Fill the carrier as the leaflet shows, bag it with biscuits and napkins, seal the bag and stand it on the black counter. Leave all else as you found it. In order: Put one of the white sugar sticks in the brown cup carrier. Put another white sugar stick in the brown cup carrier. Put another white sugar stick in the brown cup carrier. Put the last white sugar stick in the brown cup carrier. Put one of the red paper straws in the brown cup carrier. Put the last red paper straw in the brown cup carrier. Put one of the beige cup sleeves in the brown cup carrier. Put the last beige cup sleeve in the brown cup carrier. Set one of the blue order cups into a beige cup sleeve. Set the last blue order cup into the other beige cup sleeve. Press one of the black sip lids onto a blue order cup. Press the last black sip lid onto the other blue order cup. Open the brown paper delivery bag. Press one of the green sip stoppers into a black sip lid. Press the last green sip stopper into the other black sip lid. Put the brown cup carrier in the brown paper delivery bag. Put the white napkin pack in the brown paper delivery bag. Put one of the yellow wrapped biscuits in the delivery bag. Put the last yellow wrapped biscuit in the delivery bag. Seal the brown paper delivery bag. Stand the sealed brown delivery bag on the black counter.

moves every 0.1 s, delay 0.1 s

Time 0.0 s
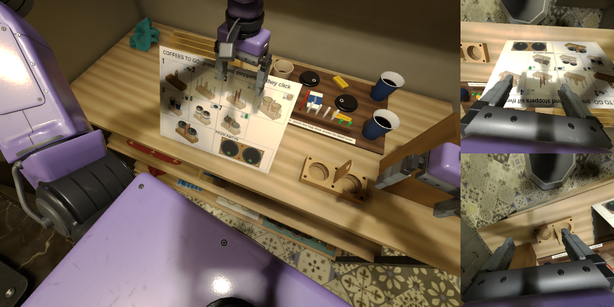C562 R584594277500600500415500552094e615531199 L506588347500600500415500553094e426523322 E532562

hold
L500495500
L500488500
L500481500
L500478499
L500481499
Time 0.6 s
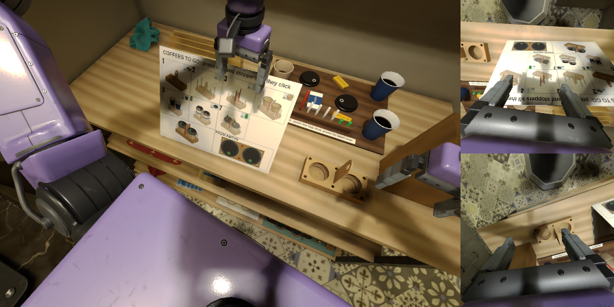C562 R584594277500600500415500552094e615531199 L506586347500600500415500553094e426522321 E532562

hold
L500494500
hold
hold
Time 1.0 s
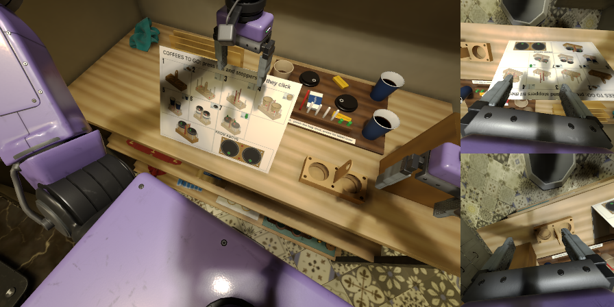C562 R584594277500600500415500552094e615531199 L506581347500600500415500553094e426520320 E532562

hold
R500498500 L499498500
R500492500e500492500 L499492500e499494501
R500484500e500484500 L500484500e499485501
R500474500e500475500 L500475500e500477501
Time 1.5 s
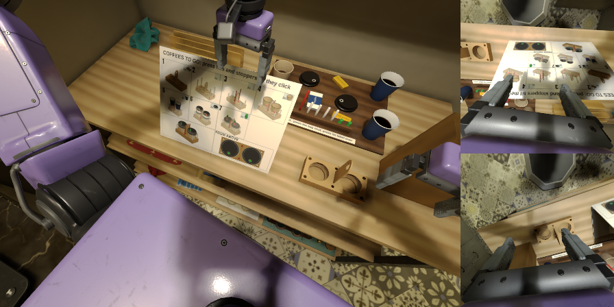C562 R584593277500600500415500552094e615532199 L506580347500600500415500553094e426521320 E532562

R500467500e499470499 L500467500e501471499
R500465499e499469499 L500465500e501469499
R500466500e499468499 L500465500e501468499
R500469500e500469500 L500468499e500469500
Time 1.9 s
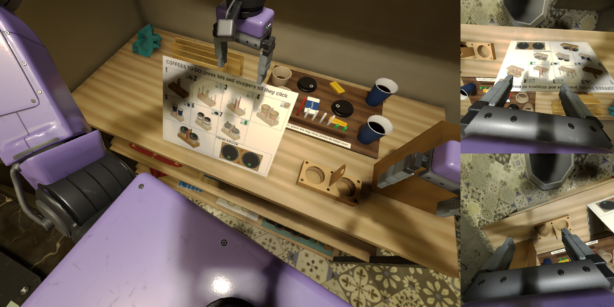C562 R585592277500600500415500552094e615532199 L506579347500600500415500553094e426521320 E532562

R500470500e500469500 L500469500e500469500
R500470500e500470500 L500470500e500470500
R500471500e500470500 L500471500e500470500
R500471500e500471500 L500471500e500470500
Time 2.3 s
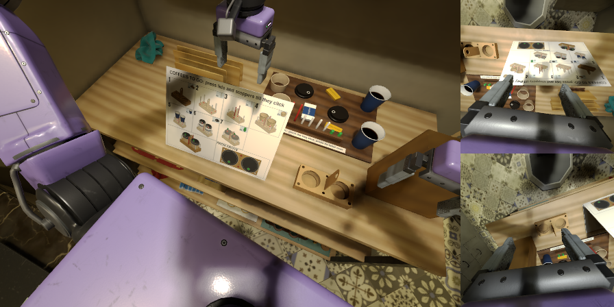C562 R585592277500600500415500552094e615532199 L506579347500600500415500553094e426521320 E532562

R500472500e500471500 L500473500e500471501
R500477500e502473501 L500477500e500473502
R499484500e502481501 L500485500e500481502
Re501489501
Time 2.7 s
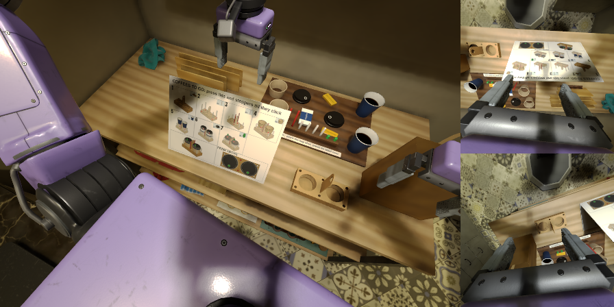C562 R585593277500600500415500552094e615532199 L506580347500600500415500553094e426521320 E532562

R500497500
hold
hold
B500500498
B500500490
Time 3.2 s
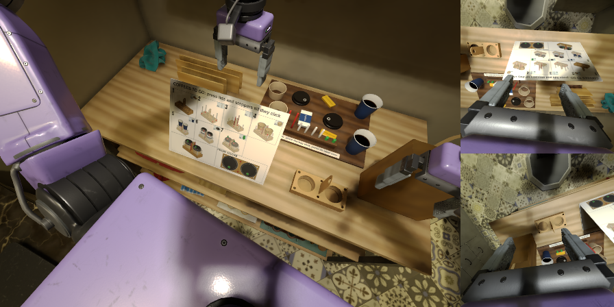C562 R585594277500600500415500553094e615531199 L506581347500600500415500553094e426520320 E532562

B499500477
L501499499 B499500461
R501500498 B499500447
L503499498 B498500436
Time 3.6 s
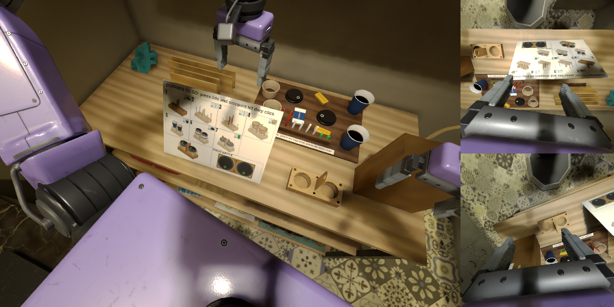C562 R585593277500600500415500553094e616531199 L506581347500600500415500553094e427520320 E532562

B498500428
B498500424
R500499499 B498500422
B498500424
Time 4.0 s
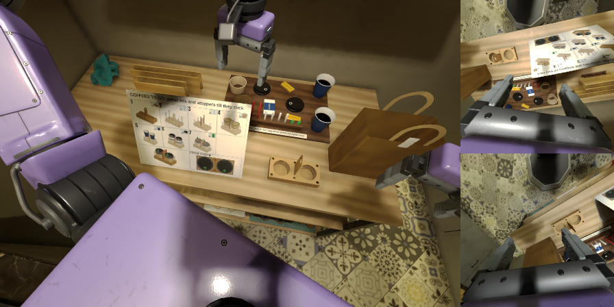C562 R585594277500600500415500553094e614531196 L506580347500600500415500553094e429520322 E532562

B498500428
B498500436
B498500446
B499500459
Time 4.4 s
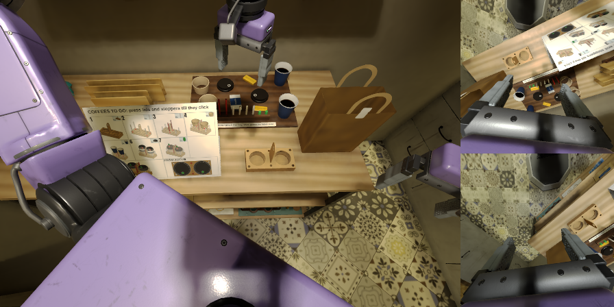C562 R585593277500600500415500552094e615531196 L506580347500600500415500553094e429520321 E532562

B499500473
R498500501 L498500501 B500500487
R498500502 L497500501 B507500487
L498500501 B518500474
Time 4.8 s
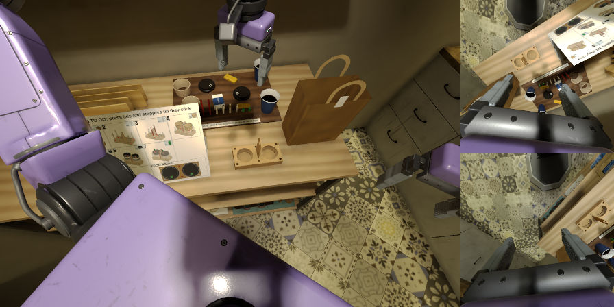C562 R585593277500600500415500553094e615531199 L506580347500600500415500553094e427520320 E532562

R501500502 B527499460
B527499459
B518499473
hold
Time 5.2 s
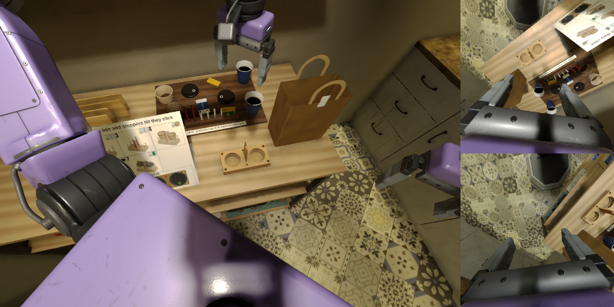C562 R585593277500600500415500553094e615531199 L506581347500600500415500553094e427520320 E532562

R494497495
hold
hold
hold
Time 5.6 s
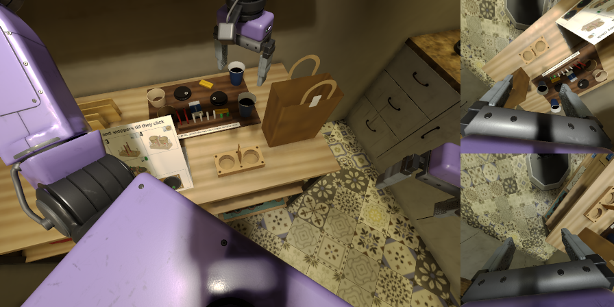C562 R585593277500600500415500552094e616531200 L506580347500600500415500553094e427520321 E532562

hold
hold
hold
hold
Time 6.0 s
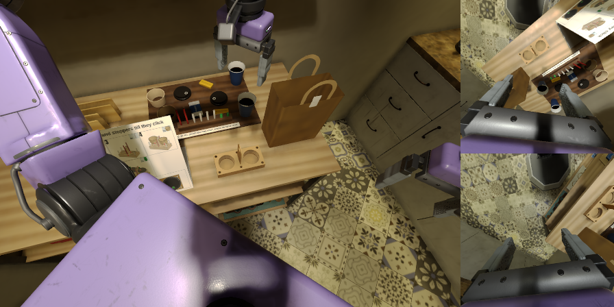C562 R584594277500600500415500553094e614531199 L506581347500600500415500553094e425520319 E532562

hold
hold
hold
hold
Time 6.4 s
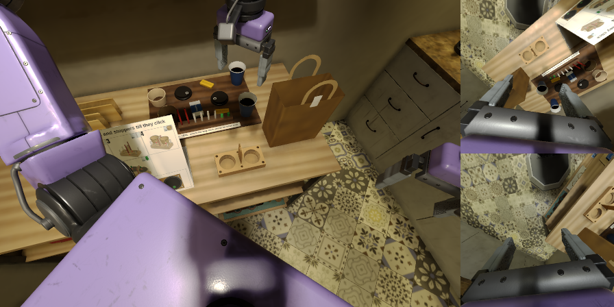C562 R585593277500600500415500553094e616531199 L506580347500600500415500553094e427520320 E532562

L499499499
L496502503500502500500
L493508512500505500500
L489520522500509500500
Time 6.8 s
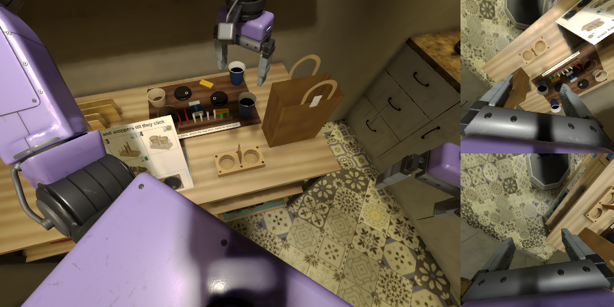C562 R584593277500600500415500552094e615531199 L506580347500600500415500553094e426520320 E532562

L486535530500513500500
L483549534500515500491e490531521
L482557535500516500500e490535522
L481561535500517500487e491537522
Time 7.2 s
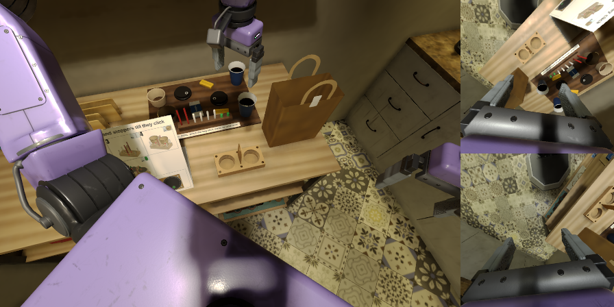C562 R584594277500600500415500552094e615531199 L502589354500600500422500562085e424526324 E532562

L482562535501517500500e492536519
L482562534501517500487e494535518
L482562534501517500500
L482562535500517500487
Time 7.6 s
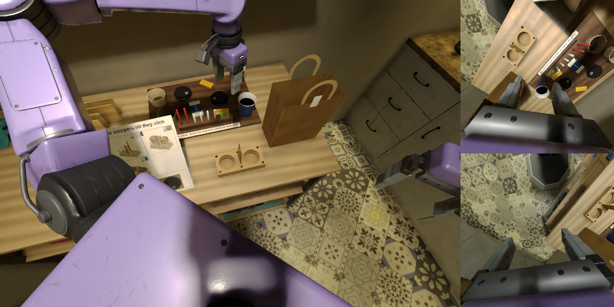C562 R584593277500600500415500553094e615531199 L497608365500600500434500575059e422537331 E532562

L481562535500517500500
L481563535501518500486
L482562535501518500500e506532513
L482563534501517500488
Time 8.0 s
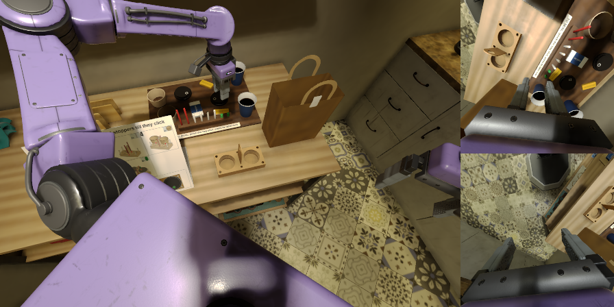C562 R584594277500600500415500553094e615531199 L491627376500600499449500586032e423547335 E532562

L483563533501517500500
L485561530501516499500
L488556524501515499500
L492544517501512499500
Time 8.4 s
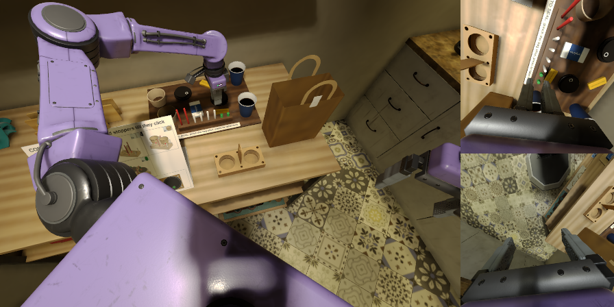C562 R584594277500600500415500552094e615531199 L486646386499600499466500594020e426556339 E532562

L496529510
L499515505501504500500
L500507502
hold
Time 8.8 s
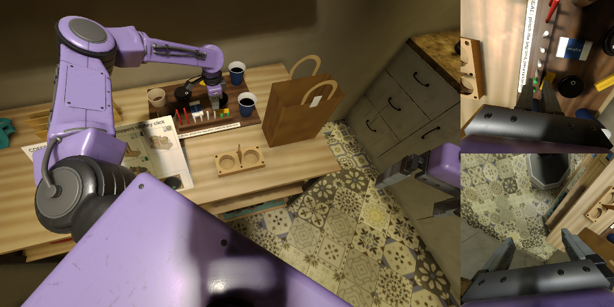C562 R584594277500600500415500552094e615531199 L484658390500600500475500597020e429562341 E532562

hold
hold
hold
L498511498e498508500
L497523496
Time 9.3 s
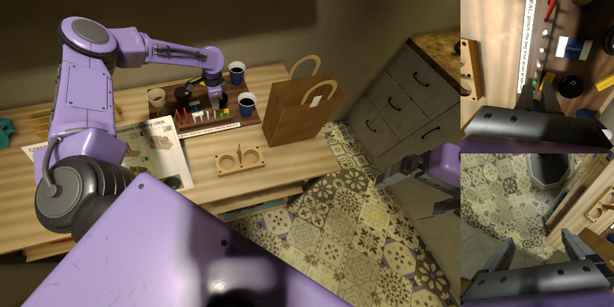C562 R584594277500600500415500553094e615531199 L484658391500600500476500597020e430562341 E532562

L496531496
L498531498
L499523499
hold
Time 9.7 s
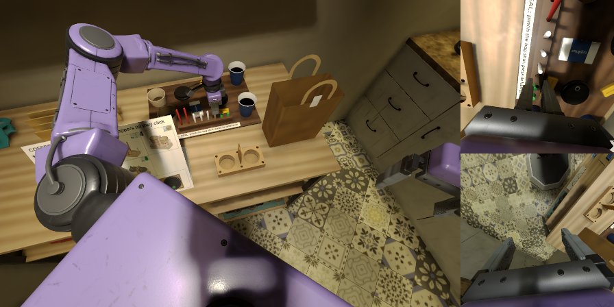C562 R584593277500600500415500552094e615531199 L483666390500600500476500597020e431566342 E532562

hold
L500501500500500499488
hold
hold
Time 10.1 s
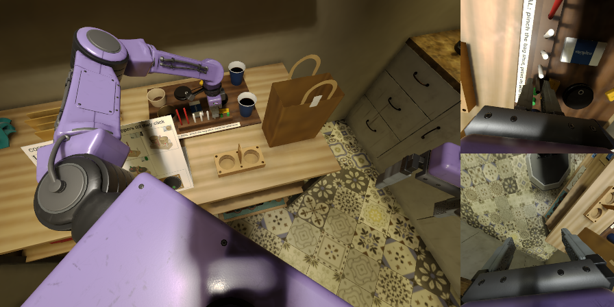C562 R584593277500600500415500552094e615531199 L483669389500600500476500597020e432567342 E532562

hold
hold
hold
L500487500
L500473500
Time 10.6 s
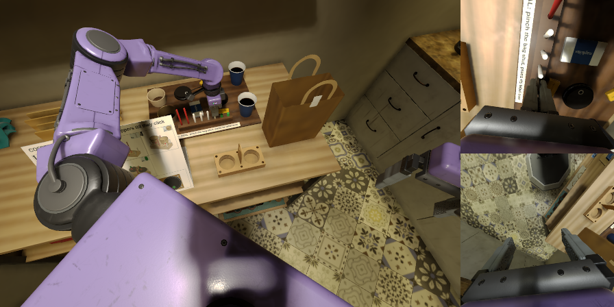C562 R584593277500600500415500552094e615531199 L483669390501600500476500597008e432567342 E532562

L500461500
L502456497
L511458487e490481495
L523464474e495482496
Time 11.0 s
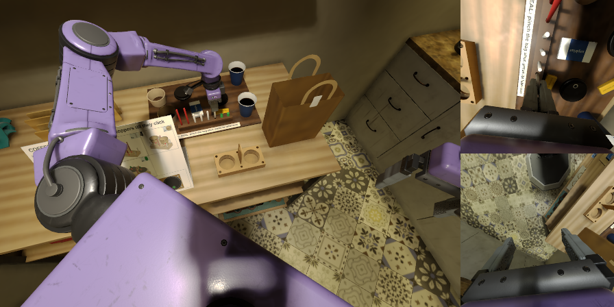C562 R584593277500600500415500553094e615531199 L483660390501600500476500597008e429562341 E532562

L535476461499501501500e504485499
L543487452e514487502
L548495446e521488504
L550500443e527489505
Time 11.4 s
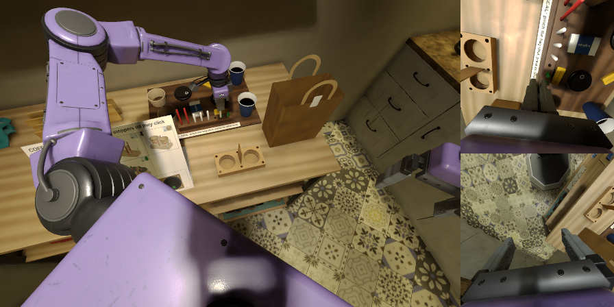C562 R584593277500600500415500552094e615531199 L492651380500600500476500597008e428557340 E532562

L550502442e532489505
L550503442e536489504
L550503443e541490503
L550503443e545492502
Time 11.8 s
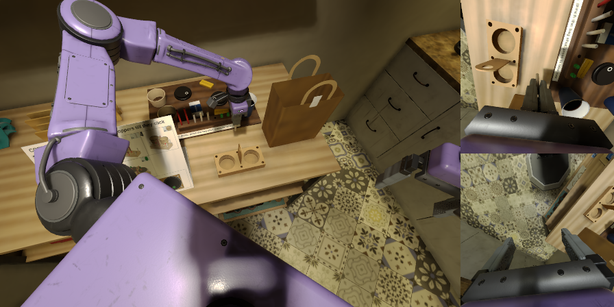C562 R584594277500600500415500553094e615531199 L507651363500600500477500597008e438554342 E532562

L550504443e548493500
L549506444500501500500e550498499
L543512450
L535517459
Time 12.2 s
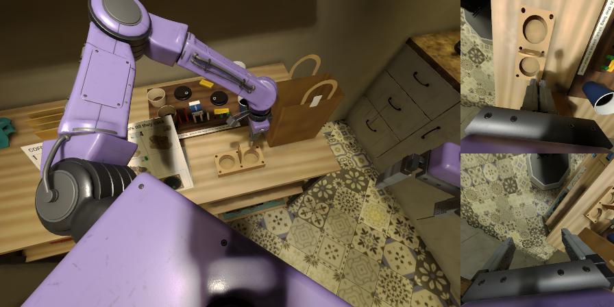C562 R584593277500600500415500553094e615531199 L522652345499600500477500597008e452551342 E532562

L523517472
L513513485
hold
hold
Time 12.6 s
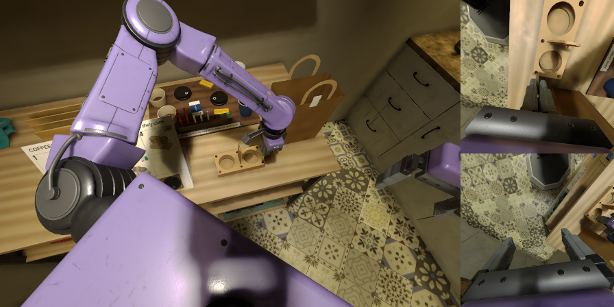C562 R584594277500600500415500553094e615531199 L531657335499600500477500597008e463553341 E532562

L500501500
hold
hold
L501509501
L501518501
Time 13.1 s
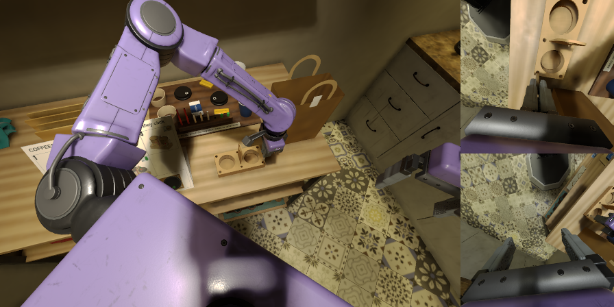C562 R584594277500600500415500552094e615531199 L532658334500600500477500597008e464554341 E532562

L500526501
L500528501e506519502
L500527501
L500525500
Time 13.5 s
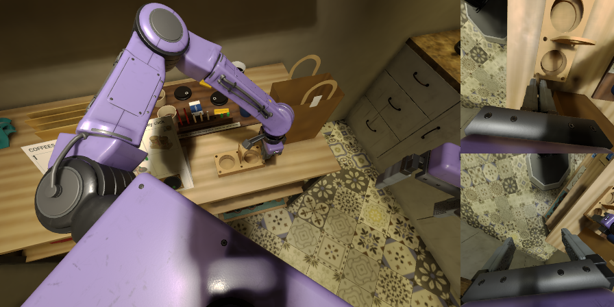C562 R584593277500600500415500553094e615531199 L532664335500600500477500597008e466557341 E532562

L500517500
hold
hold
L500501500
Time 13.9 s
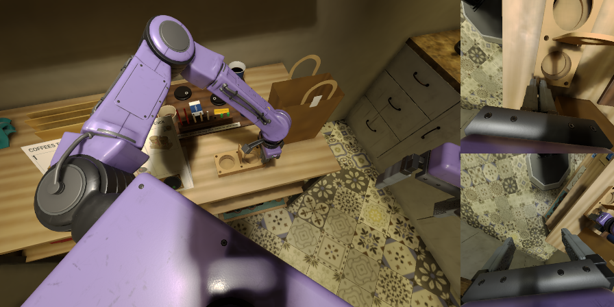C562 R584593277500600500415500553094e615531199 L532670335500600500477500597008e468562342 E532562

hold
hold
L500500500500499500509
hold
hold
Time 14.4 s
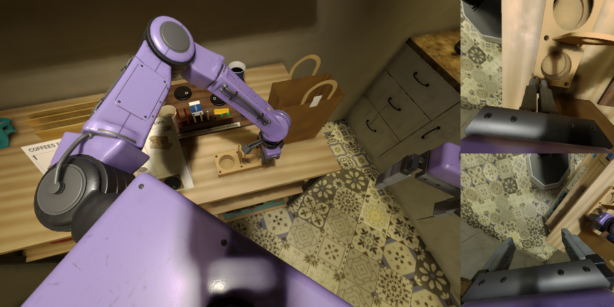C562 R584593277500600500415500552094e615531199 L532671335500600500477500597017e468562342 E532562

hold
hold
hold
hold
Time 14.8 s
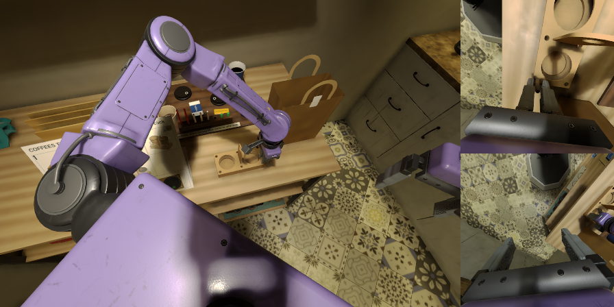C562 R584593277500600500415500552094e615531199 L532671335500600500477500597017e468562342 E532562

hold
hold
L500483500
L498468502
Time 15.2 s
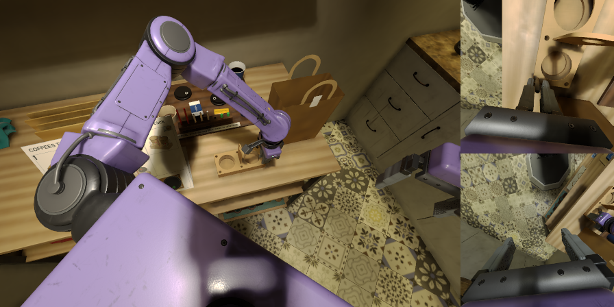C562 R584593277500600500415500552094e615531199 L532671335500600500477500597017e468562342 E532562

L487457513e472475502
L472459525e458477503
L458470538e446486504
L449481547e442494503
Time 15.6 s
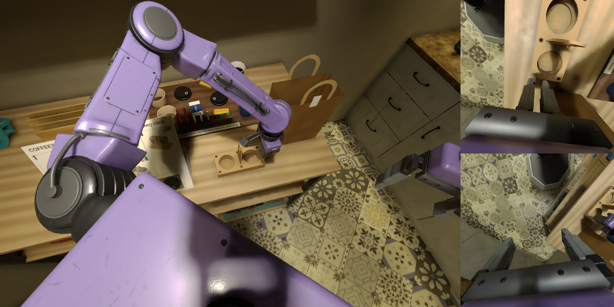C562 R584594277500600500415500553094e615531199 L530662337500600500477500597017e461555342 E532562

L444490552
L443494553499500500503
L442496553e447505495
L442497553e450508493
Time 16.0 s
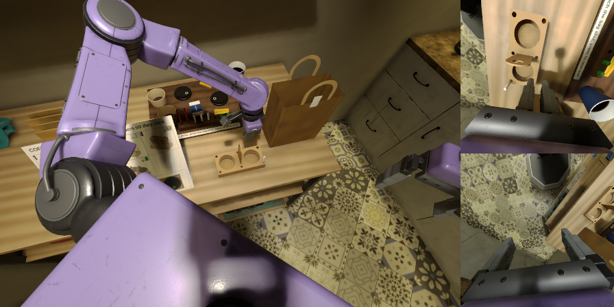C562 R585594277500600500415500553094e615531199 L513655353500600500477500597019e444554342 E532562

L442497554e455510492
L442498554e460510491
L442499554e466509491
L443501553e472511492
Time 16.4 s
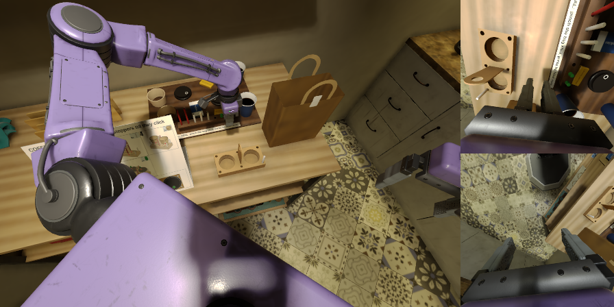C562 R584593277500600500415500552094e615531199 L496654369500600499477501597020e429556340 E532562

L449507547
L458513539
L472514526
L484511514
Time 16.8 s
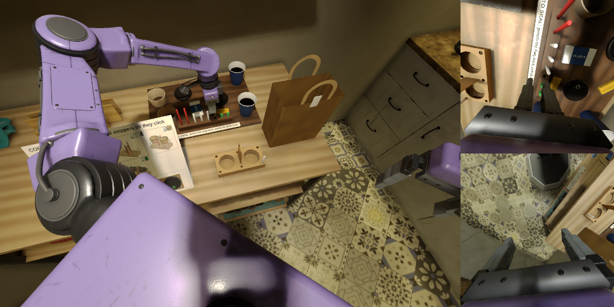C562 R584593277500600500415500553094e615531199 L481655383500600499477501597020e422560339 E532562

L494506506
hold
hold
hold
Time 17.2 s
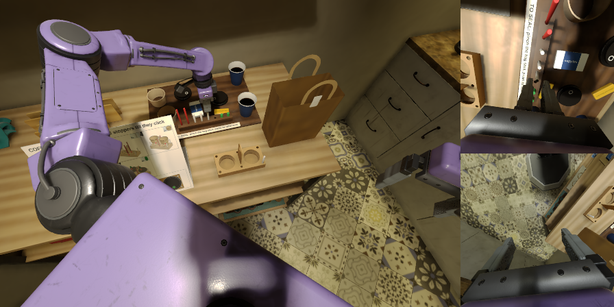C562 R584593277500600500415500552094e615531199 L476658388500600499477501597020e422562339 E532562

hold
L500512500501500500500
L500523500
L500531499501499500500
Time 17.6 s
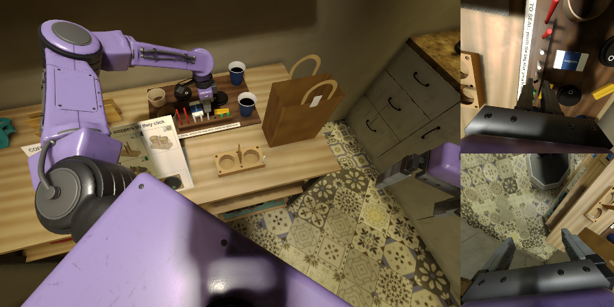C562 R584593277500600500415500553094e615531199 L476660388500600500477500597020e423562339 E532562

L500530499
L500521500
L500512500
hold
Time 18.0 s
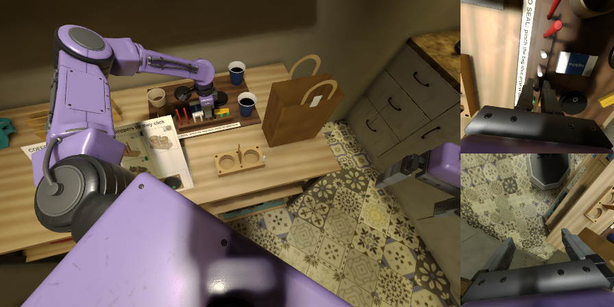C562 R584593277500600500415500552094e615531199 L476668388500600500476500597020e426565340 E532562

L500501500500500500489
hold
hold
L500500500
hold
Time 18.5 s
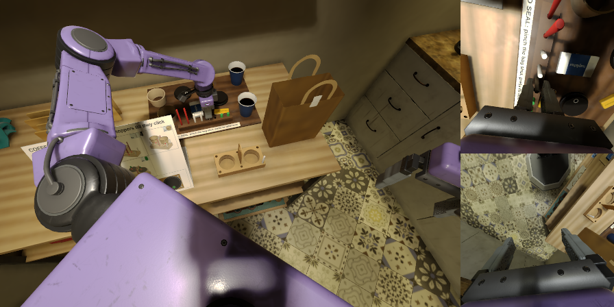C562 R584593277500600500415500552094e615531199 L476669388500600500476500597020e426565341 E532562

hold
hold
hold
L500487500e493496497
L500473500e488491495
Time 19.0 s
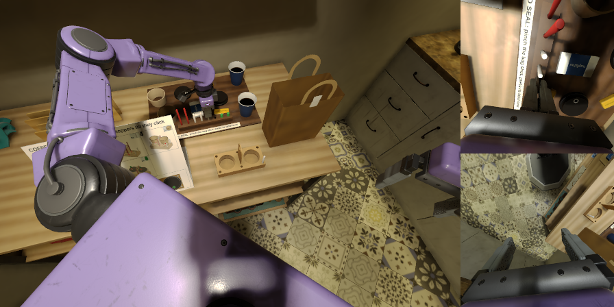C562 R584593277500600500415500553094e615531199 L476669388500600500476500597008e426565341 E532562

L500461500e483486492
L501456497
L504458485
L509464470
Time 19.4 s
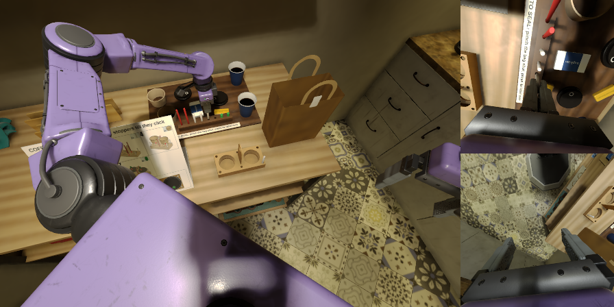C562 R584594277500600500415500553094e615531199 L476660388500600500476500597008e422562339 E532562

L516476454
L522488444500501500500e487491492
L528497439e497493497
L532501437e505494501
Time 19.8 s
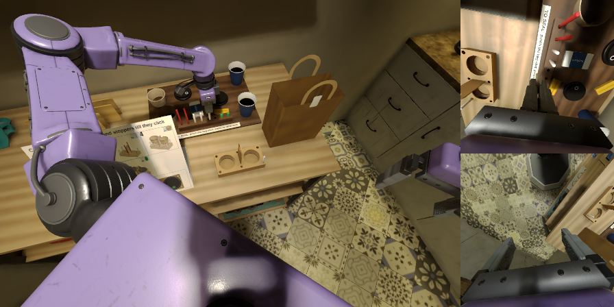C562 R584593277500600500415500552094e615531199 L479651377500600501476499597008e417558336 E532562

L534502437e512492504
L533503436e516492506
L527503435e514491505
L518503433e513494504
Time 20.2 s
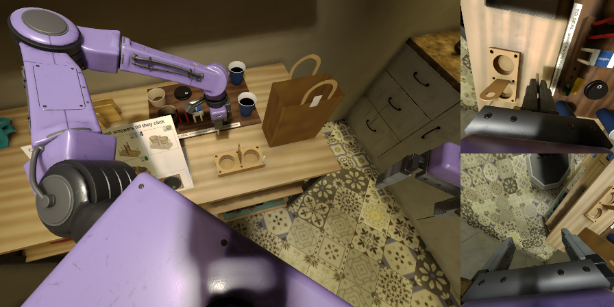C562 R584593277500600500415500552094e615531199 L488651360500600501476499597008e419555336 E532562

L506505431e505496501
L496507432e499499499
L489512441499501500500e497503499
L487517452e497506501
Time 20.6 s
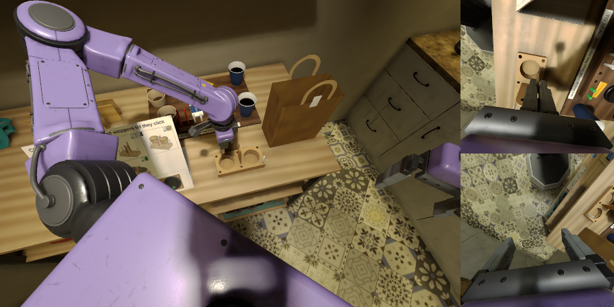C562 R584594277500600500415500553094e615531199 L493653337500600501477499597008e422554337 E532562

L490516469e499507502
L494512483
L497507494
L499504498
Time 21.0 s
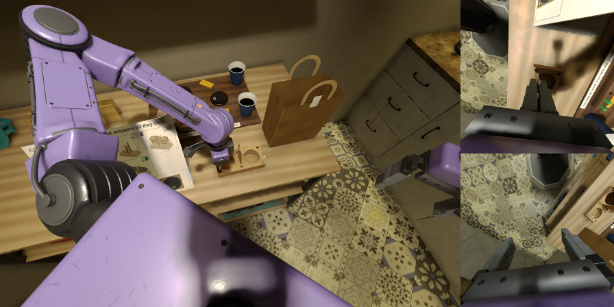C562 R584594277500600500415500553094e615531199 L490657326500600501477499597008e421555337 E532562

hold
hold
hold
L500509501
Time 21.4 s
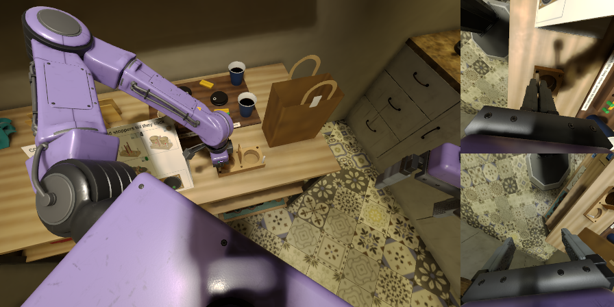C562 R584594277500600500415500553094e615531199 L490658325500600500477500597008e422556338 E532562

L501518501500499500500
L500525501
L500527500
L500526500
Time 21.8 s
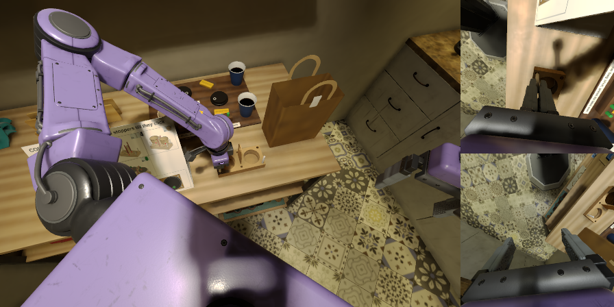C562 R584594277500600500415500553094e615531199 L490663325500600500476500597008e424557339 E532562

L500524499
L500517500
hold
hold
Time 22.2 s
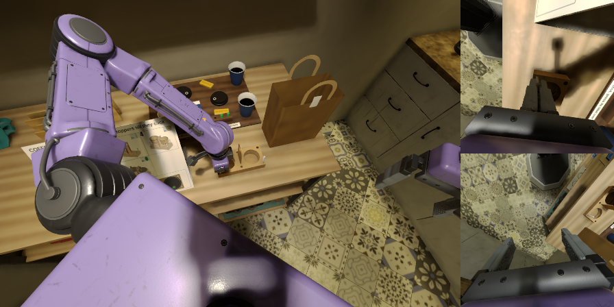C562 R584594277500600500415500553094e615531199 L490670325500600500476500597008e428561341 E532562

hold
hold
L500500500500500500509
hold
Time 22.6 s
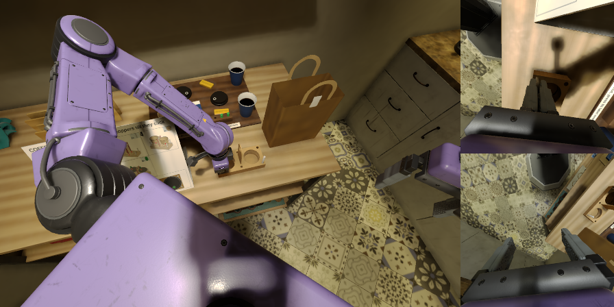C562 R584594277500600500415500553094e615531199 L490671325500600500476500597009e428561341 E532562

hold
hold
hold
hold
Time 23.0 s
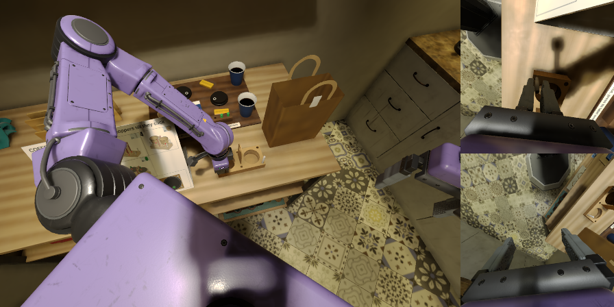C562 R584594277500600500415500553094e615531199 L490671325500600500476500597017e428561341 E532562

hold
hold
hold
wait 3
L500485500e490495496
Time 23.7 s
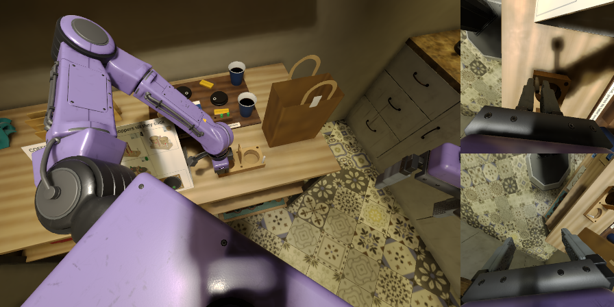C562 R584594277500600500415500553094e615531199 L490671325500600500476500597017e428561341 E532562

L499471502e482489492
L497459513500500499500e469485486
L493457526500500498500
L490466543501500497500
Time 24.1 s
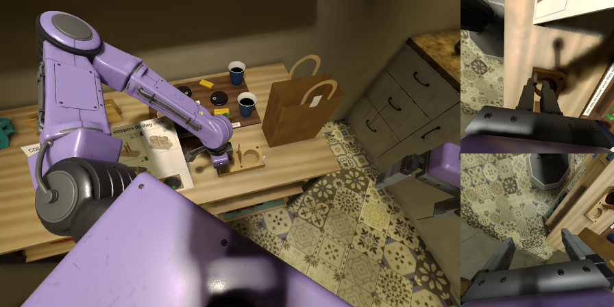C562 R584593277500600500415500552094e615531199 L489662327500600500476500597017e424558339 E532562

L489478556501500496500
L491488566501500496500
L493493571501500496500e490505495
L495494572501500496500e497505499
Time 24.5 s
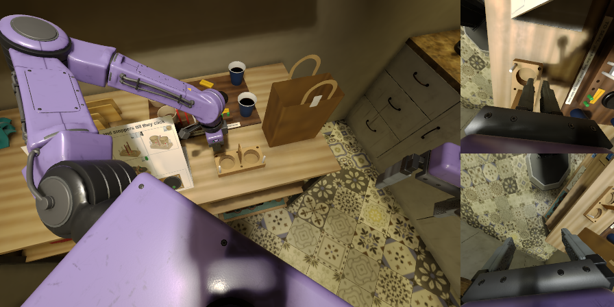C562 R585593277500600500415500553094e615531199 L487655343504600501476500597017e413557334 E532562

L494495572501500496503e502505502
L489495570501500496500e500505501
L481495568502500496500
L470497563502500496500
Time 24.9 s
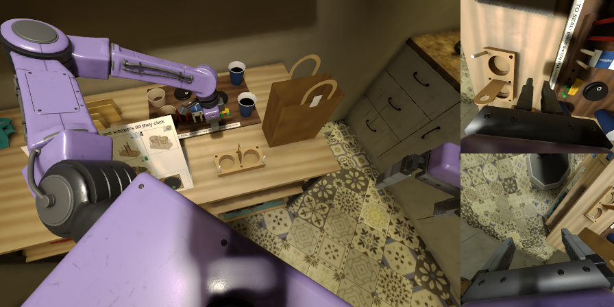C562 R584593277500600500415500552094e615531199 L484654365509600501477501597020e413558334 E532562

L461500556502500496500
L459507545502500496500
L462512534
L474513521501500498500
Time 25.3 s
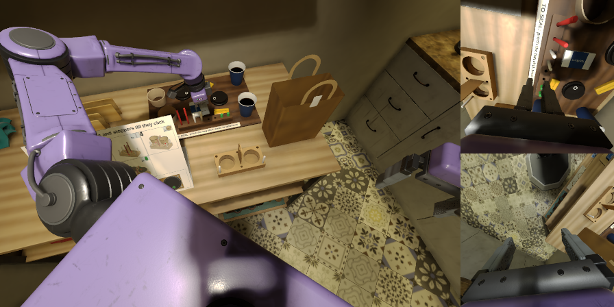C562 R584593277500600500415500552094e615531199 L474654382513599503477500597020e410561332 E532562

L485510511
L494506504
L499503501
hold
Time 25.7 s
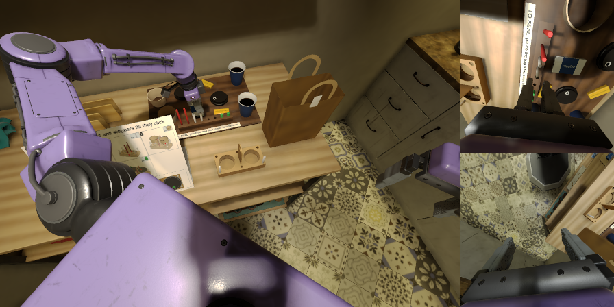C562 R584593277500600500415500553094e615531199 L468657386514599503477500597020e409563332 E532562

hold
hold
L500512500
L500524500500499499500
L500532500e509511507
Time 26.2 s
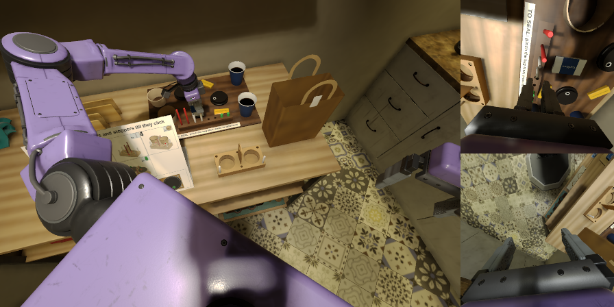C562 R584593277500600500415500553094e615531199 L469658386514599504477500597020e409563332 E532562

L501531500
L500522500
L500513500
hold
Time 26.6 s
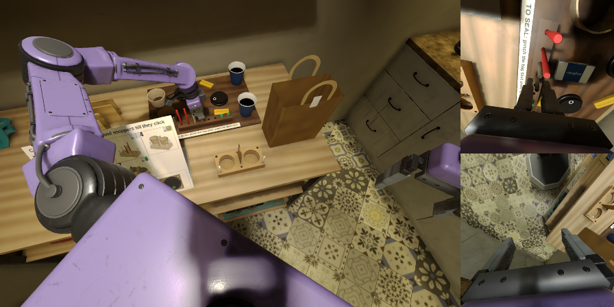C562 R584594277500600500415500553094e615531199 L469668386515599503476500597020e412566334 E532562

L500501499500500500488
hold
hold
L500500500
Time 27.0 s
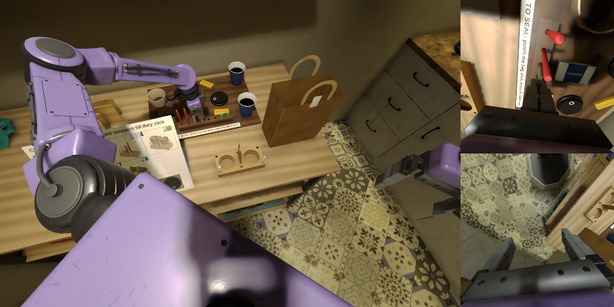C562 R584594277500600500415500552094e615531199 L469669386515599503476500597008e413567334 E532562

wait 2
L500487500
L500474500501500500500
L500461500
L503456498
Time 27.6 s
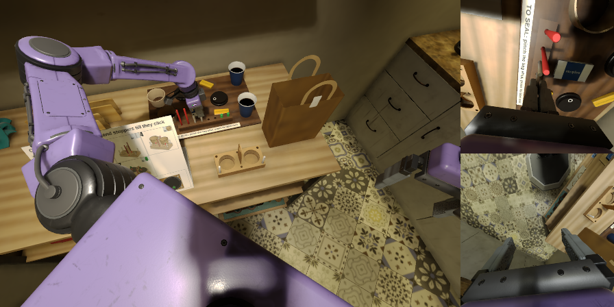C562 R584594277500600500415500553094e615531199 L469665386515599504476500597008e411566333 E532562

L513458492
L527464484
L543476476
L553488470499501501500e522487512
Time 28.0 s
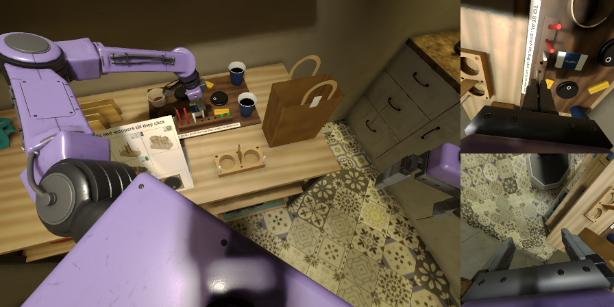C562 R585594277500600500415500553094e616531199 L473652384515599505476499597008e408562331 E532562

L559496466e532488517
L562501464e537489518
L562503464e542487518
L562503464e545488517
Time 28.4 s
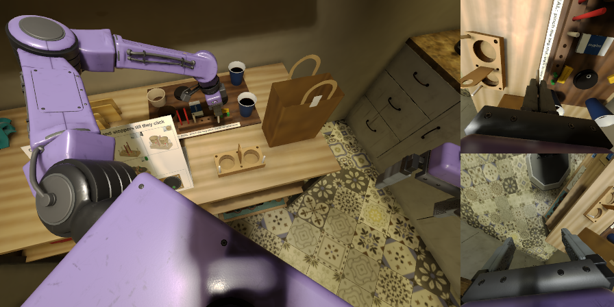C562 R584593277500600500415500552094e615531199 L491650374514599504476500597008e416558335 E532562

L562503464e549490516
L563504463e552492514
L563505463e555495512
L561507464
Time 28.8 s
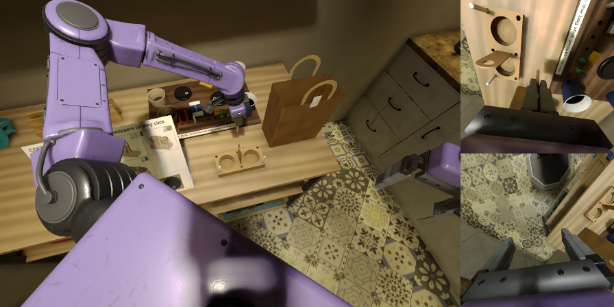C562 R584594277500600500415500553094e615531199 L510651363514599504476500597008e431554340 E532562

L553512469
L543517475
L527517484
L515513491
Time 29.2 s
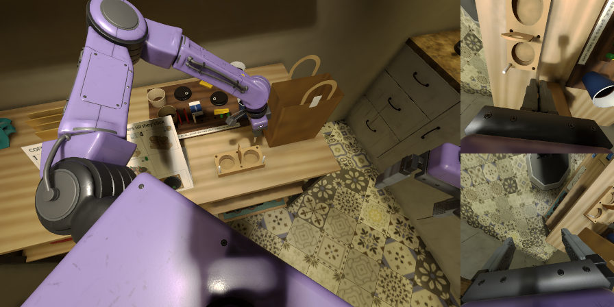C562 R584594277500600500415500553094e615531199 L524655354514599504476500597008e447554343 E532562

hold
L501503499
hold
hold
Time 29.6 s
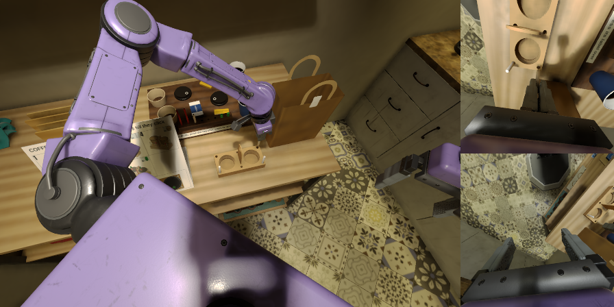C562 R584594277500600500415500552094e615531199 L528658352514599504477500597008e452555343 E532562

hold
L500509500
L500518501e505513502
L500525501
L500527501
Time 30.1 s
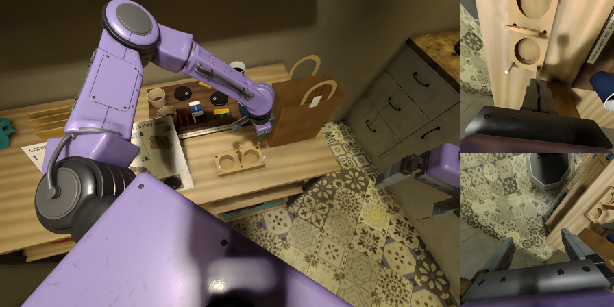C562 R584594277500600500415500553094e615531199 L528660352514599504477500597008e453556343 E532562

L500526500
L499524500
L500517499
hold
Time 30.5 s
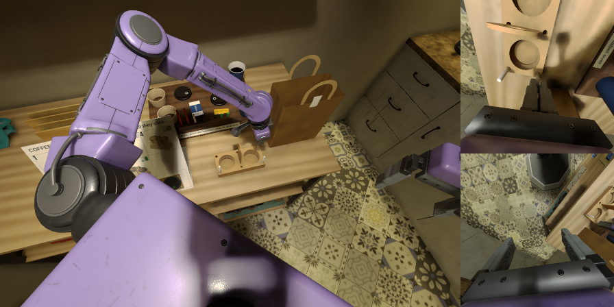C562 R584594277500600500415500553094e615531199 L528668352514599503476500597008e455561344 E532562

hold
L500501500
hold
hold
L500501500500501500509
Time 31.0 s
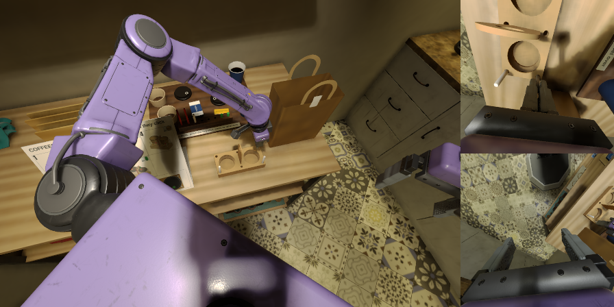C562 R584594277500600500415500553094e615531199 L528670352514599504477500597008e456562344 E532562

hold
L500500500
hold
hold
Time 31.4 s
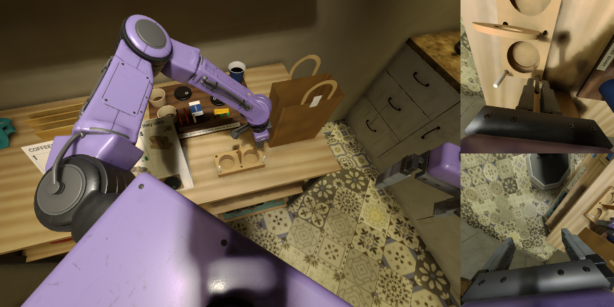C562 R584594277500600500415500552094e615531199 L528670352514599503477500597017e456562344 E532562

hold
hold
L500484500
L497469501e487485499
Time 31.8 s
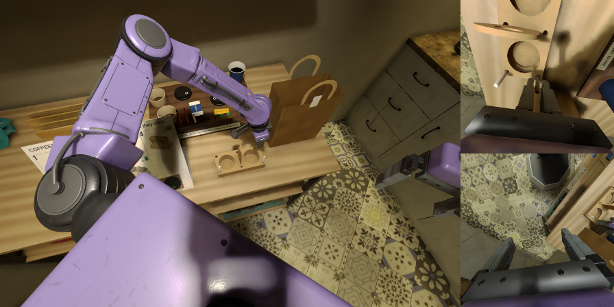C562 R584594277500600500415500552094e615531199 L528670352514599504477500597017e456562344 E532562

L485458507500499501500e474478498
L470457514500499503500e461477496
L453466522499500504500e452483495
L441477528499500504500e447491493
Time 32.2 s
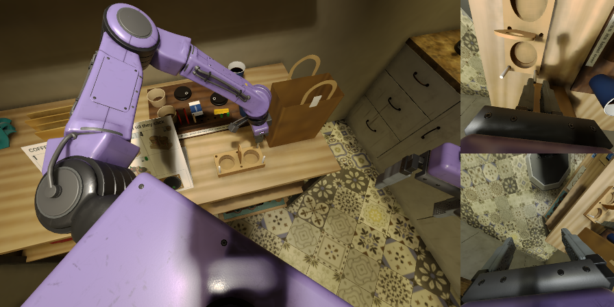C562 R584594277500600500415500553094e615531199 L525660354514599504477499597017e449557343 E532562

L434487532499500504500e444498491
L431492533499500504503e446502489
L430494533499500505500e449504487
L430494532498500505500e451506485
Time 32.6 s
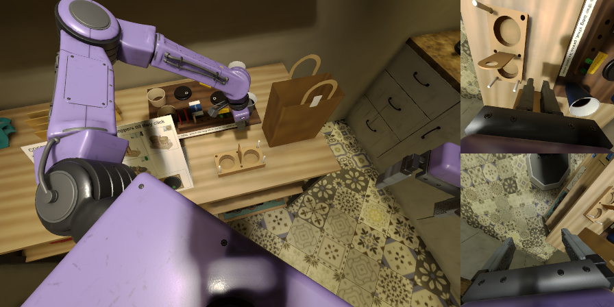C562 R584593277500600500415500552094e615531199 L507654363510599503477499597020e433554341 E532562

L429494532499500505500e453509483
L429494533499499505500
L429496533499499505500
L431498533499500505500
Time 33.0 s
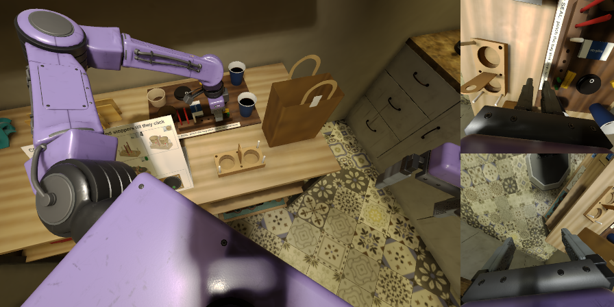C562 R584593277500600500415500553094e615531199 L488652372506600502477500597020e418557336 E532562

L438505529499500504500
L448511524499500504500
L465513516
L481511509
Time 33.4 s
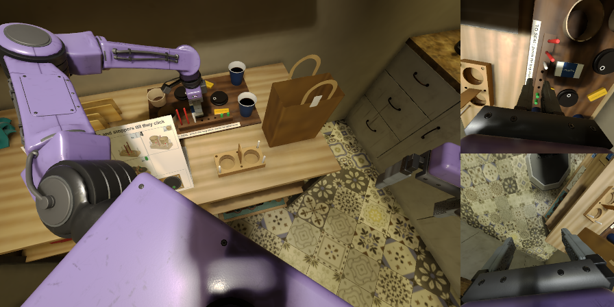C562 R584593277500600500415500553094e615531199 L466652382501600501477500597020e410559332 E532562

L492507504
hold
hold
hold
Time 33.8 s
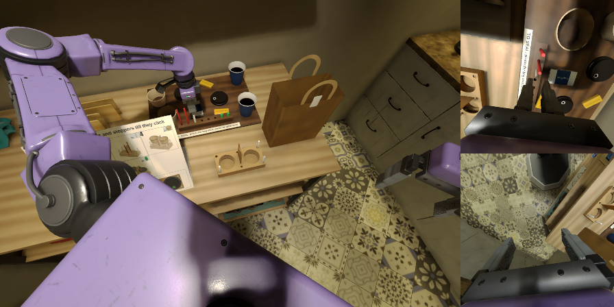C562 R584593277500600500415500553094e615531199 L461655385500600500476500597020e409560332 E532562

L500510500
L500519500
L500529500e509509507
L499533500
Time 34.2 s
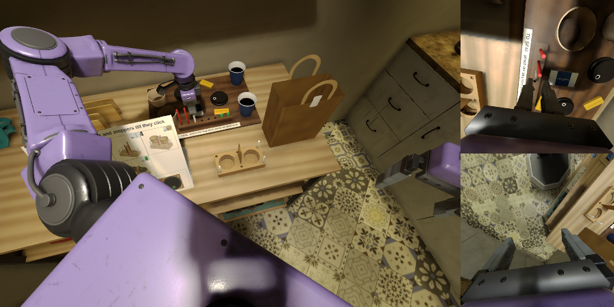C562 R584593277500600500415500553094e615531199 L461658385500600500476500597020e410561332 E532562

L500531500
L500526500
L500517500
hold
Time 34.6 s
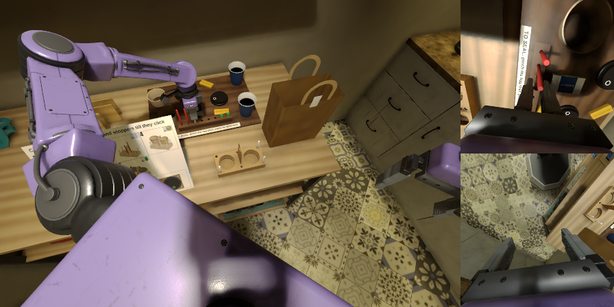C562 R584594277500600500415500553094e615531199 L461668385499600500476500597020e413564335 E532562

hold
L499500500500499500488
hold
L500500500
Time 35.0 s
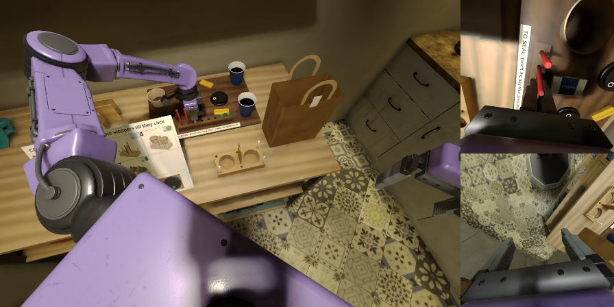C562 R584594277500600500415500552094e615531199 L461669385500600500476500597008e414565335 E532562

L500500500500500500500
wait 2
L500487500
L500473500
L500461500
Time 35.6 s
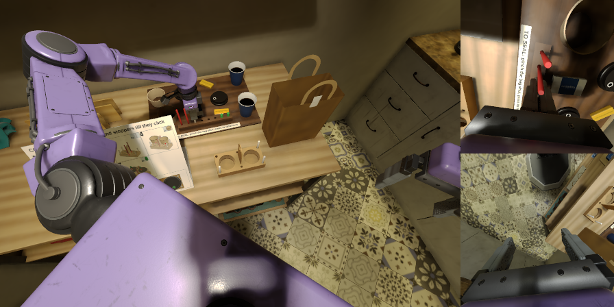C562 R584594277500600500415500553094e615531199 L461669385500600500476500597008e414564335 E532562

L502456499
L513458494500497500500e490489492
L527464488500493500500e500488498
L541476479500490500500e510488504
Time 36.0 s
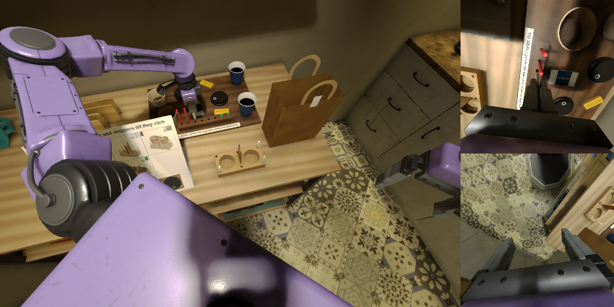C562 R585594277500600500415500552094e615531199 L463655384500600500475500597008e410561332 E532562

L550487471500488500500e519486509
L551496461499488500500e521488510
L548500454499487500500
L539503446499487500500
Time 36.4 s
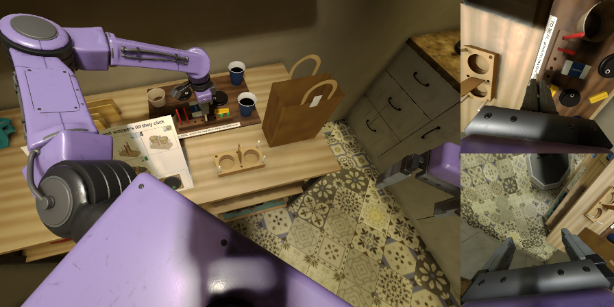C562 R584593277500600500415500553094e615531199 L477650375500600500463500593008e414557334 E532562

L529503440500487499500
L518505435500488499500
L509507434500488499500e497496497
L503512442499489500500e498501499
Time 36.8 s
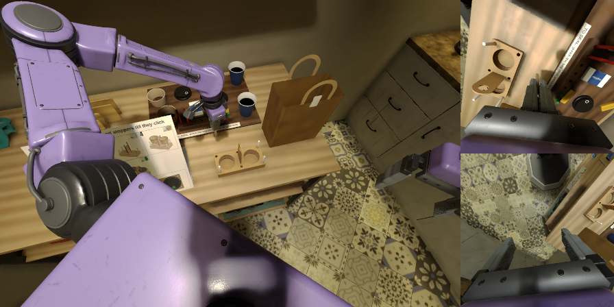C562 R584593277500600500415500552094e615531199 L485651359500600500452499588008e418553335 E532562

L499517454499490500500
L498516470499493500500
L499513484
L500507493500498500500
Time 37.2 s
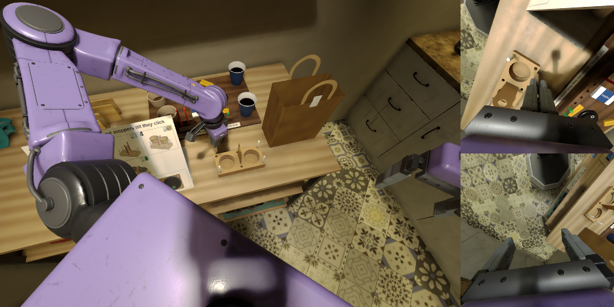C562 R584593277500600500415500553094e615531199 L486656343500600500442500582008e417553335 E532562

L500504498
hold
hold
L500500500
hold
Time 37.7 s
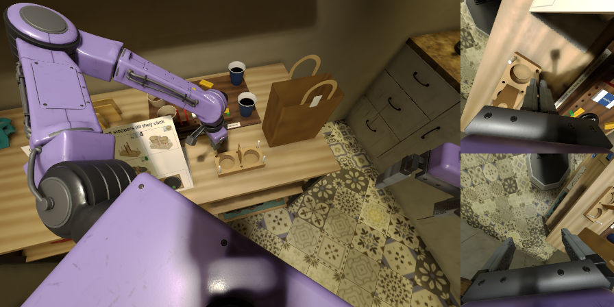C562 R584593277500600500415500552094e615531199 L486658342500600500441500581008e418554335 E532562

hold
L500509500
L500518500
L500525500
L500527500
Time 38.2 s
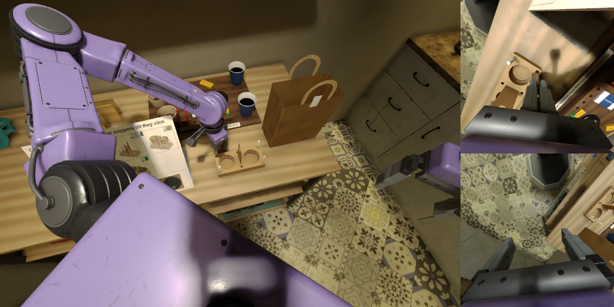C562 R584593277500600500415500553094e615531199 L486661342500600500441500581008e419554336 E532562

L500527500
L500525500
L499521500
hold
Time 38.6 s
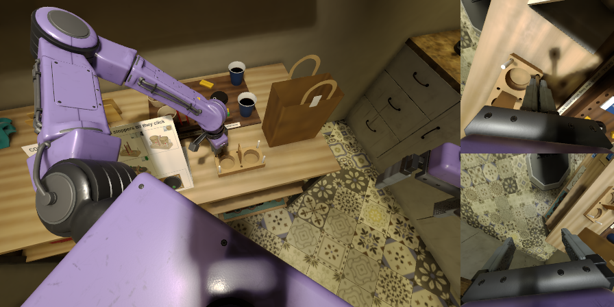C562 R584594277500600500415500553094e615531200 L486668342500600500441499581008e423557339 E532562

hold
hold
hold
hold
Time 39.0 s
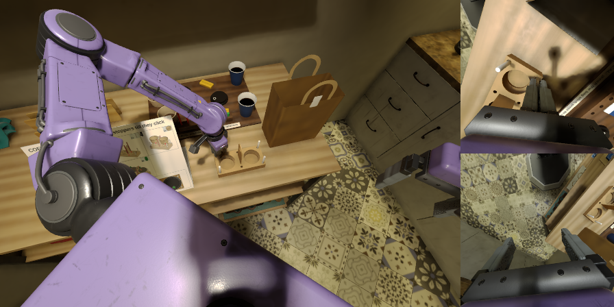C562 R584593277500600500415500552094e615531199 L486670342500600500441500581008e425558339 E532562

hold
L501500501500500499509
hold
hold
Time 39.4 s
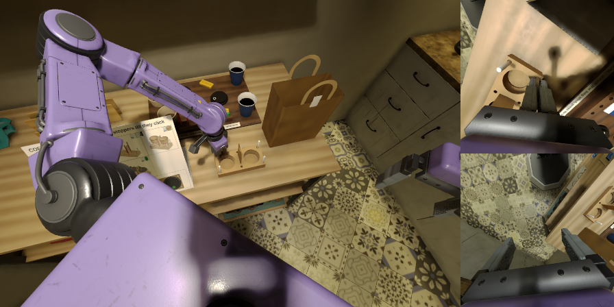C562 R584593277500600500415500552094e615531199 L486670342500600500441500581017e425558339 E532562

L500500499500500500500
hold
hold
hold
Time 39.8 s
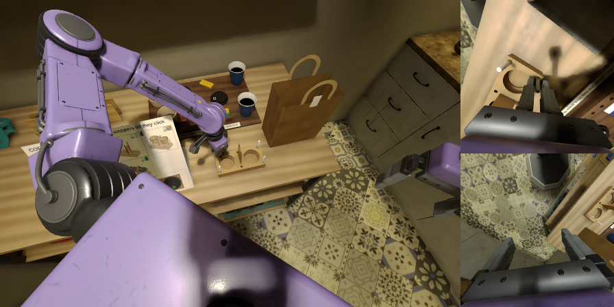C562 R584593277500600500415500553094e615531199 L486670342500600500441500581017e424558339 E532562

hold
hold
hold
hold
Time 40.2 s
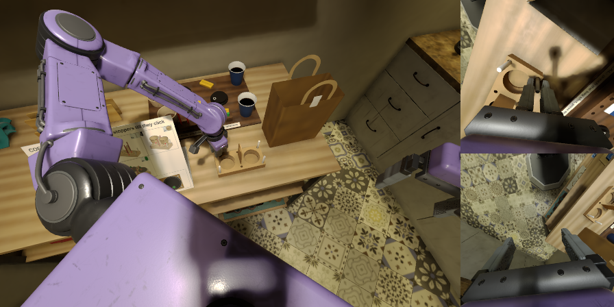C562 R584593277500600500415500553094e615531199 L486670342500600500441500581017e425558339 E532562

hold
hold
L500485500e489496495
L500470502e482490491
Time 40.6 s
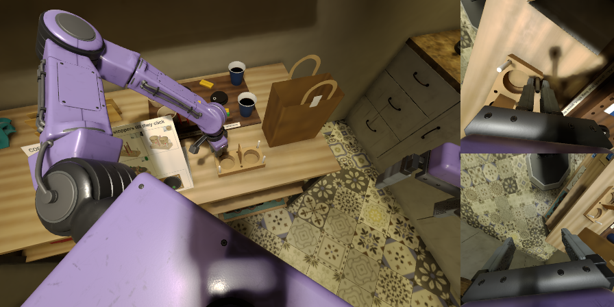C562 R584593277500600500415500553094e615531199 L486670342500600500441500581017e424558339 E532562

L500456514500505500500e478487488
L498453527500510500500e478487487
L495459544500515500500e484491490
L491468556500517500500e488497493
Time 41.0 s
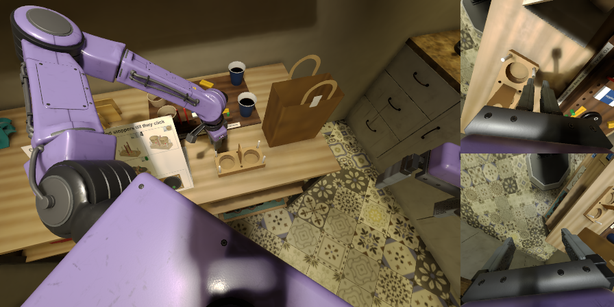C562 R584593277500600500415500552094e615531199 L486658347501600500446500584017e419555336 E532562

L484475563499519501500e490501495
L476479564500519500503
L465480559500519500500
L456481552500519500500
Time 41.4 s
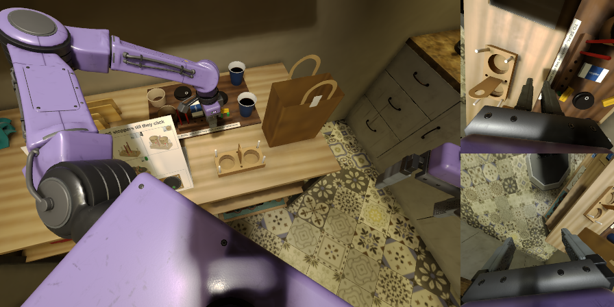C562 R584594277500600500415500552094e615531199 L481650365500600500463500593020e415555334 E532562

L446482543500519500500
L441485535500519500500
L443494526501518500500
L451503518501515501500
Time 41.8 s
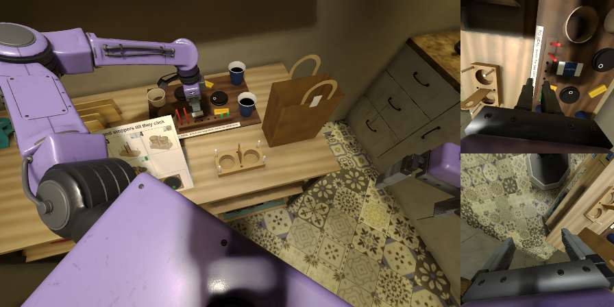C562 R584593277500600500415500552094e615531199 L465644379501600499483501598020e407558329 E532562

L467509510501511501500
L482509505
L493506502500503501500
hold
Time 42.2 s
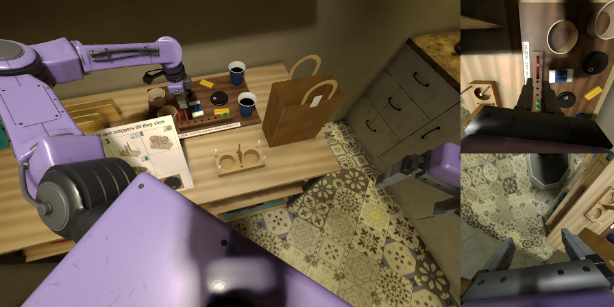C562 R585593277500600500415500553094e615531199 L455646382501600500494500600020e401562325 E532562

L499501500500501500500
hold
L500500500
hold
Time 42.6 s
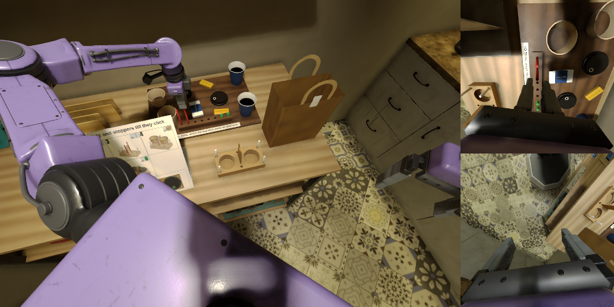C562 R584593277500600500415500552094e615531199 L454647383500600500495500600020e401562325 E532562

hold
hold
L502511500e504502504
L504522500500500501500e510502509
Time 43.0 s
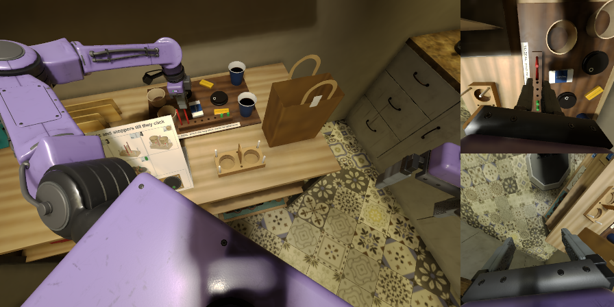C562 R584593277500600500415500552094e615531199 L454647383500600500495500600020e401562325 E532562

L503530500
L503530500
L501522500
hold
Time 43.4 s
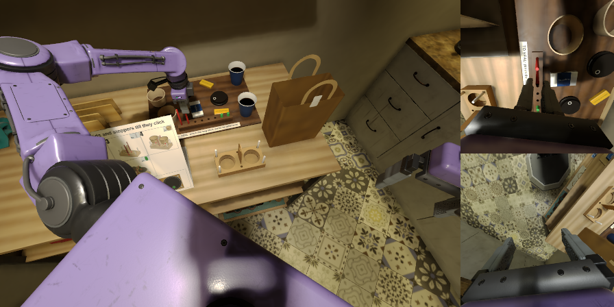C562 R584593277500600500415500552094e615531199 L455655383499600500495500600020e404562328 E532562

hold
L500501500500500500488
hold
hold
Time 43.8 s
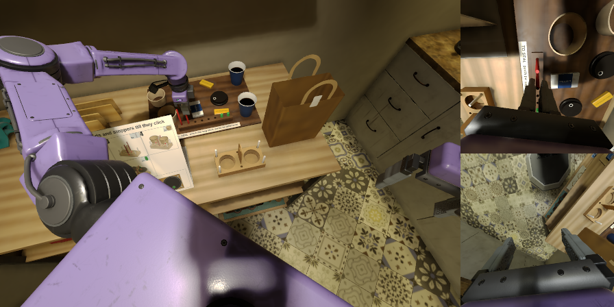C562 R584593277500600500415500553094e615531199 L455657383500600500495500600007e405563329 E532562

hold
hold
hold
L500487500
L500474500
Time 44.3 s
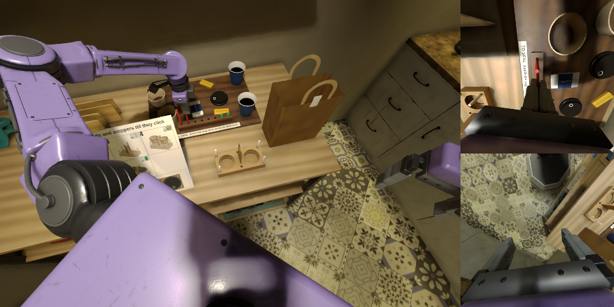C562 R584593277500600500415500552094e615531199 L455657383499600500495500600007e405562329 E532562

L500461500
L502456498500501500500
L509453490500507500500
L519453481500514500500
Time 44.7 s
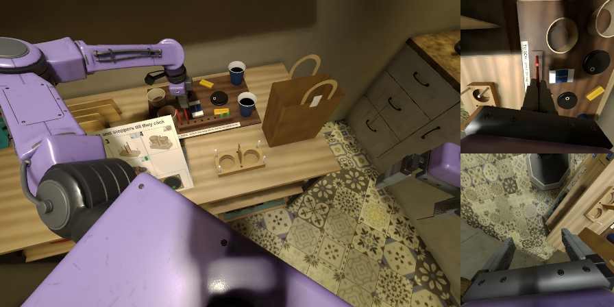C562 R584593277500600500415500553094e615531199 L456646383500600500496500600007e402562326 E532562

L530458471500520500500
L539463463500523500500
L544468458500525500500e504490502
L547471456500526500500e509488506
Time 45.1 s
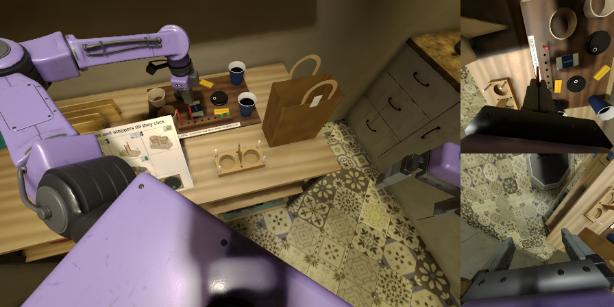C562 R584593277500600500415500553094e615531199 L465633374500600501516499599007e400560324 E532562

L547474455500526500500
L547475454499526500500
L547475454499525500500
L548474454499525500500
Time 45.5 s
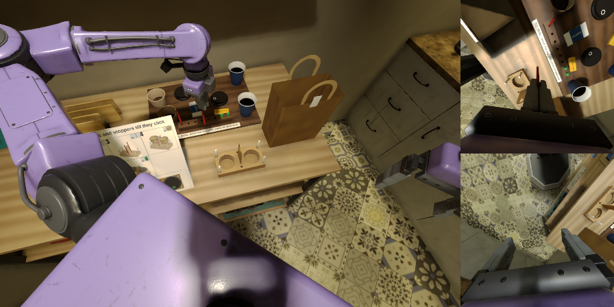C562 R584594277500600500415500553094e615531199 L479625360500600501542499591007e403556326 E532562

L548474454499525500500
L548474454499525499500
L549476453500525499500e537472511
L549480453500526499500e540475511
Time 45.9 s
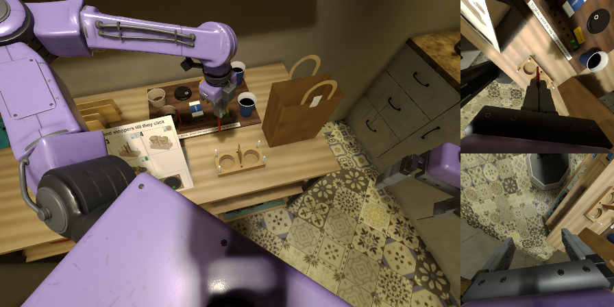C562 R584594277500600500415500553094e615531199 L493617346500600501564500576007e412547330 E532562

L547493454499526500500e545481513
L544509458499525500500
L534526468499523500500
L522536480499520499500
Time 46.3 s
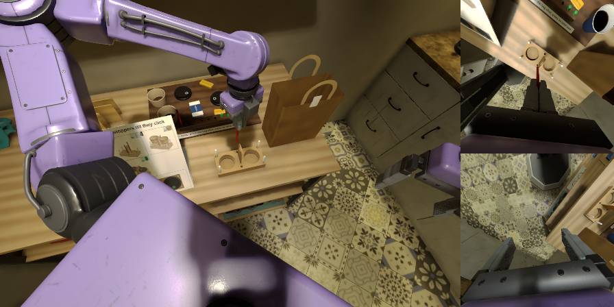C562 R584594277500600500415500552094e615531199 L507615333499600501583500556007e425539333 E532562

L511532490499514499500
L504522496499509499500
L501511499
L501505500500502499500
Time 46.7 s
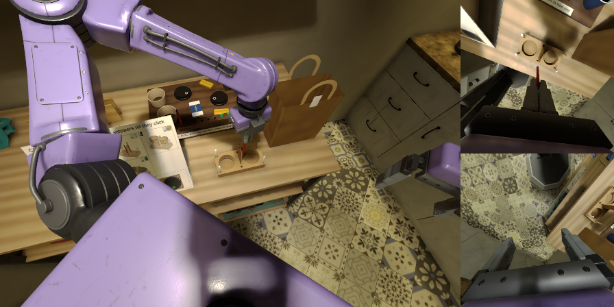C562 R584593277500600500415500552094e615531199 L511624329499600500590501543007e433541336 E532562

L501502500
hold
hold
hold
L500514500
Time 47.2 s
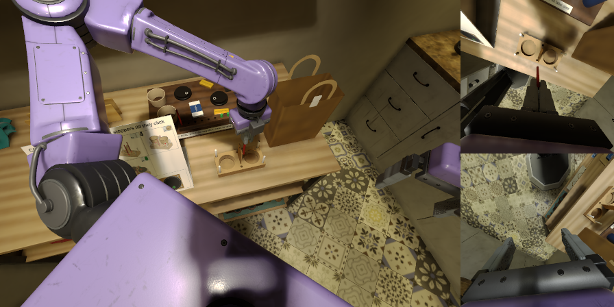C562 R584594277500600500415500552094e615531199 L512625329500600500591500542007e433542337 E532562

L500528499e507513507
L500545499e512520510
L501553500e513526512
L500556500
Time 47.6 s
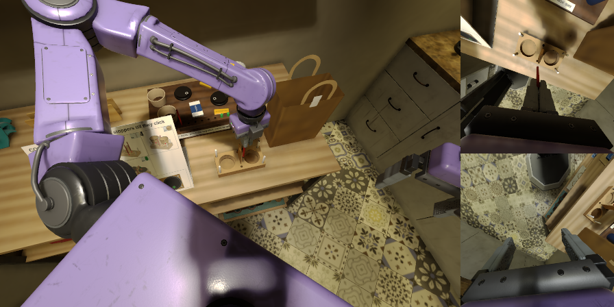C562 R584594277500600500415500553094e615531199 L512632329500600500591500542007e435545339 E532562

L500554500
L499547499
L500539499
L500533499
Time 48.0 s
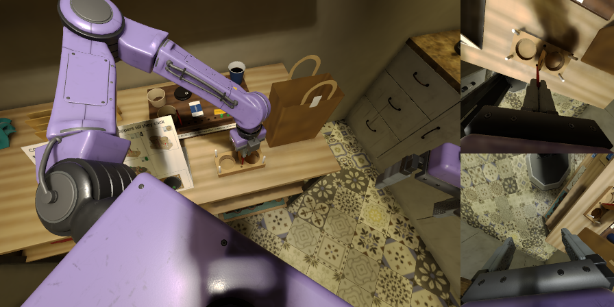C562 R584594277500600500415500553094e615531199 L512647329500600500591500542007e439553342 E532562

L500528500
L500520500
hold
L500504500
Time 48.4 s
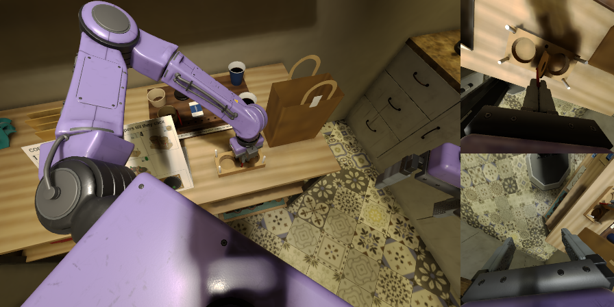C562 R584594277500600500415500552094e615531199 L512658329500600500591500542007e443557343 E532562

hold
hold
hold
L500500500500500500509
hold
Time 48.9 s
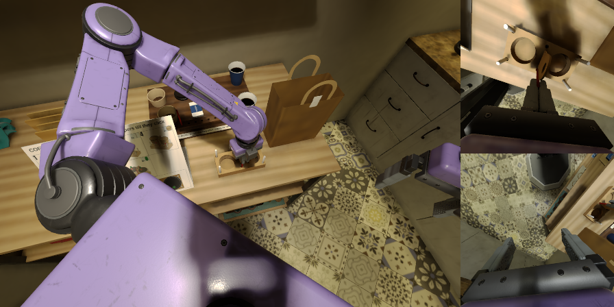C562 R584594277500600500415500552094e615531199 L512659329500600500591500542007e443557343 E532562

hold
hold
hold
hold
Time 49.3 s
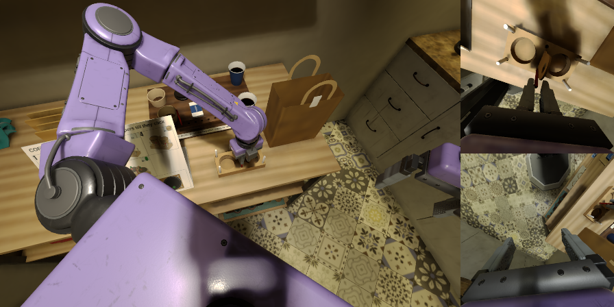C562 R584594277500600500415500553094e615531199 L512659329500600500591500542016e443557343 E532562

hold
hold
hold
hold
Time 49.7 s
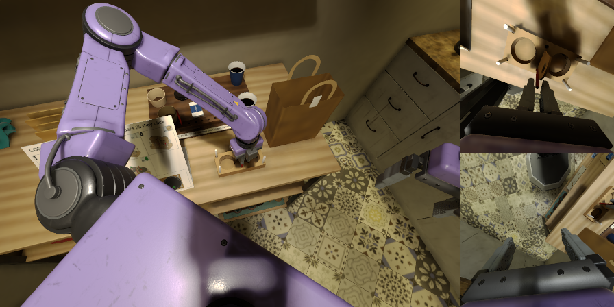C562 R584594277500600500415500552094e615531199 L512659329500600500591500542016e443557343 E532562

hold
L500484500e493495498
L498468502e487487495
L489456509500501500500e471482492
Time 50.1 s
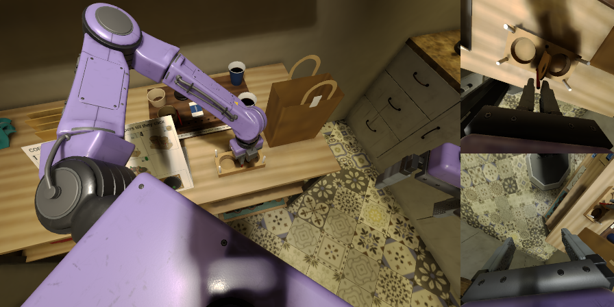C562 R584594277500600500415500552094e615531199 L512659329500600500591500542016e443557343 E532562

L477455518500503500500e458483488
L462465529500504500500e445495485
L451478538500504500500e438505481
L444489544499505501500e435513478
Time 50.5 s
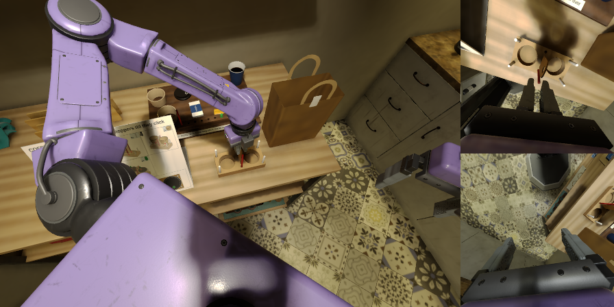C562 R584593277500600500415500552094e615531199 L507645333501600501592499540016e431552340 E532562

L441496546499505501503e438519475
L440498547500505501500
L440499547500505501500
L439500547500504501500
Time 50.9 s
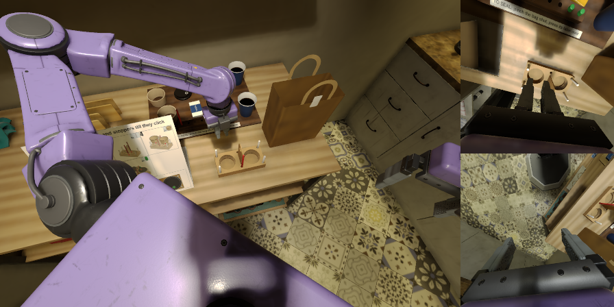C562 R584593277500600500415500552094e615531199 L490642347501600500593499536019e412557333 E532562

L439500548500504501500
L439500548500504501500
L439500548500505501500
L439501548501505501500
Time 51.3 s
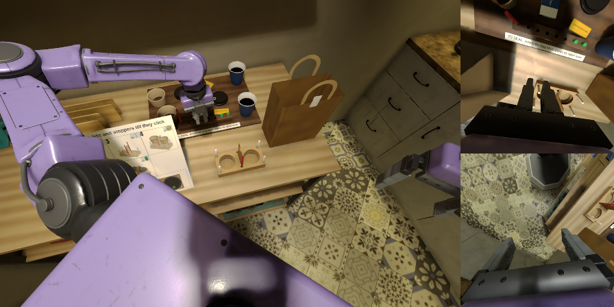C562 R584593277500600500415500552094e615531199 L472642362500600500595500531019e400564325 E532562

L440504547501505501500
L446510542501504501500
L455515535500504501500
L469516524
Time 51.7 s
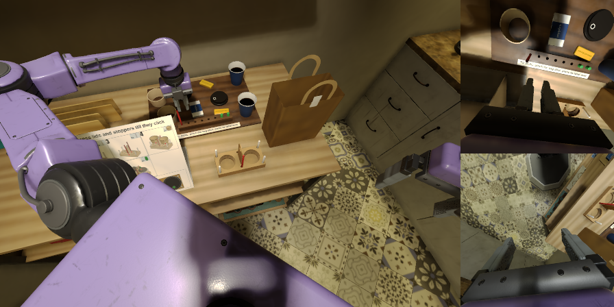C562 R584593277500600500415500553094e615531199 L454642376500600500596500526019e395568320 E532562

L483512514
L493507506
L498503502501500500500
hold
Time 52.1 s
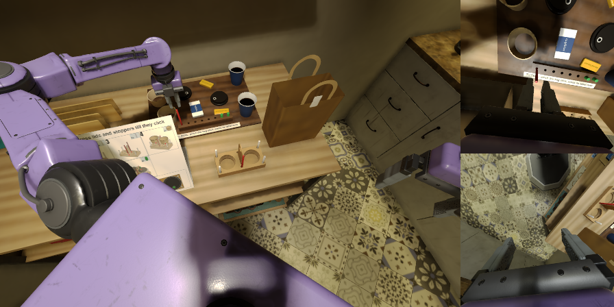C562 R584593277500600500415500552094e615531199 L446647382500600499597500524019e395568320 E532562

hold
hold
L500512500
L499523500
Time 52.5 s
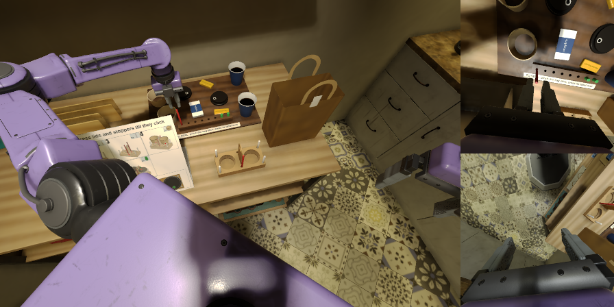C562 R584593277500600500415500553094e615531199 L446647382500600500597500524019e395568320 E532562

L499531500
L499530500
L500522501
hold
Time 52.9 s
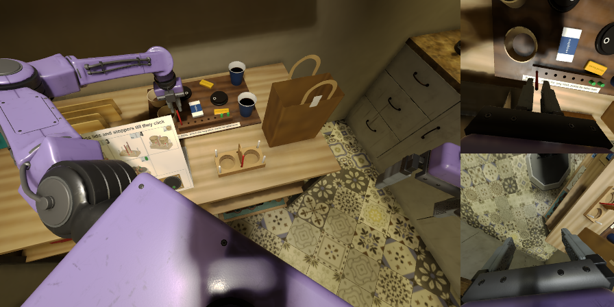C562 R584593277500600500415500552094e615531199 L446654382500600500597500524019e397568322 E532562

hold
L500501500500500500489
hold
hold
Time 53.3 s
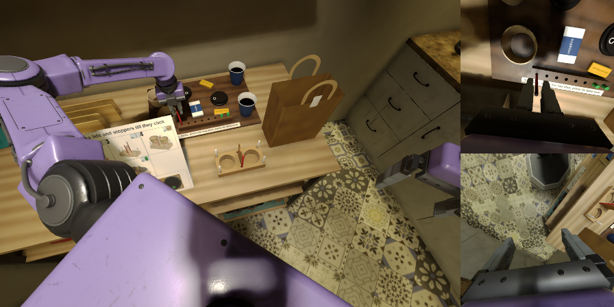C562 R584593277500600500415500552094e615531199 L446658382500600500597500524011e398567323 E532562

hold
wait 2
L500486500
L500473499
L501461500
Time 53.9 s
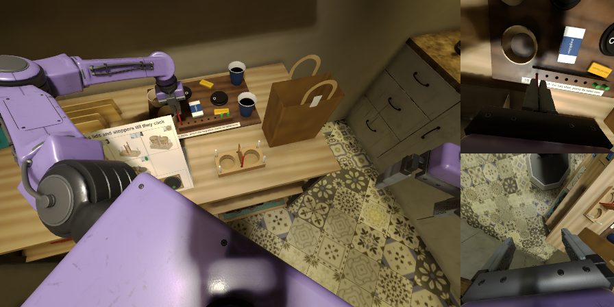C562 R584593277500600500415500553094e615531199 L446657382500600500597500524007e398567323 E532562

L502456498
L512454493
L525454486500501500500
L541460477
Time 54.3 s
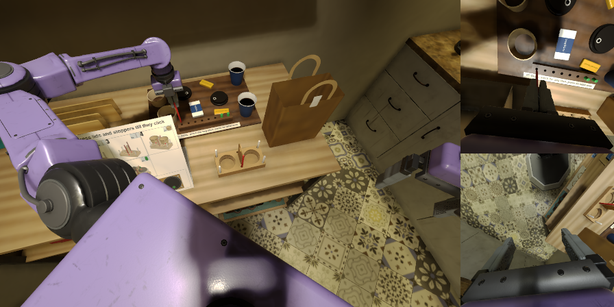C562 R584593277500600500415500553094e615531199 L447645382500600500597500524007e395568320 E532562

L552466471
L559472467e516483516
L562476465
L563478464
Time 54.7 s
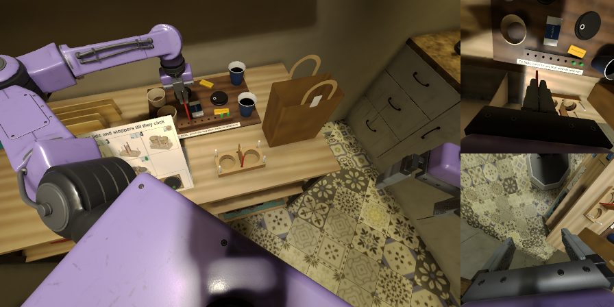C562 R584593277500600500415500553094e615531199 L458634375500600501597500524007e396565321 E532562

L563479464
L563479464
L563478463
L564479463e543469520
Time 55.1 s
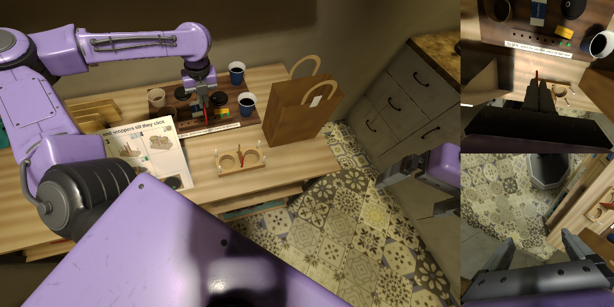C562 R584594277500600500415500553094e615531199 L480626363500600500597500523007e405557328 E532562

L563481464e548471519
L557490468
L548499473
L533505482500501499500
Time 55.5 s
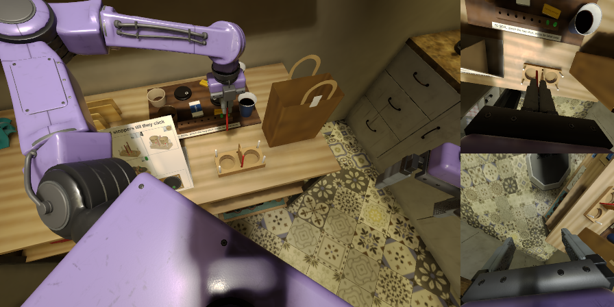C562 R584594277500600500415500553094e615531199 L499620352499600500597501523007e419547334 E532562

L519507490
hold
L502503499
hold
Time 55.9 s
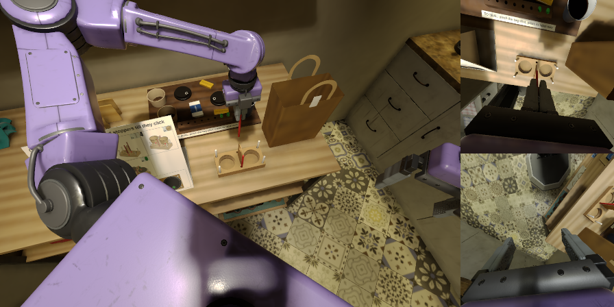C562 R584594277500600500415500553094e615531199 L507622348500600500597500523007e427545336 E532562

hold
hold
L499512500499500500500
L499524500499499501500
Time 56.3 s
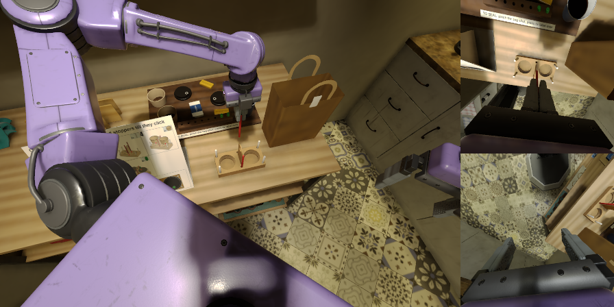C562 R584594277500600500415500552094e615531199 L507622348500600500597500523007e427545336 E532562

L498539501
L499547501e508520509
L499553500
L499554499
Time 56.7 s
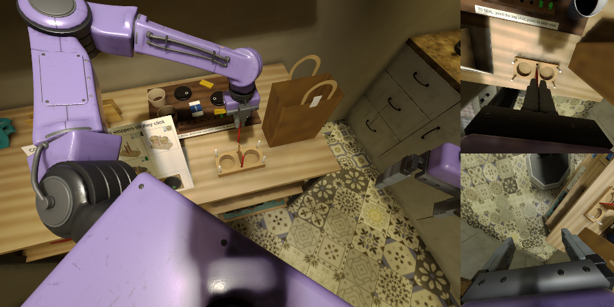C562 R584594277500600500415500553094e615531199 L507634348499600499597501523007e429548338 E532562

L499550499
L500544499
L500537500
L500532500
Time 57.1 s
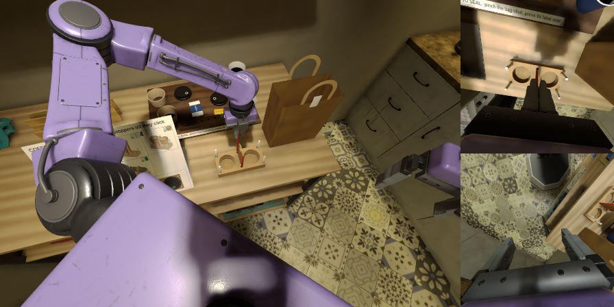C562 R584593277500600500415500552094e615531199 L507649348499600499597501523007e432555341 E532562

L500528500
L499525499e504514503
L500517500e501510502
hold
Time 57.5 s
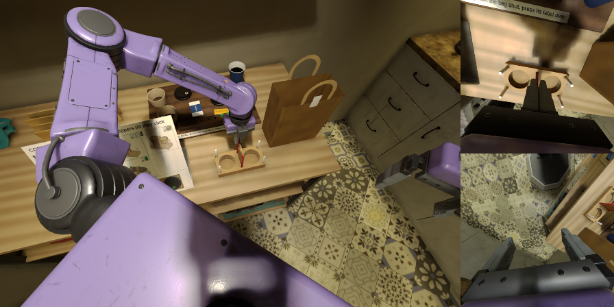C562 R584593277500600500415500552094e615531199 L507658348499600499597501523007e435558342 E532562

L500503500
hold
hold
hold
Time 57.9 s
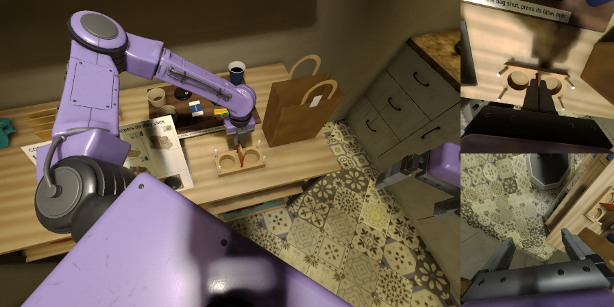C562 R584593277500600500415500552094e615531199 L507659348499600500597501523007e436560342 E532562

L500500500500500500509
hold
hold
hold
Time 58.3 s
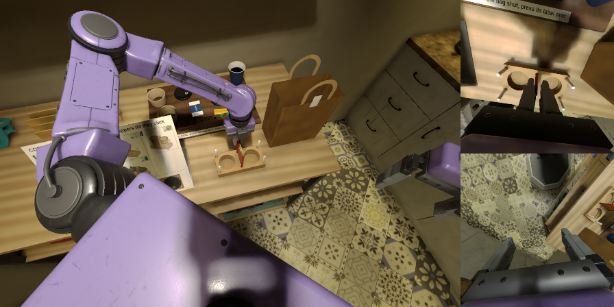C562 R584593277500600500415500552094e615531199 L507659348499600500597501523016e436560342 E532562

hold
hold
hold
hold
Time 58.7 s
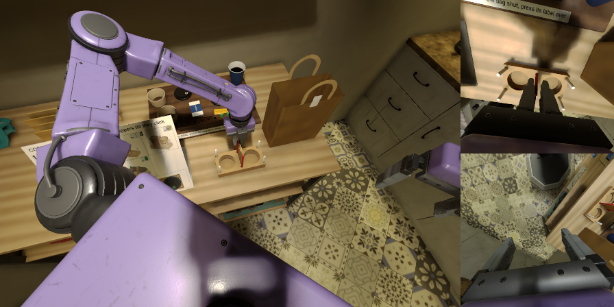C562 R584593277500600500415500552094e615531199 L507659348499600500597501523016e436560342 E532562

hold
hold
hold
L500485500
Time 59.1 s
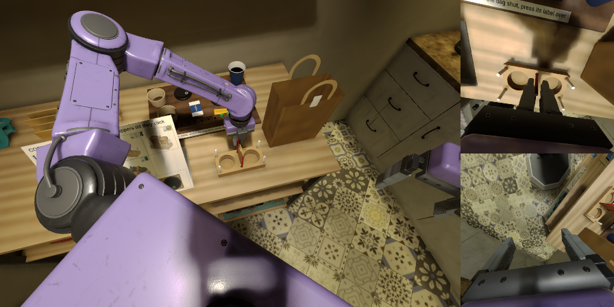C562 R584593277500600500415500553094e615531199 L507659348499600500597501523016e436560342 E532562

L498471501
L489459506500497500500
L477459513500494500506
L462472522500491500500e456496485
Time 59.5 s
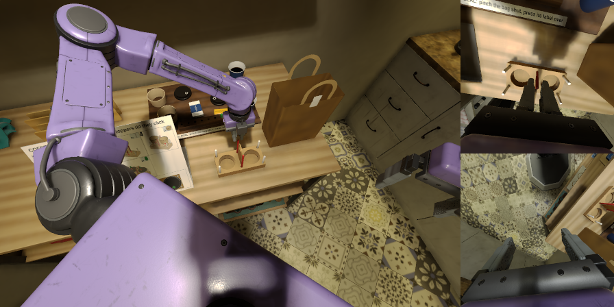C562 R584593277500600500415500552094e615531199 L506653348499600500597501524016e433557341 E532562

L450488529500489500518
L442502534499488500500
L438510536500487500513
L437513536500487500500
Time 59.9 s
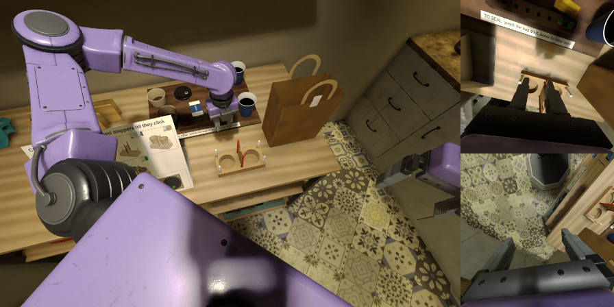C562 R584593277500600500415500552094e615531199 L491646358500600500594500535046e419557337 E532562

L437514535500487501513
L438514535500487501500
L438514535500487501512
L438514536500487501500
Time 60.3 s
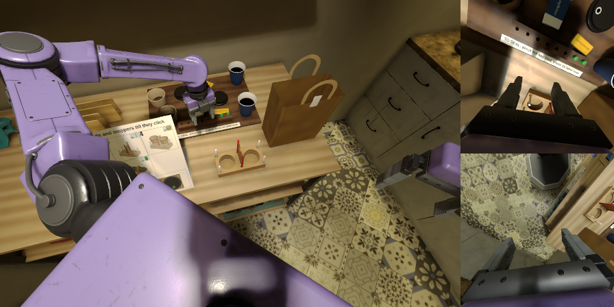C562 R584593277500600500415500553094e615531199 L472651369500600499588500548071e407561330 E532562

L437514536500487500513
L437514536500487500500
L437515536501487500510
L438516536501487501500
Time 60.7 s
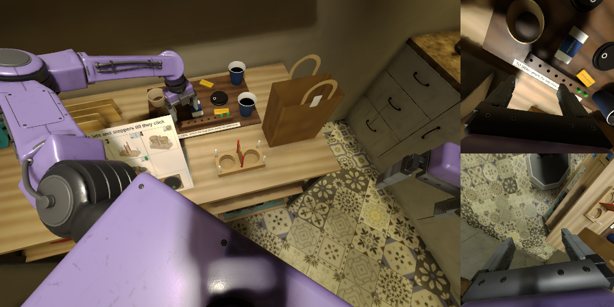C562 R584593277500600500415500553094e615531199 L455654378500600499581500558085e400566325 E532562

L440518535501487501500e499507500
L447522531500488501500e504506506
L457524525500490501500
L472520516501493501500
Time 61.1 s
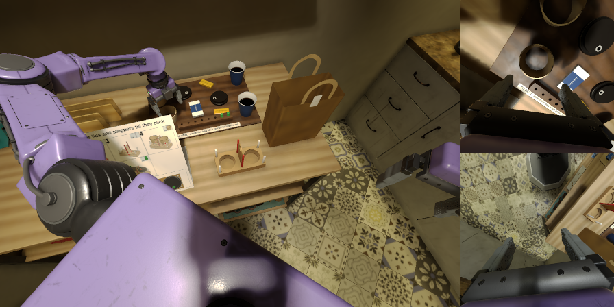C562 R584593277500600500415500552094e615531199 L435661390500600499571501570094e399568324 E532562

L486514509
L495508503501498500500
hold
hold
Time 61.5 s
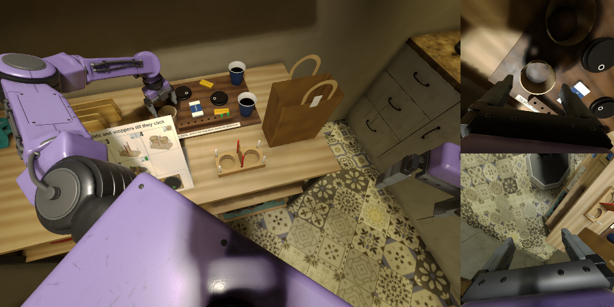C562 R584593277500600500415500553094e615531199 L429666393500600499568501573094e401569326 E532562

hold
hold
L500513501
L500524501
L500533501
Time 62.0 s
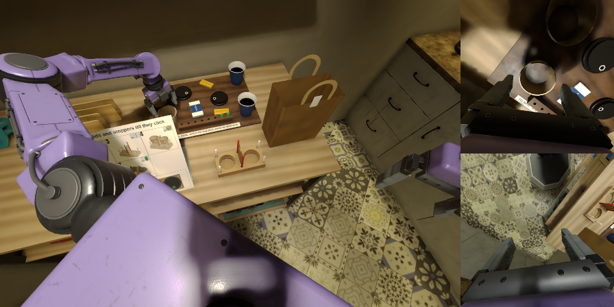C562 R584593277500600500415500553094e615531199 L429666393500600500568500574094e402569327 E532562

L500533500
L500524500501499500500
hold
hold
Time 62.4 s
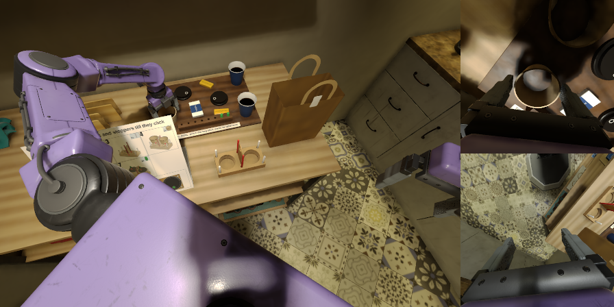C562 R584593277500600500415500552094e615531199 L429677393500600499568501574094e407571330 E532562

L500501499500500500484
hold
hold
hold
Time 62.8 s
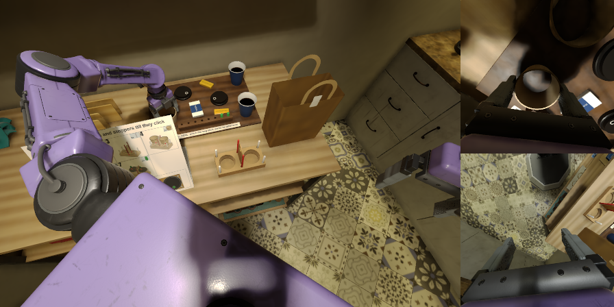C562 R584593277500600500415500553094e615531199 L429677393500600500567500574082e407571331 E532562

hold
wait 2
L503486499500498500500
L508471496500496500500
L520458489500491500500
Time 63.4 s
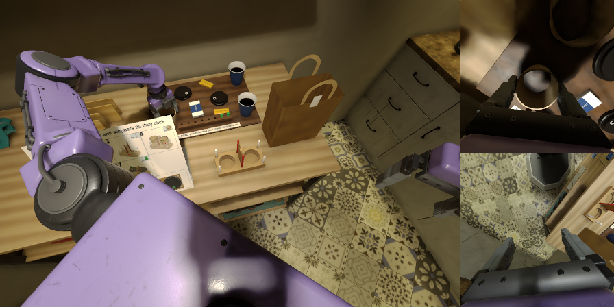C562 R584593277500600500415500552094e615531199 L429677393500600500567501574079e407571331 E532562

L534454481500487500500
L546455474500484500500
L554458471500483500500
L557462468500482500500e493496494
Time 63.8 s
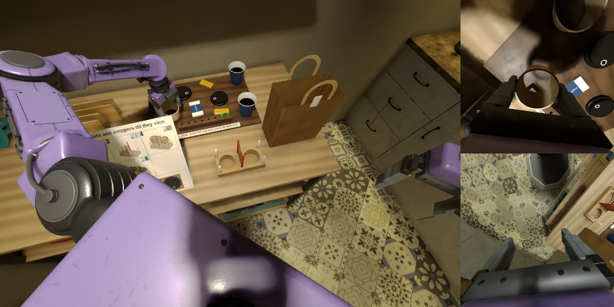C562 R585593277500600500415500552094e615531199 L436666390500600500560500580079e401567326 E532562

L559466467500482500500
L559468466500482500500
L561470466500482500500
L562472465499482500500
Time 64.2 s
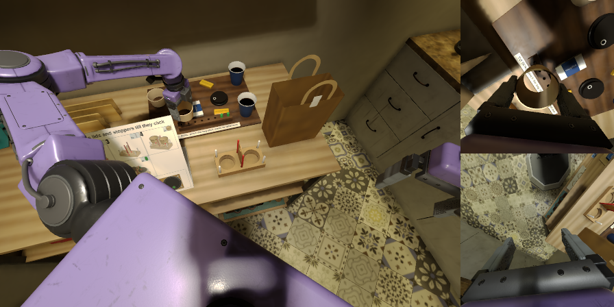C562 R584593277500600500415500553094e615531199 L455653379500600501542500591079e400566325 E532562

L562475464499482500500
L562477464499482500500
L563479464500482500500
L564482464500482500500e541474520
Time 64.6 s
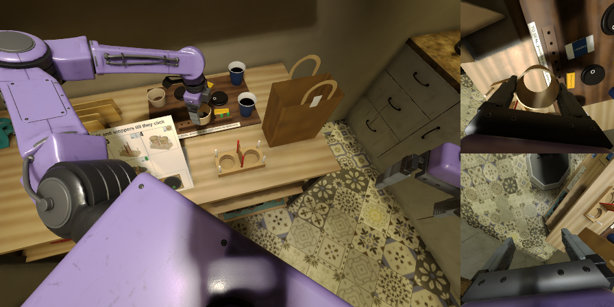C562 R584594277500600500415500553094e615531199 L472645370500600500526500597079e406559330 E532562

L564484463500482500500e546474519
L565487463499482499500e552477518
L565490463499482499500e556475515
L565494463499482499500e561479513
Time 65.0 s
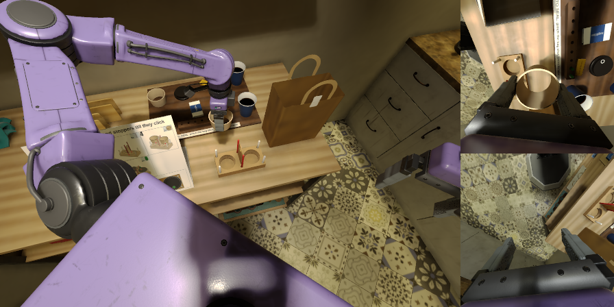C562 R584593277500600500415500552094e615531199 L494639358499600501505499600079e420551336 E532562

L564498463500482499500e564482510
L558506467500483499500e561488507
L549512472500486499500e553496505
L532514482500490500500
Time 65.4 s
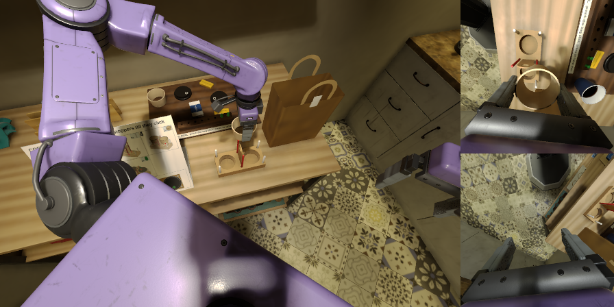C562 R584593277500600500415500553094e615531199 L511638348499600500488500599079e439544339 E532562

L518511490500494499500
hold
L502503499
hold
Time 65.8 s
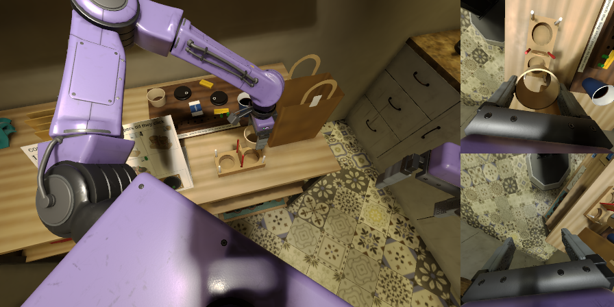C562 R584593277500600500415500552094e615531199 L521641342499600500477500597079e449544340 E532562

hold
hold
L500513500
L499526499499500500500
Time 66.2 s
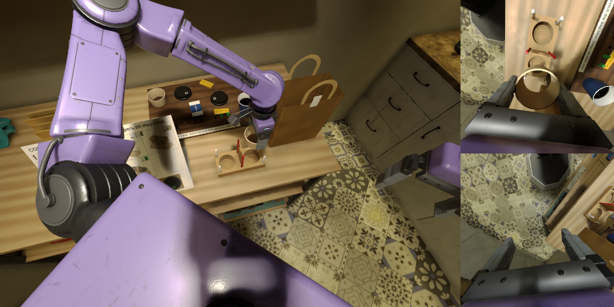C562 R584593277500600500415500552094e615531199 L522642342500600500477500597079e449544340 E532562

L499542499e513522507
L499552499e516528508
L499557499e517533508
L499558498e518532506
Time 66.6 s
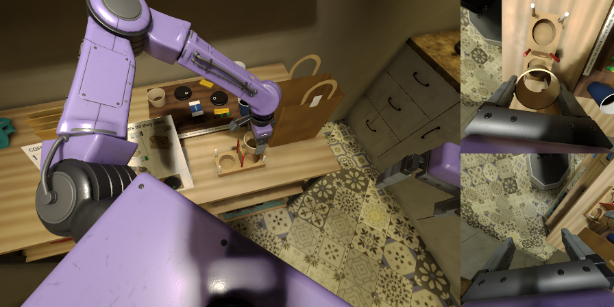C562 R584593277500600500415500553094e615531199 L522652342500600499477501597079e452550342 E532562

L499550498e516529504
L499539499501500500512e514522502
L500523500e508513501
L500512500
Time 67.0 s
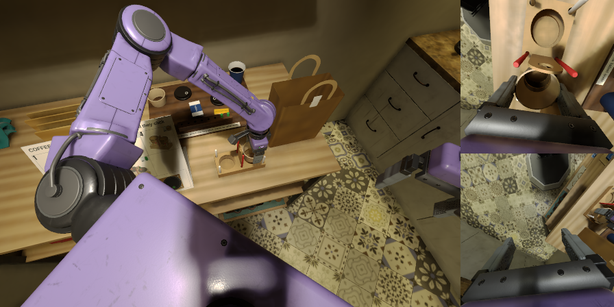C562 R584593277500600500415500553094e615531199 L521668341500600499477501597079e457559343 E532562

L500504500
hold
hold
hold
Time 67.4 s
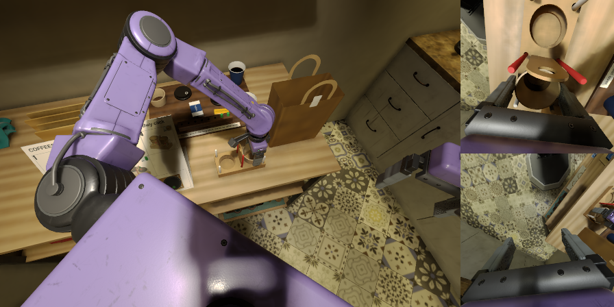C562 R584593277500600500415500552094e615531199 L521671341500600500477500597091e459560343 E532562

hold
hold
hold
L500497500
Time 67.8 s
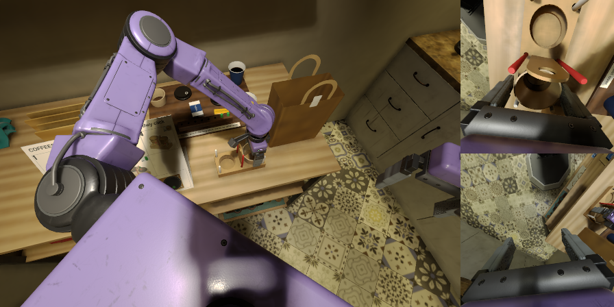C562 R584593277500600500415500553094e615531199 L521671341500600500477500597091e459560343 E532562

L500484500
L498469503500499500500
L490461517500494499500e475478498
L479463534500488499500e463484499
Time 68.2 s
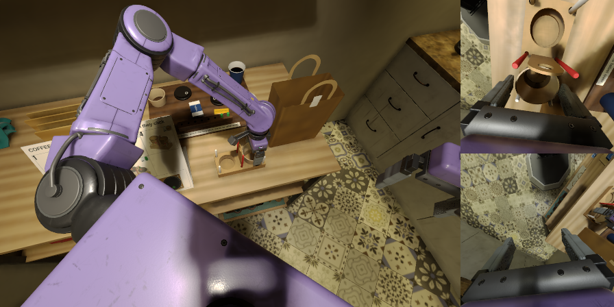C562 R584593277500600500415500552094e615531199 L521666342500600500476500597091e457558343 E532562

L469474550500482498500
L461485559500479498500
L456494563501478498500
L454498563501478498500e463507497
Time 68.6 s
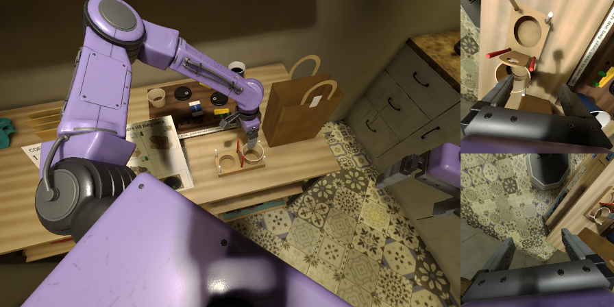C562 R584594277500600500415500553094e615531199 L512658356502600500459500591091e446554343 E532562

L452500562501478498500e465509496
L450501561502478498500e468511496
L447502558502478499500e471510495
L444502556502478499500
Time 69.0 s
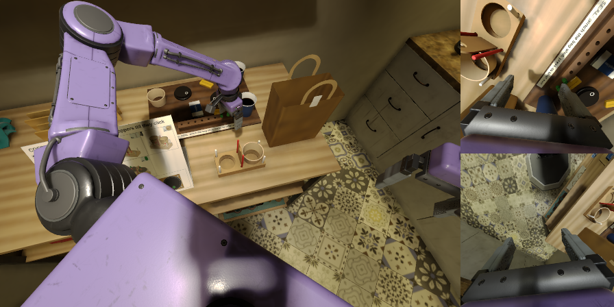C562 R584593277500600500415500552094e615531199 L498658375504600502439501579091e435556342 E532562

L441502553502478499500
L439502551502478499500
L437501548503478499500e476510493
L435502545503478499500
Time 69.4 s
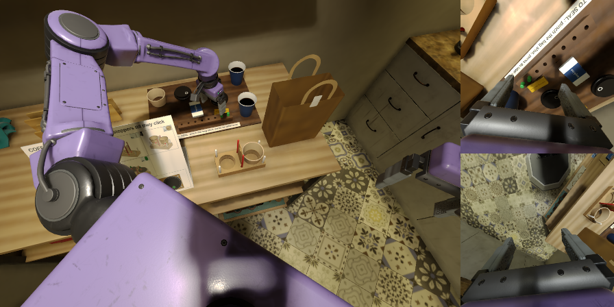C562 R584593277500600500415500552094e615531199 L482658390504600504424501565091e427559340 E532562

L432502542503478499500
L430502539502478499500
L429502536502478499500
L428501533503478499503e484512494
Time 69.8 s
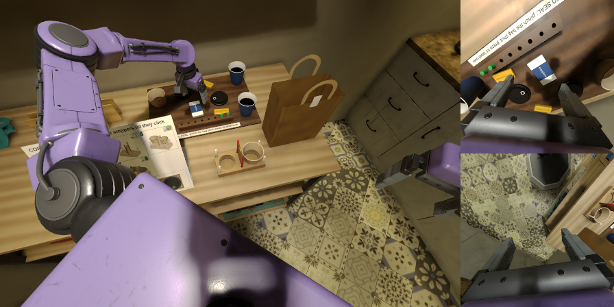C562 R584593277500600500415500552094e615531199 L462659403504600508411500546091e420562338 E532562

L427502530503479500500e486513494
L425502527503478500500
L424504524503478500500
L424507522503478500500
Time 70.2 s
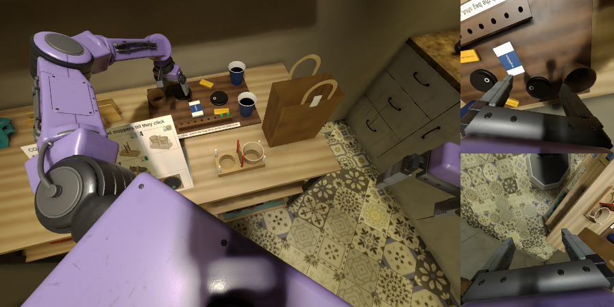C562 R584593277500600500415500552094e615531199 L437659414503599511402501521094e416566336 E532562

L432511518503480500500
L442515514502483501500
L462514509502488501500
L479511506501493501500
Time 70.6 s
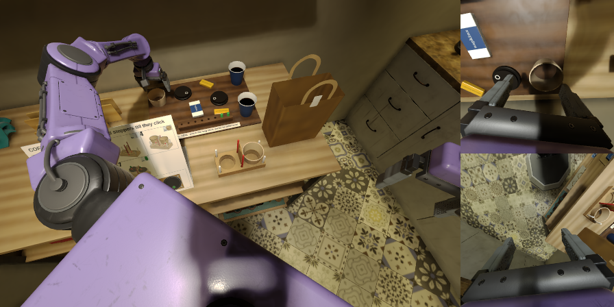C562 R584593277500600500415500552094e615531199 L416663420501599514400501500094e416571336 E532562

L491506503
L497503501
hold
hold
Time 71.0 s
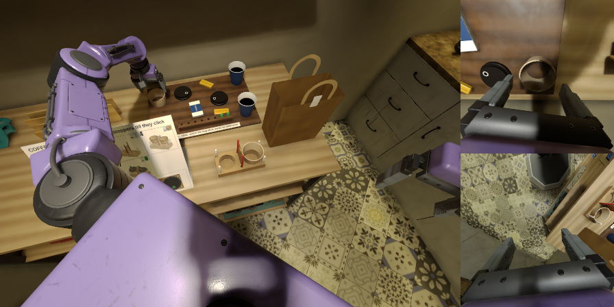C562 R584593277500600500415500553094e615531199 L413665421499599514400500496094e418574337 E532562

L499513501
L498524502501500500500
L498533502
L499533502
L500524501
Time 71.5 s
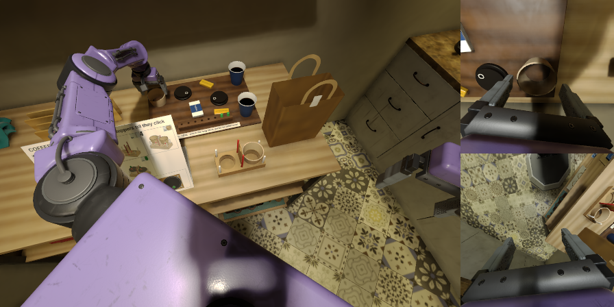C562 R584593277500600500415500552094e615531199 L412671421499599515400500496094e421579338 E532562

L500514500
hold
L500501500500499500484
hold
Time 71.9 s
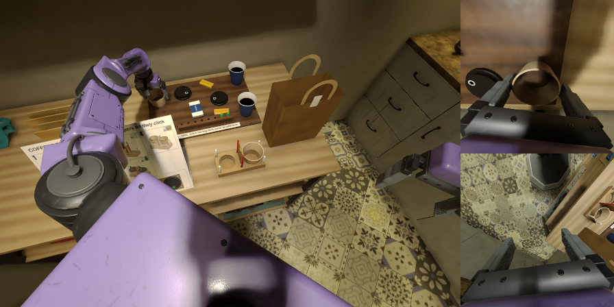C562 R584593277500600500415500552094e615531199 L412677421499599515400500496094e425586338 E532562

L500500500
L500500500500500500500
hold
hold
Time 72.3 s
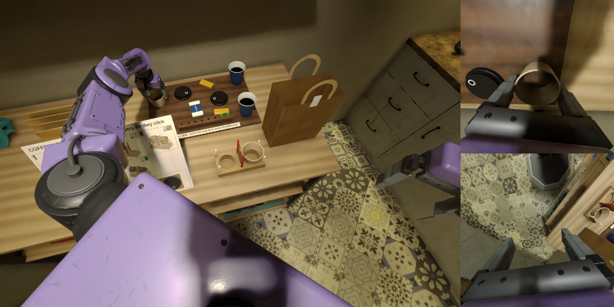C562 R584593277500600500415500553094e615531199 L412677421499599515400500495080e425586338 E532562

hold
L502485498500502500500
L506471493500506500500
L517458482500511500500e453445486
L529456469500517500500
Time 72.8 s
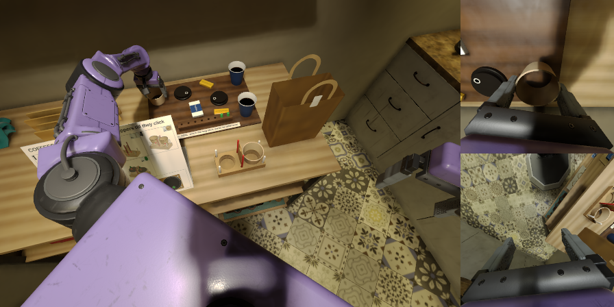C562 R584593277500600500415500552094e615531199 L413674421499599515400500497079e423581338 E532562

L540458459500521500500
L548461454500523500500
L552465452500523499500
L553468451500523499500
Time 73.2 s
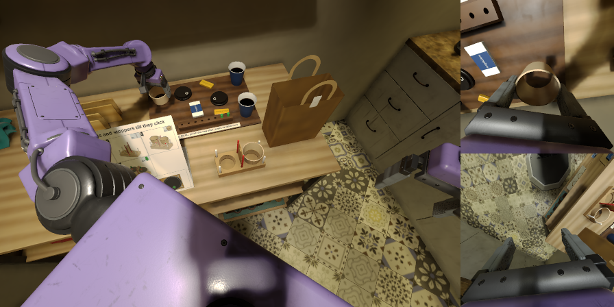C562 R584594277500600500415500553094e615531200 L424660409502599515402499519079e406567330 E532562

L553470450500524500500
L552471449500524500500
L552473449500524500500
L552475448499524500500
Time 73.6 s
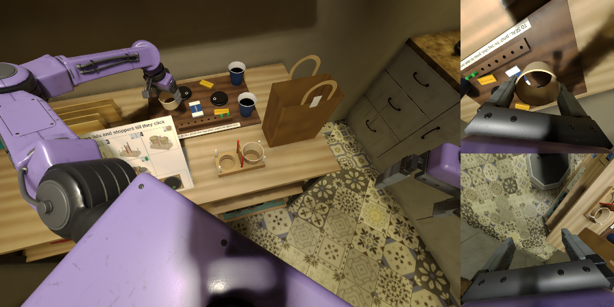C562 R584594277500600500415500553094e615531199 L440651394506599514410499543079e395568320 E532562

L552477448499524500500
L552479447499523500500
L552481447499523500500
L553483446499523500500
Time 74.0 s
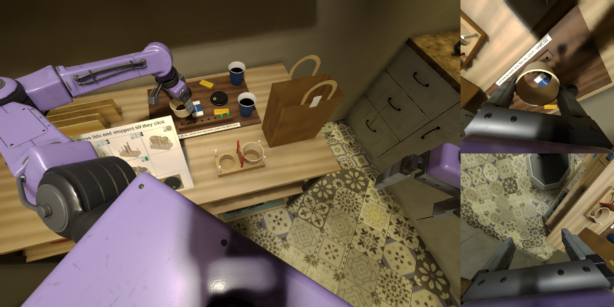C562 R584594277500600500415500553094e615531199 L456644378510599513423499564079e391572315 E532562

L553485445499524500500
L554488445499524500500
L553490445499524500500
L553493445499523500500e523473524
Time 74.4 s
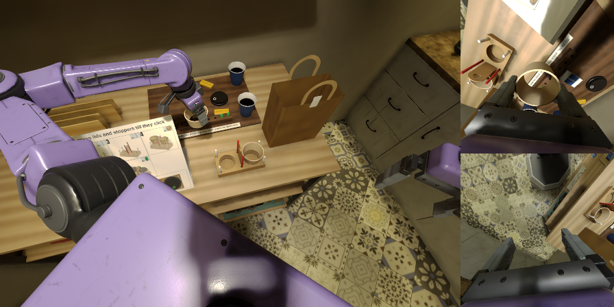C562 R584594277500600500415500553094e615531199 L473639361512599510441499581079e392570317 E532562

L553496444499523500500e530471528
L553500445499523500500e538470531
L548507450499522500500e542473531
L540513458499519500500
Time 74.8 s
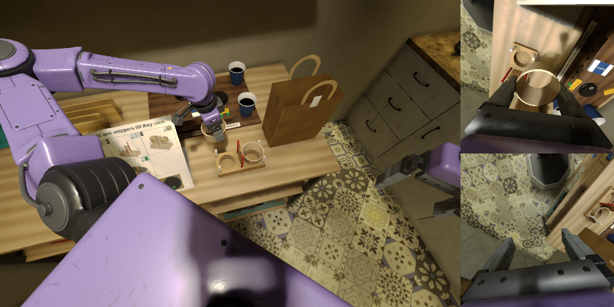C562 R584593277500600500415500552094e615531199 L489637345514599507462499592079e400561325 E532562

L527514471499513500500
L515512484499508500500
hold
L502504498500502499500
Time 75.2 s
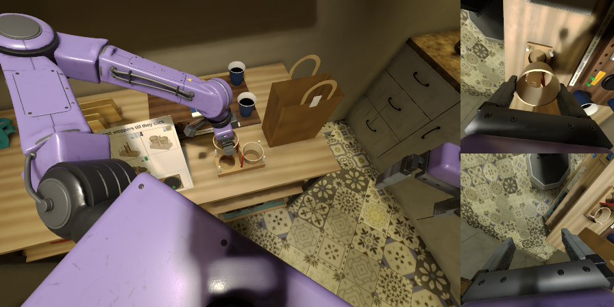C562 R584594277500600500415500552094e615531199 L497641336514599504476499597079e411555332 E532562

hold
hold
hold
hold
L500513500499500500500
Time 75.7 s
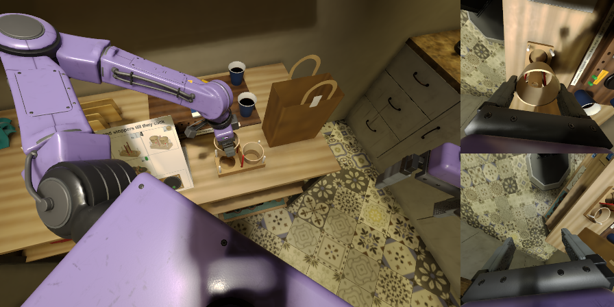C562 R584594277500600500415500552094e615531199 L498642336515599504477499597079e412556332 E532562

L500526500
L500542500
L500552501500501500500e519516513
L500557500e522519514
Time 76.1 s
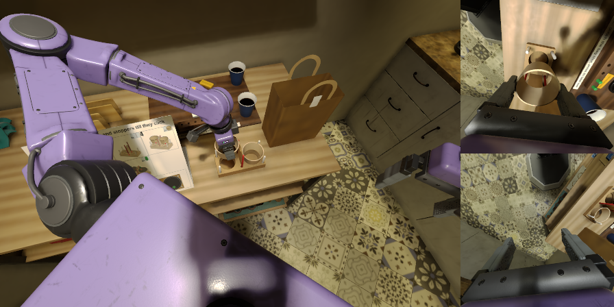C562 R584594277500600500415500553094e615531199 L498650336515599503477500597079e414557334 E532562

L500557500e524520514
L500549499e522518512
L499538499500500500512e515517508
L499524499e510510505
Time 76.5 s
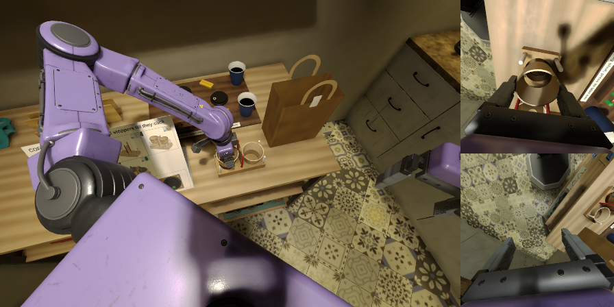C562 R584594277500600500415500553094e615531199 L498667336514599503477500597079e421562338 E532562

Le504506502
hold
L500501500
hold
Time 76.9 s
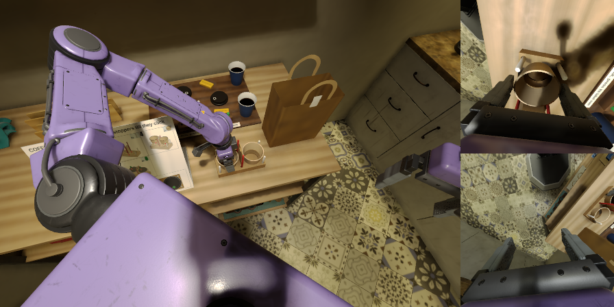C562 R584593277500600500415500552094e615531199 L498671336514599503477500597091e424565340 E532562

hold
L500484500
L499469503
L495457516500500501500
L491457532500500502500e478484488
L489466551499500503500e484490491
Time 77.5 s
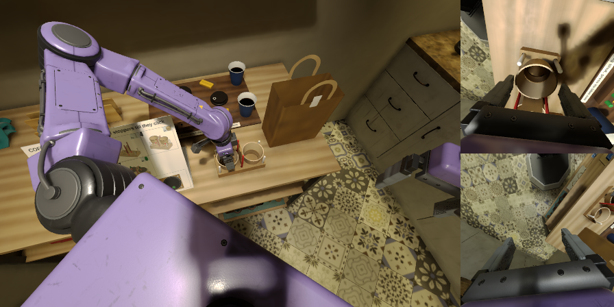C562 R584594277500600500415500552094e615531199 L497664337514599503477500597091e420562338 E532562

L492476563499500504500e496492497
L501484570499500504500e515495506
L511488572499500504500e532495513
L524490570499500504500e545496517
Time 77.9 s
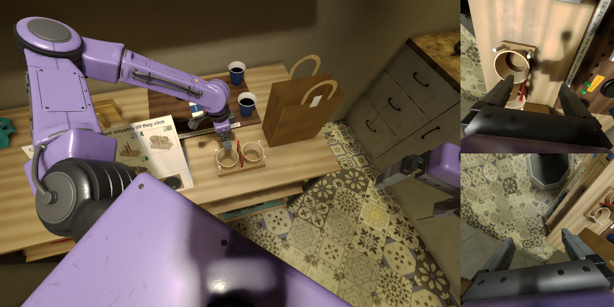C562 R585593277500600500415500553094e615531199 L495655354511599502477500597091e418559336 E532562

L533491567499500504500e555499518
L540491564500500504500e562504517
L542491563500499504503e565510514
L542492563500499504500e568517510
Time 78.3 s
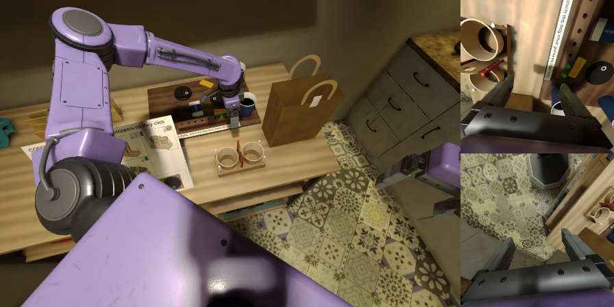C562 R584593277500600500415500553094e615531199 L503652375506600501477501597091e433558342 E532562

L538494563500499504500
L532502558500500503500
L524509549
L515512533501500502500
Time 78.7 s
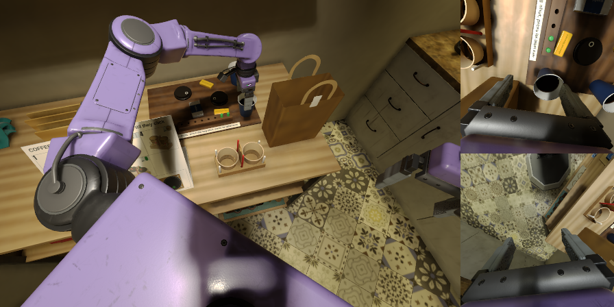C562 R584593277500600500415500553094e615531199 L513650392502600500477501597094e454564344 E532562

L508510518501500501500
L503507507
L500504502
hold
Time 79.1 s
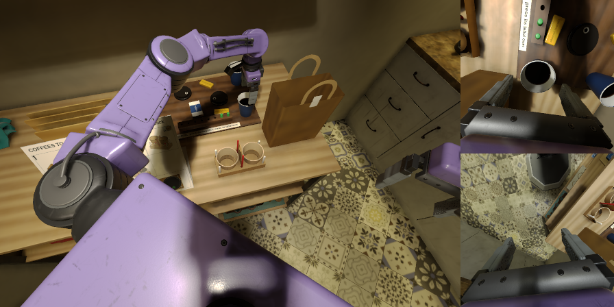C562 R584593277500600500415500552094e615531199 L518653402500600500477500597094e466572342 E532562

hold
hold
hold
hold
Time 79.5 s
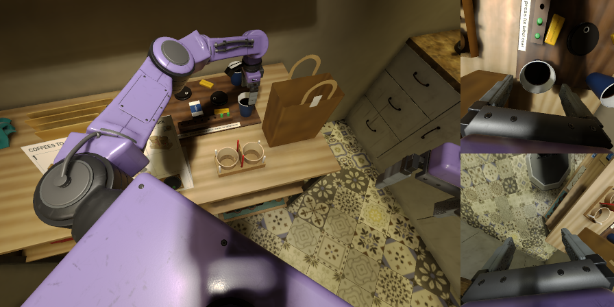C562 R584593277500600500415500552094e615531199 L518654403500600500477500597094e466572342 E532562

L498511500
L497522500500499500500
L498530500
L499529500
L500520500
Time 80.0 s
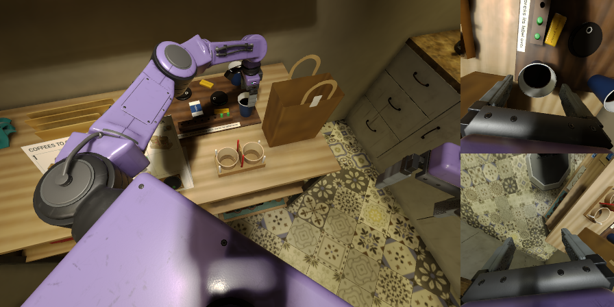C562 R584593277500600500415500553094e615531199 L518658403500600500476500597094e467575342 E532562

L500511499
hold
L499501500500500500480
hold
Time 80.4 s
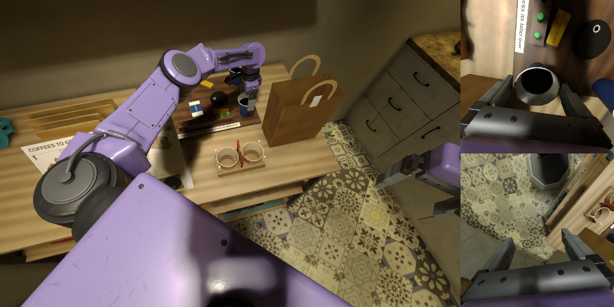C562 R584593277500600500415500553094e615531199 L518664402500600500476500597094e469578341 E532562

hold
hold
hold
hold
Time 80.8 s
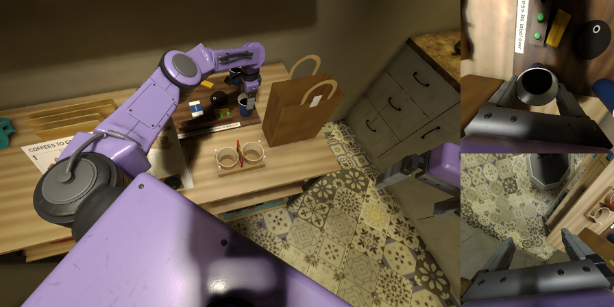C562 R584593277500600500415500553094e615531199 L518664403500600500476500597076e469578341 E532562

L500492500
L500483498
L501473490
L502467478e473466508
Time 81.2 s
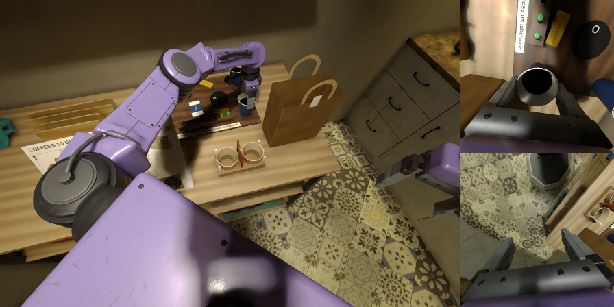C562 R584593277500600500415500552094e615531199 L518662402500600500476500597076e468577341 E532562

L503466461e463460507
L503468447
L504472437500501500500
L504475432
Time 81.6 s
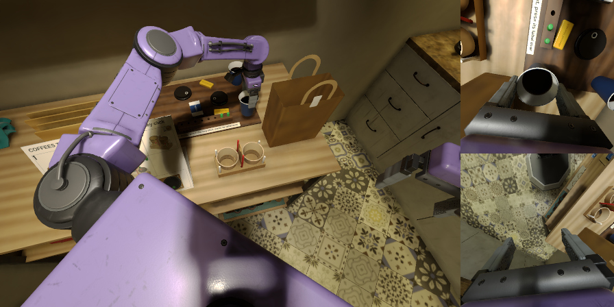C562 R584593277500600500415500552094e615531199 L519652394500600500476500597076e459566344 E532562

L504478429
L505478428e480470495
L505479428
L504479429
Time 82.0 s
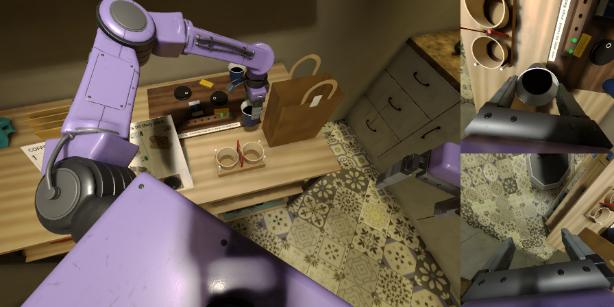C562 R584593277500600500415500552094e615531199 L520645373500600501477499597076e450554343 E532562

L504482432
L503486437e498480493
L503494448e502486495
L503502460e504495498
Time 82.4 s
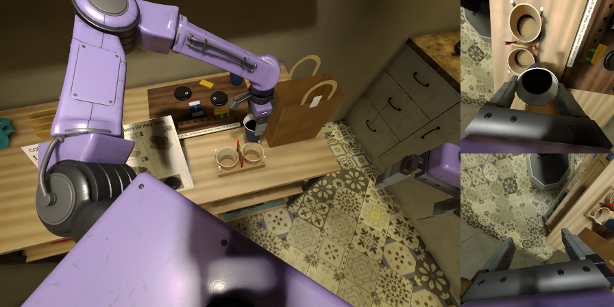C562 R584594277500600500415500553094e615531199 L521640352500600501477499597076e448546341 E532562

L502507474e505499500
L501507486
L500505494
hold
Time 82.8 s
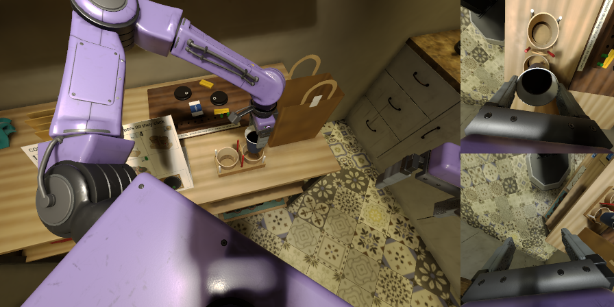C562 R584593277500600500415500553094e615531199 L522641342500600500477500597076e449545340 E532562

L500501499500501500500
hold
hold
hold
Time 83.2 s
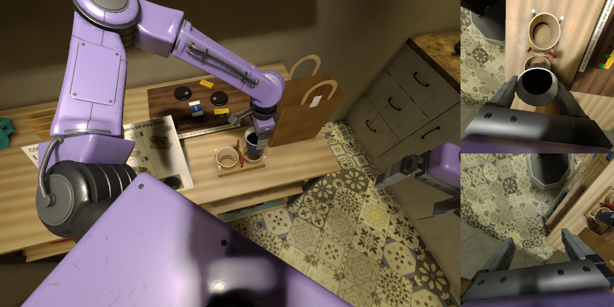C562 R584594277500600500415500553094e615531199 L522642341500600500477500597076e449545340 E532562

L499511500
L499523500
L499538499
L500545500e513525507
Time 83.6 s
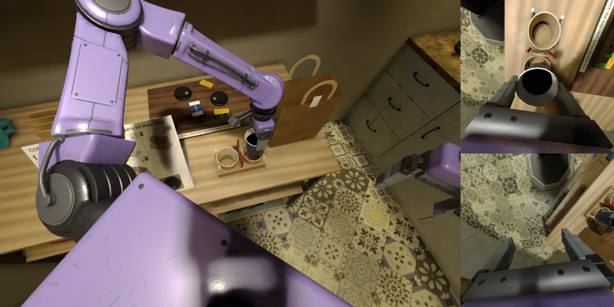C562 R584594277500600500415500553094e615531199 L522644341500600500477500597076e450546341 E532562

L500544500e513525506
L500537499
L499524499
L499513499
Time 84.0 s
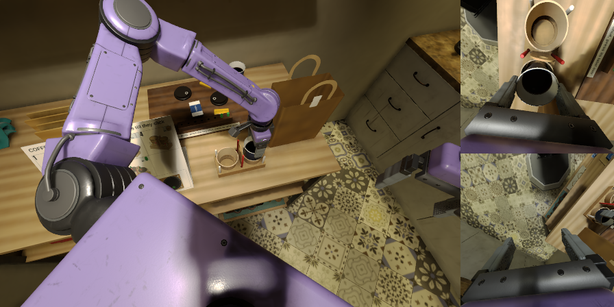C562 R584594277500600500415500553094e615531199 L522657341500600500477500597076e454553342 E532562

L499505500500500500500
L500501500
hold
hold
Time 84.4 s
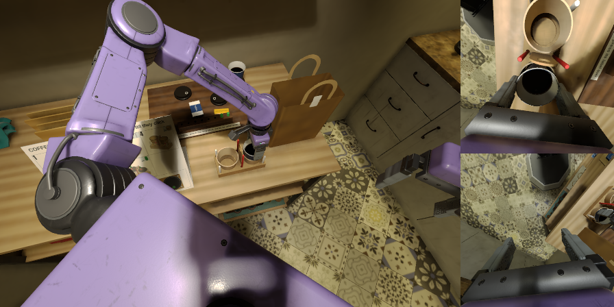C562 R584593277500600500415500552094e615531199 L522661341500600500477500597076e455555343 E532562

L500504500
L500509500
L499513499
L500514499500500500516
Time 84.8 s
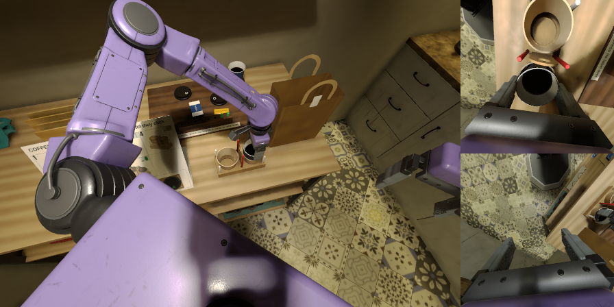C562 R584593277500600500415500552094e615531199 L522662342500600500477500597076e456555343 E532562

L500510500
L500506500
hold
hold
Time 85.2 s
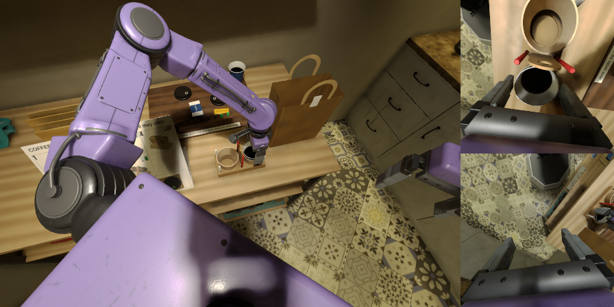C562 R584593277500600500415500552094e615531199 L522665341500600500477500597092e457557343 E532562

hold
L500487500
L499473499e490485498
L496456496e481475496
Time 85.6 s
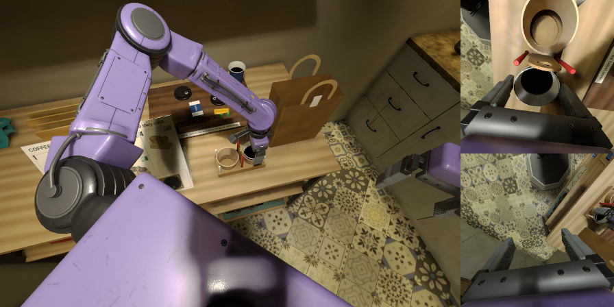C562 R584593277500600500415500552094e615531199 L522665341500600500477500597092e457557343 E532562

L490447491e473471494
L484443485e468467491
L479445480e464468489
L477456478
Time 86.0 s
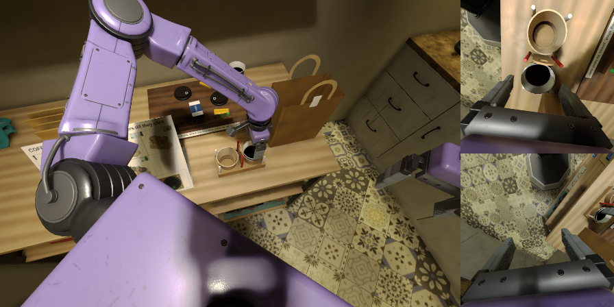C562 R584593277500600500415500552094e615531199 L520651339500600500477500597092e450549341 E532562

L479470479
L485484485
hold
hold
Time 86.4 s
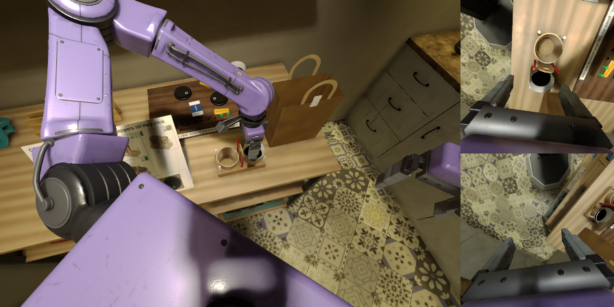C562 R584593277500600500415500552094e615531199 L513639333500600500477500597092e441542339 E532562

L499499499
hold
hold
hold
hold
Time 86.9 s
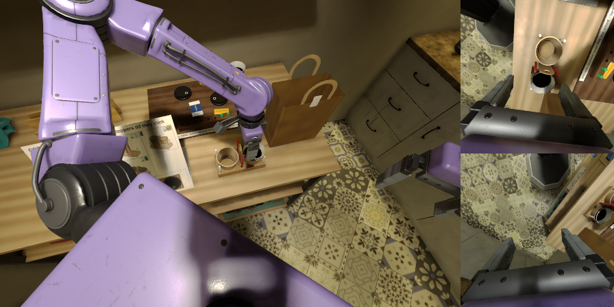C562 R584593277500600500415500553094e615531199 L512639332500600500477500597092e440541338 E532562

B500500497
B500500487
B500500471
R501500499 B500500455
R502500498 L502500499 B500500443
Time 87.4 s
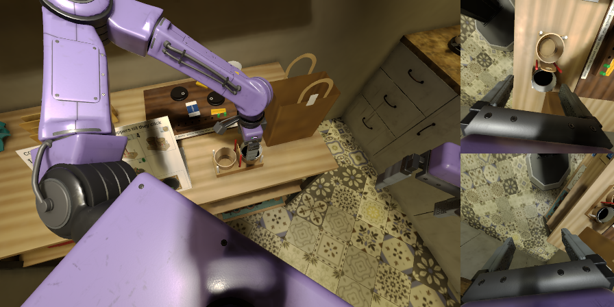C562 R585593277500600500415500552094e616531199 L513639332500600500477500597092e441541338 E532562

L502500499500501500500 B500500433
R501500498 L502500499 B499500427
B499500423
B499500423
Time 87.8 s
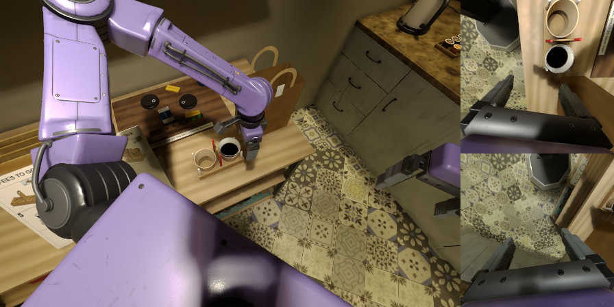C562 R585593277500600500415500553094e615531199 L512639332500600500478500598092e440541338 E532562

B499500426
B499500434
B499500444
B499500456
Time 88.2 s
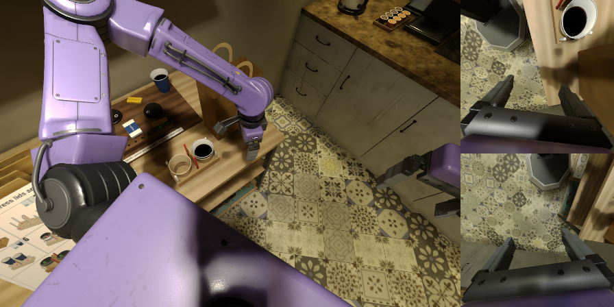C562 R585593277500600500415500553094e615531199 L513639332500600500478500598092e440541338 E532562

B499500470
R498500501 L498500501 B499500485
R498500502 L498500501500499500500
L498500501
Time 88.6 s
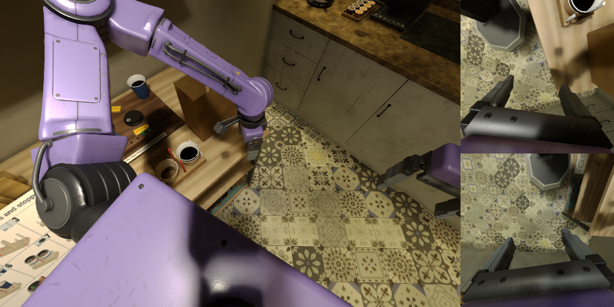C562 R585593277500600500415500553094e615531199 L513639332500600500478500598092e440541338 E532562

hold
hold
hold
E501500
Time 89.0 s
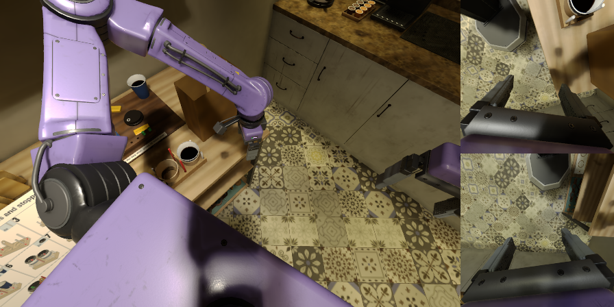C562 R584593277500600500415500552094e615531199 L512639332500600500477500597092e441541338 E532562

E514498
E542493
E576488
E601484
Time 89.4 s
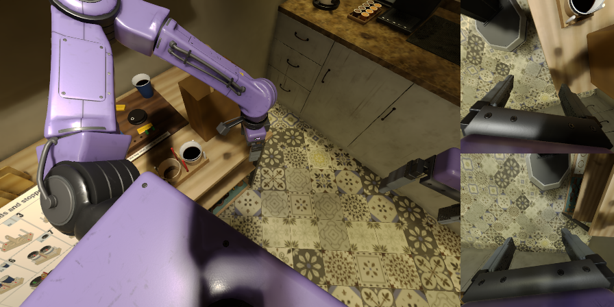C562 R586594273500600500417500557094e613531194 L517639332500600500482500598092e445541341 E534562

E608483
E591486
E559491
hold
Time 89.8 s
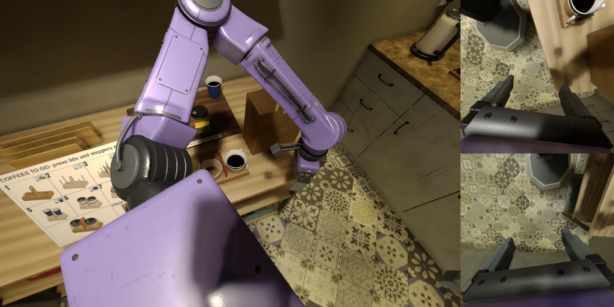C558 R594595234500600500447500585094e587532150 L554640315500600500523500597092e492542352 E558558

hold
hold
hold
hold
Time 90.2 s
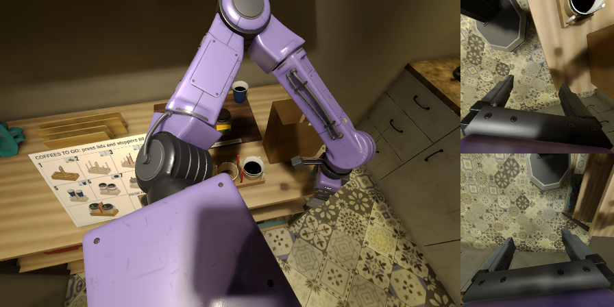C557 R594595224500600500456500590094e578532141 L562640309500600500533500594092e504543352 E564557

hold
L493495504500492501500
L485490509500484501500
L477489514500477502500
L473491517501475503500
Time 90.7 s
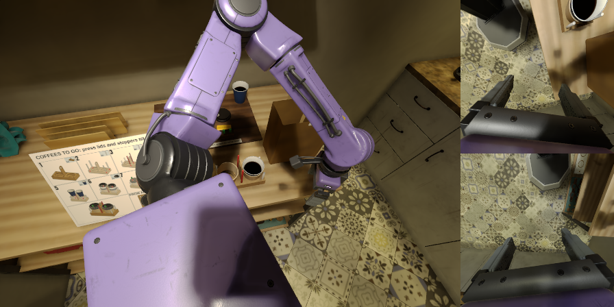C557 R594595224500600500456500590094e578532141 L560639310499600500524500597092e502541352 E564557

L471494518500474503500e470495507
L471497519500474503500e468498508
L471499520500473503500e466502509
L471500521500473503500
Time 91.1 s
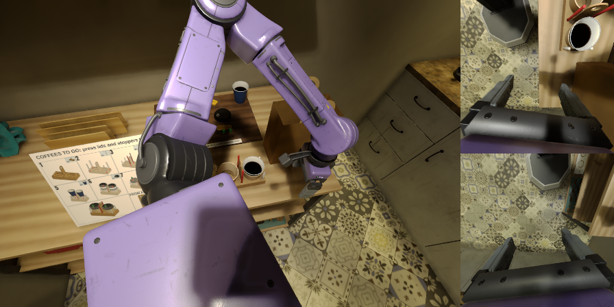C557 R594595224500600500456500590094e578532141 L551637316497600499497501600092e493539354 E564557

L471500521500473503500
L471501521500474503500
L472501521499474503500
L473502522499473503500e462511505
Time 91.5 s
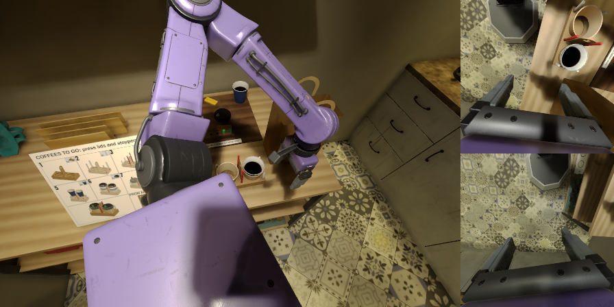C557 R594595224500600500456500590094e578532141 L543637323494600498469500595092e482540357 E564557

L474502523499473503500e460514505
L474502524499473503500
L475502524499474503500
L475503524498474503500
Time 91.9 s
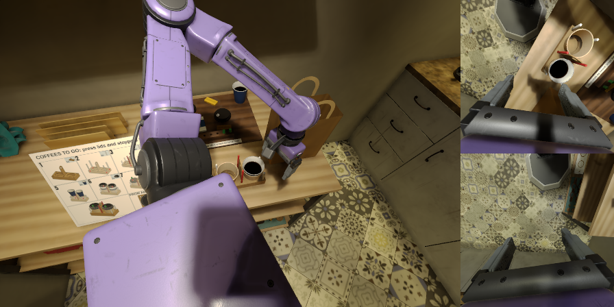C557 R594595224500600500456500590094e578532141 L534637330493600494443501582092e470544358 E564557

L476503523498474503500e473495492
L477503523498474503500e495456478
L478503525498473502500e515432468
L480502529499473502500e524429464
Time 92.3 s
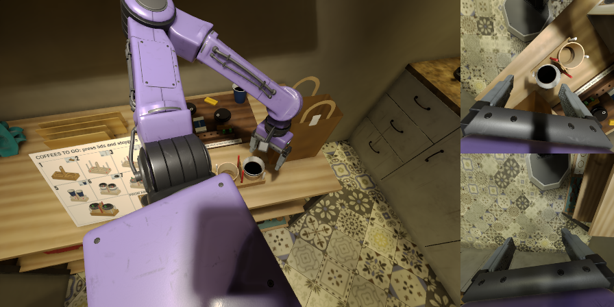C557 R594595224500600500456500590094e579532141 L527638336492599489423501563092e461544356 E564557

L482501531499472501500e522446468
L483501532499473501500e517464475
L483502532498473501500e514476482
L484503532498474501500e513483487
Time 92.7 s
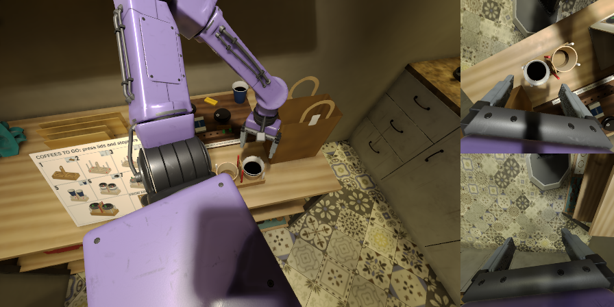C557 R594595224500600500456500590094e578532142 L521639346494599485408500538092e466525347 E564557

L486503532498473501500e514487490
L488503532498473501500e515491493
L490503533498473500500e516493495
L490503533498474500500e517496497
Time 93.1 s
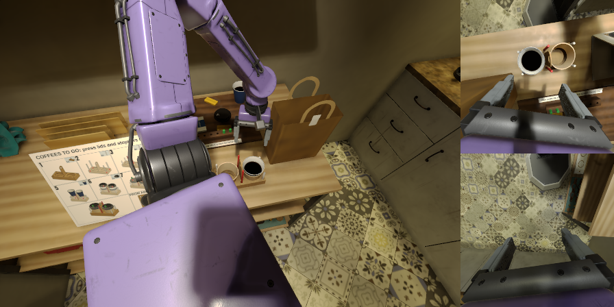C557 R594595224500600500456500590094e578532141 L518640354497598482401500514092e471520343 E564557

L491503534498474500500e517498499
L492503534498474500500e517501501
L493503534498473499500e515503503
L495503534498473499500
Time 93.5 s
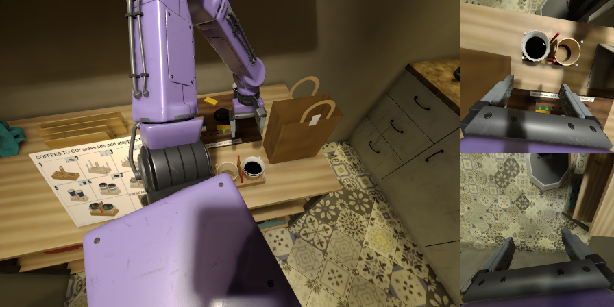C557 R594595224500600500456500590094e578532141 L515641365504598479402500482092e476520342 E564557

L496503535498473499500
L496503535498474499500
L497503535498474499500
L497503535498474499500
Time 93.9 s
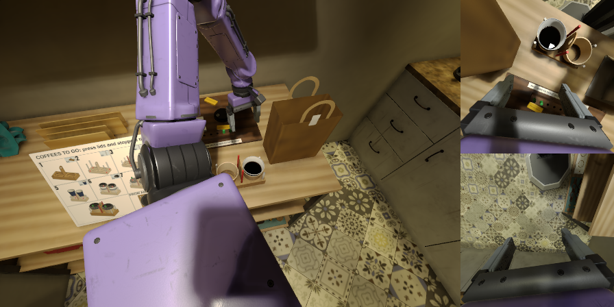C557 R594595224500600500456500590094e578532141 L513642376511597479411500455092e478522345 E564557

L498503535498473498500
L499503536498473498500
L500503536498473498500
L500503536498473498500
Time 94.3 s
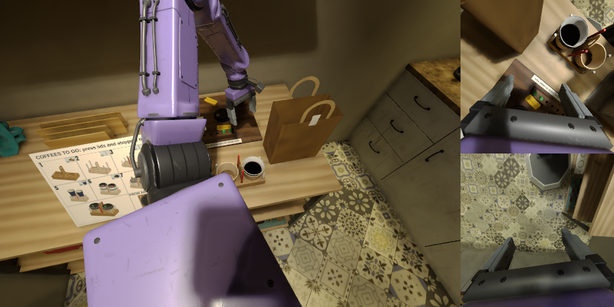C557 R594595224500600500456500590094e578532141 L513643387518596480427500432092e477526348 E564557

L500503536499473498500
L500503536499474498500
L501502537499474498500
L501502537499474498500
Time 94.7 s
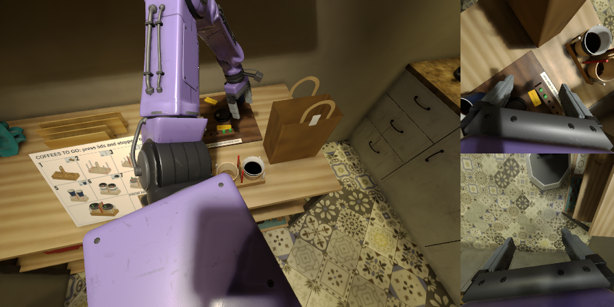C557 R594595224500600500456500590094e578532141 L513644397525596484446500416092e477531352 E564557

L501502537500473497500
L501503537500473497500
L501503537500473497500e499515508
L502503537500473497500e500516508
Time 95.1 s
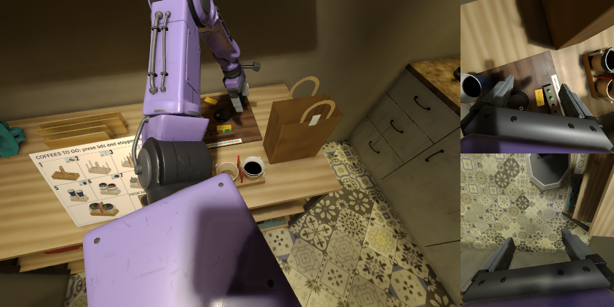C557 R594595224500600500456500590094e578532141 L513645409531595492475500403092e477535354 E564557

L501503537500473497500
L501503537500473497500
L501503538501474497500
L501503538501474498500
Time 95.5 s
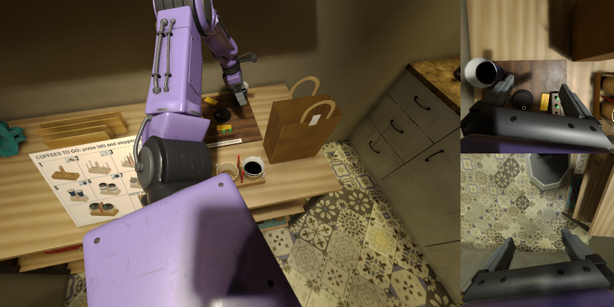C557 R594595224500600500456500590094e578532141 L514646421535594501504499400092e478541357 E564557

L501503538501473498500
L501503538501473498500
L501504537501473497500
L501504537502473497500
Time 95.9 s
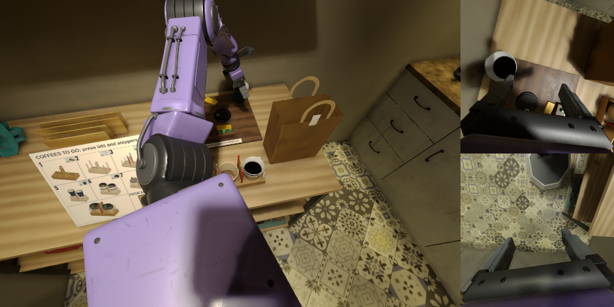C557 R594595224500600500456500590094e578532141 L514647431535593510528499404092e481546359 E564557

L501505537502473497500
L501505538502473498500
L501506537502474498500
L500508537503474498500
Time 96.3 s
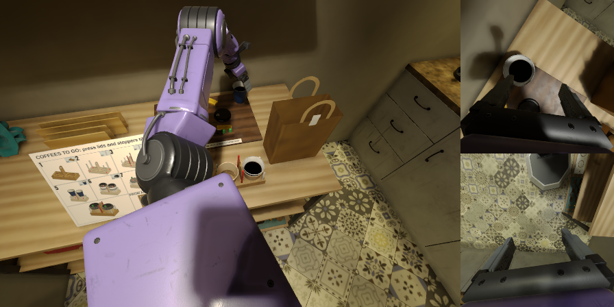C557 R594595224500600500456500590094e578532141 L514648444533592522558499418092e485553361 E564557

L500511535503474498500
L499513532503475498500
L499512523502480499500
L500510514501487499500
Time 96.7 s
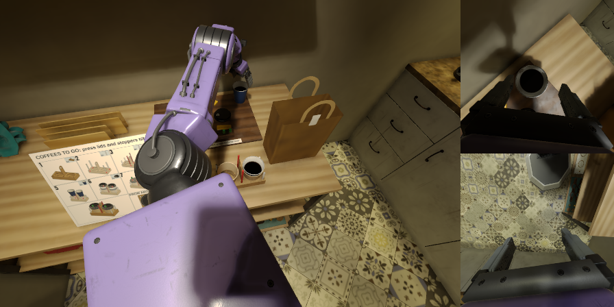C557 R594595224500600500456500590094e578532141 L514652455527590533577500437092e490563362 E564557

L500506506501493500500
hold
L500501501
hold
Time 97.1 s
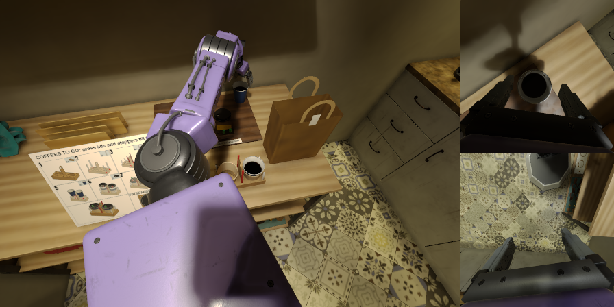C557 R594595224500600500456500590094e578532141 L514654457524590536583500444092e492568362 E564557

hold
hold
L499511500
L498521500500499500500
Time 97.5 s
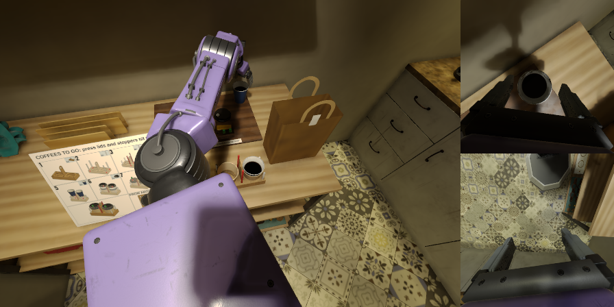C557 R594595224500600500456500590094e578532141 L514654457524590536583500444092e492568362 E564557

L497528500
L498528500
L499520500
hold
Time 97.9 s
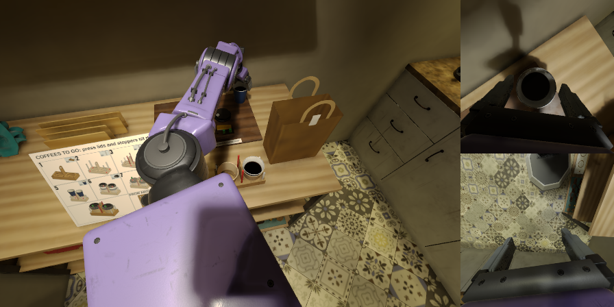C557 R594595224500600500456500590094e578532141 L514662457524590536583500445092e492575362 E564557

L500504500
L500501500500500500482
L500500500
hold
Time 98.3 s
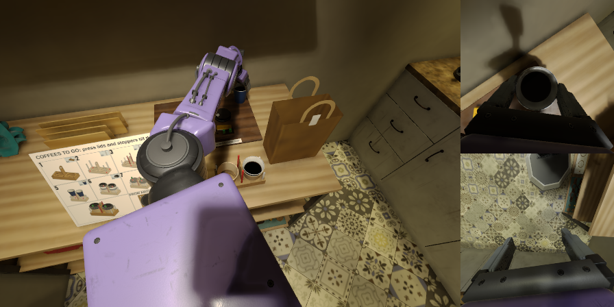C557 R594595224500600500456500590094e578532141 L514663457524590536583500445079e491579362 E564557

hold
hold
hold
L500491499500502500500
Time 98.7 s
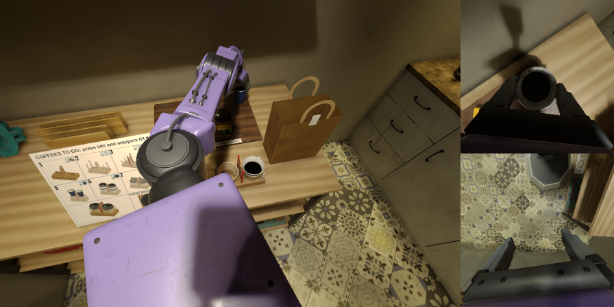C557 R594595224500600500456500590094e578532141 L514663457524590536583500445076e491579362 E564557

L500482498500505500500
L500476493500510499500
L500477487500515500500
L499481481500519500500
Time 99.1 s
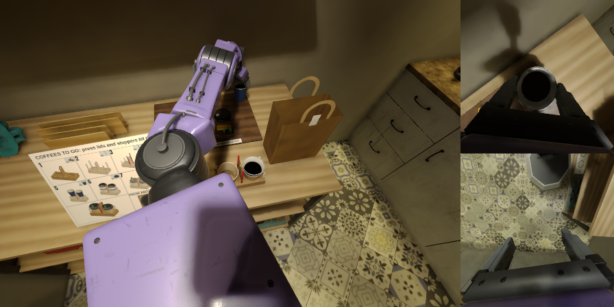C557 R594595224500600500456500590094e578532141 L513659456526590534580500440076e491574362 E564557

L499485478500521500500
L499488476500522500500
L498490475500522499500
L498491474500523500500
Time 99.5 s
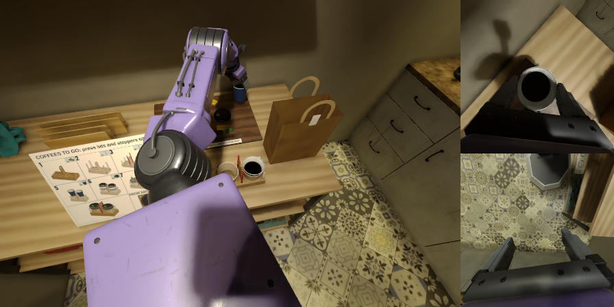C557 R594595224500600500456500590094e578532141 L513655451532590529567500426076e487563363 E564557

L498492473500523499500
L497493472500523500500
L497494472500522500500
L496494472500522500500
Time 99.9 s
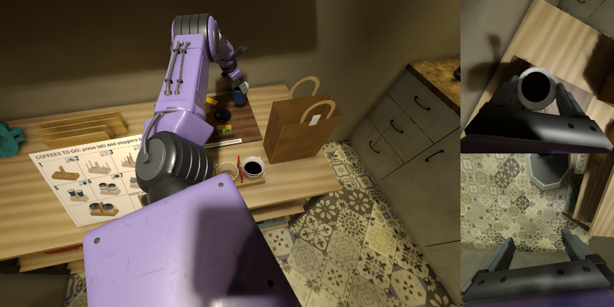C557 R594595224500600500456500590094e578532141 L512652442539590520545500410076e481557362 E564557

L496494473500522500500
L495494473499522500500
L495494473499522500500
L495495473499522500500
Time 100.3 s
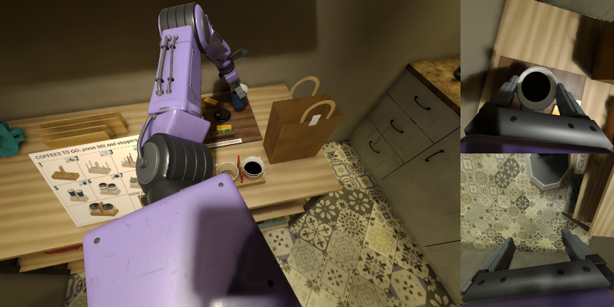C557 R594595224500600500456500590094e578532141 L511651434542590510523500403076e476552361 E564557

L494495473500522500500
L494495473500522500500
L493495473500522500500
L493495473500522500500
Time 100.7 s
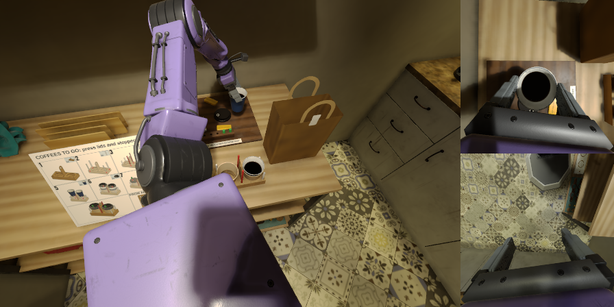C557 R594595224500600500456500590094e578532141 L509649426543590500499500400076e472549360 E564557

L493495473500522500500
L492495473500522500500
L492495473500522500500
L491495473499522500500
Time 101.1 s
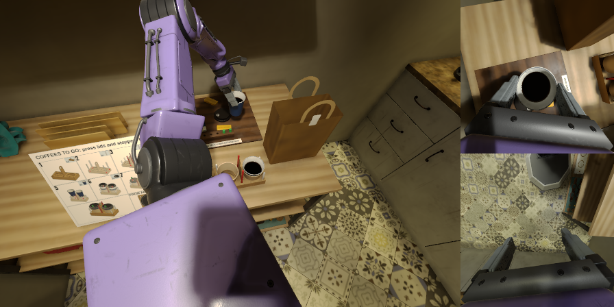C557 R594595224500600500456500590094e578532141 L507648417542590490476500403076e470546359 E564557

L491495473499522500500
L491495474499522500500
L491495474500523500500
L491495474500523500500
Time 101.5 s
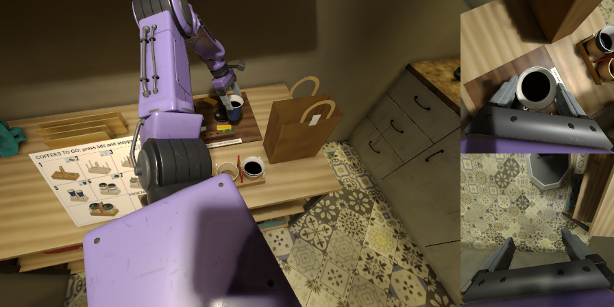C557 R594595224500600500456500590094e578532141 L504647409538590480454500411076e468544358 E564557

L491495474500522500500
L490495474500522500500e505488495
L491495474500522500500e507487495
L490495474500522500500e511487495
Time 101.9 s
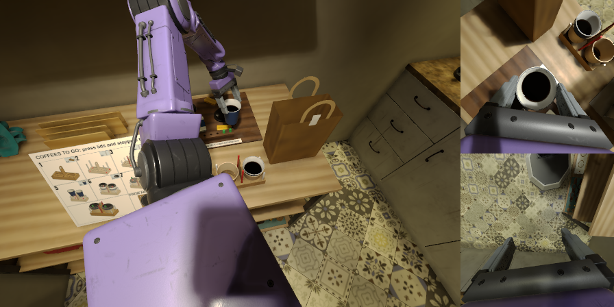C557 R594595224500600500456500590094e578532141 L502645402533590472434500425076e467541356 E564557

L491495474499522500500e512487495
L491494475499522500500e511487494
L491495474499522500500
L491495474500522500500
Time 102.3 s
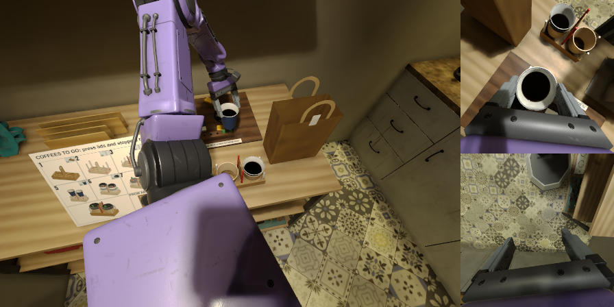C557 R594595224500600500456500590094e578532141 L499644395526590465420500440076e471536355 E564557

L491495474500522500500e509487493
L491494475500522500500e514486492
L492495475500522500500e514486492
L492495475500522500500
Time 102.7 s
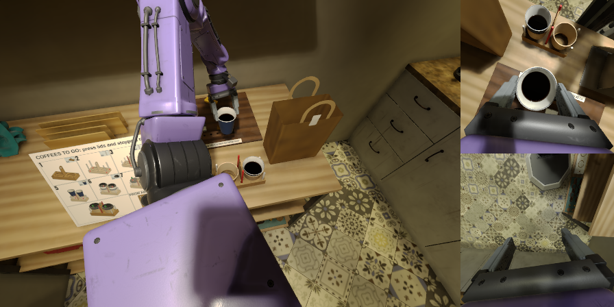C557 R594595224500600500456500590094e578532141 L496643386516590460407500463076e473532352 E564557

L493495474500522500500
L493494475500522500500
L494495474499522500500e512487490
L495495475499522500500e517487489
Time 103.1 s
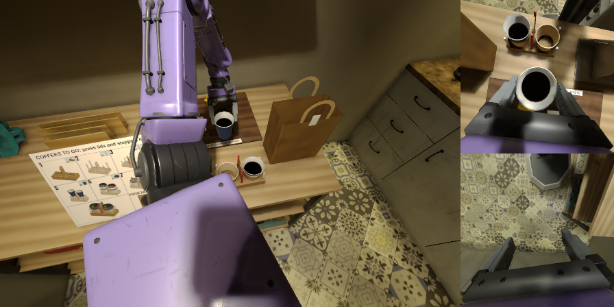C557 R594595224500600500456500590094e578532141 L494642378506590458401500486076e476528350 E564557

L496495475499522500500e518487488
L496495475500522500500e514487488
L497495475500522500500
L498494475500522500500
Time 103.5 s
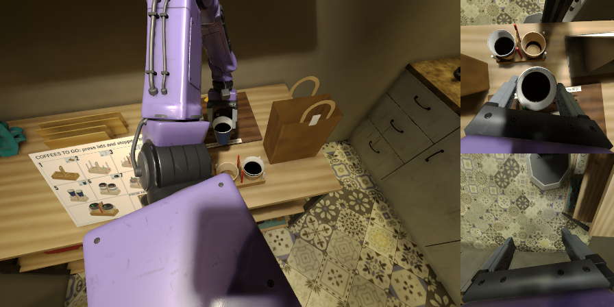C557 R594595224500600500456500590094e578532141 L492640371496590457400500509076e481524346 E564557

L498495475500522500500
L499495476500522500500
L500495476500522500500
L501495476500522500500
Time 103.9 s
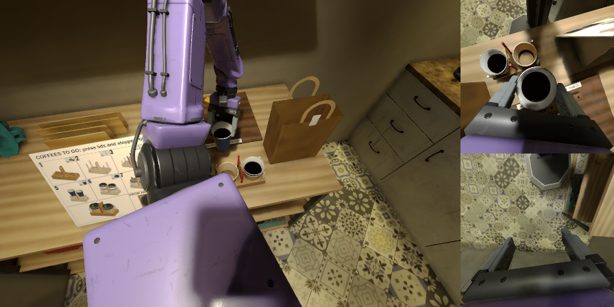C557 R594595224500600500456500590094e578532141 L492639363486590459405500532076e484520342 E564557

L502495476500522500500
L502496476499522500500
L502496476499522500500
L503497476499522500500
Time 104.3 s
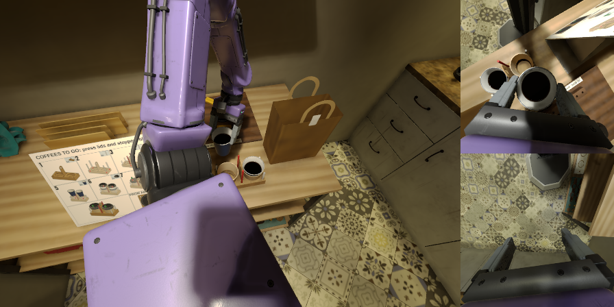C557 R594595224500600500456500590094e578532141 L492638356477590463416500554076e486516338 E564557

L503497478500521500500
L503497483500517500500
L502498488500512500500
hold
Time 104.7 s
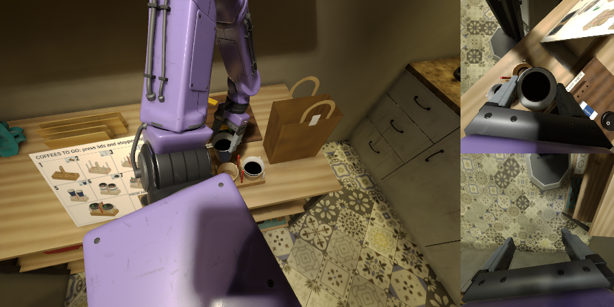C557 R594595224500600500456500590094e578532141 L493637350470590468428500569076e489513333 E564557

L501499496
hold
hold
hold
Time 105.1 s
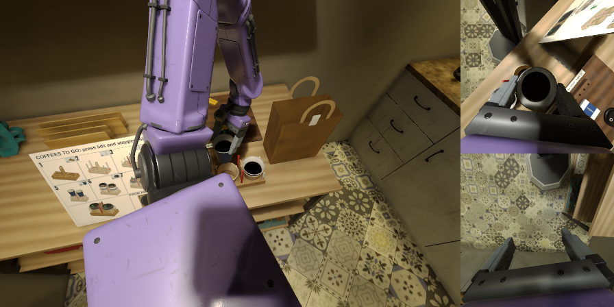C557 R594595224500600500456500590094e578532141 L493637348469590470432500573076e490513332 E564557

hold
hold
L501500494500507500500
L502500488500513501500
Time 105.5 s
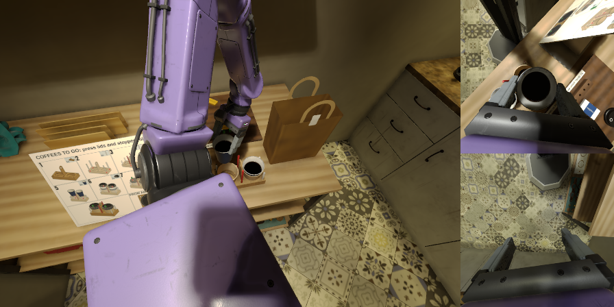C557 R594595224500600500456500590094e578532141 L493637348469590470432500573076e490513332 E564557

L503501483501518501500e508495490
L504501480500520501500e509495489
L505505479500520500500
L505511480500520500500
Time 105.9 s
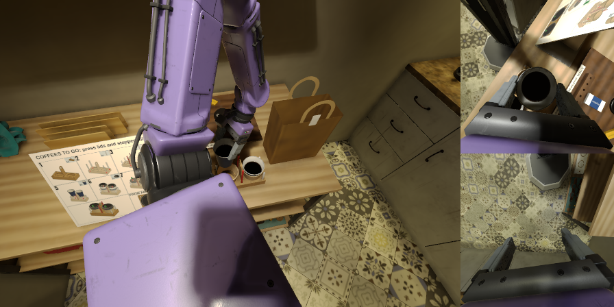C557 R594595224500600500456500590094e578532141 L494637343463590477446499584076e492511330 E564557

L504525485500516500500
L502538489500511500500
L501547494
L501550497
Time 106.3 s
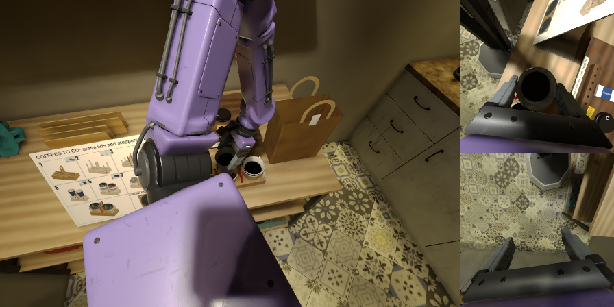C557 R594595224500600500456500590094e578532142 L495645339459590483461499592076e500514330 E564557

L500544499
L500536500
L500522499
L500511500
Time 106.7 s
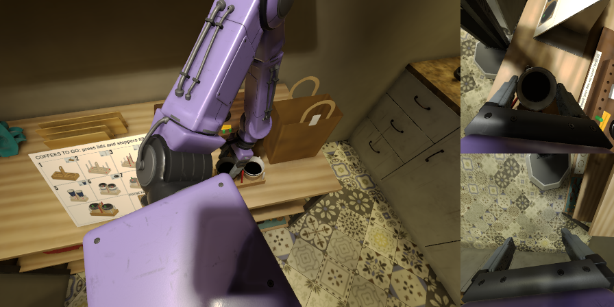C557 R594595224500600500456500590094e578532141 L495657338459590483462500592076e509525337 E564557

hold
L500501500
L500500500500501500500
hold
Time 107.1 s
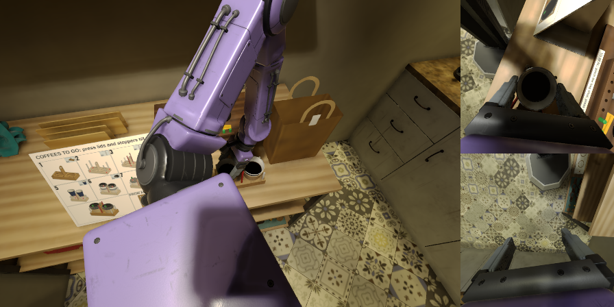C557 R594595224500600500456500590094e578532141 L495660338460590484462499592076e511528338 E564557

L500500500
L500504499
L499509499
L500513500
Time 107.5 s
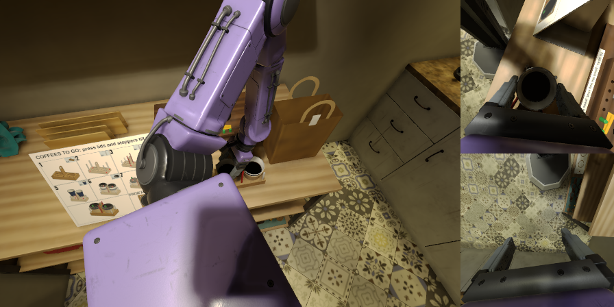C557 R594595224500600500456500590094e578532141 L495661338459590484462500593076e512528338 E564557

L500514500500500500516
L500510500
L500506500
hold
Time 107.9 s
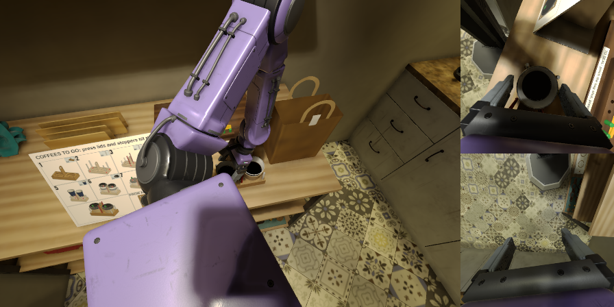C557 R594595224500600500456500590094e578532141 L495665338459590484462500593092e514532339 E564557

hold
hold
L500483501
L499469505500502499500
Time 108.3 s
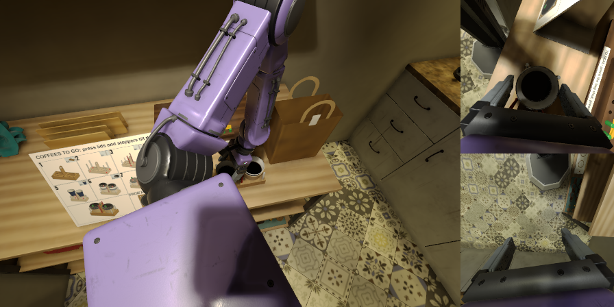C557 R594595224500600500456500590094e578532141 L495665338459590484462500593092e514532340 E564557

L498465524500509497500
L496473544501516495500e467477500
L494487563501522494500e468491511
L494499575501525494500e470503520
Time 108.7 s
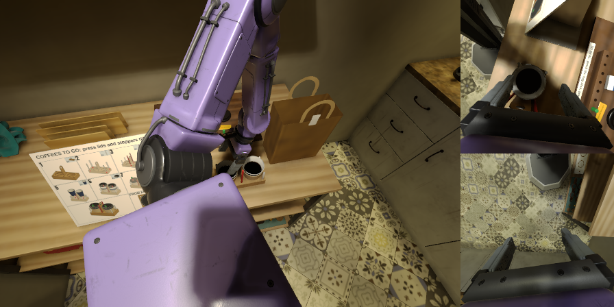C557 R594595224500600500456500590094e578532142 L495657344461591487469500595092e507524338 E564557

L494507579501526494500e471512525
L494510581501526493500
L494511580501526493500
L493511579501526493496
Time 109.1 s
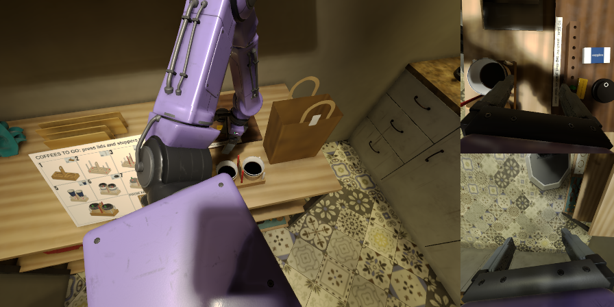C557 R594595224500600500456500590094e578532141 L494657366465594497495501600092e497526344 E564557

L493512579501526493500
L494513579500526493500
L495513580499526493500
L495513579499526493500
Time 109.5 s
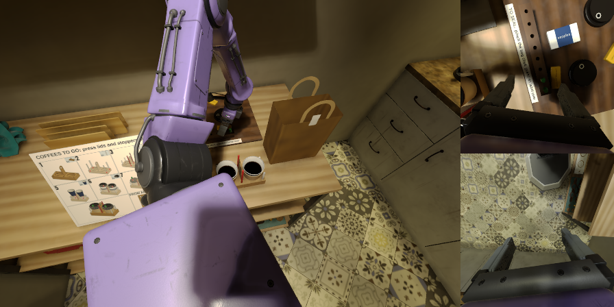C557 R594595224500600500456500590094e578532141 L492661390473596505522501598088e485534353 E564557

L496514578498526493500e455553521
L495516576498526493500e460561518
L495520567498524494500
L493523556498520495500
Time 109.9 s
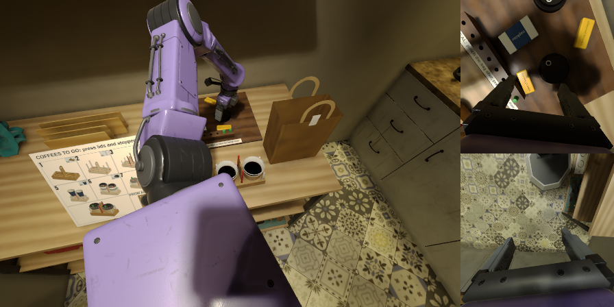C557 R594595224500600500456500590094e578532141 L492666417483598509551501586088e472550360 E564557

L493520538499514497500
L495514522500508498500
hold
L500504503
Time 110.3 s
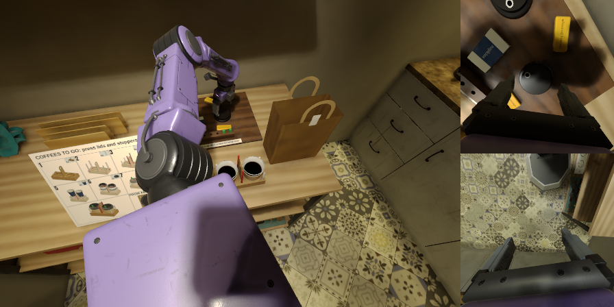C557 R594595224500600500456500590094e578532141 L490672428488599509564501577088e469565363 E564557

hold
L500501500
hold
L500500500
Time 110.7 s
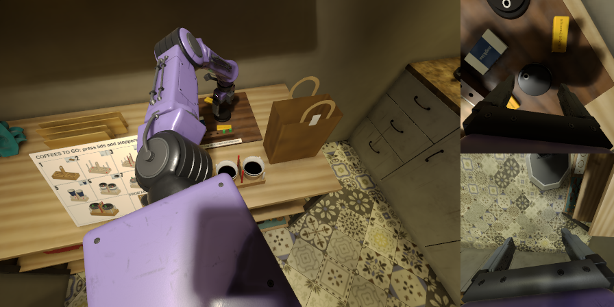C557 R594595224500600500456500590094e578532141 L490672429488599509564500577088e470566363 E564557

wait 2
L500510498500502500500
L500520496500504500500
L500526496
L500526498
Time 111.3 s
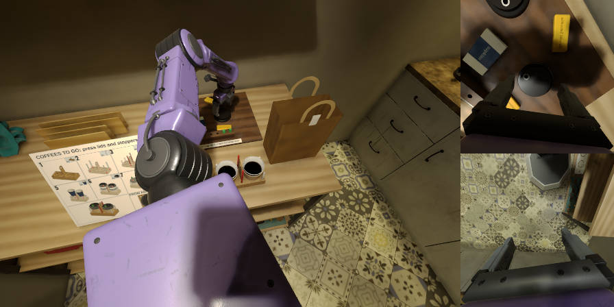C557 R594595224500600500456500590094e578532141 L490674429489599510565500576088e470567364 E564557

L500518499
hold
hold
L500501499500500499483
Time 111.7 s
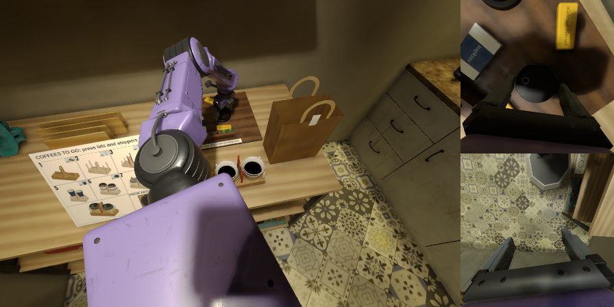C557 R594595224500600500456500590094e578532141 L490681428489599510567500574088e473571364 E564557

hold
hold
L500500500500500500500
hold
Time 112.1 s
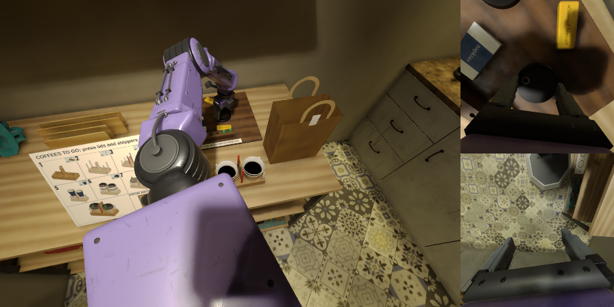C557 R594595224500600500456500590094e578532141 L490681428489599510567500574073e473571364 E564557

L500500500500500500497
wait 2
L501485498500497500500
L504470493500494500500
L510457481500488500500e488457496
L515453469500483500500
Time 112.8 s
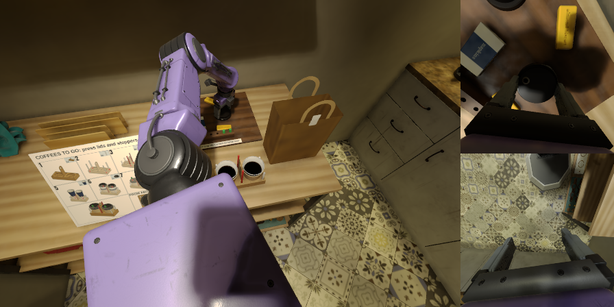C557 R594595224500600500456500590094e578532141 L491676427489599510564500577073e471568363 E564557

L518452457500479500500
L519452450500476501500
L518452444500474501500
L517453441499473501500
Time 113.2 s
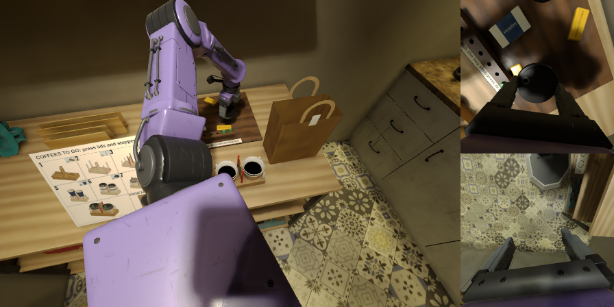C557 R594595224500600500456500590094e578532141 L496664417488599508550499587073e471551361 E564557

L515454438499473501500
L513455436499473500500
L513455436499474500500
L514455436499474500500
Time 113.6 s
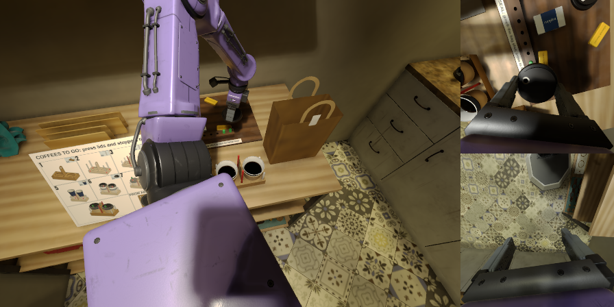C557 R594595224500600500456500590094e578532141 L501650398486599504524499597073e476531352 E564557

L517455437499474501500e520452452
L520456438499473501500e520456449
L525456440499473501500e518461448
L531456442499473500500e514467449
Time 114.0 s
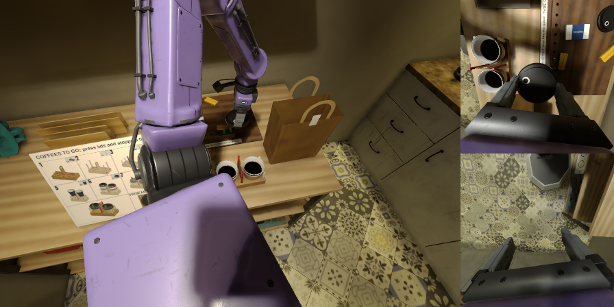C557 R594595224500600500456500590094e578532141 L506636379486599501497499600073e482516338 E564557

L537456446499474500500
L543457450499474500500
L550461454498474500500
L556468458498474500500
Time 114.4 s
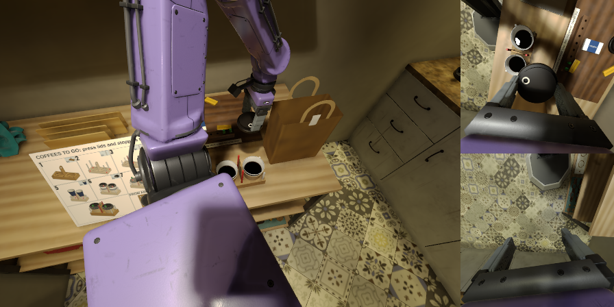C557 R594595224500600500456500590094e578532142 L516622363486599497469499595073e486506322 E564557

L549493467499479500500
L534525478499485500500
L518554488
L508570495
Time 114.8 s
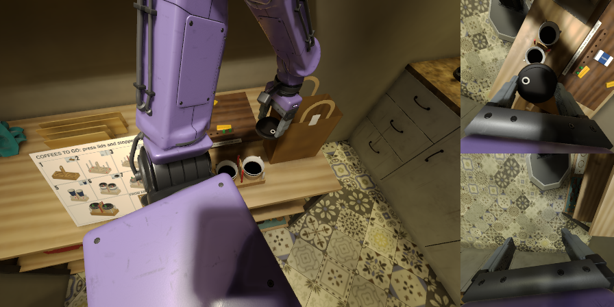C557 R594595224500600500456500590094e578532142 L531619352487599493446499584073e494504315 E564557

L503572499
L501566499
L501550499
L500532498
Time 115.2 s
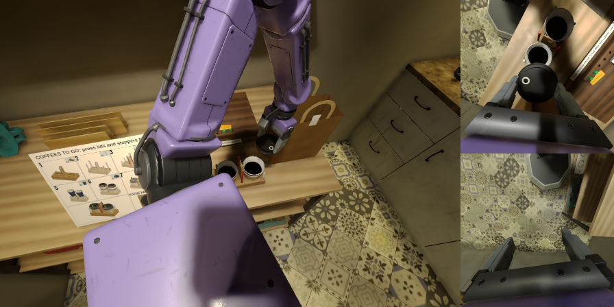C557 R594595224500600500456500590094e578532141 L532640351487599492445500583073e506513323 E564557

L500516499
L500508499
L500505500
hold
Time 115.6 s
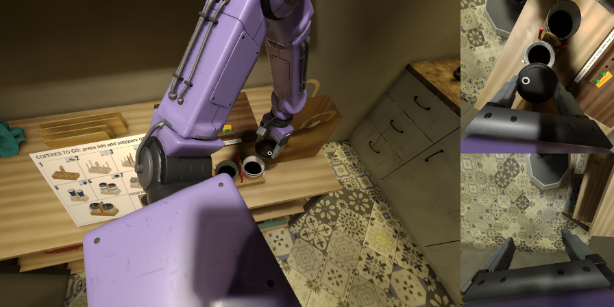C557 R594595224500600500456500590094e578532142 L533646351488599492445500583073e510518328 E564557

hold
hold
hold
hold
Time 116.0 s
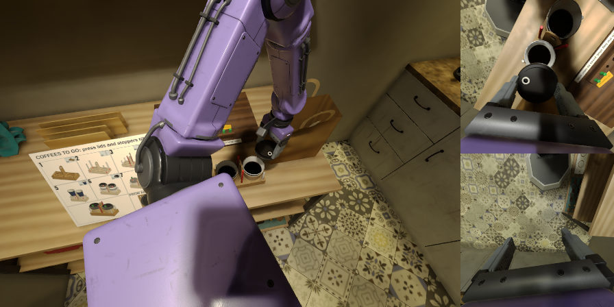C557 R594595224500600500456500590094e578532141 L533646351488599492445500583073e510518328 E564557

hold
hold
hold
L491500494498500502500
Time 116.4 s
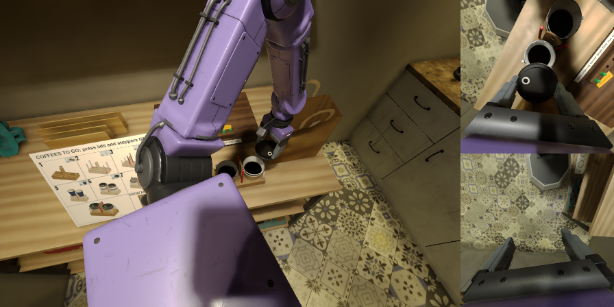C557 R594595224500600500456500590094e578532141 L533646351488599492445500583073e510518328 E564557

L481500487496500505500
L471501481495501507500
L468504478495501508500
L475516483496501506500
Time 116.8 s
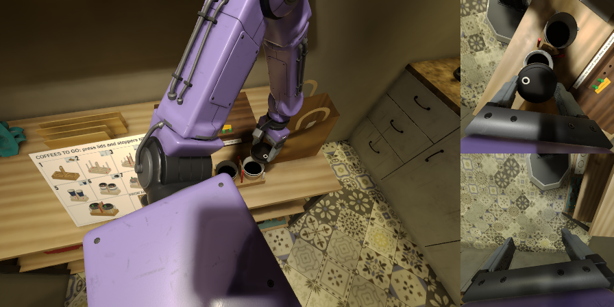C557 R594595224500600500456500590094e578532141 L527646347484598489445500584073e510517327 E564557

L485527489
L493534496
L498533499
L499526500
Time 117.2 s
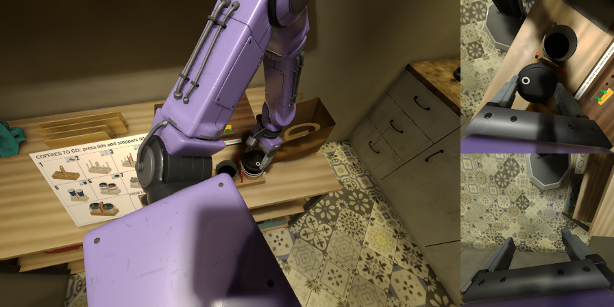C557 R594595224500600500456500590094e578532142 L522653344480597487446500584073e512521329 E564557

L500517500
L500510500
L499505499
L498503498
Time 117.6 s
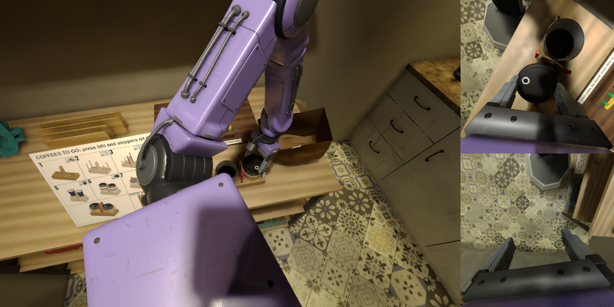C557 R594595224500600500456500590094e578532141 L522659343479597486446500584073e516526332 E564557

L496502498
L496503498501500498500
L497504499503500496500
L498507499504500494500
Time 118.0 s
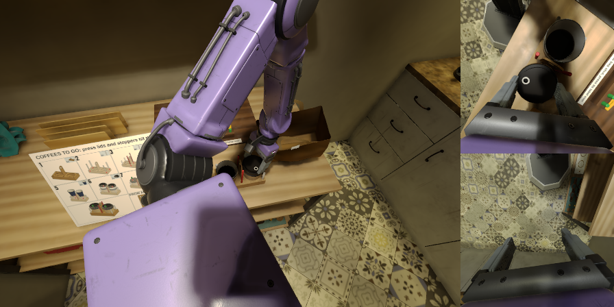C557 R594595224500600500456500590094e578532141 L521660343480597487446500584073e516526332 E564557

L500508499504500494500
L500507500503500495500
hold
hold
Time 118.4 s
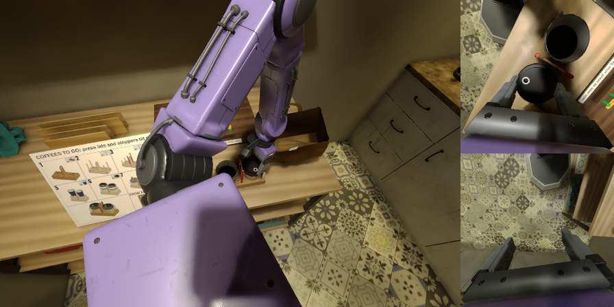C557 R594595224500600500456500590094e578532142 L521661343486599492446500584073e515526333 E564557

hold
hold
L500505499
L500508499
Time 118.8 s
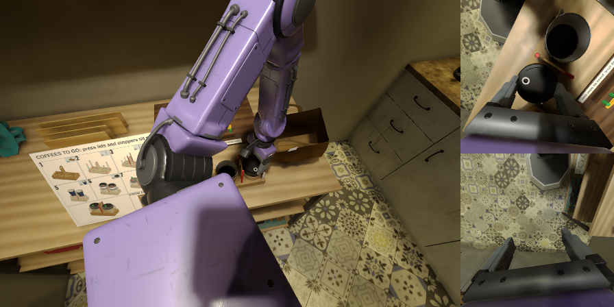C557 R594595224500600500456500590094e578532142 L521661343487599492446500584073e515526333 E564557

L500511499
L500514499
L500515499
L499516499
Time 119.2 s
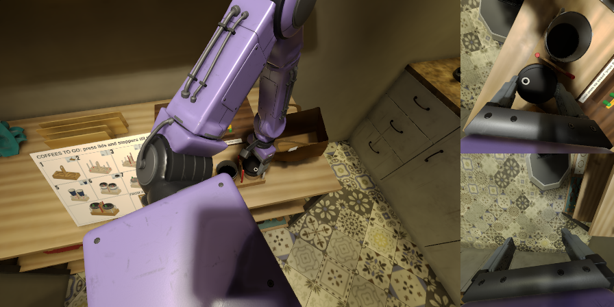C557 R594595224500600500456500590094e579532142 L522662344488599493446500584074e516526334 E564557

L499516499
hold
L499516499
hold
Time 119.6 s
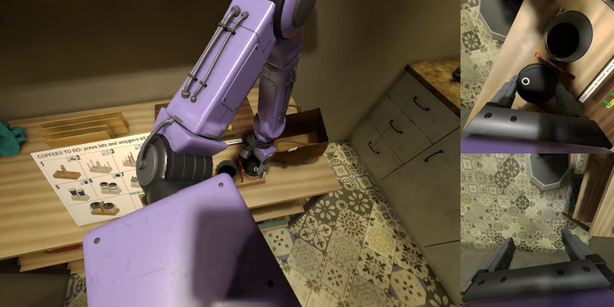C557 R594595224500600501456500590094e579533143 L522662344489599493446499584074e516527335 E564557

L499512499
L499508499
L499504499
L499501499
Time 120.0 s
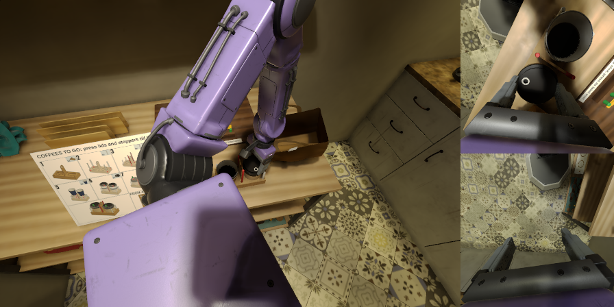C557 R594595224500600500456500590094e579532142 L522662344489599493446500584074e516526334 E564557

L499500499
hold
hold
hold
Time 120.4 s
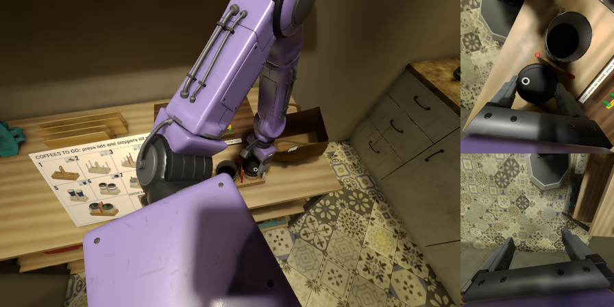C557 R594594224500600500456500590094e578532141 L521662343488599492446500584074e515526333 E564557

L500501499499500501510
L500501499499500501508
hold
hold
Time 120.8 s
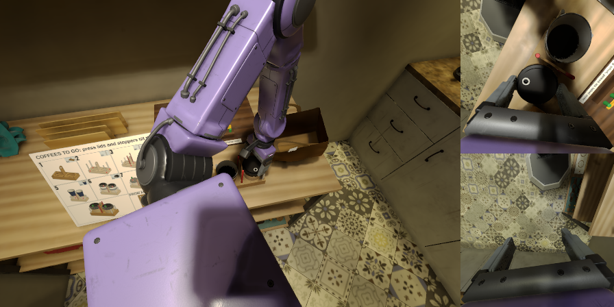C557 R594595224500600500456500590094e578532142 L521662343487599492446500584082e515526333 E564557

L500501501
hold
hold
L499487504500499499500
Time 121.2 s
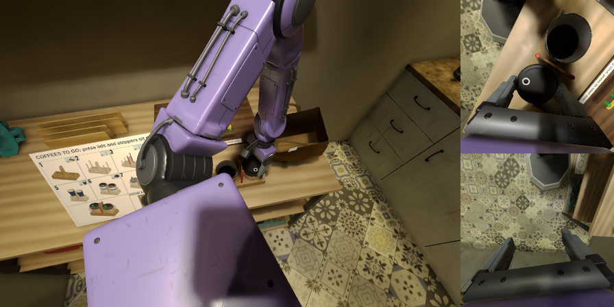C557 R594595224500600500456500590094e578532142 L521662343487599491446500584082e515526333 E564557

L498474510501498499500
L493471528502495497500
L486478546503492496500
L479490561504490495500
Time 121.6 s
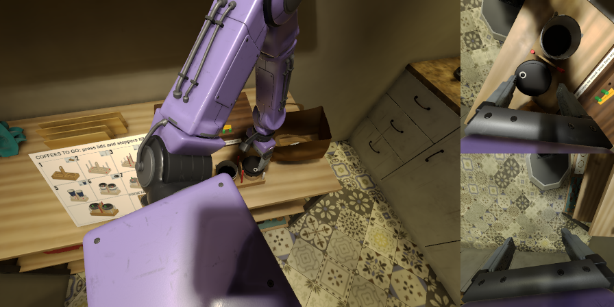C557 R594595224500600500456500590094e578532142 L520655347489599492444500583082e511521332 E564557

L474499569504489495500
L469506571505488495500
L465508569505488495500
L460509565506488495500
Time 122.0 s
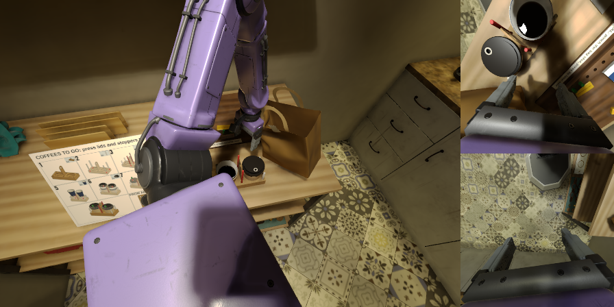C557 R594595224500600500456500590094e578532141 L513655367496600495434501575082e499522339 E564557

L455509562506489495503
L450510559507489495500
L447510557507489495500
L445510554507488495500
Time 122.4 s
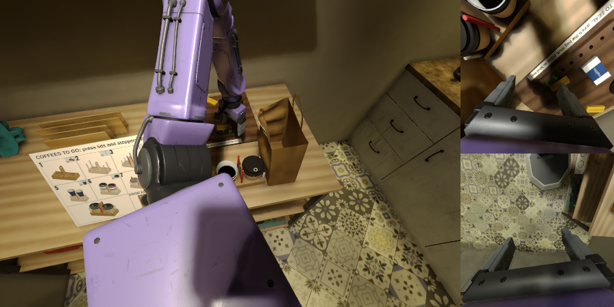C557 R594595224500600500456500590094e578532141 L499657387502600501426501567085e487527348 E564557

L443510552507488496500
L442510550507488496500
L441509549507489496500
L441509549507489496500e463527509
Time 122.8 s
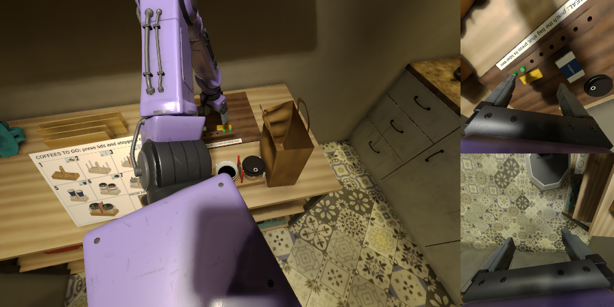C557 R594595224500600500456500590094e578532141 L484660401506600507419500558085e472534353 E564557

L441510550507489496500e472529509
L443510552507488497500e480533511
L444510553507488497500e485536511
L446511555508488497500e484542511
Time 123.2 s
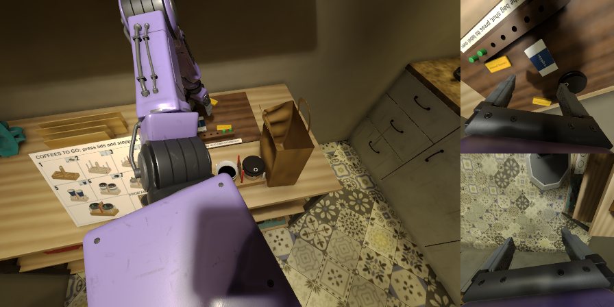C557 R594595224500600500456500590094e578532141 L465663418509598515412501547085e462543356 E564557

L448513555508489497500
L455517551508490498500
L463520543507491498500
L474518529505493499500
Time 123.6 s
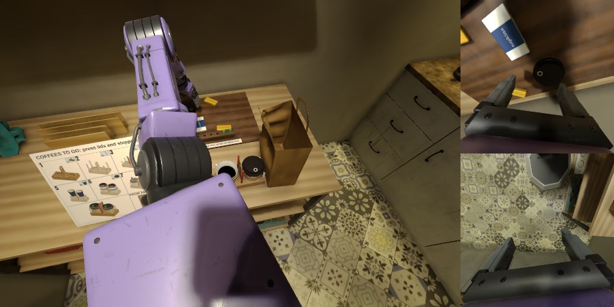C557 R594595224500600500456500590094e578532141 L449668435510597523407501536085e457557360 E564557

L485512516
L493506507502497500500
hold
hold
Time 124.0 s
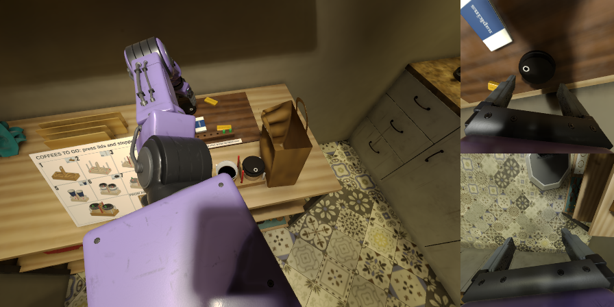C557 R594595224500600500456500590094e578532141 L444672440509596527405500532085e452568359 E564557

hold
hold
hold
L502510499
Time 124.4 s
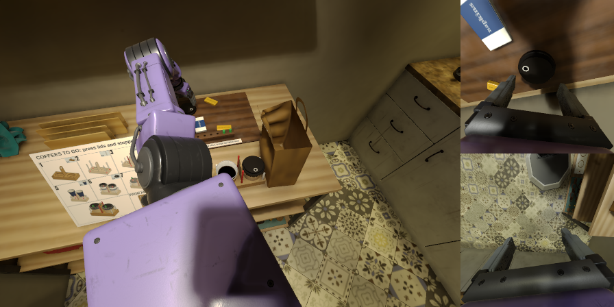C557 R594595224500600500456500590094e578532141 L444672440509596527405500531085e452569359 E564557

L504520497501499500500
L503526497
L502525499
L500517500
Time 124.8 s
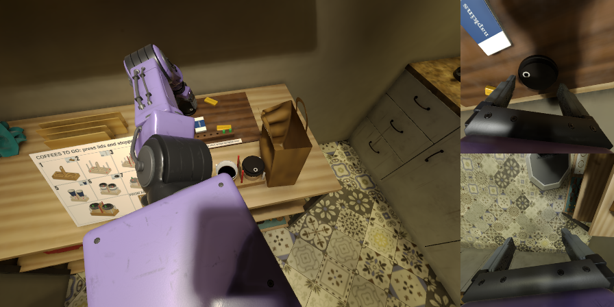C557 R594595224500600500456500590094e578532141 L445678440509596528405500531085e450573359 E564557

hold
L499503500
L500501500500499500486
hold
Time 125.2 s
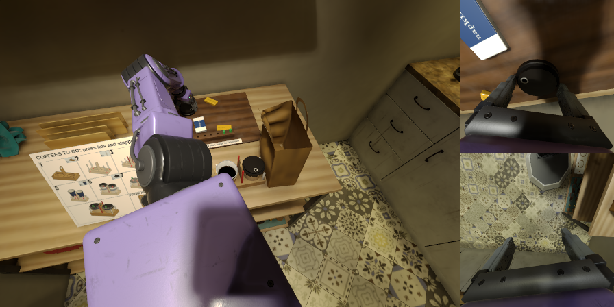C557 R594595224500600500456500590094e578532141 L445681440509596528405500530082e447578357 E564557

hold
L500500500500500500500
hold
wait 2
L503489498500502500500
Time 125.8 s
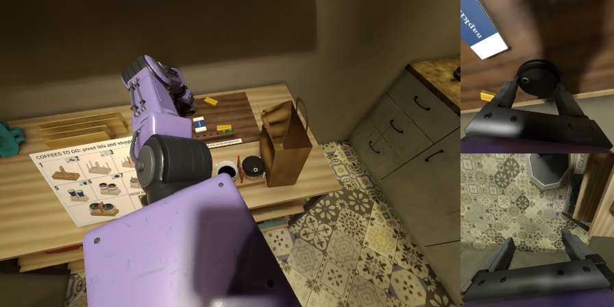C557 R594595224500600500456500590094e578532141 L445681440509596528405500530073e447578357 E564557

L505477497500503500500
L514462492500505500500
L522452485500507500500
L530445478501508500500
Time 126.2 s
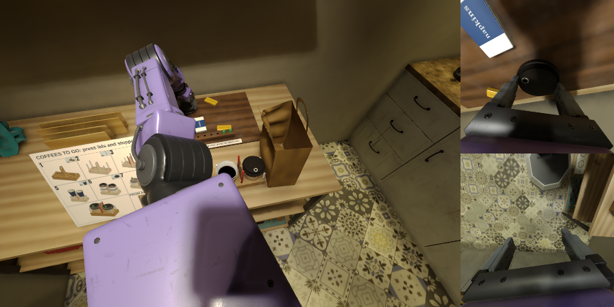C557 R594595224500600500456500590094e579532141 L447678439509596528405500532073e453570359 E564557

L534443472500510500500
L538445469500510500500e525431485
L542447468499511500500e525437481
L546449468499511500500e529441477
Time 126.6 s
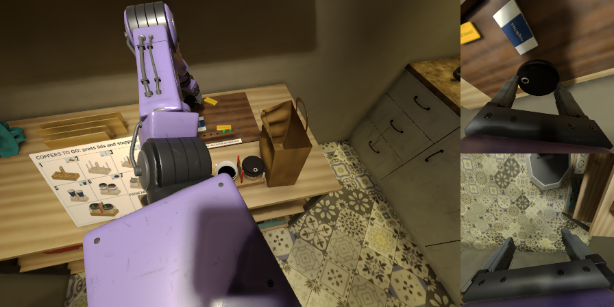C557 R594595224500600500456500590094e578532141 L457660432512595528409499542073e461548358 E564557

L548450467499512500500e530446474
L549450467499512500500e529449471
L549450466499513500500e528453468
L549450466499513499500e531456465
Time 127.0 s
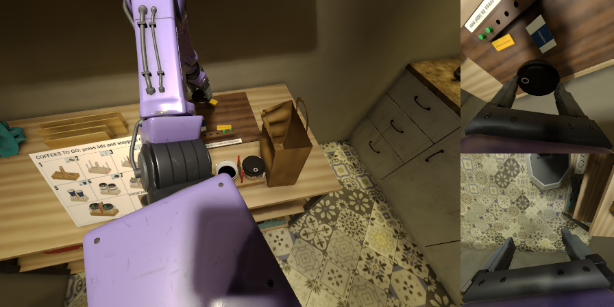C557 R594595224500600500456500590094e578532141 L471644422515595526415499552073e470530351 E564557

L549451466499513499500
L549451467499512499500e534463460
L549451467499512500500e533466457
L549451467499512500500e537470455
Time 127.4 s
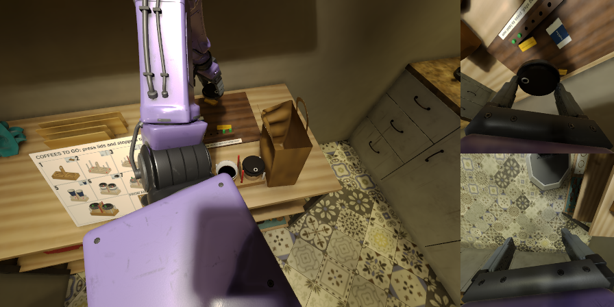C557 R594595224500600500456500590094e578532141 L485629412518595524422499562073e479517340 E564557

L549451466499513500500e538474452
L549451466499513500500e540479450
L550451466499513500500e536483449
L550451466499513500500e535487448
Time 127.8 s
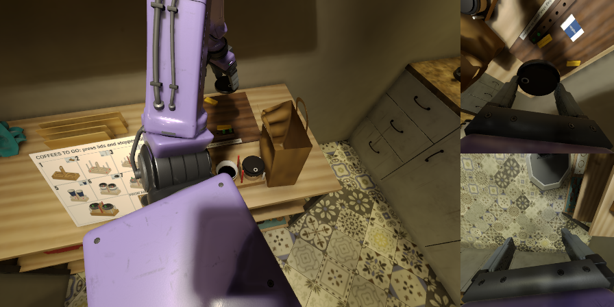C557 R594595224500600500456500590094e578532141 L499613402521595522430499572073e490508325 E564557

L549451466499513500500e534492447
L549451466499513500500e530495448
L549452466499513500500e521497451
L549452466499512499500e512497454
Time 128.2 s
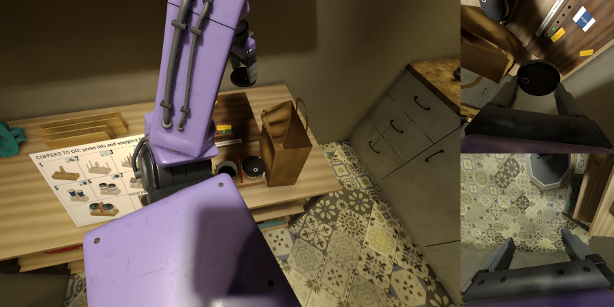C557 R594595224500600500456500590094e578532141 L513598393523595519440499580073e501505309 E564557

L550453465499512499500
L548460466499512500500
L546470467499512500500
L536481474499509500500
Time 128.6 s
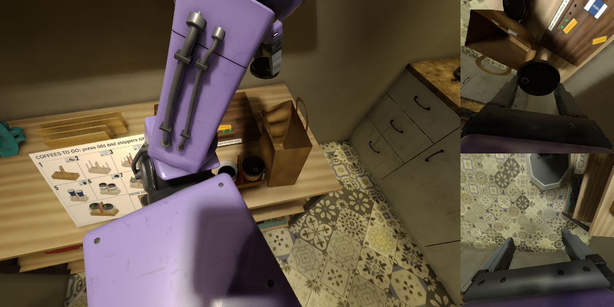C557 R594595224500600500456500590094e578532141 L528584382526595516450499587073e504504295 E564557

L523490484499506500500
hold
hold
hold
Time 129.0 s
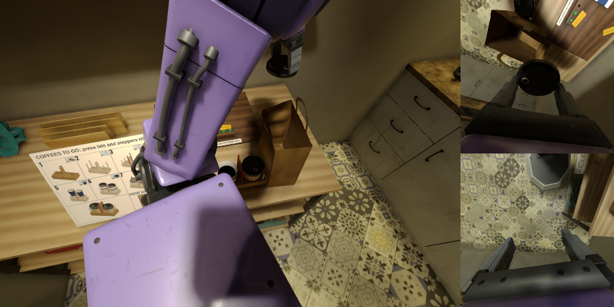C557 R594595224500600500456500590094e578532142 L537579376526595513457499590073e504504290 E564557

hold
hold
B500500496
B500500486
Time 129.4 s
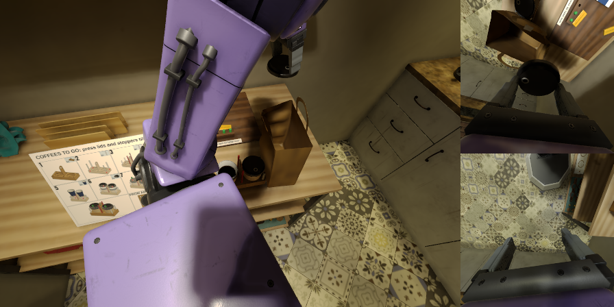C557 R594595224500600500456500590094e578532141 L537579376527595513457500590073e504504290 E564557

B500500471
R500500499 L501500499 B500500456
B500500443
R501500497 L503499497 B500500434
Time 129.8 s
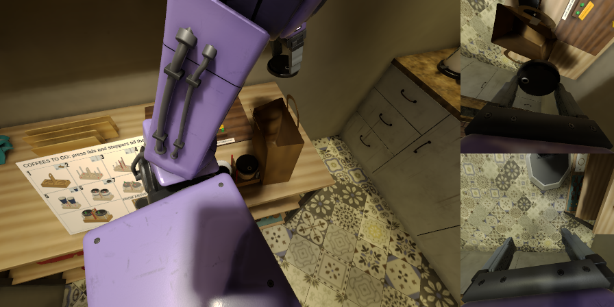C557 R594595224500600500456500590094e578532141 L537579376527595513457500590073e504504290 E564557

B500500427
B500500423
B500500421
B500500423
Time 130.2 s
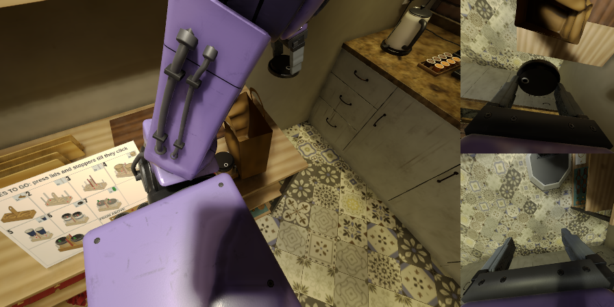C557 R594595223500600500456500590094e578532141 L538579376527596513457500590073e504504290 E564557

R499500500 B500500429
B500500437
B500500448
B500500460
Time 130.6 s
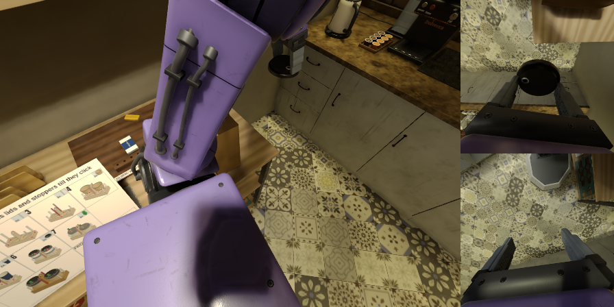C557 R594595223500600500456500590094e578533141 L538579376527596513457499590073e504504290 E564557

L498501501 B500500474
hold
R500500502 L497501502 B506500498
L498500502 B518500501
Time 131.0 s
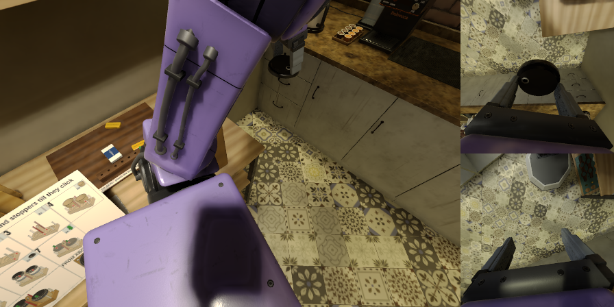C557 R594595223500600500456500590094e578533141 L538579376526596513457499590073e504504290 E564557

B532500501
R505502503 B544500501
B553500500
B561500500
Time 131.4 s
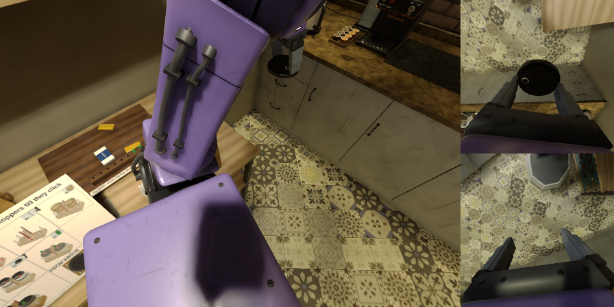C557 R594594224501600500456500590094e582532143 L538578376527595513457500590073e508504292 E564557

B566500500
B568500500
B566500499
B562500499
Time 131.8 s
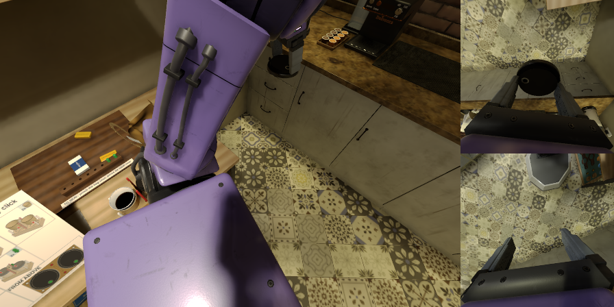C557 R594595224500600500456500590094e578532141 L537579376527595513457500590073e504504290 E564557

B556500500
B548500500
B536500500
B523500500
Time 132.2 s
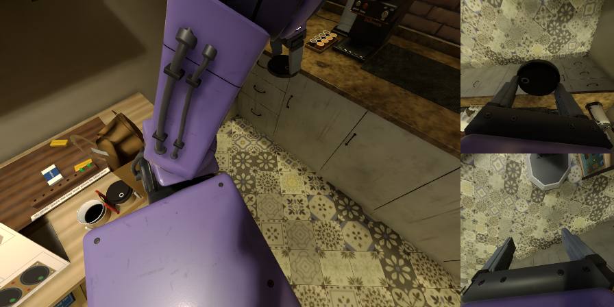C557 R593595224500600500456500590094e577532141 L537579376526596513457500590073e503504290 E564557

B510500500
B502500504
B499500510
B499500519
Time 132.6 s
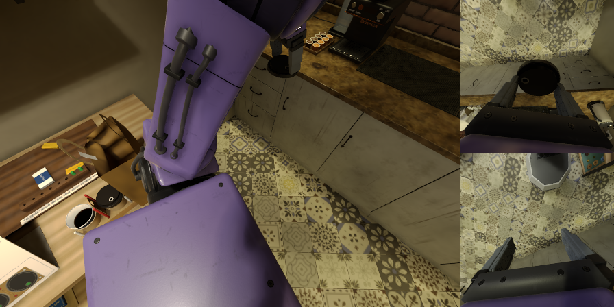C557 R593595224500600500456500590094e578532141 L537579376526596513457500590073e503504290 E564557

B500500528
L501502502 B500500536
R501500502 B500500544
B500500550
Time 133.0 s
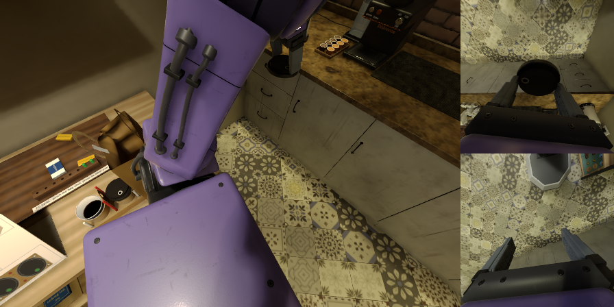C557 R594595224500600500456500590094e578532141 L537579376527596513457500590073e504504290 E564557

L497499500 B500500557
B500500563
R500500501 B500500569
L500500501 B500500574
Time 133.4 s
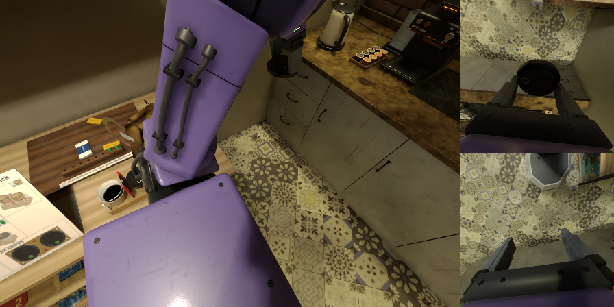C557 R594595224500600500456500590094e580532144 L537579376527595513457500590073e502504291 E564557

B500500578
B500500582
L498499500 B500500585
B500500587
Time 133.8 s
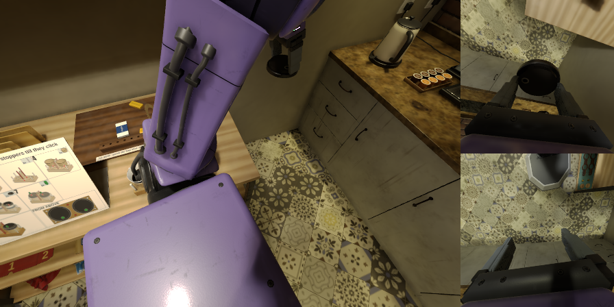C557 R594595224500600500456500590094e578532142 L537579376527596513457500590073e504504290 E564557

R500500501 L499500500 B500500588
B500500589
B500500589
B500500588
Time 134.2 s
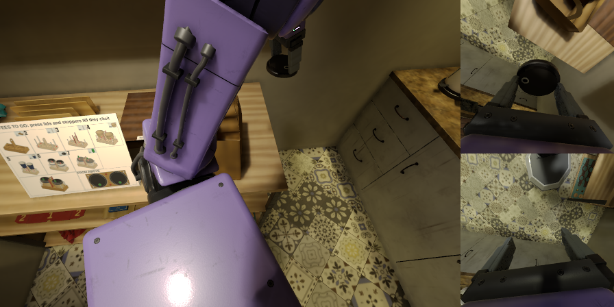C557 R594595224500600500456500590094e578532142 L537579376527595513457500590073e503503290 E564557

B500500586
B500500584
B500500580
R500500499 B500500576
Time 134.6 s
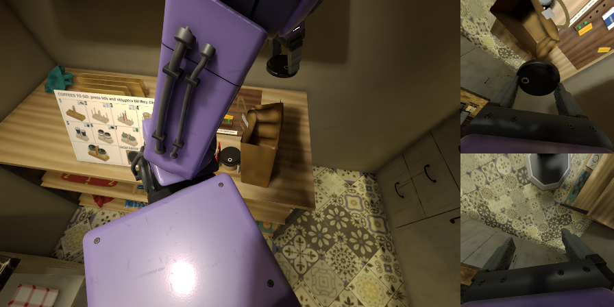C557 R594595224500600500456500590094e578532142 L537579376527595513457500590073e504503290 E564557

B500500571
B500500566
B500500560
L501499499 B500500553
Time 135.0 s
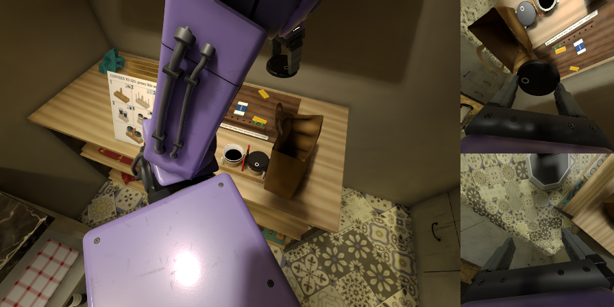C557 R594595224500600500456500590094e578532142 L537579376527595513457500590073e504503290 E564557

R500500499 B500500546
B500500539
R500500498 L501500499 B500500531
B500500523
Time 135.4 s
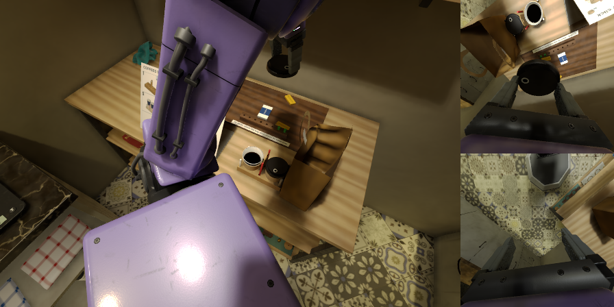C557 R594595224500600500456500590094e578532142 L537579376527595513457500590073e504504290 E564557

B500500514
L501500499 B500500507
R500500499
hold
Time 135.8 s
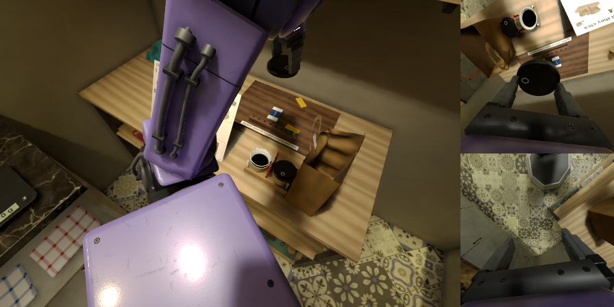C557 R594595224500600500456500590094e578532141 L537579376527595513457500590073e504504290 E564557

hold
hold
hold
E493498
E471494
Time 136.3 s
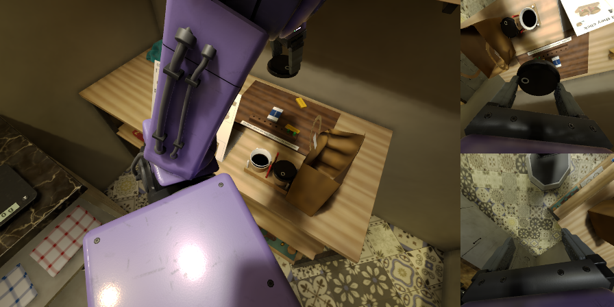C557 R594595224500600500456500590094e578532141 L537579376527595513457500590073e504504290 E564557

E441489
E418485
E414485
E435488
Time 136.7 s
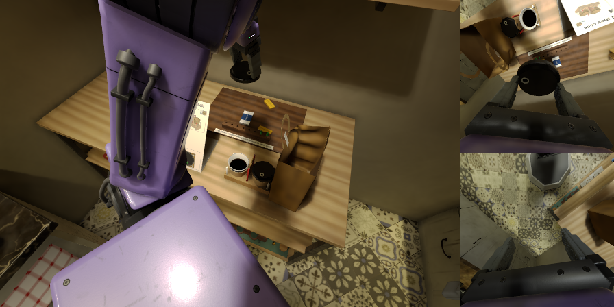C554 R593595245500600500437500577094e597533161 L504580380523595519438500579073e491504289 E551555

hold
hold
hold
hold
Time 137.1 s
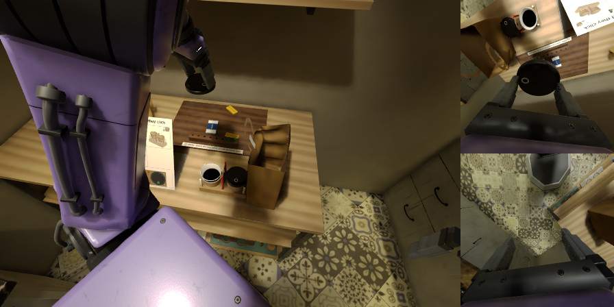C553 R590596260500600500424500565094e608533179 L479580378519595522425500567073e481505286 E541553

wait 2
L504507494500505500500
L508516487500510500500
L512534480500517500500
L514550476500521500500e495499505
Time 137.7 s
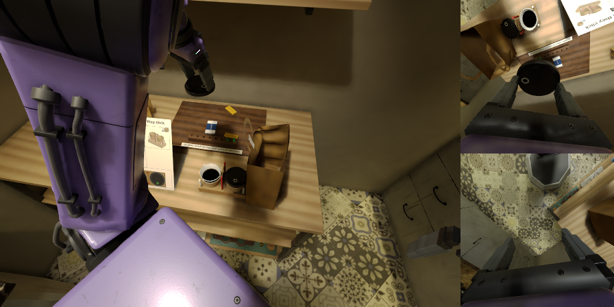C553 R590596261500600500424500565094e608534179 L479581378520595522427500568073e481505286 E541553

L515562475499523500500e494500513
L515568474499524500500e493501521
L515570474500524500500e491503527
L515571474500525500500e489504533
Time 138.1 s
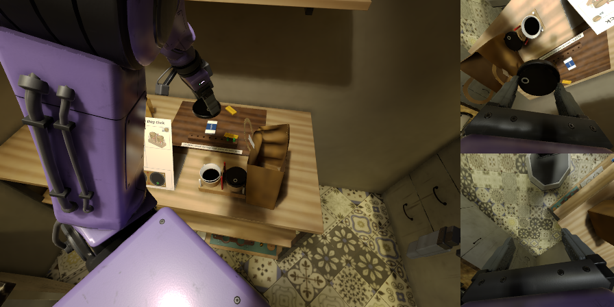C553 R590596261500600500424500565094e608534179 L483596371524596517443500582073e479505289 E541553

L514571473500525500500e488508539
L514570473500525500500e486511545
L514570474500524500500e485516550
L513569476500524500500e484521554
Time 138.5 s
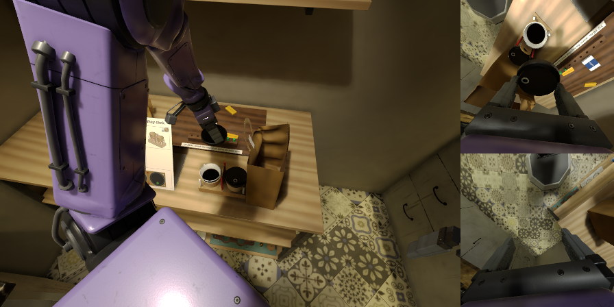C553 R590596261500600500424500565094e608534179 L488620362528596509469500595073e476506300 E541553

L511564479500522500500e484526554
L508556484500519500500e485527549
L505540490500514500500e488522536
L502524494e492514522
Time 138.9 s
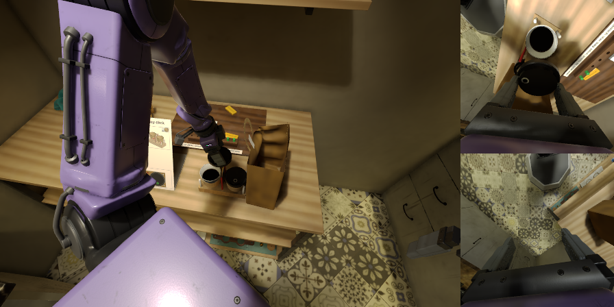C553 R590596261500600500424500565094e608534179 L492641355529596502493500600073e471513316 E541553

L501511498e496507510
L500504499e498503504
Le499501502
hold
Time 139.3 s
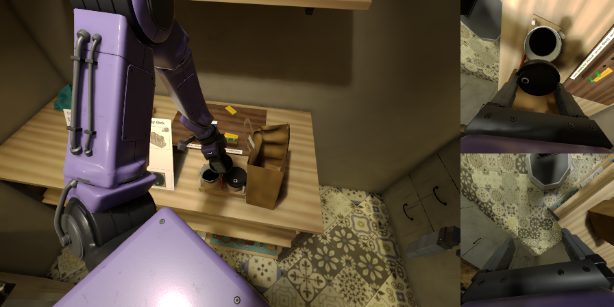C553 R590596261500600500424500565094e608534179 L492647354529596500500500600073e469517322 E541553

hold
hold
L487500500501500497500
L475502499501500494500
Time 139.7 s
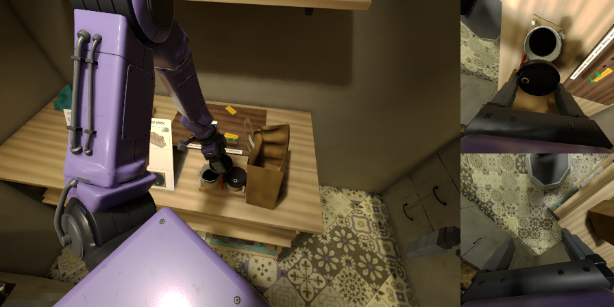C553 R590596261500600500424500565094e608534179 L492647354529596500500500600073e469517322 E541553

L465510499501500491500e444510517
L464521499500500491500e441519522
L472531499e450528525
L484535499e461531525
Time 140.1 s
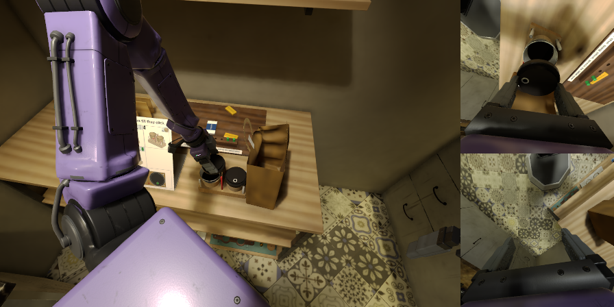C553 R590596261500600500424500565094e608534179 L484649354536593501500499600073e455519326 E541553

L494529499500499499500e475527519
L499520499e485519513
L500511499e493511507
hold
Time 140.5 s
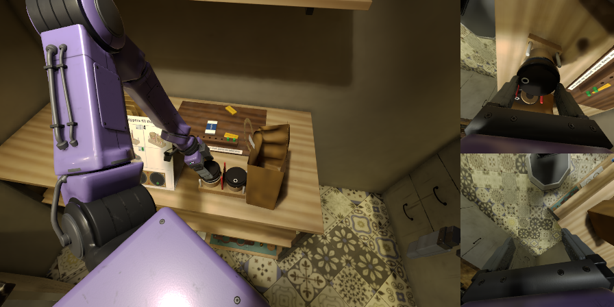C553 R590596261500600500424500565094e608534179 L480659353539592500499500600073e445528333 E541553

L502503500
L505502500
L505503501500500503500
L504504500500500506500
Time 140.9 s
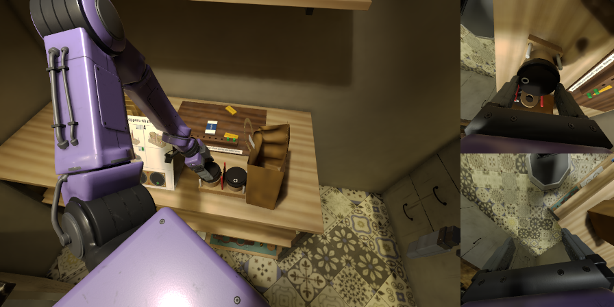C553 R590596261500600500424500565094e608534179 L481660354539592501499500600073e445529334 E541553

L501506500500500508500
L500507500500501508500
L499507500500500506500
hold
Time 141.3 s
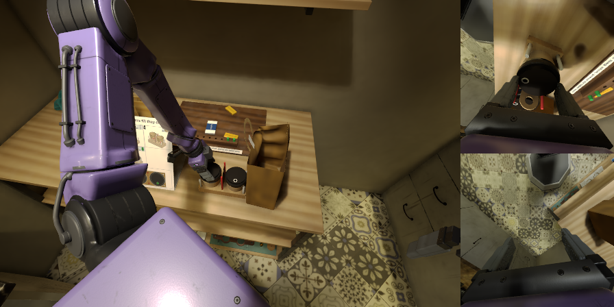C553 R590596261500600500424500565094e608533179 L481662354534594501499500600073e451529335 E541553

L500503500500500502500
hold
hold
hold
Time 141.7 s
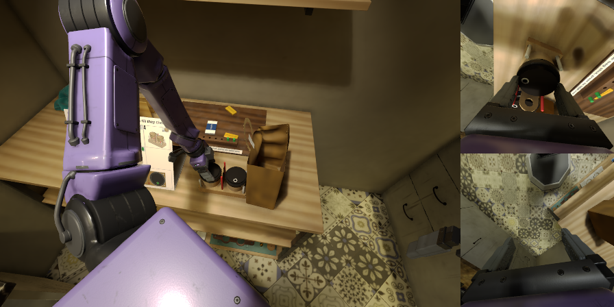C553 R590596261500600500424500565094e608534179 L481662354530595501500499600073e454529335 E541553

L499505500
L499508500
L499511500
L499514500
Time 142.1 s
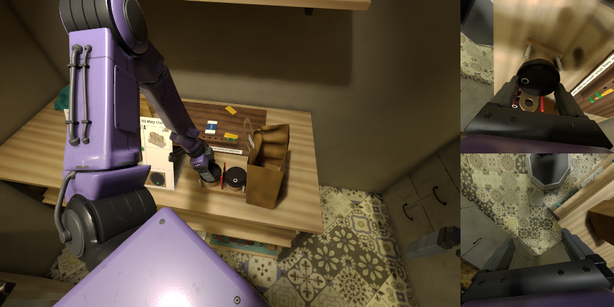C553 R590596261500600500424500565094e608534180 L481663354530595501500499600073e454529335 E541553

L499516501
L499517501
hold
L499517501
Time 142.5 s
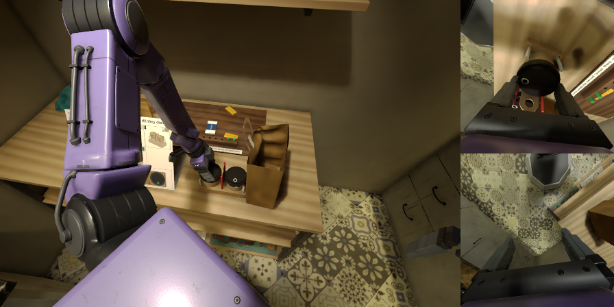C552 R590596261500600501424500565094e608534181 L481663355530595501500499600073e454530337 E541553

hold
hold
L499513501
L499508501
L499505501
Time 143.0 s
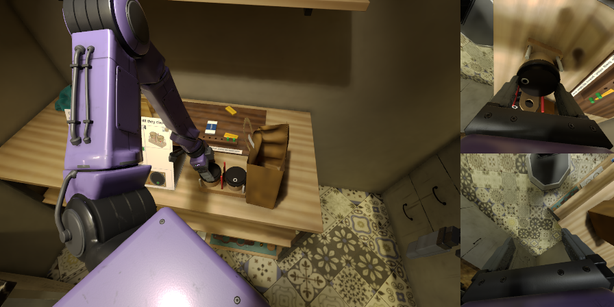C552 R590596261500600501424500565094e608534181 L481663355529596501500499600073e454530337 E541553

L499502501
L500501501
hold
hold
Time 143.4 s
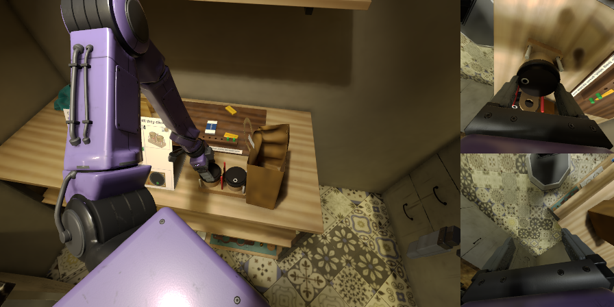C553 R590596261500600500424500565094e608533179 L481662354529596500500500600073e454529335 E541553

hold
hold
L499501500500500500509
hold
L499502500
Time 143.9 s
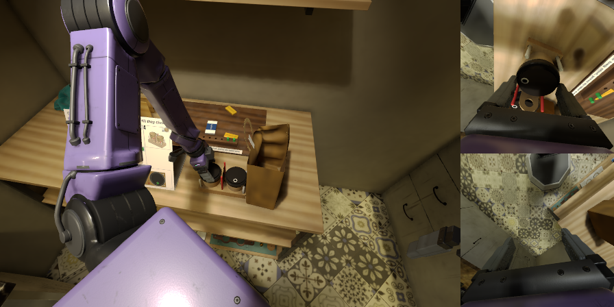C553 R590596261500600500424500565094e608533179 L481662354529596500500500600082e454529335 E541553

hold
hold
hold
L500495500
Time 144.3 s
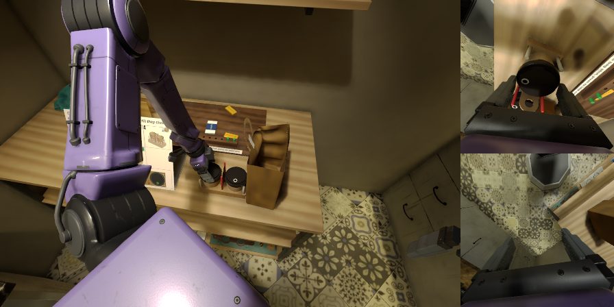C553 R590596261500600500424500565094e608533179 L481663354529596500500500600082e454529335 E541553

L500489500
L500488500
hold
hold
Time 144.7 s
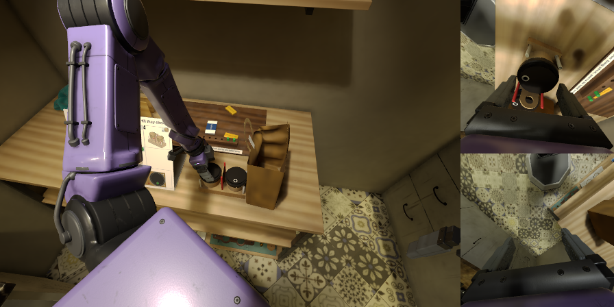C553 R590596261500600500424500565094e608533179 L481660353529596500500500600082e455527333 E541553

hold
hold
L500500501
hold
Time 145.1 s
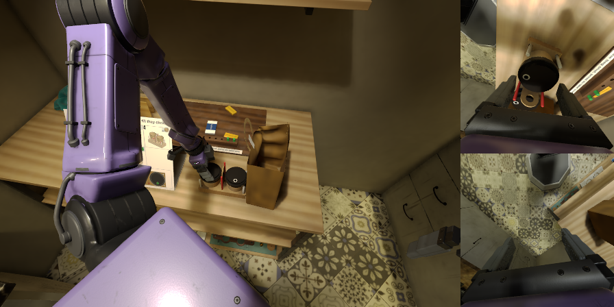C553 R590596261500600500424500565094e608533179 L481659353529596500500500600082e456526332 E541553

Le507500500
Le520499498
Le535499496
Le549501494
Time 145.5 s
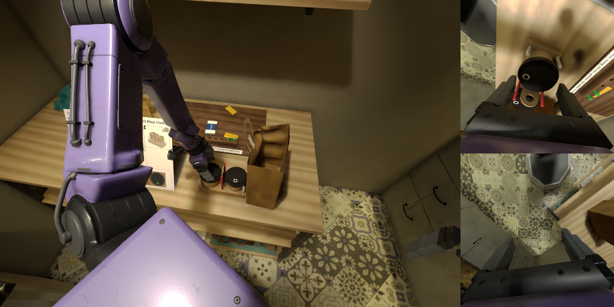C553 R590596261500600500424500565094e608533179 L481659354529596500500500600082e458526332 E541553

Le558505492
Le564510489
Le567515486
Le568521483
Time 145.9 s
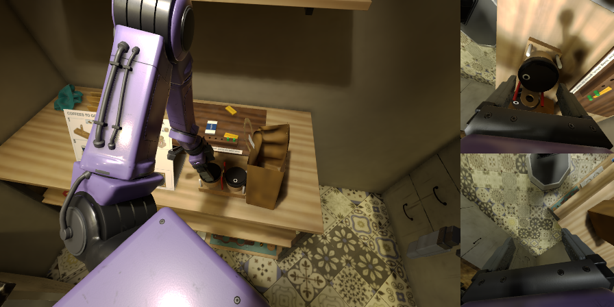C553 R590596261500600500424500565094e608533179 L481659353529596500500500600082e473527330 E541553

Le567527480
Le564533478
Le560538476
Le548534479
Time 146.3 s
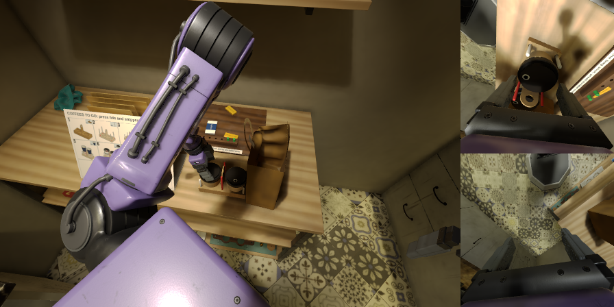C553 R590596261500600500424500565094e608533179 L481659354529596500500500600082e494534324 E541553

hold
hold
hold
hold
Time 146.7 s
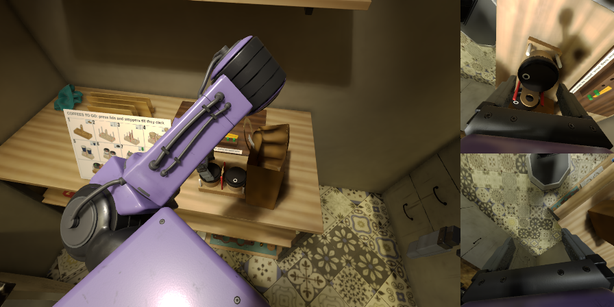C553 R590596261500600500424500565094e608533179 L481659354529596500500500600082e506542319 E541553

hold
hold
L500484503500500501500e496485494
L501469509500500503491e490470487
L502454522500500506500e484458482
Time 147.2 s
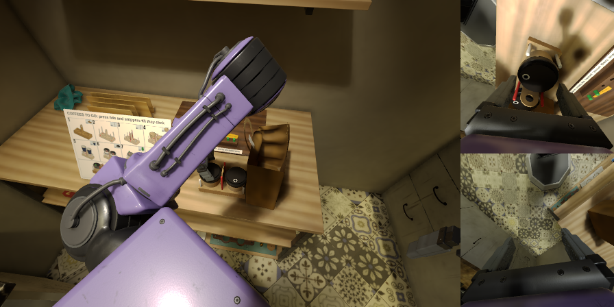C553 R590596261500600500424500565094e608533179 L481659354529596500500500600082e506542319 E541553

L504447534500500509483e480457482
L505445545500500510500e480464485
L506445552500500511483e488477488
L506446556500500511500e497491492
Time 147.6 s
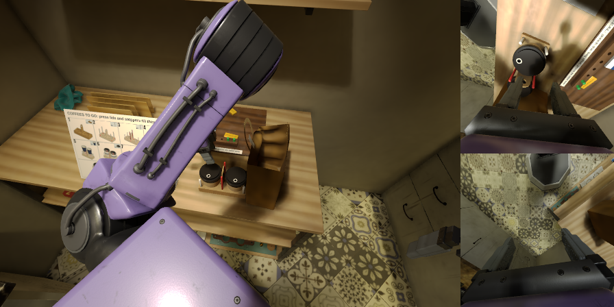C553 R590596261500600500424500565094e608533179 L482646360524597500500500600056e501529314 E541553

L506446557500500512483
L506447556500499512500
L506451554500499512500
L505466546500500510500
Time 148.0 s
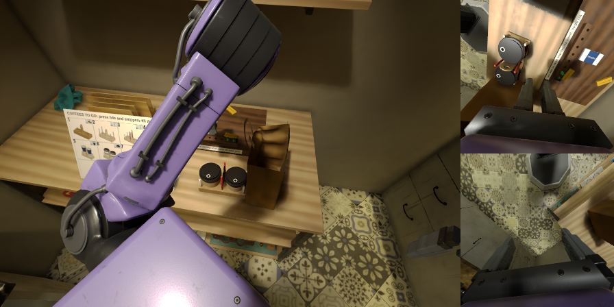C553 R590596261500600500424500565094e608533179 L484627379511599500500500600022e500527312 E541553

L504484537500500508500
L502497523
hold
hold
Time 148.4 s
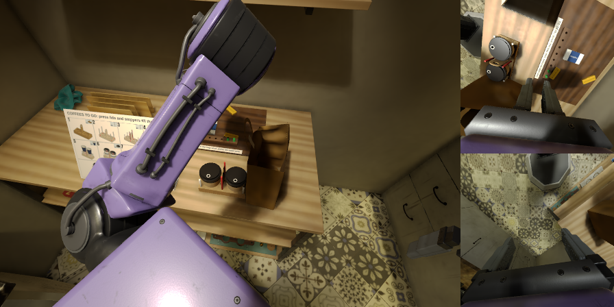C553 R590596261500600500424500565094e608533179 L486619391502600499500501600022e499531317 E541553

hold
hold
hold
hold
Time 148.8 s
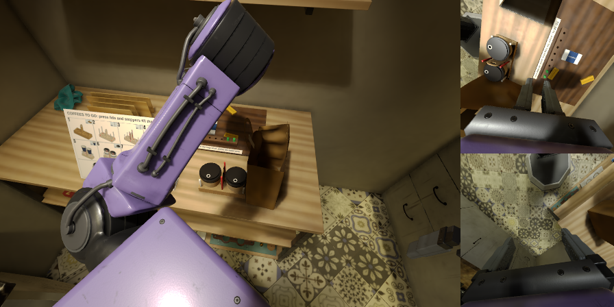C553 R590596261500600500424500565094e608533179 L486620393500600500500500600022e499531317 E541553

L499501498499500500500
L496503493497502500500
L491507486492504501500e489494506
L487510478488507501500e478489511
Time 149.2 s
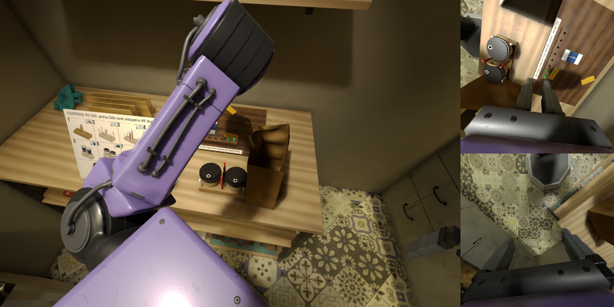C553 R590596261500600500424500565094e608533179 L486620392500600499500501600022e499531317 E541553

L485512471483511500500e465484516
L485512465480516499500e455482518
L488510462479522498500e445481519
L492505462480528496500e436482518
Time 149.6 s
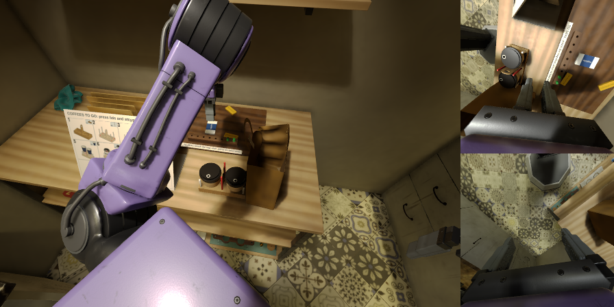C553 R590596261500600500424500565094e608534179 L482624385499599484510516598022e491527321 E541553

L498498467484533494500e429484516
L503490476488537492500e425488514
L508483488495540491500e423494511
L512477500502541490500e423500508
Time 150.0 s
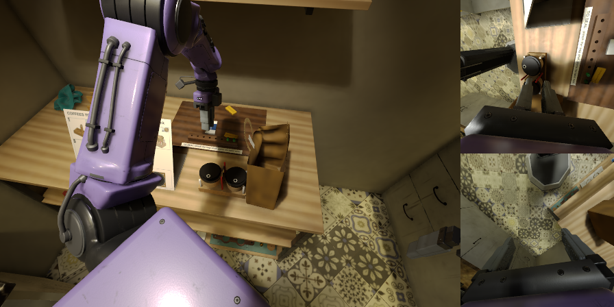C553 R590596261500600500424500565094e608534179 L480624374496594466540533585022e471522326 E541553

L515471512509540489500e426506505
L517465522515536489500e432511503
L517461528518531490500e439514501
L515460530520525491500e448515500
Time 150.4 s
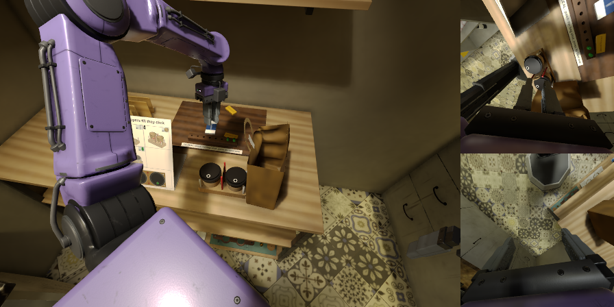C553 R590596261500600500424500565094e608534179 L484616375493596473576523561022e448522328 E541553

L512462528519519492500e458515500
L509468524516514493500e468513499
L506477517512509495500e479510499
Le489506500
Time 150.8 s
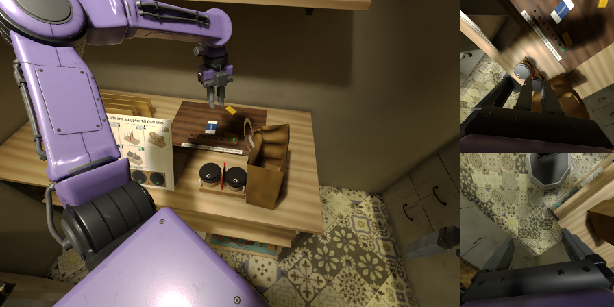C553 R590596261500600500424500565094e608534179 L488605384498600494590505544022e434527329 E541553

hold
L501498501
hold
hold
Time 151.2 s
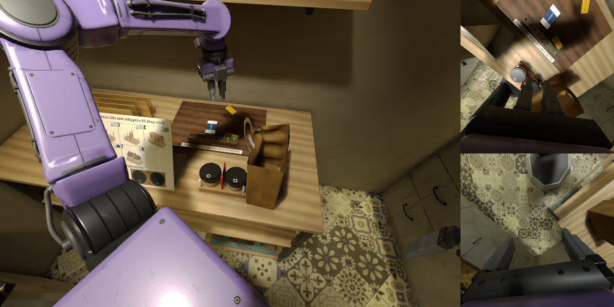C553 R590596261500600500424500565094e608534179 L489601386500600500591500541022e431528329 E541553

L508489497500505500497
L519480493500511501491
L536476487500518501500
L550480482500522501496
L560485478500525500500
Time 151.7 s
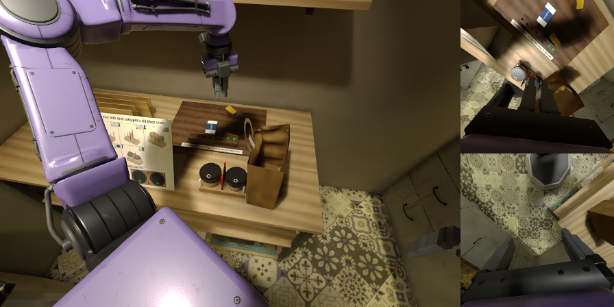C553 R590596261500600500424500565094e608533179 L494597384500600500595500533013e434527328 E541553

L565490477500526500500
L566491476500526499500
L566493476500526499493
L566497476499526499500
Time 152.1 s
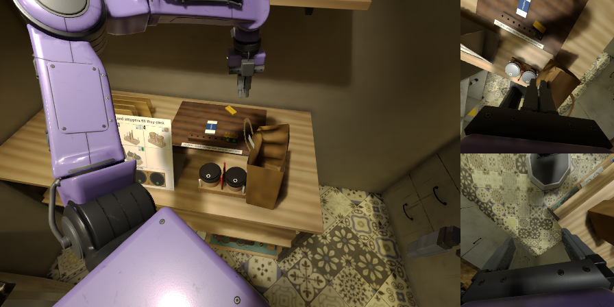C553 R590596261500600500424500565094e608533179 L512593378499600500600501506008e445524330 E541553

L563504477500525499500
L548524482500520500500
L531544489500515500500e522518513
L514556495
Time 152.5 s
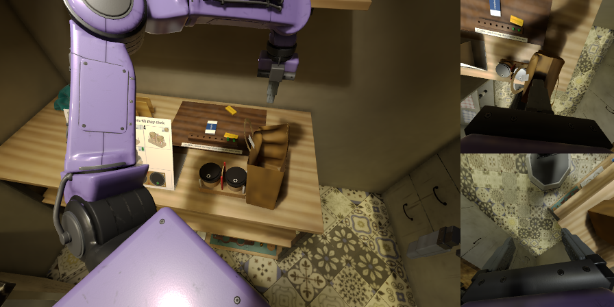C553 R590596261500600500424500565094e608533179 L531593371499600500598501480000e459525331 E541553

L504555499
L500541501
L500525500
L500512500
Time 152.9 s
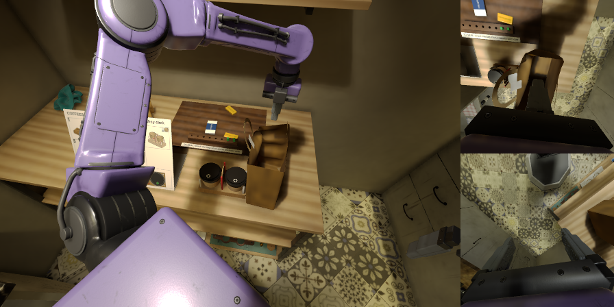C553 R590596261500600500424500565094e608533179 L535608369499600500596501473000e463530335 E541553

hold
hold
hold
hold
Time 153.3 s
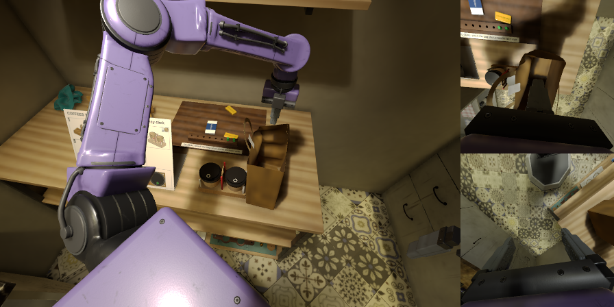C553 R590596261500600500424500565094e608533179 L535612370499600500596501473000e463531336 E541553

L500500500
hold
hold
L496509499500500499500
L491520499
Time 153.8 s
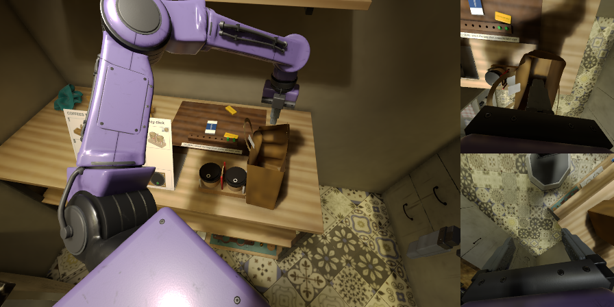C553 R590596261500600500424500565094e608533179 L535613370499600500596501473000e463531336 E541553

L489531498
L490537499
L494541498
L497542498
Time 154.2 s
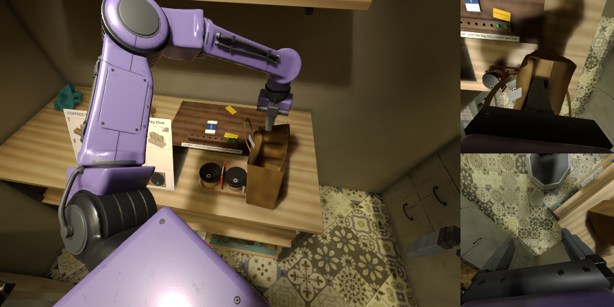C553 R590596261500600500424500565094e608533179 L532621369500600500596500473000e462533337 E541553

L501541498
L503538499
L505535499
L505533499
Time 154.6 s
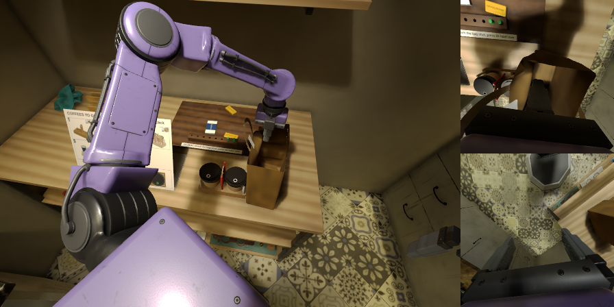C553 R590596261500600500424500565094e608533179 L532633369500600500596500473000e464538340 E541553

L506532498
L506531498
L507529498
L506526498500500500519
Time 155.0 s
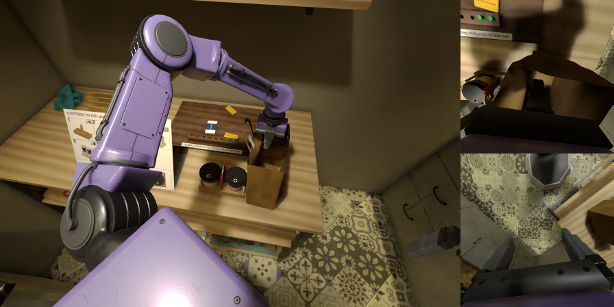C553 R590596261500600500424500565094e608533179 L534644368500600500596500473000e469542341 E541553

L505519498
L504511498500500500526
L504504499
L504501498500500499518
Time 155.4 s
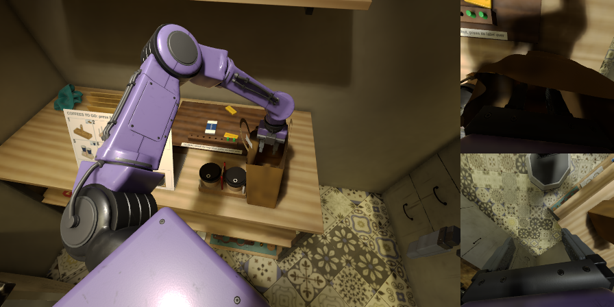C553 R590596261500600500424500565094e608533179 L536650368500600500596500473038e472546342 E541553

L505500498
L506500498500500500519
L507500498
L507500498500500500519
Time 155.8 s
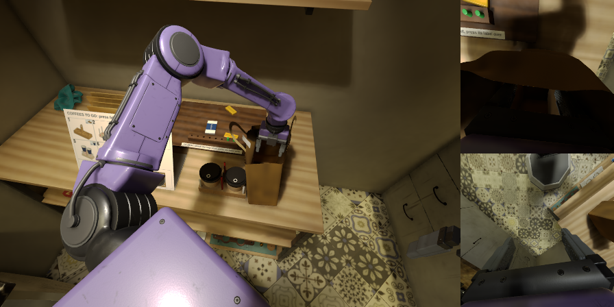C553 R590596261500600500424500565094e608533179 L537650367500600500596500473075e473546342 E541553

L507499498
L505499499
L504499499
hold
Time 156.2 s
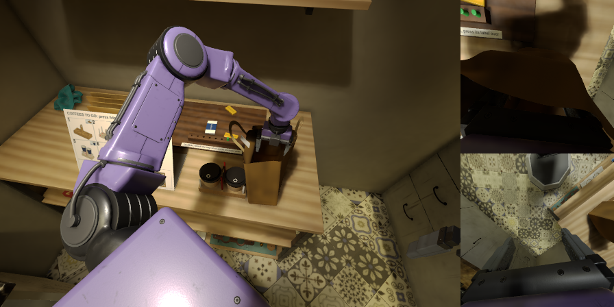C553 R590596261500600500424500565094e608533179 L539650367500600500596500473094e475547342 E541553

hold
hold
hold
L509498500
L519495500500499501500
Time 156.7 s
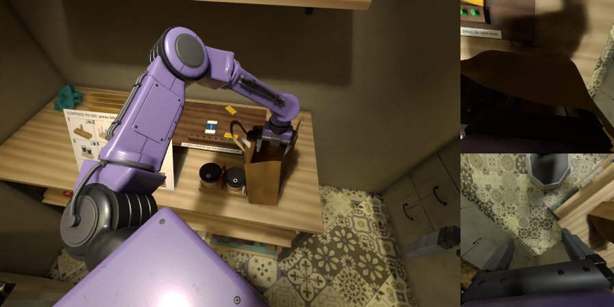C553 R590596261500600500424500565094e608533179 L540650367500600500596499473094e475547342 E541553

L524494501500495501500
L524494502500490501500e519507496
L520496503501485500500
L516498503501481500500
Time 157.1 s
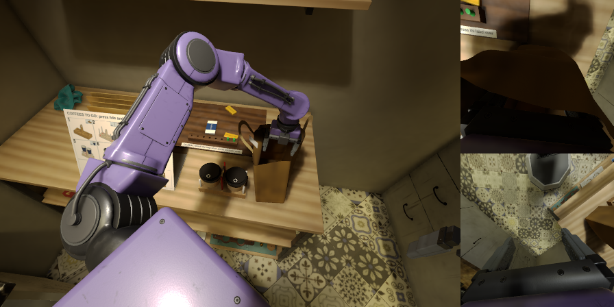C553 R590596261500600500424500565094e608534179 L546648367499600500598501479094e480548340 E541553

L513499502500480500500
L511499502500479500500
L510500501500479500500
L508500501500479500500
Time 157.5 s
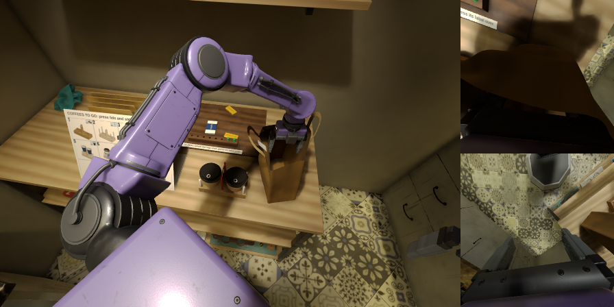C553 R590596261500600500424500565094e608534179 L551648368499600500600501500094e485550339 E541553

L507500501500479500500
L506500500500479500500
L505500499501479500500
L504500499501478500500
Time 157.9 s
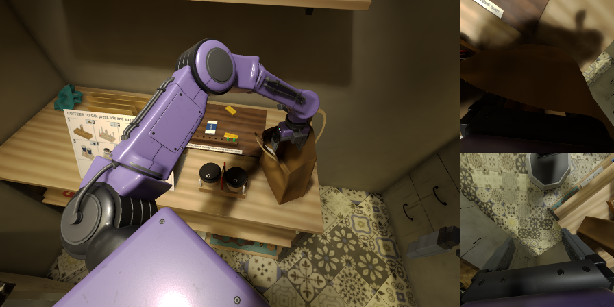C553 R590596261500600500424500565094e608534179 L552648368499600500598501519094e488550337 E541553

L503499499501479499500
L502499498500479499500
L501500498500479500500
L501500497500479500500
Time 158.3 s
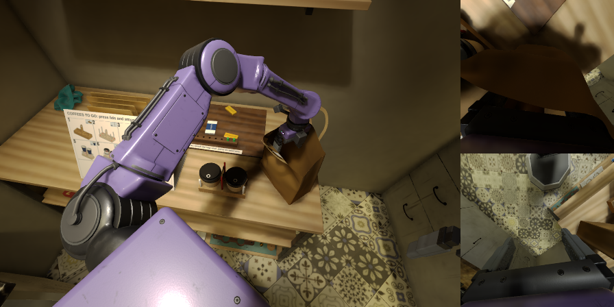C553 R590596261500600500424500565094e608534179 L554648368500600500590500544094e490548336 E541553

L500500497500479500500
L499500496500479500500
L499500495500479500500
L498500495500479500500
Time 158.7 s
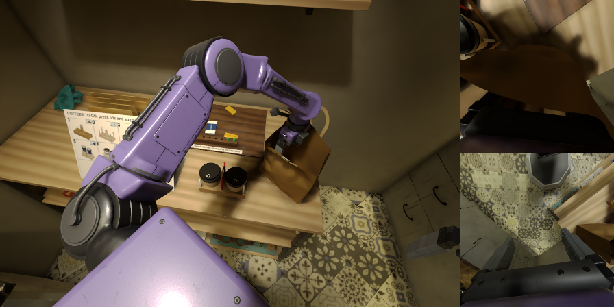C553 R590596261500600500424500565094e608534179 L554648367500600500578500563094e491547334 E541553

L498499495500479500500
L497499495500479500500
L497500494500479500500
L497500493500479500500
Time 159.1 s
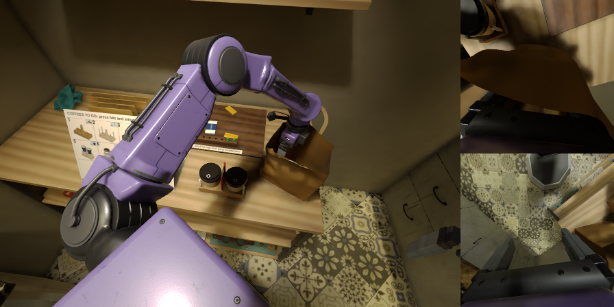C553 R590596261500600500424500565094e608534179 L553648365500600500562500579094e493545332 E541553

L496502493500479500500
L496503493500479500500
L496505493500479500500
L497506493500480500500
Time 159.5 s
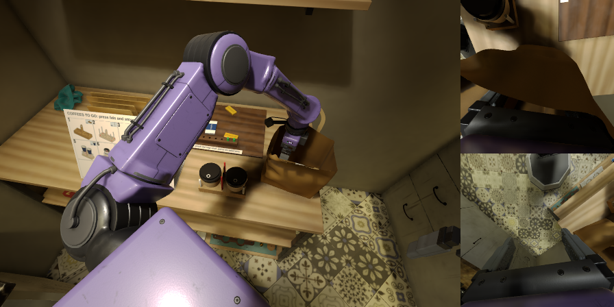C553 R590596261500600500424500565094e608534179 L552649363500600500543500590094e494543331 E541553

L498504495500485500500
hold
hold
hold
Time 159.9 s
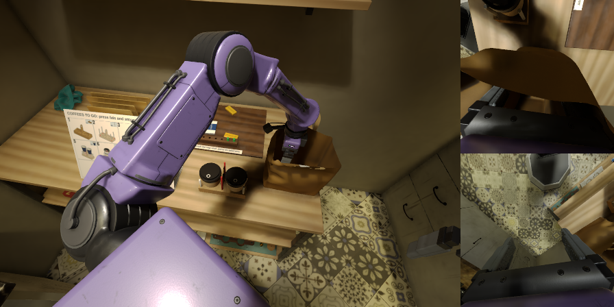C553 R590596261500600500424500565094e608534179 L551650361500600500528500596094e495542329 E541553

hold
L499500499500500500490
L498501497500500500490
L496501495500500500490
L495501494500500500490
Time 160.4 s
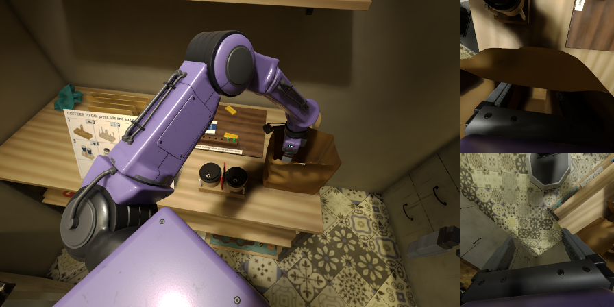C553 R590596261500600500424500565094e608534179 L551650361500600500528500596084e495541329 E541553

L495501494500500500490
L496499494500499500490
L496490493500497500460
L495479492500495500460
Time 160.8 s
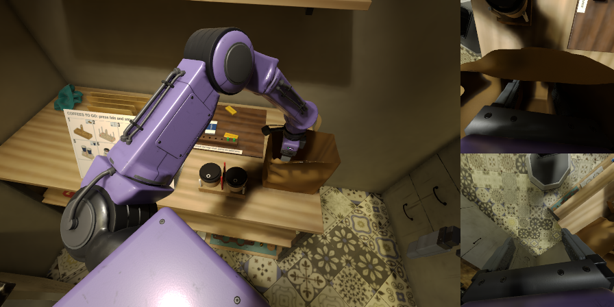C553 R590596261500600500424500565094e608534179 L550650360500600500528500596064e495540328 E541553

L494468491500493500486e487475492
L493461490500493500500
L493458489500494500500
L493456488
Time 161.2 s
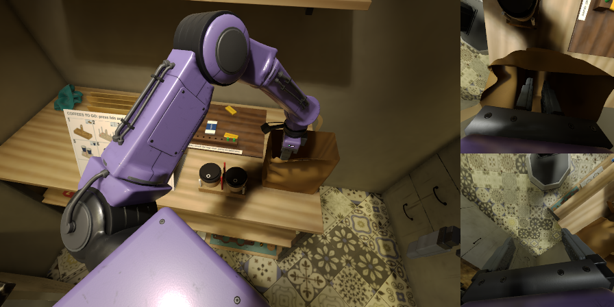C553 R590596261500600500424500565094e608534179 L548643357500600500521500598020e492533326 E541553

L493457488
L492459487499499500525
L489467483
L486476480500500500527
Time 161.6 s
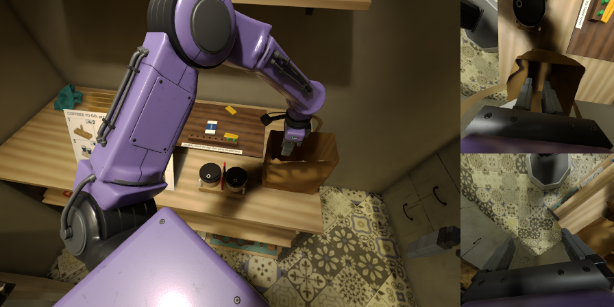C553 R590596261500600500424500565094e608534179 L546629353500600501518499598038e486524321 E541553

L484484478
L484489479
L488493485
hold
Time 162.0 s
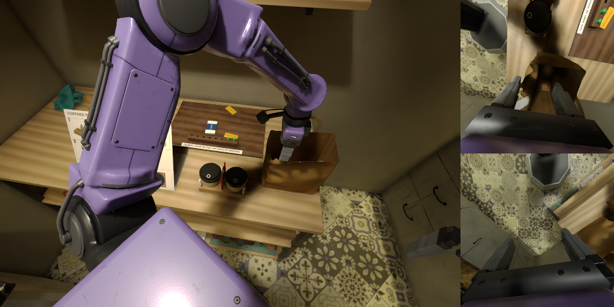C553 R590596261500600500424500565094e608534179 L542623347500600501518499598065e481518317 E541553

hold
L499500499
hold
hold
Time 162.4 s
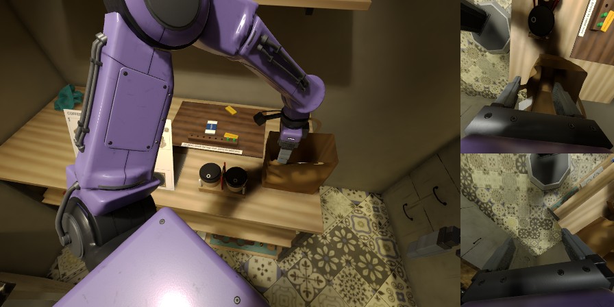C553 R590596261500600500424500565094e608534179 L540622345500600501518499598065e480516316 E541553

hold
hold
hold
hold
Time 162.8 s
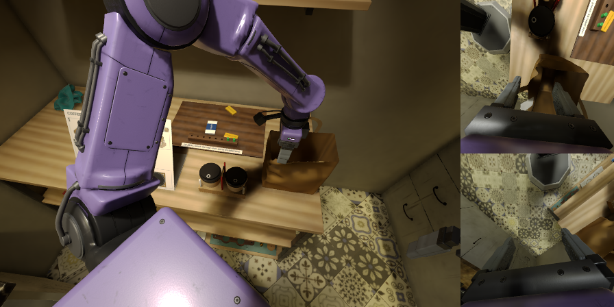C553 R590596261500600500424500565094e608534179 L540622345500600501518499598065e480516316 E541553

hold
hold
hold
hold
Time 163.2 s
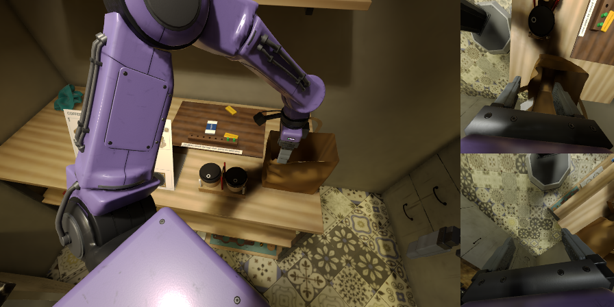C553 R590596261500600500424500565094e608534179 L540622345500600501518499598065e480516316 E541553

hold
hold
L501508500499498497500
L502517500498497495500
L502525500498496493500
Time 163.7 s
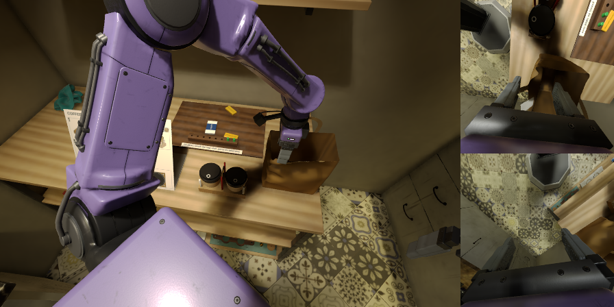C553 R590596261500600500424500565094e608534179 L540623345501600500517500598065e480516316 E541553

L503529501498496492500
L502529501
L501529500499498496500
L501528500
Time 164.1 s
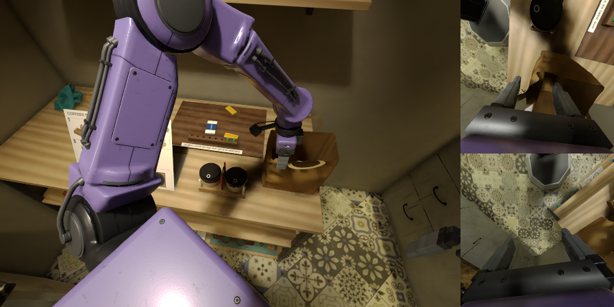C553 R590596261500600500424500565094e608534179 L541631345508600498514501599065e480519320 E541553

L500528500
L500527501
L500527501
L500526501
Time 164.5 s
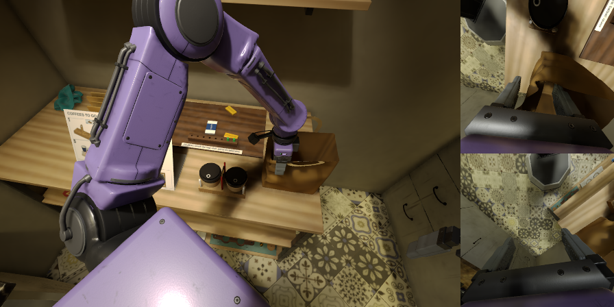C553 R590596261500600500424500565094e608534179 L541639345509600498513501599065e483523323 E541553

L500523500
L501516500
L500509500
hold
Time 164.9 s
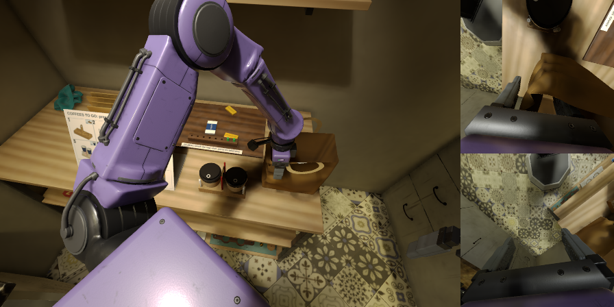C553 R590596261500600500424500565094e608534179 L541646345509600498513501599065e486527324 E541553

L500501500500500500479
hold
hold
hold
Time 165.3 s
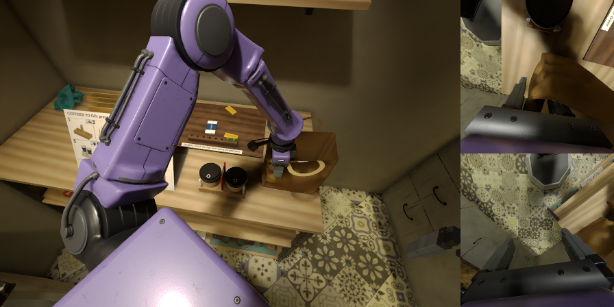C553 R590596261500600500424500565094e608534179 L541647345510600498513501599044e487528325 E541553

L500500500500500500485
L500499500
L499499500500500500490
L499498500500500500490
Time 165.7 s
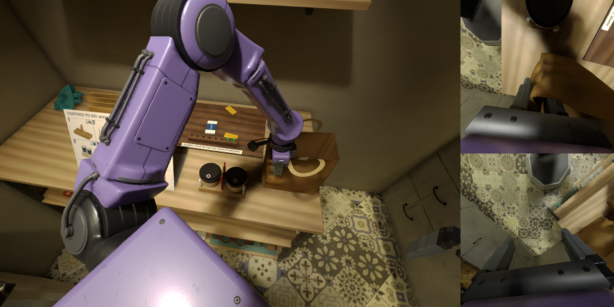C553 R590596261500600500424500565094e608534179 L541647345510600498513501599020e487528325 E541553

L499497500500500500490
L500496500500500500490
L500495500500500500494
L501494500500500500495
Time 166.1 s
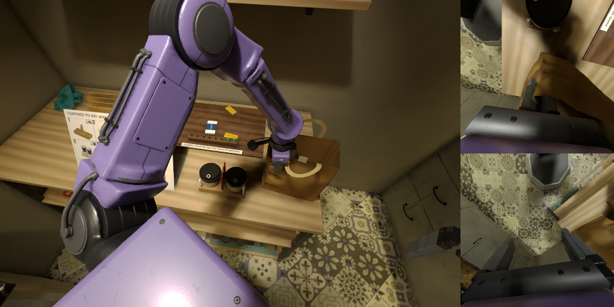C553 R590596261500600500424500565094e608534179 L541646345509600498513501599007e487527324 E541553

L500493500
L500493500
L500494500
L500495500
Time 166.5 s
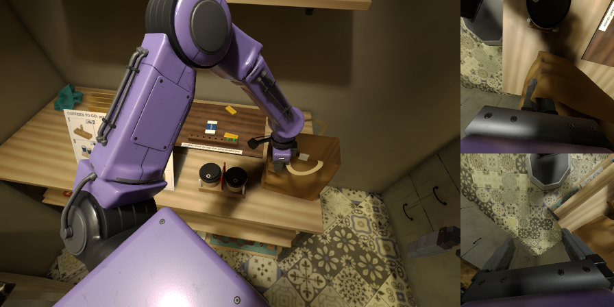C553 R590596261500600500424500565094e608534179 L541644345509600498513501599006e486526324 E541553

L500496500
hold
hold
hold
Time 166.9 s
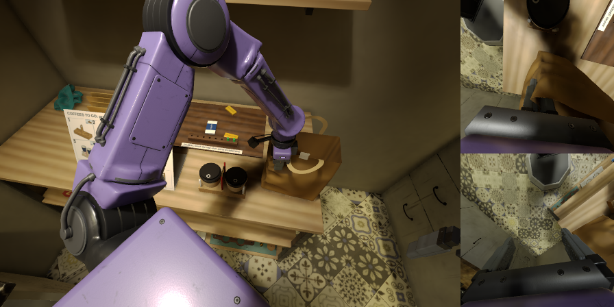C553 R590596261500600500424500565094e608534179 L541643345509600498513501599006e485526324 E541553

hold
hold
hold
L500502500
L500504500500500500519
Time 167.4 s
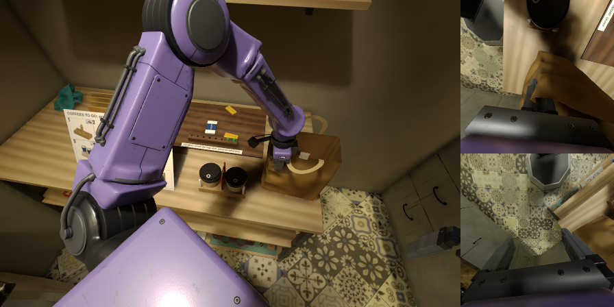C553 R590596261500600500424500565094e608534179 L541643345509600498513501599006e485526324 E541553

hold
L500504500500500500527
hold
hold
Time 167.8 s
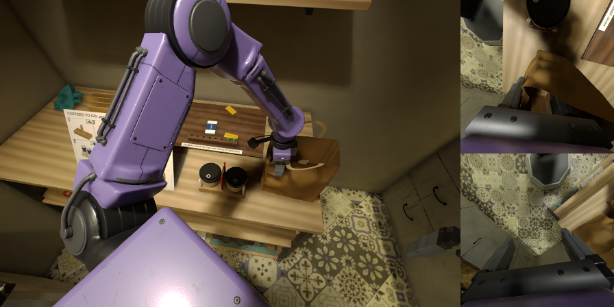C553 R590596261500600500424500565094e608534179 L541644345509600498513501599051e486526324 E541553

hold
L500499500500500500507
L499490500
L499480500
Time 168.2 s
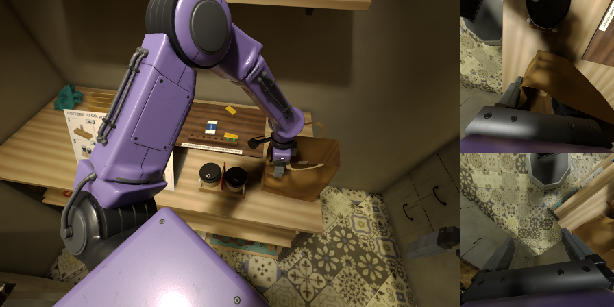C553 R590596261500600500424500565094e608534179 L541645345509600498513501599058e486527324 E541553

L499470499501500499500
L498464499
L498461499
L498460501500500500496
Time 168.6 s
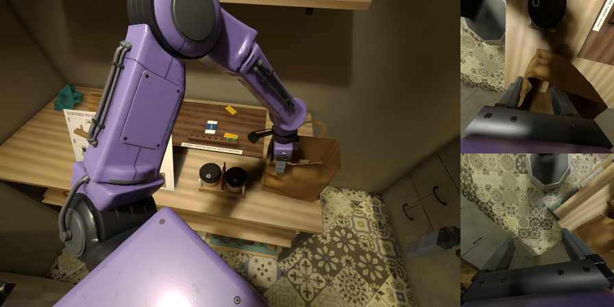C553 R590596261500600500424500565094e608534179 L541636345510599499513500599058e482522322 E541553

L497461505
L497462508500500500497
L497466510
L497470509
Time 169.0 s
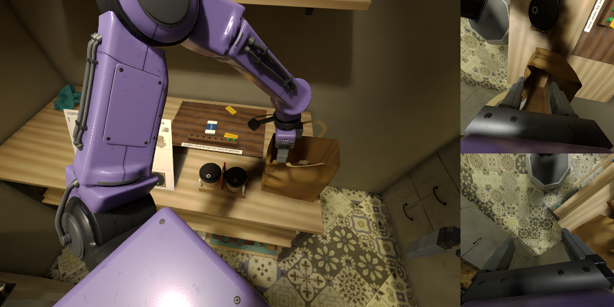C553 R590596261500600500424500565094e608534179 L540624347510599499513500599050e476517319 E541553

L498480506
hold
hold
hold
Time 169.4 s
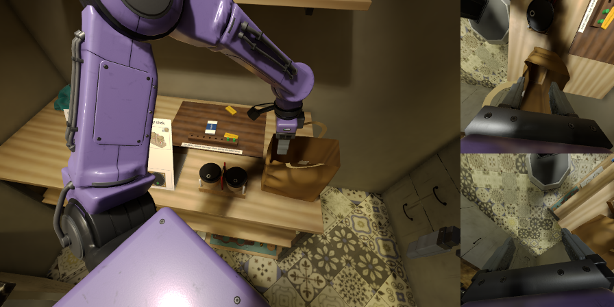C553 R590596261500600500424500565094e608534179 L540618349511599499513499599050e473515318 E541553

hold
hold
hold
hold
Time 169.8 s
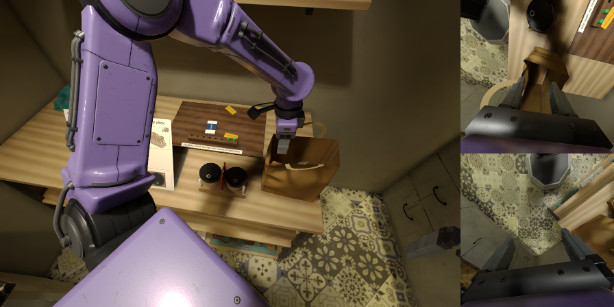C553 R590596261500600500424500565094e608534179 L540618349510599499513499599050e473515318 E541553

hold
hold
hold
hold
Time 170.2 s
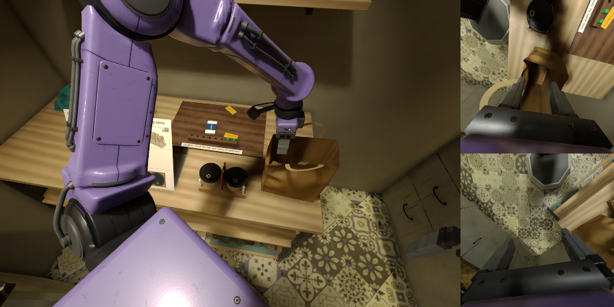C553 R590596261500600500424500565094e608534179 L539618349510599499513499599050e473515318 E541553

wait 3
L500484500
L498470501
L488464505499501501500
L476471511499501501497
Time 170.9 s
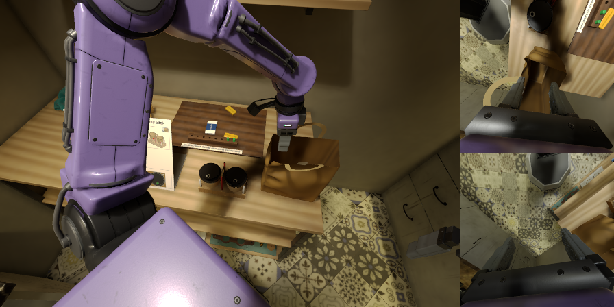C553 R590596261500600500424500565094e608534179 L539613349510599499513499599050e471514316 E541553

L463494519499501502500
L456517527500501502497
L455536533500501503500
L459546538501501503496
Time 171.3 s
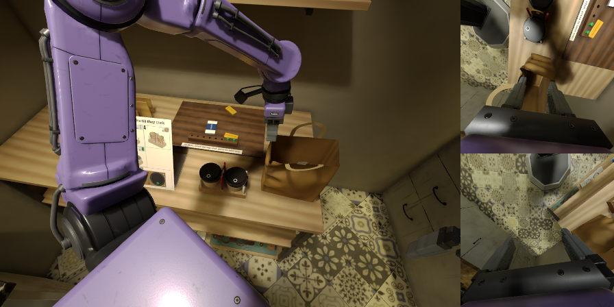C553 R590596261500600500424500565094e608534179 L529611355509600498514500599044e464512317 E541553

L465549543501501503500
L471550547501501503496
L477550550e504538537
L481551553501501502496
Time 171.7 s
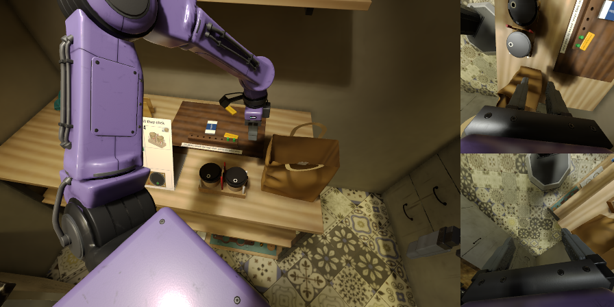C553 R590596261500600500424500565094e608534179 L518625368506600499515501599036e462519326 E541553

L484551555501501502500
L486551556501501502497
L485550555501501502500
L484551554501501502497
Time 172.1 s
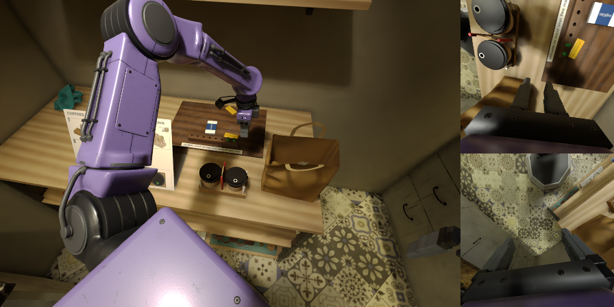C553 R590596261500600500424500565094e608534179 L513641384504600498517501599029e464533336 E541553

L482552552501501502500
L481553549502501502500
L482551541502501502500
L485547531
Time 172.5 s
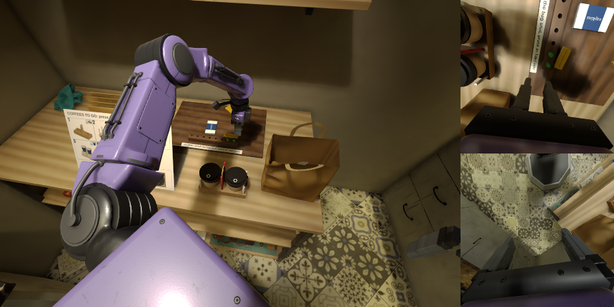C553 R590596261500600500424500565094e608534179 L509655398501600498518501598026e468550345 E541553

L490534519
L495521510
L499510504501500500500
hold
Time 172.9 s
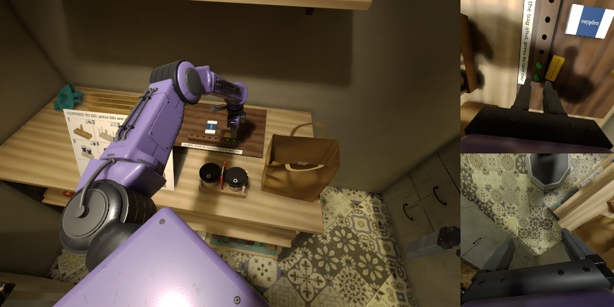C553 R590596261500600500424500565094e608534179 L504668406500600500518500598026e470564347 E541553

hold
hold
hold
L501511500
L502522499
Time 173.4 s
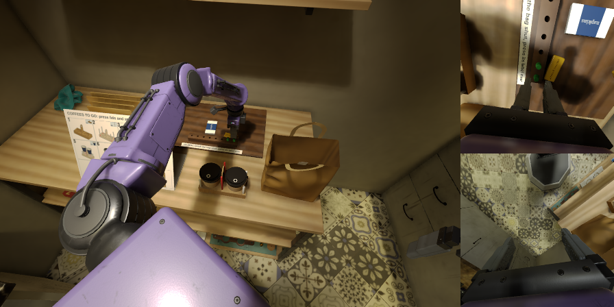C553 R590596261500600500424500565094e608534179 L504668407500600500518500598026e470565347 E541553

L502529499
L501529499
L500520500
hold
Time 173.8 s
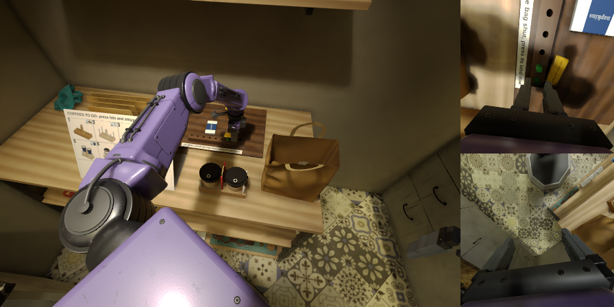C553 R590596261500600500424500565094e608534179 L505675406500600500518500598026e472571347 E541553

hold
L500501499500500500474
hold
hold
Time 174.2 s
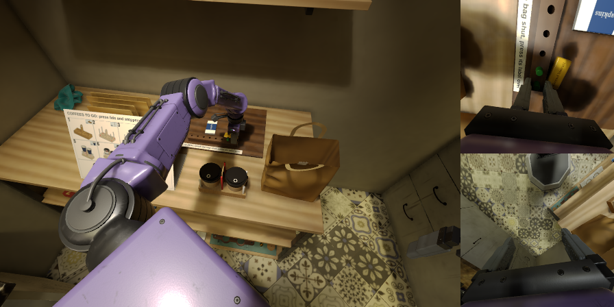C553 R590596261500600500424500565094e608534179 L505678406500600500518500598019e473573347 E541553

hold
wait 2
L500484499
L500468496500501500500
L501456481500505500500
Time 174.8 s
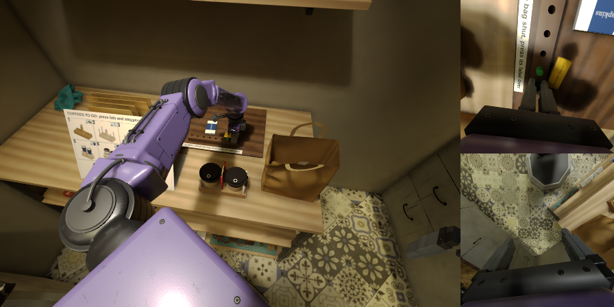C553 R590596261500600500424500565094e608534179 L505678406500600500518500598012e473573347 E541553

L500454461500508500500
L499460442500511500500
L499467431500512500500
L498473425499512500500
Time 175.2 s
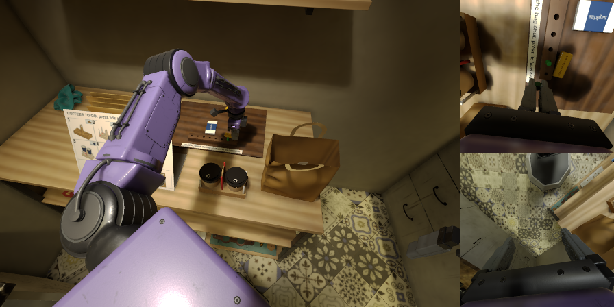C553 R590596261500600500424500565094e608533179 L505666400500600501523499597012e468555345 E541553

L499476423499512500500
L498477423499513500500e493451475
L499477423499513501500
L498478422499513501500
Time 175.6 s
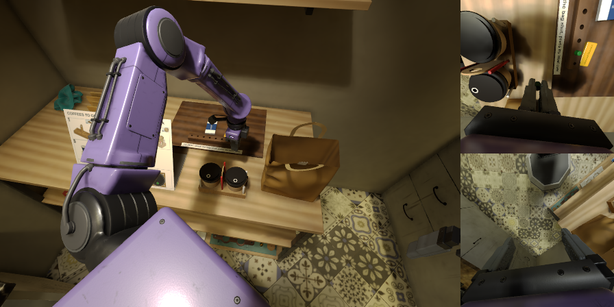C553 R590596261500600500424500565094e608533179 L505656375501600501537499593012e466536339 E541553

L499480423499512501500
L499489430499511500500
L499499441499510500500
L499505460499508500500
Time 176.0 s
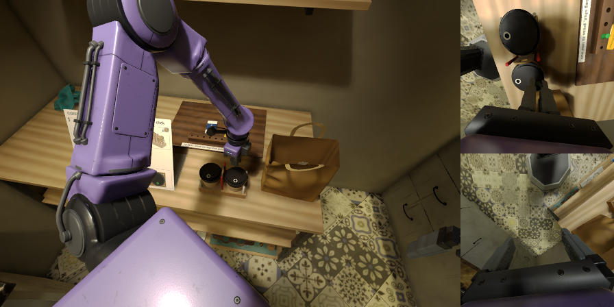C553 R590596261500600500424500565094e608533179 L505650352500600501549499587012e467524329 E541553

L499507478
hold
L499504497
L500502499
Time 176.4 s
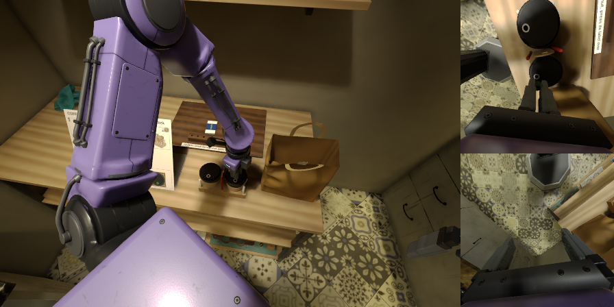C553 R590596261500600500424500565094e608534179 L505652342500600500555500584012e471522326 E541553

hold
hold
L500509500
L500518499
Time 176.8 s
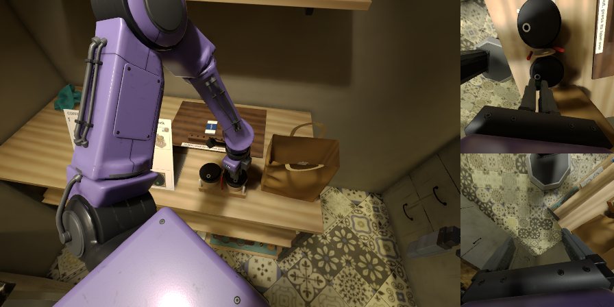C553 R590596261500600500424500565094e608534179 L505652342500600500555500584012e471522326 E541553

L499522499
L500521499
L500517500
L500514500
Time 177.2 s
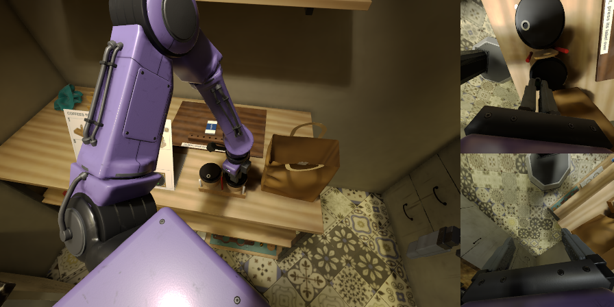C553 R590596261500600500424500565094e608534179 L505658342500600500555500584012e475525328 E541553

hold
hold
hold
hold
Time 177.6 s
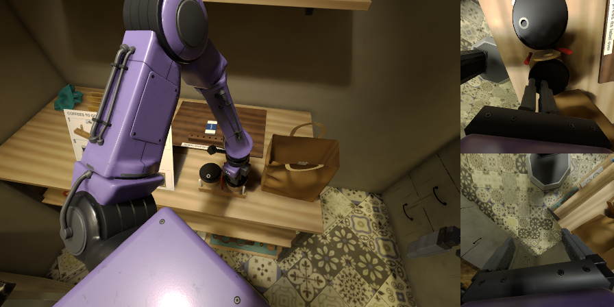C553 R590596261500600500424500565094e608534179 L505661342500600500555499584012e478527329 E541553

hold
L500505500
L500508500
L500511500
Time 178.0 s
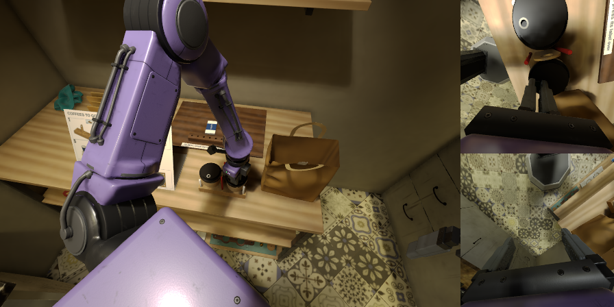C553 R590596261500600500424500565094e608534179 L505661342500600500555499584012e478527329 E541553

L500514500
L499516500
L500517500
hold
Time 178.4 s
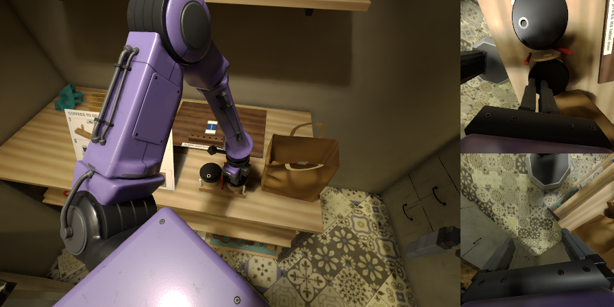C552 R590596261500600500424500565094e608534180 L505662343500600501555499584012e479528330 E541553

hold
hold
hold
L500510500
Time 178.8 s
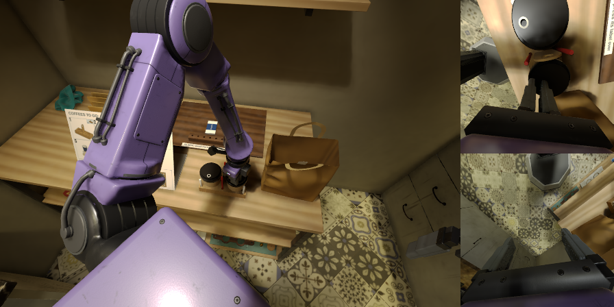C552 R590596261500600501424500565094e609534180 L505662343500600501555499584012e480528331 E541553

L500506500
L500501500
L500496500
L500494500
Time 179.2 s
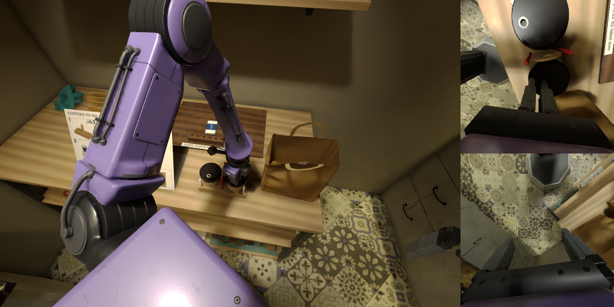C553 R590596261500600500424500565094e608534180 L505662342500600501555499584012e479528330 E541553

L500492500
L499492499
hold
L500497500
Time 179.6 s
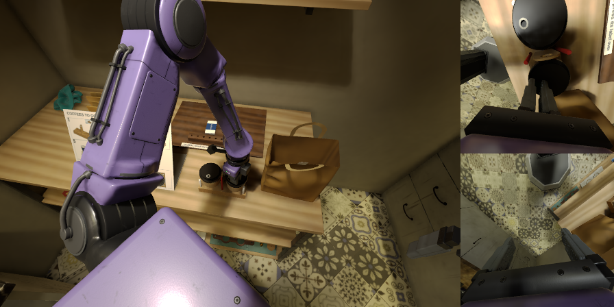C553 R590596261500600500424500565094e608533179 L505660342500600500555500584012e477527329 E541553

hold
hold
hold
hold
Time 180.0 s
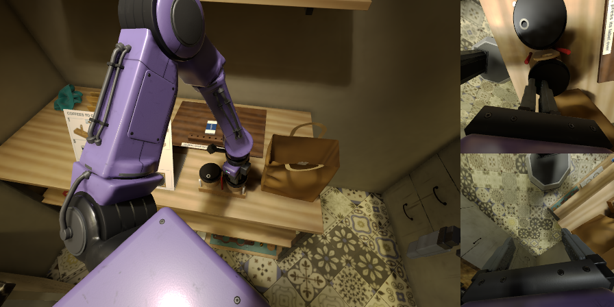C553 R590596261500600500424500565094e608533179 L505660342500600500555500584012e476526329 E541553

L500501499
L500503500
L500504500
L500504500500500501510
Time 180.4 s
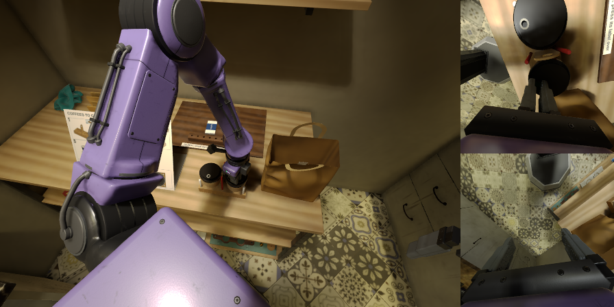C553 R590596261500600500424500565094e608534179 L505660342500600500555500584012e477527329 E541553

L500503500
hold
hold
hold
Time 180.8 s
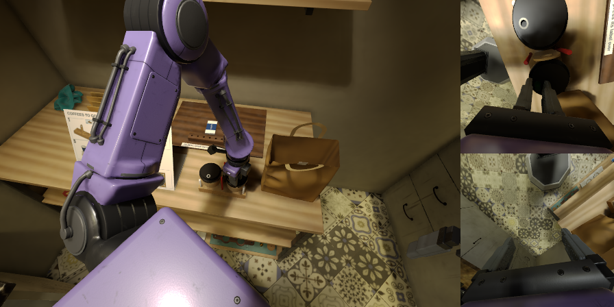C553 R590596261500600500424500565094e608534179 L505661342499600500555500584022e478527329 E541553

hold
L500486500
L501473503
L509468517
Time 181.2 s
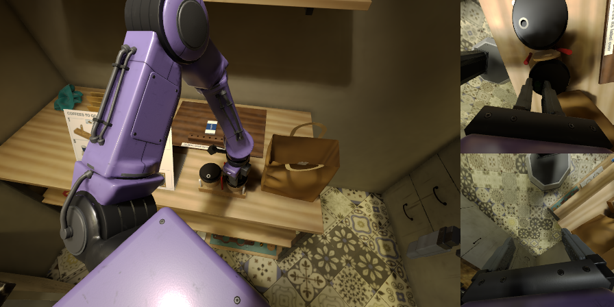C553 R590596261500600500424500565094e608534179 L505661342499600500555500584022e478527329 E541553

L516474534
L520487552
L518499563
L508509568
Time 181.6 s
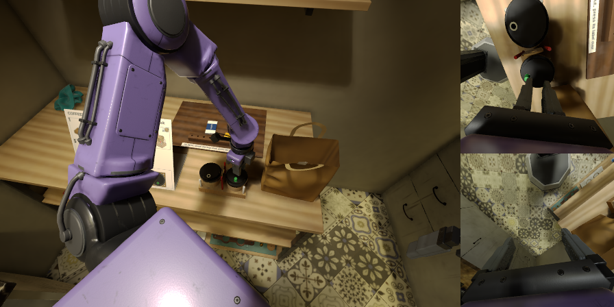C553 R590596261500600500424500565094e608534180 L509652350499600500555500584022e470525330 E541553

L498513569500499499503
L486514568
L478514566
L473515565
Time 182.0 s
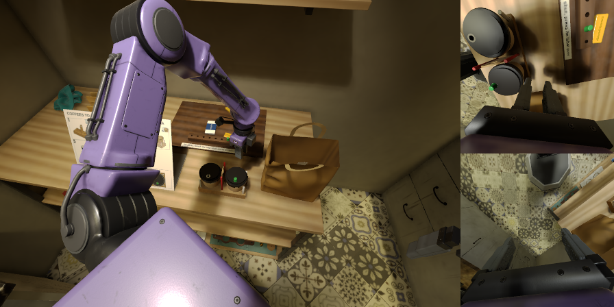C553 R590596261500600500424500565094e608534179 L510655370500600499554501584025e466536338 E541553

L472515565
L474517566
L477519565
L483523557
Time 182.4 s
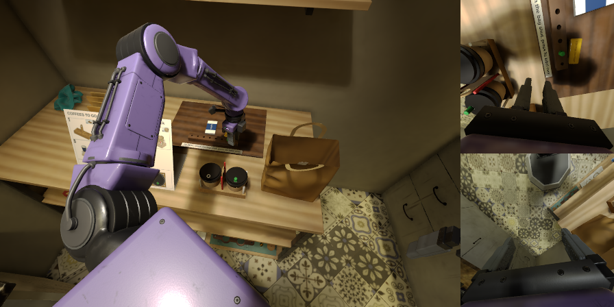C553 R590596261500600500424500565094e608534179 L503659388500600499554501584025e461548344 E541553

L487525546
L493522529501499500500
L497515516
L500508506
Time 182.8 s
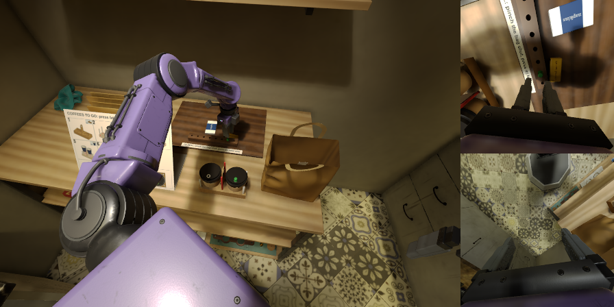C553 R590596261500600500424500565094e608534179 L497666406500600499554501584025e463562348 E541553

L501504502
hold
hold
hold
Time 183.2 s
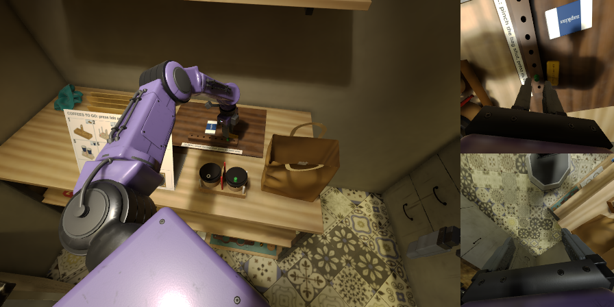C553 R590596261500600500424500565094e608534179 L497669408500600500553500584025e464565348 E541553

L500511500
L501521499500501501500
L501528499
L501528499
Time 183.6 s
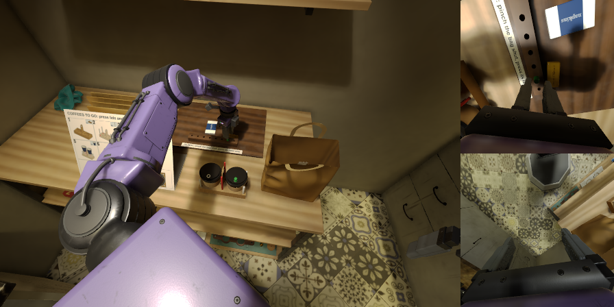C553 R590596261500600500424500565094e608534179 L497672408500600500554500584025e465567348 E541553

L500520500
hold
hold
L500501500501500500475
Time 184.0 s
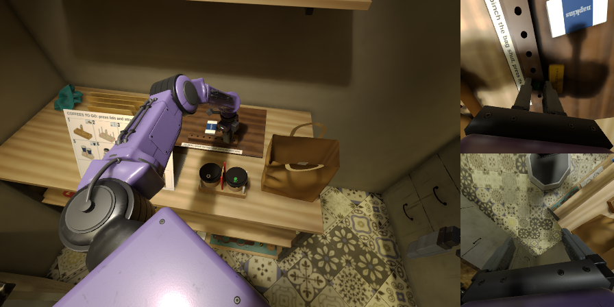C553 R590596261500600500424500565094e608534179 L497678408499600500554501584025e467573348 E541553

hold
hold
hold
hold
hold
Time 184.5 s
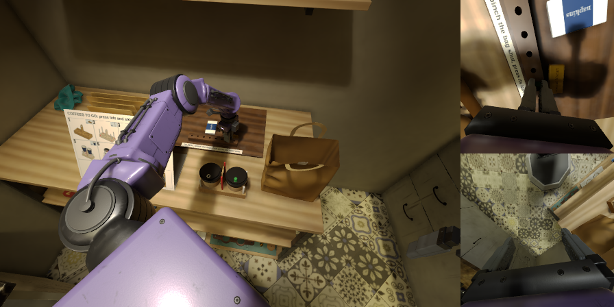C553 R590596261500600500424500565094e608534179 L498678408499600500554500584012e467573348 E541553

L499485499
L498469495500501499500
L494458480500502499500
L489456461499504500500e467439493
L483462444499505500500e463436488
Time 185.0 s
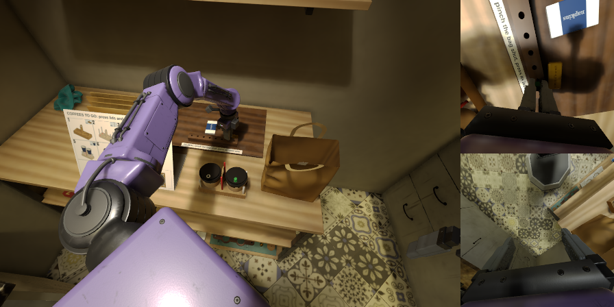C553 R590596261500600500424500565094e608533179 L497672406500600501555499584012e464565348 E541553

L480468434499506500500
L479473429499507500500
L479476428499507500500
L479476427499507500500
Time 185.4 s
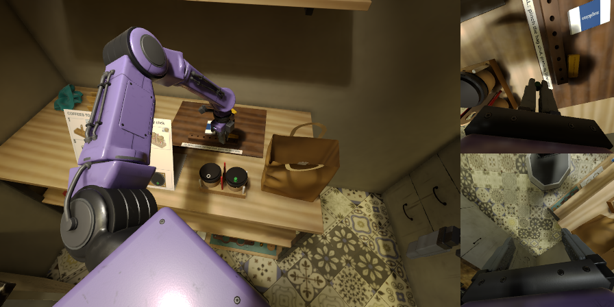C553 R590596261500600500424500565094e608534179 L492661389500600501560499580012e453546344 E541553

L478476427499507500500
L478477427498506500500
L478479428498506500500
L480488435499506501500
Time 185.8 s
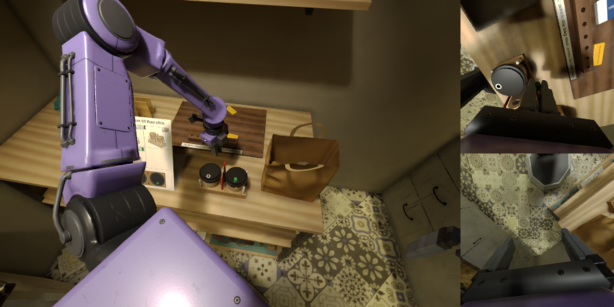C553 R590596261500600500424500565094e608534179 L485653367501600501565499576012e447530335 E541553

L483498445499505501500
L488504463
L494506479499502500500
L497505492
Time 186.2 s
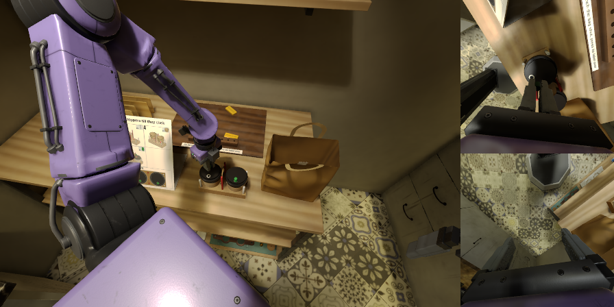C553 R590596261500600500424500565094e608534179 L480651350500600500569499572012e448522328 E541553

hold
hold
hold
hold
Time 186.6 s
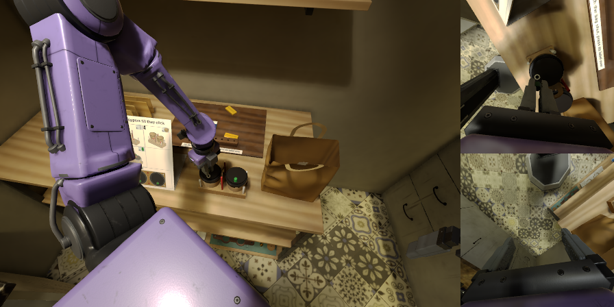C553 R590596261500600500424500565094e608534179 L479652347501600500570500571012e449521328 E541553

L500509500e506506506
L500518500500501501500e515510511
L499523500e519513513
L499521499e519512511
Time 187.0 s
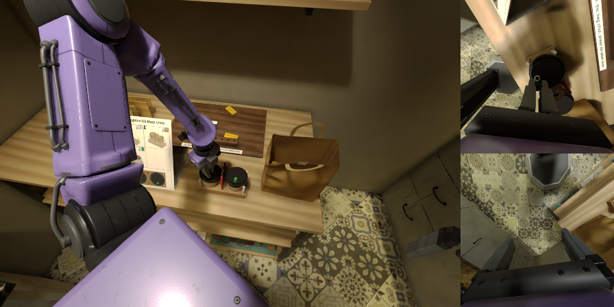C553 R590596261500600500424500565094e608534179 L479655347500600500570500571012e450523329 E541553

L500517499e516510509
L500513499e513508507
L500509500e509506505
Le505503503
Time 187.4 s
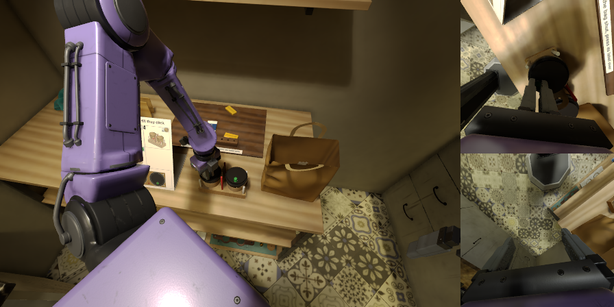C553 R590596261500600500424500565094e608534179 L479661347500600500571500571012e455526332 E541553

hold
hold
hold
L500505500
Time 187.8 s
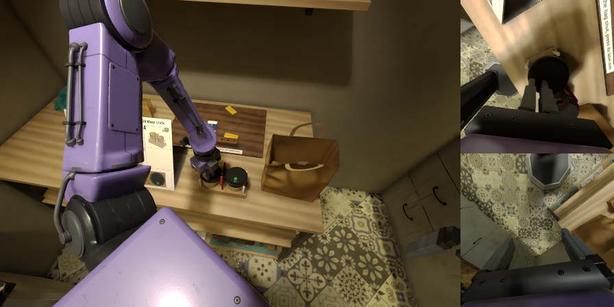C553 R590596261500600500424500565094e608534179 L479661347500600500571500571012e456527333 E541553

L500508500
L500511500
L500514500
L499516501
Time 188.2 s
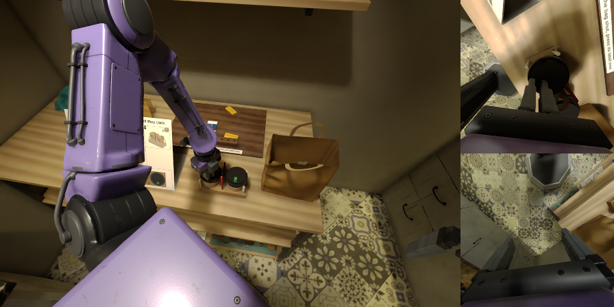C552 R590596261500600500424500565094e608534180 L479661348500600500571500571012e457527334 E541553

L499517501
hold
L499515501
hold
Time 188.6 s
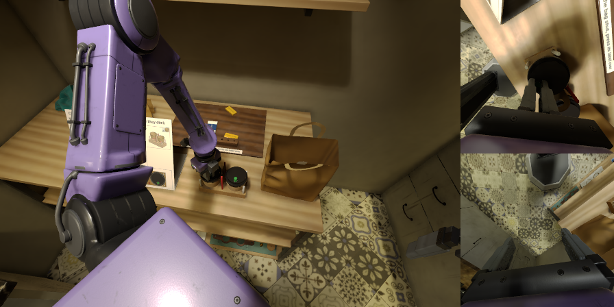C552 R590596261500600501424500565094e608534181 L479662348500600501571499571012e459527335 E541553

hold
L499511501
L499506501
L499501501
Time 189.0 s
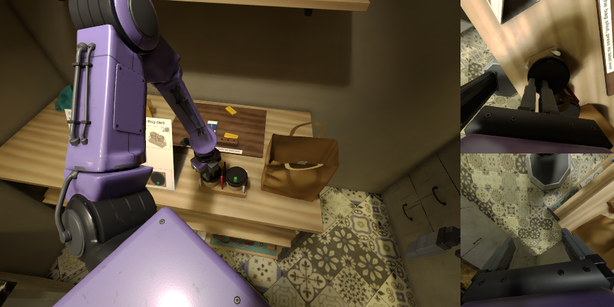C552 R590596261500600501424500565094e608534180 L479662348500600501571499571012e459527335 E541553

L499497501
L499494500
L500493500
L500493499
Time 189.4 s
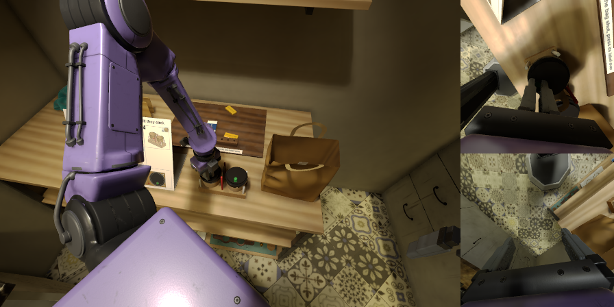C553 R590596261500600500424500565094e608533178 L479661347500600499571500571012e456527333 E541553

L500494499501500500500
L500497500
hold
hold
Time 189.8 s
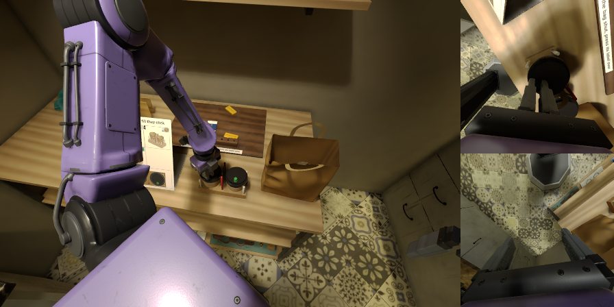C553 R590596261500600500424500565094e608534179 L479660347500600500571500571012e455526332 E541553

hold
hold
L500501499
L500503500
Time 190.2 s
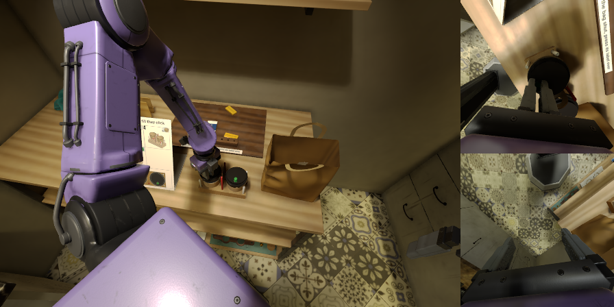C553 R590596261500600500424500565094e608534179 L479660347500600500571500571012e455526332 E541553

L500504500
L500504500500500500510
hold
hold
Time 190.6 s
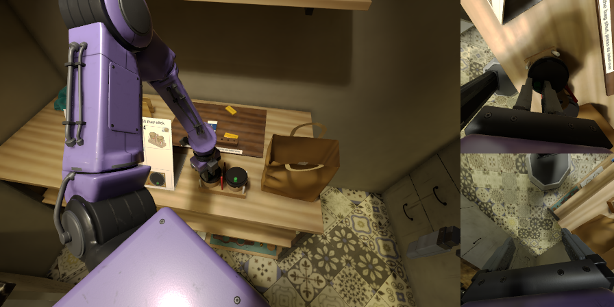C553 R590596261500600500424500565094e608534179 L479661347500600500571500571022e456526332 E541553

hold
L500501500
hold
hold
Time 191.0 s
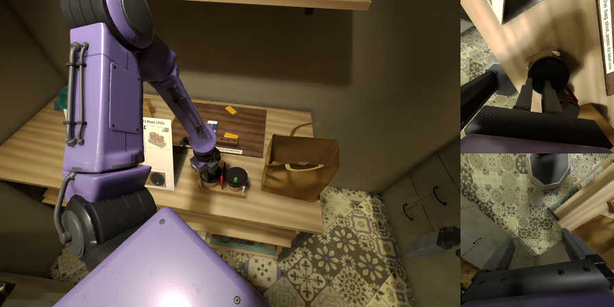C553 R590596261500600500424500565094e608534179 L479661347500600500571500571022e457526333 E541553

hold
L500486500
L500474500500502500500
L501468500500508500500e465484483
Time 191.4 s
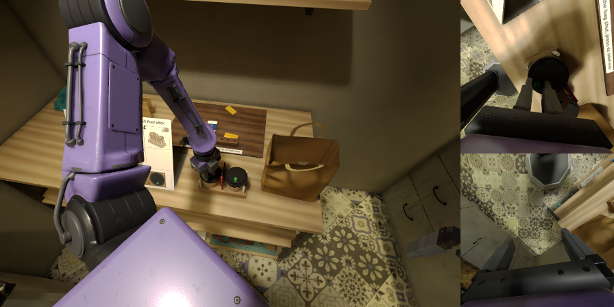C553 R590596261500600500424500565094e608534179 L479660347500600500571500571022e456526332 E541553

L502472500500515500500
L504478500500520500500
L508483502500523500503
L512486504500524500500
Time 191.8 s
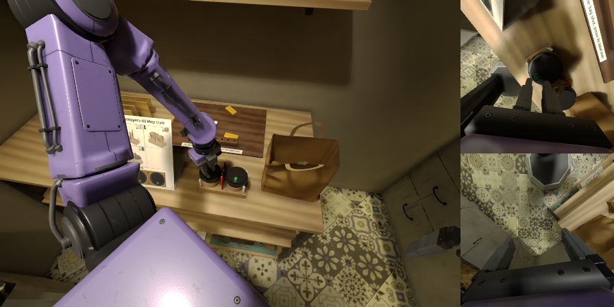C553 R590596261500600500424500565094e608534179 L480651347500600500580500560022e447522328 E541553

L515489504500525500500
L516491505500525500500
L517492505500525500500
L517492505500525500500
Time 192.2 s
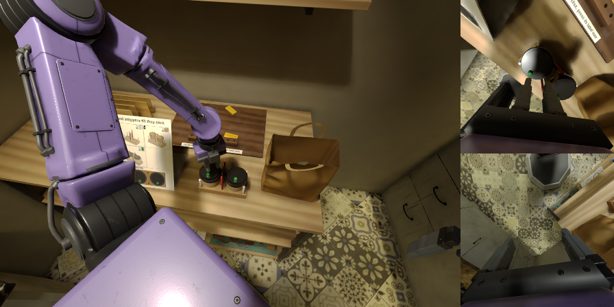C553 R590596261500600500424500565094e608533179 L484647349500600500593500536025e442523328 E541553

L517493505500525500503
L517494505500525500500
L517496505500524500500e494512509
L515502504500524500500
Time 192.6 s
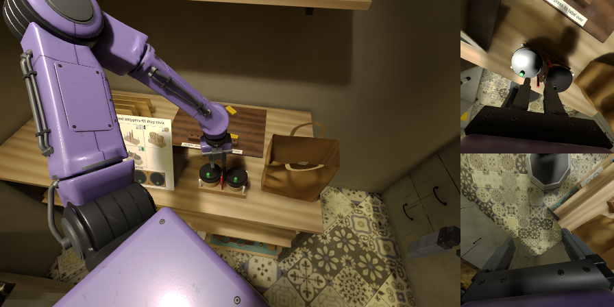C553 R590596261500600500424500565094e608533179 L489645350500600500599500511028e440525329 E541553

L512507504500523500500
L507510502500519500500
L504508501500514500500
L501506500500508500500
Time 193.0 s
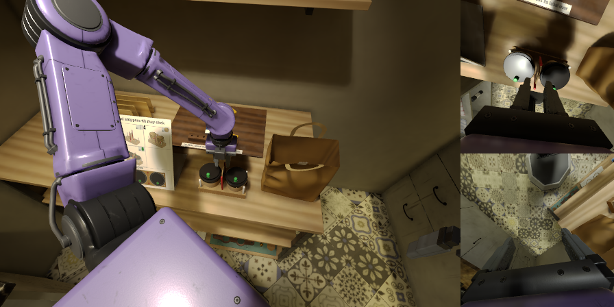C553 R590596261500600500424500565094e608534179 L493647351500600500599500487028e440529333 E541553

L501503500500505500500
hold
hold
L500500500
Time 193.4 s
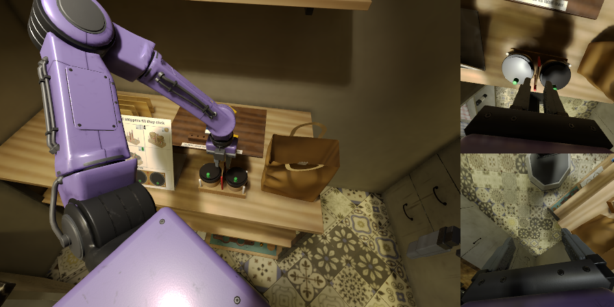C553 R590596261500600500424500565094e608534179 L493648351500600500598500481028e440531334 E541553

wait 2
L500511499500500499500
L500521499
L499529499
L500528500
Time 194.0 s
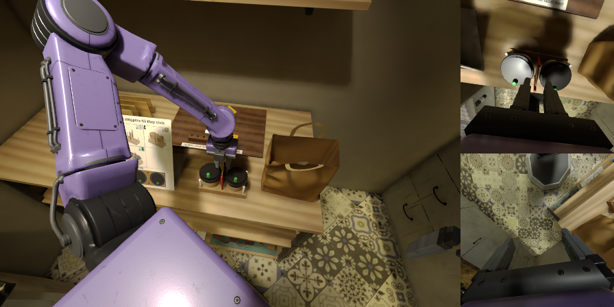C553 R590596261500600500424500565094e608534179 L493650351500600500598500481028e441532335 E541553

L500520500
L500511499
hold
L499501499500500500472
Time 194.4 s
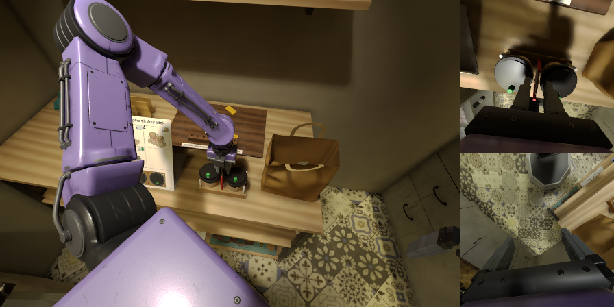C553 R590596261500600500424500565094e608533179 L493658351500600500598500481028e445535338 E541553

hold
hold
hold
hold
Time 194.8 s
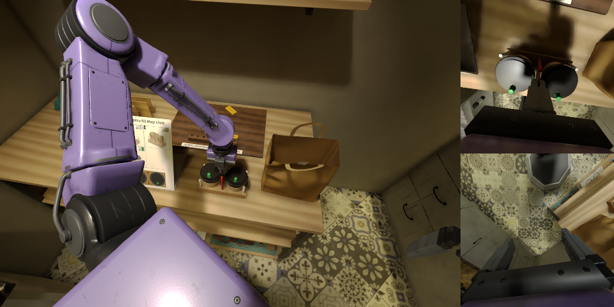C553 R590596261500600500424500565094e608534179 L493658351500600500598500481003e445535338 E541553

hold
Le489507502
Le475519505
Le462530506
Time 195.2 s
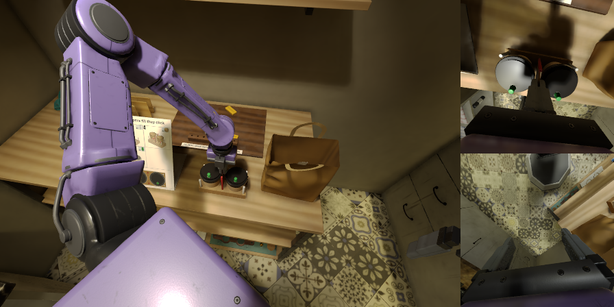C553 R590596261500600500424500565094e608534179 L493658351500600500598500481003e444535338 E541553

Le456540506
Le455545504
L501501500e457548502
Le462549500
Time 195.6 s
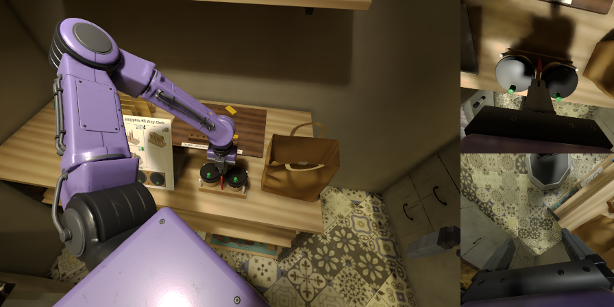C553 R590596261500600500424500565094e608534179 L493658351500600500598500481003e433545340 E541553

Le468547498
Le473543496
hold
L500500501e489520497
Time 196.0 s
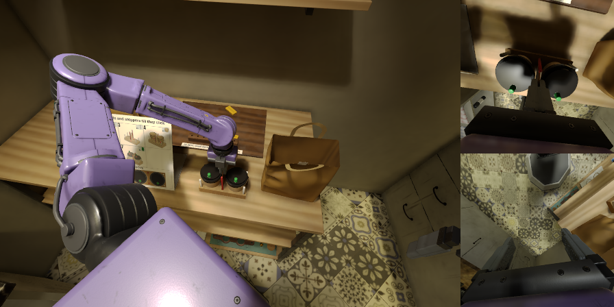C553 R590596261500600500424500565094e608534179 L493658351500600500598500481003e423559340 E541553

hold
hold
hold
hold
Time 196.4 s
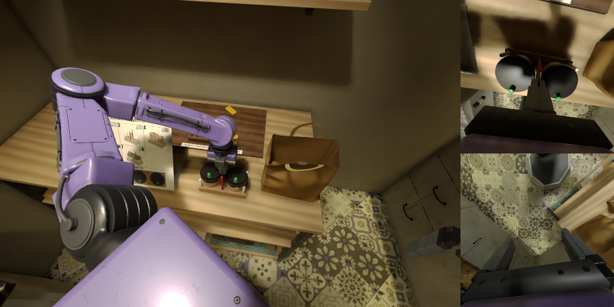C553 R590596261500600500424500565094e608534179 L493658351500600500598500481003e420564339 E541553

hold
L500492500
L500482501
L501468502
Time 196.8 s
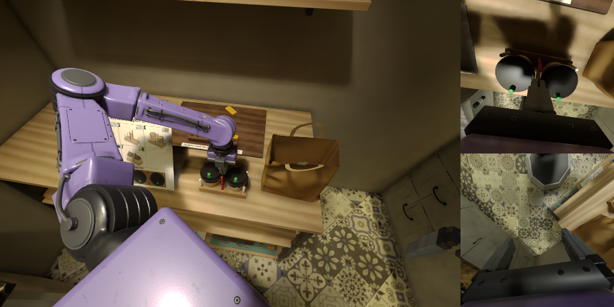C553 R590596261500600500424500565094e608534179 L493658351500600500598500481003e419564339 E541553

L502455503
L506444504
L509437506500499500500
L512434508
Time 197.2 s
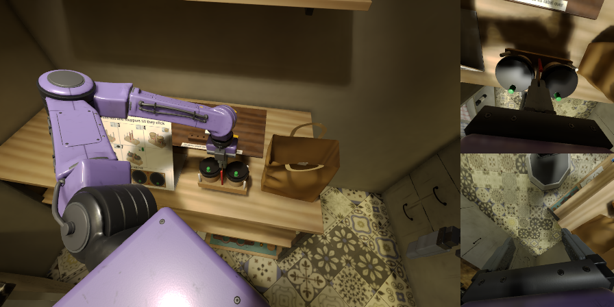C553 R590596261500600500424500565094e608534179 L493649351500600500598500481003e416564336 E541553

L513433509500498500500
L512432508500498499500
L509432506
L507431504500498497500e499485495
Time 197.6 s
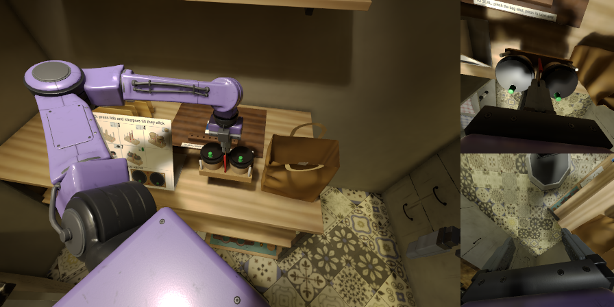C553 R590596261500600500424500565094e608534179 L497627354500600499599500483003e416558335 E541553

L505431502
L505430501500498496500
L507431499500498496500
L518437494500497496500
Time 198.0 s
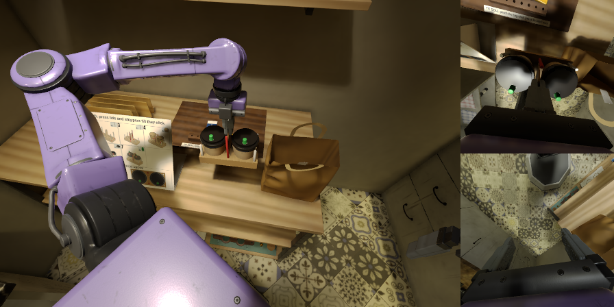C553 R590596261500600500424500565094e608534179 L499607355502600499599497485003e416553334 E541553

L530444488500497496500
L543453483500497495500
L551462481500497495500
L557474482500497494500
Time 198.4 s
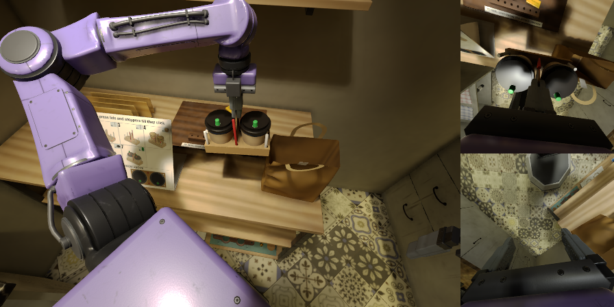C553 R590596261500600500424500565094e608534179 L506589353507600498599493488003e421542333 E541553

L560484484500497494500e543474503
L561492487500498494500
L560495488500498494500
L557496491499499493500
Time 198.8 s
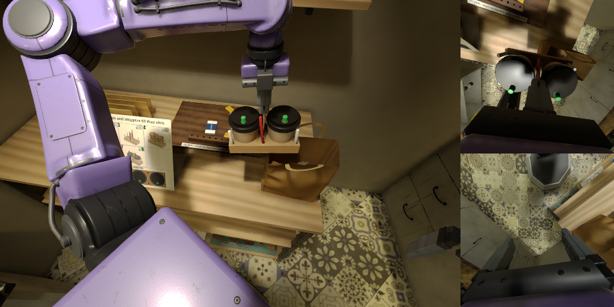C553 R590596261500600500424500565094e608533179 L523582348512599499599488491003e434533333 E541553

L553497492499499493500
L550497495499500493500
L547498496500500493500
L544499498500500493500
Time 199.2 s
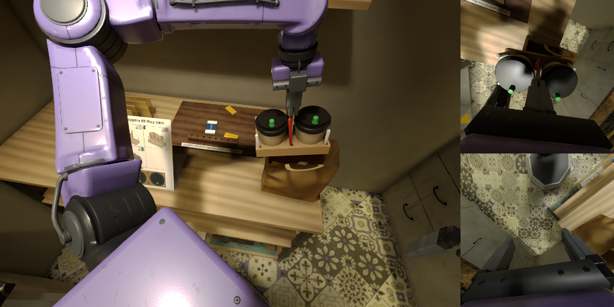C553 R590596261500600500424500565094e608533179 L540582345519598498598481492003e446529334 E541553

L541501500500500494500
L535502501
L528503502
L517502502
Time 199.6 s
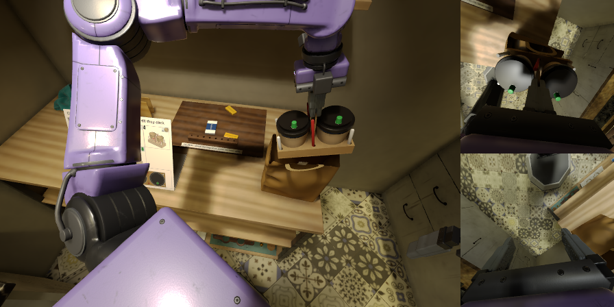C553 R590596261500600500424500565094e608533179 L553582345524597497597475492003e456529334 E541553

hold
hold
L500498500500500499500
hold
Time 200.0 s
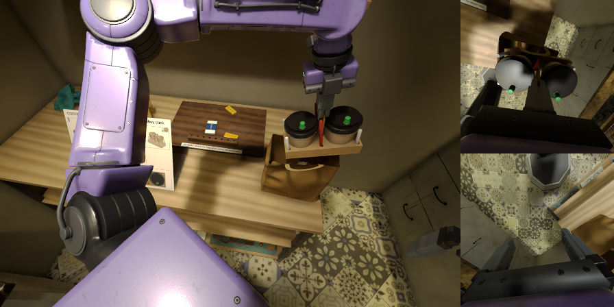C553 R590596261500600500424500565094e608533179 L557583345525597497596475492003e460529334 E541553

hold
hold
L501506502
L502513505500501499500e502509506
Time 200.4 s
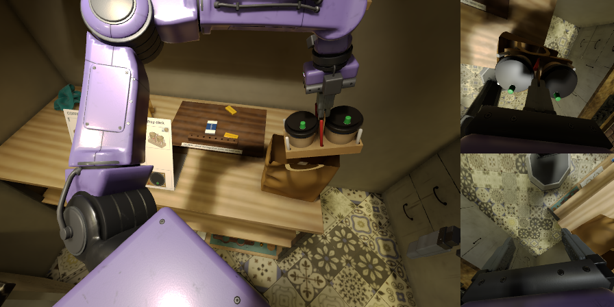C553 R590596261500600500424500565094e608533179 L558583345525597497596474492003e461529334 E541553

L503519508501502499500e503512508
L503521510501503499500
L502519510500505499500
L500518509500506500500
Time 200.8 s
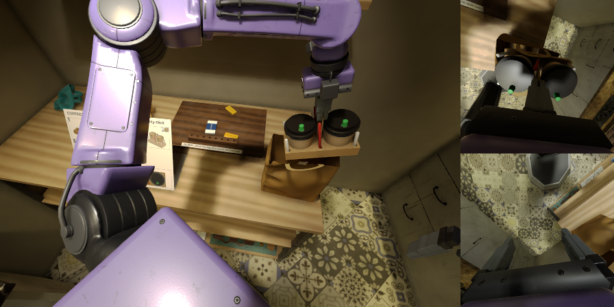C553 R590596261500600500424500565094e608533179 L559587347526597498596474490003e461532336 E541553

L498516507500506500500
L497516504500505501500
L493513502500505501500
L489510501500504501500
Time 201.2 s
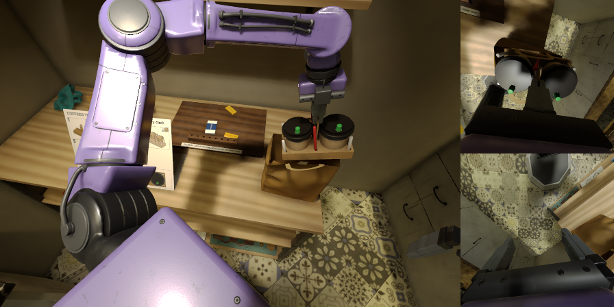C553 R590596261500600500424500565094e608533179 L559593350526597496595474485003e462535338 E541553

L485506501501503501500
L483503501501503501500
L487501501
L492500500500501501500
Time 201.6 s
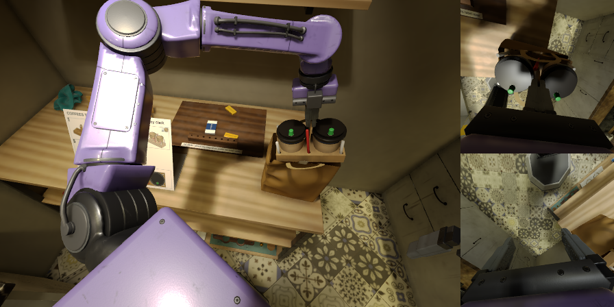C553 R590596261500600500424500565094e608533179 L555597351524597496595476481003e459536339 E541553

hold
hold
hold
hold
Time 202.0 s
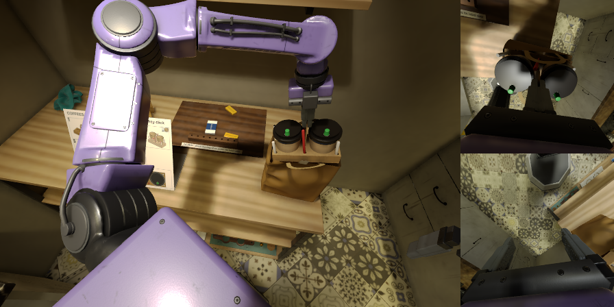C553 R590596261500600500424500565094e608533179 L553597351523597495595477480003e458536339 E541553

hold
hold
L499498500
L499497500
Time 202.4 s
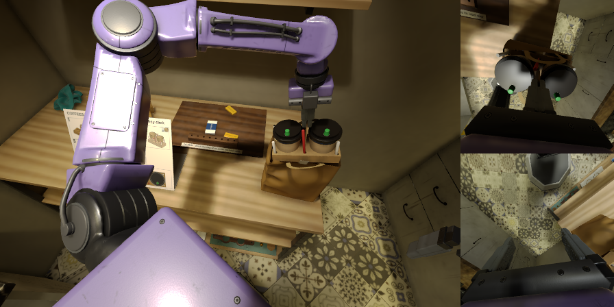C553 R590596261500600500424500565094e608533179 L553597351523597495595477480003e458536339 E541553

hold
hold
hold
hold
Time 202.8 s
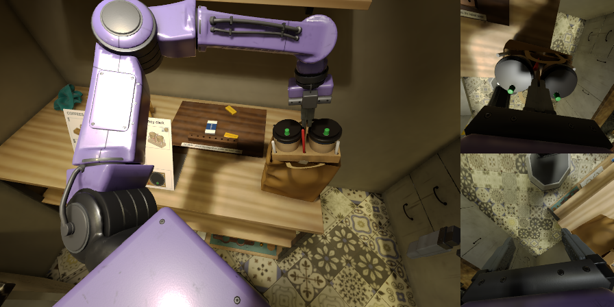C553 R590596261500600500424500565094e608533179 L553597351523597495595477480003e458536339 E541553

L504501499501499503500
L508504498502498506500
L511507496504498509500
L513509495505499509500
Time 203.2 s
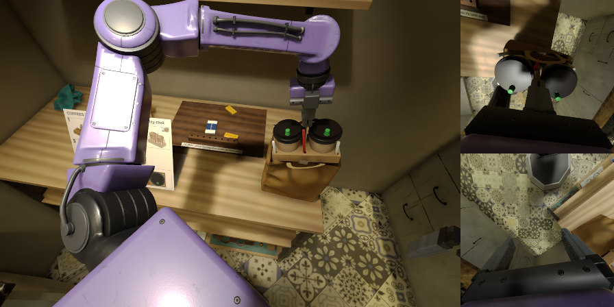C553 R590596261500600500424500565094e608533179 L554597351520598496596479480003e460535339 E541553

L513509494506500509500
L512509493506501508500
L510509493506501509500
L510510494506501508500
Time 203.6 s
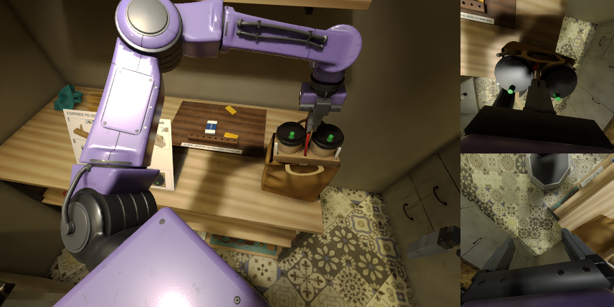C553 R590596261500600500424500565094e608533179 L557601349510599502598491480003e469534336 E541553

L508513496505501506500
L507516498504501503500
L505519500503501501500
L503520501e507509504
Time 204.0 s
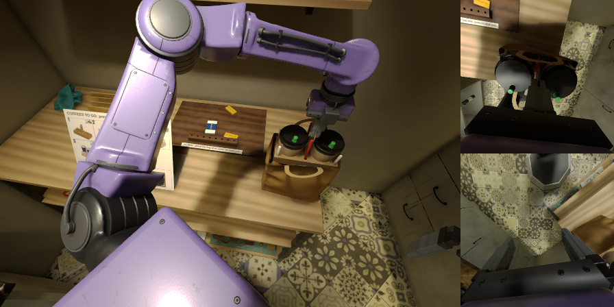C553 R590596261500600500424500565094e608533179 L560605348503600508598499479003e477533334 E541553

L502520502
L501518502501501500500
L501512501
L500506500
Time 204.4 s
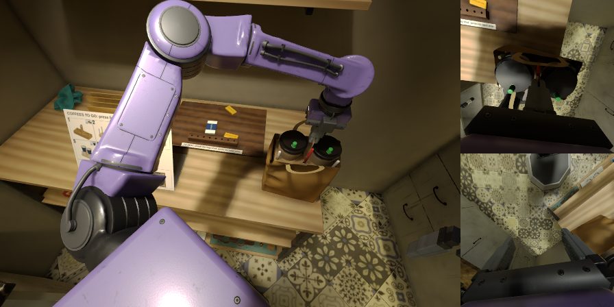C553 R590596261500600500424500565094e608533179 L562611349503600509598499478003e479536335 E541553

hold
hold
hold
hold
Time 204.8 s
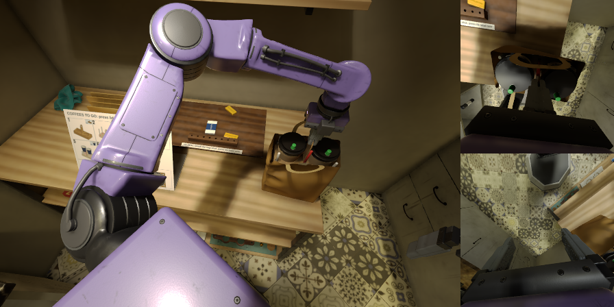C553 R590596261500600500424500565094e608534179 L562613349503599510597500478003e479537335 E541553

hold
L500505501
L500511502500500501500
L499518503
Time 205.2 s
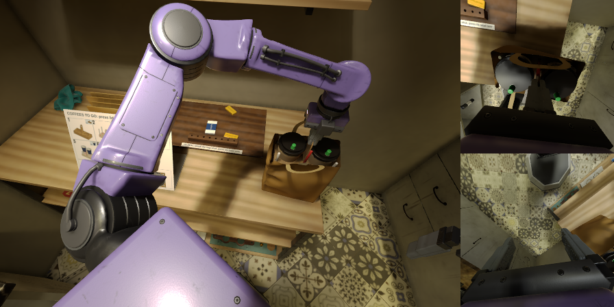C553 R590596261500600500424500565094e608534179 L562613349503600510597500478003e479537335 E541553

L500520503
L500521503
L501521503499500500500
L501521503
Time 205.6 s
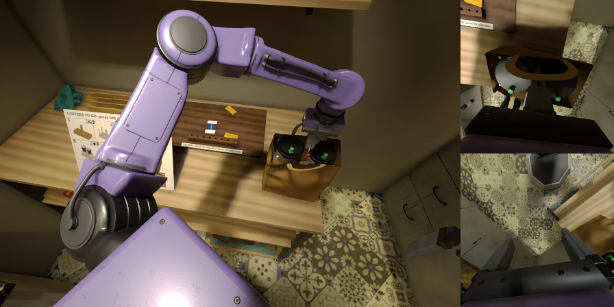C553 R590596261500600500424500565094e608534179 L562620350502600509597500478003e481540336 E541553

L501521503498500501500
L501521504
L500522504498500501500
L500521504498500500500e503515505
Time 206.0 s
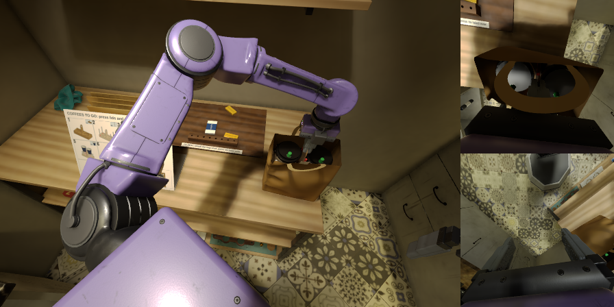C553 R590596261500600500424500565094e608534179 L562627351501600508597501477003e483544337 E541553

L500518503498501500500e501516506
L500511502e502511504
hold
hold
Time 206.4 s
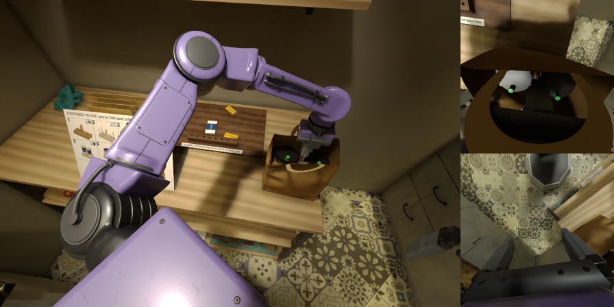C553 R590596261500600500424500565094e608534179 L562633352501600505597500477003e484548339 E541553

hold
hold
L499499499
hold
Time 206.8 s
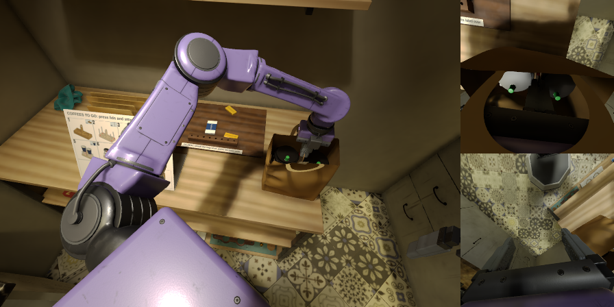C553 R590596261500600500424500565094e608534179 L562634352501600505597500477003e484548339 E541553

hold
hold
L500505500499500500500
L500512500
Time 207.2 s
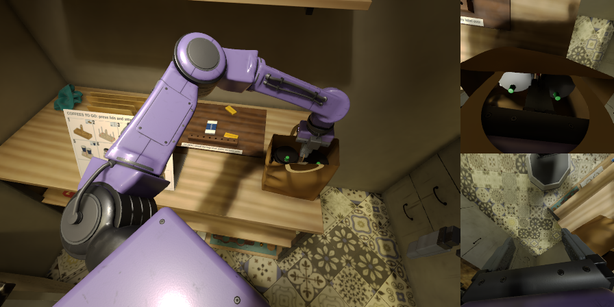C553 R590596261500600500424500565094e608534179 L562634352501600505597500477003e484548339 E541553

L499520500
L499523500
L499524500499500501500
L499524500
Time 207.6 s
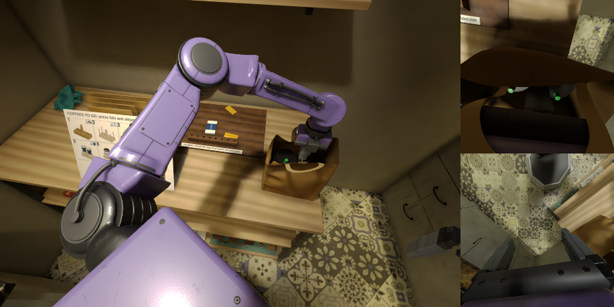C553 R590596261500600500424500565094e608533179 L562639353501600505597500477003e485551339 E541553

L499522500
L499522500499500500500
L499519500498500500500
L498518500
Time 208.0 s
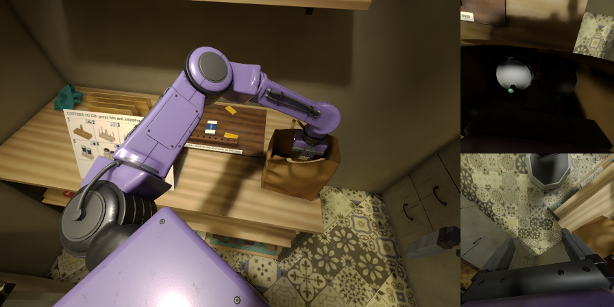C553 R590596261500600500424500565094e608534179 L562647353500600503597500477003e487555339 E541553

L499517500498500500500
L498517500498500501500
L499515499
L499513500
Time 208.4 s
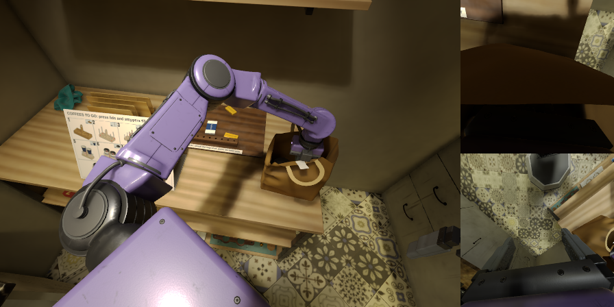C553 R590596261500600500424500565094e608534179 L562652353500600501597500477003e488559340 E541553

L499512499
L499510500
L500507500
L500505500
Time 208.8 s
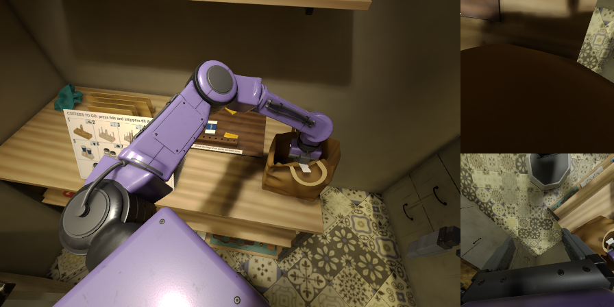C553 R590596261500600500424500565094e608534179 L562657353500600500597500477003e489561340 E541553

L500504500
hold
hold
hold
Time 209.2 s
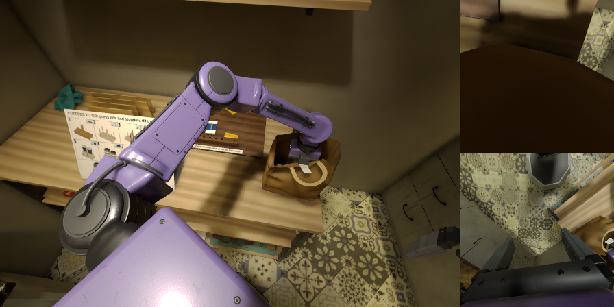C553 R590596261500600500424500565094e608534179 L562657353500600500597500477003e490562340 E541553

L500502500
L500502500499500500516
L500501501e498504502
hold
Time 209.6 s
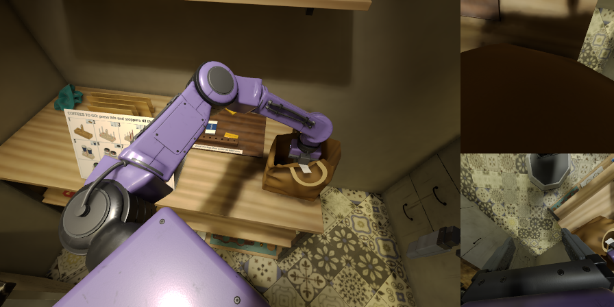C553 R590596261500600500424500565094e608534179 L562657353500600500597500477010e490562340 E541553

hold
L500498499
L500490499
L500481500
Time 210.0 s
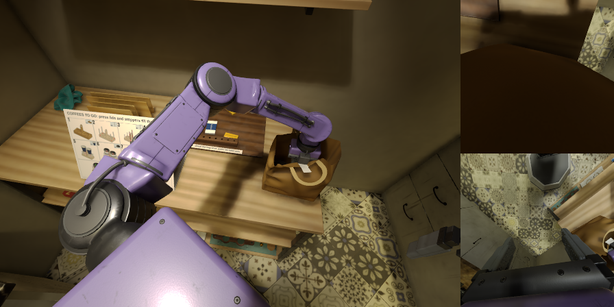C553 R590596261500600500424500565094e608533179 L562657353500600499597500477019e489562340 E541553

L500472501
L500466500
L500463500
L500462500
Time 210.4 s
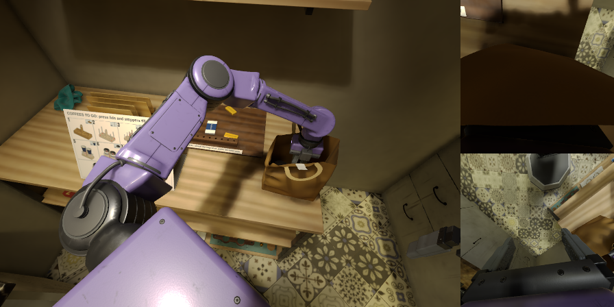C553 R590596261500600500424500565094e608533179 L561650353500600500597500477019e487558340 E541553

L500463500
L500467500e494486499
L500477500
L500487500
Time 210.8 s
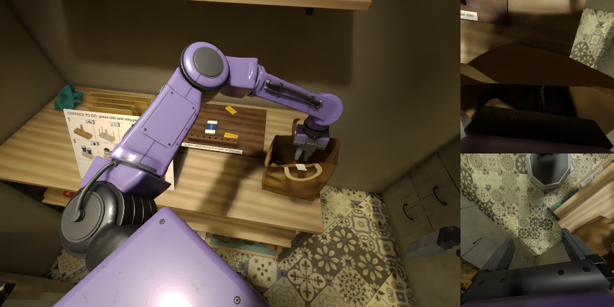C553 R590596261500600500424500565094e608533179 L562639353500600500597500477019e485552340 E541553

hold
hold
hold
hold
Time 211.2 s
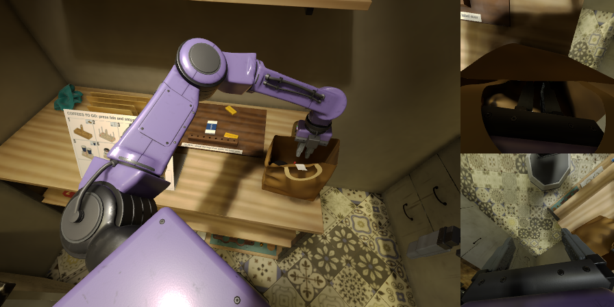C553 R590596261500600500424500565094e608534179 L562635353500600499597500477019e484551340 E541553

hold
hold
L500501500
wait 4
L499484498
L498468496
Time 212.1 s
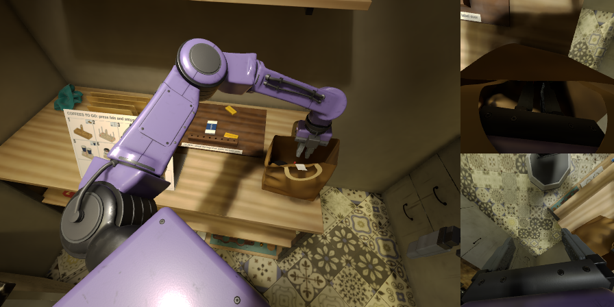C553 R590596261500600500424500565094e608534179 L562636353500600499597500477019e484551340 E541553

L497448494
L494439491500499501504
L488443493500494501500e481471494
L481454495500487501500
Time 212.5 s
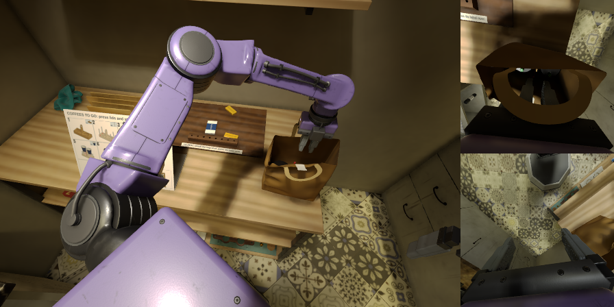C553 R590596261500600500424500565094e608534179 L561624352500600500597500477023e482545338 E541553

L474467499500481500500
L469476502500477500505
L467483503500475500500
L466488504500475500503
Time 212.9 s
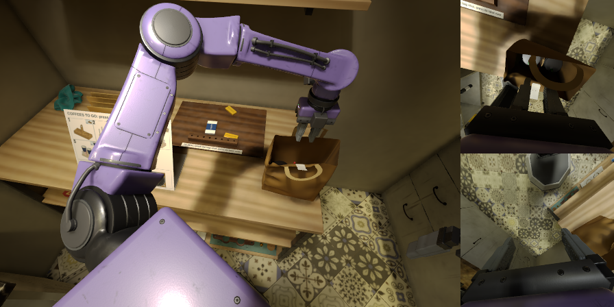C553 R590596261500600500424500565094e608534179 L554611351500600500600500493028e474537337 E541553

L466493506499475500500
L466498509499474500503
L466501511498474500500
L466503512498474500504e471498500
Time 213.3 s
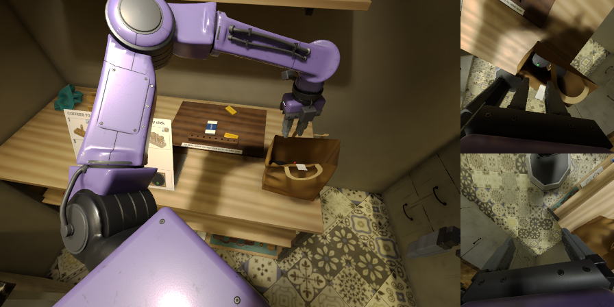C553 R590596261500600500424500565094e608534179 L544608353501600500598499520034e464532337 E541553

L466504512498475500500
L466504511498475500503
L466503512498474500500
L467504512498474499504
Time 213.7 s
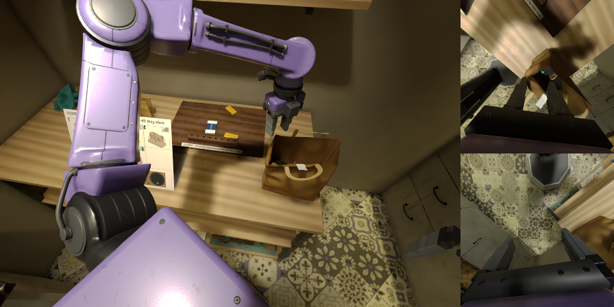C553 R590596261500600500424500565094e608533179 L534609356501600498589500546041e455531336 E541553

L467505513499474499500
L467508516499475499500
L465515523498475498500e471509501
L463523531498475497500e469516504
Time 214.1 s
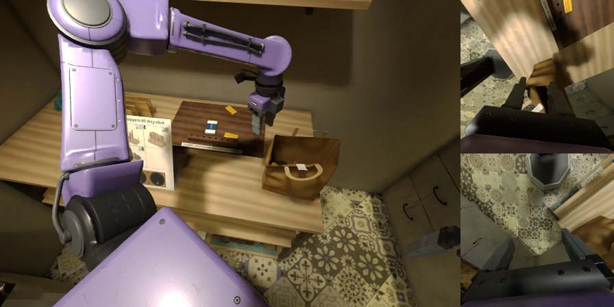C553 R590596261500600500424500565094e608533179 L524610360503600497573500568045e446531335 E541553

L461530537497475496500
L460534541498475495503
L460535542498475495500
L460536542498475495500
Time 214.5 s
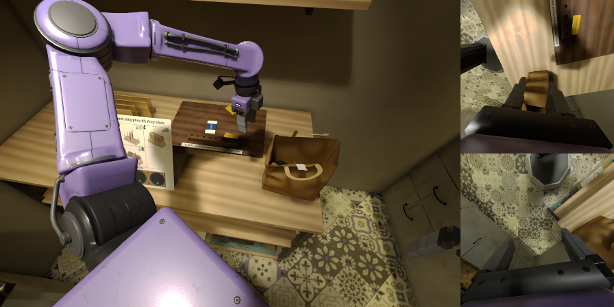C553 R590596261500600500424500565094e608534179 L512618370508600496552499585047e437536337 E541553

L461535542498475495500
L461535542498475495500e481526505
L463533540498476495500e484524504
L467530536499479496500e487523504
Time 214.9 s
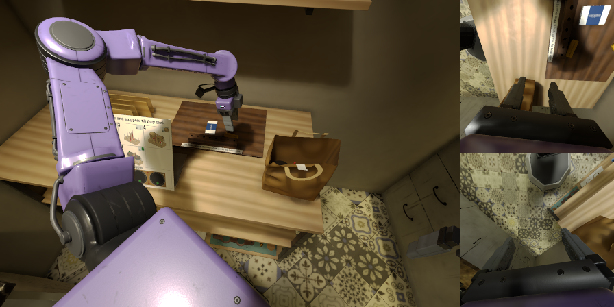C553 R590596261500600500424500565094e608534179 L500629384515599496528499596048e430543338 E541553

L476522525499485497500
L487512515
L495504506
L499500501501499500500
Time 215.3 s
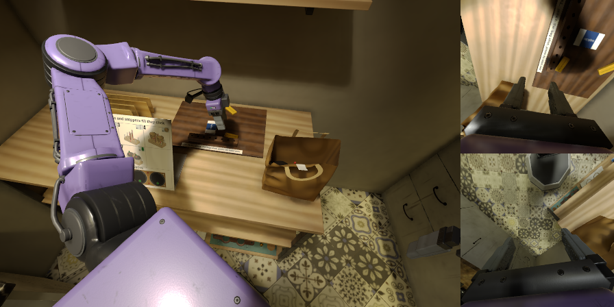C553 R590596261500600500424500565094e608534179 L492637393520598498509501600048e427550339 E541553

hold
hold
L500500500
B501500499
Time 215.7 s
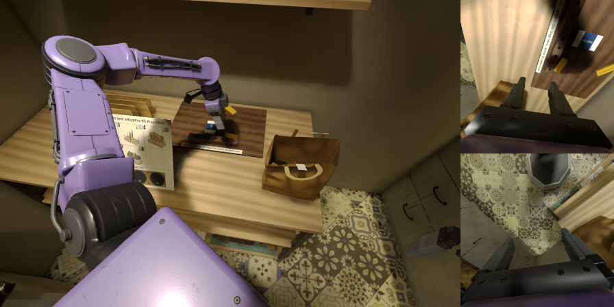C553 R590596261500600500424500565094e608534179 L491637393520598499508500600048e427550339 E541553

B507500490
B517500473
L503501501 B529499454
R505502502 L506502502 B537498441
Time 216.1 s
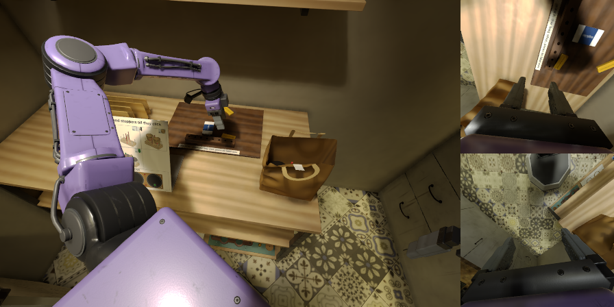C553 R590596261500600500424500565094e609534179 L492637394520598499508499600048e430550342 E541553

B541498436
B539498440
B532498451
B520499468
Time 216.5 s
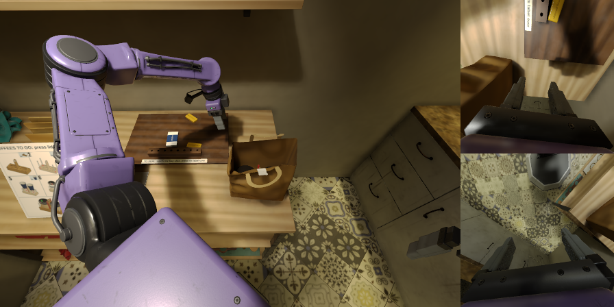C553 R590596260500600500424500565094e607533178 L492638393519598498508500600048e426549338 E541553

B508500488
R495498498 L494498498
hold
hold
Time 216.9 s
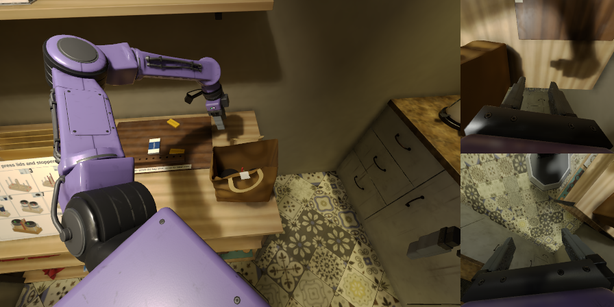C553 R590596261500600500424500565094e608534179 L492637393519598499508500600048e427550339 E541553

hold
hold
hold
hold
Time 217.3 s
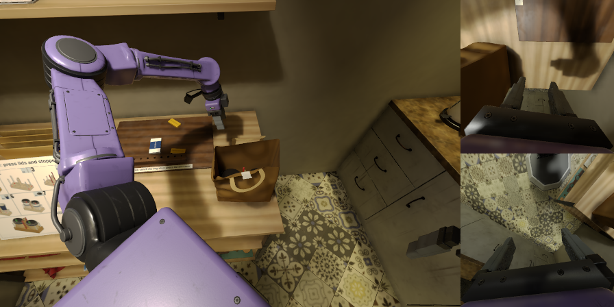C553 R590596261500600500424500565094e608533179 L491637393519598499508500600048e426550339 E541553

hold
hold
hold
L490497500
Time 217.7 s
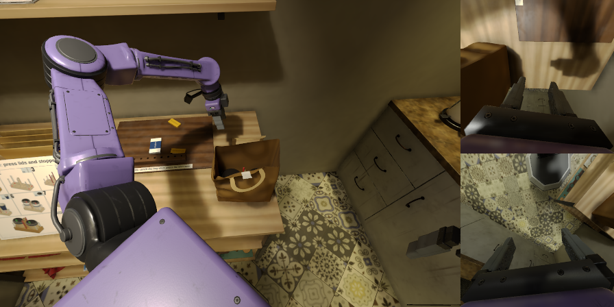C553 R590596261500600500424500565094e608533179 L492637393520598499508500600048e427550339 E541553

L478497500500500501500
L462506501
L451518501
L444530502500499501500
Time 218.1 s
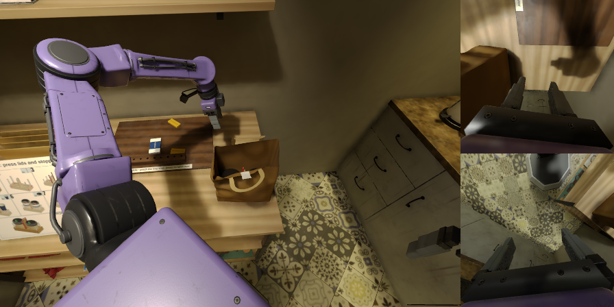C553 R590596261500600500424500565094e608533179 L486637393519598499508500600048e422551338 E541553

L442536502500499502500e466534486
L442539502e469534485
L443540501e478523488
L443540500500500502500e488508492
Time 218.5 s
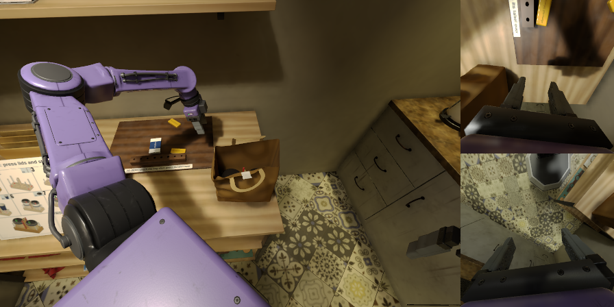C553 R590596261500600500424500565094e608533179 L469646394518598499508500600048e412560333 E541553

L443540500e498496498
L442540501500500502500e503492501
L444540502500499502500e505498504
L453540502e502511504
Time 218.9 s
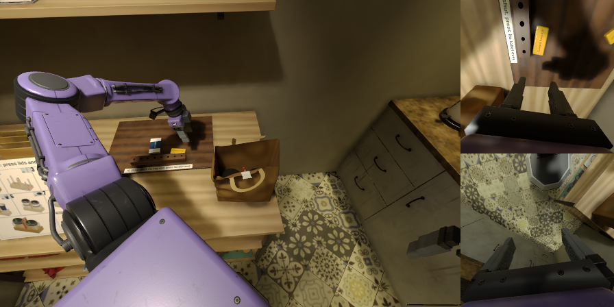C553 R590596261500600500424500565094e608533179 L454657395517599499508500600048e409561331 E541553

L464538502
L477529501
L487519501501500501500
hold
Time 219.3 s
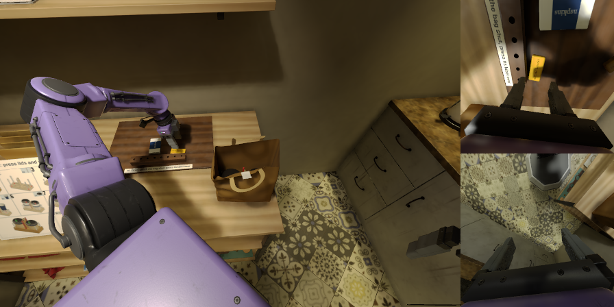C553 R590596261500600500424500565094e608533179 L439671395516599498507500600048e409566332 E541553

L499504500
L500501500500500501500
hold
hold
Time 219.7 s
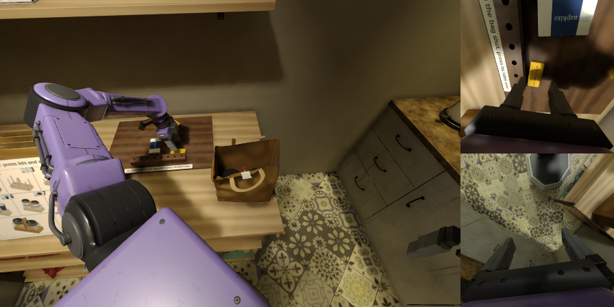C553 R590596261500600500424500565094e608533179 L438673395515599499507500600048e409568332 E541553

hold
hold
R489502510503494499491
R478505520506488498480
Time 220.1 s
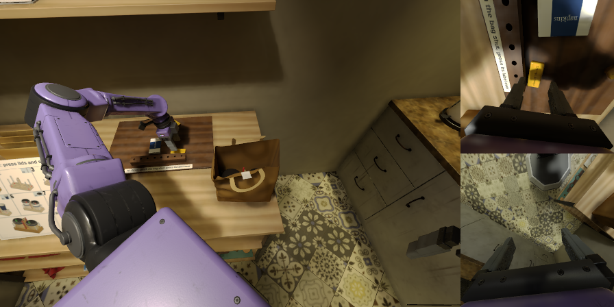C553 R590596261500600500424500565094e608533179 L438673395515599499507500600048e409568332 E541553

R466507530508483497500
R460508536510480496488e500491533 L500501500
R457508539511478496500e500492537
R456509540512477497489e499494539
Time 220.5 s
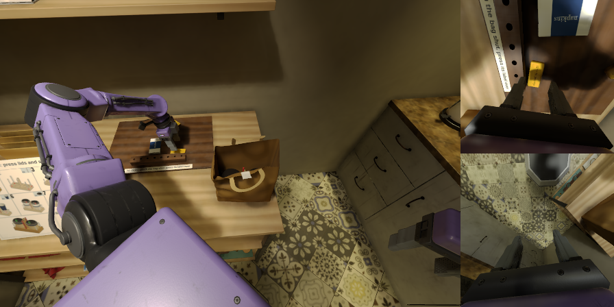C553 R580598269503600508414498551062e608531186 L438673395515599499507500600048e409568332 E541553

R456509540512476497500e497495540
R456509540512476497489e496496542
R455509540512476496500e494498543
R455509541512476496489e493499544
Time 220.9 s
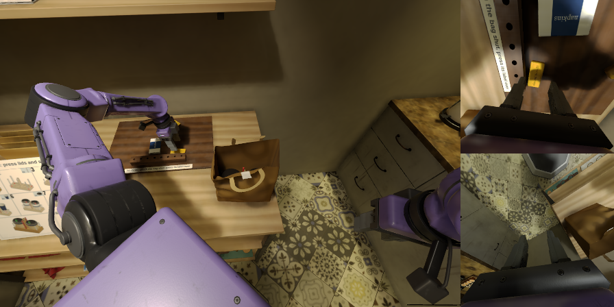C553 R567601282503598521404497528040e607529198 L438673395515599499507500600048e409568332 E541553

R454509541512477497500e492501544
R454509541513477498495e491503544
R452510542515478500500e491507543
R449511543516479502495e492510542
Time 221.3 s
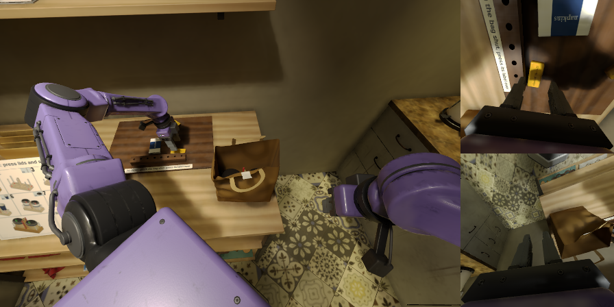C553 R554604294501594533400499504024e604528212 L438673395515599499507500600048e409568332 E541553

R447511545518480503500e491514543
R446511545518481504495e490517543
R445512546518481505500e489521544
R445512545518481505495e488524543
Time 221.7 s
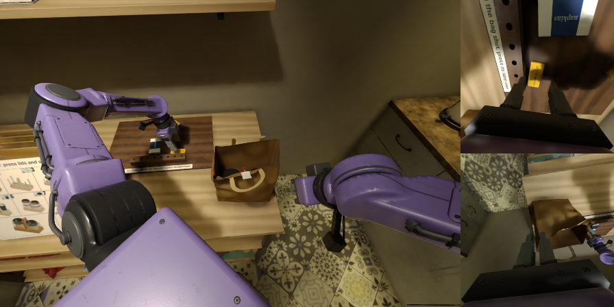C553 R538607308490587548401498483014e601531225 L438673395515599499507500600048e409568332 E541553

R445512545518481505500e488527542
R446511545518481505500e487531541
R451510544516483505500
R458509544514486504500
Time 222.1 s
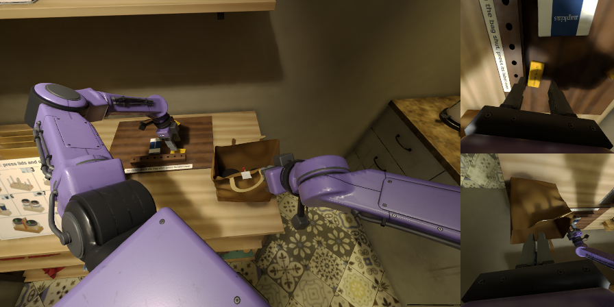C553 R521611322476577559407498464008e597539239 L438673395515599499507500600048e409568332 E541553

R469507543510490503500
R479505541506495502503
R487503539503498501503
R492502537
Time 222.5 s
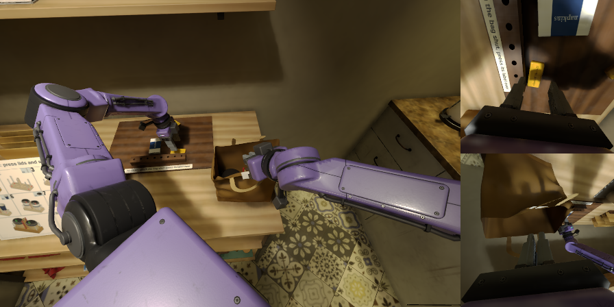C553 R512613335467570563411500454011e592546249 L438673395515599499507500600048e409568332 E541553

R495501534501500500497e484512516
R498501531
R499500529
R500500528
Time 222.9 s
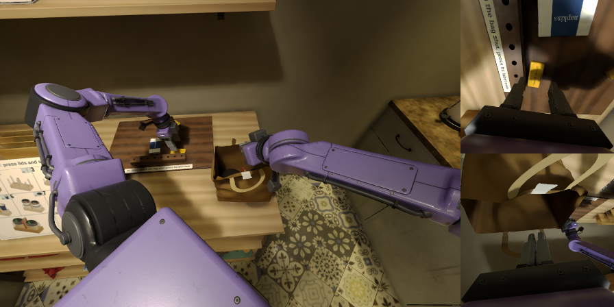C553 R510614345467570564411500454007e586550254 L438673395515599499507500600048e409568332 E541553

R500499528
R500499528
R499500528
R500500528
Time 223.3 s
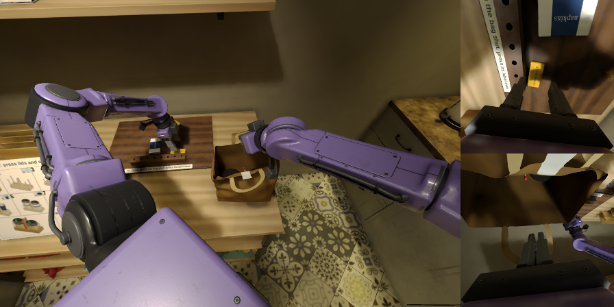C553 R510614354467570564411500454007e582553258 L438673395515599499507500600048e409568332 E541553

R500500528
R500500528
R500500527
R499500524
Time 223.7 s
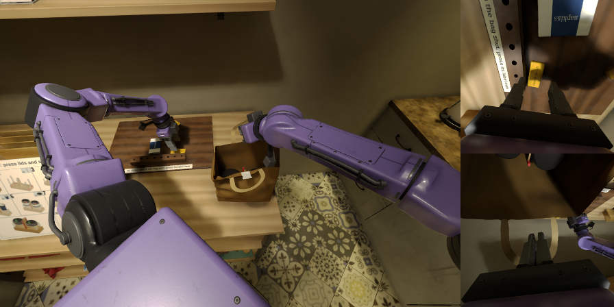C553 R510614362467570564411500454007e577558261 L438673395515599499507500600048e409568332 E541553

R500500517
hold
hold
hold
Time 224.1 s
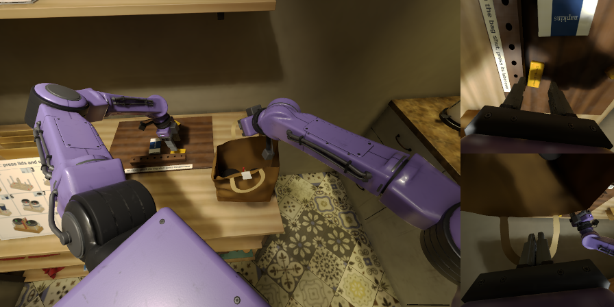C553 R510614368467570564411500454007e573561263 L438673395515599499507500600048e409568332 E541553

hold
hold
hold
R500500508503499502500e500510501
R501500516507499504500e499517503
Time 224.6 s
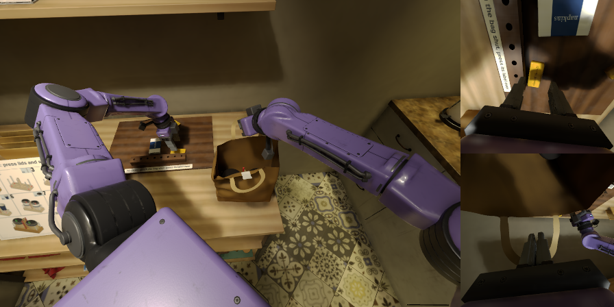C553 R510614368467570564411500454007e573562264 L438673395515599499507500600048e409568332 E541553

R501501523510498505500
R501501525511498506500
R501502525511498506500
R501501523510499506500
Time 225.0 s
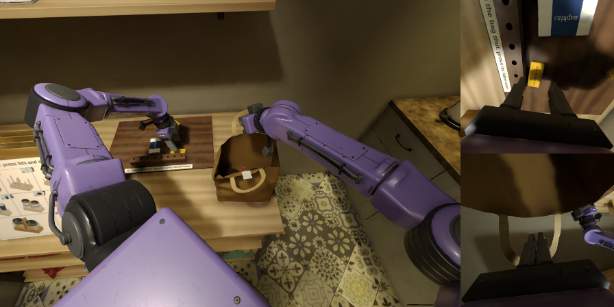C553 R510614375462562569412500452007e572567264 L438673395515599499507500600048e409568332 E541553

R501500516508499504500
hold
R501500504
hold
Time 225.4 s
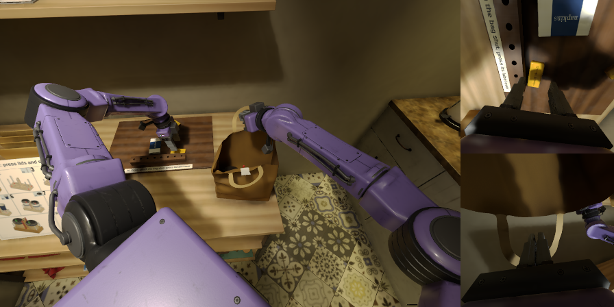C553 R510615380459554573413500451006e571573265 L438673395515599499507500600048e409568332 E541553

hold
hold
hold
hold
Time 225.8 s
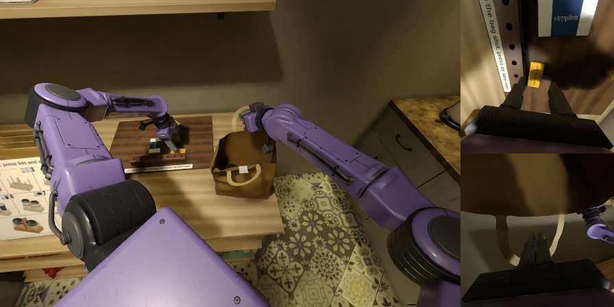C553 R510615380459554573413500451007e570573265 L438673395515599499507500600048e409568332 E541553

hold
hold
hold
hold
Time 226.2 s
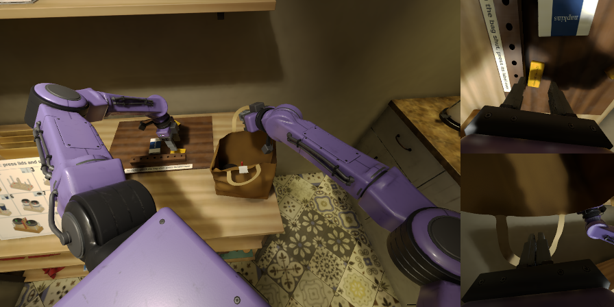C553 R510615380459554573413500451007e570573265 L438673395515599499507500600048e409568332 E541553

hold
hold
Le496506497
Le492512493
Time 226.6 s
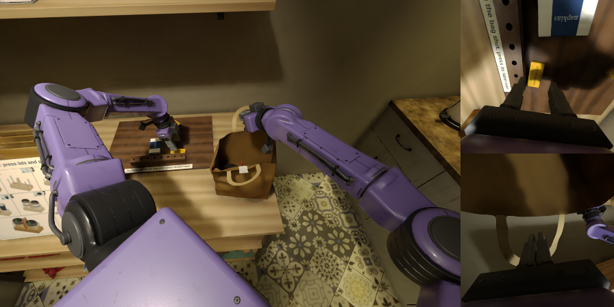C553 R510615380459554573413500451007e570573265 L438673395515599499507500600048e409568332 E541553

Le489516491
hold
hold
hold
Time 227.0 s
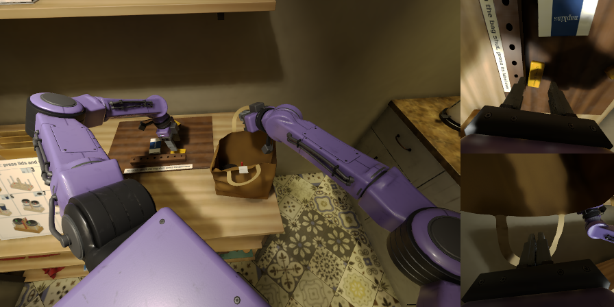C553 R510615380459554573413500451007e570573265 L438673395515599499507500600048e407572330 E541553

hold
hold
hold
R500498489498500499500 L496498501500492500504
R501497477497500499500 L492497502500485500507
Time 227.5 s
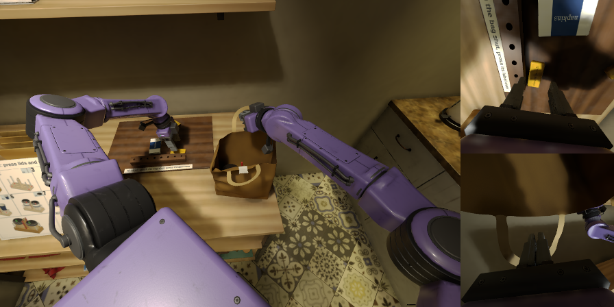C553 R510615380459554573413500451007e570573265 L438673395515599499507500600048e406573330 E541553

R503496467496500498500e526474490 L488496504500478500500e511473507
R505496461495500498500e528472487 L486496504501476500503e511474507
R506497458494500497500e526472486 L485495504501475500500
R506497457494500497500e525471484 L485496504500474500503
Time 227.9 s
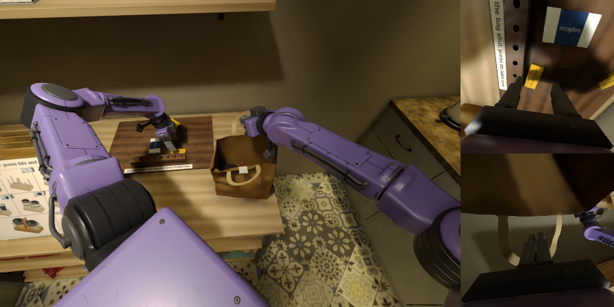C553 R510614372460557572413500451007e576566263 L435673396515599502489500599058e409567331 E541553

R509495451495499497500e530471479 L485496505500474500500
R514492445495499497500e535471473 L485496505500474500503
R518490438496498498500e539473468 L486496504500475500500
R522489435496497498500e540474463 L486495504500475500503
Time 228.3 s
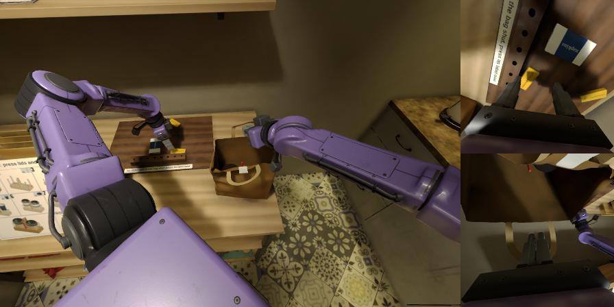C553 R512613360461561569413500451007e585557257 L431672397514599505465500594064e411562332 E541553

R527489436496496498500e541477458 L486496503500474500500
R533489439497494498500e542482453 L485497504500474500500
R542489444497492498500e544490447 L486498504500474500500
R550490448497491498500e545500442 L486499504500475500500
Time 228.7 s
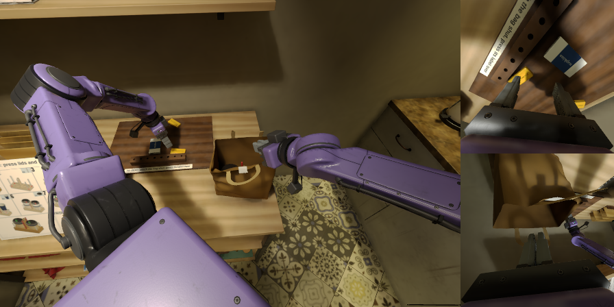C553 R520609339460565565415500448007e598550245 L426670399512599509438500579067e412559333 E541553

R556490452498490499500e545511437 L486499505500475500500
R559490453498489499500e542520434 L486500504500475501500
R560490454498488499500e537526433 L486502504500475501500
R560490454498488499500e530528434 L486502504500475501500
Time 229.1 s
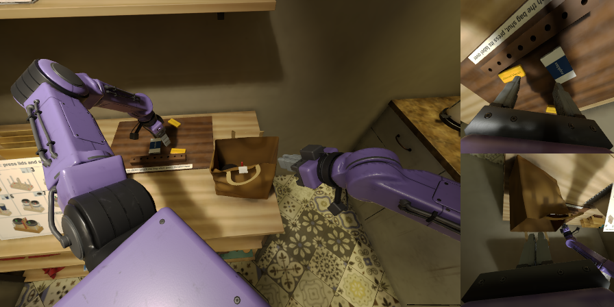C553 R536606324456567560420500440007e611551227 L422670400509599512420500559067e413557334 E541553

R559489455498488499500e523525435 L486503504501474500500
R557490456498489499500e516522439 L486503505501474500500
R549492461499490499500e510519448 L485503504501474500500
R539493468499492499500 L485503504500475500500
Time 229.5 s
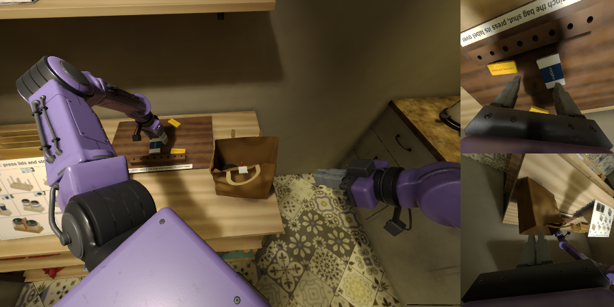C553 R554603311450569553427500431007e620559207 L417671402505599514406500535067e416557335 E541553

R525496480 L486503504500475500500
R514497489 L486503505500475500500
L486504505500475500500
R502500499 L486503505500476500500
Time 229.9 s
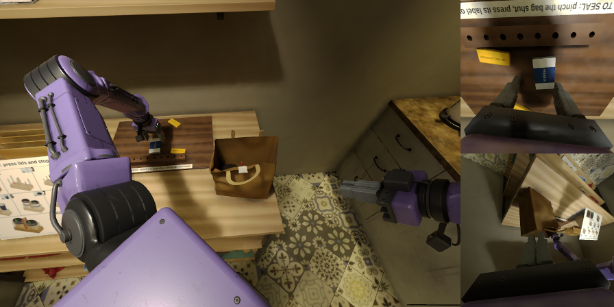C553 R564601303447569549432500427007e621562197 L413672403502599515401500512067e418557337 E541553

L490502503500482500500
hold
hold
hold
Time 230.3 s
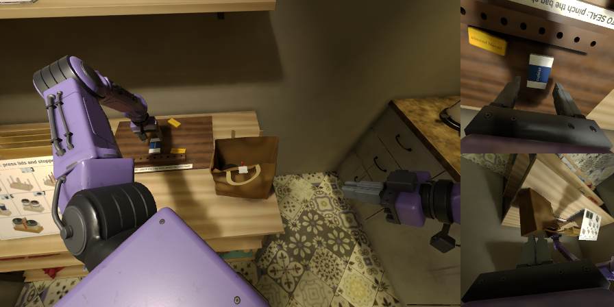C553 R565601302447570549432500427007e621562196 L410673404498599515401500489067e420558338 E541553

L500500500
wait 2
L500505495506500501500
L500511491511499502500
L500520489512499502500
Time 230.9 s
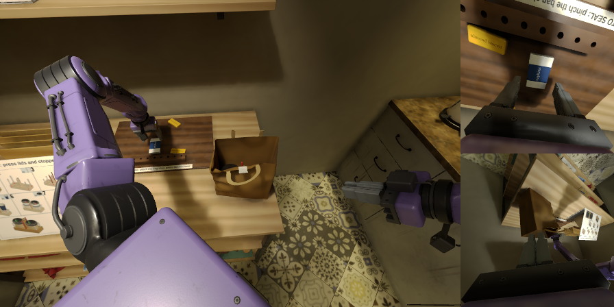C553 R565601302447570549432500427007e621562196 L409673404498599515401500487067e420558338 E541553

L500527491510499501500
L500529495
L500527498
L499518500
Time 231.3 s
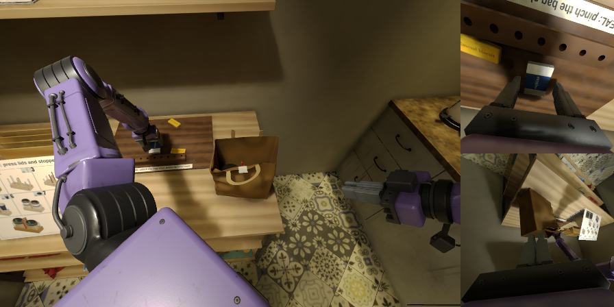C553 R565601302447569549432500427007e621562196 L409680401496596527401500485067e420559339 E541553

hold
hold
L500500499500500500483
hold
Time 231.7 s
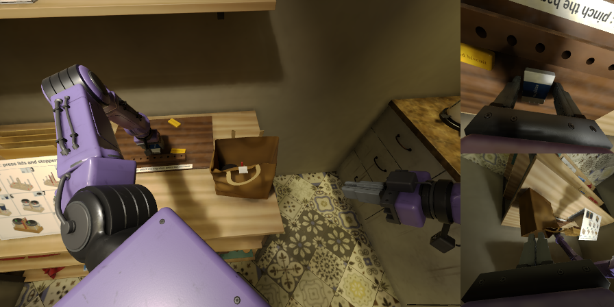C553 R565601302447570549432500427007e621562196 L409684401496596527401500485067e420563339 E541553

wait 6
L501500500
hold
hold
hold
L502486500
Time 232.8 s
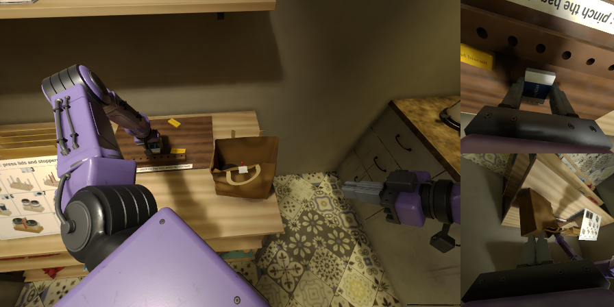C553 R565601302447570549432500427007e621562196 L409684401496596527401500485051e420562339 E541553

L505472500
L517457503497502500500
L530449505494503500500
L542445508491504500500
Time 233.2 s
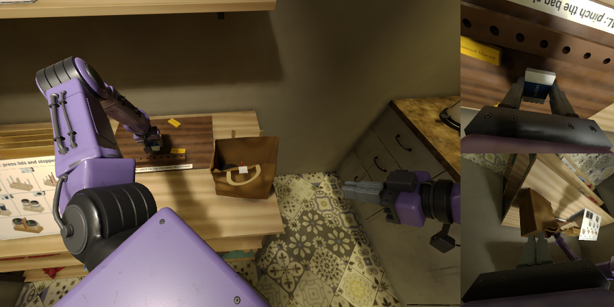C553 R565601302447570549432500427007e621562196 L411678401497596527401500486051e421557338 E541553

L549445509489504499500
L552446510488504499500
L551448509488504499500
L544455508490504499500
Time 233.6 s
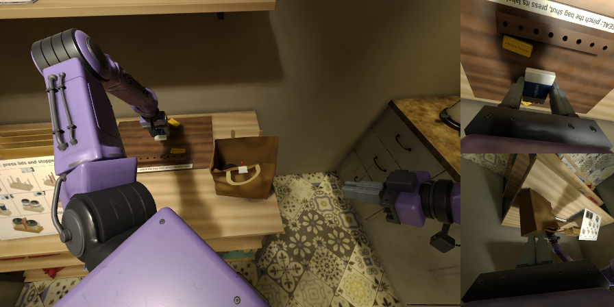C553 R565601302447570549432500427007e621562196 L424662404498598518401500490051e429545338 E541553

L535465506492503499500
L523478504
Le501497499
hold
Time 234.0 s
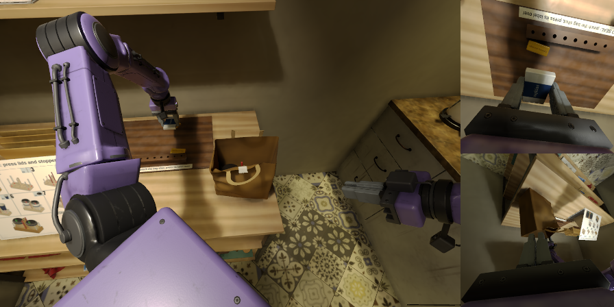C553 R565601302447569549432500427007e621562196 L436650406499600509400500493051e436539338 E541553

hold
hold
hold
hold
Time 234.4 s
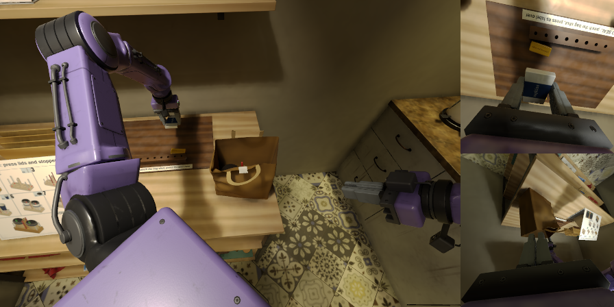C553 R565601302447570549432500427007e621562196 L438649406499600508400500494051e436540338 E541553

L505498501500501500500
L517495502
L537490504501501500500e513495501
L560484504501502500500e520492501
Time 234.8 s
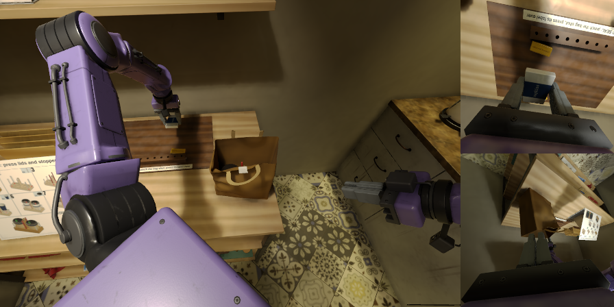C553 R565601302447570549432500427007e621562196 L439649406500600508400500494051e436539338 E541553

L583478502501503500500e525490500
L602472497501504500500e530489500
L616467490502504500500e532489500
L623464482502504500500e533490499
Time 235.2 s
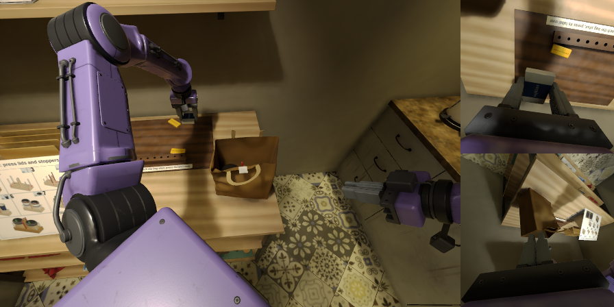C553 R565601302447570549432500427007e621562196 L456644407500600509400500496051e443536338 E541553

L626461473502504500500e533493499
L623460465502503500500e532496499
L618458458502503499500e531499500
L609459453502502499500e531501500
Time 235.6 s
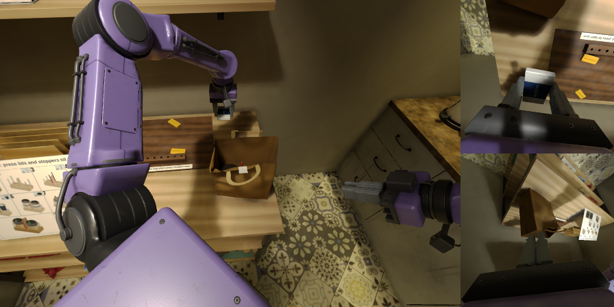C553 R565601302447570549432500427007e621562196 L498632401499599511400499501051e454534338 E541553

L599460451502502499500e530503500
L587462450e529505500
L574465453e528506499
L561470458501500499500e524506499
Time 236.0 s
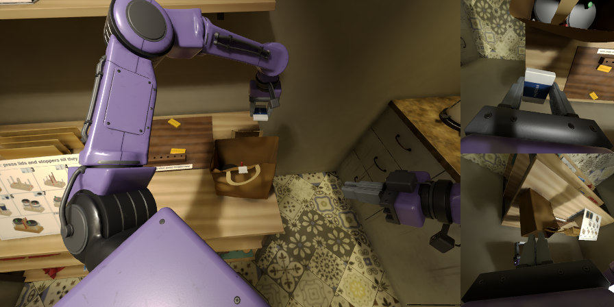C553 R565601302447570549432500427007e621562196 L530619386500599513400499503051e463534338 E541553

L547475465e520505498
L533482474e515503499
L519489484e509502499
L509495492e504501500
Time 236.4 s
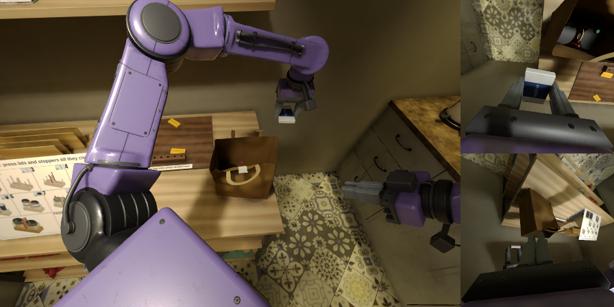C553 R565601302447570549432500427007e621562196 L547611374500599514400500503051e470536337 E541553

hold
hold
hold
L495502489501500500500
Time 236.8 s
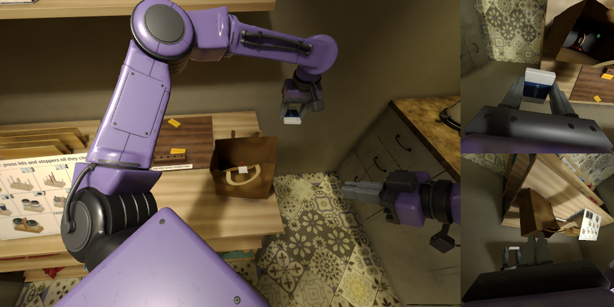C553 R565601302447570549432500427007e621562196 L549610372500599514400500503051e472536337 E541553

L490503477502500500500
L484505464503500500500e481484494
L481506455504500500500e478482492
L478507451504499500500e478482491
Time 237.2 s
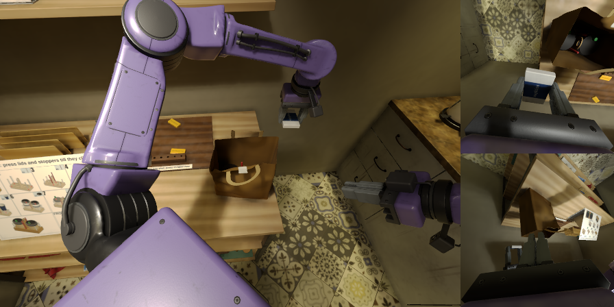C553 R565601302447569549432500427007e621562196 L547610367501599516400500503051e469533336 E541553

L478508450504499500500e480482489
L476508454504500500500e482482489
L475508460505500500500e483484489
L473508467506500500500e483485489
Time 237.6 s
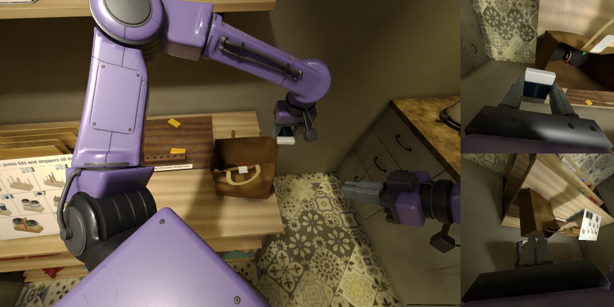C553 R565601302447569549432500427007e621562196 L540612352501598520400500502051e462528333 E541553

L471508474506500500500e483488490
L469508484505500500500e480492493
L469507493504500500500e478496496
L471506499503500501500e477499498
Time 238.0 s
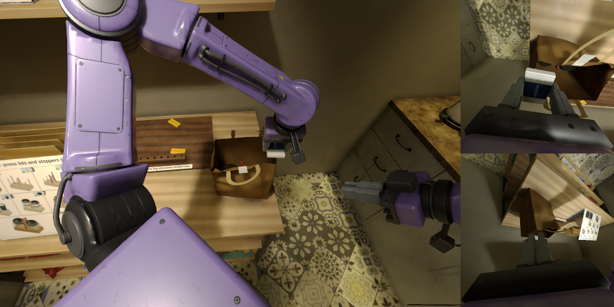C553 R565601302447569549432500427007e621562196 L532615344501596527400501503051e457523330 E541553

L474505502e479501499
L482503502e485501499
L490502501501500500500e491501500
hold
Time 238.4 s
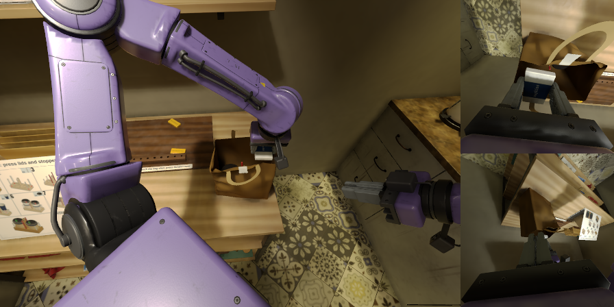C553 R565601302447570549432500427007e621562196 L524616343501596529400500503051e450523330 E541553

hold
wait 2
L499500500
hold
L499503502
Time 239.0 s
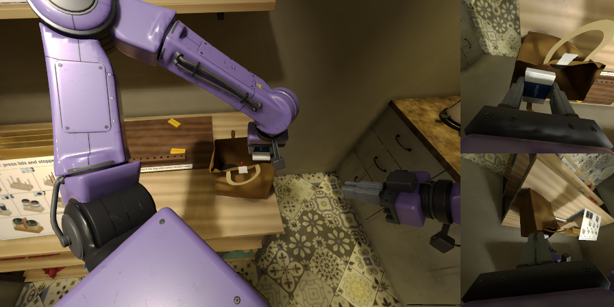C553 R565601302447570549432500427007e621562196 L523617344501595530400500503051e449524330 E541553

L500508505
L500513508500500501500
L499517509
L499520508
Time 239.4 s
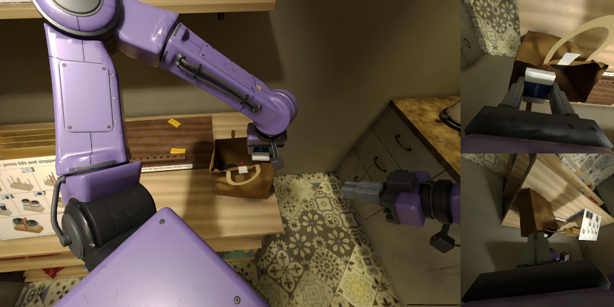C553 R565601302447570549432500427007e621562196 L522619345501595530400500503051e449524331 E541553

L500523505e508510509
L500527503500499499500
L500534501500498498500
L500538502497498497500
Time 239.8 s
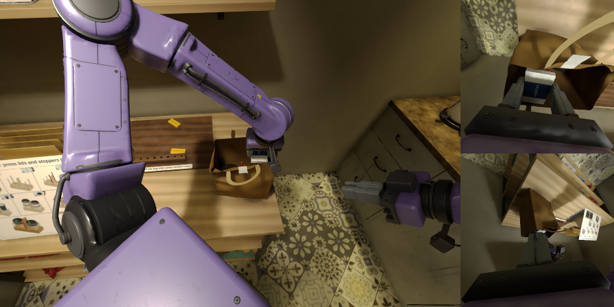C553 R565601302447570549432500427007e621562196 L522625347500595530400499502051e452527333 E541553

L500541503492497497500e506524517
L501542504489498497500e501530520
L502543505488498497500
L502542504490499497500
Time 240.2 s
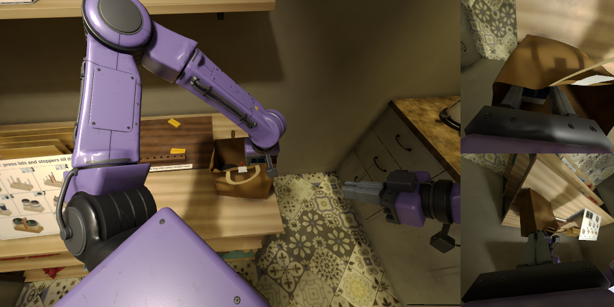C553 R565601302447569549432500427007e621562196 L522639348502597523400502499051e455533338 E541553

L503539503492500497500
L503535501494500498500
L503530500495500498500e507521509
L502523500e506517507
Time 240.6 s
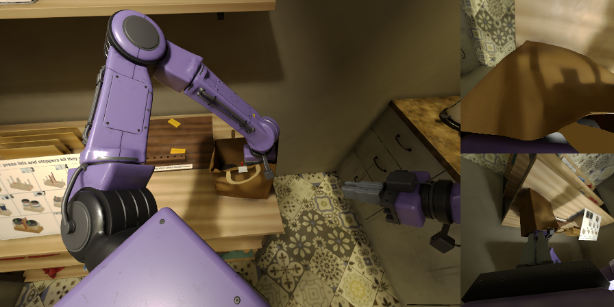C553 R565601302447570549432500427007e621562196 L523650349504599515400505499051e457541342 E541553

L502514500e502512505
Le502505502
L500502500
hold
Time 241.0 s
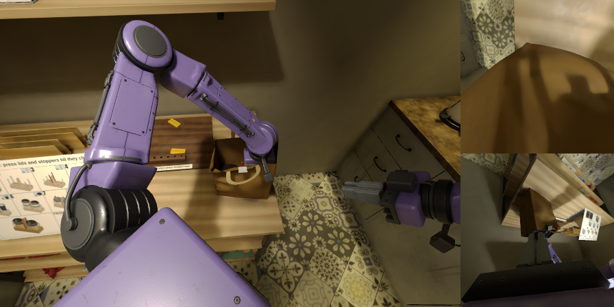C553 R565601302447570549432500427007e621562196 L524656349505599512400506498051e458545344 E541553

hold
hold
L500500500500500500506
hold
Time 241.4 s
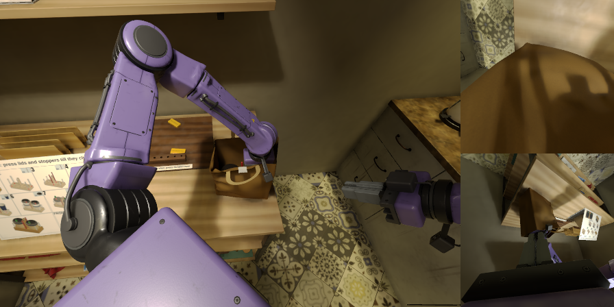C553 R565601302447569549432500427007e621562196 L524656349505599512400506498051e458545344 E541553

hold
hold
hold
hold
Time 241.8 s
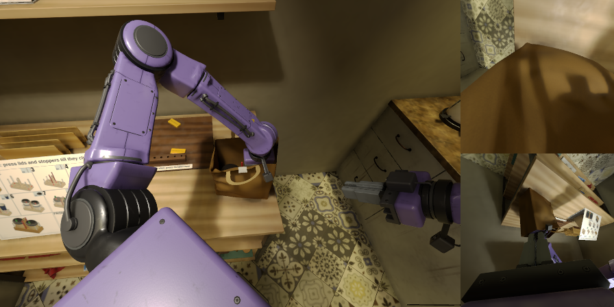C553 R565601302447570549432500427007e621562196 L524656349505599512400506498057e459545344 E541553

L499487500501500501500
L498474499503500501500
L498459498506500502500e489475489
L497451496509501502500
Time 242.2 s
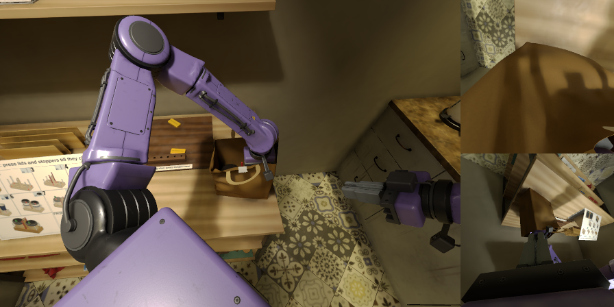C553 R565601302447570549432500427007e621562196 L524652349505599513400505498057e458544343 E541553

L496447493512502503500
L496445490514503504500e494462477
L496442488508503504500e487467477
L496438488500503504500e476475481
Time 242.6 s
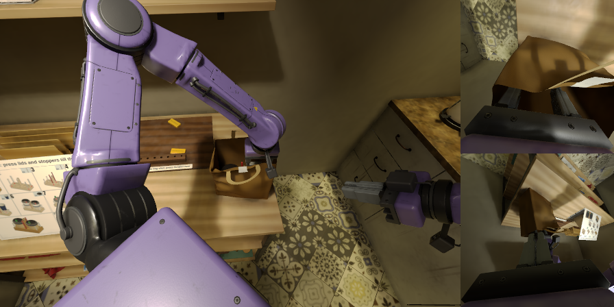C553 R565601302447569549432500427007e621562196 L523636347503597525400502501057e455533338 E541553

L497433493492503503500e467484485
L497429499488503502500e465491488
L497427508487504501500e468495490
L496428517488505501503e474497492
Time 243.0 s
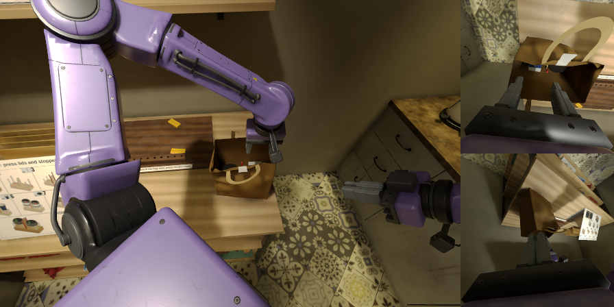C553 R565601302447569549432500427007e621562196 L522615345500598520400500504057e446527332 E541553

L491441530490505501500e478503496
L485458544492504501505e482509502
L477482556494503500500e483517508
L471501563496502500504e484522512
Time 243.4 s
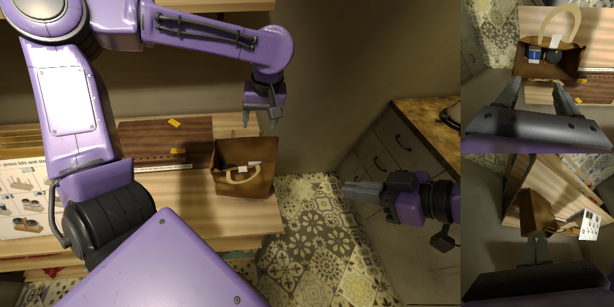C553 R565601302447569549432500427007e621562196 L519598354501600510400500509065e438527331 E541553

L465521561e482527513
L461535555499501501504e480531513
L458545547501502501500
L457551542501502501504
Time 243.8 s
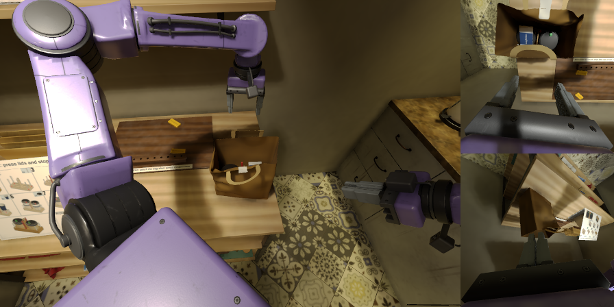C553 R565601302447570549432500427007e621562196 L509603372501600506401500510073e433535334 E541553

L456554539501503500500
L456555539501502500503e478536506
L456555538501503500500e480536505
L455554537
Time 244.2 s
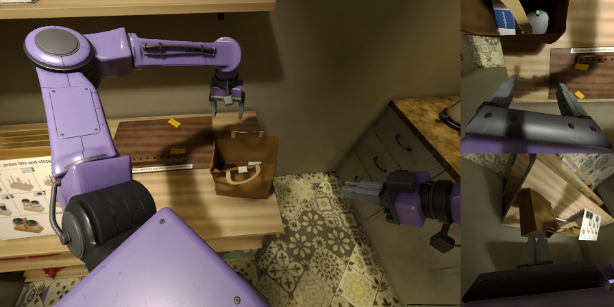C553 R565601302447569549432500427007e621562196 L496619384501600507401500513080e426545337 E541553

L451552530
L446550523502500500500
L441548514502498500500
L437546507502497500500
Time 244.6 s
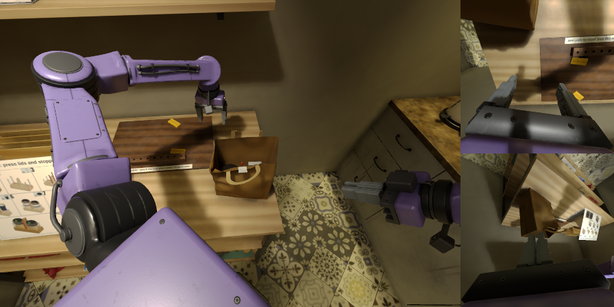C553 R565601302447569549432500427007e621562196 L480635394501600508401500514080e420555337 E541553

L435544503501497500500
L435543501501496500500
L435543501501496500500e465563467
L436545500501496500500e472559466
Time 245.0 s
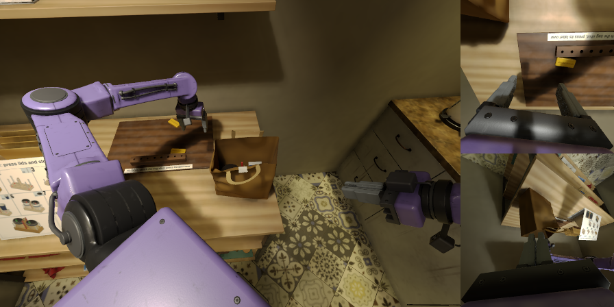C553 R565601302447569549432500427007e621562196 L461649396501600509401500511080e408570331 E541553

L441549499e480546470
L448552498501497501500e488533478
L463549497e495520488
L476542497e499510495
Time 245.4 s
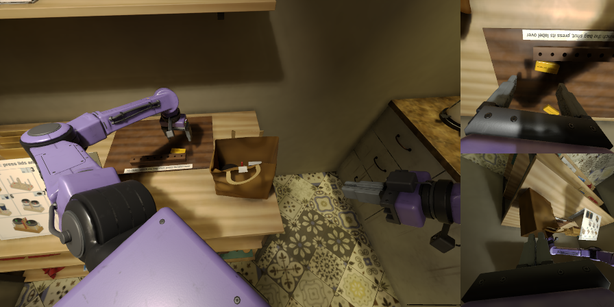C553 R565601302447570549432500427007e621562196 L443664395501600510400500508080e401586322 E541553

L488528498e501504500
hold
hold
hold
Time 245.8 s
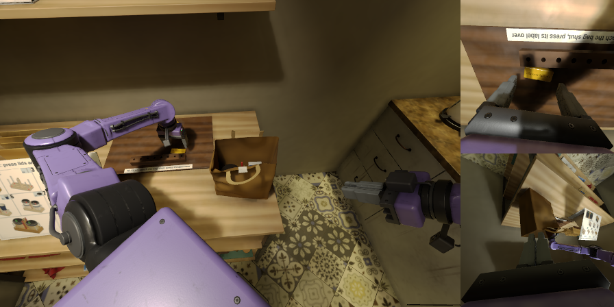C553 R565601302447570549432500427007e621562196 L439673395500600510400500507080e400588321 E541553

hold
L499508500500501500500
L498517499
L498525499500502500500e505506504
L498529500
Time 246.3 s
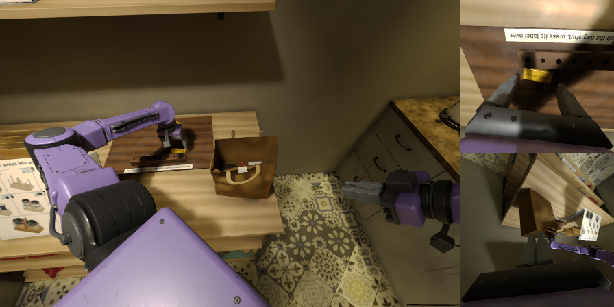C553 R565601302447570549432500427007e621562196 L438675395500600510400500507080e401588321 E541553

L499528500
L500523500
L501515500
L501508500
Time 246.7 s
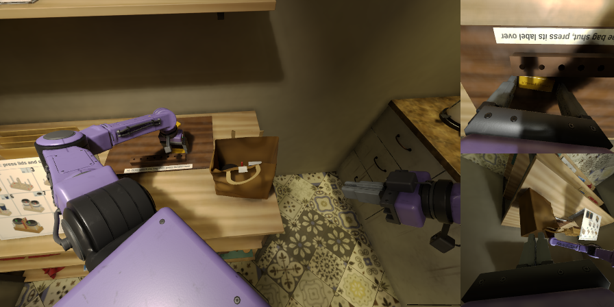C553 R565601302447570549432500427007e621562196 L438683395501600510400500509080e403592322 E541553

hold
L500501499500500500487
hold
hold
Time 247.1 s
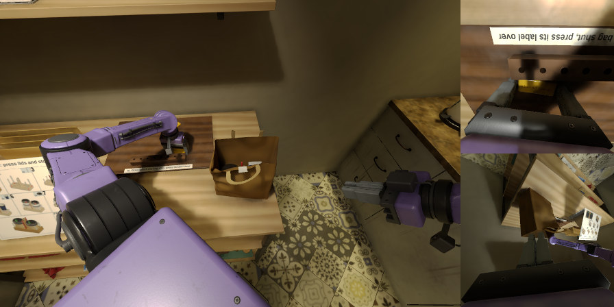C553 R565601302447570549432500427007e621562196 L438685395501599510400500509079e403594322 E541553

L500500500
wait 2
L500487501
L501473501500499500500e495473505
L509455501e492469502
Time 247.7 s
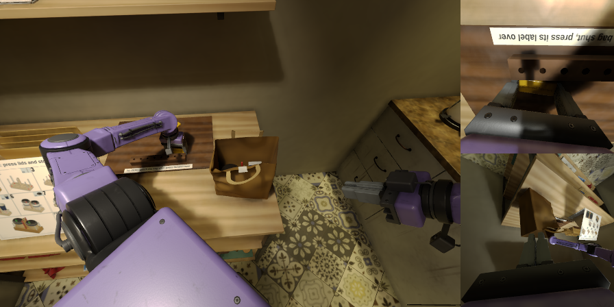C553 R565601302447570549432500427007e621562196 L438685395501599510400500509070e403593322 E541553

L520445497e493477500
L533441494499499500500e495486498
L542440491
L548442489499499500500
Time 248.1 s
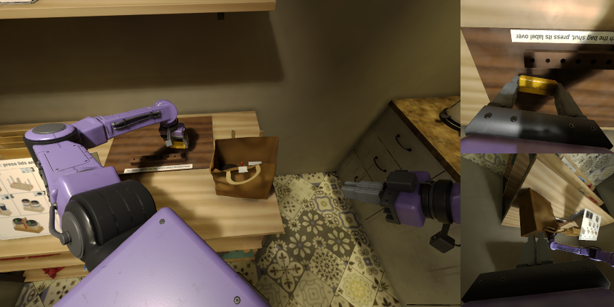C553 R565601302447570549432500427007e621562196 L442670394501599510400500508070e401586322 E541553

L550443488499499500500
L552444487498499500500
L552443487
L552443487498499500500
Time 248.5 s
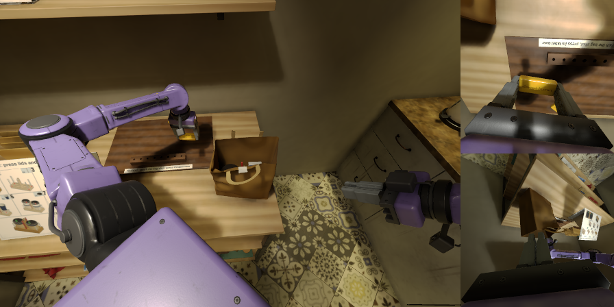C553 R565601302447570549432500427007e621562196 L457653391501600509400500507070e402581325 E541553

L551444487499498500500
L551444485
L551445482499499500500
L550445480
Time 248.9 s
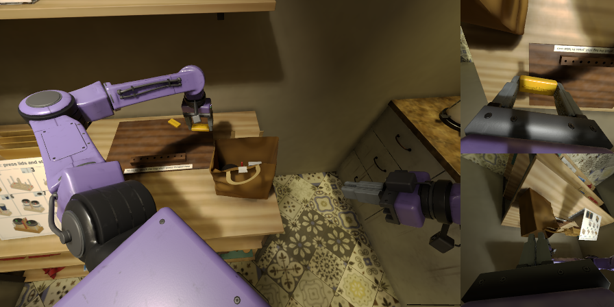C553 R565601302447570549432500427007e621562196 L473636387500600508400500505070e408570331 E541553

L550445477
L549446476
L549446475500501499500
L549446475
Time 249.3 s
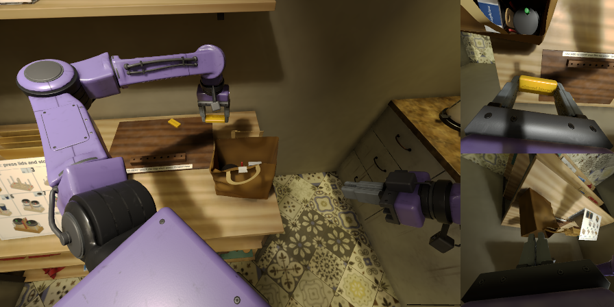C553 R565601302447570549432500427007e621562196 L487621381500600508400500505070e416556335 E541553

L549448473e534459501
L547456465501500500500e531463499
L543467454502500500500e526468496
L538478444503499500500e521472494
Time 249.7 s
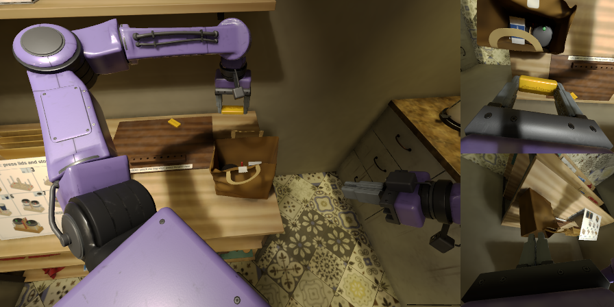C553 R565601302447570549432500427007e621562196 L503602372501600508400500505070e426543336 E541553

L534487437503499500500
L532501437505498499500
L529517443506498499500
L524537457508498499500e527488501
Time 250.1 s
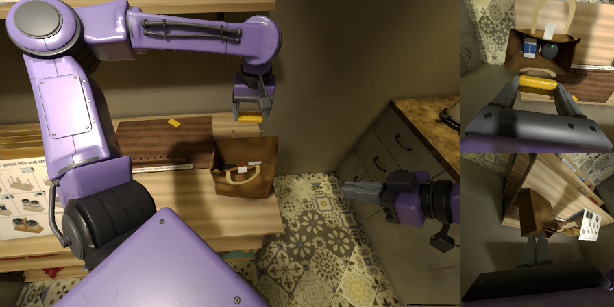C553 R565601302447570549432500427007e621562196 L515597355500599512400500504070e433534333 E541553

L517551472509499499500e528497506
L510553486509500499500e524504509
L505546496507500499500e518507509
L502530500
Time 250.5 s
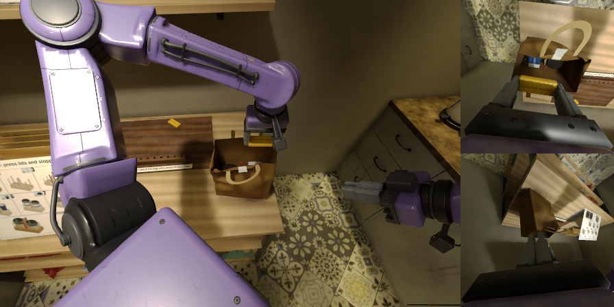C553 R565601302447569549432500427007e621562196 L521610344500598521400499502070e441530334 E541553

L500516501
hold
hold
hold
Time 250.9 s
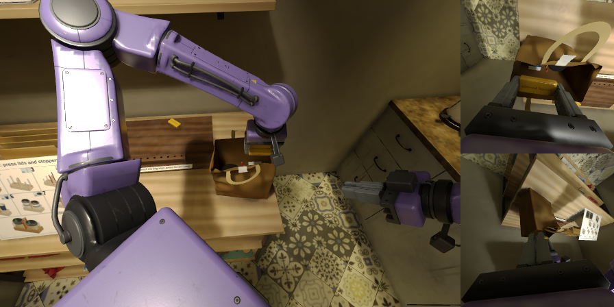C553 R565601302447570549432500427007e621562196 L522617343500597525400500502070e444532335 E541553

hold
hold
L500511501
L500523502
L500536504
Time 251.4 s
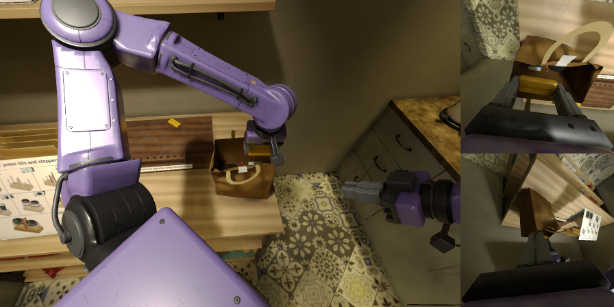C553 R565601302447570549432500427007e621562196 L522618344501597525400500502070e444532336 E541553

L500542505500500499500e512516512
L500544506499499498500e510520513
L500545507497498497500e507523514
L501543508495498497500e506524513
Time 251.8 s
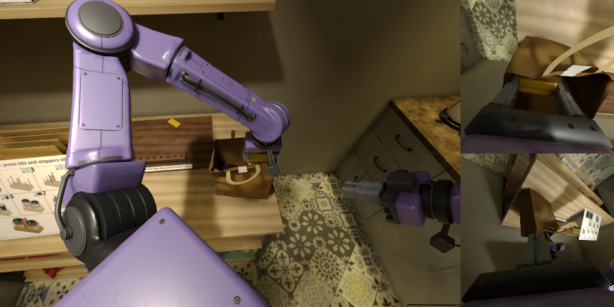C553 R565601302447570549432500427007e621562196 L522631345501597524400501502070e448536339 E541553

L502542510493498497500e504526513
L503539509493498497500e504525512
L504537506493499497500e506524510
L506532503494500497500e508520508
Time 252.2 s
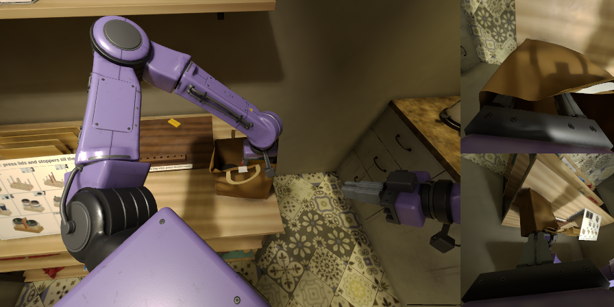C553 R565601302447570549432500427007e621562196 L523644348503598517400504499070e450544343 E541553

L507527501496500498506e509517507
L506518501e507512505
L503510500499500499500e504506502
hold
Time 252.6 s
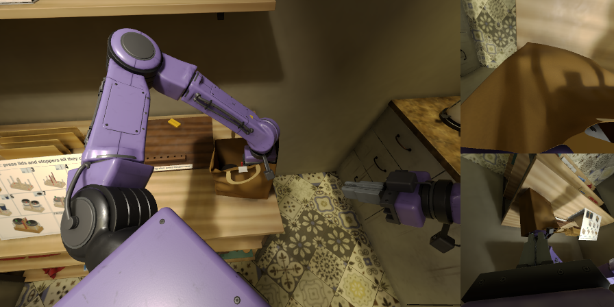C553 R565601302447570549432500427007e621562196 L524652349505599513400506499076e452549345 E541553

hold
hold
hold
hold
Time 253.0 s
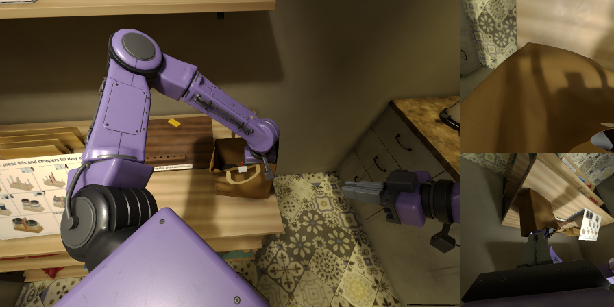C553 R565601302447570549432500427007e621562196 L525652349506599513400506499076e453549345 E541553

L500498500
L497489499501500501500
L494478498503500502500
L491465496506500503500e488479492
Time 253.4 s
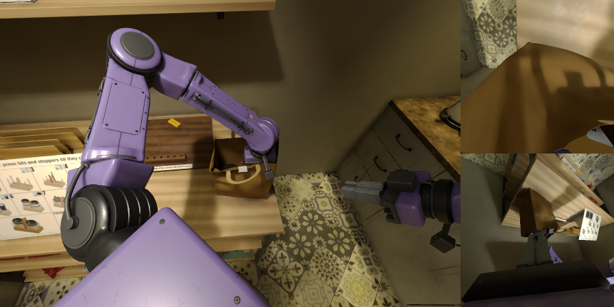C553 R565601302447570549432500427007e621562196 L524651348506599513400506499076e452549345 E541553

L491455494508501503500e487474489
L493448491509502503500e488471486
L495444489508503504500e489469484
L496440489504503504500e486472483
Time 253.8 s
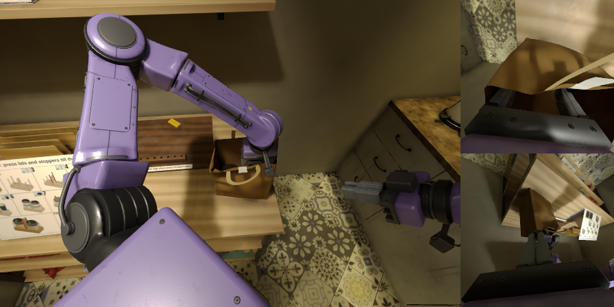C553 R565601302447569549432500427007e621562196 L522640347504598520400504500076e449542342 E541553

L497436490499502503500e481476483
L495431496495503502500e474482484
L492429503493503502500e470487485
L486430515493505501500
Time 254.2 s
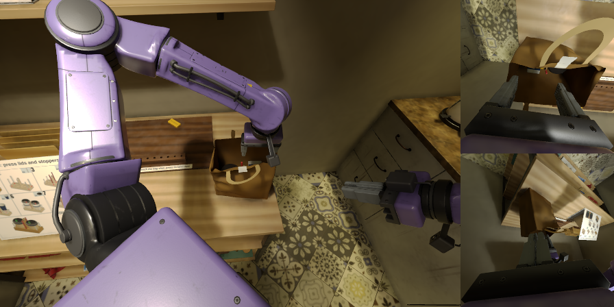C553 R565601302447569549432500427007e621562196 L520618344501598521400500503076e443535337 E541553

L481437525495506501500
L476453541498508500500
L471472555500509500500e470520500
L467491564503509500500e469530504
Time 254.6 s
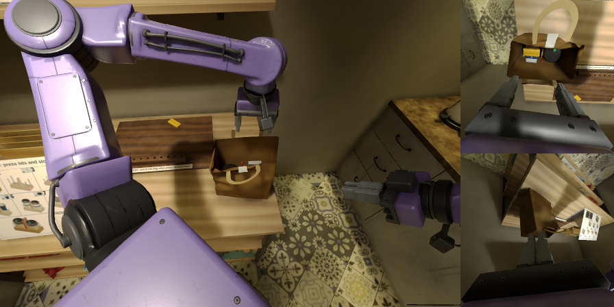C553 R565601302447569549432500427007e621562196 L515600352502599517400500510076e432533333 E541553

L463505568506509500503e469537505
L460516568509509499500
L459523566511509498500
L459527564513509497500
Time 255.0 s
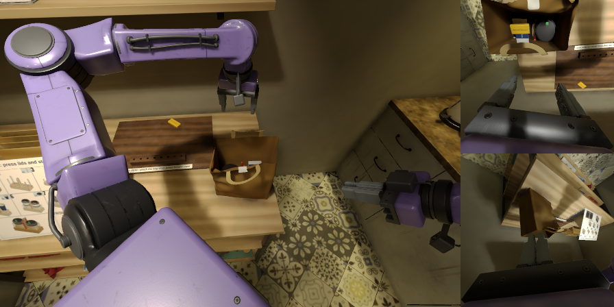C553 R565601302447570549432500427007e621562196 L504600372505597522402501520079e423543334 E541553

L459529563513508497504
L459530563514508497500
L458530564514508497500
L458530563514509497500
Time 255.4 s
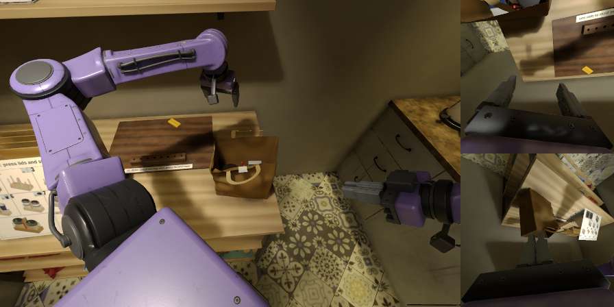C553 R565601302447569549432500427007e621562196 L492609392511594533404501529083e413557333 E541553

L456530562513509497500
L452529557511509497500
L446527551509509498500
L441526546506509498500
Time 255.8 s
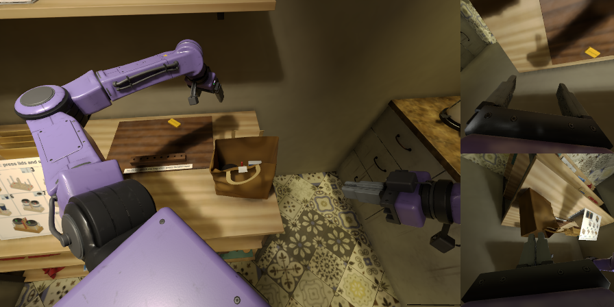C553 R565601302447569549432500427007e621562196 L479617410518588543407501538083e407569330 E541553

L438525542505509499500
L436524541504509499500
L436524540504509499500
L436524539503509499500
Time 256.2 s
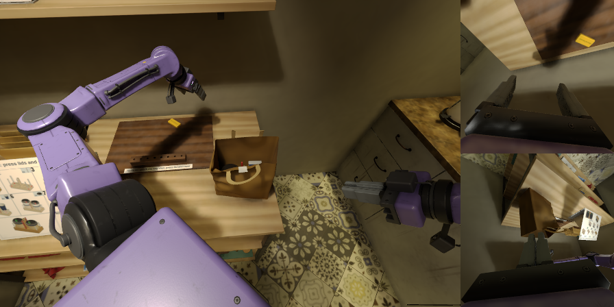C553 R565601302447569549432500427007e621562196 L461625423525586545412500547083e404577327 E541553

L437524538503509498500
L439522537503508499500
L441519536503508499500
L447515534504506500500
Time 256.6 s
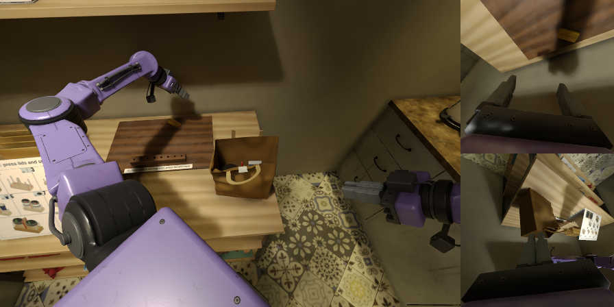C553 R565601302447569549432500427007e621562196 L444632433530585544416502555083e406574329 E541553

L455511530504506500500
L471507523
L484504514503503499500
L494502507
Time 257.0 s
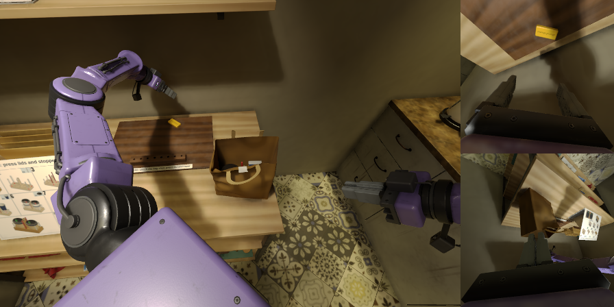C553 R565601302447570549432500427007e621562196 L429636442533583544420500560083e417568337 E541553

hold
hold
L500500500
hold
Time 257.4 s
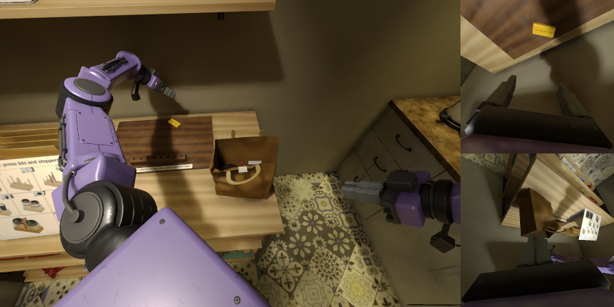C553 R565601302447570549432500427007e621562196 L427637444535582545421500561083e419570339 E541553

hold
R500502500 L500502500
R500507500e500508500 L500507500e499507500
R500514499e500516500 L500514500e499515500
R500523500e500523500 L500523500e500522500
R500531500e500528500 L500531500e501528501
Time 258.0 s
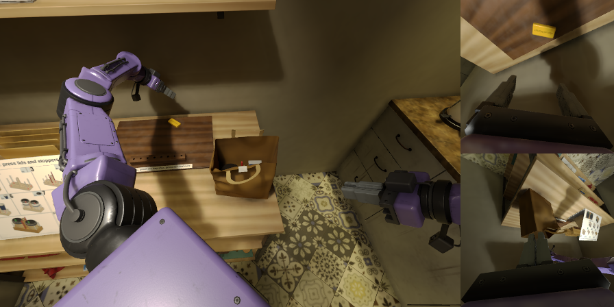C553 R565601302447570549432500427007e621563196 L427637444535582545421500561083e419570339 E541553

R500533500e500530500 L500533500e502530501
R500533500e500531500 L500533500e501532501
R500531500e500531500 L500531500e500531500
R500530499e500530500 L500529500e500530500
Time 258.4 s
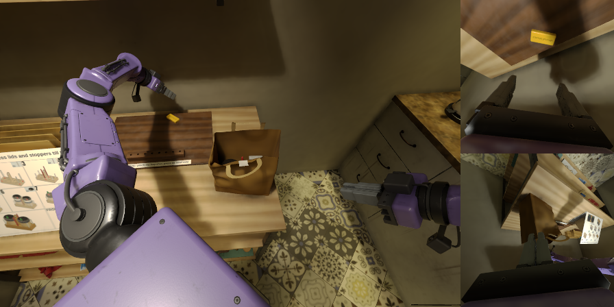C553 R565603302447570549432500427007e621563196 L427639444535582545421500561083e420570339 E541553

R500527500e500528500 L500527500e500528500
R500528500e500528500 L500528500e500528500
R500528500e500528500 L500528500e500528500
R500528500e500528500 L500528500e500528500
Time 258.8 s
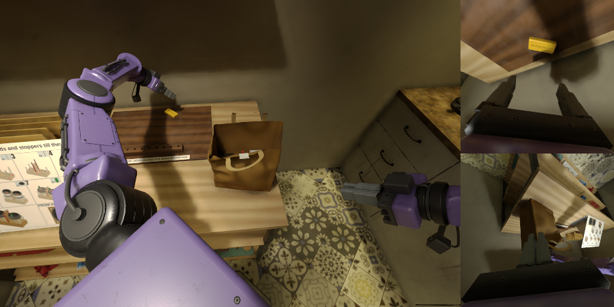C553 R565603302447569549432500427007e621563196 L427639444535582545421500561083e420571340 E541553

R500527500e500527500 L500527500e499527500
R500525499e500526500 L500525500e499526500
R500523499e500524500 L500523500e500524499
R500521499e500523499 L500521500e500522499
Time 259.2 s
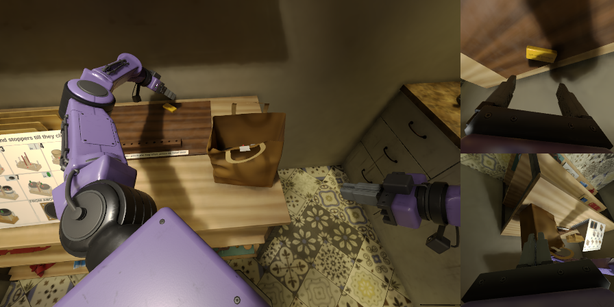C553 R565603302447569549432500427007e621563196 L427639444535582545421500561083e420571339 E541553

R500517500e499522500 L500517499e498520499
R500511500 Le497514499
hold
hold
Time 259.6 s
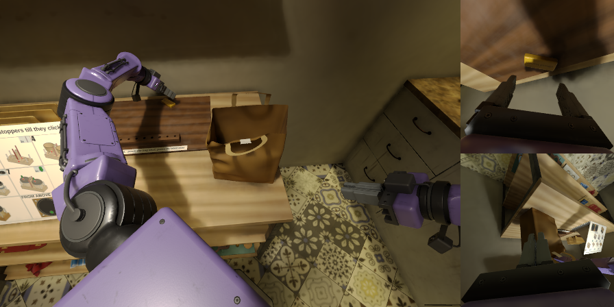C553 R565601302447570549432500427007e621563196 L427637444535582545421500561083e419570339 E541553

hold
L500501500
hold
hold
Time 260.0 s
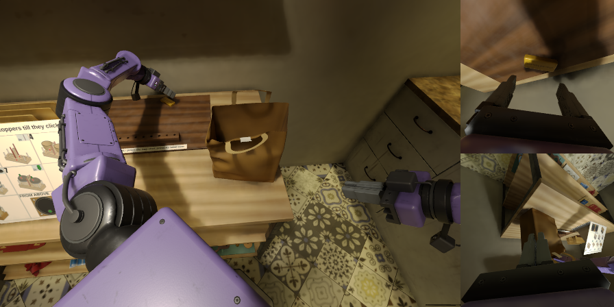C553 R565601302447570549432500427007e621562196 L427637444535582545421500561083e419570339 E541553

L499513499
L498525499
L498535499500500501500
L499535500
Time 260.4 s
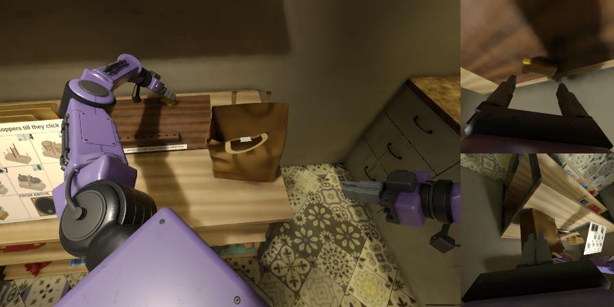C553 R565601302447569549432500427007e621563196 L427641444535582545421500561083e420571340 E541553

L500526500
hold
L499505499500500500500
L499502499500500500485
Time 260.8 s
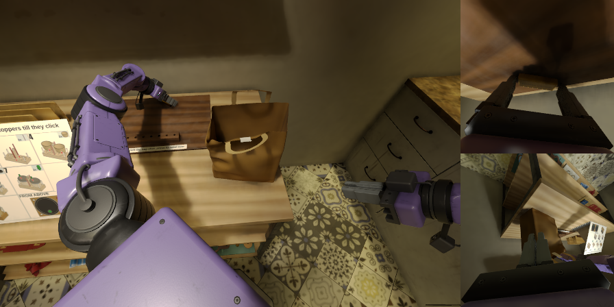C553 R565601302447570549432500427007e621562196 L427649444534583545421499561083e423576341 E541553

hold
hold
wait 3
L501488499
L504474497
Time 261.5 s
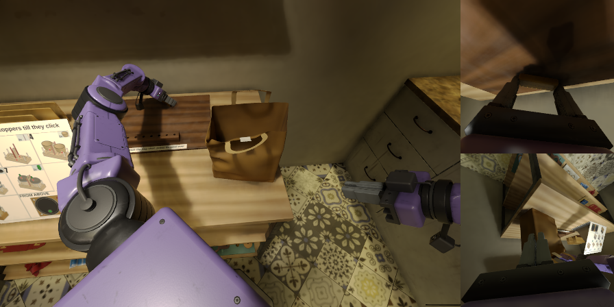C553 R565601302447569549432500427007e621563196 L427649444534582545421500561070e423576342 E541553

L512455495499502500500
L520442492499505501500
L527434490498507502500
L530432490497507502500
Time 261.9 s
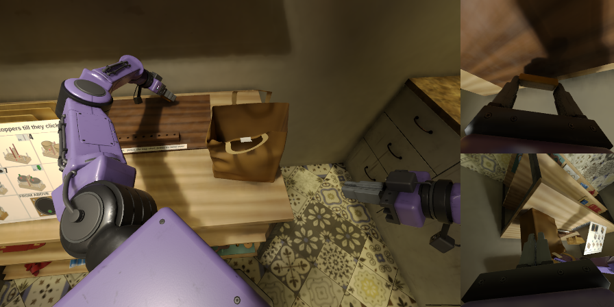C553 R565601302447570549432500427007e621563196 L429641443535583544421500562070e418569338 E541553

L531431490497507503500e490481491
L532432489497506502500
L534437480497502502500
L538443471496497502500e480503484
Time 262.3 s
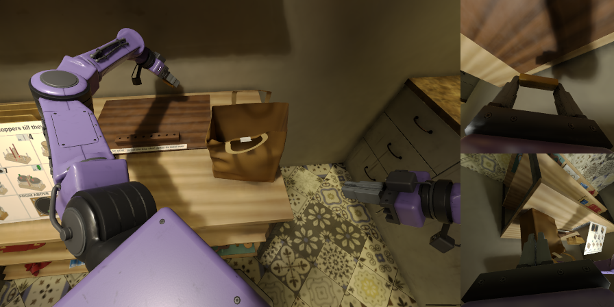C553 R565601302447570549432500427007e621563196 L439618440536585539427500568070e414562335 E541553

L541451461496491503500e476520484
L542456456496487503500e479528486
L541458453497483503500
L540459452497482503500
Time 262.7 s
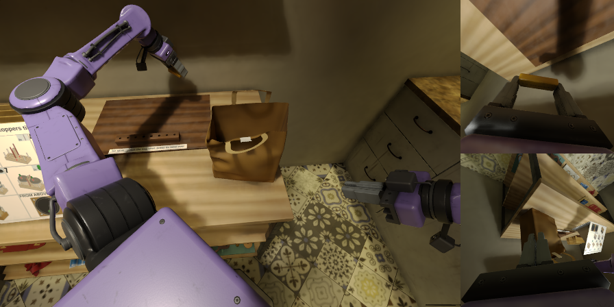C553 R565601302447570549432500427007e621563196 L451602430532587537423501564070e408566331 E541553

R501500500 L541460451497482502500
L542461450496482502500
L543462449496482502500e505485505
L543463449495482502500
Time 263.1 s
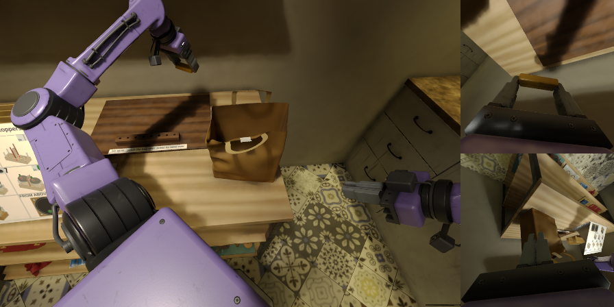C553 R565601302447570549432500427007e621563196 L464589415522589540412500548070e406569329 E541553

L544464448495483502500
L546465448495483502500
L549469448492485503500
L552473448489487503500
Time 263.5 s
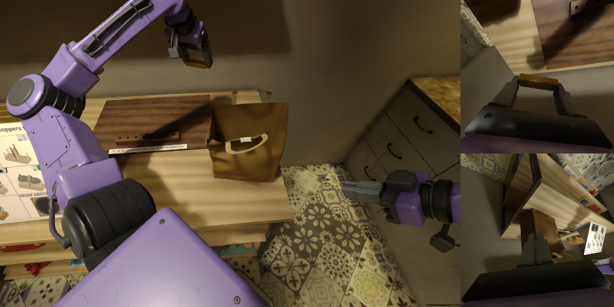C553 R565601302447570549432500427007e621563196 L477578400513591539405500531070e409562331 E541553

L555478448486489503500
L556480448484490502500
L557480448484491502500
L557480448484491502500e548450497
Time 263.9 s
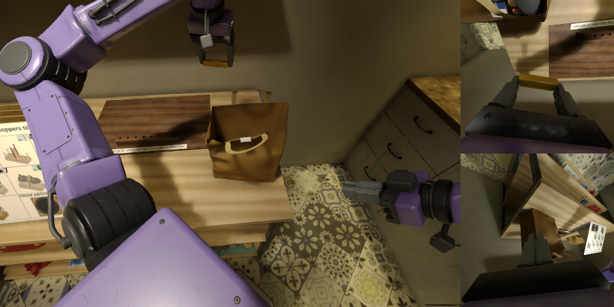C553 R565601302447570549432500427007e621563196 L492570384506595530402500518070e418545333 E541553

L557480448484491502500
L555482449484491502500
L548485456486493501500
L538488465489494501500
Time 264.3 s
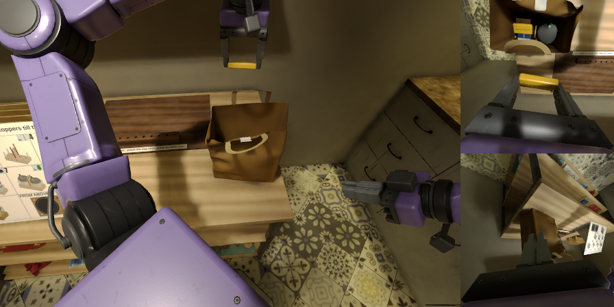C553 R565601302447570549432500427007e621563196 L507564371501599517400500509070e433530331 E541553

L524493478e523488497
hold
L505499495
hold
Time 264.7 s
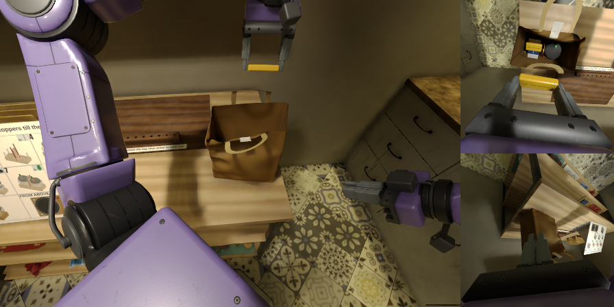C553 R565601302447569549432500427007e621563196 L519561360499600506400499503070e442524329 E541553

hold
hold
L502501487502500499500
L504502475504500499500
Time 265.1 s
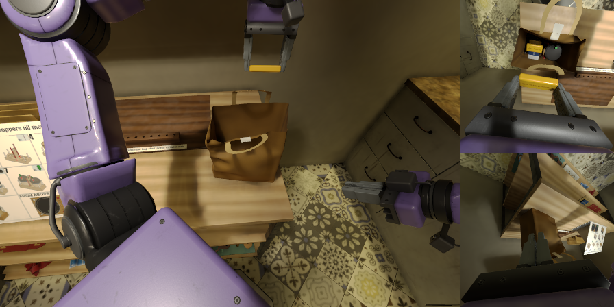C553 R565601302447570549432500427007e621563196 L519561360499600505400499503070e442524329 E541553

L505504460507500499500
L506508452509500499500
L506521456511500499500e490497493
L505536466511500500500e492503500
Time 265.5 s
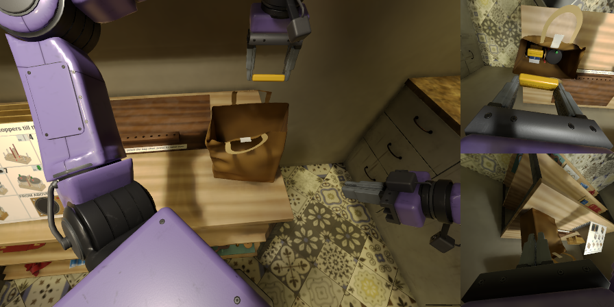C553 R565601302447570549432500427007e621563196 L520562350500599511400500503070e440522326 E541553

L503547483509500500500
L501551496507500500500
L501550503
L500548505503500499500e499516514
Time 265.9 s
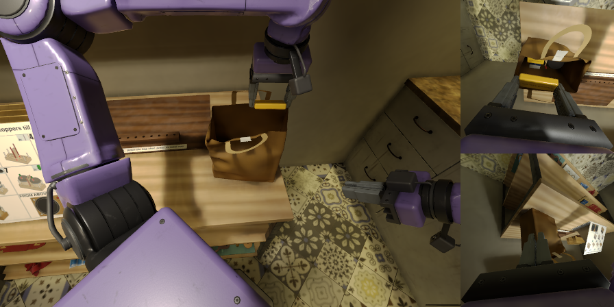C553 R565601302447569549432500427007e621563196 L522574342500598522400500503070e438523327 E541553

L500547505e501517515
L500546506e501518515
L500546506500499498500e501518514
L500545506498498498500e501518513
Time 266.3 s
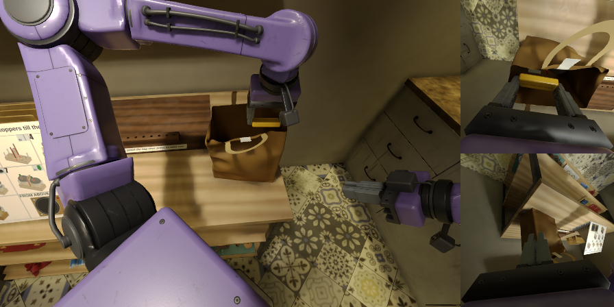C553 R565601302447569549432500427007e621563196 L522589344501597525400500503070e438528331 E541553

L501543507496497497500e500520514
L502539509494497497500
L503534511495498497500
L504530511
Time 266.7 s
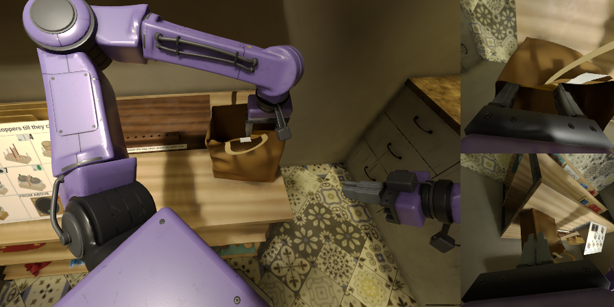C553 R565601302447570549432500427007e621563196 L522602346503598521400503500070e438534336 E541553

L505526510
L505523508500500499506
L504516505
hold
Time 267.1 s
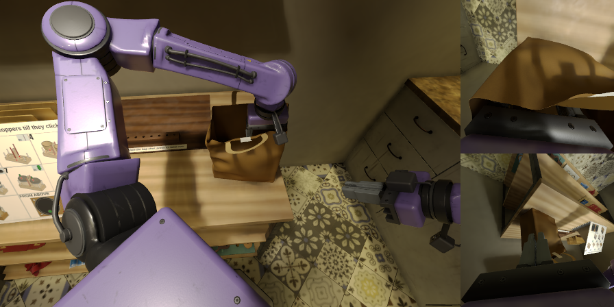C553 R565601302447570549432500427007e621563196 L524611349504598519400504499076e440537338 E541553

hold
hold
hold
hold
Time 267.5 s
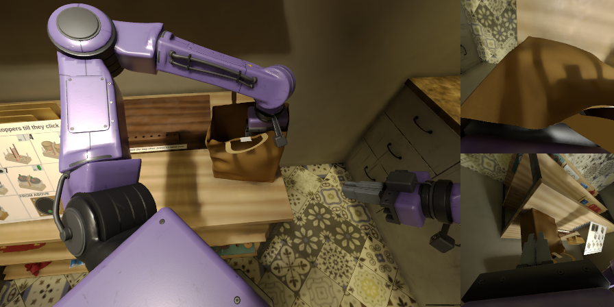C553 R565601302447570549432500427007e621563196 L524613350505598519400505499076e440538339 E541553

hold
hold
hold
hold
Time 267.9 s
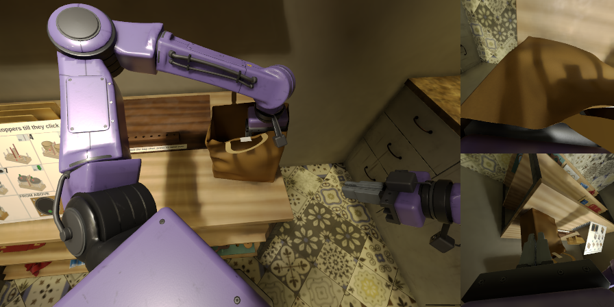C553 R565601302447570549432500427007e621563196 L524613350505598519400505499076e440538339 E541553

hold
hold
hold
hold
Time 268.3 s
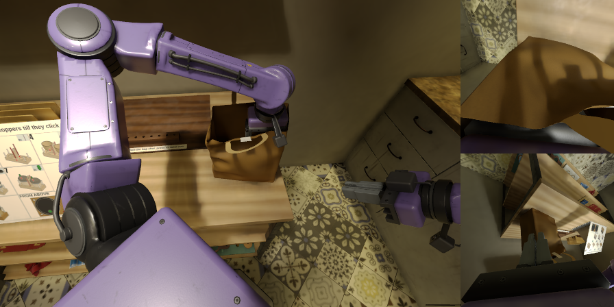C553 R565601302447570549432500427007e621563196 L524613350505598519400505499076e440538339 E541553

hold
hold
hold
hold
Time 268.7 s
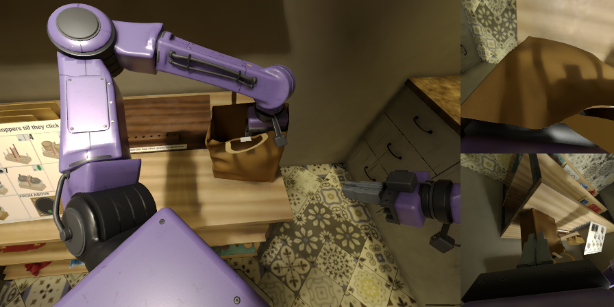C553 R565601302447570549432500427007e621563196 L524613350505598519400505499076e440538339 E541553

R511495495498499501507 L497489496e495499498
R524489490496498501520 L494477492e491495494
R541481484494497501500 L492463487503501502500e490487490
R551476479493497502512 L492455483505502503500e493481486
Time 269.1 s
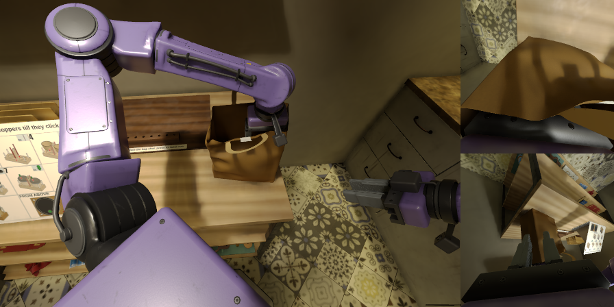C553 R567600301447570547433498426027e621563195 L523611349505598519400505499076e439538338 E541553

R558473476492496502500 L494447484505503504500e496476483
R561472475491496502512 L496441486503503504500e497475482
R562471475491496502500 L499435489499503503500e499476482
R562471476490496502513 L501432489495504502484e501477482
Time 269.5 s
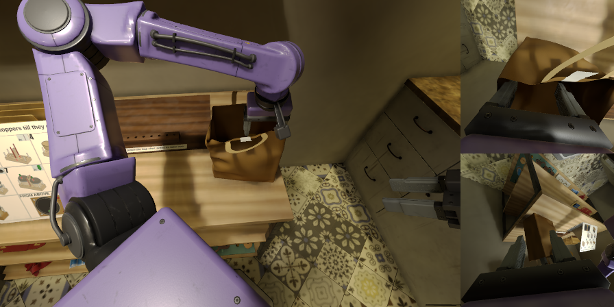C553 R584593295444572540435491424051e621562190 L521596345502597524400502502076e437532334 E541553

R562471476490496502500 L507434488493510502500e506480485
R562472475490496502512 L513440486492516501488e511484489
R563472475491496502500 L520451487492522501500e518488494
R563472475491496502512 L524461489493525501491e522491498
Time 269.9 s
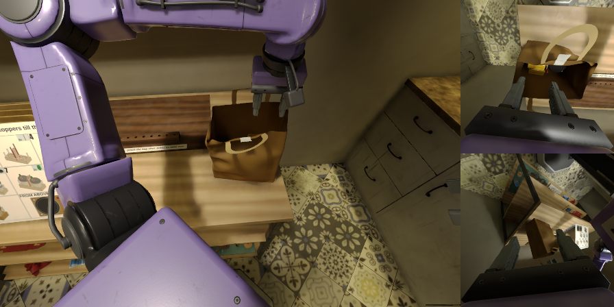C553 R603584287440574530439482423076e620559190 L523576341502598518400500510049e438525329 E541553

R563472476491496502500 L526470491494526502500e526493501
R561472477490496502507 L525476493496524501500e526495502
R554476479491496501500 L519483496497517501500
R544480483493497501500
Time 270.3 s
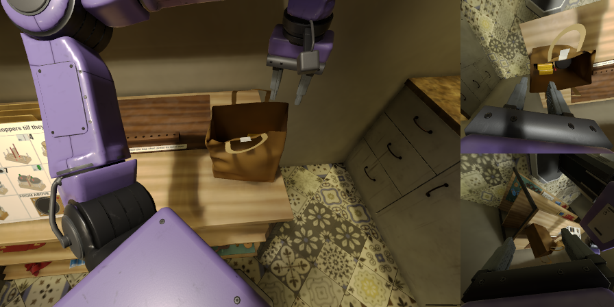C553 R622575280437575520443473423094e619554196 L530565338504599510407500536040e445523328 E541553

R529487489
hold
hold
R502499499499500499500 L500500499
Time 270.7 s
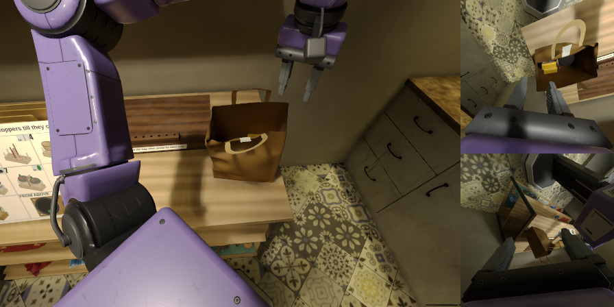C553 R633570275436575514445468423094e617549204 L533562338504600509410500543040e448522328 E541553

hold
hold
hold
B500500506
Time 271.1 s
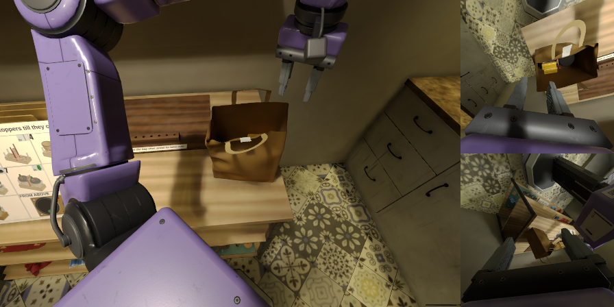C553 R633570275436576514445467423094e617549204 L533562338504600509410500543040e448522328 E541553

B499500516
R499499500 B497500529
R498499502 L498500501 B496500541
L497500501 B496500552
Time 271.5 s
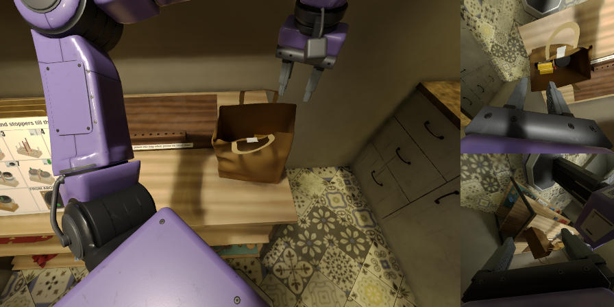C553 R633570275436576514445467423094e617549203 L533563338504600509410500543040e449522329 E541553

B495500561
R499500502 B494500568
L499500500 B494500575
B494500580
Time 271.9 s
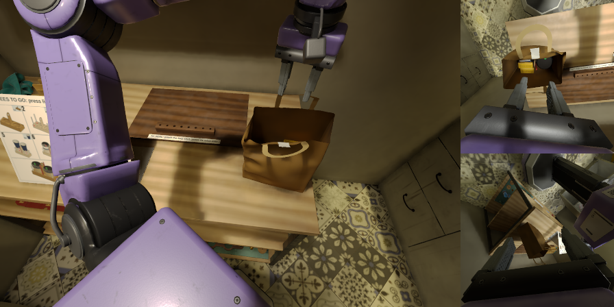C553 R633570275436576514445467423094e617549201 L533563338504600509410500543040e450522330 E541553

B493499583
R499500501500499500500 L499500501 B492499584
L499499500 B493499583
B493500580
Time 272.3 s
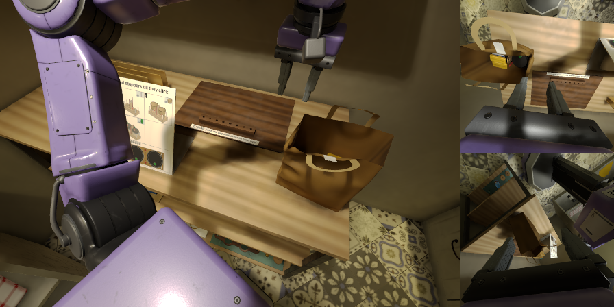C553 R633570276436576513445467423094e617549201 L532563338504600509410500543040e451522330 E541553

B494500576
B494500570
B495500562
R500500499 B495500552
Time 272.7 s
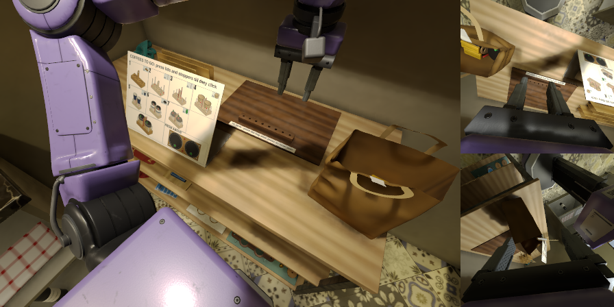C553 R633570276436576513446467423094e617549202 L532562338505600509410500543040e450522329 E541553

R500500498 L501500499 B496500542
R501500498 B497500531
R501500498 B498500518
R502500498500501500500 L502500499
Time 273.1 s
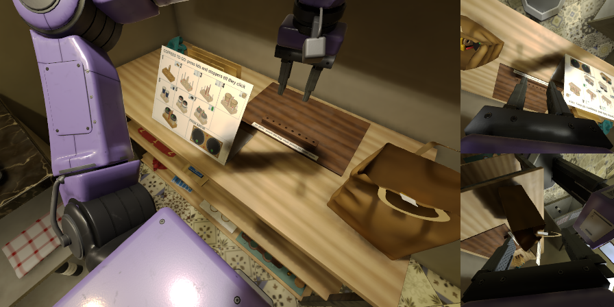C553 R633570275436576513446467423094e617549204 L533562338505600509410500543040e449522329 E541553

hold
hold
hold
hold
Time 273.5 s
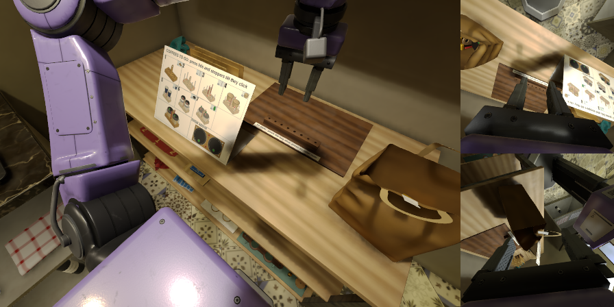C553 R633570275436576514445467423094e617549204 L533562338504600509410500543040e448522329 E541553

hold
E496500
E478497
E448492
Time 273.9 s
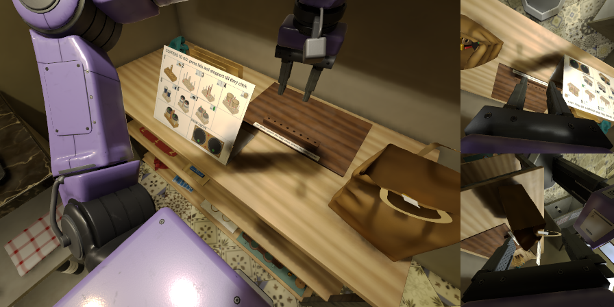C553 R633570276436576513445467423094e617549205 L532563338504600509409500542040e447522328 E540553

E413486
E383481
E363478
E358477
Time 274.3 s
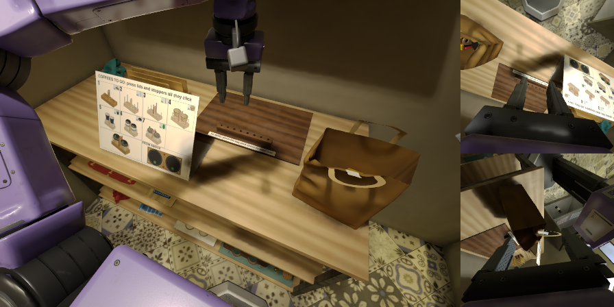C549 R610571318435576491475467409094e620550246 L494564342501600510400500509040e418523304 E520550

E368478
E393482
E428488
hold
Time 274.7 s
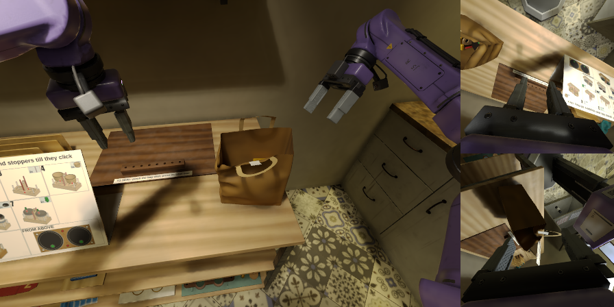C544 R551573361449576459524467409094e596552304 L439565323496600509409500458040e392525252 E490545

hold
hold
hold
hold
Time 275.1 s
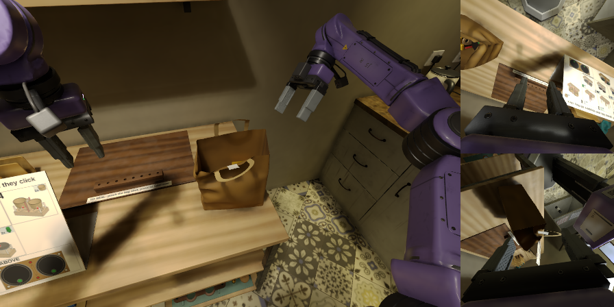C544 R539573365453576455532467411094e589552312 L431565317495600509414500450040e391525242 E485544

hold
R488506500 L509501501502507502500
R476513501 L517501501503515504497
R461521501500501500500 L525502502505521505500
R455526502 L528502503505524506500
R458530500 L529503503506524506500e504502511
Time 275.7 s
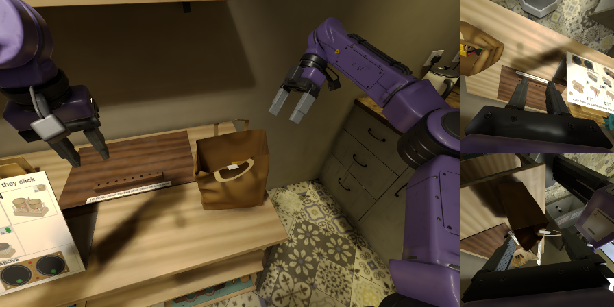C544 R533576366453576455533467411094e587553314 L435566318493599512409499459037e391525243 E485544

R467533498 L529503503506525506500e503503512
R476532494 L529503502506525506500e503503512
R484529488 L530502502506525506500e504503512
R491521479 L530502502506525506497
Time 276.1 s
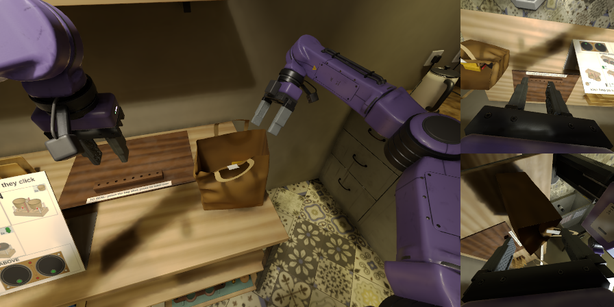C544 R522586365453576455532467411094e585557316 L444567318491598520401494484037e393525246 E485544

R496511470 L530502503506525506500
R499505464 L529502503506525507500
R500502462502501501500e533506482 L529503502506525506500
R499503470506505503500e534510481 L529503502506524506500
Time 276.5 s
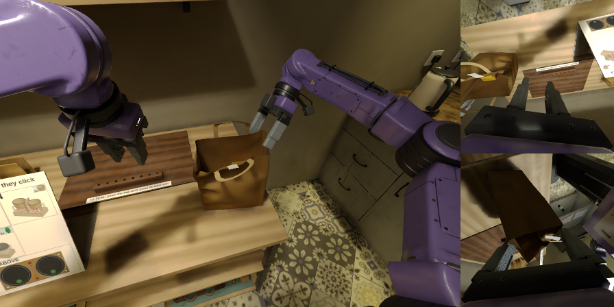C544 R520591358453576455532467411094e592559313 L453567319491595528401487510034e394526249 E485544

R497505482511509505500 L529503502505524506500
R496507492515512507500 L529502503505524506497e506505516
R495508498517514508500 L530502503506525506500e506507516
R495508500519514508500 L530503503506525506500e505508516
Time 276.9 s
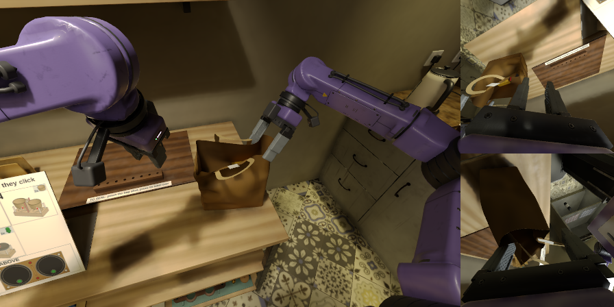C544 R519592350447578466526477406094e602563306 L462568320493593536408480534031e397527253 E485544

R493509502518514508500 L529503502506525506500e506507515
R489510504514510506500 L529502502506525506500e507507515
R485513507508507504500 L529502502506525506500e507508515
R482515509 L529502503506525507500e508508516
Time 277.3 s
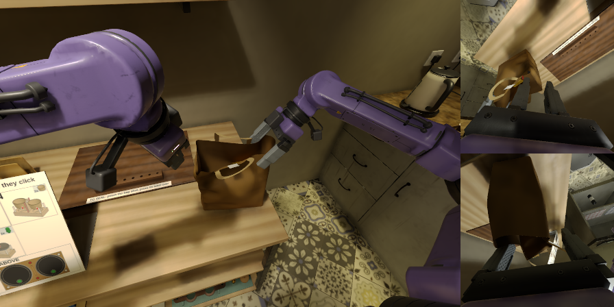C544 R517595351437577489513497401094e611566299 L470569321497590543422471556031e398529258 E485544

R480516510 L529503504506525506497e508509516
R481516510 L529503503506525506500e508509517
R483514508 L529503502506525506500e508510517
R488510506 L529503502506525506500e508511517
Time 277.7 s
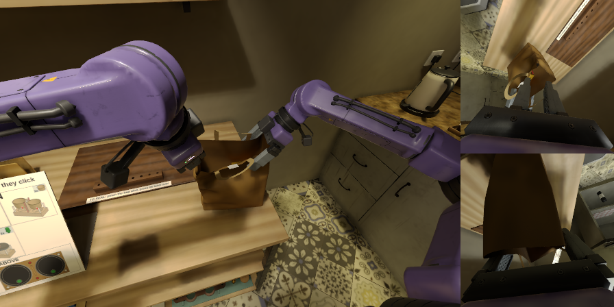C544 R511600354436576493510500401094e609567302 L480570322503587548442462572028e401531263 E485544

R492506503 L529502502506525506500e509512517
L529502503506525506500e510513517
R499501500500500500490 L529502503505524506497e510513517
R500500500500500500490 L528502503505524506500
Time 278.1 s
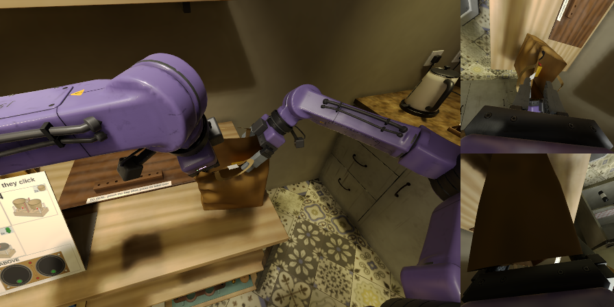C544 R508602355436576493510500401094e606567304 L489571322511585552465454582028e403535268 E485544

R500499500500500500490 L526503502505522506500
R500500500500500500490 L519502501504516504500
R500500500500500500490
R500500500500500500490
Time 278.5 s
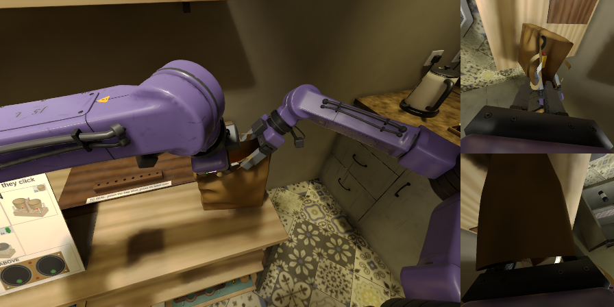C544 R508602355436576493510500401074e606567304 L497571323518583553488449585028e407538273 E485544

R500500500500500500490
R500499500500500500490
R500499500500500500490
R500499500500500500490
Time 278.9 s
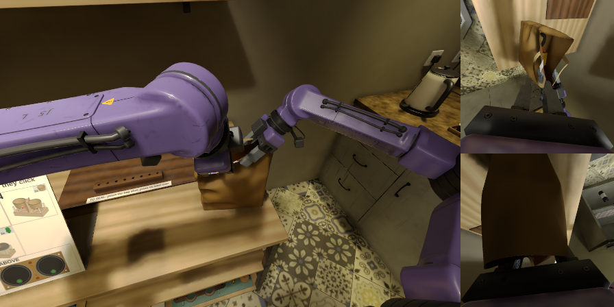C544 R508603355436576493510500401054e606567304 L498572323519583553491448585025e407539273 E485544

R500500499500500500490
R500500499500500500490
R500500499500500500490
R500500500500500500490
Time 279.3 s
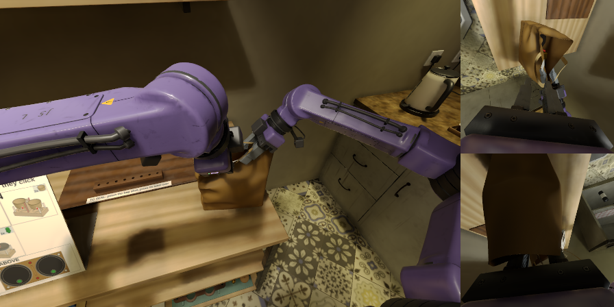C544 R508602355436576493510500401035e606567304 L498572323519583553491448585025e407539273 E485544

R500500500500500500490
R500500500500500500490
R500500500500500500492
R500499500500500500492
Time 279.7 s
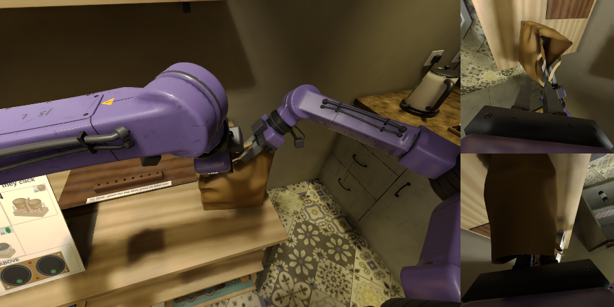C544 R508603355436576493510500401016e606567304 L498572323519583553491448585025e407539273 E485544

hold
hold
hold
R501500500 L504513501501500500500
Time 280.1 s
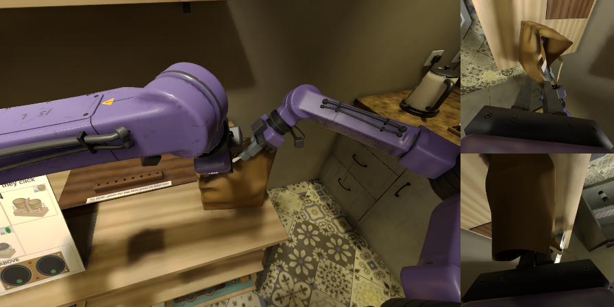C544 R508602355436576493510500401007e606567304 L498572323519583553491448585025e407539273 E485544

L508528502e503512509
L512545502502500500500e505518514
L514554503502501500500e507522516
L513556507505501500500e507523516
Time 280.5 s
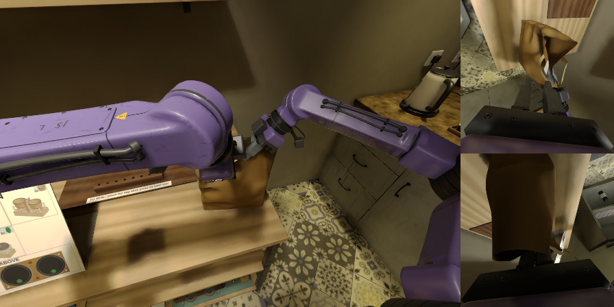C544 R508602355436576493510500401007e606567304 L499578324519582554491447584025e408541275 E485544

L511553512508501501500e508523515
L508544519512500501500e508522514
L504534526514500501500
L501523531515500501500
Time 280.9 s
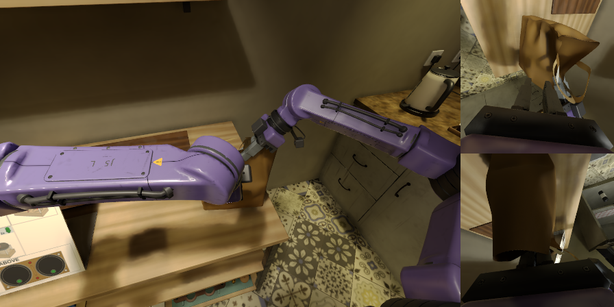C544 R508602355436576493510500401007e606567304 L503594327518578559492441580025e410548280 E485544

L499514534514500501500
L497506533510500501500e502512505
L496500530e501510504
L496497526503500500500e500508503
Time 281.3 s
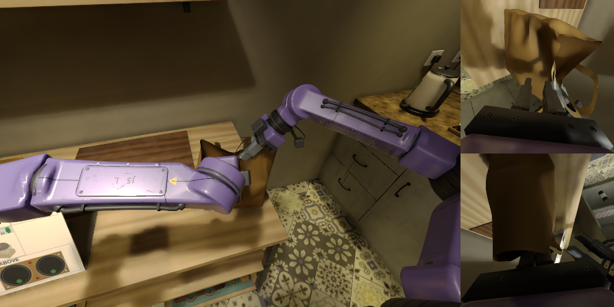C544 R508602355436576493510500401007e606567304 L503600337518569570492430571025e412552283 E485544

L496494523e500505502
L496492520e500503501
L497491517
L497493512
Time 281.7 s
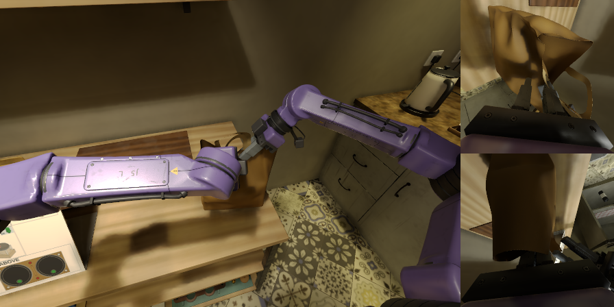C544 R508603355436576493510500401007e606567304 L502599345518568572492428569025e412555283 E485544

hold
hold
hold
hold
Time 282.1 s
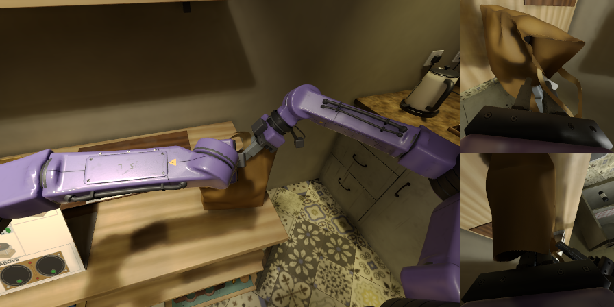C544 R508603355436576493510500401007e606567304 L501597348518567572492428569025e412555283 E485544

L500497505
L499495509500500501500
L498494513498500501500
L498495514496500500500
L498498514493500500500
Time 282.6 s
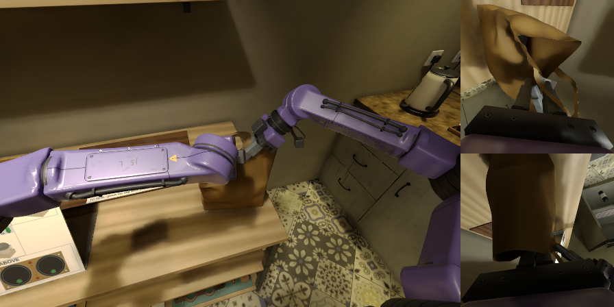C544 R508603355436576493510500401007e606567304 L501596350517568571493429570025e412554284 E485544

L498501514490500499500
L498504512485500499500e508507505
L499507510480500498500
L500508507477500497500
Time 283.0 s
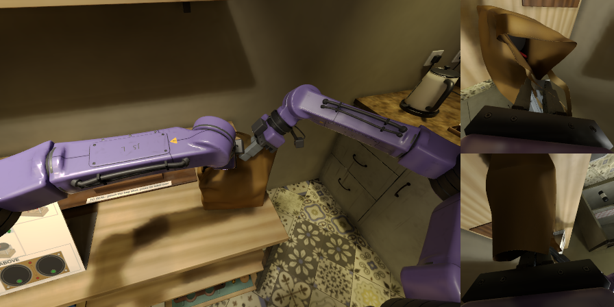C544 R508603355436576493510500401007e606567304 L500596354517574565492435576025e414555284 E485544

L500509504475500497500
L500508501474500497500
L500508500474500497496
L501508498474500497500e524510508
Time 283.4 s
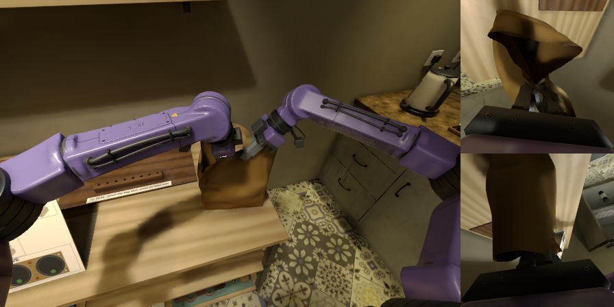C544 R508603355436576493510500401007e606567304 L500599356519588544491457590026e419557287 E485544

L501508497474500497494
L501509496474500497500
L501508496476500497500
L501506497482500497500
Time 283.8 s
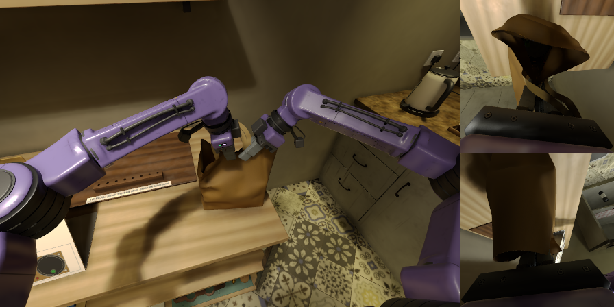C544 R508602355436576493510500401007e606567304 L500601355522596518490484598016e427559289 E485544

hold
L500502499
L500501499499500500492
L500501500500500500492
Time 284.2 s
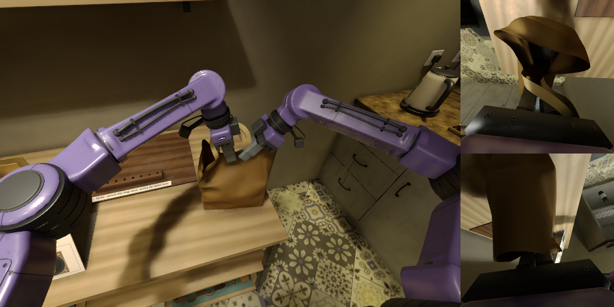C544 R508602355436576493510500401007e606567304 L500602354524597503490500599016e433561290 E485544

hold
L500500500
hold
hold
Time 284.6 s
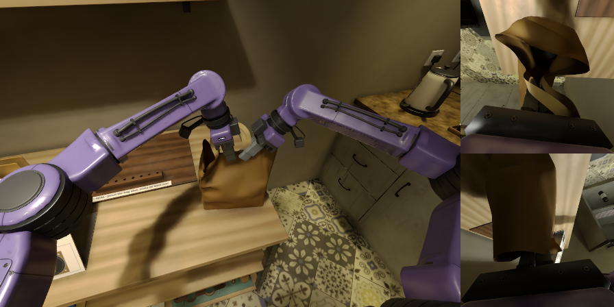C544 R508602355436576493510500401007e606567304 L500603355525597503490500599007e433561290 E485544

hold
hold
hold
hold
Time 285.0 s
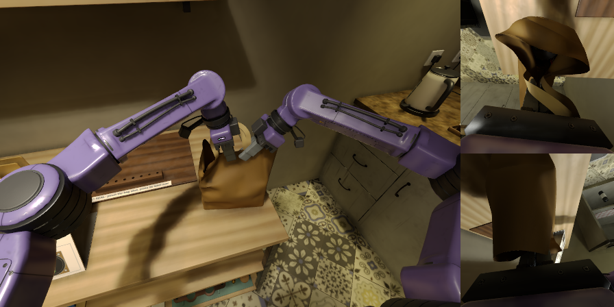C544 R508602355436576493510500401007e606567304 L500603354525597503490499599007e432561290 E485544

hold
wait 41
R500499499500500500517 L500500500500500501525
hold
hold
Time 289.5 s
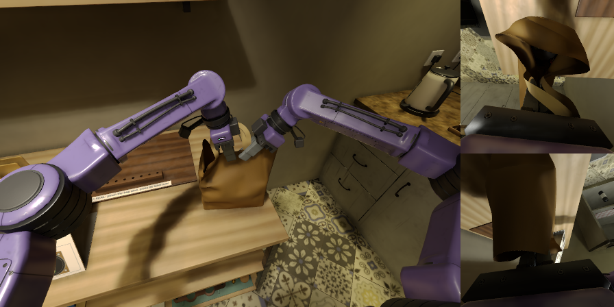C544 R508602355436576493510500401009e606567304 L500603354524597503490499599007e432561290 E485544

hold
hold
hold
R500500500
hold
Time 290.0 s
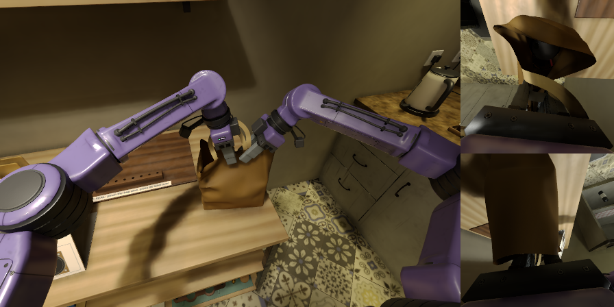C544 R508602355436576493510500401024e606567304 L500603355524597503490499599032e433561290 E485544

hold
L499500499
hold
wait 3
R500500500500500500534 L500500500500500500526
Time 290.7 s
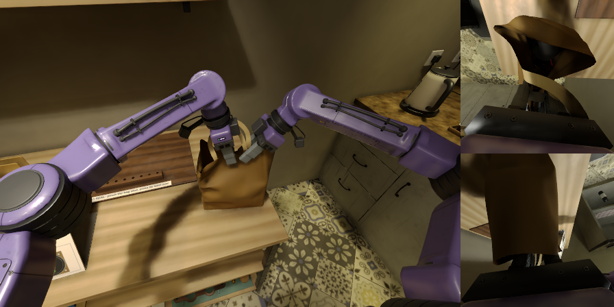C544 R508602355436576493510500401024e606567304 L500603354524597503490499599032e432561290 E485544

hold
hold
hold
hold
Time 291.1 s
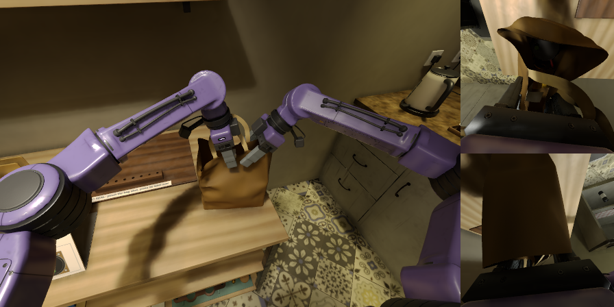C544 R508602355436577493510500401058e606567304 L500603354524597503490499599058e432561290 E485544

hold
R500499499500504501518 L499500499499500499506
R501499498501509501528 L497500497499500499512
R502498497501514501500 L496500496
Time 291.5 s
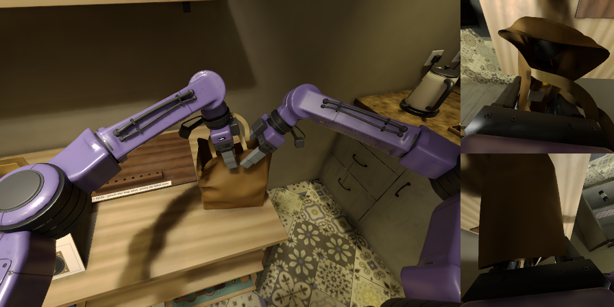C544 R508602355436576494509500400081e606567304 L500603354524597503490500599070e432561290 E485544

R503498496500516500488 L496500495
R502498495500513500500
R502499495500508500483
R501499495
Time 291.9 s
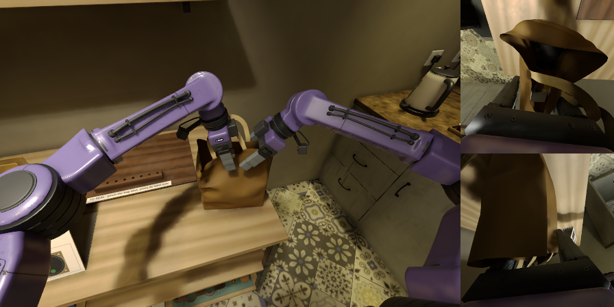C544 R509602354435576504494500400061e610567301 L499603353524597502490500599070e430561290 E485544

R501500495500501500482
hold
R500500496500500500486
R500499499
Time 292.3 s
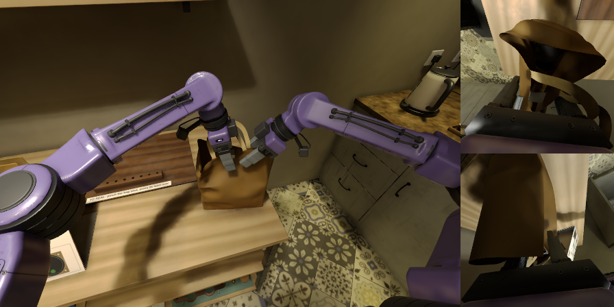C544 R509602353435576506492500400028e611567299 L499603353524597502490500599069e430561290 E485544

R499499502500500500487
R499500506500499500500
R499500507500497500493
R499500507500493500493
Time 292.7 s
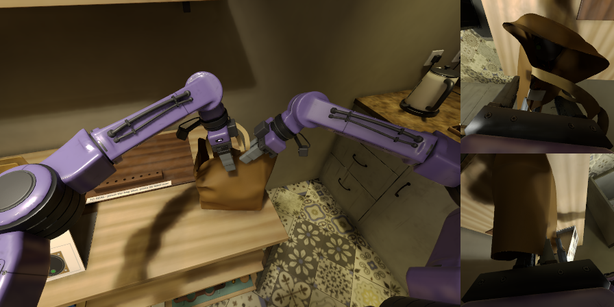C544 R509602354435576505492501400007e611567299 L499603353524597502490500599070e430561290 E485544

R500499505500489500500
R500499503500486500500
R500500501500486500500
R500500501500489500500
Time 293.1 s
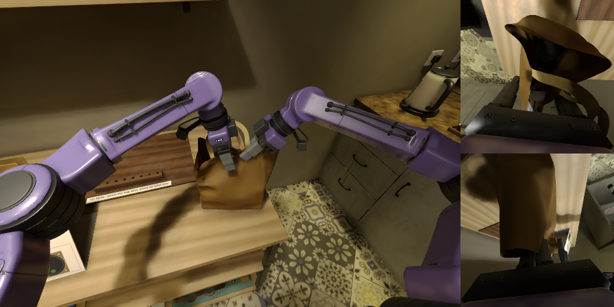C544 R509602355435576500501501400007e609567302 L499603353524597502490500599070e430561290 E485544

R499500500
hold
hold
hold
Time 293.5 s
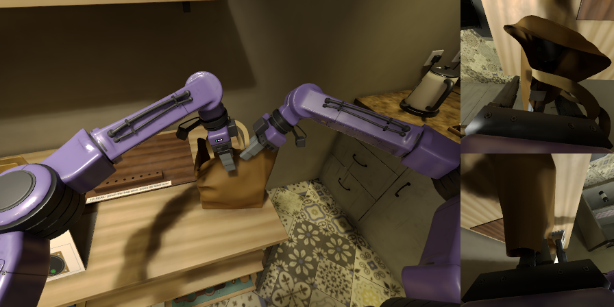C544 R509602355435576494511501401007e607566303 L499603353524597502490500599070e430561290 E485544

hold
hold
hold
hold
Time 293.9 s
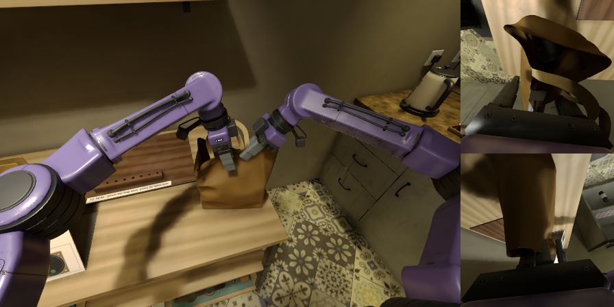C544 R509602355435576494511501401007e607566303 L499603353524597502490500599070e430561290 E485544

hold
hold
hold
hold
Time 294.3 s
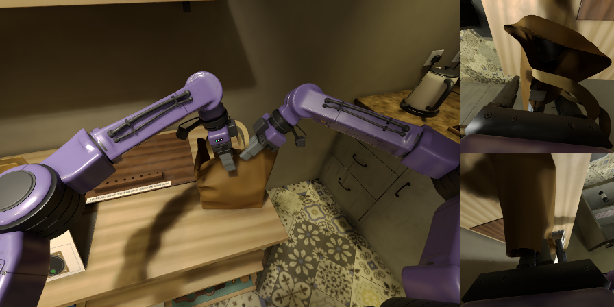C544 R509602355435576494511501401007e607566303 L499603353524597502490500599070e430561290 E485544

hold
hold
hold
R500499500500500500533 L499493500500500500496
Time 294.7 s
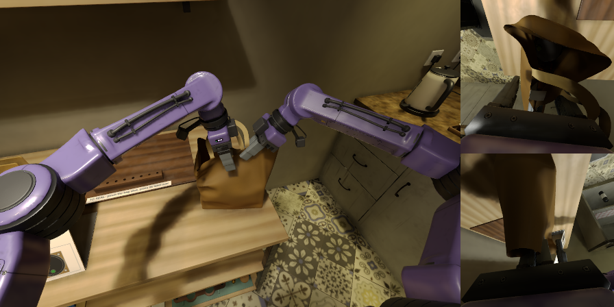C544 R509602355435576494511501401007e607566303 L499603353524597502490500599070e430561290 E485544

R500498501500500500540 L498486501500500500492
R501497502500500500540 L498477502e506492499
R501497502500500500540 L497472503500500500494e508490499
R501496503500500500523 L497473501497500500500
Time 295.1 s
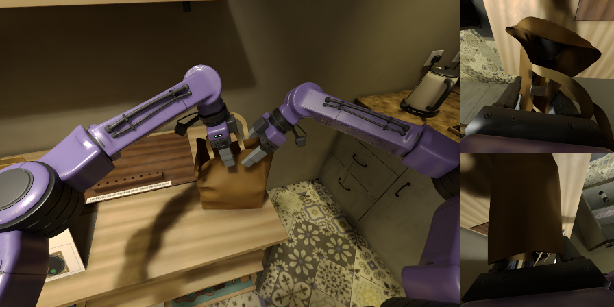C544 R509601356435576494511501401067e607566303 L499600353524597502490500599062e431559289 E485544

R501495503 L497477499494500500494
L498484495491500499500
R500497501 L499491492490500499500
L500496492492500499500
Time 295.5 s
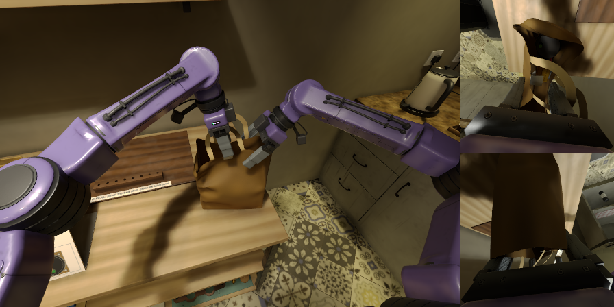C544 R509600356436576494511501401090e606566304 L498592353525597496490506599050e434556289 E485544

hold
hold
hold
hold
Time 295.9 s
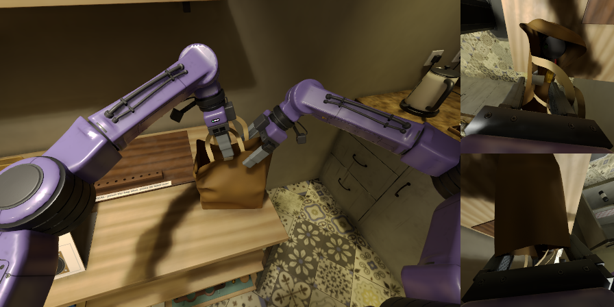C544 R509600357435576494511501401090e606566304 L498591351525596491490512599050e436556289 E485544

L501500494504500501492
L502501489507500501500
L501504488508500501500
L500508493506500500500
L500512499
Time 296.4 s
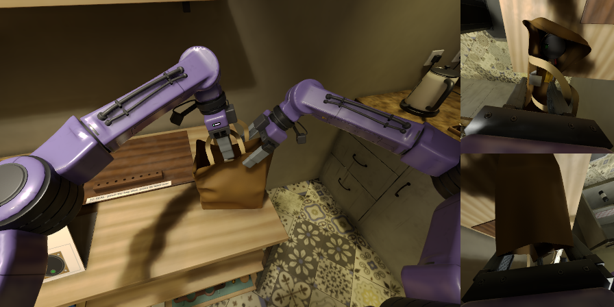C544 R509600356435576494511501401090e606566304 L498592349525597496490507599042e431555288 E485544

L501514504500500500500
L502516504496500500500
L503517502493500499500
L503518500491500499500e513515504
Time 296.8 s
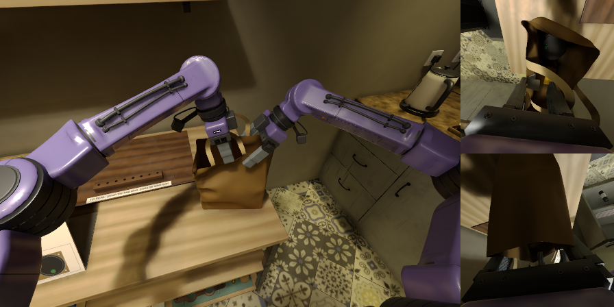C544 R509600356435576494511501401090e606566304 L498595349525597498489505599042e430557289 E485544

L502516499491500499500
L502512499
hold
hold
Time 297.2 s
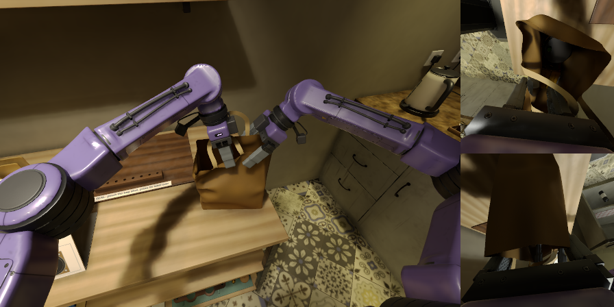C544 R509600356436576494511501401090e606566304 L499601349526596489490514598042e434561290 E485544

hold
hold
hold
hold
R500499499500500500494 L499499499506500501494
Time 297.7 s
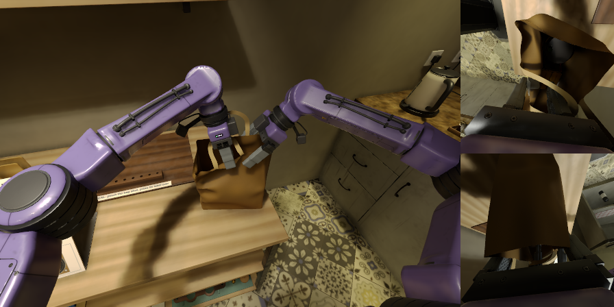C544 R509600356435576494511501401090e606566304 L499601349526596488490515598042e434561290 E485544

R499499498500500500484 L499497498513500501490
R499499496 L498496496519500502492
R498499495500500500490 L498495494522500502490
R499500494500500500490 L499495492522500502490e466492491
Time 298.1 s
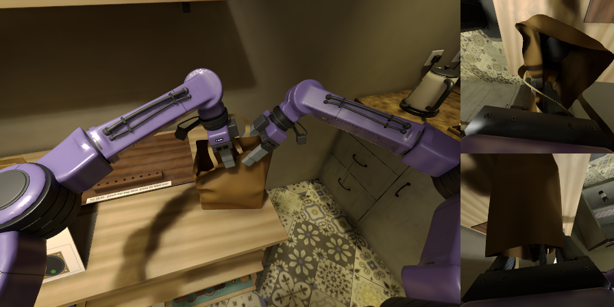C544 R509600356435576493511501401074e606566304 L499601349524597498489505599027e429560289 E485544

R499500494500500500490 L500496492520500502478e472494492
R499501494500500500490 L500498492514501501500
R499501494500500500490 L500498493508500501500
R499502494
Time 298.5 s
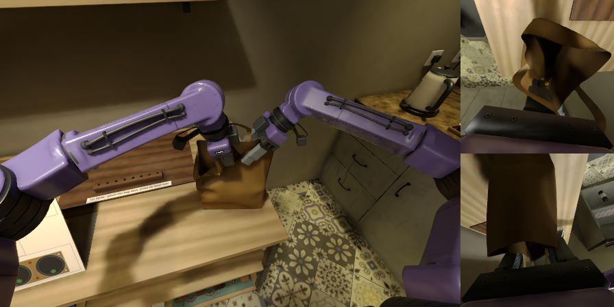C544 R508600354435576494511501401044e607566303 L499599346522595520489482598002e420557287 E485544

R500502496 L500500497
hold
hold
R500500499
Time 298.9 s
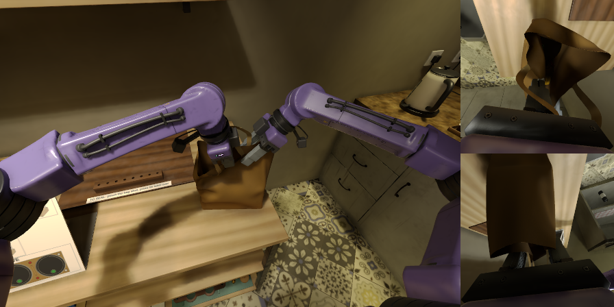C544 R508600353435576494511501401045e608566302 L499599345522595521489481598002e418557286 E485544

hold
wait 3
R500500500 L501496502498500500500
R501500500500500500495 L502492505495500499500
R501501500 L503488509491501499500
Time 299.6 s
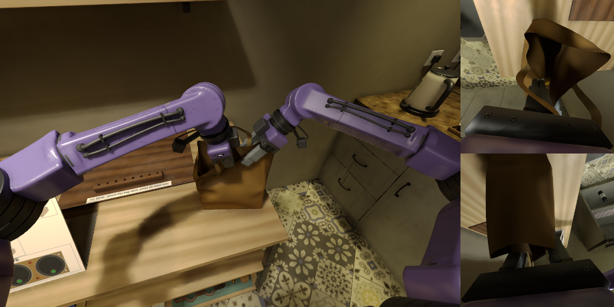C544 R509600353435576494511501401045e608566302 L499599345522595521489481598002e418557286 E485544

R502501501500500500492 L504487513488500498500
L505489515487500498500
R502501502500500500497 L505491515487500498500
L505493513
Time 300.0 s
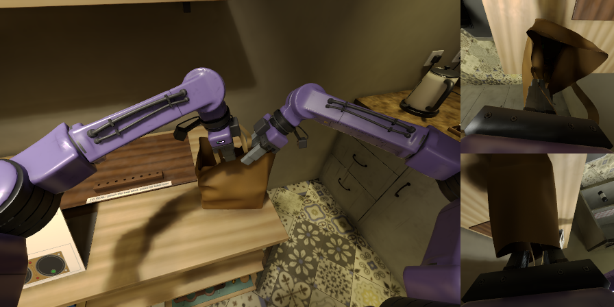C544 R509600353436576494511501401035e608566302 L500596348523597512489490599002e425556288 E485544

L505495510
L503496507
hold
L500498502500500500500
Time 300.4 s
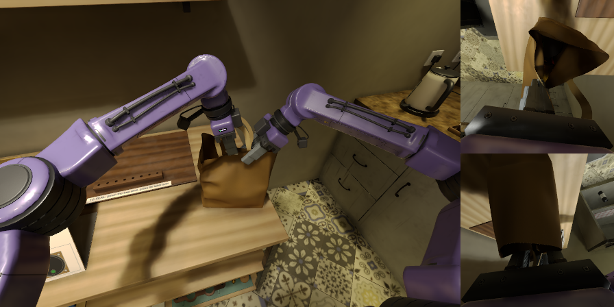C544 R509601353436576494511501401032e608566302 L501594352524597503489500599002e433556289 E485544

L500499500
hold
hold
hold
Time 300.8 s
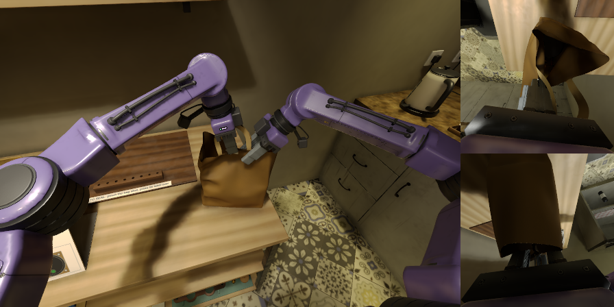C544 R509601353436576494511501401032e608566302 L502594353524597502489500599002e434556289 E485544

hold
L500499500
R500500500500500500490
R500500500500500500490
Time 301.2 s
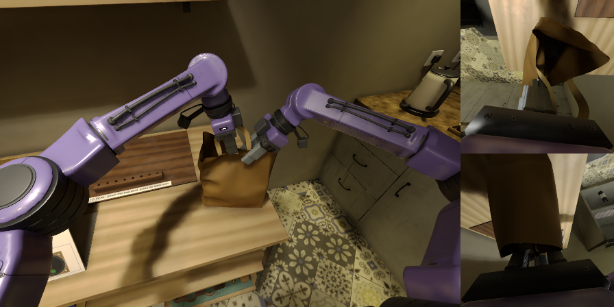C544 R509601353436576494511501401032e608566302 L501594353524597502489500599002e434556289 E485544

R500500500500500500490
R500500500500500500490
R499500500500500500494
R499500500499500500494
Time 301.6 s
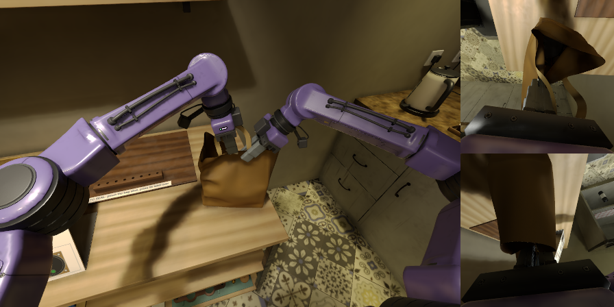C544 R509601353436576494511501401013e608566302 L501594353524597502489500599002e434556289 E485544

hold
hold
hold
hold
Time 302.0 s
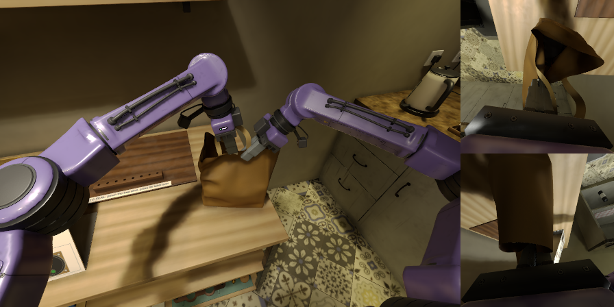C544 R509601354436576493510500401007e608566302 L501594353524597502489500599002e434556289 E485544

hold
hold
hold
hold
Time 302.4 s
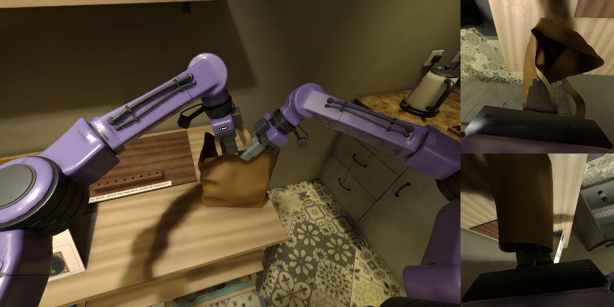C544 R509601354436576493510500401007e608566302 L501594353524597502489500599002e434556289 E485544

hold
hold
hold
hold
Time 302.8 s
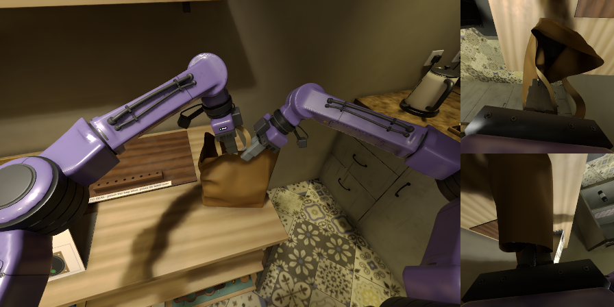C544 R509601354436576493510500401007e608566302 L501594353524597502489500599002e434556289 E485544

hold
hold
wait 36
L500500500500500500516
hold
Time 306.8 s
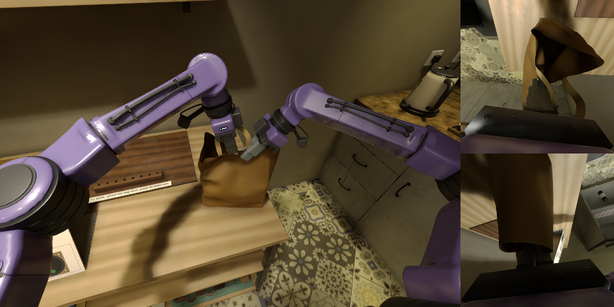C544 R509601354435576493510500401007e608566302 L501594353524597502489500599002e434556289 E485544

hold
hold
L500498499504500500504
L499493499512500501500e480496497
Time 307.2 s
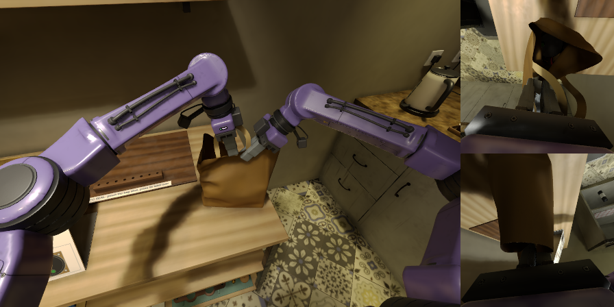C544 R509601354435576493510500401007e608566302 L502594353524597502489500599018e434556289 E485544

L499490499522500502505
L498487498530500503500
R500499499 L499488497533500503500
L499490496532501503500e466489488
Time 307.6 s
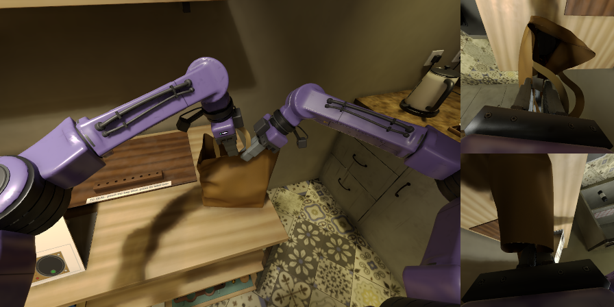C544 R509601354435576493510500401007e608566302 L501592353522596519489483598027e427554287 E485544

L500493496525501503500e476493491
L501497497516501502500
hold
hold
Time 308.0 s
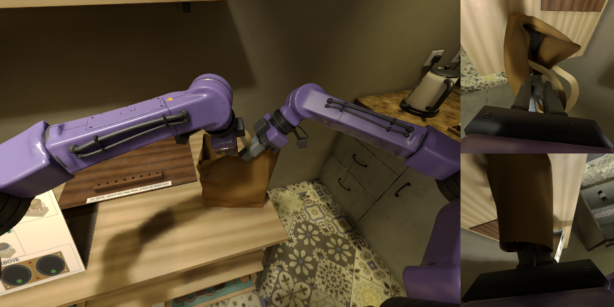C544 R509601354435576493510500401007e608566302 L501589352519586546491454589027e418551285 E485544

hold
hold
hold
L499502497507500501500
L500505495515500502500
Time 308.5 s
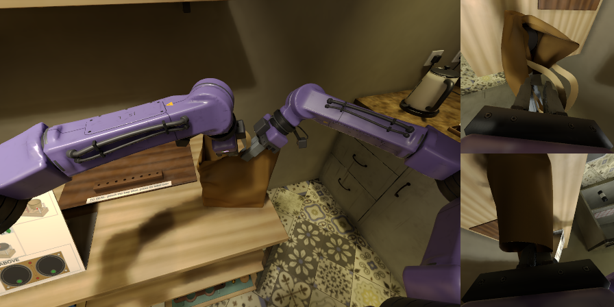C544 R509601353435576493510500401007e608566302 L501590351519585549491452587027e418551284 E485544

L500508493521500502500
L501510493522500502500e488500495
L501510498518500501500
L502510504513501501500
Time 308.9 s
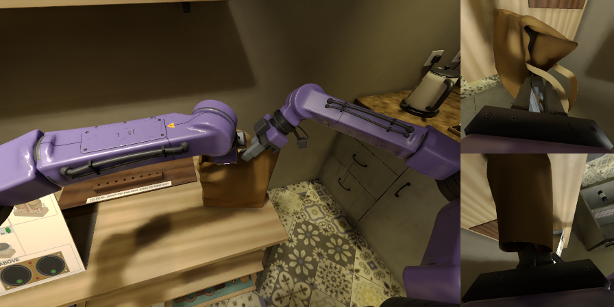C544 R509601354435576493510500401007e608566302 L501591350517576563492437578027e414550283 E485544

L501509509505500500500
L500508512499500500500
L499506512492500499500
L499506511487500499500
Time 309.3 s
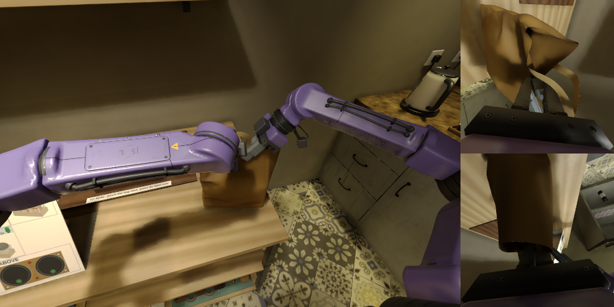C544 R509601353435576493510500401007e608566302 L502594352517570570492430571027e414551283 E485544

L499507510482500498497
L499508508479500498509e513509508
L500508505477500498500e515510508
L500508502476500497500e516510508
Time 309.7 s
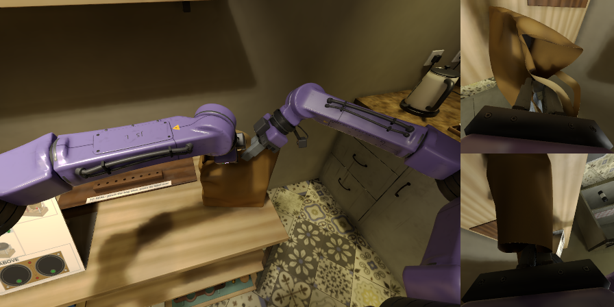C544 R509601354436576493510500401007e608566302 L501596355518580558491443582026e417553285 E485544

L500508500476500497500e519509508
L500508498475500497495e521509508
L501508496475500497500e524508508
L501507494475500497494e524509507
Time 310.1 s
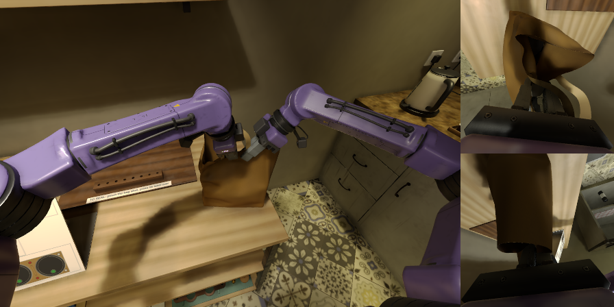C544 R509601354436576493510500401007e608566302 L501599356520591536490466593021e422556287 E485544

L501507493476500497500
L501506492477500497500
L501504494483500498500
L501503496
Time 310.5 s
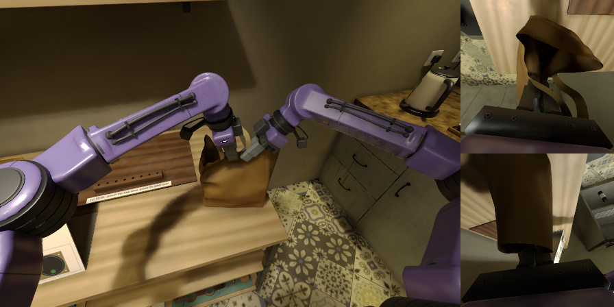C544 R509601353436576493510500401007e608566302 L502600354523596514489488599016e430558289 E485544

hold
L500501498499500500492
L500501499500500500492
L500501499500500500493
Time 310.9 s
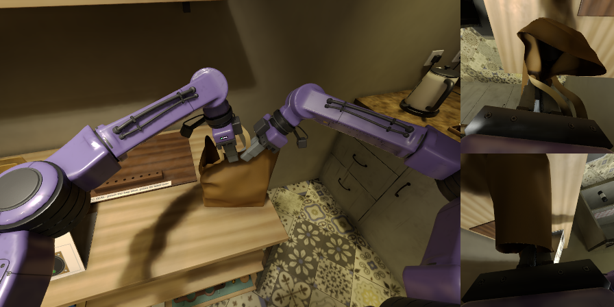C544 R509601353436576493510500401007e608566302 L502601353524597502489500599013e433559290 E485544

L500501500500500500495
hold
hold
hold
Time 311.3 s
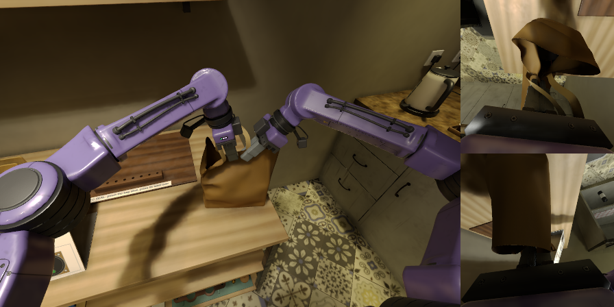C544 R509601353436576493510500401007e608566302 L502601353524597502489500599004e433559290 E485544

hold
L500500499
hold
hold
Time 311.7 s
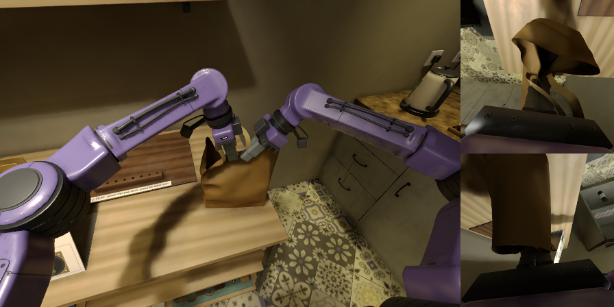C544 R509601353436576493510500401007e608566302 L502601353524597503489500599004e433559290 E485544

hold
hold
hold
hold
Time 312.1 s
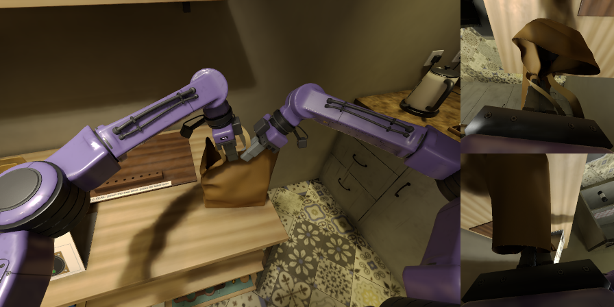C544 R509601353436576493510500401007e608566302 L502601353524597503489500599004e433559290 E485544

hold
hold
hold
hold
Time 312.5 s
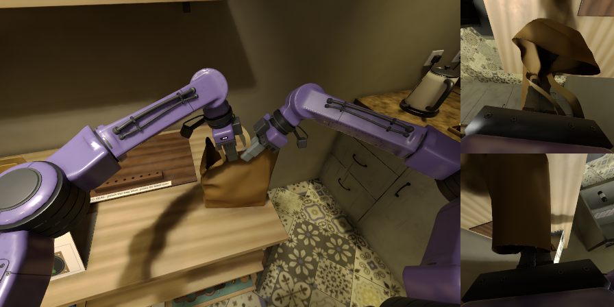C544 R509601353436576493510500401007e608566302 L502601353524597503489500599004e433559290 E485544

hold
hold
hold
hold
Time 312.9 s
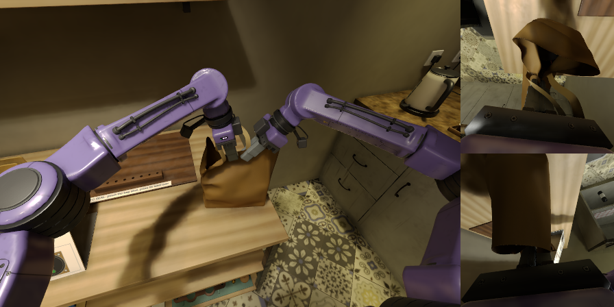C544 R509601353436576493510500401007e608566302 L502601353524597503489500599003e433559290 E485544

hold
hold
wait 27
L500500500500500500511
hold
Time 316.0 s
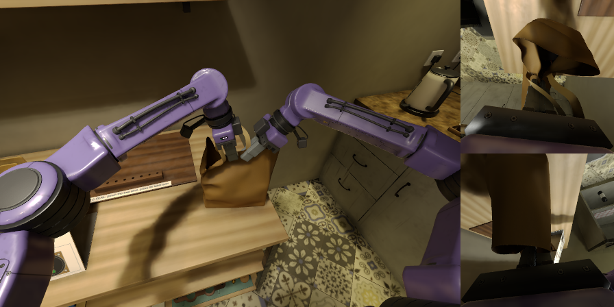C544 R509601353436576493510500401007e608566302 L502601353524597503489500599003e433559290 E485544

hold
hold
hold
hold
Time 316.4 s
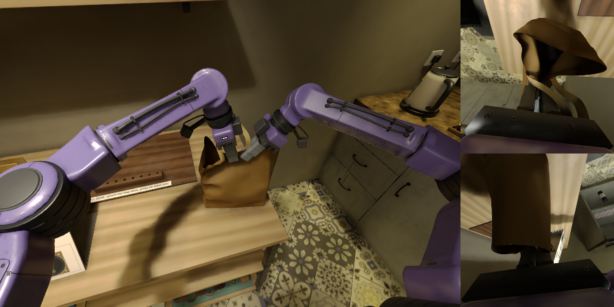C544 R509601353436576493510500401007e608566302 L502601353524597502489500599015e433559290 E485544

hold
hold
hold
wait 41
L499498499504500501505
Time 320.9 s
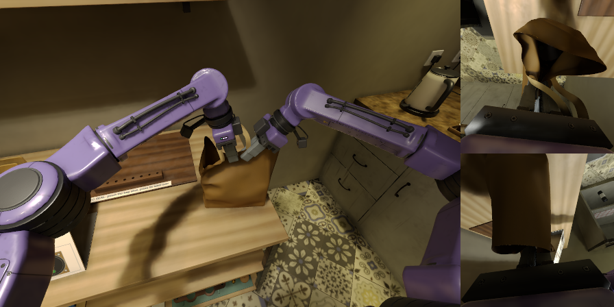C544 R509601353436576493510500401007e608566302 L502601353524597502489500599015e433559290 E485544

L499495499510500501500
L500491499516500502506
L500488499520500502500e475490494
L501487500522500502508
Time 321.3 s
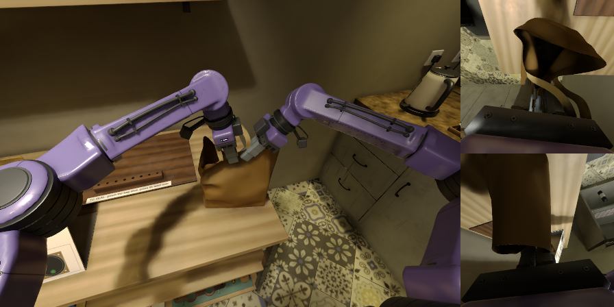C544 R509601353436576493511500401007e608566302 L502600353523597510489493599026e429558289 E485544

L501487500523501502500
L501488500523501502509
L500489500523500503500
L500493502516500502516
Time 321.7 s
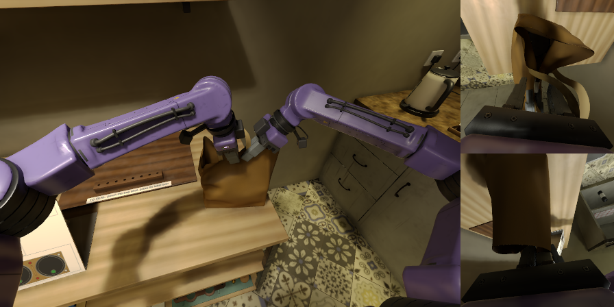C544 R509601353436576493511500401007e608566302 L502597353521592532490469595042e422554287 E485544

L500499505505500501500
L500507507496500499500e505509504
L500514506491500499500
L500515504491500499500
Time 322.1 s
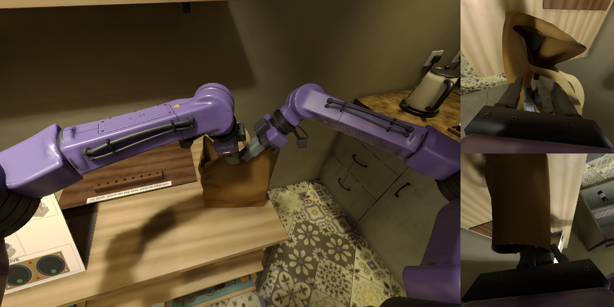C544 R509601354436576493510500401007e608566303 L502595354520588543490459590058e421553286 E485544

L500510501
hold
hold
hold
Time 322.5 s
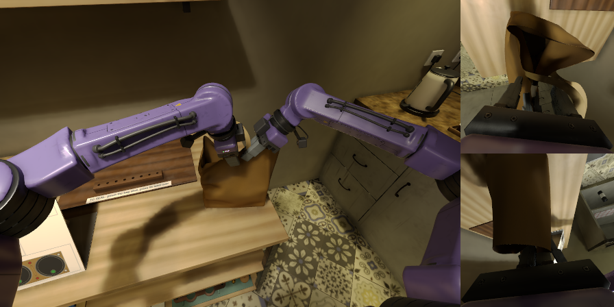C544 R509601353436576493510500401007e608566302 L502599355521591536490466593058e422555287 E485544

hold
hold
L499502498494500499487
L499503496487500498472
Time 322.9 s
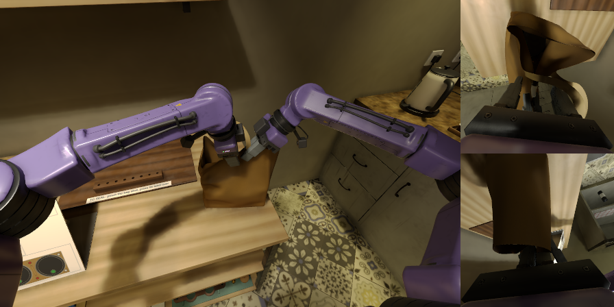C544 R509601353436576493510500401007e608566302 L502599355521591535490466594058e423556287 E485544

L499504495481500498500
L499504494479500498490
L500504495479500498490
L500503495480500497496
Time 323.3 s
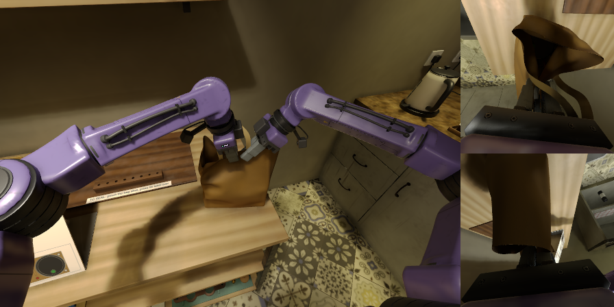C544 R509601353436576493510500401007e608566302 L502601354522596518489484598020e426557288 E485544

L500502497485500498500
L500501498491500499495
hold
L499500499499500500490
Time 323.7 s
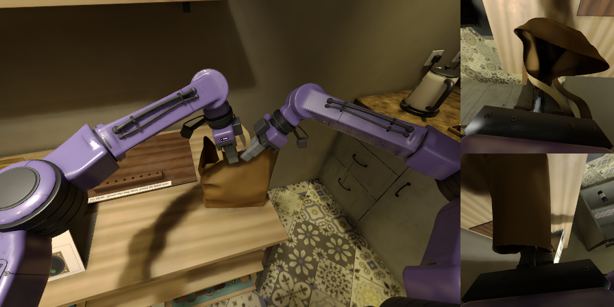C544 R509601353436576493510500401007e608566302 L502601353524597503489499599021e432558289 E485544

hold
L499499500500500500495
L499499500500500500495
hold
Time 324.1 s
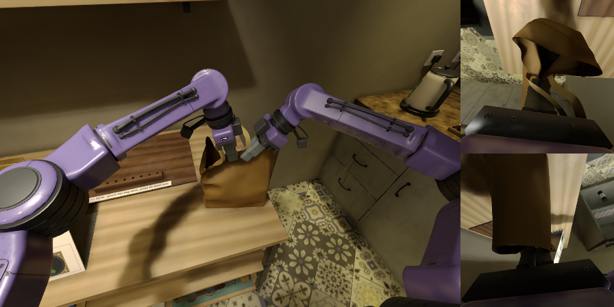C544 R509601353436576493510500401007e608566302 L502601353524597502489500599004e433558289 E485544

L500499499
hold
hold
hold
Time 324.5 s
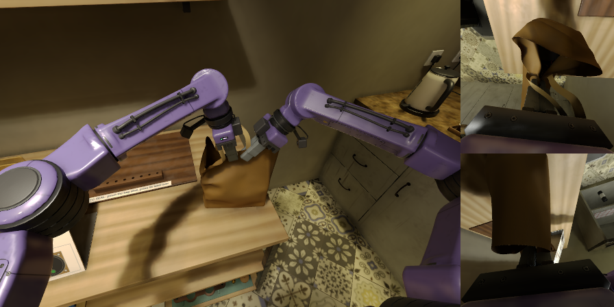C544 R509601353436576493510500401007e608566302 L502601353524597503489500599004e433558289 E485544

hold
hold
hold
hold
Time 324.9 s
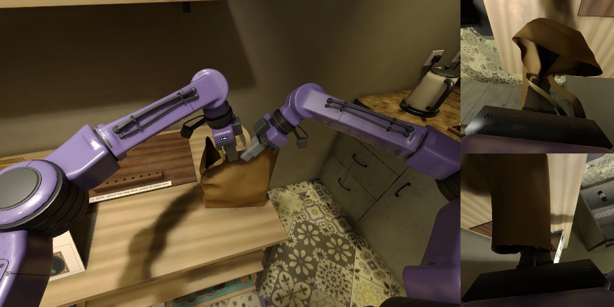C544 R509601353436576493510500401007e608566302 L502601353524597503489500599004e433558289 E485544

hold
hold
hold
hold
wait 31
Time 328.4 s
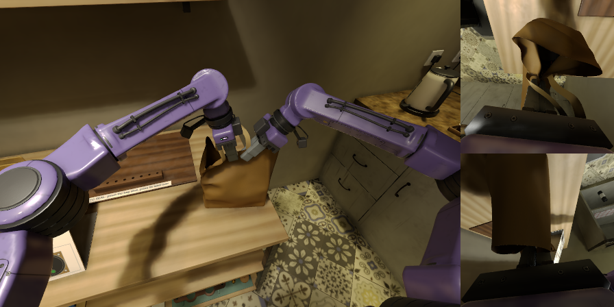C544 R509601353436576493510500401007e608566302 L502601353524597503489500599004e433558289 E485544

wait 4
R500499500501500500540 L500499499500500500540
R500499500501500500540 L500499499500500500540
R500499500500500500538 L499499499500500500540
R500500499 L499500500500500500516e500504501
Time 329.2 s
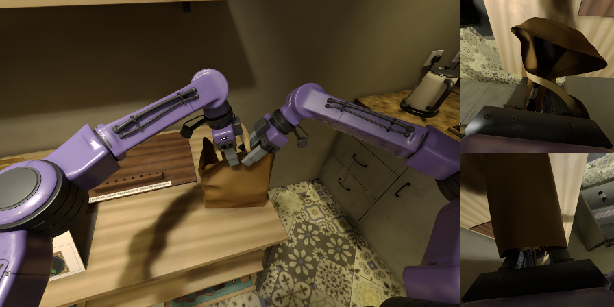C544 R509601354436576494510501401056e608566302 L502601353524597503489500599049e433558289 E485544

hold
hold
R500500500 L500500500
hold
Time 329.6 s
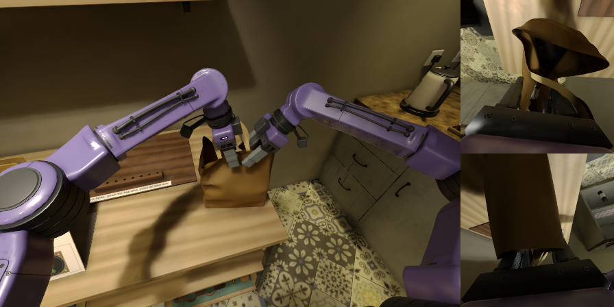C544 R509601353436576493510500401056e608566302 L502601353524597503489500599055e433559290 E485544

hold
R508490501501500499500
R516481502501500497494
R524470503501500493500
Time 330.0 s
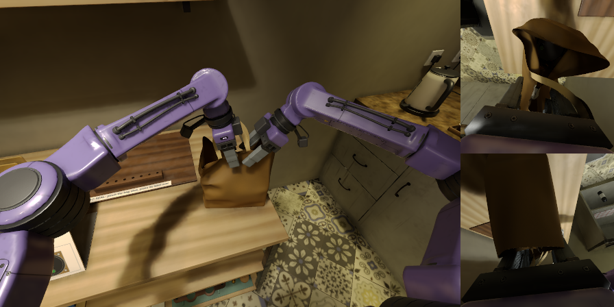C544 R510600354436577493510500401055e608566302 L502601353524597503489500599055e433559290 E485544

R528467503501500490469
R526470504501500486500
R521477504502500484500e492485504
R513486503501500487500
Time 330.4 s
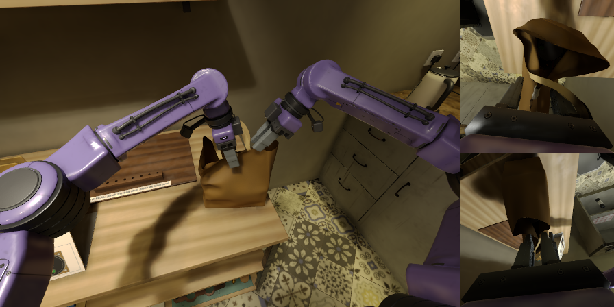C544 R518590355444583494510500401019e608562301 L502601353524597503489500599056e433559290 E485544

hold
hold
R501499500
hold
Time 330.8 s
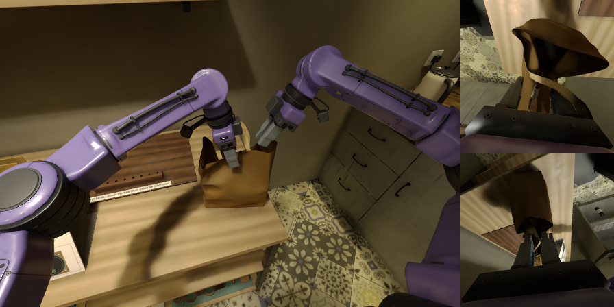C544 R521588355452588495510500401019e606559302 L502601353524597503489500599056e433559290 E485544

hold
R499506499501500498496
R499512499501500497500
R498518498501500496500
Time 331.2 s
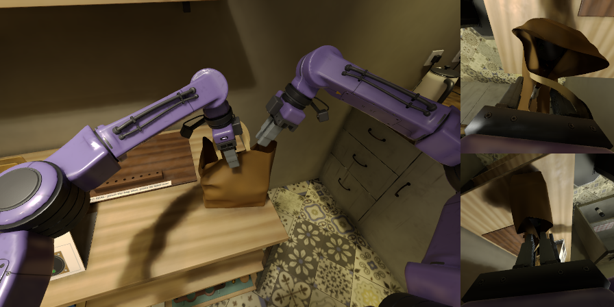C544 R521588355452588495510500401015e606559302 L502601353524597503489500599056e433559290 E485544

R498520499500500496518
R498516499
R499510500
R500505500
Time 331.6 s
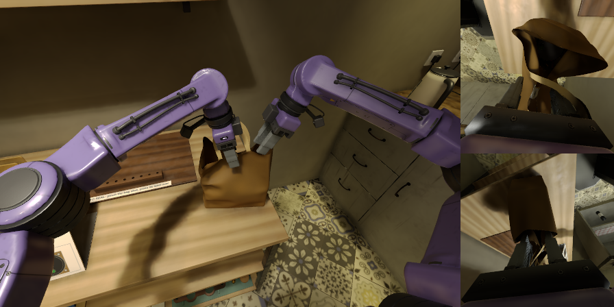C544 R520594355456590496510500401033e606560303 L502601353524597503489500599055e433559290 E485544

hold
hold
hold
hold
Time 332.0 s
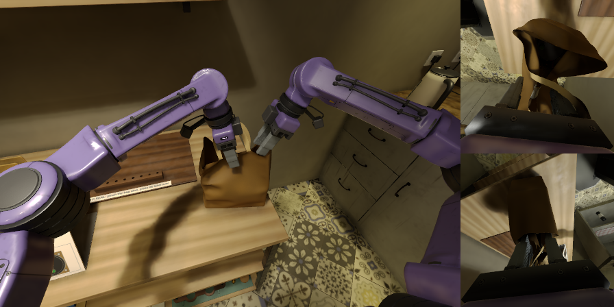C544 R520594355456590496510500401033e606560303 L502601353524597503489500599055e433559290 E485544

hold
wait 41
R500501500500500500516
hold
hold
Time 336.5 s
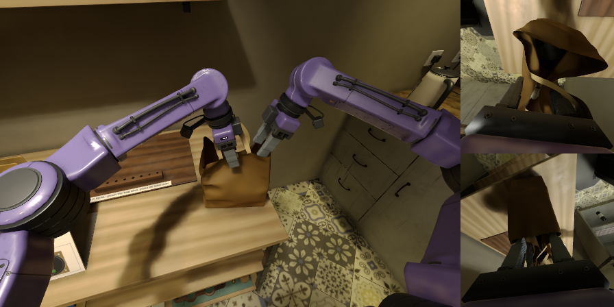C544 R520594355456590496510500401048e606560303 L502601353524597503489500599055e433559290 E485544

hold
hold
hold
R500502500500500499490 L500501503500501500515
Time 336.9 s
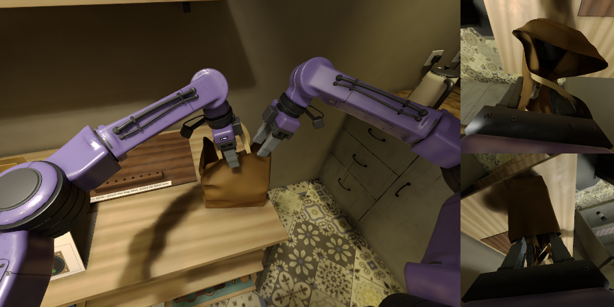C544 R520594355456590496510501401048e606560303 L502601353524597503489500599055e433559290 E485544

R501500500500500499490 L500502506500501500519
R505491500500499500490 L500505508500502500500
R510480501500499500490 L501508509500503500486
R517466502500500500490 L501509509500503500500
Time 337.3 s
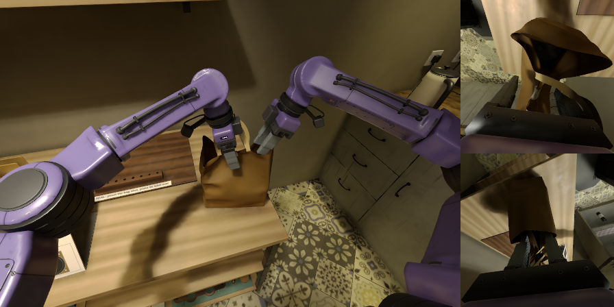C544 R521593355456590496511501401027e606560303 L502602354524597502491500600074e434560290 E485544

R524457503500500500505 L501508508500504500460
R531452503e504491493 L501506507500503500470
R537452502500501500507 L500503506500503500490
R539460495499504498500 L500502506500501500490
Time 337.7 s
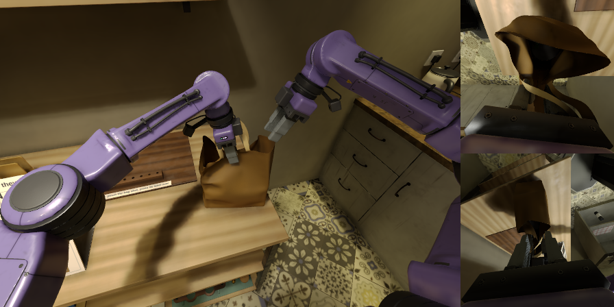C544 R528580356456590496511501401040e607557301 L502604357524597501494500600023e437561290 E485544

R538469487500509497506 L500501505500501500490
R534482476499514495500 L500500503500500500490
R530491469500518494505 L500500501500500500493
R527497465499519493500 L500500500500500500495
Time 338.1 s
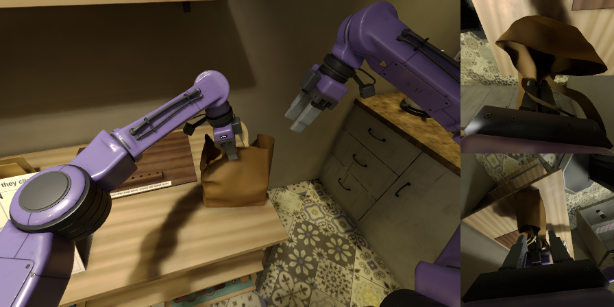C544 R539571352459591500501500400051e611556295 L502605358524597501495500600007e440562290 E485544

R524500466499519493500
R517501475499514495500
hold
R503501494
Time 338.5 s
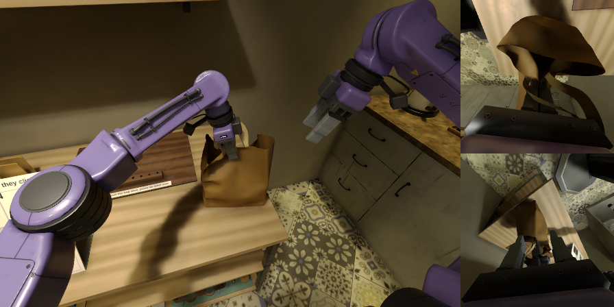C544 R546571342465593507483500402051e618559288 L502605358524597501495500600007e440562291 E485544

hold
hold
hold
L500490500
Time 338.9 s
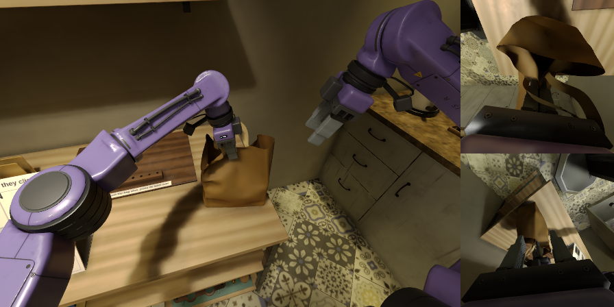C544 R547571341466594507481500402051e619559286 L502605358524597501495501600007e440562290 E485544

L500481499
L500468493
L499459484
L498451470e476475493
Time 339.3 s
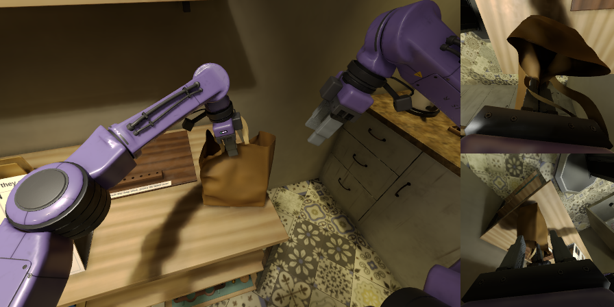C544 R547571341466594507481500402051e619559286 L502600357524597501495500600007e440560290 E485544

L496446459e468473491
L495446452
L495446449
L495448447
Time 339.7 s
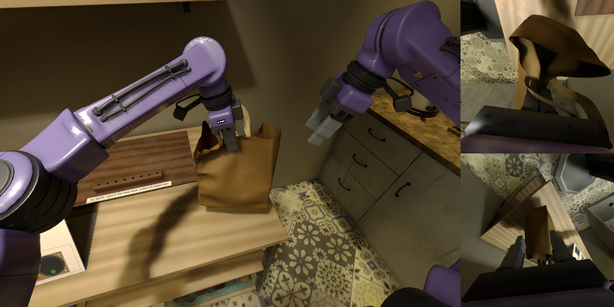C544 R547571341466594507481500402051e619559286 L501584346524597501495500600007e432552287 E485544

L495449445
L495450445e476470479
L495452447
L495458451
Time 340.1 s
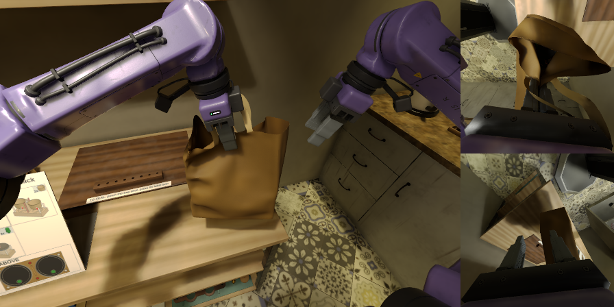C544 R547571341466594507481500402051e619559286 L500571332524597502495500600007e423542282 E485544

L496466457
L497481466
L498494476
L499502486
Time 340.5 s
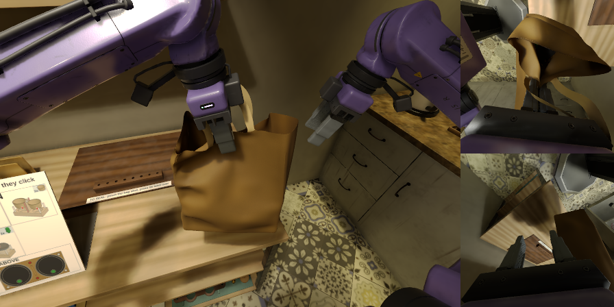C544 R547571341466594507481500402051e619559286 L499560317524597501495500600007e418535276 E485544

hold
L499501498
hold
hold
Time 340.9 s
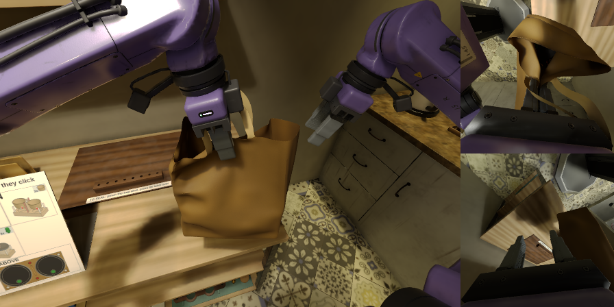C544 R547571341466594507481500402051e619559286 L498561315524597501495500600007e416534275 E485544

hold
hold
hold
hold
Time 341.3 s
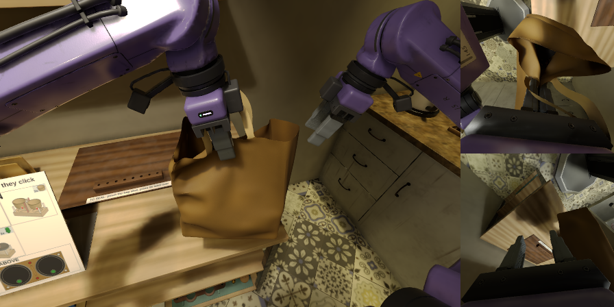C544 R547571341466594507481500402051e619559286 L498561315524597501495500600007e416534275 E485544

hold
hold
hold
hold
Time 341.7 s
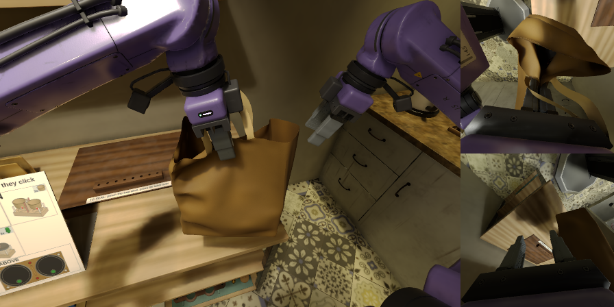C544 R547571341466594507481500402051e619559286 L498561315524597501495500600007e416534275 E485544

hold
hold
hold
hold
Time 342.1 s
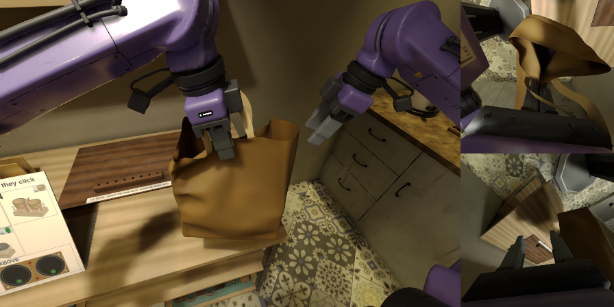C544 R547571341466594507481500402051e619559286 L498561315524597501495500600007e416534275 E485544

hold
hold
hold
hold
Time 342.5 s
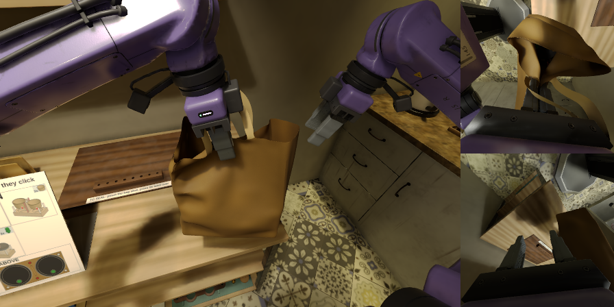C544 R547571341466594507481500402051e619559286 L498561315524597501495500600007e416534275 E485544

hold
hold
hold
hold
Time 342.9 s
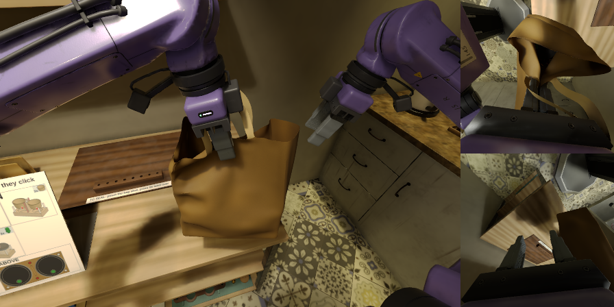C544 R547571341466594507481500402051e619559286 L498561315524597501495500600007e416534275 E485544

hold
hold
hold
hold
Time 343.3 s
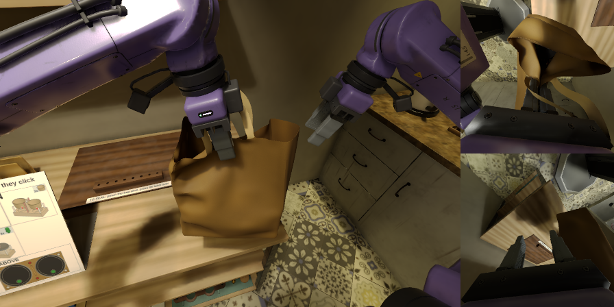C544 R547571341466594507481500402051e619559286 L498561315524597501495500600007e416534275 E485544

hold
hold
hold
E506500
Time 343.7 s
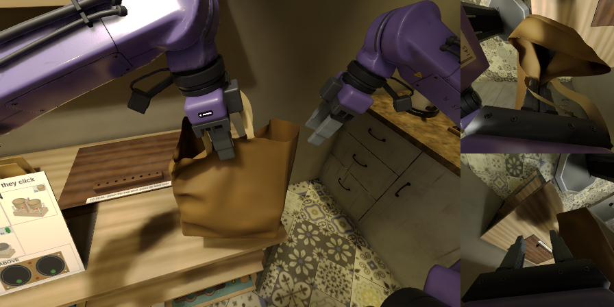C544 R547571341466594507481500402051e619559286 L498561315524597501495500600007e416534275 E485544

E523500
E549499
E580498
E609497
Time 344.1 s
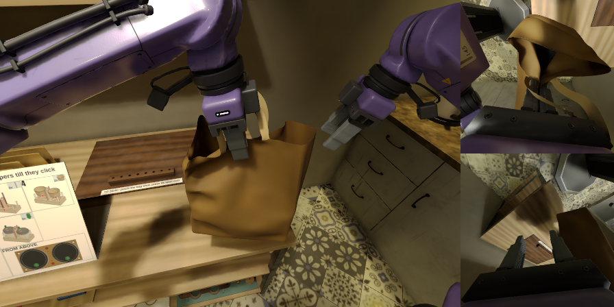C544 R559571335467594510471500404051e624559273 L508561315524597498506500600007e421535284 E491544

E635496
E655496
E668496
E674496
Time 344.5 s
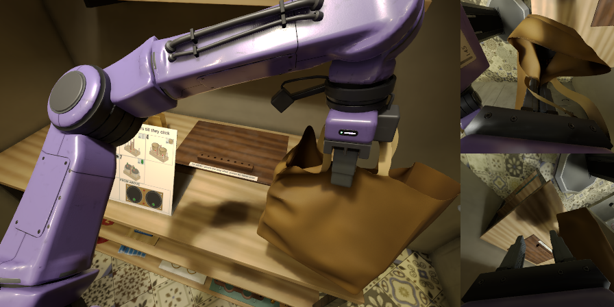C543 R605571288477594526425500434051e628560201 L551561297519597486558500582007e461535316 E522543

E671496
E661496
E644496
E620497
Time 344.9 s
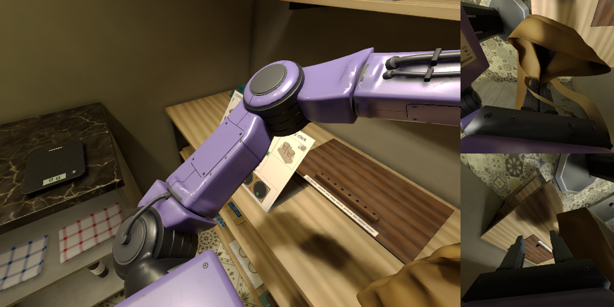C542 R618572206499594535400500498051e579560124 L582562248506597477597500525007e526535320 E563542

E591498
E558499
hold
hold
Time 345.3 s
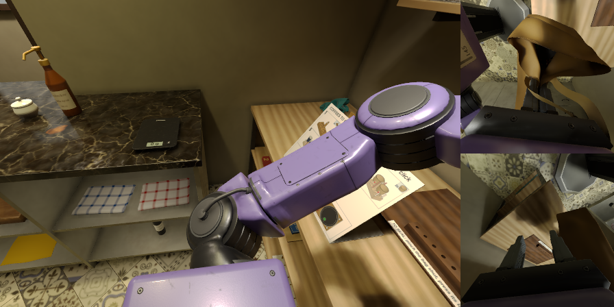C541 R600572164512594533406500535051e534560102 L583562216497597476599500488007e557535304 E584541

hold
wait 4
E500512
E500538
E500570
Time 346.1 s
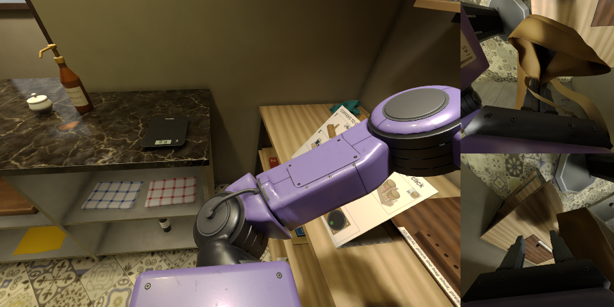C541 R599572161513594532407500538051e531560101 L582562214496597476599500485007e559535302 E586542

E500593
E500596
E500575
hold
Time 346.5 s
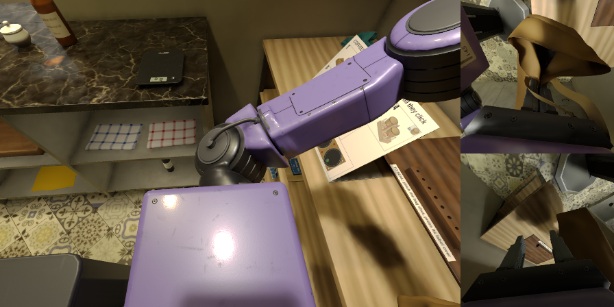C560 R599566166513594532407500538051e531554106 L582556219496597476599500485007e559529307 E586560

hold
hold
hold
hold
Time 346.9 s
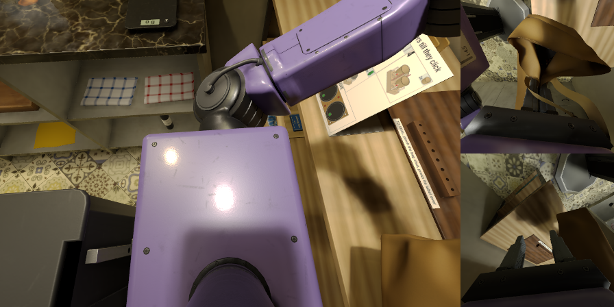C568 R599564169513594532407500537051e531552109 L582554221496597476599500485007e559527310 E586569

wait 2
E494499
E476494
E447488
E414480
E383473
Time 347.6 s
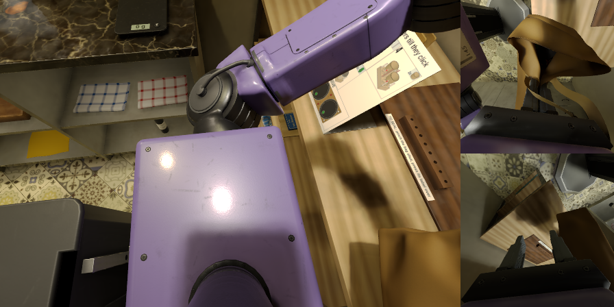C568 R602564173512594533406500533051e537552110 L583554225497597476599500490007e555527312 E583568

E359467
E342463
E335461
E336462
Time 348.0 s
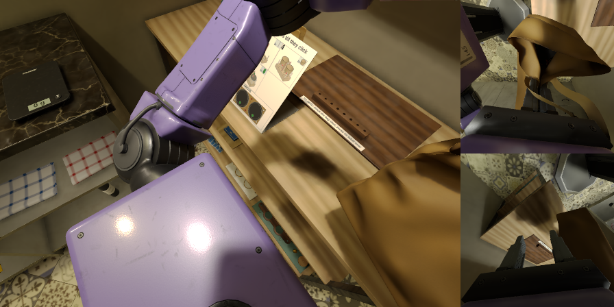C561 R620566235492594534402500478051e598554147 L577556269510597478590500544007e507529328 E551561

E348464
E368469
E396476
E430484
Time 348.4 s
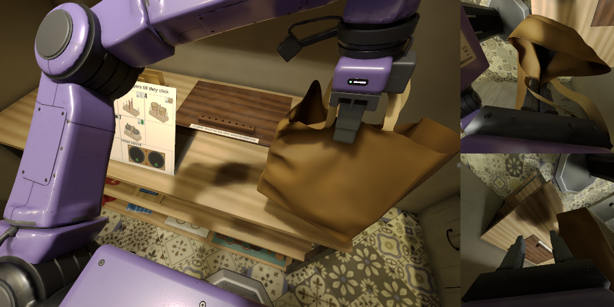C552 R595568305473594523435500424051e631557222 L540558306521597489545500589007e449532312 E514552

hold
hold
hold
hold
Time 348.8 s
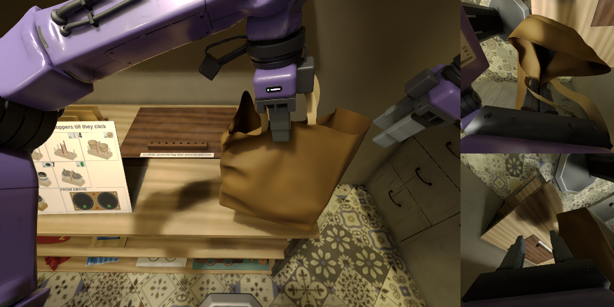C549 R575569325469594516455500411051e629558253 L521559313523597494523500597007e431533297 E500549

hold
hold
hold
B500500504
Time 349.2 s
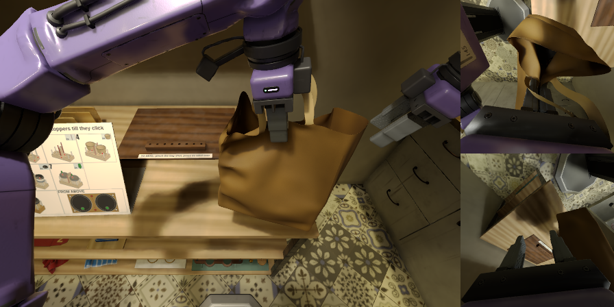C549 R575569326469594515456500410051e629558254 L521559313523597494522500598007e431533296 E500549

B500500515
B500500531
L498498500 B500500548
R497499501 L496498501 B500500561
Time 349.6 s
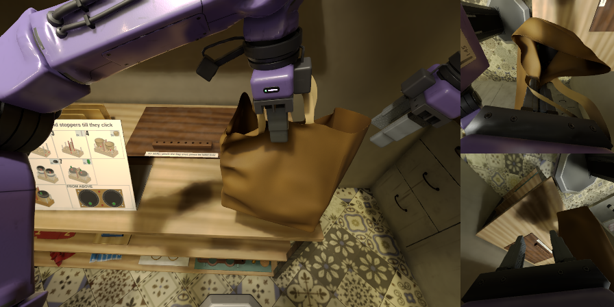C549 R575569326468594516456500410051e629558252 L521559313523597494522500598007e432533298 E500549

B500500570
R497499501 B500500574
L499498499 B500500574
B500500570
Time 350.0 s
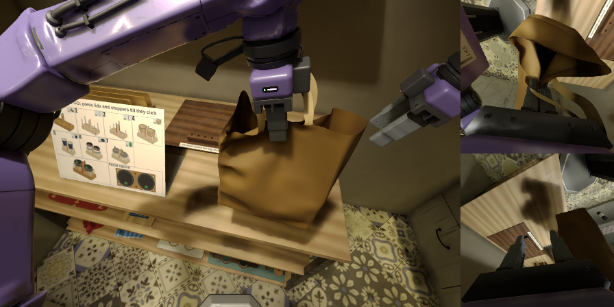C549 R574569326469594515456500410051e630558250 L521559313523597494522500598007e433533298 E500549

R500500499 B500500562
B500500551
B500500536
R502500498 B500500519
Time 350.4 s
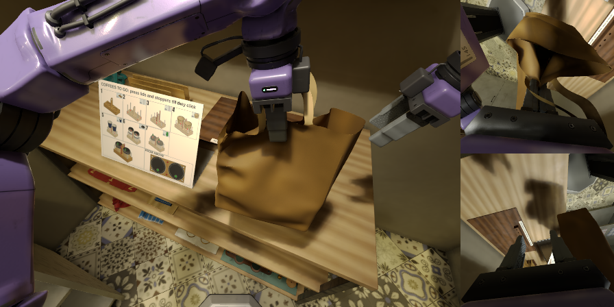C549 R574569326469594515456500410051e629557254 L521559313523597494522500598007e431533296 E500549

L502498498
L503498498 B500500501
B500500502
R500499499 B500500505
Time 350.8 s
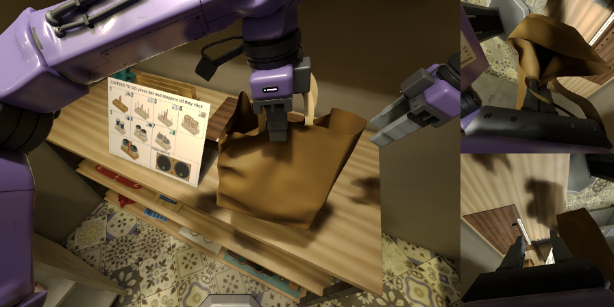C549 R575569326469594515456500410051e629558254 L521559313523597494522500598007e431533296 E500549

B500500508
B500500510
B500500511
B500500512
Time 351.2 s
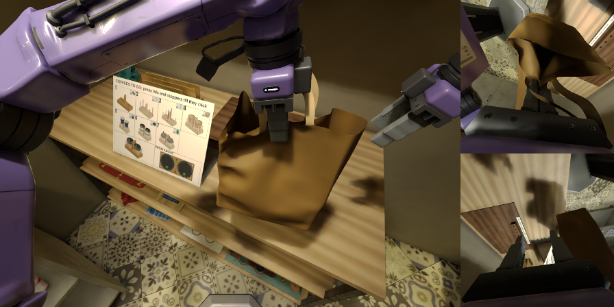C549 R575569326469594515456500410051e629558253 L521559313523597494522500598007e431533297 E500549

B500500513
B500500514
B500500515
B500500517
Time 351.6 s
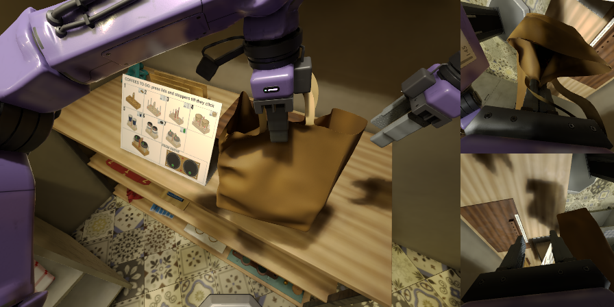C549 R575569326469594515456500410051e629558253 L521559313523597494522500598007e431533297 E500549

B500500518
B500500518
B500500518
B500500518
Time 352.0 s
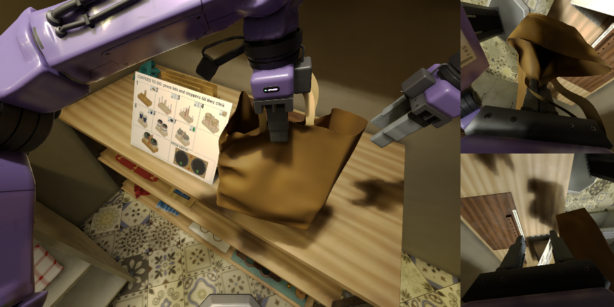C549 R575569326469594515456500410051e629558253 L521559313523597494522500598007e432533297 E500549

B500500519
B500500519
B500500519
B500500518
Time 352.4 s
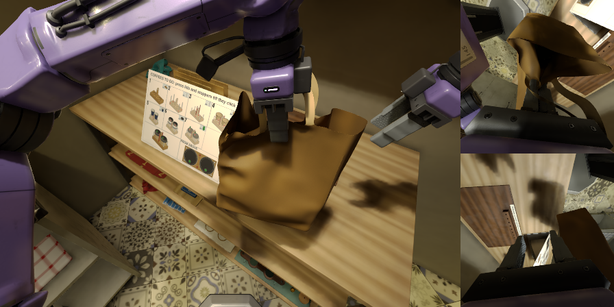C549 R575569326469594515456500410051e629558253 L521559313523597494522500598007e432533297 E500549

B500500517
B500500516
B500500515
B500500514
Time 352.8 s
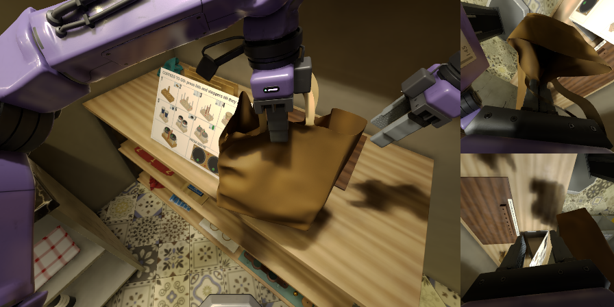C549 R575569326469594515456500410051e629558253 L521559313523597494522500598007e431533297 E500549

B500500513
B500500512
B500500511
B500500509
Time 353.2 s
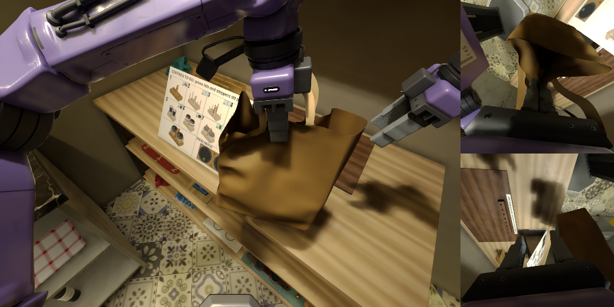C549 R575569326469594515456500410051e629558253 L521559313523597494522500598007e431533297 E500549

B500500507
B500500505
B500500503
hold
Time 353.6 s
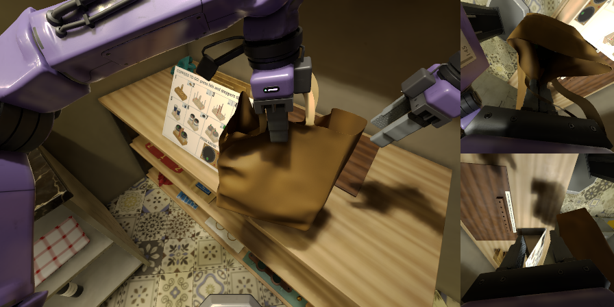C549 R575569326469594515456500410051e629558253 L521559313523597494522500598007e431533296 E500549

B500500501
hold
B500500501
B500500502
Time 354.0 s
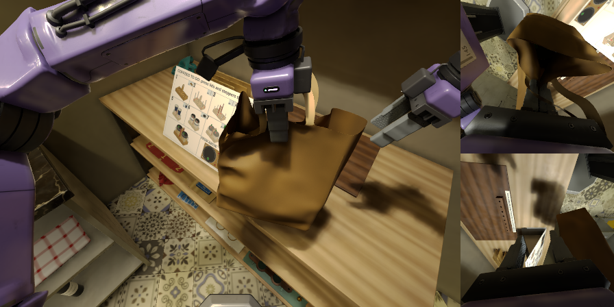C549 R575569326469594515456500410051e629558254 L521559313523597494522500598007e431533296 E500549

B500500503
B500500504
B500500504
B500500504
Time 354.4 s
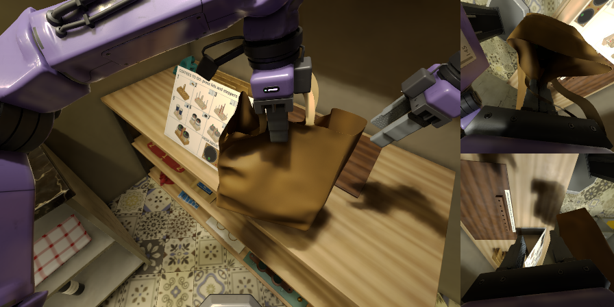C549 R575569326469594515456500410051e629558253 L521559313523597494522500598007e431533296 E500549

B500500505
B500500506
B500500507
B500500506
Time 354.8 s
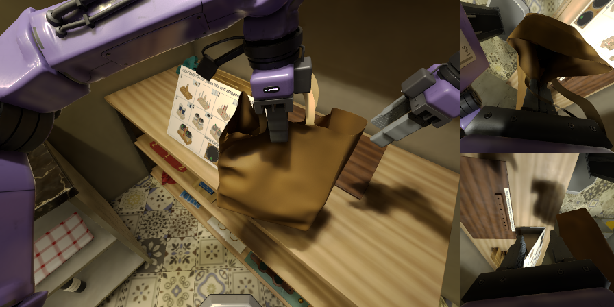C549 R575569326469594515456500410051e629558253 L521559313523597494522500598007e431533296 E500549

B500500507
B500500507
B500500508
B500500508
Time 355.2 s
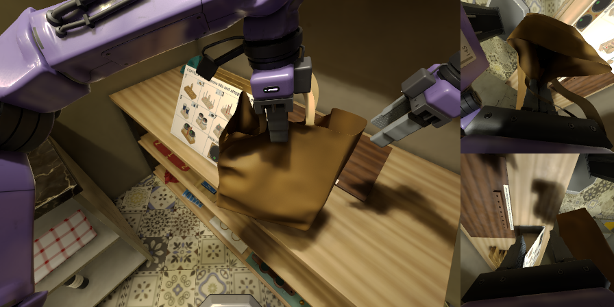C549 R575569326469594515456500410051e629558253 L521559313523597494522500598007e431533296 E500549

B500500509
B500500509
B500500509
B500500509
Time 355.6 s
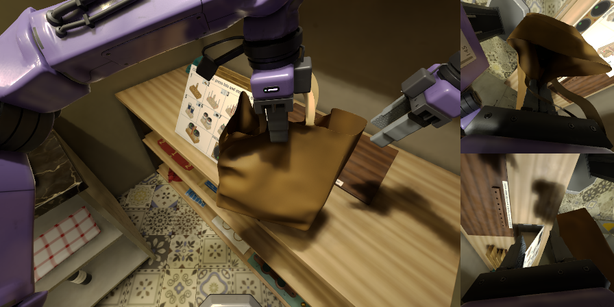C549 R575569326469594515456500410051e629558254 L521559313523597494522500598007e431533296 E500549

B500500509
B500500510
B500500510
B500500510
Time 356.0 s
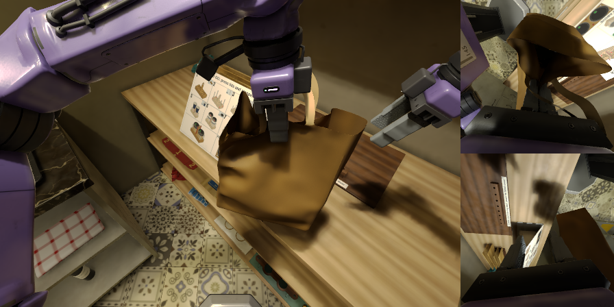C549 R575569326469594515456500410051e629558253 L521559313523597494522500598007e431533297 E500549

B500500509
B500500509
B500500509
B500500509
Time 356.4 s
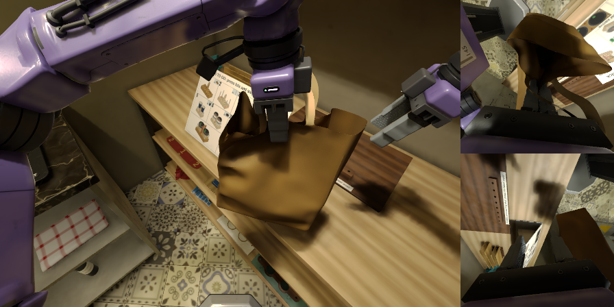C549 R575569326469594515456500410051e629558253 L521559313523597494522500598007e431533297 E500549

B500500509
B500500509
B500500509
B500500508
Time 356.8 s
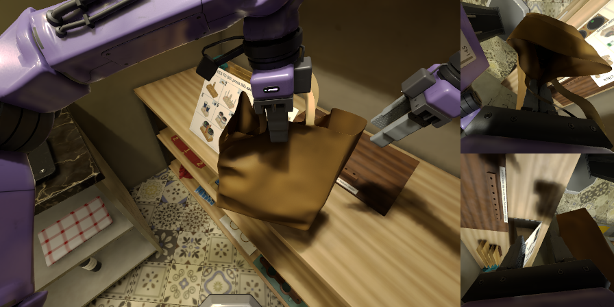C549 R575569326469594515456500410051e629558253 L521559313523597494522500598007e431533297 E500549

B500500508
B500500507
B500500507
B500500506
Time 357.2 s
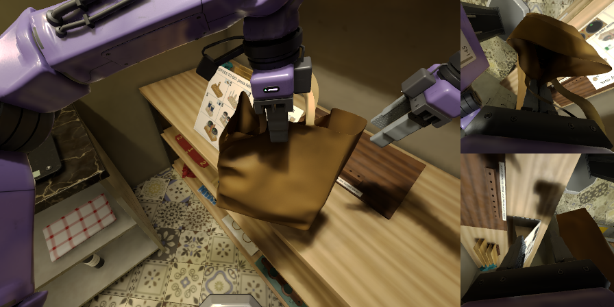C549 R575569326469594515456500410051e629558253 L521559313523597494522500598007e431533296 E500549

B500500506
B500500506
B500500505
B500500504
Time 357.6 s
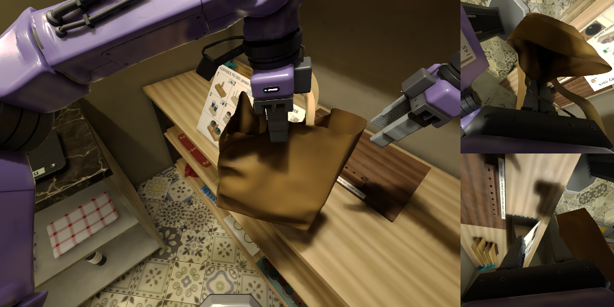C549 R575569326469594515456500410051e629558253 L521559313523597494522500598007e431533296 E500549

B500500503
B500500503
B500500503
hold
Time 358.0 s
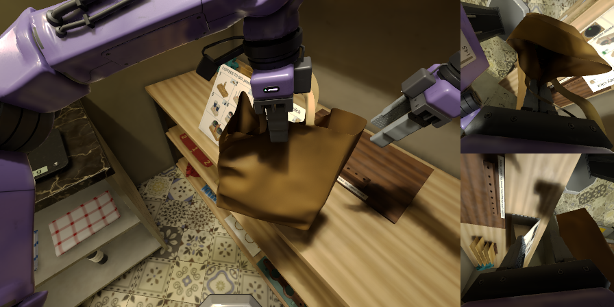C549 R575569326469594515456500410051e629558253 L521559313523597494522500598007e431533296 E500549

B500500502
hold
B500500506
B500500519
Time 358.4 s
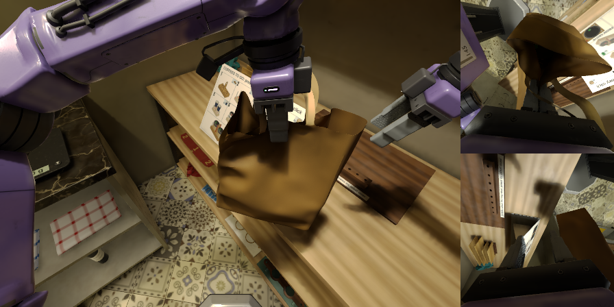C549 R575569326469594515456500410051e629558253 L521559313523597494522500598007e431533296 E500549

R499500500 B500500536
L497499501 B500500552
R496500501 L496499501 B500500564
B500500572
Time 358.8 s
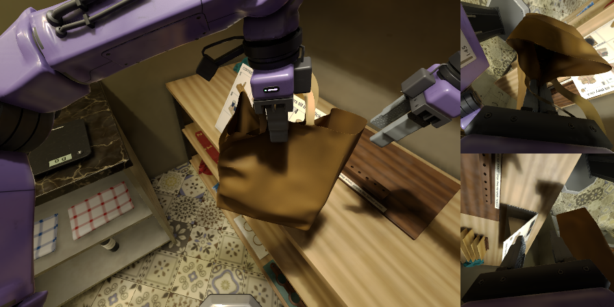C549 R575569326468594516456500410051e630558251 L521559313523597494522500598007e433533298 E500549

R498499500 L498498499 B500500575
B500500574
B500500568
B500500559
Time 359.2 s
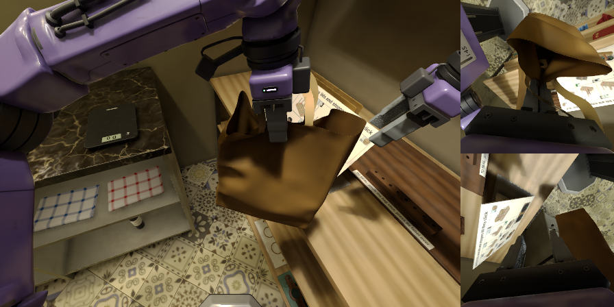C549 R574569326469594515456500410051e630558250 L521559313523597494522500598007e433533298 E500549

B500500546
R501500499 L501498499 B500500532
R502500498 B500500515
L502498499
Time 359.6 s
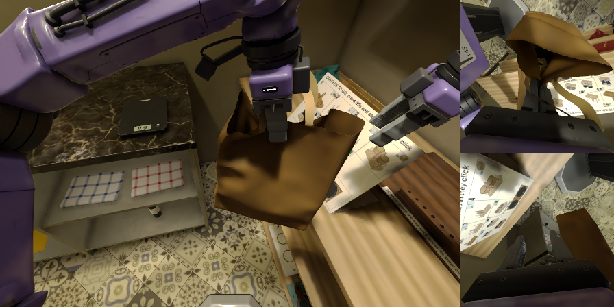C549 R574569326469594515456500410051e630557253 L521559313524597494522500598007e431533297 E500549

B500500500
B500500503
B500500506
B500500508
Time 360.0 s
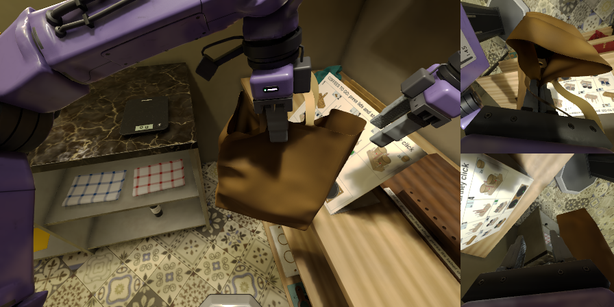C549 R575569326469594516456500410051e629558253 L521559313523597494522500598007e431533297 E500549

B500500510
B500500511
B500500513
B500500513
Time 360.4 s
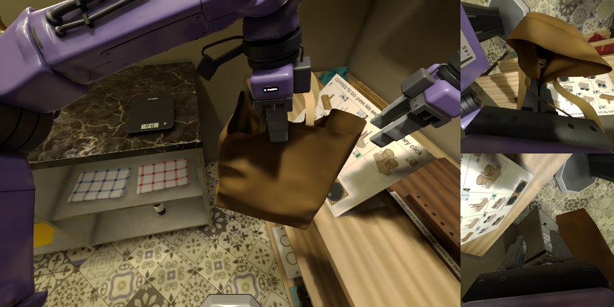C549 R575569326469594515456500410051e629558253 L521559313523597494522500598007e431533297 E500549

B500500515
B500500516
B500500517
B500500517
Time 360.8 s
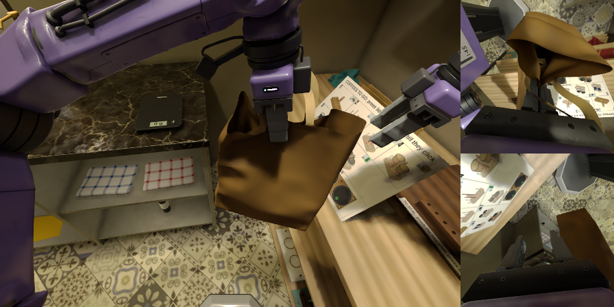C549 R575569326469594515456500410051e629558253 L521559313523597494522500598007e431533297 E500549

B500500518
B500500519
B500500519
B500500519
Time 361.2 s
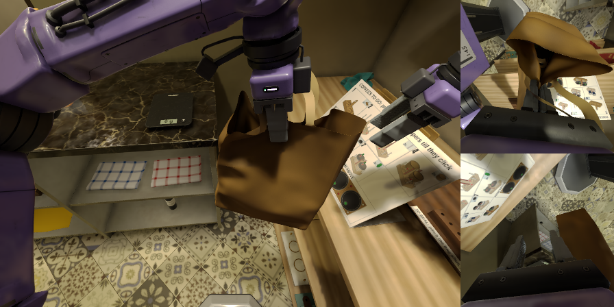C549 R575569326469594515456500410051e629558253 L521559313523597494522500598007e431533297 E500549

B500500518
B500500518
B500500518
B500500517
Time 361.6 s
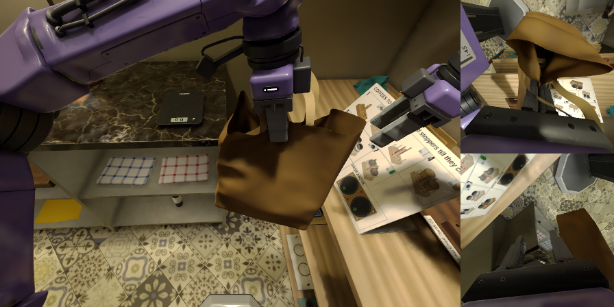C549 R575569326469594515456500410051e629558253 L521559313523597494522500598007e431533297 E500549

B500500516
B500500515
B500500514
B500500513
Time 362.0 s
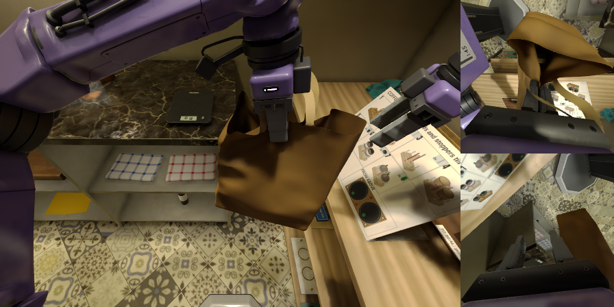C549 R575569326469594515456500410051e629558253 L521559313523597494522500598007e431533297 E500549

B500500511
B500500510
B500500508
B500500507
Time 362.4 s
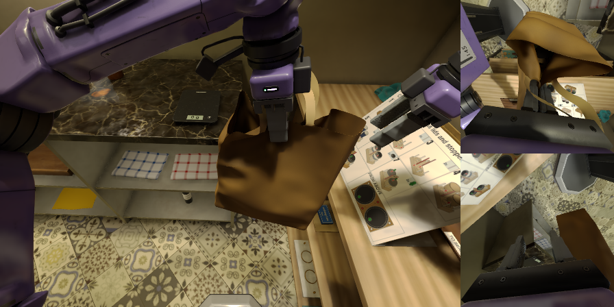C549 R575569326469594515456500410051e629558254 L521559313523597494522500598007e431533296 E500549

B500500505
hold
hold
B500500500
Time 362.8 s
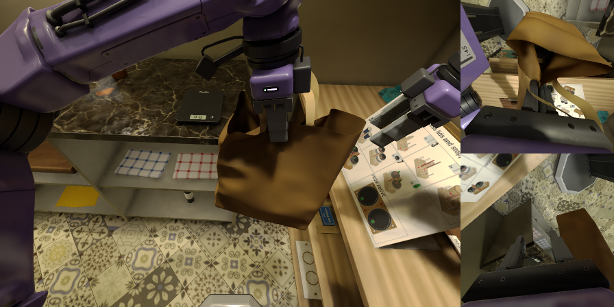C549 R575569326469594515456500410051e629558254 L521559313523597494522500598007e431533296 E500549

B500500501
hold
B500500502
B500500503
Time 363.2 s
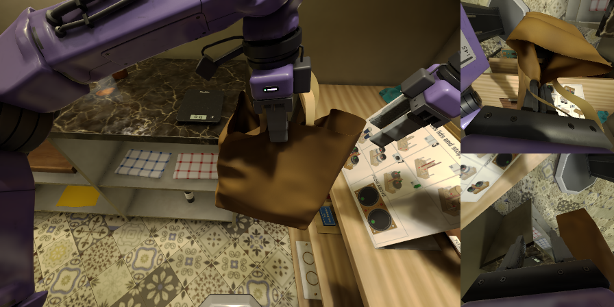C549 R575569326469594515456500410051e629558254 L521559313523597494522500598007e431533296 E500549

B500500504
B500500505
B500500505
B500500505
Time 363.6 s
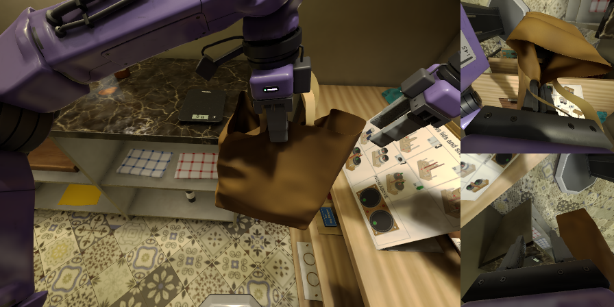C549 R575569326469594515456500410051e629558254 L521559313523597494522500598007e431533296 E500549

B500500506
B500500507
B500500507
B500500507
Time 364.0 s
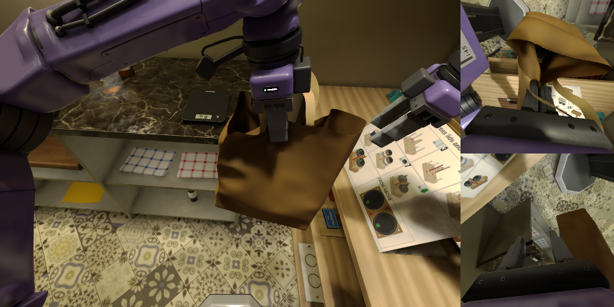C549 R575569326469594515456500410051e629558253 L521559313523597494522500598007e431533296 E500549

B500500507
B500500508
B500500508
B500500509
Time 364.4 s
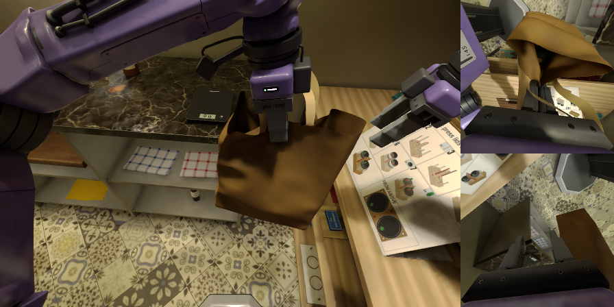C549 R575569326469594515456500410051e629558253 L521559313523597494522500598007e431533297 E500549

B500500509
B500500509
B500500509
B500500509
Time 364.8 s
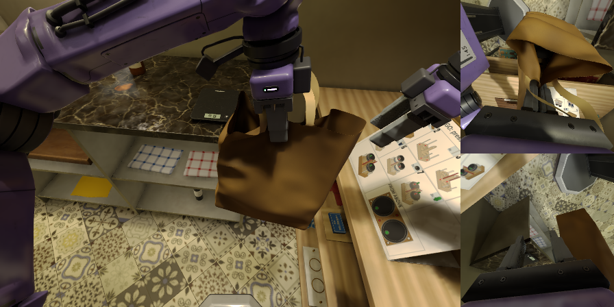C549 R575569326469594515456500410051e629558253 L521559313523597494522500598007e431533296 E500549

B500500510
B500500510
B500500510
B500500509
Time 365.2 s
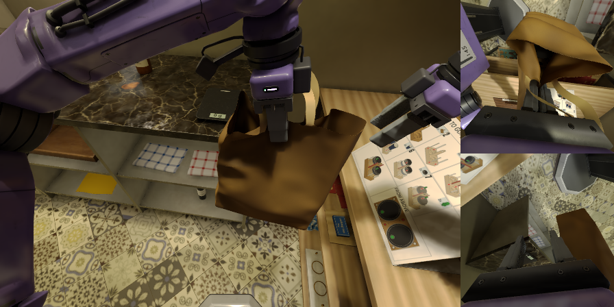C549 R575569326469594515456500410051e629558253 L521559313523597494522500598007e431533297 E500549

B500500509
B500500509
B500500509
B500500509
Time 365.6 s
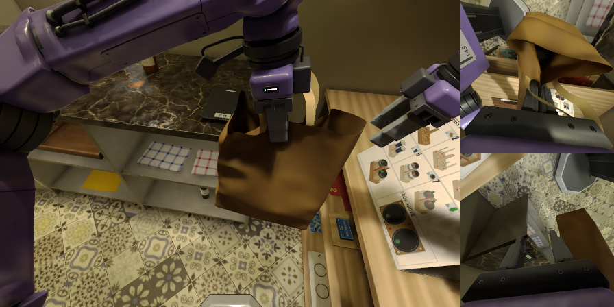C549 R575569326469594515456500410051e629558254 L521559313523597494522500598007e431533296 E500549

B500500509
B500500509
B500500508
B500500507
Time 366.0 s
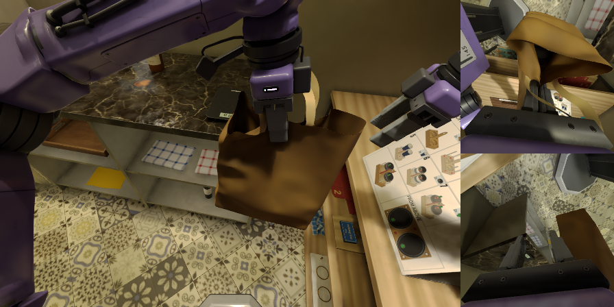C549 R575569326469594515456500410051e629558253 L521559313523597494522500598007e431533296 E500549

B500500507
B500500507
B500500507
B500500506
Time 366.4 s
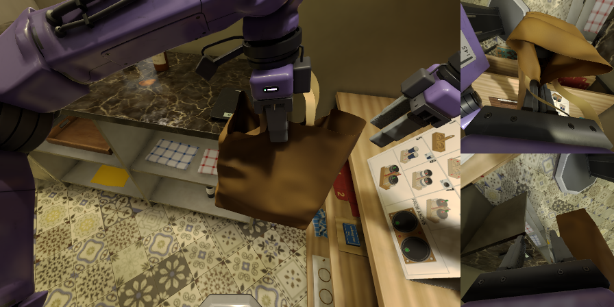C549 R575569326469594515456500410051e629558254 L521559313523597494522500598007e431533296 E500549

B500500505
B500500504
B500500504
B500500504
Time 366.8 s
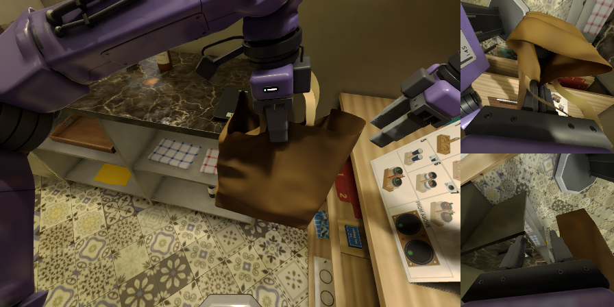C549 R575569326469594515456500410051e629558253 L521559313523597494522500598007e431533296 E500549

B500500503
B500500502
B500500502
hold
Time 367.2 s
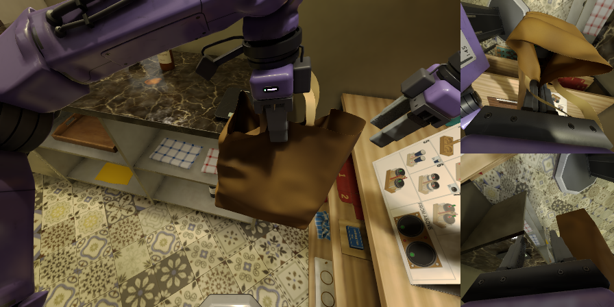C549 R575569326469594515456500410051e629558253 L521559313523597494522500598007e431533296 E500549

B500500502
B500500507
B500500518
B500500532
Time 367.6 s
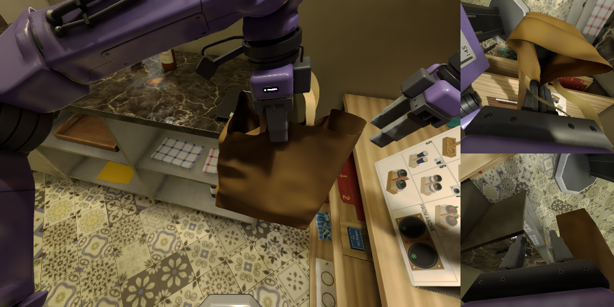C549 R575569326469594516456500410051e629558253 L521559313523597494522500598007e431533297 E500549

B500500546
B500500557
R498499501 B500500566
R498499500 L498498500 B500500573
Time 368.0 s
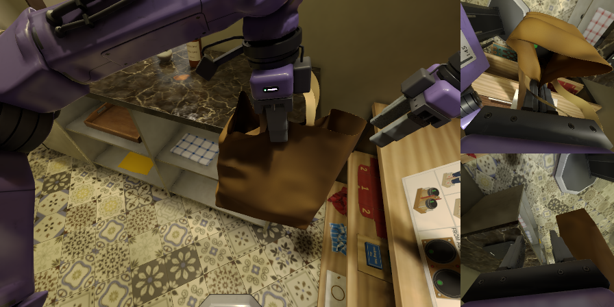C549 R575569326469594515456500410051e630558250 L521559313523597494522500598007e433533298 E500549

B500500578
B500500580
B500500581
R499500500 B500500579
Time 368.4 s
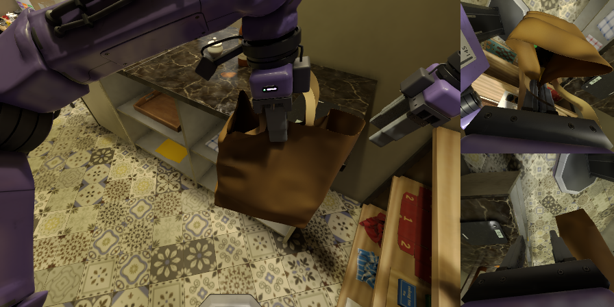C549 R574569326469594515456500410051e630557250 L521559313523597494522500598007e433533298 E500549

B500500575
B500500569
B500500561
R501499498 B500500550
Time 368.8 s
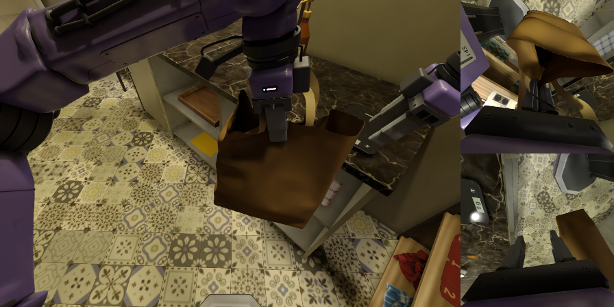C549 R574569326469594515456500410051e630557251 L521559313523597494522500598007e433533298 E500549

B500500538
L501499498 B500500525
B500500512
R502500498 L502499498
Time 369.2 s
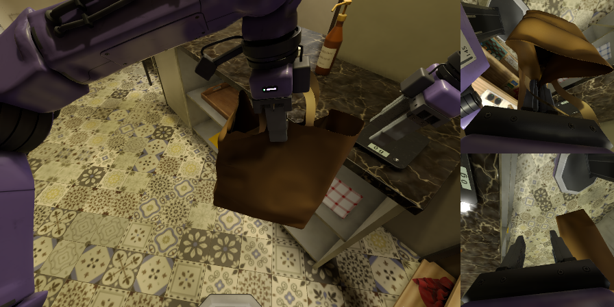C549 R574569326469594515456500410051e630557253 L521559313524597494522500598007e431533296 E500549

hold
R501500499
hold
L499498500
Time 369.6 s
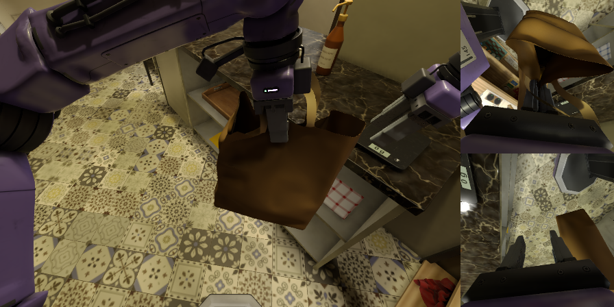C549 R575569326469594516456500410051e629558254 L521559313523597494522500598007e431533296 E500549

hold
hold
hold
hold
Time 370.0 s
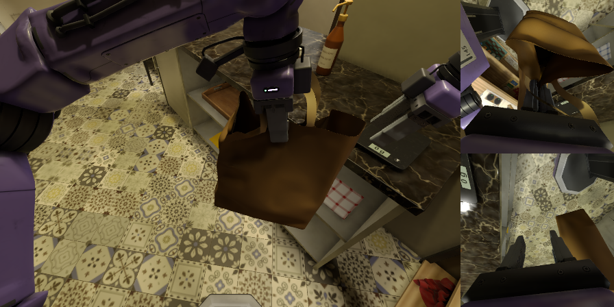C549 R575569326469594515456500410051e629558254 L521559313523597494522500598007e431533296 E500549

L492498505
L483497512
L471496521
L461495529
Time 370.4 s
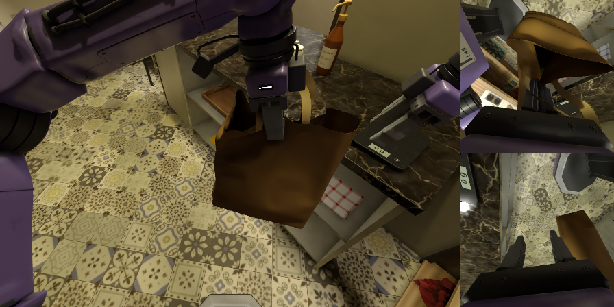C549 R575569326469594516456500410051e629558254 L519559315524597494522500598007e430533296 E500549

L453495534e472510500
L449495538
L446495539
L446495540
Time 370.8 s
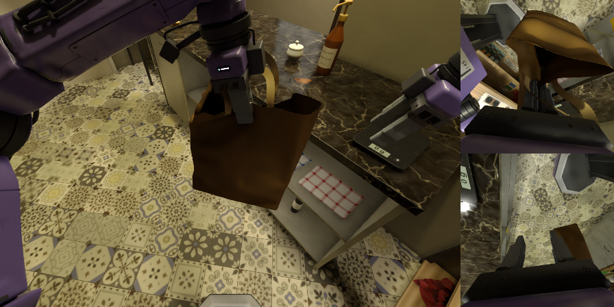C549 R575569326469594516456500410051e629558254 L505558326524597494522500598007e422535296 E500549

L445494540
L445494541e482510499
L445494541e485509499
L446495541
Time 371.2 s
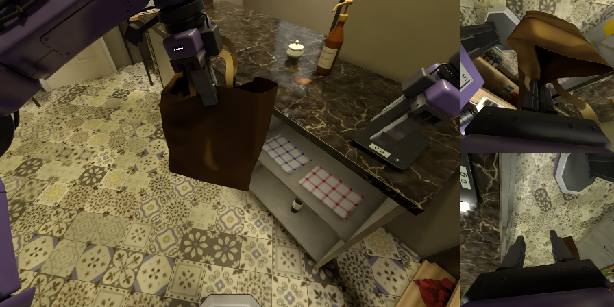C549 R575569326469594516456500410051e629558254 L488557338524597494522500597007e415538296 E500549

L448495539
L451495536
L458495530
L466496524
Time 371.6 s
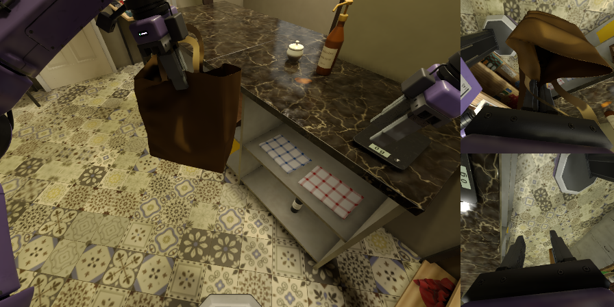C549 R575569326469594515456500410051e629558253 L473556351524597494522501598007e412540295 E500549

L478497515
hold
hold
hold
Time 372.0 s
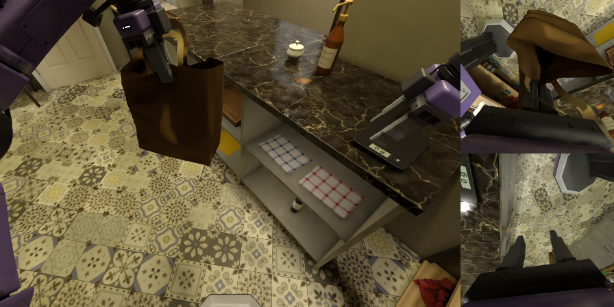C549 R575569326469594515456500410051e629558253 L465555356524597494522501598007e412540296 E500549

hold
hold
hold
hold
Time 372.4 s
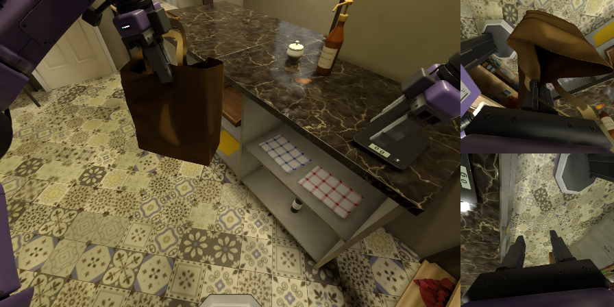C549 R575569326469594515456500410051e629558253 L465555356523597494522500598007e412540296 E500549

L501498499
L501498498
hold
hold
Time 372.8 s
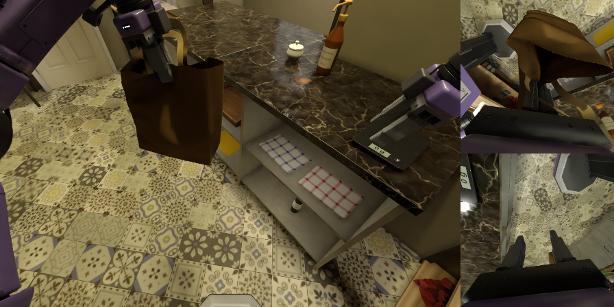C549 R575569326469594515456500410051e629558253 L466555356523597494522500598007e412540296 E500549

hold
hold
B503500496
B514500483
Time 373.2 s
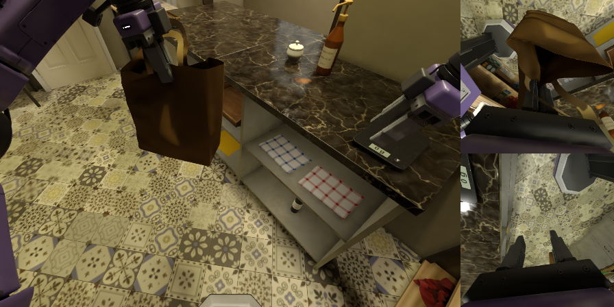C549 R575569326469594515456500410051e629558254 L466555355523597494522500598007e412540296 E500549

B529499464
R502502503 L503500504500500500500 B543498447
R504503505 B549497439
B549497441
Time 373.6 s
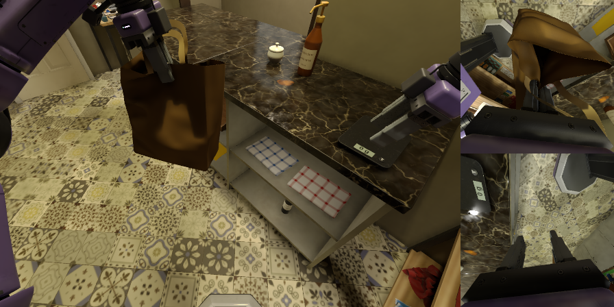C548 R575569326469594516456500410051e629558254 L466555356524597495522500598007e411540292 E500549

B541498451
B527499469
B511500487
R496497495 L495495493
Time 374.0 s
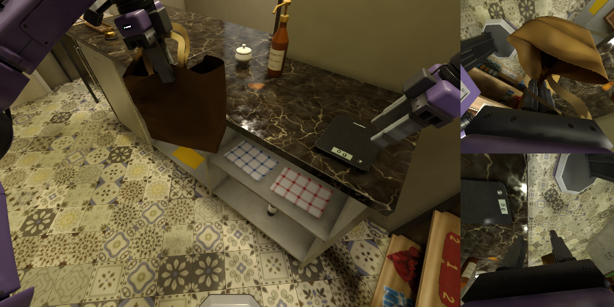C549 R575570325468594515456499410051e629558252 L466556355523597494522501598007e411540294 E500549

B500500499
L498497497 B502500497
B504500495
B505500493
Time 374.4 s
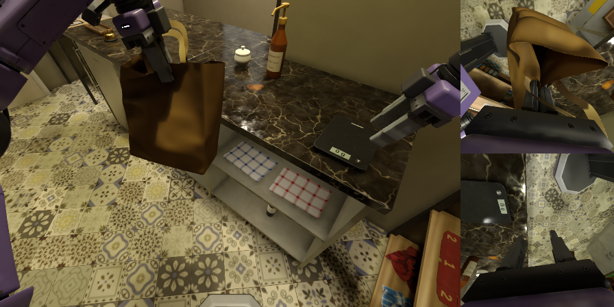C548 R575569326469594516456500410051e630558254 L466555356524597495522500598007e412540296 E500549

B506500492
B507500491
B508500490
B509500489
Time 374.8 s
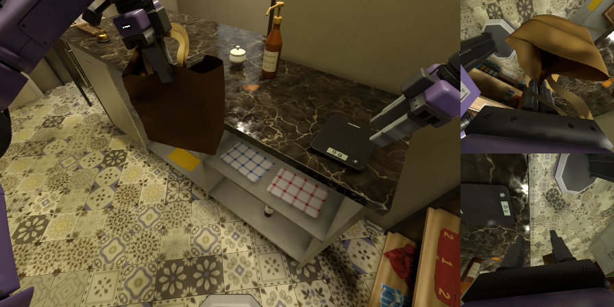C549 R575569326469594515456500410051e629558254 L466555356524597495522500598007e412540295 E500549

B509500489
B510500488
B510500487
B511500486
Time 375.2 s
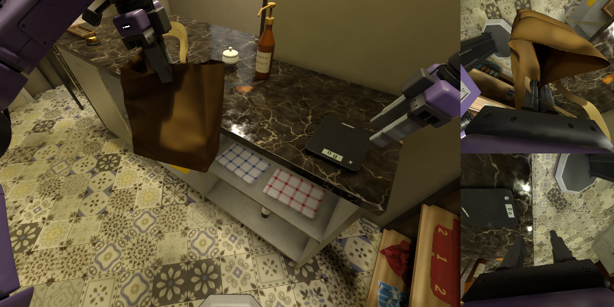C549 R575569326469594516456500410051e629558254 L466555355524597495522500598007e412540295 E500549

B511500487
B512500486
B511500486
B511500486
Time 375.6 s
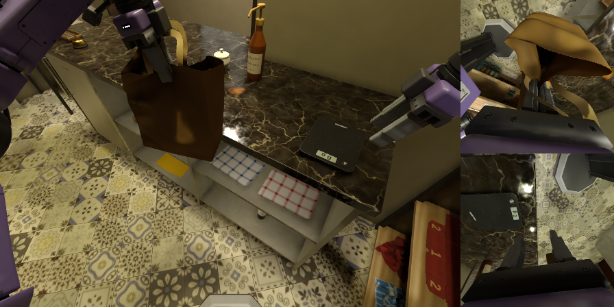C549 R575569326469594515456500410051e629558254 L466555356524597495522500598007e411540294 E500549

B511500486
B511500486
B511500487
B511500488
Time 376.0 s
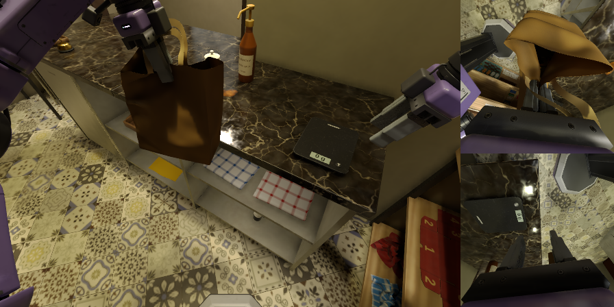C549 R575569326469594516456500410051e629558254 L466555356524597495522500598007e412540296 E500549

B510500488
B509500488
B508500490
B507500491
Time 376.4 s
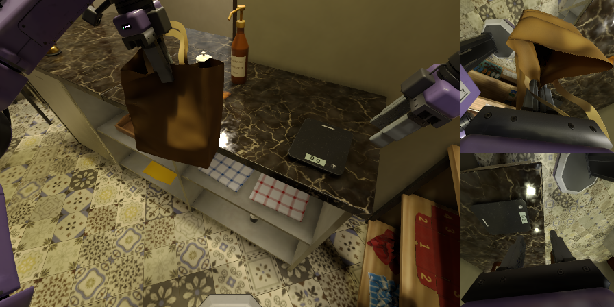C549 R575569326469594515456500410051e629558253 L466555355524597495522500598007e412540295 E500549

B507500492
B506500493
B505500494
B503500495
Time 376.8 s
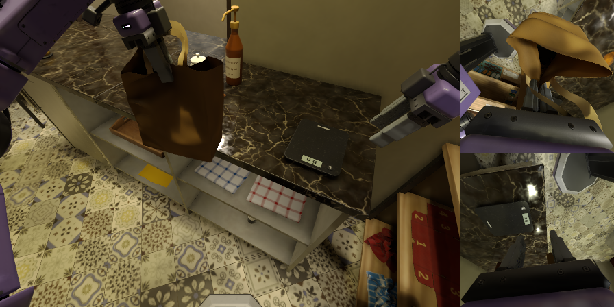C549 R575569326469594515456500410051e629558253 L466555355524597495522500598007e412540295 E500549

B502500497
B501500499
hold
hold
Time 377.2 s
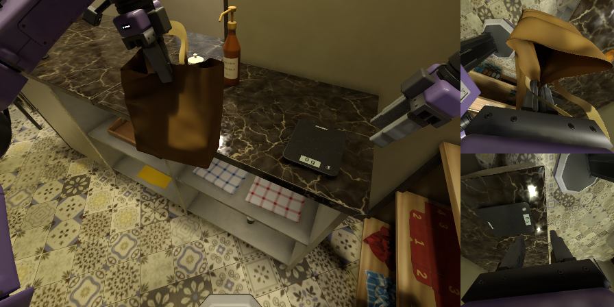C549 R575569326469594516456500410051e629558254 L466555356524597495522500598007e412540296 E500549

B501500499
hold
B502500498
B502500498
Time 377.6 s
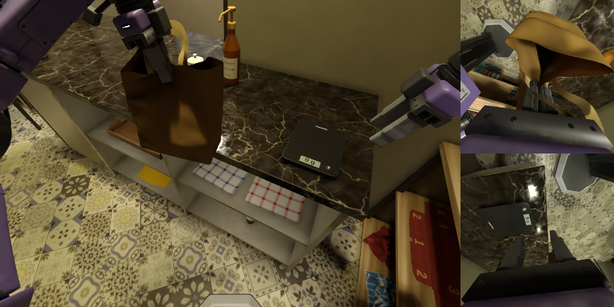C549 R575569326469594515456500410051e629558253 L466555356524597495522500598007e412540295 E500549

B503500497
B503500496
B503500496
B503500496
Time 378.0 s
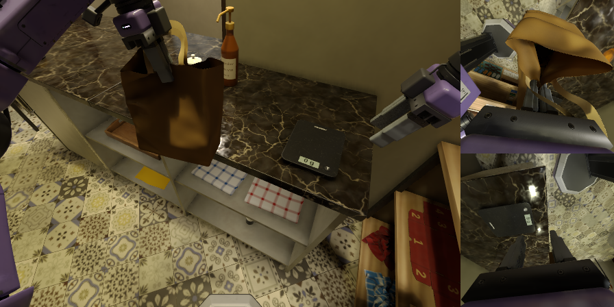C549 R575569326469594515456500410051e629558254 L466555356524597495522500598007e412540295 E500549

B503500496
B504500495
B504500495
B505500494
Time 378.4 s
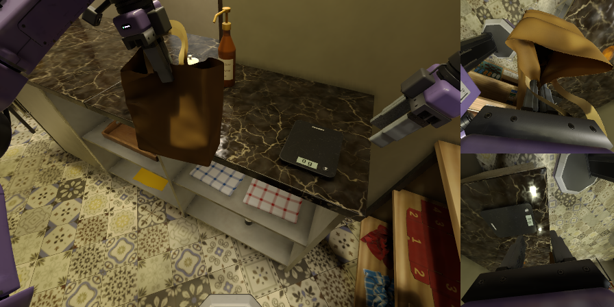C549 R575569326469594516456500410051e629558254 L466555356524597495522500598007e412540295 E500549

B505500494
B505500494
B505500494
B505500493
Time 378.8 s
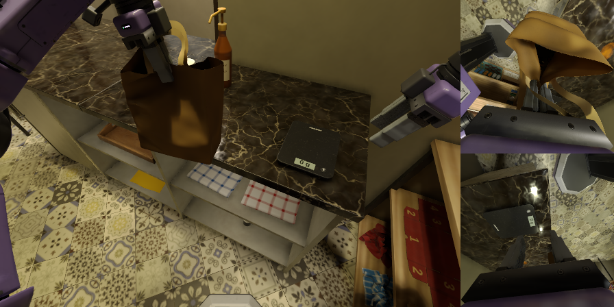C549 R575569326469594515456500410051e629558253 L466555356524597495522500598007e412540295 E500549

B505500493
B505500493
B506500493
B506500493
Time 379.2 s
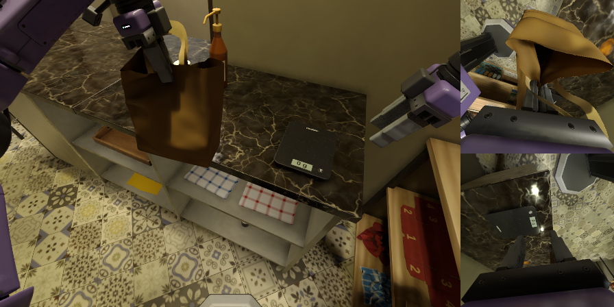C549 R575569326469594515456500410051e629558254 L466555356524597495522500598007e412540295 E500549

B506500493
B506500493
B506500493
B506500493
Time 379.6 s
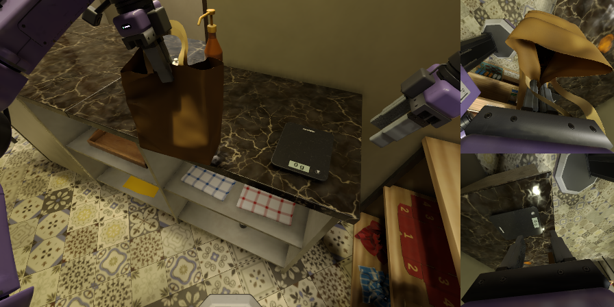C549 R575569326469594515456500410051e629558253 L466555356524597495522500598007e412540295 E500549

B506500493
B505500493
B505500493
B505500493
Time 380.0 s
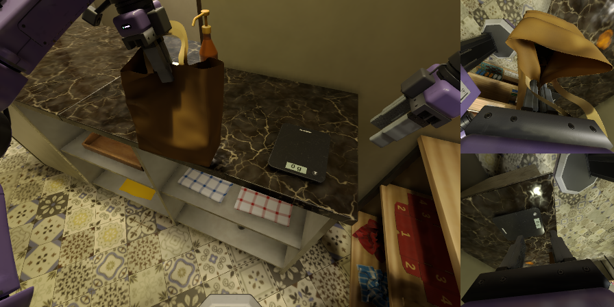C549 R575569326469594515456500410051e629558253 L466555355524597495522500598007e412540295 E500549

B506500493
B505500494
B505500494
B504500495
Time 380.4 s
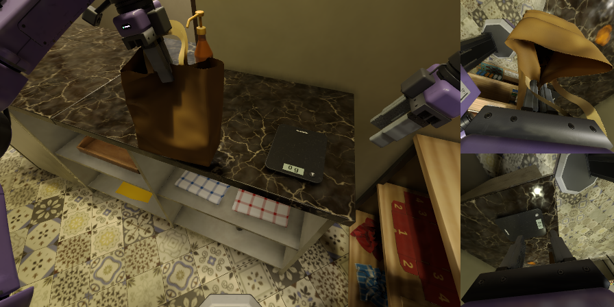C549 R575569326469594515456500410051e629558253 L466555356524597495522500598007e412540295 E500549

B504500495
B504500495
B504500495
B504500496
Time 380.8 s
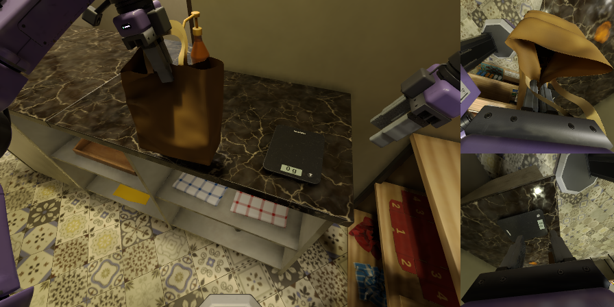C549 R575569326469594516456500410051e629558254 L466555356524597495522500598007e412540295 E500549

B503500496
B503500496
B502500497
B502500498
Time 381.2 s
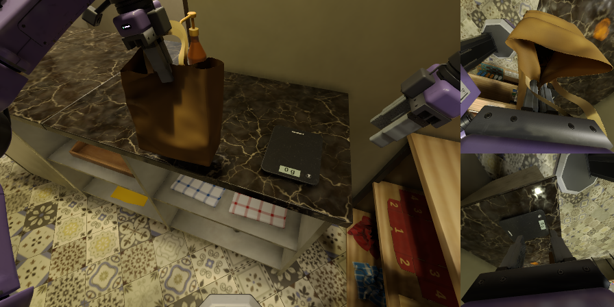C549 R575569326469594515456500410051e629558253 L466555356524597495522500598007e412540295 E500549

B502500498
hold
hold
hold
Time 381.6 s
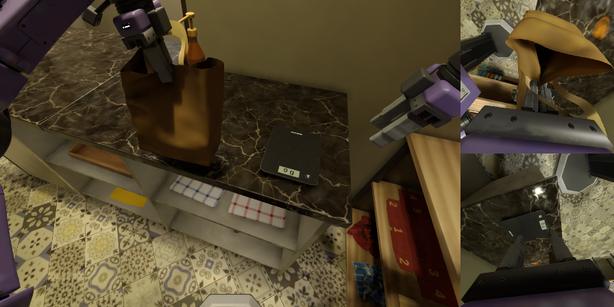C549 R575569326469594515456500410051e629558253 L466555355524597495522500598007e412540295 E500549

B504500496
B514499483
B527499466
R503502503 L503501504 B535498456
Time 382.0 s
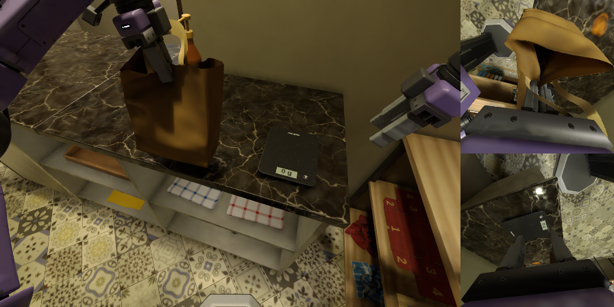C548 R575569326469594516456501410051e630558256 L466555356524597495522499598007e411540294 E500549

B533499461
B520499477
R499498496
L495494490
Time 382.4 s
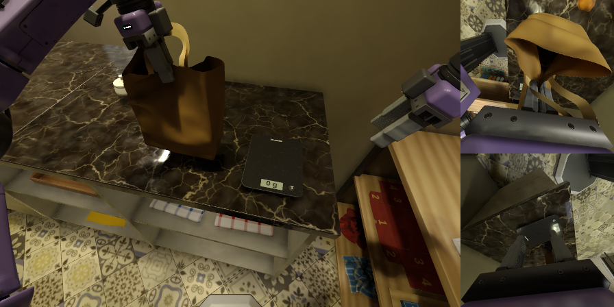C549 R575570325468594515456499410051e628558250 L466556355523597494522501598007e411539292 E500549

hold
hold
hold
hold
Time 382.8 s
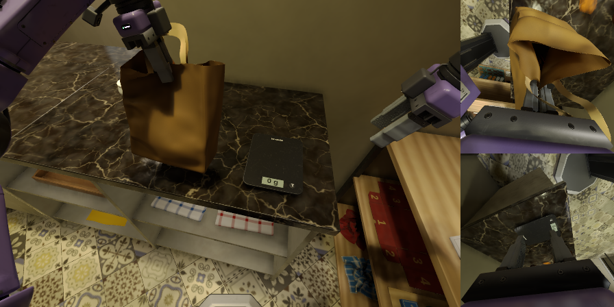C548 R575569326469594516456500410051e630558254 L466555356524597495522500598007e412540296 E500549

hold
hold
hold
hold
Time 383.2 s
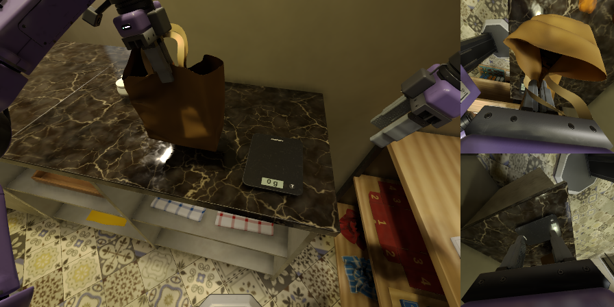C549 R575569326469594516456500410051e630558254 L466555356524597495522500598007e412540296 E500549

hold
hold
hold
hold
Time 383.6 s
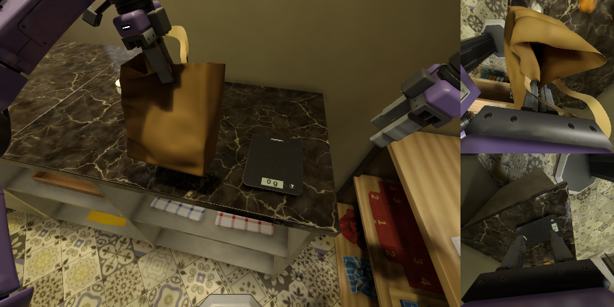C549 R575569326469594515456500410051e629558253 L466555355524597495522500598007e412540296 E500549

hold
hold
hold
hold
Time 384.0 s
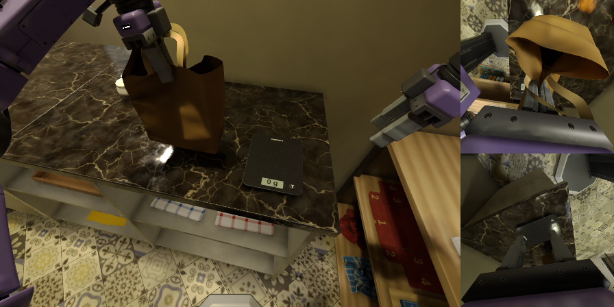C549 R575569326469594515456500410051e629558253 L466555356524597495522500598007e412540295 E500549

hold
hold
hold
hold
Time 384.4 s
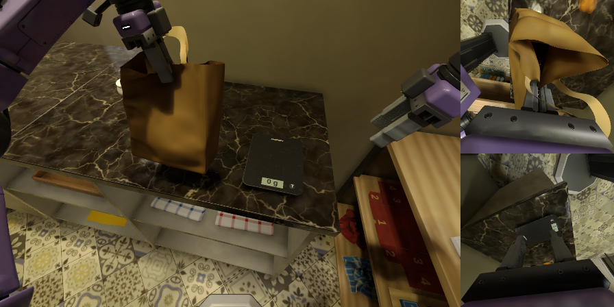C549 R575569326469594516456500410051e629558254 L466555355524597495522500598007e412540296 E500549

hold
hold
hold
hold
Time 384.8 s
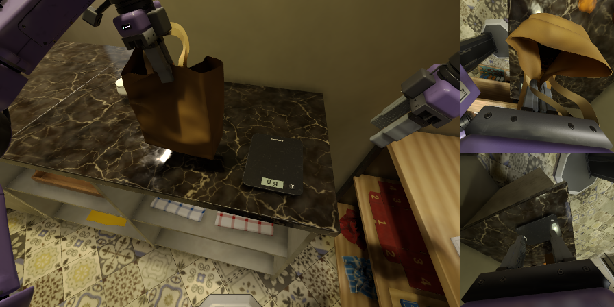C549 R575569326469594515456500410051e629558253 L466555356524597495522500598007e412540295 E500549

hold
hold
hold
hold
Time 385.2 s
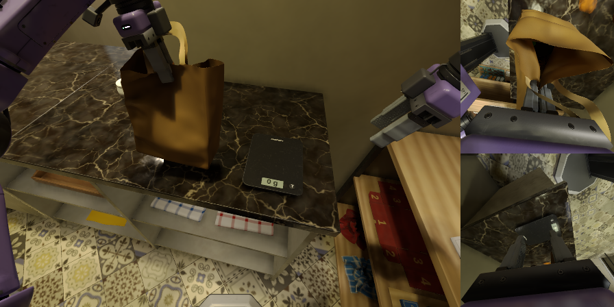C549 R575569326469594515456500410051e629558253 L466555355524597495522500598007e412540296 E500549

hold
hold
hold
hold
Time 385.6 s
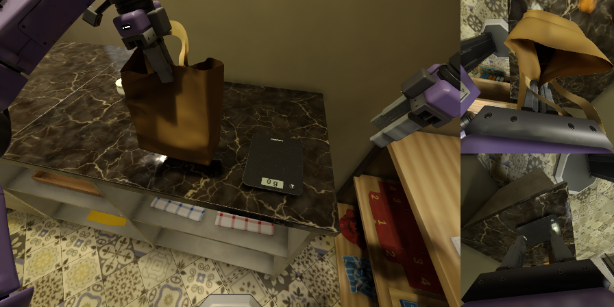C549 R575569326469594515456500410051e629558253 L466555356524597495522500598007e412540295 E500549

hold
hold
hold
hold
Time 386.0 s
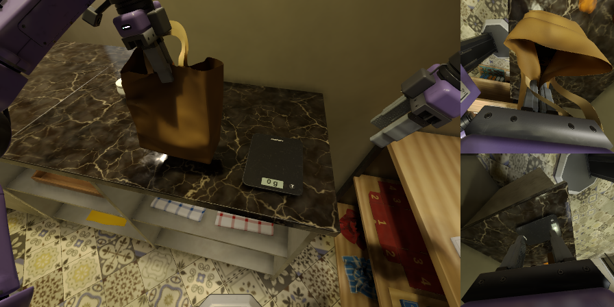C549 R575569326469594515456500410051e629558253 L466555356524597495522500598007e412540295 E500549

hold
hold
hold
hold
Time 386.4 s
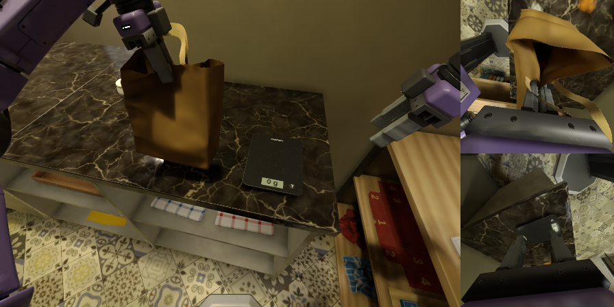C549 R575569326469594515456500410051e629558253 L466555355524597495522500598007e412540296 E500549

hold
hold
hold
hold
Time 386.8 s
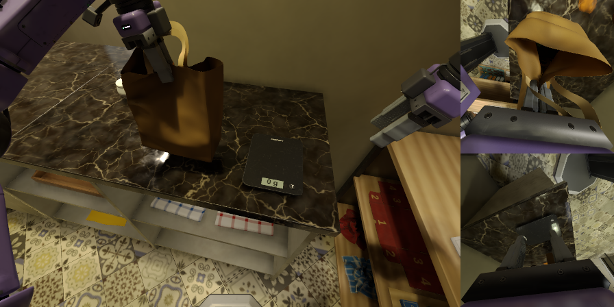C549 R575569326469594515456500410051e629558253 L466555356524597495522500598007e412540295 E500549

hold
hold
hold
hold
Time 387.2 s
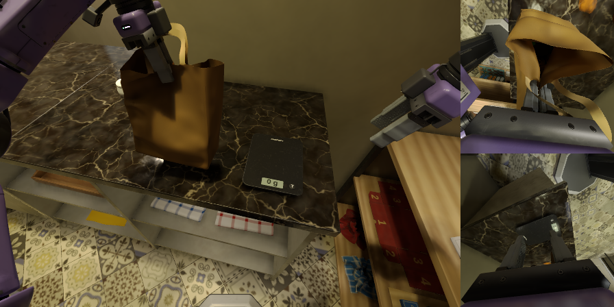C549 R575569326469594515456500410051e629558253 L466555355524597495522500598007e412540296 E500549

hold
hold
hold
hold
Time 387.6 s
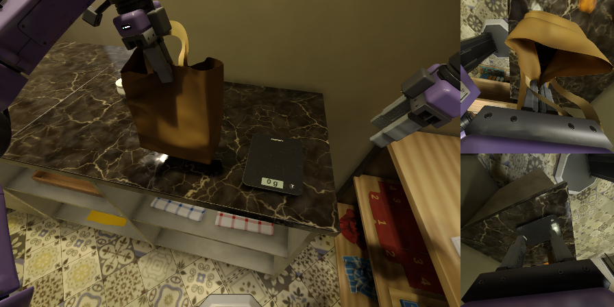C549 R575569326469594515456500410051e629558253 L466555356524597495522500598007e412540295 E500549

hold
hold
hold
hold
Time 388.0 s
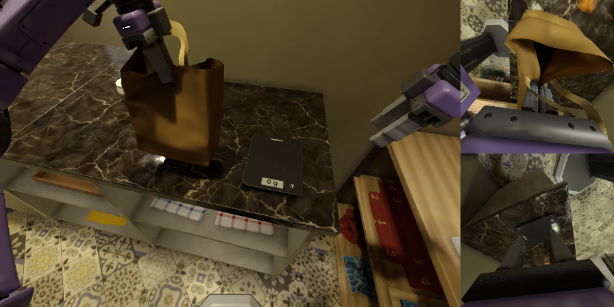C549 R575569326469594515456500410051e629558253 L466555356524597495522500598007e412540295 E500549

hold
hold
hold
hold
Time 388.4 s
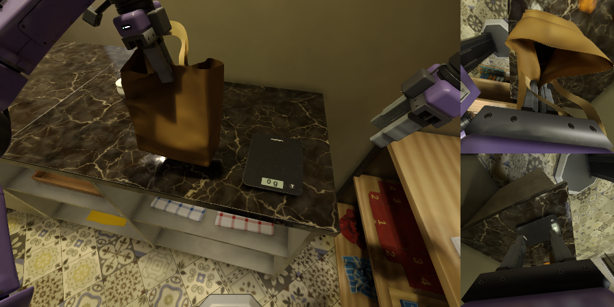C549 R575569326469594515456500410051e629558253 L466555356524597495522500598007e412540295 E500549

hold
hold
hold
hold
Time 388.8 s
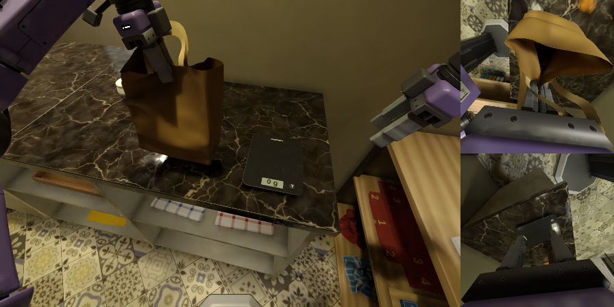C549 R575569326469594515456500410051e629558253 L466555356524597495522500598007e412540295 E500549

hold
hold
hold
hold
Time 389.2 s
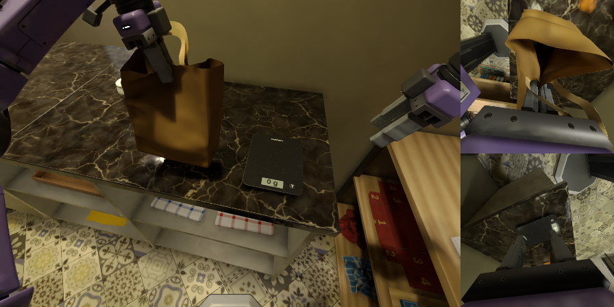C549 R575569326469594515456500410051e629558253 L466555356524597495522500598007e412540295 E500549

hold
hold
hold
hold
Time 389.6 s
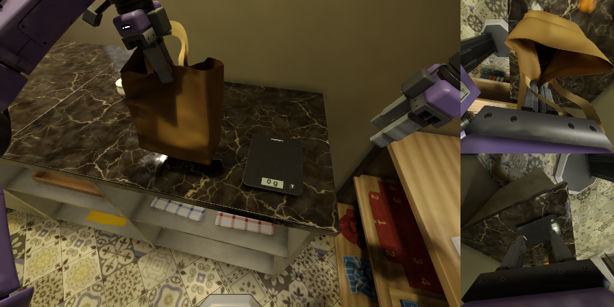C549 R575569326469594515456500410051e629558253 L466555356524597495522500598007e412540295 E500549

hold
hold
hold
hold
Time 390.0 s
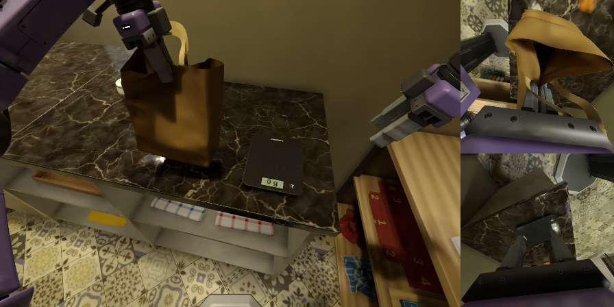C549 R575569326469594515456500410051e629558253 L466555356524597495522500598007e412540295 E500549

hold
hold
hold
hold
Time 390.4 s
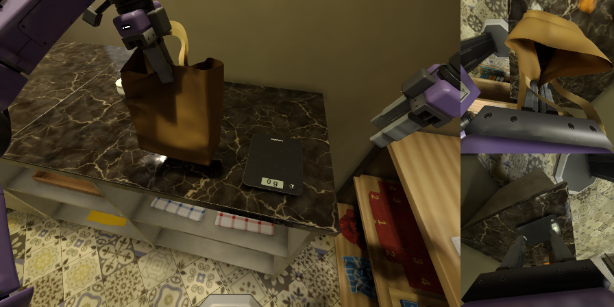C549 R575569326469594515456500410051e629558253 L466555356524597495522500598007e412540295 E500549

hold
hold
hold
hold
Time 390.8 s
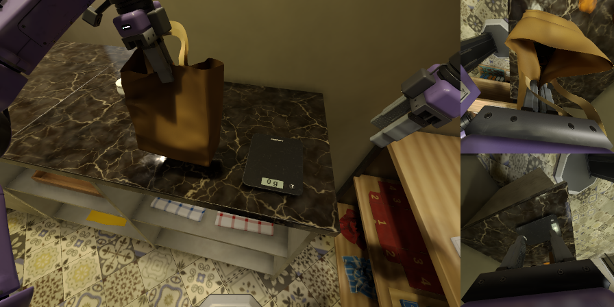C549 R575569326469594515456500410051e629558253 L466555356524597495522500598007e412540295 E500549

hold
hold
hold
hold
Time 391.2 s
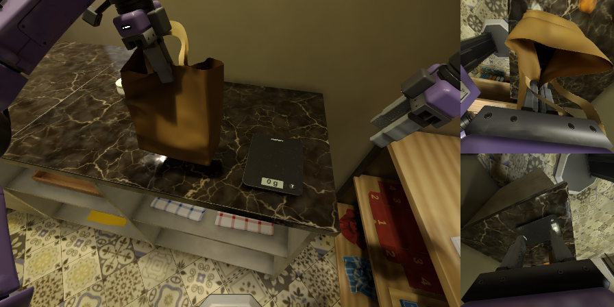C549 R575569326469594515456500410051e629558253 L466555356524597495522500598007e412540295 E500549

L500506500
L501514501
L502523502
L503526502
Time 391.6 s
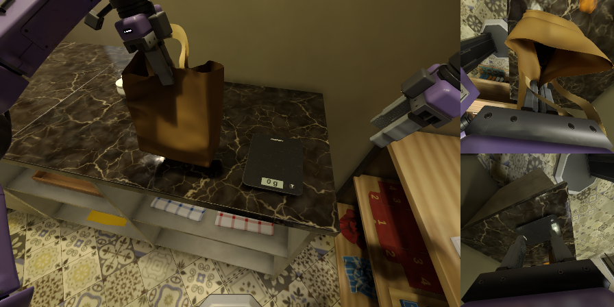C549 R575569326469594516456500410051e629558254 L466558356524597495522500598007e411541296 E500549

L502524502
L501520502
L501515501
L501512501500500499500
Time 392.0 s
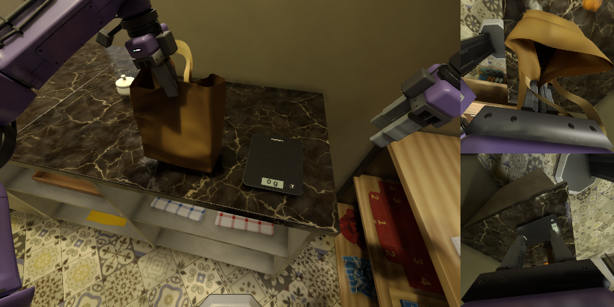C549 R575569326469594515456500410051e629558253 L466566357524597495522500598007e409545297 E500549

L501511500
L501511501e497511503
L501512501e497511503
L501511501
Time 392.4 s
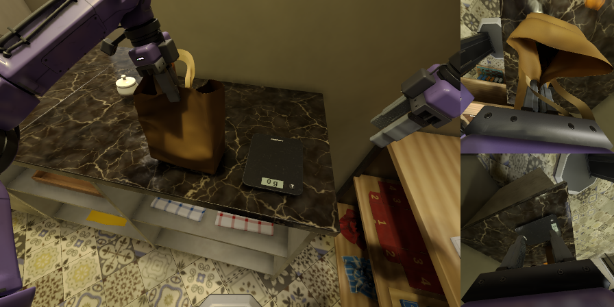C549 R575569326469594516456500410051e629558254 L467569357525597495522500598007e407547297 E500549

L501509500
hold
hold
L500502501
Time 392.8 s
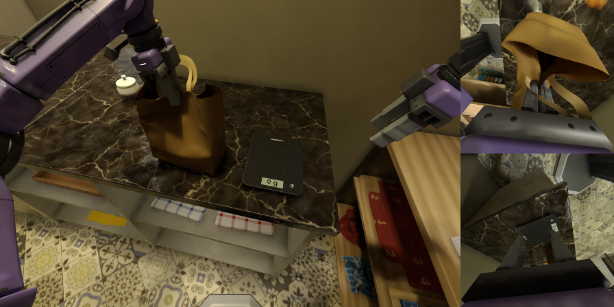C549 R575569326469594516456500410051e629558254 L467571357525597495522500598007e407549298 E500549

hold
hold
hold
hold
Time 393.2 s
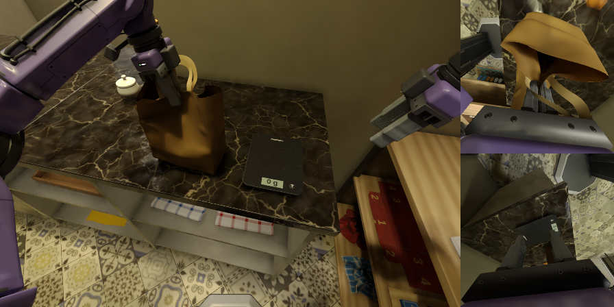C549 R575569326469594516456500410051e629558254 L467572357524597495522500598007e407550298 E500549

hold
hold
hold
hold
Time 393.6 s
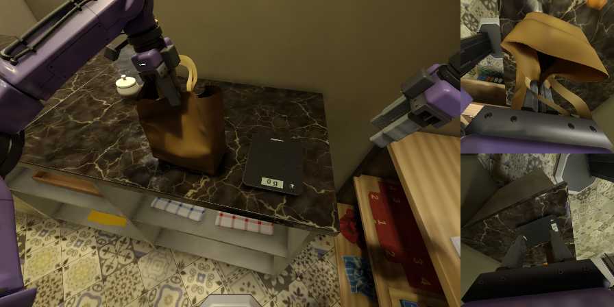C549 R575569326469594516456500410051e629558254 L467572357524597495522500598007e407550298 E500549

L501502500500500500523
hold
hold
hold
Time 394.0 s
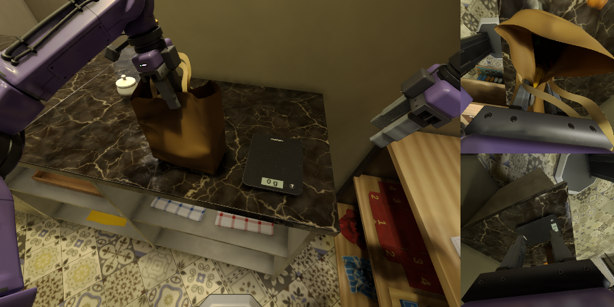C549 R575569326469594516456500410051e629558254 L467572357525597495522500598030e406550298 E500549

L499497500
L497489500
L495479500
L493472499500500500503
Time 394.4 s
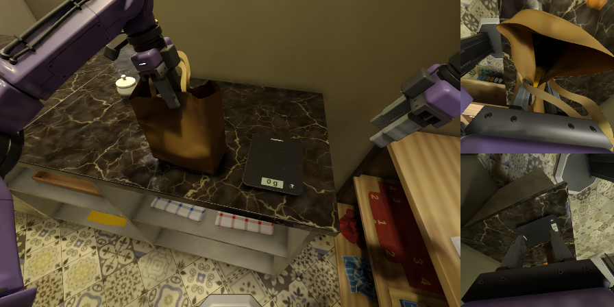C549 R575569326469594516456500410051e629558254 L467571357524597495522500598030e407549298 E500549

L492468499
L492467499
L492467499
L492468499
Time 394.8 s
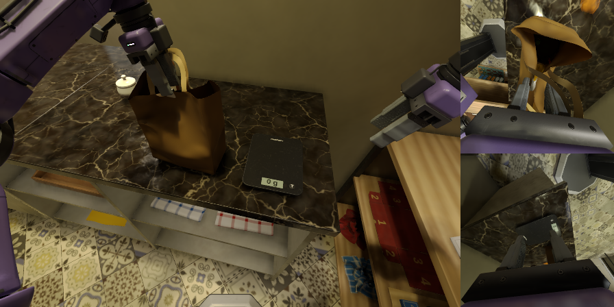C549 R575569326469594516456500410051e629558254 L464561357524597495522500598033e409544297 E500549

L494472499
L496481499
hold
L499497500
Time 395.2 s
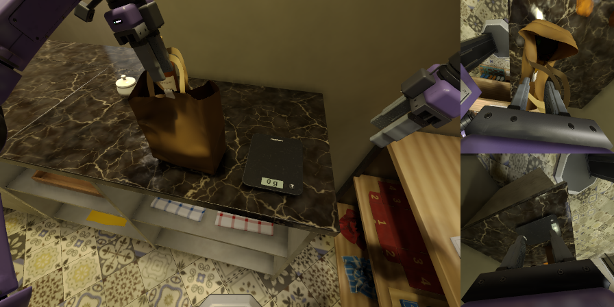C549 R575569326469594516456500410051e629558254 L462553357524597495522500598033e412539295 E500549

hold
hold
hold
hold
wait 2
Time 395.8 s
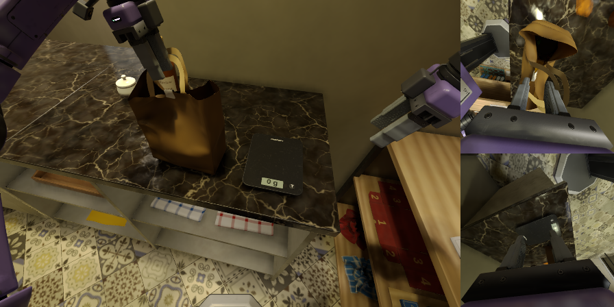C549 R575569326469594516456500410051e629558254 L462553357524597495522500598033e412538295 E500549

L499500501
hold
hold
L500500500
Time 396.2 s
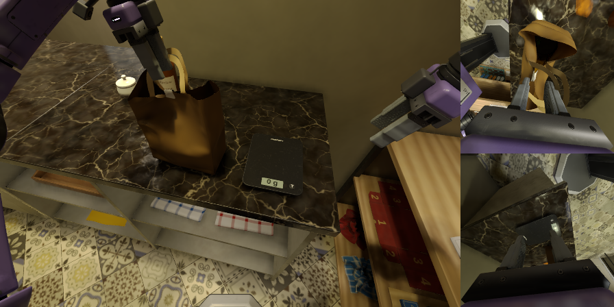C549 R575569326469594516456500410051e629558254 L462553357524597495522500598033e412538295 E500549

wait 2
L499492494500500500503
L497483487500500500506e497493494
L494473478e493485487
L492467471500500500503e490479480
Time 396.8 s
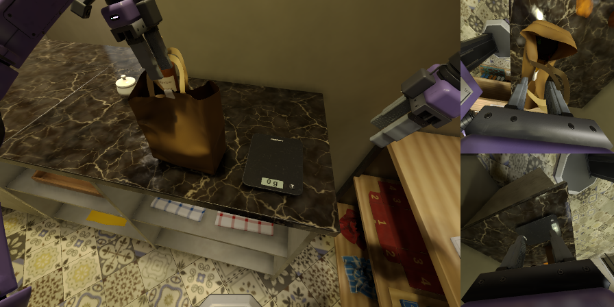C549 R575569326469594515456500410051e629558253 L462551356524597495522500598039e412537294 E500549

L488468463
L485472458
L485478459
L486484465
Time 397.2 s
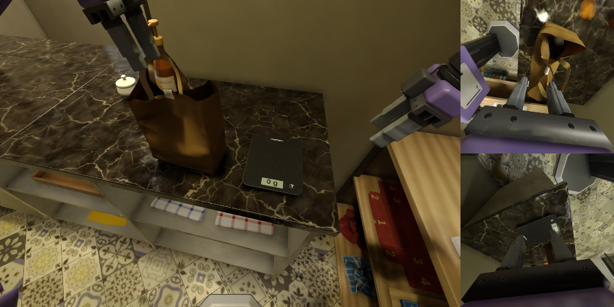C549 R575569326469594515456500410051e629558254 L459542346524597495522499598042e407531287 E500549

L491490477
L495495488499500500503
L499498495
hold
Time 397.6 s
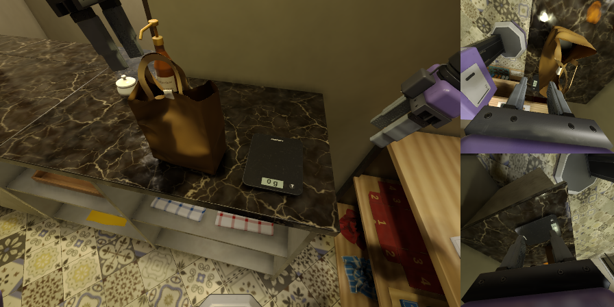C549 R575569326469594516456500410051e629558254 L456537337524597495522500598045e402529282 E500549

hold
hold
hold
hold
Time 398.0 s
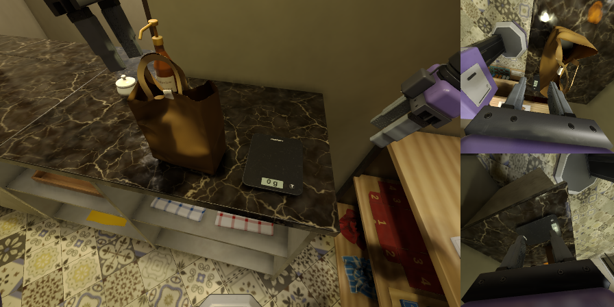C549 R575569326469594516456500410051e629558254 L455537337524597494522500598045e402529281 E500549

hold
hold
hold
hold
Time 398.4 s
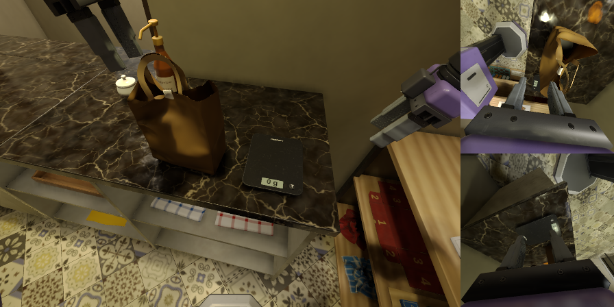C549 R575569326469594516456500410051e629558254 L455537337524597494522500598045e402529281 E500549

hold
hold
hold
hold
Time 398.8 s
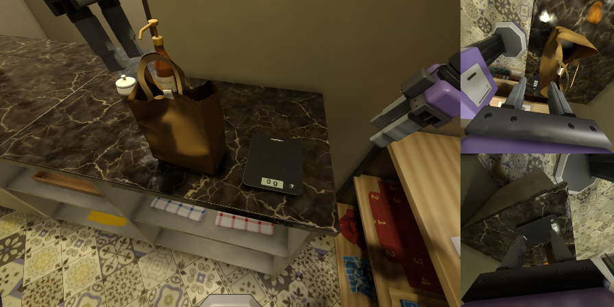C549 R575569326469594516456500410051e629558254 L455537337524597494522500598045e402529281 E500549

done
